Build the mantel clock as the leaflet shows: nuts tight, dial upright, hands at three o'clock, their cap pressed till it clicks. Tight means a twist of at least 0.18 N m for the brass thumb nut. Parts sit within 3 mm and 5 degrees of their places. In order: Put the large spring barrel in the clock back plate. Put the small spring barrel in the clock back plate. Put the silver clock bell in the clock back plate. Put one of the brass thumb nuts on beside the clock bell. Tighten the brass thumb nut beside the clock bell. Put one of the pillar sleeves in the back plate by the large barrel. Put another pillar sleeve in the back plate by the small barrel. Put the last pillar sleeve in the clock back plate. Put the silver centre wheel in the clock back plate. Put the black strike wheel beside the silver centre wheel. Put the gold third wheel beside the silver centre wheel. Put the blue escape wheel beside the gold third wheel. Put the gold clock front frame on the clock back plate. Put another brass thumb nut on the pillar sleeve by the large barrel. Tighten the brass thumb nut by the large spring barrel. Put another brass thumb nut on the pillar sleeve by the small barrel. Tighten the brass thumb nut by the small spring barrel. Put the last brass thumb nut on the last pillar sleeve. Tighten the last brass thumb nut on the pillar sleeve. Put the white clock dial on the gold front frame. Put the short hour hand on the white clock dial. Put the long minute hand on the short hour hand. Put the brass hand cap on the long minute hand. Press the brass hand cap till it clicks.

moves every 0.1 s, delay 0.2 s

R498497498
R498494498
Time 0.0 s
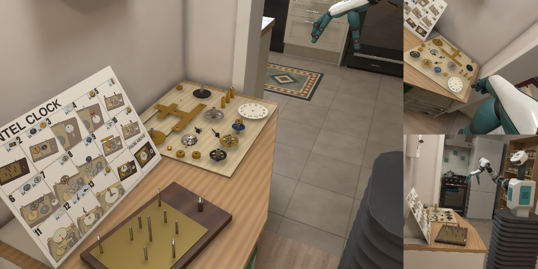C535 R595592504500600500410500544096t515488623i521606624m504606625r487607622l472604602e684579514

R499487498e510476494
R499478497e516455489
R498471497e516446487
R497470497e511449488
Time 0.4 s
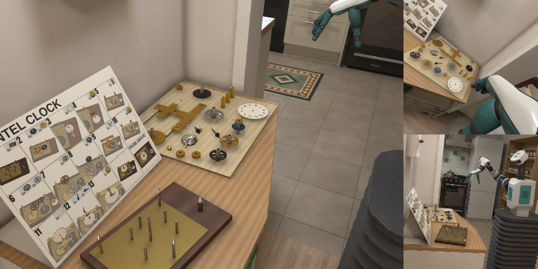C535 R595589504500600500410500544096t515488623i521606624m504606625r487607622l472604602e686574512

R497472498e507460492
R496478499e502474498
R496487500e499490504
Re498501505
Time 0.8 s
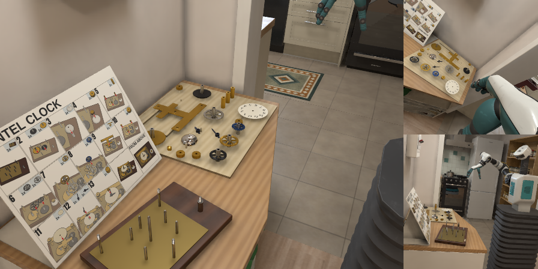C535 R596578503500600500410500544096t515488623i521606624m504606625r487607622l472604602e692550506

hold
hold
hold
R498497498
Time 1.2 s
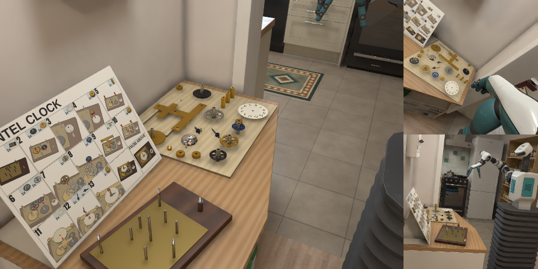C535 R595576504500600500410500544096t515488623i521606624m504606625r487607622l472604602e692546507

B500500502
B500499509
R498498499 B500498520
B500496532
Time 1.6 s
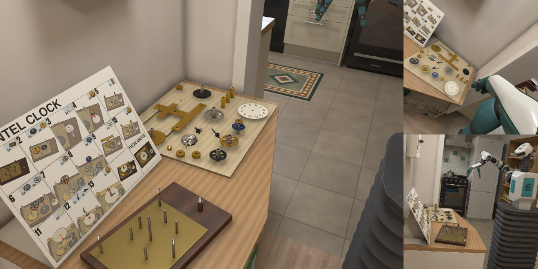C535 R595576503500600500410500544096t515488623i521606624m504606625r487607622l472604602e692545506

B500495543
B500494552
B500493560
B500492567
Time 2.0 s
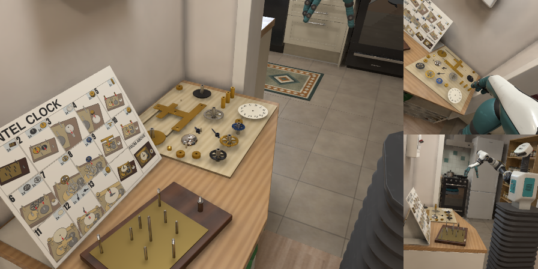C535 R584576500500600500406500534096t515488623i521606624m504606625r487607622l472604602e682546512

B501491573
B501491577
B500491577
B500491577
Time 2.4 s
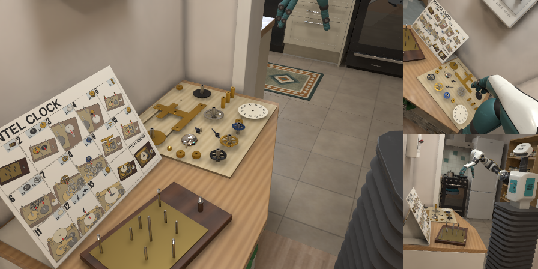C535 R564576489500600500401500513096t515488623i521606624m504606625r487607622l472604602e658546522

B501491572
B501492568
B500493563
B500493555
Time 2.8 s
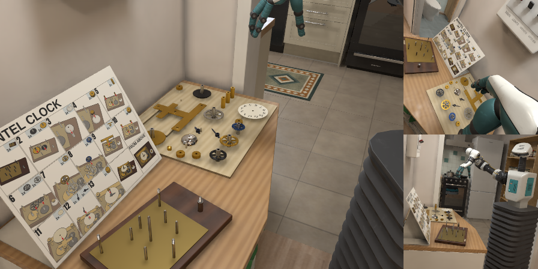C535 R545576473500600500400500490096t515488623i521606624m504606625r487607622l472604602e630546526

B500494545
B500496535
B500498523
B500499511
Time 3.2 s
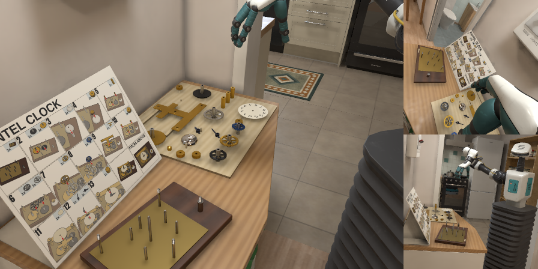C535 R535576460500600500403500475096t515488623i521606624m504606625r487607622l472604602e609545526

hold
hold
hold
hold
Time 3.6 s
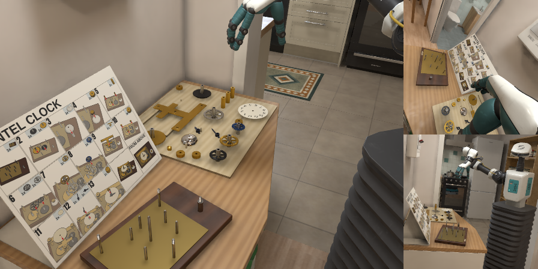C535 R533576457500600500404500472096t515488623i521606624m504606625r487607622l472604602e603545525

hold
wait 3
R500499496499501499500
R500499494496501498500
R500499491494502497500
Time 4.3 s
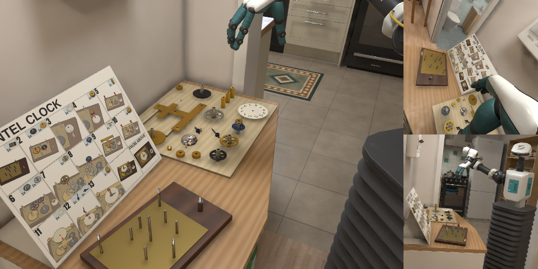C535 R533576457500600500404500472096t515488623i521606624m504606625r487607622l472604602e603546525

R500500489491503496500
R500500487489505494500
R499500485487506492500
R500500483485507491500
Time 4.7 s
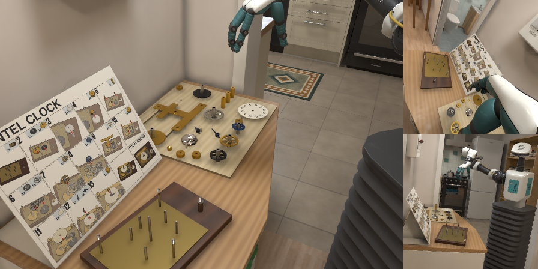C535 R534577454505599489403502475096t515488623i521606624m504606625r487607622l472604602e601549525

R500499481482508489500
R500498480480509487500
R499497480479510485500
R498495479477511483500
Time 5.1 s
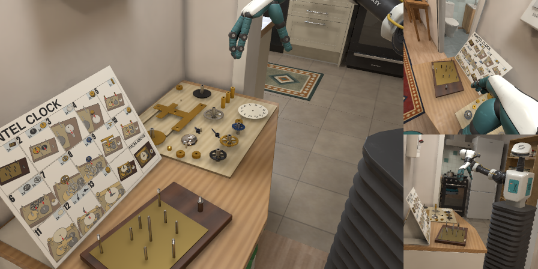C535 R534577447515594469402510483096t515488623i521606624m504606625r487607622l472604602e599552525

R496493479476513481500
R494491480474514478500
R492490483473515475500
R490489486473515473500
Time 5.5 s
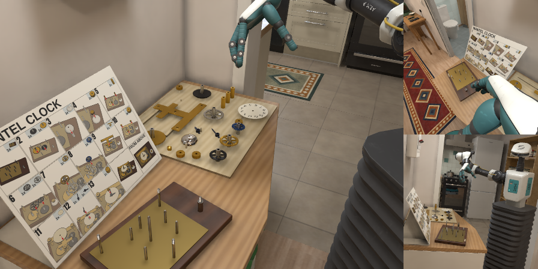C535 R534574437529568433406534494096t515488623i521606624m504606625r487607622l472604602e594561525

R487489488472516470500
R483489492471517467500
R479490497471517464500e495529495
R476491502471516462500e498525496
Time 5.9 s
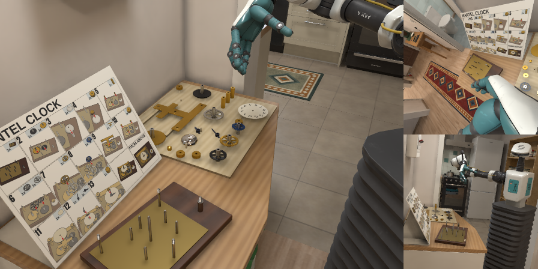C535 R530569432531528409423563494096t515488623i521606624m504606625r487607622l472604602e592570525

R472495507470516459500e499526496
R469500512469515456500e500533494
R466506518468515454500
R464513523468514453500
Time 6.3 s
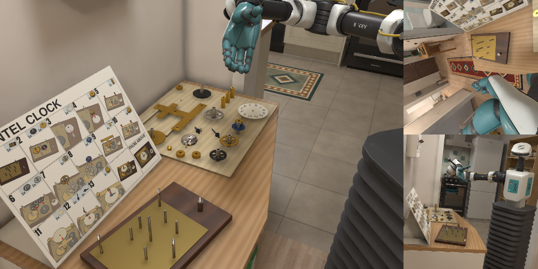C535 R520564433507475404464589474096t515488623i521606624m504606625r487607622l472604602e590582523

R464521527468512452500
R464527531465511450500
R464531534463511450500
R463531539461512450500
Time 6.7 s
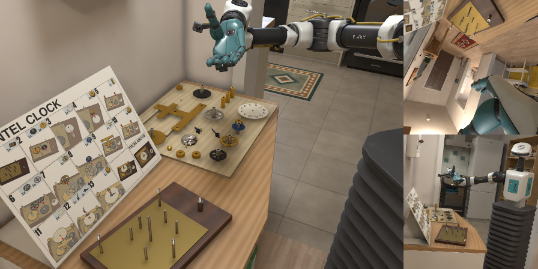C535 R503569444459445428515574435096t515488623i521606624m504606625r487607622l472604602e592595520

R462525541460513453500
R463513540462514459500
R465499535468514466500
R469490528473513471500
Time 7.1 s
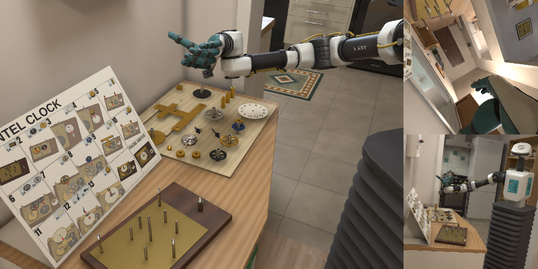C535 R485582462413462467533507406096t515488623i521606624m504606625r487607622l472604602e596606517

R474487522477512474500
R479490517480511475500e495485504
R483494513482511476500e493486505
R487499510484510476500
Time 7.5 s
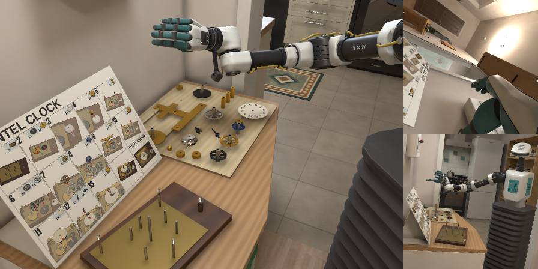C535 R471583476400498494506456410096t515488623i521606624m504606625r487607622l472604602e594604517

R492502507487509478500
R495505505489509479500
R498507505490509480500
R501509504492509481500
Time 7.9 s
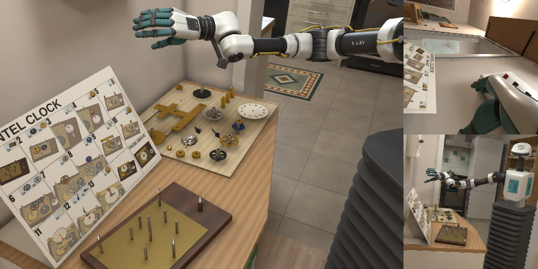C535 R465585482406533504475439425096t515488623i521606624m504606625r487607622l472604602e591600518

R503512504493509481500
R505516505492509481500
R507521506492509481500
R508525506492509481500
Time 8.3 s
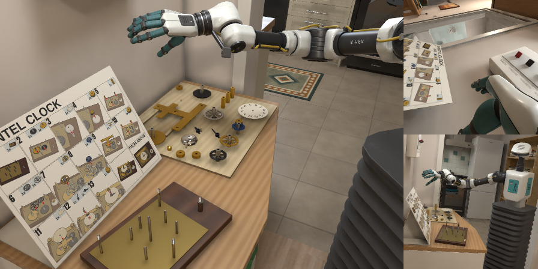C535 R465591485420560509448441438096t515488623i521606624m504606625r487607622l472604602e589600517

R509530507492510480500
R510533507492511480500
R512534507493511481500
R513534506493511482500
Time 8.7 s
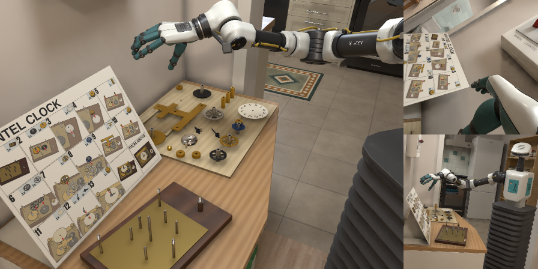C535 R469604488442581510425452454096t515488623i521606624m504606625r487607622l472604602e587602515

R514533505493511483500
R514530504494510484500
R514527503495509486500
R514524502496508487500
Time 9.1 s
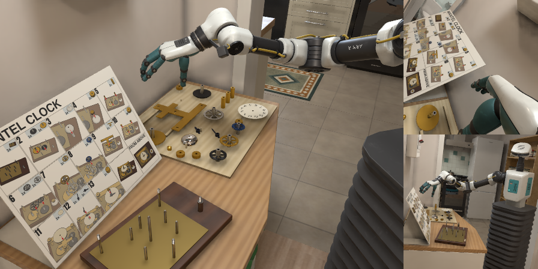C535 R475619491467594507409470472096t515488623i521606624m504606625r487607622l472604602e587606512

R513522501497507488500
R512518500497506490500
R510514499497506492500
R509511499498505493500
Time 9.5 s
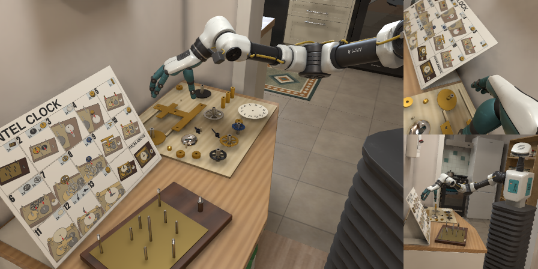C535 R481631492487599504402488485096t515488623i521606624m504606625r487607622l472604602e586610510

R507508499499503494500
R506505500499502496500
R504502499
R502499499500501499500
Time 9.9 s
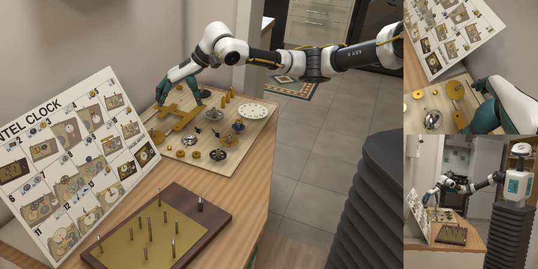C535 R485637492498600501400498492096t515488623i521606624m504606625r487607622l472604602e586613508

hold
R501498499500500500500
hold
hold
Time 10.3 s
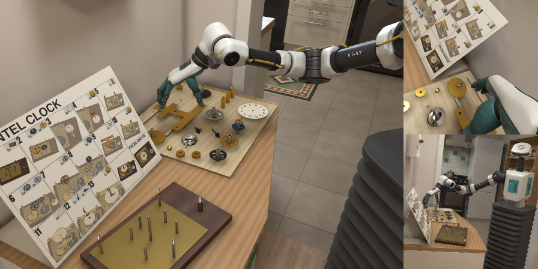C535 R486638492500600500400500494096t515488623i521606624m504606625r487607622l472604602e586613508

Rr500499500
Ri501500500m501500500r500482501l500494503
Ri502500500r501452490l503467506
Ri502500500m502500500r502438461l507440489
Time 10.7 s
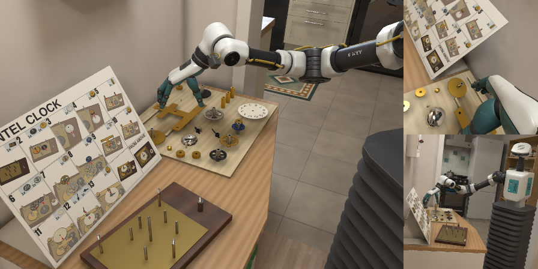C535 R486638492500600500400500493096t515488623i521606624m504606625r487606622l472604602e586613508

Rr502457449l507444460
Rr501483460l503471455
Rr501498484l500495471
Rl500501490
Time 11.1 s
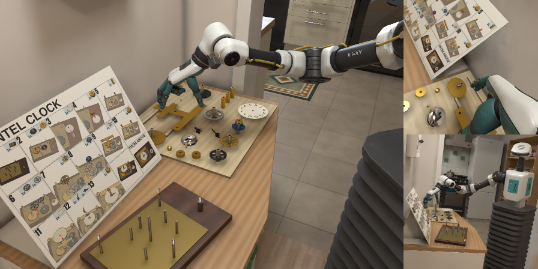C535 R486638492500600500400500493096t515488623i523606624m506606625r489541578l479538579e586613508

R501498498t500504501i501494501m500495500r500500496l501501496
R502499491t500512501i500485501m500488500
R504500481i500486501m500488500
R506501468t500513500i500489500m500488500r500500499
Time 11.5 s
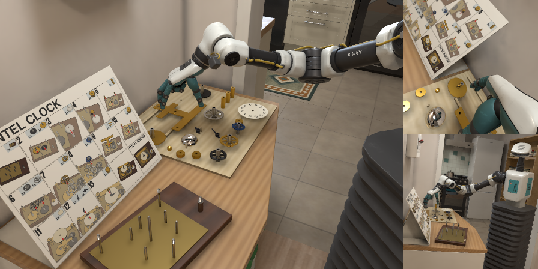C535 R486638492500600500400500493096t515490624i524601625m506603625r490540568l479539561e586613508

R508502460t500512500i500489500m500488500
R508502463t500513500i500489500m500488500
R506501472t500513500i500489500m500488500
R503500484t500511500i500488500m500488500
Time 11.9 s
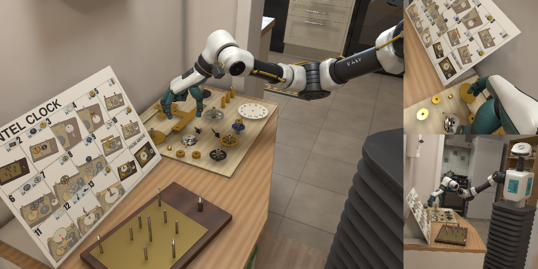C535 R488639478500600500400500493063t515507624i523584626m506587625r490540567l479540560e585621500

Rt500510500i500489500m500488500
Rt500509500i500494500m500495500
Rt500502500i500497500m500495500
Rt500503500
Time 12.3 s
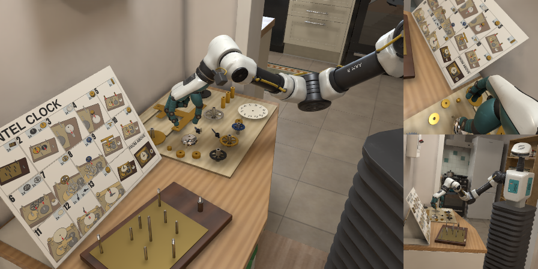C535 R489640473500600500400500494035t515521624i523570626m506572625r490540567l479540560e583627493

Rt500505499i500496499m500496499r500500499l500500499
R502497498t500502500i500500499m500499500l500499500
R502497498i500501500
hold
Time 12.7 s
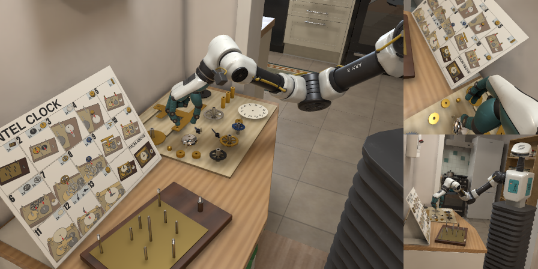C535 R489640473500600500400500493026t515526624i523567625m506568625r490540566l479540559e583627493

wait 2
R492500502
R482503507
R468507513
R458510518
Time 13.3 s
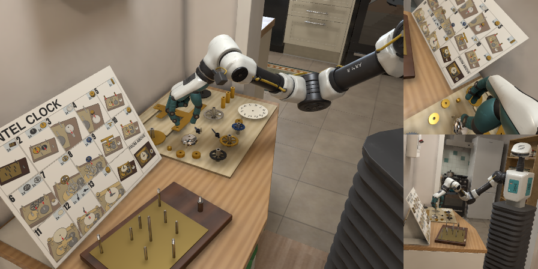C535 R488640473500600500400500493028t515525624i523569625m506568625r490540566l479539560e583627492

R454512520
R454513520
R466511515
R484509507
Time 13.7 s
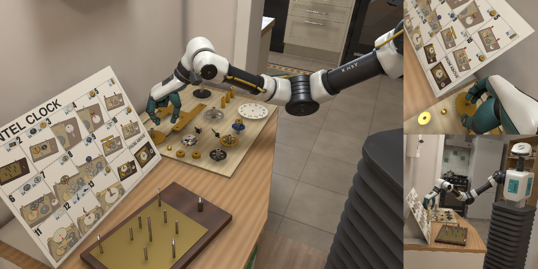C535 R472645480501600499400501493028t515525624i523569625m506568625r490540566l479539560e571624482

R496505502
R501501500
hold
hold
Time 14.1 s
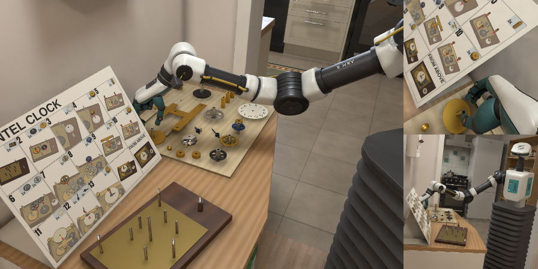C535 R462649484501600500400501493028t515525624i523569625m506568625r490540566l479539560e563619477

R501499500
R502502501
R503505502
R503510502
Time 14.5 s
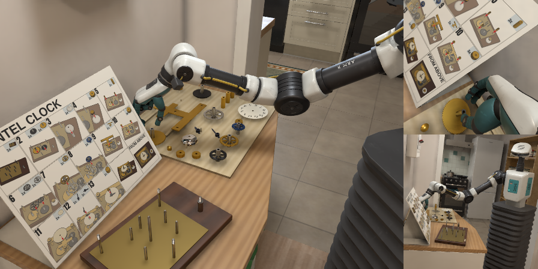C535 R462650485500600500400500493028t515525624i523569625m506568625r490540566l479539560e563619476

R502513501
R502513499
R502510499
R502505499
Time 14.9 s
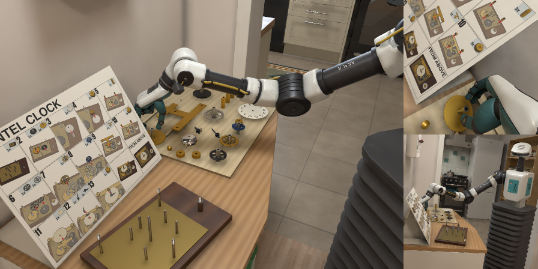C535 R463654486500600500400500493028t515525624i523569625m506568625r490540566l479539560e565621477

hold
R501498499
hold
Rt500505500i500495500m500495500
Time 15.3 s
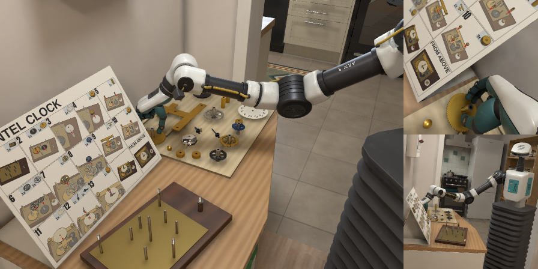C535 R463658485500600500400500493028t515525624i523569625m506568625r490540566l479539560e565622476

hold
Rt500505500i500495500m500495500
Rt500504500i500495500m500495500
Rt500504500i500495500m500495500
Rt500504500i500494500m500495500
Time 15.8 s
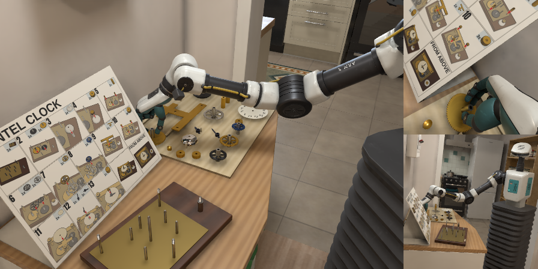C535 R463658485500600500400500493018t515530624i523563626m506563625r490540566l479539560e565621476

Rt500505500i500494500m500495500
Rt500499500i500494500m500495500
Ri500494500m500494500
Rt500504499i500498499m500499499
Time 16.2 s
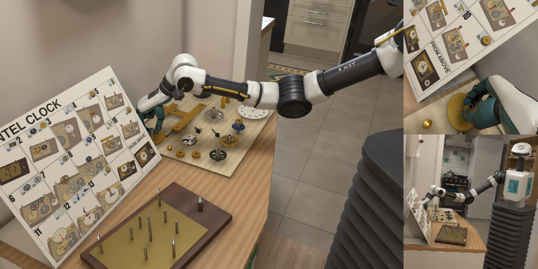C535 R463658485500600500400500493007t515534625i524556626m506556626r490540566l479539560e565621476

Rt500510497i499498498m500499498r500501499l500501498
Rt501513497m500498498r500500497l501500497
Ri499498499l501501497
R501495500t501508498i499497499m500495498r500500497l501501497
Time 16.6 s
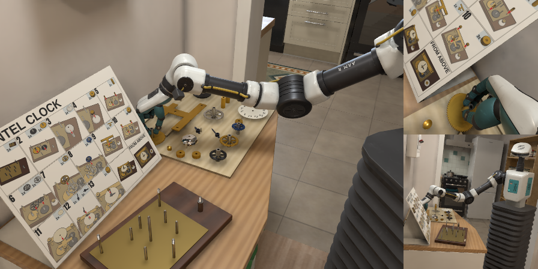C535 R463658485500600500400500493005t515535624i524554625m506556625r490540565l478539559e565621476

R501493500i499496499r500500497
R501489499t500507498r500500497l500500498
R502487499r500500497l500500498
R502486499
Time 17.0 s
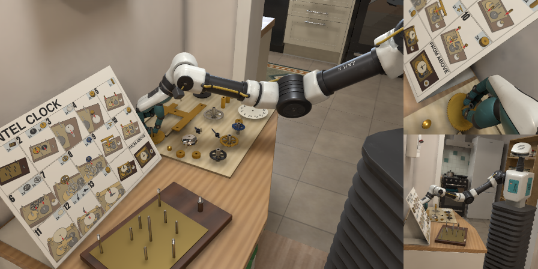C535 R463657486500600500400500493004t516536624i523555626m506556626r490540561l479540555e565621476

R502486499r500501497l500501498
R501487499
R501489499
R501493499t499508498r500501499l500501498
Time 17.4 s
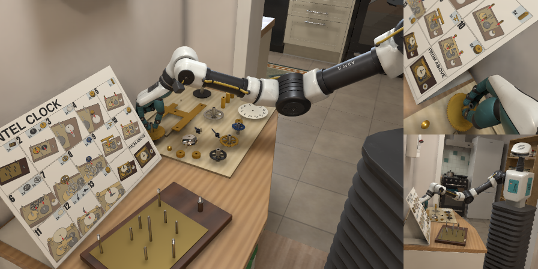C535 R463652485500600500400500493004t516536624i523555626m506556625r490541558l478541553e565620477

hold
hold
R501491500r499501499
R502484500
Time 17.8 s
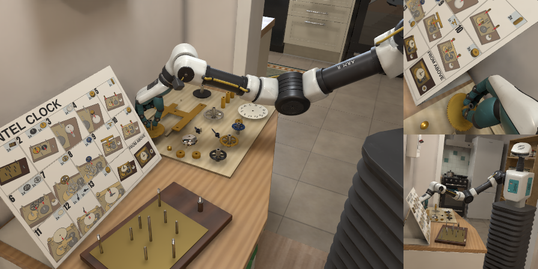C535 R463650485500600500400500493004t516536625i523555626m506556625r490542557l478542551e564620477

R503475499
R506470498
R514468498
R522471497
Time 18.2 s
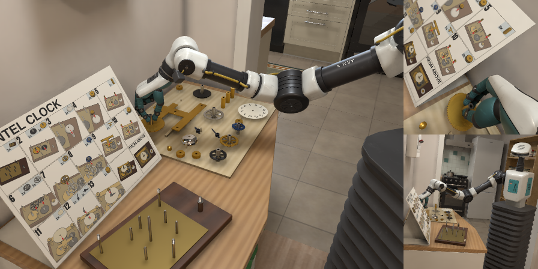C535 R463644485500600500400500494004t516536625i523555626m506556625r489542556l478542551e564619478

R524478494
R521484488500499500500
R516489480500496500500
R512491472500492500500
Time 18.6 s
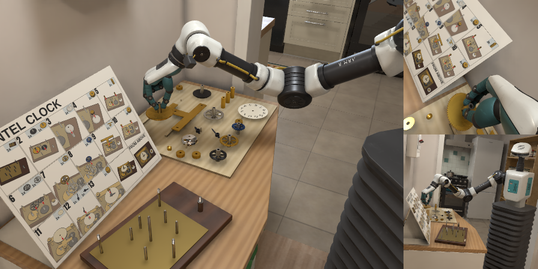C535 R471634484500600500400500493004t516536625i523555626m506556625r489542556l478542551e567619484

R508492461499490500500
R506493453499489500500
R503493446500490500500t498508498r500501500
R500495442500490500500
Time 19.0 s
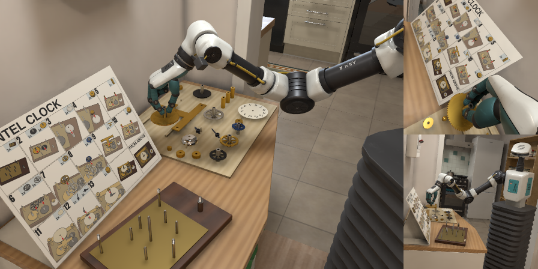C535 R475631470499600500402499482004t516536625i523555626m506556625r489542556l478542551e569622482

R498495443500490500500
R498496448500490500500
R498497451500490501500
R498497452500490501500
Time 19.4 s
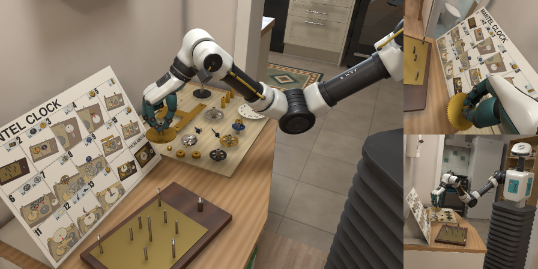C535 R475630447499600500405499468004t515536625i523555625m506556626r490543556l478542551e564625463

R498496450500490500500
R498496447500490500500
R498497441500489501500
R498497439500489501500
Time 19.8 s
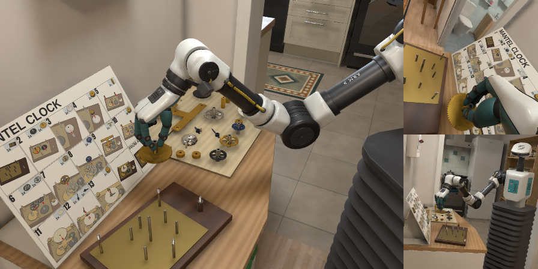C535 R473629426499600500411499454004t515536625i523555625m506556626r490543556l478542551e561624445

R498496443500490501500
R499497448499491501500
R501498455499490501500
R502499460500489501500
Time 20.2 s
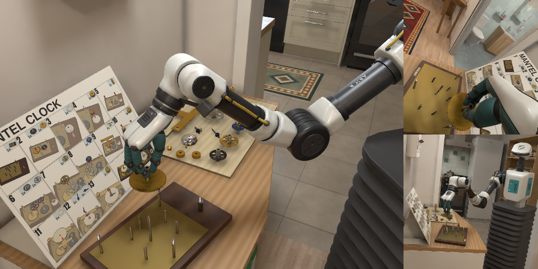C535 R472629402498600499419498441004t515536625i523555625m506556626r490543556l478542551e560619427

R502499462500488501500
R504501461499487500500
R504505461499487500500
R505510464500488501500
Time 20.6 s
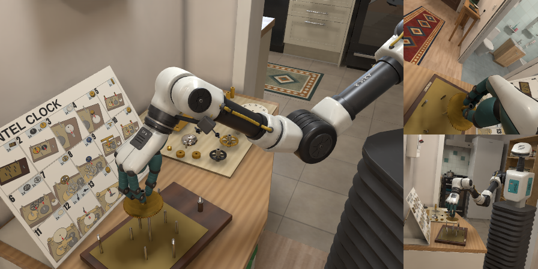C535 R472629385498600499430498428004t515536625i523555625m506556626r490543556l478542551e559614417

R504514476500492501500t500508497i500497499
R503517489
R501516498
R501513500
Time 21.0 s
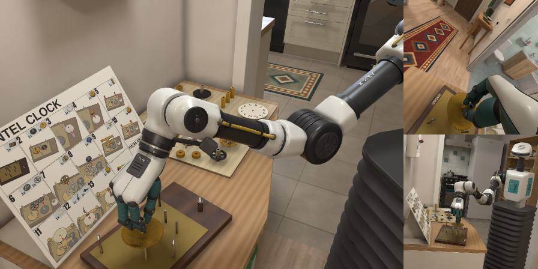C535 R473635372498600498441498419004t515536625i524555625m506556626r490543556l478542551e560609412

R501507500
hold
hold
hold
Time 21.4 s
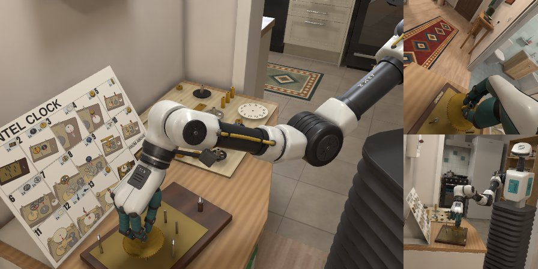C535 R473640372498600498441497419004t515536624i524555625m506556626r490543556l478542551e561611412

hold
hold
R502498500
hold
hold
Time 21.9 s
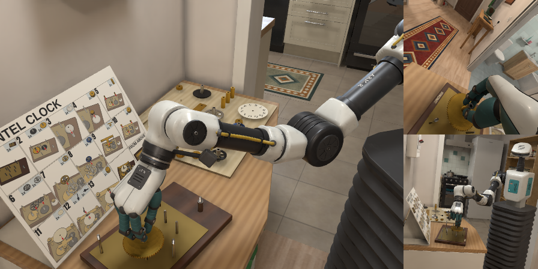C535 R473640372498600498441497419004t515536624i524555625m506556626r490543556l478542551e561612412

R501497500
hold
R501498500
R502505500499500500500
R502511501498500500500
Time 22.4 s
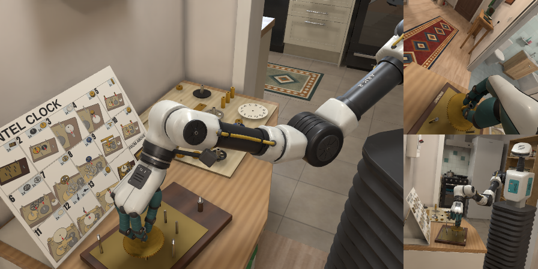C535 R473640372498600498441497419004t515536624i524555625m506556626r490543556l478542551e561612412

R502511501
R501506500499500500500
R501504499
R501504499
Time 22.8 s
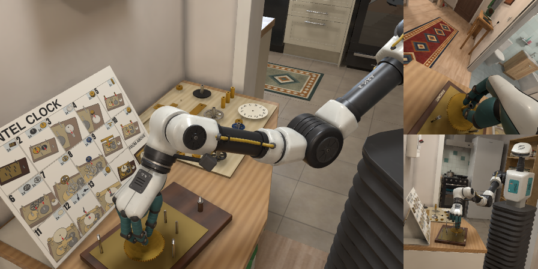C535 R473644373498600496441496419004t515536624i524555625m506556626r490543556l478542551e562614413

hold
hold
hold
R502502499
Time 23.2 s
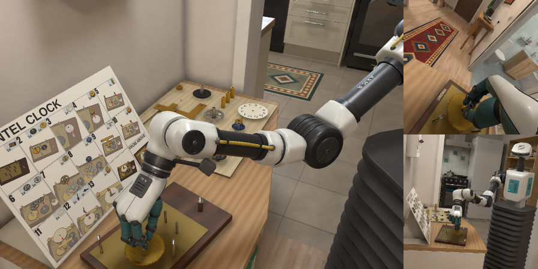C535 R473647373498600496441496419004t515536624i524555625m506556626r490543556l478542551e562614414

R502506499
R502511499
R501512500
R501511500
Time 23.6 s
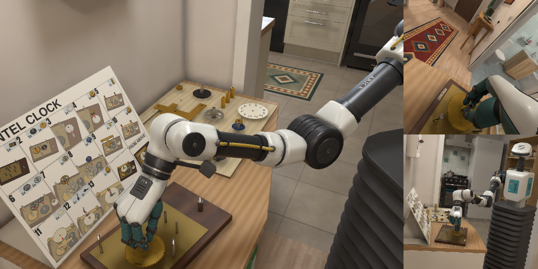C535 R473648372498600496441496419004t515536624i524555625m506556626r490543556l478542551e562614414

R501508500
R501504499
hold
hold
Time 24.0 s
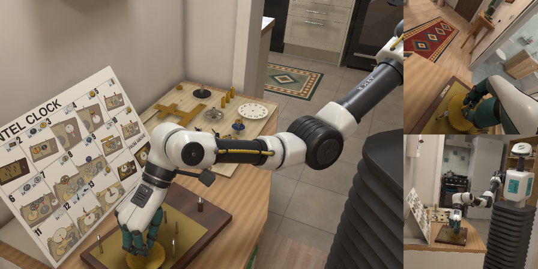C535 R473654373498600496441496419004t515536624i524555625m506556625r490543556l478542551e562615414

Rt500506498i499498499m500497498
Rt500502500i500499500m500499500
Rt500499500i500501500m500501500
Rt500497500i500503500m500503500
Rt500495500i500505500m500505500
Rt500488500i500514500m500513500r500498503l500498504
Rt500492500i500511500m500510500r500497504l500499503
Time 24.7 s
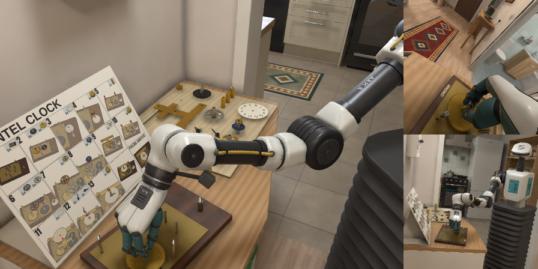C535 R473654372498600496441496419007t515534625i524556625m506557625r490543556l478542551e562615414

Rr500498507l501498505
hold
Rr500500504l500500502
Rl500500502
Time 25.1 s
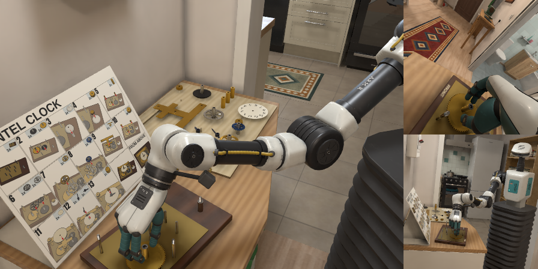C535 R473654372498600496441496419028t515525625i524568625m506568625r490540561l478540554e562615414

Rt500501500r500500502l501499502
R502498500l501499503
R502495500
R501492500
R501488499
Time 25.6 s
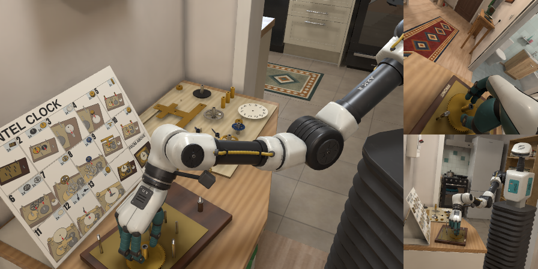C535 R473654373498600496441496419028t515525625i524568625m506569625r490540565l479539558e563616414

R501486499
R502484499
R503483500
R508483505
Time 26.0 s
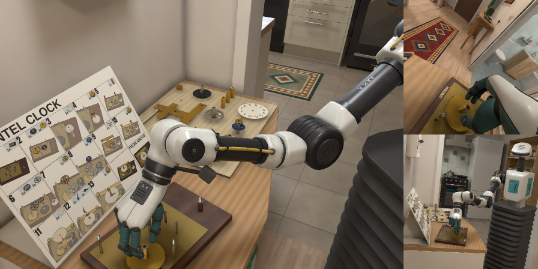C535 R473650373498600496441495419028t516525625i524569625m506569625r490540566l479539559e562615414

R514483511
R523487519
R528490525
R527494530500502499500
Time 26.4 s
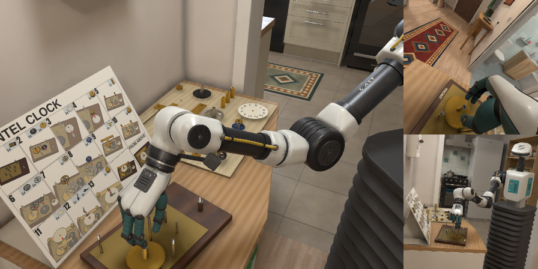C535 R477643376498600496441495419028t515525625i524569625m506569625r490540566l479539559e565619415

R522496533500505499500
R516498539501511499500
R513499545501516499500
R511500552500519499500
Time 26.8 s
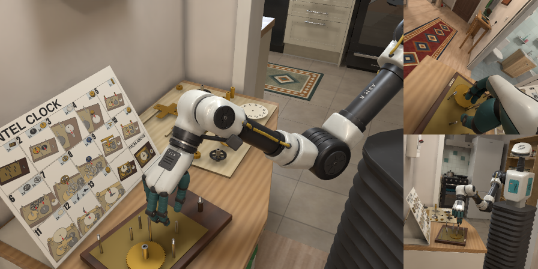C535 R487641389498600495437495423028t515525625i524569625m506569625r490540566l479539559e572630421

R508501556500519499500
R505501559501519499500
R503501557501519499500
R502501554500519499500
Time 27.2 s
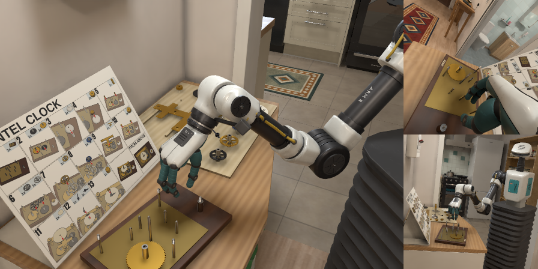C535 R490642409498600496420496440028t515525625i524569625m506569625r490540566l479539559e576636432

R502501551500519500500
R502501550501519500500
R502502550501519499500
R501501550501519499500
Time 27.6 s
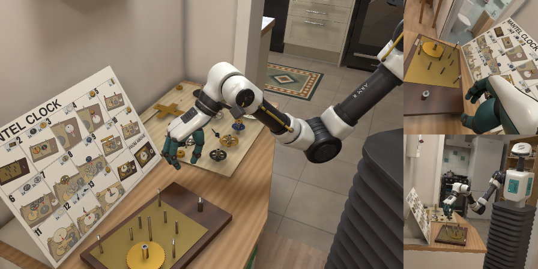C535 R491643432498600497407497464028t515525625i524569625m506569625r490540566l479539559e579640452

R501501551501519500500
R502501550500519500500
R502501550500519500500
R502500550501519500500
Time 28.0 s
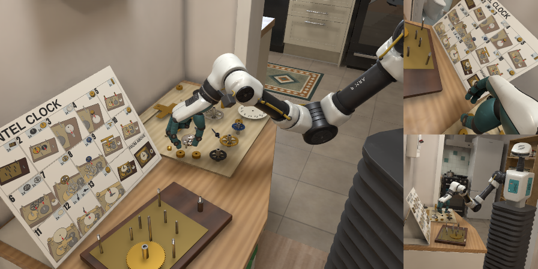C535 R491644457498600498400498495028t515525625i524569625m506569625r490540566l479539559e584637477

R502501550501519500500
R502501551500519499500
R502501553500519499500
R502501555501519500500
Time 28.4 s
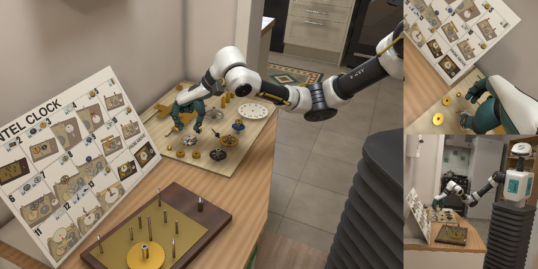C535 R492645476498600499402498520028t515525625i524569625m506569625r490540566l479539559e588631490

R503501558501520500500
R503499556501519500500
R504499554501519500500
R505499550500519500500
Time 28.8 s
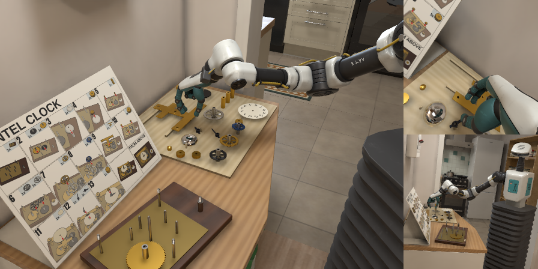C535 R492646500498600499411499546028t515525625i524569625m506569625r490540566l479539559e592619506

R506498547500520500500
R507496544500520499500
R507496538500519499500
R504497522501512500500
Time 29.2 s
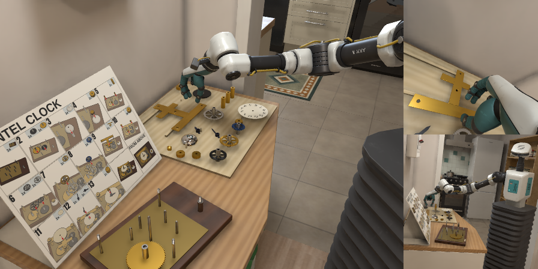C535 R494647522498600500428499569028t515525625i524569625m506569625r490540566l479539559e593609514

R502498507
hold
hold
hold
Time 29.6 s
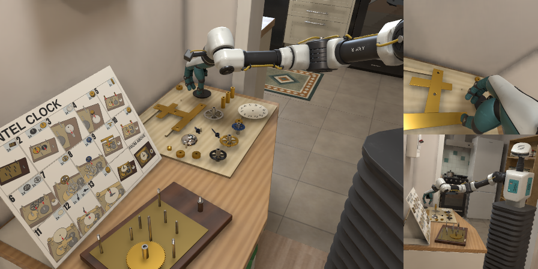C535 R495646533499600500442499581028t515525625i524569625m506569625r490540566l479539559e592607515

hold
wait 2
R504497518500508500500
R509495539500517500500
R512495553500521500500
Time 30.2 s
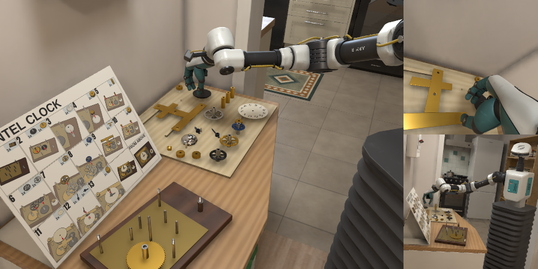C535 R496646535499600500445499583028t515525625i524569625m506569625r490540566l479539559e592607515

R512496554500520500500
R510499541500516500500
R507503524500512499500
R504509509500507499500
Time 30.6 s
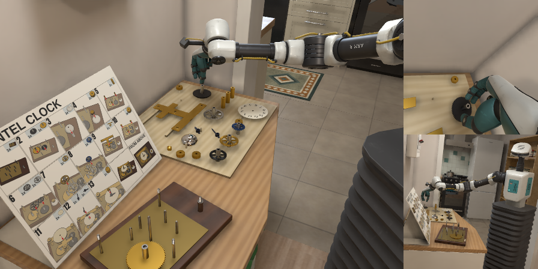C535 R500645555499600500468500595028t515525625i524569625m506569625r490540566l479539559e589604515

R501511501
R501508498
hold
hold
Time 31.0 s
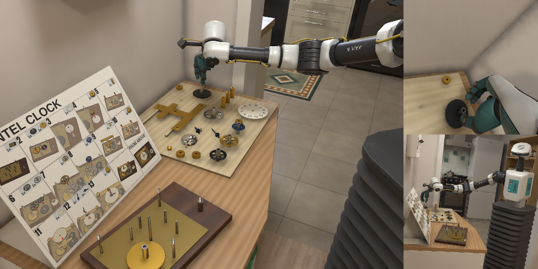C535 R501649559500600499476501597028t515525625i524569625m506569625r490540566l479539559e585607511

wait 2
R502502499
R502507500
R502511500
R502512500501500501500
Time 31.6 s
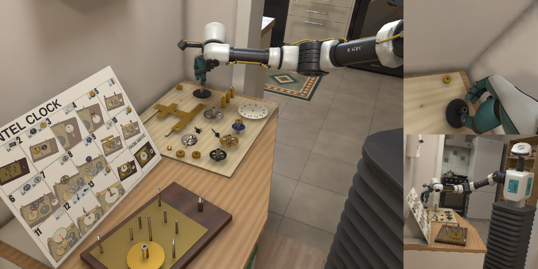C535 R501650559500600500476500597028t515525625i524569625m506569625r490540566l479539559e585608511

R503511499
R503509499
R502504499
hold
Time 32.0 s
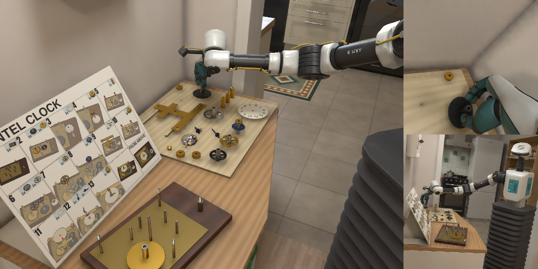C535 R501656559500600500476500597028t515525625i524569625m506569625r490540566l479539559e586611509

hold
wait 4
R502497500
hold
hold
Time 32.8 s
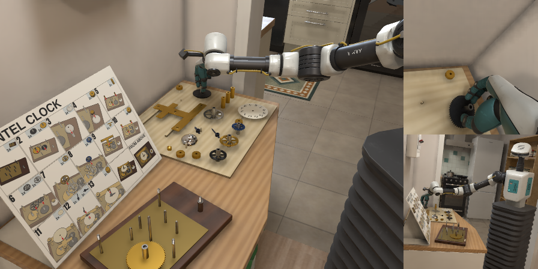C535 R501657559500600500476500597028t515525625i524569625m506569625r490540566l479539559e586611509

hold
Rt500505500i500495500m500495500
hold
Rt499505500i500494500m500495500
Rt499505500i500494500m500495500
Rt500505500i500494500m500495500
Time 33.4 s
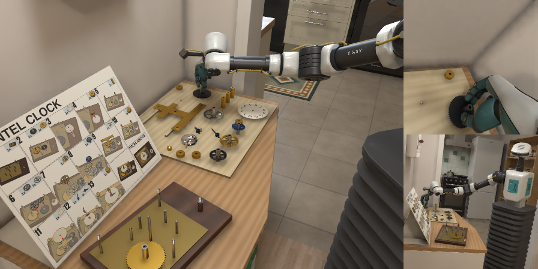C535 R501657560500600500476500597021t516529625i524565626m506565625r490540566l479539559e586611509

Rt500505500i500494500m500495500
Rt500503500i500494500m500494500
Rt500499500i500494500m500495500
Ri499498500m500494500
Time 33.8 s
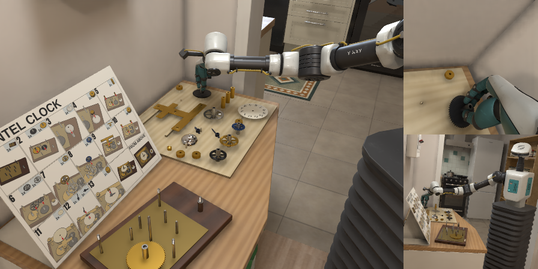C535 R501657560500600500476500597009t515534625i524558626m506559626r490540566l479539559e586611509

Rt500505499i499498499m500499499
Rt501511497i499497498m500499498r500500498l500501499
Rt501512497r500500497l501500497
R501497499t501509497i499496498m499497498l501500497
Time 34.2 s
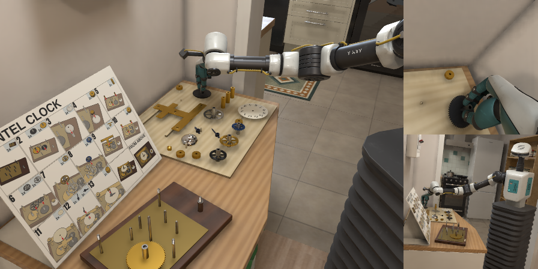C535 R501657560500600500476500597006t515534625i524555626m507555626r490540566l479539559e586611509

R501494499i499495499r500500497l501500497
R501491499m500495498r500500497
R502488499i498494498l500500498
R502487498r500501497l500500498
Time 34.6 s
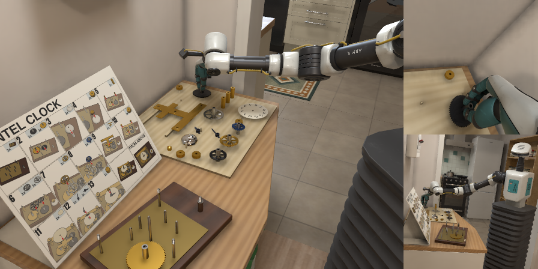C535 R501657560500600500476500597004t514537624i524555626m506556625r490540562l479539556e586611509

R502485498t502509498l500501498
R501486499r500501497l500501498
R501488500m499497499l500501498
R502492499
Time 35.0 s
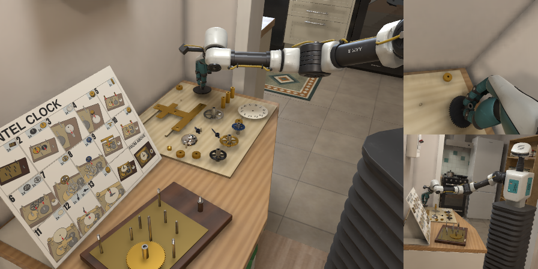C535 R501653559499600500476500597004t514536624i524555626m507555625r490541559l479539554e587609511

Rr500501499l500501499
hold
hold
Ri499494498r500501499l500501499 B497499503
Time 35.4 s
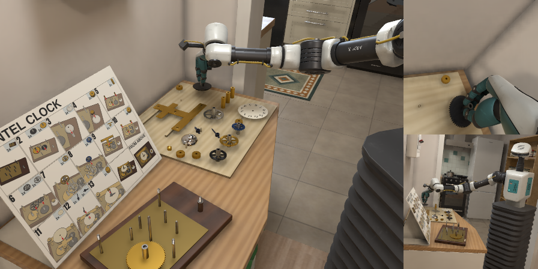C535 R501650559500600500476500597003t515537624i524555626m506555625r490541557l478541552e587607512

B490496510
B479492519
B469488528
B463485534
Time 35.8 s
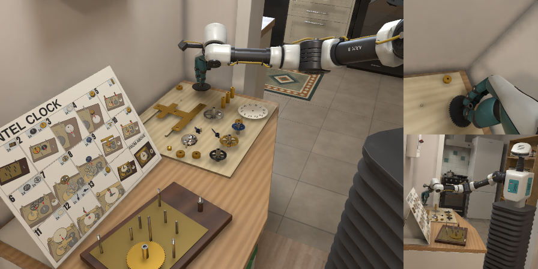C535 R500650558500600500475500597003t515537624i524555626m506555625r490542556l478542551e587607513

B460483537
B460483537
B464485534
B472488527
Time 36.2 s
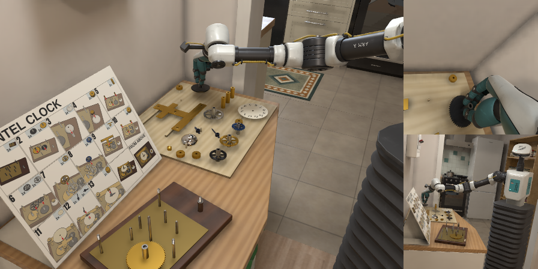C535 R500650555499600500465500594003t515537624i524555626m506555625r490543556l478542551e590607518

B481492518
B491497508
hold
hold
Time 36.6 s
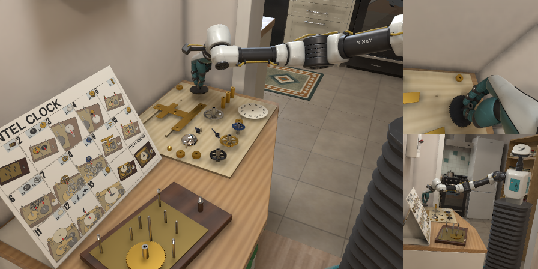C535 R499650552499600500458500591003t515537624i524555626m506555625r490543556l478542551e591607522

hold
hold
hold
hold
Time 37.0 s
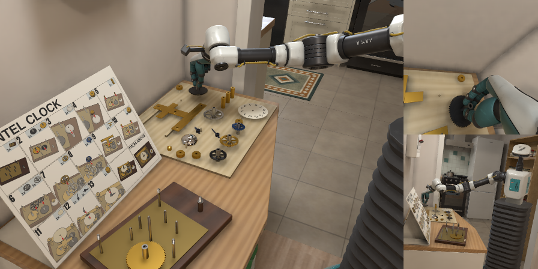C535 R498650551500600500457499590003t515537624i524555626m506555625r490543556l478542551e591607522

hold
hold
R501497489500497500500
R500496478500494500500
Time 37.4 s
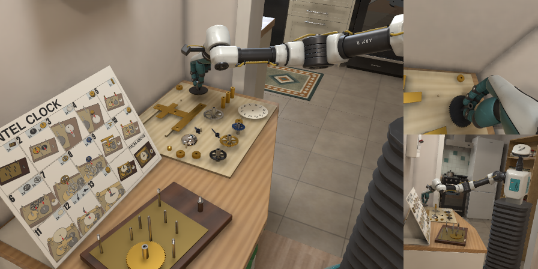C535 R498650552499600500457500590003t515537624i524555626m506555625r490543556l478542551e591607522

R500496465500491500500
R499495454500488501500
R498495444500485501500
R498495439500483500500
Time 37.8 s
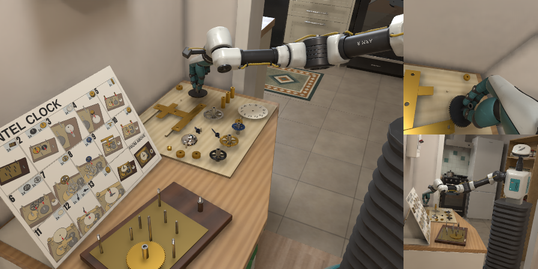C535 R497649543499600500451500587003t515537624i524555626m506555625r490543556l478542551e592608522

R497495437500483500500
R497494438500483500500
R497494438500483500500
R497495438499483501500
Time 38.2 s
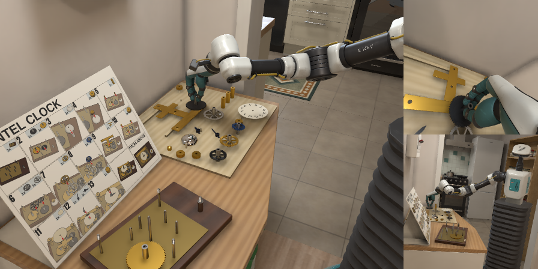C535 R496648518499600500432499573003t515537624i524555626m506555625r490543556l478542551e593616516

R497495437499483501500
R497495437500483500500
R497494437500483500500
R497494438500483501500
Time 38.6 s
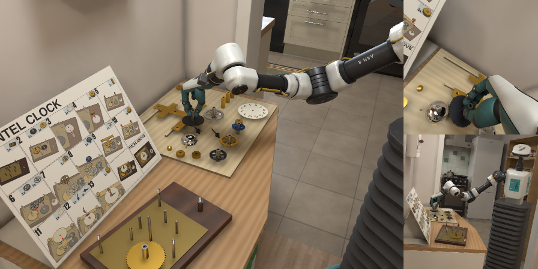C535 R494647492498600500416498554003t515537624i524555626m506555625r490543556l478542551e590627499

R498495439500483501500
R498495439500483501500
R497494437499482500500
R497494438500483500500
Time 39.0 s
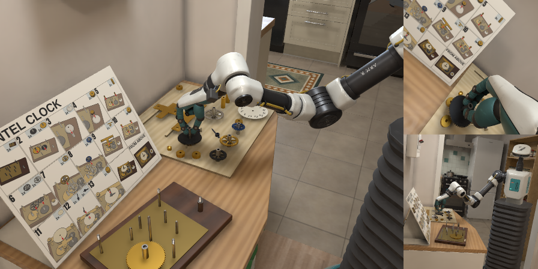C535 R493645466498600500405498531003t515537624i524555626m506555625r490543556l478542551e587633478

R498495438500483501500
R498495438500483501500
R498494438499483501500t501508497i498493497
R498494438499483501500
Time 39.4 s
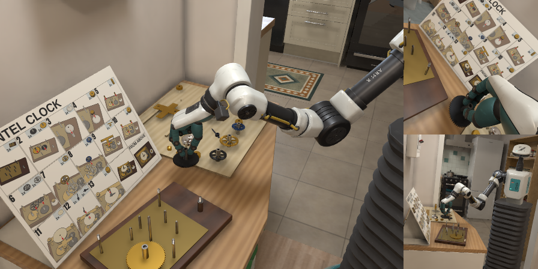C535 R491644439498600499400498506003t515537624i524555626m506555625r490543556l478542551e586632457

R498494438500483501500
R497494438500483501500
R497495439499484501500
R498496443499486501500
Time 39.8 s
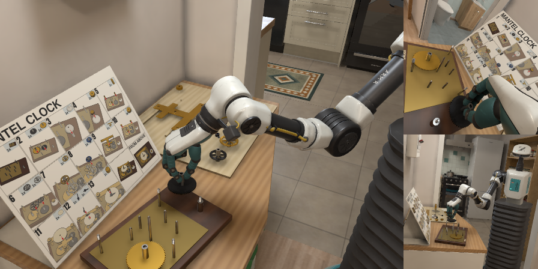C535 R490642413497600499402497481003t514536624i524554625m506555625r490543556l478542551e585626440

R500499463500490501500
R501502484500495500500
R501503498499498500500
hold
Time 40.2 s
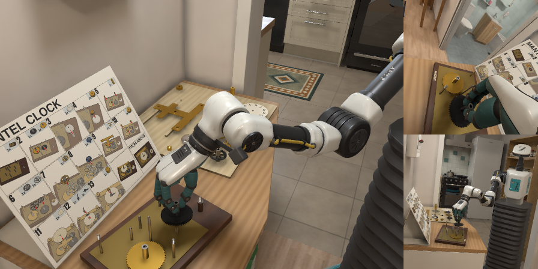C535 R488642390497600498408496461003t514536624i524554625m506555625r490543556l478542551e583617428

hold
hold
hold
hold
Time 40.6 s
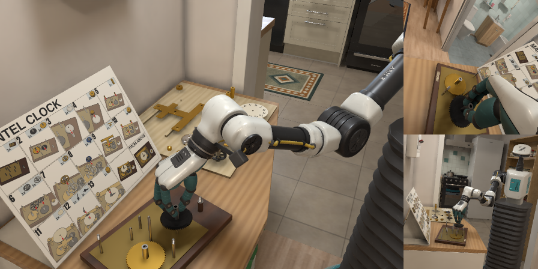C535 R488643390497600497409496460003t514536624i524554625m506555625r490543556l478542551e583618428

hold
R502499500
hold
R501498500t503509498
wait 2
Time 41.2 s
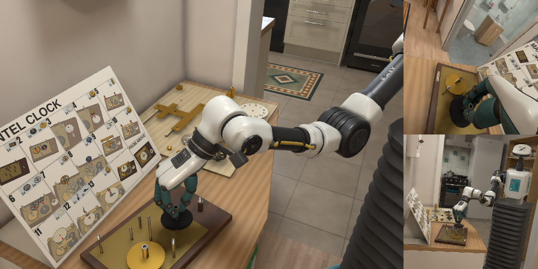C535 R488643390497600497409496460003t514536624i524554625m506555625r490543556l478542551e583618428

R502499500502500501500
R502500499504500502500
R502502499503500502500
R501503499
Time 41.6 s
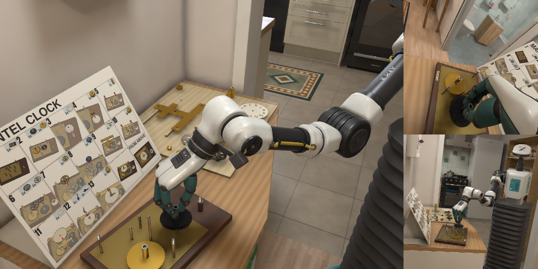C535 R488643390496600499409496460003t514536625i524554625m506555625r490543556l478542551e583618428

R501504500
R501504500
R502502500
hold
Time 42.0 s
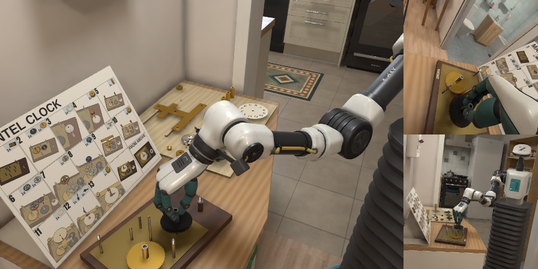C535 R488646390495600501409496460003t514536625i524554625m506555625r490543556l478542551e584618428

hold
hold
hold
R501502499
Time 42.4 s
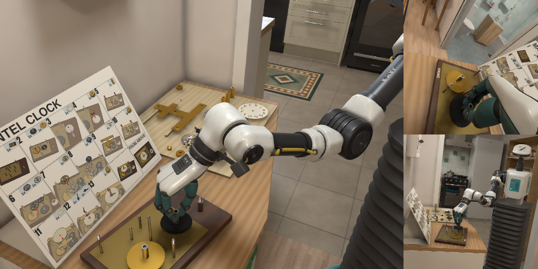C535 R488646390495600501409496460003t514536625i524554625m506555625r490543556l478542551e584619428

R501506499
R501510500
R501511500
R502511500
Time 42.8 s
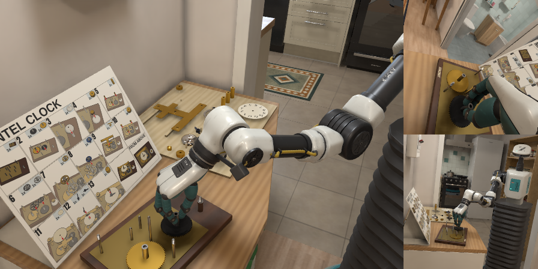C535 R488649390495600501409496460003t514536625i524554625m506555625r490543556l478542551e584619428

R502509500
hold
R501500500
hold
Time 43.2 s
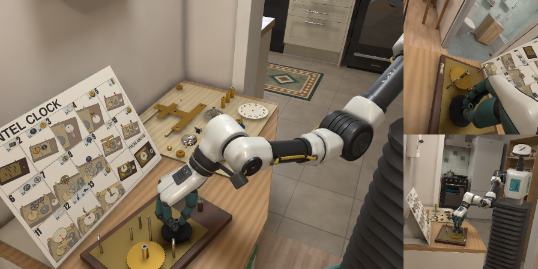C535 R488654390495600501409496460003t514536625i524554625m506555625r490543556l478542551e585620428

hold
Rt502507498i499496499m500498499
Rt501502500i500499500m500499500
Rt500499500i500501500m500501500
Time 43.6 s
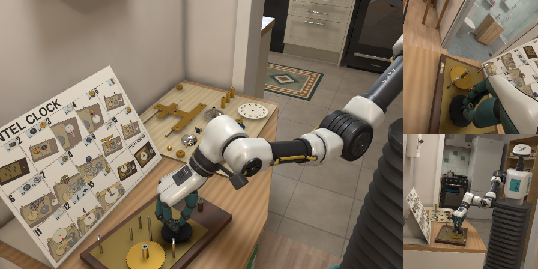C535 R488654390495600501409496460003t514536625i524554625m506555625r490543556l478542551e585620429

Rt500497500i500503500m500503500
Rt500495500i500505500m500505500
Rt500484500i500519500m500517500r500500503l501498503
Rt500475499i500525499m500522500r500499504l500499503
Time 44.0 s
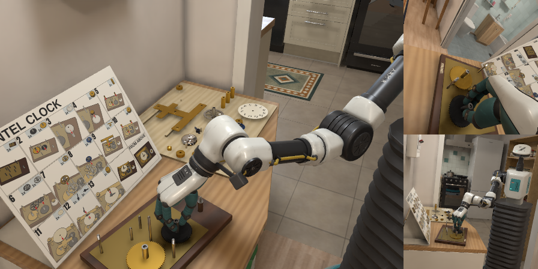C535 R488654390495600501409496460008t514534625i524557626m506557625r490543556l478542551e585620429

Rt501477500i499523500m500525500r500498507l501498506
Ri499514500r500499504l500499504
Rr500500503
Rm501507499r500500502l500500502
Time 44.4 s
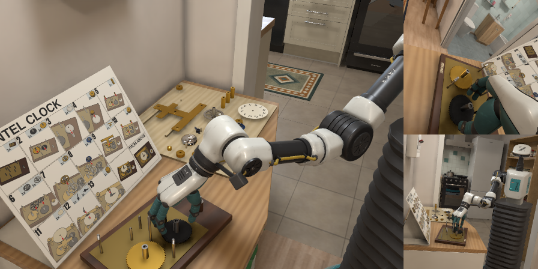C535 R488654390495600501409496460057t515509625i524583626m506581626r490541562l478540555e585620429

hold
Rm501506499r500500502
Rr500500502l501500501
R500496497m502505500
R501493497r500499501l500500501
R501490497
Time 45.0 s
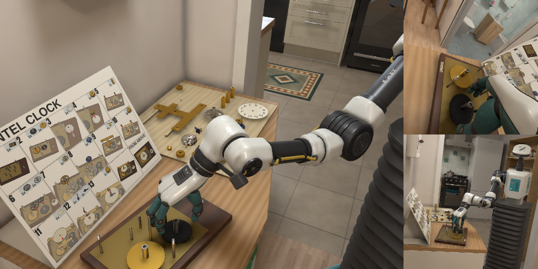C535 R488654391495600501408496460066t515506625i523586626m505587625r490541565l478540558e585621429

R501486497
R501484497
R502481497
R502480497m502501500
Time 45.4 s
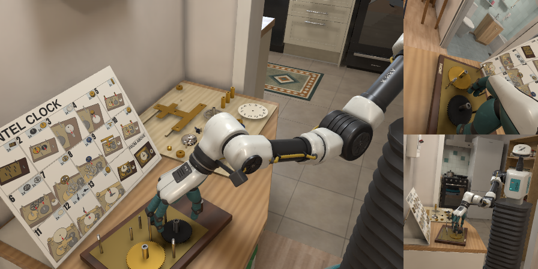C535 R488652391495600501408496460067t515506625i523586626m506589625r490540566l478540559e585620429

R502479498
R501480500
R501488507m499499500
R502495517500501500500m499498500
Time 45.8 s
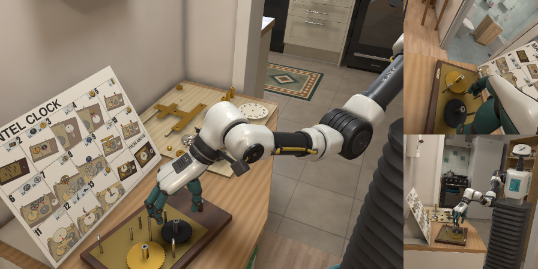C535 R488645390495600501408496460067t515506625i523586626m508589625r490540566l478540559e584618427

R503500529m499498500
R503500539500502499500
R503502549500503499500
R503502556500503499500
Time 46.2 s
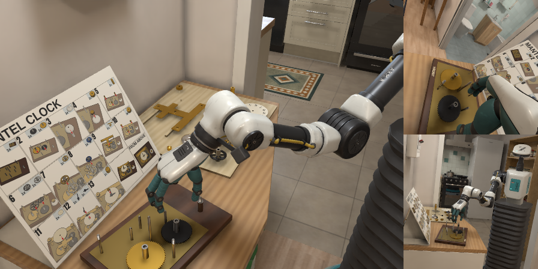C535 R488642397495600501408495461066t515506625i523586626m507588625r490540566l478540559e584621431

R503503560500503499500
R503502560500503499500
R504503557500503499500
R504504555500503499500
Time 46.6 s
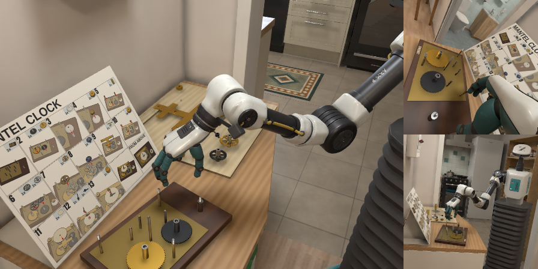C535 R489644420496600501406497465066t515506625i523586626m507588625r490540566l478540559e583628448

R503505552500503499500
R502506551500503499500
R503507550500503499500
R503508551
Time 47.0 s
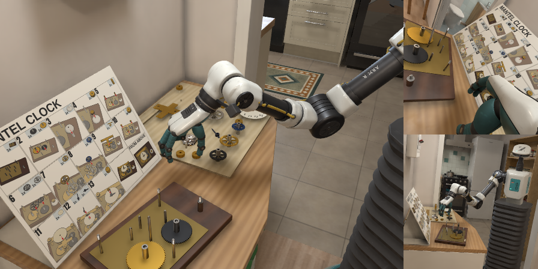C535 R490646444497600501405498469066t515506625i523586626m507588625r490540566l478540559e584631470

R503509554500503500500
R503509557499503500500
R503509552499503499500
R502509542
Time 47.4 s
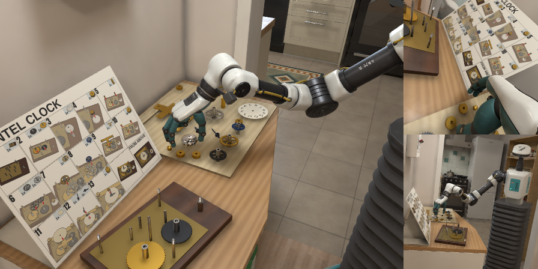C535 R491650466498600501404499473066t515506625i523586626m507588625r490540566l478540559e588628493

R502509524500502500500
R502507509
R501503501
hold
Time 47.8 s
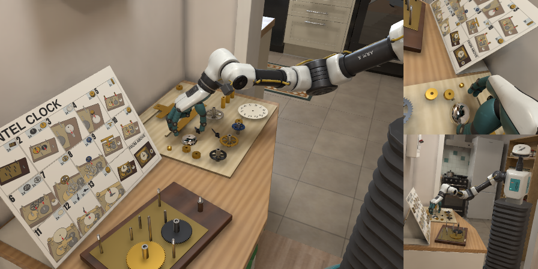C535 R491655484499600500403499476066t515506625i523586626m507588625r490540566l478540559e592622509

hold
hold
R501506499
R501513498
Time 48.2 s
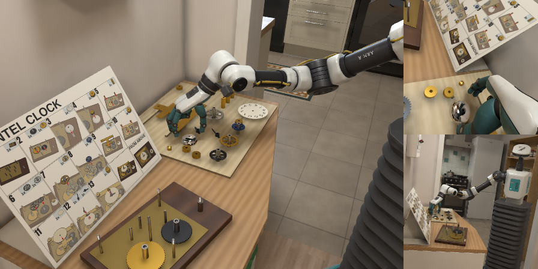C535 R491656484499600500403499476066t515506625i523586626m507588625r490540566l478540559e592622509

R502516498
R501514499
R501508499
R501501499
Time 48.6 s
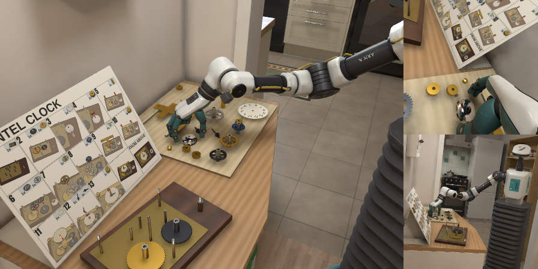C535 R491663484499600500403499476066t515506625i523586626m507588625r490540566l478540559e593625507

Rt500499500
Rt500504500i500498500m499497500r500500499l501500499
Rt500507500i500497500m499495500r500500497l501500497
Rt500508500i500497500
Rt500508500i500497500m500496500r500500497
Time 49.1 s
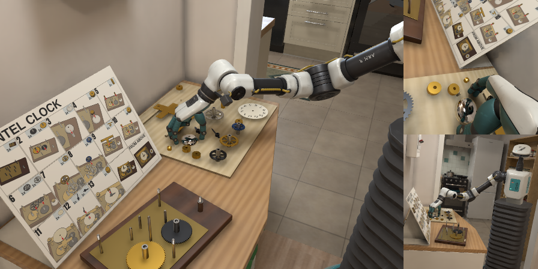C535 R491663484499600500403499476066t515505625i523586626m506586625r490540566l479540559e593625506

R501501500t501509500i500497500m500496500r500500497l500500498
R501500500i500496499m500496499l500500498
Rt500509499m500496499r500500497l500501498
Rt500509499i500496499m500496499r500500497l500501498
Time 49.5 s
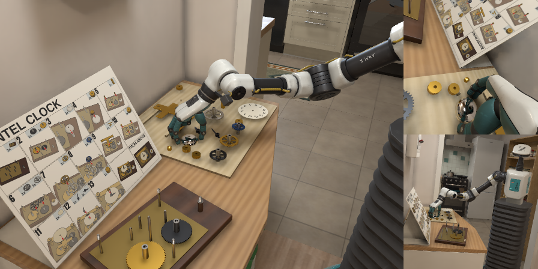C535 R491663484499600500403499476057t515509625i523582626m506581625r491540562l479540555e593625506

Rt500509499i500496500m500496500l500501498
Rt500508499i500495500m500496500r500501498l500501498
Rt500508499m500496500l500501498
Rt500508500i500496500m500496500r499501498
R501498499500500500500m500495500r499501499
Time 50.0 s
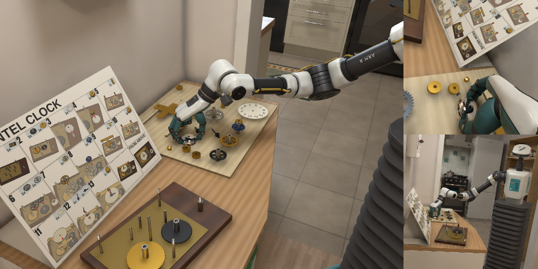C535 R491663484499600500403499476047t515515624i523576625m506577625r491541558l478541552e593625506

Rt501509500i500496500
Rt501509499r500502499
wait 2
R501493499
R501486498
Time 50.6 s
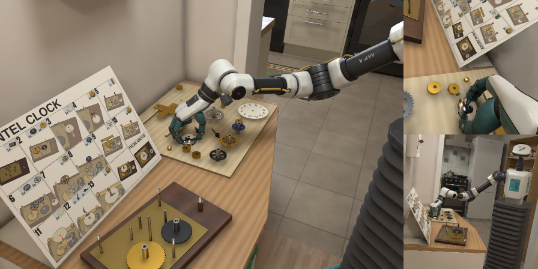C535 R491663484499600500403499476046t515515624i524576625m506576625r490543556l478542551e593625506

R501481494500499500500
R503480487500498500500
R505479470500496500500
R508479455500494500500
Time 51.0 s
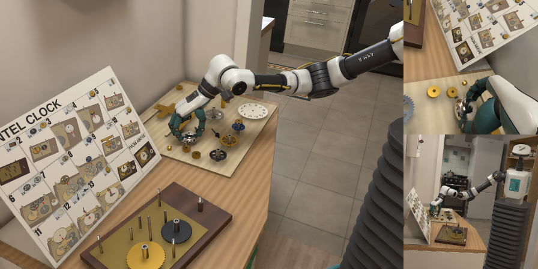C535 R492658482500600500403500475046t515515624i524576625m506576626r490543556l478542551e592624507

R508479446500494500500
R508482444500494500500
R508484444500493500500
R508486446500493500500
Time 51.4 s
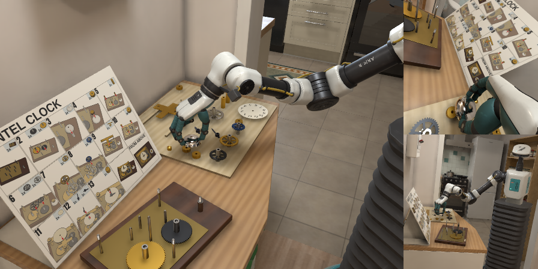C535 R494650464499600500405499468046t515515624i524576625m506576626r490543556l478542551e590628497

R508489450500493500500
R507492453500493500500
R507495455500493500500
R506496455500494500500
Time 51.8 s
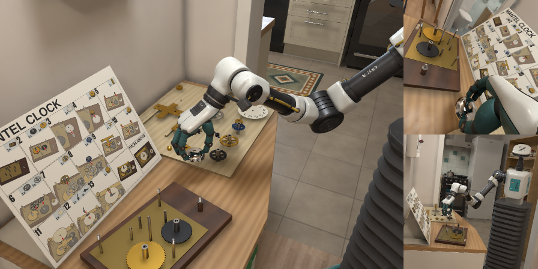C535 R497646441500600500409499458046t515515624i524576625m506576626r490543556l478542551e587633476

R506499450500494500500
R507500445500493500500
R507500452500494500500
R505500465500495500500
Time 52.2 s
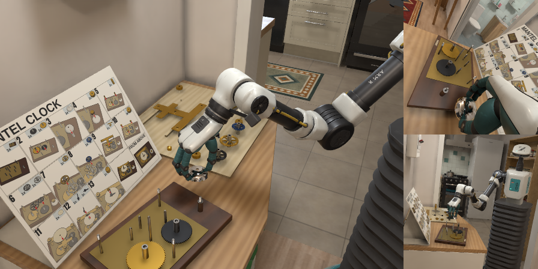C535 R499645421500600499413500450046t515515624i524576625m506576626r490543556l478542551e587633456

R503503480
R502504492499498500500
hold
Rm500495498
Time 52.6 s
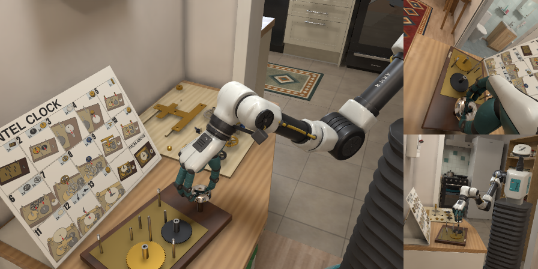C535 R501647408500600500417500445046t515515624i524576625m506576626r490543556l478542551e588631443

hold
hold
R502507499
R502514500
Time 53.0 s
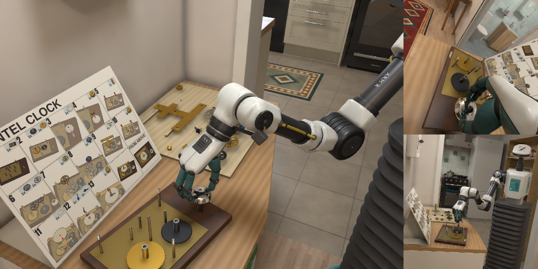C535 R501647408500600499417500444046t515515624i524576625m506576625r490543556l478542551e589631444

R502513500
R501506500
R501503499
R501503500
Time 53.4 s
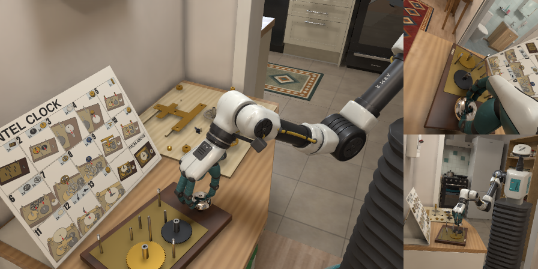C535 R501652408501600499417500444046t515515624i524576625m506576625r490543556l478542551e590633444

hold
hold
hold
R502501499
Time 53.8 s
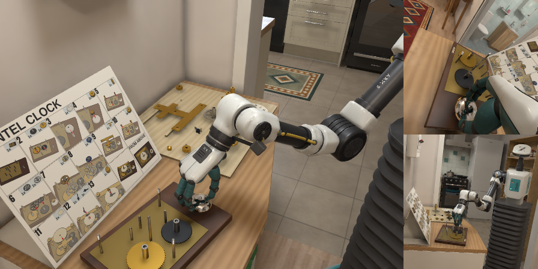C535 R501654408501600499417500444046t515515624i524576625m506576625r490543556l478542551e591633445

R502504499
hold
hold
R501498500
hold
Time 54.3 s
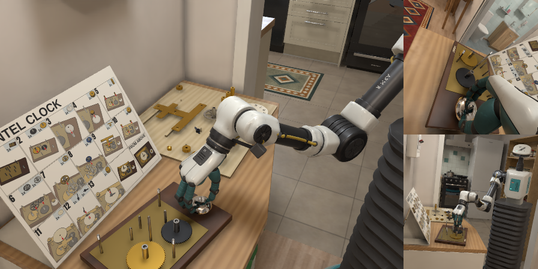C535 R501656408501600499417500444046t515515624i524576625m506576625r490543556l478542551e591634445

Rt500507499m500496499
Rt500502500i500499500m500499500
Rt500499500i500501500m500501500
Rt500497500i500504500m500503500
Rt500495500i500505500m500505500
Rt500490500i500511500m500511500r500499502l501498502
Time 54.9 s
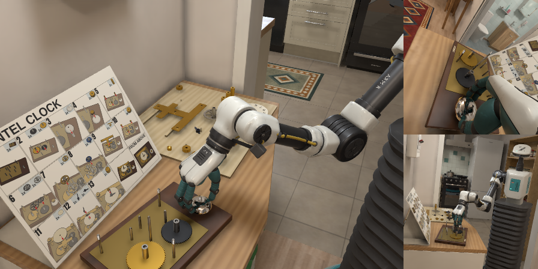C535 R501656408501600499417500444047t515514624i524576626m506576625r490543556l478542551e591634445

Rt500493500r500498506l501497503
Rr500499504l500498505
Ri500501500r500499503
Rr500500502l500500503
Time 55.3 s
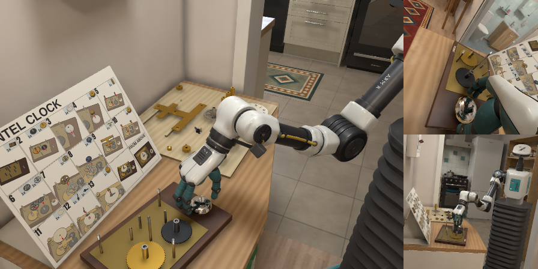C535 R501656408500600499417500444067t515505624i524587626m506587625r490541560l479539554e591634445

Rt500501500
Rt500501500r500500502l501500502
Rr500500502
Rr500500502l500500502
Rr500500502
R501496499l500500501
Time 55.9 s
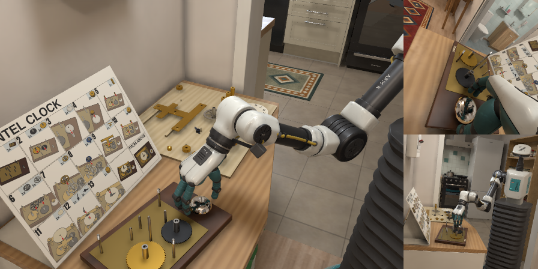C535 R501656408500600499417500444067t515506624i524588626m506588625r490541564l479539558e591634445

R501492499
R501488499
R502485500
R502484500
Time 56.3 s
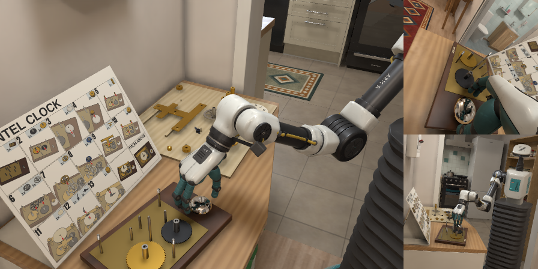C535 R501654408501600499417500444067t515506624i524588626m506588625r490541565l479539560e591633445

R501484500
R501489500
hold
hold
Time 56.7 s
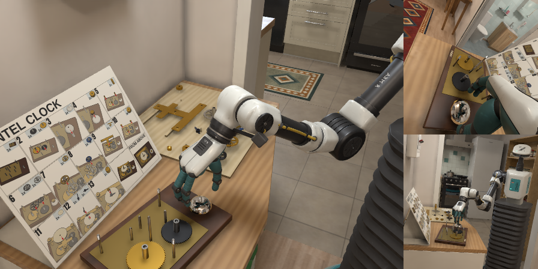C535 R501648408500600499417500444067t515506624i524588626m506588625r490541565l479539560e589632444

R501498502500499500500t500506500i500495500m500494500
R500497508500498500500t500512500i500489500m500488500
R498496525501495500500t500512500i500489500m500488500
R495496541501493500500t500501500i500497500m500497500
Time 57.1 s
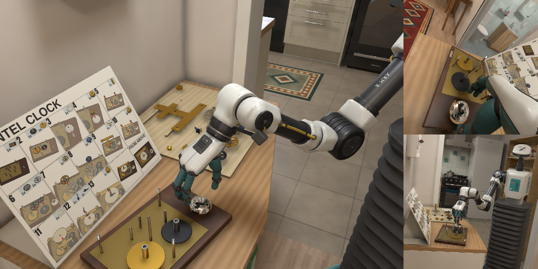C535 R501648409501600499418500443061t515509624i524585626m506585625r490541565l479539560e589632444

R494497552500492501500t500504500i500498500m500498500l500500499
R495499555500491501500i500496500m500496500l501500500
R497501553500490500500
R499503550500490500500t500501500i500498500m500499500
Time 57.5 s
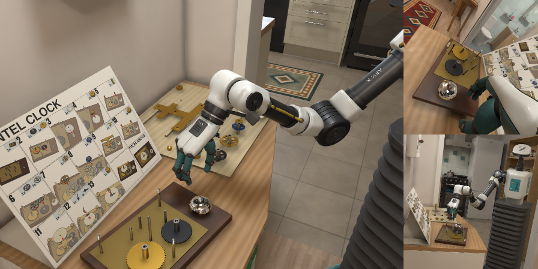C535 R498647427500600500424500435046t515516625i524577626m506577625r490541565l478539559e585632460

R501507553500491500500t500506499i499497499m500498499r500500499l500500499
R502510555500491500500t500502500i500498500m500499500r500499500l499500500
R501510550500492500500t500506499i500496499m500497499r500500499l500500499
R501509539500493500500t500499500i500501500m500500501r500500501l500500501
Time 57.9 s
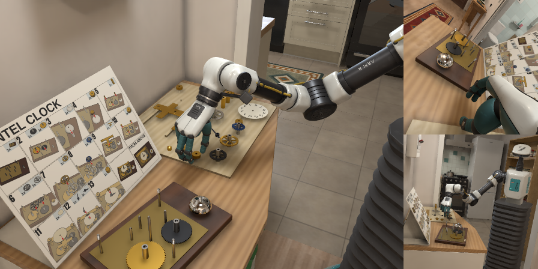C535 R497650449500600500434500425036t515521624i523572625m506573625r490541565l479539559e584628485

R501508521500495500500
R502508508
hold
R501500499500500500500
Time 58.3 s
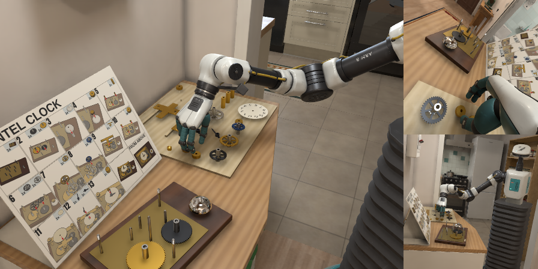C535 R497655463500600500441500419035t515522624i523572625m506572625r490540566l479539560e586623500

hold
hold
R502505500
R502512500
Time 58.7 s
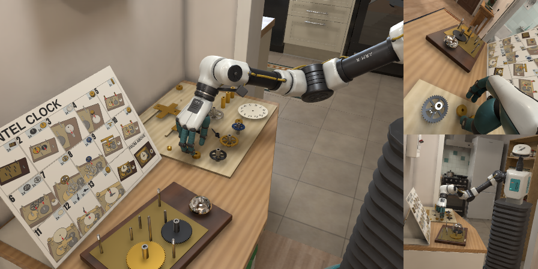C535 R497656463500600500441500419036t515521624i523573625m506573626r490541566l479539560e586623500

R502516499
R502514499
R502508500
hold
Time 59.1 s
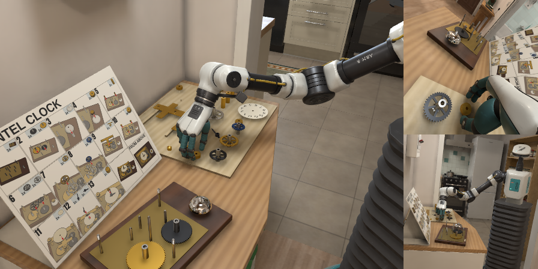C535 R498661463500600500441500419036t515521624i523573625m506573626r490541566l479539560e587624499

hold
Rt500504500i500496500m500495500
hold
Rt500504500i500496500m500495500
Rt500503500i500496500m500495500
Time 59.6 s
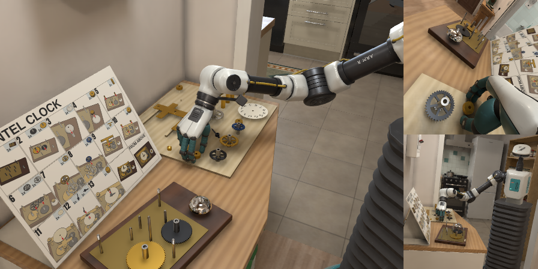C535 R498663463500600500441500419035t515522624i523572625m506572625r490541566l479539560e588625499

Rt500503500i500496500m500495500
Rt500503500i500496500m500495500
Rt500503500i500496500m500495500
Rt500499500i500496500m500499500
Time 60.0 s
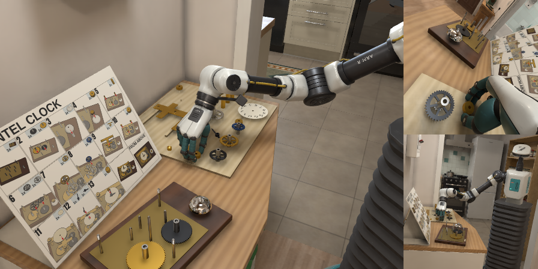C535 R498663464500600500441500419024t515527624i523566625m506565625r490541566l479539560e588625499

Ri500496500
Rt500501500i500501500m500498499
Rt500507499i500500499m500496499r500500499l500500499
Rt500510498i500498499m500495498r500500497l501500497
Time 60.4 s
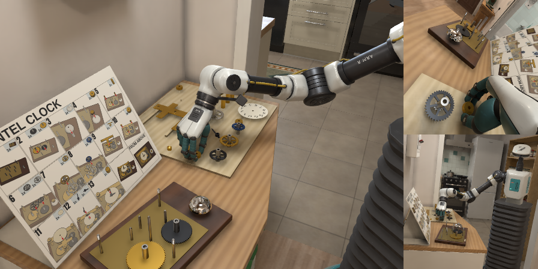C535 R498663463500600500441500419021t515526624i524562625m506563626r490541566l479539560e588625499

hold
R501496499t500507499m500496499r500500497l501501497
R501493499t500507498i499497499r500500497l501500497
R501490499l500500498
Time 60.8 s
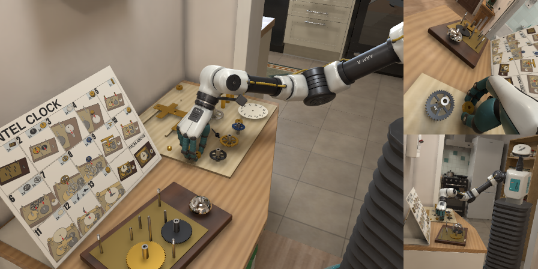C535 R498663464500600500441500419019t516528624i524563625m506562625r490540564l479539557e588625499

R501488500m500495498r500500497l500500498
R501486500l500501498
R502486500t500508499r500500497l500501498
R502488499t500508498r499501498l500501498
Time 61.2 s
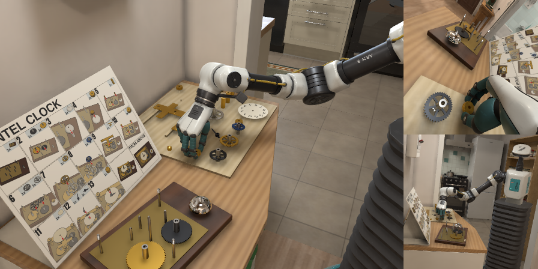C535 R498660463500600500441500419019t516528624i523563625m506562626r491540560l479539555e587624500

R502491499r499501498
R501494499t500509498i500496499l500501499
Rr500501499l500501499
Rm500495498
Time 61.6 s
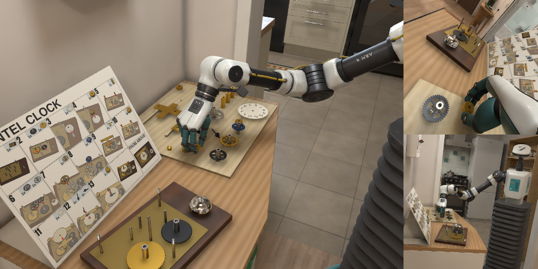C535 R498656463500600500441500419019t516529624i523563625m506562626r490541557l479540552e587623501

Rr500501499
R502498498500499500500i499496499r500501499
R502496490500495500500t500510497
R502494480500491500500
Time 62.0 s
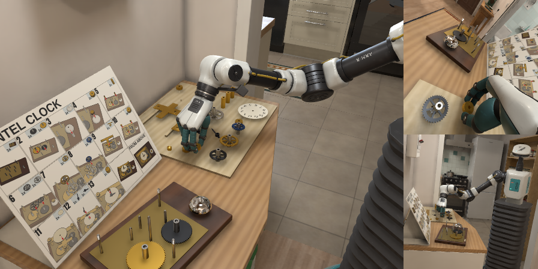C535 R498655463500600500441500419018t516529624i524562625m506562626r490542556l478541551e586623501

R503491466500485501500m500494497
R504489453500479501500
R504488444500475501500
R505487440500473501500
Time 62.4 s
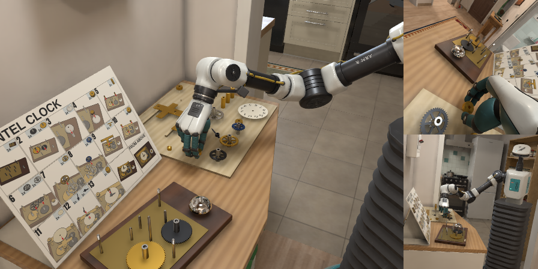C535 R498653453499600500455500410018t516529624i524562625m506561625r490543556l478541551e583624493

R505486439500473501500
R505486439500473501500
R505487440501475501500
R505488443501477501500
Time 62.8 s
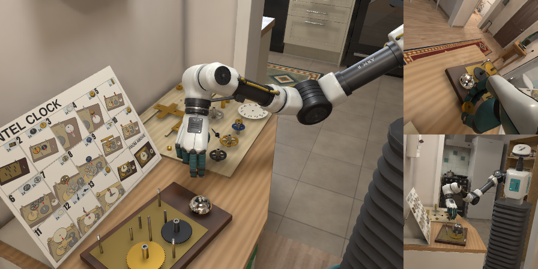C535 R500649428498600499493499400018t516529624i524562625m506561625r490543556l478541551e575622470

R504494462500484500500
R503500484500491500500
R502502498500496500500
hold
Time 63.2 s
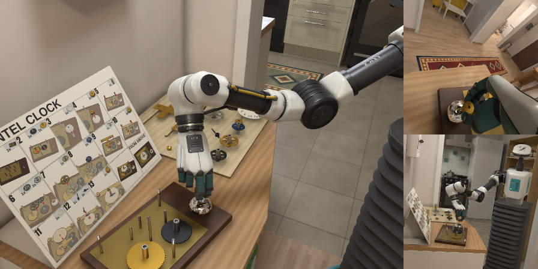C535 R501646408498600500522500402018t516529624i524562625m506561625r490543556l478541551e569611448

hold
hold
R502499500500496501500
R502499500500491501500
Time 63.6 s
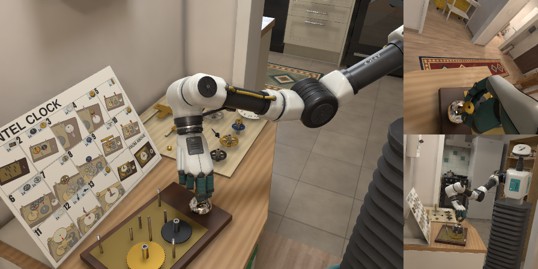C535 R501647408498600500524500403018t516529624i524562625m506561625r490543556l478541551e569610447

R502499500499488500500
R502500500500489500500
R502500500500493500500
R502499500
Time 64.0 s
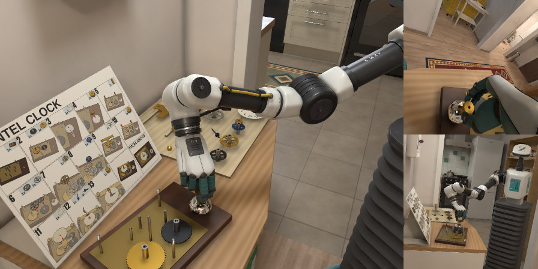C535 R501648408498600499536499407018t516529624i524562625m506561625r490543556l478541551e567606446

R502501500
R502503500
R502503500
R502503499
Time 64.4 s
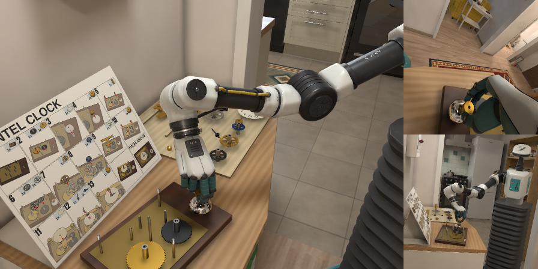C535 R501649408498600499540500408018t516529624i524562625m506561625r490543556l478541551e566603445

hold
hold
hold
hold
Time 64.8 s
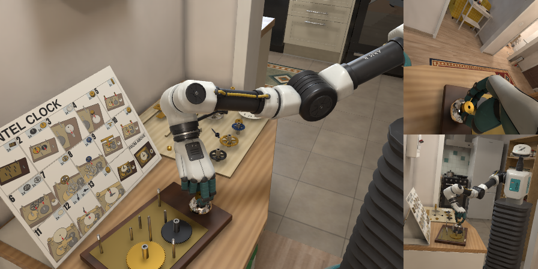C535 R501650408498600499540500408018t516529624i524562625m506561625r490543556l478541551e566603445

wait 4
R502499499500502500500
R502499499500514500500t501511498i499495499m500495499
R502498500501527499500
R502497500501534498500
R502498499500541499500
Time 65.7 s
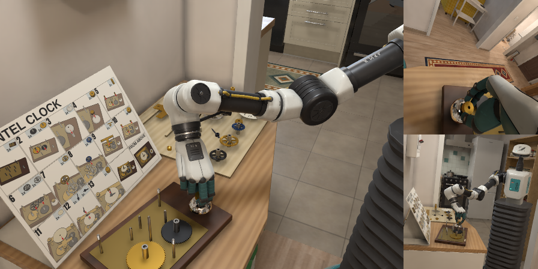C535 R501651408498600499528500404018t516528624i524562625m507561625r490543556l478541551e568607446

R502499499500548500500
R502499499500553500500
R502499499500555500500
R502499499500557500500
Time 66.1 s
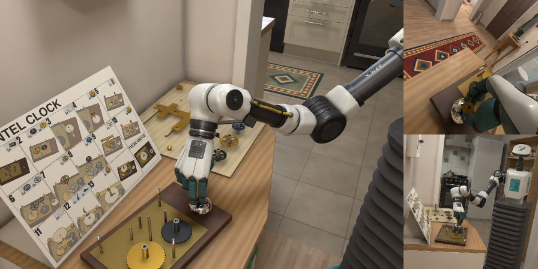C535 R501651408500600500456500410018t515528625i524562625m507562626r490543556l478541551e582627450

R502499499500558500500
R502499499501557500500
R503499499501557500500
R503499499501556500500
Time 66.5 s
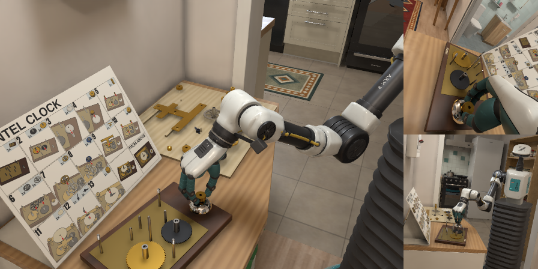C535 R501651408500600499407500462018t515529624i524562625m507562626r490543556l478541551e591633442

R502499499501556500500t503510497m499493497
R502499499502556499500
R502499498502555499500
R502498498501551500500
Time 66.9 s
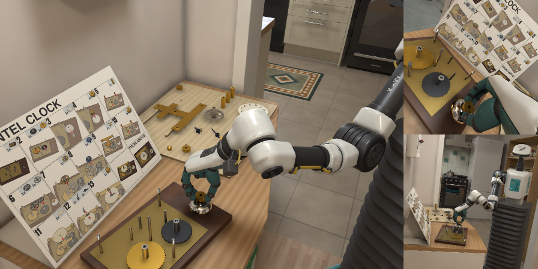C535 R501651408500600499409500542018t516530624i524563625m506562626r490543556l478541551e595629428

R502498499501541500500
R502498499501534499500
R502498499500531499500
R502498499500520499500
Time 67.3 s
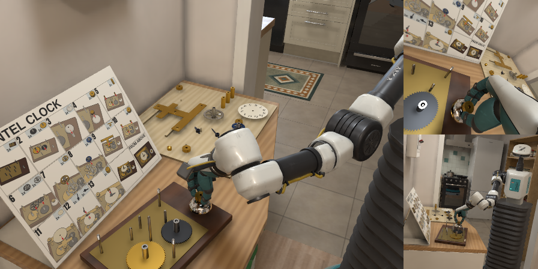C535 R501651408499600500456500590018t516530624i524563625m506562626r490543556l478541551e586615421

R503498499500508499500
hold
hold
R502498499500487499500t501507498i499495498m500495498
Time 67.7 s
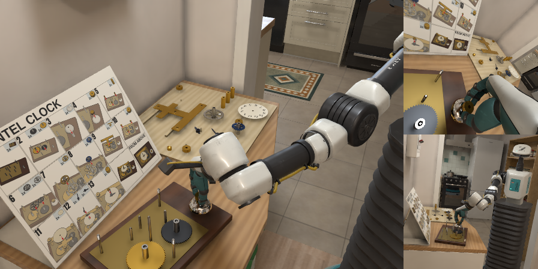C535 R501651408499600500479500598018t516530624i524563625m506562626r490543556l478541551e580603418

R502498499500474499500t500503499i500498499m500498499
R502498499500468500500t500499500i500501500m500501500
R502498499500463500500t499497500i500503500m500503500
R502499499501455500500t499495500i500505500m500505500
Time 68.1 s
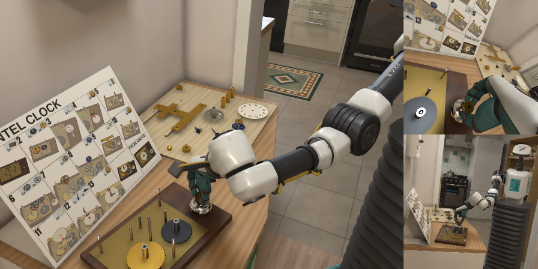C535 R501651408500600500457500590019t517529624i524564625m506563626r490543556l478541551e583610420

R502499499501449500500t499494500i500506500m500508499r500498503l501498502
R501499500500445500500t499497500i500504500m501506499r500498506l501498506
R501498501500443500500m501503499r500498506
R501498501500443501500m500499500r500500503l500499503
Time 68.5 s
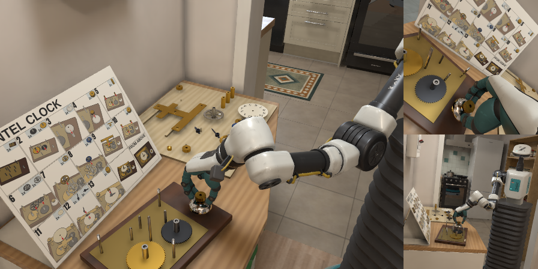C535 R501651408501600500410501543030t516524624i524570625m506570625r490541558l479540552e593625425

R501498500500444501500t499500500r500500502l500500502
R501498500500444500500r500500502l500500502
R502499500500443499500
R501498500499442499500r500500502l500500502
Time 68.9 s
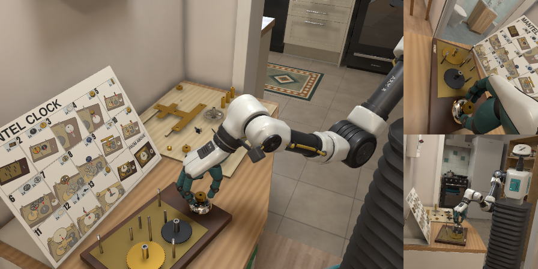C535 R501651408499600501407500463031t515524624i524570625m506570625r490540563l479539557e594633437

R501498500499443499500r500500502
R501498500499443499500
R502497500499448499500
R502496501499459499500
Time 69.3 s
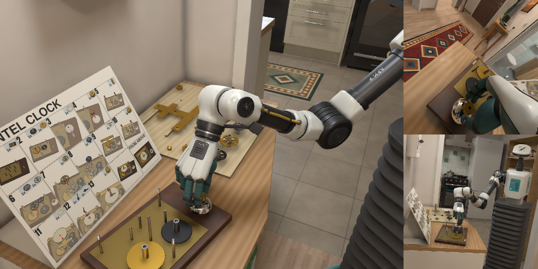C535 R501651408499600501465501406031t515524624i524570625m506570625r490540565l478539560e582627450

R502497500500468499500
R501498501500471500500
R502498500500476500500
R502497500500487500500
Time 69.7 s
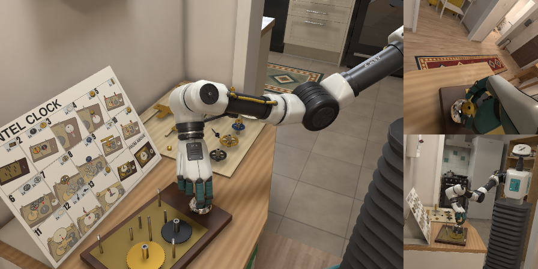C535 R501651408500600500527500404031t515524624i524570625m506570625r490540566l478539560e568608446

hold
hold
R503498500500500500500
Rt500504500i500495500m501495500
hold
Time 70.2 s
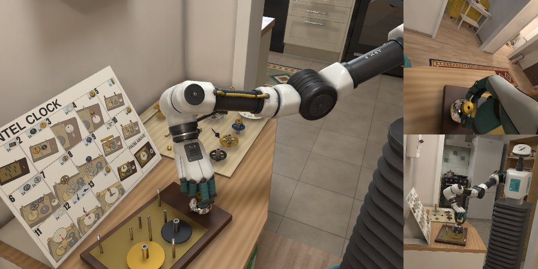C535 R501651408500600500538500408031t515524624i524570625m506570625r490540566l478539560e566602444

Rt500504500i500495500m500495500
Rt500499500i500495500m500495500
Ri500495500m500495500
Ri500495500m500495500
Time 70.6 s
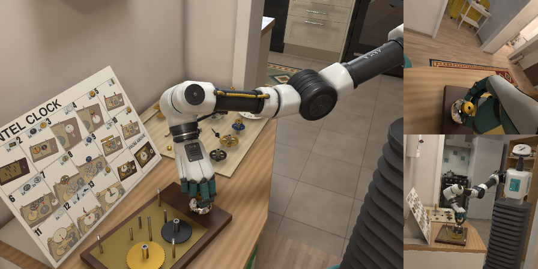C535 R501651408500600500538500408024t515526624i524566625m507565625r490540566l478539560e566603444

Ri500495500m500499500
Rt500502500i499499500m500499500
Rt500507499i499498499m500497499r500500499l501500499
Rt501511498i499496498m499495498r500500497l501500497
R501498500500504500500t501508498
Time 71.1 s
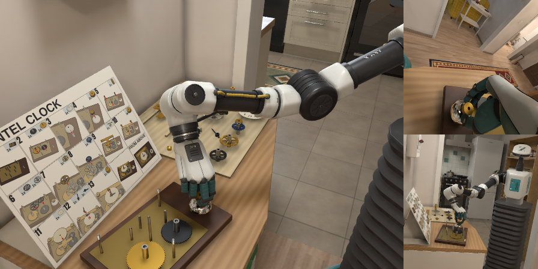C535 R501651408500600500538500408021t515525624i524561626m507561626r490540566l478539560e566602444

R501498500500514500500i499494499m500494498r500500497l501500497
R501498500500523501500r500500497l501500497
R502498501500527501500t500508498i499494498m500495498
R502499501500532500500t500510498i499494498r500500497l500500498
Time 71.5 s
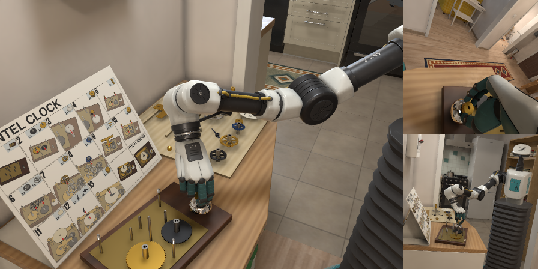C535 R501651408500600500526500403019t515527624i524561626m506560625r490540562l479539556e567606446

R502499501501542499500t501511498m499494498l500500498
R502499501501551500500t502511498m500493497r500501497
R502499500500555500500i499493498l500501498
R502499500500557500500
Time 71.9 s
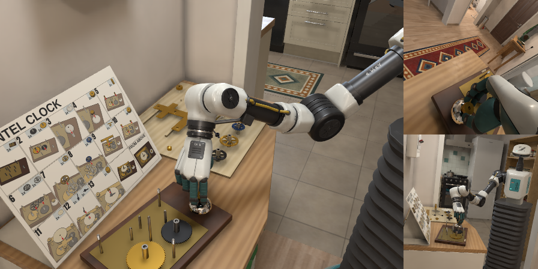C535 R501651408500600500463500407018t514528624i524560626m506561626r491540559l479539553e580626451

R502499500500557500500
R503499500501557500500r499501499l500501499
R503499500501557500500
R503500499502557500500
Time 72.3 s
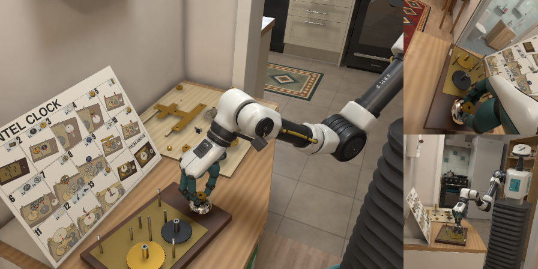C535 R501651408500600499411500455018t514528624i525561626m507561626r491541557l479540552e590633444

R503499499502557499500t502509498m499491496r500502499l500501499
R503499499501557499500
R503499499501555500500
R503499498501552500500
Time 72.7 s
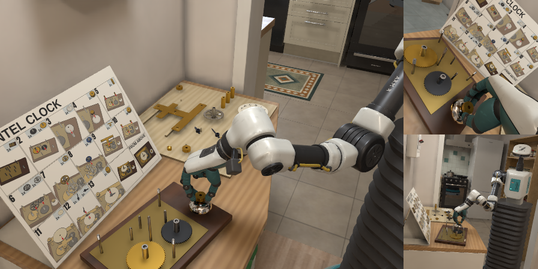C535 R501651409500600499407501536018t515528624i525561626m506561626r490543556l478542551e595629429

R503499498501544499500
R503499498501537499500
R503499498501533499500
R503498498500524499500
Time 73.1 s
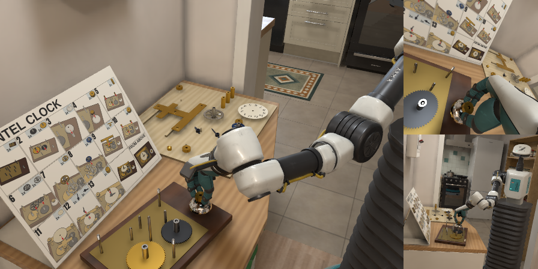C535 R501651409499600499452500588017t515528624i525561626m506561625r490543556l478542550e587616421

R503498498500511499500
hold
hold
R503499498500498499500m500493498
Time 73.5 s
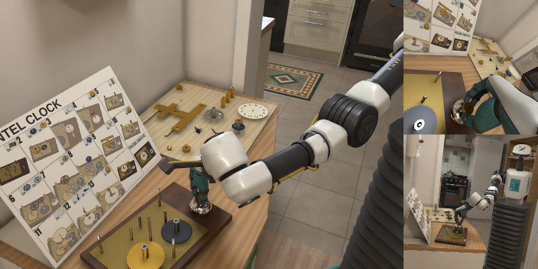C535 R501651409499600500478500598017t515528624i525560626m506561625r490543556l478542550e580604419

R502499498500486499500t500504499i499497499m500497499
R502499498500474499500t500499500i500501500m500501500
R503499498500468499500t500497500i500503500m500502500
R503499498501462500500t500495500i500504500m500504500
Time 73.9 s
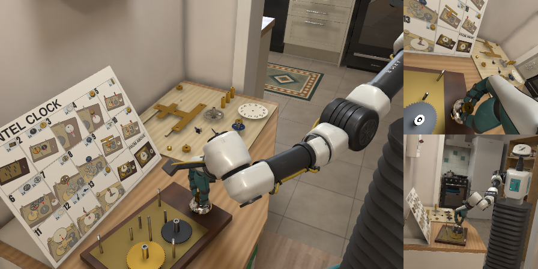C535 R501651409499600500466500594018t516528624i525561626m506561626r490543556l478542550e581607419

R502499498500454500500t500494500i500509499m500509499r500498502l500499502
R502499499500448500500t500498500i499509499m500508499r500499504l500499503
R501498500500445500500i499505499m500506499r500498507l501498506
R501498501500444501500i499500500m500501500l501499503
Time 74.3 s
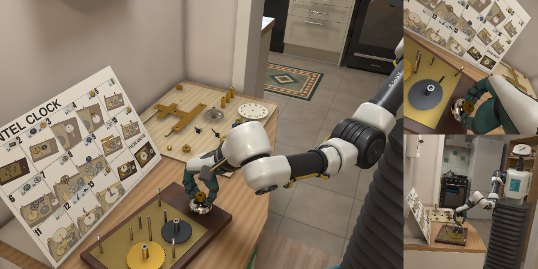C535 R501651408501600499419501559031t515522624i525568625m506568625r490542557l478541551e591622423

R501498501500444501500m500499500r500500504l500500502
R501498500500443500500r500500502l500500502
R501498499500443500500r500500502
R502498499500443500500
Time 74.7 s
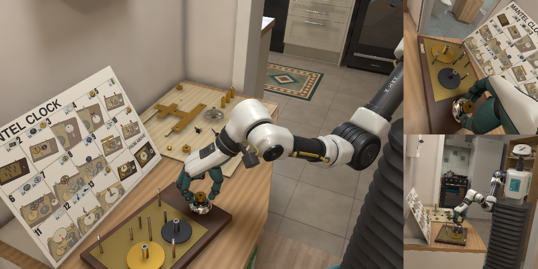C535 R501651408500600500402500481033t515523624i524571625m506571625r490541563l478540556e595632435

R502498500499443500500r500500502l500500502
R501498500499443499500r500499501
R501498500500443499500
R501497500500448499500l501499501
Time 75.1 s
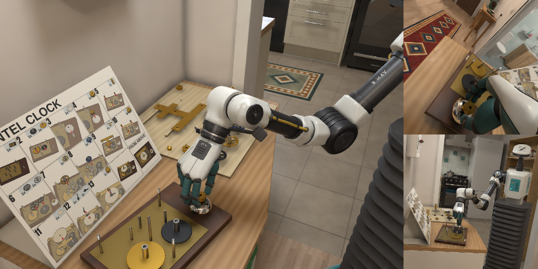C535 R501651408499600501448500415032t515523624i524570625m506571625r490541566l478540558e586630448

R502496500499460499500
R502497500499468499500
R501498501500472500500
R502497500500477500500
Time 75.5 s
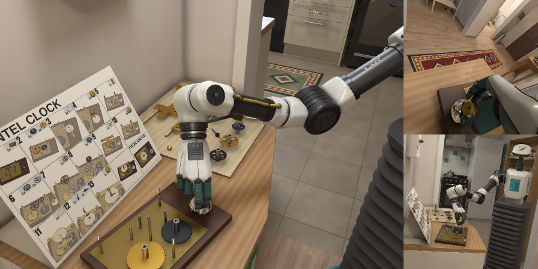C535 R501651408500600500513500401032t515523624i524570625m506571625r490540566l479539560e572616449

R502497500500488500500
hold
hold
R502497500500500500500
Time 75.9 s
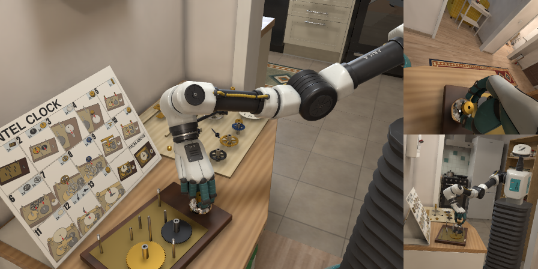C535 R501651408500600500538500408032t515523624i524570625m506571625r490540566l479539560e566603445

hold
hold
Rt500504500i500495500m500496500
hold
Rt499504500i500495500m500496500
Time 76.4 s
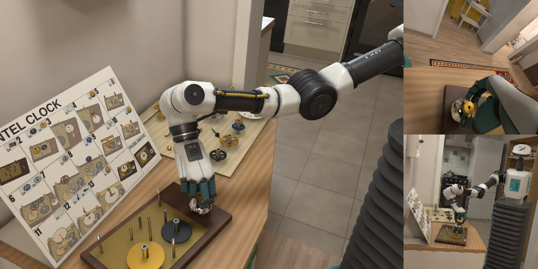C535 R501651408500600500539500408032t515523624i524570625m506570625r490540566l479539560e566602445

Rt499504500i500495500m500496500
Rt500504500i500495500m500496500
Rt500499500i500495500m500496500
Ri499500500m500496500
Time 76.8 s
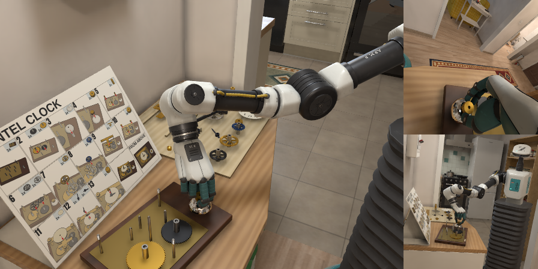C535 R501651408500600500538500408022t515528624i524564625m506565625r490540566l479539560e566602445

Ri500501500m500496501
Rt500503500i500498500m501500500
Rt501507499i500495499m500499499r500500499l500500499
Rt501508498i499494498m500498498r500500497l500500497
Rt500506499i499496499
R502499500500505500500t500507499i499495499m500497499r500500497l501500497
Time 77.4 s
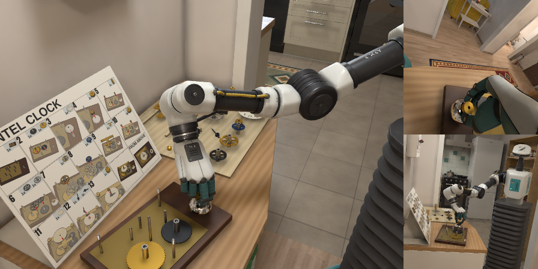C535 R501651408500600500538500408019t515528625i524562626m506562625r490540565l479539559e566602444

R502498500500516500500t501508498r500500497l501501498
R502498500500525500500i499494498m500496499l501501498
R502499500500528500500t502510497m500496498r500500497l500500498
R502499500500534500500t502511497i499494498m500495498l500500498
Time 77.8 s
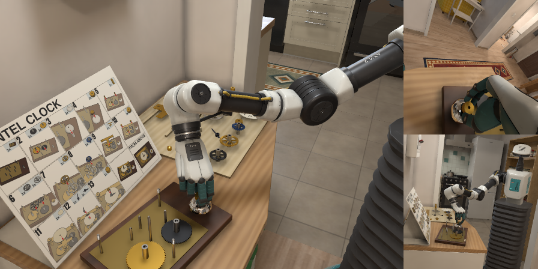C535 R501651408500600500524500403018t514528624i524561626m506562625r490540561l479540555e568607446

R502499500501544500500i499494498r500501497l500500498
R502499499501552500500l500501498
R502499499500556500500
R502499500500557501500r499501499l500501499
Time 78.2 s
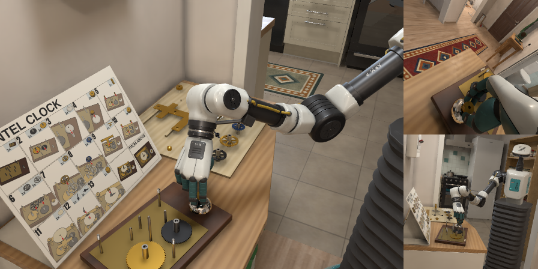C535 R501651408500600501468501405018t514529624i524561626m507562625r491540558l479540553e577623451

R502499500500557500500
R502499499501556500500
R502499499501556500500t503510498i498493498m499494498r500501499l500501499
R502499499501556500500
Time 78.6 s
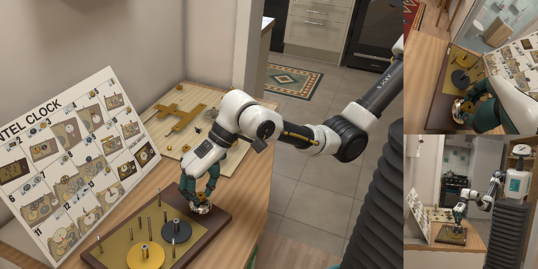C535 R501651408500600499409500460018t514529624i524562626m507562625r490541557l478541552e591633443

R502499499501557500500
R502499499502557499500
R502499499502556499500
R503498499501552499500
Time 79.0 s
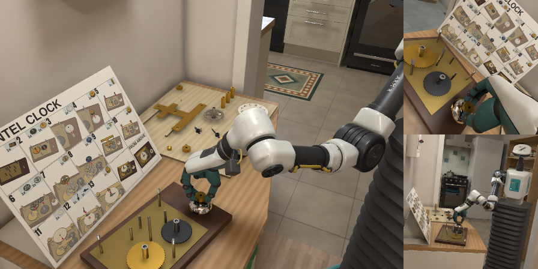C535 R501651408500600499408500539018t515529624i524562626m506562625r490542556l478542551e595629429

R503498499501543500500
R502499498501535500500
R502498498500531499500t501509498m500496499r500501499
R502498499500522499500m500496498
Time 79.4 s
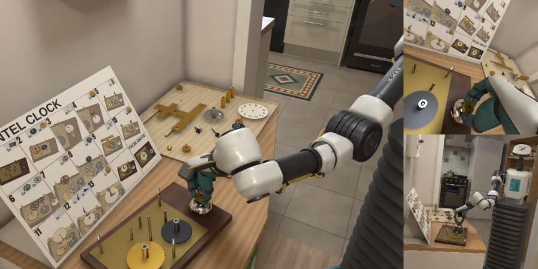C535 R501651408499600500454500589018t516529624i524562626m506562625r490542556l478542551e586615421

Rt501510498i499492498m500495498
R503498499500502500500t501510497
Ri499492497
hold
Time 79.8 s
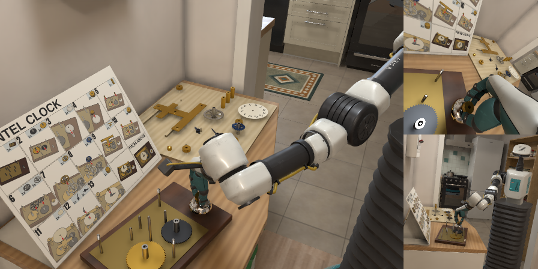C535 R501651408500600500478500598018t515529624i524562626m506562625r490543556l478542551e579603418

Rt501508498
R502498499500491500500t501504499i499497499m500498499
R502498499500478500500t500499500i500501500m500501500
R502498499500470500500t500497500i500503500m500503500
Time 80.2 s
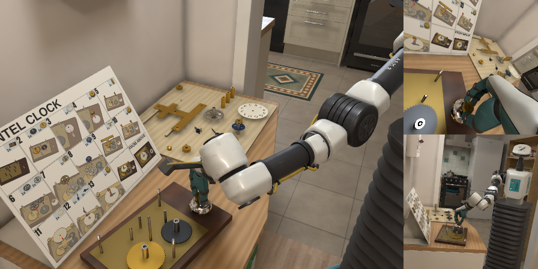C535 R501651408500600500477500597018t515529624i524562625m506562625r490543556l478542551e580603418

R502498499500466500500t499495500i500504500m500505500
R501499499500458500500t499494500i499508500m500507500r500499502l500499501
R501499500500450500500t500497500i499506500m500506500r500498506l501498505
R501498501500446500500t500499500i500503500m500503500r500499504l500499504
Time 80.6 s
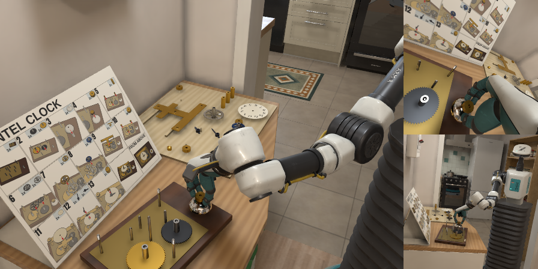C535 R501651408500600500437500578026t515526624i524566626m506567625r490543556l478542551e587617421

R501498501500445501500r500498504l501498504
R501498501500444501500i500499500m501499500r500499505l501498503
R501499500500443500500l501499503
R501498499500443500500m500499500
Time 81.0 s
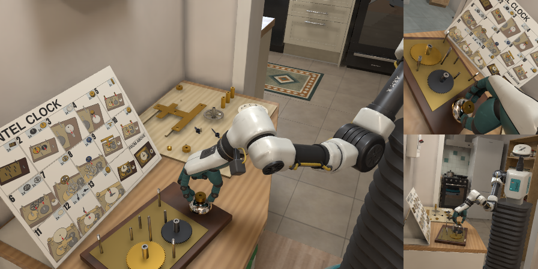C535 R501651408500600500400500510032t515523624i524571626m506571625r490540561l479539556e595630430

R502498499500443500500r500500502l500500501
R502498500500443500500l500500501
R501498500499443499500l500500501
R501498500499443499500
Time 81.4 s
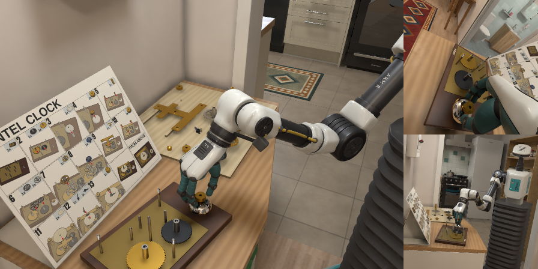C535 R501651408500600501426500433031t515524624i524570626m506570625r490540566l479539558e590632444

R501497500499445499500
R502497500499455499500
R502497500499466499500
R502498501500471500500
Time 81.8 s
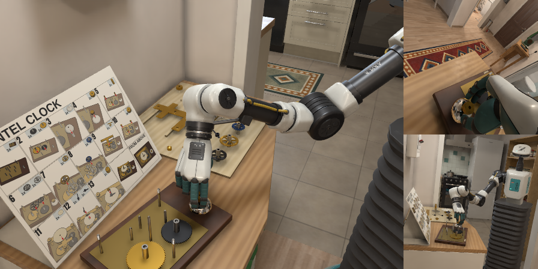C535 R501651408499600500496500400031t515524624i524570626m506570625r490540566l479539559e576621450

R501497501500473500500
R502497500500483500500
R502497499500493500500
hold
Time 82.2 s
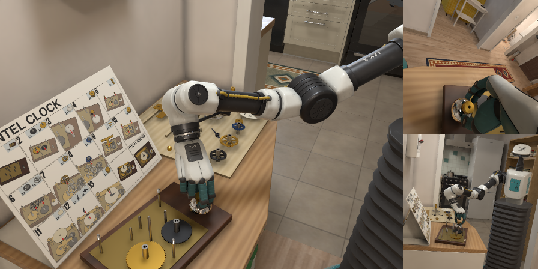C535 R501651408500600500536500407031t515524624i524570626m506570625r490540566l479539559e567605446

hold
R503498500t500504500i500494500m500495500
hold
Rt500504500i500494500m500495500
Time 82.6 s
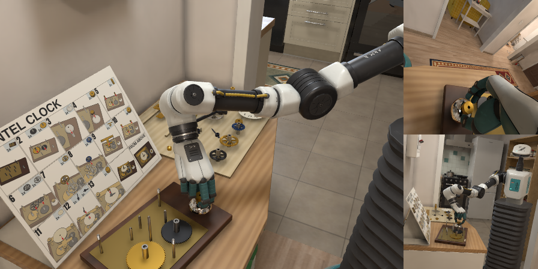C535 R501651408500600500539500408031t515524624i524570626m506570625r490540566l479539559e566602444

Rt500504500i500494500m500495500
Rt500499500i500494500m500495500
Ri500493500m500495500
Rt500503499i499498499m500499499
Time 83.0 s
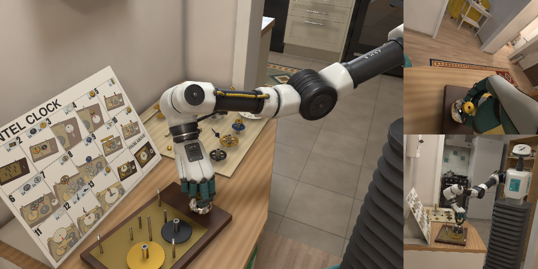C535 R501651408500600500539500408020t515527624i524562626m506563626r490540566l479539559e566602445

Rt500510498i499497498m500498498r500501498l500501499
Rt501514497i499496498m500497498r500500497l501500497
Rt501509499i499496499m500497499r500500497l501501497
R502498500500502500500r500500497
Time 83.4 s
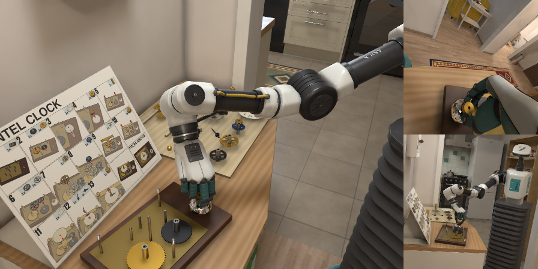C535 R501651408500600500539500408018t515528624i524561626m506562625r490540565l479539558e566602444

R502498499500510500500t501507498i499495498r500500497l500500498
R502499500500520500500m500496498r500500497l500500498
R502499500500526500500
R502498500500529500500t501509498r500500497l500501498
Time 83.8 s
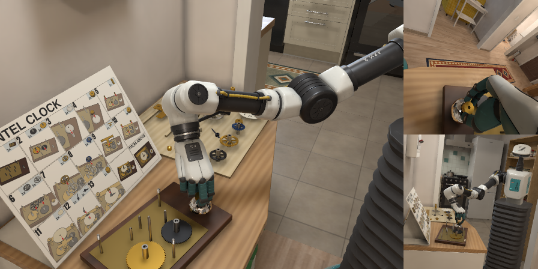C535 R501651408500600500529500404018t515528624i524561626m506562625r490540561l479540555e567605446

R502498500500537500500t502510498i499495499l500501498
R502499500500548500500t502511497m500495498r500501498l500501498
R502499500500555500500i499494498r500501498l500501498
R502499499500557500500i499493498m500494498
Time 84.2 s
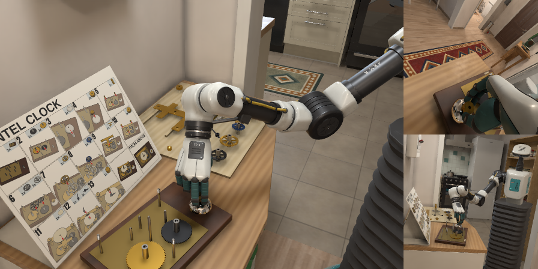C535 R501651408500600500480500402018t514529624i524561626m506563625r490540558l479541553e575621451

R502499499501557500500
R502499499501557500500t503509498r499501499
R502499500501557500500
R502499500501557500500
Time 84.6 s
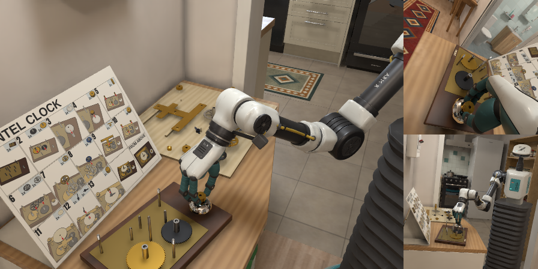C535 R501651408500600499415500448017t514530624i524561626m506563625r491541557l478541551e589632445

R502499499501556500500r500502499
R502499499502556499500
R502499499501556499500
R502499499501555499500
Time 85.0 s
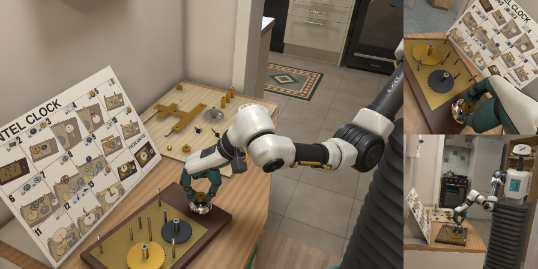C535 R501651408500600499404500528017t515530624i525562626m507563625r490543556l478541551e596631431

R502498499501549500500
R502498499501539499500
R502498499501533499500
R502498499501529499500
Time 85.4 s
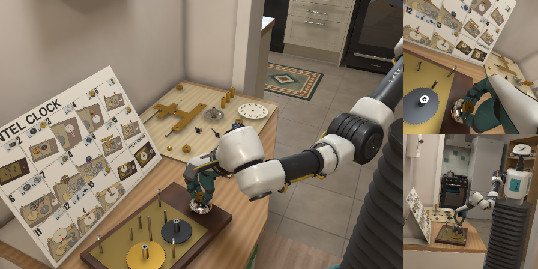C535 R501651408499600500453500588017t515529624i525561626m507562625r490543555l478541551e585614421

R503498500500517500500
hold
hold
hold
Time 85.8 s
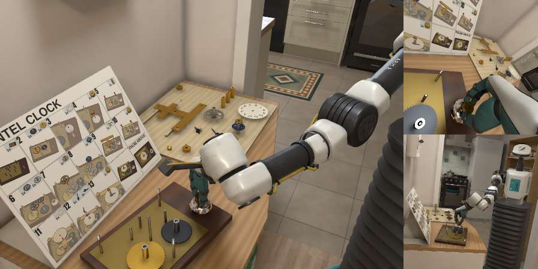C535 R501651408500600500478500598017t516529624i525561626m507562625r490543555l478541551e580603419

R502499499500487500500t501506499i499495499m500496499
R502499499500473500500t500502500i500499500m500499500
R502498499500467500500t500498500i500502500m500502500
R502499499500463500500t499496500i500503500m500504500
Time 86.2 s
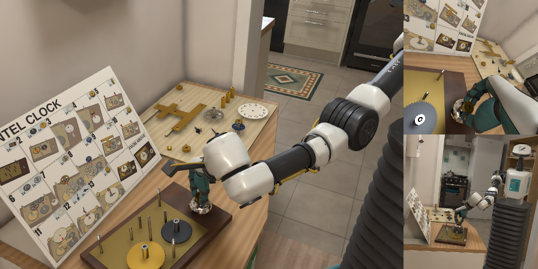C535 R501651408500600500467500594018t517529624i525562626m507562625r490543555l478541551e581606419

R501499499500454500500t499493499i500508499m500507499r500499501l500500501
R501498499500447500500t499496500i499508499m500507500r500498504l500499503
R501498501500445501500m500504500
R501498501500444501500i499501500r500499507l501498506
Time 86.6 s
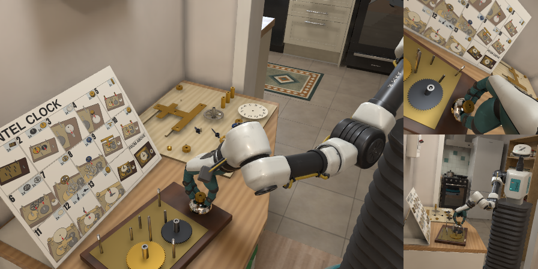C535 R501651408501600500419501559029t516524624i525568626m507568625r490542556l478541551e591622424

R501498500500443501500m500499500r500499505l500500504
R501497500500443501500i500498500r500500504l500500503
R501498500500443500500r500500502l500500502
R502498500500443500500r500500502l501499502
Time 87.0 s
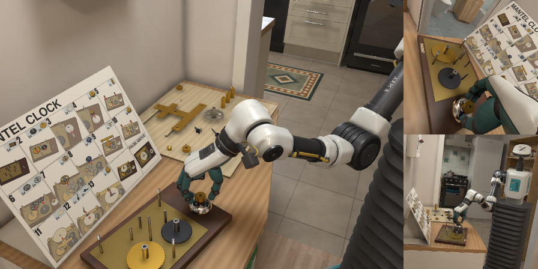C535 R501651408500600500402500481032t516523624i524571625m506570625r490541563l478540557e595632434

R501498500499443500500
R501498500499443499500
R501497500499444499500
R501497500499449499500
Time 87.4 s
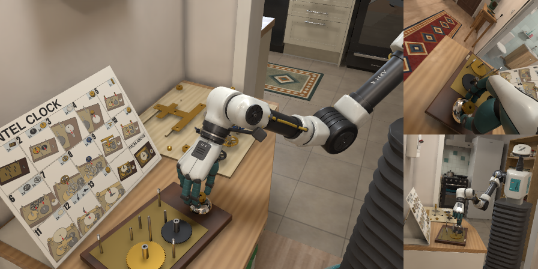C535 R501652408499600501448501415032t516523624i524570625m506570625r490541565l479539559e586630448

R502497500499459499500
R502497500500469499500
R501497501500472500500
R502497500500477500500
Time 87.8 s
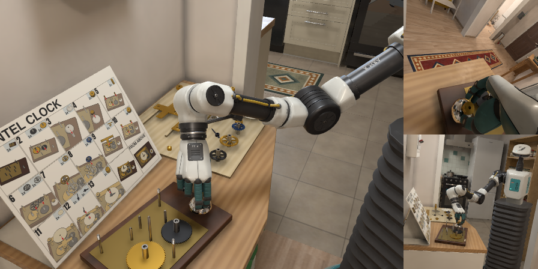C535 R501652408500600500513500401032t516523624i524570625m506570625r490541566l479539559e572616449

R503497500500487500500
hold
hold
hold
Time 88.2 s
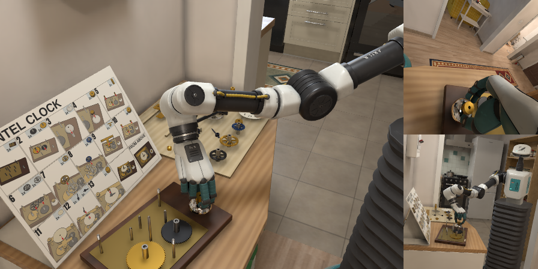C535 R501651408500600500539500408032t516523624i524570625m506570625r490541566l479539559e566603445

Rt499504500i500495500m500495500
hold
Rt500504500i500495500m500495500
Rt500504500i500495500m500495500
Rt500504500i500495500m500495500
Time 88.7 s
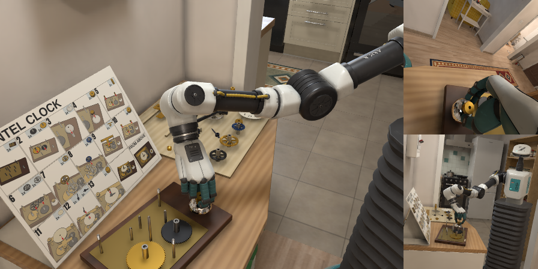C535 R501651408500600500539500408025t515526624i524566625m506566625r490541566l479539559e566603445

Rt500499500i500495500m500499500
hold
Rt500506499i499498499m500497499
Rt501511498i499497499m500495498r500500497l500500498
Rt501510498i499496498
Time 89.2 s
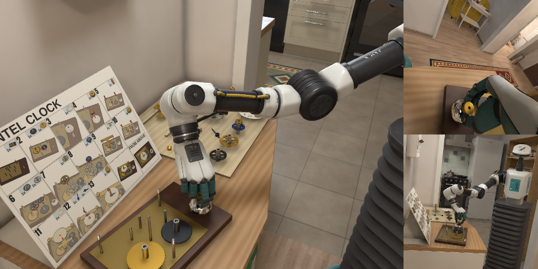C535 R501651408500600500539500408020t515527624i524561626m507563626r490541566l479539559e566603445

R501498500500504500500i499495498m499495498r500500497l501500497
R501498500500515500500r500500497
R501498500500524500500i499495499l501501498
R502498500500528501500t500509498r500500497l500500498
R502498500500533500500t500508498l500500498
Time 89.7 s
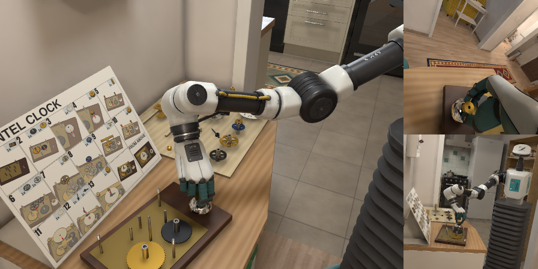C535 R501651408500600500530500405018t515529624i524561625m506562625r490540562l479539556e568607446

R501499500500543500500r500501497l500500498
R501499500500552500500l500501498
R501498500500556500500t501509498m500495498
R501499500500557500500t502510498i499494498m500494498r499501498l500501499
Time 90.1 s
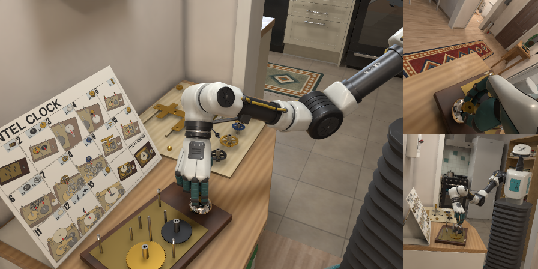C535 R501651408500600500480500402018t514529624i524561626m506562625r490541559l479539554e577622451

R501499500501557500500i499493498m500493498l500501499
R502499500501557500500t502511497
R502499500501557500500t501511497m500493497r500501499l500501499
R502499500501556500500
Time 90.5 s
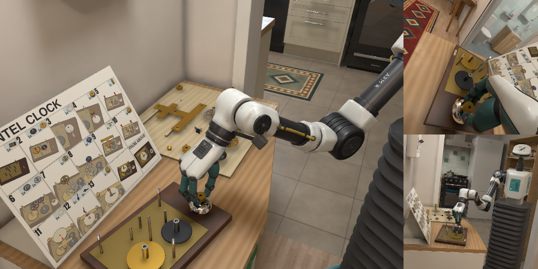C535 R501651408500600499415500448017t515529624i524561626m506562626r490542557l478541552e591633443

R502499499501556500500
R502499499501556499500
R502499499501555499500
R502498499501552499500
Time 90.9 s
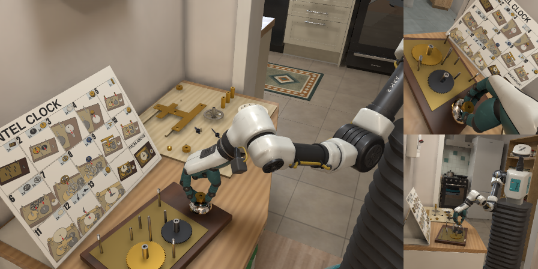C535 R501651408500600499404500528017t515529624i524561626m506562625r490543556l478542551e595630429

R502498499501543500500
R502498499501536500500
R502498499500532500500t501510498m500494498
R502498500500523500500t501508498i498494498m500495498
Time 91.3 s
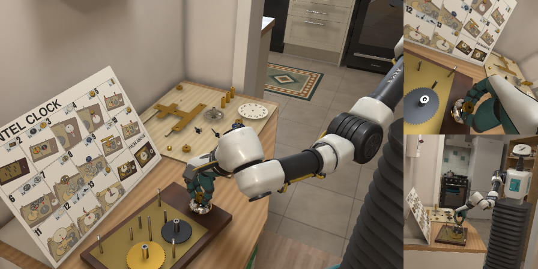C535 R501651408500600500448500585017t515529624i524561626m506562625r490543556l478542551e586615421

R502498500500511500500t501509498m500494498
Rt501508498
hold
Rt501509498
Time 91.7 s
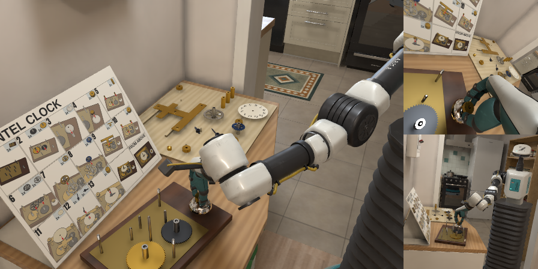C535 R501651408499600501478499598017t514529624i524561626m506562625r490543556l478542551e579603418

R502498499499491499500t500504499i500497499m500497499
R502498499499479499500t499500500i500501500m500501500
R502498499500471500500t500498500i500502500m500503500
R502498499500467501500t500496500i499504500m500504500
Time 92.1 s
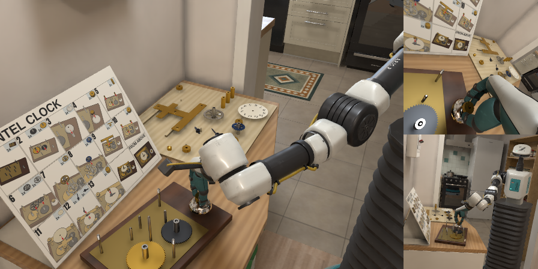C535 R501651408500600500470500596018t515529625i524562626m506562626r490543556l478542551e582608420

R502499499500459501500t500493500i499508500m500507500r500499502l500499502
R502499500500451500500t500496500i500508499m500507499r500499504l501498503
R501499501500446500500i500504500m500503500r500497505l501498505
R501498501500444501500t500501500r500499506l500499503
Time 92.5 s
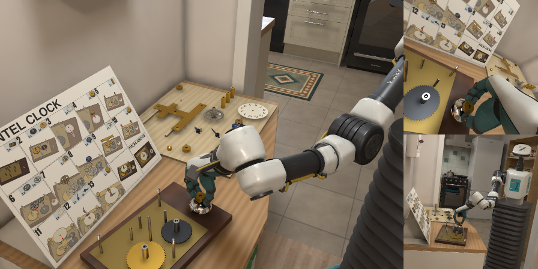C535 R501651408500600500432501573027t515525625i523567626m506567626r490542556l478542551e590620423

R501498500500443501500i500499500m500499500r500500504
R501498500500443501500r500501503l500500502
R501498500500443500500i500499500r500500502
R501498500500443500500r500500502
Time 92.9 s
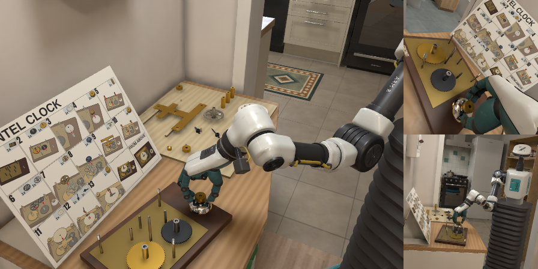C535 R501651408500600500400500502032t515523625i523571626m506570626r490540563l478540556e595632433

R501498499499442500500l501500502
R501498499499443499500r500500501
R501498500500443499500
R501497500500444499500
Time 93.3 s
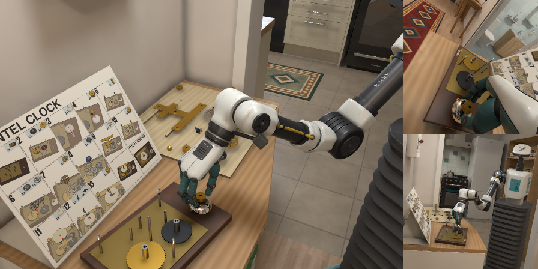C535 R501652408499600501431500427031t515524625i523570626m506570625r490541565l478539558e587631447

R502497500499454499500
R502497500499465499500
R502498501500471499500
R502497500500473500500
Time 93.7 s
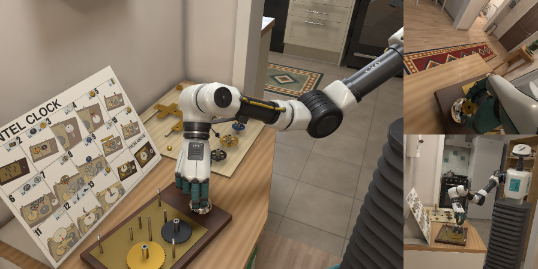C535 R501651408499600501501501400031t515524625i523570626m506570625r490541566l479539559e573617449

R502497500500481500500
hold
hold
hold
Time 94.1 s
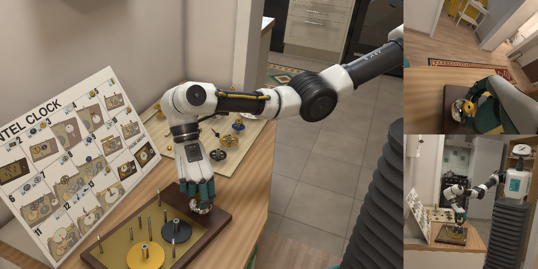C535 R501651408500600500537500407031t515524625i523570626m506570625r490541566l479539559e566603445

hold
Rt500504500i500495500m500497500
Rt500506500i500494500m500495500
Ri500494500m500495500
Rt500505500i500494500m500495500
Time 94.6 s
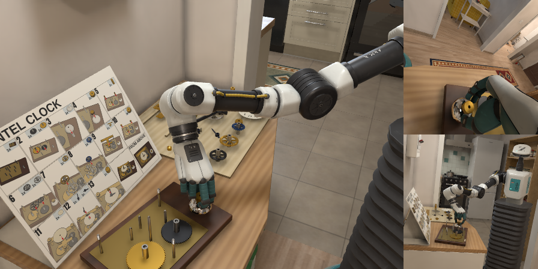C535 R501651408500600500538500408030t515525625i523569626m506570625r490541566l479539559e566602444

Rt500500499i500493500m500495500
Ri500499499m500495500
Rt500504499i500496499m500499500
Rt501510498i499495498m500499499r500500499
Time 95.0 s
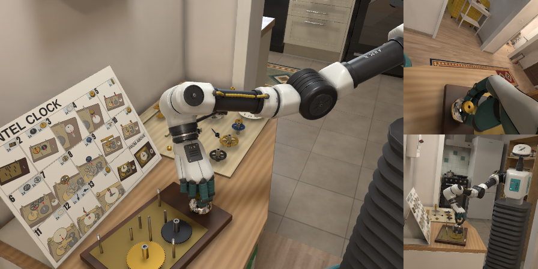C535 R501651408500600500538500408020t515528625i524563626m506563626r490541566l479539559e566602444

Rt501512498i499494499m500498499r500500497l500500497
R502498500500509500500i499494498m500497498
R502498499500519500500r500500497
R502498499500525500500i499493498m500496498r500500497l501501498
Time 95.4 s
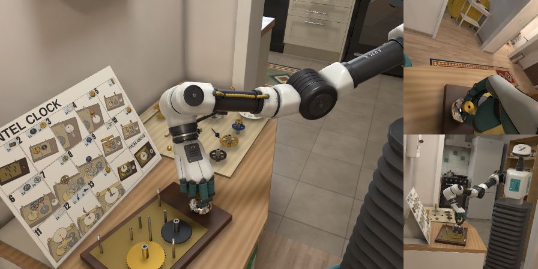C535 R501651408500600501537500407018t515530624i524562626m506563626r490541564l479540557e566602444

R502498499499527501500t503511497l501501498
R502498500500535501500r500500497l500501498
R502498499500546500500l500500498
R502499499500554500500t503509498r500501497l500500498
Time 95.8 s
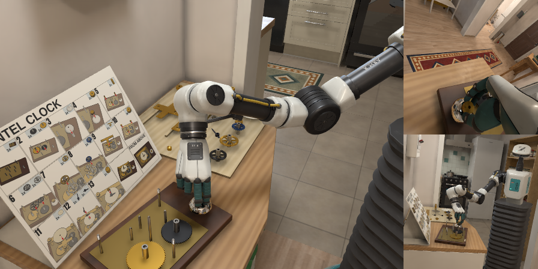C535 R501651408500600500500500400017t514530624i525562626m506563625r490540561l479540555e572616449

R502499499500556500500t503510498l500501498
R502498499500557500500t503511497i498493498m500495498r500501498
R502499499500557500500t504513497i498492498l500501499
R502499499501557500500r499501499
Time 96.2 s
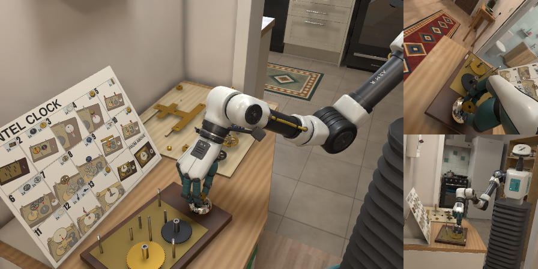C535 R501651408500600500430500428017t514530624i525562626m506563625r490541558l479541552e585630449

R502499499501556500500t504512497r499501499l500500499
R502499499501557500500i498491497
R501499499501557500500
R501499498502555500500
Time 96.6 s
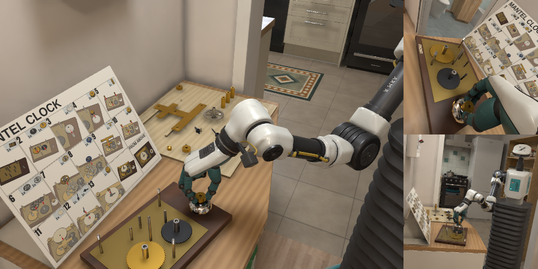C535 R501651409500600499400500504017t515530624i524562626m507563625r490542556l478542551e595633435

R501498499502555499500
R502498499501550499500
R502498499501541500500
R502498499501534499500
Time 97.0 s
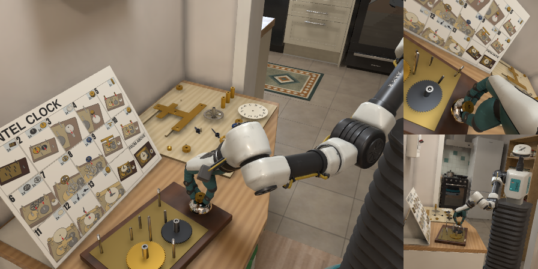C535 R501651408500600499433500574017t515530625i524562626m507563625r490542556l478542551e591622424

R502498499501530499500
R502498500500520499500
hold
hold
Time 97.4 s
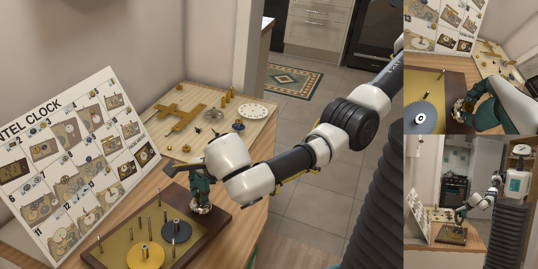C535 R501651408499600500475500597017t515530624i524562626m507563625r490542556l478542551e581606419

Rt503509498i499493498m499496499r500501499
R502498499501499500500t503507498i499495498m499497499r500501500
R502498499500489500500t501503499i499498499m500499499
R502498499500476500500t500499500i500501500m501501500r500499500
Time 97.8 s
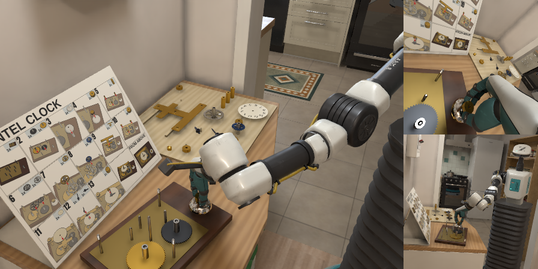C535 R501651408500600500478500598017t515530625i524562626m506563625r490543556l478542551e580603419

R502498500500470500500t499497500i500502500m501503500
R501498500500465500500t499495500i500504500m500505500
R501499499500457500500t500493500i499508499m500508500r500498503l500499501
R502499500500450500500t500496500i499506499m500505500r500499506l501498505
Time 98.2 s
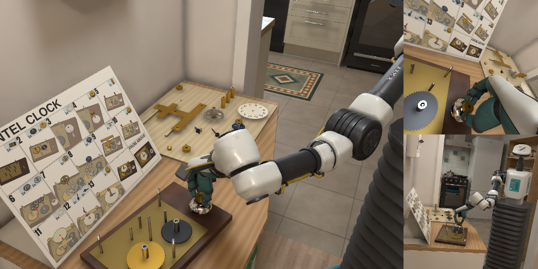C535 R501651408500600500446501584022t515528625i524565626m507565625r490542556l478542551e585614421

R502499501500445501500i500503500m500501500r500499506l500499504
R501498501500443501500l500500504
R501498500500444501500t500501500i500499500r500500502l500499504
R501498500500443501500r500500502l501499504
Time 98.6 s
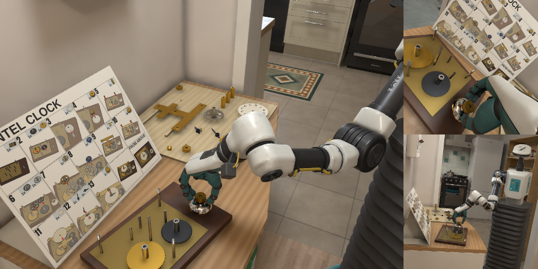C535 R501652408500600500403501526033t515523624i524571626m507571625r490540562l478540555e595628428

R501498499500443500500r500500502
R501498499500443500500r500500502
R501497499500443500500r500500502
R502498500500443499500
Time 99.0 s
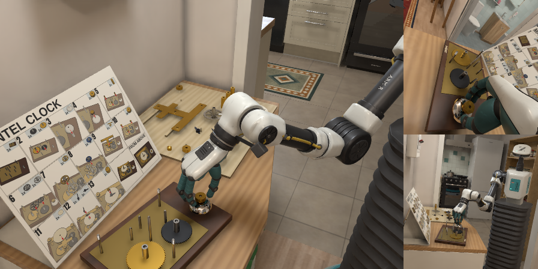C535 R501652408500600501416500446031t515524624i524570625m506570625r490540564l479539559e592633441

R501498500499443499500
R501498500499447499500
R501497500499458499500
R502496500500468499500
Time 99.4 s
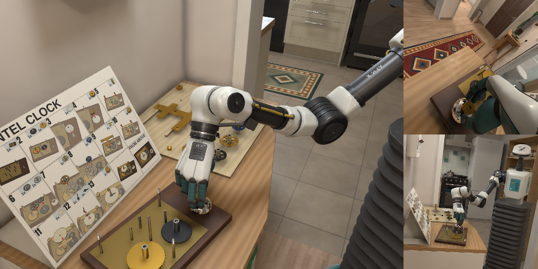C535 R501652408499600501482501402031t515524624i524570625m506570625r490540566l479539559e579624451

R502497501500472499500
R502497500500475499500
R502497500500485500500
hold
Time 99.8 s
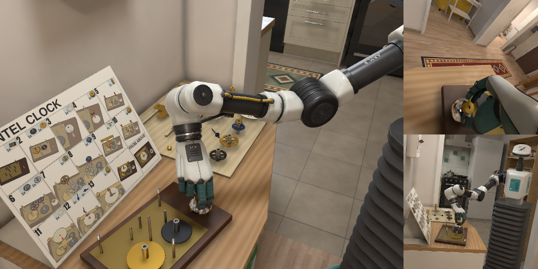C535 R501652408500600500530500405031t515524624i524570625m506570625r490540566l479539559e568609447

R503498500500499500500
hold
hold
Rt500505500i500495500m500496500
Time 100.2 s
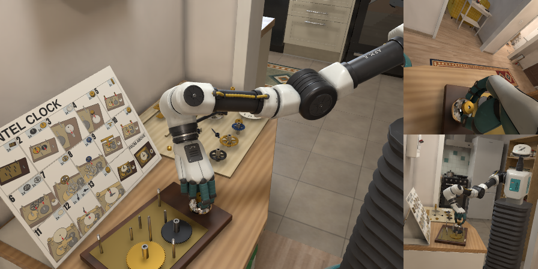C535 R501651408500600500539500408031t515524624i524570625m506570625r490540566l479539559e566602444

hold
Rt500505500i500495500m500495500
Rt500500499i500495500m500495500
Rt500499500i500495500
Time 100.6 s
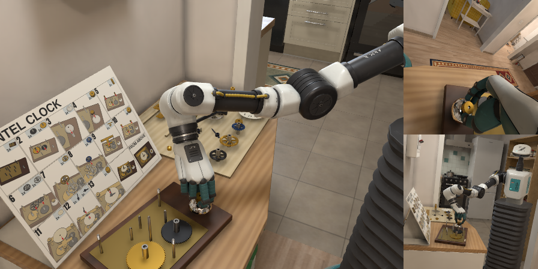C535 R501651408500600500539500408024t515527625i524566625m506566625r490540566l479539559e566602444

Ri500495500m500495500
Rt500502500i500499500m500499500
Rt501507499i499498499m500498499r500500499l500500499
Rt501512497i499496498m500497498r500500497l500500497
Ri499495498m499495498l501500497
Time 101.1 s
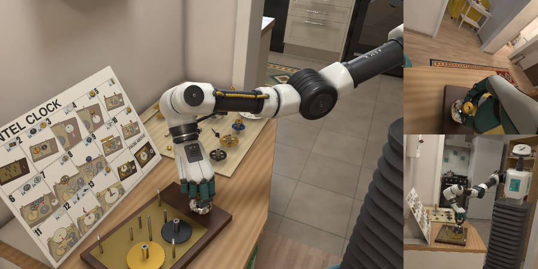C535 R501651408500600500539500408020t515526625i524562626m507562626r490540566l479539559e566602444

R502498500500503500500t501511497i499493498m499494498r500500497
R502498500500513500500r500500497l501501498
R501498500500522501500m500494498l501501498
R502498500500526501500r500500497l500500498
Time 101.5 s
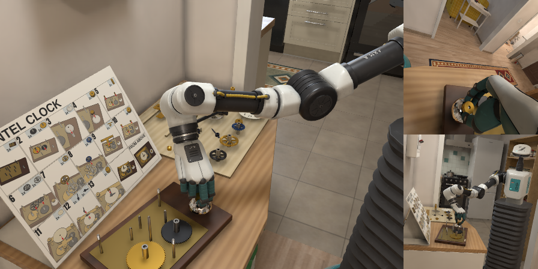C535 R501651408500600500535500406018t515529624i523562625m506562625r490540563l479539556e566603445

R502498500500529500500l500500498
R501499500500540500500r500501497l500500498
R501499500500550500500
R502499500500555500500r500501498l500501498
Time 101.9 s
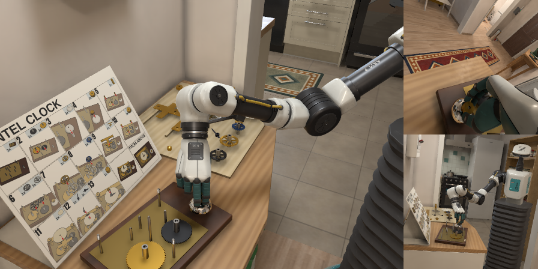C535 R501651408500600500494500400017t514529624i524561625m506562625r490540559l479540553e573617450

R502499499500557500500
R502499499501557500500
R502499499501557500500r499501499l500501499
R502499500501557500500
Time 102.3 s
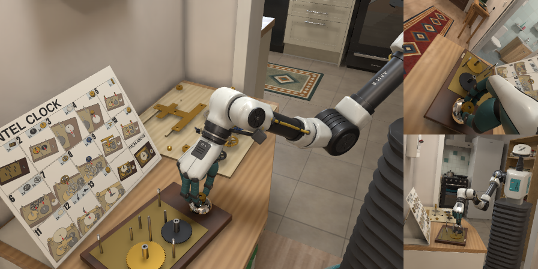C535 R501651408500600499424500435017t514529624i524561625m506562625r490541557l478541551e587631448

R502499500501557500500
R502499499501557500500
R502499499501556499500
R502499499501556499500
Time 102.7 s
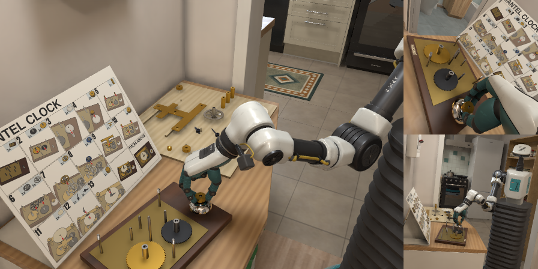C535 R501651408500600499401500512017t515529624i524562625m506562625r490542556l478542551e595632433

R502499499502554499500
R502498499501546500500
R502498499501537500500
R502498499500532499500
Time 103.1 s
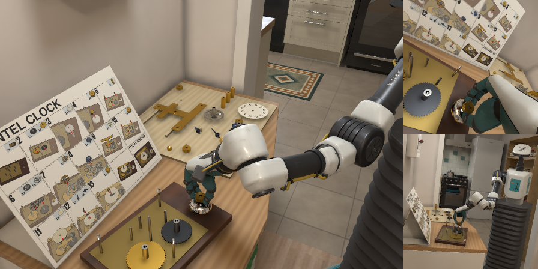C535 R501652408500600500439500579017t515529624i524562625m506562625r490542556l478542551e590620423

R502498499500527499500
R502498499500515500500
hold
hold
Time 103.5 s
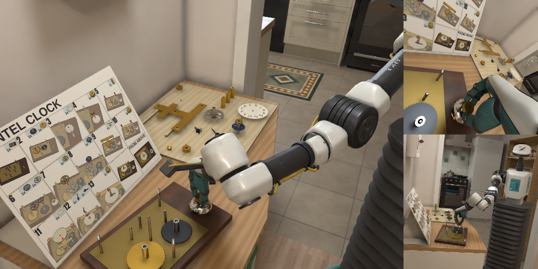C535 R501652408500600500477500597017t514529624i524562625m506562625r490542556l478542551e580604419

hold
R502498499500487500500t501506499i499496499m500496499
R502498499500474500500t500501500i500499500m500499500
R502498499500468500500t500498500i500502500m500502500
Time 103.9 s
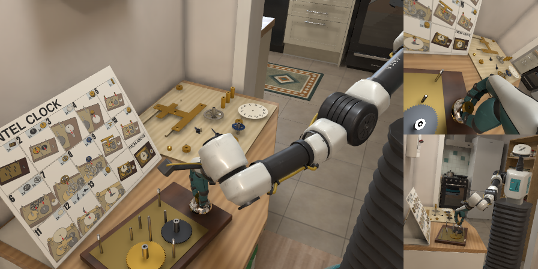C535 R501651408500600500477500597017t515529624i524562625m506562625r490542556l478542551e579603418

R502499499500464500500t499496500i500503500m500504500
R502499499500455500500t499494500i500507500m500507500r500499501l500499501
R501499499500448500500t500496500i500507499m500507499r501498503
R501498501500445501500r500499506l501498505
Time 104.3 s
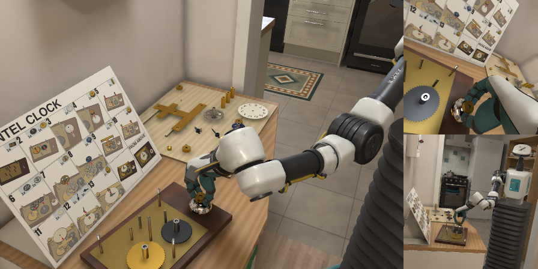C535 R501652408501600500433500575024t515526624i524565626m506565626r490542556l478542551e588618422

R501498501500444501500t501500500i500501500m500501500l501499504
R501498501500443501500r500500503
R501498500500443500500r500500502l501499503
R501498500500443500500r500500502
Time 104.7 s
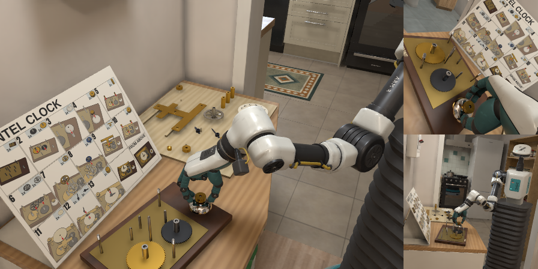C535 R501652408500600500400500503032t515523624i524571625m506571625r490541562l479540555e596631431

R501498499499443500500r500500502l500499503
R502497500499443499500r500500502
R502497500499444499500r500500502
R501498500499444499500l500501501
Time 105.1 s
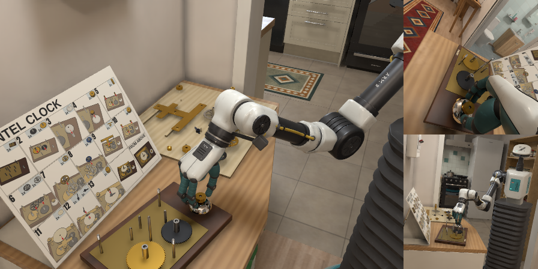C535 R501652408500600501430500428032t515523624i524570626m506570625r490540564l479538558e589632445

R501498500499447500500
R501497500499459500500
R502497500500469499500
R502497501500473499500
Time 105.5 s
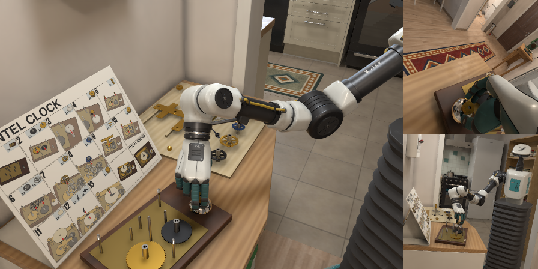C535 R501652408499600500500500400032t515523624i524570626m506570625r490540566l478539559e575620450

R502497500500476500500
R502497500500485500500
hold
hold
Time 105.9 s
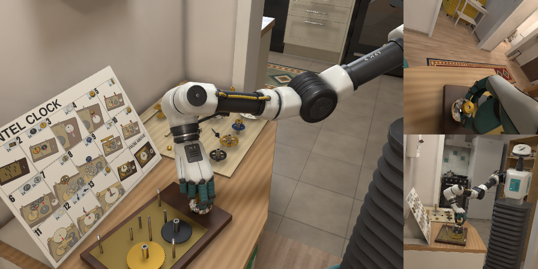C535 R501652408500600500537500407032t515523624i524570626m506570625r490540566l478539560e567605445

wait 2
Rt500501500i500498500m500499500
Rt500505500i500494500m500495500
hold
Rt500504500i500494500m500495500
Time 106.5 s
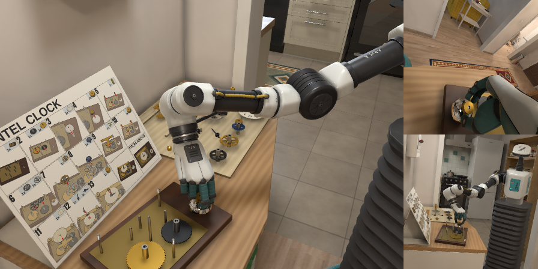C535 R501652408500600500538500408030t515524624i524569626m506569625r490540566l478539560e566602444

Rt500499500i500494500m500495500
Ri500494500m500495500
Ri500499500m500495500
Rm500495500
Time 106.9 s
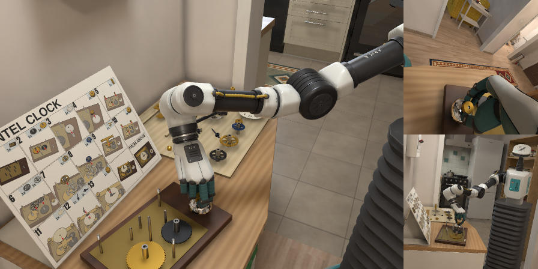C535 R501652408500600500538500408021t515526624i524562626m506562626r490540566l478539560e566602444

Rt500503500i499496499m500499499
Rt500508498i499493498m500497498r500500498l501500499
Rr500500497l501500497
R501498501500507500500
R501498501500517500500t501507498i499494498m500496498r500500497l501500497
R502498501500524501500t501508498i499493498r500500497
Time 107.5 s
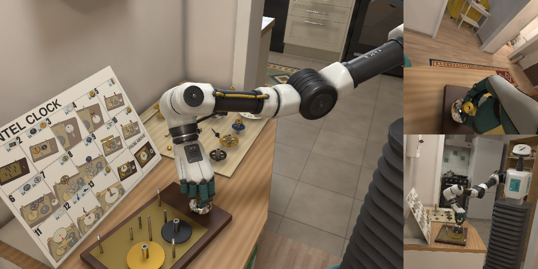C535 R501652408501600500535500406018t515527624i524561626m506561625r490540564l479539557e566604445

R502498501500527501500t502509498m500495498l500500498
R502498501500533500500t502510498i498492498m500494498r500500497l500500498
R502499500501544500500l500500498
R502499500501554500500r500501497l500501498
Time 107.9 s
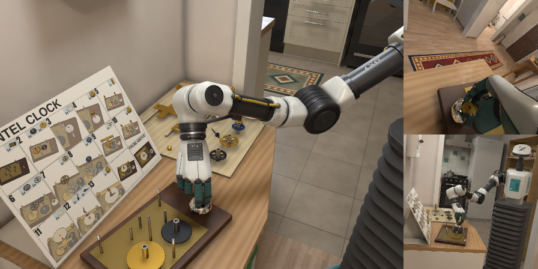C535 R501652408500600500503500400018t514528624i525560626m506561625r490540561l479539555e572615449

R502499500500557500500t503510498l500501498
R502499500500557500500
R502499500500557500500r500501498l500501499
R503499500501557500500
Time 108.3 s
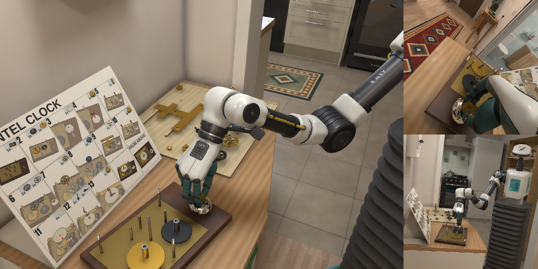C535 R501652408500600500433500425017t514528624i524560626m506561626r490541558l479540552e585630449

R503499500501557500500
R503499499501558500500i498491497r499501499l500501499
R503499499501557500500
R503499499501556500500
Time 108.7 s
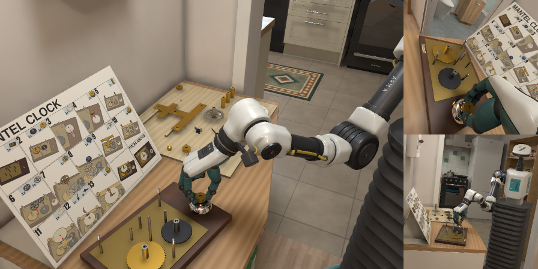C535 R501652409501600499400501499017t515529624i524561626m506561626r490542556l478541551e595633436

R503499499501556500500
R503498498501552500500
R502498498501543500500
R502498498501535500500
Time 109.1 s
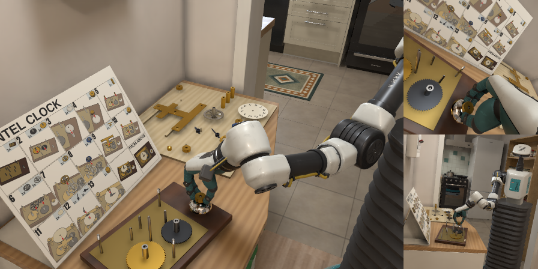C535 R501652409500600499430501572017t515528624i524561626m506561625r490542556l478542551e591623424

R502498498500532499500
R503498498500523499500
R503498498500510500500
hold
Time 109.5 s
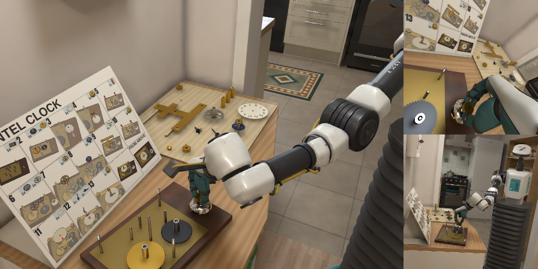C535 R501652409500600500474500597017t515528624i524561626m506561626r490542556l478542551e581607419

hold
R502498498500487500500t502506498i499494498m500496498
R502499498500475500500t500501500i500499500m500499500
R502498498499470500500t500498500i500502500m500502500
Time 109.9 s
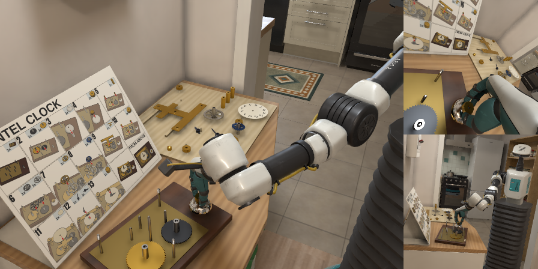C535 R501652409500600500476500597017t515528624i524561626m506561626r490542556l478542551e579603419

R502498498500465500500t499496500i500503500m500504500
R502499498500456500500t499493500i500508499m500509500r500500501l500500501
R501499499500448500500t499496500i499509499m500509499r500500503l500498503
R501498500500446500500t500499500i499507499r500499503l501498505
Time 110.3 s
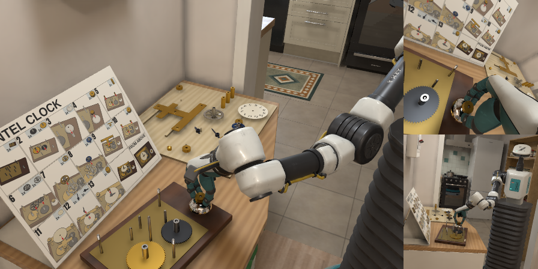C535 R501652408500600500434500575024t515525624i524564626m506564626r490542556l478542551e588618422

R501498501500445501500i499502500m500501500r500498507l501499503
R502498500500444501500t500501500i500499500r500499504l501498503
R501498500500443501500t500501500i500498500r500500504l501499503
R501498500500442500500m500499500r500500502l501499503
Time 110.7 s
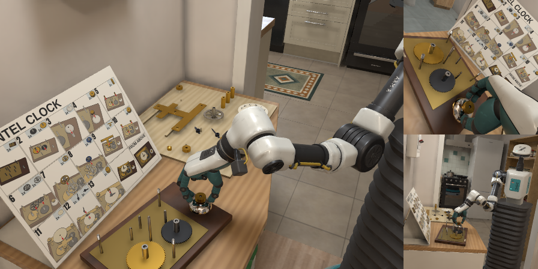C535 R501652408500600500400500506034t515523624i523572625m506571625r490541561l478540555e595630431

R501498500500442500500r500500502
R501498500499443499500r500500502l500500502
R502498500499443499500r500500502
R502497500499444499500
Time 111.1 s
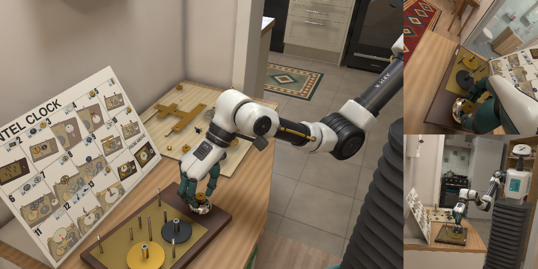C535 R501652408499600501429500430032t515524624i523570625m506570625r490541565l479539558e589632445

R501497500499446499500
R501497500499457499500
R502497499499470499500
R502498500500476500500
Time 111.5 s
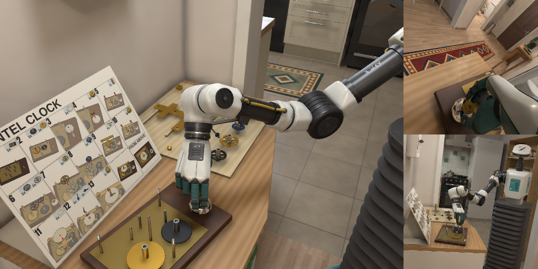C535 R501652408500600500500500400032t515523624i523570625m506570625r490541566l478539560e575620450

R502497500500478500500
R502497500500479500500
R502497500500487500500
hold
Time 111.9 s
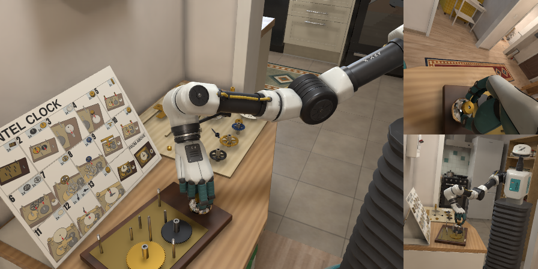C535 R501652408500600500535500406032t515523624i523570625m506570625r490541566l478539560e567606446

R502498500501499500500
hold
hold
Rt500504500i500495500m500495500
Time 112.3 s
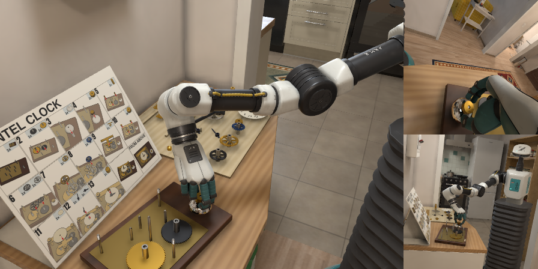C535 R501652408500600500543500410032t515523624i523570625m506570625r490541566l478539560e564599443

hold
R503498500t500504500i500495500m500495500
Rt500504500i500495500m500495500
Ri500495500m500495500
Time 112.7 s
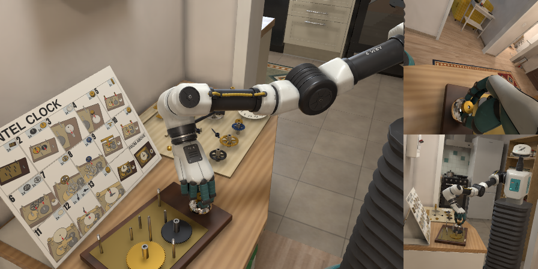C535 R501652408500600500543500410024t515527624i523566625m506566625r490541566l478539560e564598443

Rt500498500i500495500m500495500
Rt501507499i500496499m500497499
Rt502523493i498490496m499490495r500500497l501500498
Rt504537484i497484493m499485491
Rt505539481i497482492m499483490r500500497l501500497
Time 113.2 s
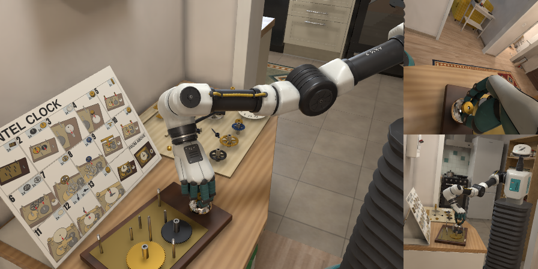C535 R501652408500600500543500410019t515528624i524561626m506561626r490541566l478539559e565599443

R502498500500502501500t505538482i497480492m500482491r500500497l501500497
R502498499500509501500
R502498499500517500500m499481491r500500497l500500498
R503498500500521500500t506538481r500500497l500500498
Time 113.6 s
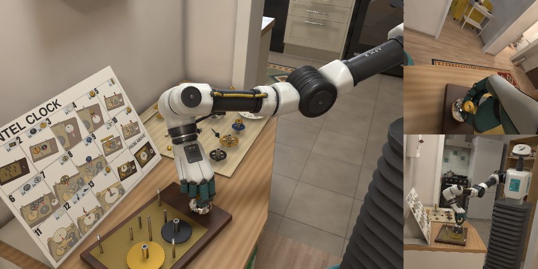C535 R501652408500600500540500408015t515531624i525561625m508561625r490540562l479539556e565600444

R503498500499525500500
R502498500500532500500r500501497l500501498
R502498499500537500500
R502498499500539500500
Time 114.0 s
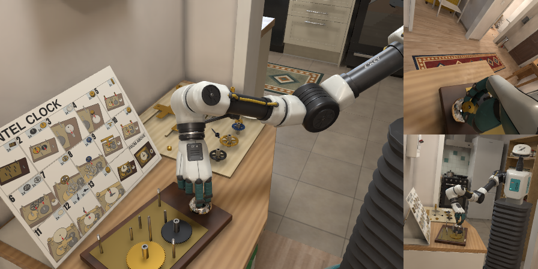C535 R501652409500600500508500400015t513531624i525560625m506561625r490540559l479539553e571614449

R502498499500540500500t509537482m499480490r500501499l500501499
R502498499500540500500
R502498499500540500500
R502498500501540500500t514537481m494477488r500501499l500501499
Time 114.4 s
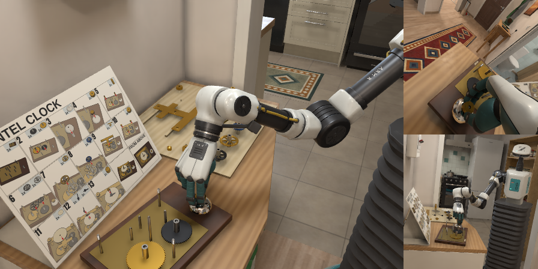C535 R501652408500600500452500412015t510531623i525560625m510563626r490542557l478541552e581627451

R502498500501532500500
R502498500501517500500t518537481m494476487
hold
Rt519537481
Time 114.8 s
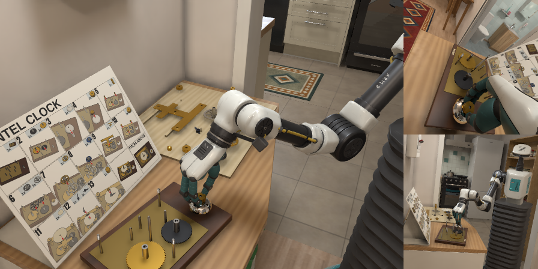C535 R501652408500600499416499445014t507532623i525559625m508563626r490543556l478542551e590633445

hold
R502498500501504500500t520538481i495481492
R502498500501511500500
R502498499501513500500
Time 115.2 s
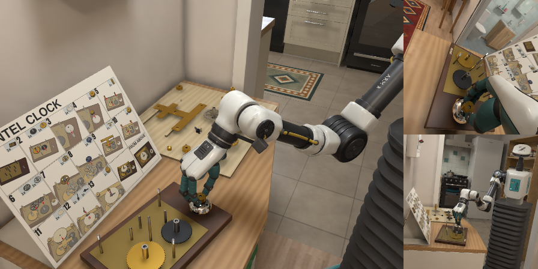C535 R501652408500600499415499447015t509532623i525560625m508563626r490543556l478542551e591633444

R502498499501509500500
Rt520538480i495480491
hold
R502498500501500499500
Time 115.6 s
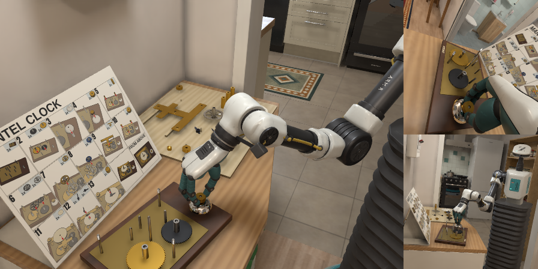C535 R501652408499600499409499459015t510531623i524561625m508563626r490543556l478542551e593634441

hold
hold
Rt511523492i499487496m498487494
Rt501502500i500499500m500499500
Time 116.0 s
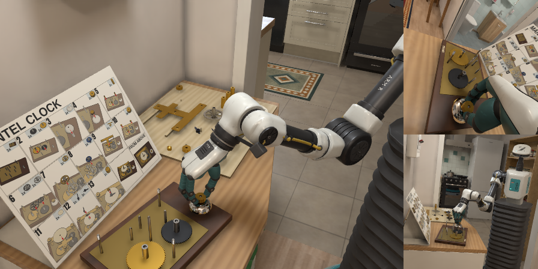C535 R501652409499600500409499459016t513531624i522562626m508562625r490543556l478542551e593634441

Rt500498500i500502500m500502500
Rt500496500i499504500m500504500
Rt502491499i499508499m500508499r500499502l500499501
Rt502490500i501510499m499509499r500499504l500499504
Rt502494500i502506499m499506499l500499503
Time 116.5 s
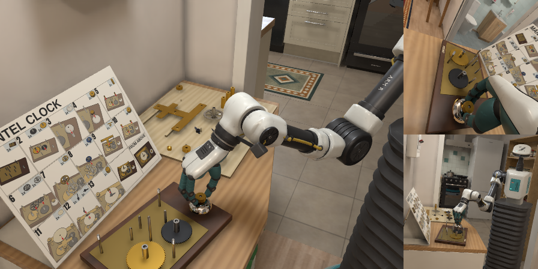C535 R501651408500600500409500459022t512528624i522565626m508566626r490543556l478542551e593634441

Rt501499501i502502500m499502500r500499506l501499505
R501499499500491500500i501499500m499499500
R501499499500473500500t501501500r500499505l500500503
R501498500500459500500m500499500r500500502l500500502
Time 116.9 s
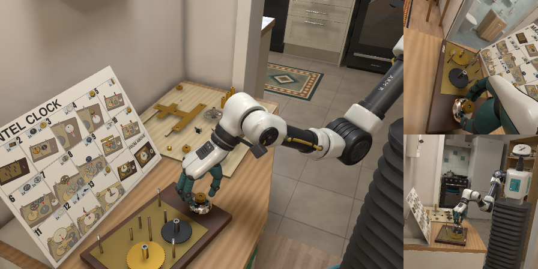C535 R501652408500600500409500459038t514520624i523573625m507574625r490541561l478540555e593633441

R501497501500453500500r500500502
R501497500500452500500
R501498500499452500500l501500501
R501497499499461500500
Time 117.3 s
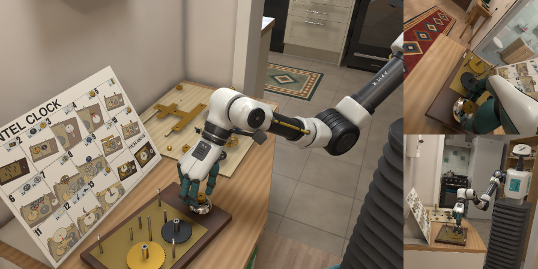C535 R501652408500600501440501420036t515521624i524573625m506573625r490540565l478540558e585630449

R501496500499479500500l500499501
R502497500499493500500l500499501
hold
hold
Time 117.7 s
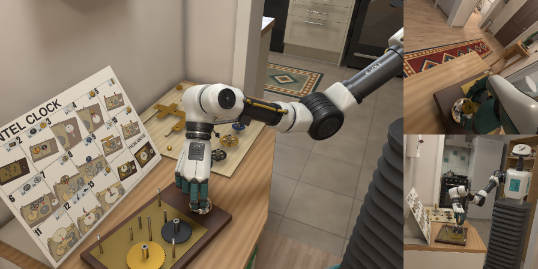C535 R501652408500600500489500401036t515521624i524573625m506572625r490540566l479540559e576621451

Rt500504500i500496500m500495500
hold
Rt500504500i500496500m500495500
Rt500503500i500496500m500495500
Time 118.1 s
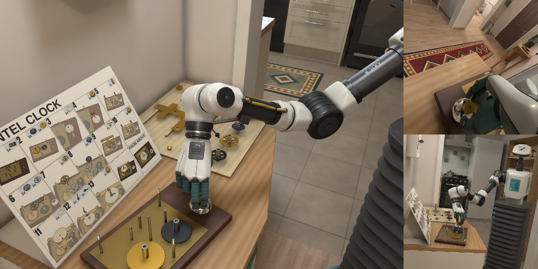C535 R501652409500600500490500401035t515522624i524572625m506571625r490540566l479539560e575621451

Rt500503500i500496500m500495500
Rt500503500i500496500m500495500
Rt500503500i500496500m500499500
Rt500503500i500496500m500500499
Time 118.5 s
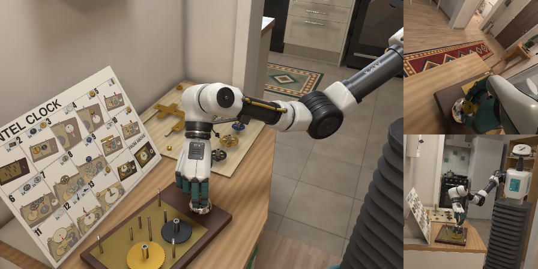C535 R501652408500600500490500401024t515526624i524566625m506565625r490540566l479539560e575621451

Rt500499500i500496500
Rt500499500i500500501m500499500
Rt501513496i499495498m499492497r500500499l500500499
Rt502526491i498488495m499487495r500500497l501500497
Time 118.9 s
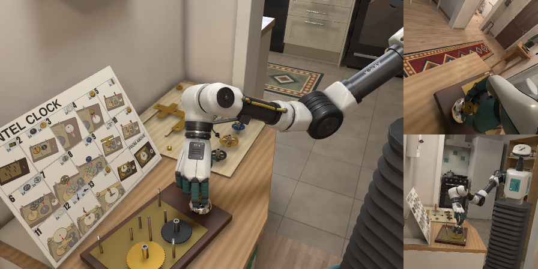C535 R501652408500600500490500401021t515527624i524563626m506564625r490540566l479539560e575621451

R502499499500505500500t503528490i498487495m499486494
R501498499500515500500t503527490i498487495r500500497l501501497
R501498499500522500500t503527489m500486494r500500497l501500497
R501498499500525501500t505531487i497485495m500484493
R500498499500526501500t507534485i497484494m499482492r499500497l500500498
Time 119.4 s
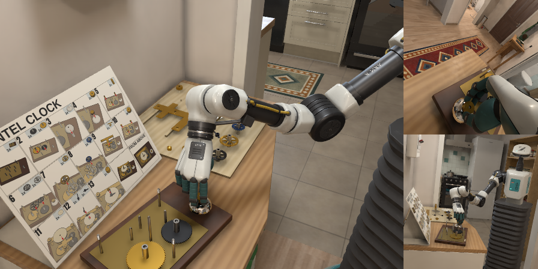C535 R501652409500600500476500403016t513531624i524561625m506563625r491540563l479539556e577623451

R500498500500526500500t510536482i496484493m499481490r499500497l500500498
R500498500501526500500t512537482m499480490l500500498
R499498500501526500500t514536483r500501497l500501498
R499498501501522501500t517536483i497486494
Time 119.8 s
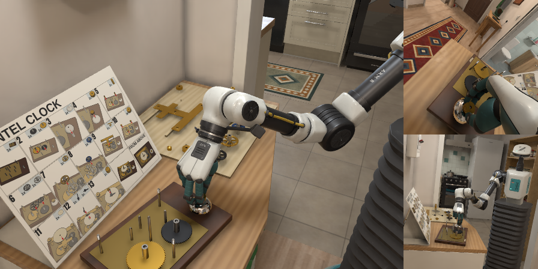C535 R502652408500600500439500421014t506532623i524558624m508564625r490540559l479539553e586630449

Rt520537482
R500498502500504500500
Rt521537482i497485494m497479489r500501499l500501499
Rt519536482i496482492m498481490
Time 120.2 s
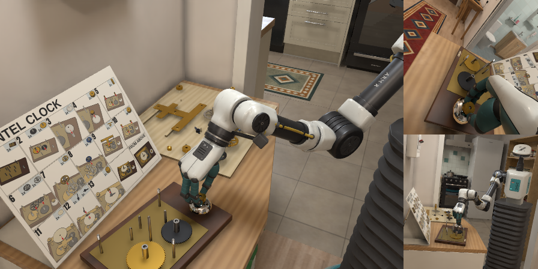C535 R501652408500600500425500434014t506532623i524560624m507562625r490541557l479540552e589632446

Rt511521493i497489496m501491496
Rt499501500i499497499m504504502r500499501l500499501
Rt497497500i499499499m503506502
Rt498495499i499501499m502508501
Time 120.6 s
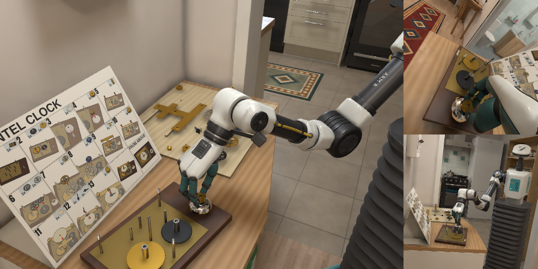C535 R501652409500600499425500434012t510533623i525564625m505558623r490542556l478541551e588632447

Rt501490500i500507500m501511501r500500502l501500502
Rt506487501i500512500m500514500r500500502l501498503
Rt506491501i499508500m500508500r500501504l501499505
Rt505496501i499503500m500503500r500500504l500499503
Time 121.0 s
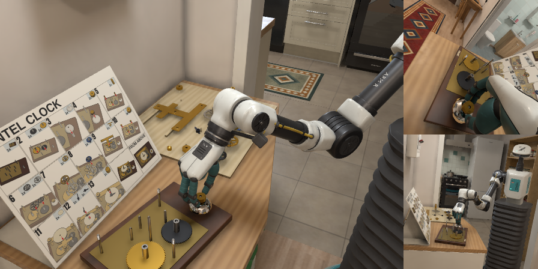C535 R501652408500600500425500434028t508525623i525568625m507569625r490541558l479540553e589632446

Rt503500501r500500502l500500502
Rr500500502l500500502
Rm500499500r500500502
hold
R502497499r500500502l500500502
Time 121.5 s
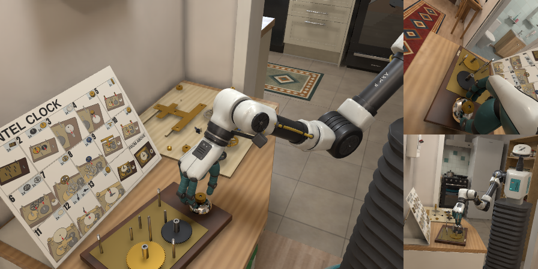C535 R501652408500600500425500434040t515519624i524574625m507574625r490541564l479539558e589632446

R501494499
R501491499r500500502
R501487500
R502484500
R502483500
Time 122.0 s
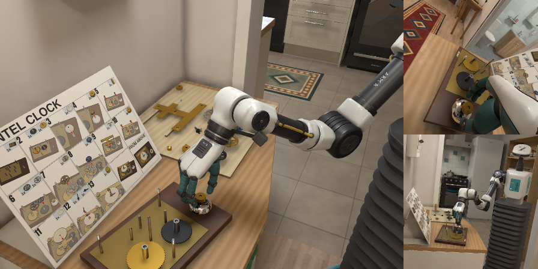C535 R501650408500600500425500434040t515519624i524574625m507574625r490541565l478539560e588632446

R501486499
R501492499501500500500
hold
hold
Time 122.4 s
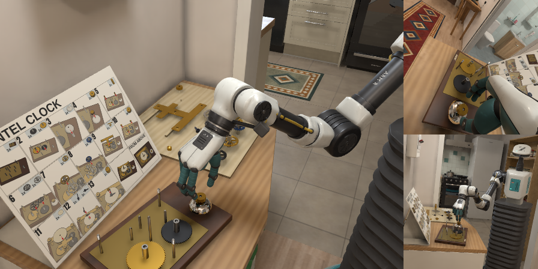C535 R501644408500600500425500434040t515519624i524574625m507574625r490541566l478539560e587630445

R501498500
hold
hold
R501498500
hold
R501498500
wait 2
R501498509500503500500t500506500i500496500m500496500
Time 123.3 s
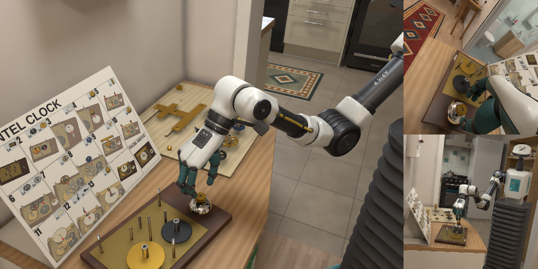C535 R501644409500600500425500434040t515519624i524574625m507574625r490541566l478539560e586630445

R500498519500506500500
R499499532500509500500t500501500i500499500m500499500
R498498541500512500500t501509498i499496499m499496499r500500499l501501499
R498499546500513500500t500501500i500501500m499500500r500499500l501500500
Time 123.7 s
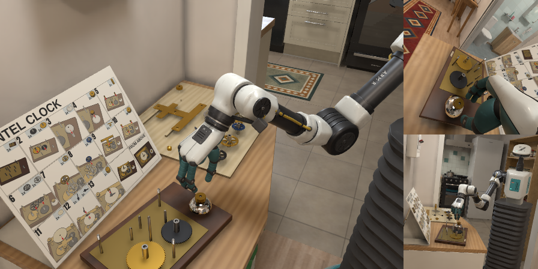C535 R500644414500600500421500439031t515524625i524570625m507570625r490541566l478539560e586631448

R498498545500513501500t501510498i500496499m500496499r500500499l500500499
R499498535500510500500t501517495i499492498m500492497r500500497l500500497
R499498524500507500500t500497501i500500501m500500501r499500500l500500501
R500498512500504500500r500500501l500500501
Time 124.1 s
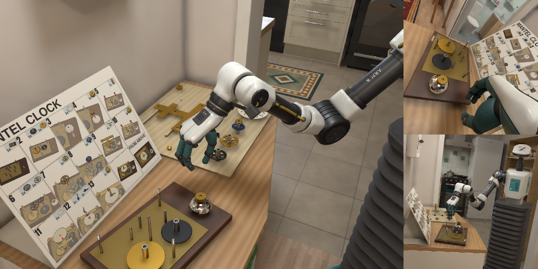C535 R499644433500600500411500455022t515530623i524568624m506568624r490540565l479539559e587634463

Rr500500502
hold
Rt500498500
hold
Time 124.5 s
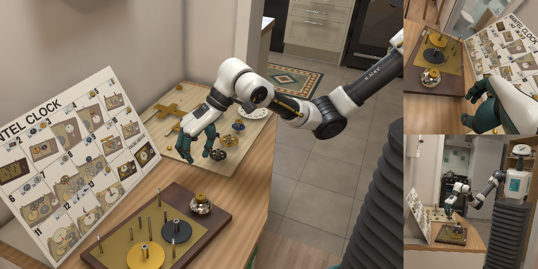C535 R499644438500600500409500459028t515526625i523569626m506569625r490540566l479539559e587634469

B504504494
B512510485
B520517475
B527523465
B534528456
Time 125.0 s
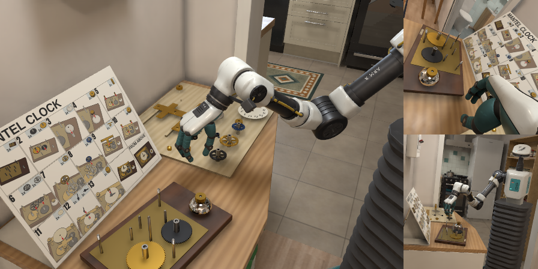C535 R498644439500600499408500461029t515525625i523569626m506569625r490540566l479539559e587634467

B540533449
B544536444
B548538440
B548538439
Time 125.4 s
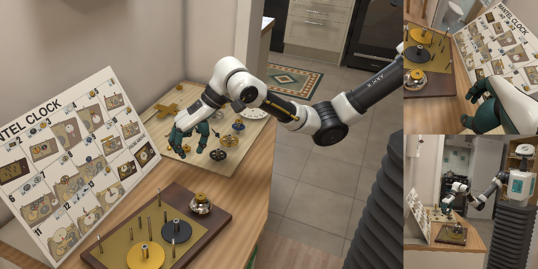C535 R493644442500600500404500473029t515525625i523569626m506569625r490540566l479539559e585634460

B548538439
B546537442
B542534447
B537530452
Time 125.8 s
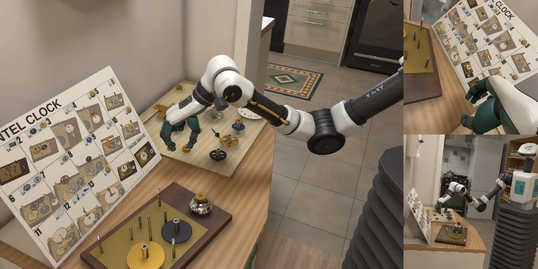C535 R487644449500600500400500491029t515525625i523569626m506569625r490540566l479539559e581634450

B531525460
B524520469
B517516479
B508509491
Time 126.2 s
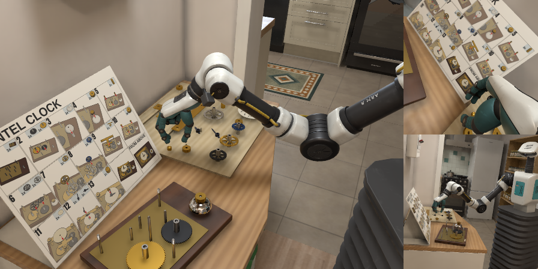C535 R484644458500600499400500506029t515525625i523569626m506569625r490540566l479539559e576634443

hold
hold
hold
hold
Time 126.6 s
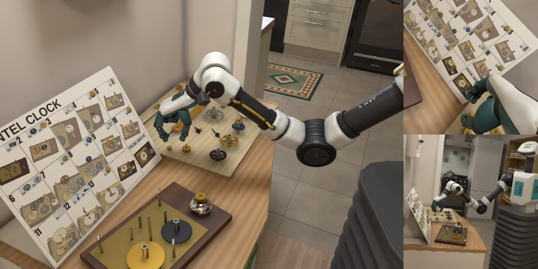C535 R482643456500600500400500510029t515525625i523569626m506569625r490540566l479539559e572634436

hold
hold
hold
hold
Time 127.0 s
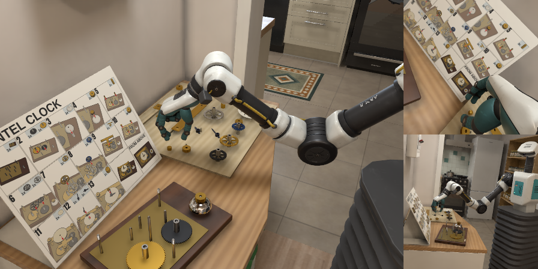C535 R483643458500600500400500510029t515525625i523569626m506569625r490540566l479539559e572634437

hold
hold
R502501505500502500500
R506501514500505500500
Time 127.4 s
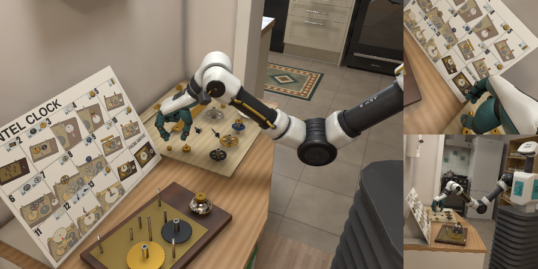C535 R483643458500600500400500510029t515525625i523569626m506569625r490540566l479539559e572634437

R511502526500509500500
R515503536500512500500
R519504544500515500500
R521504548500516500500
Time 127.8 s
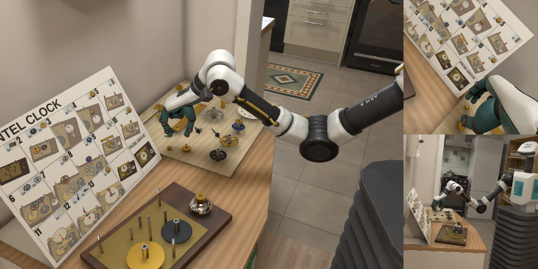C535 R486643464500600500401500517029t515525625i523569626m506569625r490540566l479539559e575634442

R522504550500517499500
R522504550501517499500
R522504551501517500500
R522504551501517500500
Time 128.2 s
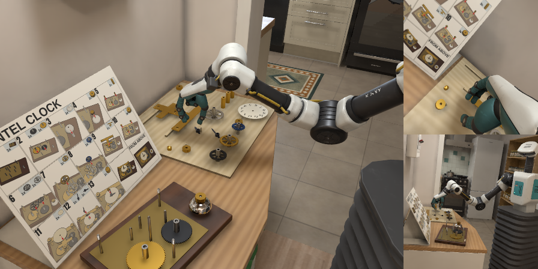C535 R496645484500600499408500539029t515525625i523569626m506569625r490540566l479539559e587631458

R523504551500517500500
R522505550500517500500
R523505552501517499500
R523505553501517499500
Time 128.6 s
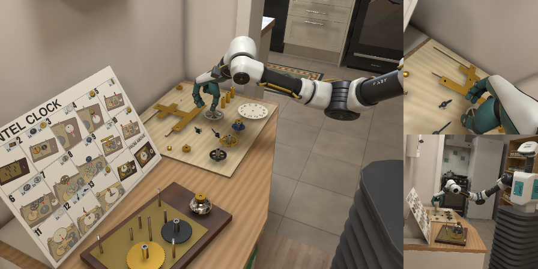C535 R506646507500600499420500561029t515525625i523569626m506569625r490540566l479539559e599621474

R521505548500515500500
R517506541500513500500
R510508525501509499500
R503509508501504499500
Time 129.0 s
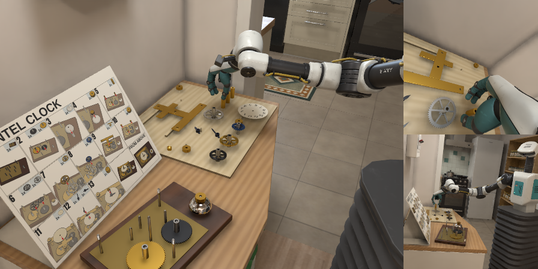C535 R517647529500600499437500578029t515525625i523569626m506569625r490540566l479539559e608610484

R499507499
hold
hold
hold
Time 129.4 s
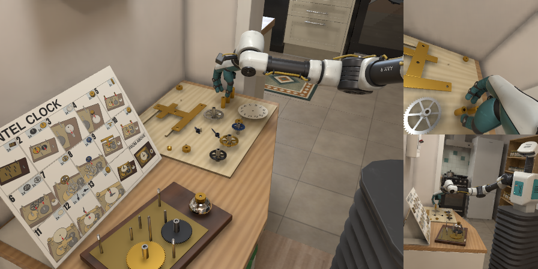C535 R520650536500600500444500583029t515525625i523569626m506569625r490540566l479539559e608610484

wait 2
R497502497
R495503497
R496504497
R497502497500500500500
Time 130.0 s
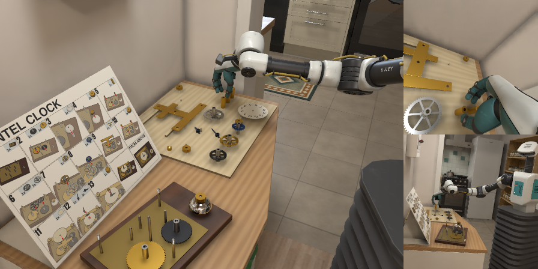C535 R520650536500600500444500583029t515525625i523569626m506569625r490540566l479539559e608610484

hold
hold
R500507501
R502513502
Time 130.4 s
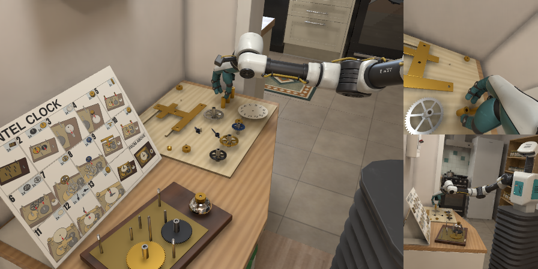C535 R519651536500600500444500583029t515525625i523569626m506569625r490540566l479539559e607611483

R502517501
R500517499
R498512498
R498505498
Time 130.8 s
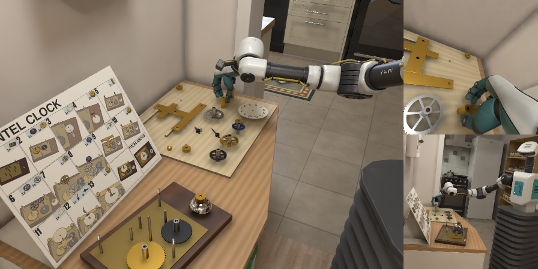C535 R520656537500600500444500583029t515525625i523569626m506569625r490540566l479539559e608612482

hold
hold
hold
hold
hold
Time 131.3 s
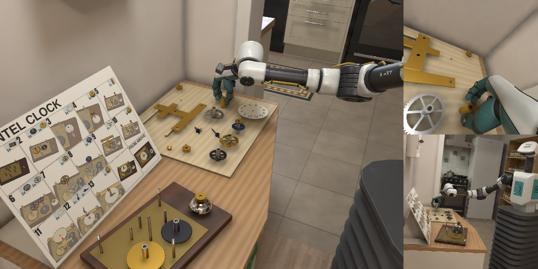C535 R520658537500600500444500583029t515525625i523569626m506569625r490540566l479539559e607614481

R499500498
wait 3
Rt500506500i500494500m500495500
hold
Rt500506500i500494500m500494500
Rt500505500i500494500m500495500
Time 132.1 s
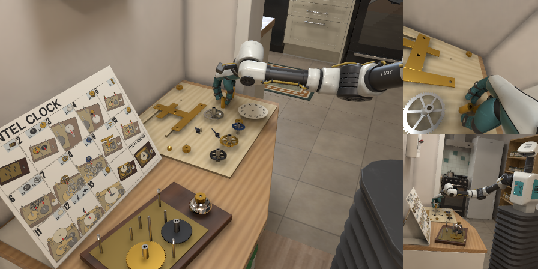C535 R520658537500600500444500583027t515526625i524568626m506568626r490540566l479539559e607614481

Rt500505500i500494500m500495500
Rt500505500i500493500m500494500
Rt500503500i500493500m500494500
Rt500500499i500499499m500494499
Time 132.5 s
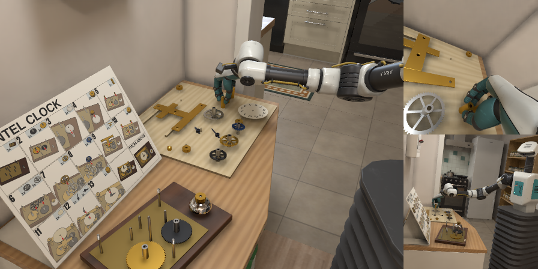C535 R520658537500600500444500583012t515533625i524560626m506561626r490540566l479539559e607614481

Rt500505499i499497499m500499499
Rt501511497i499496498m500499498r500500498l500500498
Rt501510498r500500497l501500497
hold
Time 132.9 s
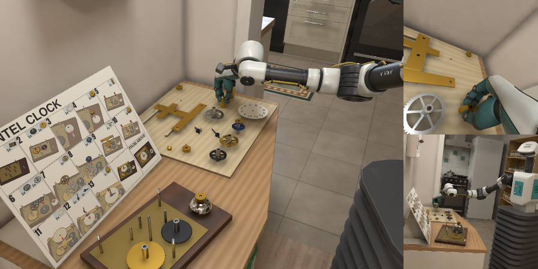C535 R520658537500600500444500583009t515532625i524556626m506556626r490540566l479539559e607614481

R498500498m500497499r500500497l501501497
R498497498r500500497
R499494498
R499491498r500501498l500501498
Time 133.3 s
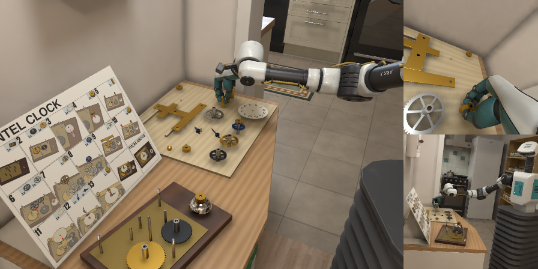C535 R520658537500600500444500583007t515535625i524557626m506558625r490540563l479539556e607614481

R498490498r500501498
R498489498t501508497i499495498m500496498l500501498
R498490498t501509497r499501498
R499492498t501510497i499494498r499501498l500501498
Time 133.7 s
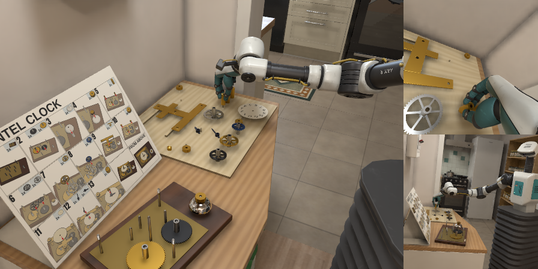C535 R520654537500600500444500583007t515535625i524557626m506558625r490541560l479541554e608612483

R498495498
R498498498r500501498
hold
hold
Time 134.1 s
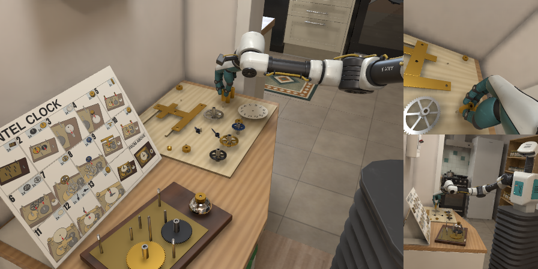C535 R520650537500600500444500583007t515535624i525556626m506557625r490542557l478542552e609609484

R494498489500498499500
R490495479500495499500
R484493466500491500500
R479491456500488500500
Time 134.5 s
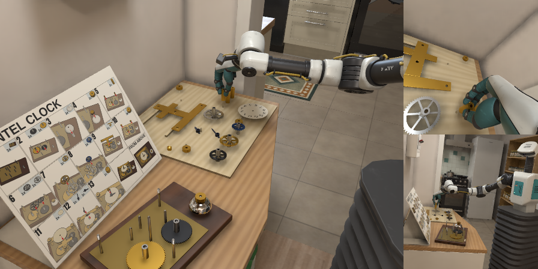C535 R520650536500600500443500582007t515535624i525556626m506557625r490543556l478542551e608609484

R475489448500486500500
R473489445500484499500
R472491444500484499500
R472492444500484500500
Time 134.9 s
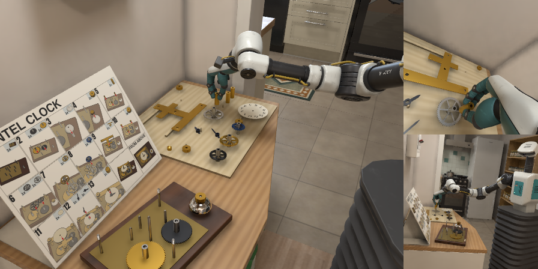C535 R513645519499600501431499573007t515535624i525556626m506557625r490543556l478542551e605615480

R472493443500484500500
R473494443500484500500
R472495442500484500500
R471497440500484500500
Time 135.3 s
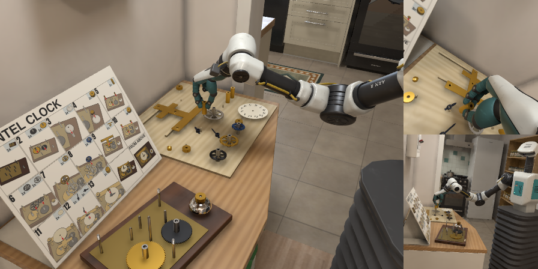C535 R502641495499600501416499554007t515535624i525556626m506557625r490543556l478542551e593626467

R471498440500484500500
R472500441500484500500
R473500441500483501500
R473500441500483501500
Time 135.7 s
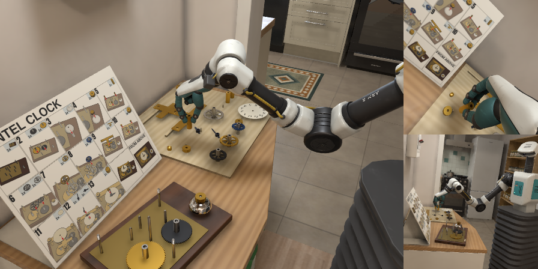C535 R491639471499600500406499533007t515535624i525556626m506557625r490543556l478542551e578633446

R473500442500484501500
R472500442500484501500
R472500442500484501500
R473500442500484500500
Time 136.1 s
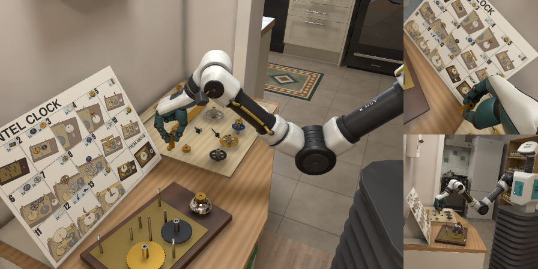C535 R480638446498600500400498509007t515535624i525556626m506557625r490543556l478542551e567633425

R473500442500484500500
R473500443499485501500
R473500442499485501500
R473500442500484501500
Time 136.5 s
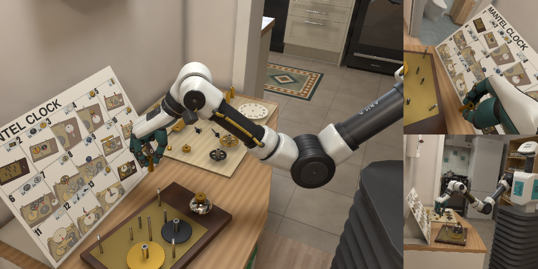C535 R469638422498600500401498485007t515535624i525556626m506557625r490543556l478542551e559627408

R473499442500484501500
R473500442500484501500
R472501442499485501500
R473502446499487501500
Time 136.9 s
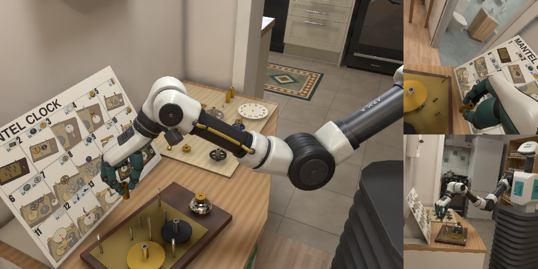C535 R458637398498600499407497463007t515535624i525556626m506557625r490543556l478542551e552617396

R481504465499491501500
R490506484499495500500t502510497i498494498
R495506496
R496503499
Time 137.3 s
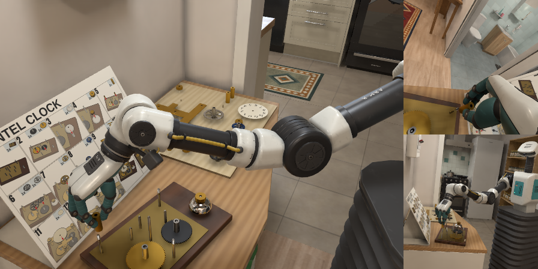C535 R449638377497600499416497446007t515535624i525556626m506557625r490543556l478542551e545603390

hold
hold
R498503499
R499505500
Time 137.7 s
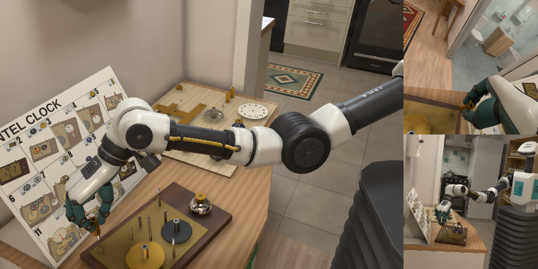C535 R449639376497600498417496444007t516535624i524556626m506557625r490543556l478542551e545602390

R499507500
R497507500
R496508499
R497507499
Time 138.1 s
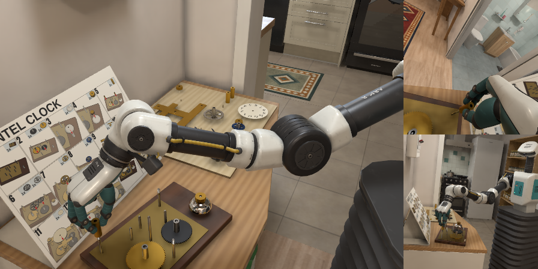C535 R449640376497600498417496444007t516535624i524556626m506557625r490543556l478542551e546603390

R497505499
hold
hold
R497509498
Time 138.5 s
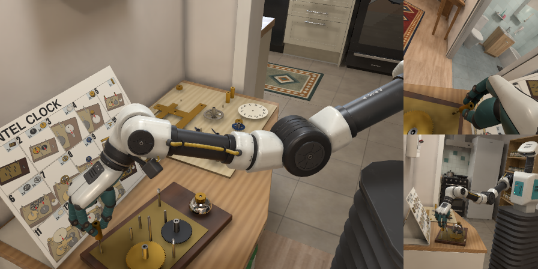C535 R449642376497600498417496444007t516535624i524556626m506557625r490543556l478542551e546604391

R497516498
R497523499500500500500
R497528499
R496523499
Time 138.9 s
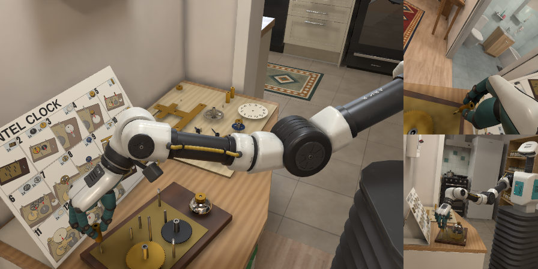C535 R449645376497600498417496444006t516535624i524556626m506557625r490543556l478542551e546604391

R496519498
R496511498
hold
hold
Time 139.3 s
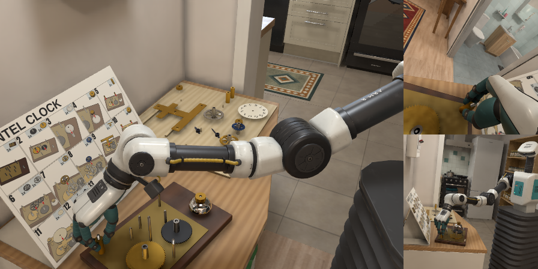C535 R449654376497600498417496444006t516535624i524556626m506557625r490543556l478542551e546606391

hold
R497502499t500507498i499495498m500498499
Rt500502500i500498500m500499500
Rt500499500i500501500m500501500
Rt500497500i500503500m500503500
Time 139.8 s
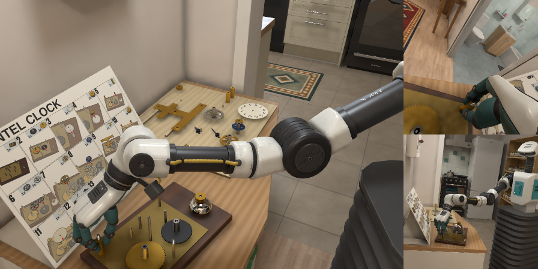C535 R449654376497600498417496444007t516535624i524556626m506557625r490543556l478542551e546606392

Rt500495500i500505500m500505500
Rt500489500i500515500m500512500r500499502l501498502
Rt500492500i499511499m500509500r500498506l501497503
Ri499506499m500505500r500500505l500499504
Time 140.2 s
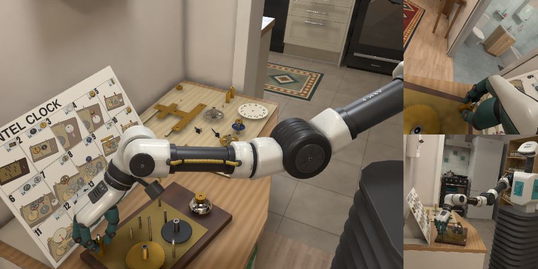C535 R449654376497600498417496444013t516532625i525560626m506560625r490543556l478542551e547606392

Rt499500499r500499503l500499503
Rt499500500i500499500r500500502
Rr500500502l500500502
Rr500500502l500500502
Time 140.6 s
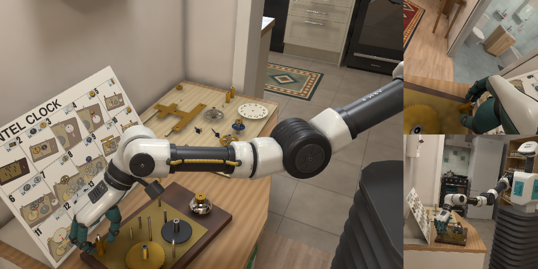C535 R449654376497600498417496444030t515525624i524570625m506569625r490541562l479539556e546606392

Rr500500502
R496499498r500500502l500500502
R496496498r500500502
R497491498l501500502
R497489499r500499501
R497488499
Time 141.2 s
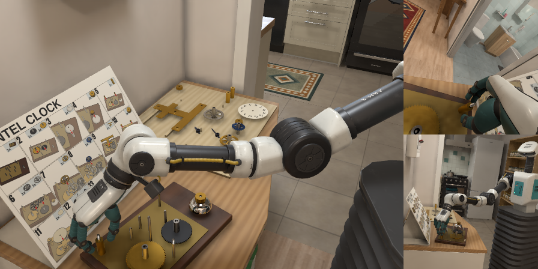C535 R449653376497600498417496444030t515524625i524569625m506569625r490541565l478539559e546606391

R498487500
R501486503500503500500
R505486507500505500500
R508490511500508499500
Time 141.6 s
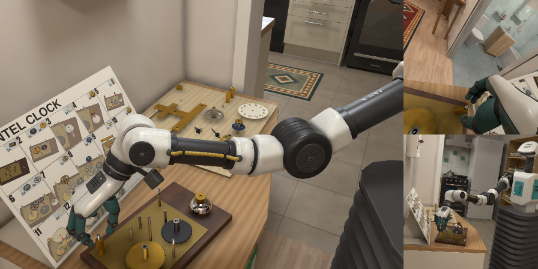C535 R449647377496600498417496444030t515524625i524569625m506569625r490540566l479539560e546606391

R509495516500510499500
R511499524500512499500
R514501533500513499500
R518502543500513499500
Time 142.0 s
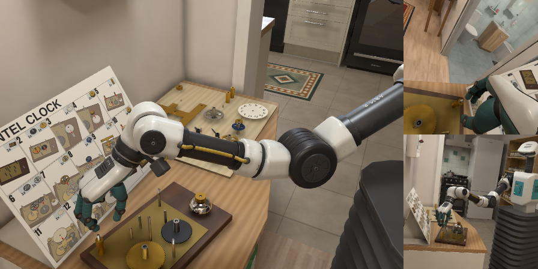C535 R453642382496600498412496454030t515524625i524569625m506569625r490540566l479539560e550612390

R522502551501512499500
R523503554501512499500
R521504552500512499500
R519504547500512499500
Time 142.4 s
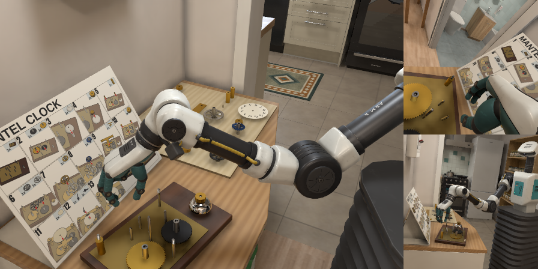C535 R463642403496600499404496473030t515524625i524569625m506569625r490540566l479539560e558625398

R517503544500512499500
R516503541500512499500
R516503541500513499500
R516504540500513499500
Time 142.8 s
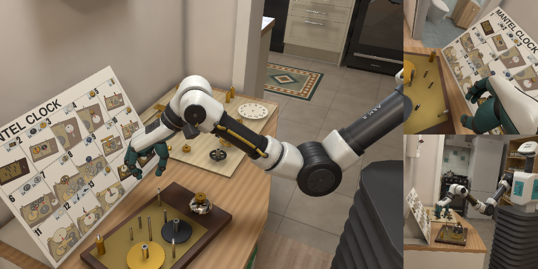C535 R471643421497600499401497488030t515524625i524569625m506569625r490540566l479539560e563631406

R516504540500512499500
R516503541500512499500
R517503541500513499500
R517503541501513499500
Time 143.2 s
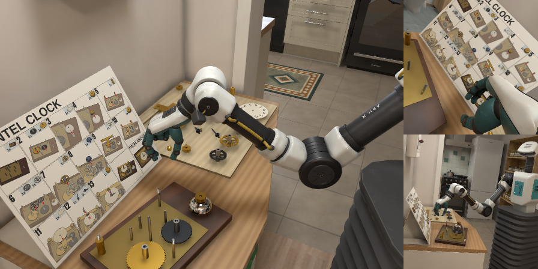C535 R478643439497600499400497507030t515524625i524569625m506569625r490540566l479539560e568635419

R516504540500512500500
R516504541500512500500
R516503541500512499500
R516503541500512499500
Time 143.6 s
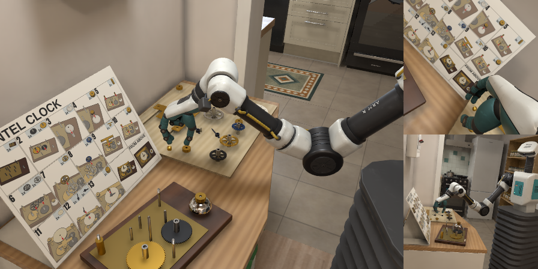C535 R486644457498600499403498525030t515524625i524569625m506569625r490540566l479539560e575637433

R516503541501513499500
R516503540501513500500
R516503540500512500500
R516503541500512500500
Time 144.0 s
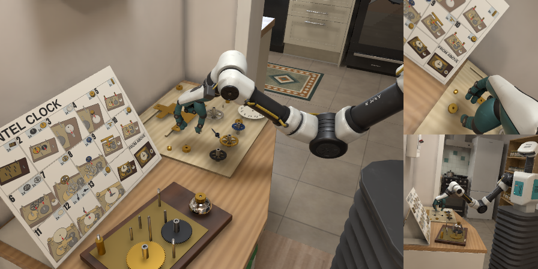C535 R494645475499600500409499542030t515524625i524569625m506569625r490540566l479539560e584635449

R515503541500512499500
R515503540500512499500
R515503540500513499500
R516504540501513500500
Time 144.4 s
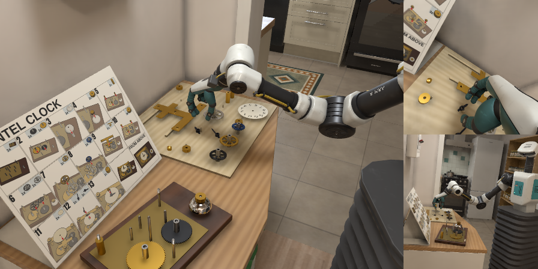C535 R502646493499600500418499558030t515524625i524569625m506569625r490540566l479539560e593630463

R516503541501512500500
R515503541500512499500
R514503538500511499500
R508503523501507499500
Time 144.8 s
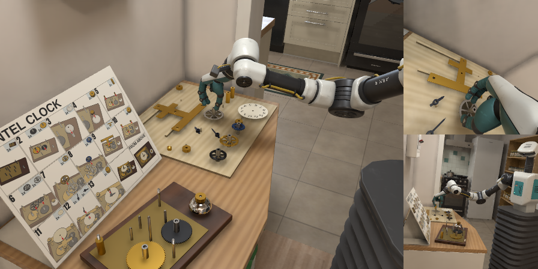C535 R510647511499600500430499572030t515524625i524569625m506569625r490540566l479539560e602621475

R501501507501503500500
hold
hold
R505503515500504499500
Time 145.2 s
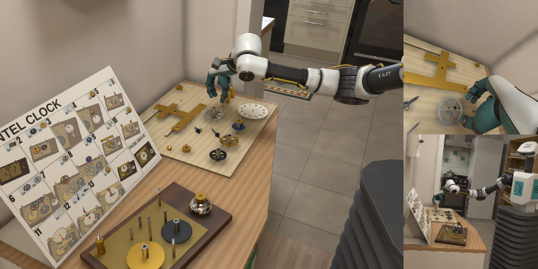C535 R514647522499600500439500579030t515524625i524569625m506569625r490540566l479539560e605615480

R513504534500510499500
R518504546500512499500
R518504546500511500500
R514504535500510500500
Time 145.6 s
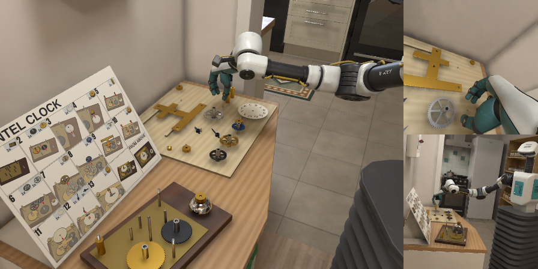C535 R517648529500600500445500583030t515524625i524569625m506569625r490540566l479539560e606612482

R509504521500509499500
R503506508
R500507501501502500500
R498505498
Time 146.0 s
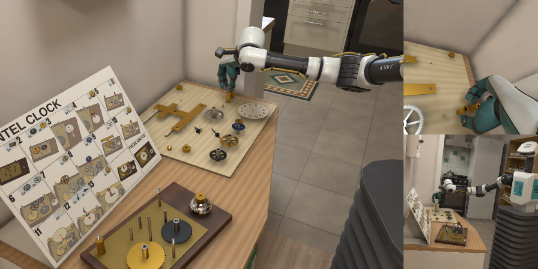C535 R524649545500600499458501591030t515524625i524569625m506569625r490540566l479539560e606608484

R499503498
hold
hold
R498507498500500499500
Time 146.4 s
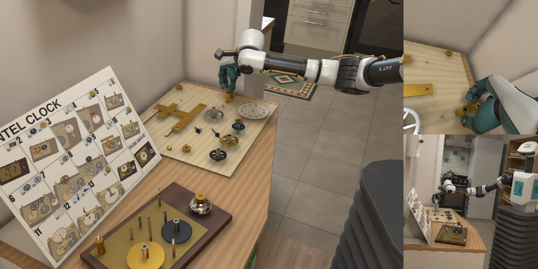C535 R524651546499600500460500592030t515524625i524569625m506569625r490540566l479539560e606609484

R499514498
R499518498
R500516499
R500510499
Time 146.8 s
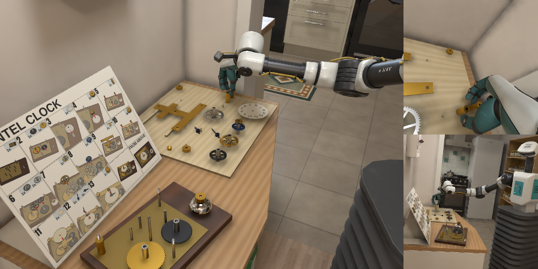C535 R524654546500600500460500592030t515524625i524569625m506569625r490540566l479539560e605611483

hold
hold
hold
Rt500506500i500495500m500495500
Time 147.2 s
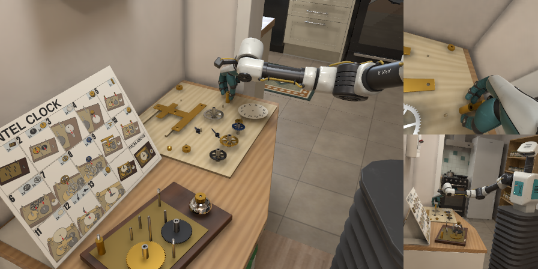C535 R525658546500600500460500592030t515524625i524569625m506569625r490540566l479539560e605613481

hold
Rt500506500i500495500m500495500
Rt500505500i500495500m500495500
Rt500505500i500495500m500495500
Rt500506500i500495500m500495500
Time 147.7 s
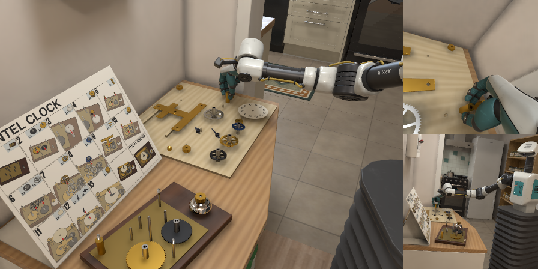C535 R525658546500600500460500592019t515530625i524564625m506564625r490540566l479539560e605613481

Rt500506500i500495500m500495500
Rt500501499m500495500
Rt501506498i499498499m500498499l500500499
Rt501511496i499497498m500498497r500500497l500500498
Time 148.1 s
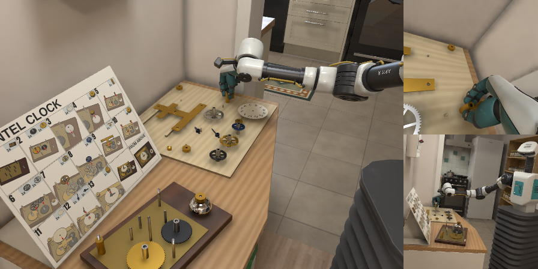C535 R525658546500600500460500592010t515534625i524559626m506559626r490540566l479539560e605613481

R498499497t501512497m500498498l500500497
R499497497i499496499r500500497l501500497
R499494498i499495499m500496499r500500497
R499491499t500508497r500500497l501501498
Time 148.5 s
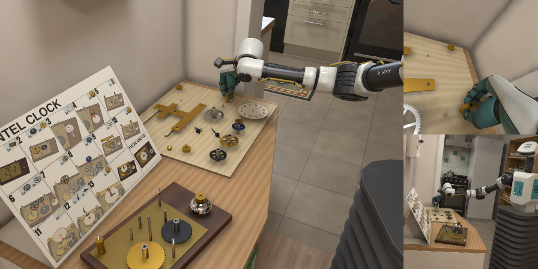C535 R525658546500600500460500592008t515536624i524559625m506558625r490540564l479539558e605613481

R498489498i499494498r500500497l500500498
R499488498
R499490498r500500497l500500498
R499491498
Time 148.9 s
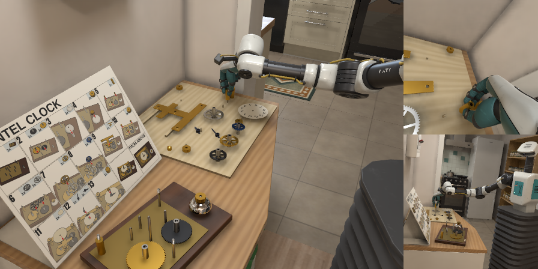C535 R525654546500600500460500592007t516536624i524559626m507558625r490540561l479540555e605611483

R498494498
Ri499496499r500501498l500501498
hold
hold
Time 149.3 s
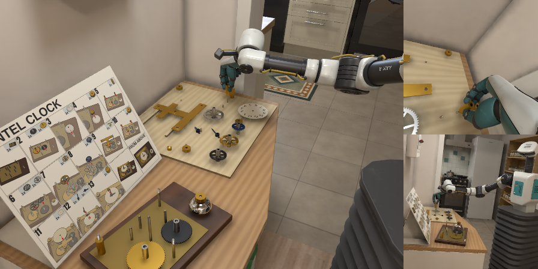C535 R525650546500600500460500592007t515536624i524558625m507558625r491540558l479540553e606609484

Ri499495498r499502499l500501499
R498499493500498499500
R495498485500495500500
R490495473500491500500
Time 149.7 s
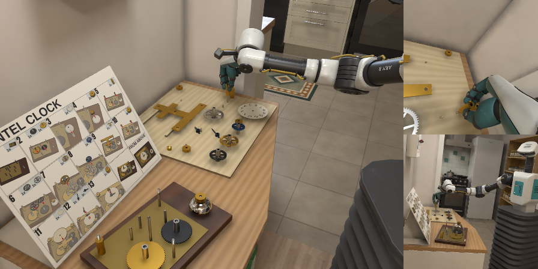C535 R525650546500600500460500592007t515536624i524559626m507558625r490541556l478541551e606609484

R486493462500486500500
R482490453500483501500
R478490445500480501500
R476491441500479501500
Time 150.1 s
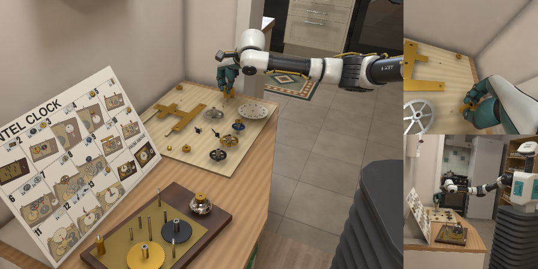C535 R522648537500600501449499586007t515536624i524558625m507558625r490542556l478541551e609608485

R474492440500478501500
R474491441500478501500
R475491441500479500500
R476492441500479500500
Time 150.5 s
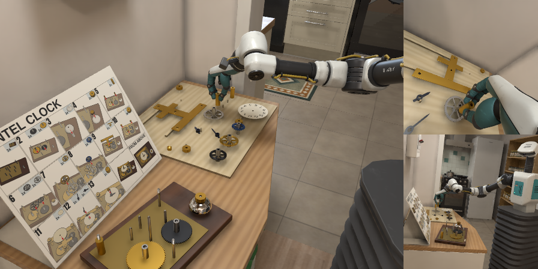C535 R513643513497600501426497567007t515536624i524558625m507558625r490542556l478541551e610611483

R476493441500479501500
R476494441500479501500
R476495442500479501500
R477497443500479501500
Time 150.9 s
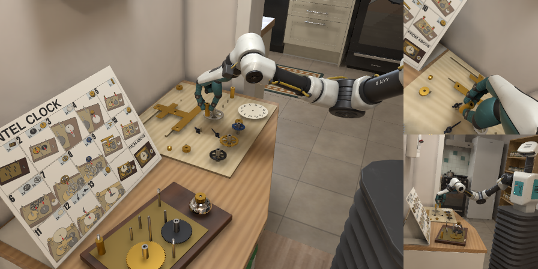C535 R505639489496600500409496541007t515536624i524558625m507558625r490542556l478541551e600624472

R477498442500478501500
R478499443500479501500
R478500443499479502500
R478501443499479502500t499508498m499495498r500501500
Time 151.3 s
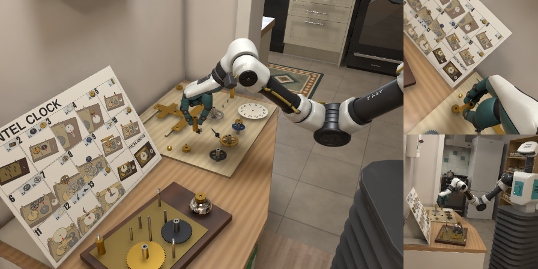C535 R496637465495600499401495511007t515536624i524558625m507558625r490542556l478541551e586634453

R477501442499479501500
R477502442500479501500
R477502442500479501500
R478502443499479501500
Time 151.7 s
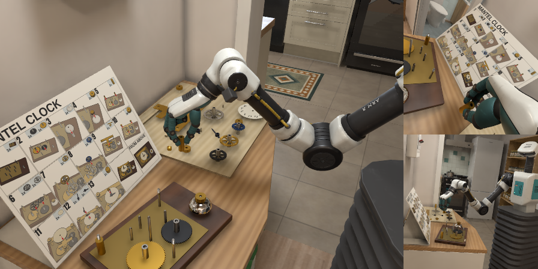C535 R487636441494600496402493480007t515536624i524558625m506558625r490543556l478541551e574636433

R479502445499481502500
R483505456499486502500
R490507476499491501500
R496506492
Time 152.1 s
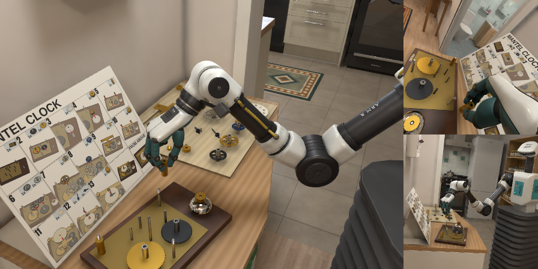C535 R479637417494600493413491452007t515536624i524558625m506558625r490543556l478541551e564632414

R498504499500499500500
hold
hold
R498503498501500499500
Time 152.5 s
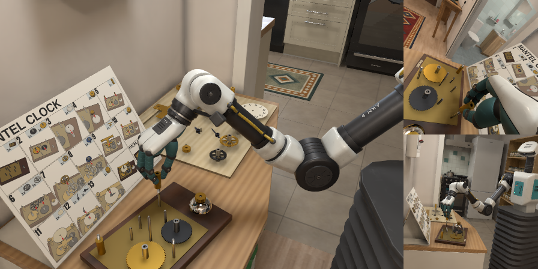C535 R477639411493599492417490445007t515536624i524558625m506558625r490543556l478541551e563631411

R499504499502500498500
R499506499
R498507499
R498508499
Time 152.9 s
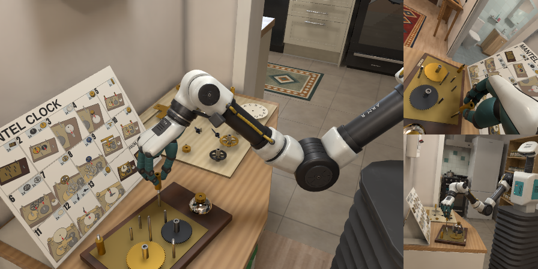C535 R477639411495600494417492444007t515536624i524558625m506558625r490543556l478541551e563631410

R498508499
hold
hold
hold
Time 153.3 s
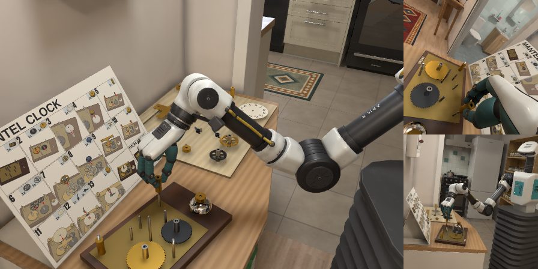C535 R477642411495600494417493444007t515536624i524558625m506558625r490543556l478541551e564632410

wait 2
R498502499
hold
R498502500
hold
R498501499
R498502498
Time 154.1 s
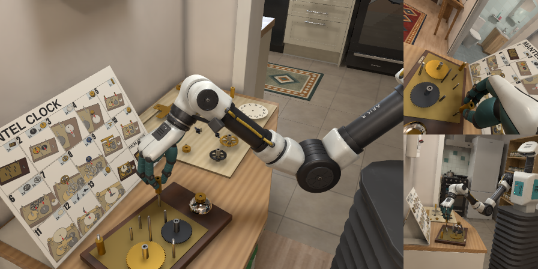C535 R477642411495600494417493444007t515536624i524558625m506558625r490543556l478541551e564632410

R498508498
R498516499
R499521499
R499523499
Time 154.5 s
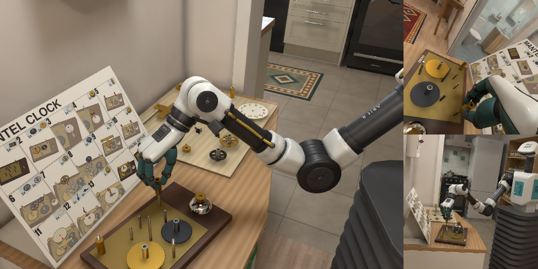C535 R476644411495600494417493444007t515536624i524558625m506558625r490543556l478541551e564632410

R498522499501500500500
R498518499
R498511499
hold
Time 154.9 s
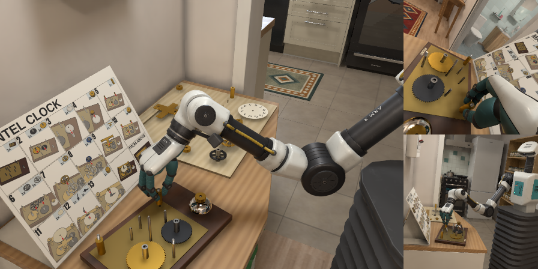C535 R476653411495600495417493444007t515536625i524558625m506557625r490543556l478541551e567634410

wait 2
Rt500504499i499498499m500498499
Rt500499500i500499500m500499500
Rt500498500i500502500m500502500
Rt500496500i500504500m500504500
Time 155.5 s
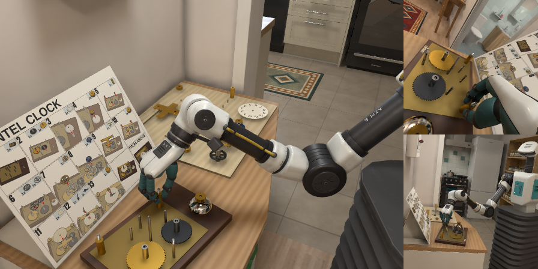C535 R477654411495600495417493444007t515535625i524558625m506558625r490543556l478541551e568635410

Rt500490500i500511500m500511500r500499502l500499501
Ri500510500r500500504l501498505
Rt500494500i500506500r500499504l500499504
Rr500498506l500499503
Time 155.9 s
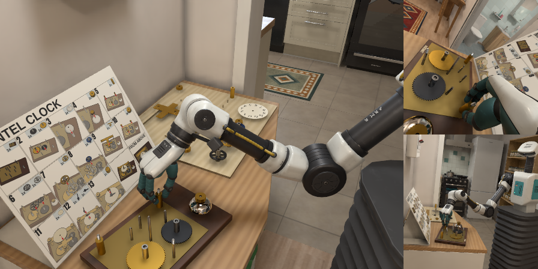C535 R476654411495600495417493444017t515530625i524563625m506562625r490543556l478541551e568635410

Rr500498505l500499504
Rr500499504l501499504
Rm501500500
Rr500500502
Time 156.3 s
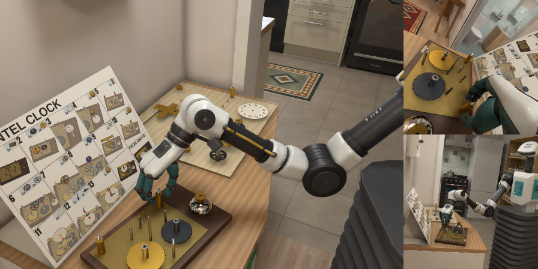C535 R476654411495600495417493444030t515524625i524569625m506569625r490540563l478539556e568635410

R499500499r500500501l500500501
R499498499
R498494499
R498490498
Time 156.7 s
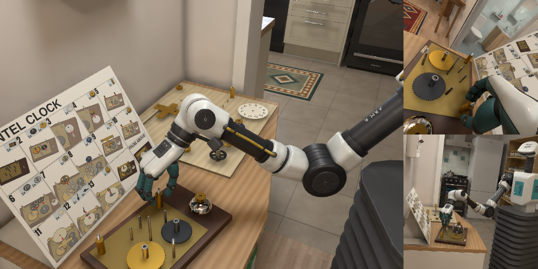C535 R477654411495600495417493444030t515524625i524569625m507569625r490540566l479539559e568635410

R498487498
R498484499
R500483503500504500500
R502485509500511500500
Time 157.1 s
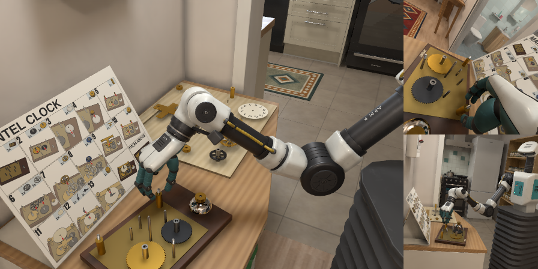C535 R477649411495600495417493444030t515524625i524569625m507569625r490540566l478539559e566634410

R506490518500519499500
R508496527500525499500
R510500532500529499500
R510502532501530499500
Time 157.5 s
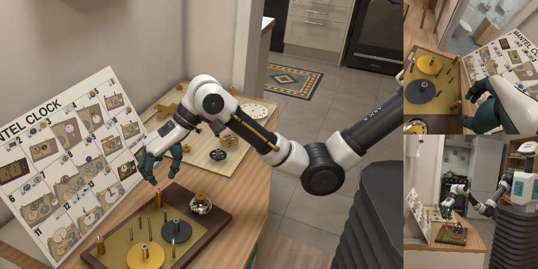C535 R479642417495600496408493462030t515524625i524569625m507569625r490540566l478539559e567634410

R510503532501529498500
R511503534501529498500
R512504538501529499500
R513503540501528499500
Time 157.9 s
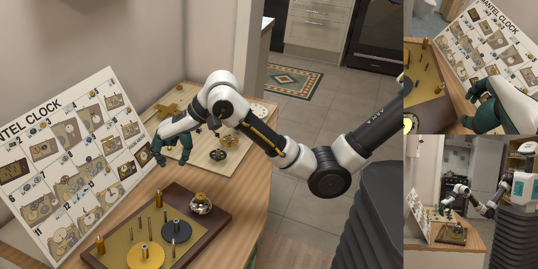C535 R485643434495600499401495509030t515524625i524569625m507569625r490540566l478539559e573639413

R514503543500526499500
R515503545500522499500
R516504548500520499500
R517504551500519499500
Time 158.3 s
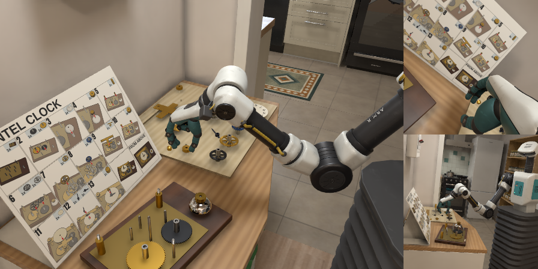C535 R490643450496600500409496542030t515524625i524569625m507569625r490540566l478539559e576640420

R518503553500519499500
R519504555500520499500
R519504556500520499500
R519504556500519499500
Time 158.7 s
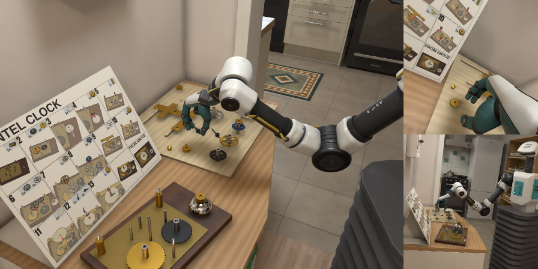C535 R499645472497600500425497566030t515524625i524569625m507569625r490540566l478539559e582639438

R519503556501519499500
R519503556501519499500
R519503556500519499500
R519503556500519499500
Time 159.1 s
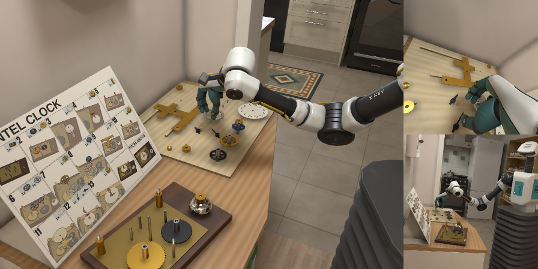C535 R508646497498600501447498585030t515524625i524569625m507569625r490540566l478539559e591633457

R519503557500519500500
R519504557500520500500
R519503557500520499500
R518503556500519499500
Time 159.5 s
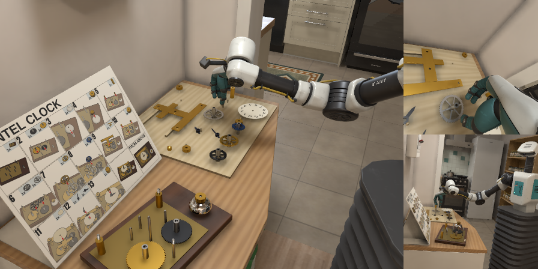C535 R517647522499600500472500596030t515524625i524569625m507569625r490540566l478539559e597623472

R518504555501518499500
R519505554501517499500
R515507540500513499500
R508509518501507499500
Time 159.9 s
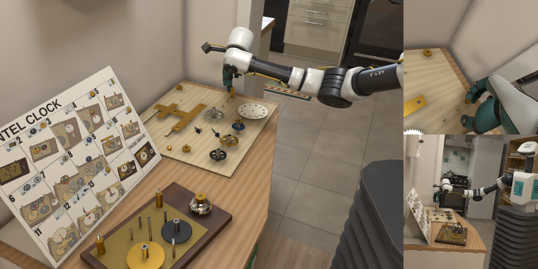C535 R526648547499600500500500600030t515524625i524569625m507569625r490540566l478539559e594615477

R502509502501503499500
hold
hold
hold
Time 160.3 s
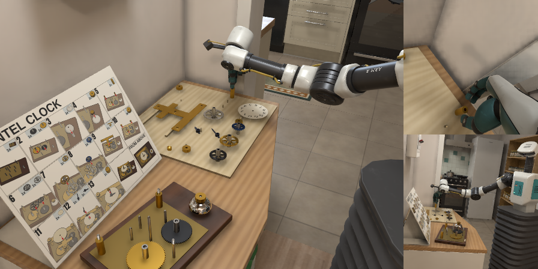C535 R529651555500600499511501599030t515524625i524569625m507569625r490540566l478539559e588612476

hold
R500507498
R500513498
R501517498
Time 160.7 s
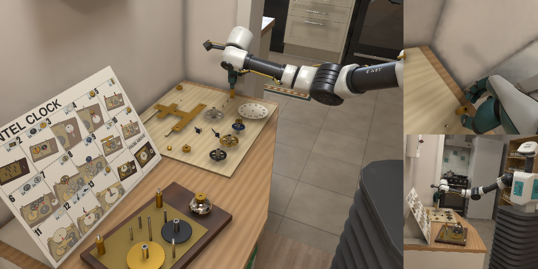C535 R529651555500600500511500599030t515524625i524569625m507569625r490540566l478539559e588613476

R501515498
R501509497
R500503497
hold
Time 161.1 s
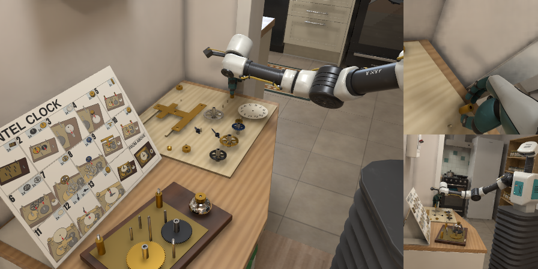C535 R529658556500600500511500599030t515524625i524569625m507569625r490540566l478539559e587614475

hold
Rt500507500i500496500m500495500
hold
Rt500506500i500496501m500495500
Rt500506500i500496501m500495500
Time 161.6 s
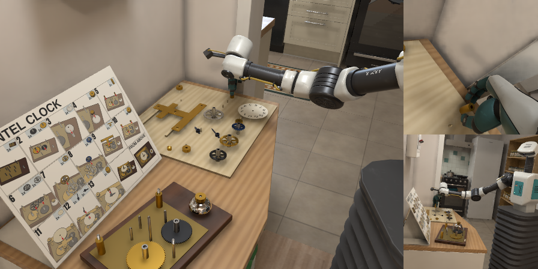C535 R529658556500600500511500599022t515529625i524566625m507565625r490540566l478539559e588614475

Rt500505500i500495500m500495500
Rt500506500i500493500m500494500
Ri500493500m500494500
Rt500501499i500493499m500500499
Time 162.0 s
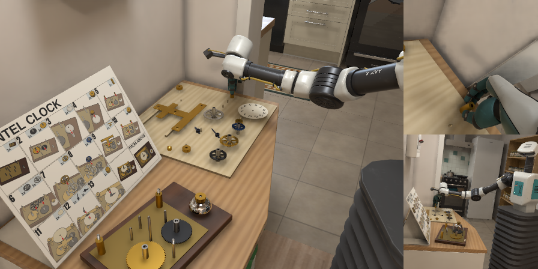C535 R529658556500600500511500599011t515534625i524560626m507560626r490540566l478539559e587614475

Ri500492499
Rt500508498i499497499m499496498
Rt501514497i498497499m499493499r500500497l501501498
Rt502512497i499499498m500494499
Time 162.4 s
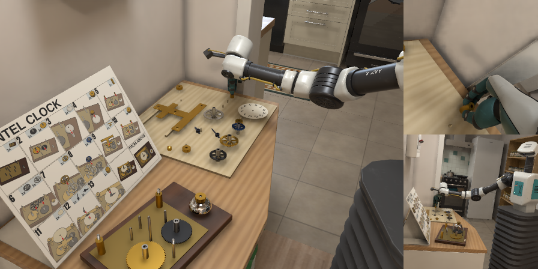C535 R529658556500600500511500599009t515533625i525555626m507560625r490540566l478539559e587614475

R500499497t502510497i499497498r500500497l501500497
R500497497m500495498r500500497l500500498
R500495498t501508498l500500498
R500492498r500500497l500501498
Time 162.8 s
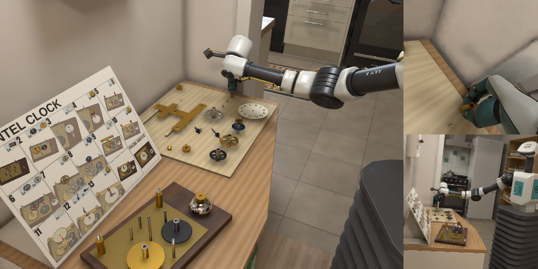C535 R529658555500600500511500599007t515536625i524557625m507559626r490540563l479539557e588614475

R499489497
R499488497
R500488498t500510497m500494497r500501499l500501498
R500490498t500511497i499495499r500501498
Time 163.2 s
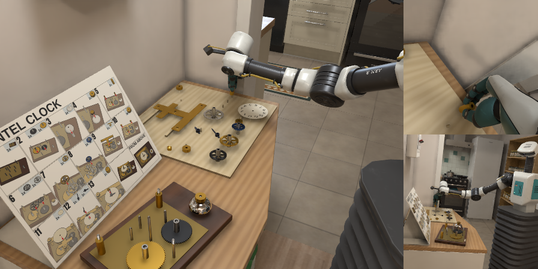C535 R529654555500600500511500599007t515535625i524556625m506558626r490540560l479540554e588614476

R500492498m499493497l500501498
Rr500501498
Rl500501499
Rt500510497m500494497
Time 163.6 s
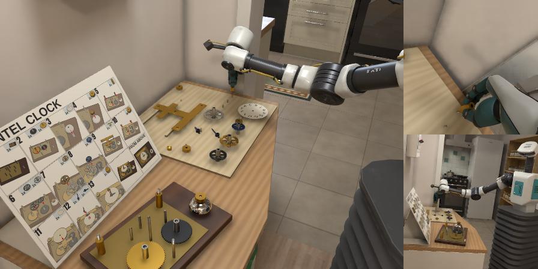C535 R529651556500600500511500599006t515536625i524556626m506558626r490541558l478541552e588612477

Rt500508498i499496499m500495498
Rr499500501l501499501
hold
R500499497t500509497r500500501
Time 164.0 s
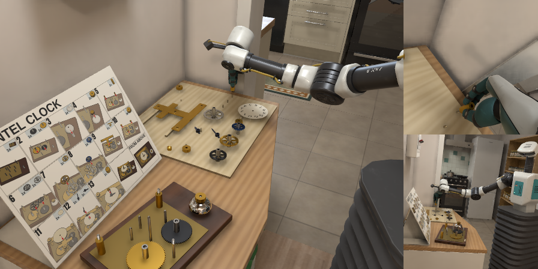C535 R529651556500600500511500599007t515535625i524556626m506558626r490542557l479541552e588612477

R501498497
hold
hold
hold
R496499490501496500500
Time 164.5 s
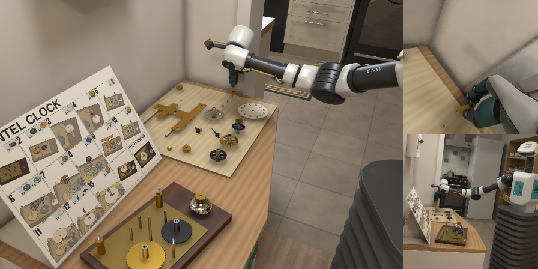C535 R530650556500600500511500599007t515535625i524556626m506558626r490542558l479541553e589612477

R493498480501490500500
R490497468500484500500
R486496458499478500500
R482496450499473499500t500510497i499496498m500494497
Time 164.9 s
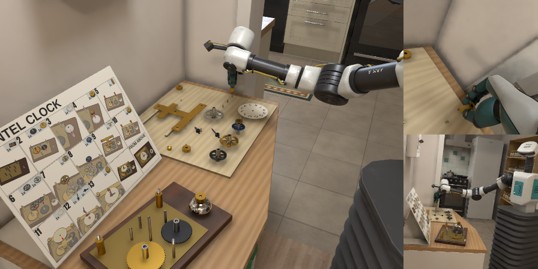C535 R528650552500600501504499600007t515535625i524556626m506558626r490542558l479541553e593614478

R480496446500471499500t500511497m500493497r500501499
R478496440499470500500l500500499
R476497437499470500500r500501498l500501499
R474498437499470500500l500501499
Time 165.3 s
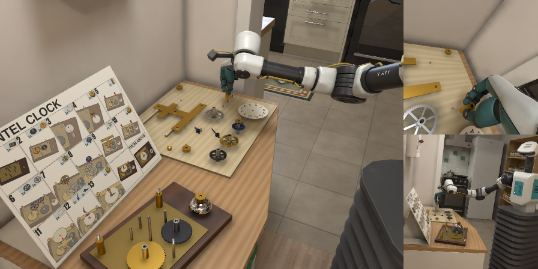C535 R523648533500600501468499595006t515535625i524556626m506558626r490542558l479541553e605614480

R474501438499470499500
R474501440499469499500
R475503444499470500500
R476504447499470500500
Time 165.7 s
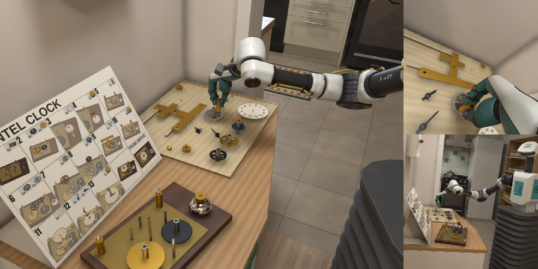C535 R514646507500600501431499573006t515535625i524556625m506558626r490543556l478542551e606619477

R478505449500471500500
R477506447500471500500
R475508444500471500500
R476508446500473500500
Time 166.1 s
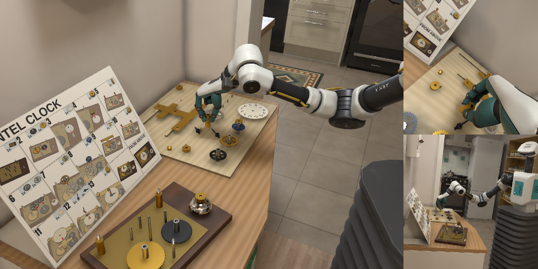C535 R505647485500600500407500537006t515535625i524556625m506558626r490543556l478542551e600629467

R478507451500476500500
R483505463500482500500
R488504474500487500500
R493503486500493500500
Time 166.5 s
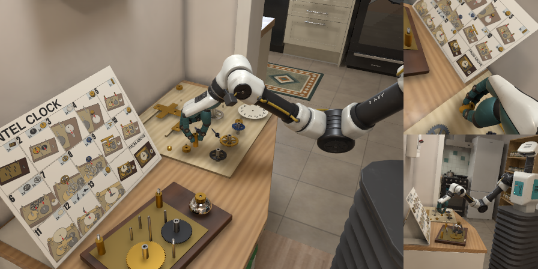C535 R496649463500600500400500499006t515535625i524556625m506558626r490543556l478542551e588636451

hold
hold
hold
B496501503
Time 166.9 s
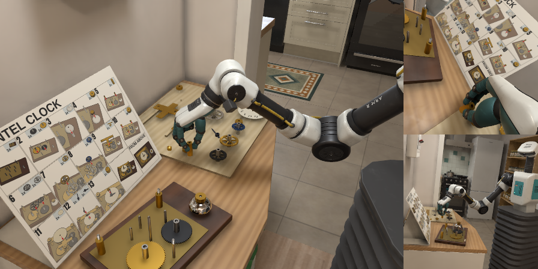C535 R493650456500600500401500486006t515535625i524556625m506558626r490543556l478542551e584637445

B483503513
B468504524
B459505531
B459506530
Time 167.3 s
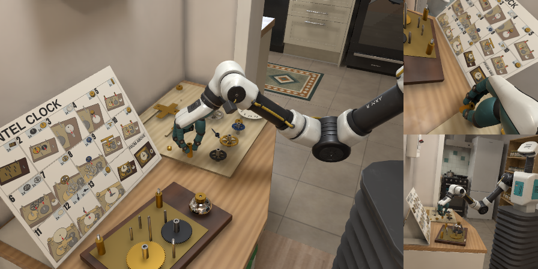C535 R494651452501600500401501484006t515535625i524556625m506558626r490543556l478542551e589637443

B469505523
B486503511
hold
hold
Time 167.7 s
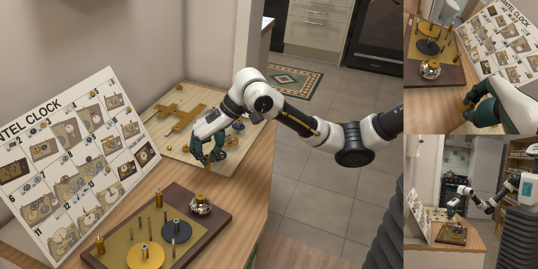C535 R506649439500600501403500476006t515535625i524556625m506558626r490543556l478542551e597637439

hold
hold
hold
hold
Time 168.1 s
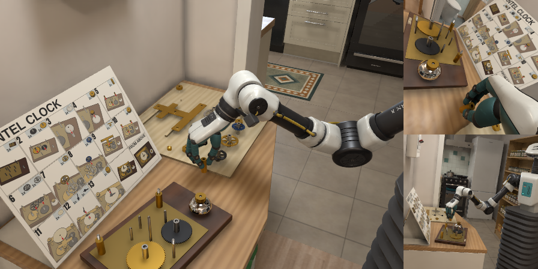C535 R503651440501600500403501476006t515535625i524556625m506558626r490543556l478542551e597637440

hold
R497501499
hold
hold
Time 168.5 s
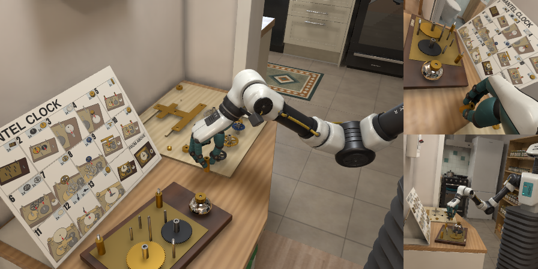C535 R505650439500600500403500476006t515535625i524556625m506558626r490543556l478542551e597637440

R498496491500497500500
R495493482500494500500
R492489472500490501500
R489486464500487501500
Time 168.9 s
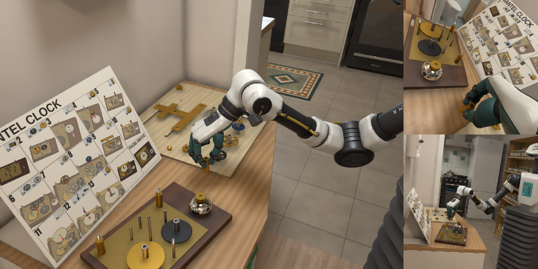C535 R505650439500600500403500475006t515535625i524556625m506558626r490543556l478542551e597637440

R487481454500484501500
R485480447500483501500
R485481444500482501500
R485484446500481501500
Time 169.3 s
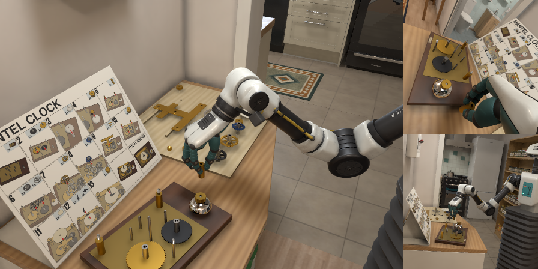C535 R501643424499600500409499458006t515535625i524556625m506558626r490543556l478542551e588636428

R486489450499480501500
R486493452499480501500
R486497449499480501500
R485500446499480501500
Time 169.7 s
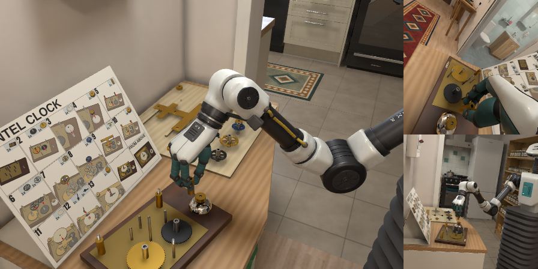C535 R495637402498600499425497434006t515535625i524556625m506558626r490543556l478542551e578631409

R486502449499482501500
R488503457499485501500
R492505473499490501500
R496506489499494501500
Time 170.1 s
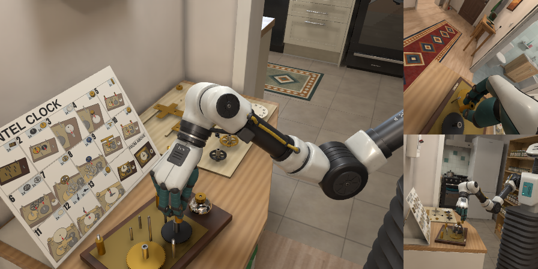C535 R489636381497600497447496415006t515535625i524556625m506558626r490543556l478542551e571622396

hold
R499502499
hold
hold
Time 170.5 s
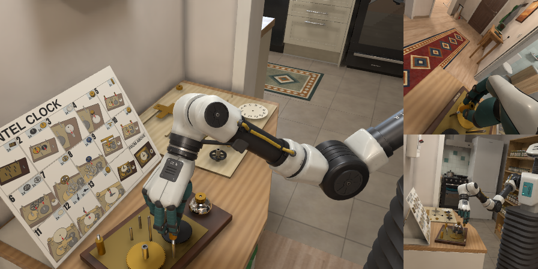C535 R488638374496600496456494410006t515535625i524556625m506558626r490543556l478542551e569620393

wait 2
R498501500
hold
R498501499
hold
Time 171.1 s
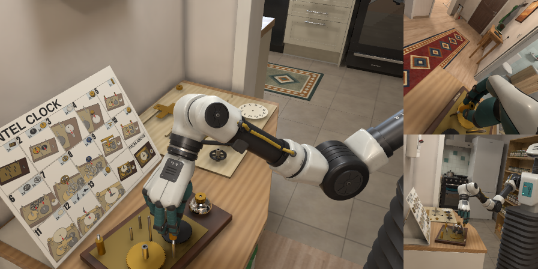C535 R488638374496600495456494410006t515535625i524556625m506558626r490543556l478542551e569620393

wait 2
R499504499503500500500
R499507499504500501500
R499508498503500501500
R499507499
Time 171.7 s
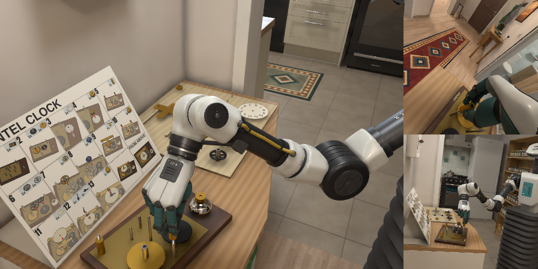C535 R488638374496600497456496410006t515535625i524556625m506558626r490543556l478542551e569620393

R499507499
R499507499
hold
hold
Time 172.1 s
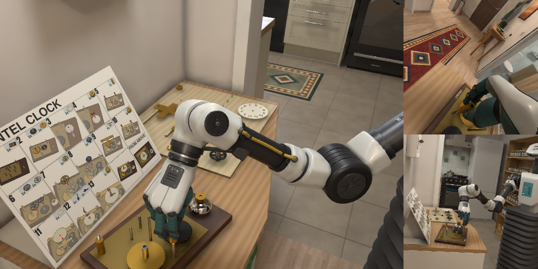C535 R488641374495600500456497410006t515535625i524556625m506558626r490543556l478542551e570621392

hold
R499508498
R498515498
R498521499
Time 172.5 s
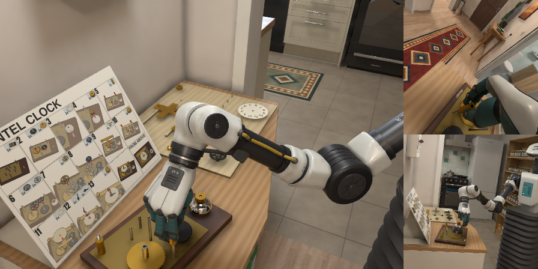C535 R488642374495600500456497410006t515535625i524556625m506558626r490543556l478542551e571621392

R498522499
R499521499
R499517499
R499511499
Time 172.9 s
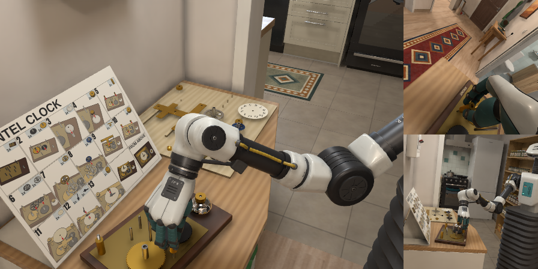C535 R488650374495600500456498410006t515535625i524556625m506558626r490543556l478542551e572623392

hold
hold
Rt500508498i499497499m500495498
Rt500503499i500499499m500498499
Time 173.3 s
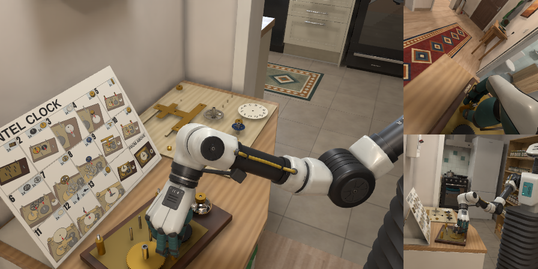C535 R488654374495600500456497410006t515535625i524556625m506558626r490543556l478542551e573624393

Rt500499500i500501500m500501500
Rt500497500i500503500m500503500
Rt500495500i500505500m500505500
Rt500490499i501512499m500511499r500499502l501498502
Rt500493499i500509500m500508499r500498506l500499503
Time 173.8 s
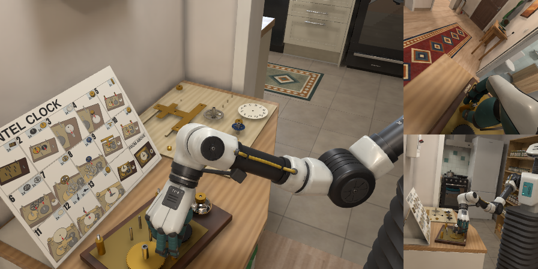C535 R488654374495600500456497410010t515533625i524557625m506559626r490543556l478542551e573624393

Rt500496499m500504500r500499505l501498506
Rr500499503l500499505
Rt500501500i499500500m500499500r500500502l500500503
Rm500499500r500500502l500500502
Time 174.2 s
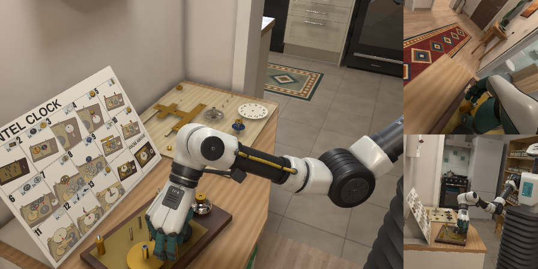C535 R488654374495600500456497410028t515525624i525568625m506569625r490541561l479540555e573624393

hold
Rr500500502
R499498499l500499501
R499495499r500500502
R498491499r500499501
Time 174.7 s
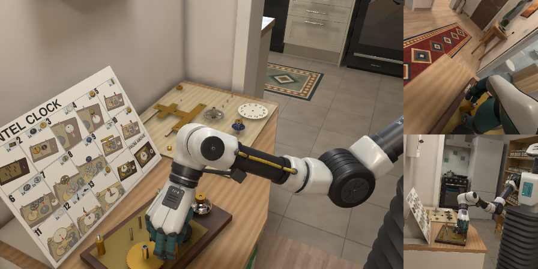C535 R488654374495600500456497410026t515526624i524568625m506568625r490541565l479539559e573624393

R499488499r500499501
R499485498
R499484499500501499500
R499482504500505499500
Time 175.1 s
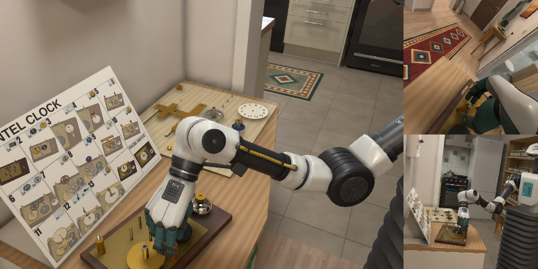C535 R488650374495600499456497410026t515526624i524568625m506568625r490540566l478539560e573623392

R499482510500511500500
R500483519500518500500
R500487526500523499500
R501492531500525498500
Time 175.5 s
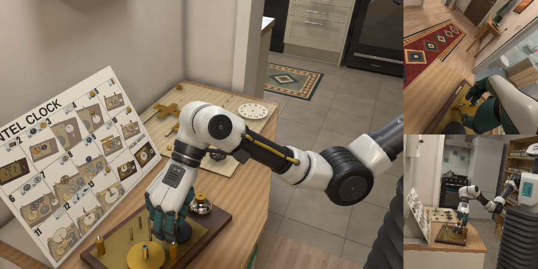C535 R488642377495600500446497416026t515526624i524568625m506568625r490540566l478539560e572623392

R502495534500525499500
R504498538500520499500
R505499544500516499500
R507501551500514499500
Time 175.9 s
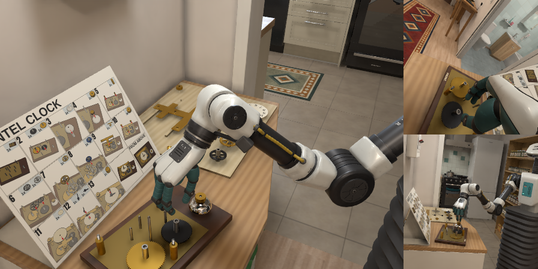C535 R489638392497600501420498440026t515526624i524568625m506568625r490540566l478539560e575627396

R508503556500514500500
R508504558500513500500
R509505558500513500500
R509505556500514499500
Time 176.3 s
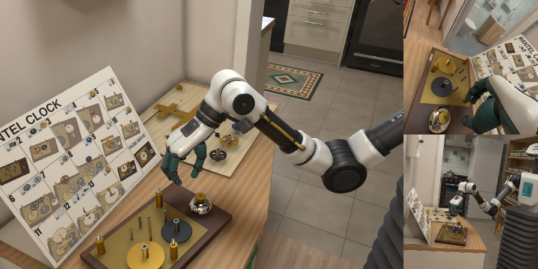C535 R493639414497600501409498458026t515526624i524568625m506568625r490540566l478539560e579632412

R508505554500514499500
R508505554500514499500
R508505553500513500500
R508505553500513500500
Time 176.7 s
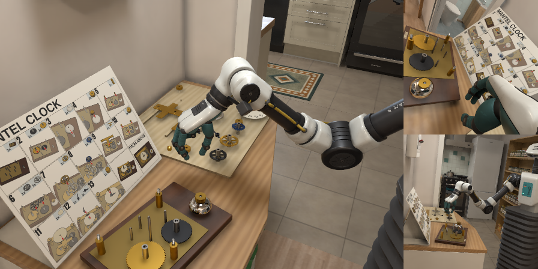C535 R497641439498600501403499477026t515526624i524568625m506568625r490540566l478539560e586633433

R508505553500514500500
R508505553500514500500
R508505554500514500500
R508505553500514499500
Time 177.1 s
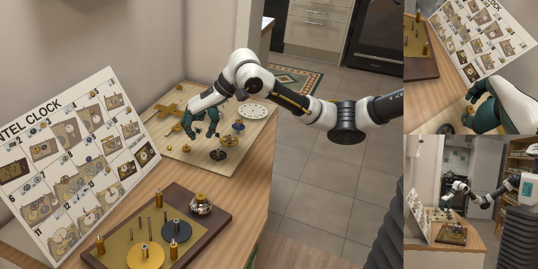C535 R501643462499600500400499497026t515526624i524568625m506568625r490540566l478539560e596629453

R508505553500514499500
R508505553500513500500
R508505554501513500500
R509505556501514500500
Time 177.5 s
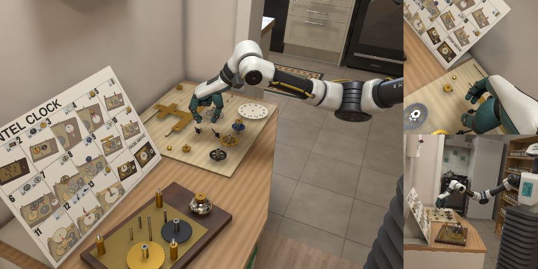C535 R505645485499600500401499517026t515526624i524568625m506567625r490540566l478539560e604620467

R509505556500514500500
R508506551500512499500
R506506541500510499500
R503507523501507500500
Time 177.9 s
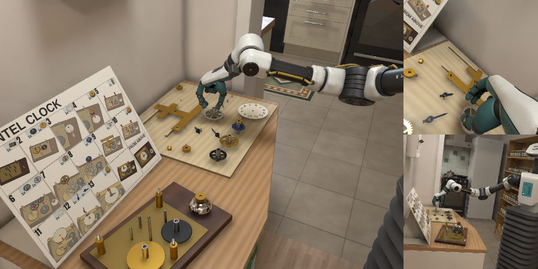C535 R509647510499600500407500536026t515526624i524568625m506567625r490540566l478539560e607612475

R501508507501504500500
hold
R499502497
hold
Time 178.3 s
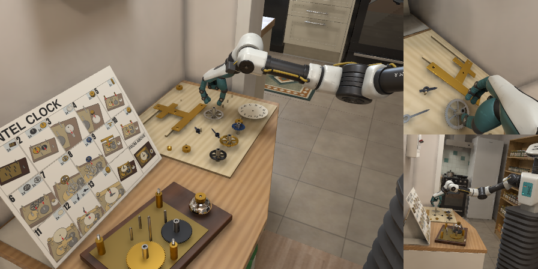C535 R511650519500600500410500544026t515526624i524568625m506567625r490540566l478539560e606611475

hold
R500507498
R501514498
R501518497
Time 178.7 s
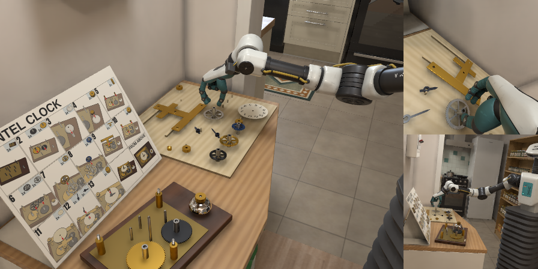C535 R511650519500600500410500544026t515526624i524568625m506567625r490540566l478539560e605612474

R500516497
R500511498
hold
hold
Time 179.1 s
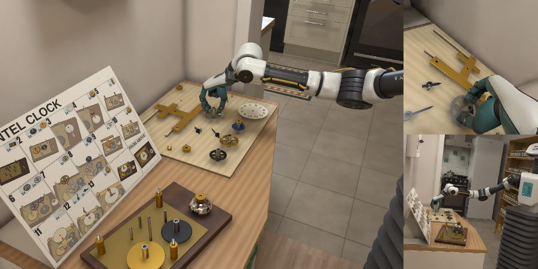C535 R511657518500600500410500544026t515526624i524568625m506567625r490540566l478539560e606614473

hold
Rt500505500i500495500m500495500
hold
Ri500495500m500495500
Rt500504500i500495500m500495500
Rt500504500i500495500m500495500
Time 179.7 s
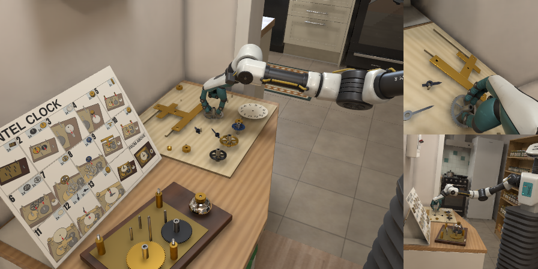C535 R511658519500600500410500544019t515530624i524564625m506564625r490540566l478539560e606614472

Rt500504500i500495500m500495500
Rt500504500i500495500m500495500
Rt500502500i500495500m500495500
Rt500499500i500495500m500500499
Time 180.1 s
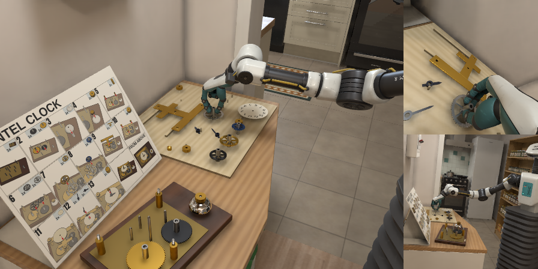C535 R511658519500600500410500544009t515534624i524559625m506558626r490540566l478539560e606614472

Rt500502499i500496500m500498499
Rt500508498i499499499m500497498r500500499
Rt501510498m500496499r500500497l501501498
R500498498
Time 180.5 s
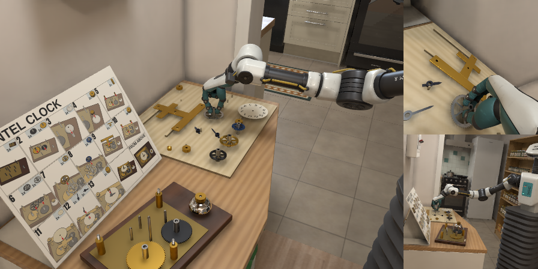C535 R511658519500600500410500544006t515533625i524553626m506556625r490540566l478539560e606614472

R500496498t500507498i500497499m500496499r500500497l501500497
R500493498m500495498r500500497l500500498
R499490498l500500498
R499488498r499501498l500500498
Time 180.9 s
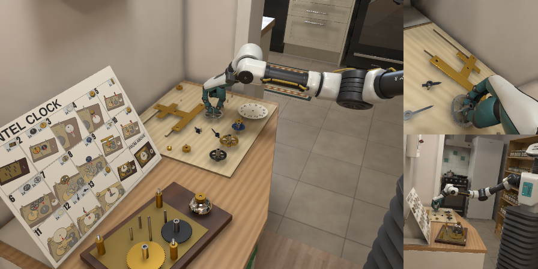C535 R511657519500600500410500544005t516536625i524556626m506556626r491540563l479539557e606614473

R500487498t499507498i499497499r499501498l500501498
R500489498t499508498m499495498r500501498l500501498
R500491498t499509497i499496498r500501498l500501498
R499493498r500501498l500501498
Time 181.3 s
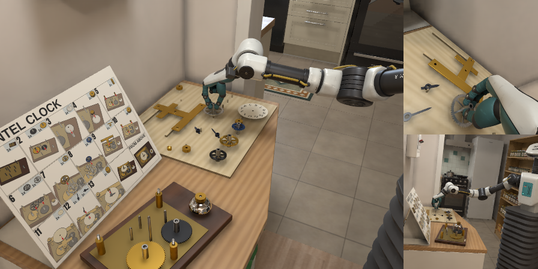C535 R511653518500600500410500544004t516536624i524555625m507556626r490541560l479540555e606612474

Rr500501498l500501498
Rm500494497r500501498
hold
hold
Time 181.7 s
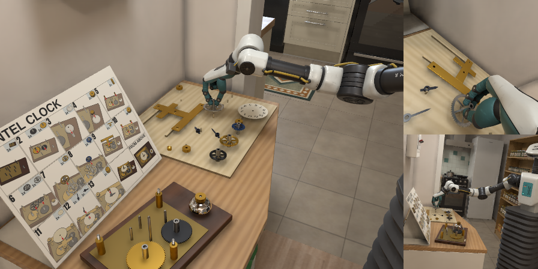C535 R511650518500600500410500544003t515536624i524554625m506556626r490542557l478541552e606611475

hold
hold
R501499497
hold
hold
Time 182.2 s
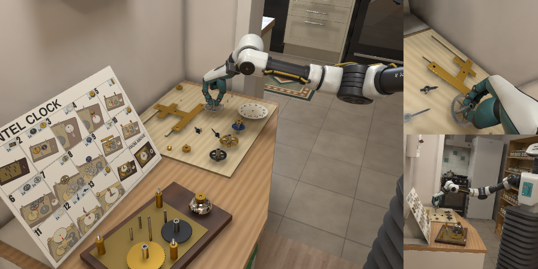C535 R511650518500600500410500544004t515536624i524554625m506555626r490542556l478541552e606611475

R499499498
hold
R499499496
R497498488500497500500
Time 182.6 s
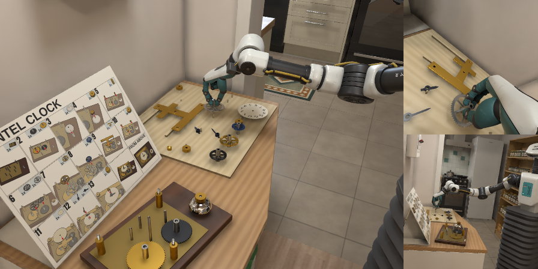C535 R511650518500600500410500544004t515536624i524554625m506555626r490542556l478541552e607611475

R494497478500494500500
R490495464501491500500
R486493452501488500500
R484492443500486500500
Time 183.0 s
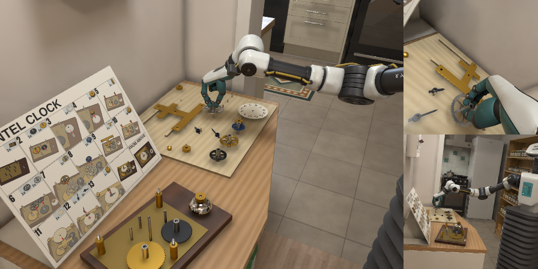C535 R510649512500600500408500539004t515536624i524554625m506555626r490542556l478541552e607612475

R482491439500484501500
R482491437501484501500
R482491436501484500500
R482492436500483500500
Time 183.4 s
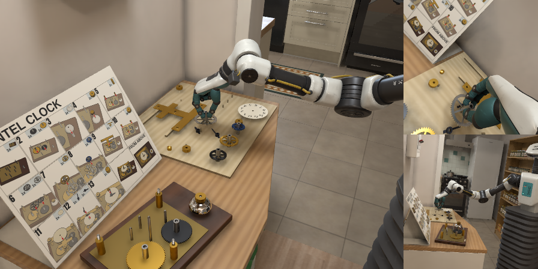C535 R502645486498600502401498516004t515536624i524554625m506555626r490542556l478541552e602620466

R481492437500483500500
R482492438501484501500
R482491438501484501500
R482492438500484500500
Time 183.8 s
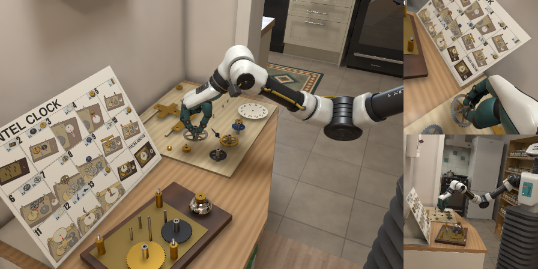C535 R496642462497600502400497495004t515536624i524554625m506555626r490542556l478541552e594626454

R481492437500484500500
R482492437501484501500
R482491437501484501500
R482491439501484501500
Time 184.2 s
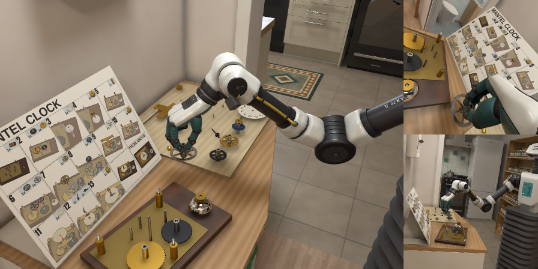C535 R489638437496600502404496472004t515536624i524554625m506555626r490542556l478541552e582629434

R482491439500484501500
R482492438500484501500
R482492438501485501500
R482492438501486501500
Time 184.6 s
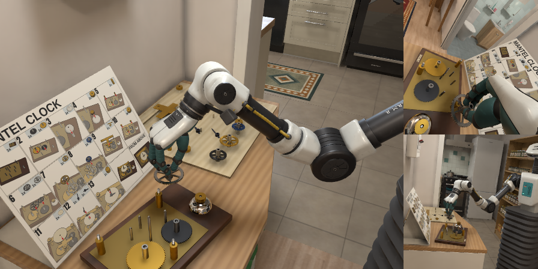C535 R482634411494600501414495450004t515536624i524554625m506555626r490542556l478541552e573626413

R483494442500487501500
R489499462500490501500
R495504484500494500500
R498505496
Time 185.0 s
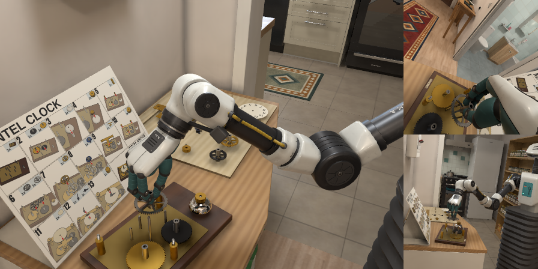C535 R475631386493600501426495433003t515536624i524554625m506555626r490542556l478541552e566616397

R498502499
hold
hold
Ri499497499r499501499l500500499
hold
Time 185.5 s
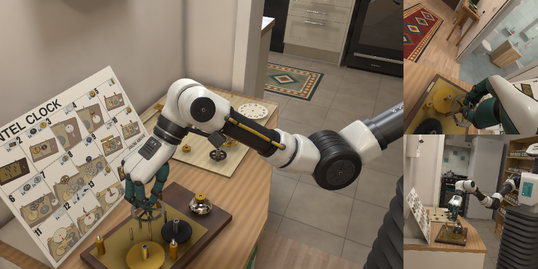C535 R474633384493600501428495431003t515536624i524554625m506555626r490542556l478541552e565615395

R498501500
R497502500
hold
hold
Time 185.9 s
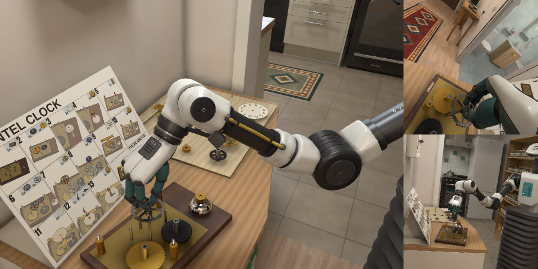C535 R474633384493600501428495431004t515536624i524554625m506555626r489543556l478541551e565615395

hold
R500502499500500501500
R500504499
R499507498500500501500
R498507498
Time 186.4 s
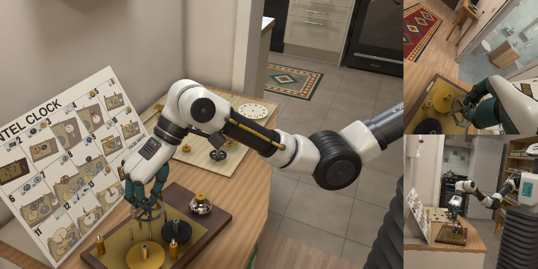C535 R474633385492600501428494431004t515536624i524554625m506555626r489543556l478541551e565615395

R499508499
R499506499
R499504499
hold
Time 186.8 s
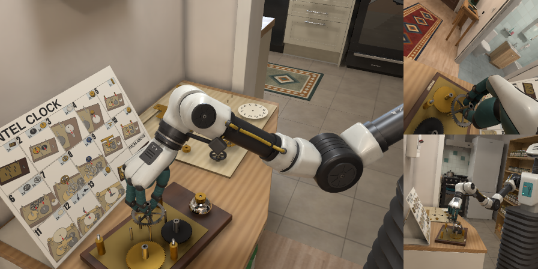C535 R474636384491600501428494431004t515536624i524554625m506555626r489543556l478541551e566617395

hold
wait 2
R498506499
R499511499
R499516499
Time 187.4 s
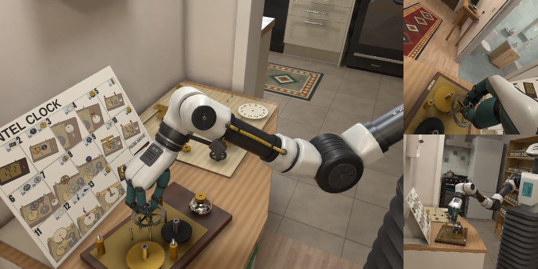C535 R474637384491600500428494431004t515536624i524554625m506555626r489543556l478541551e567617395

R498518499
R498520498
R499519498
R499520499
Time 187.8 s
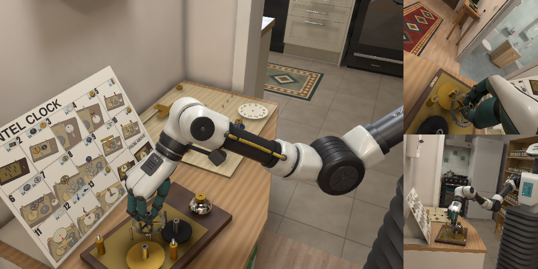C535 R474643384491600501428494431004t515536624i524554625m506555626r489543556l478541551e568619396

R499519499
R499516499
R499513499
R499508499
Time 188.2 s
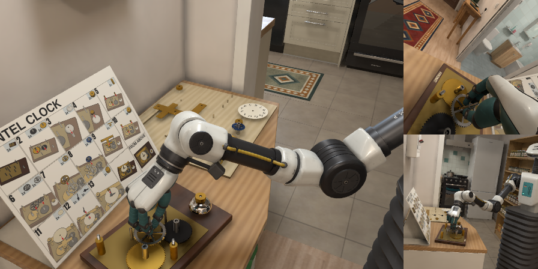C535 R474651384491600500428494431004t515536624i524554625m506555626r489543556l478541551e570621396

hold
hold
hold
R498501498t499504499i499499500m500497499
Rt501500500i500499500m500499500
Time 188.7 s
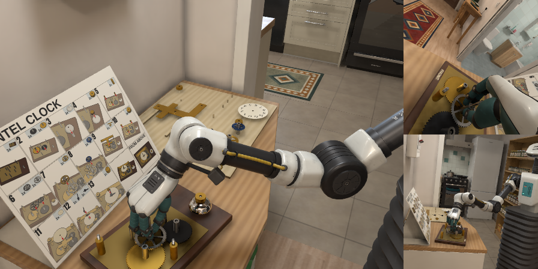C535 R474654385491600500428494431004t515536624i524554625m506555626r489543556l478541551e571622396

Rt500498500i500502500m500502500
R499501499t500496500i500504500m500504500
Rt499490499i500513500m500513499r500499502l500499501
Rt499491500r501496503l501498505
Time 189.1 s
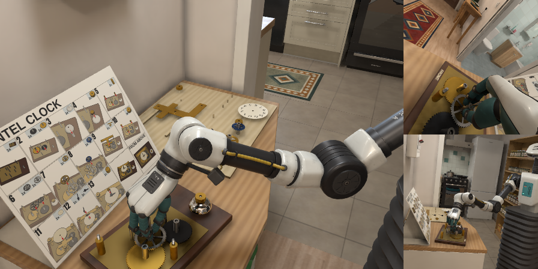C535 R474654384491600501428494431007t516534625i524556625m506557626r489543556l478541551e570622396

Rt500495500i500508500m500507500r500499505l501499504
Ri500502500r500499504l501498504
Rr500501505l501499504
Rl501500504
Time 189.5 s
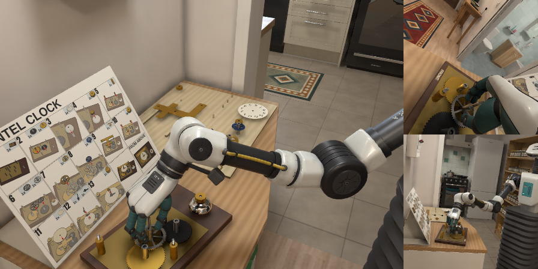C535 R474654384491600500428494431027t515526624i524567625m506568625r490540559l478540554e570622396

R499499499r500501503
R499497499r500500502
R499493499l500500501
R498489499r500499501
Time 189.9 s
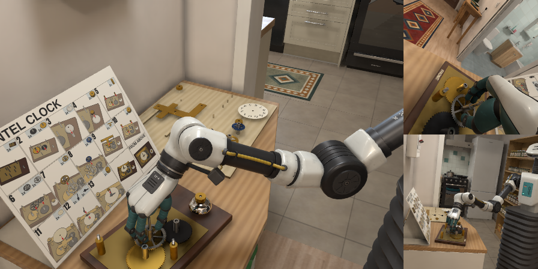C535 R474654384491600500428494431027t515526624i524567625m506568626r490541564l479539559e570622396

R498485498r500499501
R499482498
R500476500
R501469504
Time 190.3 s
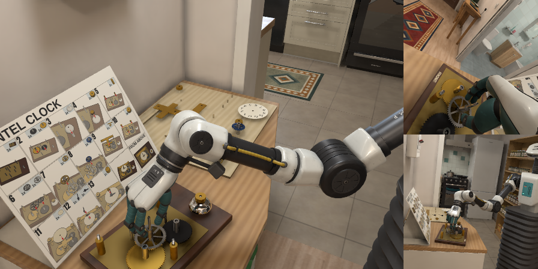C535 R474649384491600501428494431027t515526624i524567625m506568626r490540566l479539560e570621396

R505470514500503499500
R512476527500508499500
R519485540500511498500
R524494549500512498500
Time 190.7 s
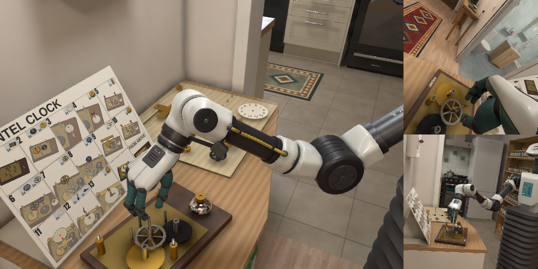C535 R476637387491600501427494432027t515526624i524567625m506568626r490540566l479539560e568619397

R526499554500513498500
R527503555500514498500
R525506552499515498500
R525509550499516498500
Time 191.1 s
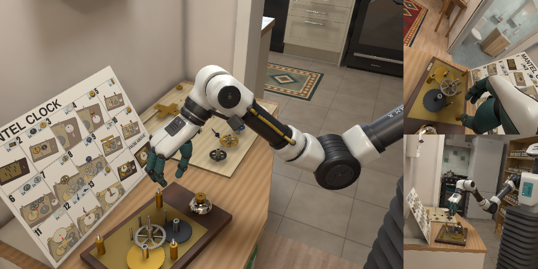C535 R486633407493600502416495446027t515526624i524567625m506568626r490540566l479539560e573627410

R524511548499518498500
R523514546499520498500
R523516547499520498500
R524518548499520498500
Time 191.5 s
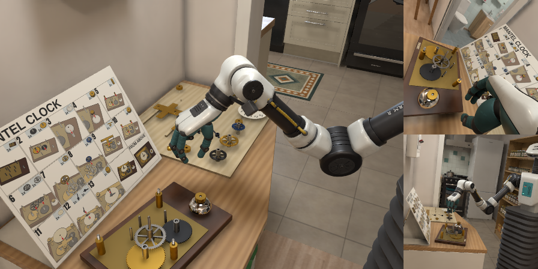C535 R497636430495600501406496467027t515526624i524567625m506568626r490540566l479539560e585633429

R524519547499519498500
R523520545499518498500
R516517534500514498500
R507514517500508499500
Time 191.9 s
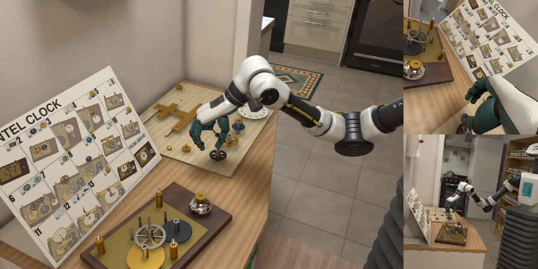C535 R508644450498600500400498496027t515526624i524567625m506568626r490540566l479539560e602634450

R500509504500504499500
R498505499
hold
hold
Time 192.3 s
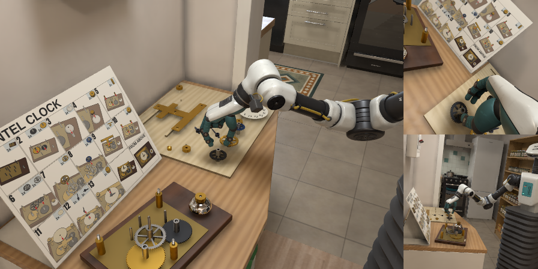C535 R513649460500600500401500510027t515526624i524567625m506568626r490540566l479539560e610631459

hold
R499508499
R499515499
R499519498
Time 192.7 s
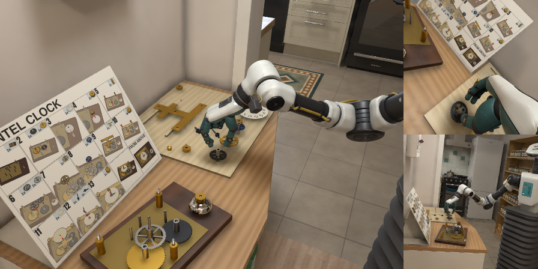C535 R513650460500600500401500511027t515526624i524567625m506568626r490540566l479539560e610631459

R498517498
R498511498
hold
R499501498
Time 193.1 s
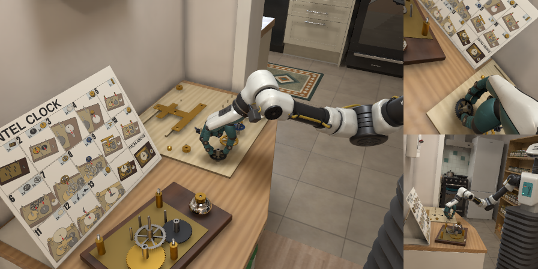C535 R513657460500600500401500511027t515526624i524567625m506568626r490540566l479539560e612633457

hold
Rt500505500i500495500m500494500
hold
Rt500505500i500495500m500494500
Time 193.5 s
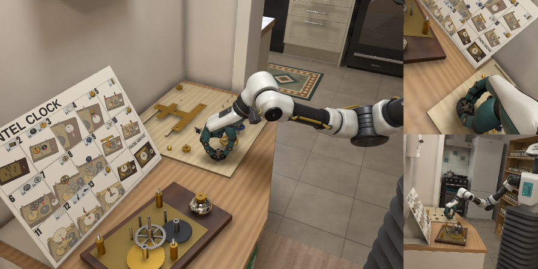C535 R513657460500600500401500511026t515526624i524567625m506568626r490540566l479539560e613633457

Rt500504500i500495500m500494500
Rt500504500i500495500m500494500
Rt500504500i500495500m500494500
Rt500504500i500495500m500494499
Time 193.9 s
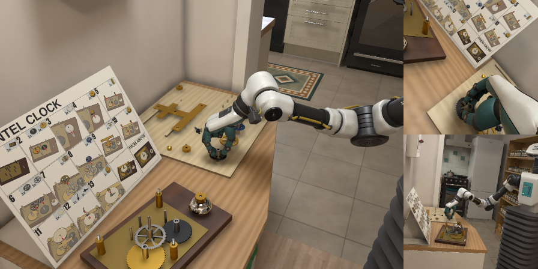C535 R513657460500600500401500511012t515532624i524560625m506559626r490540566l479539560e612633457

Rt499505500i500495500m500499499
Rt499500500i499495500
Rt500503499i499499499m500497499
Rt501508497i499498498m499494498r500500498l500500498
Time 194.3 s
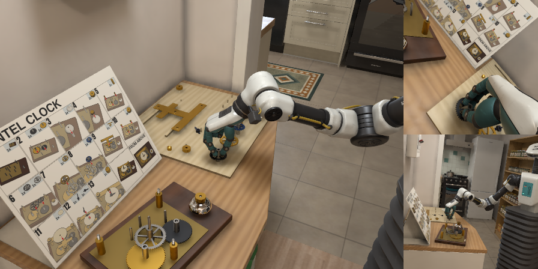C535 R513657460500600500401500511006t515535625i524555626m507556626r490540566l479539560e612633457

Ri499499499r500500497
R498500498t501507498r500500497l501500497
R498498498i499497499r500500497
R498495498t500505499m500496499r500500497l501500498
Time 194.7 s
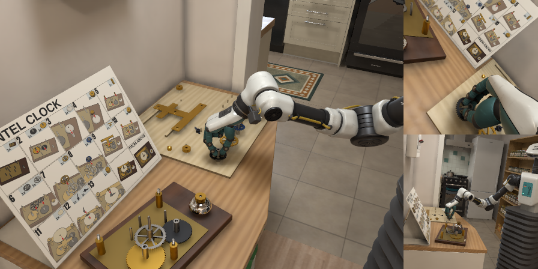C535 R513657460500600500401500511004t516536624i524555625m506555625r490540564l479539558e612633457

R498492499l500500498
R498490498
R498489498t499507498r500501498l500501498
R498489498
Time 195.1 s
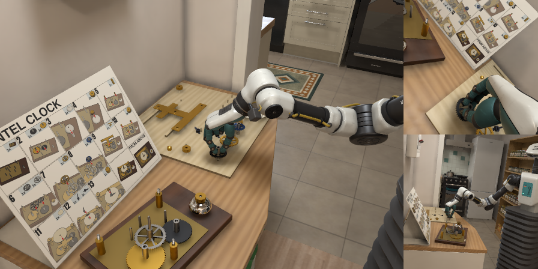C535 R513655461500600500401500511004t516535625i523555625m506554626r490540561l479539555e612633457

R498490498
R498493498t500508498m500496498r500501499l500501499
R498496498t500509497i500496499r500501499
Rm500495497r499501498l500501498
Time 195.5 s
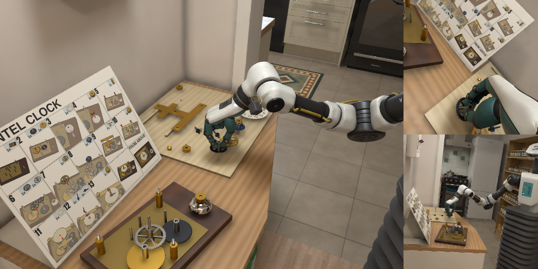C535 R513650460500600500401500511004t515535625i523555625m506554626r490541559l479540554e611631459

Ri499496499
Rr500501498
Rl500500499
hold
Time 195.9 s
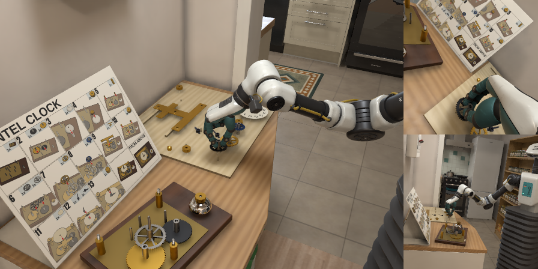C535 R513650460500600500401500511004t515536624i524555625m506554626r490542557l478542552e610631459

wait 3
R493499489501498501500
R488497478501497501500
R481495466501495500500
R476494456500493500500
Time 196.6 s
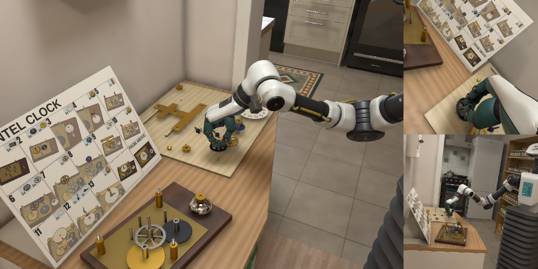C535 R513649459500600500400500510004t515536624i524555626m506554625r490543556l478542551e610632458

R473493448500492500500
R471492445501491501500
R470491442501491501500
R470492443500491501500
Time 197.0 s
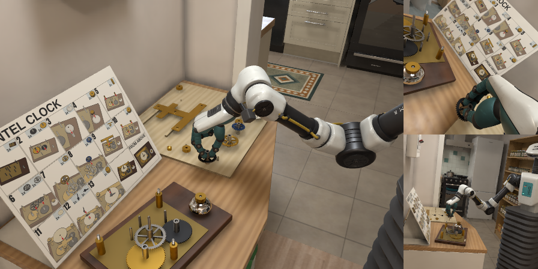C535 R504647443499600500400499501004t515536624i524555626m506554625r490543556l478542551e596638436

R470492443500491501500
R470492444500492501500
R471492443500492501500
R473494447500493501500
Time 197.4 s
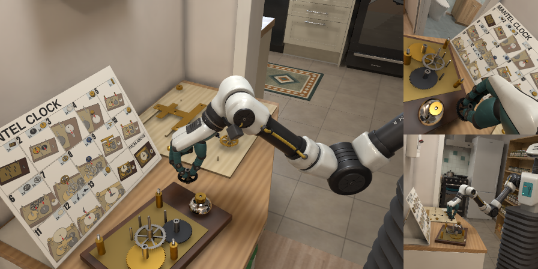C535 R491643419498600500401498487004t515536624i524555626m506554625r490543556l478542551e583635411

R482499465500495501500
R491504485500497500500
R497505497500499500500
hold
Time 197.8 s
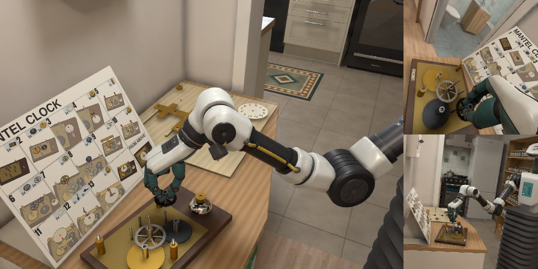C535 R481641398497600500403497477004t515536624i524555626m506554625r490543556l478542551e575627396

hold
hold
hold
hold
R500501499
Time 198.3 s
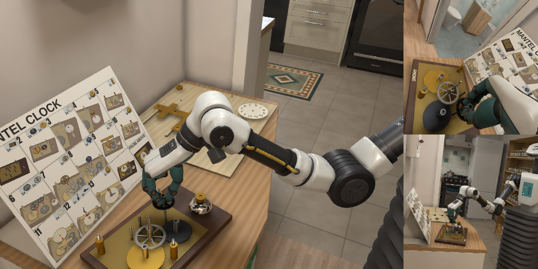C535 R481642398497600500403497476004t515536624i524555626m506554625r490543556l478542551e575627395

hold
hold
Rt499508497m500496498
hold
hold
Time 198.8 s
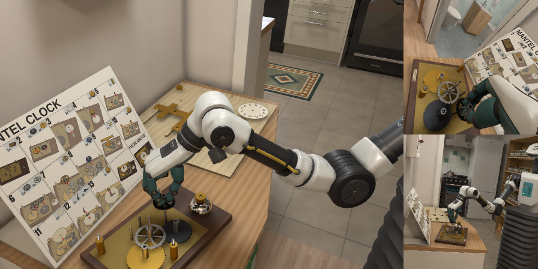C535 R481642398497600500403497476004t515536624i524555626m506554625r490543556l478542551e576627395

R499503499
R499505499
R499507499
R498507499
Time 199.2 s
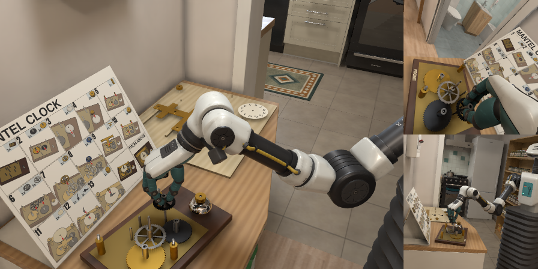C535 R481643398497600500403497476004t515536624i524555625m506555626r490543556l478542551e576627395

R498507499
R499507499
hold
hold
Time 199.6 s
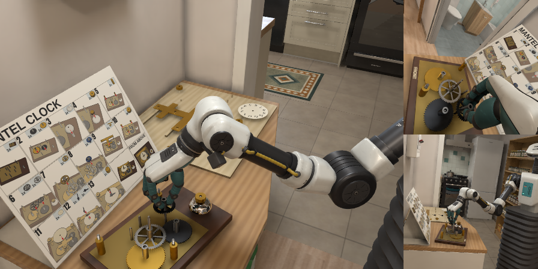C535 R481645398497600500403497476004t515536624i524554625m506555626r490543556l478542551e576628396

hold
hold
R498505499
R498509499
R499513499
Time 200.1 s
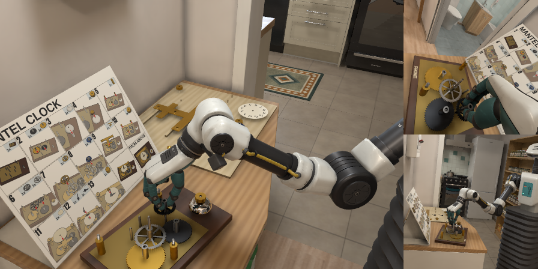C535 R481646398497600500403497476004t515536624i524554625m506555626r490543556l478542551e577629396

R499514499
R499514499
R499511499
R499506499
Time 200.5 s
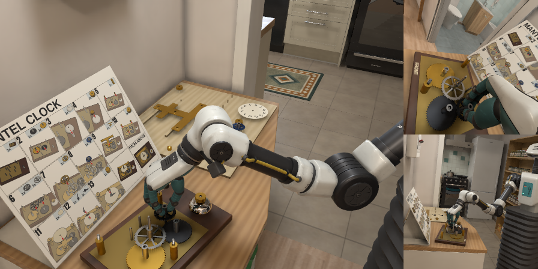C535 R481651398497600500403497476004t515536624i524554625m506555626r490543556l478542551e578630396

R499503499t500505499i500498499
Rr499500501l501500501
hold
Rt500504499m500497499r500500501
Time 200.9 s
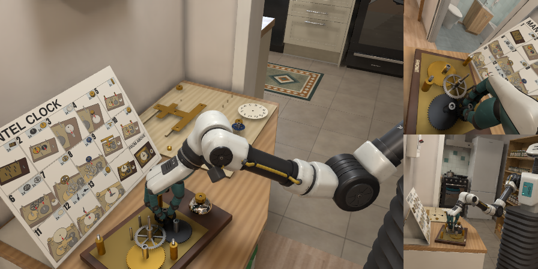C535 R481654398497600500403497476004t515535624i524554625m506555625r490543556l478542551e579631396

Rt500502500i500499500m500499500r501500500l500500499
Rt500499500i500501500m500501500r501500499
Rt500497500i500503500m500503500r500500499
Rt500495500i500505500m500505500
Rt500489500i500513500m500514500r500498503l500500503
Rt500491500i500510500m500510500r500498506l500499503
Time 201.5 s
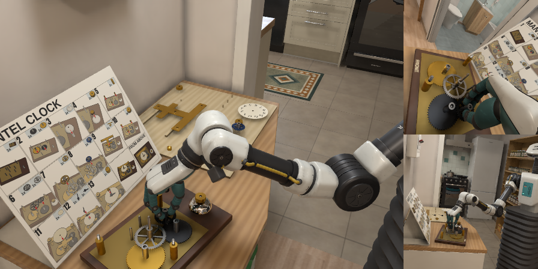C535 R481653398497600500403497476009t515533624i524556625m507557626r490542556l478542551e579631396

Rt500493500r500500505l501498506
Rt500500499r500500503l500499503
Rt500502500r500500502
Rr499500502l500500502
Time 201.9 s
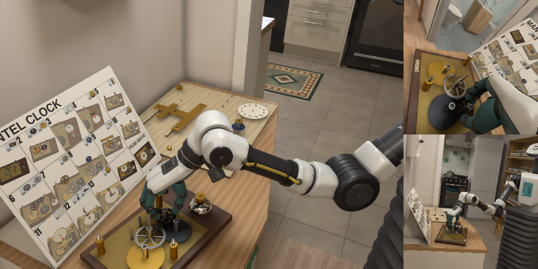C535 R481653398497600500403497476029t515523624i524567625m507568626r490541562l479540556e579631396

Rr499500502
Rt500501500r500500502
R498498499r500500502l500500501
R498495499
R499490499l500500501
R500488499r500499501
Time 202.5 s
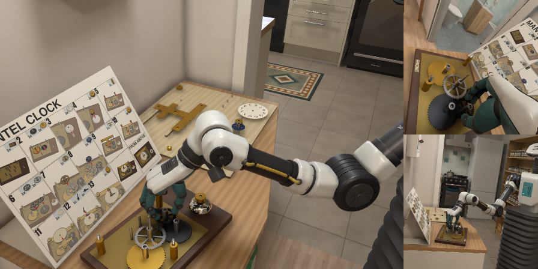C535 R481653398497600500403497476027t515526624i524567625m507568626r490541565l478540558e579631396

R500489499
R502492501500502500500l501499501
R508491507500504500500
R513490512500506499500
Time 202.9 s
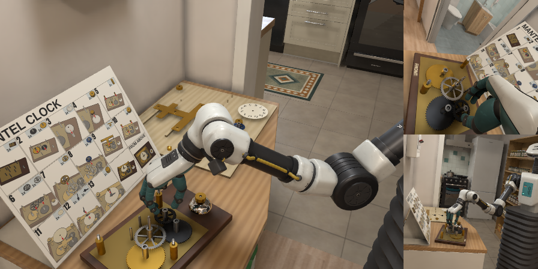C535 R481649398497600500403497476026t515526624i524567625m507568626r490540566l478540559e578630396

R515491516500508499500
R515494519500510499500
R517496526500512499500
R518498534500513499500
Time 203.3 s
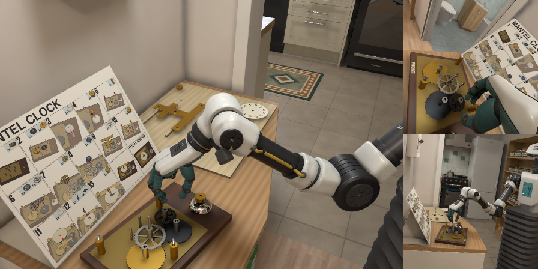C535 R486644403497600500401497484026t515526624i524567625m507568626r490540567l479539560e580632397

R521500542500513499500
R523501547500513499500
R523502550500513500500
R523504552500513499500
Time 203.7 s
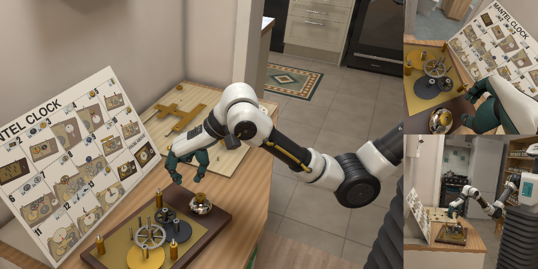C535 R495643417498600500400498503026t515526624i524567625m507568626r490540567l479539560e585637406

R520504547500512499500
R518503543500513499500
R517503540500513499500
R517503540500513499500
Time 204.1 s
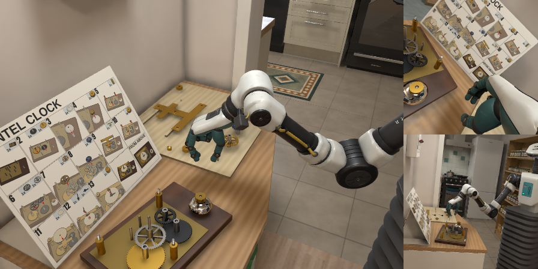C535 R505644439498600500402498521026t515526624i524567625m507568626r490540567l479539560e594640427

R517503540500512499500
R517504540500512500500
R518504543500513500500
R519505545500512499500
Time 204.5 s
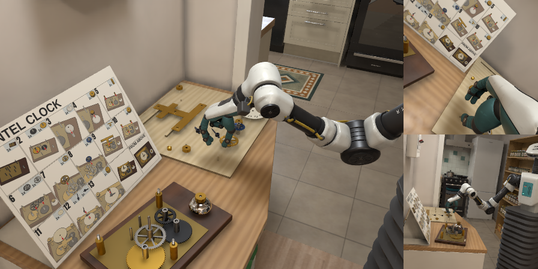C535 R513645457499600500408500539026t515526624i524567625m507568626r490540567l479539560e604637446

R514504535500510499500
R508504522500509500500
R502506509501506500500
R499508502
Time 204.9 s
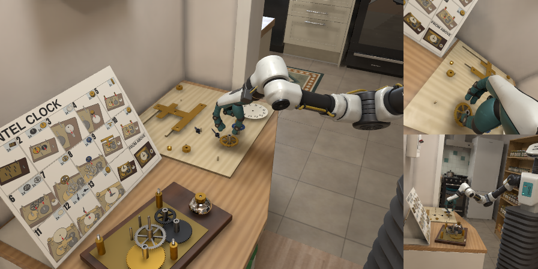C535 R521647475500600499416500554026t515526624i524567625m507568626r490540567l479539560e617625467

hold
hold
hold
hold
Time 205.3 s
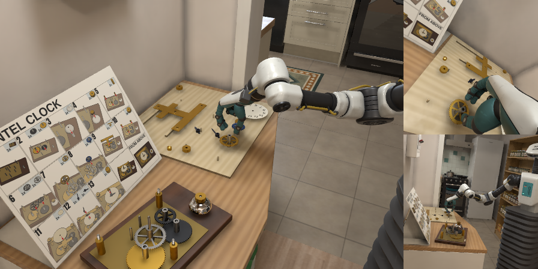C535 R522649478500600500419500559026t515526624i524567625m507568626r490540567l479539560e619625469

hold
hold
R496501497
R496500497
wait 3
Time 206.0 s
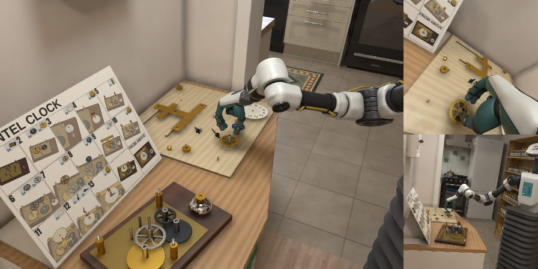C535 R522649478500600500419500559026t515526624i524567625m507568626r490540567l479539560e618625468

R497505498
R497510498
R498514498500500499500
R498515499
R498514499
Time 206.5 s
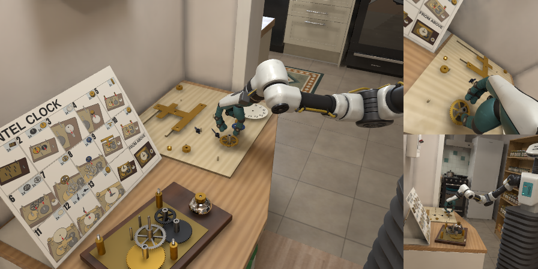C535 R522651478500600500419500559026t515526624i524567625m507568626r490540567l479539560e618626467

R498511498
R498506498
hold
hold
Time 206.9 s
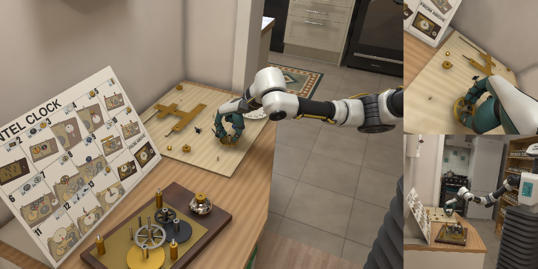C535 R522657478500600500419500559026t515526624i524567625m507568626r490540567l479539560e619629465

Rt500505500i500495500m500494499
hold
Rt500505500i500495500m500494500
Rt500504500i500495500m500495500
Rt500504500i500495500m500495500
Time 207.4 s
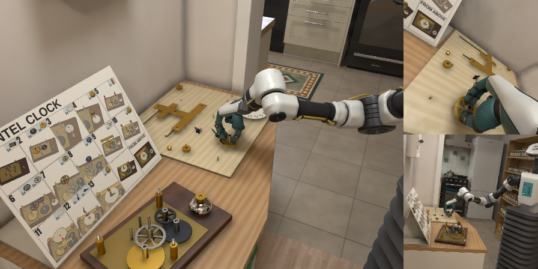C535 R522657478500600500419500559019t515529624i524564625m507563625r490540567l479539560e619629464

Rt500504500i500495500m500495500
Rt500505500i499495500m500495500
R498501498t500500499i499495500m500497500
Ri500494500m500500499
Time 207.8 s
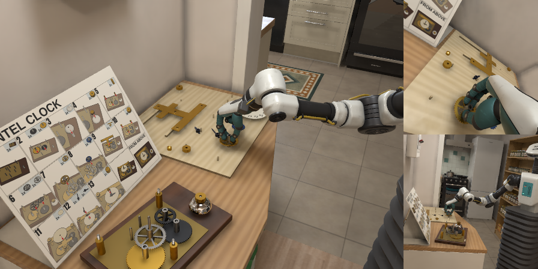C535 R522657478500600500419500559008t515534625i524557625m507557626r490540567l479539560e619629464

Rt500505499i500499500m499498499
Rt501511498i499499499m499496499r500501498l500501498
Rt501510498r500500497l501500497
R498500498i499498498r500500497
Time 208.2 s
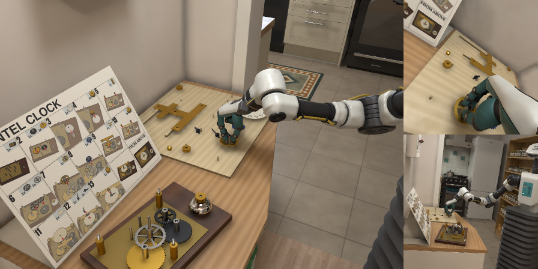C535 R522657478500600500419500559007t515533624i524553626m506556625r490540567l479539560e619629464

R498498498t500506498i499496498m500496498r500500497l500500497
R498495498r500500497
R498492498r500500497l500500498
R498490498r500501497l500501498
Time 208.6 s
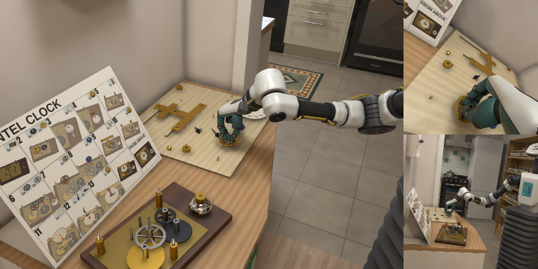C535 R522657478500600500419500559004t515536624i523555625m506556626r490540563l479539557e619629464

R498489498
R497489498500500500500t500507498m500496498
R497491498t500508498r500501498l500501499
R497493498t501509498i499495499m500495498l500501498
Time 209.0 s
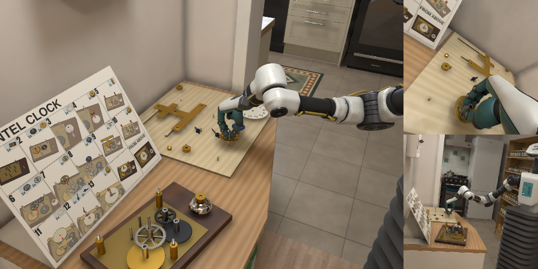C535 R522653478500600500419500559004t515536624i523555625m506556626r490541560l478540554e618627466

R498496498r500501498
Rl500501498
Rr500501498
hold
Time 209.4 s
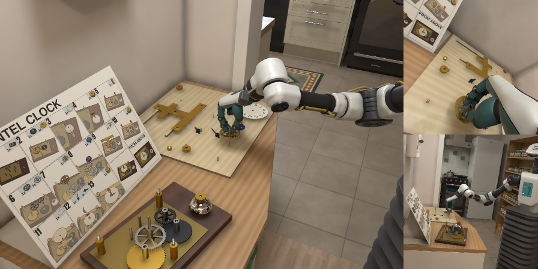C535 R522650478500600500419500559004t515536625i523555626m506556626r490542558l478541552e618625468

R497500498
R496499497500499500500
R495498494500497500500
R490496487500494500500
R483495478501492500500
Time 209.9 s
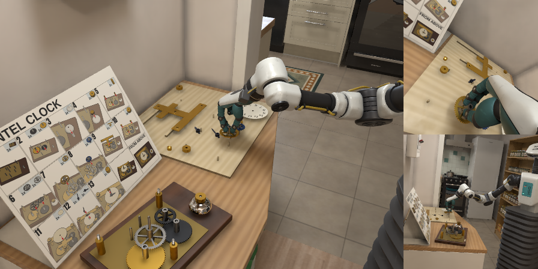C535 R522649478500600500419500558004t515536625i523555626m506556626r490542556l478542551e618625468

R475493467501489500500
R469491459501487500500
R468491458501487500500
R470491459501486500500
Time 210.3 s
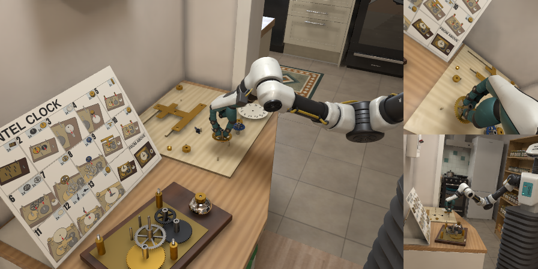C535 R514647468500600500412500547004t515536625i523555626m506556626r490542556l478542551e610631458

R472492461501486500500
R472492462500486501500
R471492461500486501500
R471491461500486501500
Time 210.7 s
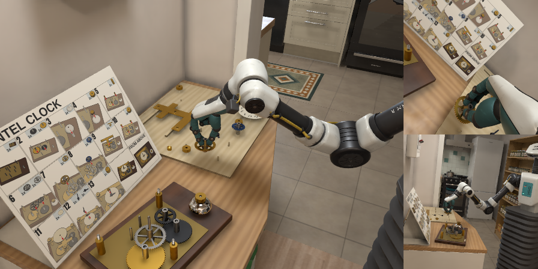C535 R502643451500600501404500528004t515536625i523555626m506556626r490542556l478542551e594636438

R470491459501486500500
R468491456501486500500
R467491453500487501500
R467492453500487501500
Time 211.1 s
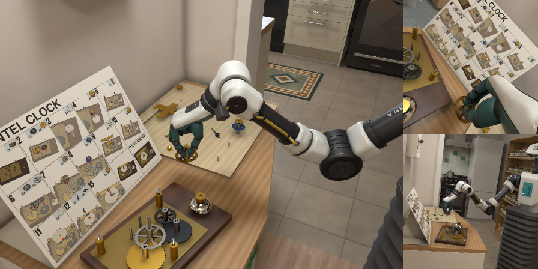C535 R490639435499600502400499507004t515536625i523555626m506556626r490542556l478542551e582633423

R470493455500486500500
R473495458500486500500
R477496461500486501500
R480498464500485501500
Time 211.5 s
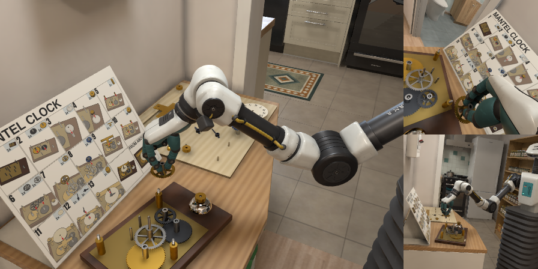C535 R477636416499600501401499487004t515536625i523555626m506556626r490542556l478542551e571624409

R483500467500484501500
R485502466500484501500
R484505459500484501500
R483507455500485501500
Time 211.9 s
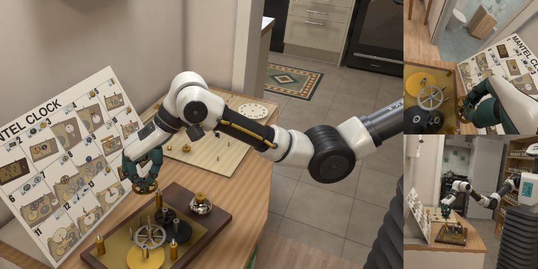C535 R469635401498600501406499465004t515536625i523555626m506556626r490542556l478542551e565616401

R486508463500487501500
R491509479500491501500
R495511492500495500500
R498512497
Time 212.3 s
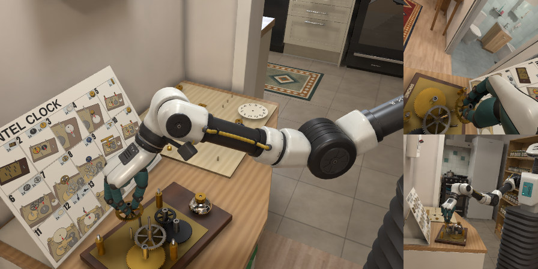C535 R464638386497600501416498446004t515536625i523555626m506556626r490542556l478542551e561607395

R499508499
hold
R498501499
hold
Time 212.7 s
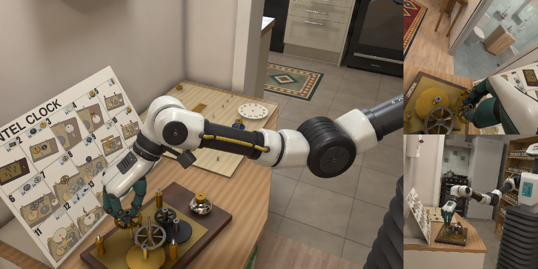C535 R463642385497600501417498444004t515536625i523555626m506556626r490542556l478542551e560607395

hold
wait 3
R499501500
hold
hold
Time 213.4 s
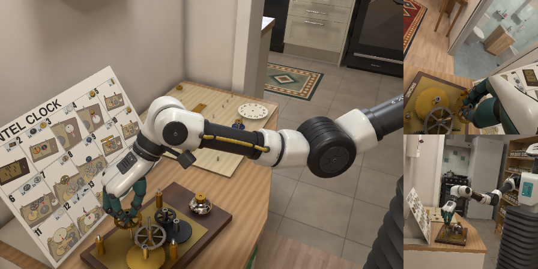C535 R463642385497600501417498444004t515536625i523555626m506556626r490542556l478542551e560607395

hold
R499503498500500501500
R500505498499500501500t500508497r499501500
R500507499
R498507500
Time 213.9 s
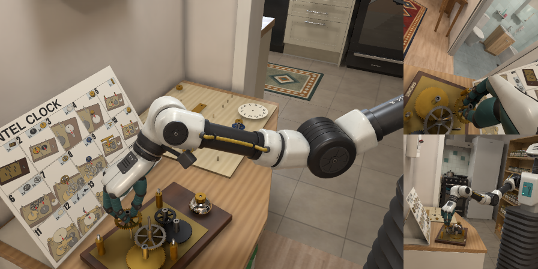C535 R463642385496600501417497444004t515536625i523555626m506556626r490542556l478542551e561607395

R498508499
R498507498
hold
R499502499
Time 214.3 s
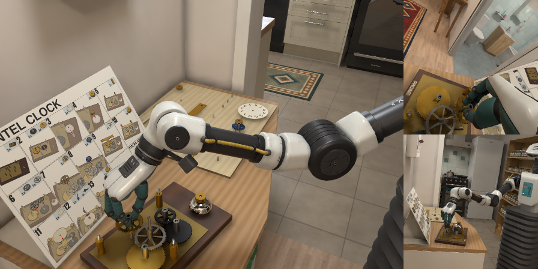C535 R464645385496600500417497444004t514536624i523554626m506556626r490543556l478542551e561609395

R499501499
hold
hold
R498505499
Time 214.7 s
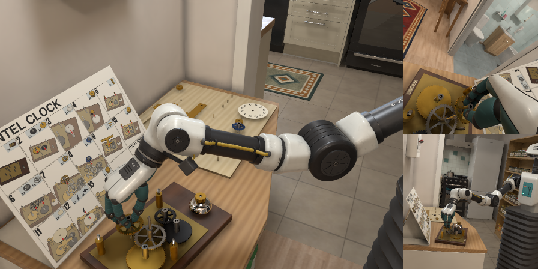C535 R464646385496600500417497444004t514536624i523554626m506556626r490543556l478542551e562609395

R499509499
R499513499
R498514498
R498513499
R498511499
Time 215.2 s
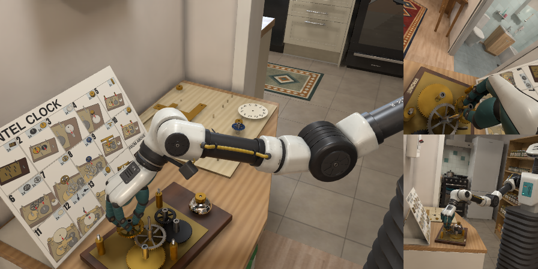C535 R464649385496600500417497444004t514536624i523554626m506556626r490543556l478542551e562610395

R499507499
hold
hold
Rt501504499i500498499m500497499
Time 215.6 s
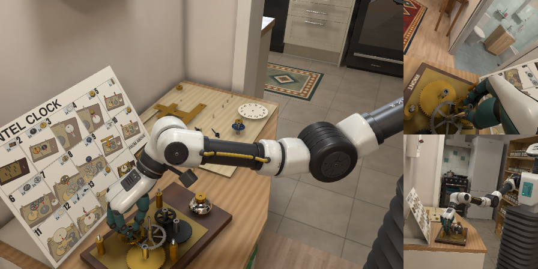C535 R464653385496600500417497444004t514536624i523554626m506555626r490543556l478542551e562610396

Rt501500500i500499500m500499500
Rt500498500i500502500m500502500
Rt500496500i500504500m500504500
Rt500490500i500513500m500512499r500499502l500499501
Rt500490500i500514500m500513499r500500504l501498505
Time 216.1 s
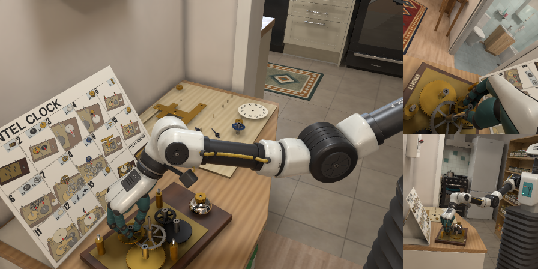C535 R464653385496600500417497444006t515534625i524555626m506556626r490543556l478542551e562610396

Rt500494500i500510500m500508500r500499504l500499503
Ri500503500r501497504l501498505
Rt501501500r500498504l501499504
Rr500499505
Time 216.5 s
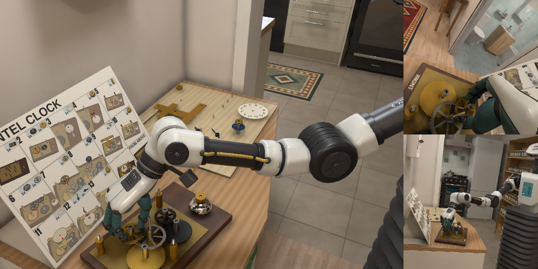C535 R464653385496600500417497444029t514525624i524569626m506569625r490542560l478540554e562610395

hold
Rl500500502
R498500499r500500501
R498497499
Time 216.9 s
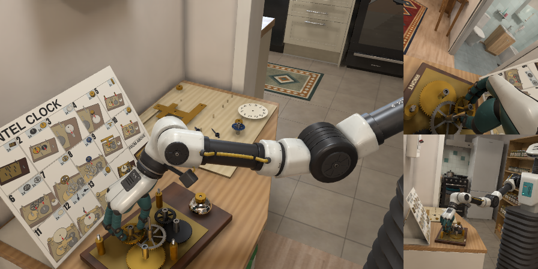C535 R464653385496600500417497444028t515525624i524568626m506569626r490540565l479539558e562610396

R498493499
R499489499
R499486498
R498484498
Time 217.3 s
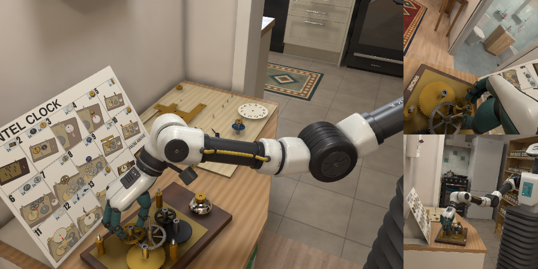C535 R464651385496600500417497444028t515525624i524568626m506569626r490540566l478539560e562610395

R498487499
hold
R499500499
hold
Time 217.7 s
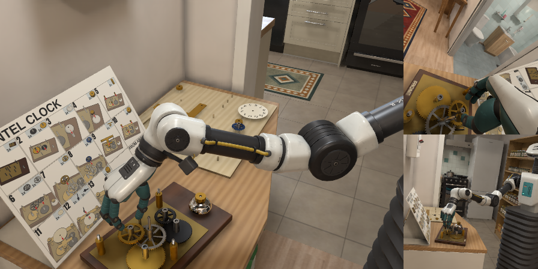C535 R464645385496600500417496444028t515525624i524568626m506569626r490540566l478539560e562609395

hold
Rt500499500i500502500m500499499
Rt500491502i499511502m499491494
Rt500478502i497524502m499481478
Rt500469499i493531498m500477461
Rt500472497i493525496m500486460
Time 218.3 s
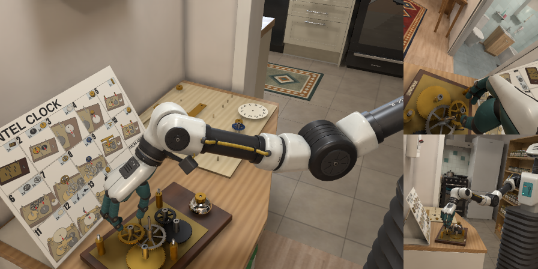C535 R464645385496600500417497444034t515520626i523576627m506563621r490540566l478539560e562609395

Ri497514496m500496476
Rt500492498i498505498m501499491
Rm501499495
hold
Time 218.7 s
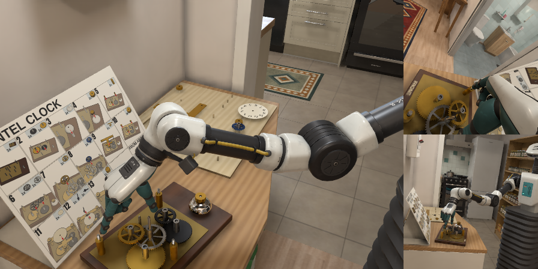C535 R464645385496600500417497444070t515489623i517605624m505544578r490540566l478539560e562609395

Rm500500497
hold
hold
R503501507500504500500t500508501i499485502
R509502516500509500500t500512502i499481497
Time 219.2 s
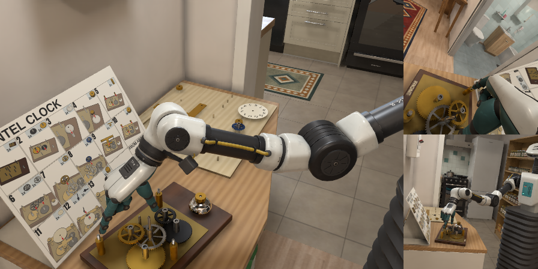C535 R464645385496600500417497444072t515488623i516606623m506543574r490540566l478539560e562609395

R516503527500514500500t500513501i500484495
R521502535499518500500t500511497i501486483
R525503543499522499500t500510491i501489486
R528503548500525499500t500512483i501490490
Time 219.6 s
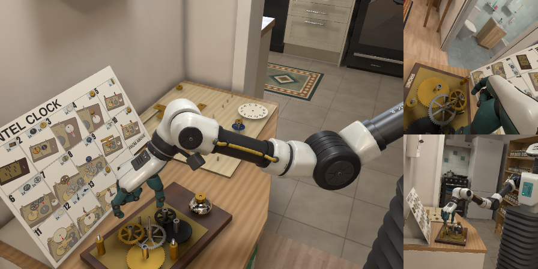C535 R469646394495600500410496457048t515501625i515585620m506543574r490540566l478539560e566616397

R530503550500526499500t500510486i501491498
R530503550500526499500t501511491i501495500
R529503550500526499500t502511496i501495500
R529503550500526498500t502510499i501496500
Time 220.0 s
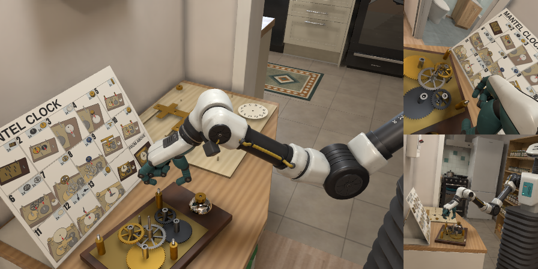C535 R482646414496600501400496492027t515515609i517571608m506543574r490540566l478539560e577630404

R529503550499525498500t500499499i500498499
R530503550500526499500t499499499i500497499m500500498r500500498l501500498
R530503550500526499500t500501500i500499500m500500501r500500501l501500500
R529503549500525499500m500500501r500500501
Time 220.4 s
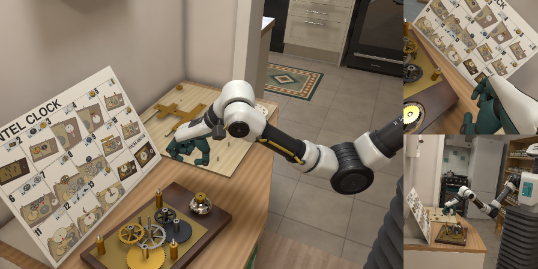C535 R495648436497600500404497530017t517523607i517567607m506543574r490540566l478539560e586637416

R529502550500525499500t501504500r500500501l500500501
R529502550500526499500t500501499i500498499m500500499
R529502549500526499500t500502500i500501500m500501500
R529503549500525499500i500501500
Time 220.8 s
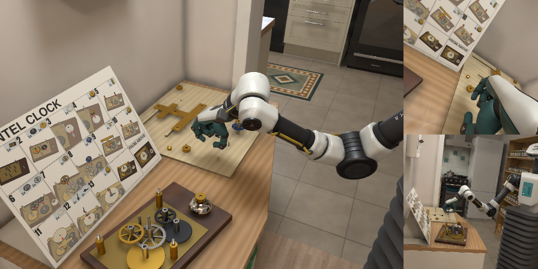C535 R508649458498600501422498563014t517526606i518566608m506543574r490540566l479539560e596639432

R530503550500526499500m500500501
R529502549500525499500
R528503547500523499500
R525504543500520499500
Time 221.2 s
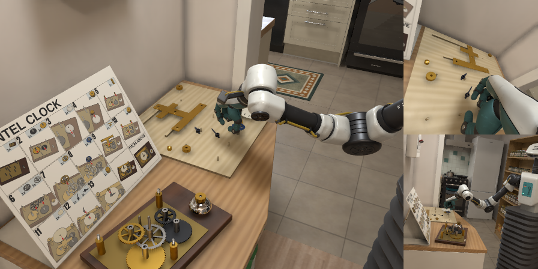C535 R521650480499600500451499587013t517527607i518567607m506544575r490540566l479539560e606635450

R515506527500514499500
R505508510500508499500
R499506500
hold
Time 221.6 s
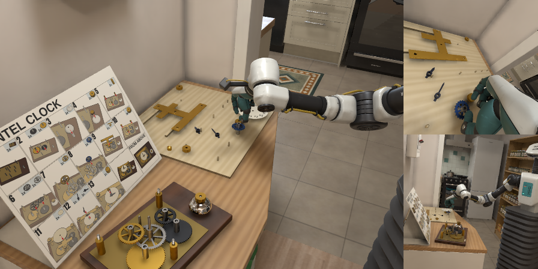C535 R531652495500600500475500597013t517528607i518567607m506543575r490540566l479539560e614627465

R498500498
R499500498500500500500
hold
hold
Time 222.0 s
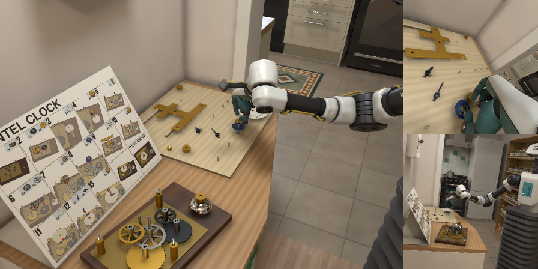C535 R531653495500600500476500597013t517528607i518567607m506543575r490540566l479539560e614627464

R497501498
hold
R498503498
R498506499
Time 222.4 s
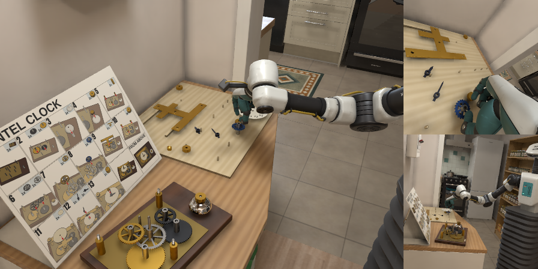C535 R531653495500600500476500597013t517528607i518567607m506543575r490540566l479539560e614627465

R498511499
R498514499
R498514499
R498512499
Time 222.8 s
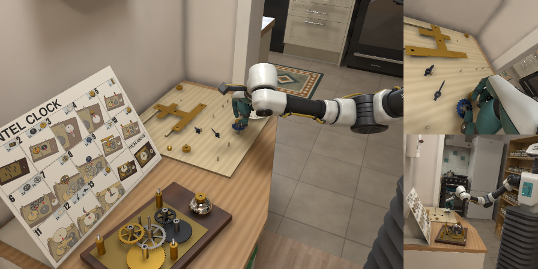C535 R531657495500600500476500597013t517528607i518567607m506543575r490540566l479539560e614629463

R498509499
hold
R499501498
hold
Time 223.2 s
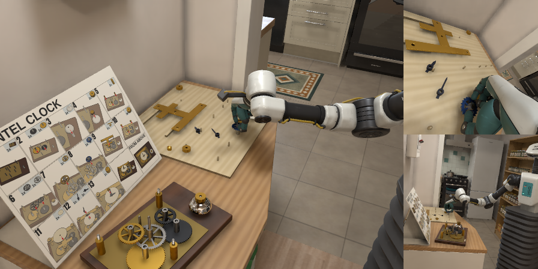C535 R531660496500600500476500597013t517528607i518567607m506543575r490540566l479539560e615630462

hold
Rt500505500i500496501
hold
Ri500495501
Ri500495500
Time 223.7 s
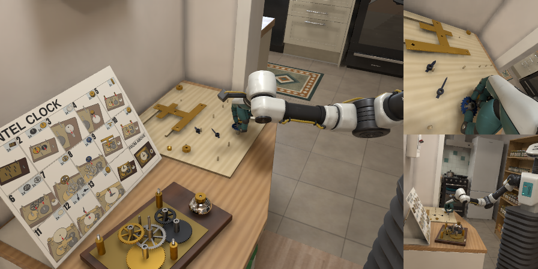C535 R531660495500600500476500597011t517528607i518566607m506543575r490540566l479539560e615630462

Ri500495500
Rt500498500i500495500
Rt500496500i500495500
Ri500495500
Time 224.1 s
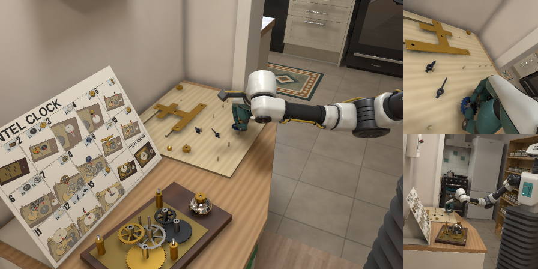C535 R531660495500600500476500597004t517532607i518560608m506543575r490540566l479539560e615630462

Rt500501499i500499499
Rt501505498i501498498m500500498r500500498l500500499
Rt501508498i501496497m500500497r500500497l501500497
Rt501506498m500500497r500500497
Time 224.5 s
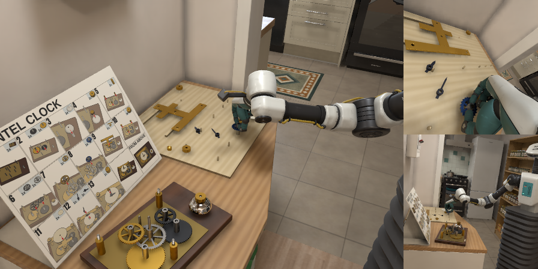C535 R531660496500600500476500597006t517529606i518557608m506543575r490540566l479539560e615630462

R498500498i501494498m500500497r500500497l501500497
R498498498t500505498m500500497r500500497
R498496498m500500497r500500497l500500498
R498494499m500500497r500500497l500500498
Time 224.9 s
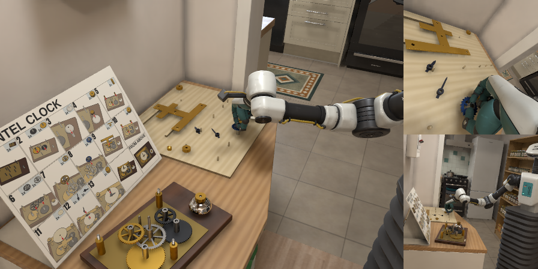C535 R531660495500600500476500597002t518534606i519557607m506543571r490540563l479539557e615630462

R498492499i501493496m500500497l500501498
R498491498m500500497r500501497l500501498
R498490498
R498490498m500500497l500501498
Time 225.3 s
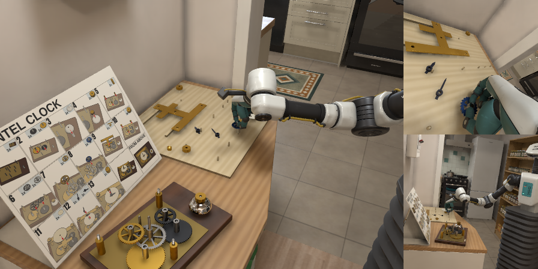C535 R531658496500600500476500597001t517534606i519557608m506544567r490540559l479540554e614629463

R498491499
R498493499m500501498r500501499
R498495498
hold
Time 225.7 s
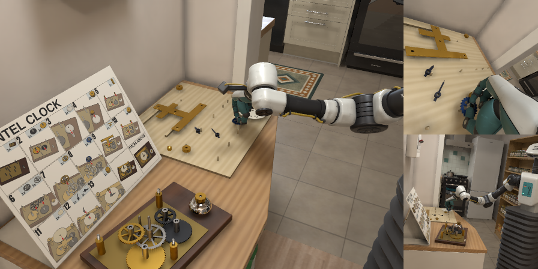C535 R531654495500600500476500597001t517534606i519557608m506544564r490541557l478541552e614628464

Rr499501499l500501499
hold
R498500499
R496500495501499500500
R493499489501496500500
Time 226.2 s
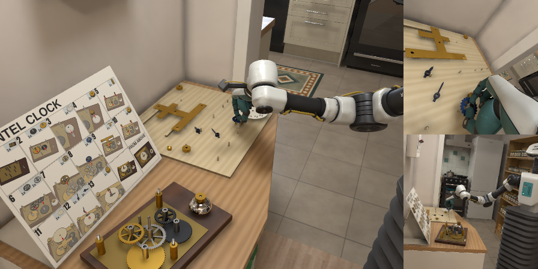C535 R531653495500600500476500597002t517534606i519557608m506544563r490542556l478542551e614627464

R489498480500492500500
R485497472500489500500
R480497463500486499500
R477496457500484499500
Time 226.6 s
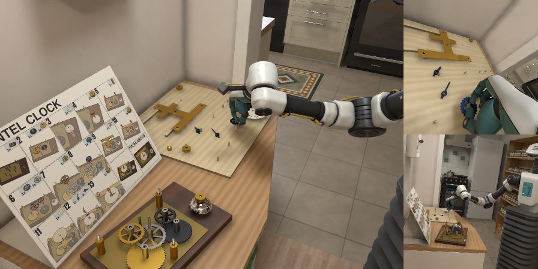C535 R528652490500600500468500595002t517534606i519557608m506544563r490542556l478542551e612629461

R475495453500482500500
R475495452500481500500
R475496453500481500500
R475496452500481500500
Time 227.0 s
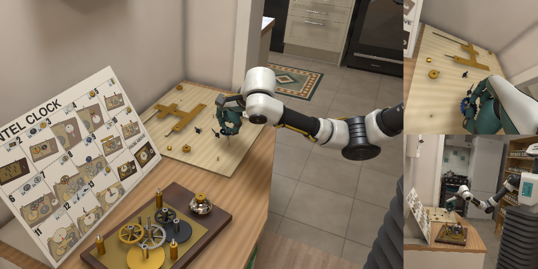C535 R519650472500600500446500584001t517534606i519557608m506544563r490542556l478542551e604637447

R475496451500482500500
R474495450499482500500
R472495448499481500500
R470495446500481500500
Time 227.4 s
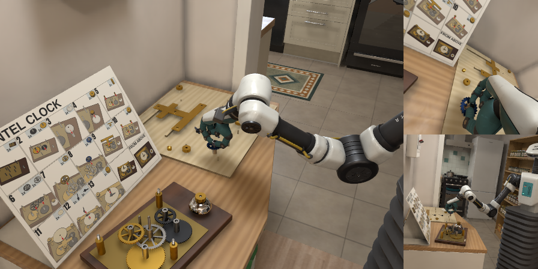C535 R509648452501600500426501567001t517534606i519557608m506544563r490542556l478542551e595640429

R469495445500481500500
R469495448500481500500
R471495453499482500500
R472496458499483500500
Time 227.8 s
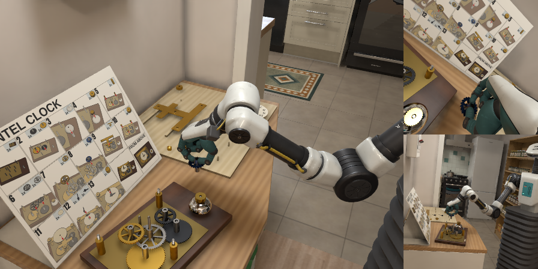C535 R497646430502600500410501544001t517534606i519557608m506544563r490542556l478542551e586637410

R472497462500484500500
R472498466500485500500
R469498465499486500500
R463497461500486500500
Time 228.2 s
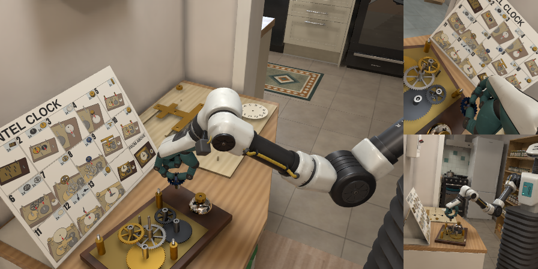C535 R485644413502600501402502520001t517534606i519557608m506544563r490542556l478542551e579631399

R462498461500487500500
R468499467500489500500
R478502477499492501500
R489504489499495501500
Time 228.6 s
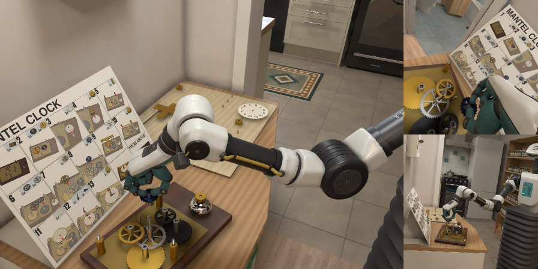C535 R471644398503600501400503500001t517534606i519557608m506544563r490542556l478542551e569619393

R496505496
R498503499
hold
hold
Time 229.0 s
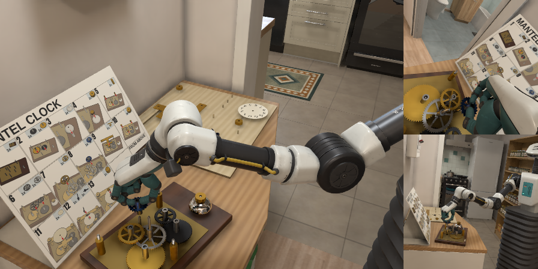C535 R467645394503600500400503493001t517534606i519557608m506544563r490542556l478542551e565614392

hold
R498503499501500499500
R498505499
R498506499
R499507499
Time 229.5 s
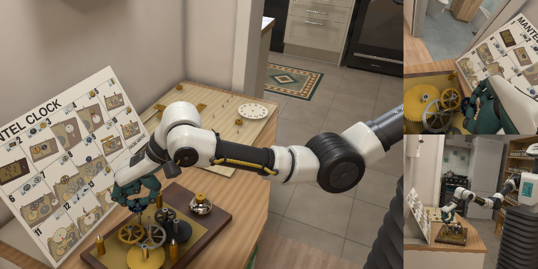C535 R467646394503600501400503494001t517534606i519557608m506544563r490542556l478542551e565614392

R499508499
R499507499
R499505499
hold
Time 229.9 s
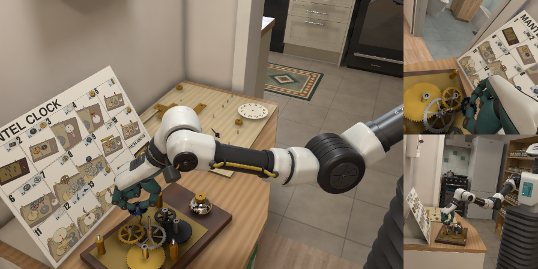C535 R467648394503600501400503493002t517534606i519557608m506544563r490542556l478542551e566615392

hold
hold
R499505499
R499509499
R499513499
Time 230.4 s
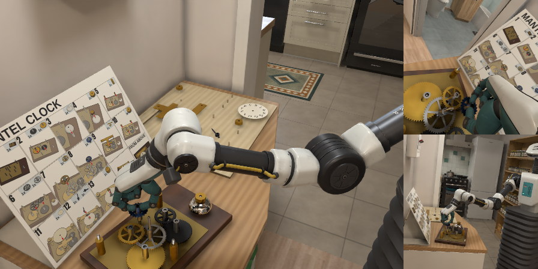C535 R467649394503600501400503494002t517534606i519557608m506544563r490542556l478542551e566615392

R498515499
R498514499t501504498r500501500
R499511499
R499506499
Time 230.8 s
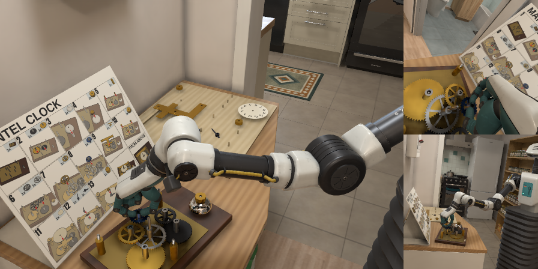C535 R467655394503600501400503493002t517534606i519557608m506544563r490542556l478542551e567616393

hold
hold
Rt501503499i501495497
Rt500501500i500498499
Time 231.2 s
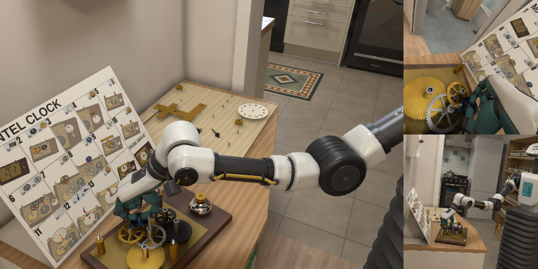C535 R467656394503600501400503494002t518534606i519557608m506544563r490543556l478542551e567616393

Rt500499500i500501500
Rt500496501i500503500
Rt500495501i500505500
Rt499485499i498518499m500499505r500498503l500498504
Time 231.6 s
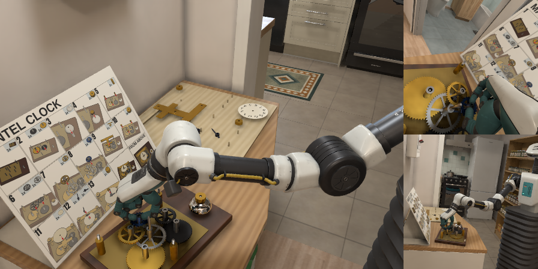C535 R467656394503600501400503494003t518533607i519558608m506544563r490543556l478542551e567617393

Rt499490499i498516500m500500506r500498506l500499503
Rt499492499i498510499m500500506r500499504l501498506
Ri499502500m500500506r500500502l501500503
Rm500499505r500500502l500500503
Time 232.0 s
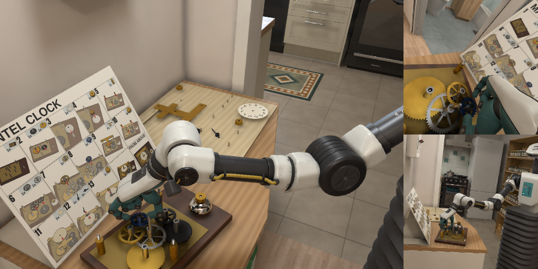C535 R467656394503600501400503494024t517520606i517574608m506544568r490541560l478541554e567616393

Rl500500502
Rm500500502r500500502
Rr500500502
R498499499r500500502l501500501
R498495499r500500502
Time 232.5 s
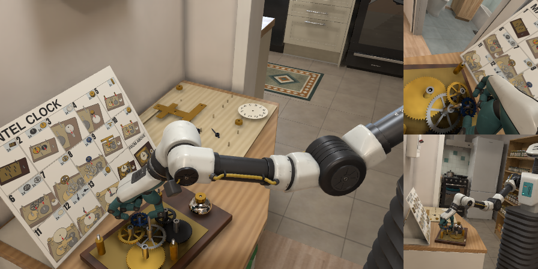C535 R467656394503600501400503494025t517519606i516575608m506543574r490541563l478540558e567616393

R499491499
R499488499r500499501l500499501
R499485498r500499501
R498483498
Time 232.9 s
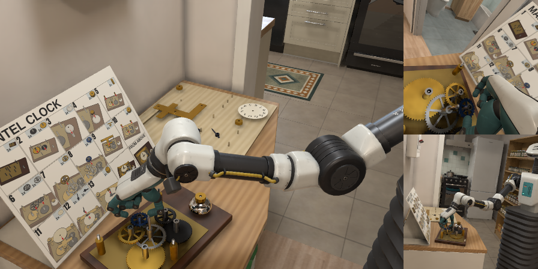C535 R467654394503600501400503494025t517519606i516575608m506543574r490541565l479540559e567616393

R498484499
R500485500
R504490505500503500500
R509497511500508500500
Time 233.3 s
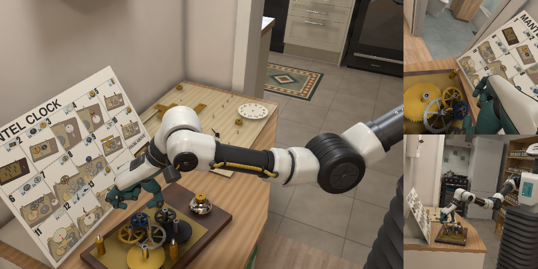C535 R467647394503600501400503494025t517519606i516575608m506543574r490540566l478539560e566614392

R516501520500514500500
R523501528500519500500
R528501535501523500500
R532502539501526500500
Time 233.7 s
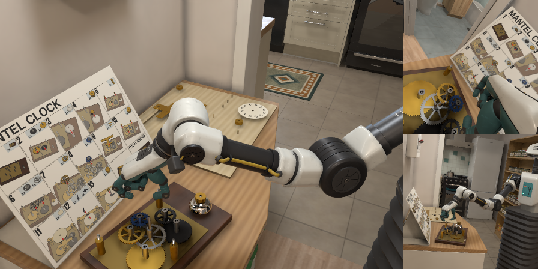C535 R471644399502600500400502505025t517519606i516575608m506543574r490540566l478539560e568619393

R533502540500527500500
R533501540500527500500
R533500540501527500500
R533501539501527500500
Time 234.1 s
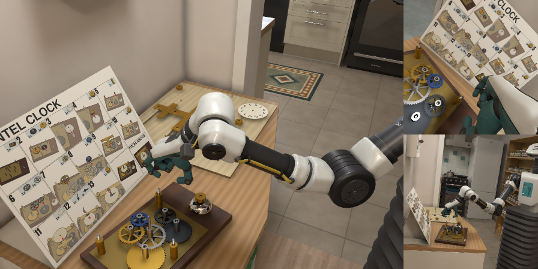C535 R484644415501600500408501540025t517519606i516575608m506543574r490540566l478539560e577629397

R530501536501525500500
R526501532501521500500
R520501524500516500500
R513500516500512499500
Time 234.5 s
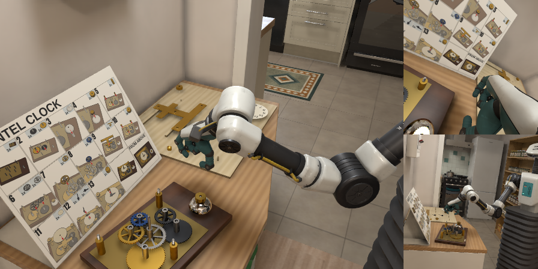C535 R498644432500600500430500571025t517519606i516575608m506543574r490540566l478539560e583635404

R506500507
R501500502501502500500
R499501499
hold
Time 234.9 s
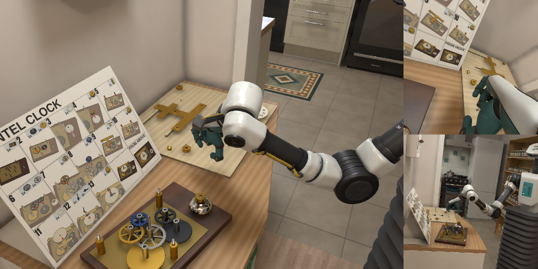C535 R505644440500600500444500583025t517519606i516575608m506543574r490540566l478539560e586637408

R499501498500500499500
hold
B501496501
B505486505
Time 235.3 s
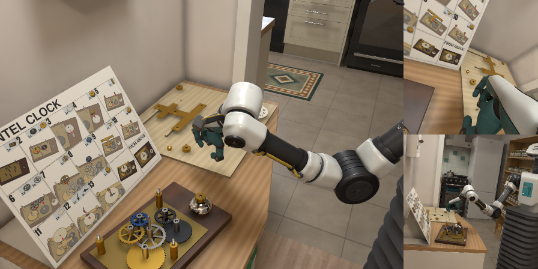C535 R505644440500600500444500583025t517519606i516575608m506543574r490540566l478539560e586637408

B510472511
B515460516
B518451518
R501500507 B519446519
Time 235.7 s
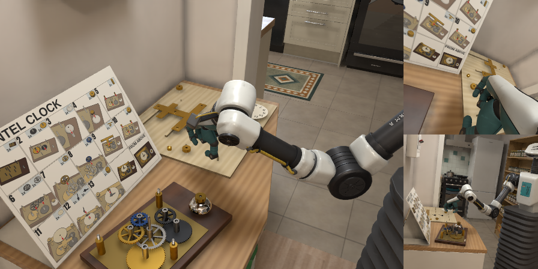C535 R499644443500600501442499581025t517519606i516575608m506543574r490540566l478539560e582637414

B518448519
B516455517
B512467512
B506481507
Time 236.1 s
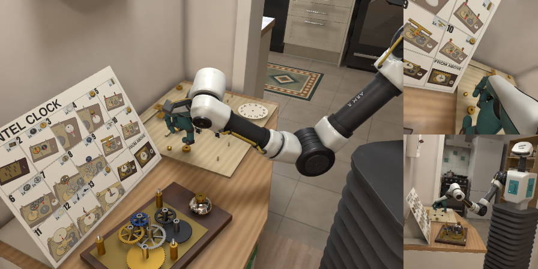C535 R484646459500600500437501578025t517519606i516575608m506543574r490540566l478539560e570638434

hold
hold
hold
hold
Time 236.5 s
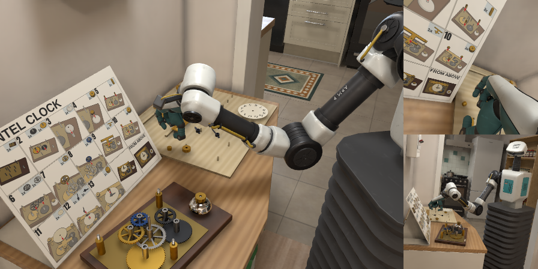C535 R480645462500600500436500577025t517519606i516575608m506543574r490540566l478539560e564638440

hold
hold
hold
hold
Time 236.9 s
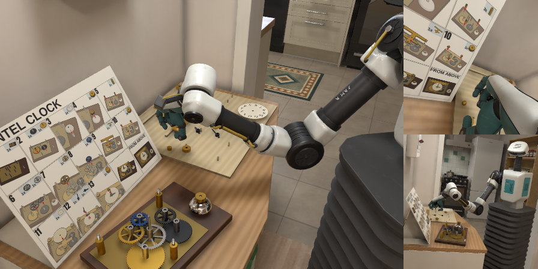C535 R480645462500600500436500577025t517519606i516575608m506543574r490540566l478539560e565638441

hold
hold
R501500508500505500500
R501502518500510500500
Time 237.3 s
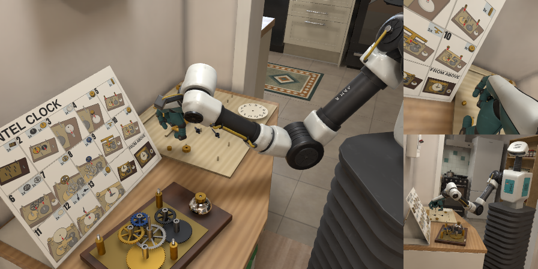C535 R480645462500600500436500577025t517519606i516575608m506543574r490540566l478539560e564638441

R502504530500516500500
R503506540500522500500
R503508548500527500500
R502509551500529500500
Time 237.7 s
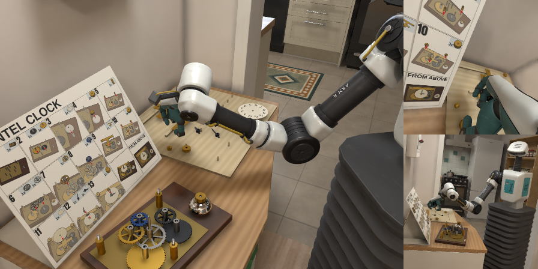C535 R480647471501600500451500587025t517519606i516575608m506543574r490540566l478539560e563637446

R502509553501530500500
R503508553501530500500
R503508553501529501500
R503509553501529501500
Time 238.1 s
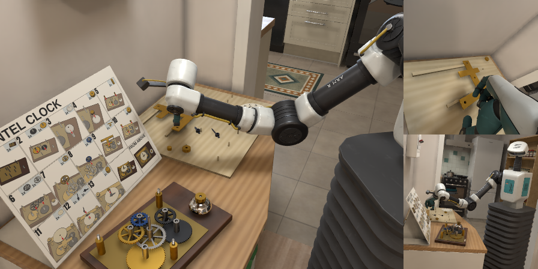C535 R481652494501600500491500600025t517519606i516575608m506543574r490540566l478539560e559632458

R502509549500527500500
R502509545500524500500
R503509531501517500500
R503508514501509500500
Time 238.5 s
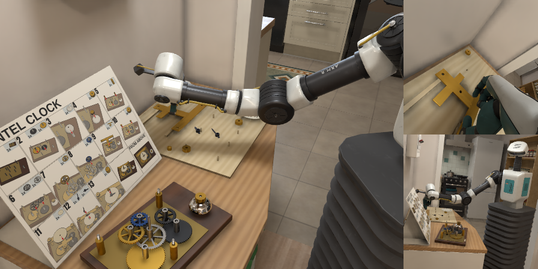C535 R481656516500600499532501595025t517519606i516575608m506543574r490540566l478539560e551621467

R502504502501504501500
hold
R501498499500500500500
hold
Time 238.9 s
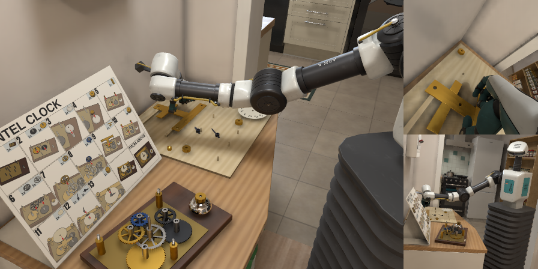C535 R482660522500600500545500589025t517519606i516575608m506543574r490540566l478539560e546614469

R501498499
hold
hold
R502497499
R503496499
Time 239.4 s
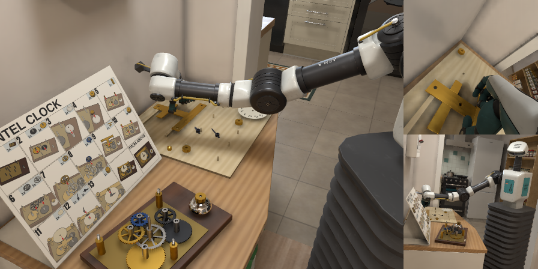C535 R482660522500600500544500590025t517519606i516575608m506543574r490540566l478539560e546614469

R504495499
hold
hold
R502498499
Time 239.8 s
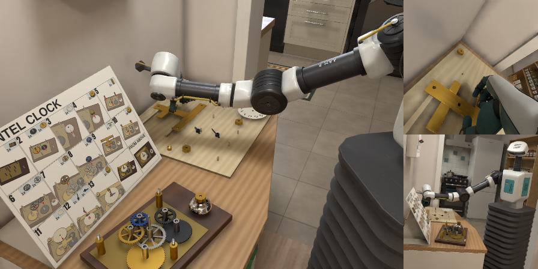C535 R482659522500600500544500590025t517519606i516575608m506543574r490540566l478539560e547614469

hold
R502499499
R501503499
R501508500
R501512500
R501513499
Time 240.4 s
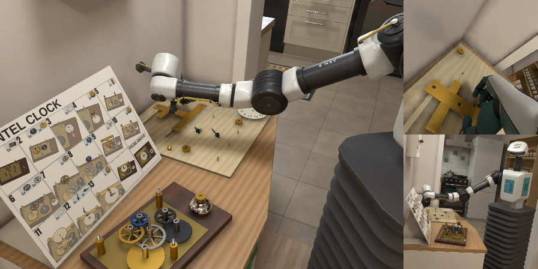C535 R483661522500600500544500590025t517519606i516575608m506543574r490540566l478539560e547615469

R501511499
R501508499
R501503499
hold
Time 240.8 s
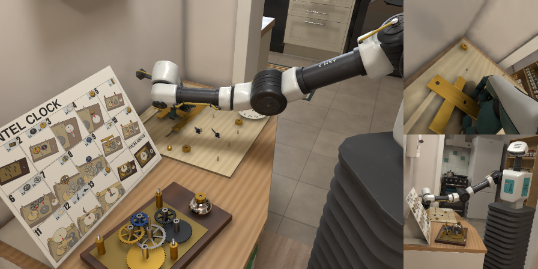C535 R482666522500600500544500590025t517519606i516575608m506543574r490540566l478539560e546614468

hold
Rt500505500i501495500
hold
Ri500495500
Ri500495500
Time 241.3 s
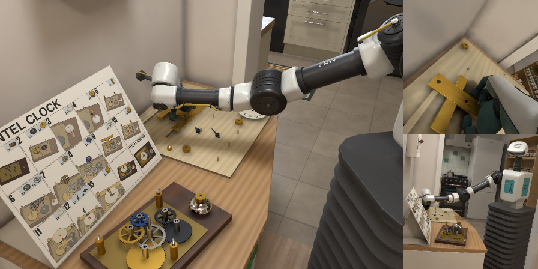C535 R482667522500600500544500590020t517522606i517571608m506543574r490540566l478539560e546614468

Ri500495500
Rt500503500i500500499
Rt500502499i501496498
Rt501508497i502491496m500500497r500500498l501501498
Rt501513495i502485494r500500497
Rt501514495i502485493m500500497r500500497l501500497
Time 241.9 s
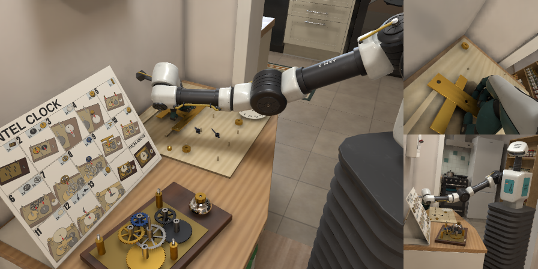C535 R482667522500600500544500590016t517524606i517568607m506543574r490540566l478539560e546614468

Rt502515495i503484493m500500497r500500497l501500497
Rm500500497r500500497
Rm500500497r500500497l500500498
Rm500500497r500500497l500500498
hold
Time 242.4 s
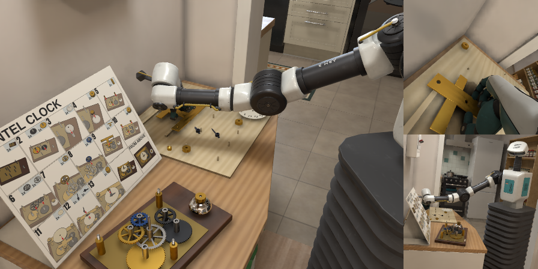C535 R482667522500600500544500590014t517526606i517566607m506544569r490540562l479540556e546614468

R502496499m500500497r500501497l500501498
R502495499
R501494499
R501492499t501515494m500501498r500501499l500501499
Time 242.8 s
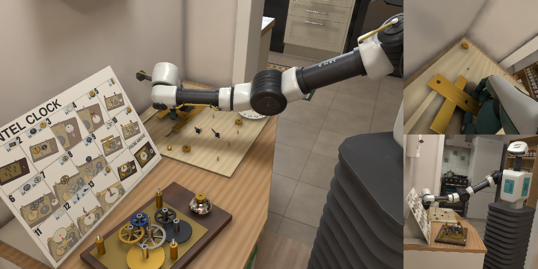C535 R482667522500600500544500590014t517526606i517566608m506544566r490540558l479540553e546614468

R502491499
R502491499
R502489499r499501499l500501499
R502487500
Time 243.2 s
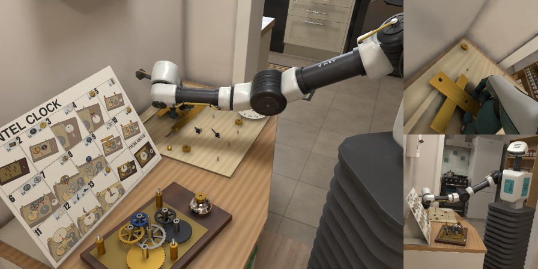C535 R482666522500600500544500590015t518526607i517566608m506544563r490541557l478541552e546614468

R502487500
R502488499
R501488499
R502489499
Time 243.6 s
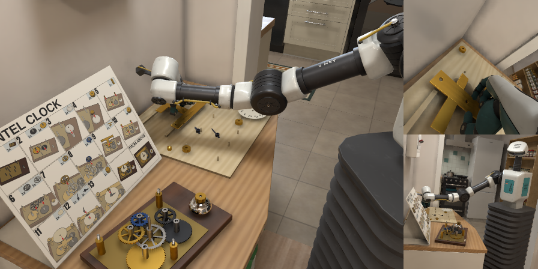C535 R482662522500600500544500590015t518526607i517566608m506545563r490542556l478542551e547615469

hold
hold
hold
hold
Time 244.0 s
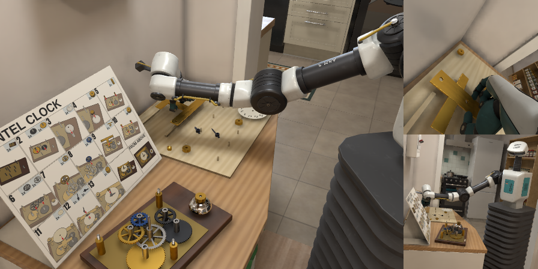C535 R482659522500600500544500590015t518526607i517566608m506545563r490542556l478542551e547614469

R504496493500496500500
R507494485500490500500
R511494476500484500500
R514493470500480499500
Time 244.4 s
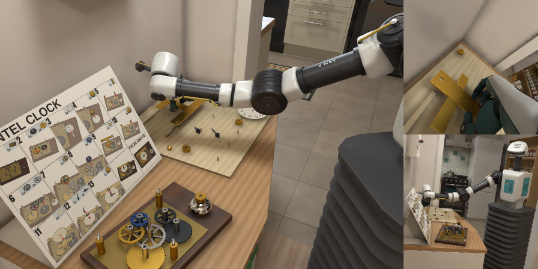C535 R483659522500600500543500591015t518526607i517566608m506545563r490542556l478542551e548616469

R517492462500476499500
R518491456500472499500
R517491455500471499500
R515492457500471498500
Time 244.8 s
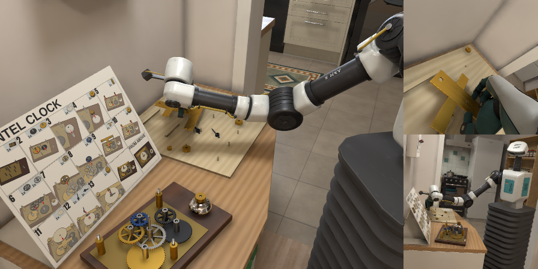C535 R488657509501600500516499599015t518526607i517566608m506545563r490542556l478542551e561629469

R511493460500471498500
R507493462500471499500
R504494465501471499500
R502495467501471499500
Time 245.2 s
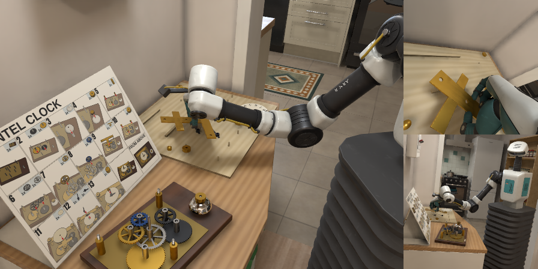C535 R494655492503600502473499596015t518526607i517566608m506545563r490542556l478542551e573639465

R500495467501471499500
R499494467501471500500
R499495468500473500500
R499495471500475499500
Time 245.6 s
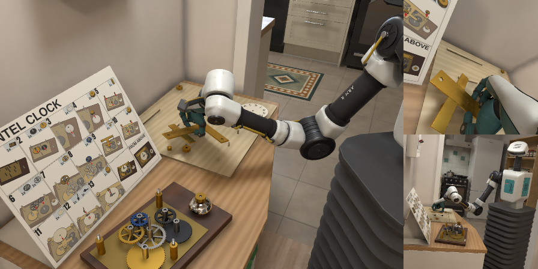C535 R495654477504600505435498576015t518526607i517566608m506545563r490542556l478542551e579644458

R499496477501481499500
R499497483500487500500
R500497491500493500500
hold
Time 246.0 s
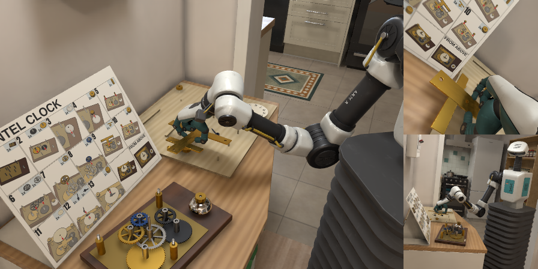C535 R494653466503600507413499549015t518526607i517566608m506545563r490542556l478542551e582646452

hold
Rt500515493r500501500
hold
hold
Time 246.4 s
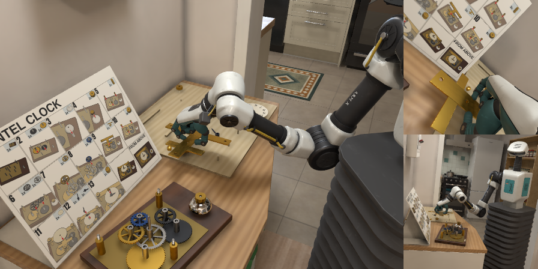C535 R493653464502600507410499543015t518526607i517566608m506545563r490542556l478542551e582646451

hold
hold
B500503498
B498512491
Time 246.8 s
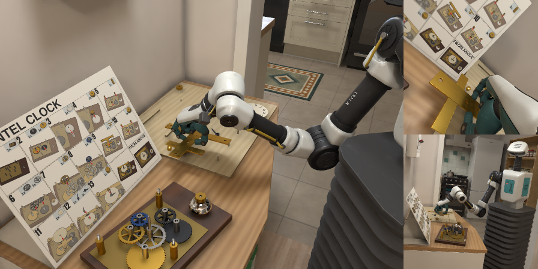C535 R493653464502600507410499543015t517526607i517566608m506545563r490543556l478542551e582646451

B496525481
B495537472
B494546465
B493551462
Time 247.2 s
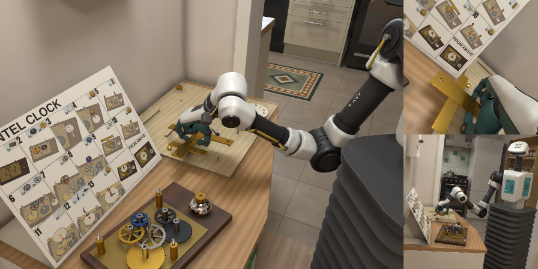C535 R497654464503600507411499546015t517526607i517566608m506545563r490543556l478542551e586646446

B493552461
B494548464
B495540469
R497500499500500500500 B497530478
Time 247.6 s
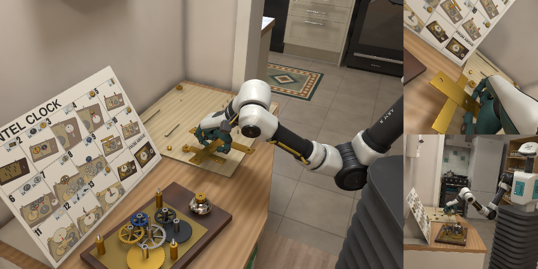C535 R511653454503600507417499556015t517526607i517566608m506545563r490543556l478542551e597646430

B499516489
hold
hold
hold
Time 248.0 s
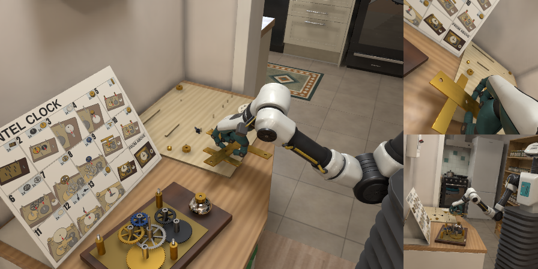C535 R520652451503600506421498561015t517526607i517566608m506545563r490543556l478542551e601646416

R502499500
hold
hold
hold
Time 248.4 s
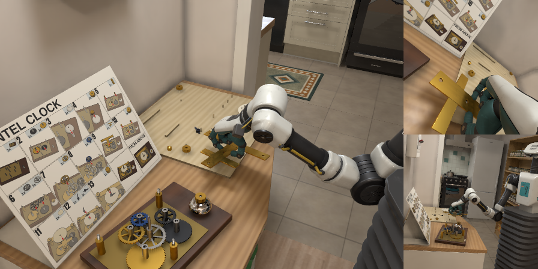C535 R519653452503600506421499561015t517526607i517566608m506545563r490543556l478542551e601646416

hold
hold
hold
R495497491500495500500
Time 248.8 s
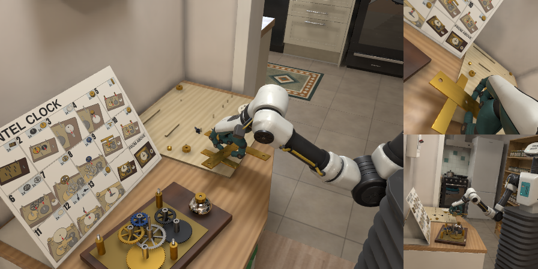C535 R519652450503600507421499561015t517526607i517566608m506545563r490543556l478542551e601646415

R489494483501490500500
R482492474501484500500
R477491468501478500500
R471488461502474500500
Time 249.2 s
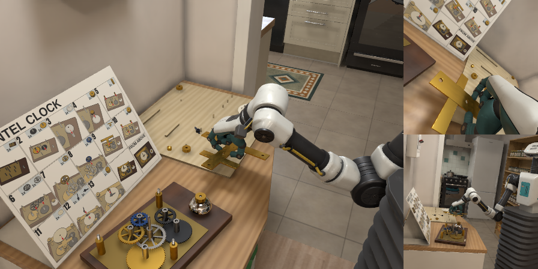C535 R517651448503600507417498555015t517526607i517566608m506545563r490543556l478542551e599646413

R468487456502472500500
R467488454501470500500
R467490455501470500500
R468491457501471500500
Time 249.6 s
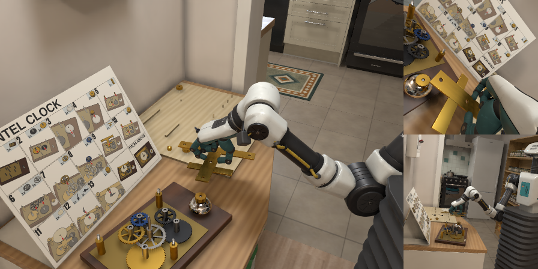C535 R506646432500599510402498522015t517526607i517566608m506545563r490543556l478542551e591642402

R468493459501471501500
R470496462501470501500
R470498463500471501500
R468498461500471501500
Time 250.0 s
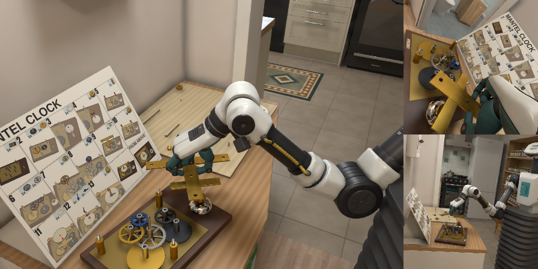C535 R493642414496599512402498478015t517526607i517566608m506545563r490543556l478542551e580635395

R466499459500471501500
R464500457500472501500
R467502460500476501500
R478504474500484501500
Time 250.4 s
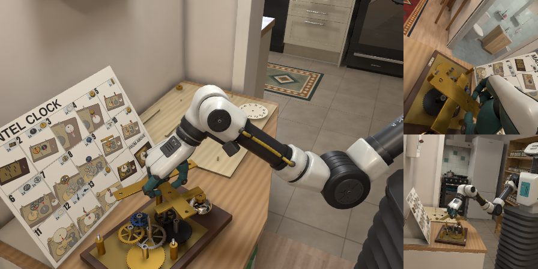C535 R480641398490599510421498439015t517526607i517566608m506545563r490543556l478542551e570626393

R490506490500491501500
R496505498499496501500
R498502500
hold
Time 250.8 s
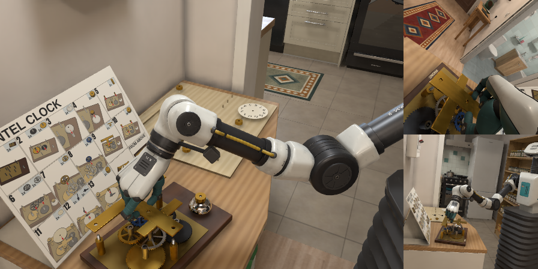C535 R470643386487599508440498420014t517526607i517566608m506545563r490543556l478542551e563616392

hold
R497504499501502501500
R497507499501503502500
R498508499501503502500
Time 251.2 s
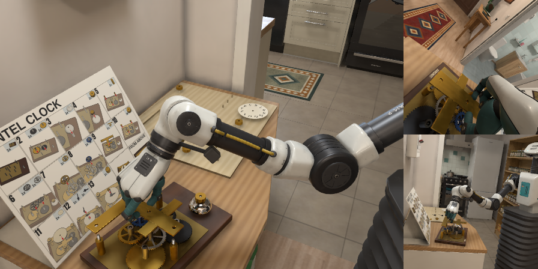C535 R470643387486599506440497420014t517526607i517566608m506545563r490543556l478542551e563616393

R498507500
R498507499
R498507499
R498505499
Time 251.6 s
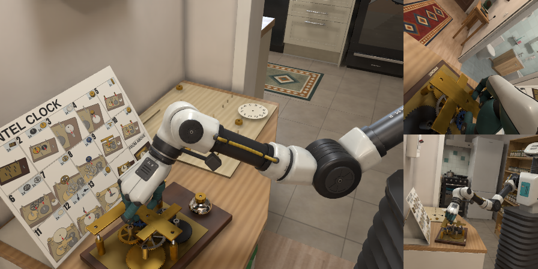C535 R470646387484598508438496422015t517526607i517566608m506545563r490543556l478542551e564618392

hold
hold
Ri503485494
hold
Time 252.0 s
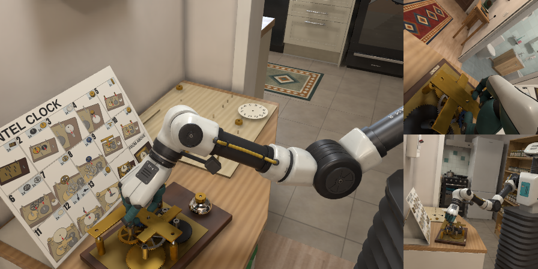C535 R470648387484598508438496422015t517526607i517566608m506545563r490543556l478542551e565619392

R498500499500500499500
hold
R498501499
R498504499500501500500i502484492
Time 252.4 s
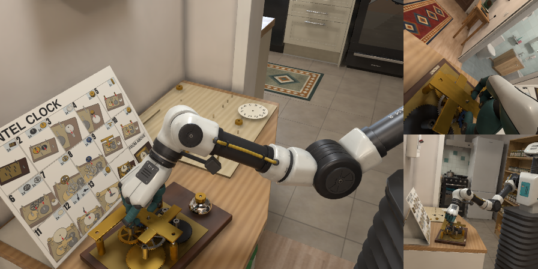C535 R470648387484598508438497422014t517526606i518567609m506545563r490543556l478542551e564619392

R498504499500502500500
hold
R498502498
R498505498
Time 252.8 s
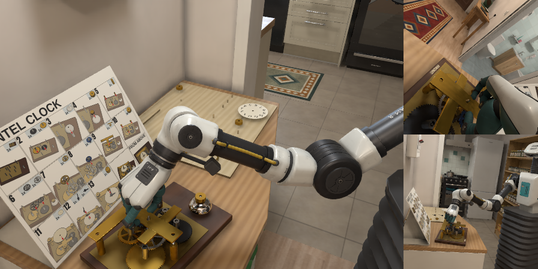C535 R470649387484598508437497423014t516526606i518567609m506545563r490543556l478542551e565619392

R498506499
R498506499
R498506499
R498506499
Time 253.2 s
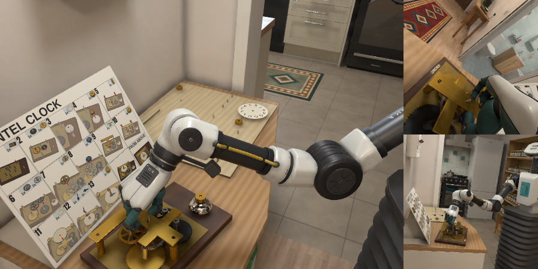C535 R470650387484598508437497423014t516526606i518567609m506545563r490543556l478542551e565619392

R498504499
hold
Rt503514494
hold
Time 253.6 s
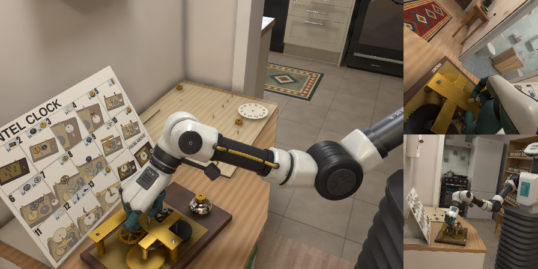C535 R470652387484598508437496423014t516526606i518567608m506545563r490543556l478542551e565620392

hold
R498503499
R498504499
R498505499
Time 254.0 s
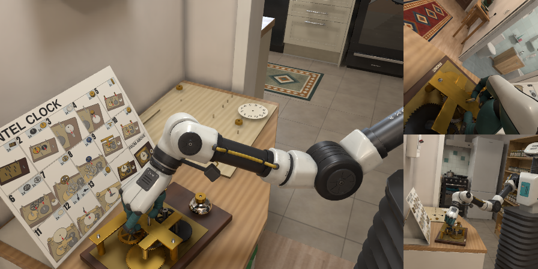C535 R470652387485598508437497423014t518526606i518567608m506545563r490543556l478542551e565620392

R497505499
R497503498
R498501497
R499501498
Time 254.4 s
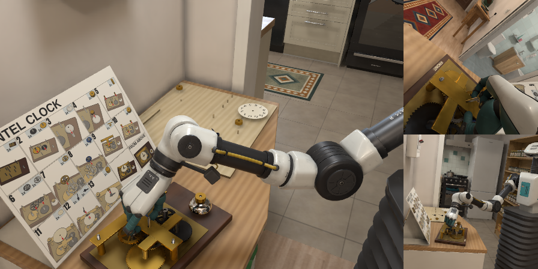C535 R470654387484598508437497423014t518526606i518567608m506545563r490543556l478542551e566620392

R500501499
R499501499
R498501499
hold
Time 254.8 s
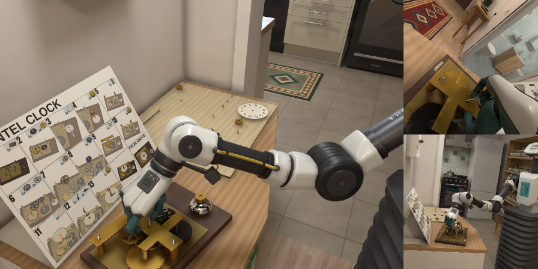C535 R470654387484598508437496423014t518526607i518567608m506545563r490543556l478542551e566621392

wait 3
R497502499
R496503499
R496503499
hold
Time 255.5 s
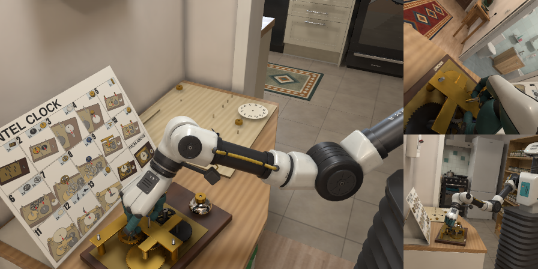C535 R470654387484598508437497423014t518526607i518567608m506545563r490543556l478542551e566620392

hold
R496503498t500508497i500491497
Rt500501500i500499500
Rt500498500i500502500
Rt499496500i500504500
Rt498492500i499509499m500499502r500499502l500499501
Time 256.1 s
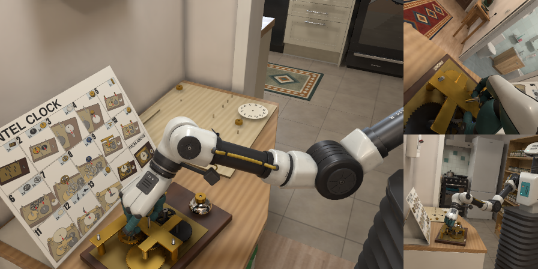C535 R470655387484598508437496423016t518525607i518567609m506545563r490543556l478542551e565620392

Rt497491500m500499506r500500504l500499502
Ri499505499m500498507r500499503l501498505
R499502500t499500499i499501500m500500506r500498506l501499503
Rt500502499m500500505l501498505
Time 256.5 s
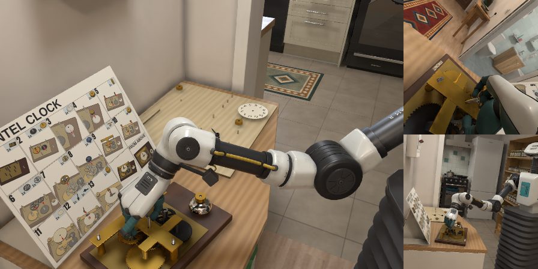C535 R469655387484598508437497423027t517517607i517575608m506544565r490542558l478541552e565620392

Rm500501504r500499505
Rr500500502l500499504
Rr500500502
hold
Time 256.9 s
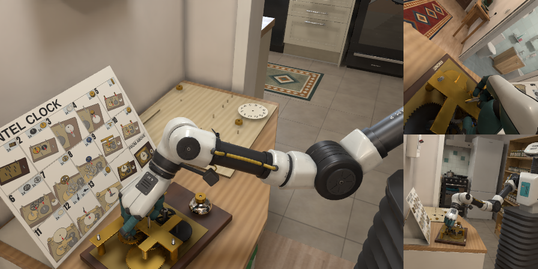C535 R469655387484598508437497423027t516517606i516576608m506543573r490540564l479539558e565620392

hold
R498500499l501500500
R498498499
R498494499
R498490499
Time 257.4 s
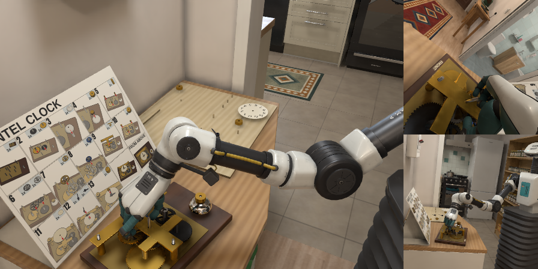C535 R469655387484598508437497423027t516518606i516576608m506544574r490540566l479539560e565620392

R498488498
R498488498
R498491499
R498496499
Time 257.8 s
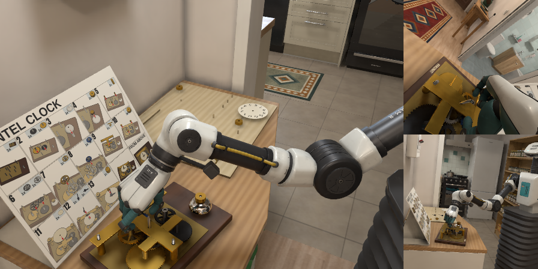C535 R469650387484598508437497423027t516518606i516576608m506544574r490540566l479539560e565619392

R498500499
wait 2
Rt500500501i500501502m500500501
Rt501496507i500506509m499500510
Rt503488515i502517516m498511532
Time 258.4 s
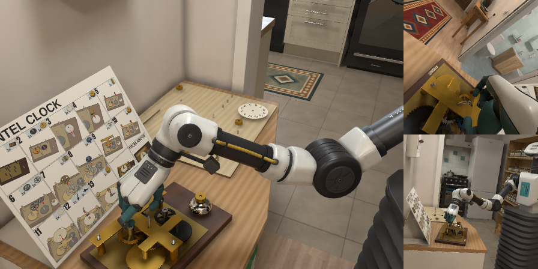C535 R469648387484598508437497423027t516518606i516576608m506544574r490540566l479539560e564618392

Rt499478516i506524514m499540547
Rt497476509i505519507m500553539
Rt498483502i505507501m502545517
Rt499492499i503503499m502528502
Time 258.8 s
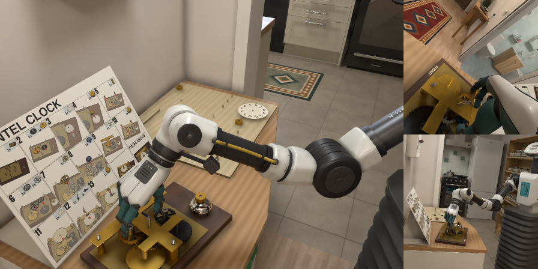C535 R469648387484598508437497423068t517500624i520600625m504567618r490540566l479539560e564618392

Rt500497499
hold
R498501500500501500500t500510501i500492500m500488500
R499498501500503500500t500516501i500490500m500488500
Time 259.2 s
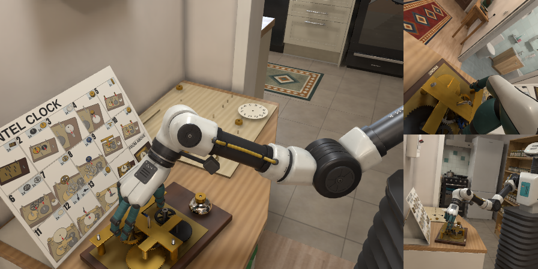C535 R469648387484598508437497423096t515488623i523602625m507605625r490540566l479539560e564618392

R503495511500507499500t500515501i500490500m500488500
R511492529499514499500t500513500i500491499m500488500
R517492544499520499500t500513500i500490500m500488500
R520493548498523498500t500513500i500489500m500488500
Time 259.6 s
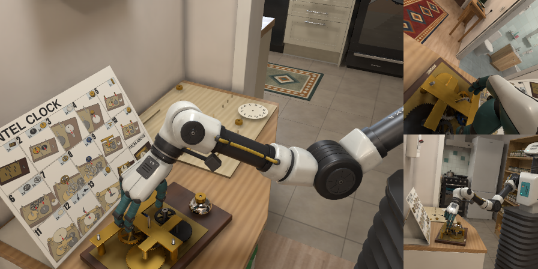C535 R471646391486598509431497428073t515504624i523591626m506592625r490540566l479539560e565619392

R520494549498525498500t500511500i500488500m500488500
R520496549499525498500t500501500i500499500m500499500
R522499549499525498500t501509499i500496500m500495499r500500499l500500499
R523501550498525498500t500499500i500499500m500499500r500501500l500501500
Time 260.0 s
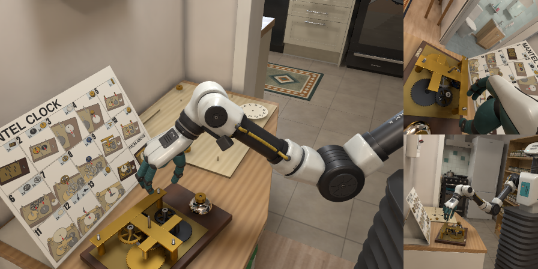C535 R480642412490599510411496455043t515518624i523577626m506576626r490540566l479539560e571628399

R524503551498525499500t500509499i500492499m500493499r500500499l500500499
R525504552498525500500t499499500i500496499m500498500r500500501l500500501
R526506553498525500500t500508499i500495499m500496499r500500499l500500499
R526508553498525500500t500497500i500500501m500501500r500500501l500500501
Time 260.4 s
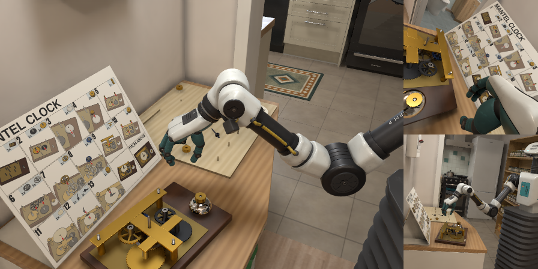C535 R491642434496599510401497491035t515523624i523573625m506573625r490540565l479539559e579635411

R526510553498525500500i500501501
R526510551499525500500
R526509550499525500500
R526509550498525500500
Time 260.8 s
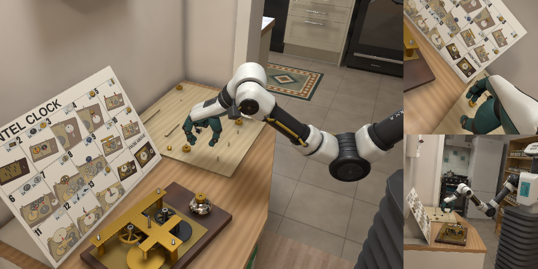C535 R503645457498600507404496527036t515522624i523572626m506573625r490540566l478539560e590639428

R525509550498525500500
R525510551498525500500
R525510550498525500500
R526510551498525500500
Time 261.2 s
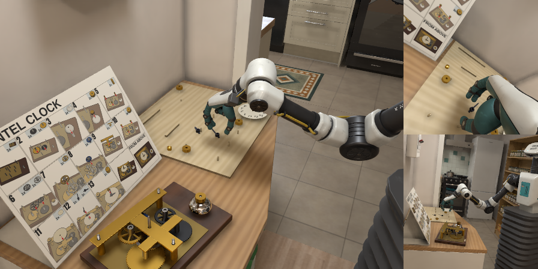C535 R515648479500600504420497560037t515521624i523573626m506573625r490540566l478539560e603637446

R525510549499524501500
R523510547499522501500
R518510537499518500500
R509510520499511499500
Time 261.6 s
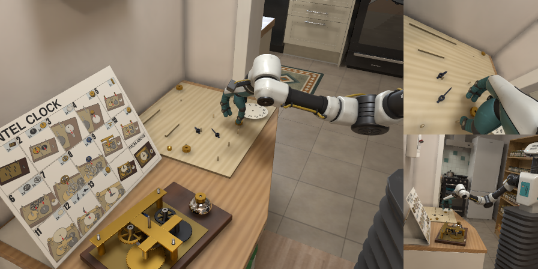C535 R527652501500600501447499584037t515521624i523573626m506573625r490540566l478539560e614628462

R501510504500505499500
hold
hold
hold
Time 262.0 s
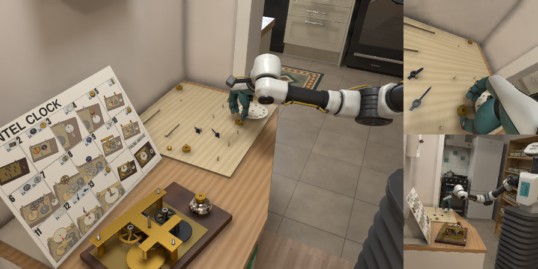C535 R532656509500600500459500591037t515521624i523573626m506573625r490540566l478539560e618624467

R499509500500500500500
R499515500
R499518500
R498516500
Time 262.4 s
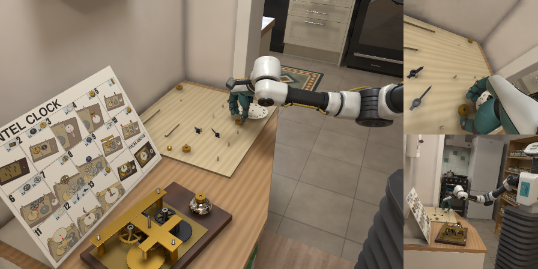C535 R532658509500600500460500592037t515521624i523573626m506573625r490540566l478539560e618625466

R498512499
hold
hold
Rt500504501i500494500m500496501
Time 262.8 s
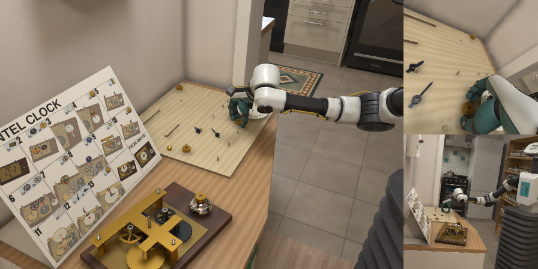C535 R532663510500600500460500592037t515521624i523573626m506573625r490540566l478539560e618627464

hold
Rt500504500i500494499m500495500
Rt500506500i500494500m500494500
Ri500495500m500494500
Rt500505500i500495500m500495500
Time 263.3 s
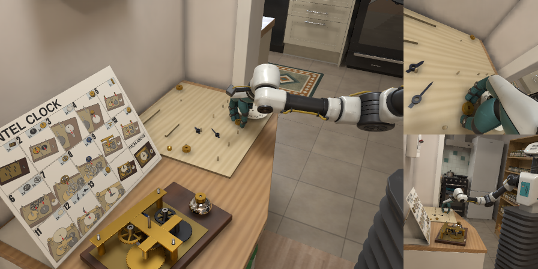C535 R532663509500600500460500592028t515524625i523567625m506568625r490540566l478539560e618627464

Rt500506500i500494500m500494500
Rt500501500i500496500m500494500
Rt500504499i500499499m500499499
Rt500509497i499498498m500498498r500500499l501500499
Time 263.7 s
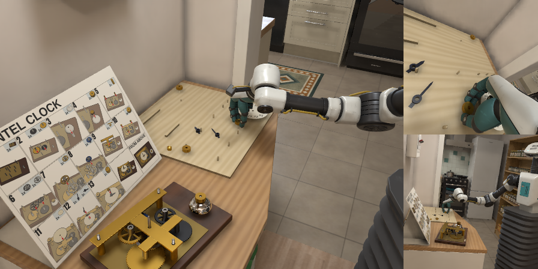C535 R532663509500600500460500591020t515527625i524561626m507562626r490540566l478539560e618627464

Rt501514496i499496498m500497497r500500497l501500497
Rt501514497i499495499m499495498
Rt501512497i499494499r500500497l501500497
R498499498r500500497l501500497
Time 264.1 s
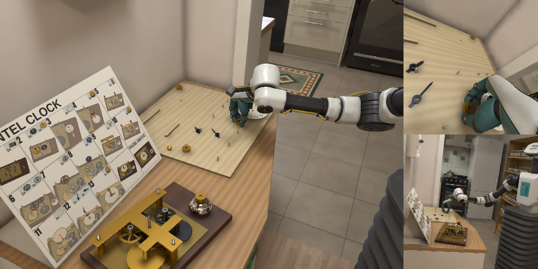C535 R532663509500600500460500592018t515528624i524562625m507562625r490540565l479539559e618627464

R498497499m500494498r500500497
R497493499
R497491498i499493498r500500497l500500498
R498489497
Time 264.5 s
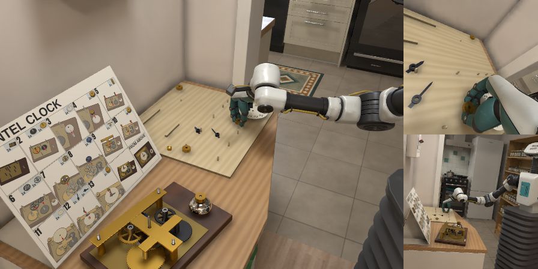C535 R532662510500600500460500592018t515529624i524562626m506562625r490540561l479539555e618627465

R498489498
R497491499r500501498l500501498
R497494498
hold
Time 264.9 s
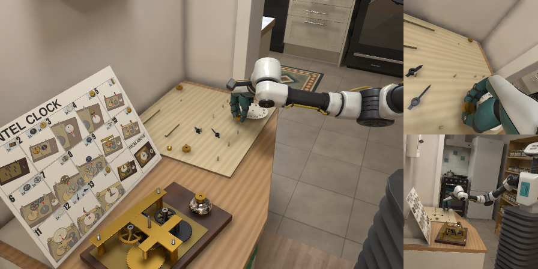C535 R532657509500600500460500592018t515529624i524561626m506562625r490540559l479539553e619624467

R497500498r499501499l500501499
hold
hold
R494501493500495500500r500502499l500501500
R490499486500489500500
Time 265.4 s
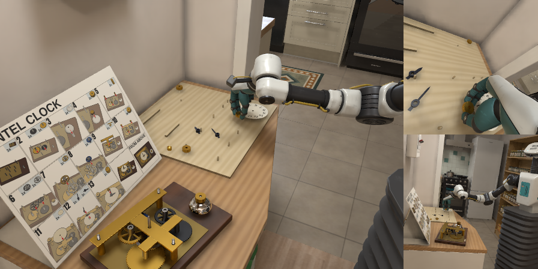C535 R532655509500600500460500592018t515529624i524561626m506562625r490541557l478541551e618624467

R485498477501482500500
R480498470500477500500
R477497464500472500500
R475496462500470500500
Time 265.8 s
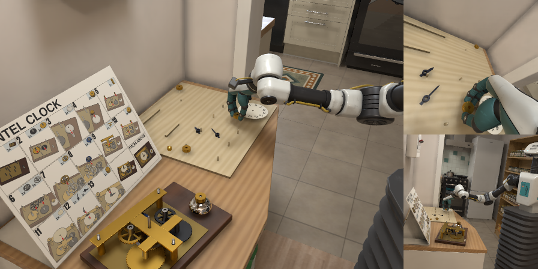C535 R529654505499600500447499585018t515529624i524561626m506562625r490543556l478542551e619624467

R475496461500469500500
R475497461500469500500
R476496461500469500500
R476496462500470500500
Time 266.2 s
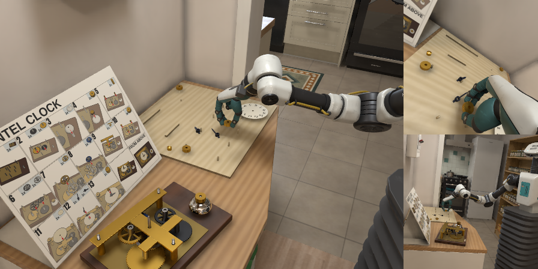C535 R520653490500600500417500555018t515529624i524561626m506562625r490543556l478542551e615627463

R477496464500471500500
R479497468500474500500
R484498475500480500500
R488499482500486501500
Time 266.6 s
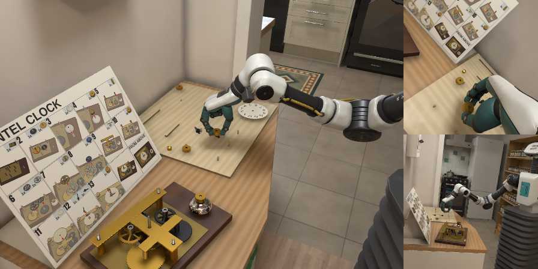C535 R511650474500600500401500514018t515529624i524561626m506562625r490543556l478542551e607630457

R493501490500492500500
R496501495500497500500
hold
R498501499
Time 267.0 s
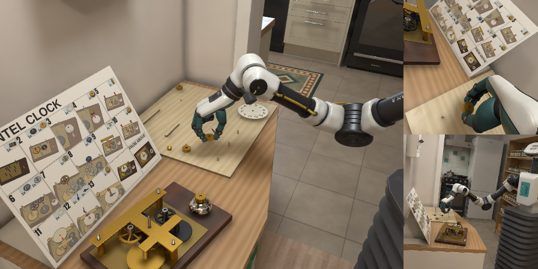C535 R507649467499600500400499492018t515529624i524561626m506562625r490543556l478542551e601631453

B500500501
B504499510
B511497526
B519496542
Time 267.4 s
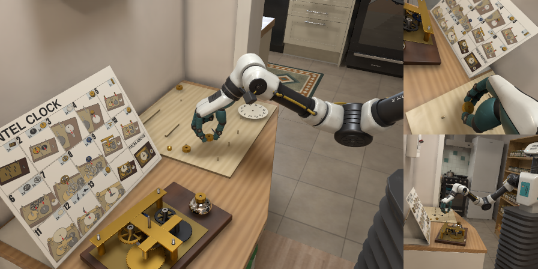C535 R506649466499600500400499491018t515529624i524561626m506562625r490543556l478542551e601631453

B525495554
B528495562
B528495564
B526495558
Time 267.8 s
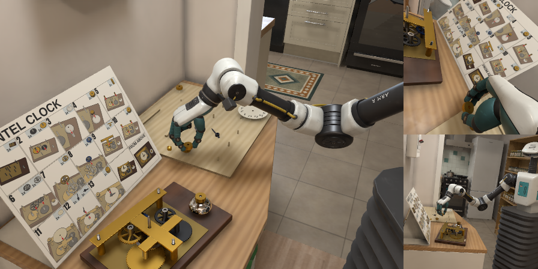C535 R488649453499600500402499480018t515529624i524561626m506562625r490543556l478542551e582631450

B521496547
B514497532
B506499515
hold
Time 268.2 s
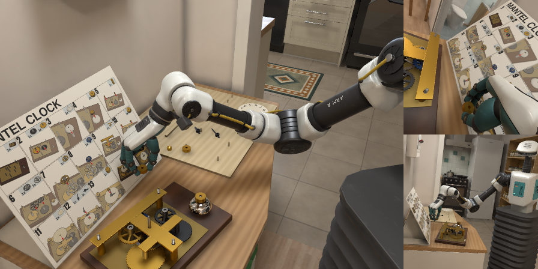C535 R462649428500600500407500463018t515529624i524561626m506562625r490543556l478542551e557631443

hold
hold
hold
hold
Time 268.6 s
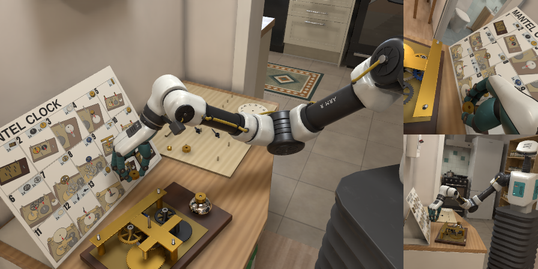C535 R460649424499600500408499461018t515529624i524561626m506562625r490543556l478542551e554631442

hold
hold
Rt501511497i499492497m500495498
hold
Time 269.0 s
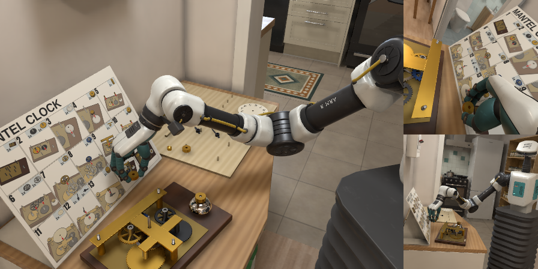C535 R459649424500600500408499461018t515529624i524561626m506562625r490543556l478542551e553631441

hold
R497499492500496500500
R496498485500491500500
R494497478500486500500
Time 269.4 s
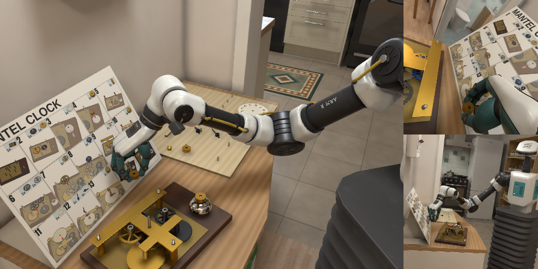C535 R459649424499600500408499461017t515528624i524560625m506562625r490543556l478542551e553631441

R493497472500481500500
R492496466500476500500
R491495462500474500500
R490495461500473500500
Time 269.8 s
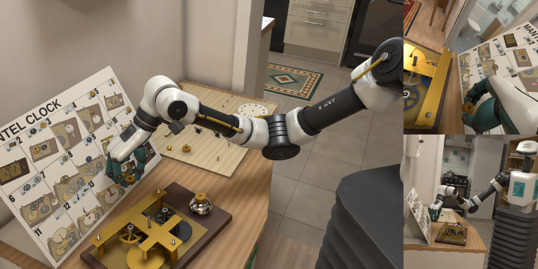C535 R458647417499600499417499444017t515528624i524560625m506562625r490543556l478542551e548631435

R490495461500472500500
R491495462500473500500
R491494461500473500500
R491494461500473500500
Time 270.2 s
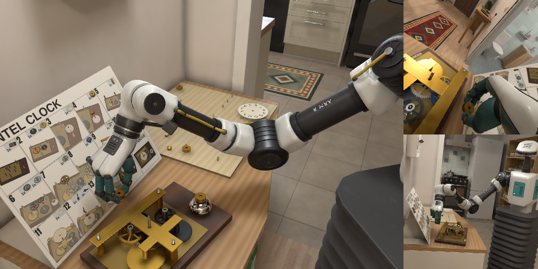C535 R454645401500600499445499416017t515528624i524560625m506562625r490543556l478542551e537627422

R491494461500473500500
R491496463500475500500
R492497466500478500500
R495501478500485500500
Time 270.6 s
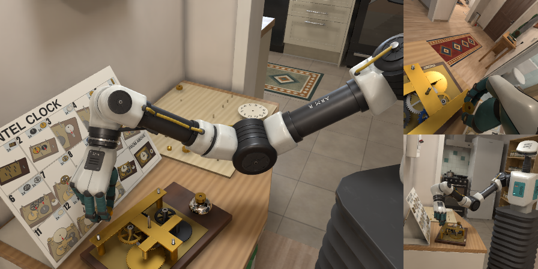C535 R451642385500600499482499402017t515528624i524560625m506562625r490543556l478542551e527616406

R498505490500492500500
R499505498
R498503499t503512497
hold
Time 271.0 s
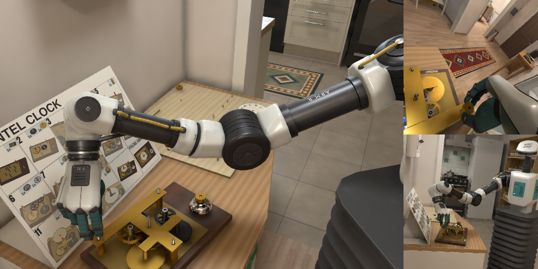C535 R449642376501600499506499400017t515528624i524560625m506562625r490543556l478542551e521606398

hold
R499502498500495500500
R499502498500490500500
R499502498500488500500t501510498i498494498m500496499
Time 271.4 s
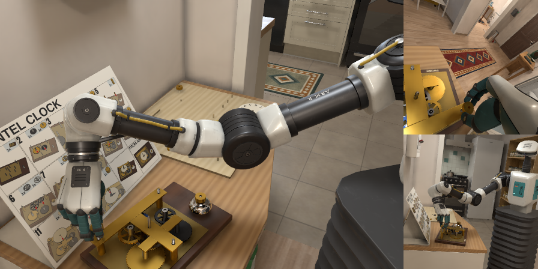C535 R449643376501600499506499400017t516528624i524560625m506561625r490543556l478542551e521606398

R499503498500490500500t501508498i499495498m500497499
R498504498500494500500
R498505499t501509498
R498506499
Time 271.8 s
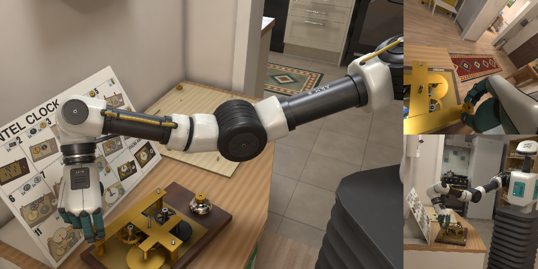C535 R449643376501600499521499402018t516528625i523561625m506561625r490543556l478542551e518599396

R499507499
R499507498
R499506498
R498504498
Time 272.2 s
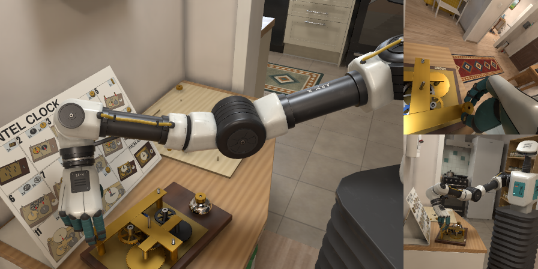C535 R449645376500600499523499403018t516528625i524560625m506561625r490543556l478542551e518598396

hold
hold
hold
R499503499
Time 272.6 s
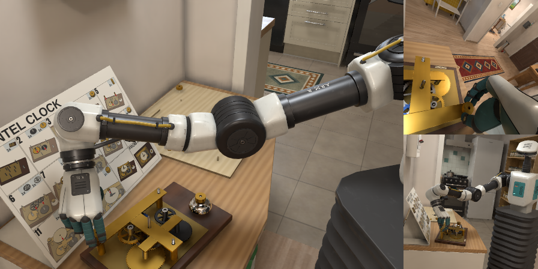C535 R449646376500600499523499403018t516528625i524560625m506561625r490543556l478542551e518597396

R498504499500501500500
R498503499501509500500
R498501499501518500500
R499501498501523500500t500511498
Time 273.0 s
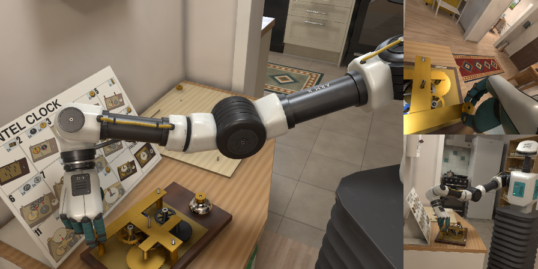C535 R449647376500600499522499403018t516528625i524560625m506561625r490543556l478542551e518598396

R499501498500524500500t500510498
R499501498500529500500t501509498
R499502498501540500500
R499502498501550500500i498495499
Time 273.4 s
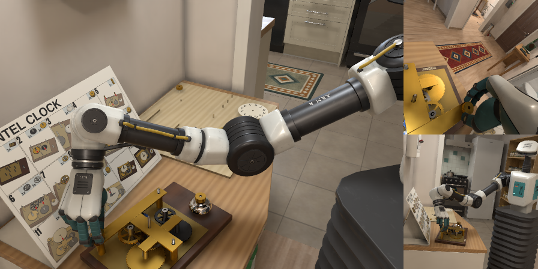C535 R449647376500600500492500400018t514528625i524561625m506561625r490543556l478542551e524612399

R499502498500555500500
R499502498500556500500t503511497i498494498m500495498
R499502498500556500500t503512497i499493498
R499502498500556500500
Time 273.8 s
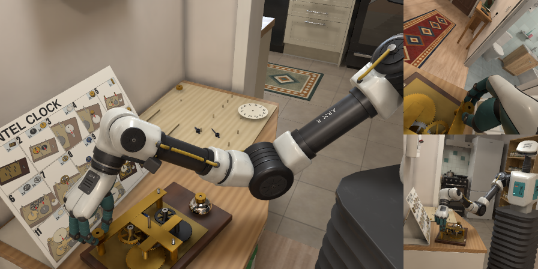C535 R449647376500600500424500435018t514529625i523561625m506562625r490543556l478542551e539629393

R499502498501557499500
R499503498501557499500t504511497
R499503498501557499500
R499502498501556499500
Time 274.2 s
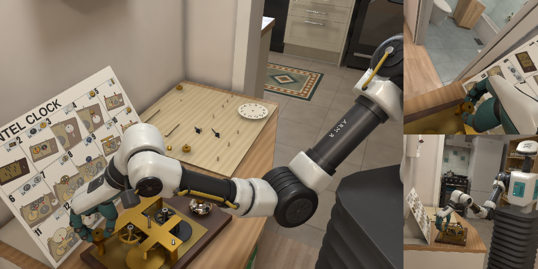C535 R449647376500600499400500500017t514529624i524561625m506562626r490543556l478542551e545630381

R499502497501555499500
R499502497501552499500
R499502497501546499500
R498502497501541499500
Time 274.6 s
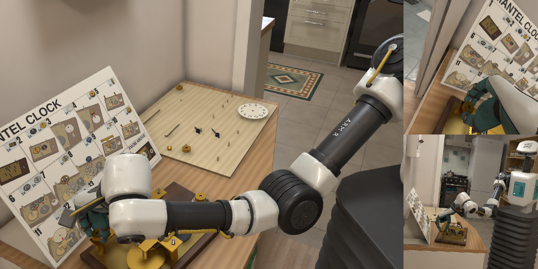C535 R449647376499600499431500573017t515529624i524561626m506562626r490543556l478542551e541622371

R497502497500533498500
R498502497500519498500
hold
hold
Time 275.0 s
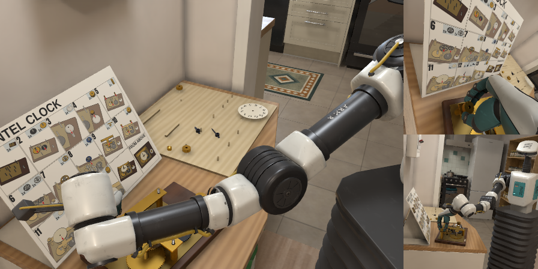C535 R449647376499600500484500599017t515530624i524561626m506563626r490543556l478542551e530605369

hold
R498502497499485499500t502507498i499495498m500496498
R498502497500470499500t500502500i500499500m500499500
R499502497500461499500t500498500i500502500m500501500
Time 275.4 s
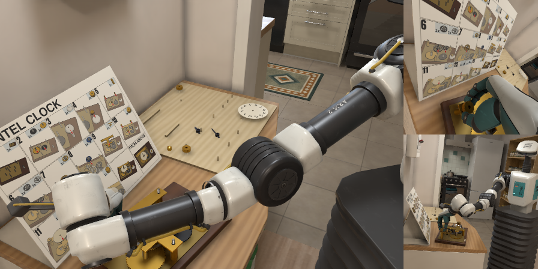C535 R449647376499600500488500599017t515530624i524562626m506563625r490543556l478542551e530605369

R499502497500455499500t500496500i500503500m500504500
R499503497500449499500t500493500i500508500m500507500r500499501l500500501
R499503498501446500500t500496500i500508500m500507500r500497503l501498503
R498501499501445501500i500505500r500498506l500499503
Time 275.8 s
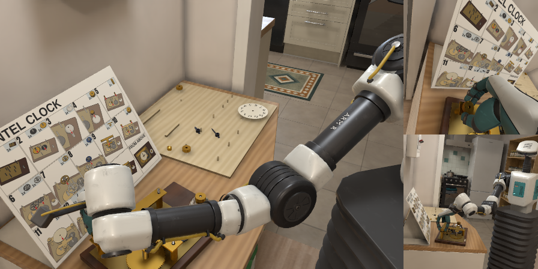C535 R449647376500600499442501581022t515528624i524564626m506565626r490543556l478542551e538619370

R498501500500445500500i500501500m500501500r500499506l501498505
R499501499500444500500i500499500
R499501498500444500500m500499500l500500503
R499501498499444500500r500500502l500500502
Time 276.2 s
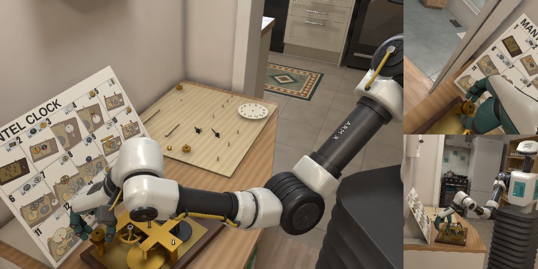C535 R449647376500600500401500515033t515524624i524571626m506571626r490540561l478540555e545629378

R498500499499444499500r500500502
R498500499499444499500r500500502
R499501499499444499500l501500501
R499501499499446499500
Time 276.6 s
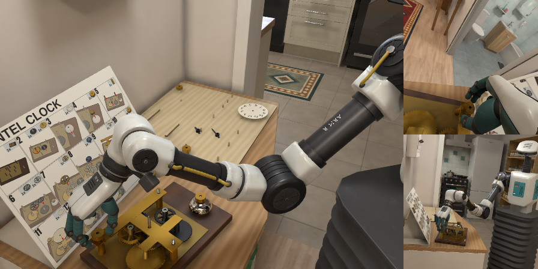C535 R449647376500600501421500438032t515523624i524570626m506571626r490541564l478539558e539629393

R499500500499455499500
R499500500499466499500
R499501500500473500500
R498500499500475500500
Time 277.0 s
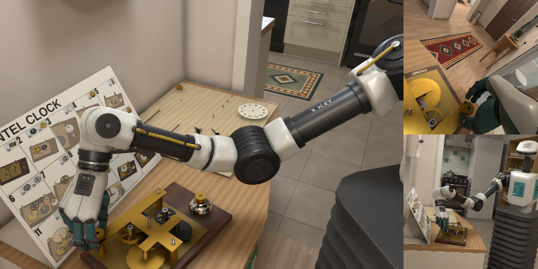C535 R449647375500600500485500401032t515523624i524570626m506570626r490541566l479539559e526614398

R499500498500481499500
R499500498500490499500
hold
R499501499
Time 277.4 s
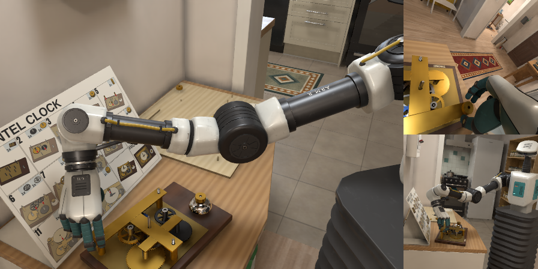C535 R449647376500600500522500403032t515523624i524570626m506570626r490541566l479539559e518597395

hold
hold
hold
Rt500505500i500494500m500494500
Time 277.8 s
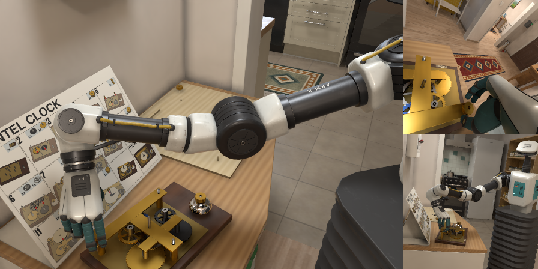C535 R449647376500600500523500403032t515523624i524570626m506570626r490541566l479539559e518598395

hold
Rt500505500i500493500m500494500
Rt500499500i500493500m500494500
Rt500499500i500493500m500494500
Rm500494499
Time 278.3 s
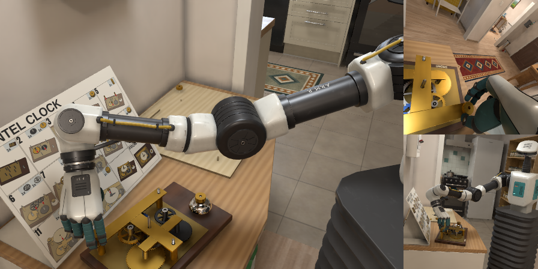C535 R449647376500600500523500403022t515527625i524563626m506564626r490541566l479539559e518598395

Rt500507499i499498499m500498499
Rt501512497i499497498m500498498r500500498l500500498
R498502500t501516496i499495498m500497498r500500497
Rt501514497i499494498m500495498l500500497
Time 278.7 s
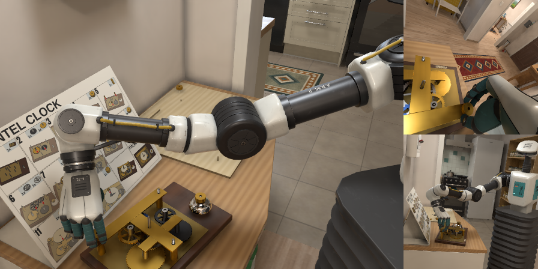C535 R449647375500600500523500403020t515526625i524560626m506561626r490541566l479539559e518598395

R498501498500505500500i498493498m499494497r500500497
R498502498500515500500t500512497r500500497l501501498
R498502498500523500500l501501498
R498501499500525500500m500494498r500500497l500501498
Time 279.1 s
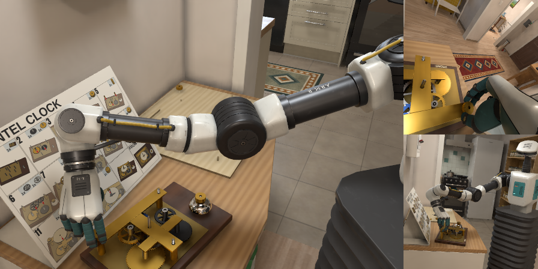C535 R449647376500600500520500402018t516528624i524561626m507562626r490541562l479539556e518599396

R498502499500528500500
R498502498501539500500r500501497l500500498
R498502498501550500500
R498502498500556500500r500501498l500501498
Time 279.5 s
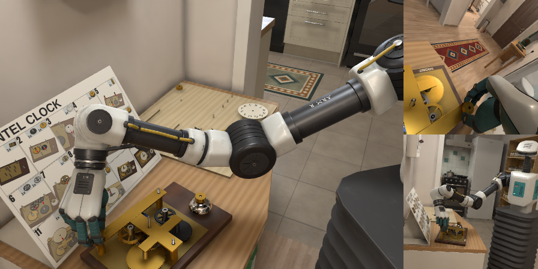C535 R449647376500600500485500401018t515528624i524561626m506562626r490541559l479541554e526614399

R498502499500556500500
R498502499500556500500
R499502499501556500500r499501499
R499502499501556500500
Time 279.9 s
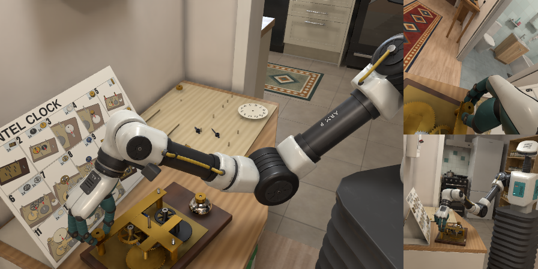C535 R449647376500600500420500440018t515528624i524561626m506562626r490542557l478541552e538629394

R499503499501556500500
R499502498501556499500
R499502498501556499500
R499503498501555499500
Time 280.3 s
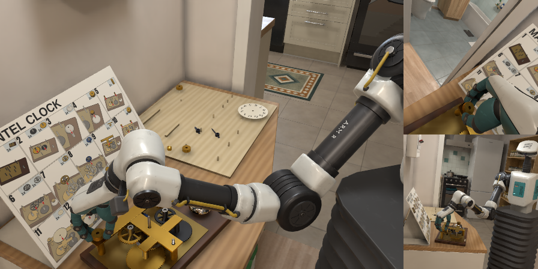C535 R449647376500600499401500517018t514528624i524560626m506562626r490542556l478542551e545630379

R500502498501553499500
R500502498501547499500t504512497i499493498m500492497r500501500
R499502497500541499500
R498502497500536498500
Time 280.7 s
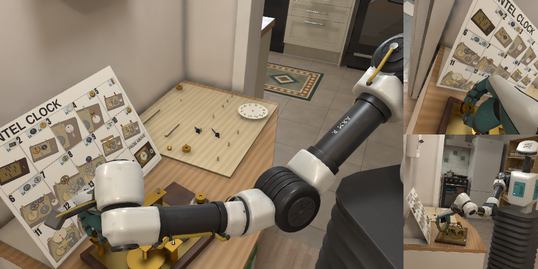C535 R449647376499600500443500582018t514528624i524560626m506562626r490542556l478542551e538619371

R498502497500523498500
hold
R498502497499502499500
hold
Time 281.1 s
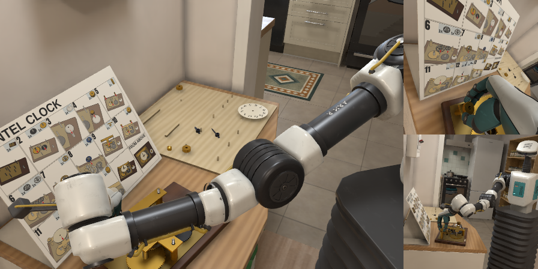C535 R449647376499600501488499599018t515528624i524561626m507562626r490543556l478542551e529603369

hold
R498502496499484499500t502509498i499494498m499494497
R499502497500469499500t501503499i500498499m500498499
R500502497500462499500t500499500i500501500m500501500
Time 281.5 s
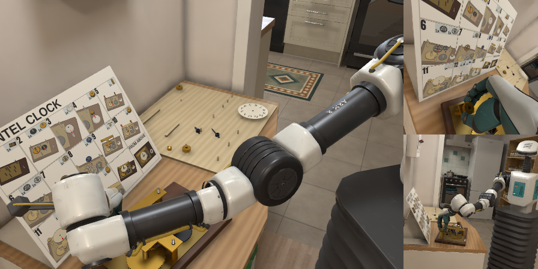C535 R449647376499600500488500599018t515529624i524561626m507562626r490543556l478542551e530605369

R499502497500456499500t499497500i500503500m501503500
R499503497500450499500t499495500i499504500m500505500
R499503499501446499500t500494500i500509499m500508499r500498503l500499501
R499502499500445500500t500498500i500507499r500497504l501498505
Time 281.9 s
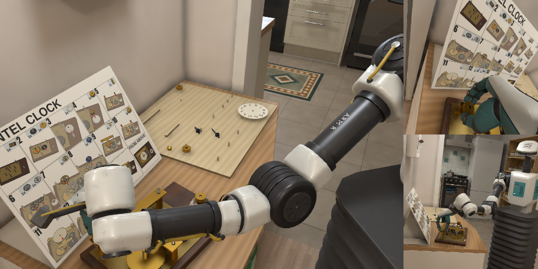C535 R449647376500600499442500581022t515527624i524563626m507565626r490543556l478542551e538619370

R499501499500444500500i500504500m500503500r500498506l500499504
R499501499500444500500m500499500l500499503
R498501499500444500500i500499500l500500502
R498501498499444500500r500500502
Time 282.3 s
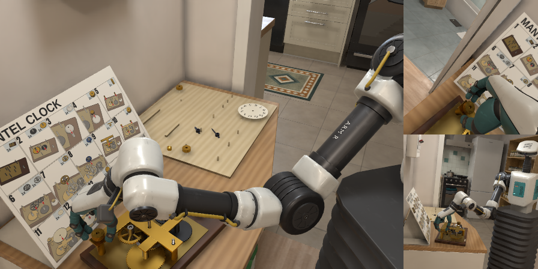C535 R449648376501600500401501515033t515523624i524571625m507572625r490540560l478540555e545629379

R499501498499444500500r500500502l501500502
R499501499499444499500r500500502
R499501499499445499500r500500502l500500502
R499500499499446499500
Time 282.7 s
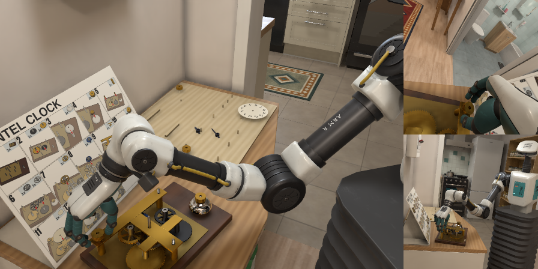C535 R449648376499600501428500431032t515523624i524570625m507570625r490540564l478540558e536626396

R499500499499455499500r500500501l500500501
R499500500499467499500
R499501500500475499500
R499501499500476499500l501499500
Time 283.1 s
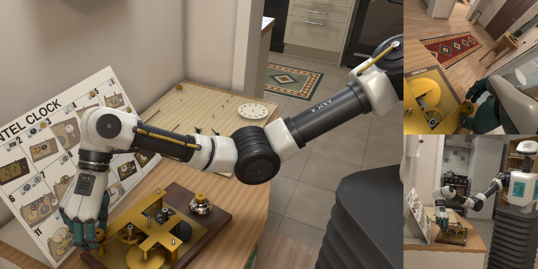C535 R449647376499600500485500401032t515523624i524570625m507570625r490540566l478540559e526615399

R499501498500479500500
R499501498500488500500
hold
hold
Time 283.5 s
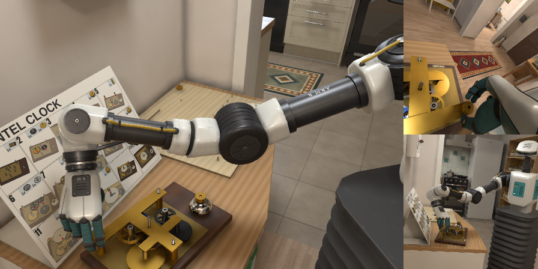C535 R449648376500600500520500402032t515523624i524570625m507570625r490540566l479539559e518600396

hold
Rt500505500i500495500m500495500
R498501499
Ri500495500m500495500
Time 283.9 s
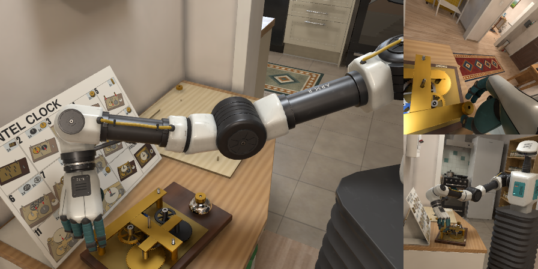C535 R449647376500600500523500403031t515524624i524570625m507570625r490540566l479539559e518598395

Rt500499500i500495500m500495500
Rt500499500i500495500m500495500
Ri500495500m500495500
Ri499500500m500497500
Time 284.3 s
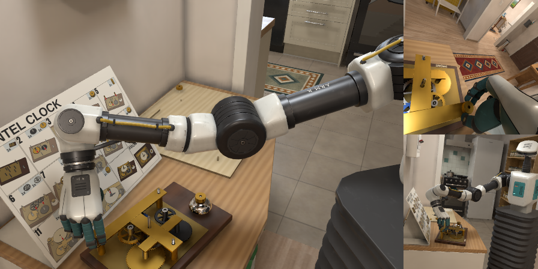C535 R449647376500600500523500403022t515527624i524563626m507563625r490540566l479539559e518597395

Rt500505499i499498499m499498499
Rt501510498i499496498m499497498r500500498l500501498
Ri499495498r500500497l501500497
R498502499500502500500i499494498m500496498r500500497l501500497
R498501499500511500500i499494499r500500497l501500497
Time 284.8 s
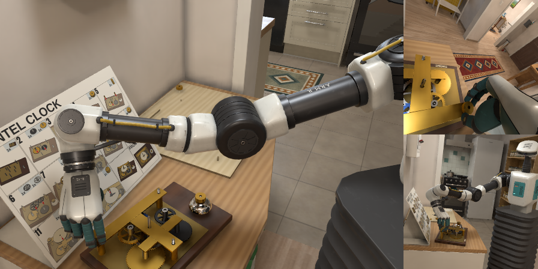C535 R449647376500600500523500403018t515528624i524562625m506561625r490540565l479539558e518597395

R498501499500520500500t500508498r500500497
R499501499500524500500t500509498i499493498m500495498r500500497l500500498
R499501498500525500500t500510497r500500497l500500498
R499502498500532500500i499493498l500500498
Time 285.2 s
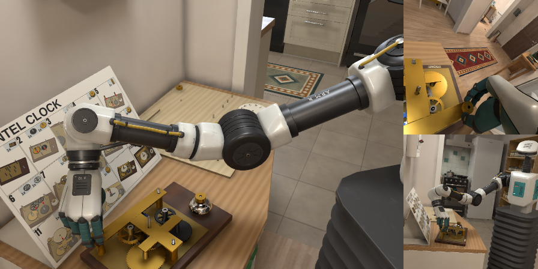C535 R449647376500600500504500400018t515528624i524562626m506561625r490540561l479539555e521606397

R499502499501542500500t502510498r500501498l500501498
R499502499500551499500r500501498
R499502498500555499500t502510498l500501499
R499502498500556500500
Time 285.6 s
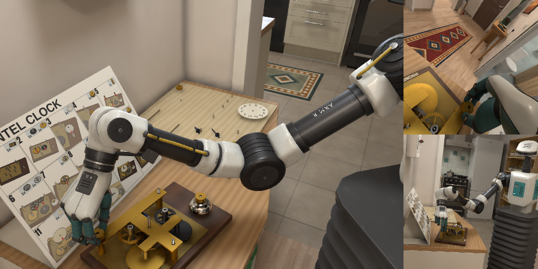C535 R449647376500600500452500412017t514529624i524561626m506561625r490540558l479540552e530621399

R499502498501556500500m500494498r500501499l500501499
R499502498501556500500
R499502498501556500500
R499502498501556499500i498493498r499502499l500501500
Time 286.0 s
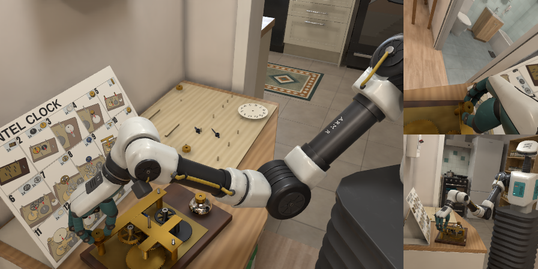C535 R449647376500600499403500475017t514529624i524561626m506561625r490541557l478541551e542631388

R499502498501556499500
R499502497501556499500
R499502497501555499500
R499502497501551499500
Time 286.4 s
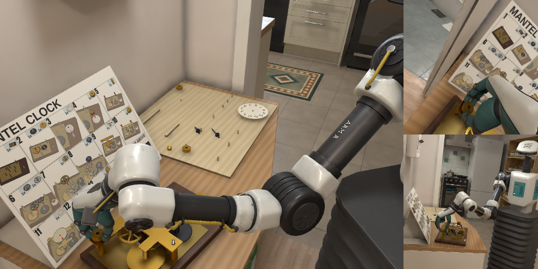C535 R449647376500600499415500552018t514529624i524561626m507561625r490543556l478542551e544627375

R498502497501544499500
R498502497500540499500t504510498
R497502497500531499500
R497502497500516499500
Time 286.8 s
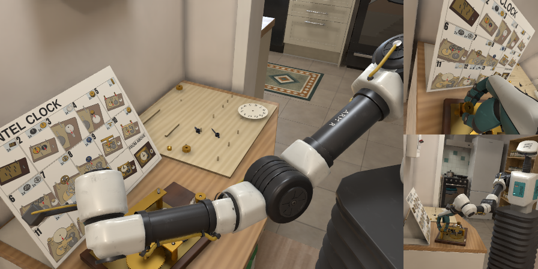C535 R449647376499600500469500595017t513529624i524561626m507561625r490543556l478542551e535613370

hold
hold
R498502497500485498500t503508498i499494498m500495498
R498502497500470498500t501503499i500498499m500498499
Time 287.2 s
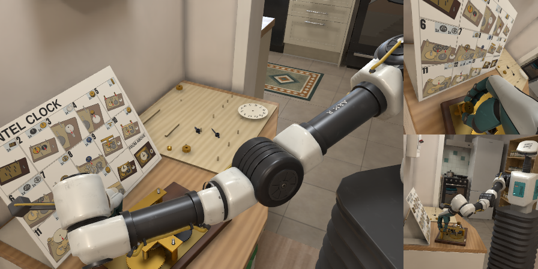C535 R449647376499600500490500599018t514529624i524561626m506561625r490543556l478542551e528603369

R498502497500462499500t500499500i500501500m500501500
R498502497500455499500t499497500i500503500m500503500
R498502497500449499500t499495500i500505500m500505500
R499502498500446500500t500494500i500508500m500508500r500499502l500500502
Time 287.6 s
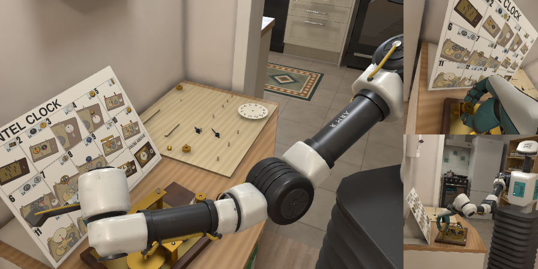C535 R449647376500600500450500586020t515527624i524563626m506562625r490543556l478542551e535614370

R499502498500444501500t500498500i500506500m500507500r500498506l501498505
R499501499500445500500t501500500m500504500r500499504l501496505
R499501499500445500500r501497504l501498505
R499501498500444500500m500499500r501498504l500500503
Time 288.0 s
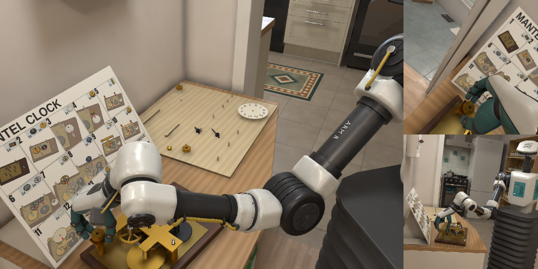C535 R449648376500600500403500525033t514522624i524570626m506571625r490541560l478541554e545628376

R499501498499443500500l500500503
R498500498499443499500r500500502
R498501499499444499500i500499500r499501501
R499501499499445499500r499501501
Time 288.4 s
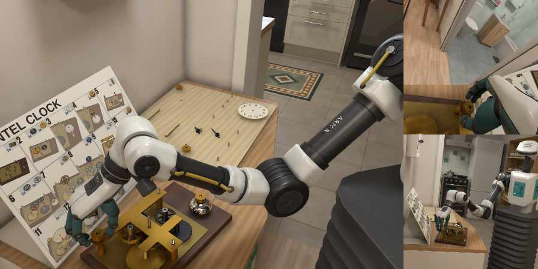C535 R449648376500600501416500446032t515523624i524570626m506570625r491539564l478539559e541630390

R499500499499447499500r500501501
R499499499499457499500
R499500499499468499500r500500501
R499501499500474499500
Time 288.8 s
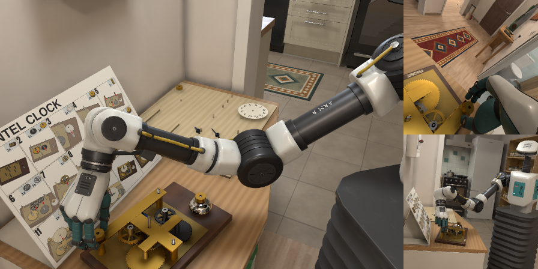C535 R449648376499600501478501403032t515523624i524570626m506570625r490540565l478539559e529619399

R499501499500476500500
R499501498500479500500
R499501499500487499500
hold
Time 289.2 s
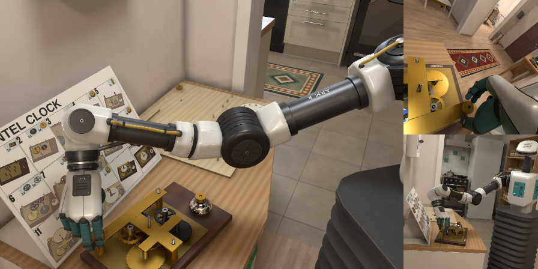C535 R449648376499600500516500401032t515523624i524569626m506570625r490540566l478539559e520604397

R499501499500500500500
hold
hold
hold
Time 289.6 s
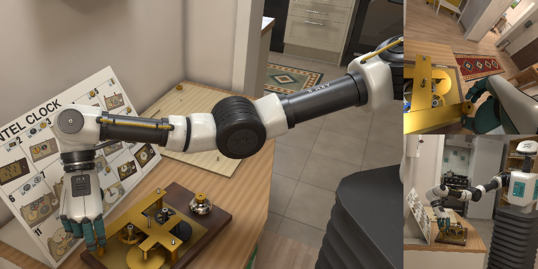C535 R449647376500600500523500403032t515523624i524569626m506570625r490540566l478539559e518597395

Rt500505500i500494500m500495500
hold
Rt500505500i500494500m500495500
Rt500502500i500494500m500495500
Rt500499500i500494500m500495500
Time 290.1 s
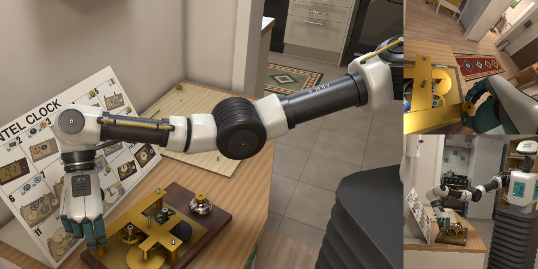C535 R449647376500600500523500403023t515527625i524564626m506566625r490540566l478539559e518598396

Ri500499500m500494500
Rt500506499i499497499m500499499
Rt501511497i499496498m500498498r500500498l501500498
Rt501513497i499495498r500500497
Rt501510498r500500497l501501497
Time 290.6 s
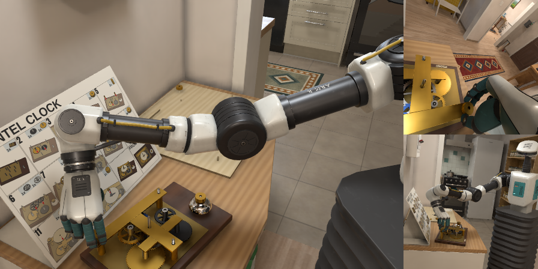C535 R449647376500600500523500403021t515526625i524561626m506561626r490540566l478539559e518598395

R498501498500503500500i499494498m499496498r500500497
R498501498500512500500r500500497l501500498
R498501499500520500500r500500497l500500498
R498501499500523500500t501510497i499493498r500500497l500500498
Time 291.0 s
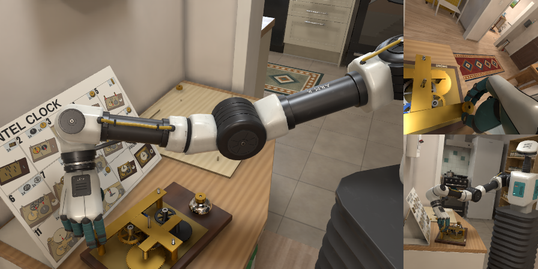C535 R449648376500600500521500402019t515528624i524562626m506563625r490540563l479540556e518599396

R498501498500524500500t501511497m500495498l500500498
R498502498500532500500r500501497l500501498
R498502498501544500500l500501498
R499502498500553500500i498492498
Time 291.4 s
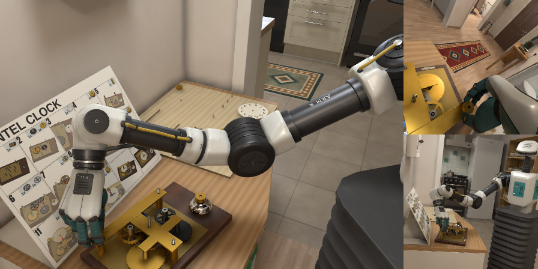C535 R449647376500600500490500401018t515529624i525562626m506562625r490540559l479540554e525613399

R499501498500555500500m500496499r500501499l500501499
R498502498500556500500
R498502498500556500500
R498502498500556500500t503512497r499501499
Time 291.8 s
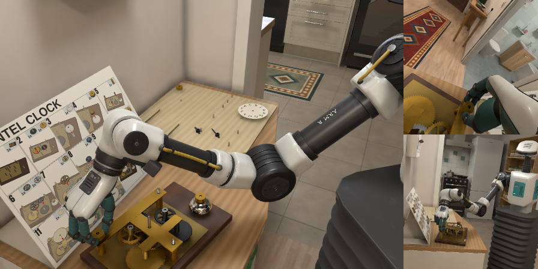C535 R449647376500600500427500432018t514529624i525561626m506562625r490541557l478541552e537628395

R498502498501556499500
R499502498501556499500
R499502498501557499500
R498502498501556499500
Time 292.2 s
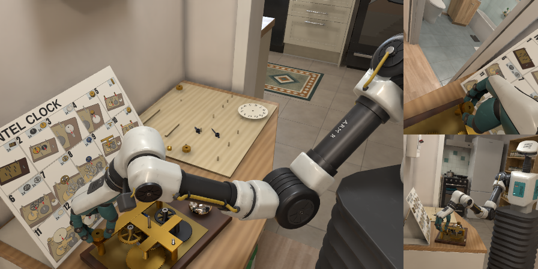C535 R449647376500600499400500506017t513529624i524560626m506562625r490542556l478542551e545630381

R498502498501554499500
R499502498501550499500
R498502498501544499500t505512497r500501499l500500499
R497502497500539499500
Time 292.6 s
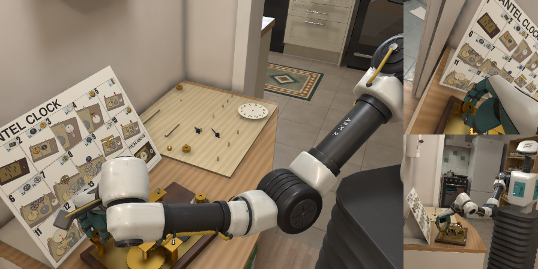C535 R449648376499600499435500576017t513529624i524560626m506562625r490542556l478542551e540621371

R497502497500530499500
R498502497500516498500
hold
hold
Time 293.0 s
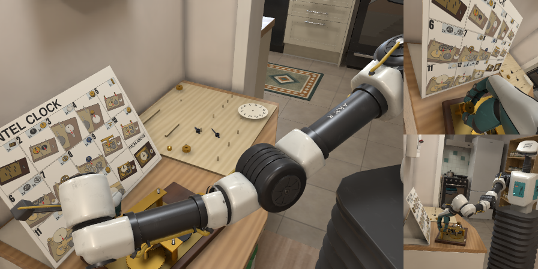C535 R449648376499600500486499599017t513529624i524560626m506563625r490543556l478542551e529604369

R498502498499485499500t504508498i498494498
R498502498499471499500t501503499i499498499m500498499
R499502498500463499500t500499500i500501500m500501500
R499502497500457499500t499498500i501503500m500503500
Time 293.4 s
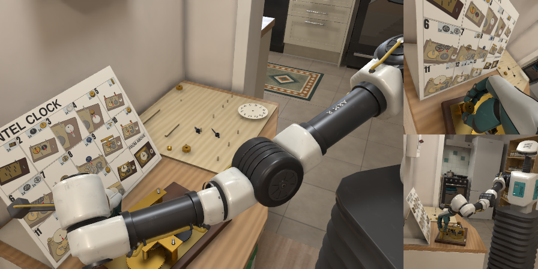C535 R449648376499600500483500598017t514529624i524561626m506563625r490543555l478542551e530605369

R499502498500451500500t499496500i500504500m500505500
R499502499500447500500t499494500i500509499m500507500r500499502l500499501
R499501499501445500500t500497500i499507499m501505500r500498506l501498505
R499501499501444500500i500504500m501502500r500499504l501499504
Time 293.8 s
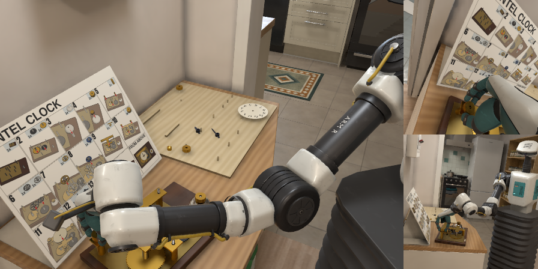C535 R449648376500600499429501570023t514527624i524564626m506566625r490543555l478542551e541622372

R499502498500444500500r500499507l501499506
R498501498499443500500i500499500
R498501498499444500500t501500500r500499505l501499504
R499501499499444500500r500500502l500500502
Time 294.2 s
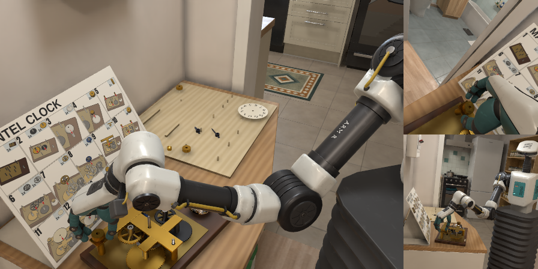C535 R449648376500600501400500497032t514523624i524571626m506570625r490541561l478540555e544630382

R499501499499444499500
R499500499500444499500
R499500499499446499500
R499500499499455499500
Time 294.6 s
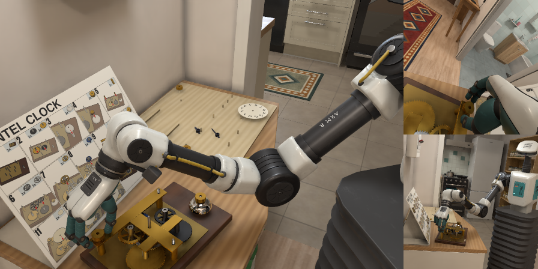C535 R449648376500600501434500425031t515523624i524570625m507570625r490540566l478539559e536627396

R499500499499467499500
R499501499500474499500
R499501499500476499500
R499500499500478499500
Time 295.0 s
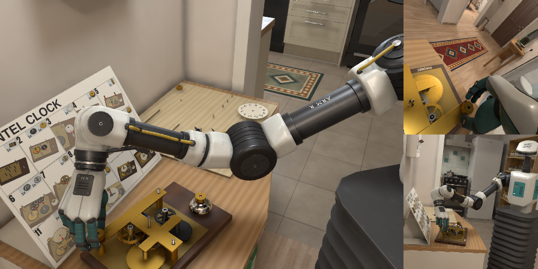C535 R449648376499600500493500400031t515523624i524570625m507570625r490540566l478539559e524612398

R499500499500487500500
R499501499500495500500
hold
hold
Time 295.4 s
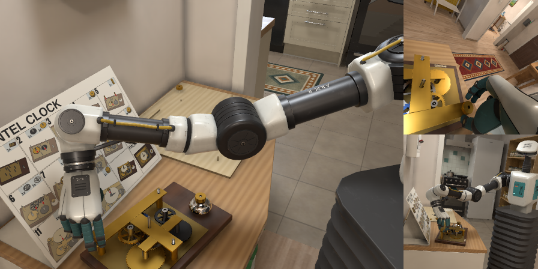C535 R449647376500600500522500403031t515523624i524570625m507570625r490540566l478539559e518598395

Rt500504500i500496500m500495500
hold
Rt500504500i500496500m500495500
Rt500504500i500496500m500495500
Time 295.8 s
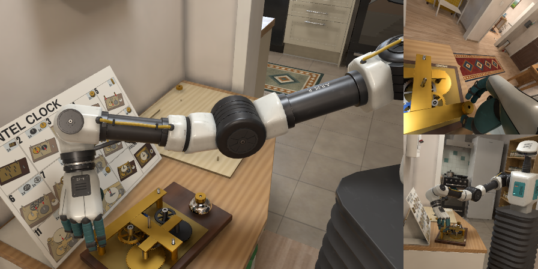C535 R449648376500600500523500403030t515524624i524569625m507569625r490540566l478539559e517597395

Rt500504500i500496500m500495500
Rt500499500i500496500m500495500
Rt500501500i500499500m500499500
Rt500506498i499498499m500498498r500500499l501500499
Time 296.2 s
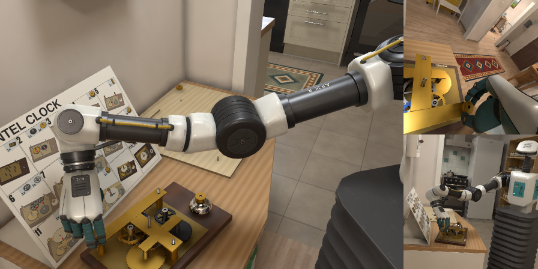C535 R449648376500600500523500403020t515528625i524564625m507562626r490540566l478539559e517597395

Rt501512497i499497499m499497498r500500497l501500497
Rt501513497i499496499m499495498
R498501498500502500500t501511497r500500497l501500497
R498501498500510500500i499494498m500494498r500500497l501500498
R498502498500518500500l501501498
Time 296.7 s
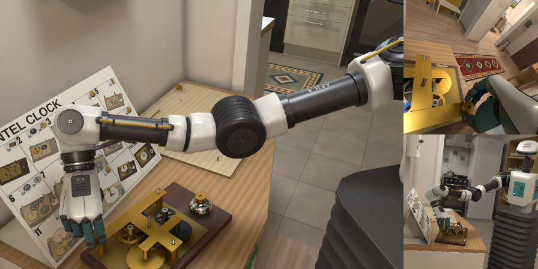C535 R449648376500600500523500403018t515530624i524563625m506562625r490540563l479539557e517597395

R499502498500522500500m500495498r500500497l500500498
R499501498500524500500
R499501498500529500500i499495499r500501497l500500498
R499502498500539500500
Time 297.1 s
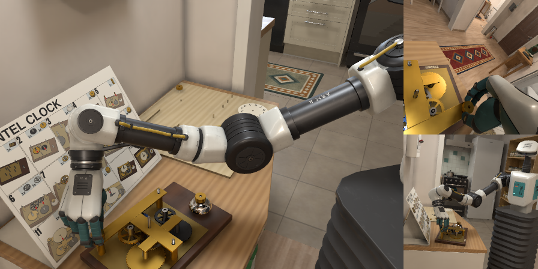C535 R449648376500600500497500400018t515529624i524563625m506561625r490540560l479540554e522609398

R499502498500549500500
R499502498500553499500r500501498l500501499
R499502497500555499500
R498502497501556500500
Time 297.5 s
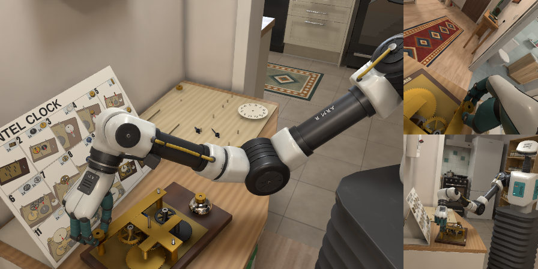C535 R449648376500600500433500426018t515529624i524563625m506561625r490541557l479540552e536627397

R498502497501557500500r499501499l500501499
R499502498501556500500
R499502498501556500500
R498502498501556499500
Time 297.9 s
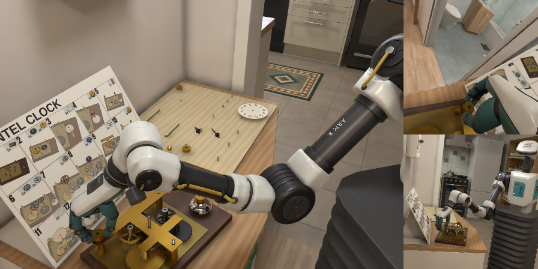C535 R449648376500600499401500489018t514529624i523562625m506562625r490542556l478541551e543631386

R498502498501556499500
R498502497501555499500
R498502497501552499500
R498502498501546499500
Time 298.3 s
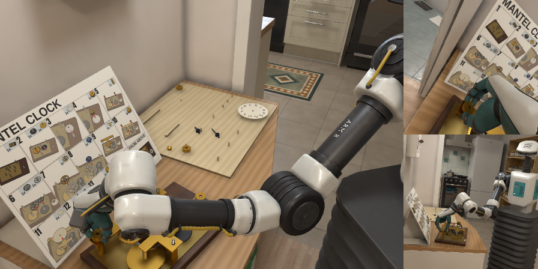C535 R449648376500600499423500564018t514529624i524563625m506562625r489542556l478542551e543625373

R498502497501540499500
R497502497500534499500
R497501497500522499500
Rt504510498r500501500
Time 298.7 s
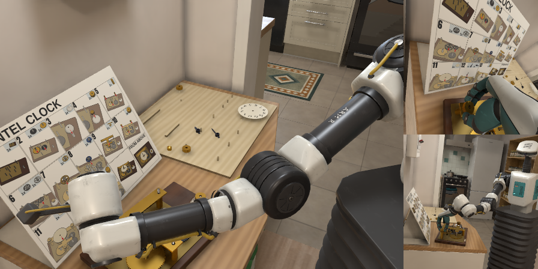C535 R449648376499600500477500597018t514530624i524563625m506562625r489542556l478542551e533610369

hold
hold
R497502498500485499500t501505499i500497499m500497499
R498502498500470499500t499500500i500499500m500499500r500499500
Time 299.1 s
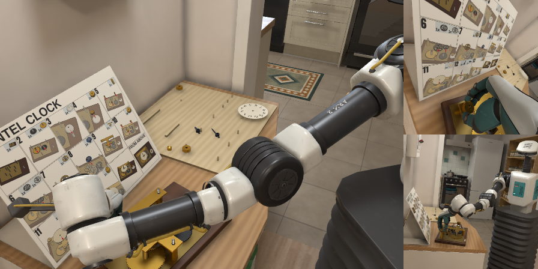C535 R449648376499600500490500600018t514530624i524563625m506562625r490543556l478542551e528602369

R498501498500463499500t499498500i500502500m500502500
R498502498500457499500t499496500i500504500m500505500
R498502498500450499500t500494500i500507500m500508500r500499502l500499501
R499502499501447500500t501496500m501507500r500497503l501497503
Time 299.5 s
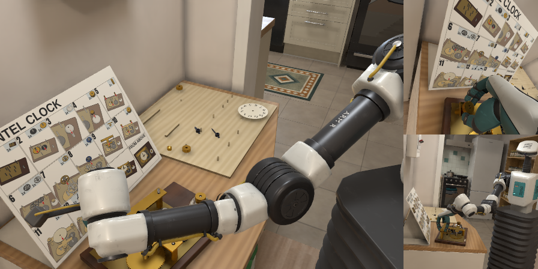C535 R449647376500600499451500587021t514528624i524564625m506564626r490542556l478542551e535614370

R499501499501445501500i500503500m501503500r500499506l501498505
R499501499500444500500t501500500
R499501498500444500500r500500503l500500502
R498501498500444500500r500500502l500500502
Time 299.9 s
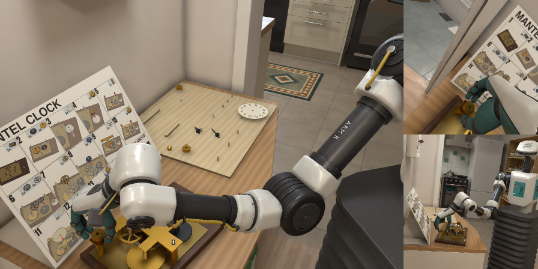C535 R449648376500600500401500517032t515523624i524570626m507571626r490540561l479539555e545629378

R498501498499444500500r500500502
R499500498499444499500r500500502
R499501499499444499500r500500502l501500502
R499501499499445499500r500500502
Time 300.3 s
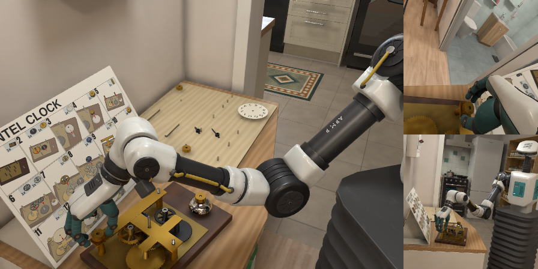C535 R449648376500600501415500448032t515524624i524570625m507570626r490540564l478539557e541630389

R499500500499447499500
R499500499499455499500l500500501
R498500499499466499500
R499501499500474499500
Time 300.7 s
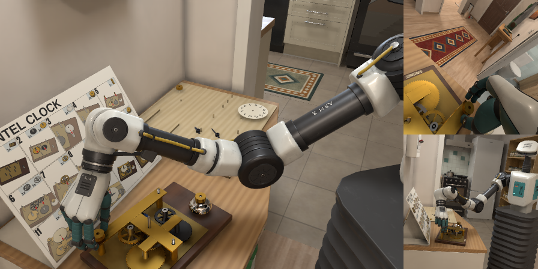C535 R449648376500600501476501403032t515524624i524570625m507570626r490540566l479539559e529619399

R499501500500476500500
R499501499500478500500
R499500498500487500500
hold
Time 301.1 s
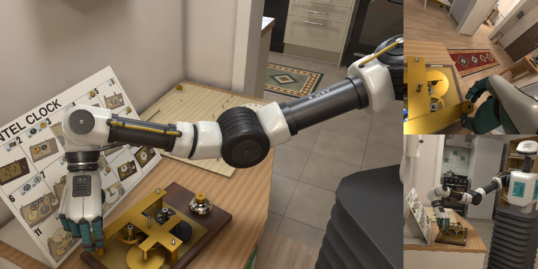C535 R449648376500600500516500401032t515524624i524570625m507570626r490540566l479539559e520604397

hold
Rt500501500i500498500m500498500
Rt500504500i500495500m500494500
Rt500504500i500495500
Rt500504500i500494500m500494500
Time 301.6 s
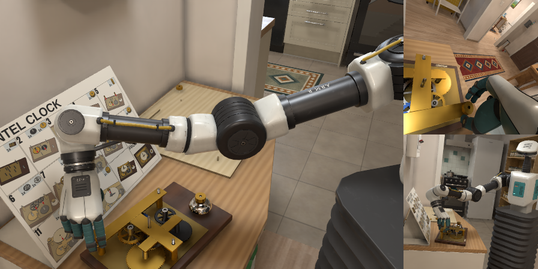C535 R449648376500600500523500403031t515524624i524570625m507570626r490540566l479539559e518598395

Rt500504500i500494500m500494500
Rt500499500i500494500m500494500
Rt500501500i500498500m500499500
Rt500506499i499497499m499498499
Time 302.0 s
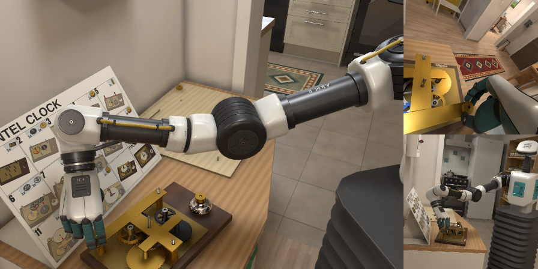C535 R449648376500600500523500403021t515527624i524563626m507563626r490540566l479539559e518598395

Rt501512497i499496498m499497497r500500497l500500498
Rt501514497i499494498m500495498l501500497
Rt501512497m500495498r500500497
R498501499500506500500t501512497i499493498m500494498r500500497l501501497
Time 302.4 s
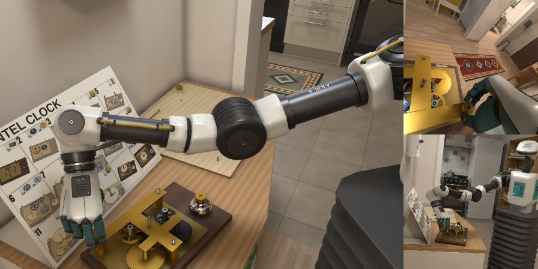C535 R449648376500600500523500403019t515528624i524562626m506561625r490540564l478539558e518598395

R498501499500515500500
R499502499500521500500r500500497l500500498
R499502499500524499500r500501497l500500498
R499501499500525499500
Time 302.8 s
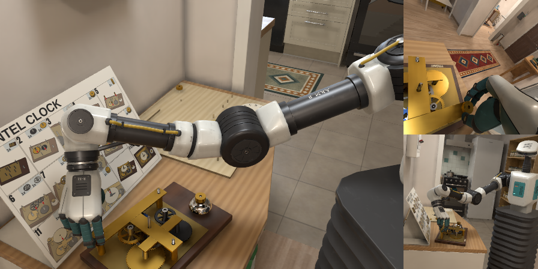C535 R449648376500600500509500400018t515529624i524562626m506561625r490540561l479540555e520604397

R499502499500535500500r500501497l500501498
R499502498501546500500
R500502498500552500500
R499502498500555500500t503511497r500501499l500501499
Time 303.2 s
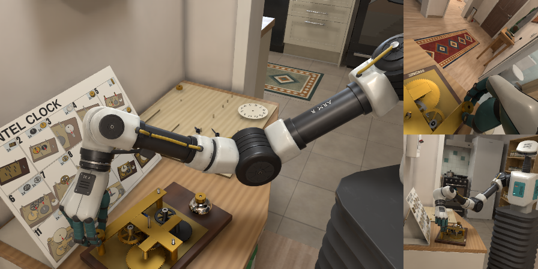C535 R449648376500600500464500407018t514529624i524562626m506562626r490541558l479540552e528618399

R499502498500556500500
R499502498501556500500
R499502498501556499500
R499502498501556499500
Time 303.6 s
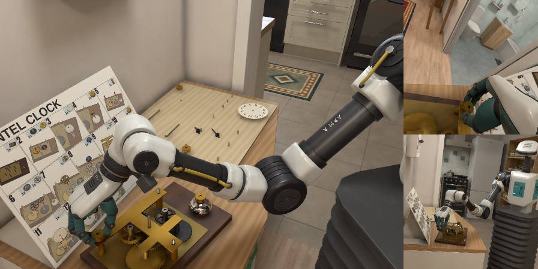C535 R449648376500600499408500461018t515529624i524562626m506562626r490542556l478541551e541630391

R499502497501556500500
R499502497501556500500
R499502497501555499500
R498502497501554499500
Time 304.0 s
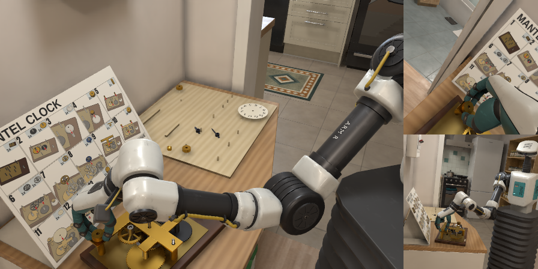C535 R449648376499600499408500540018t515529624i524562626m506562626r490542556l478541551e545629377

R498502497501549499500
R498502497501543499500
R497502497500538499500
R497502497500527499500
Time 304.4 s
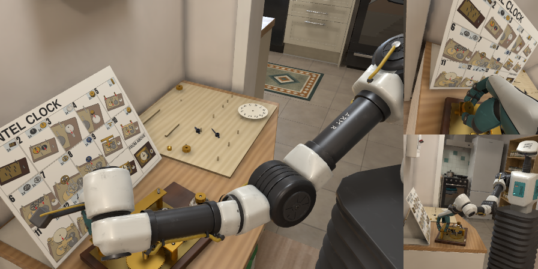C535 R449648376499600500460500592018t515529624i524562626m506561625r490542556l478541551e537616370

hold
hold
hold
R497502497499485499500t503508498i499495498m500496498
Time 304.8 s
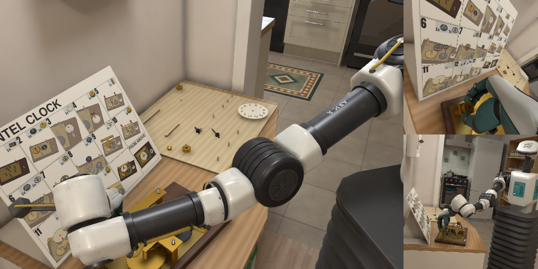C535 R449648376499600500490499599018t514529624i524562626m506561625r490542556l478541551e529603369

R498501497500470499500t501502500i500499500m500499500
R499501497500462499500t500498500i500502500m500502500
R498502497500455499500t499496500i500504500m500504500
R498502498501449500500t499493500i500508500m500508500r500500501l500500501
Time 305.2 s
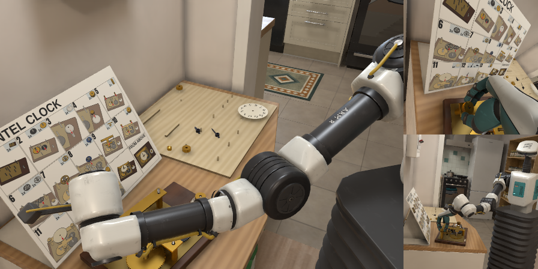C535 R449648376499600500463500593019t516528624i525563626m506562626r490542556l478541551e533611369

R499502498501446500500t500496500i500507500m500508500r500499502
R499501499500445500500t500499500m500506500r500498506l501498505
R499501499500445500500i499501500m500501500r500500504l500499503
R499501499500444500500r500499503l501498504
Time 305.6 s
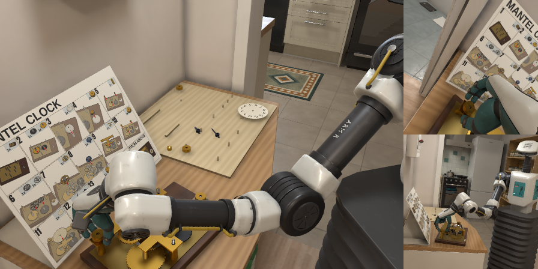C535 R449648376501600500410501544033t515523624i524570626m506571626r490541558l478541552e543626374

R498501498500443500500i500499500r500500502l501498503
R498501498499444500500l501499503
R499501498499444499500r500500502
R499501499499444499500r500500502
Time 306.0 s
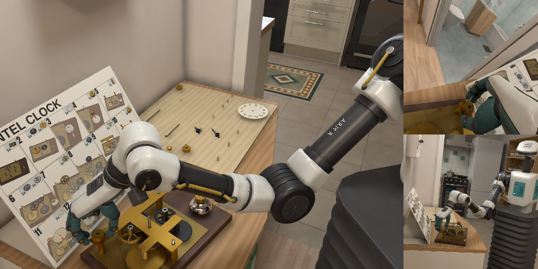C535 R449648376500600501406500465032t515523624i524570626m506571626r490540563l479538557e543631386

R499501499499445499500l500500501
R499501499499447499500r500500502
R499501499499457499500
R499501500499468499500
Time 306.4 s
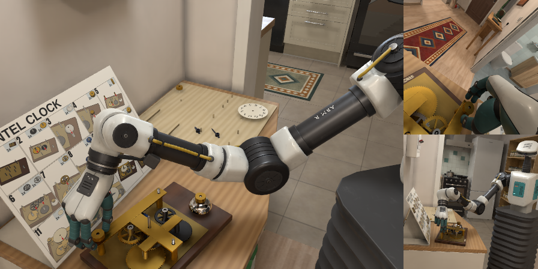C535 R449648376499600501461501408031t515524624i524570626m506570626r490540565l479539559e532623398

R499501500500474499500
R498501499500476499500
R498500498500479500500
R499500498500487500500
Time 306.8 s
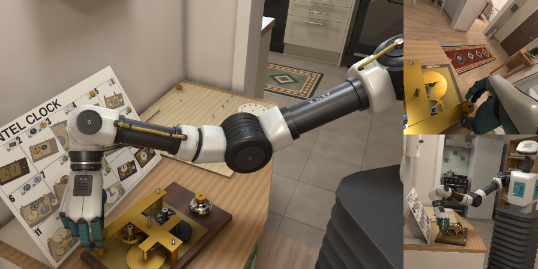C535 R449648376500600500508500400031t515524624i524570626m506570626r490540566l479539559e522608398

hold
hold
hold
Rt500505500i500494500m500494500
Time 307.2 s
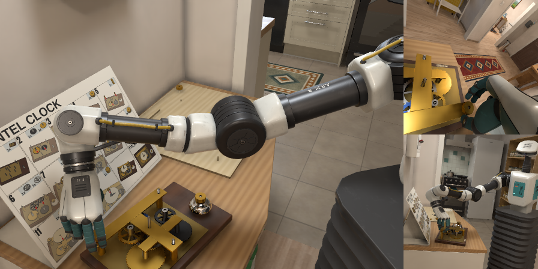C535 R449648376500600500524500403031t515524624i524570626m506570626r490540566l479539559e517597395

hold
Ri500494500m500494500
Rt500499500i500493500m500494500
Ri500494500m500494500
Ri499499499m500496499
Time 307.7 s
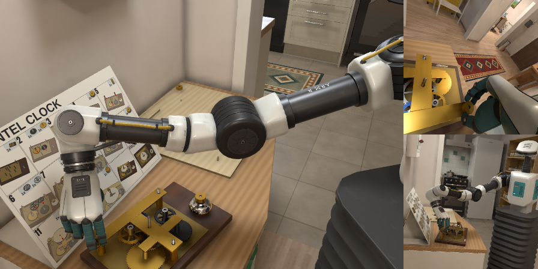C535 R449648376500600500523500403022t515527624i524564626m506565626r490540566l479539559e518597395

Rt501506499i499497499m500498499
Rt501512498i499496498m500498498r500500497l500501498
Rt501514496i499494498m500496497l501500497
Rt501512497i499493498m500495497l501500497
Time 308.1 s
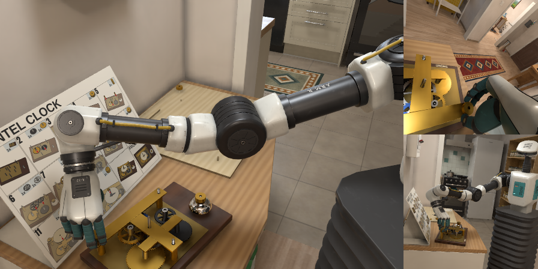C535 R449648376500600500523500403021t515526624i524562626m506561626r490540566l479539559e518597395

R498501499500503500500t501512497i499492498m500493498r500500497l501501497
R498501499500512500500l500500497
R499501499500520500500r499500497l500500498
R499501499500524500500r499500497l500500498
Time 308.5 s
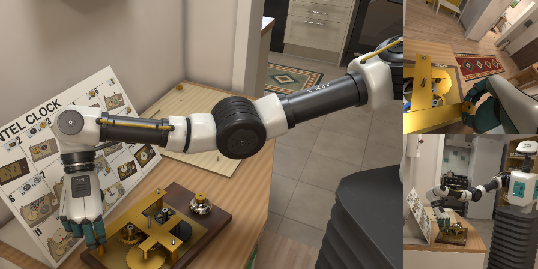C535 R449648376500600500522500402018t515528624i524562626m507562625r491540562l479539556e518598396

R499501499500525500500
R499502499500531500500m499493497r500501497l500501498
R499502499500542500500
R499502498500551500500
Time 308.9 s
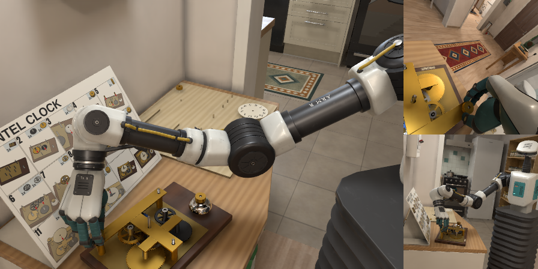C535 R449648376500600500489500401018t514528624i525561626m507562626r490540559l479540553e525613399

R499502498500554499500
R499502498500556499500t503511498r500501499l500501499
R499502498501556500500
R499502498501556500500
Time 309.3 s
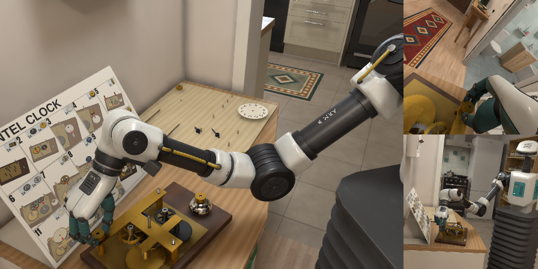C535 R449648376500600500428500430018t514529624i525561626m506562626r490541557l479540552e537628396

R499502498501556499500t503512497r500501499l500501500
R499503498501557499500
R499502498501556499500
R499502498501556499500
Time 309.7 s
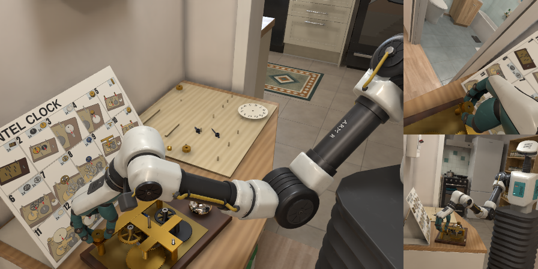C535 R449648376500600499400500504018t515528625i525561626m506562626r490542556l478541551e545630381

R499502498501555499500
R499502497501550499500
R498502497501544499500
R498502497500539499500
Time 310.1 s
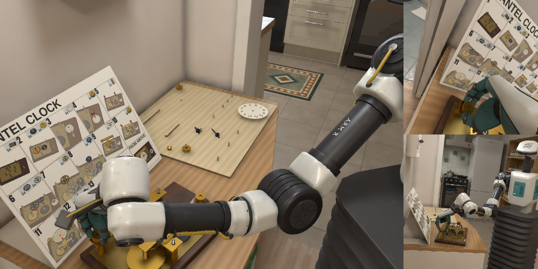C535 R449648376500600499435500576018t515528625i525561626m506562626r490543556l478542551e540621371

R497502497500531499500
R497502497500517499500
hold
hold
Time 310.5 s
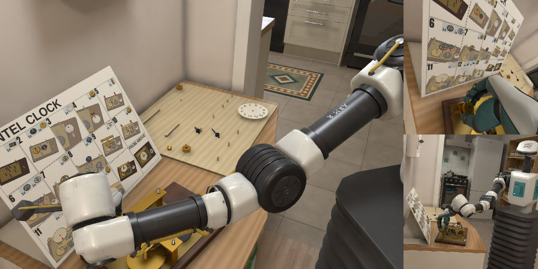C535 R449648376500600500485500599018t515528625i525561626m506562626r490543556l478542551e529604369

R498502497500485500500t502509497i498494498m500494497
R498502498500470500500t501504499i499498499m500498499
R499502498500461500500t500499500i500501500m500501500
R499502497500455500500t499497500i501502500m500504500
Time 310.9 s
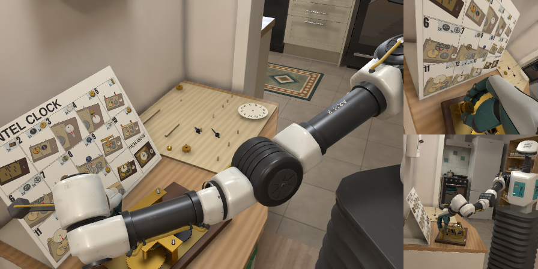C535 R449648376500600500483500598018t515528624i524561626m506562626r490543556l478542551e530605369

R499502498500450500500t499495500i500504500m500505500
R499502499500447500500t500495500i500509499m500508500r500498503l500499501
R498502499500445500500t500498500i499507499m500507500r500498506l501498505
R498501499500444501500i499503500m500503500r500499505l500498504
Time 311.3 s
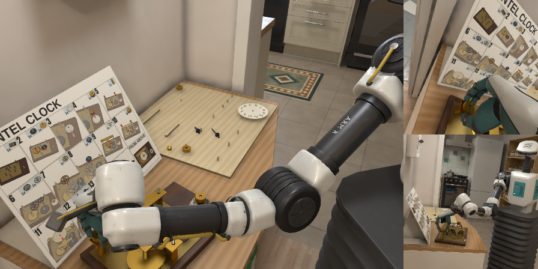C535 R449648376501600499427501569024t515525624i525564626m506565625r490543556l478542551e541623372

R499501499500444501500r500500503l501499506
R499501499500443500500m500499500r500500502
R499501498500444499500m500499500r500500502l501499504
R499501498500444500500r500500502l500500502
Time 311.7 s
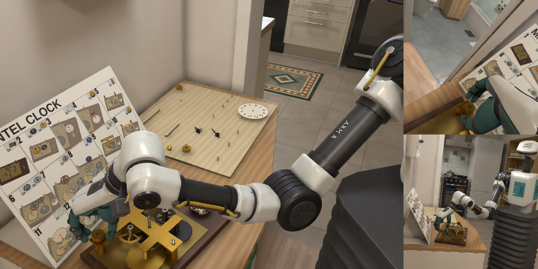C535 R449648376500600500400500494033t515523624i524570626m506571625r490541561l478540556e545631382

R499502499499444499500r500500502l500500501
R499502500499445499500r500500502
R498502500499447499500
R498501500499456499500r500500502
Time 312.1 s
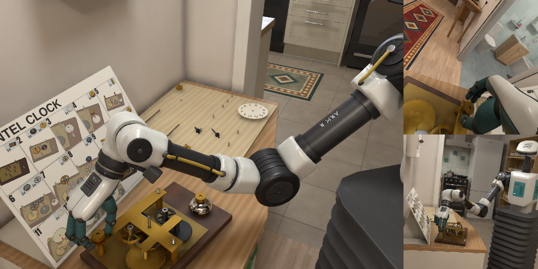C535 R449648376499600501436501424032t515523624i524570626m506570625r490541564l479539559e536626396

R499501500499468499500
R499501500500474499500t499500500
R499502499500476499500
R499501498500479499500
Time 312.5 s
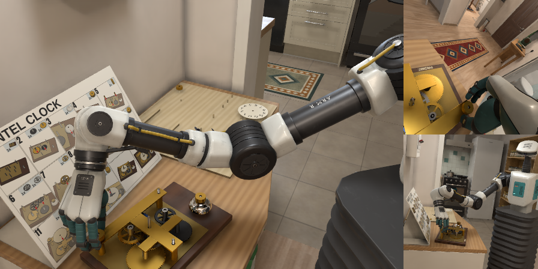C535 R449648376499600500494500400031t515524624i524570626m506570625r490541566l479539559e524611398

R499500498500488500500
hold
hold
Rt500502500i500497500m500497500
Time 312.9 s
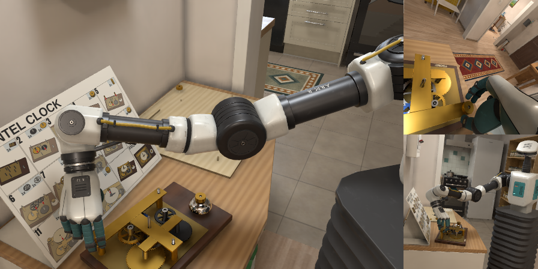C535 R449648376500600500523500403031t515524624i524570626m506570625r490541566l479539559e518598395

R499502499t500505500i500494500m500495500
Ri500494500m500495500
Rt500504500i500494500m500495500
Rt500499500i500494500m500495500
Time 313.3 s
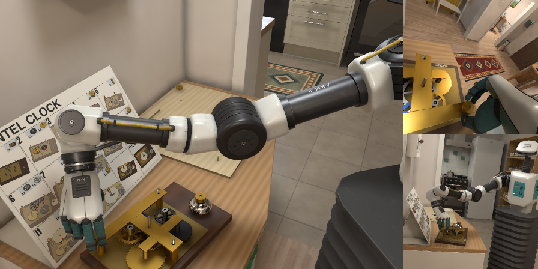C535 R449648376500600500523500403025t515527624i524566626m506567625r490541566l479539559e518598396

Ri500494500m500495500
Rt500503499i500498499m500499499
Rt501509498i499497498m500498498r500500498l500500499
Rt501513497i499496498m500497498r500500497l500500497
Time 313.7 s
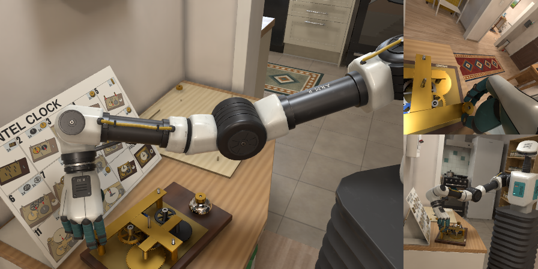C535 R449648376500600500523500403021t515526625i524561626m506562626r490541566l479539559e518598395

Rt501513497i499494498m500495498l501500497
Rt501511497r500500497
R498501499500507500500r500500497l501501498
R498501499500516500500l500500498
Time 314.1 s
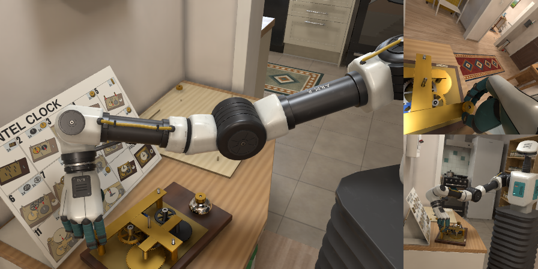C535 R449648376500600500523500403018t515529624i524562626m506563625r490541564l479539557e518598396

R499501499500522500500r500500497l500500498
R499501498500524500500i498493498l500500498
R499501498500527500500t502510498r499500497l500501498
R499502498500537500500
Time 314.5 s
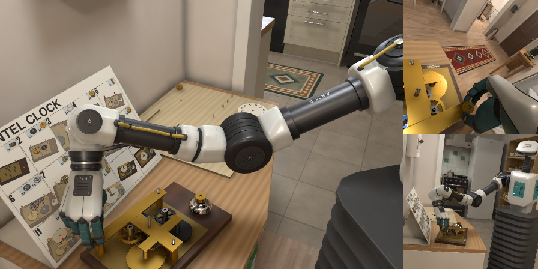C535 R449648376500600500499500400018t514530624i524562626m506563625r491540560l479540554e522608398

R499502498501547499500r500501498l500501498
R499502498500553499500
R498502498500555500500
R499502498501556500500r500501499l500501499
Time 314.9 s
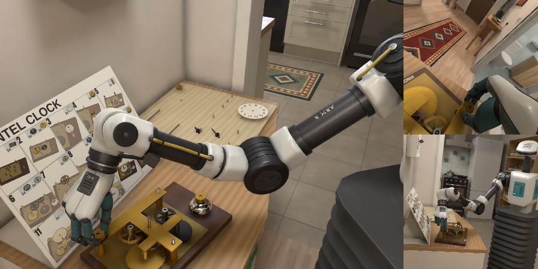C535 R449648376500600500444500417018t514529624i524562626m506563625r490541558l478541552e532623399

R499502498501556500500
R498502498501556500500
R499502499501557500500t503510497r499501499
R499502499501556500500
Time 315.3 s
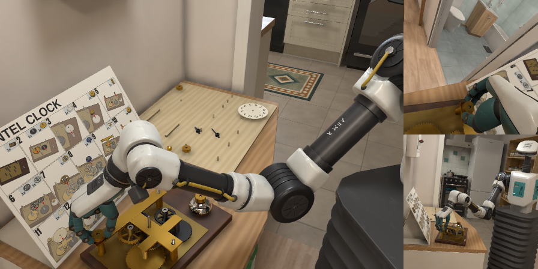C535 R449648376500600499401500484018t514530624i524562626m506563625r490542557l478542551e543631387

R499502498501556499500
R498502498501555499500
R498502498501554499500
R499502498501548499500
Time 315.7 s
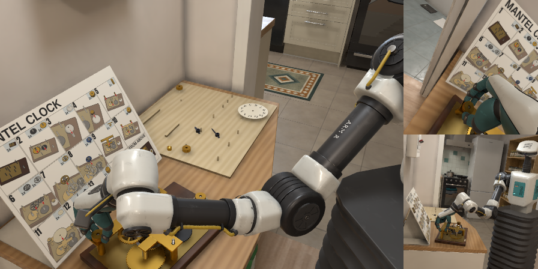C535 R449648376499600499427500568018t514529624i524562626m506563625r490543556l478542551e542623372

R498502498501541499500
R498502498500537499500
R498502498500524499500
R498502498500509499500
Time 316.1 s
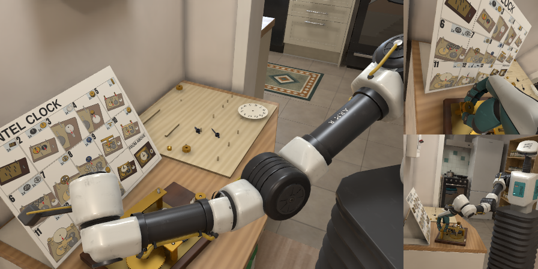C535 R449648376499600500475500597018t514529624i524561626m506562625r490543556l478542551e533611369

hold
hold
R498502497500485500500t501506499i499496499m500498499
R498501498500470500500t500501500i500499500m500499500
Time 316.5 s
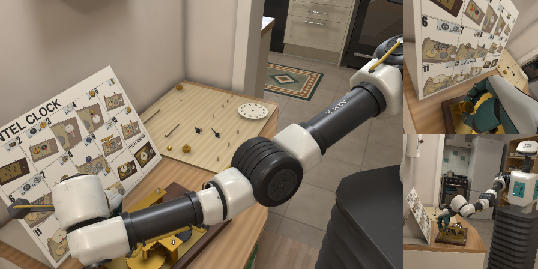C535 R449648376500600500489500599018t515529624i524562626m506562625r490543556l478542551e528602369

R499501498500463500500t500498500i500502500m500502500
R499502498500456500500t499496500i500504500m500504500
R498502498500450500500t499494500i500508500m500506500r500499502l500499501
R499502499500447500500t500496500i500507499m500506500r500499504l500498504
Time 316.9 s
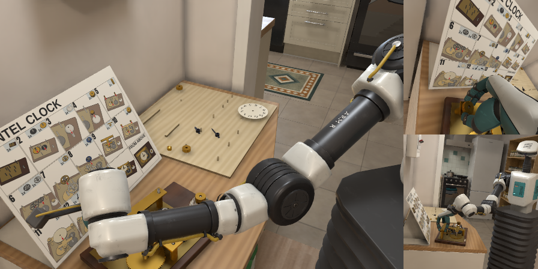C535 R449648376500600500449500586021t515527624i524564626m506564625r490543556l478542551e536615370

R499502499500445500500t500499500i500504499m500505500l501497504
R498501499500444501500m500502500r500499506l501499505
R498501498500444501500i500499500
R499501498500444500500r500499505l500500503
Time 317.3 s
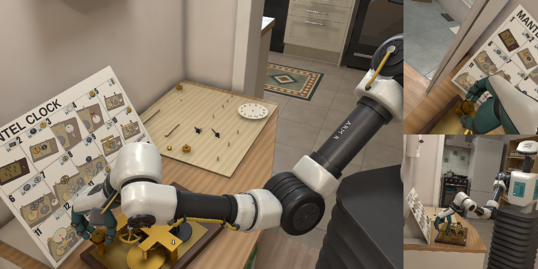C535 R449648376501600500403501525032t515523624i524571625m506570625r490542560l478539554e545628376

R499501498500444499500r500500502
R498501499500444500500m500499500r500500502l500500502
R497501501499444500500
R497501503499445499500t491502499l501500501
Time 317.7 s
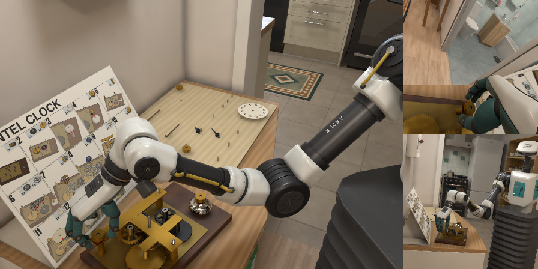C535 R449648375500600501416501446033t521522625i524570625m506571625r490540565l478539558e541630390

R496501504500446500500t489501500
R494500504500456500500t482500500
R495501503499467499500t486498500
R499501499500473499500t497499500
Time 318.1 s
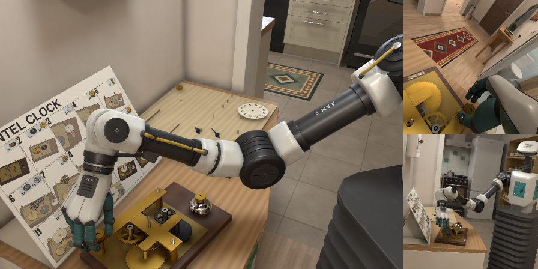C535 R449648376499600501477501403029t519525624i524570625m506570625r490541566l479539559e529619399

R500502498500475500500
R500500497500479500500t503499500
R500500498500488500500t502499500
R499501499
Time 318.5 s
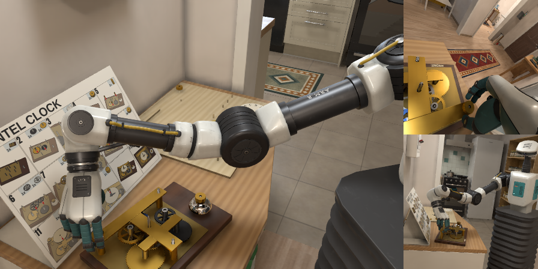C535 R449648376500600500516500401030t513524624i524570625m506570625r490541566l479539559e520604397

hold
hold
hold
Rt501501500i500499500m500498500
Rt501504500i500496500m500496500
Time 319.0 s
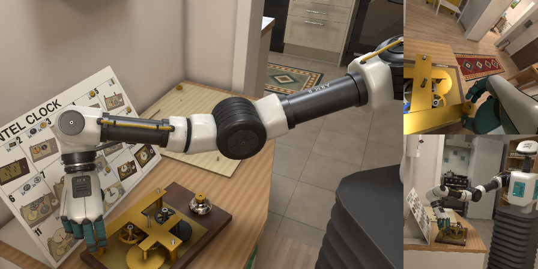C535 R449648376500600500523500403031t514524624i524570625m506570625r490541566l479539559e518598396

hold
Ri500496500m500496500
Rt500503500i500496500m500496500
Rt500498500i500496500m500501500
Ri500496500m500501500
Ri500496500
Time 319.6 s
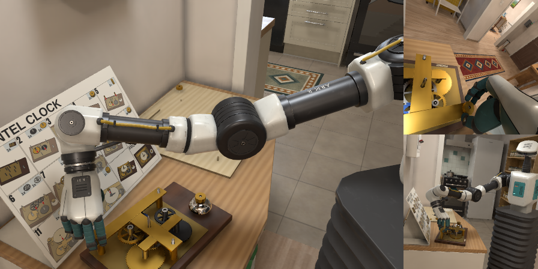C535 R449648376500600500523500403023t515527624i524564625m506565625r490541566l479539559e518598396

Rt500503500i500499500m500498500
Rt501519495i498493497m500491497r500500498l500500499
Rt503533488i497486494m499485493r500500497l500500497
Rt504532487i497485494m499485493
Rt504526491i498486495m500490496r500500497l501501497
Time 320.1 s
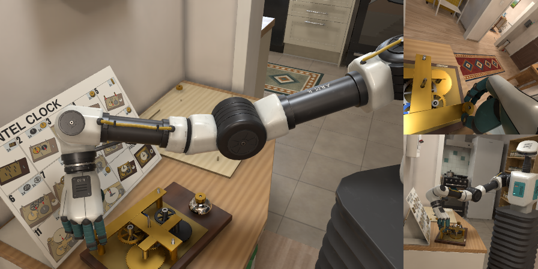C535 R449648376500600500523500403020t515528624i524561625m506564625r490541566l479539559e518598396

R498501498500507500500t504526490i498485495m500489496r500500497
R498501498500516500500t504528489i498484494l501501498
R499501498500522500500r500500497l500500498
R499501498500527500500t507533486i496482493m499486494l500500498
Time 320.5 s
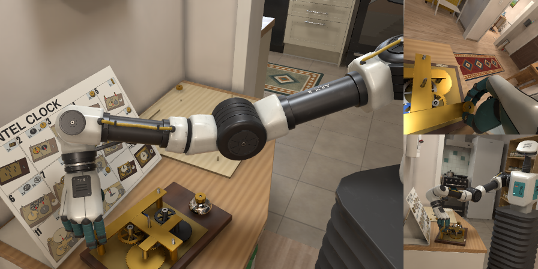C535 R449648376500600500519500402016t514530624i524561625m506562624r490540562l479540555e519600396

R498501497500534500500t510536483i496481492m499484492r500501497l500500498
R497501497500539500500t513536483m499483492l500501498
R498501497500541500500t509531487i496484494m500486494r500501498
R498501497500541500500t507529488i495486494m500488495r500501498l500501499
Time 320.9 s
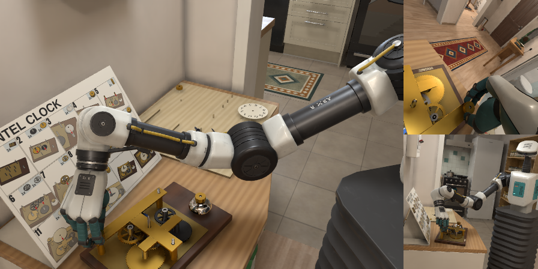C535 R449648376500600500480500402015t512531624i525560625m505562624r490541559l479540553e527616399

R498501497500541500500t507533485i495484493m501487494l500501499
R499502498501541500500t506536482i496481491m500485492r500501499
R499501498501542500500r500501499
R499501497501542500500i496480491
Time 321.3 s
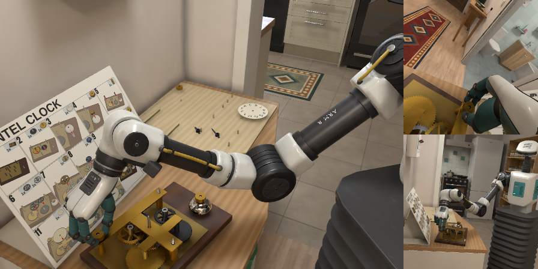C535 R449648376500600499428500430015t515530624i524560625m505561624r490542556l478542551e537628396

R498501497501541500500t506535483
R498501498501535500500
R498501498501520500500
hold
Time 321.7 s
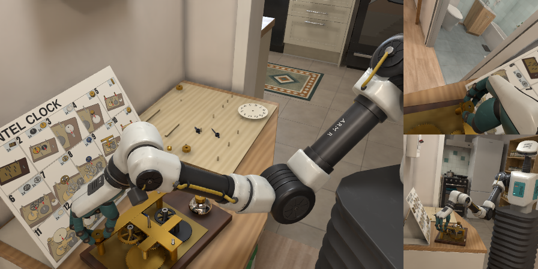C535 R449648376500600500401500483014t515531623i525560625m505561624r490543556l478542551e544631385

hold
R498501498500509499500
R499501498500519499500
R499501498500524500500
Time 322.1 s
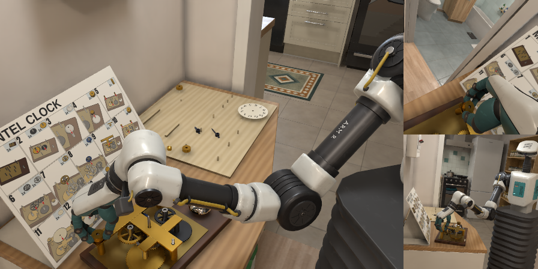C535 R449648376500600500400500501014t515531623i526560625m505561624r490543556l478542551e545631381

R498501498501524500500
R498501498501524500500
R499501498500524499500
R499501498500524499500
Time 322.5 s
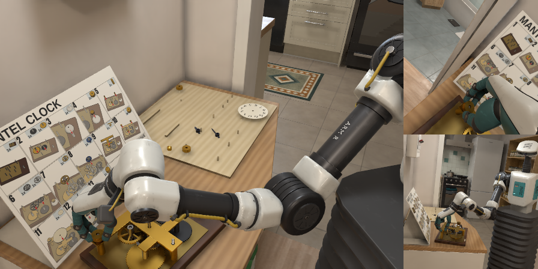C535 R449648376500600500405500531014t514531623i526560625m505562624r490543556l478542551e545629376

R498501498501523499500
R499501498501514500500
R499501498500506500500
hold
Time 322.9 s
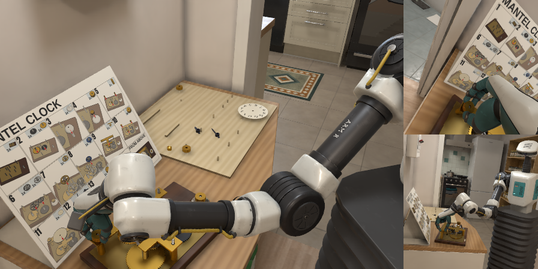C535 R449648376500600500421500561014t514531623i526559625m505562624r490543556l478542551e543624373

R499501499500500499500
Rt509535483i494480491
hold
R499501499500502500500
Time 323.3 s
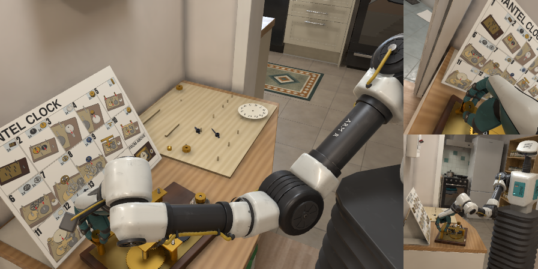C535 R449648376500600500424500565014t514531623i526560625m505562624r490543556l478542551e542624372

R499501499500510499500
R499501498500519499500t505535483m501486494
R499501498500523500500
R499501498500524500500t502532486i500479492m501489495
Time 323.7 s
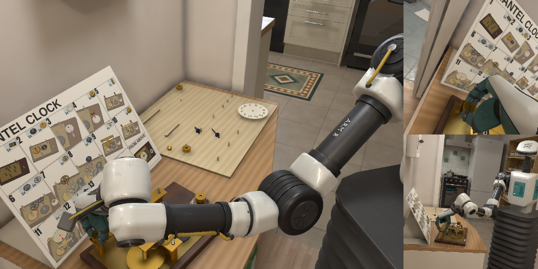C535 R449648376500600500428500569015t518531624i520562625m505560624r490543556l478542551e541623372

R499501497500524499500t502535483i500477491m500487494
R499501498500524499500
R498501498500524500500t502528488i496481492m500489495
R498501498500523500500t503524491i494485494m500490496
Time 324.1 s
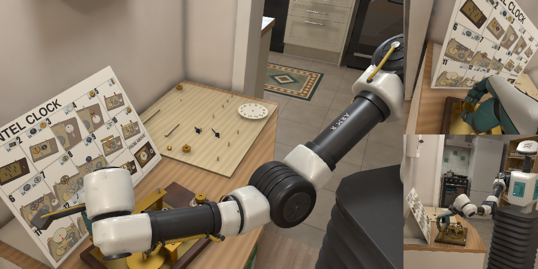C535 R449648376500600500455500589015t516531624i524561625m506561625r490543556l478542551e536615370

R498501498500514499500m500489495
Rt508528489i496483493m500486494
Rt509532486i496481492m500485493
R500501498t510535483i496480491m499483492
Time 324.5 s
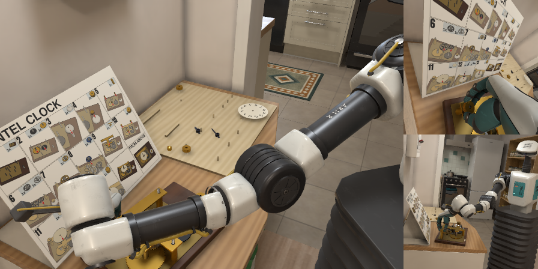C535 R448648376500600500483500599015t511531623i524560625m506563625r490543556l478542551e530605369

hold
Rt508527489i495485493m499487494
Rt502509497i497495498m500496498
Rt499498500i499501500m501501500
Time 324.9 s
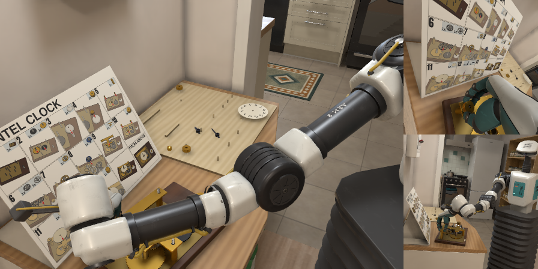C535 R449648376500600500483500599014t512532623i527559625m506563625r490543556l478542551e530605369

Rt500497500i500503500m501503500
Rt500495500i500505500m501505500
Rt502490501i498512500m500510500r500500503l500498503
Rt502492501i498512500m499507500r500499503l500499503
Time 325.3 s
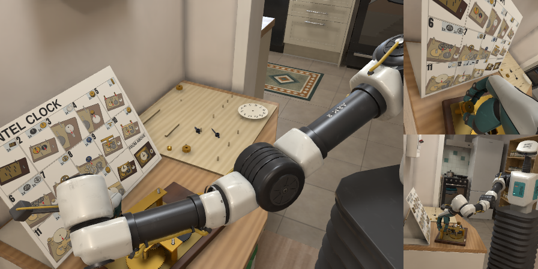C535 R449648376500600500483500599019t512529623i526562625m507565625r490543556l478542551e530605369

Rt502496501i498507500m499503500r500498507l501498505
R497502498500498500500i499501500r500499503l500499503
R497502498500483500500t501501500i500498500l501498503
R498502498500467500500r500500502l501499503
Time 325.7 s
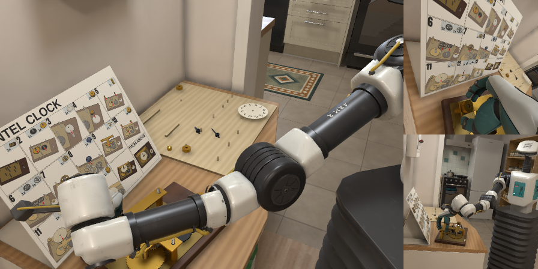C535 R449648376500600500483500599038t514521624i524574625m506573625r490541561l478540555e530606369

R499502499500456500500t501500500i500499500
R499502499500452500500
R499502499501449500500r500500502l500500501
R499501499501448501500l500500501
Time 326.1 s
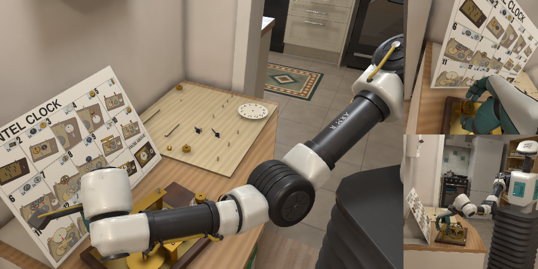C535 R449648376500600499445501584036t514521624i524573625m506572625r490541563l479539558e538618370

R498501499500448501500r500500502
R498501498500449500500r500499501
R499501498500449500500
R499501498500448500500
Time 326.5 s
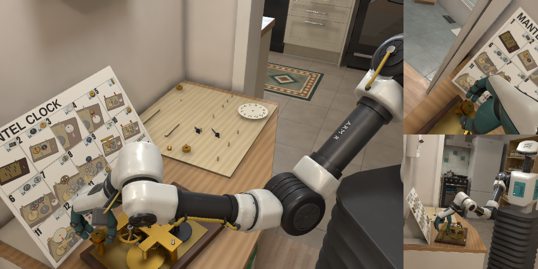C535 R449648376500600500403500524036t515521624i524572625m506572625r490541565l479539559e545629378

R499502498500448499500
R498501499499448499500
R498501501499462500500t495501500
R497501503499481500500t491502499
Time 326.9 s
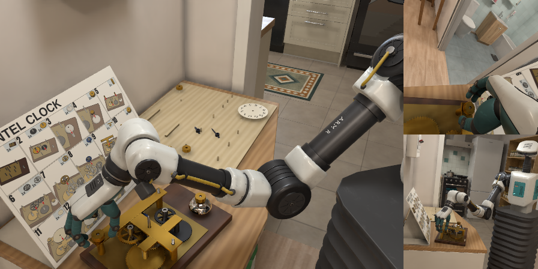C535 R449648375500600501413500451037t519520625i524572625m506572625r490540566l479539559e541630390

Rt489501500
Rt487500500
R498502499t496500500
Rt500499500
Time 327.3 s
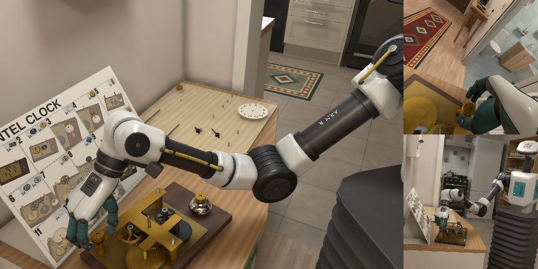C535 R449648376499600500435499424035t517522624i524572625m506572625r490540566l479539559e536627397

hold
R500502497
Rt501500500
R499502498
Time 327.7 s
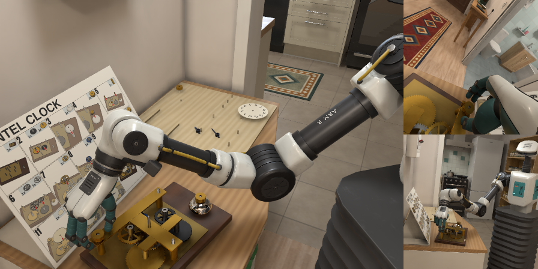C535 R449648376500600500435500424036t514521624i524572625m506572625r490540566l479539559e536627397

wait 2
Rt501505500i500495500m500495500
hold
Rt500505500i500495500m500495500
Rt500504500i500495500m500495500
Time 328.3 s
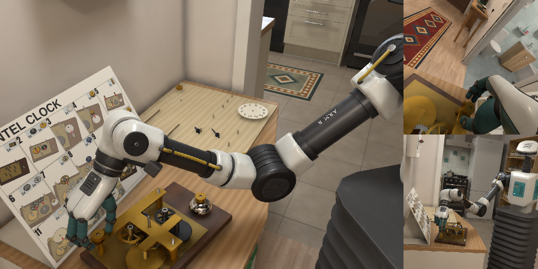C535 R449648376500600500435500424032t515523624i524570625m506570625r490540566l479539559e536627397

Rt500504500i500495500m500495500
Rt500504500i500495500m500495500
Rt500505500i500495500m500498500
Rt500500499i500495500m500501500
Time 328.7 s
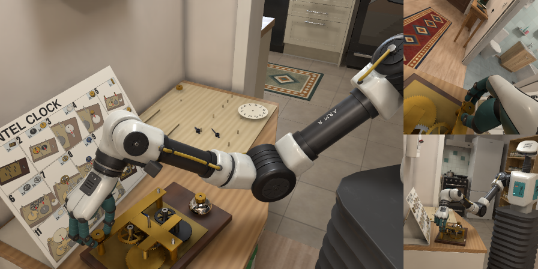C535 R449648376500600500435500424022t515527625i524564625m506564625r490540566l479539559e536627397

Ri500495500
Rt501511498i499496499m500494498
Rt502526492i498490496m499488495r500501498l500501498
Rr500500497l501500497
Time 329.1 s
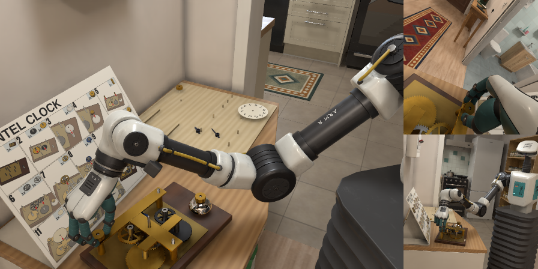C535 R449648376500600500435500424020t515527624i524560626m506565625r490540566l479539559e536627397

R498502498501503500500t503528490i497488495m499487495l501500497
R498502498501514500500t503529489i497487495m500486494r500500497l501500497
R498502498500525500500t503530487i497486494m500485493r500500497
R498502499500530500500t505534485i497485493m500483492l500500498
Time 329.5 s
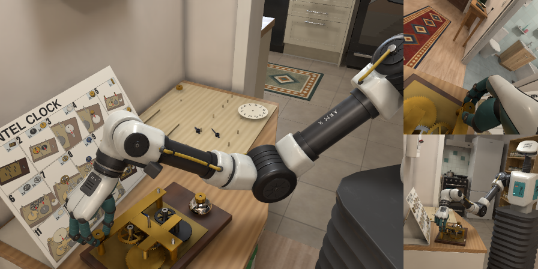C535 R449648376500600500432500426016t515530624i524559625m505563625r491540563l479539556e536627396

R498502499500531500500t508537483i497484493m499481491r499500497l500500498
R497502499500532500500t510539482i497484493m499480490l500500498
R497502500501532500500t512539481m499479490r500501497l500501498
R498502500501532500500t514539481r500501498
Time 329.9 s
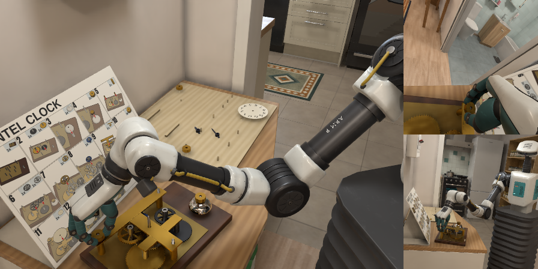C535 R449648375500600499408500461014t509531624i524557624m506563625r490540559l479539554e541630390

R498502500501529500500
R498502500501518500500t517538481m496478489r500501499l500501499
hold
Rt520539481m495477488r500501499l500501499
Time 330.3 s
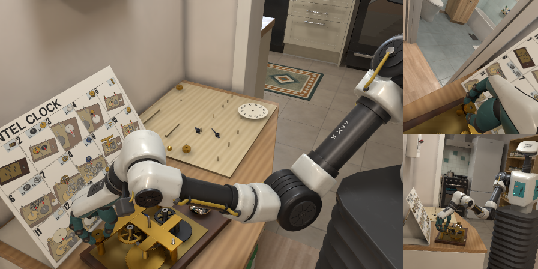C535 R449648375500600500400500502013t505531623i524555624m510564625r490541557l479540552e545631381

hold
Rt509528489i498492496m498483492
R499501502t497507498i500497499m508495498
Rt489479507i501502501m509505502
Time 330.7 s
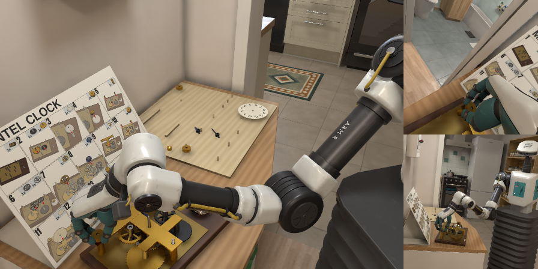C535 R449648374499600500400499504001t525542621i523554623m499561624r490542556l478541551e545630380

Rt487478506i501504500m505507501
Rt487477505i500506500m503509501r500500501l500499501
Rt486469504i500513500m500512500r500500503l500499504
Rt484466504i500513501m498506500r500499504l500499503
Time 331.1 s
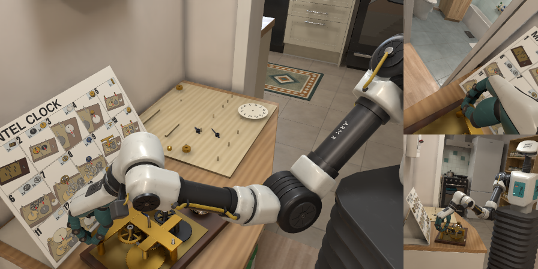C535 R448647375499600500400499505002t526544620i524558624m510566625r490542556l478541551e545630380

Rt486475500m497502500r500499507l501499505
Rt499498500i499504501l500500503
Rt504508501r500499504l500500503
Rt505510501m499500500r500500502
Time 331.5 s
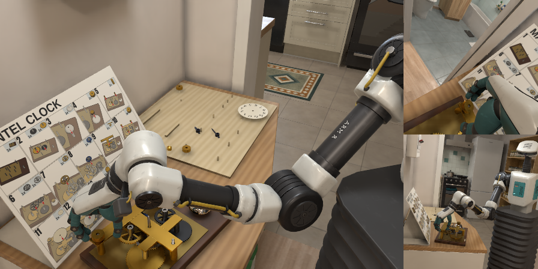C535 R449648376500600500400500505047t509510624i524571625m508573625r490541562l479540556e545631381

Rt503506500r500500502l500500502
Rl501499502
hold
R499501499
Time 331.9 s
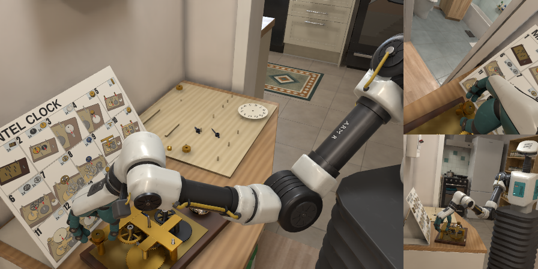C535 R449648376500600500400500504037t515520624i523572625m506573625r490540566l479539559e545630380

R499499499
R499495498
R498491498
R498488499
R499489500500499500500
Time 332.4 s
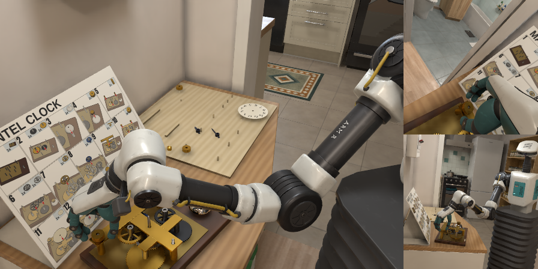C535 R449646376500600500400500504037t515520624i523572625m506573625r490540566l479539559e545630380

R501491507500497500500
R506496526500492499500
R511502544500486499500
R514506552500483500500
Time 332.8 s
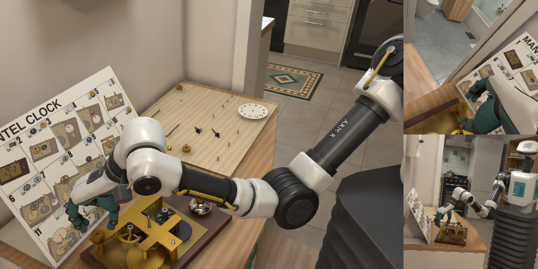C535 R450641378500600500400500501037t515520624i523572625m506573625r490540566l479539559e543629381

R513506549499484500500
R510505537500488500500
R507504523500491499500
R503503509
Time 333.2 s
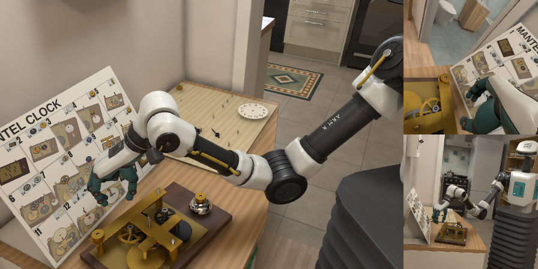C535 R455643400500600500402500479037t515520624i523572625m506573625r490540566l479539559e545635404

hold
R498502499
R498502499
hold
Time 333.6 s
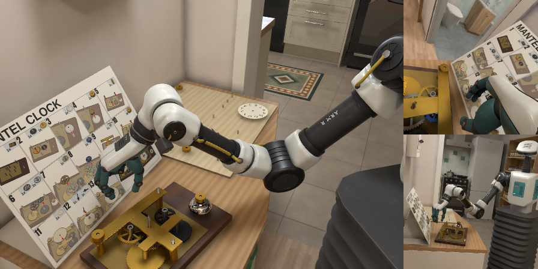C535 R457643404500600500404500473037t515520624i523572625m506573625r490540566l479539559e546636414

B496497500
B490491500
B484486500
B478481500
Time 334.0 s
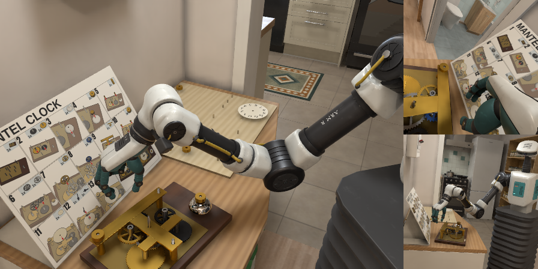C535 R458644405501600500404501473037t515520624i523572625m506573625r490540566l479539559e547636415

B473477500
B469474500
B468473500
B468473500
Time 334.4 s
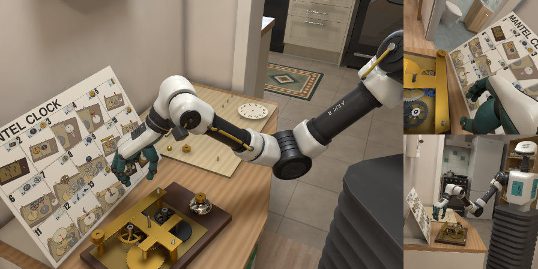C535 R466644417501600500404501473037t515520624i523572625m506573625r490540566l479539559e557636430

B467473500
B469474500
B473477500
B478481500
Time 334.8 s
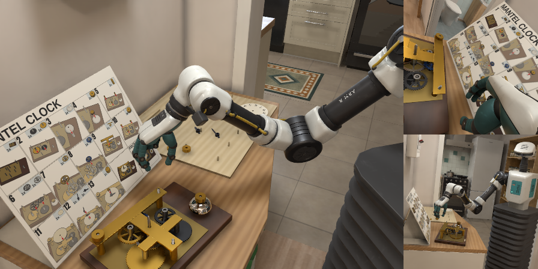C535 R475645432501600500404501473037t515520624i523572625m506573625r490540566l479539559e565635445

B485487500
B491492500
hold
hold
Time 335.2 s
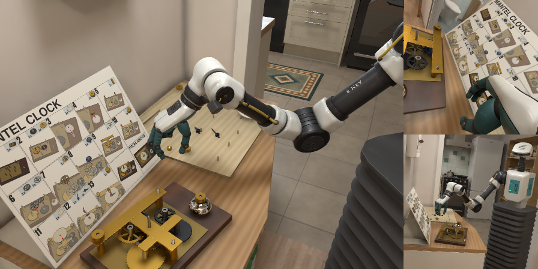C535 R482644442500600500404500473037t515520624i523572625m506573625r490540566l479539559e572636455

R502502508500497500500 B500500500
R506505521500494500500
R511509537500489500500
R514512547500486501500
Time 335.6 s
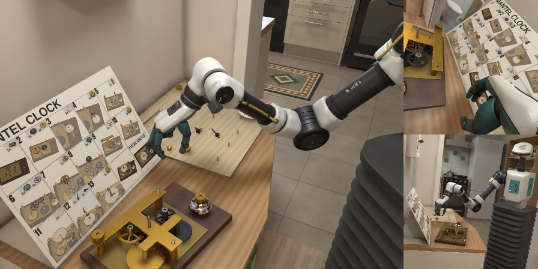C535 R482645444501600500405501470037t515520624i523572625m506573625r490540566l479539559e573635459

R516515553500484501500
R516516552500485500500i500501500
R510513534499489500500
R505510514499494500500
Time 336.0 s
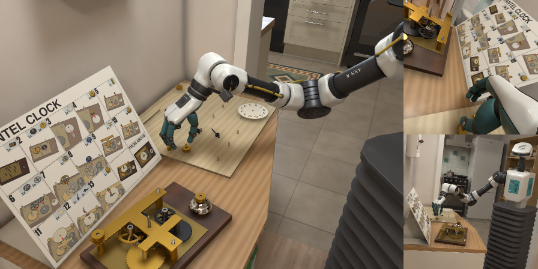C535 R488651464500600501413500451037t515520624i523572625m506573625r490540566l479539559e582629486

R502505502
hold
hold
hold
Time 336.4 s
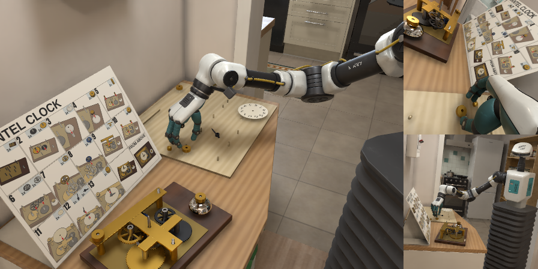C535 R490655470500600500417500445038t515520624i523573625m506573625r490540566l479539559e586622497

hold
hold
R501497500
R502495501
hold
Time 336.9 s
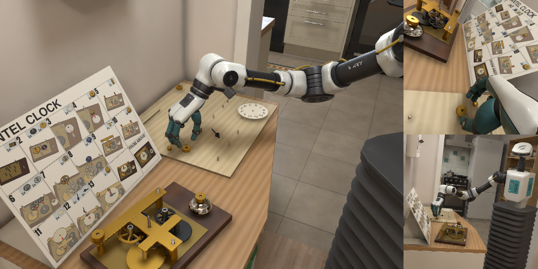C535 R490656471500600500417500445038t515520624i523573625m506573625r490540566l479539559e586622497

hold
hold
R501503499500499500500
R501508499
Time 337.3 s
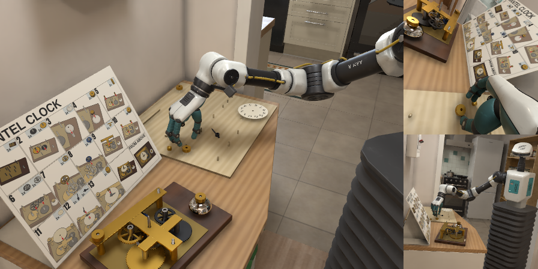C535 R490655471500600500417500445038t515520624i523573625m506573625r490540566l479539559e586621498

R501512498
R501513498
R502513498
R502510499
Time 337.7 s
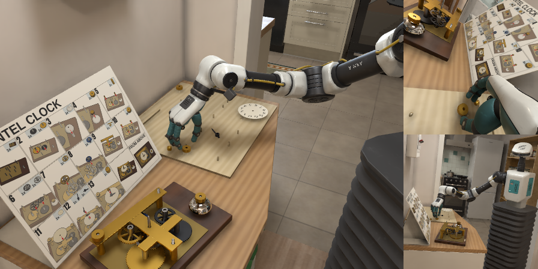C535 R490658471500600500417500444038t515520624i523573625m506573625r490540566l479539559e587623497

R501505499
hold
hold
Rt500504500i500495500m500495500
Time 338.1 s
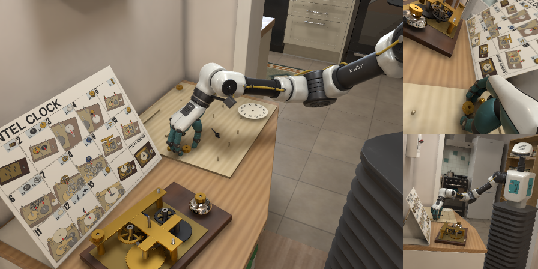C535 R490663471500600500417500444037t515520624i523573625m506573625r490540566l479539559e588625495

hold
Rt500504500i500495500m500495500
Rt500504500i500495500m500495500
Ri500495500m500495500
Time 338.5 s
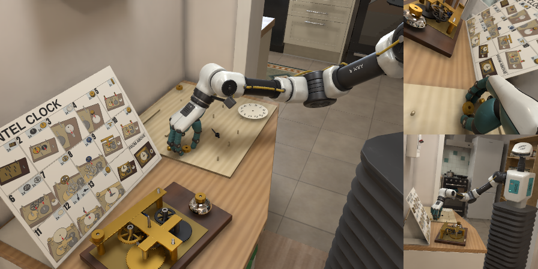C535 R490663471500600500417500444030t515524624i523569625m506569625r490540566l479539559e588625495

Rt500503500i500494500m500495500
Rt500504500i500494500m500495500
Ri500494500m500499500
Rt500499500i500494500
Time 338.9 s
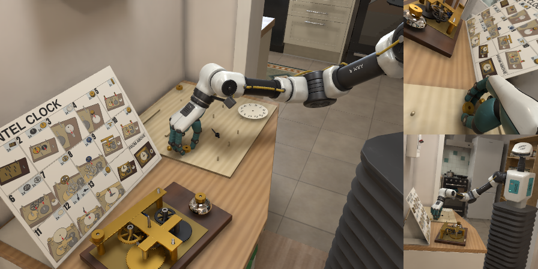C535 R490663470500600500417500444022t515527624i524564626m506563625r490540566l479539559e588625495

Rt500501499i500498499m500498499
Rt500506499i499497499m500496499r500500499
Rt501512497i499496498m500494498r500500497l500500498
R501498500t501514497i499495498
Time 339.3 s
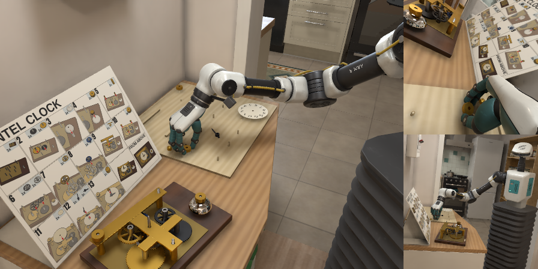C535 R490663471500600500417500444020t515526624i524561626m506563625r490540566l479539559e588625495

R501496500i499494498r500500497l501500497
R501494499m499494497r500500497
R501490499l501501497
R501487499r499500497
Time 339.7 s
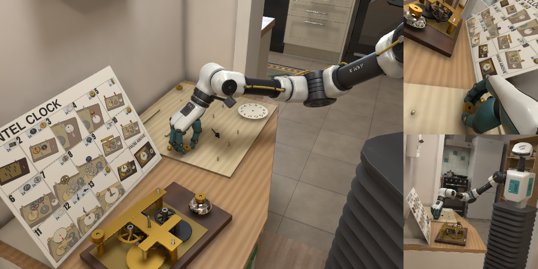C535 R490662471500600500417500444018t515528624i524560625m506562625r491540562l479539556e588625495

R500486499
R501487499m500494498r500500497l500500498
R501488499
R501491499r500501498l500500498
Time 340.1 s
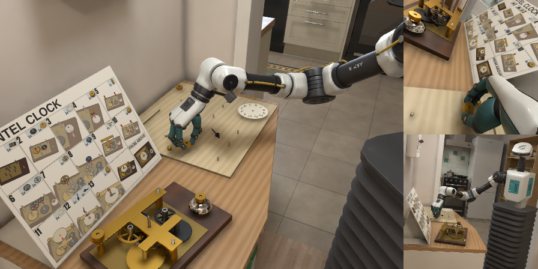C535 R490658471500600500417500444018t515528624i524560625m506562625r490540560l479540554e587623496

R501494499
hold
Rr500501499l500501499
hold
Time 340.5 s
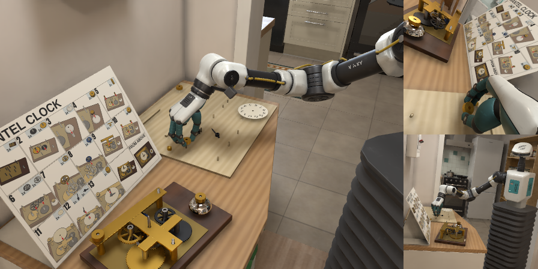C535 R490655471500600500417500444018t515528624i524560625m506562625r490541558l479540552e587622498

R500497498500499500500
R499494491500496500500r499501499l500501499
R498491482501491501500
R496486470501485501500
R494482459500480500500
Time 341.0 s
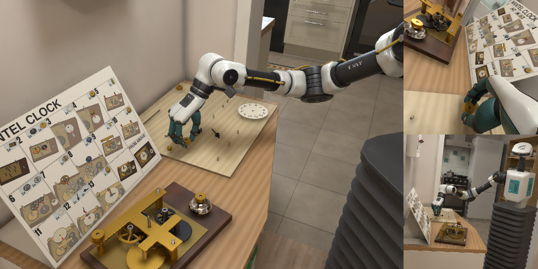C535 R490654468500600500419500441018t515528624i524560625m506562625r490542556l478541551e586622497

R491479449500476500500
R490478443500474500500
R489480443500473501500
R489483446500472501500
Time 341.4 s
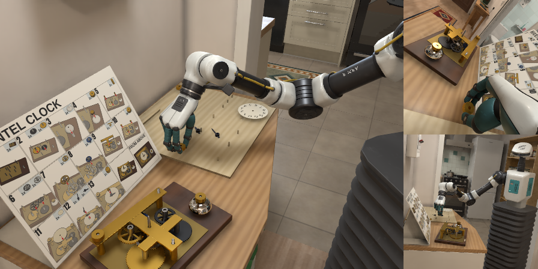C535 R486648450499600500441500419018t515528624i524560625m506562625r490542556l478542551e575627482

R488488448501473501500
R488491448500474501500
R488493447500475500500
R488495451500478500500
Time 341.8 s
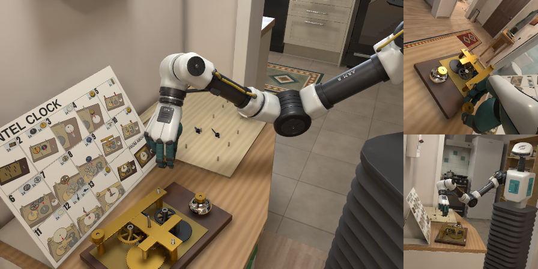C535 R481642427498600500478500403018t515528624i524560625m506562625r490542556l478542551e559623457

R493499467500485501500
R499502487500492501500
R501502498500497501500
hold
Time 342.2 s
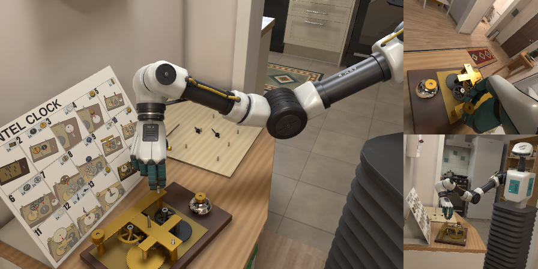C535 R476642410499600500505500400018t515528624i524560625m506562625r490542556l478542551e549612438

hold
hold
hold
hold
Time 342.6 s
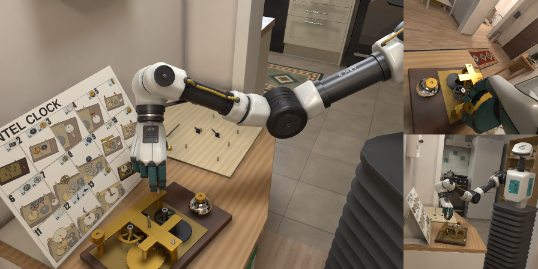C535 R476642411498600500507500400018t515528624i524560625m506562625r490542556l478542551e549611437

R502499500500495500500
R502499500500490500500
R502499499500489500500
R502499499500489500500
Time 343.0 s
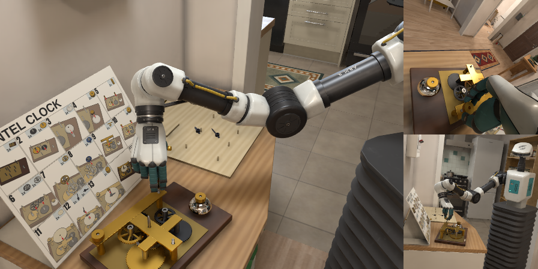C535 R477643411498600499512500401018t515528624i524560625m506562625r490542556l478542551e549610437

R502501499500493500500
R501501499
R501502500
R501502500
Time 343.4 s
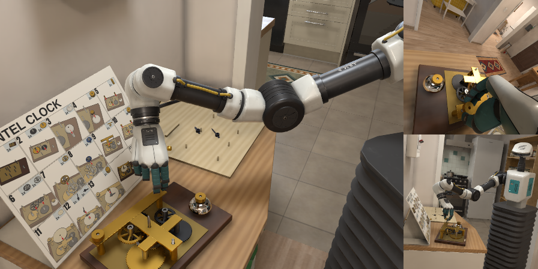C535 R477644410499600499524499403018t515528624i524560625m506562625r490542556l478542551e546605436

R502503500
R502504499
hold
hold
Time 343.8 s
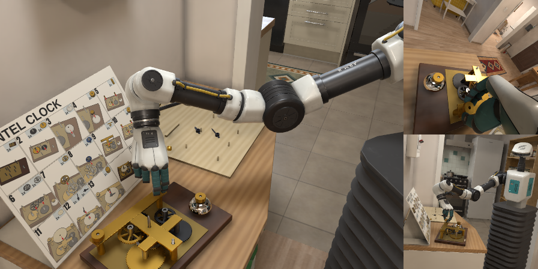C535 R476646411498600499524499403018t515528624i524560625m506562625r490542556l478542551e546606436

hold
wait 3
R503498499
hold
hold
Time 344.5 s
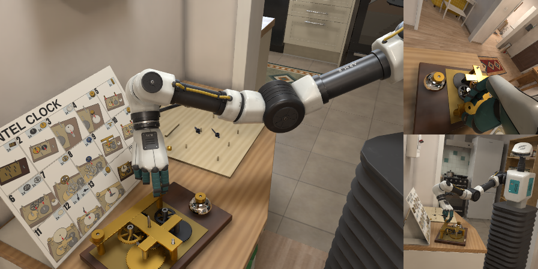C535 R476646411498600499524499403018t515528624i524560625m506562625r490542556l478542551e546606436

hold
R501499500
R501500500500502500500
R501499500500515500500
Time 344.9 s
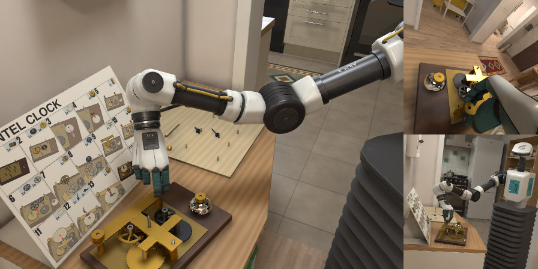C535 R477646411498600499523499403018t515528624i524560625m506562625r490542556l478542551e547606436

R501498500501529499500
R502498500501538498500
R502498500500546499500
R502500500500554500500
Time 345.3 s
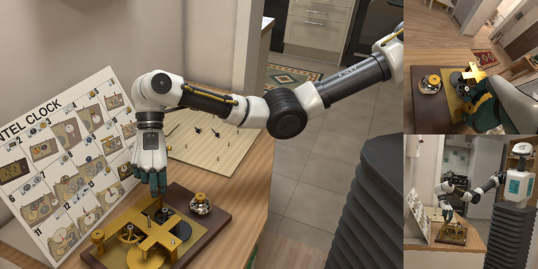C535 R476647411499600500502500400018t515529624i524560625m506562625r490542556l478542551e550613438

R502500500500557500500
R501499499500559500500
R501499500501559500500
R502498500501559500500
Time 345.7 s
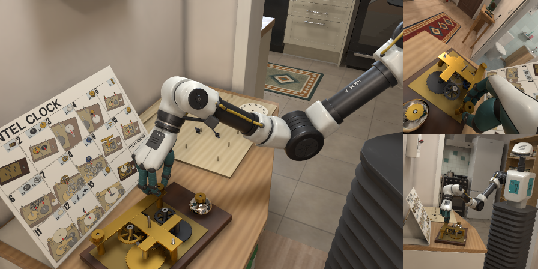C535 R477647411500600500434500425017t514530624i524561626m506563626r490542556l478542551e563629436

R502498500502559500500
R502498500502559500500t502509498i498492498m500491497r500501500
R502498500502558500500
R502498500501557499500
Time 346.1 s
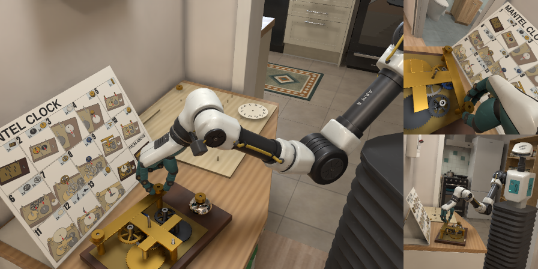C535 R476647411500600499400500502017t514530624i524562626m506563626r490542556l478542551e572632420

R502498499501555499500
R503498499501555499500
R503498499502549499500t500511497m500494497
R503498499501539499500
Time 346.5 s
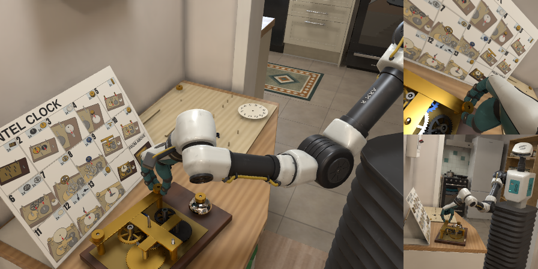C535 R476647411500600499433501575017t515529624i524561626m506562626r490543556l478542551e568623409

R503498499500532499500
R503498499500530499500
R503498499501521499500
R503498499500510500500
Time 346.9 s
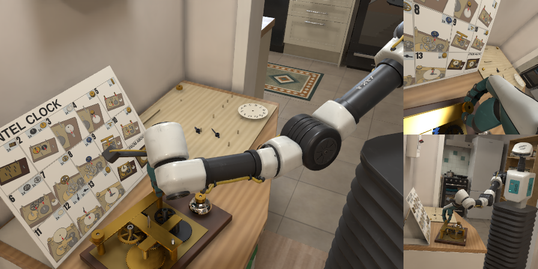C535 R476647411499600500488500599017t515529624i524561626m506562625r490543556l478542551e557608407

hold
hold
R502498499500487499500t501507498i499495498m500496498
R502498498500474499500t500502500i500499500m500499500
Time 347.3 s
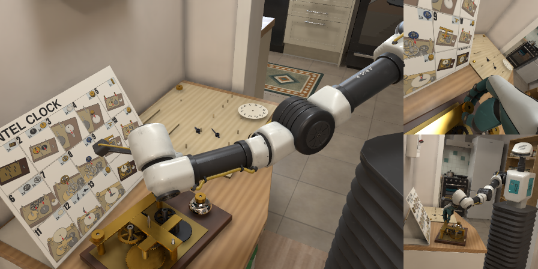C535 R476647411499600500508500600017t515529624i524561626m506562625r490543556l478542551e552599407

R503498498500469500500t500499500i500502500m500502500
R503498499500465500500t499496500i500503500m500503500
R502499499500457500500t499493500i500508500m500507500r500499501l500500501
R501499499500449500500i499508499m500507500r500498503l500499503
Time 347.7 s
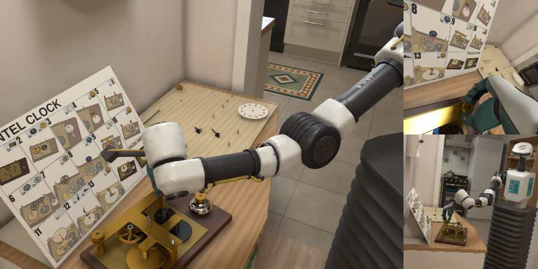C535 R476647411500600500480500598020t516528625i524563626m506563626r490543556l478542551e559611407

R501498500501445501500t500498500m500504500r500497504l501497504
R501498501501444501500t500501500i500501500r500499506l500499504
R502498500500444500500i501499500r500499505l500499502
R501498500500444500500r500499503l500500502
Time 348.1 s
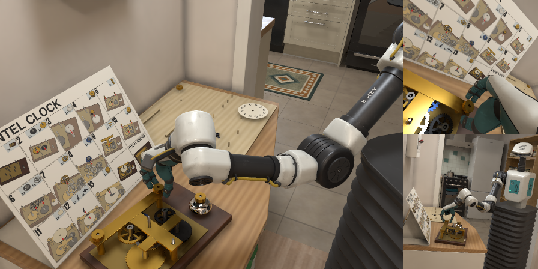C535 R477647411501600500421501562034t515522625i523571625m506570626r490541559l478540553e570626410

R501498499500444500500r500500502
R501498499500443500500r500500502l501500502
R501498499499443500500
R501498500499444500500r500500502l501500502
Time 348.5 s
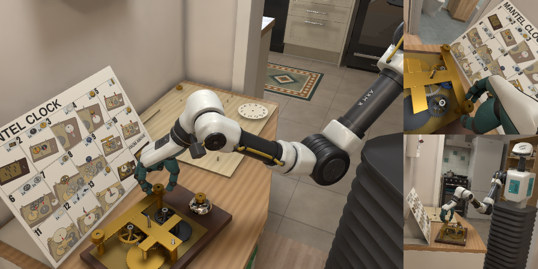C535 R477647411500600501401501485032t515523625i524570626m506570626r490540564l478539556e571632422

R501498500499443499500
R501498500499445499500l500500502
R501497500499450499500
R502497500499454499500
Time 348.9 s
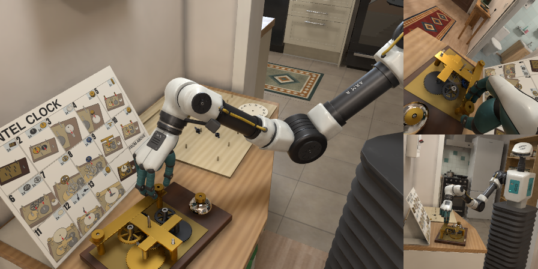C535 R477647411500600501445501417032t515523625i524570626m506570626r490540566l479539558e561627437

R502496499499468500500
R502497500499485500500
hold
R502498500
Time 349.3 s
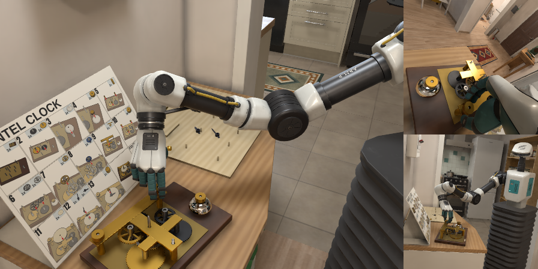C535 R476647411500600500505500400032t515523625i524570626m506570626r490540566l478539560e550612437

Rt500503500i500497500m500497500
Rt500506500i500494500m500494500
hold
Rt500505500i500494500m500494500
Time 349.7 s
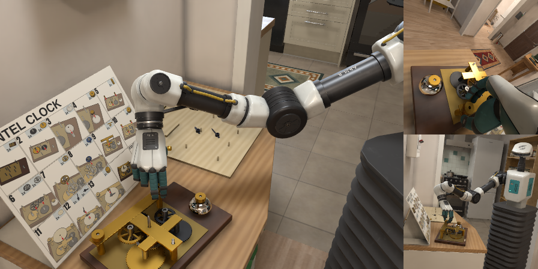C535 R477647411500600500509500400031t515524625i524570626m506570626r490540566l478539560e549611437

Rt500500499i500494500m500494500
Ri500494500m500499500
Ri499494500m500500499
Rt500504499i499498499m500497498
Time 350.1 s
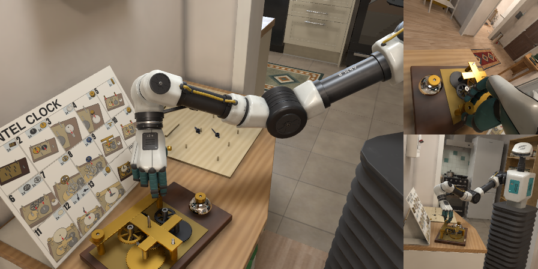C535 R477647411500600500509500400020t515528625i524562626m506564626r490540566l478539560e549611437

Rt501509499i499498499m500494498r500500498l500500498
Rr500500497l501500497
R501498500501501500500t501509499i499496499r500500497
R501498500501513500500m499494498r500500497l501501497
R501499500500531500500i499495498r500500497
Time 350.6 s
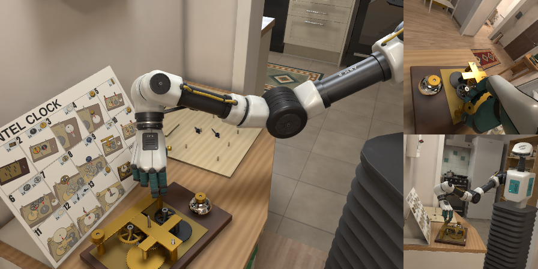C535 R477647411500600500508500400018t515529624i524561626m507563626r490540564l479539557e549611437

R501499500500543500500t500508498r500500497l500500498
R501499500500550500500t500509497i499494498r500500497l500500498
R501499499500555500500t501510497m500493498l500500498
R501499499501557501500t501510497i499493498r500501497l500501498
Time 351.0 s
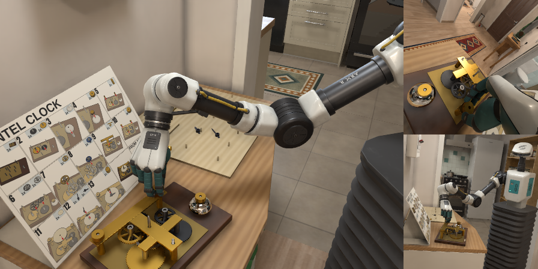C535 R476647411501600500471500404018t515529625i524561626m506563626r490540561l479540555e556621439

R501499500501557501500m500492497l500501498
R501499500501556500500r500501498
R501499500501557500500r500501499l500501499
R502499500501556500500
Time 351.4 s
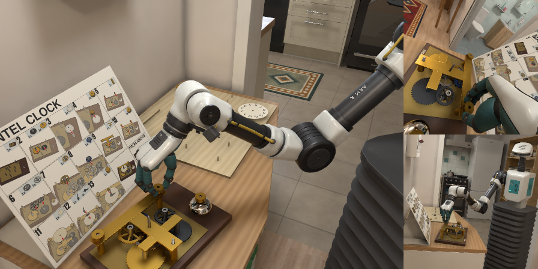C535 R476647410500600500411500455017t515529624i524561626m506563626r490541558l478541552e568632429

R502499500501556500500
R502499500501556499500r500501499
R502499499501556499500
R502499499501554500500
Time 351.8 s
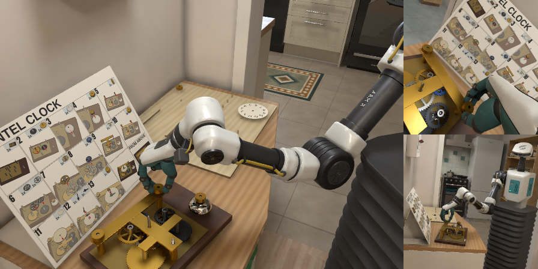C535 R476647411500600499406500535017t515529624i525561626m506562626r490541557l478542551e572630414

R502498499501551500500
R502498499500543500500
R502498499500535499500
R502498499500530499500
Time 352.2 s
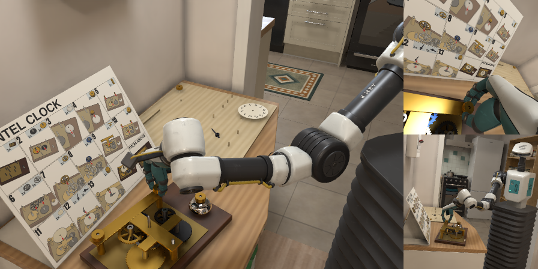C535 R476647411500600500458500591017t515529624i525561626m506562626r490542556l478542551e563617407

R502498499500525500500t501507498i498495498m500495498r499501499
R503498499500515500500t501509498i498494498
Rt501510498m500494498
Ri499493498
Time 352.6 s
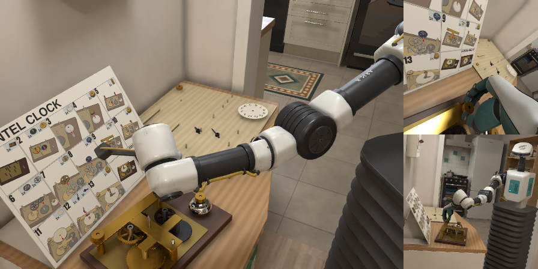C535 R476647411500600500503500600017t515529624i524560626m506562626r490542556l478542551e553601407

Rt500511497
R502498499499496500500t500507498i499495498m500496498
R502499499499485500500t500501500i499499500m500499500
R502499499500475501500t500498500i499502500m500501500
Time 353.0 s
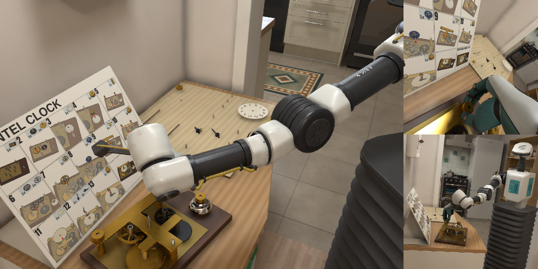C535 R476647411500600501508499600017t515529624i525561626m506562626r490543556l478542551e552598406

R502498499500470501500t500496500i500503500m500503500
R502499499500465500500t499493500i500508500m500508500r500500501l500500501
R501499499500457500500i500508499m500508499r500498504l501498503
R501499500500450501500t499498500i499506499m500504499r500499503l501497504
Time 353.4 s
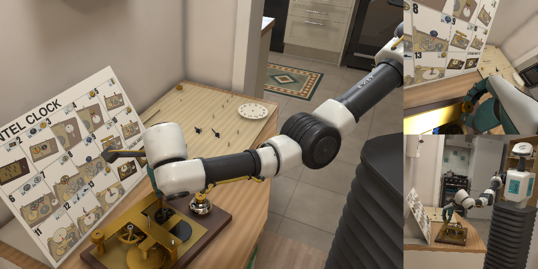C535 R476647411500600500479500598022t516527624i524564626m506564626r490543556l478542551e559611407

R501498500500446501500t500501500i499501500r500498506l500499504
R502498500500445501500m500499500l500500503
R501498500500444501500r500500504l500500503
R501498500501444501500r500500502
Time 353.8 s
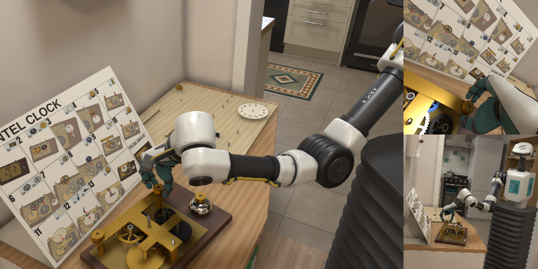C535 R476647410501600499421501562033t515523624i524571625m506571625r490541560l478540555e570626410

R501498500500443500500r500500502l500500502
R501498500500444500500r500500502l501500501
R501497500500443500500l501500501
R501498499499443500500
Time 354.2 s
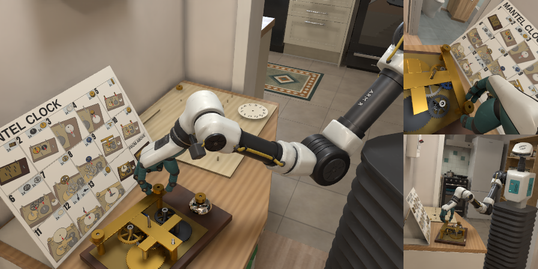C535 R476647411500600500401500485032t515524624i523570626m506570625r490540564l478540558e571632422

R501498499499443499500
R502498500499446499500
R501497500499450499500
R501497500499454499500
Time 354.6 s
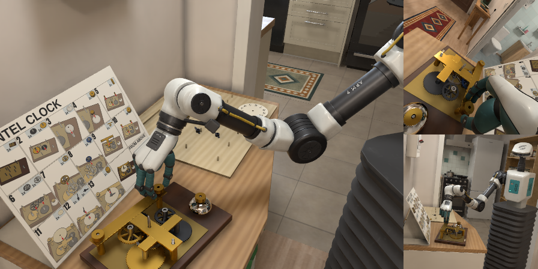C535 R476647410500600501445501417031t515524624i523570626m506570625r490541566l479540559e561627437

R502497500499467500500
R503497500500485500500
hold
R502497500500500500500
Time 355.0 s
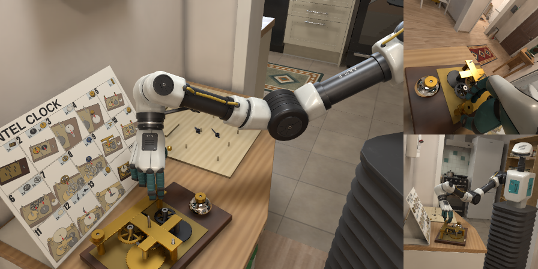C535 R476647410500600500505500400031t515524624i523570626m506570625r490541566l479540559e549611437

hold
Rt500501500i500498500m500499500
R501499499t500505500i500494500m500495500
hold
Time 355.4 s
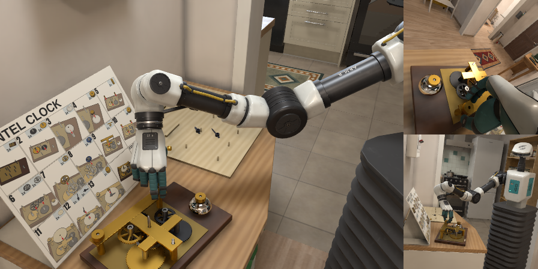C535 R476647411500600500508500400031t515524624i523570626m506570625r490541566l479540559e549611437

Rt500505500i500494500m500495500
Rt500504500i500494500m500495500
Rt500499500i500494500m500495500
Rt500502499i500498499m500499499
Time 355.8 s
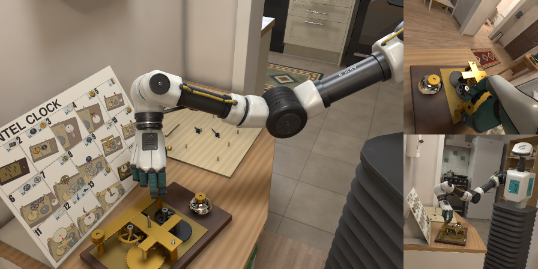C535 R476647411500600500508500400021t515528625i523563626m506565625r490541566l479540559e549610437

Rt500507498i500497498m500499498r500500499
Rt501512497i499496498m500497498r500500497l500500498
Rt501513497i499494499m500496499
Ri499494498m500495499r500500497l501500497
R501498499500511500500r500500497
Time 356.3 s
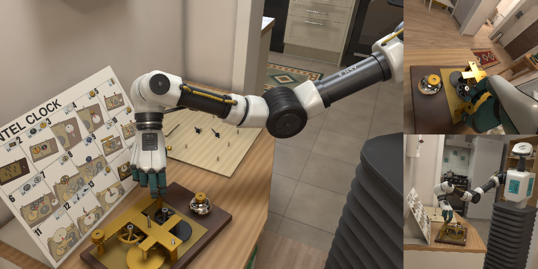C535 R476647411500600500508500400019t515529624i524562625m506564625r490541565l479540559e549611437

R501498499500529500500l501501498
R501498499500543500500r500500497l500500498
R501499499500550500500
R501499499500554500500r500501497l500500498
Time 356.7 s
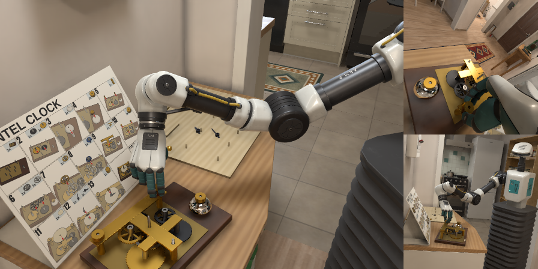C535 R476647411500600500489500401018t515529624i524562625m507563625r490540561l479540555e552616438

R501499499501556500500
R501499499501556500500t502511497m499495498r500501498l500501498
R501499499501556500500
R501499499501557500500
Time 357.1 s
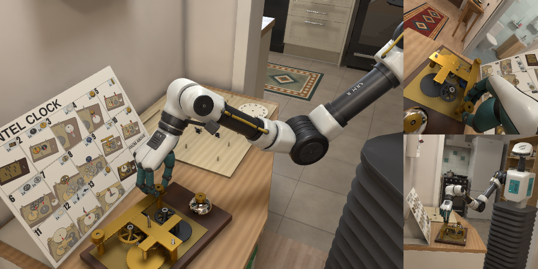C535 R476647411500600500423500436018t514530624i524562625m507563625r490541558l478540553e565630433

R501499499501557500500t503511497r500501499l500501499
R501499499501557500500
R501499499501556500500
R501499499501555499500
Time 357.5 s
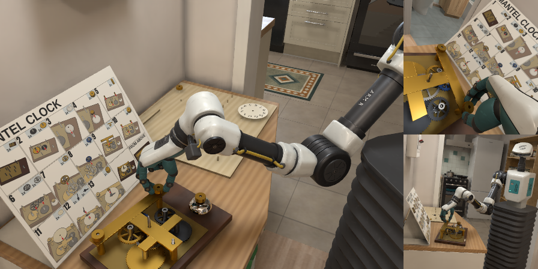C535 R476647411500600499401500513017t515530624i524562625m506563625r490542557l478541552e572631417

R501498499501554499500
R501498499501551499500
R501498499501544500500
R501498499501535500500
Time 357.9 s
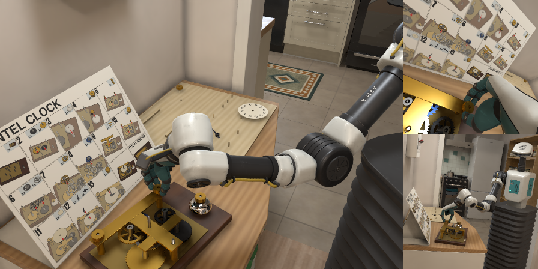C535 R476647411500600499441501580017t515530624i524562625m506563625r490542556l478542551e566621409

R501498499500529500500
R501498499499527499500
R502498500500518499500
R502498500500507500500
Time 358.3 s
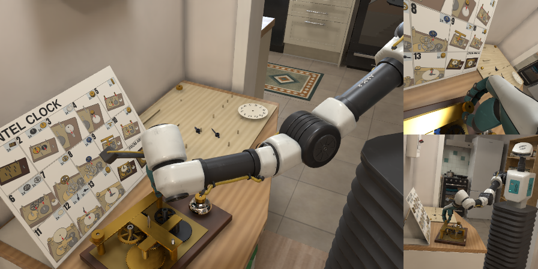C535 R476647411499600500491499600017t515530624i524562625m506563625r490542556l478542551e556606407

hold
hold
R501498499500489500500t503508498m500496499r500501499
R501498499500477500500t501503499i499498499m500499499r500501500
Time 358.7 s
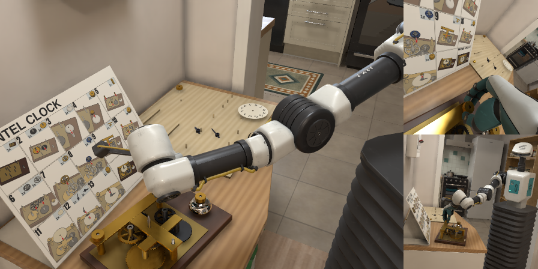C535 R476647411500600500507500600017t515530624i524562625m506563625r490542556l478542551e552598406

R502498499500472500500t500499500i500501500m500501500r500499500
R501499499500470500500t499497500i500503500m500503500r500499500
R501499499500462500500t499496500i500504500m500505500
R502499499500454500500t499495500i500507500m500506500r500499502l500500502
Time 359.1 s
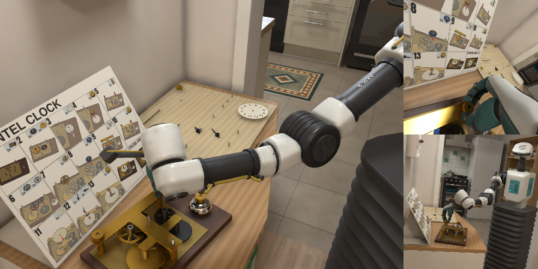C535 R476647411500600500481500598019t516529624i524563625m506564625r490543556l478542551e558610407

R502498500500448500500t500497500i500505500m500504500r500499506l500499503
R502498500500445500500r500499505l500499503
R501498500500444501500m501500500l501498505
R501498500500444501500r500500502
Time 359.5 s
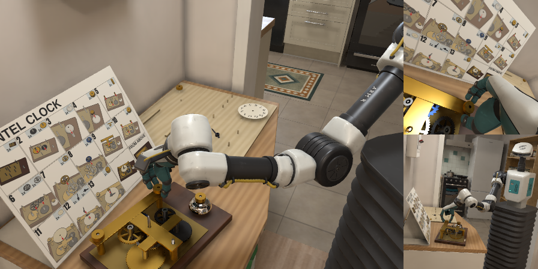C535 R476647410501600500427501568030t515524624i524569625m506570625r490541559l478541553e568624410

R501498500500444500500r500500502l501499504
R501499499500443500500
R501498499499443500500r500500502
R501498499499443500500r500500502l500500501
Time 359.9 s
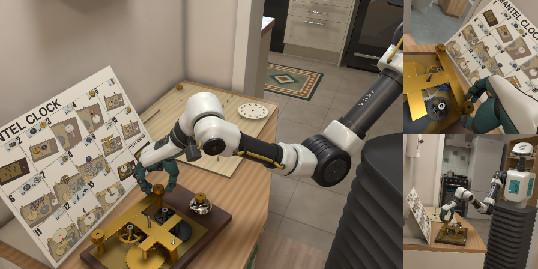C535 R476647411500600501400500493031t515524624i524570625m507570625r490541563l479539558e571632421

R501498500499444500500
R501498500500443499500r500500502
R501497500499447499500
R502497499499452499500
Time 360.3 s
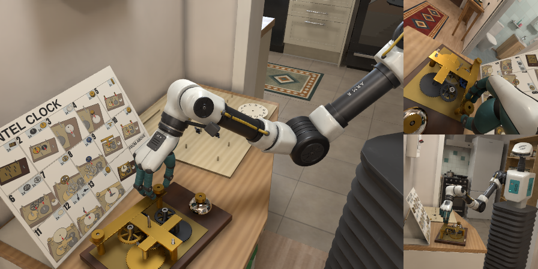C535 R476648411499600501438500422031t515524624i524570625m507570625r490541565l479539559e563628436

R502497500499462499500
R502496499499478499500
R503497500500493500500
R503498500500499500500
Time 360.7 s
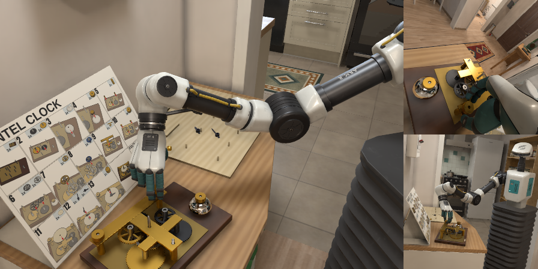C535 R476647411500600500502500400031t515524624i524570625m507570625r490540566l479539560e550612437

hold
hold
hold
hold
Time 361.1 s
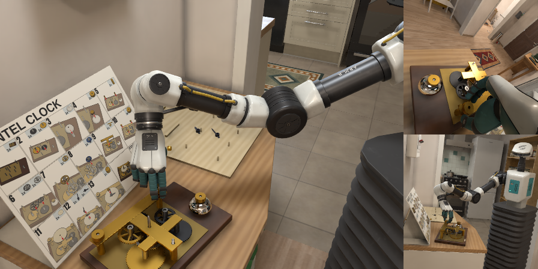C535 R476647411500600500508500400031t515524624i524570625m507570625r490540566l479539560e549610437

R501499499
R500499500
hold
hold
hold
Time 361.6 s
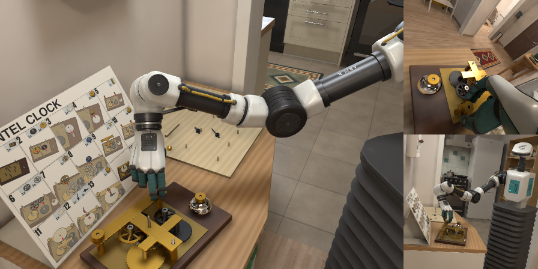C535 R476647411500600500508500400031t515524624i524570625m507570625r490540566l479539560e548610437

R502498499t500504500i500495500m500496500
hold
Rt500504500m500496500
Rt500504500i500495500m500496500
Rm500496500
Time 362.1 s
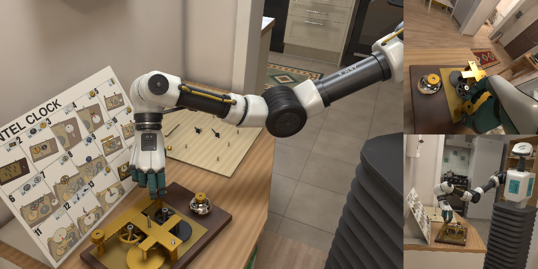C535 R476647411500600500508500400024t515527624i524566625m507566625r490540566l479539560e548610437

Rt500499500i500495500m500495500
Ri499500500m500495500
Rt500503499i499498499m500500499
Rt501509498i499497499m499499499r500500498l500500499
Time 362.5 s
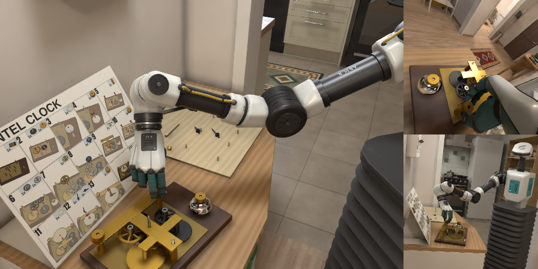C535 R476647410500600500508500400020t515527624i524563626m507562625r490540566l479539560e548610437

Rt501511498i500496499r500500497l501500497
R501498500501505500500t501509498m500497499
R501498499501520500500i499495499r500500497l501500497
R502498499500534501500i499494498r499500497
R502498499500544501500l500500498
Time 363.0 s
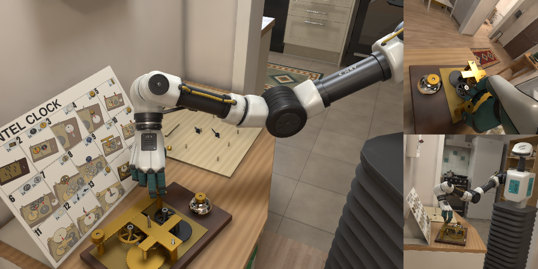C535 R476647411500600500505500400018t515530624i524563626m506562625r491540564l479539557e549611437

R502498499500550500500t501510498i499494498m500496499r500500497l500500498
R502498498500554500500t502511497i498494498m499496498l500500498
R502498498500556500500r500501497l500501498
R502498498500556500500l500501498
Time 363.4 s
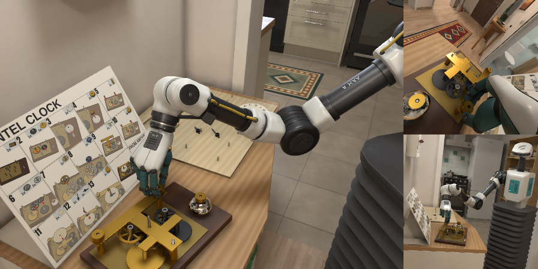C535 R476647411500600500448501415018t514529624i524562625m507562625r490540561l479539555e560626438

R501498498501556500500r500501498
R501498499501556500500
R501498499501556500500i499493498r500501499l500501499
R501498498501556500500
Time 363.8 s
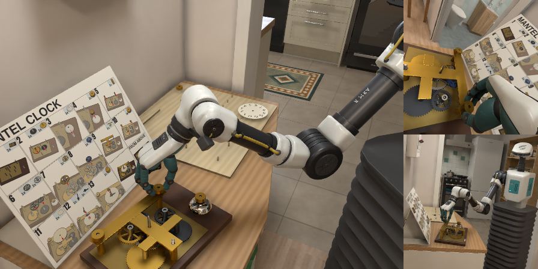C535 R476647411501600499402501481018t514530624i524563625m506562625r490541558l478540552e571632424

R501498498502557500500
R501498498502555500500r499501499
R500498499501554499500
R500498499500548499500
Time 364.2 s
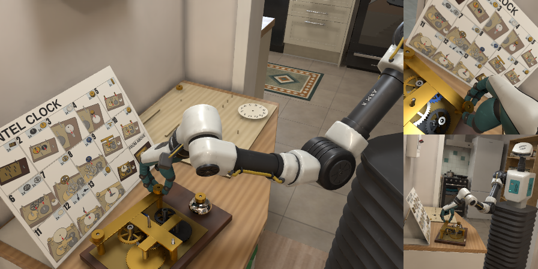C535 R476647411500600499419501558017t514530624i524563625m506562625r490542557l478541551e570627411

R501497499501540499500
R501497499501532499500
R501497499500528500500
R501497499500524500500
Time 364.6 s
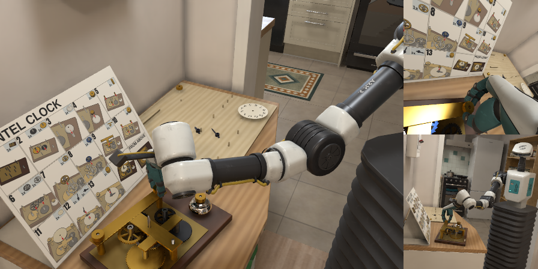C535 R476648411500600500475500597017t513530624i524562625m505562625r490543556l478541551e559612407

R502497499500514499500
hold
Rt505510498m501495498
hold
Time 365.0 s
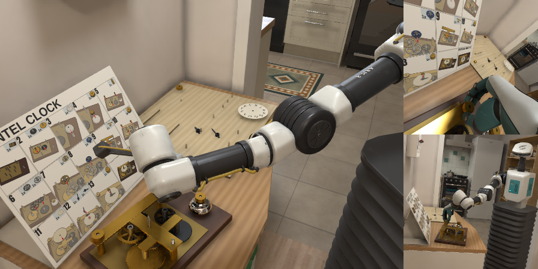C535 R476648411499600500508500600017t513530624i524562625m505563625r490543556l478541551e552598406

R501497499500496500500t503506499i499496499m500497499
R501498499500485500500t500501500i500499500m499499500
R501498499500476499500t499498500i500502500m499502500
R501498499500472499500t499496500i500504500m500504500
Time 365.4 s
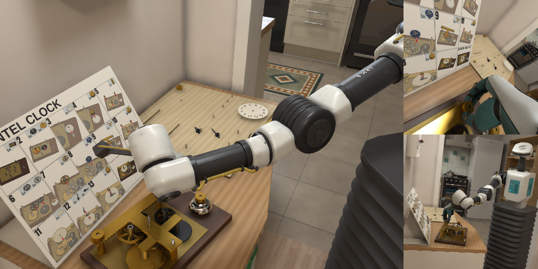C535 R476647411500600500506500600018t514530624i524563625m506563625r490543556l478541551e552599406

R501498499500468500500t499495500i500505500m500505500
R502499500500459500500t500497500
R503499500500451500500i500503500m500502500r500499502l500499502
R502498500500447500500t501499500m501502500r501497503l500499504
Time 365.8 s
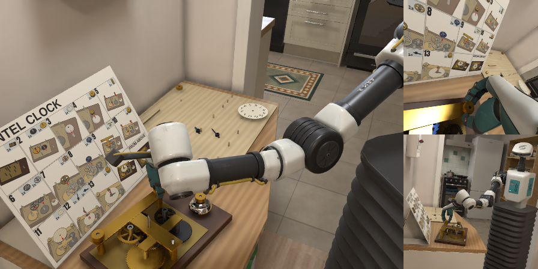C535 R476647410500600500467500594026t513526624i524567626m505567625r490543556l478541551e561614407

R501498500500445500500t502499500r500498506l500499503
R501498500500445501500r500499504l501499505
R501498500500444501500l501499504
R501498499500443501500r500500502l501499504
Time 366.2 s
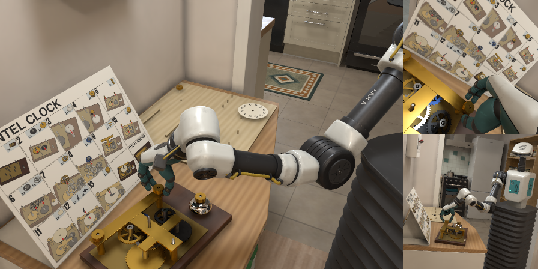C535 R476647410501600500411501546030t514524624i524570626m506570625r490540560l478540554e571628412

R501498499500443500500r500500502
R501498499500443500500r500500502
R501498500499444499500r500500502
R502498500499444499500r500500502
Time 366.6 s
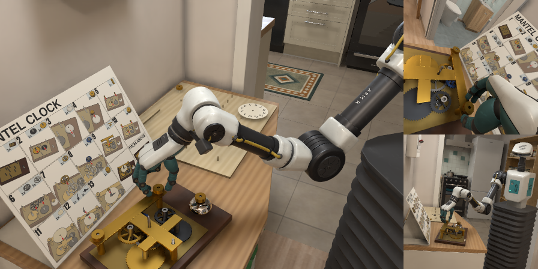C535 R476647411500600501406500466031t515524624i524570626m506570625r490540563l479539559e570632426

R502497500499445499500
R501497500499449499500
R501497500499453499500
R502497499499466500500
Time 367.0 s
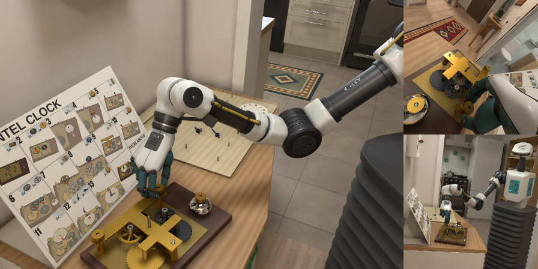C535 R476648411500600501460501408031t515524624i524570626m506570625r490540566l479539559e558624438

R503497499499483500500
hold
hold
hold
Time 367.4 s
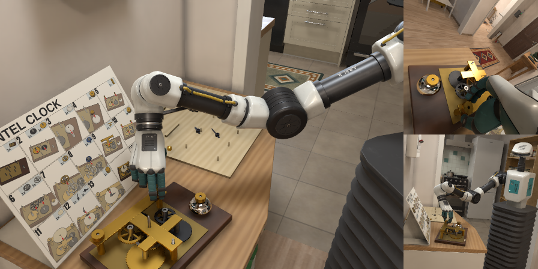C535 R476647410500600500508500400031t515524624i524570626m506570625r490540566l479539559e549611437

hold
Rt500504500i500494500m500496500
hold
Rt500504500i500494500m500495500
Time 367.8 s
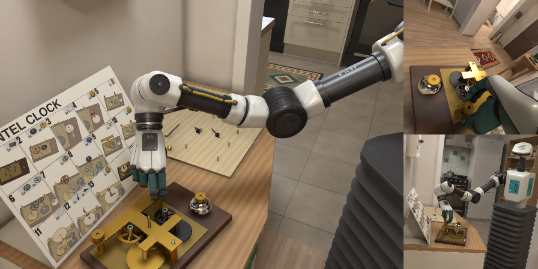C535 R476647410500600499508499400030t515524624i524570626m506570625r490540566l479539559e549610437

Rt500504500i500494500m500495500
Rt500499500i500494500m500495500
Ri500496500m500495500
Rt500503500m500499500
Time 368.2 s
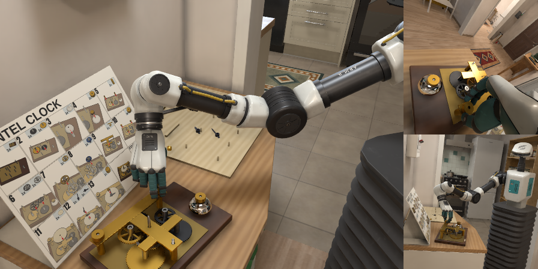C535 R476647411500600499508499400020t515528625i524562626m506563625r490540566l479539559e549610437

Rt501509498i499497498m500499499r500500499l500500499
Rt501513497i499495498m500498498r500500497l500500497
R501498500t501513497i499494498m500496498l501500497
R501498499501503500500i499493498m500495498r500500497
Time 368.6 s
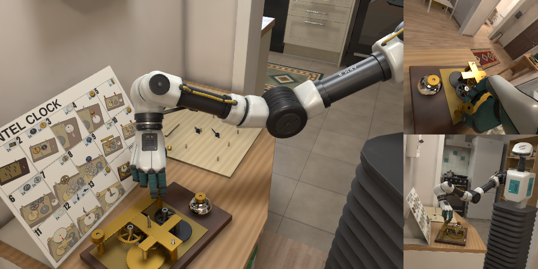C535 R476647410500600500508499400019t515528624i524561626m506562625r490540565l479539559e549610437

R501498499501517500500i498492498r500500497l501501497
R501498499500533500500
R501499500500544501500r500500497
R501499500500551501500r500501497l500500498
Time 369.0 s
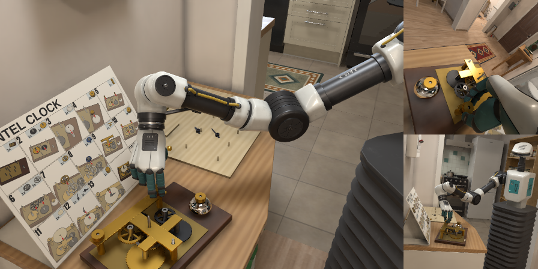C535 R476647411501600500491500400017t515529624i524561626m507562625r490540561l479540555e551613438

R501499500500555500500
R501499500500556500500
R501499499501557500500r500501498l500501498
R501499499501557500500
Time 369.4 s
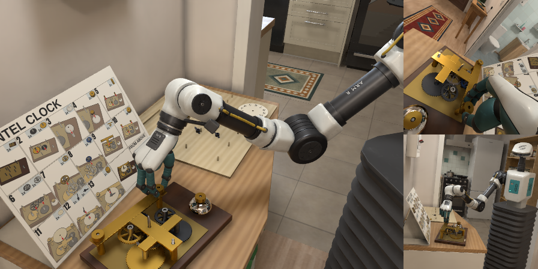C535 R476647411500600500426500433017t514529624i524561626m507562625r490540558l479540553e563629436

R501499500501556500500
R501499500501556500500t503512497r499501499l500501499
R501499499501556500500
R501499499501557500500
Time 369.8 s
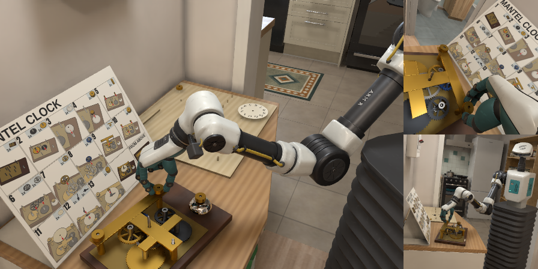C535 R476647411500600499400500509017t514529624i524561626m507562625r490541556l478541551e572632420

R501499499501556499500
R501499499501553499500
R501499499501549499500
R501498499500541500500
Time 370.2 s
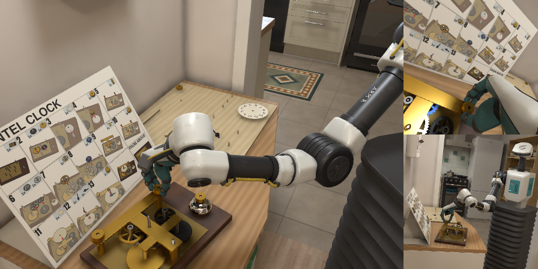C535 R476647411500600499438500578017t514529624i524561626m507562625r490542556l478542551e568624409

R501498499500533500500
R501499499500528499500
R502498499500524499500
R502498499499515499500
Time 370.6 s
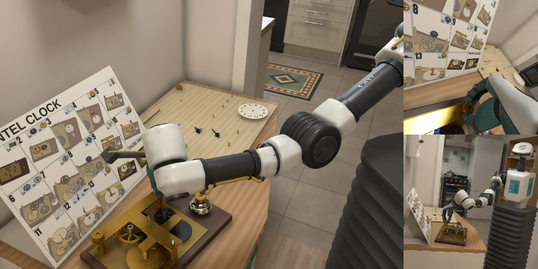C535 R476647411499600500490499599017t514529624i524561626m507563625r490542556l478542551e557609407

hold
hold
R501499499500488500500t504510497r500501500
R501499499500477500500t502505499i500497499m500498499
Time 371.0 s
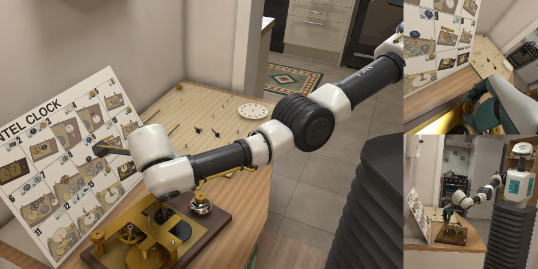C535 R476647411500600500508500600017t514529624i524561626m507563625r490542556l478542551e552598406

R502499499499472500500t500499500i500501500m500501500r500499500
R501499499499469499500t499497500i500503500m500503500r500499500
R501499499500461499500t499495500i499504500m500505500
R501499499500454500500t500493500i500510499m500507500r500500503l500500502
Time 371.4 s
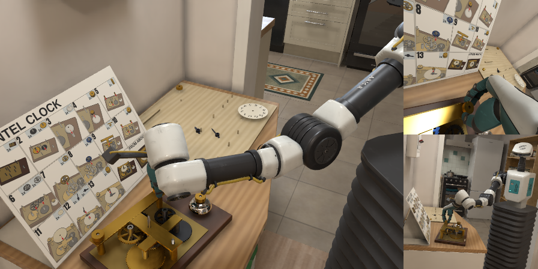C535 R476647411500600500477500597020t514528624i524562626m506564625r490542556l478542551e558610407

R503498500500448500500t500497500i500507499m500505500r500499504l500499503
R502498500500445501500t501499500m500502500r500499507l501498506
R502498500500444501500t501501500i499500500l500499503
R501498500500444501500i500499500r500500504l501498503
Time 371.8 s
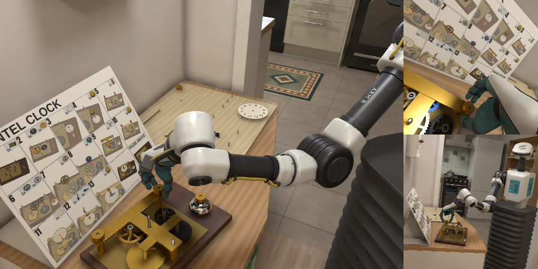C535 R476647410501600499420501560033t514523624i524571625m506571625r490541559l478541553e568624410

R501498500500443500500r500500502l501499503
R501499500500443500500r500500502
R501498499500444500500r500500502
R501498499500444500500l500500501
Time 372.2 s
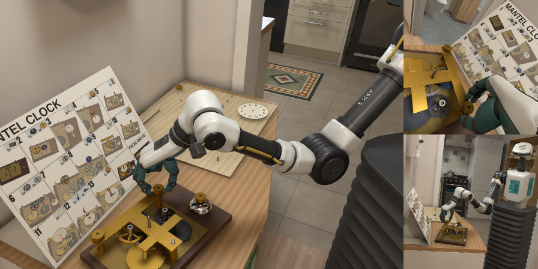C535 R476647411500600500402500482032t515523624i524570625m506570625r490540564l479539558e571632421

R501498499499443499500l500500501
R501498500499443499500
R501497500499448499500
R502497500499453499500
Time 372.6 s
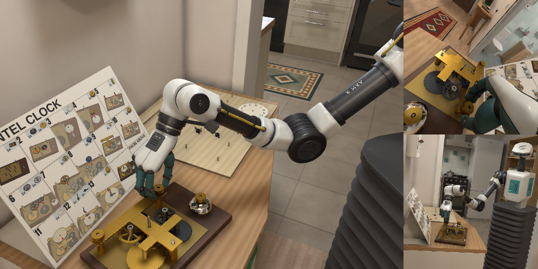C535 R476648410500600501446501416032t515523624i524570625m506570625r490540566l479539559e562628436

R502497500499461499500
R502497500499477500500
hold
hold
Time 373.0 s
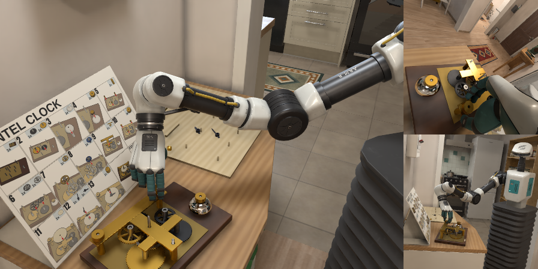C535 R476648411500600500506500400032t515523624i524570625m506570625r490540566l479539559e550612437

hold
hold
R501498499t500502500i500498500m500498500
Rt500505500i500495500m500495500
hold
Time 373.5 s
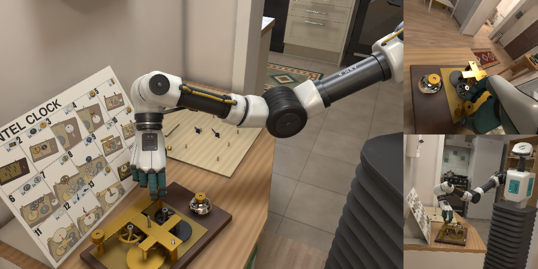C535 R476647411500600500508500400032t515523624i524570625m506570625r490540566l479539559e549610437

Rt500505500i500495500m500495500
Rt500504500i500495500m500495500
Rt500499500i500495500m500495500
Rt500499500i499500500m500495500
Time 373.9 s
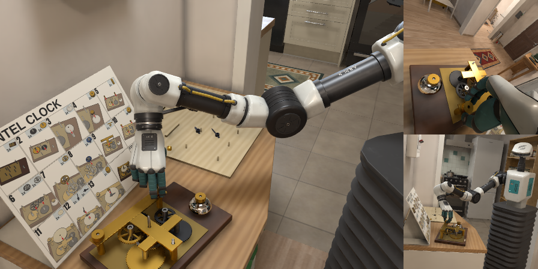C535 R476647411500600500508500400021t515528625i524565625m506564625r490540566l479539559e549610437

Rt500505499i499498499m500499499
Rt501511498i499497499m500499499r500500498l500501498
Rt501512497i500495498m500498498r500500497l501500497
Rt501509498i500496499l501501497
R502499499500513500500i499494499m499496499r500500497l501501497
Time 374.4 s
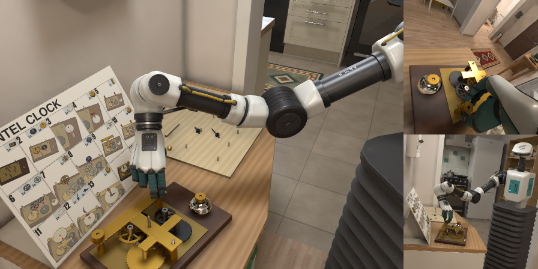C535 R476647411500600500508500400019t515529625i523563625m507562625r490540566l479539559e549610437

R502498499500530500500r500500497
R502498499500541500500t501509498l500500498
R501499499500549500500t502511497i499494498m500496498r500500497l500500498
R501499499500554500500t503512497m500495498l500500498
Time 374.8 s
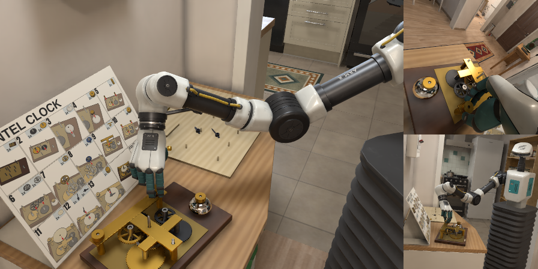C535 R476647411500600500488500401018t514529624i524563626m506562625r490540562l479540555e553617438

R501499498500556500500r500501497l500501498
R501499498501557500500i499493498l500501498
R501499498501556500500i499494498r500501498
R501499498501556500500r500501498l500501499
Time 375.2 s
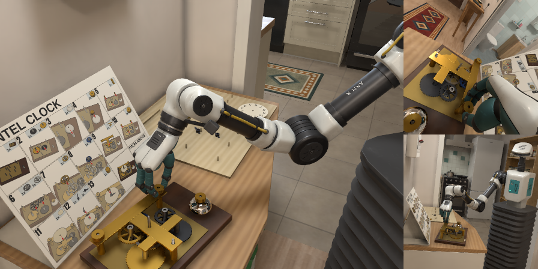C535 R476647411500600500423500436018t514529624i524563625m506562625r490541559l479540553e565630434

R501499498501557500500
R501499498501557500500
R501499498501557500500r499501499
R501499498501555500500
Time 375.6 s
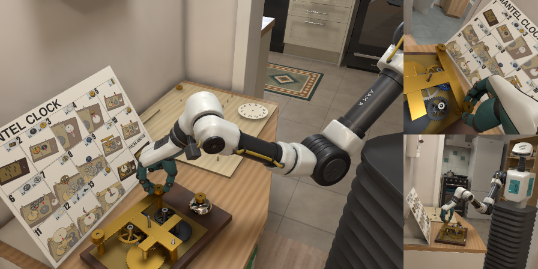C535 R476647411501600499401501513018t514529624i524563625m506562625r490542556l478542551e572631418

R501499498501553500500
R501498498501551499500
R501498498501543499500
R500498499501534499500
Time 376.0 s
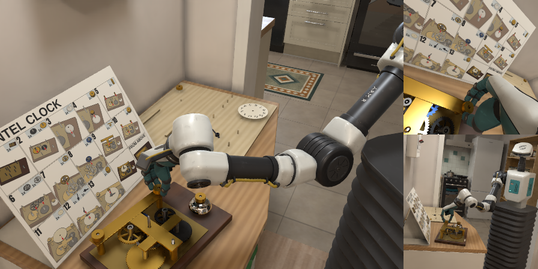C535 R476648411499600499441500581018t514529624i524563625m506562625r490543556l478542551e566622409

R501498499500528499500
R501498499500527500500
R501498499500519500500
hold
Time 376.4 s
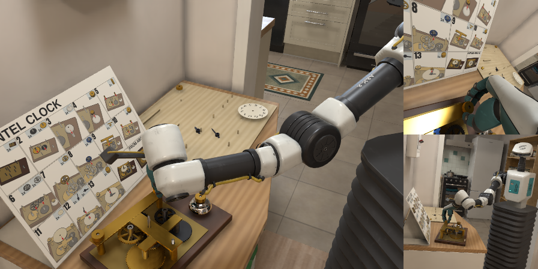C535 R476648411500600500490500600018t513530624i524563625m506562625r489543556l478542551e556606407

hold
hold
R501498499500489499500t503507498i499496499m500496498
R501498499500478499500t500501500i500499500m500499500
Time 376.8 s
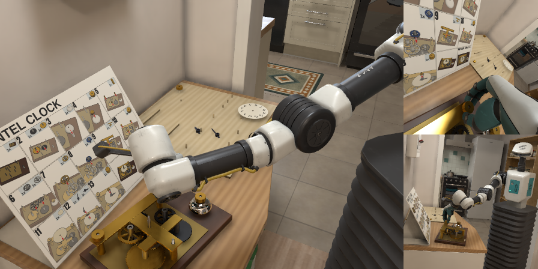C535 R476648411499600500507500600018t513530624i524563625m506562625r489543556l478542551e552598406

R501499499499472500500t500498500i500502500m500502500
R501499499500470500500t499496500i500504500m500504500
R501499499500463500500t500494500i500507500m500507500r500499501l500499501
R501498499500455500500i500505500m500507500r501497503
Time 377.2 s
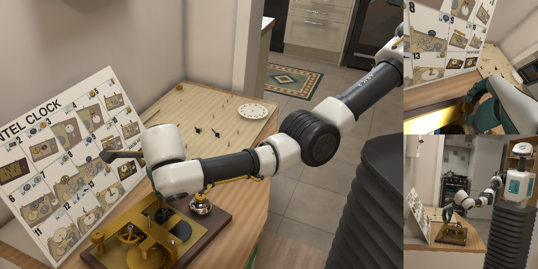C535 R476648411500600500482500598020t514529625i524564625m506563625r489543556l478542551e558609407

R502498500500449500500t501498500m500504500r500498506l501498505
R502498500501445500500l501499503
R502498500501444501500m501499500r500500503l501499506
R501498500500444501500t501500500r500500502
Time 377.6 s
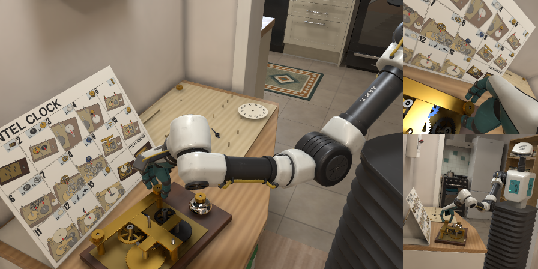C535 R476648410501600499428501569032t514523625i524570625m506571625r490540559l478540553e568624410

R501499500500444500500r500500502l500499504
R501498499500444500500r500500502l500500502
R501498499499444500500r500500502
R501497499499444499500r500500502
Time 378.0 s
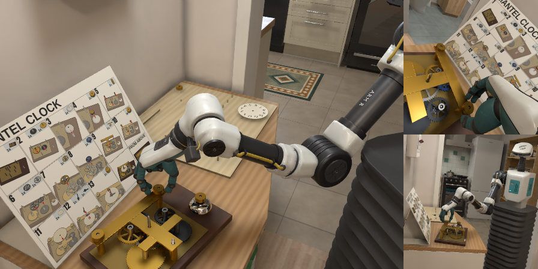C535 R476648411500600501400500494031t515523624i524570625m507570625r490540563l479539559e572632420

R501498500500443499500
R501498500499444499500
R502498500499448499500
R502497500499452499500
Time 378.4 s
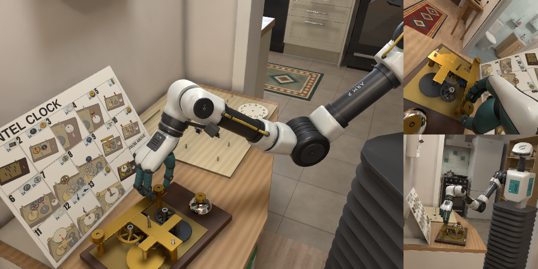C535 R476648411500600501436501423031t515523624i524570625m507570625r490540565l478539560e563628435

R502497499499459499500
R502497499499476500500
hold
R502497500500499500500
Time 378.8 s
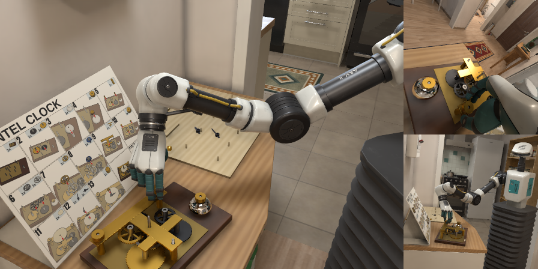C535 R476648411500600500501500400031t515523624i524570625m507570625r490540566l478539560e550612437

hold
R501498500
Rt500505500i500495500m500495500
hold
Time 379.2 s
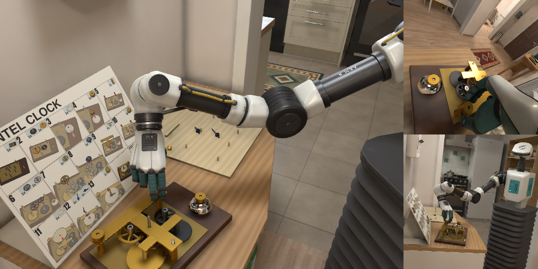C535 R476647410500600500508500400031t515523624i524570625m507570625r490540566l478539560e549610437

Rt500505500i500495500m500495500
Rt500505500i500495500m500495500
Rt500499500i500495500m500495500
Rt500499500i500499500m500495500
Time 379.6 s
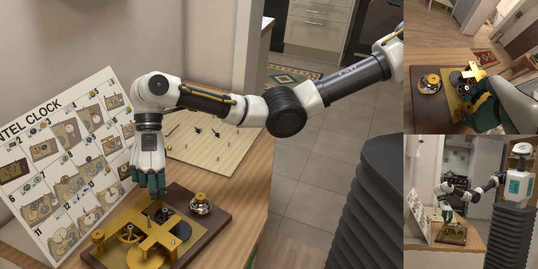C535 R476648411500600500508500400022t515527625i524565625m507565625r490540566l478539560e549610437

Rt500505499i500498499m500499499
Rt501511498i499497499m499498499r500500499l500500498
Rt501514497i499495499m499497498r500500497l501500497
Rt501510498i499496499
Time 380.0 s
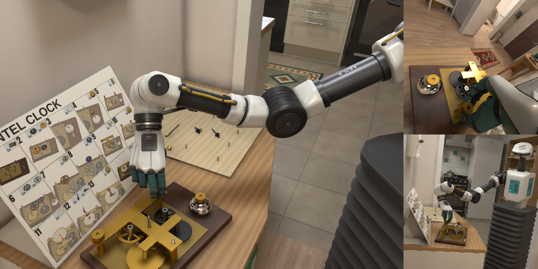C535 R476647410500600500508500400020t515527625i524563626m507561626r490540566l478539560e549610437

R502498499500504500500r500500497l501501497
R502499499500519500500i499495498r500500497
R501499499501535500500l500500498
R502499499501545500500t502510497r500500497l500500498
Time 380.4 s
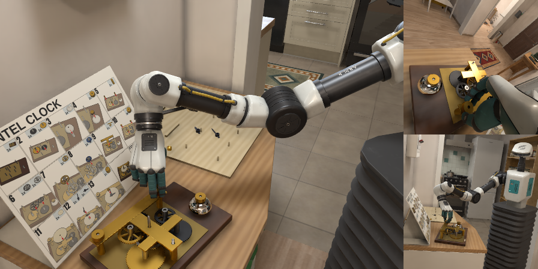C535 R476647411500600500506500400018t515529625i524563626m506562625r490540563l479540556e549611437

R502499499500551501500t502511497i499494499l500500498
R501499499500555501500t502512496m500495498r500501497l500501498
R501499499500556500500t502512497i499494498l500501498
R501499499500556500500l500501498
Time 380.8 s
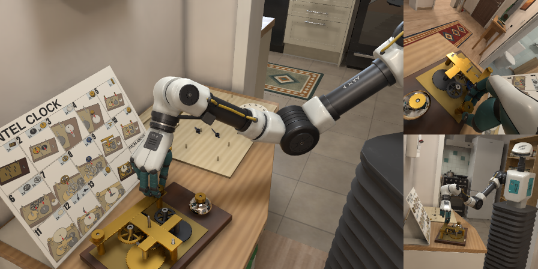C535 R476648411500600500448501415018t514529624i524563625m506562625r490540559l479540554e560626437

R501499499501557500500r500501499
R501499499501557500500
R501499499501556500500
R501499499502556500500t503512497r500501499
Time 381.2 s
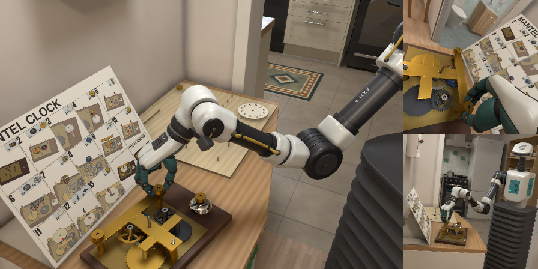C535 R476648411501600499402501480018t514529624i524563625m506562625r490541557l478541551e571632424

R501499498502557500500
R501499498501555500500
R501499499501553500500
R501498499501549500500
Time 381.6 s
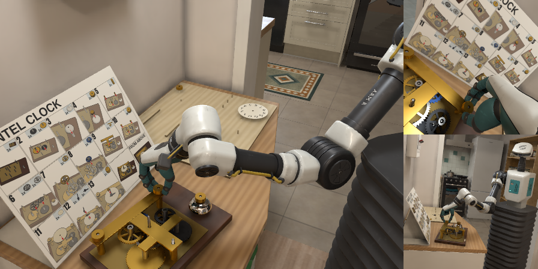C535 R476648411500600499419501559018t514529624i524563625m506562625r490542556l478541551e570627411

R501498499501540499500
R500498499500532499500
R500498499500529500500
R501498499500524500500
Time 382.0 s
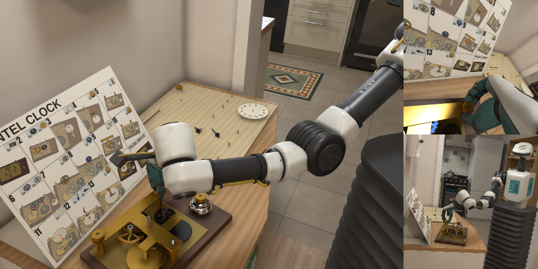C535 R476648411500600500475500597018t514529624i524563625m506562625r490542556l478541551e560612407

R501498499500514499500
hold
hold
hold
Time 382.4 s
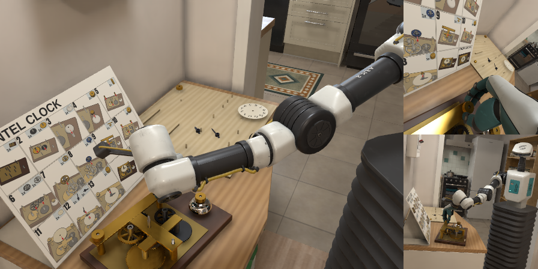C535 R476648411500600500507500600018t513530624i524563625m506562625r490542556l478541551e552598407

R501498499500488500500t503507498i499496499m500497498
R501498499500477500500t500501500i500499500m500499500
R501498499500471500500t500498500i500502500m500502500
R501498499500470500500t499496500i500504500m500504500
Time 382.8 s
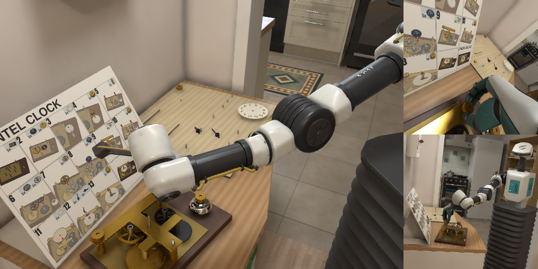C535 R476648411500600500502500600018t514530624i524563625m506563625r490542556l478541551e553601407

R501499499500462500500t499494500i500506500m500507500r500499501l500499501
R502499500500453500500t500495500m500506500r500497503l501498503
R503499500500448500500t501498500r500499506l501498505
R502498500500445501500m500501500r500499505
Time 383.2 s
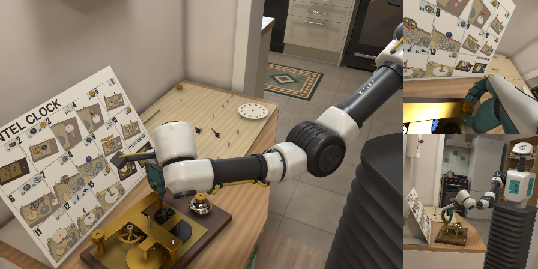C535 R476648410500600499457501590026t514526624i524567625m506567625r490542556l478541551e563617408

R501498500500444501500
R501498500500444501500r500500502l500500502
R501498500500443500500r500500502
R501498499500443500500r500500502l500500502
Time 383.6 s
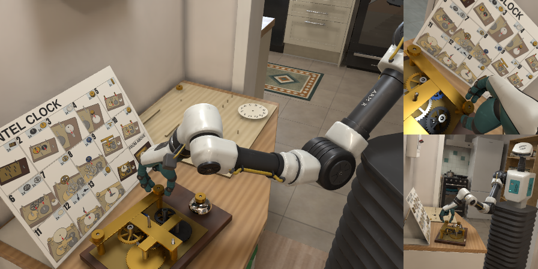C535 R476648411500600500406501534032t514524624i524570625m506571625r490540562l479539556e572630414

R501498499500444500500r500500502l500500502
R501498499499443500500
R501498500499443499500r500500502
R501498500499444499500
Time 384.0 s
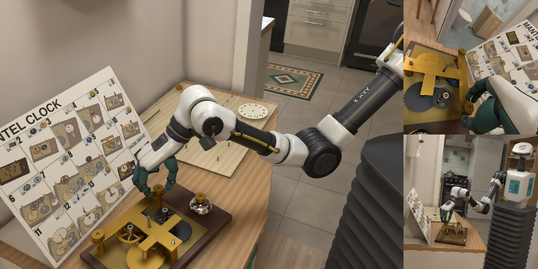C535 R476648411500600501411500454031t514524624i524570625m506571625r491540564l479539558e568632429

R501498500499448499500
R502498500499452499500
R503497499499461499500
R502497499499477500500
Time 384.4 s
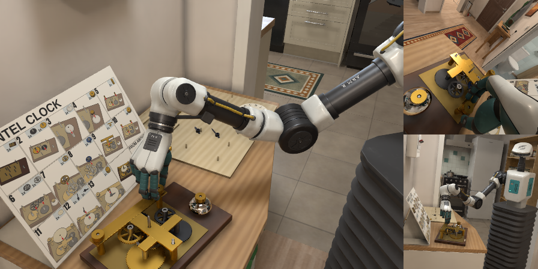C535 R476648411500600501472501404031t514524624i524570625m506570625r491540566l479539559e556621438

hold
hold
hold
R502498500
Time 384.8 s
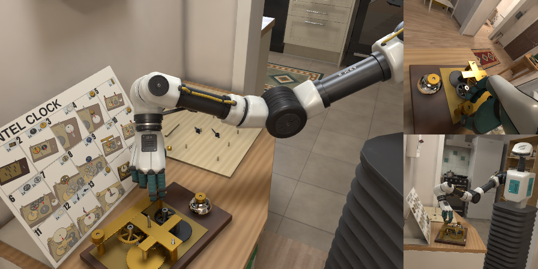C535 R476648410500600499509499400031t514524624i524570625m506570625r491540566l479539559e549610437

Rt501505500i500496500m500495500
hold
Rt500505500i500495500m500495500
Rt500504500i500495500m500495500
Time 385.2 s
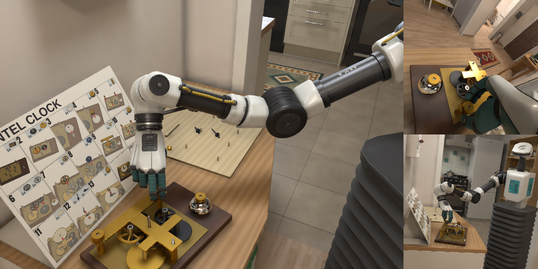C535 R476648411500600500508500400027t515526624i524568625m506568625r491540566l479539559e549610437

Rt500499500i500495500m500495500
Ri500499500m500495500
Rt500504499i500499499m500499499
Rt501510498i499497499m500499499r500501498l500500499
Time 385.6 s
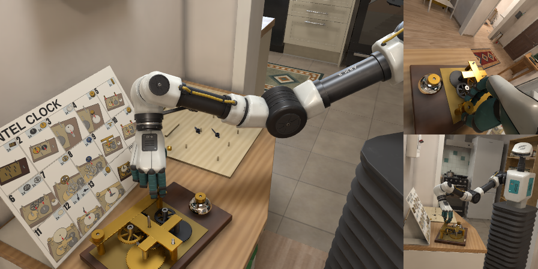C535 R476648411500600499508499400021t515527625i524563626m506563626r491540566l479539559e549610437

Rt501511498i499495499m500497498r500500497l501500497
Rt501508498i499496499
R501498499501505500500i499495498m500495498r500500497l501501497
R501498499501521500500t501508498r500500497
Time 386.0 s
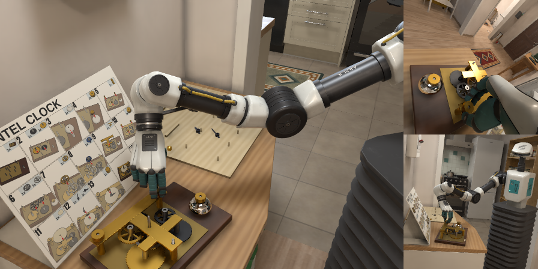C535 R476648411500600500508500400018t515529624i524563626m506563625r491540564l479539557e549610437

R501498499500536500500l500500498
R502498500500545501500m500496499r499500497l500500498
R502498499500552501500t501510497i499495499l500500498
R502498499500555500500t501511497i499494499m500495498r500501497l500501498
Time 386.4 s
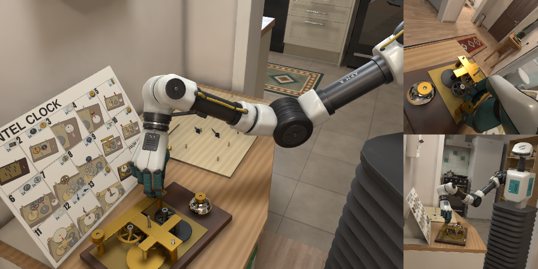C535 R476648411500600500472500404018t515529624i523563625m506562625r491540561l479540555e554618439

R501499499500556500500l500501498
R501499499500556500500r500501498
R501498499501557500500l500501499
R501499499501556500500
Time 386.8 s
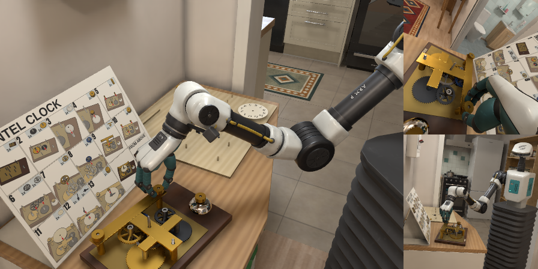C535 R476648411500600500412500453018t515530624i523563625m506562625r490541558l479541552e567631432

R501499499501557500500r500501499
R501498499501556499500
R501498499501556499500
R501499499501555499500r499501499
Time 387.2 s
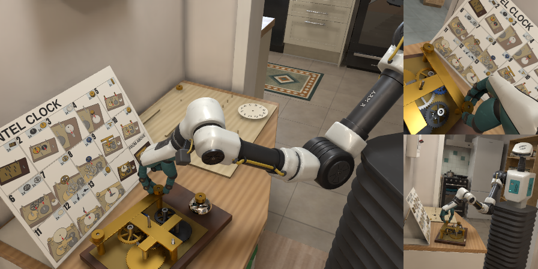C535 R476648411500600499406500533018t515530624i524563625m506562625r490541557l478542551e573631416

R501498499501553500500
R501498499501548500500
R501498499501538500500
R501498499500531500500
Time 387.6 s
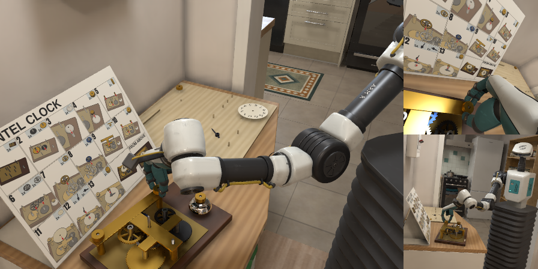C535 R476648411500600500457500590018t514529624i523563625m506562625r490542556l478542551e565620408

R501498499499528500500
R501498499500523500500
R501498500500512499500
hold
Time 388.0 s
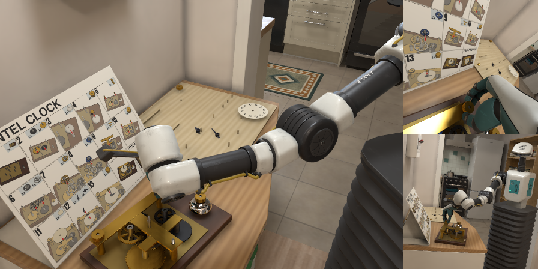C535 R476648411500600500501500600018t514529624i523563625m506562625r490542556l478542551e555604407

Rt504511497r500501500
hold
R501498499500495501500t502506499i500497499m500497499
R501498499500485501500t499501500i500499500m500499500r500499500
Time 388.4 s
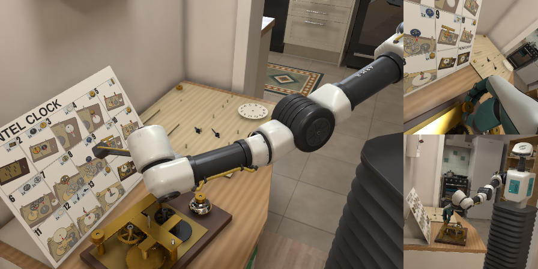C535 R476648411501600500507500600018t514529624i523563625m506562625r490543556l478542551e552598407

R501498499500476500500t499498500i500502500m500502500
R502498499500472500500t499496500i500504500m500504500
R502499499500470500500t500495500i500507500m500507500r500500502l500499501
R502499499500462500500i500505500m500507500r500499502
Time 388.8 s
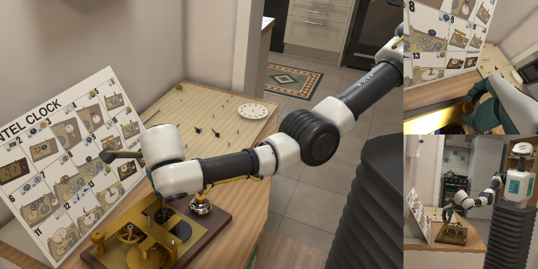C535 R476648411500600500483500599021t514528624i524564625m506564625r490542556l478542551e556607407

R502499500500453500500t501498500m500504500r500499506l501498505
R502499500500447500500m500501500r500499504l501499504
R502498500500444501500
R501498500500444501500r500500502l500500502
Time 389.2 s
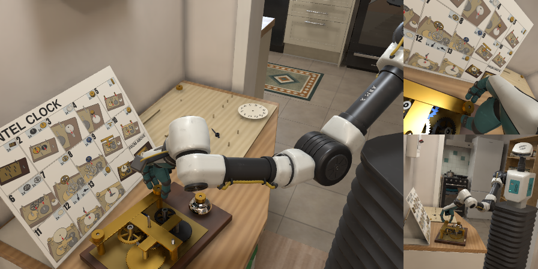C535 R476648411501600500430501572032t514524624i524570625m506571625r490541560l478540554e567622409

R501498500500443500500r500500502
R501498499500443500500r500500502l500500502
R501498499500443500500r500500502l500500502
R501498499500443500500r500500502
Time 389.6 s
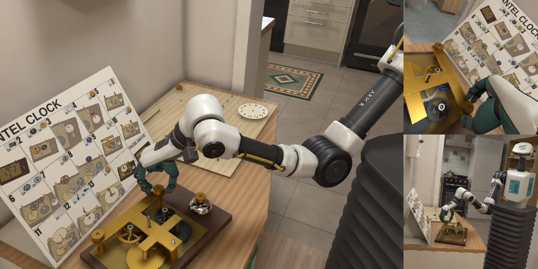C535 R476648411501600500400501497032t515523624i524570625m506570625r490541563l478540557e572632418

R501498500499441500500
R501499500499440499500l501500501
R501498500499440499500
R502498500499446499500
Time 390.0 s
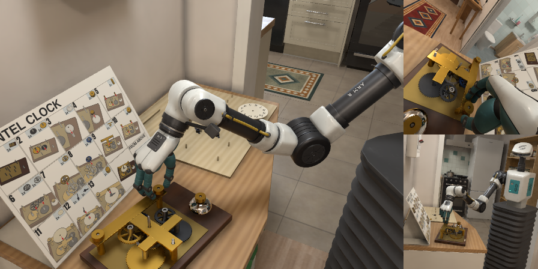C535 R476648411499600501435500424031t515523624i524570625m506570625r490541565l478539559e565630434

R502498500499459499500
R503498499500467499500
R502497500500470499500
R502497499500477500500
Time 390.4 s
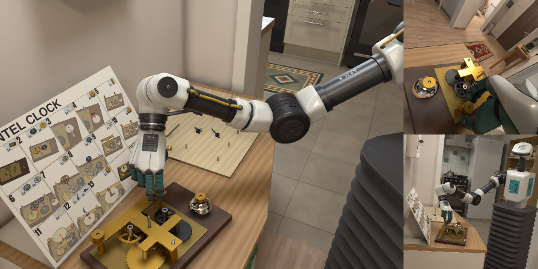C535 R476648411500600500501500400031t515523624i524570625m506570625r490541566l479539560e551615438

R502497499500488500500
hold
hold
hold
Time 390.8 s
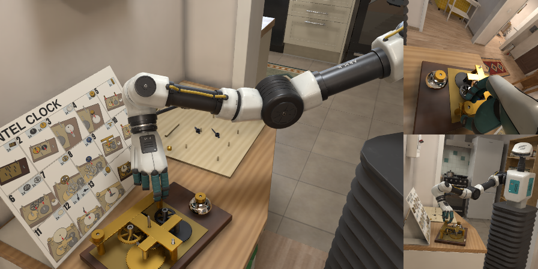C535 R476648410500600500528500404031t515523624i524570625m506570625r490541566l479539560e545602434

hold
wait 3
R503498500t500505500i500495500m500495500
hold
Rt500505500i500495500m500495500
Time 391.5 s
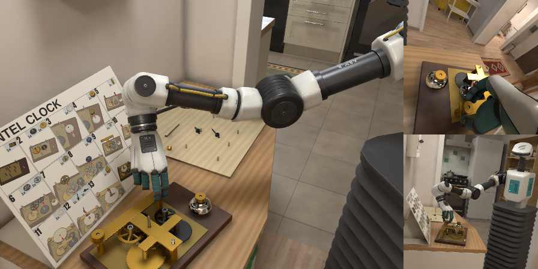C535 R476648411500600500527500404031t515524624i524569625m506570625r490541566l479539560e545602434

R501498499t500504500i500495500m500495500
Rt500504500i500495500m500495500
Rt500499500i500497500m500499500
Rt501515496i499493498m500494497r500500499l500500499
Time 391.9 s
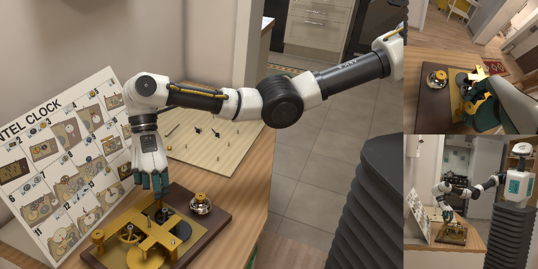C535 R476648411500600500527500404020t515528625i524563626m506564626r490541566l479539560e545602435

Rt503530488i498487494m499487493r500500497l500500497
Rt505540481i497481492m499482491
Rr500500497l501500497
R502497499500507500500t504537482i496480492m500482492r500500497l501501498
R502498499500519500500l501501498
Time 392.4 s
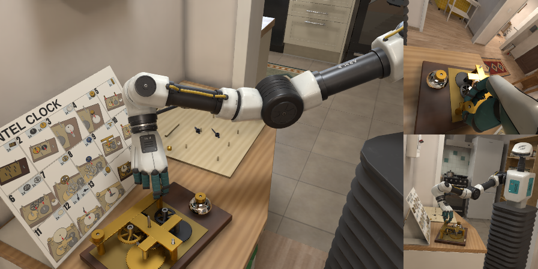C535 R476648411500600500527500404015t516532624i525561625m505562625r490541563l479540557e545602435

R502498499500527501500r500500497l500500498
R502498499500533501500
R502498499500537500500i496481492m499482491r500501497l500500498
R501498499500539500500
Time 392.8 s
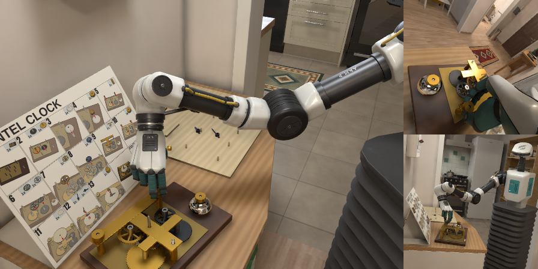C535 R476648411500600500498500400015t514531624i525561625m506562625r490541560l479540554e550612437

R501498499500539500500
R501498499500540500500t507537482r500501498l500501499
R501498499500540500500
R501498499500539500500
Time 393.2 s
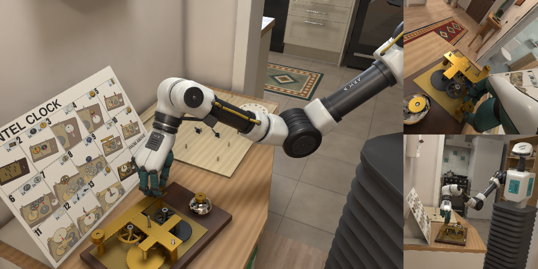C535 R477648411500600500444500417015t513532624i525560625m505562625r490541557l479540552e560626438

R501498499501537500500
R501498499501524500500
R501498499501510500500t508537482i495481492m500481491r499501500l500501499
hold
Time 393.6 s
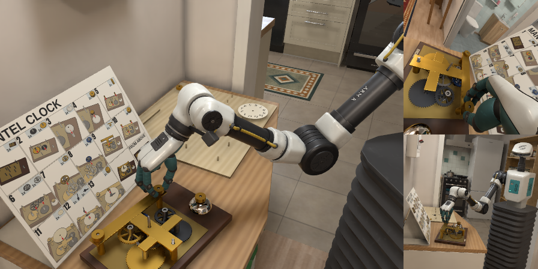C535 R477648411500600500409500458014t513532624i525560625m505562625r490542556l478541552e568632430

R501498500500500500500
hold
hold
R502498499500512500500t508538481
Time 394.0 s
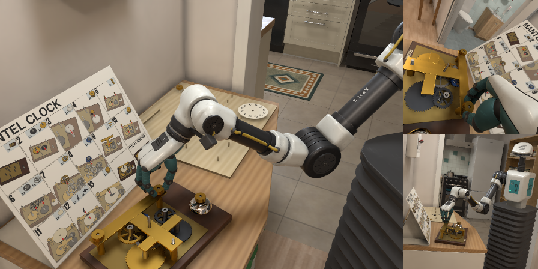C535 R476648411500600500408500462015t514531624i525561625m508563625r490543556l478542551e569633428

R502498499500523500500
R502498499501528500500
R501498499501529500500
R501498499500529500500
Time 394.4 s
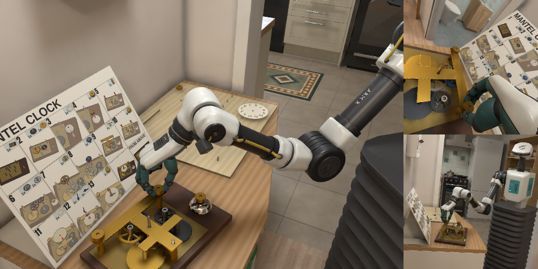C535 R476648411500600500402500482015t514531624i525561625m508563625r490543556l478542551e571633424

R501498499500527500500t509538481m497481490
R501498499500517500500
R501498500501507500500
hold
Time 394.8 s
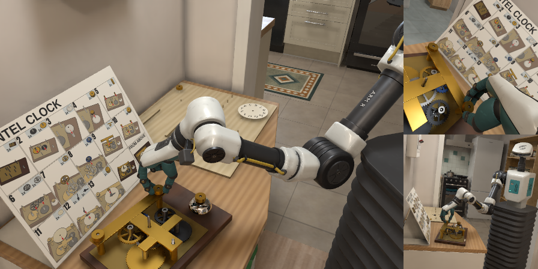C535 R476648411500600500402500521015t514532624i524561625m506562625r490543556l478542551e573631417

hold
R501497500500512500500
R501497500500523500500
R501498500500528500500
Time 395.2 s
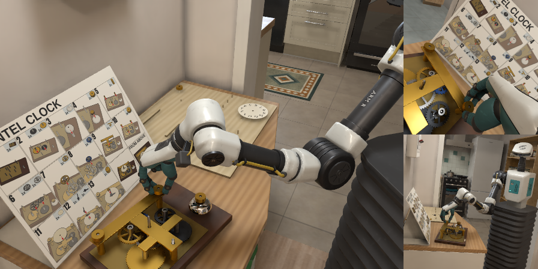C535 R476648411500600500403500525015t515531624i524561625m505561625r490543556l478542551e573631415

R502498500500527500500
R502497500501517500500
R502497500501507500500i496479491m500483492
hold
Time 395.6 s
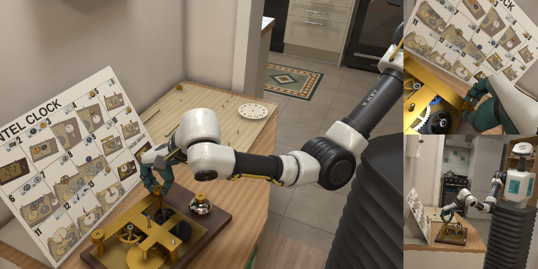C535 R476648410500600500419500559015t514532624i524561625m505562625r490543556l478542551e571627411

hold
Rt507529488i496484494m501487494
Rt502510497i498495498m501495498
Rt500499500i500501500m500501500
Rt500497500i500503500m499503500
Rt500496500i500505500m499505500
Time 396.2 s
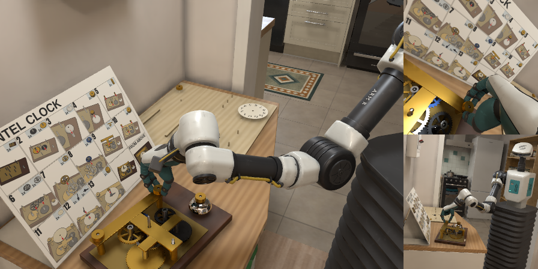C535 R476648410500600500421500561016t514531624i524562625m505562625r490543556l478542551e570626410

Rt501490500i500510500m501511500r500498503l501498502
R501499499i499510499m502507500r501497504l500499503
Rt501495500i499505500m502504500r500498506l500499504
Rl500499503
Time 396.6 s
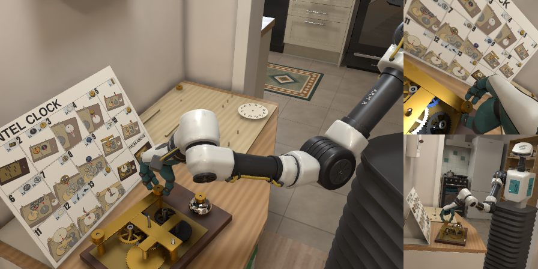C535 R477647411500600500421500561032t514523624i525570625m504571625r490542558l478541552e570626410

Rl501498504
R501498499500496500500t500501500i500499500r500500502
R501499499500480500500r500500502l501499503
R502499500500463500500r500500502
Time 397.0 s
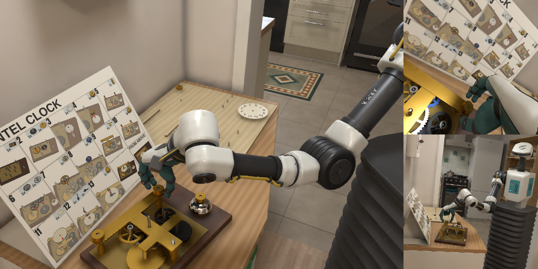C535 R476648411500600500420500561037t515521624i524573625m506572625r490540563l478539557e570626410

R502498501500455500500r500500502
R501497500500453500500l500500501
R501498499499452500500
R501498499499455501500
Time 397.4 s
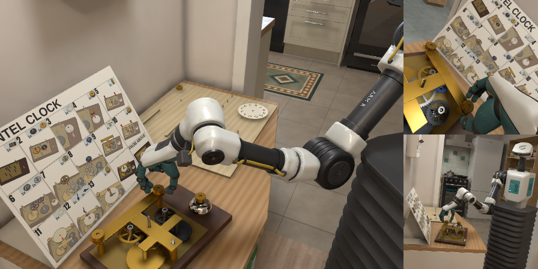C535 R477648411501600501401501513036t515521624i524573625m506572625r490540565l479539559e573631416

R501497499499471501500
hold
R501498499500498500500
R501498499500500500500
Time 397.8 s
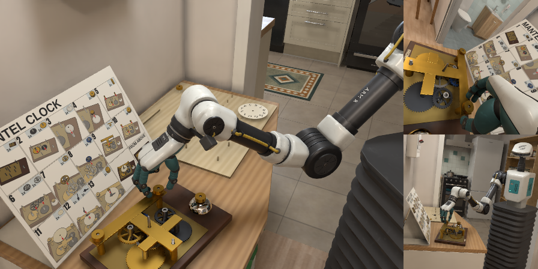C535 R476648411500600500407500462036t515521624i524573625m506572625r490540566l479539559e570633427

R501498500t500504500i500495500m500496500
hold
Rt500504500i500495500m500496500
Rt500504500i500495500m500496500
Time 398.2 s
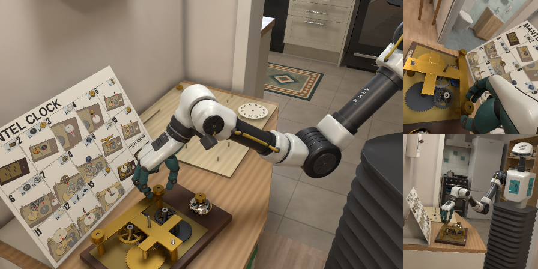C535 R476648411500600500408500462030t515524624i524569625m506569625r490540566l479539559e569633428

Ri500495500m500496500
Rt500503500i500495500m500496500
Rt500504500i500499500m500496500
Rm500495500
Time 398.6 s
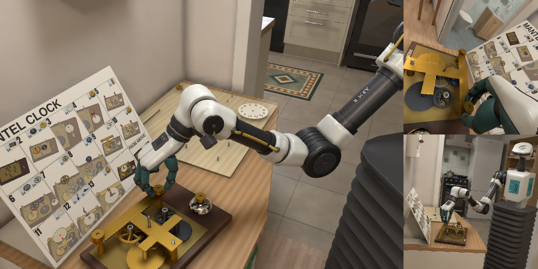C535 R476648411500600500408500462022t515528624i524564626m506565625r490540566l479539559e569633428

Rt501506499i499495499m500497499
Rt502521493i498487496m500491495r500500498l501501498
Rt503528489i498484494m500487493r500500497
Rl501500497
R502498499500502500500t503528489i497483494m499486494r500500497l501500497
R501498499500510500500t503529488r500500497
R501498499500520500500t504529488m499485494r500500497l500500498
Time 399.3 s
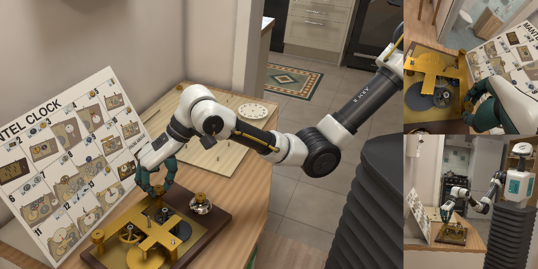C535 R476648411500600500407500463017t515531624i525562625m506563625r490540563l479539556e570633427

R501498499500525500500t505530487i497483494r500500497l500500498
R501498500501525500500t505531487m499484493l500500498
R501498500501525500500m499483492r500501497l500501498
R501498500501526500500t508531486
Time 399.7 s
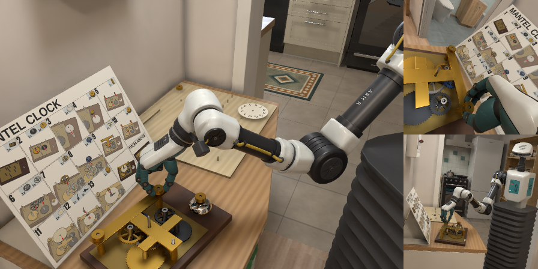C535 R476648410500600500401500489016t512531624i525561625m506563625r490540559l479539554e571633423

R501498500501526500500t511535484i495482493m500482491l500501499
R501498501500524500500t513536482i495482492m500480490r500501499l500501499
R501498501500515501500t515536482
R502498501501506500500r500501499l500501499
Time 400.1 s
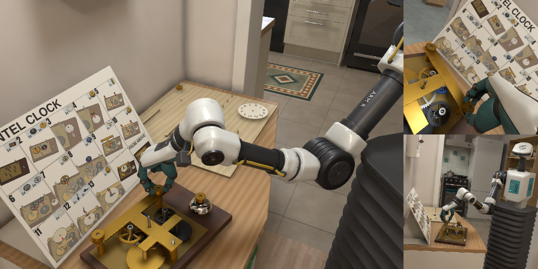C535 R476648410500600500403500526014t508532623i525559625m505563625r490541557l478540552e573631416

hold
Rt517536482r499501499
Rt514528489i496487495m498484493
Rt505510498i499495499m499494498r500501500
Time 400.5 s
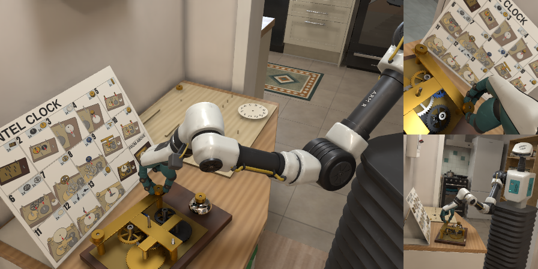C535 R476648410500600500406500535014t508532623i525559625m507563625r490542556l478542551e572630414

Rt500499500i500501500m500501500r501499500
Rt500497500i500503500m501503500
R501498501t500495500i500505500m501505500
Rt504489500i500512499m500511499r500498503l500500503
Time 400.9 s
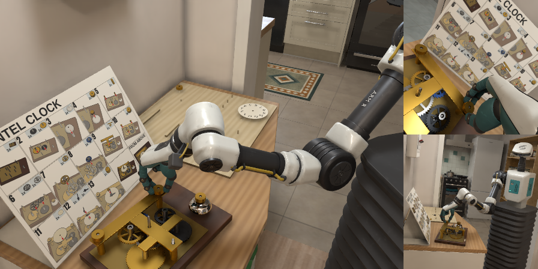C535 R476648410500600500406500535017t507530623i525561625m507565626r490542556l478542551e572630414

Rt506491501i500512499m500507500r500499506l500499503
Rt506495501i499507500l501498506
Rr500500503l500499503
Rm499499500r499500502
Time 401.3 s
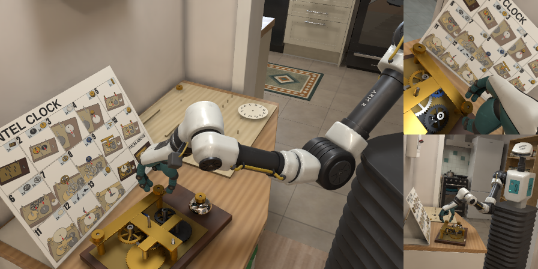C535 R476648411500600500406500535038t513520624i525574625m507574625r491540561l478540554e572630414

Rt501500500i499499500r499500502l500500502
R502496499r500500502
R502492499t501500500r500500502
R501488499r500500502l500500501
R501486501
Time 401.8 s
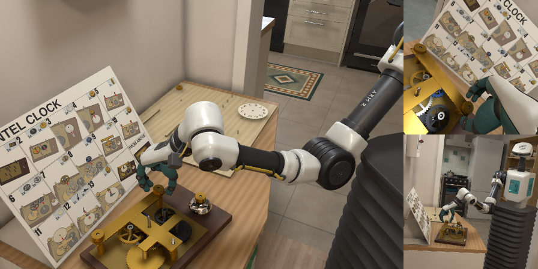C535 R476647411500600500406500535037t514521624i524573625m506573625r490540564l478540558e572630414

R502486507500502500500
R504488516500504500500l501499501
R505488525500506501500
R506487533499509501500
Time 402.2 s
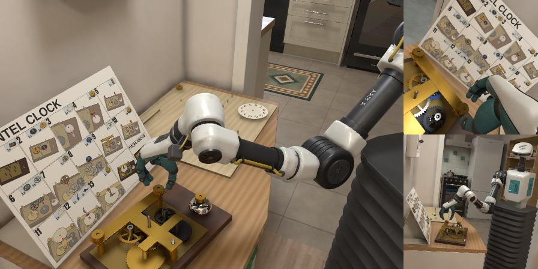C535 R476643412500600500407500536037t515520624i524573625m506573625r490540566l478540559e571628414

R506489541499511501500
R505493549500512501500
R504498556500513501500
R503503561500514500500
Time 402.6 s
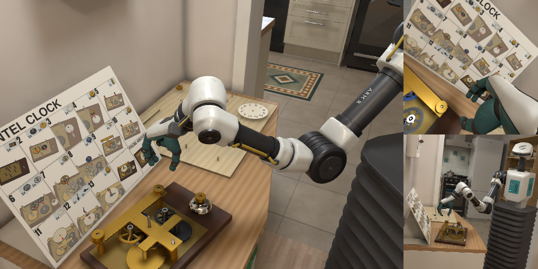C535 R478638426499600499412499547037t515520624i524573625m506573625r490540566l479539559e569630421

R503505560500514500500
R502506557500513501500
R502506550500512501500
R502505545500511501500
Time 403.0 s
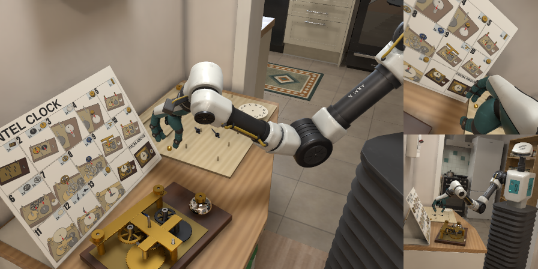C535 R479640451498600499423499564037t515520624i524573625m506573625r490540566l479539559e568633440

R502503533500508501500
R502501523500506501500
R502500511
hold
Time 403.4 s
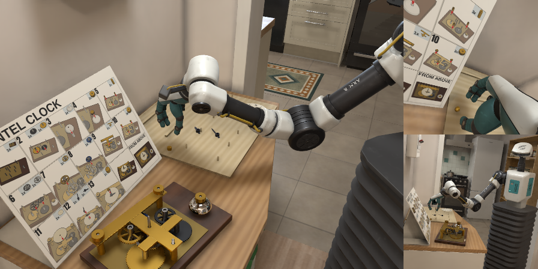C535 R479643470497600499433499575037t515520624i524573625m506573625r490540566l479539559e569633455

hold
hold
hold
hold
B499495500
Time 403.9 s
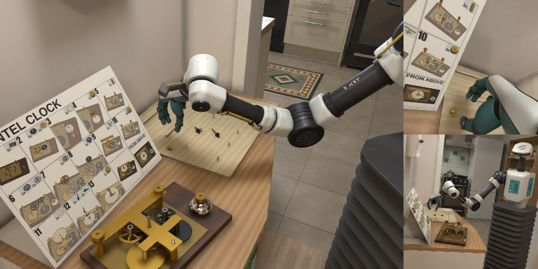C535 R480643473496600499435498576037t515520624i524573625m506573625r490540566l479539559e569632458

B497485500
B495476500
B494468500
B493462500
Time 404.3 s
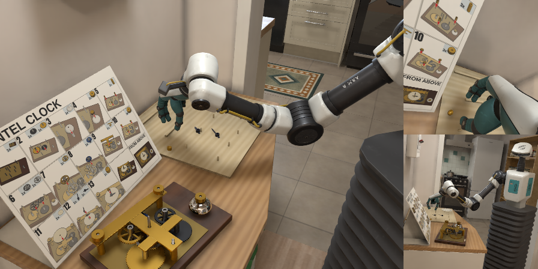C535 R479643476496600499435498576037t515520624i524573625m506573625r490540566l479539559e569632461

B492459500
B492458500
B492461501
B493467501
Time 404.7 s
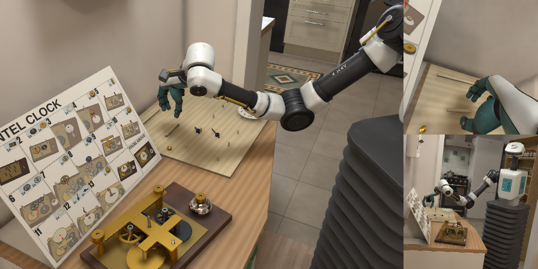C535 R478643494496600499435498576037t515520624i524573625m506573625r490540566l479539559e567632477

B495474500
B497484500
hold
hold
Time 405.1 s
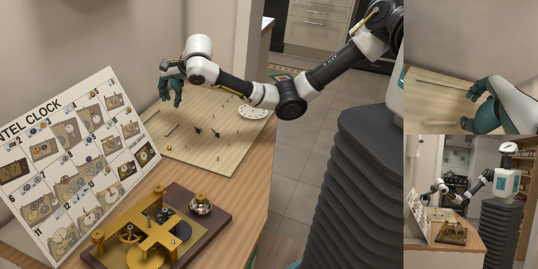C535 R477643508496600499435498576037t515520624i524573625m506573625r490540566l479539559e566633491

hold
hold
hold
hold
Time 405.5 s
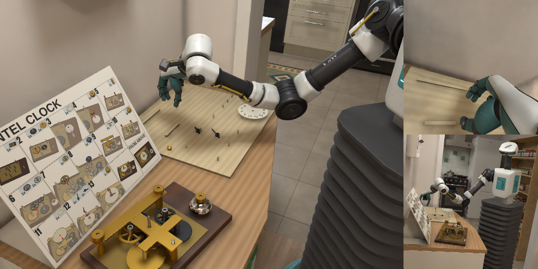C535 R477643507496600499435498576037t515520624i524573625m506573625r490540566l479539559e566633492

hold
hold
hold
R502499508500502500500
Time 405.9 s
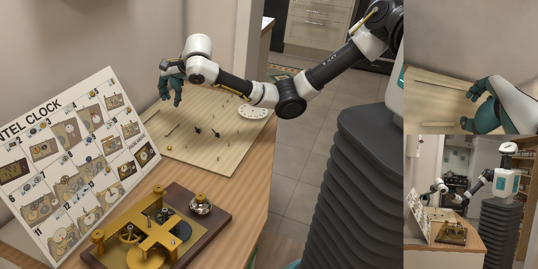C535 R476643508496600499435498576037t515520624i524573625m506573625r490540566l479539559e566632493

R502501518500504500500
R503503531500507501500
R503504540500510501500
R504506548500512501500
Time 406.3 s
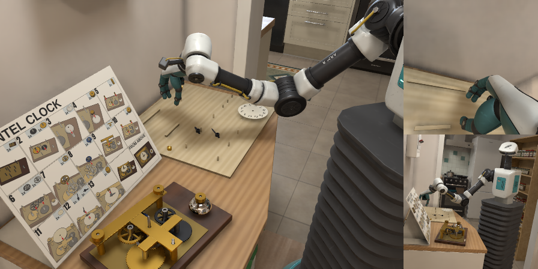C535 R477644513496600499438498579037t515520624i524573625m506573625r490540566l479539559e566632496

R504507553500513501500
R504506556501514501500
R504506557501514501500
R504507557500514502500
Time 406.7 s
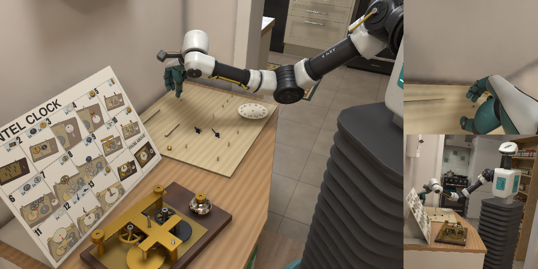C535 R478648534495600500453498588037t515520624i524573625m506573625r490540566l479539559e568629509

R504507557500514502500
R504506553501512501500
R504507545501510501500
R503507527501507501500
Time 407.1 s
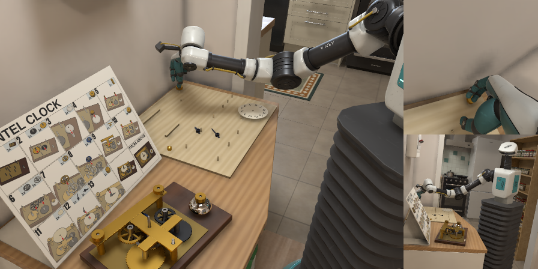C535 R479651559493600501472498596037t515520624i524573625m506573625r490540566l479539559e568622519

R502506510501504501500
R501503500
hold
hold
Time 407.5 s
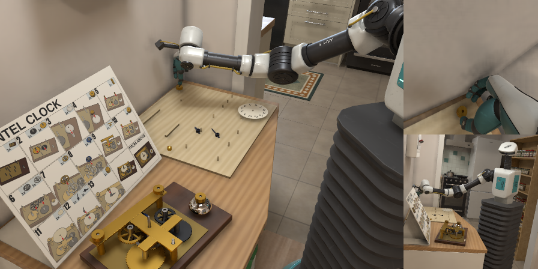C535 R479655570492600502481497598037t515520624i524573625m506573625r490540566l479539559e566618521

hold
R502505500
R502513500
R502516499
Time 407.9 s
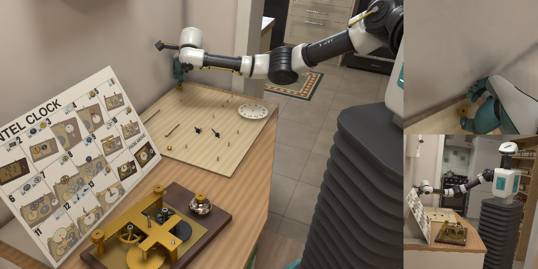C535 R479655569492600502481496598037t515520624i524573625m506573625r490540566l479539559e566619521

R502514499
R502508500
R502502500500501500500
hold
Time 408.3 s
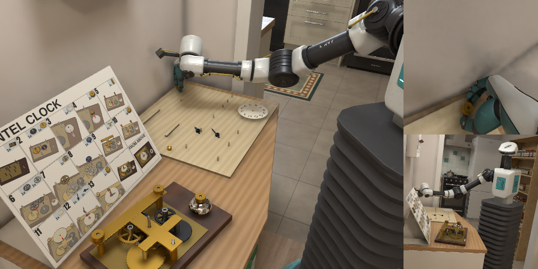C535 R480663569492600502481496598037t515520624i524573625m506573625r490540566l479539559e566620519

R501499499500500500500
Rt500505500i500496500m500495500
hold
Rt500505500i500496500m500495500
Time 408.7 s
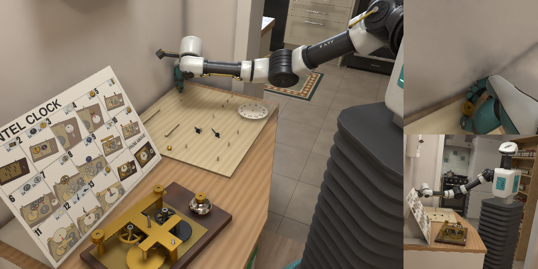C535 R480663570493600502481497598037t515520624i524573625m506573625r490540566l479539559e566620519

Rt500505500i500496500m500495500
Rt500505500i500496500m500495500
Rt500505500i500496500m500495500
Rt500505500i500496500m500495500
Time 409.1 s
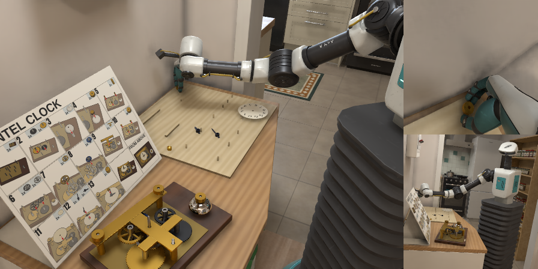C535 R479663569492600502481497598027t515525625i524567625m506566625r490540566l479539559e566620519

Rt500506500i500496500m500495500
Rt500501499i500496500m500500499
Rt500501499i500495500m500501499
Rt500507499i500499500m500496499
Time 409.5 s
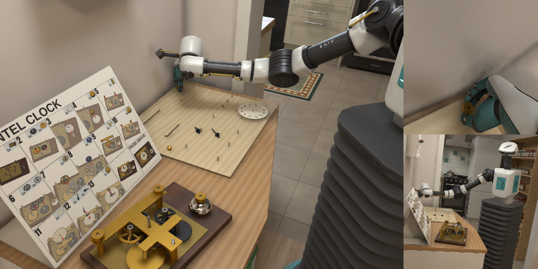C535 R479662569492600502481497598020t515527625i524563625m506562626r490540566l479539559e566620519

Rt501513498i499498499m500494499r500501498l500500498
Rt501517496i499497498m500493498r500500497
Rt501515496i499495498r500500497l501500497
Rm500493497r500500497l501501497
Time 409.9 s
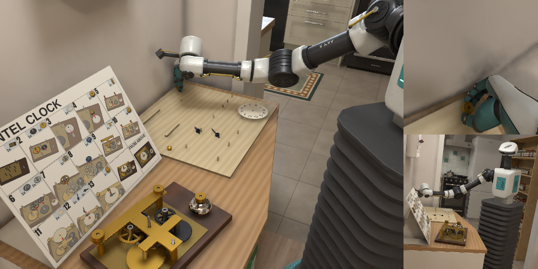C535 R479663569492600502481497598018t515528625i524562626m506561626r490540565l479539558e566620519

R501496499r500500497
R501494499r500500497l500500498
R501490500r500500497l500500498
R502487499
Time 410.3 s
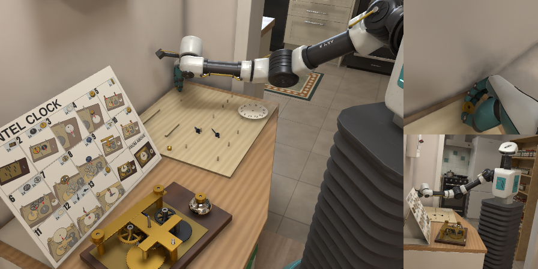C535 R479662569493600502481497598018t516529625i524562625m506561626r490540561l479540555e566620519

R502485499t500513497r500501497l500501498
R502486499
R501487500
R501490500m500492497r500501499l500501499
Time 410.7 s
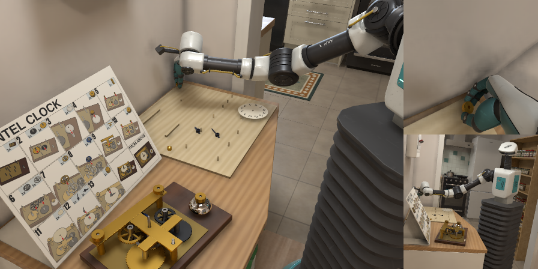C535 R480658569493600502481497598018t516529625i524562625m506561626r490541558l479540553e566619520

R501493499
hold
Rr499501499
hold
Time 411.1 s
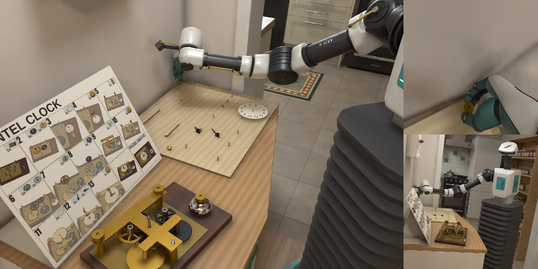C535 R479655570493600502481496598018t516529625i524562625m507561626r490542557l478541551e566618521

R502498498500499500500
R503498494500496500500
R504497489500492500500
R505495482500486500500
R506494475500481500500
R507494469500476500500
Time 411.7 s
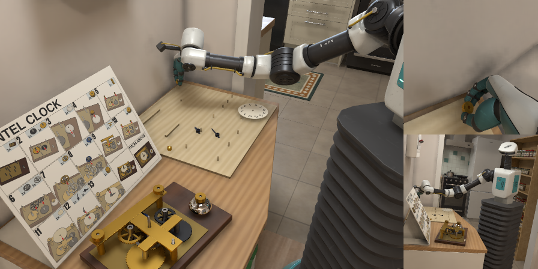C535 R480655567493600502476497597018t516529625i524562625m507561626r490542556l478542551e568620522

R508494466500474500500
R508494465500472500500
R508494464500472500500
R508494464499472500500
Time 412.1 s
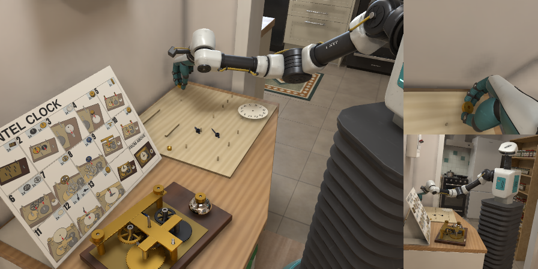C535 R482654555493600500446496584018t516529625i524562625m507561626r490542556l478542551e580622530

R507494464499472500500
R507494464499472500500
R507494463500472500500
R507493463500472500500
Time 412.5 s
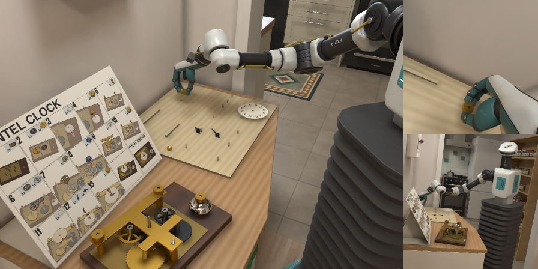C535 R485652540493600497417496556018t516529625i524562625m507561626r490542556l478542551e589618539

R507494465499473500500
R506494468499475500500t499513496m499491496r500501500
R505495471500478500500
R503495478500483500500
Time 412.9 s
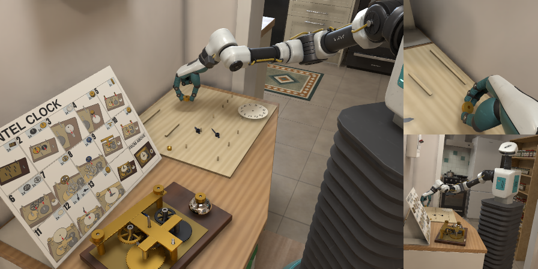C535 R489650525495600495402496518018t516529625i524562625m507561626r490542556l478542551e593613545

R502496484499488500500
R501497492499494500500
R501498497500498500500
hold
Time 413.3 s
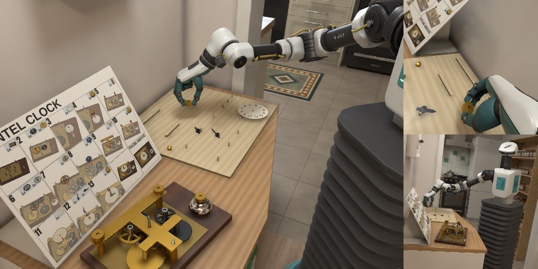C535 R490649516497600494400496493018t515529625i524562625m506561625r490543556l478542551e592611546

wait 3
R500498499
R499498499
hold
hold
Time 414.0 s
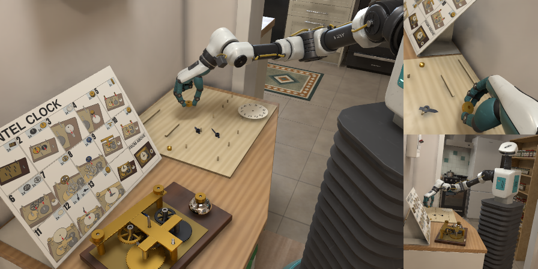C535 R490649515497600494400496491018t515529625i524562625m506561625r490543556l478542551e592611546

R501499499
hold
B500504503
B501514511
B503528522
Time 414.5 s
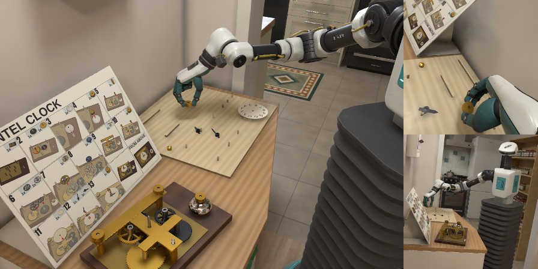C535 R490649515497600494400496491018t515529625i524562625m506561625r490543556l478542551e592612545

B504542532
B504551540
B504556544
B505558544
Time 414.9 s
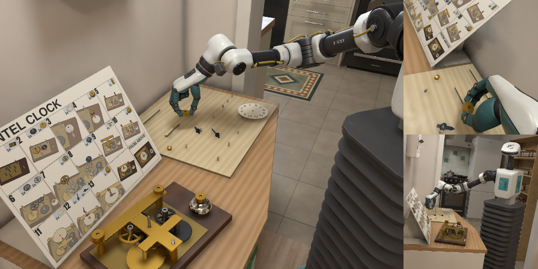C535 R488649495497600493401496485018t515529625i524562625m506561625r490543556l478542551e588612531

B504553541
B503543535
Rt499512497m500491496 B503532526
B502517514
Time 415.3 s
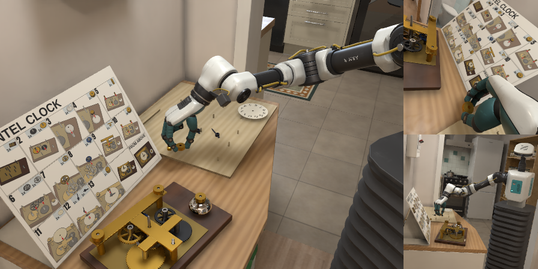C535 R487649450498600494404497472018t515529625i524562625m506561625r490543556l478542551e581612500

hold
hold
hold
hold
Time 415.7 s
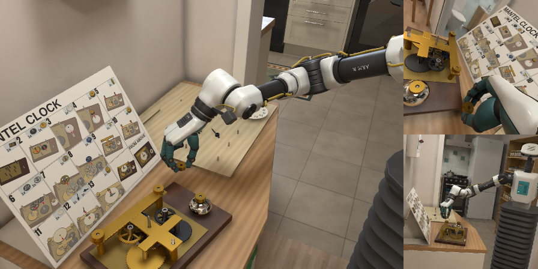C535 R488649434499600494406497467018t515528625i524562625m506561625r490543556l478542551e580612489

hold
hold
R501498499
hold
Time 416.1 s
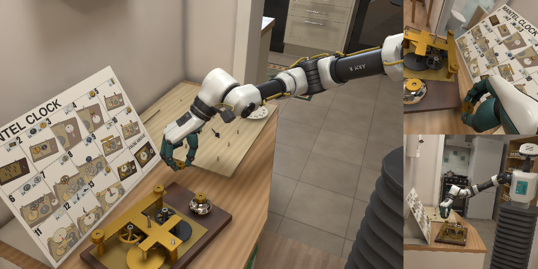C535 R488649435499600493406496467018t515528625i524562625m506561625r490543556l478542551e580612489

hold
hold
R501496493500496500500
R501494486500491500500
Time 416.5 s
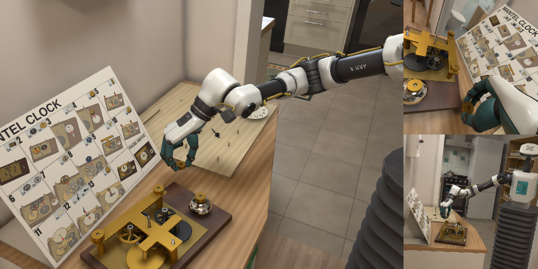C535 R488649435499600493406496467018t515528625i524562625m506561625r490543556l478542551e580612489

R501492478500485500500
R502490471500480500500
R502488464500476500500
R502486459500473501500
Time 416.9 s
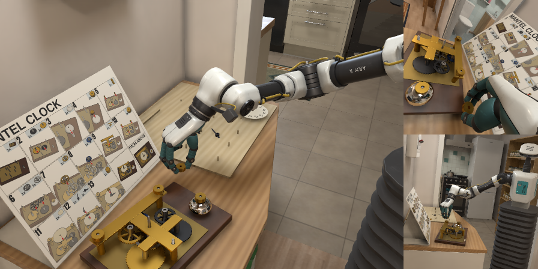C535 R488648430500600493410497456018t515528625i524562625m506561625r490543556l478542551e578615485

R501487457500472501500
R501488456500472500500
R501490458500472500500
R500491460500472501500
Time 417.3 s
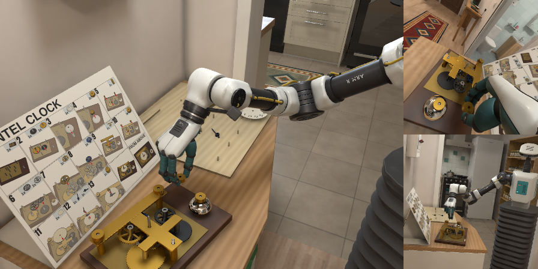C535 R488643414502600493433496426018t515528625i524562625m506561625r490543556l478542551e570623469

R500494463500472501500
R500496463500472500500
R499497461500472500500
R498498459500472501500
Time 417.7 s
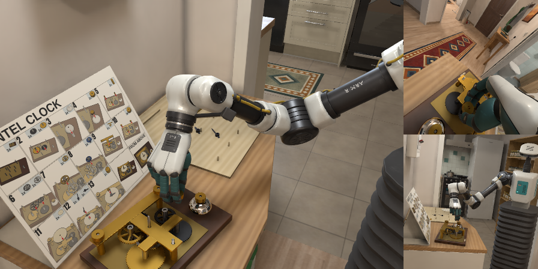C535 R488640397504600495468496405018t515528625i524562625m506561625r490543556l478542551e561625446

R499499459500474501500
R500500462500478501500
R501502476500485501500
R501504490500491500500
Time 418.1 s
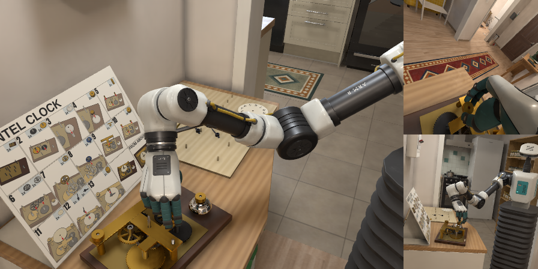C535 R487641380506600496508496400018t515528625i524562625m506561625r490543556l478542551e553617423

hold
hold
hold
hold
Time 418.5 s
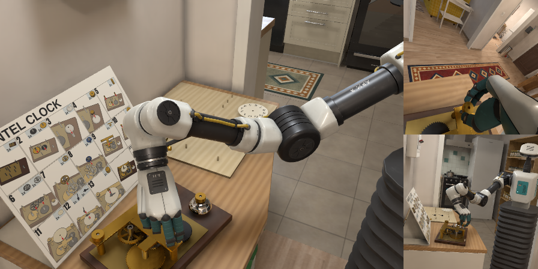C535 R487643373507600497524496403018t515528625i524562625m506561625r490543556l478542551e550611415

R502499499500496501500
R503500500500491501500i500496499
R503500500500488500500
R503500500500489500500
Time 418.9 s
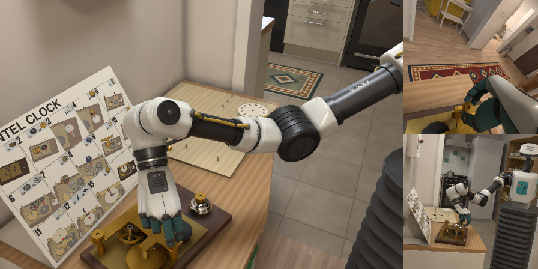C535 R487643373506600497526496403018t515528625i524562625m506561625r490543556l478542551e550610415

R502500499500493500500
R502501499
R502502500
R502503500
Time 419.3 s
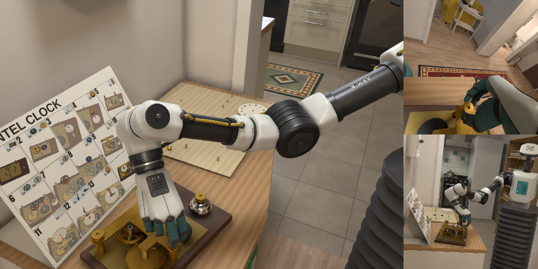C535 R487644374506600498540496408018t515528625i524561625m506561625r490543556l478542551e548605412

R502503500
R502503500
hold
hold
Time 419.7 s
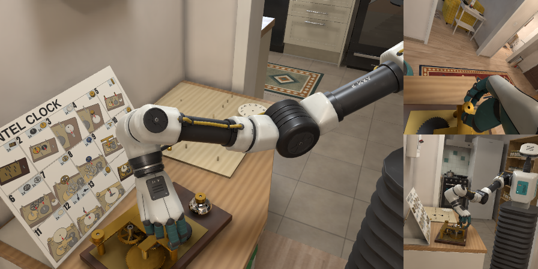C535 R487646374507600498540496408018t515528625i524561625m506561625r490543556l478542551e548605412

hold
hold
Rt501513497
R503498500
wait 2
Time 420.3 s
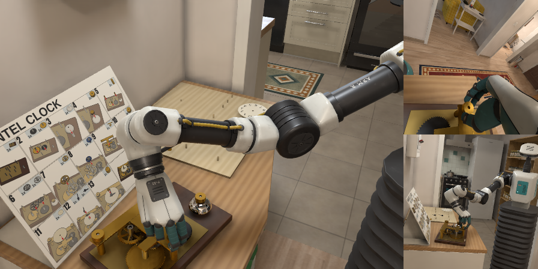C535 R487646374506600498540496408018t515528625i524561625m506561625r490543556l478542551e548606412

R502499500
R502500500501502501500
R502499500501511502500
R503498500502521503500
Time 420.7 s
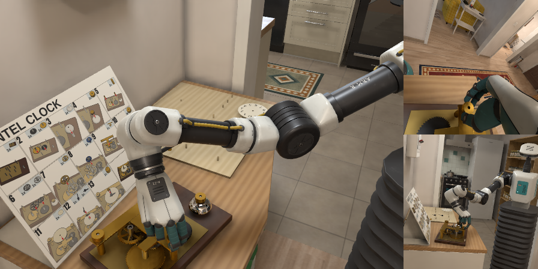C535 R487647374506600498540496408018t516528625i524561625m506561625r490543556l478542551e549607412

R504498500502526504500
R503498500502530504500
R503498500501540502500
R502499500500549501500
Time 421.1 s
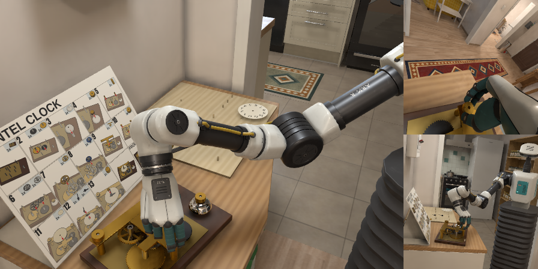C535 R487647374501600500510500401018t514528625i524561625m506561625r490543556l478542551e556620418

R502499500500553500500
R502499500500554500500
R502499500501554500500
R503499500501555500500
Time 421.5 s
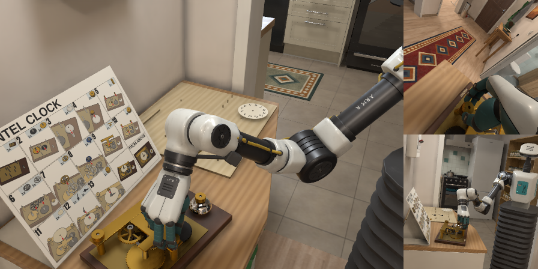C535 R487647374500600500452500412017t514529625i525561625m506562626r490543556l478542551e566630418

R503499500501555500500
R503499500501554500500
R503499499501554500500t502510497i498495498
R502499499502555500500
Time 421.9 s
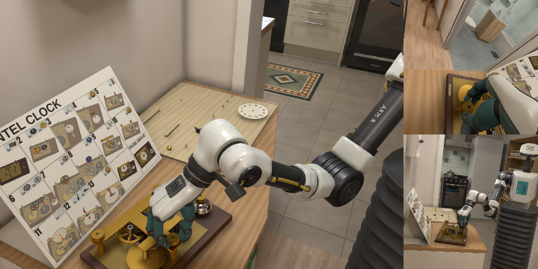C535 R487647374500600499404500472017t515530625i525562625m506562626r490543556l478542551e577635405

R502499499502554499500
R503499499501554499500
R503499499501554500500
R502498499501553500500t498511497
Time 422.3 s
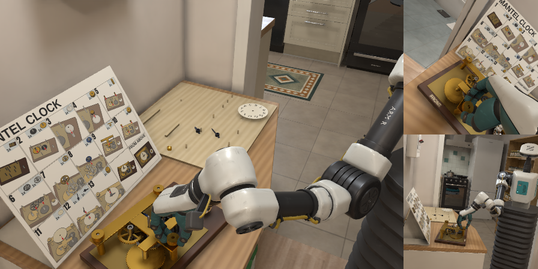C535 R487647374500600499413500549017t517530625i524563625m506561625r490543556l478542551e577628391

R502498499501546500500
R502498499500539499500
R502498499500533499500
R503498499500520500500
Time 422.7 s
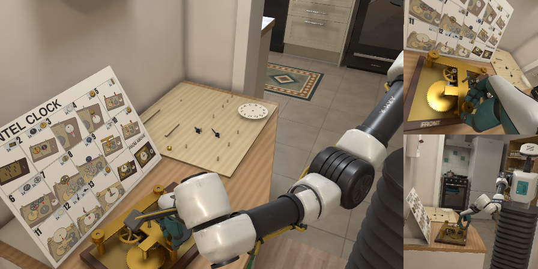C535 R487647374499600500469500595017t516529625i524562625m506561625r490543556l478542551e567613385

R503498499500508500500
hold
hold
R502498499500486500500t499508498i499496499m500493497
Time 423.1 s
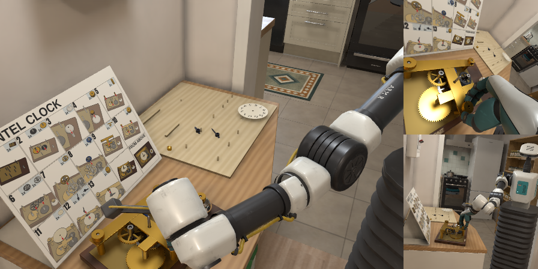C535 R487647374500600500500500600017t516529625i524562625m506561625r490543556l478542551e560601383

R502498499500472500500t500503499i500499500m500498499
R503498499500465500500t500499500i500501500m500501500
R502499499500460500500t499497500i500503500m500503500
R501499499500451500500t499495500i500504500m500505500
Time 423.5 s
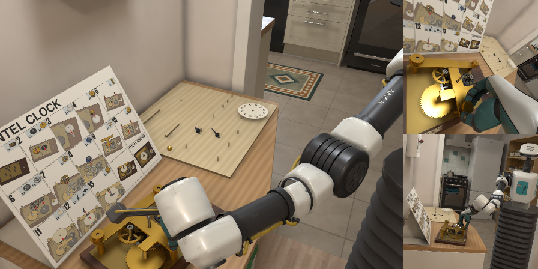C535 R487647374500600500482500598018t517529625i524563625m506561625r490543556l478542551e564608384

R501498500500445501500t499495500i500506500m500508500r500498503l500499501
R501498500500443501500t499497500i500506500m500508500r500497504l501498505
R501498501500443501500i500502500m500505500r500498506l500499504
R501498501500442501500m500501500l500499503
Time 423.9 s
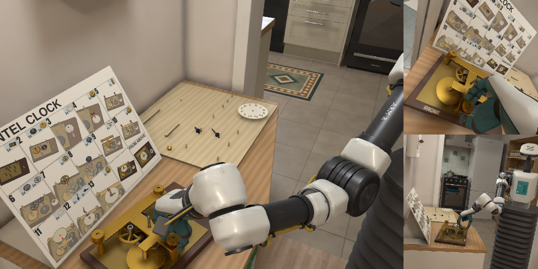C535 R488647373501600500424501565028t516525625i524568625m506567625r490542557l478541552e575625389

R501498501500442501500m500498500l500500502
R501498500500442501500r500500502
R501497500500442500500r500500502l501500502
R502498500500442500500r500500502
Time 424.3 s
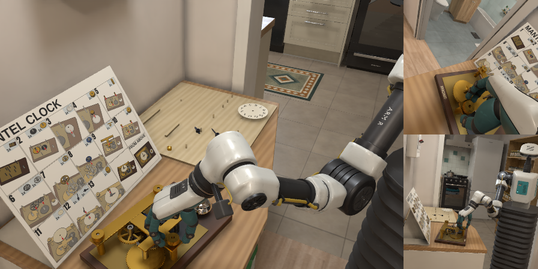C535 R488647374500600500401500488032t516523625i524570625m506571625r490540562l478540556e578634401

R502497500499442499500r500500502l500500502
R502498500499442499500
R501497500499443499500r500500501l500500501
R501497501499446499500
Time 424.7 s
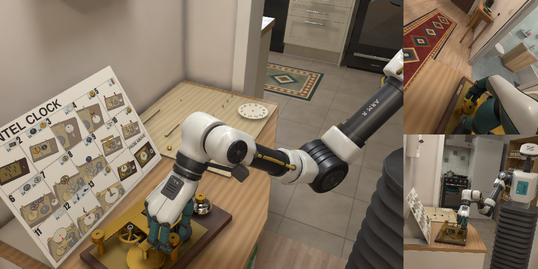C535 R488647374500600501444501417032t516523625i524570625m506570625r490540565l478539558e568632417

R501497501499451499500
R502497500500461500500
R502497499500468500500
R501498500500472500500
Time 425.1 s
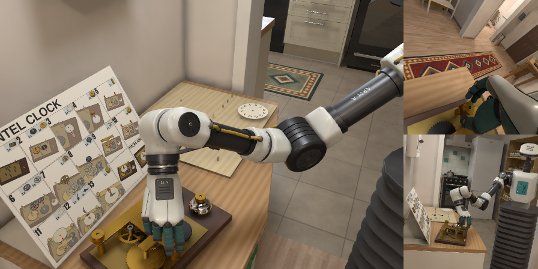C535 R487647374500600500518500402032t516523625i524570625m506570625r490540566l478539559e554617416

R501497500500475500500
R502497500500485500500
hold
hold
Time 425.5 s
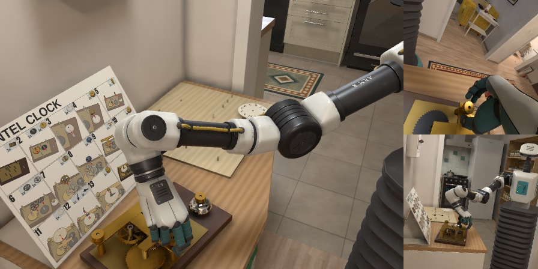C535 R487647374500600500557500418032t516523625i524570625m506570625r490540566l478539559e547602408

hold
hold
Rt499506500i500495500m500495500
hold
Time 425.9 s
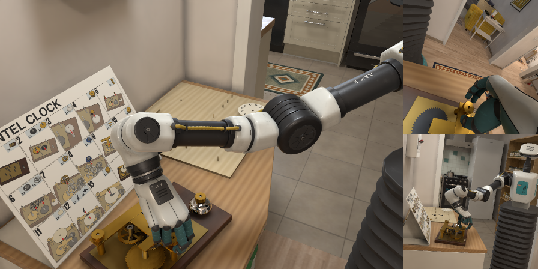C535 R487647374500600500561500421032t516523625i524570625m506570625r490540566l478539559e546599408

Rt500506500i500495500m500494500
Rt500501500i500495500m500494500
Ri500495500m500494500
Ri500495500m500499499
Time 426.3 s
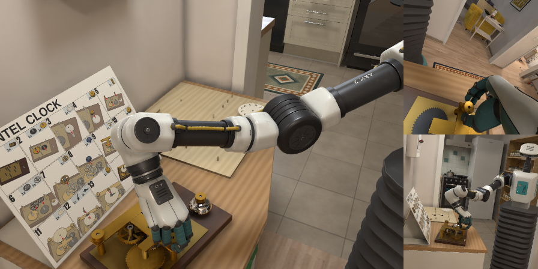C535 R487647374500600500561500421022t515528625i524565625m506564626r490540566l478539559e546599408

Rt500505499i499499500m500498499
Rt501510497i499498499m500497498r500500499l501500499
Rt501513496i499497498m500495498r500500497l501500497
Rt501510498
R503498499500502500500r500500497
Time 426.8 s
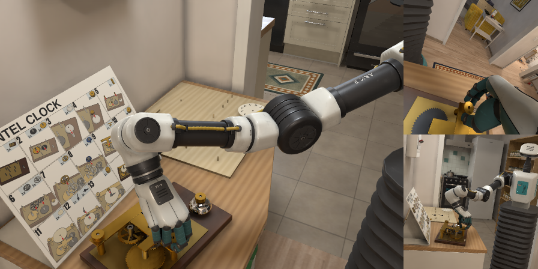C535 R487647374500600500561500421020t515528625i524563626m506563626r490540566l478539559e546599408

R502498499500512500500r500500497l501500498
R502498500500523500500l501501498
R503498500500528501500r500500497l500501498
R502498500500529500500t501511497m499494498l500500498
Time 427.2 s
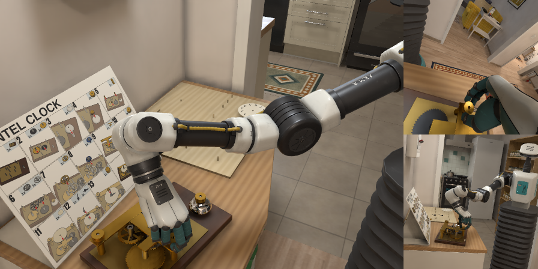C535 R487647374500600500555500417019t515528625i524562625m507562625r490540562l479540556e547603409

R501499500500538500500t502512497i499496499r500501497l500500498
R501499499500547500500t502513496l500501498
R502499499500553500500t502511497r500501498l500501498
R502499499500556500500t502512497i499495499r500501498
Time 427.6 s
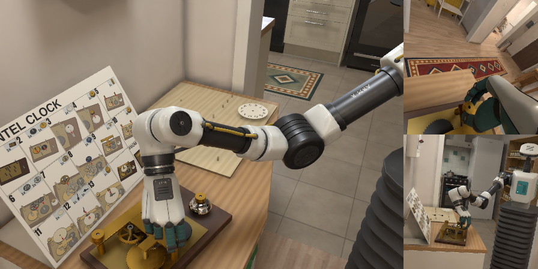C535 R487647374500600501512501401019t514529625i524563625m506563626r490540559l479540553e555618417

R502499499500558500500m500493497l500501499
R502499499500558501500r500501499
R501499500501558501500r499502499
R502499500501558500500
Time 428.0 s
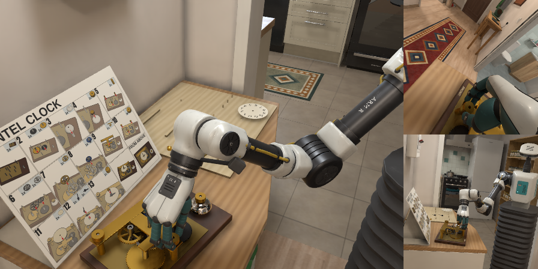C535 R487647374501600500437500422018t514529624i524563625m506563626r490542556l478541551e569632416

R502499500501558499500
R502499499501558499500
R502499499502558500500
R502499499502558500500
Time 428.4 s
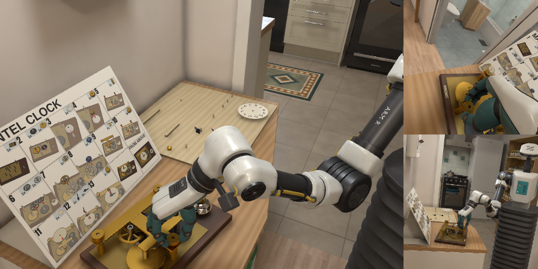C535 R487647374500600499400500495018t515530624i524563625m506563626r490543556l478542551e579634400

R502499499501557499500
R502499499501555499500
R502499500501549499500
R502498500501540500500
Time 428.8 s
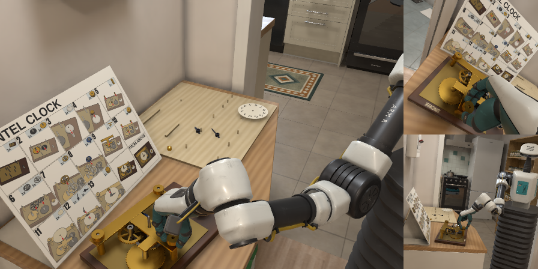C535 R487647374500600499430501571018t515530624i524563625m506563625r489543556l478542551e574624388

R502498500500536500500
R502498500500529500500
R503498500500516500500t500510497m500493498
Rt499507498i500496499m500495499
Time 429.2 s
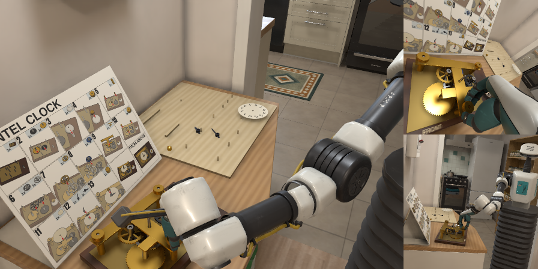C535 R487647374500600500486500599018t515530624i524563625m506563625r489543556l478542551e563607384

Rt499508498
Rt500510498i499495499m499494498
R502499499500495500500t500506499i499497499m500496499
R501499499500482500500t500501500i500499500m500499500
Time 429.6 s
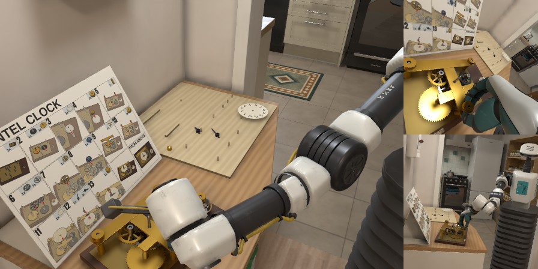C535 R487647374500600500500500600019t515529624i524563625m507563626r489543556l478542551e560601383

R502499500500471500500t500498500i500502500m500502500
R502499500500465500500t500496500i500504500m500504500
R501499499500457500500t500494500i500506500m500508500r500499501l500499501
R501498499500450500500t500496500i500505500r500499502l500500503
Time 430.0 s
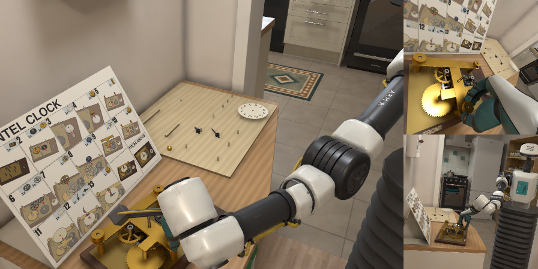C535 R487647374500600500478500598021t515528625i524564626m506563626r489543556l478542551e565610384

R502498500500446500500m500503500r500498506l500499504
R502498501500444501500r500499504l501498506
R501498501500442501500r501497504
R501498500500442501500t500501500r500499505l501500502
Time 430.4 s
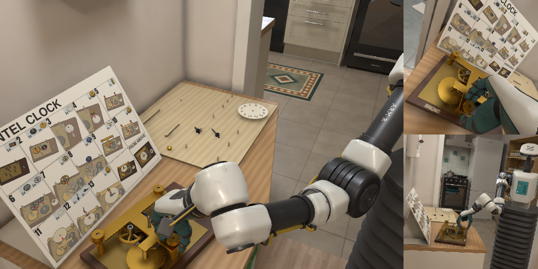C535 R488647373501600500421501561032t515523625i524570626m506570626r490542558l478542553e576626389

R501498500500442500500l500500502
R501498500500442500500r500501503
R501498500499443500500
R502498500499442500500l501499501
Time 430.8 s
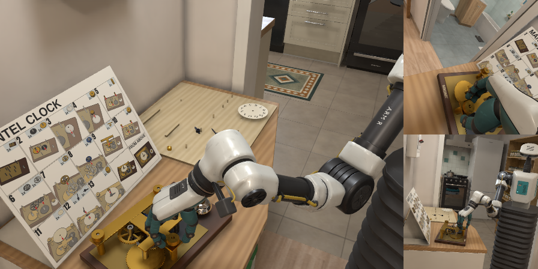C535 R488647374500600501402501481032t515524625i524570626m506570626r490540565l478540558e578634402

R502497500499442500500
R501497500500443499500
R501498500500445499500
R501498500499446499500
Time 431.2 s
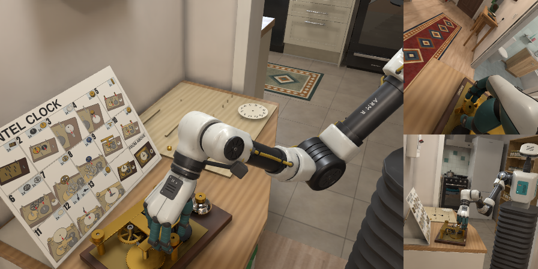C535 R488647374499600501449500414031t515524625i524570626m506570626r490540566l479539560e567631418

R502497500499454499500
R502496500499464499500
R502497500500471500500
R501498500500473500500
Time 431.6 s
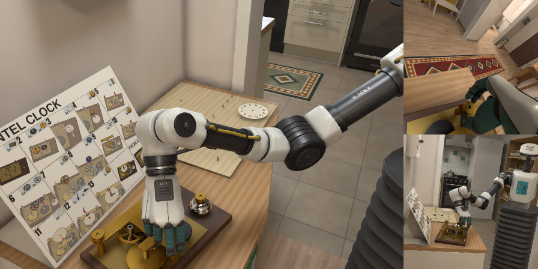C535 R487647374500600500529500404031t515524625i524570626m506570626r490540566l479539560e551612414

R502498500500478500500
R502497499500488500500
hold
hold
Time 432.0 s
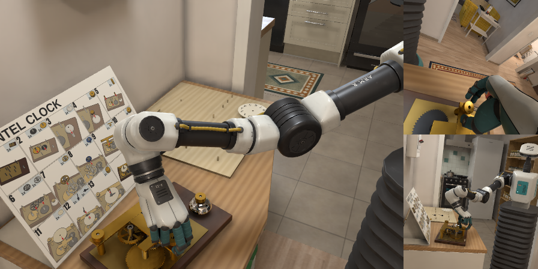C535 R487647374500600500558500419031t515524625i524570626m506570626r490540566l479539560e547601408

hold
Rt500506500i500494500m500494500
hold
Rt500506500i499494500m500493500
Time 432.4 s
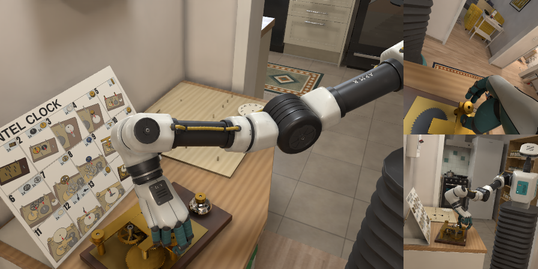C535 R487647374500600500561500420031t515524625i524570626m506570626r490540566l479539560e546599407

R503498500t500500499i499494499m500493499
Ri500494499m500493499
Rt500503499i500499500m500498499
Rt500509499i500499500m500498499r500500499l500500499
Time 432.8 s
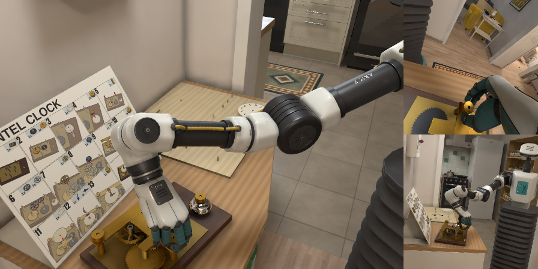C535 R487647374500600500561500420021t515527625i524563625m506562626r490540566l479539560e546599408

Rt501514497i499498499m500497498r500500497l500500497
R502498500500504500500t501515496i499495498m500494497l501500497
R502498500500514500500r500500497
R502498500500522500500r500500497l501501497
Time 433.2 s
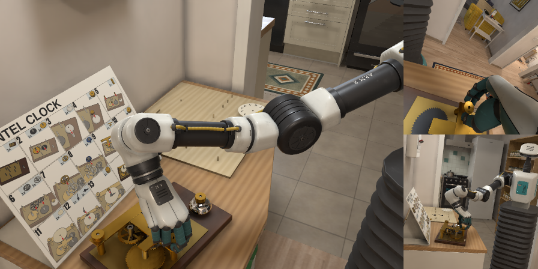C535 R487647374500600500560500420019t515528625i524562625m507562626r490540564l479539558e547600408

R503498500500526500500t502512497m499493497
R502498500500528500500r500500497l500500498
R502498500500537500500r500500497l500500498
R502498500501547500500
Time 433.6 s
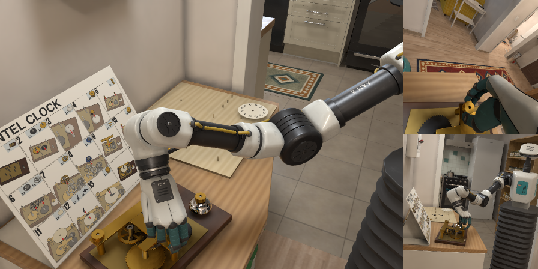C535 R487647374500600500532500405018t514529624i524562625m506563626r490540561l479540555e551611413

R502498500500553500500
R502499499500556501500m500492497r499501498l500501498
R502498499500557501500
R502498500500558500500
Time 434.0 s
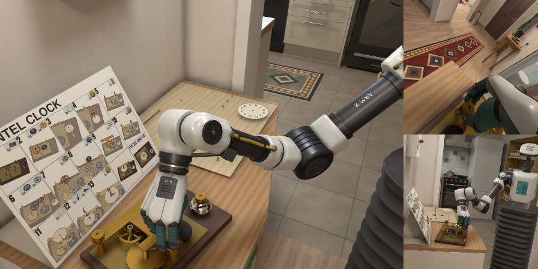C535 R487647374500600500464500407018t515529624i524562625m506563626r491540558l479540553e562627419

R502499500501558500500r500502499l500501499
R502499500501558500500
R502499500501558500500
R502499499502557500500
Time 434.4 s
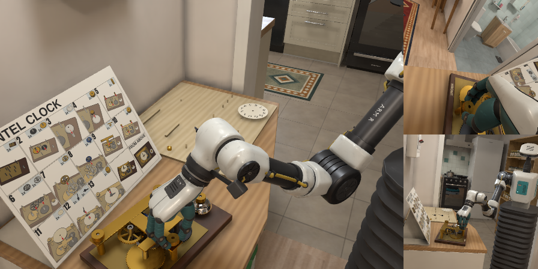C535 R487647374500600499406500465018t515530624i524563625m507563626r490542556l478541551e575635409

R502499499502558499500
R502498499501557499500
R502498499501557500500
R502498499501556500500
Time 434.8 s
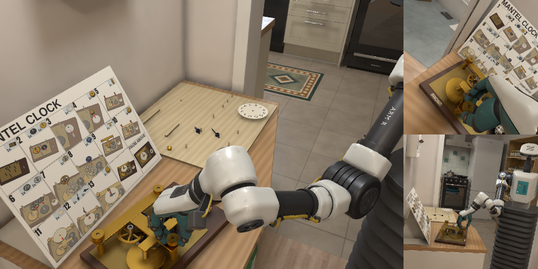C535 R487647374500600499411501546018t516530624i524563625m507563626r490542556l478542551e579630393

R502498500501549500500
R502498500501541499500
R501498500500535499500
R502498500500529500500
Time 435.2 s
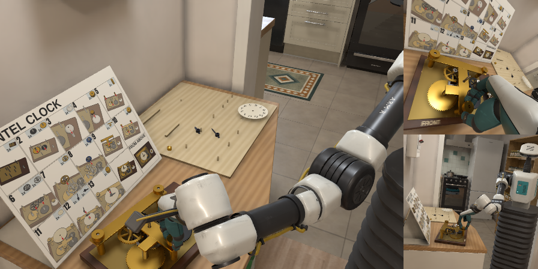C535 R487648374499600500467500594018t516529624i524563625m507563626r490542556l478542551e569616385

R502498500500516500500
R502498500500505500500
hold
hold
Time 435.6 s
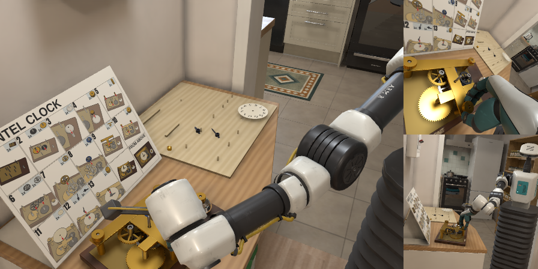C535 R487648374500600500500500600018t516529624i524563625m507563626r490542556l478542551e560601383

R502498500500486500500t501507498i499496499m500495498
R502498500500472500500t500501500i500499500m500499500
R502498500500467501500t500498500i500502500m500502500
R502498499500460500500t499497500i500504500m500505500
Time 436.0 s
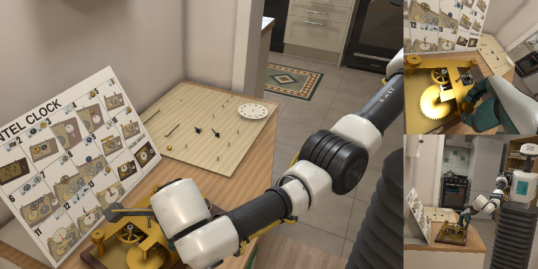C535 R487648374500600500487500599019t517529624i524563625m507562625r490542556l478542551e562604383

R501499499500452500500t499495500i500506500m500508500r500499501l500499501
R501499500500446500500t499496500i500505500m500506500r500497503
R502498501500444501500t499498500i500503500r500498506l500499504
R502498501500443501500
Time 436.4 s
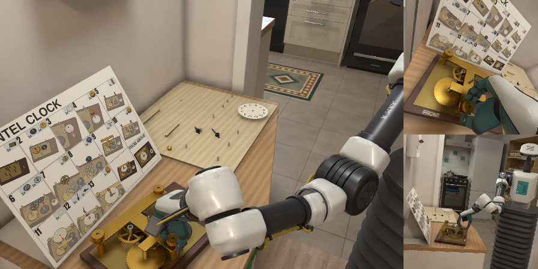C535 R487648374501600500431501572029t516525625i524568625m507569626r490542557l478541551e573621387

R501498500500443501500l501499506
R501498500500443500500r500500502
R501498499500442500500m500499500r500500502l501499504
R501498499500442500500r500500502l500500502
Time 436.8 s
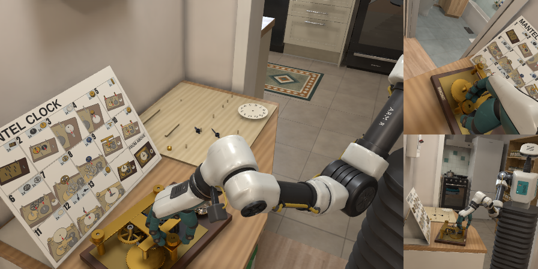C535 R488647374500600500400500498032t515523625i524570625m507571626r490540562l478540557e579633398

R501498500500442500500r500500502
R501498500499442499500r500500502
R501498500499442499500
R502497500499443499500
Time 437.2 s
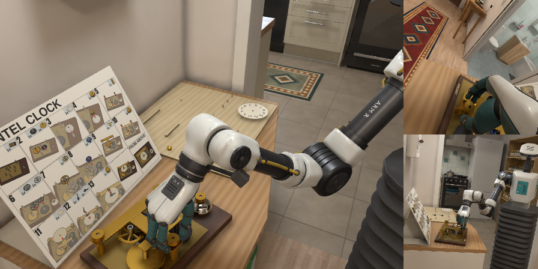C535 R487648374499600501435501424031t515523625i524570625m507570626r490540565l478539559e571634413

R502497500499446499500
R501497500499451499500
R501497500500460499500
R502497500500469500500
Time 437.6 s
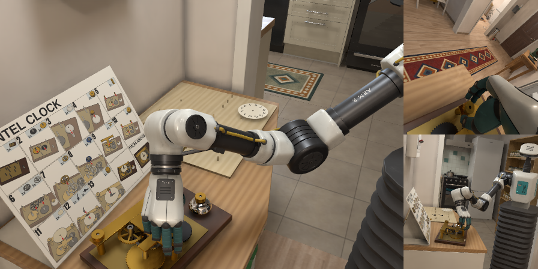C535 R487648374500600500510501401031t515523625i524570625m507570626r490540566l478539559e557622418

R502497500500473500500
R502497500500476500500
R502497500500485500500
hold
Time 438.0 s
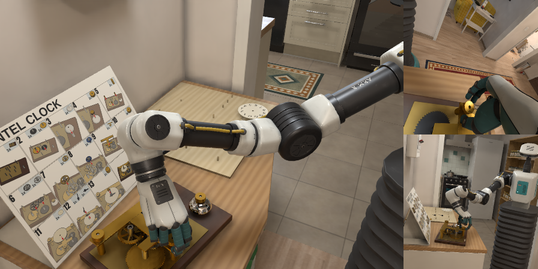C535 R487647374500600500553500415031t515523625i524570625m507570626r490540566l478539559e549606411

hold
hold
Rt500506500i500495500m500494500
hold
Rt500505500i500495500m500494500
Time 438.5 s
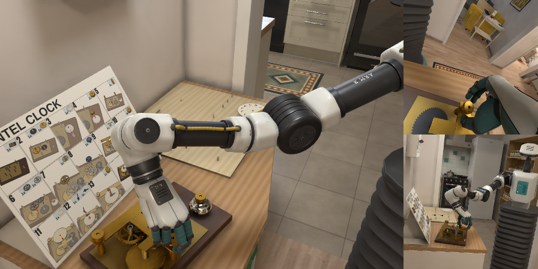C535 R487647374500600500561500420031t515523625i524570625m507570626r490540566l478539559e546599408

Rt500505500i500494500m500494500
Rt499500500m500499499
Ri500494500
Rt500506498i499498499m500496498
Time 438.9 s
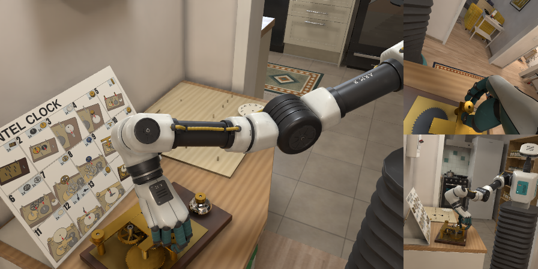C535 R487647374500600500560500420020t515528625i524564626m507564626r490540566l478539559e546599408

Rt501511497i499497498m499493498r500501498l501500498
R502498500500501500500r500500497
R502498500500511500500i499496499r500500497l501500497
R502498500500521500500r500500497
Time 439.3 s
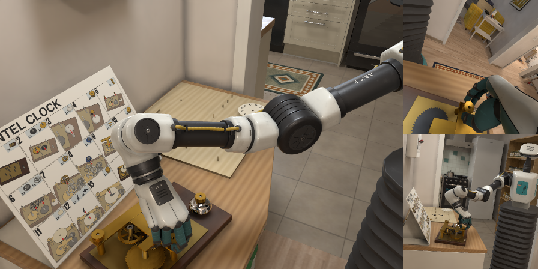C535 R487647374500600500560500420018t515529624i524562625m506563625r490541565l479539558e546599408

R503498500500526500500r500500497l500500498
R502498499500528500500t501511497i499495498m500494498r500500497l500500498
R502499499500536500500t502512497r500500497l500500498
R502499499500545501500i499495498m500493498l500501498
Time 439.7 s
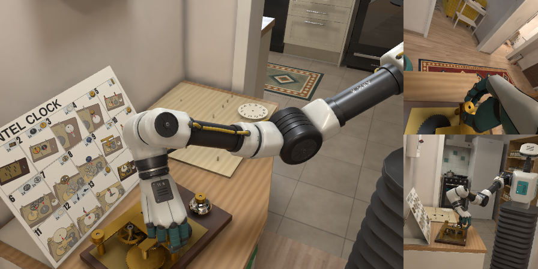C535 R487647374500600500534500406018t514529624i524562625m506563626r490540561l479540556e550610413

R502499500500552501500t502513497r500501497l500501498
R502499499500555500500l500501498
R502499499500557500500
R502499499500559500500
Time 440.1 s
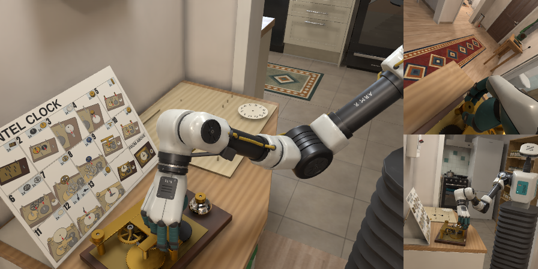C535 R487647374500600500468500405017t514530624i524562625m506563626r490541558l479540553e561626420

R501499499500558500500i499494499r499501499l500501499
R501499499501557500500
R502499500501557500500
R502499500501558500500i499493498r500502499
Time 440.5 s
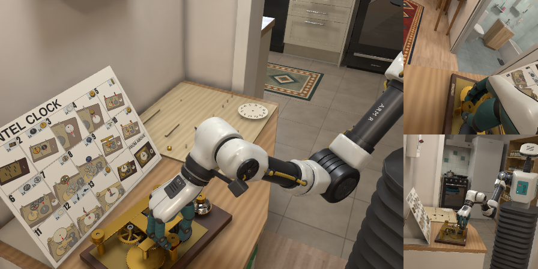C535 R487647374500600499408500461017t515530624i524563625m506563626r490541557l478541552e575635410

R502499499502558499500
R502499499502558499500
R502499499501557499500
R502499499501556500500
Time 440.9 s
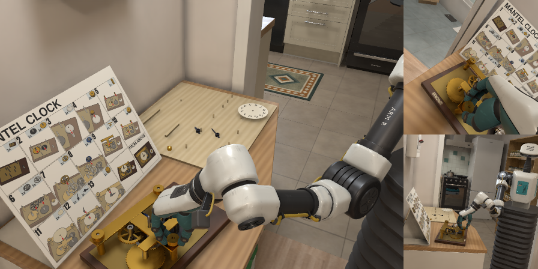C535 R487647374500600499409500542017t515531624i524563626m506563626r490543556l478542551e579631394

R502499500501551500500
R502498500501542500500
R502498500500536500500
R502498500499531500500
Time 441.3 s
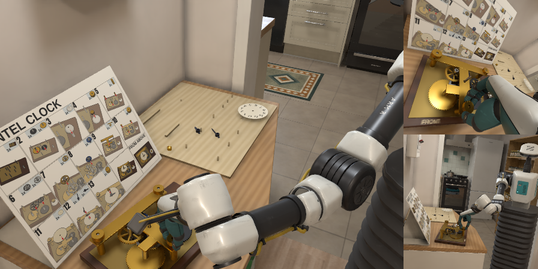C535 R487648374500600500464500593017t515530624i524562626m506562626r490543556l478542551e569616385

R502498500500519500500t501510497m500494498
Rt501508498i499495498m500495498
hold
Rt501510497
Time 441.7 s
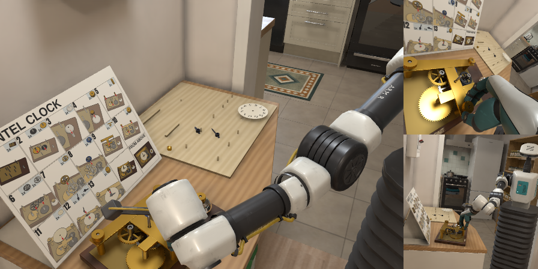C535 R487648374500600501500499600017t515530625i524562626m506562626r490543556l478542551e560601383

R502498500499497500500t500508498i499496499m500496499
R502498500499485500500t500502500i500499500m500499500
R502498500500472500500t500499500i500501500m500501500
R502499500500466500500t500497500i500503500m500503500
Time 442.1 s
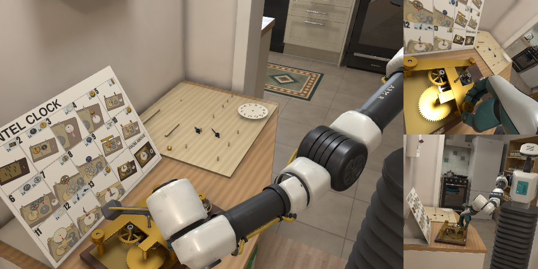C535 R487647374500600500496500600018t516530624i524563625m506562626r490543556l478542551e560601383

R502499499500460500500t499495500i500505500m500507500
R501499499500451501500t499494500i499507500m500509500r500499502l500500503
R501498500500445501500t499497500i499504500m500505499r500498506l501498505
R501498501500443501500r500498504l500499503
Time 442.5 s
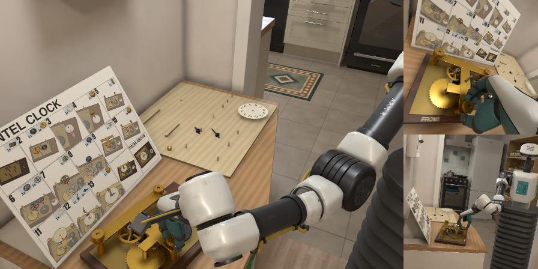C535 R488648374501600500446501584027t516525625i524567626m506567626r490543556l478542551e570617386

R501498501500443501500r500498506l501498504
R501498500500443501500r500499505l501499504
R501498500500442500500m500499500l501499503
R501498500500441500500r500500502l500500502
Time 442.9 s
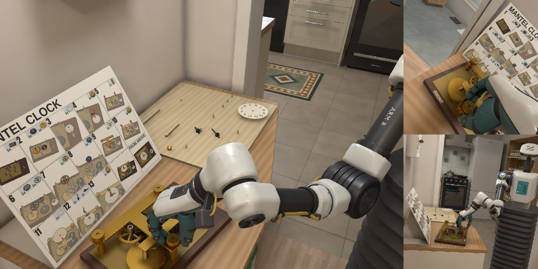C535 R488648374500600500400500507032t515523625i523570626m506571625r490540563l479539557e579633398

R501498499500442500500r500500501
R502498499500442500500r500500501
R502498499499442500500
R501498500499442499500
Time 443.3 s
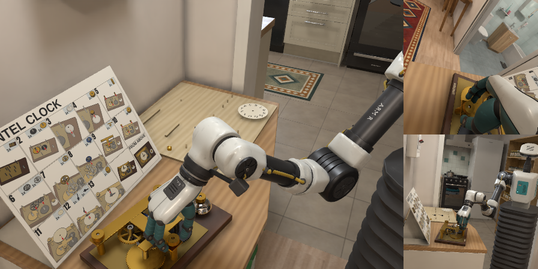C535 R487648374500600501422501438032t515523625i523570626m506570625r490540565l479539559e574635410

R501498501499444499500
R501497500499446499500
R501497500499452499500
R502496500500462499500
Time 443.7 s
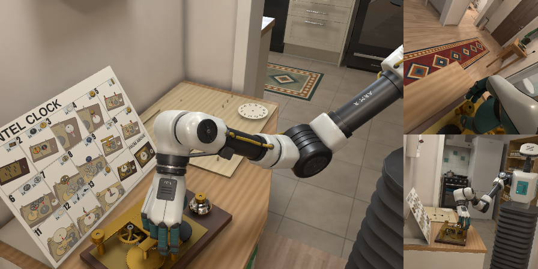C535 R487648374499600501494501400032t515523625i523570626m506570625r490540566l478539559e560625419

R502497500500470500500
R502497500500473500500
R502498500500476500500
R502498500500485500500
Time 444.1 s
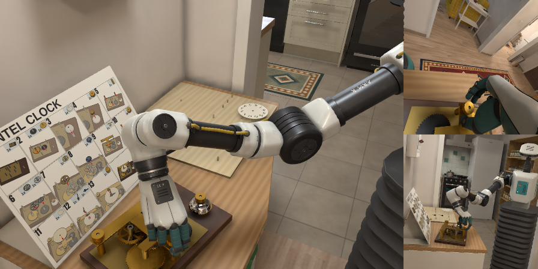C535 R487648374500600500546500411032t515523625i523570626m506570625r490540566l478539559e550610412

hold
hold
Rt500503500i500498500m500499500
Rt500506500i500495500m500495500
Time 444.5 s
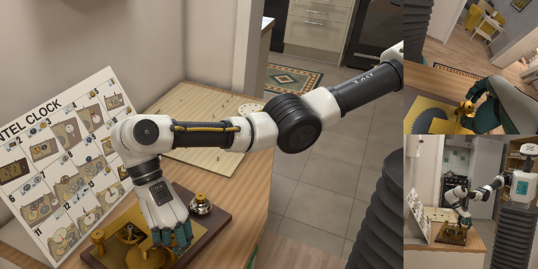C535 R487648374500600500561500421032t515523625i523570626m506570625r490540566l478539559e546599407

Rt500506500i500495500
Rt500506500i500494500m500495500
Rt500503500i500494500m500495500
Rt500500499i500494500m501495500
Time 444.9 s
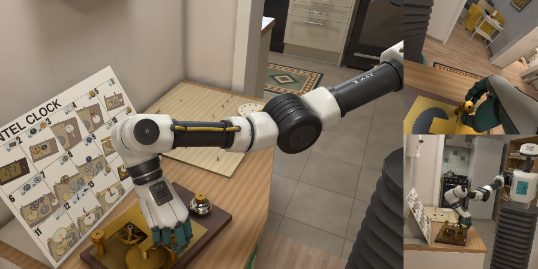C535 R487648374500600500561500421022t515528625i523565626m506565625r490540566l478539559e546599407

Rt500503499i500498500m501500500
Rt500509498i500497499m500499499r500500499
R502498500t501514497i499496498m499497498r500500497l501500497
Rt501515496i499495498m499495498
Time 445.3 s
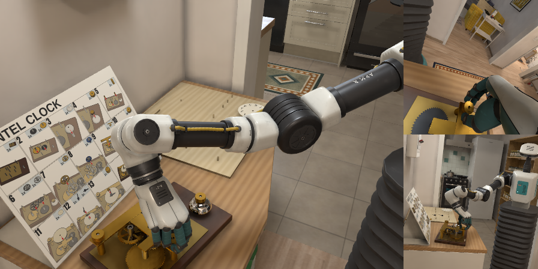C535 R487648374500600500561500421020t515528625i524562626m507563626r490540566l478539559e546599407

Rt501513496i499494498m500495498r500500497
R503498499500507500500r500500497l501500498
R502498499500517500500l500500498
R503497500500524500500r500500497l500500498
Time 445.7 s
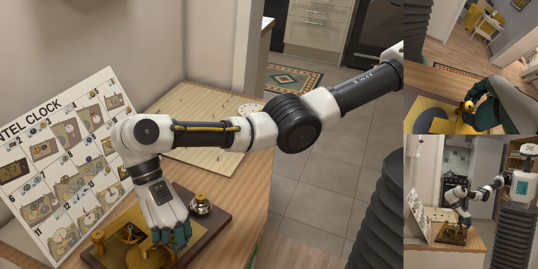C535 R487648374500600500560500420018t515530624i524563626m506563625r490540562l479539557e546599407

R503497499500526500500l500500498
R502497499500531500500t502513497r500501497l500501498
R502497499500540501500
R502498499500549501500
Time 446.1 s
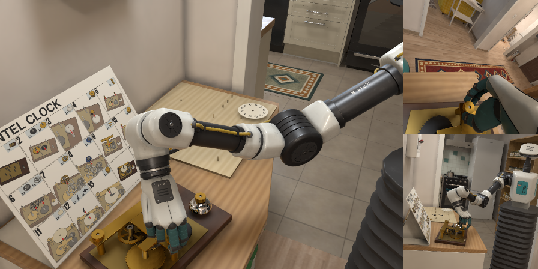C535 R487648374500600500529500404018t514530624i524562625m506563625r490540559l479539554e551612414

R502498499500554500500t503513496r500501498l500501498
R502498499500557500500
R501498499500558500500
R501498499500558500500t504512497r499502499l500501499
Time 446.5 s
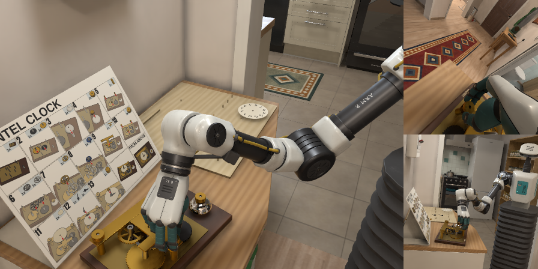C535 R487648374500600500458501409017t514530624i524562626m506563625r490541557l478541552e563628419

R501498499501558500500
R501498499501558501500
R501498499502557500500
R501498499502558500500
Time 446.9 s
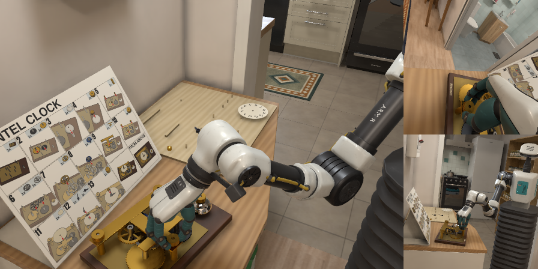C535 R487648374501600499404500471017t515531624i524563626m506564625r490543556l478542551e576635407

R501498499502558500500
R501497499501557500500
R501497499501556500500
R502497499501555500500
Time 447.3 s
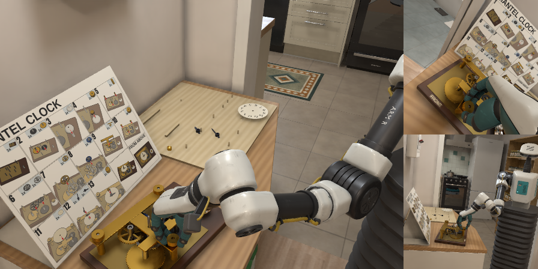C535 R487648374500600499414501552017t516531624i524563626m506563625r490543556l478542550e578630392

R502497500502546499500
R502497500501539499500
R501497500500534499500
R502497500500526500500
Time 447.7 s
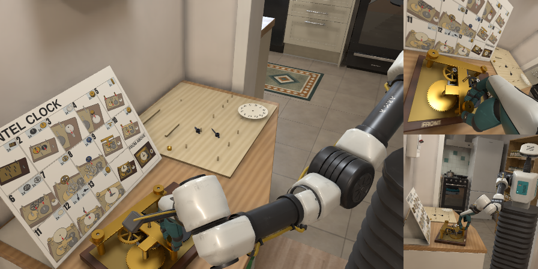C535 R487648374500600500470500595017t516531624i524563626m506563625r490543556l478542550e568615385

R502497501501513500500
hold
R502497500
hold
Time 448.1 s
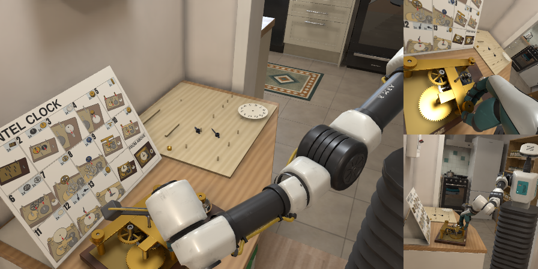C535 R487648374500600501500499600017t516530625i524563626m506563625r490543556l478542550e560601383

R502497500499493500500t501506499i499496499m500497499
R502497500499480500500t499500500i500499500m500499500
R502497500500470500500t500498500i500502500m500502500
R502498500501466500500t500496500i500504500m500505500
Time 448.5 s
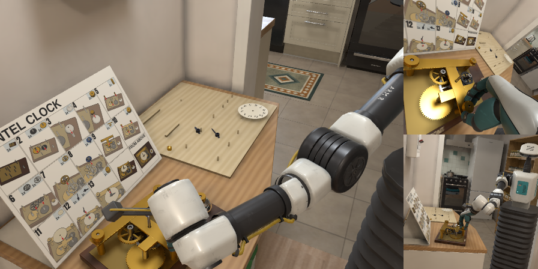C535 R487648374500600500492500600018t517530625i524563626m506563625r490543556l478542550e561602383

R501499499500458501500t499494500i500507500m500508500r500499502l500499501
R501499499500450500500m500506500r501496504l501497503
R502499500500445500500t499498500i500503500m500502500r500499505l500498504
R502498501500444501500r500499503l501499506
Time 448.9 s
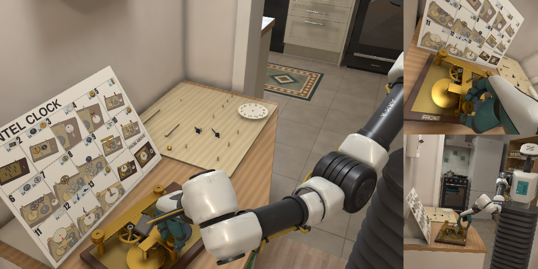C535 R487648374500600499440501580029t516525625i524569626m506569625r490542557l478541551e571619386

R502498501500443501500r500501505
R501498500500442501500l501500504
R501499499500442500500
R501499499500442500500r500500502
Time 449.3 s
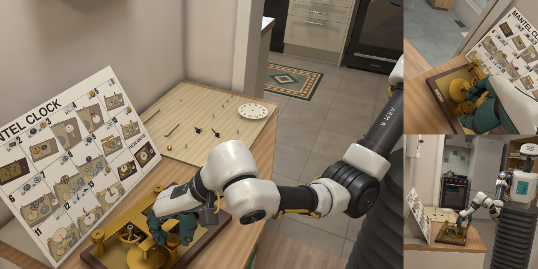C535 R488648374500600500401500511032t516524625i524570626m506570625r490541563l479540557e579632395

R501498500500442500500l500500501
R501498500500442500500r500499501
R502497500499443499500r500499501
R502497500499442499500
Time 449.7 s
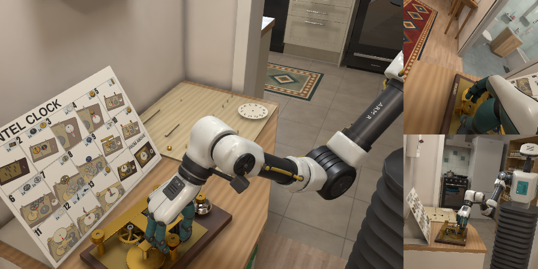C535 R487648374499600501426500433031t515524625i524570626m506570625r490541565l479539559e573634411

R501498500499444499500
R501498500500446499500
R502497500500454499500
R502496499499465499500
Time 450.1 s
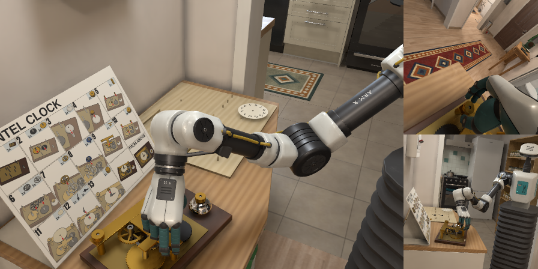C535 R487648374499600501499501400031t515524625i524570626m506570625r490540566l479539560e559624419

R502497500500472500500
R501497500500474500500
R502498500500479500500
R502497500500488500500
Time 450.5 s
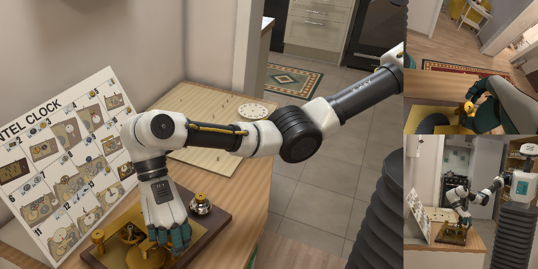C535 R487648374500600500548500412031t516524625i524570626m506570625r490540566l479539560e550609412

R502498500
hold
hold
Rt499507499i499493499m500495500
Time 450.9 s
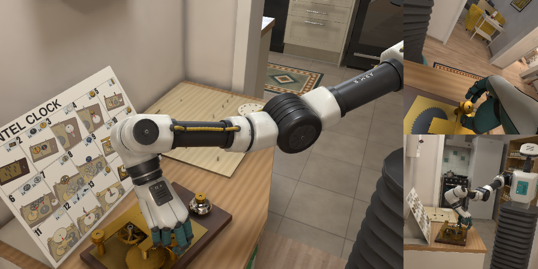C535 R487648374500600500561500421031t516524625i524570626m506570625r490540566l479539560e546599407

hold
Ri500494500m500495500
Rt500499500i500496500m500495500
Ri500501500m500495500
Rm500495500
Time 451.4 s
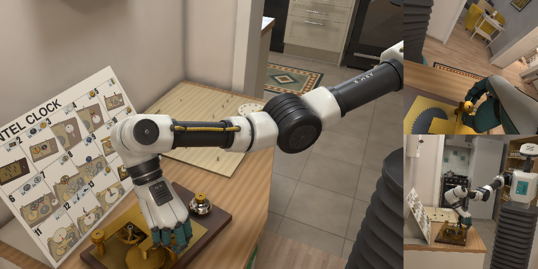C535 R487648374500600500561500421022t515528624i524564625m506565625r490540566l479539560e546599407

Rt500503499i500498499m500499499
Rt501507498i500495499m500498498r500500499l500500499
Rt501506499r500500497l500500497
Rm500497499
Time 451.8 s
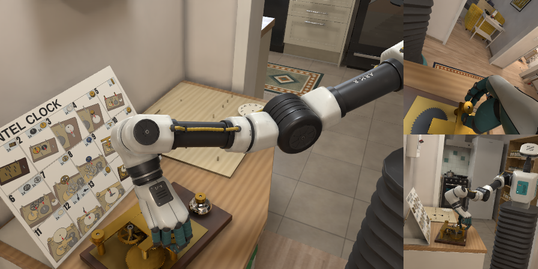C535 R487648374500600500561500421020t515527624i524564625m506562625r490540566l479539560e546599407

R502498500500505500500t500506499i499496499r500500497
R502498500500515500500t501507499m500496499r500500497l501501498
R502498501500523500500l501501498
R503498500500526500500t501508498i499496499r500500497l501501498
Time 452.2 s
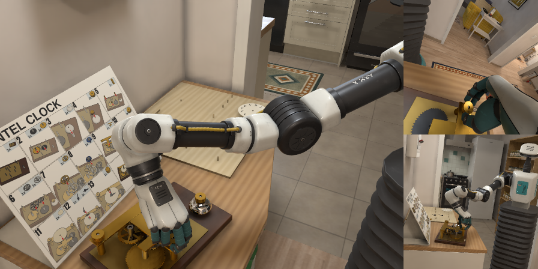C535 R487648374500600500553500415019t514528624i524563625m506562625r490540562l479540556e548604409

R502498500500529500500t502509498i499495499m499495498r500500497l500500498
R502499500500539500500t502510498i499494499l500500498
R502499500500548500500t503510497r500501498l500500498
R503499500500554500500i499494498l500501498
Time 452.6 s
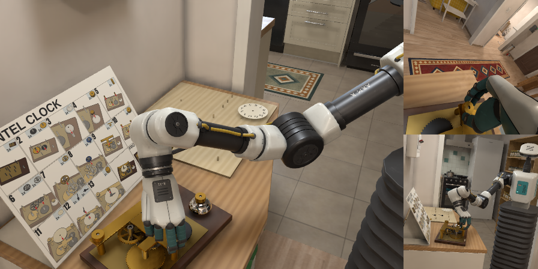C535 R487648374500600500519500402018t514529624i524563625m506562625r490540559l479541554e553615415

R502499499500556500500m500494498r499501499
R502499499500557500500
R502499499501557500500r499501499
R502499499501558500500
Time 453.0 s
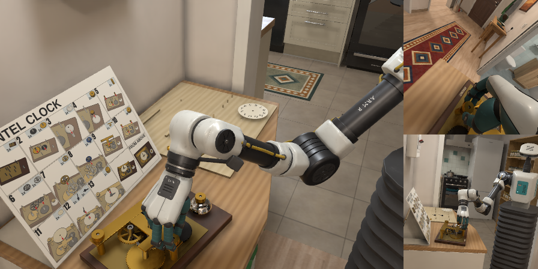C535 R487648374501600500443500418018t514529624i524562625m506562625r490541557l478541552e566630419

R502499499501558500500
R502499499502557500500i499493498r500502499l500500499
R502499499502558500500
R502499499502558500500
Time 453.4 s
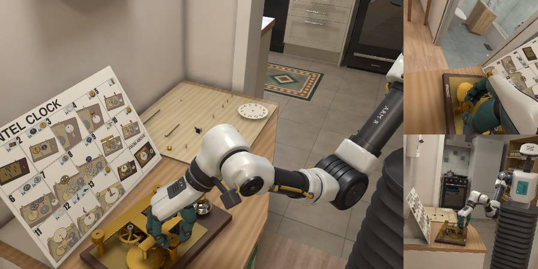C535 R487648374500600499401500487018t515529624i524563625m506562625r490542557l478542551e577635404

R502499499501557500500
R502499498501557499500
R502498498501555499500
R502498499501548499500
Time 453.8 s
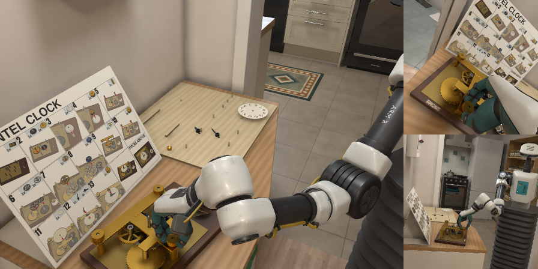C535 R487648374499600499424500565018t515529624i524562625m506561625r490543556l478541551e577627391

R502498499501540500500
R502498499501534499500
R502498499500528499500
R502498499500516500500
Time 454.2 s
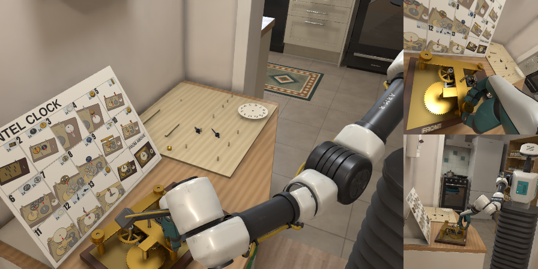C535 R487648374499600500480500598018t515529624i524562625m506561625r490543556l478541551e566611384

R502498499500505500500
Rt501509498m500496498
Rt501510498
R502498499500495500500t501506499i499496499m500498499
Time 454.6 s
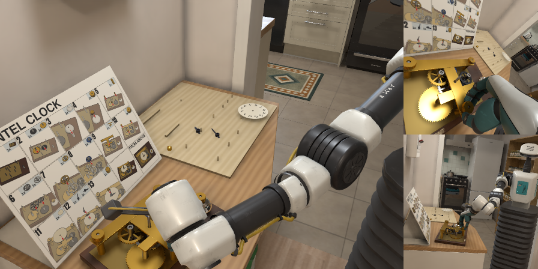C535 R487648374500600501500499600018t515529624i524562625m506561625r490543556l478541551e560601383

R502498499500482500500t500501500i500499500m500499500
R502498499500472500500t500498500i500502500m500501500
R502498500500467500500t500496500i500503500m500503500
R501499499500459500500t500494500i500506500m500508500r500499501l500499501
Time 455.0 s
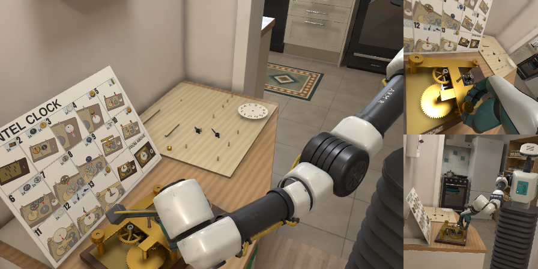C535 R487648374500600500484500599019t516529624i524563626m506562625r490543556l478541551e562605383

R501499499500451500500t500497500i500506500m500508500r500500503
R502498500500446500500i500504500r500499504l500499504
R502498501500443500500m501501500r500497505
R501498501500443501500r500498506l501499506
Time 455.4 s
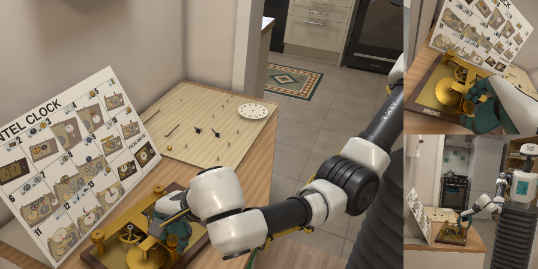C535 R487648373501600500428501570031t515524624i524570626m506570625r490543558l478541552e573622387

R501499501500443501500r500500504l501499504
R501499500500443501500r500501503l500500503
R501498500500443500500r500500502l500500502
R501498499500442500500
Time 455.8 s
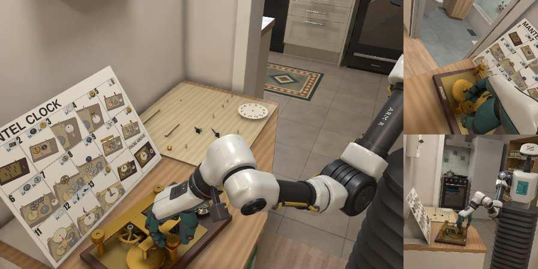C535 R488648374500600500400500494031t515524624i524570626m507570625r490541564l478539558e579633398

R501498500500441500500r500499501l501500501
R502498500499442499500
R502498500499443499500
R501497500499444499500
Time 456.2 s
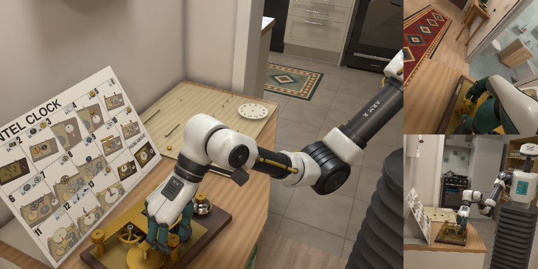C535 R487648374499600501439500421031t515524624i524570626m507570625r490540566l478539559e571633414

R501497500500446499500
R501497500500453499500
R502497500499463499500
R502497500499471499500
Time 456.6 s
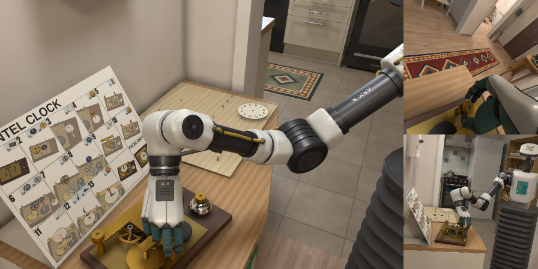C535 R487648374499600501514501401031t515524624i524570626m507570625r490540566l479539559e557621418

R502498501500474500500
R502497500501477500500
R502497499501486500500
hold
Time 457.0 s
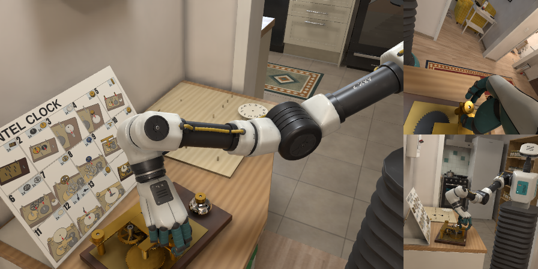C535 R487648374500600500554500416031t515524624i524570626m507570625r490540566l479539559e548606410

R502498501500499500500
hold
hold
Rt500504500i499494500m500495500
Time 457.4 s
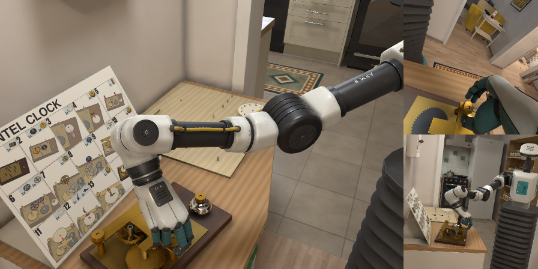C535 R487648374500600500561500421031t515524624i524570626m507570625r490540566l479539559e546599407

hold
Ri500494500m500495500
Rt500503500i500494500m500495500
Rt500499500i500494500m500495500
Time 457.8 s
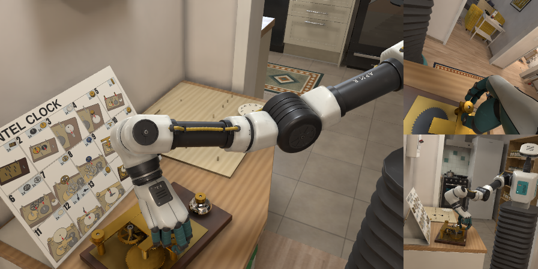C535 R487648374500600500561500421023t515527624i523565626m507566625r490540566l479539559e546598407

Ri500499499m500495500
Rt500503499i500497499m500499499
Rt500509498i499496498m499498498r500500498l500500499
Rt501512498i499494499m499497498r500500497l500500497
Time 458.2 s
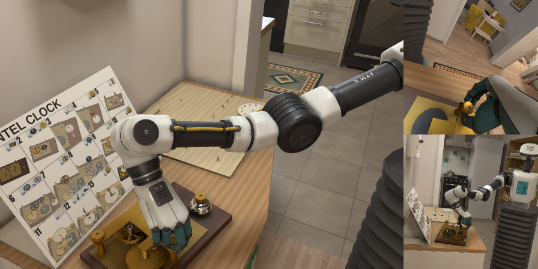C535 R487648374500600500561500421021t515526624i524563626m507562626r490540566l479539559e546598407

Rt501508499i499495499r500500497l501500497
R502498500500503501500r500500497
R502498500500512501500t501507498i499494498r500500497l501501498
R502499500500521500500t501508498l500500498
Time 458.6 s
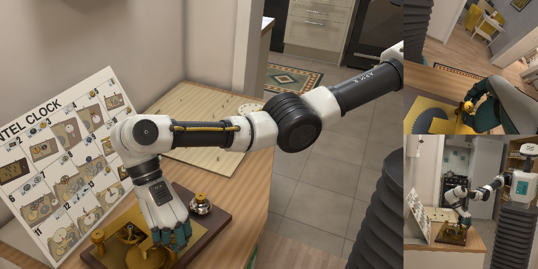C535 R487648374500600500561500421019t515529624i524563626m506562625r490540563l479540557e546598407

R502499500500526500500t501509498r500500497l500500498
R502498500500528500500t502511497i499493498m500495498l500500498
R502499500500535500500r500501497l500501498
R502499500500545500500l500501498
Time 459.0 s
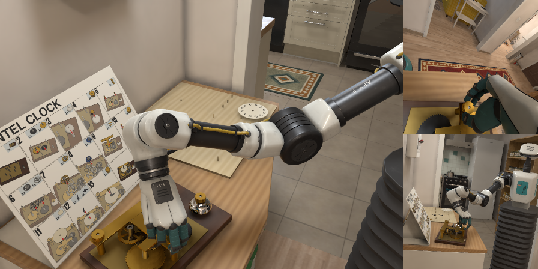C535 R487648374500600500529500404018t514529624i524562626m506562625r490540559l479540554e552614415

R502499500500552500500r500501498l500501498
R502499499500556500500
R502499499500557500500
R502499499500557500500i498493498r500501499l500501499
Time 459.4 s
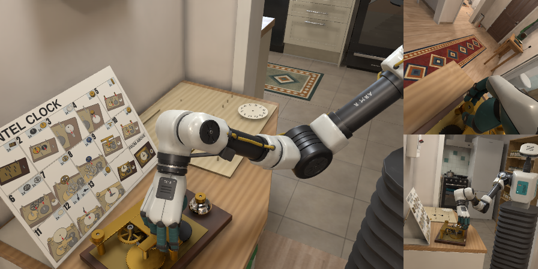C535 R487648374500600500468500405018t515529624i525562626m506562625r490541557l478541552e561626419

R502499499501557500500
R502499499501558500500
R502499499501558500500r499502499
R502499499502558500500
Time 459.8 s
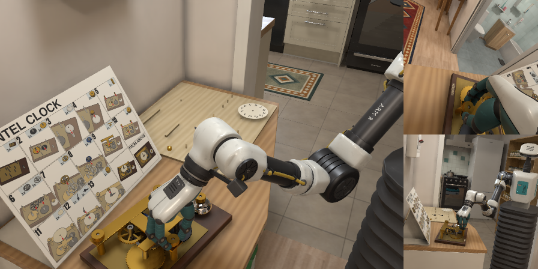C535 R487648374501600499408500460018t515529624i524562626m506562625r490542556l478542551e574635410

R502499499502558500500
R502499499502558500500
R502499499501557499500
R502499499501555499500
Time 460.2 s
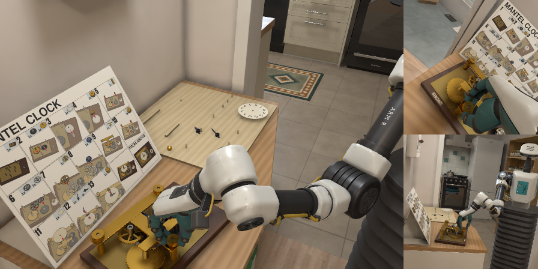C535 R487648374500600499410500543018t515529624i524563626m506562625r490543555l478542550e579631394

R502499499501550500500
R502498499501542500500
R502498499500536500500
R502498499500531500500
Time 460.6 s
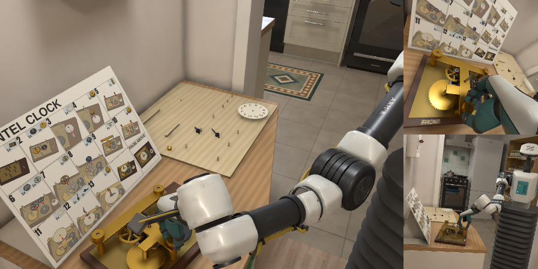C535 R487648374499600500464500593018t515529624i524562626m506562625r490543555l478542550e569616386

R502498500500519500500
hold
R502498500499501500500
hold
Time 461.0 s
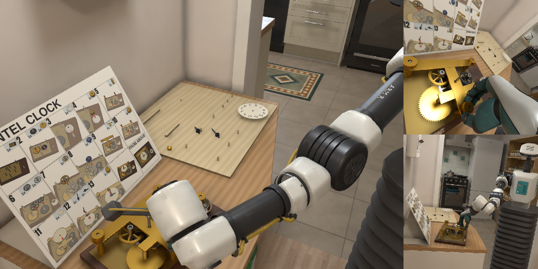C535 R487648374500600501499499600018t515529624i524562626m506562625r490543555l478542550e560601383

hold
R502499499500487500500t502508498i499494498m500496499
R502498499500473500500t501503500i500498500m500499500
R502498499500467500500t500499500i500501500m500501500
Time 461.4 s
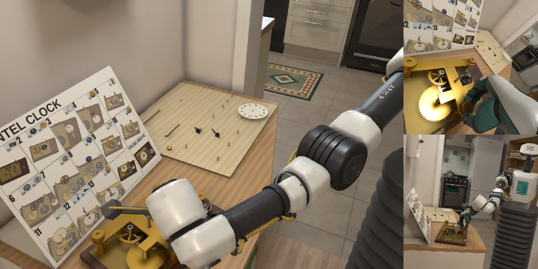C535 R487648374500600500498500600018t515529624i524562626m506562625r490543555l478542550e560601383

R502499499500463500500t498497500i500503500m500504500
R501499499500455500500t498494500i500505500m500506500
R501499500500448501500t499494500i500507499m500507500r500498504l500498503
R501499500500444501500t500498500i499506499l500499503
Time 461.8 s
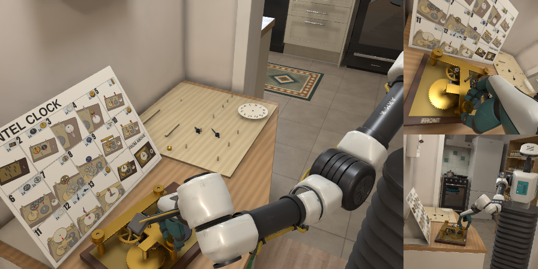C535 R488648374501600500449501586023t515527624i524565626m506565625r490543555l478542550e569616386

R501499501500443501500m500502500r500498507l500499504
R501499500500442501500i500501500r500499503
R501498500500442500500i500499500r500500502l501498504
R501498500500441500500i500498500r500500502
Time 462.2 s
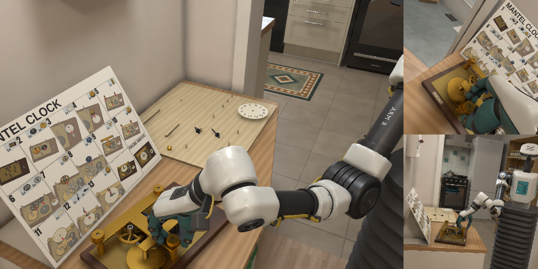C535 R487648374500600500403500522032t515524624i523572625m506570625r490541561l478541554e579631394

R501498500500442500500l501499503
R501498500499443500500r500500502
R502498499499443500500r500500502l501500502
R502498499499442499500
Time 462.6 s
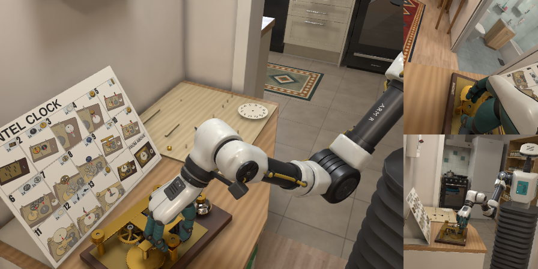C535 R487648374500600501419501442031t515524624i523570625m506570625r490541564l478539558e575635409

R501497500499442499500l500500501
R500497501499445499500r500499501
R501497500499450499500
R502497500499460499500
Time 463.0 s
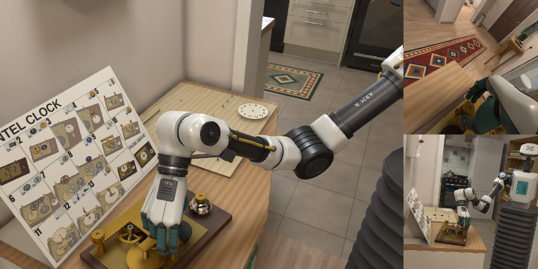C535 R487648374499600501489501401031t515524624i523570625m506570625r490541565l479539560e561626419

R502496499499478500500t498501500
Rt495502500
Rt494503499
Rt493503499
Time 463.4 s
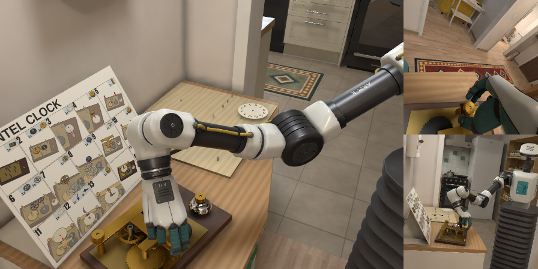C535 R488648374500600500534500406033t520522625i523570625m506570625r490540566l478539560e552613414

Rt494502499i500496500m500495500
Rt495501500
Ri500496500m500495500
Ri500496501m500500499
Ri500496500
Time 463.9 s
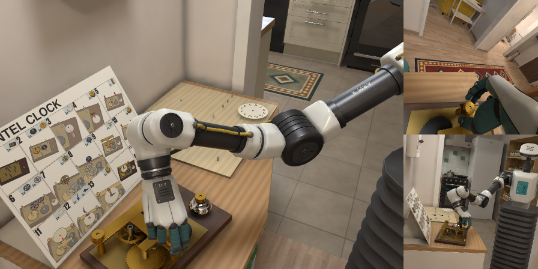C535 R488648374500600500534500406031t520521625i523567625m506567626r490540566l478539560e552613414

Ri500495500m500501500
Ri500494500
hold
Rt496514497i499495498m500495498r500500499l500500499
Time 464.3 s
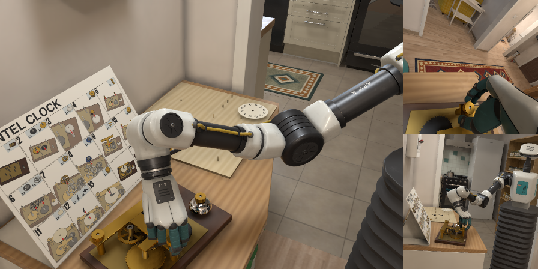C535 R488648374500600500534500406029t520521625i523562626m506567625r490540566l478539560e552613414

Rt498529491i498489495m500488495r500500497l501500497
Rt500542483i497482491m499483492
Rt502535484m499486493r500500497l501501497
R500497499500506500500t502535484i496480491m499485493r500500497l501501497
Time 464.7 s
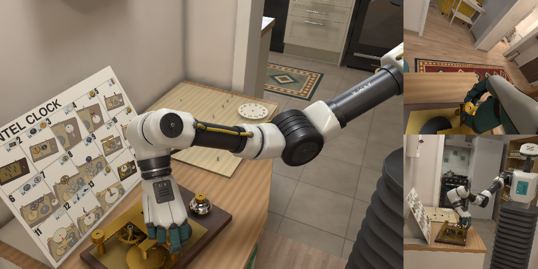C535 R488648374500600500534500406017t518529623i523560625m506563623r490540564l479539558e552613414

R500497499501521500500m500485494
R500497499501534500500r500500497l500500498
R499497499500540500500i499478491r500501497l500500498
R498497500500541500500
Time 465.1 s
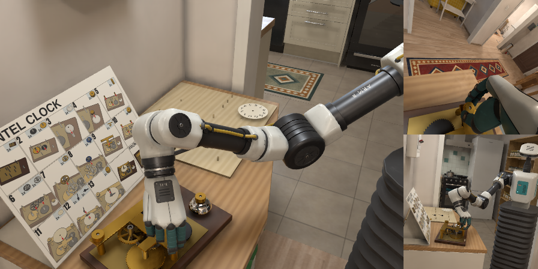C535 R488648374500600500517500401015t519530623i520560625m505562623r490540561l479540555e554616416

R498497500500541500500r500501498l500501498
R498497500500542501500
R499497501500542501500
R499498502500542501500t501535484m500487494r500501499l500501499
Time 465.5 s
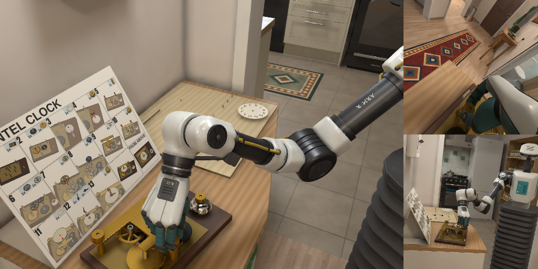C535 R488648373501600500461500408016t518530623i518560625m505561623r490541558l479540552e563628419

R498498502501541500500
R499497502501536500500
R499497503501521501500m500485493r499501499
hold
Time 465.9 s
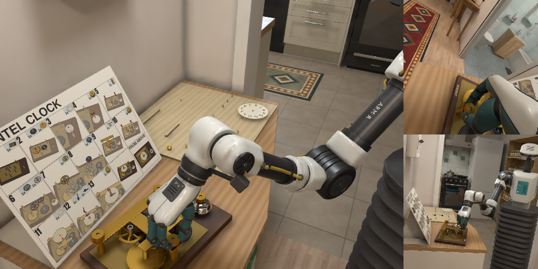C535 R488648373501600500417500444016t514530624i518560625m506562624r490542557l478542551e573634412

Rt500532485m499484492r500501499
hold
Rt499520493i502486495m499490496
Rt500503499i501498499m501498499
Rt500498500i499502500m501502500r499500500
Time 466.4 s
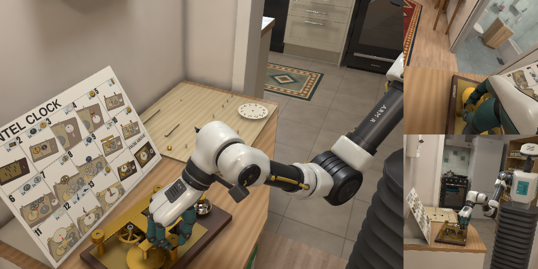C535 R488648372500600499412500453012t518532623i518558625m505562624r490543556l478542551e575635408

Rt499497500i499504500m501503500
Rt498492500i499508500m500507500r500499502l500499501
Rt496490501i501511500
Rt496491501i503509500m500504501r500498506l501498505
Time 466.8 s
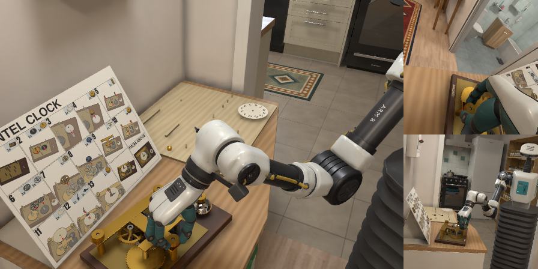C535 R487648373500600500412500453021t519529623i518563625m507566624r489542556l478542551e575635408

Rt498497501m500502501r500499504l501499503
R502498498500493500500t499500500i502502500l501498504
R502499499500475500500i503500500r500500502l501499503
R501499500500460500500
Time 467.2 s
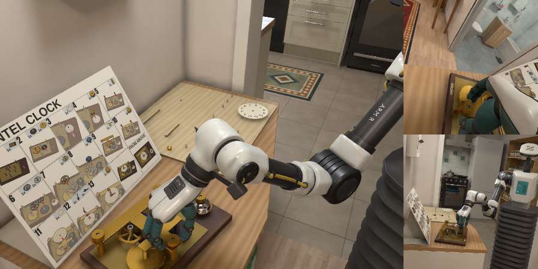C535 R487648374500600500412500453037t516520625i521573625m507572625r490540561l479540555e575635408

R500498501500453500500r500500502l500500502
R501497500500452499500r500500502
R502497500499452499500r500500502l500500501
R502497499499459500500r500500502l500501501
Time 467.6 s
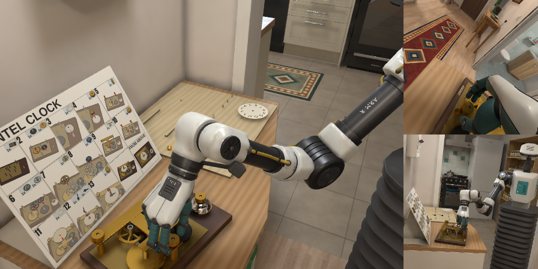C535 R487648374500600501451501413036t515521624i524572625m506572625r490540564l479538558e568632417

R501497499499477500500
hold
hold
hold
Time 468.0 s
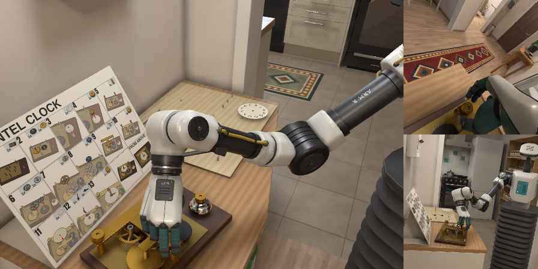C535 R487648373500600500495500400036t515521624i524572625m506572625r490540566l478539559e558623418

hold
hold
R501499500
R501499500
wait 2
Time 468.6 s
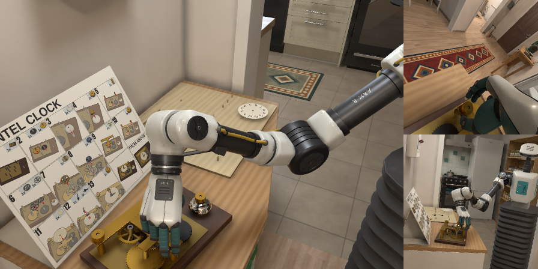C535 R487648374500600500495500400036t515521624i524572625m506572625r490540566l478539559e558622418

Rt500503500i500497500m500496500
Rt500505500i500495500m500495500
Rm500495500
Rt500504500i500495500m500495500
Rt500503500i500495500m500495500
Rt500504500i500495500m500495500
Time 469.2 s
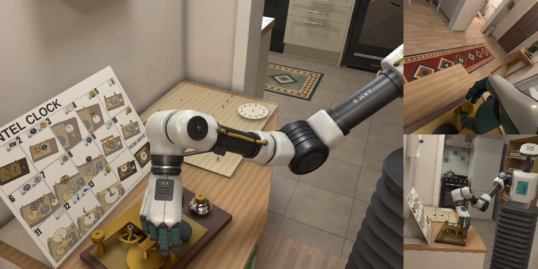C535 R487648374500600500495500400028t515525624i524568625m506567625r490540566l478539559e558622419

Rt500499500i500495500m500495500
Ri500495500m500497500
Rt501512497i499495498m500495497r500500499
Rt502528491i498489496m499489494r500500497l501500498
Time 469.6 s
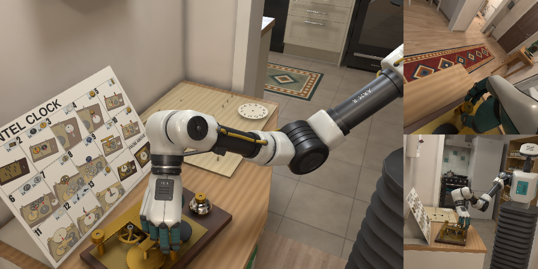C535 R487648374500600500495500400021t515527624i524563626m506562626r490540566l478539559e558622419

Rt504540482i497483493m499483491
R502498500500508500500i497482492m499483491r500500497l501500497
R502498499500518500500t506537483i497481492m499482491r500500497
R503498499500524500500t505529489i497485495m498485494l501500498
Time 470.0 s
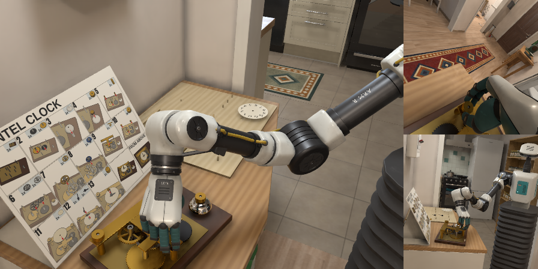C535 R487648374500600500495500400017t514530624i524562625m506561625r490540564l479539558e558622419

R503498499500526500500t508532487i496484494m497484493r500500497l500500498
R502498499500526501500t510536483i496483493m497482491l500500498
R501498499500526501500t512538482i496482492m499481490r500501497l500500498
R500498499500526500500r500501497l500501498
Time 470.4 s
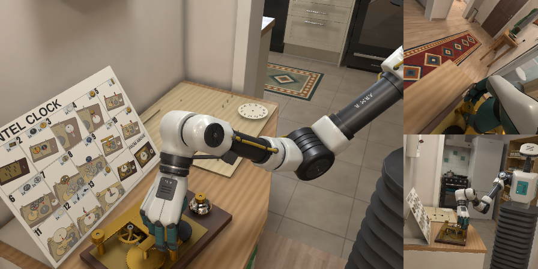C535 R487648374501600500465500407015t510530623i524560625m506561625r490540561l479540555e563628419

R500498499500525500500t514537482l500501498
R500497499501518501500t516537482i497482492m505485492r500501498
R499497500501508501500
Ri496482492m504483491r499501499l500501499
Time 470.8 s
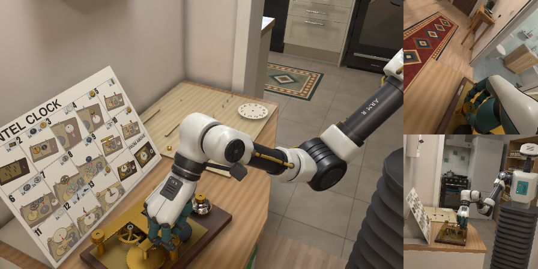C535 R488648374501600499433500425011t507532623i524560625m500558624r490541557l479540552e570633416

hold
Rt514531486i495482493m499486493r500501500
Rt505514496i499492498m499495498
Rt499500500i501500500m499501500r501500500l500499501
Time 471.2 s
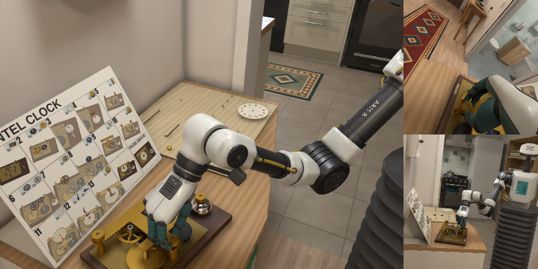C535 R486648374500600500428500430013t510532623i524562625m507558624r490542556l478541551e571634415

Rt499498500i502502500m499503500r500499500
Rt500496500i501504500m499504500
Rt503487500i501514500m500515500r500498503l500500502
Rt506473500i499525500m500525500r500499506l501500503
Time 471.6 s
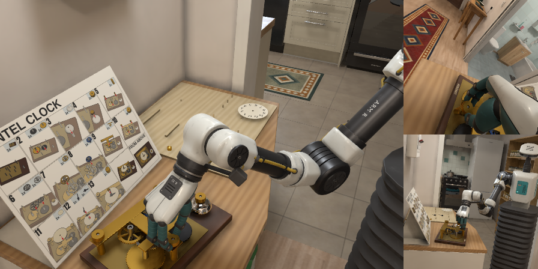C535 R487648374500600500428500430017t508530623i525563625m506561625r491542556l478541552e571634414

R501499499500500500500t505466500i499532500m500536499r500500504l501499503
R501499500t504473500i498529499m500532500r500500503l501498503
Rt501483499m500519500r500500502l501498503
hold
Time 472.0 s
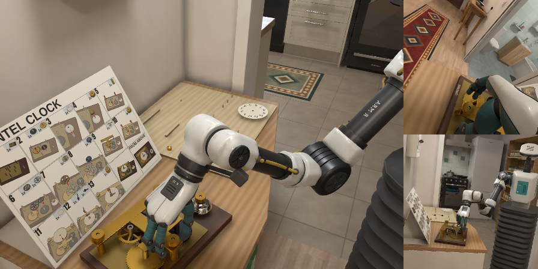C535 R487648374500600500428500430068t514505624i525588626m506587625r490540561l478540555e571634414

Rr500500502l500500502
Rr500500502
Rl500500501
Rr500500502l500500501
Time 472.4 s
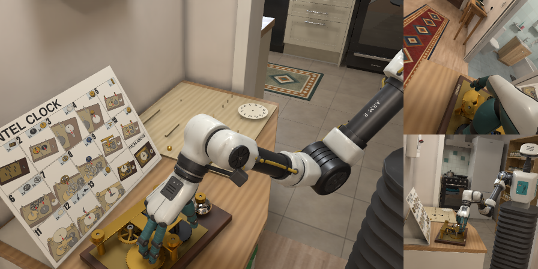C535 R487648374500600500428500430096t515488623i524605624m506606625r490540564l479538558e571634414

hold
Rl500501501
hold
hold
Rt501500500
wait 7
R501496499
R501493499
R501488499
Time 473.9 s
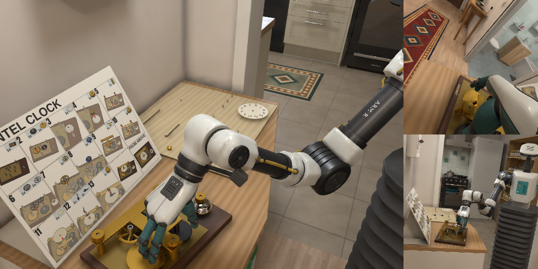C535 R487648374500600500428500430096t516488623i524605624m506606625r490540566l479539560e571634414

R502485500
R502483500
R501482500
R501481500
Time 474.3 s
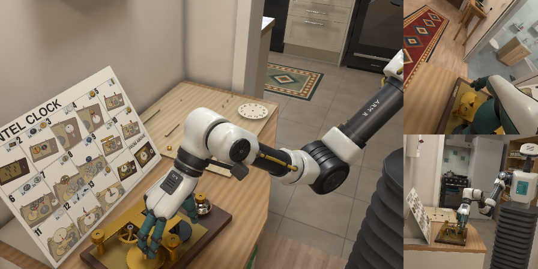C535 R487644374500600500428500430096t516488623i524605624m506606625r490540566l479539560e570633414

R501481500
R502486499
hold
hold
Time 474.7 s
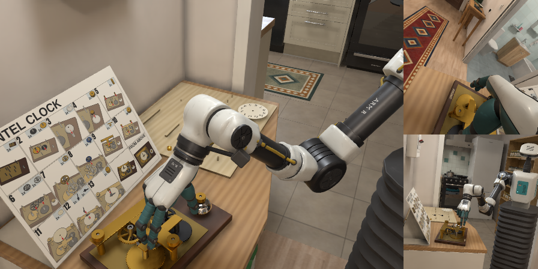C535 R487637374500600500428500430096t516488623i524605624m506606625r490540566l479539560e567630413

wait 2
B499499498
B497497490
B493493476
B489489462
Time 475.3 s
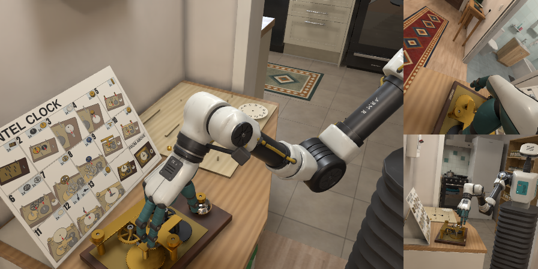C535 R487636374500600500428500431096t516488623i524605624m506606625r490540566l479539560e567630413

B486485451
B482482441
B480481434
B479480429
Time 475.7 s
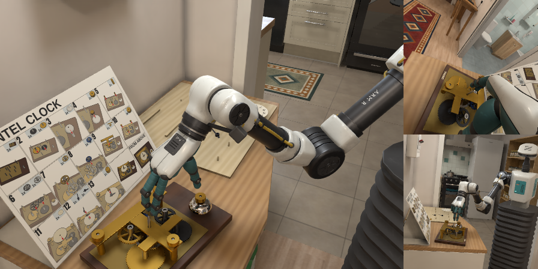C535 R488636397500600500421500439096t516488623i524605624m506606625r490540566l479539560e571630427

B478479427
R501498498 B478480429
B480481433
B482482440
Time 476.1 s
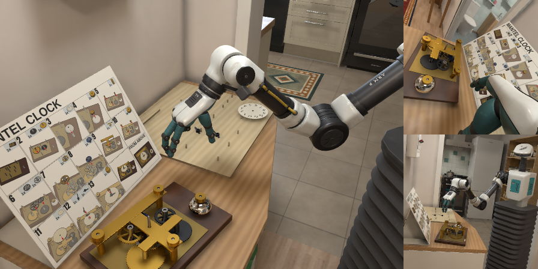C535 R496636443500600500410500457096t516488623i524605624m506606625r490540566l479539560e584630455

B485485449
B489489460
B493492474
B496496488
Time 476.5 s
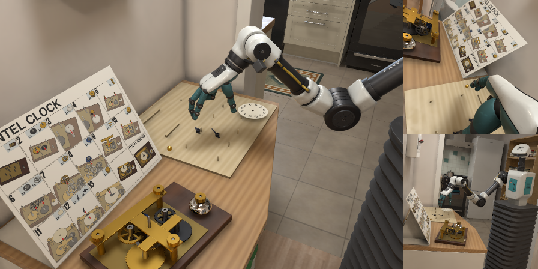C535 R511636481500600500403500474096t516488623i524605624m506606625r490540566l479539560e599630475

hold
hold
hold
hold
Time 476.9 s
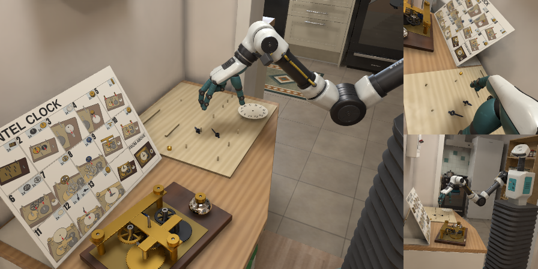C535 R517636490500600500402500479096t516488623i524605624m506606625r490540566l479539560e604630480

hold
hold
hold
hold
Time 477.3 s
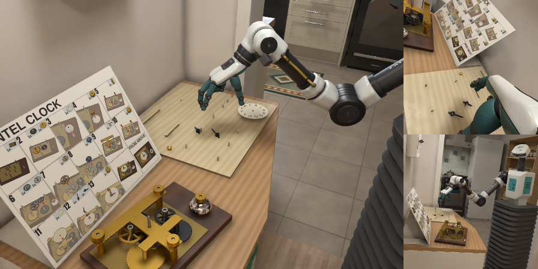C535 R516636490500600500402500479096t516488623i524605624m506606625r490540566l479539560e604630481

hold
hold
hold
R507501506
R513505513500499500500
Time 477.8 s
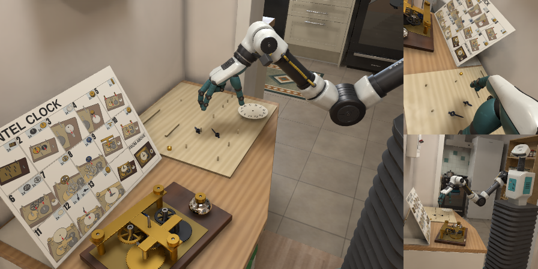C535 R516636490500600500402500479096t516488623i524605624m506606625r490540566l479539560e604630481

R521510522500498500500
R527513530500497500500
R533516536500496500500
R536518540500496500500
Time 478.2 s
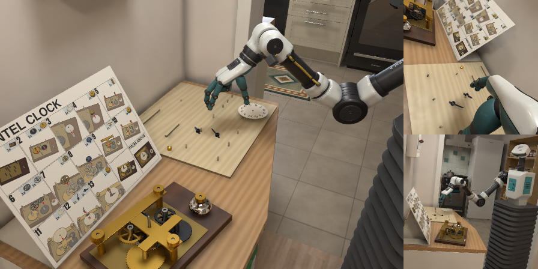C535 R523640497500600500403500477096t516488623i524605624m506606625r490540566l479539560e609632488

R538519541500496500500
R538519542499496500500
R536518539499496500500
R532517534500497500500
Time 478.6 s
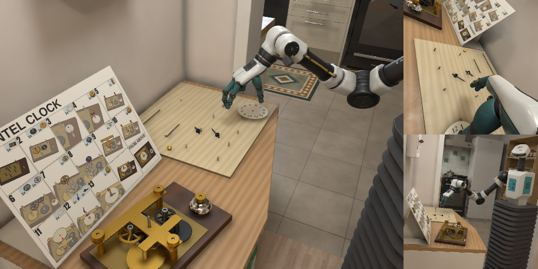C535 R538648514500600501404500471096t516488623i524605624m506606625r490540566l479539560e629633511

R520514521
R508510508500499500500
R501505501
hold
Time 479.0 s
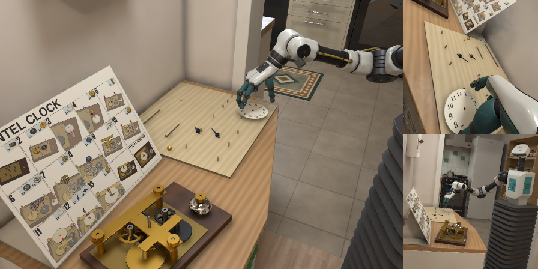C535 R548655527500600500405500467096t516488623i524605624m506606625r490540566l479539560e649622531

hold
hold
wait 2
Rt500505502i498506498m498509499
Ri499512494m498513497
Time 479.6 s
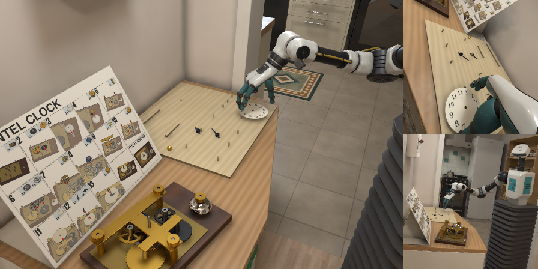C535 R548656527500600500406500467096t516488623i524605624m506606625r490540566l479539560e649622531

Rt500504501i500512494m498512497
Ri501512494m499508498
R501499499i501511494
Rm500502500
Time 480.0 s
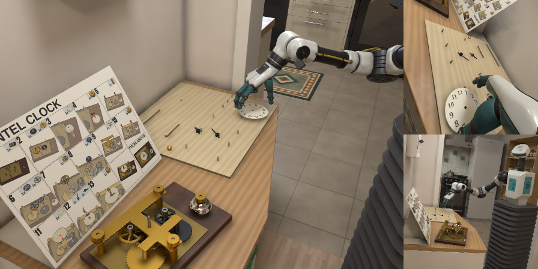C535 R548656527500600500406500467096t516493624i523617619m504619623r490540566l479539560e649622531

hold
hold
hold
R500505499i500501499
R500512499
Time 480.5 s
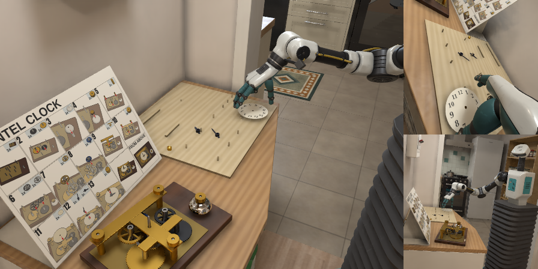C535 R549656527500600500406500467096t515493624i524626613m504622622r490540566l479539560e649622531

R500516500i500502499
R500515500
R500509499
R501503499i500499500
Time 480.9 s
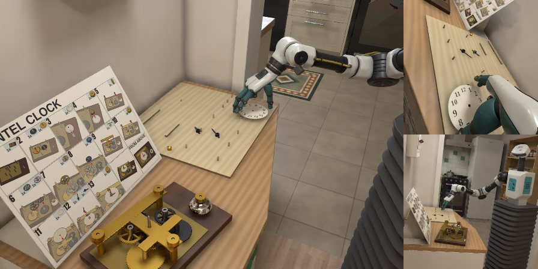C535 R548662527500600500406500467096t515493624i524626613m504622622r490540566l479539560e649624529

R501499499500500500500t501500500i500499501
hold
Rt501501500m500494502
Rm500492503
Rt502505501i500501500m500492503
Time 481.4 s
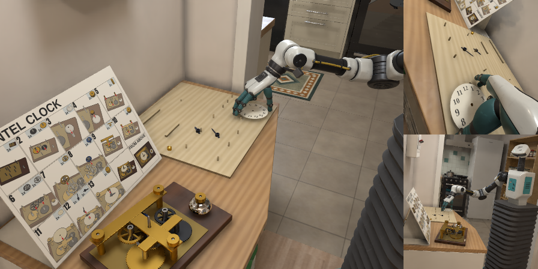C535 R548664527500600500406500467096t515493624i524627613m504622622r490540566l479539560e649626528

Rt503512501m500491502
Rt503520502i500501499m499491502
Rt503520501m499491502
Rt502520500i500503498m499491502
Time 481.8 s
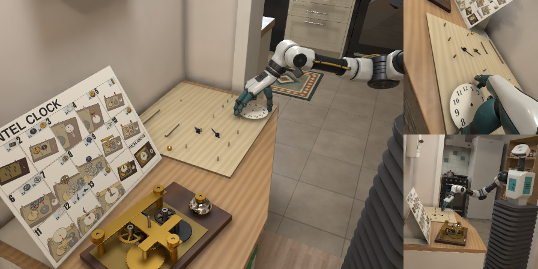C535 R548663527500600500406500467096t517496625i524626613m504615625r490540566l479539560e649625528

Rt502520500i500503498m500491502
Rt501518500i500503498m501490502
Rt500516500
hold
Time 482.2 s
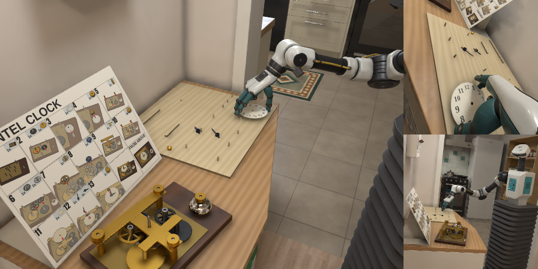C535 R549663527500600500406501467096t519504625i524627613m502614625r490540566l479539560e649625528

Ri500499500
hold
Rt499516500i500499501
R499499499i500498501
R499498499
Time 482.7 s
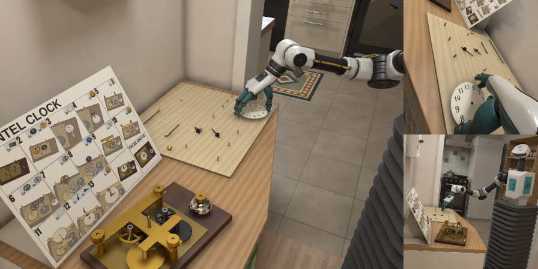C535 R549663527500600500406501467096t519504625i524627612m502614625r490540566l479539560e649625528

R500497499
R500495498
R500493498
R500491499
R501490499
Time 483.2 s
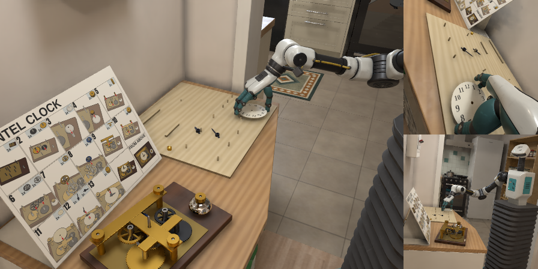C535 R548663527500600500406500467096t519505625i524625614m502615624r490540566l479539560e649625528

R501488499
R500487499
R500487499
R500491499
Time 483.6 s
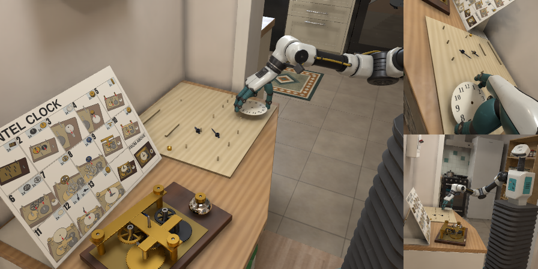C535 R549659527500600500406500467096t519505625i524625614m502616624r490540566l479539560e649623530

hold
hold
hold
R499497501500504500500
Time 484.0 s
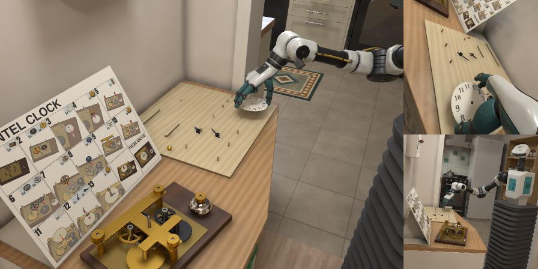C535 R548656527500600500406500467096t519505625i524625614m502616624r490540566l479539560e649621531

R497496504500508500500
R494495507500513500500
R492494510500518500500
R490492512500522500500
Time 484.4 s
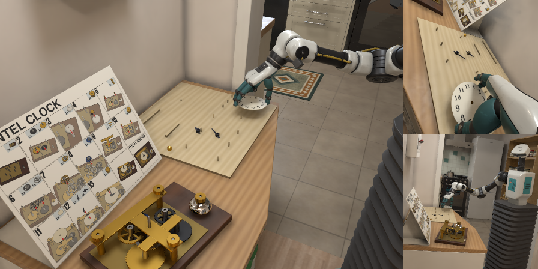C535 R547656529500600500403500475096t519505625i524625614m502616624r490540566l479539560e649622531

R488491514501525500500
R488491515501526500500
R488491515501526500500
R489492513501523500500
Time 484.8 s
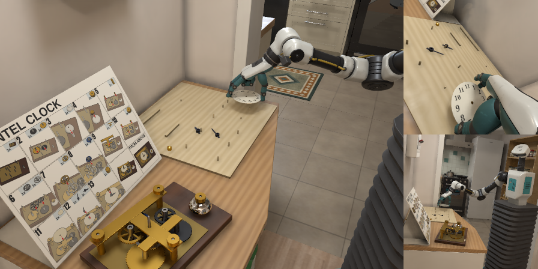C535 R543653535500600500400500508096t519505625i524625614m502616624r490540566l479539560e644626526

R490493511501520500500
R493494508500515500500
R496495505500511500500
R499496502
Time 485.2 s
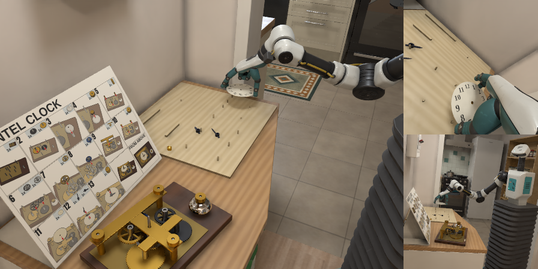C535 R538651540500600500408500539096t519505625i524625614m502616624r490540566l479539560e636630519

R500498500501502500500
hold
hold
R501497499
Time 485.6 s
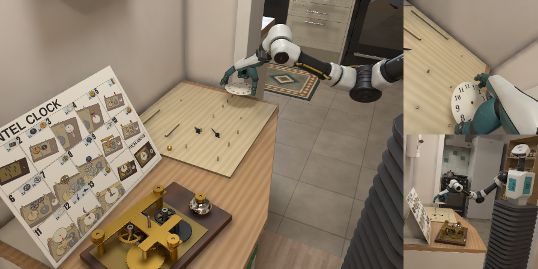C535 R537650542500600500411500546096t519505625i524625614m502616624r490540566l479539560e632631516

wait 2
R501497500
hold
R501497499
hold
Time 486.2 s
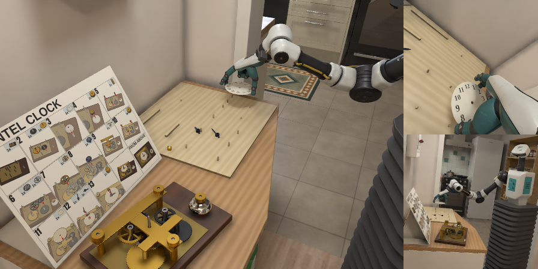C535 R537650542500600500411500546096t519505625i524625614m502616624r490540566l479539560e632631516

hold
B501502500
B503509501
B506518503
B510528505
B514537507
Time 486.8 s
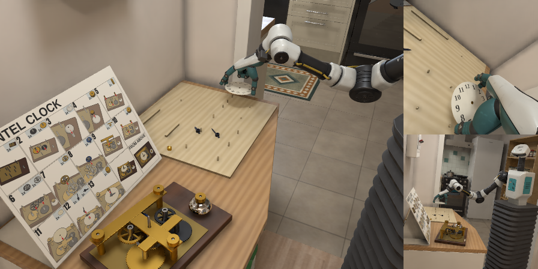C535 R537650541500600500411500546096t519505625i524625614m502616624r490540566l479539560e632631515

B516544508
B518551509
B520557510
B521560510
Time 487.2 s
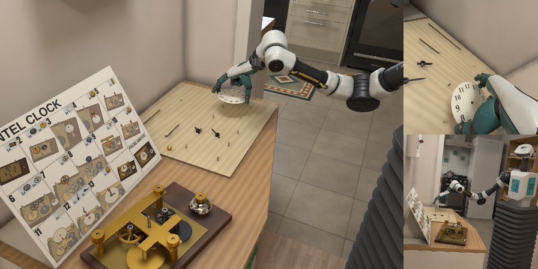C535 R528649522500600500410500544096t519505625i524625614m502616624r490540566l479539560e624631499

B522562511
B522564511
B522562511
B521560511
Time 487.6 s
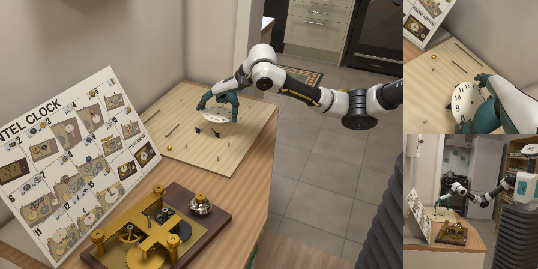C535 R515650492500600500409500541096t519505625i524625614m502616624r490540566l479539560e611631472

B520556510
B519552508
B517546508
B513537507
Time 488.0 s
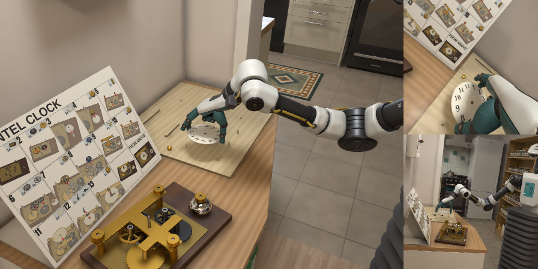C535 R506650466500600499408500538096t519505625i524625614m502616624r490540566l479539560e599631443

B510528505
B506518503
B502508501
hold
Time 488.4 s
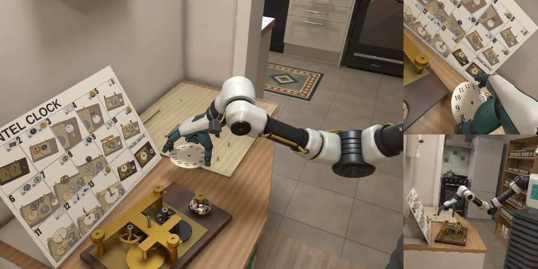C535 R495649440500600500407500536096t519505625i524625614m502616624r490540566l479539560e590632422

hold
hold
hold
hold
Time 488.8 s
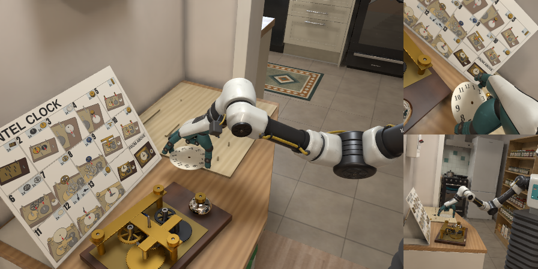C535 R496649440500600500407500536096t519505625i524625614m502616624r490540566l479539560e590632421

hold
hold
R496497490500504500500
R493493480500509499500
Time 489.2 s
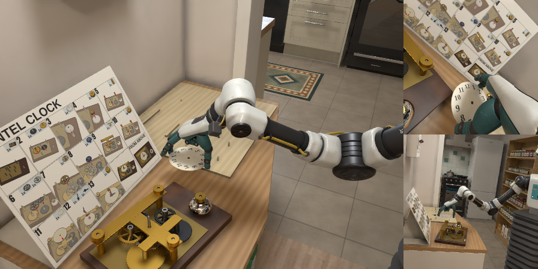C535 R496649439500600500407500536096t519505625i524625614m502616624r490540566l479539560e590632420

R488489468500516499500
R484488459501521499500
R480485449501525499500
R479484444501528498500
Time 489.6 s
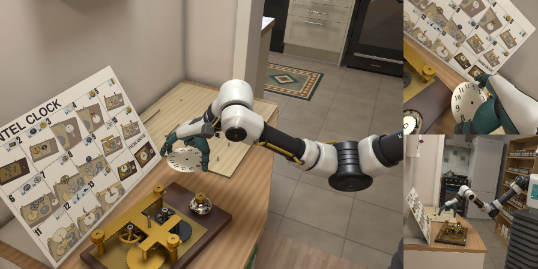C535 R494646433501600499412501548096t519505625i524625614m502616624r490540566l479539560e583634409

R479486444500529498500
R479490447500529498500
R478494450500529499500
R477496450500528499500
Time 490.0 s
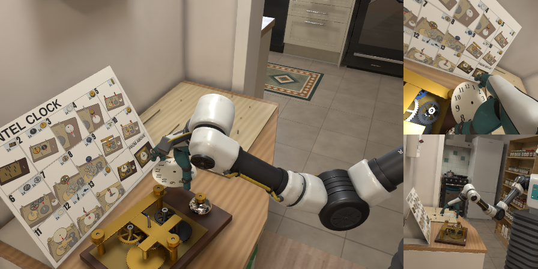C535 R486639410502600499437502578096t519505625i524625614m502616624r490540566l479539560e568629379

R478499451500525499500
R478500453500522499500
R483504466500516499500
R491507483500510499500
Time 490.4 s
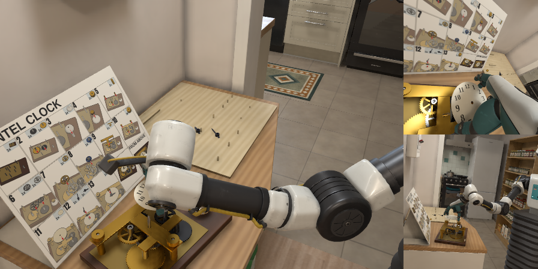C535 R477636390503600498472503596096t519505625i524625614m502616624r490540566l479539560e557614362

R497508494
R498504498499501500500
hold
hold
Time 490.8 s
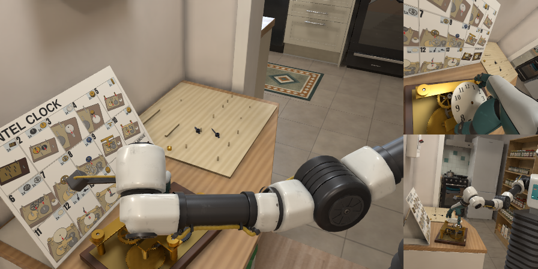C535 R473638381504600498489503599096t519505625i524625614m502616624r490540566l479539560e552603357

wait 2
R497502499
R496503499500501500500
R495504498
R495504498
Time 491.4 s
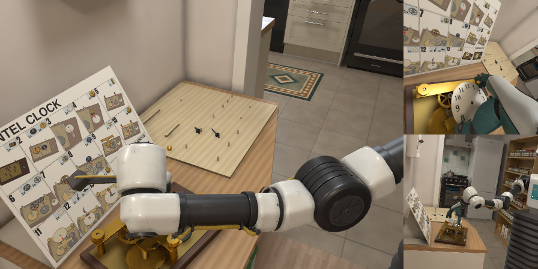C535 R473638381503600497488503599096t519505625i524625614m502616624r490540566l479539560e552604357

hold
hold
R497501498
hold
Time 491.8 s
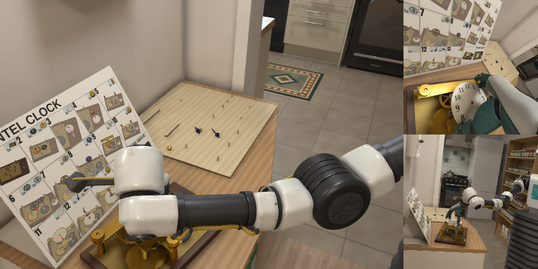C535 R472639381503600497489503599096t519505625i524625614m502616624r490540566l479539560e552603357

R498502499
R499503500500501500500
R499504500
R498506499
R497508499499500499500
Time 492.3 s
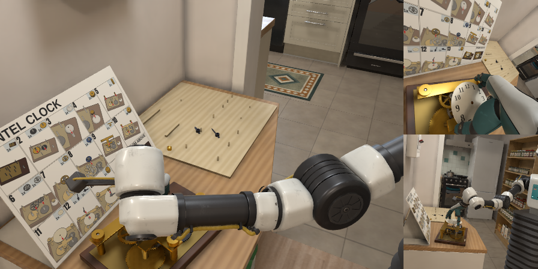C535 R473640381503600497490503599096t519505625i524625614m502616624r490540566l479539560e552603358

R497508499
R497506499
hold
hold
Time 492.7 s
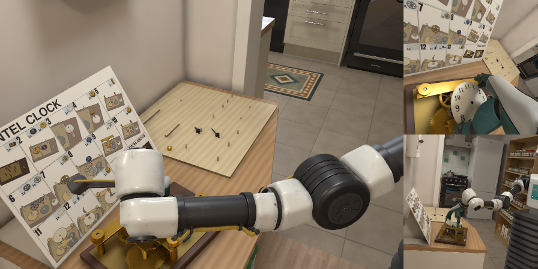C535 R473642381504600496490504599096t519505625i524625614m502616624r490540566l479539560e552603358

hold
R497507498
R497513498
R498516498
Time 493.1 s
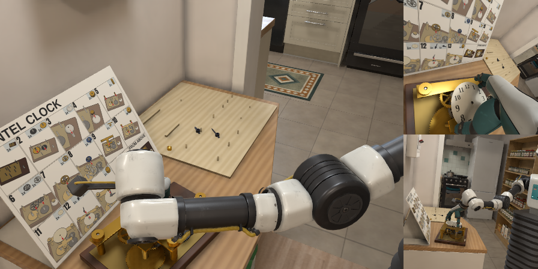C535 R473642381504600496490504599096t519505625i524625614m502616624r490540566l479539560e552603358

R498515499
R497510499
hold
R497501498
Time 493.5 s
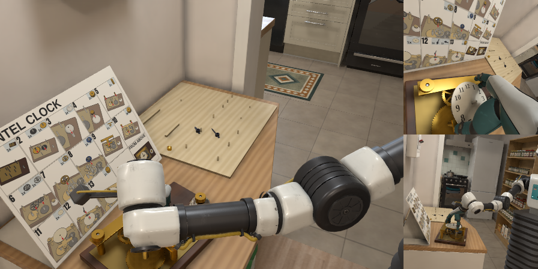C535 R473648381504600496490504599096t519505625i524625614m502616624r490540566l479539560e552605358

hold
Rt497491499i500498502m500506499
Rt496493500m500508498
Ri500499501m500508497
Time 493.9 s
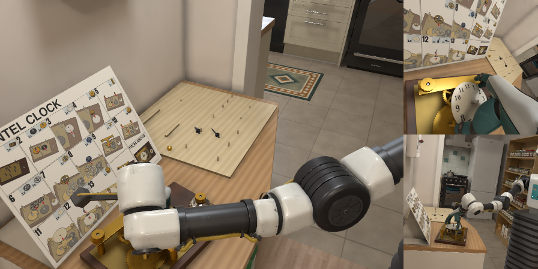C535 R473648381504600496490504599096t519505625i524625614m502616624r490540566l479539560e552605358

Rt498495500i500503499m501504498
Rt499494499m501500500
Rt500493499m501498501
Rt500496499i500502499
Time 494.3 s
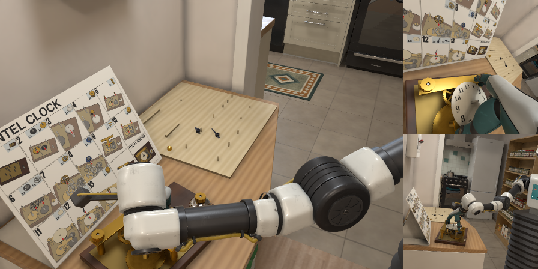C535 R473648381504600496490504599096t515497625i524625615m502624622r490540566l479539560e552605358

Rt500499500i500503498
hold
Ri500499500
Ri500499500
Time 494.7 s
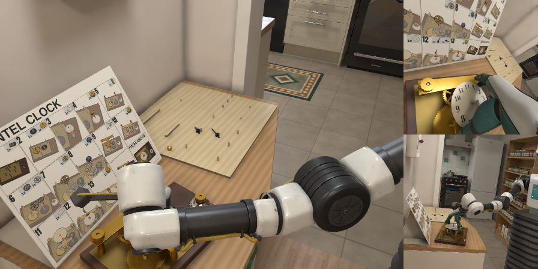C535 R473648381504600496490504599096t515491624i524627613m503622622r490540566l479539560e552605358

Ri500499501
Ri500499501
Ri500499501
R497499499
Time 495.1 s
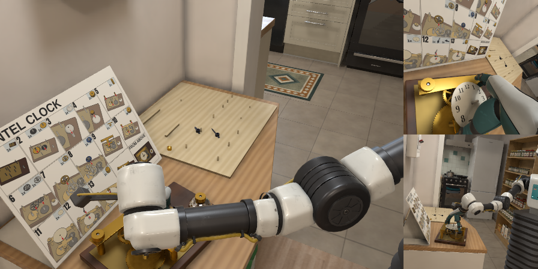C535 R473648381504600496490504599096t515492624i524627613m503622622r490540566l479539560e552605358

R497495499i500501499
R497491499
R498489498
R498487498
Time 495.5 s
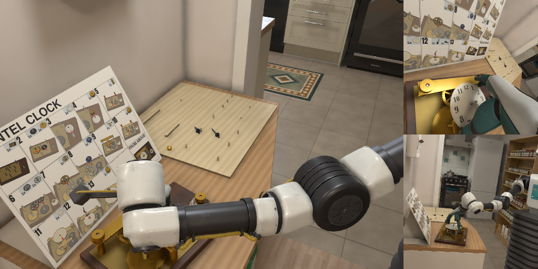C535 R473646381504600496490504599096t515492624i524626613m503622622r490540566l479539560e552604358

R497487498i500500501
R497492499
R498498499
Ri500502499
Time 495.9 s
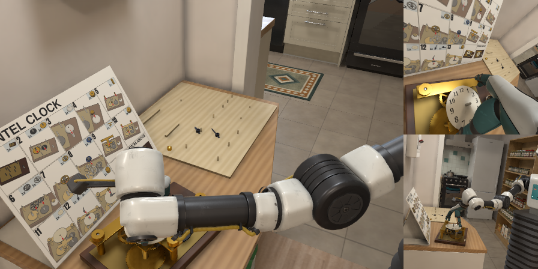C535 R473641381503600496490504599096t515492624i524627613m503622622r490540566l479539560e552603358

hold
hold
Ri498498502m500492502
Rt500498499i495490506m500462501
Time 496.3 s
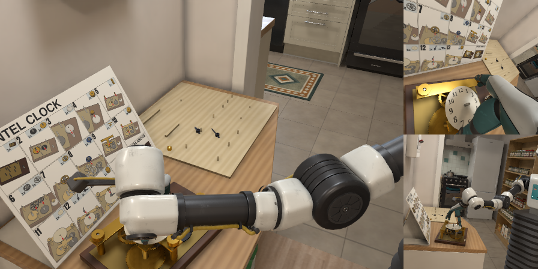C535 R473640381504600496490504599096t515492624i524628612m503622622r490540566l479539560e552603358

Rt500497499i493482510m501435482
Rt500496499i494483508m502435457
Ri496489504m503462454
hold
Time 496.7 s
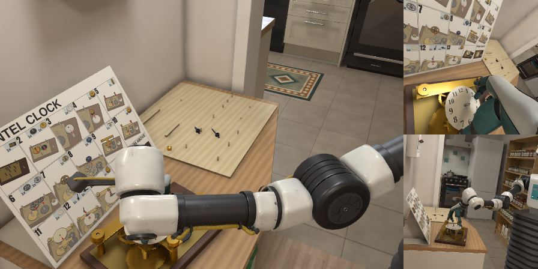C535 R473640381504600496490504599085t515490624i518613621m504567615r490540566l479539560e552603358

hold
Rm500500496
hold
hold
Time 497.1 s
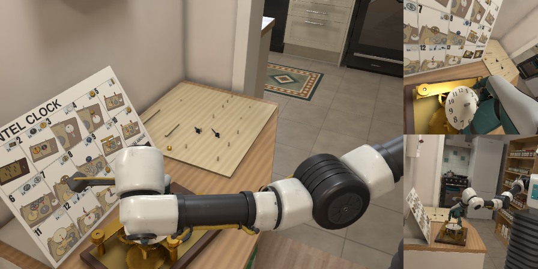C535 R473640381504600496490504599071t515488623i515605623m506544576r490540566l479539560e552603358

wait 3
B500498500
B499493500
R497502499 B498485500
B498476500
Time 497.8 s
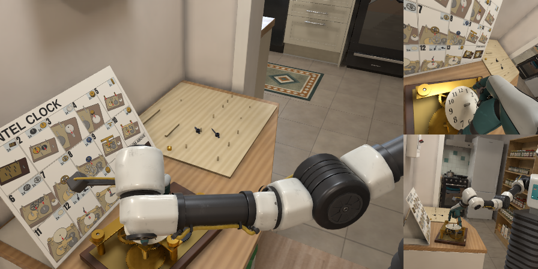C535 R473640381504600496490504599072t515488623i515605623m506544574r490540566l479539560e552603358

B497467499
B496461499
B495457499
B495453500
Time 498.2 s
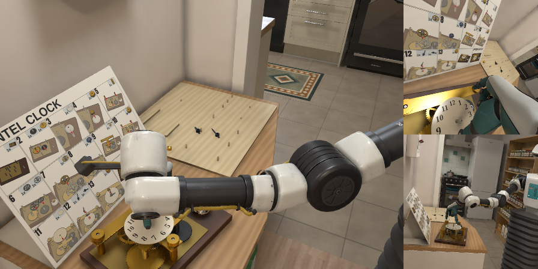C535 R473640394504600496490504599072t515488623i515605623m506544574r490540566l479539560e552603369

B495451500
B495451499
B495452499
B496455499
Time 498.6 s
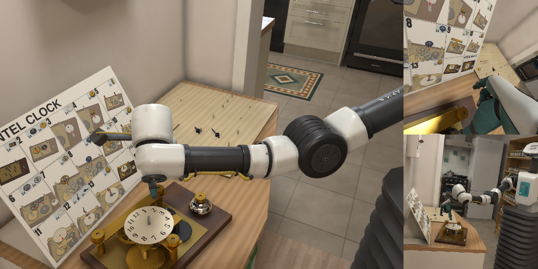C535 R474640415504600496490504599072t515488623i515605623m506544574r490540566l479539560e553603389

B496459499
B496464499
B497471500
R502497497 B498479500
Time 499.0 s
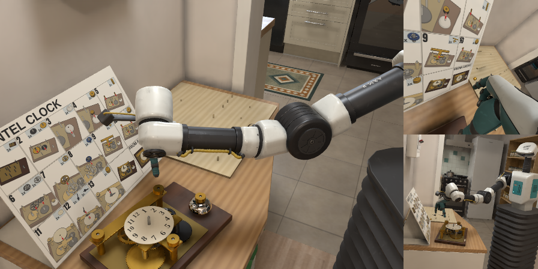C535 R473641434504600496491505599072t515488623i515605623m506544574r490540566l479539560e554605410

B499489500
hold
hold
hold
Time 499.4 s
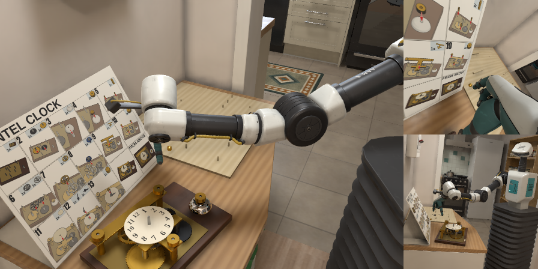C535 R474641442504600496491505599071t515488623i515605623m506544574r490540566l479539560e554605420

hold
hold
hold
hold
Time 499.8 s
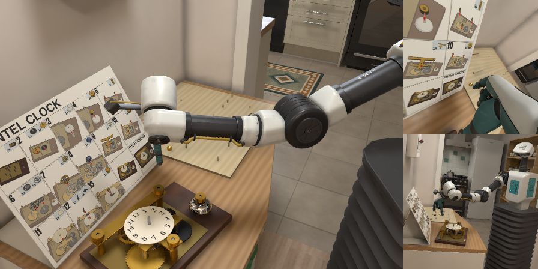C535 R474641442504600496491504599072t515488623i515605623m506544574r490540566l479539560e554605420

hold
hold
hold
hold
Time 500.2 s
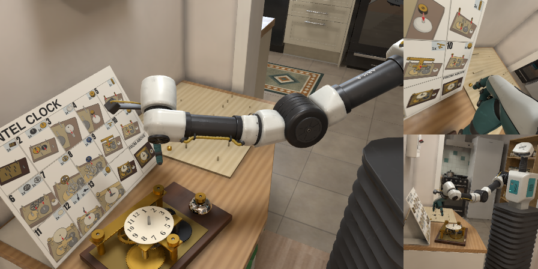C535 R474641442504600496491504599072t515488623i515605623m506544574r490540566l479539560e554605420

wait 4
R503499502500496500500t500511501i500483500
R504500506500490500500i500481496
R506503512500484500500t500513500i500484492
R508503515501478501500t500509496i501487484
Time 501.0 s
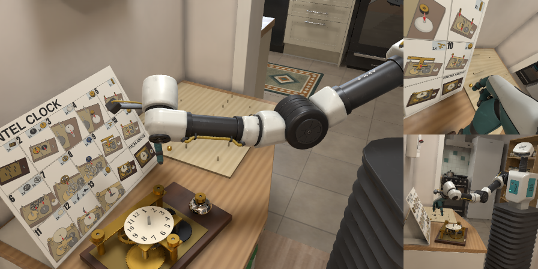C535 R475641443504600496487505599060t515494624i515594624m506544574r490540566l479539560e555606420

R510504517501474501500t500511490i501489488
R510504518500472501500t501512484i502490493
R509505519500471501500t501511486i501491498
R510505520501471501500t501511492i501495500
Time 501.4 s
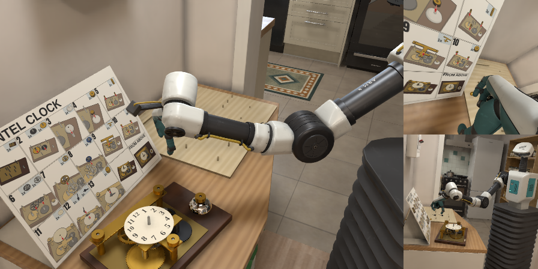C535 R478643449504600498455504589036t515509618i516576608m506544574r490540566l479539560e562619424

R510505520500470500500t501510497i501495500
R510505520500470500500t500505499
R510505521500471501500
R511505522499471501500
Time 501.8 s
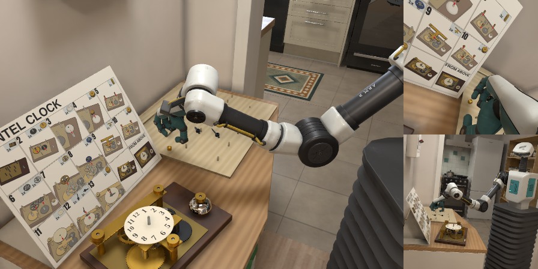C535 R481646458504600500422504562018t517523607i517568608m506544574r490540566l479539560e570629434

R511505522499471501500t501503500
R511505521499471501500
R510505520499471500500t501503500
R510504520499471500500t500500499i500497499
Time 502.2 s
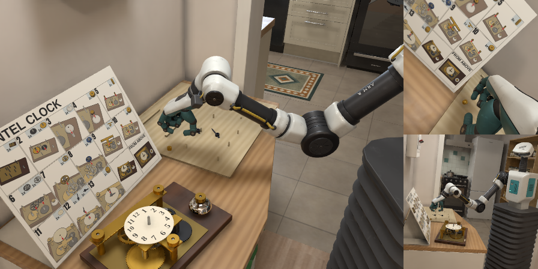C535 R485649468503600501403503523016t517525606i518567608m506544574r490540566l479539560e577635450

R510504521499471501500t500501500i499500500
R510505521499471501500t500502499i500497499m500500499r500500499l500500499
R510505521499471500500t500501500i500501500m500500501r499500500l501500500
R510505521499471500500
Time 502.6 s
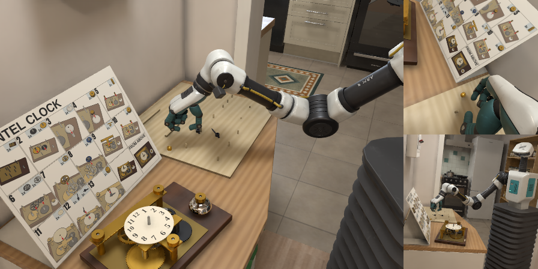C535 R489652477502600501402502480013t517527606i517566608m506544574r490540566l479539560e584633470

R510504521499471501500m500500501
R510505521499471501500
R510505521499471500500
R510504520499471500500
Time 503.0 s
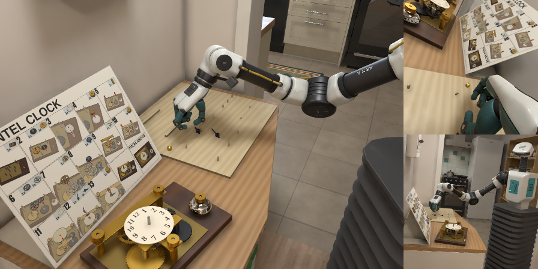C535 R493655486501600501419502441012t517527606i518566607m506544575r490540566l479539560e586626484

R510505520499473501500
R509506518500476501500
R506507512500484500500
R503506503500491500500
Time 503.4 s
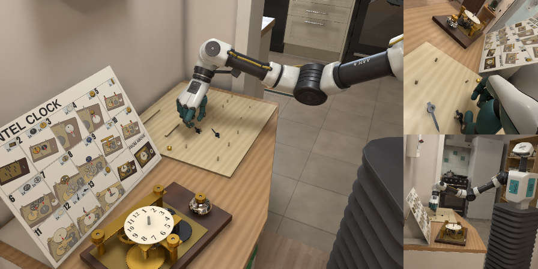C535 R497658496500600500452500412013t517527606i518567607m506544575r490540566l479539560e578616488

R502503499
R502500499
hold
hold
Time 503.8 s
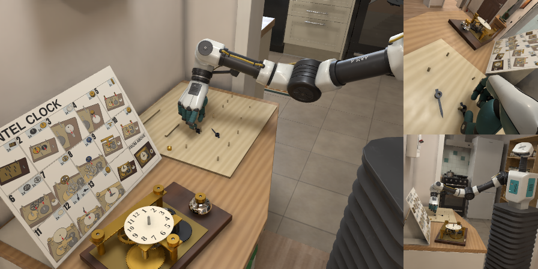C535 R497661497500600500460500408013t517527606i518567607m506544575r490540566l479539560e576614486

R501498499500500500500
R501499499
R502505498
R502512498
R502516499
R502514499
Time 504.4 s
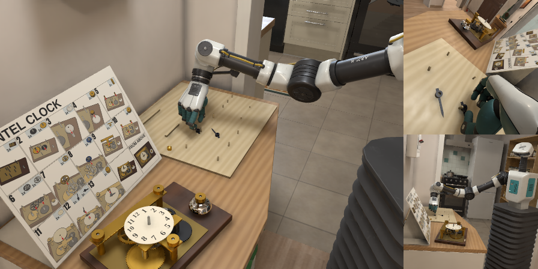C535 R498663497500600500460500408013t517527606i518567607m506544575r490540566l479539560e575615486

R502508499
hold
Rt500500501
hold
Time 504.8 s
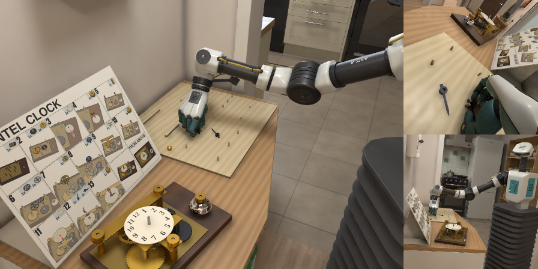C535 R498668497500600500460500409012t517527606i518566607m506544575r490540566l479539560e575615485

Rt500504501i500496501
Rt500505500
Ri500496501
Ri500496501
Ri500496500
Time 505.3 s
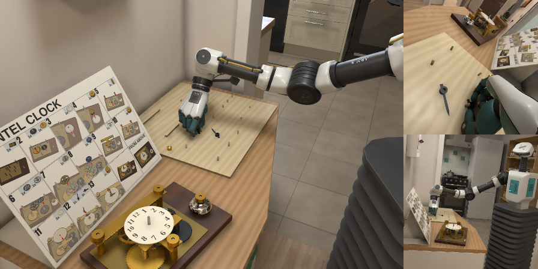C535 R498668497500600500460500409007t517531606i518563607m506544575r490540566l479539560e575615485

Rt500501500i500496500
Rt500502500i500496500
Ri500500501
Rt500501499i500499499m500500499
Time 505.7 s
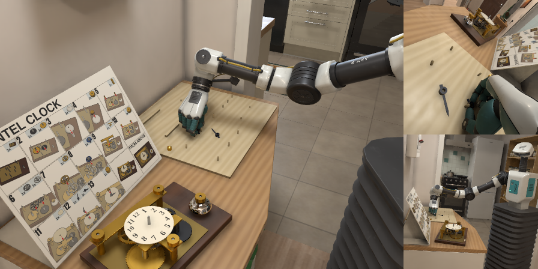C535 R498668497500600500460500409004t517533606i518560607m506544575r490540566l479539560e575615484

Rt501502498i501497498m500500497r500500497l500500497
hold
R502498499m500500497r500500497
R502496499i500497500m500500497r500500497l501500498
R502494499t500502500m500500497l501501498
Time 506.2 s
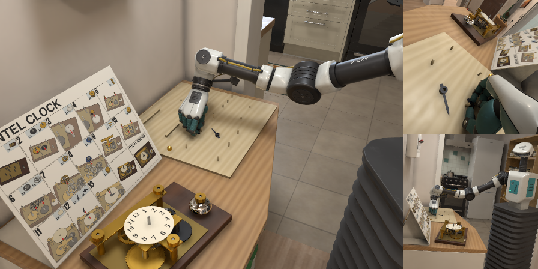C535 R498668497500600500460500409003t518534605i519560606m506544572r490540564l479539557e575615485

R502491499m500500497r500500497l501501498
R502489499t500503499i501496499m500500497r500501497l500500498
R501488499
R501489499m500500497l500501498
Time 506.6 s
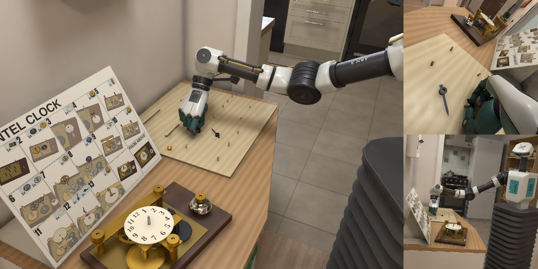C535 R498666497500600500460500408003t518534606i518559607m506544569r490540561l479540555e575615485

R501489499
R502490499t500504499m500501498r500501499
R502491499
hold
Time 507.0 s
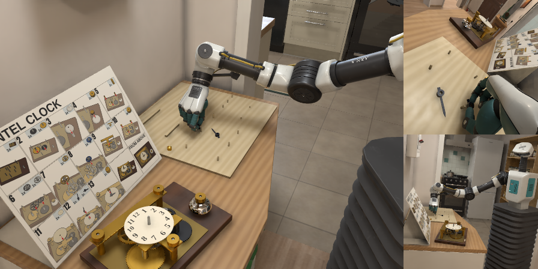C535 R498663497500600500460500408002t518534606i519559608m506544565r490541558l478541553e576615486

R501497498
hold
hold
hold
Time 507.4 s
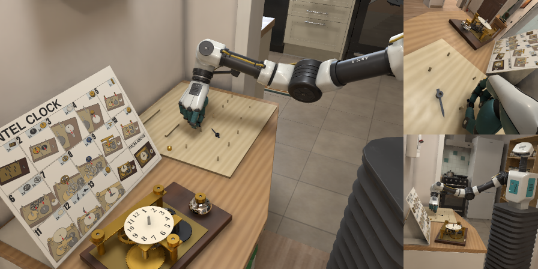C535 R498661497500600500460500408003t518534606i519559608m506545564r490542558l479541552e576614487

hold
R502497499
R503496499
R505495500
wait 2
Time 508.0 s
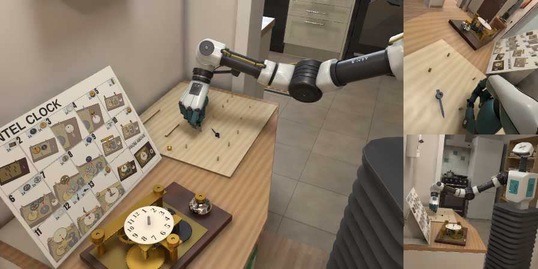C535 R498660497500600500460500409003t518534606i519559608m506545564r490542558l479541552e576615487

hold
R498496493500502500500
R494493486500505500500
R491491479500509500500
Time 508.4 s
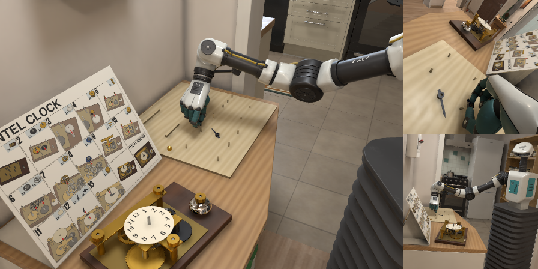C535 R498660497500600500459500409003t518534606i519559608m506545564r490542558l479541552e577615487

R488489474500511500500
R486488470500512500500
R486488471500512500500
R489491477500510500500
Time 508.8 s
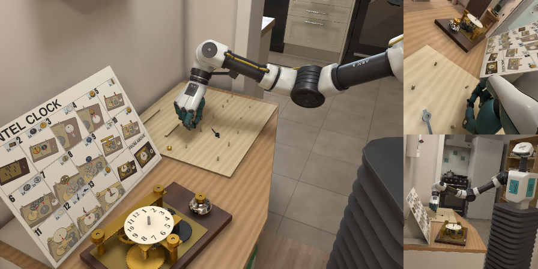C535 R494657488500600500448500415003t518534606i519559608m506545564r490542558l479541552e578618485

R493493484500507500500
R497495491500504501500
hold
hold
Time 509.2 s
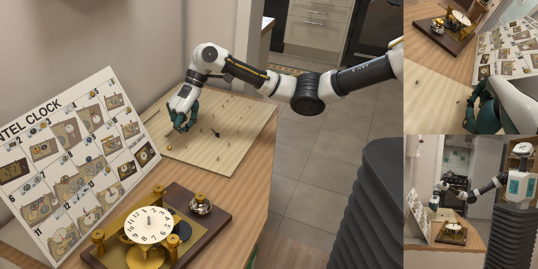C535 R489654480500600500437500422003t518534606i519559608m506545564r490542558l479541552e577621480

hold
B500501501
B496507504
B489518511
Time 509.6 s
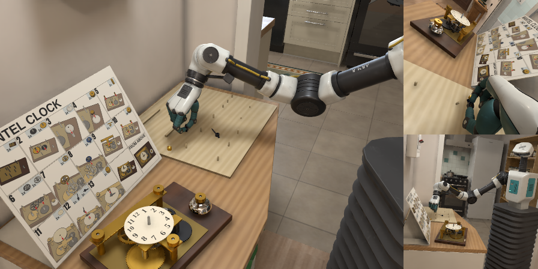C535 R489654480500600500437500423003t518534606i519559608m506545564r490542558l479541552e577622479

B482530518
R504494494501500500500 B478537522
B476540523
B478537522
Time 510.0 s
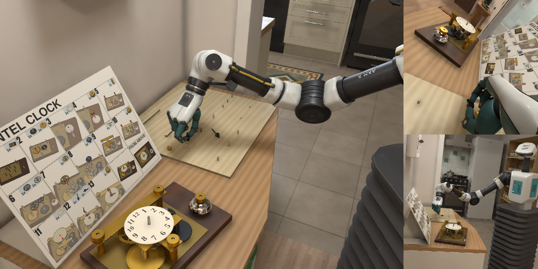C535 R492654465500600500440500420003t518534606i519559608m506545564r490542558l479541552e580622471

B483528517
B490516510
hold
hold
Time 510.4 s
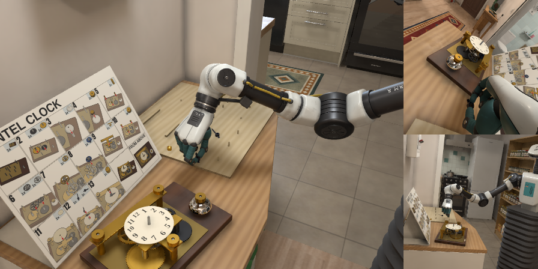C535 R498653442500600500444500417003t518534606i519559608m506545564r490542558l479541552e584622452

hold
hold
hold
hold
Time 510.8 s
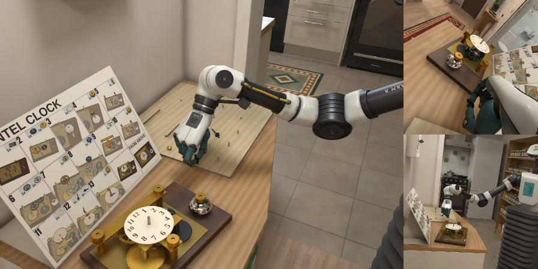C535 R497654443501600500444500417003t518534606i519559608m506545564r490542558l479541552e585621451

hold
hold
hold
hold
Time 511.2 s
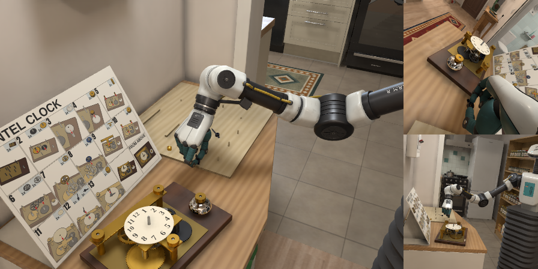C535 R498654442500600500445500417003t518534606i519559608m506545564r490542558l479541552e585622450

R498496491500503500500
R494494482500507500500
R489492471500512500500
R486490462500515500500
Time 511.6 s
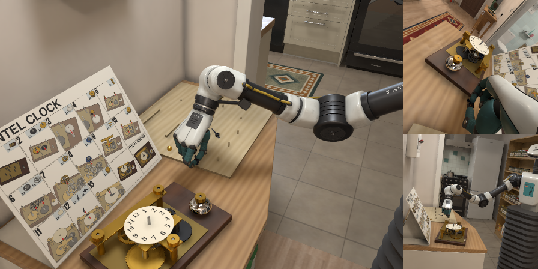C535 R497653440500600500442500419003t518534606i519559608m506545564r490542558l479541552e585622450

R482488453500518500500
R479486449501521501500
R479485447501522501500
R479486447501522500500
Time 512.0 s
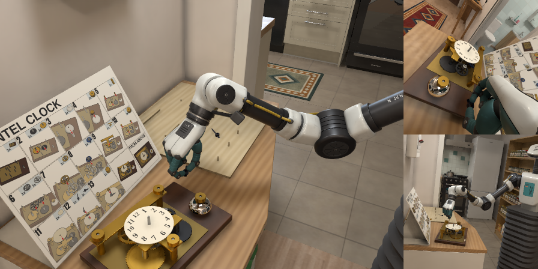C535 R490650423501600499425500434003t518534606i519559608m506545564r490542558l479541552e582625436

R479486446500522500500
R479486447500521501500
R480488448501520501500
R482490454501517501500
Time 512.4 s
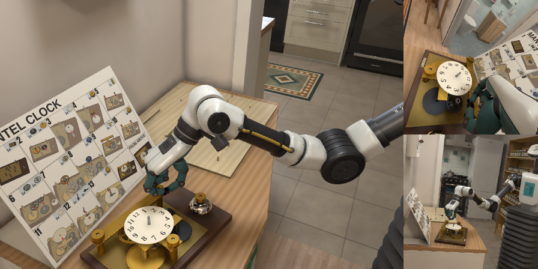C535 R480644401501600499408500462003t518534606i519559608m506545564r490542558l479541552e576624413

R489496470501512500500
R496501488501507500500
R500502498
R501500500500501501500
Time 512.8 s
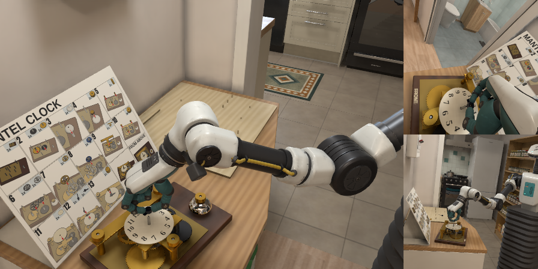C535 R474642385501600500402501482003t518534606i519559608m506545564r490542558l479541552e573616395

R501499499
hold
hold
R502501499500499500500
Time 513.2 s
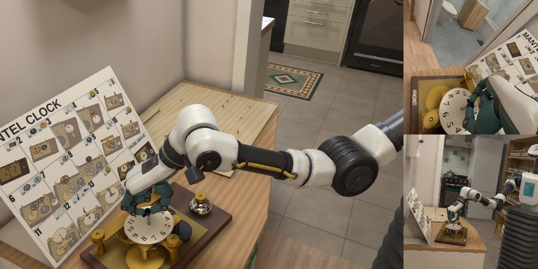C535 R473643385500600500401500484003t518534606i519559608m506545564r490542558l479541552e574616395

R502504499499499500500
R501505499
R501503499t501503499i500496497r500501499
R501503499
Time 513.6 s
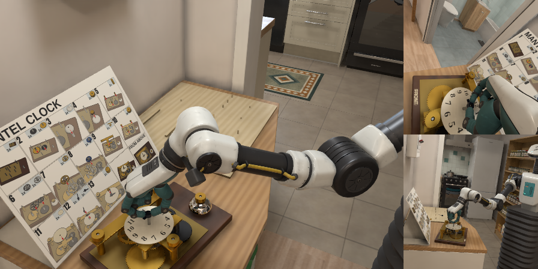C535 R474644385500600499401500483003t518534606i519559608m506545564r490542558l479541552e574616395

R501503499
hold
hold
hold
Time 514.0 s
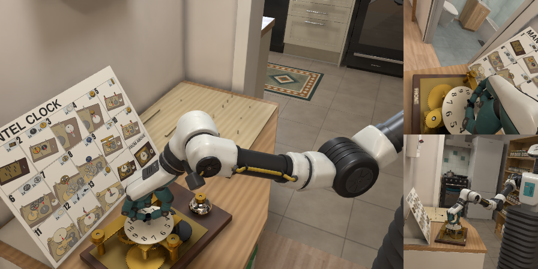C535 R473646385500600499401500483003t518534606i518559607m506545564r490542557l479541552e574617395

R501502499
R501506499
R501509499
R501508499
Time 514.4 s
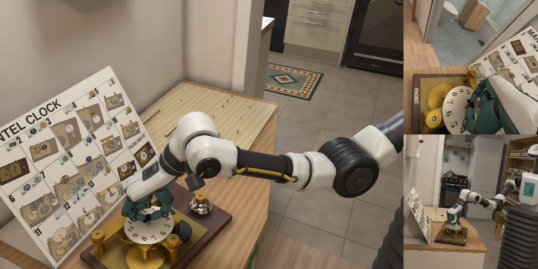C535 R473647385500600499401500483003t518533606i518559607m506545564r490542557l479541552e574617395

hold
hold
hold
Rt500502499i500498499
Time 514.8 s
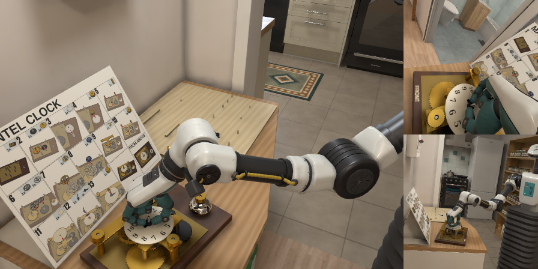C535 R473650385500600499401500483003t518533606i518558607m506545564r490542557l479541552e575618395

Rt500500499i500499500
Rt500498500i500502500
Rt500495501i499504500
Rt500493502i499507500m500499503r500500502l500500502
Rt499495500i499506500m500499505l500500503
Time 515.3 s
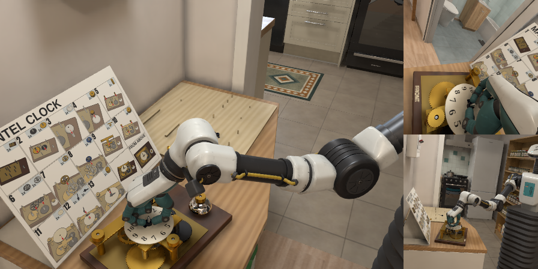C535 R473650385500600499401500483004t518533606i518559607m506545564r490542557l479541552e575618395

R502499500m500499507r500498506l500499503
Ri500501500m500500506l500500503
Rt500501500m500500505r500500503l501498503
Rr500500502l501498503
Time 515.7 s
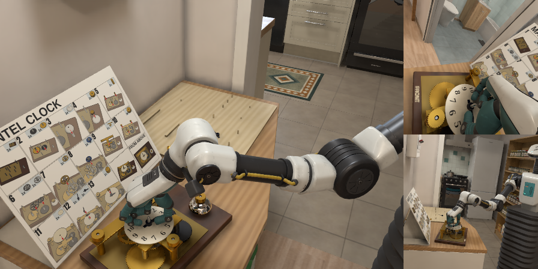C535 R473650385500600499401500483013t517526607i517566607m506543569r490542560l478541555e575618395

R501495499r500500502l501499503
R501489499l500500502
R501482499r500500502
R501478499
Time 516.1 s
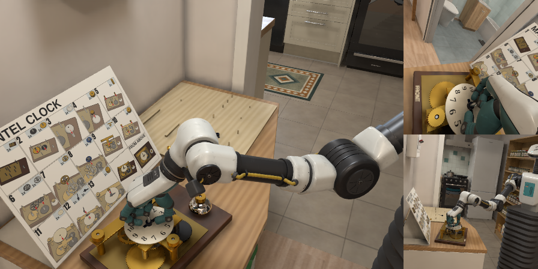C535 R474650385500600499401500483013t517527607i518566607m506543574r490541564l479539559e575618395

R501477499
R501479499
R502486499
hold
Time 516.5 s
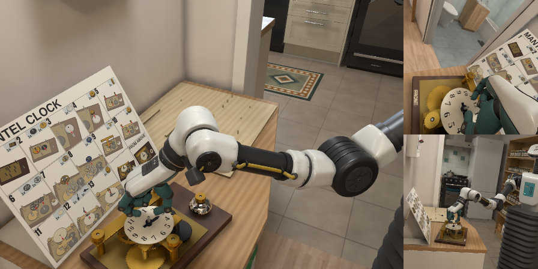C535 R473642385500600499401499483012t517527607i518566607m506543574r490541566l479539560e574616395

R501497499
hold
hold
R502498500501516500500
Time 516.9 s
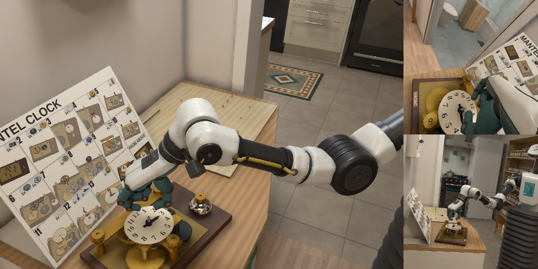C535 R474639385500600499401500483012t517527607i518566607m506543574r490541566l479539560e573615395

R503498500501533500500
R503499498501541500500
R502498498501542500500
R502498498500542500500
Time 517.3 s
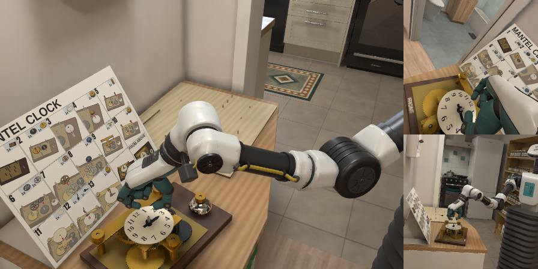C535 R474639385500600500400500506012t517527607i518566607m506543574r490541566l479539560e574614391

R502499499500540500500
R501505499501525500500
R501510499
R502516500
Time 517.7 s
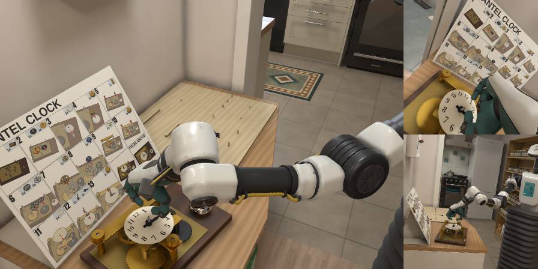C535 R474639385500600499421501561012t517527607i518566607m506543574r490541566l479539560e571606385

R502517500500500501500
R502517500
R501515499
R501507499
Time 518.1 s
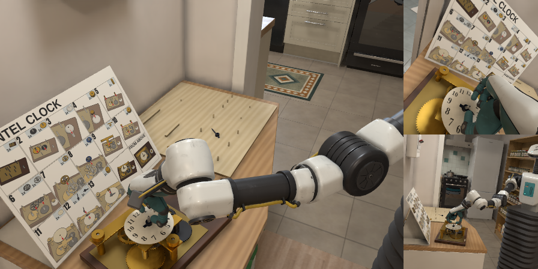C535 R474646385500600500426500568012t517527607i518566607m506543574r490541566l479539560e571606384

R501501499
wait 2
Rt500505500i500496501
R502498500
Ri500495500
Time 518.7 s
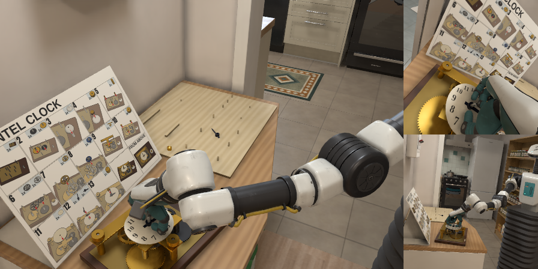C535 R474650385500600500426500567012t517528607i518566607m506543574r490541566l479539560e572607385

Ri501495500
R501498499500496500500t500501500i501495500
R501498499500492500500t500502500i501495500
R502498500500493500500t500499499i500499499
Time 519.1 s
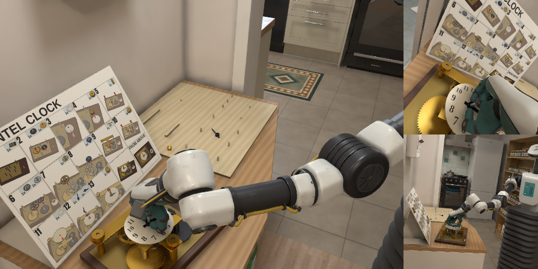C535 R474650385500600500426500567005t517532607i518561608m506543574r490541566l479539560e572607385

Rt500501498i500498498m500500499r500500498l500500498
Rt500502498i500497498m500500497r500500497l501500497
Rt501503498i501496498
R501498499500499500500t501503499m500500497r500500497l501501497
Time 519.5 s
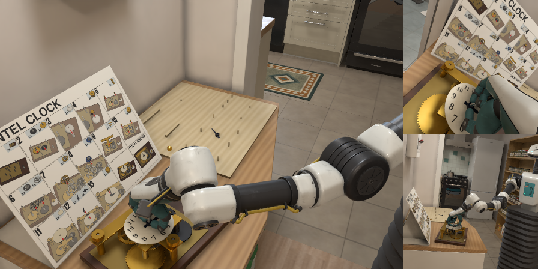C535 R474650385500600500421500561004t517532606i518559608m506543574r490541566l479539559e573610385

R501498499500492500500i501496498m500500497r500500497
R501498499500486500500i500496499m500500497l500500498
R501498499500489500500t499500500i500497499m500500497r500501497l500500498
Rr499501498
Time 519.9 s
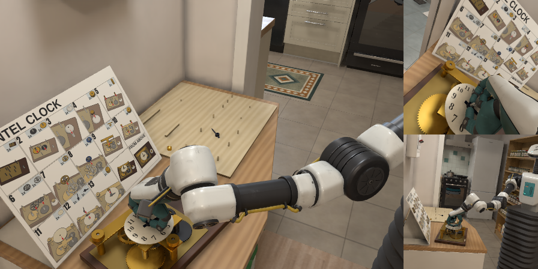C535 R474650385500600500418500558002t518534605i519558608m506543570r490541562l479540556e573610386

Rr499501499l500501500
Rr500500501
Ri500498499m500500501
Ri500499500m500500501r500500499
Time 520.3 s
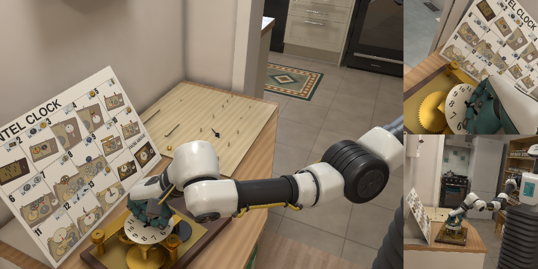C535 R474650385500600500413500549002t517533606i518558608m506543567r490541559l479540554e574612387

Rt500499500i500501500m500500499r500500499l500499499
Rt500496502i500503500m500500499
Rt500494501i499505499
Rt500494500i499508499m500500504r500500502l500500502
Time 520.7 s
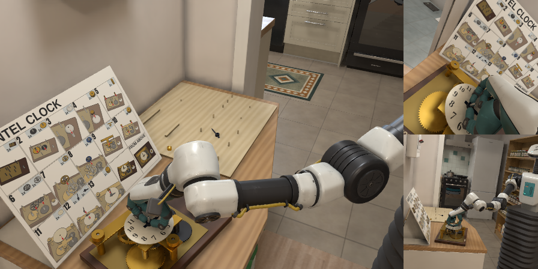C535 R474650385500600500413500549003t517533606i518559608m506543567r490541559l478540554e574612387

Rt500497499i499506500m500500506r500500503l501499503
Rm500500506r500500504l501498503
Rt500501500l501499503
Rm500500502r500500502
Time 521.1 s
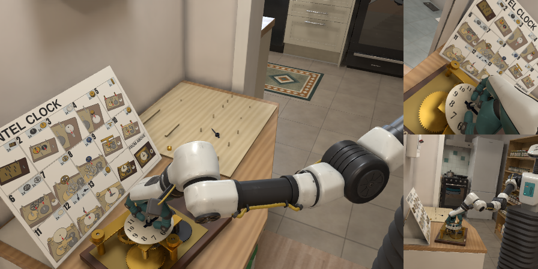C535 R474650385500600500413500549013t517527606i517566607m506543570r490541561l478539555e574612386

Rr500500502
R501492499l500500501
R501486499
R501479499r500499501l500501501
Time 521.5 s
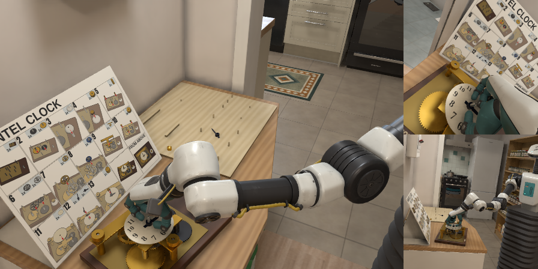C535 R474650385500600500413500549013t517527606i517567608m506543574r490541565l479538558e574612386

R502477499
R501478499
R501482499
R502489500
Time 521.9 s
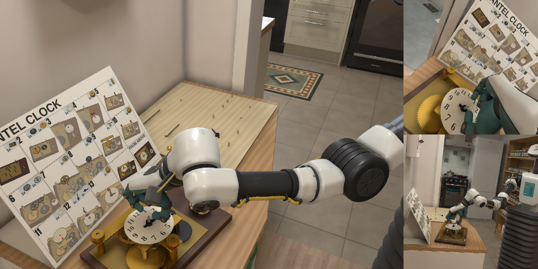C535 R474642385500600500413500550013t517528606i517567608m506543574r490540566l479539559e573611386

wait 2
R501498499
R501498500
R504499507500498501500
R508502517500496500500
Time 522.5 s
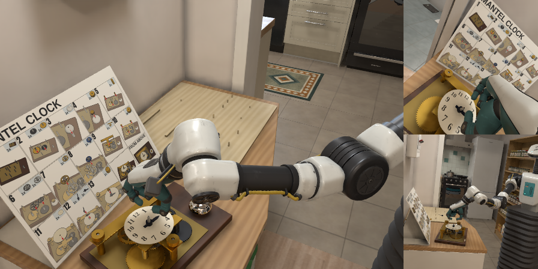C535 R474639385500600500413500549013t517528606i517567608m506543574r490540566l479539559e573609386

R513505530501495500500
R516505540501493500500
R519507548500491500500
R520507552500491500500
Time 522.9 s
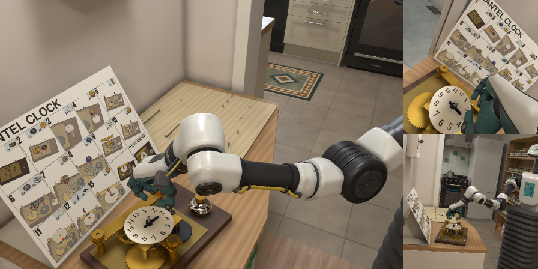C535 R478641394500600500410500544013t517528606i517567608m506543574r490540566l479539559e577619392

R521508555500491500500
R521508555500490500500
R521508554500490500500
R522508554500490500500
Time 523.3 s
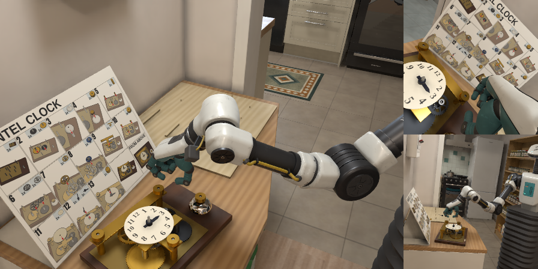C535 R485644414499600500406499533013t517528606i517567608m506543574r490540566l479539559e581628405

R522508554500490500500
R521508554500490500500
R521508554500490500500
R521508554500491499500
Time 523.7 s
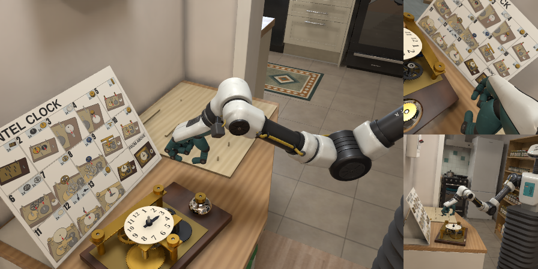C535 R493648437499600500402499519013t517528606i517567608m506543574r490540566l479539559e590634430

R522508555500491500500
R521507554500490500500
R521507554499490500500
R521508555499491500500
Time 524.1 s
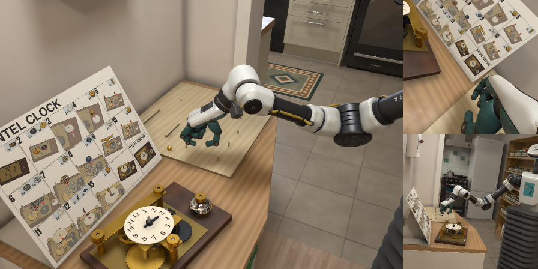C535 R502653461500600501400500505013t517528606i517567608m506543574r490540566l479539559e603630459

R521509552500491500500
R519509547500492500500
R512508530500495501500
R505507511500498501500
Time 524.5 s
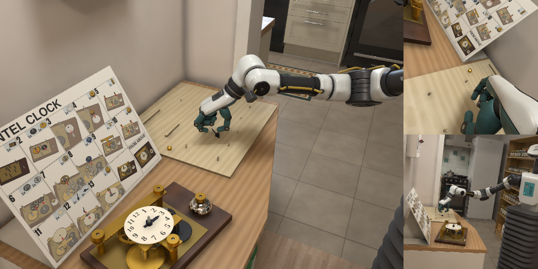C535 R511657484500600500400500490013t517528606i517567608m506543574r490540566l479539559e615614481

R502505501500499500500
hold
hold
R501506499
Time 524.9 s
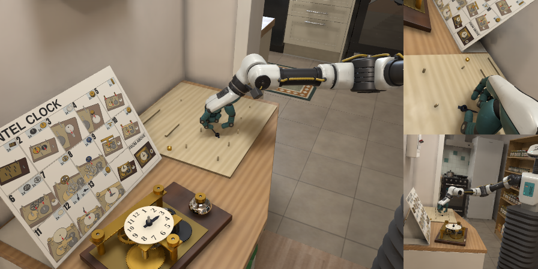C535 R514661492499600500401499485013t517528606i517567608m506543574r490540566l479539559e617609485

R501513499500500499500
R501516499
R500515498
R500509498
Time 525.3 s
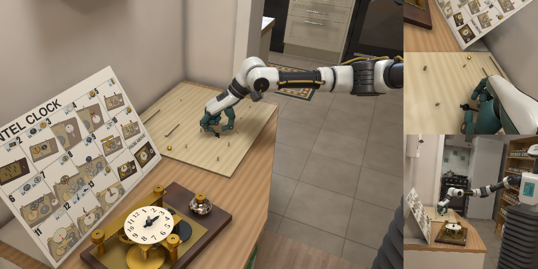C535 R514664493500600500401500485013t517528606i517567608m506543574r490540566l479539559e616611483

R501502499
Ri500500501
hold
Rt500504500i500496501
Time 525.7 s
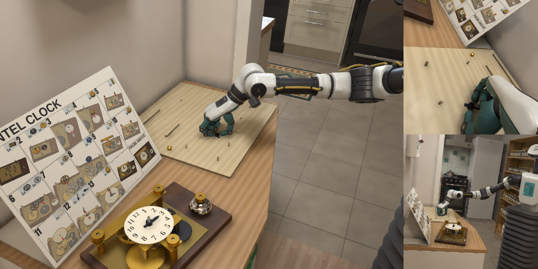C535 R513668492500600500401500485012t517528606i517566607m506543574r490540566l479539559e616614481

Rt500505500
Ri500496501
Ri500496500
Ri500496500
Rt500501500i500496500
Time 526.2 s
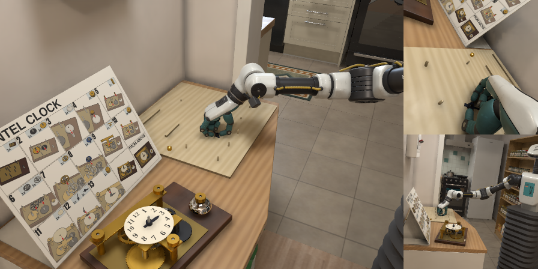C535 R513668492500600500401500485006t517532606i518563607m506543574r490540566l479539559e616614481

Rt500502500i500496501
Rt500503500i500496501
Rt501500500i500499500
Rt501502498i501498498m500500498r500500498l500500498
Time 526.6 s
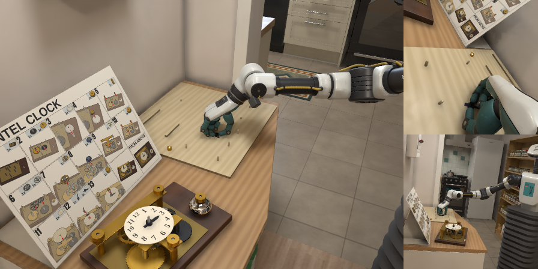C535 R513668492500600500401500485003t517533606i518560607m507543574r490540566l479539559e616614481

Rm500500497r500500497
R502499499t500503498i500497499m500500497l501500497
R502497499t500503499m500500497r500500497
R502494499i500497500m500500497r500500497l501500498
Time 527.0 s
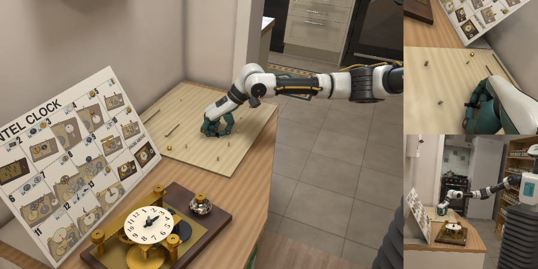C535 R513668492500600500401500485002t518534605i519559606m507543572r490540564l479539558e616614481

R501492499m500500497l500500498
R501490499m500500497r500500497l500500498
R501488499
R501488499t500504499i500496498m500500497r499501498l500501498
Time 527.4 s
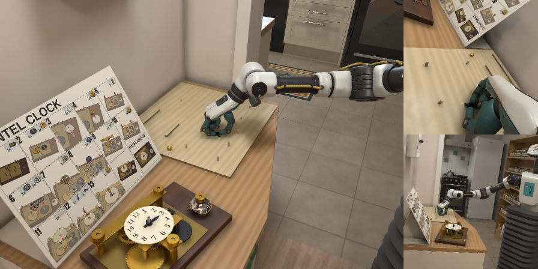C535 R514667492500600500401501485002t518534606i518559607m507543568r491540561l479539555e616613482

R500489499
R501490499
R501491498m500501499r500501499l500501499
hold
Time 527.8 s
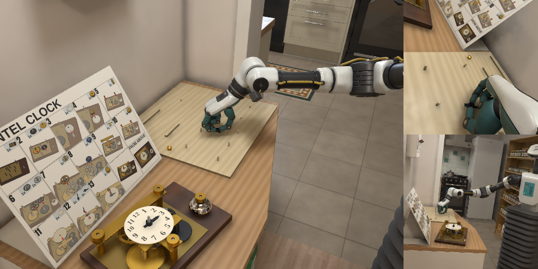C535 R514663492500600500401500485001t517534606i518558607m507543565r490541558l479540553e616611484

hold
hold
R498497491500499500500
R494495481500498500500
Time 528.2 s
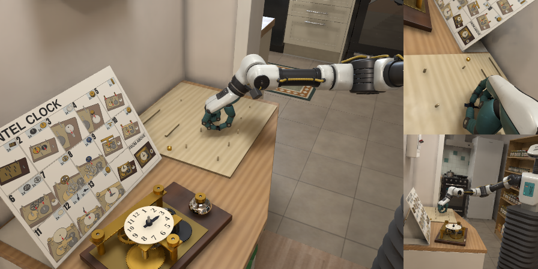C535 R514661492500600500401500485002t517534606i518558607m507544564r490541558l478541552e617609484

R489492469500497500500
R486490459500496500500
R482489450500495500500
R480489446500494500500
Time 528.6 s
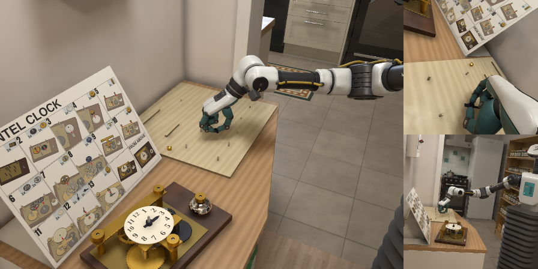C535 R511660485501600500402501483002t517534606i518558607m507544564r490541558l478541552e614613481

R480488444500494500500
R480488444501494500500
R480488444501494500500
R480488443500493500500
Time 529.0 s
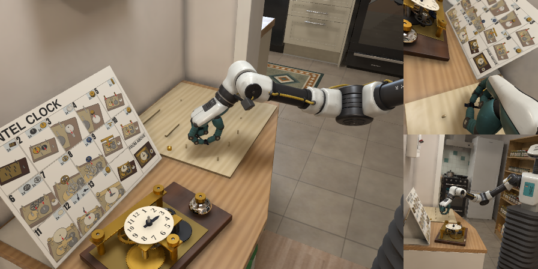C535 R503656464501600500403501475002t517534606i518558607m507544564r490541558l478541552e603625466

R481487443500494501500
R481488444500494501500
R481488444500494500500
R480488445500494500500
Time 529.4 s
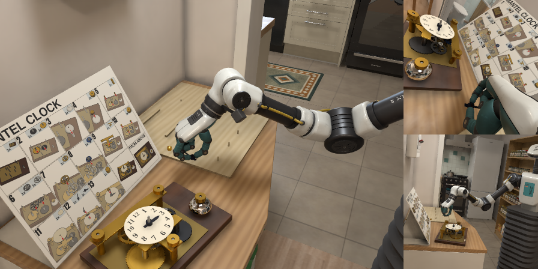C535 R494651440500600500406500466002t517534606i518558607m507544564r490541558l478541552e590630444

R481487445500494500500
R481488445501494501500
R481488444500494501500
R481488445500494500500
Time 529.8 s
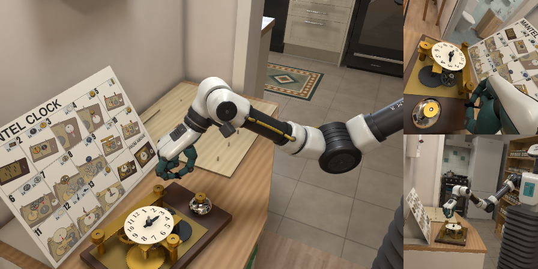C535 R485647417501600500409501458002t517534606i518558607m507544564r490541558l478541552e580627423

R481488446500495500500
R483490450500496501500
R490496467500497501500
R497501486500498501500
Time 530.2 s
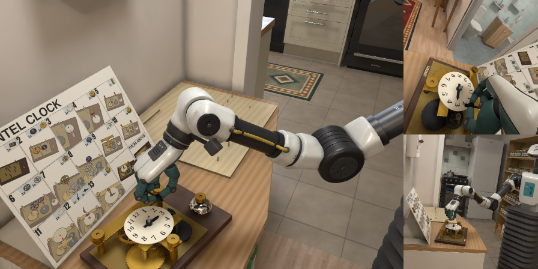C535 R476643393501600500413501450002t517534606i518558607m507544564r490541558l478541552e572617406

R500502497
R501500500
hold
hold
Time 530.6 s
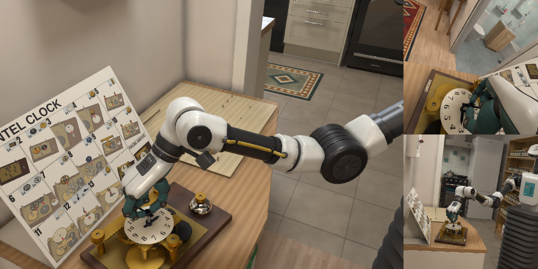C535 R473643385500600500415500447002t517534606i518558607m507544564r490541558l478541552e570612400

R502500498
R502503498501500500500
R502504499
R502504500
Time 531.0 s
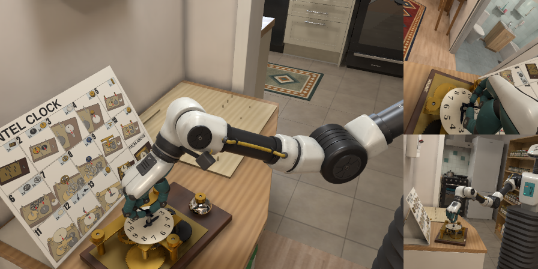C535 R473643385500600500415500447002t517534606i518558607m507544564r490541558l478541552e570613400

R502504500
R501503499
R501501499t502503499i501496498r500501500
hold
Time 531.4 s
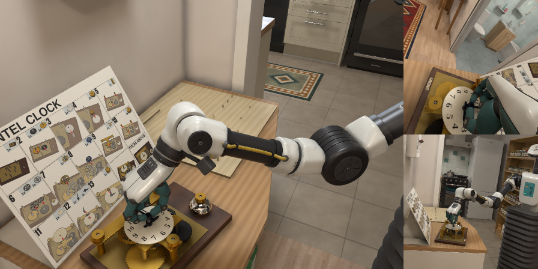C535 R474646385500600501415500447002t517534606i518558607m507544564r490541558l478541552e570613400

hold
R502503499
R502507499
hold
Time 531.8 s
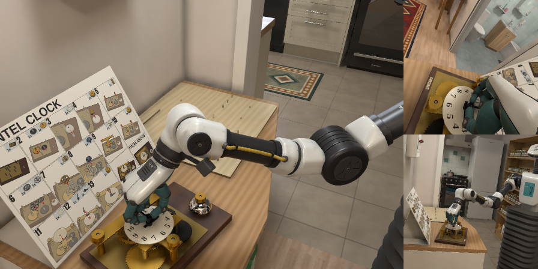C535 R473646385500600501415501447002t518534606i519558607m507544564r490542558l478541552e571614400

hold
hold
R501499499500499500500
R501499499500497500500
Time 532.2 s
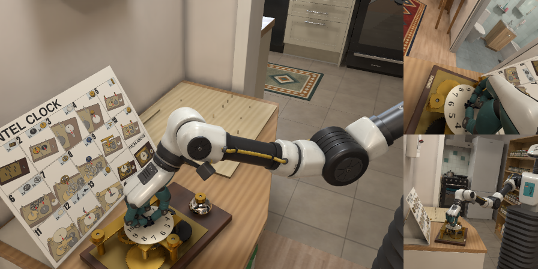C535 R474649385500600501415501447002t518534606i519558607m507544564r490542558l478541552e571614400

hold
hold
hold
hold
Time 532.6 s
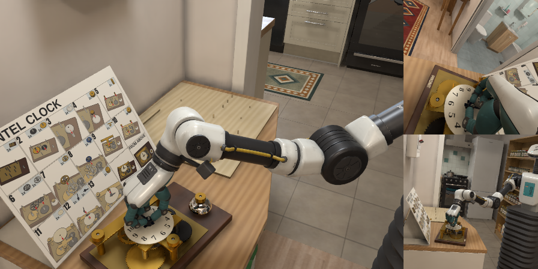C535 R473649385500600501416501445002t518534606i519558607m507544564r490542558l478541552e570614401

Rt500502499i500498499
Rt501500500i500499500
Rt500498500i500502500
Rt500496500i500504500
Rt499493500i499508500m500500503r500500502l500500502
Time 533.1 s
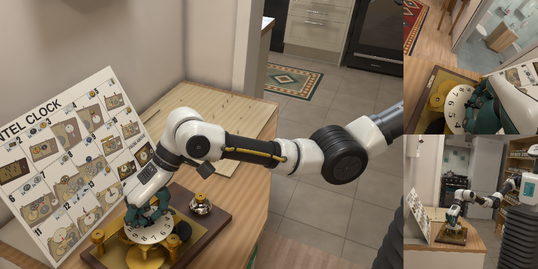C535 R473649385500600501416501445003t518534606i518558607m507544564r490542558l478541552e570614401

Rt499495500m500499506r500500503l500499504
Rm500500506r500499504
Rm500500506r500500504l500500503
Rm500500504r500500502l501499503
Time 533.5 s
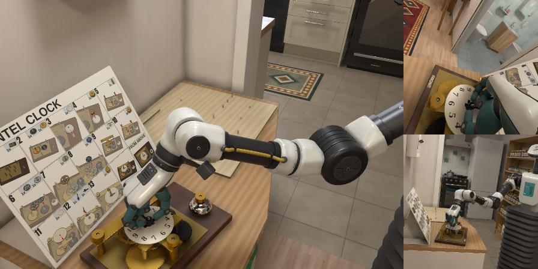C535 R473649385500600501416501445013t518527606i518566607m507544568r490542560l478541555e570614401

Rr500500502l501499503
R501494499m500500502r500500502
R501488499
R501481501r500499501
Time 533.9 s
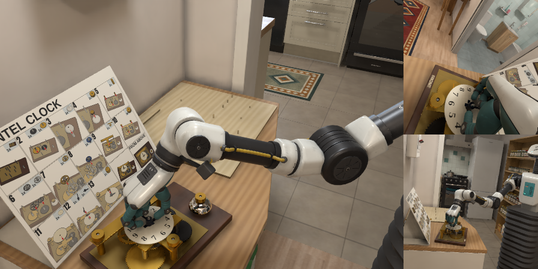C535 R473649385500600501416501445013t518527606i517567607m507544573r490542563l479540558e570614401

R500477504r500499501
R499476507
R499480509r500499501
R500487507
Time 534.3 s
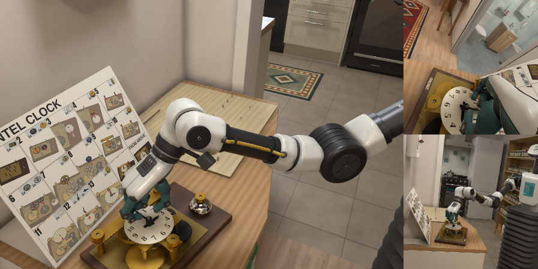C535 R473643386500600501416501445013t518527606i517567607m507544574r490541565l479539559e569612401

R500493503
hold
hold
hold
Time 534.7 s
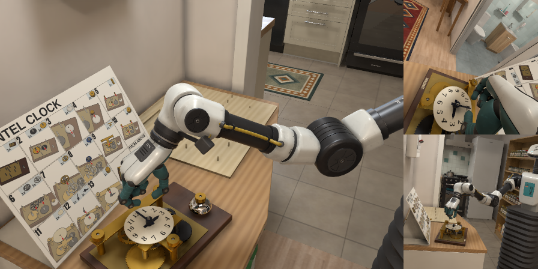C535 R473637389500600501416501445013t518527606i517567607m507544574r490540566l479539559e568610403

R503499505500502500500
R504499512500504500500
R506500521500506500500
R507500527500508500500
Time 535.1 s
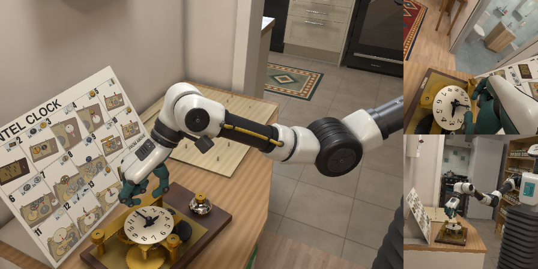C535 R473637390500600501415501447013t518527606i517567607m507544574r490540566l479539559e568610403

R509501535500510500500
R510501540500512500500
R511501543500513500500
R511501545500513500500
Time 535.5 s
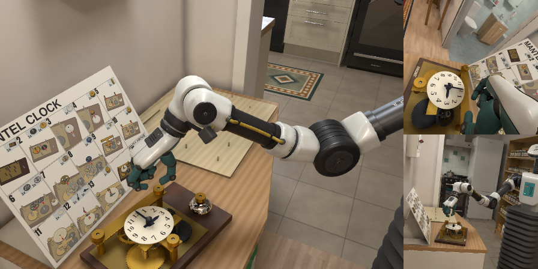C535 R476638403500600500409500458013t518527606i517567607m507544574r490540566l479539559e570616409

R512501548500513500500
R512502551500513500500
R511503553500513500500
R510504554501514500500
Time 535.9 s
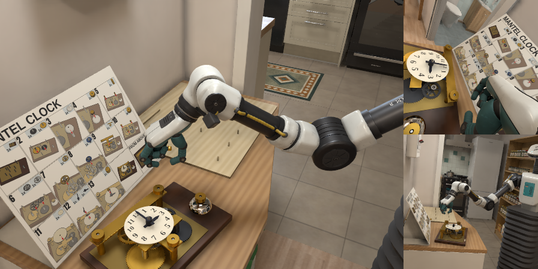C535 R480640423500600500403500476013t518527606i517567607m507544574r490540566l479539559e575622421

R508505551501514500500
R506505545500513500500
R503506539500513500500
R500507534500512500500
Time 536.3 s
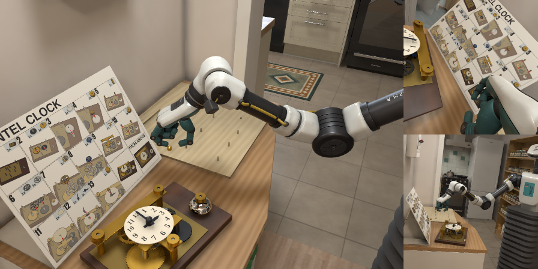C535 R483642445500600500400500496013t518527606i517567607m507544574r490540566l479539559e580624436

R496510530500512500500
R493513530500512501500
R489518534501511501500
R487522536501510500500
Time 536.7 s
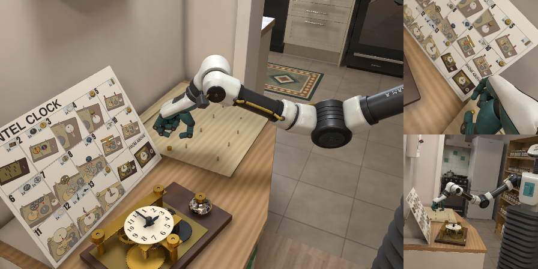C535 R482647460501600499401501514013t518527606i517567607m507544574r490540566l479539559e581622443

R491521526501508500500
R496516512501505501500
R500513503
R501511499
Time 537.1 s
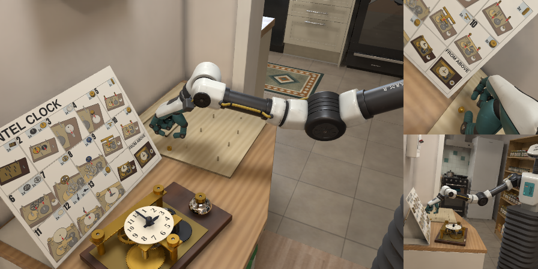C535 R478656473501600500404501527013t518527606i517567607m507544574r490540566l479539559e577617444

R501507498
hold
hold
hold
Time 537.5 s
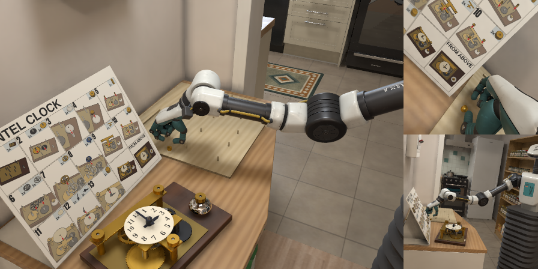C535 R477660473500600500404500528013t518527606i517567607m507544574r490540566l479539559e577617443

R502505499
R502513500
R502516500499500500500
R502514500
R502508499
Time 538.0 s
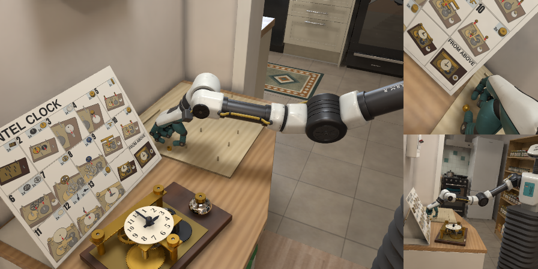C535 R477664473500600500404500528013t518527606i517567607m507544574r490540566l479539559e577618442

hold
R502499499i500500501
hold
Rt500505500i500496501
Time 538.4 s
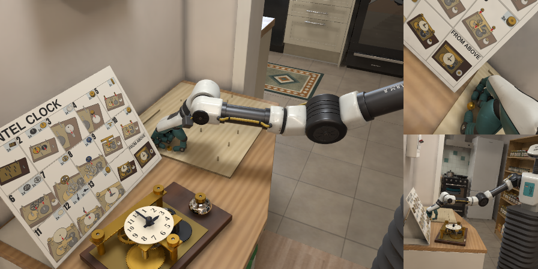C535 R477668473500600499404500528013t517527606i518567607m507544574r490540566l479539559e577618442

hold
Ri500495500
Rt500502500i501495500
hold
Rt500502500i500496501
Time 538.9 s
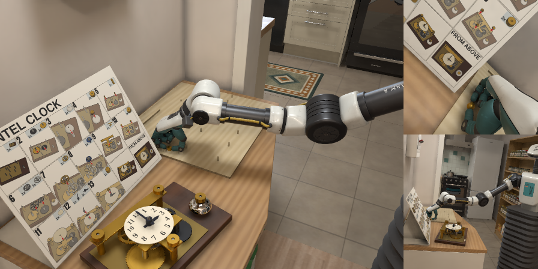C535 R477668473500600500404500528007t518531606i518563607m507544574r490540566l479539559e577618442

Rt500503500i500496500
Rt500499500i500499500
Rt501502498i501498498m500500498r500500498l500500499
Rt501504497i501496497m500500497r500500497l500500497
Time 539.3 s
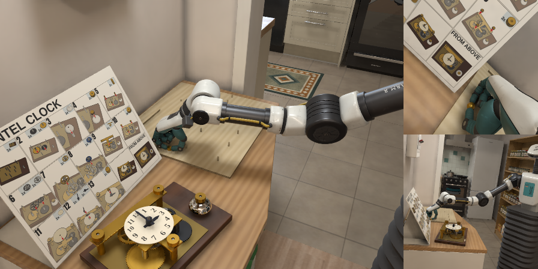C535 R477668473499600500404500528003t517533607i518559608m507544574r490540566l479539559e577618442

Rm500500497
R502497499t500505498i501494498m500500497r500500497l501501497
R502495499m500500497r500500497
R501493499m500500497l501501498
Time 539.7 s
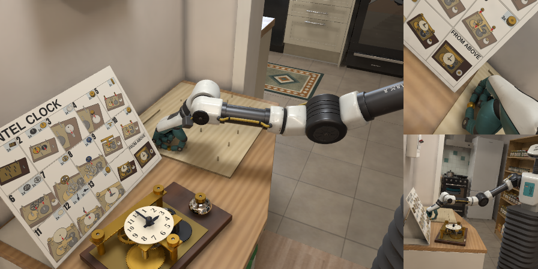C535 R477668473500600499404500528002t518534605i519558606m507544572r490540563l479539557e577618442

R501491499m500500497r500500497l500500498
R501488499m500500497l500500498
R502488500
R502488500m500500497r499501498l500501498
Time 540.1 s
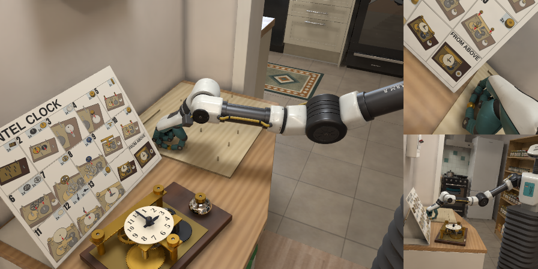C535 R477666473500600499404500528002t518534606i519558607m507544568r491540560l479540554e577618442

R501489499
R501490499
R501491499m500501498r500501499l500501499
hold
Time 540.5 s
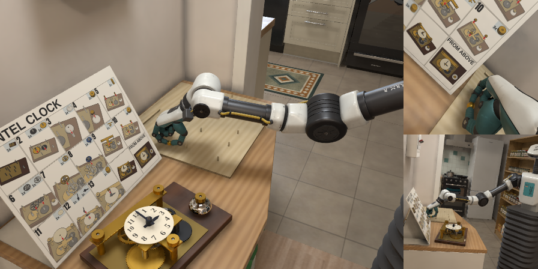C535 R478662473500600499404500528002t518534606i519558607m507544564r490541558l479541552e577618443

hold
Rr500502499
hold
R502497499
R502493498
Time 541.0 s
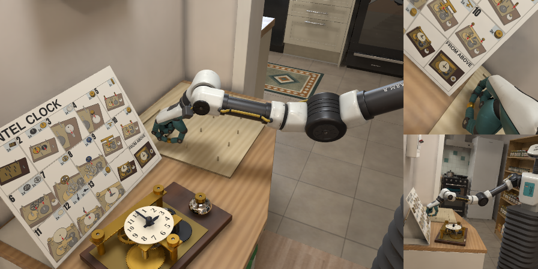C535 R477661473500600499404500528002t518534606i519558607m507545563r490542556l478542551e577617443

R503488495
R505482488500499500500
R507478481500497500500
R506479475500495500500
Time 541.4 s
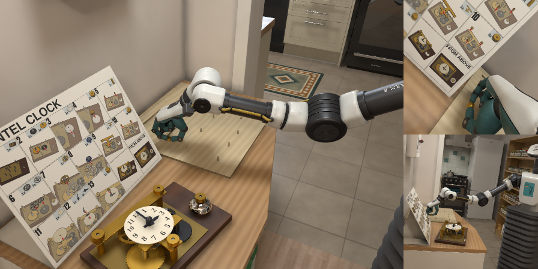C535 R478658472500600500404500528002t518534606i519558607m507545563r490543556l478542551e578618443

R505483470500493500500
R503485462500490500500
R501486455500489500500
R498487446500488500500
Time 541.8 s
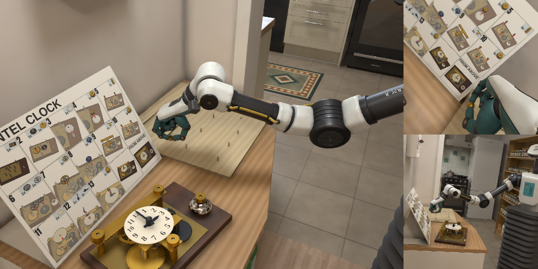C535 R480650461500600500402500520002t518534606i519558607m507545563r490543556l478542551e580621442

R497488439500487500500
R496490438500487500500
R496491440500488500500
R496492445500488500500
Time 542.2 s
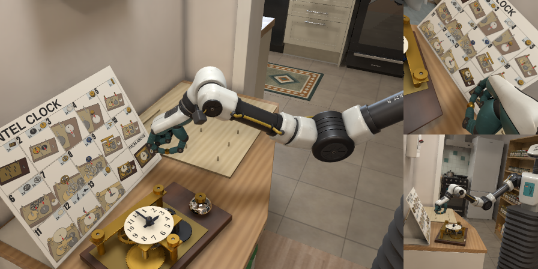C535 R479646438499600500400499502002t518534606i519558607m507545563r490543556l478542551e578623431

R496493447500488500500
R496494449500488500500
R496494449499488500500
R496493446500488500500
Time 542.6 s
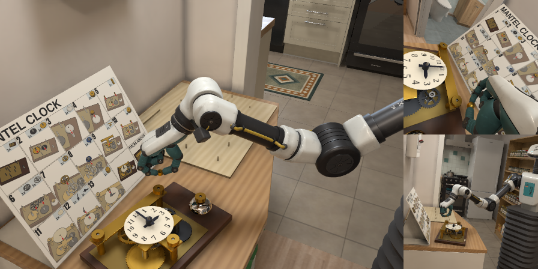C535 R476644415500600500401500484002t518534606i519558607m507545563r490543556l478542551e575622416

R495493444500488501500
R496494451500489501500
R498497463500491500500
R500500480500494500500
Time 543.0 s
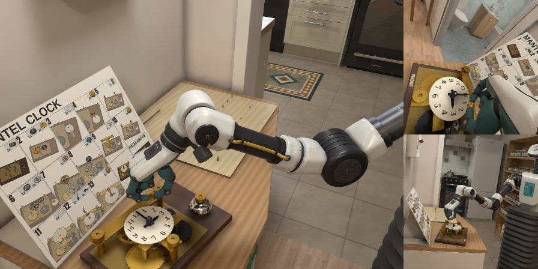C535 R474642392499600500406499467002t518534606i519558607m507545563r490543556l478542551e572617403

R501503493
R501502499
R501500499
hold
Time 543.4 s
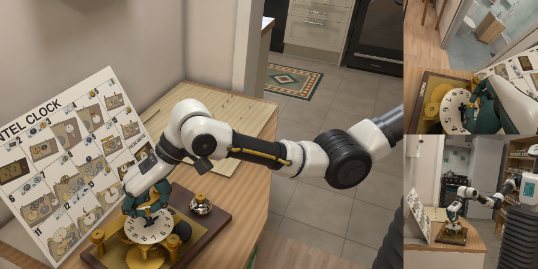C535 R473643385500600500408500460002t518534606i519558607m507545563r490543556l478542551e571614398

hold
R502500499499499501500
R502502499
R501503499
R501503499
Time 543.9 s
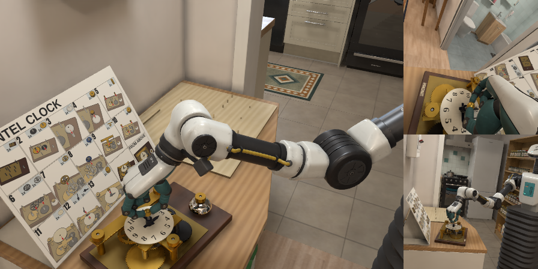C535 R473643385499600499409499460002t518534606i519558607m507545563r490543556l478542551e572615399

R501503499
R502502499
hold
hold
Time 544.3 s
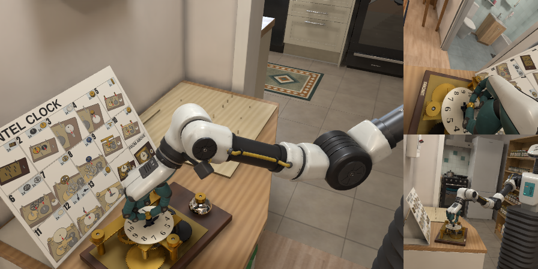C535 R473645385499600499409499459002t518534606i519558607m507545563r490543556l478542551e572615399

R501499499
hold
hold
hold
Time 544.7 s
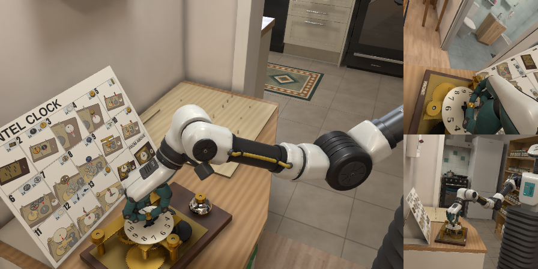C535 R473646385499600499409499459002t518534606i519558607m507545563r490543556l478542551e572616399

Rt500502499i500497498
Rt500499500i500499500
Rt500498500i500502500
Rt500495501i500504500
Rt500493501i500508499m500499503r500499502l500499501
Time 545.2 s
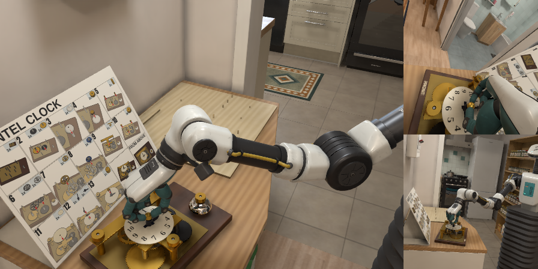C535 R473646385499600499409499459003t518534606i519558607m507545563r490543556l478542551e572616399

Ri499507500m500499507r500497503l501498505
Rt500498500m500498507r500498506l500499503
Ri499501501m499500506r500499504l500498506
Rm499500505l500499504
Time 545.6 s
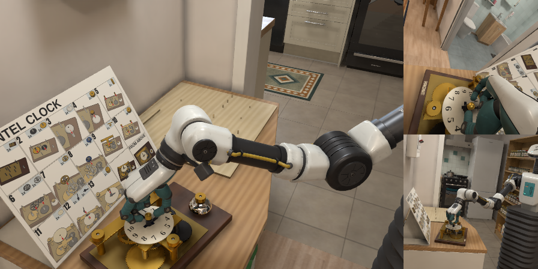C535 R473646385499600499409499459013t518527607i518566607m507544566r490542558l478541552e572616399

Rr500500502l501499504
R501496499r500500502
R501491499m500500501r500500502
R501489499r500500502l500500501
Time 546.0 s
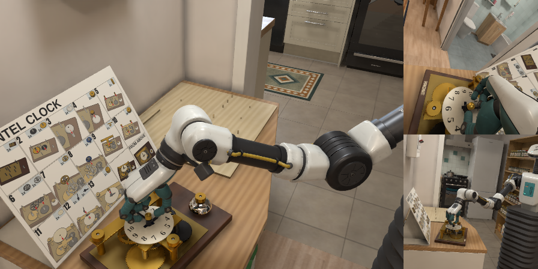C535 R473646385499600499409499459013t518527607i517567608m506543573r490541562l478539558e572616399

R501491499501500499500r500500502
R500494499r500500502
hold
hold
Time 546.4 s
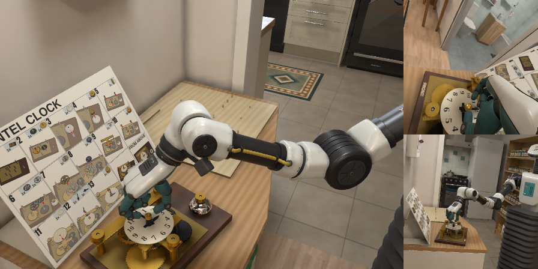C535 R473643385499600500409499459013t518527607i517567608m506543574r490540565l479539560e571615399

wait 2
Rt500505500i501495500
R502498500
Ri500495500
Rt500502500i500495500
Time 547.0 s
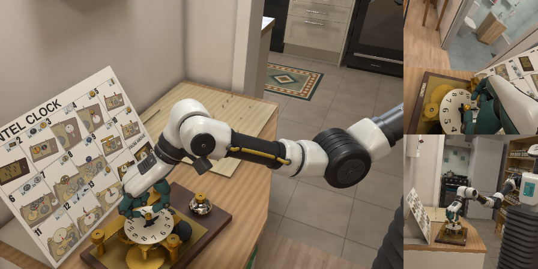C535 R473642385500600500409500459010t518529607i518564608m506543574r490540566l479539560e571614398

Ri500495500
Rt500502500i501494500
Rt500503500i501494500
Rt500504500i501494500
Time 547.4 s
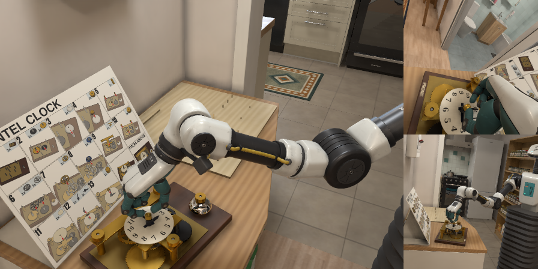C535 R473642385500600500409500459004t518532607i518559608m506543574r490540566l479539560e571614399

Ri500495499
R501498499t500503499i500497499
R501500499t500503499
R501502499t500503500
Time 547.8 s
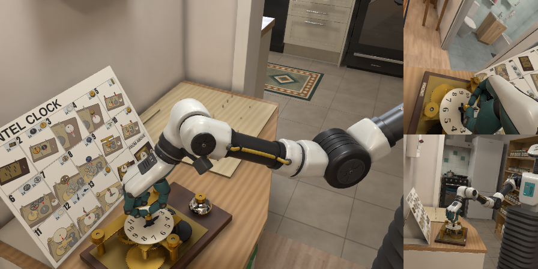C535 R473642385500600500409500459000t518536607i519552608m506543574r490540566l479539560e571614399

R502504499t500504500
R502504499501500499500t500504500
R502506499t500504500
R501507499t500502499i500497499
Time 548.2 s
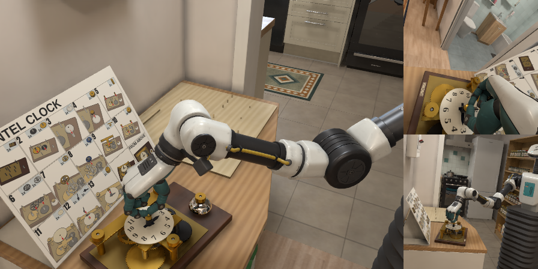C535 R473643385500600500409500459000t518540606i519552607m506543574r490540566l479539560e571614398

R501508499t501507495i502492495m500500498r500500497l500500498
R501508499t502513492i503487492m500500497l501500497
Rt502514492i503487492m500500497r500500497
Rm500500497r500500497l501501497
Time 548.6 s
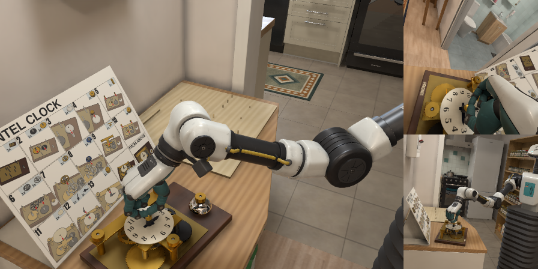C535 R473644385500600500409500459000t517540605i519551606m506543572r490540564l478539559e571613398

Rm500500497r500500497
Rm500500497r500500497l500500498
Rm500500497r500500497l500500498
R502503499m500500497l500500498
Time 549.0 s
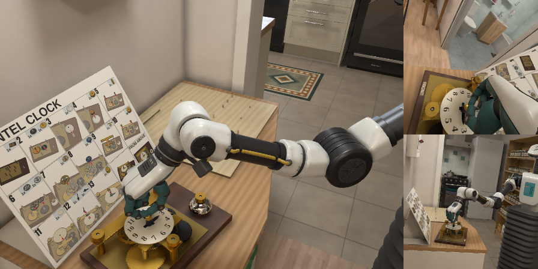C535 R473644385500600500409500459000t517540605i520550606m506543569r490540561l479540555e571614398

R502499499m500500497r500501497l500501498
R501496499m500500497l500501498
R501494499m500501498
R502494499i503487491r499501499l500501499
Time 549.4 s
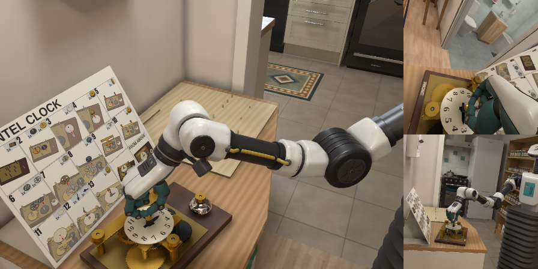C535 R473644385501600501409501459000t517540605i519550606m506543565r491541557l479540553e571614398

Rt503515491m500502499l500501499
Rm500501499r499502499
hold
Ri503487491
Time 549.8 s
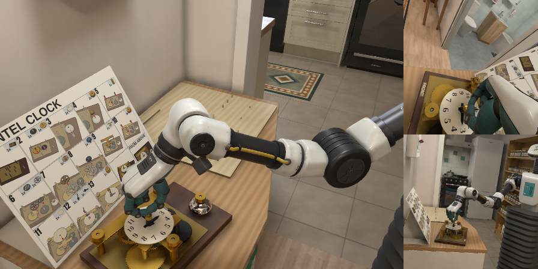C535 R473642385501600501409501459000t517540606i519550607m506545563r490542556l478542551e571613398

Rt502508495i502493495m500500502r500499502l500499501
Rt500497500i499506499m500499504r500498506l501499502
Rt500488500i498516501m500499509r500499506l501498507
Rt500487500i498516501m500499506r500499504l501498505
Rt500489501m500500503r500500502l500499503
Rm500500504r500500502l500500502
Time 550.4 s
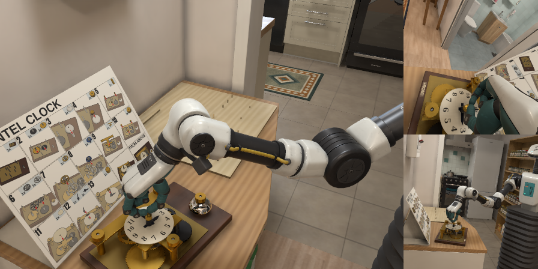C535 R473642385501600501409501459000t517537605i519557606m506544567r490541561l479540554e571613398

Rr500500502
Rt500500501i500499500r500500502
Rt500501500i500499500r500500502l500500501
hold
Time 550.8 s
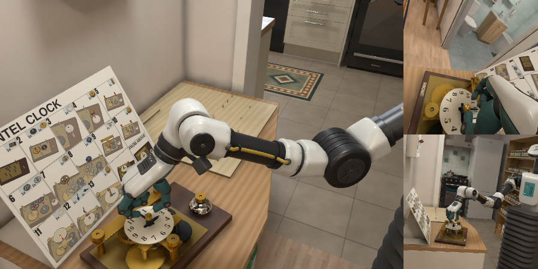C535 R473642385501600501409501459013t517527607i517567607m506544574r490541564l478539558e571613398

Rr500499501
Rl501500501
R501501500
R501505500
R502507499
R501506499
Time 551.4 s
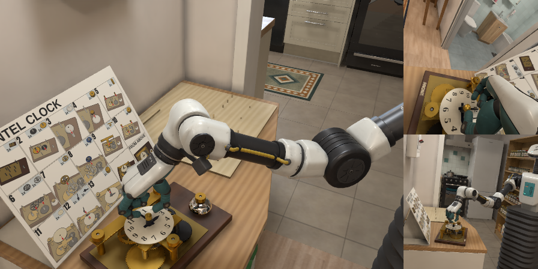C535 R473643385501600501409501459012t518528606i517567608m506544574r490540566l479539560e571613398

R501503499
hold
hold
hold
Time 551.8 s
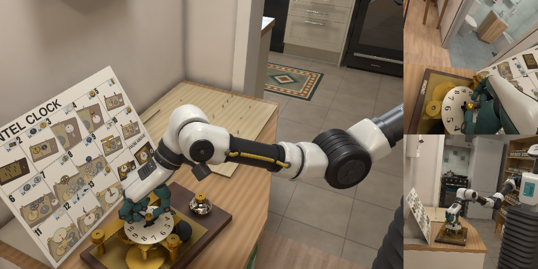C535 R473646385501600501409501459012t518528606i517567608m506544574r490540566l479539560e571614399

Rt500505500i501495500
hold
Ri500495500
Rt500499500i500495500
Rt500497500i500495500
Ri501495500
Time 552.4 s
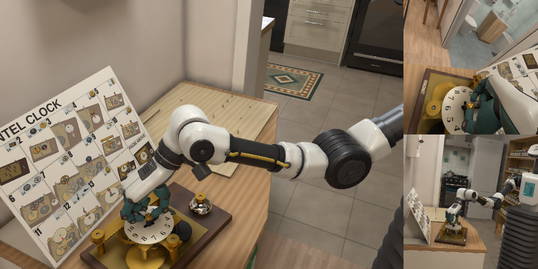C535 R473646385501600501409501459006t517532607i518562608m506544574r490540566l479539560e571614399

Ri501495500
Rt500502499i500499499l500500499
R502498499t500505498i500498497m500500497r500500497l500500497
Ri500498498
Ri501496499m500500497r500500497l501500497
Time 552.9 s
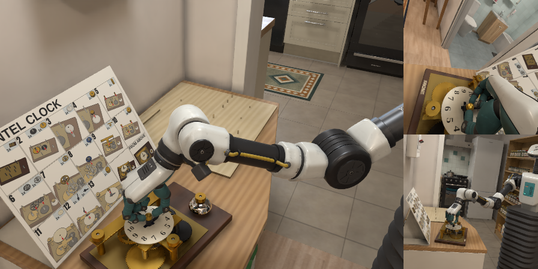C535 R473646385501600501409501459006t517529606i519557608m506544574r490540566l479539560e571614399

Ri501496499m500500497r500500497l501501498
R501497499m500500497l501501498
R501496499m500500497r500500497l500500498
R501495499t500502499m500500497r500501497l500500498
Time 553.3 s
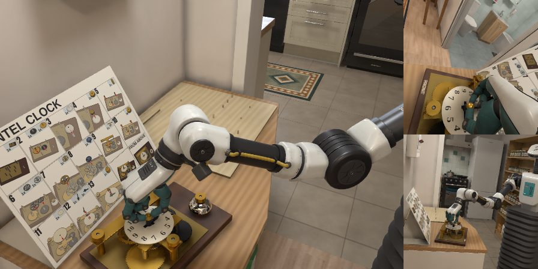C535 R473646385501600501409501459003t517533606i519557608m506544570r490540562l479540556e571614398

R501494499
Rm500500497l500501498
R501495499t500503499i500494497m500501498r500501499
hold
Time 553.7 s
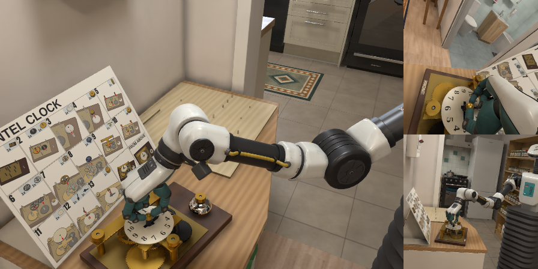C535 R473645385501600501409501459003t518533606i519557608m506544566r490541559l479540553e571614398

hold
Rt500501499i500497499
Rt500500499i500500499m500499500
Rt500498500i500502500
Rt500495501i500505499
Rt499489500i498513500m500500503r500500502l500500502
Rt499489501i498516500m500500506r500500503l501498503
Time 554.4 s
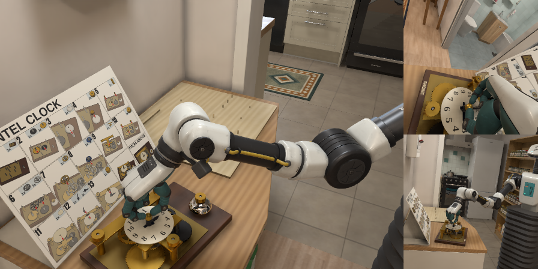C535 R473644385501600501409501459004t517532606i518558608m507544564r490542558l478541552e571614398

Rt499491501i498512500m500500506r500499504l500498505
Rt500496499m500500506r500500504
Rt500499499l500500504
Rm500500503r500500502l501500502
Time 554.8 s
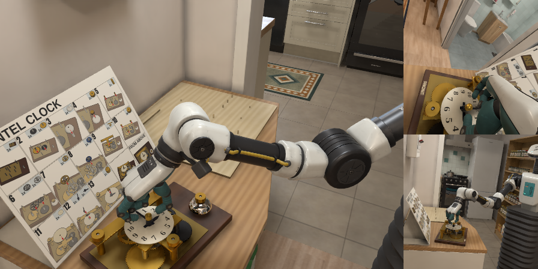C535 R473645385501600501409501459023t516520608i516573608m507544570r490541561l479539555e571614398

Rr500500502l501500502
hold
R501493499r500499501
R501485499r500499501
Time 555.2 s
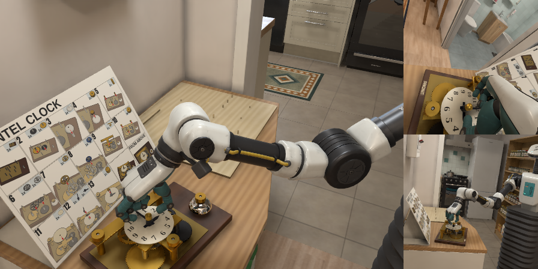C535 R473645385501600501409501459025t516519606i516575608m507544574r490541565l479539559e571614398

R503477499
R505474499
R509474498
R515475498
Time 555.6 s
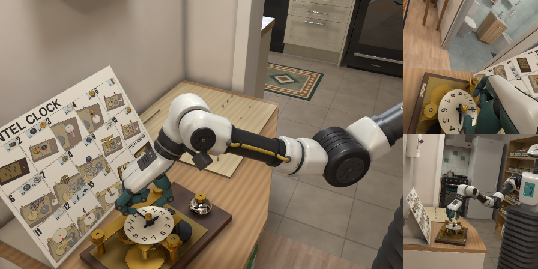C535 R474639385501600501409501459025t516519606i516575608m506544574r490540566l479539560e570613398

R526477497500500500500
R539477497
R548478496
R549479496
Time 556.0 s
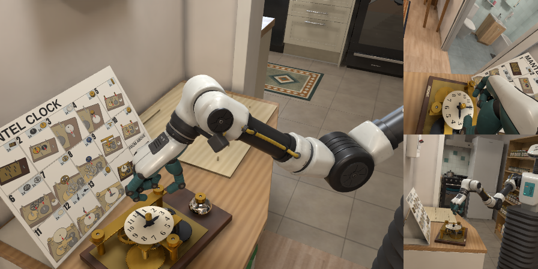C535 R484627384500600500409500459025t516519606i516575608m506544574r490540566l479539560e574617396

R542482496
R531487496
R520491497
hold
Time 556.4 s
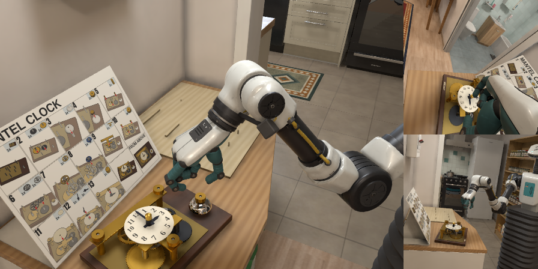C535 R500621383499600500409500460025t516519606i516575608m506544574r490540566l479539560e580623391

hold
hold
hold
hold
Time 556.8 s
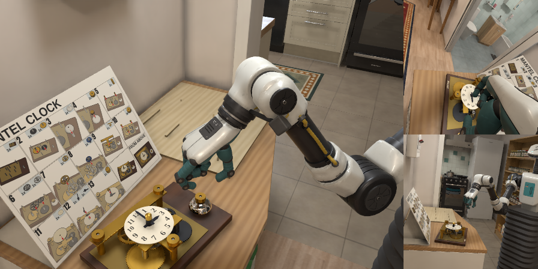C535 R503620383500600500409500459025t516519606i516575608m506544574r490540566l479539560e582623389

hold
hold
hold
hold
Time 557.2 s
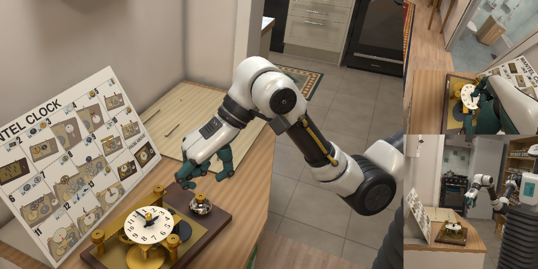C535 R503620383501600500409501459025t516519606i516575608m506544574r490540566l479539560e582623389

hold
hold
hold
hold
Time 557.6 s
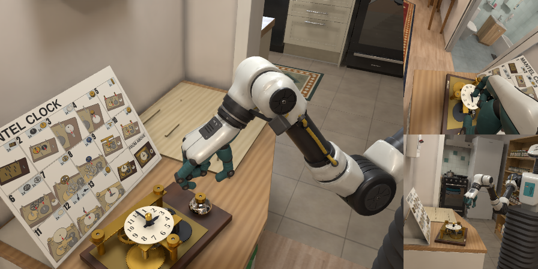C535 R503620383501600500409501459025t516519606i516575608m506544574r490540566l479539560e582623389

done
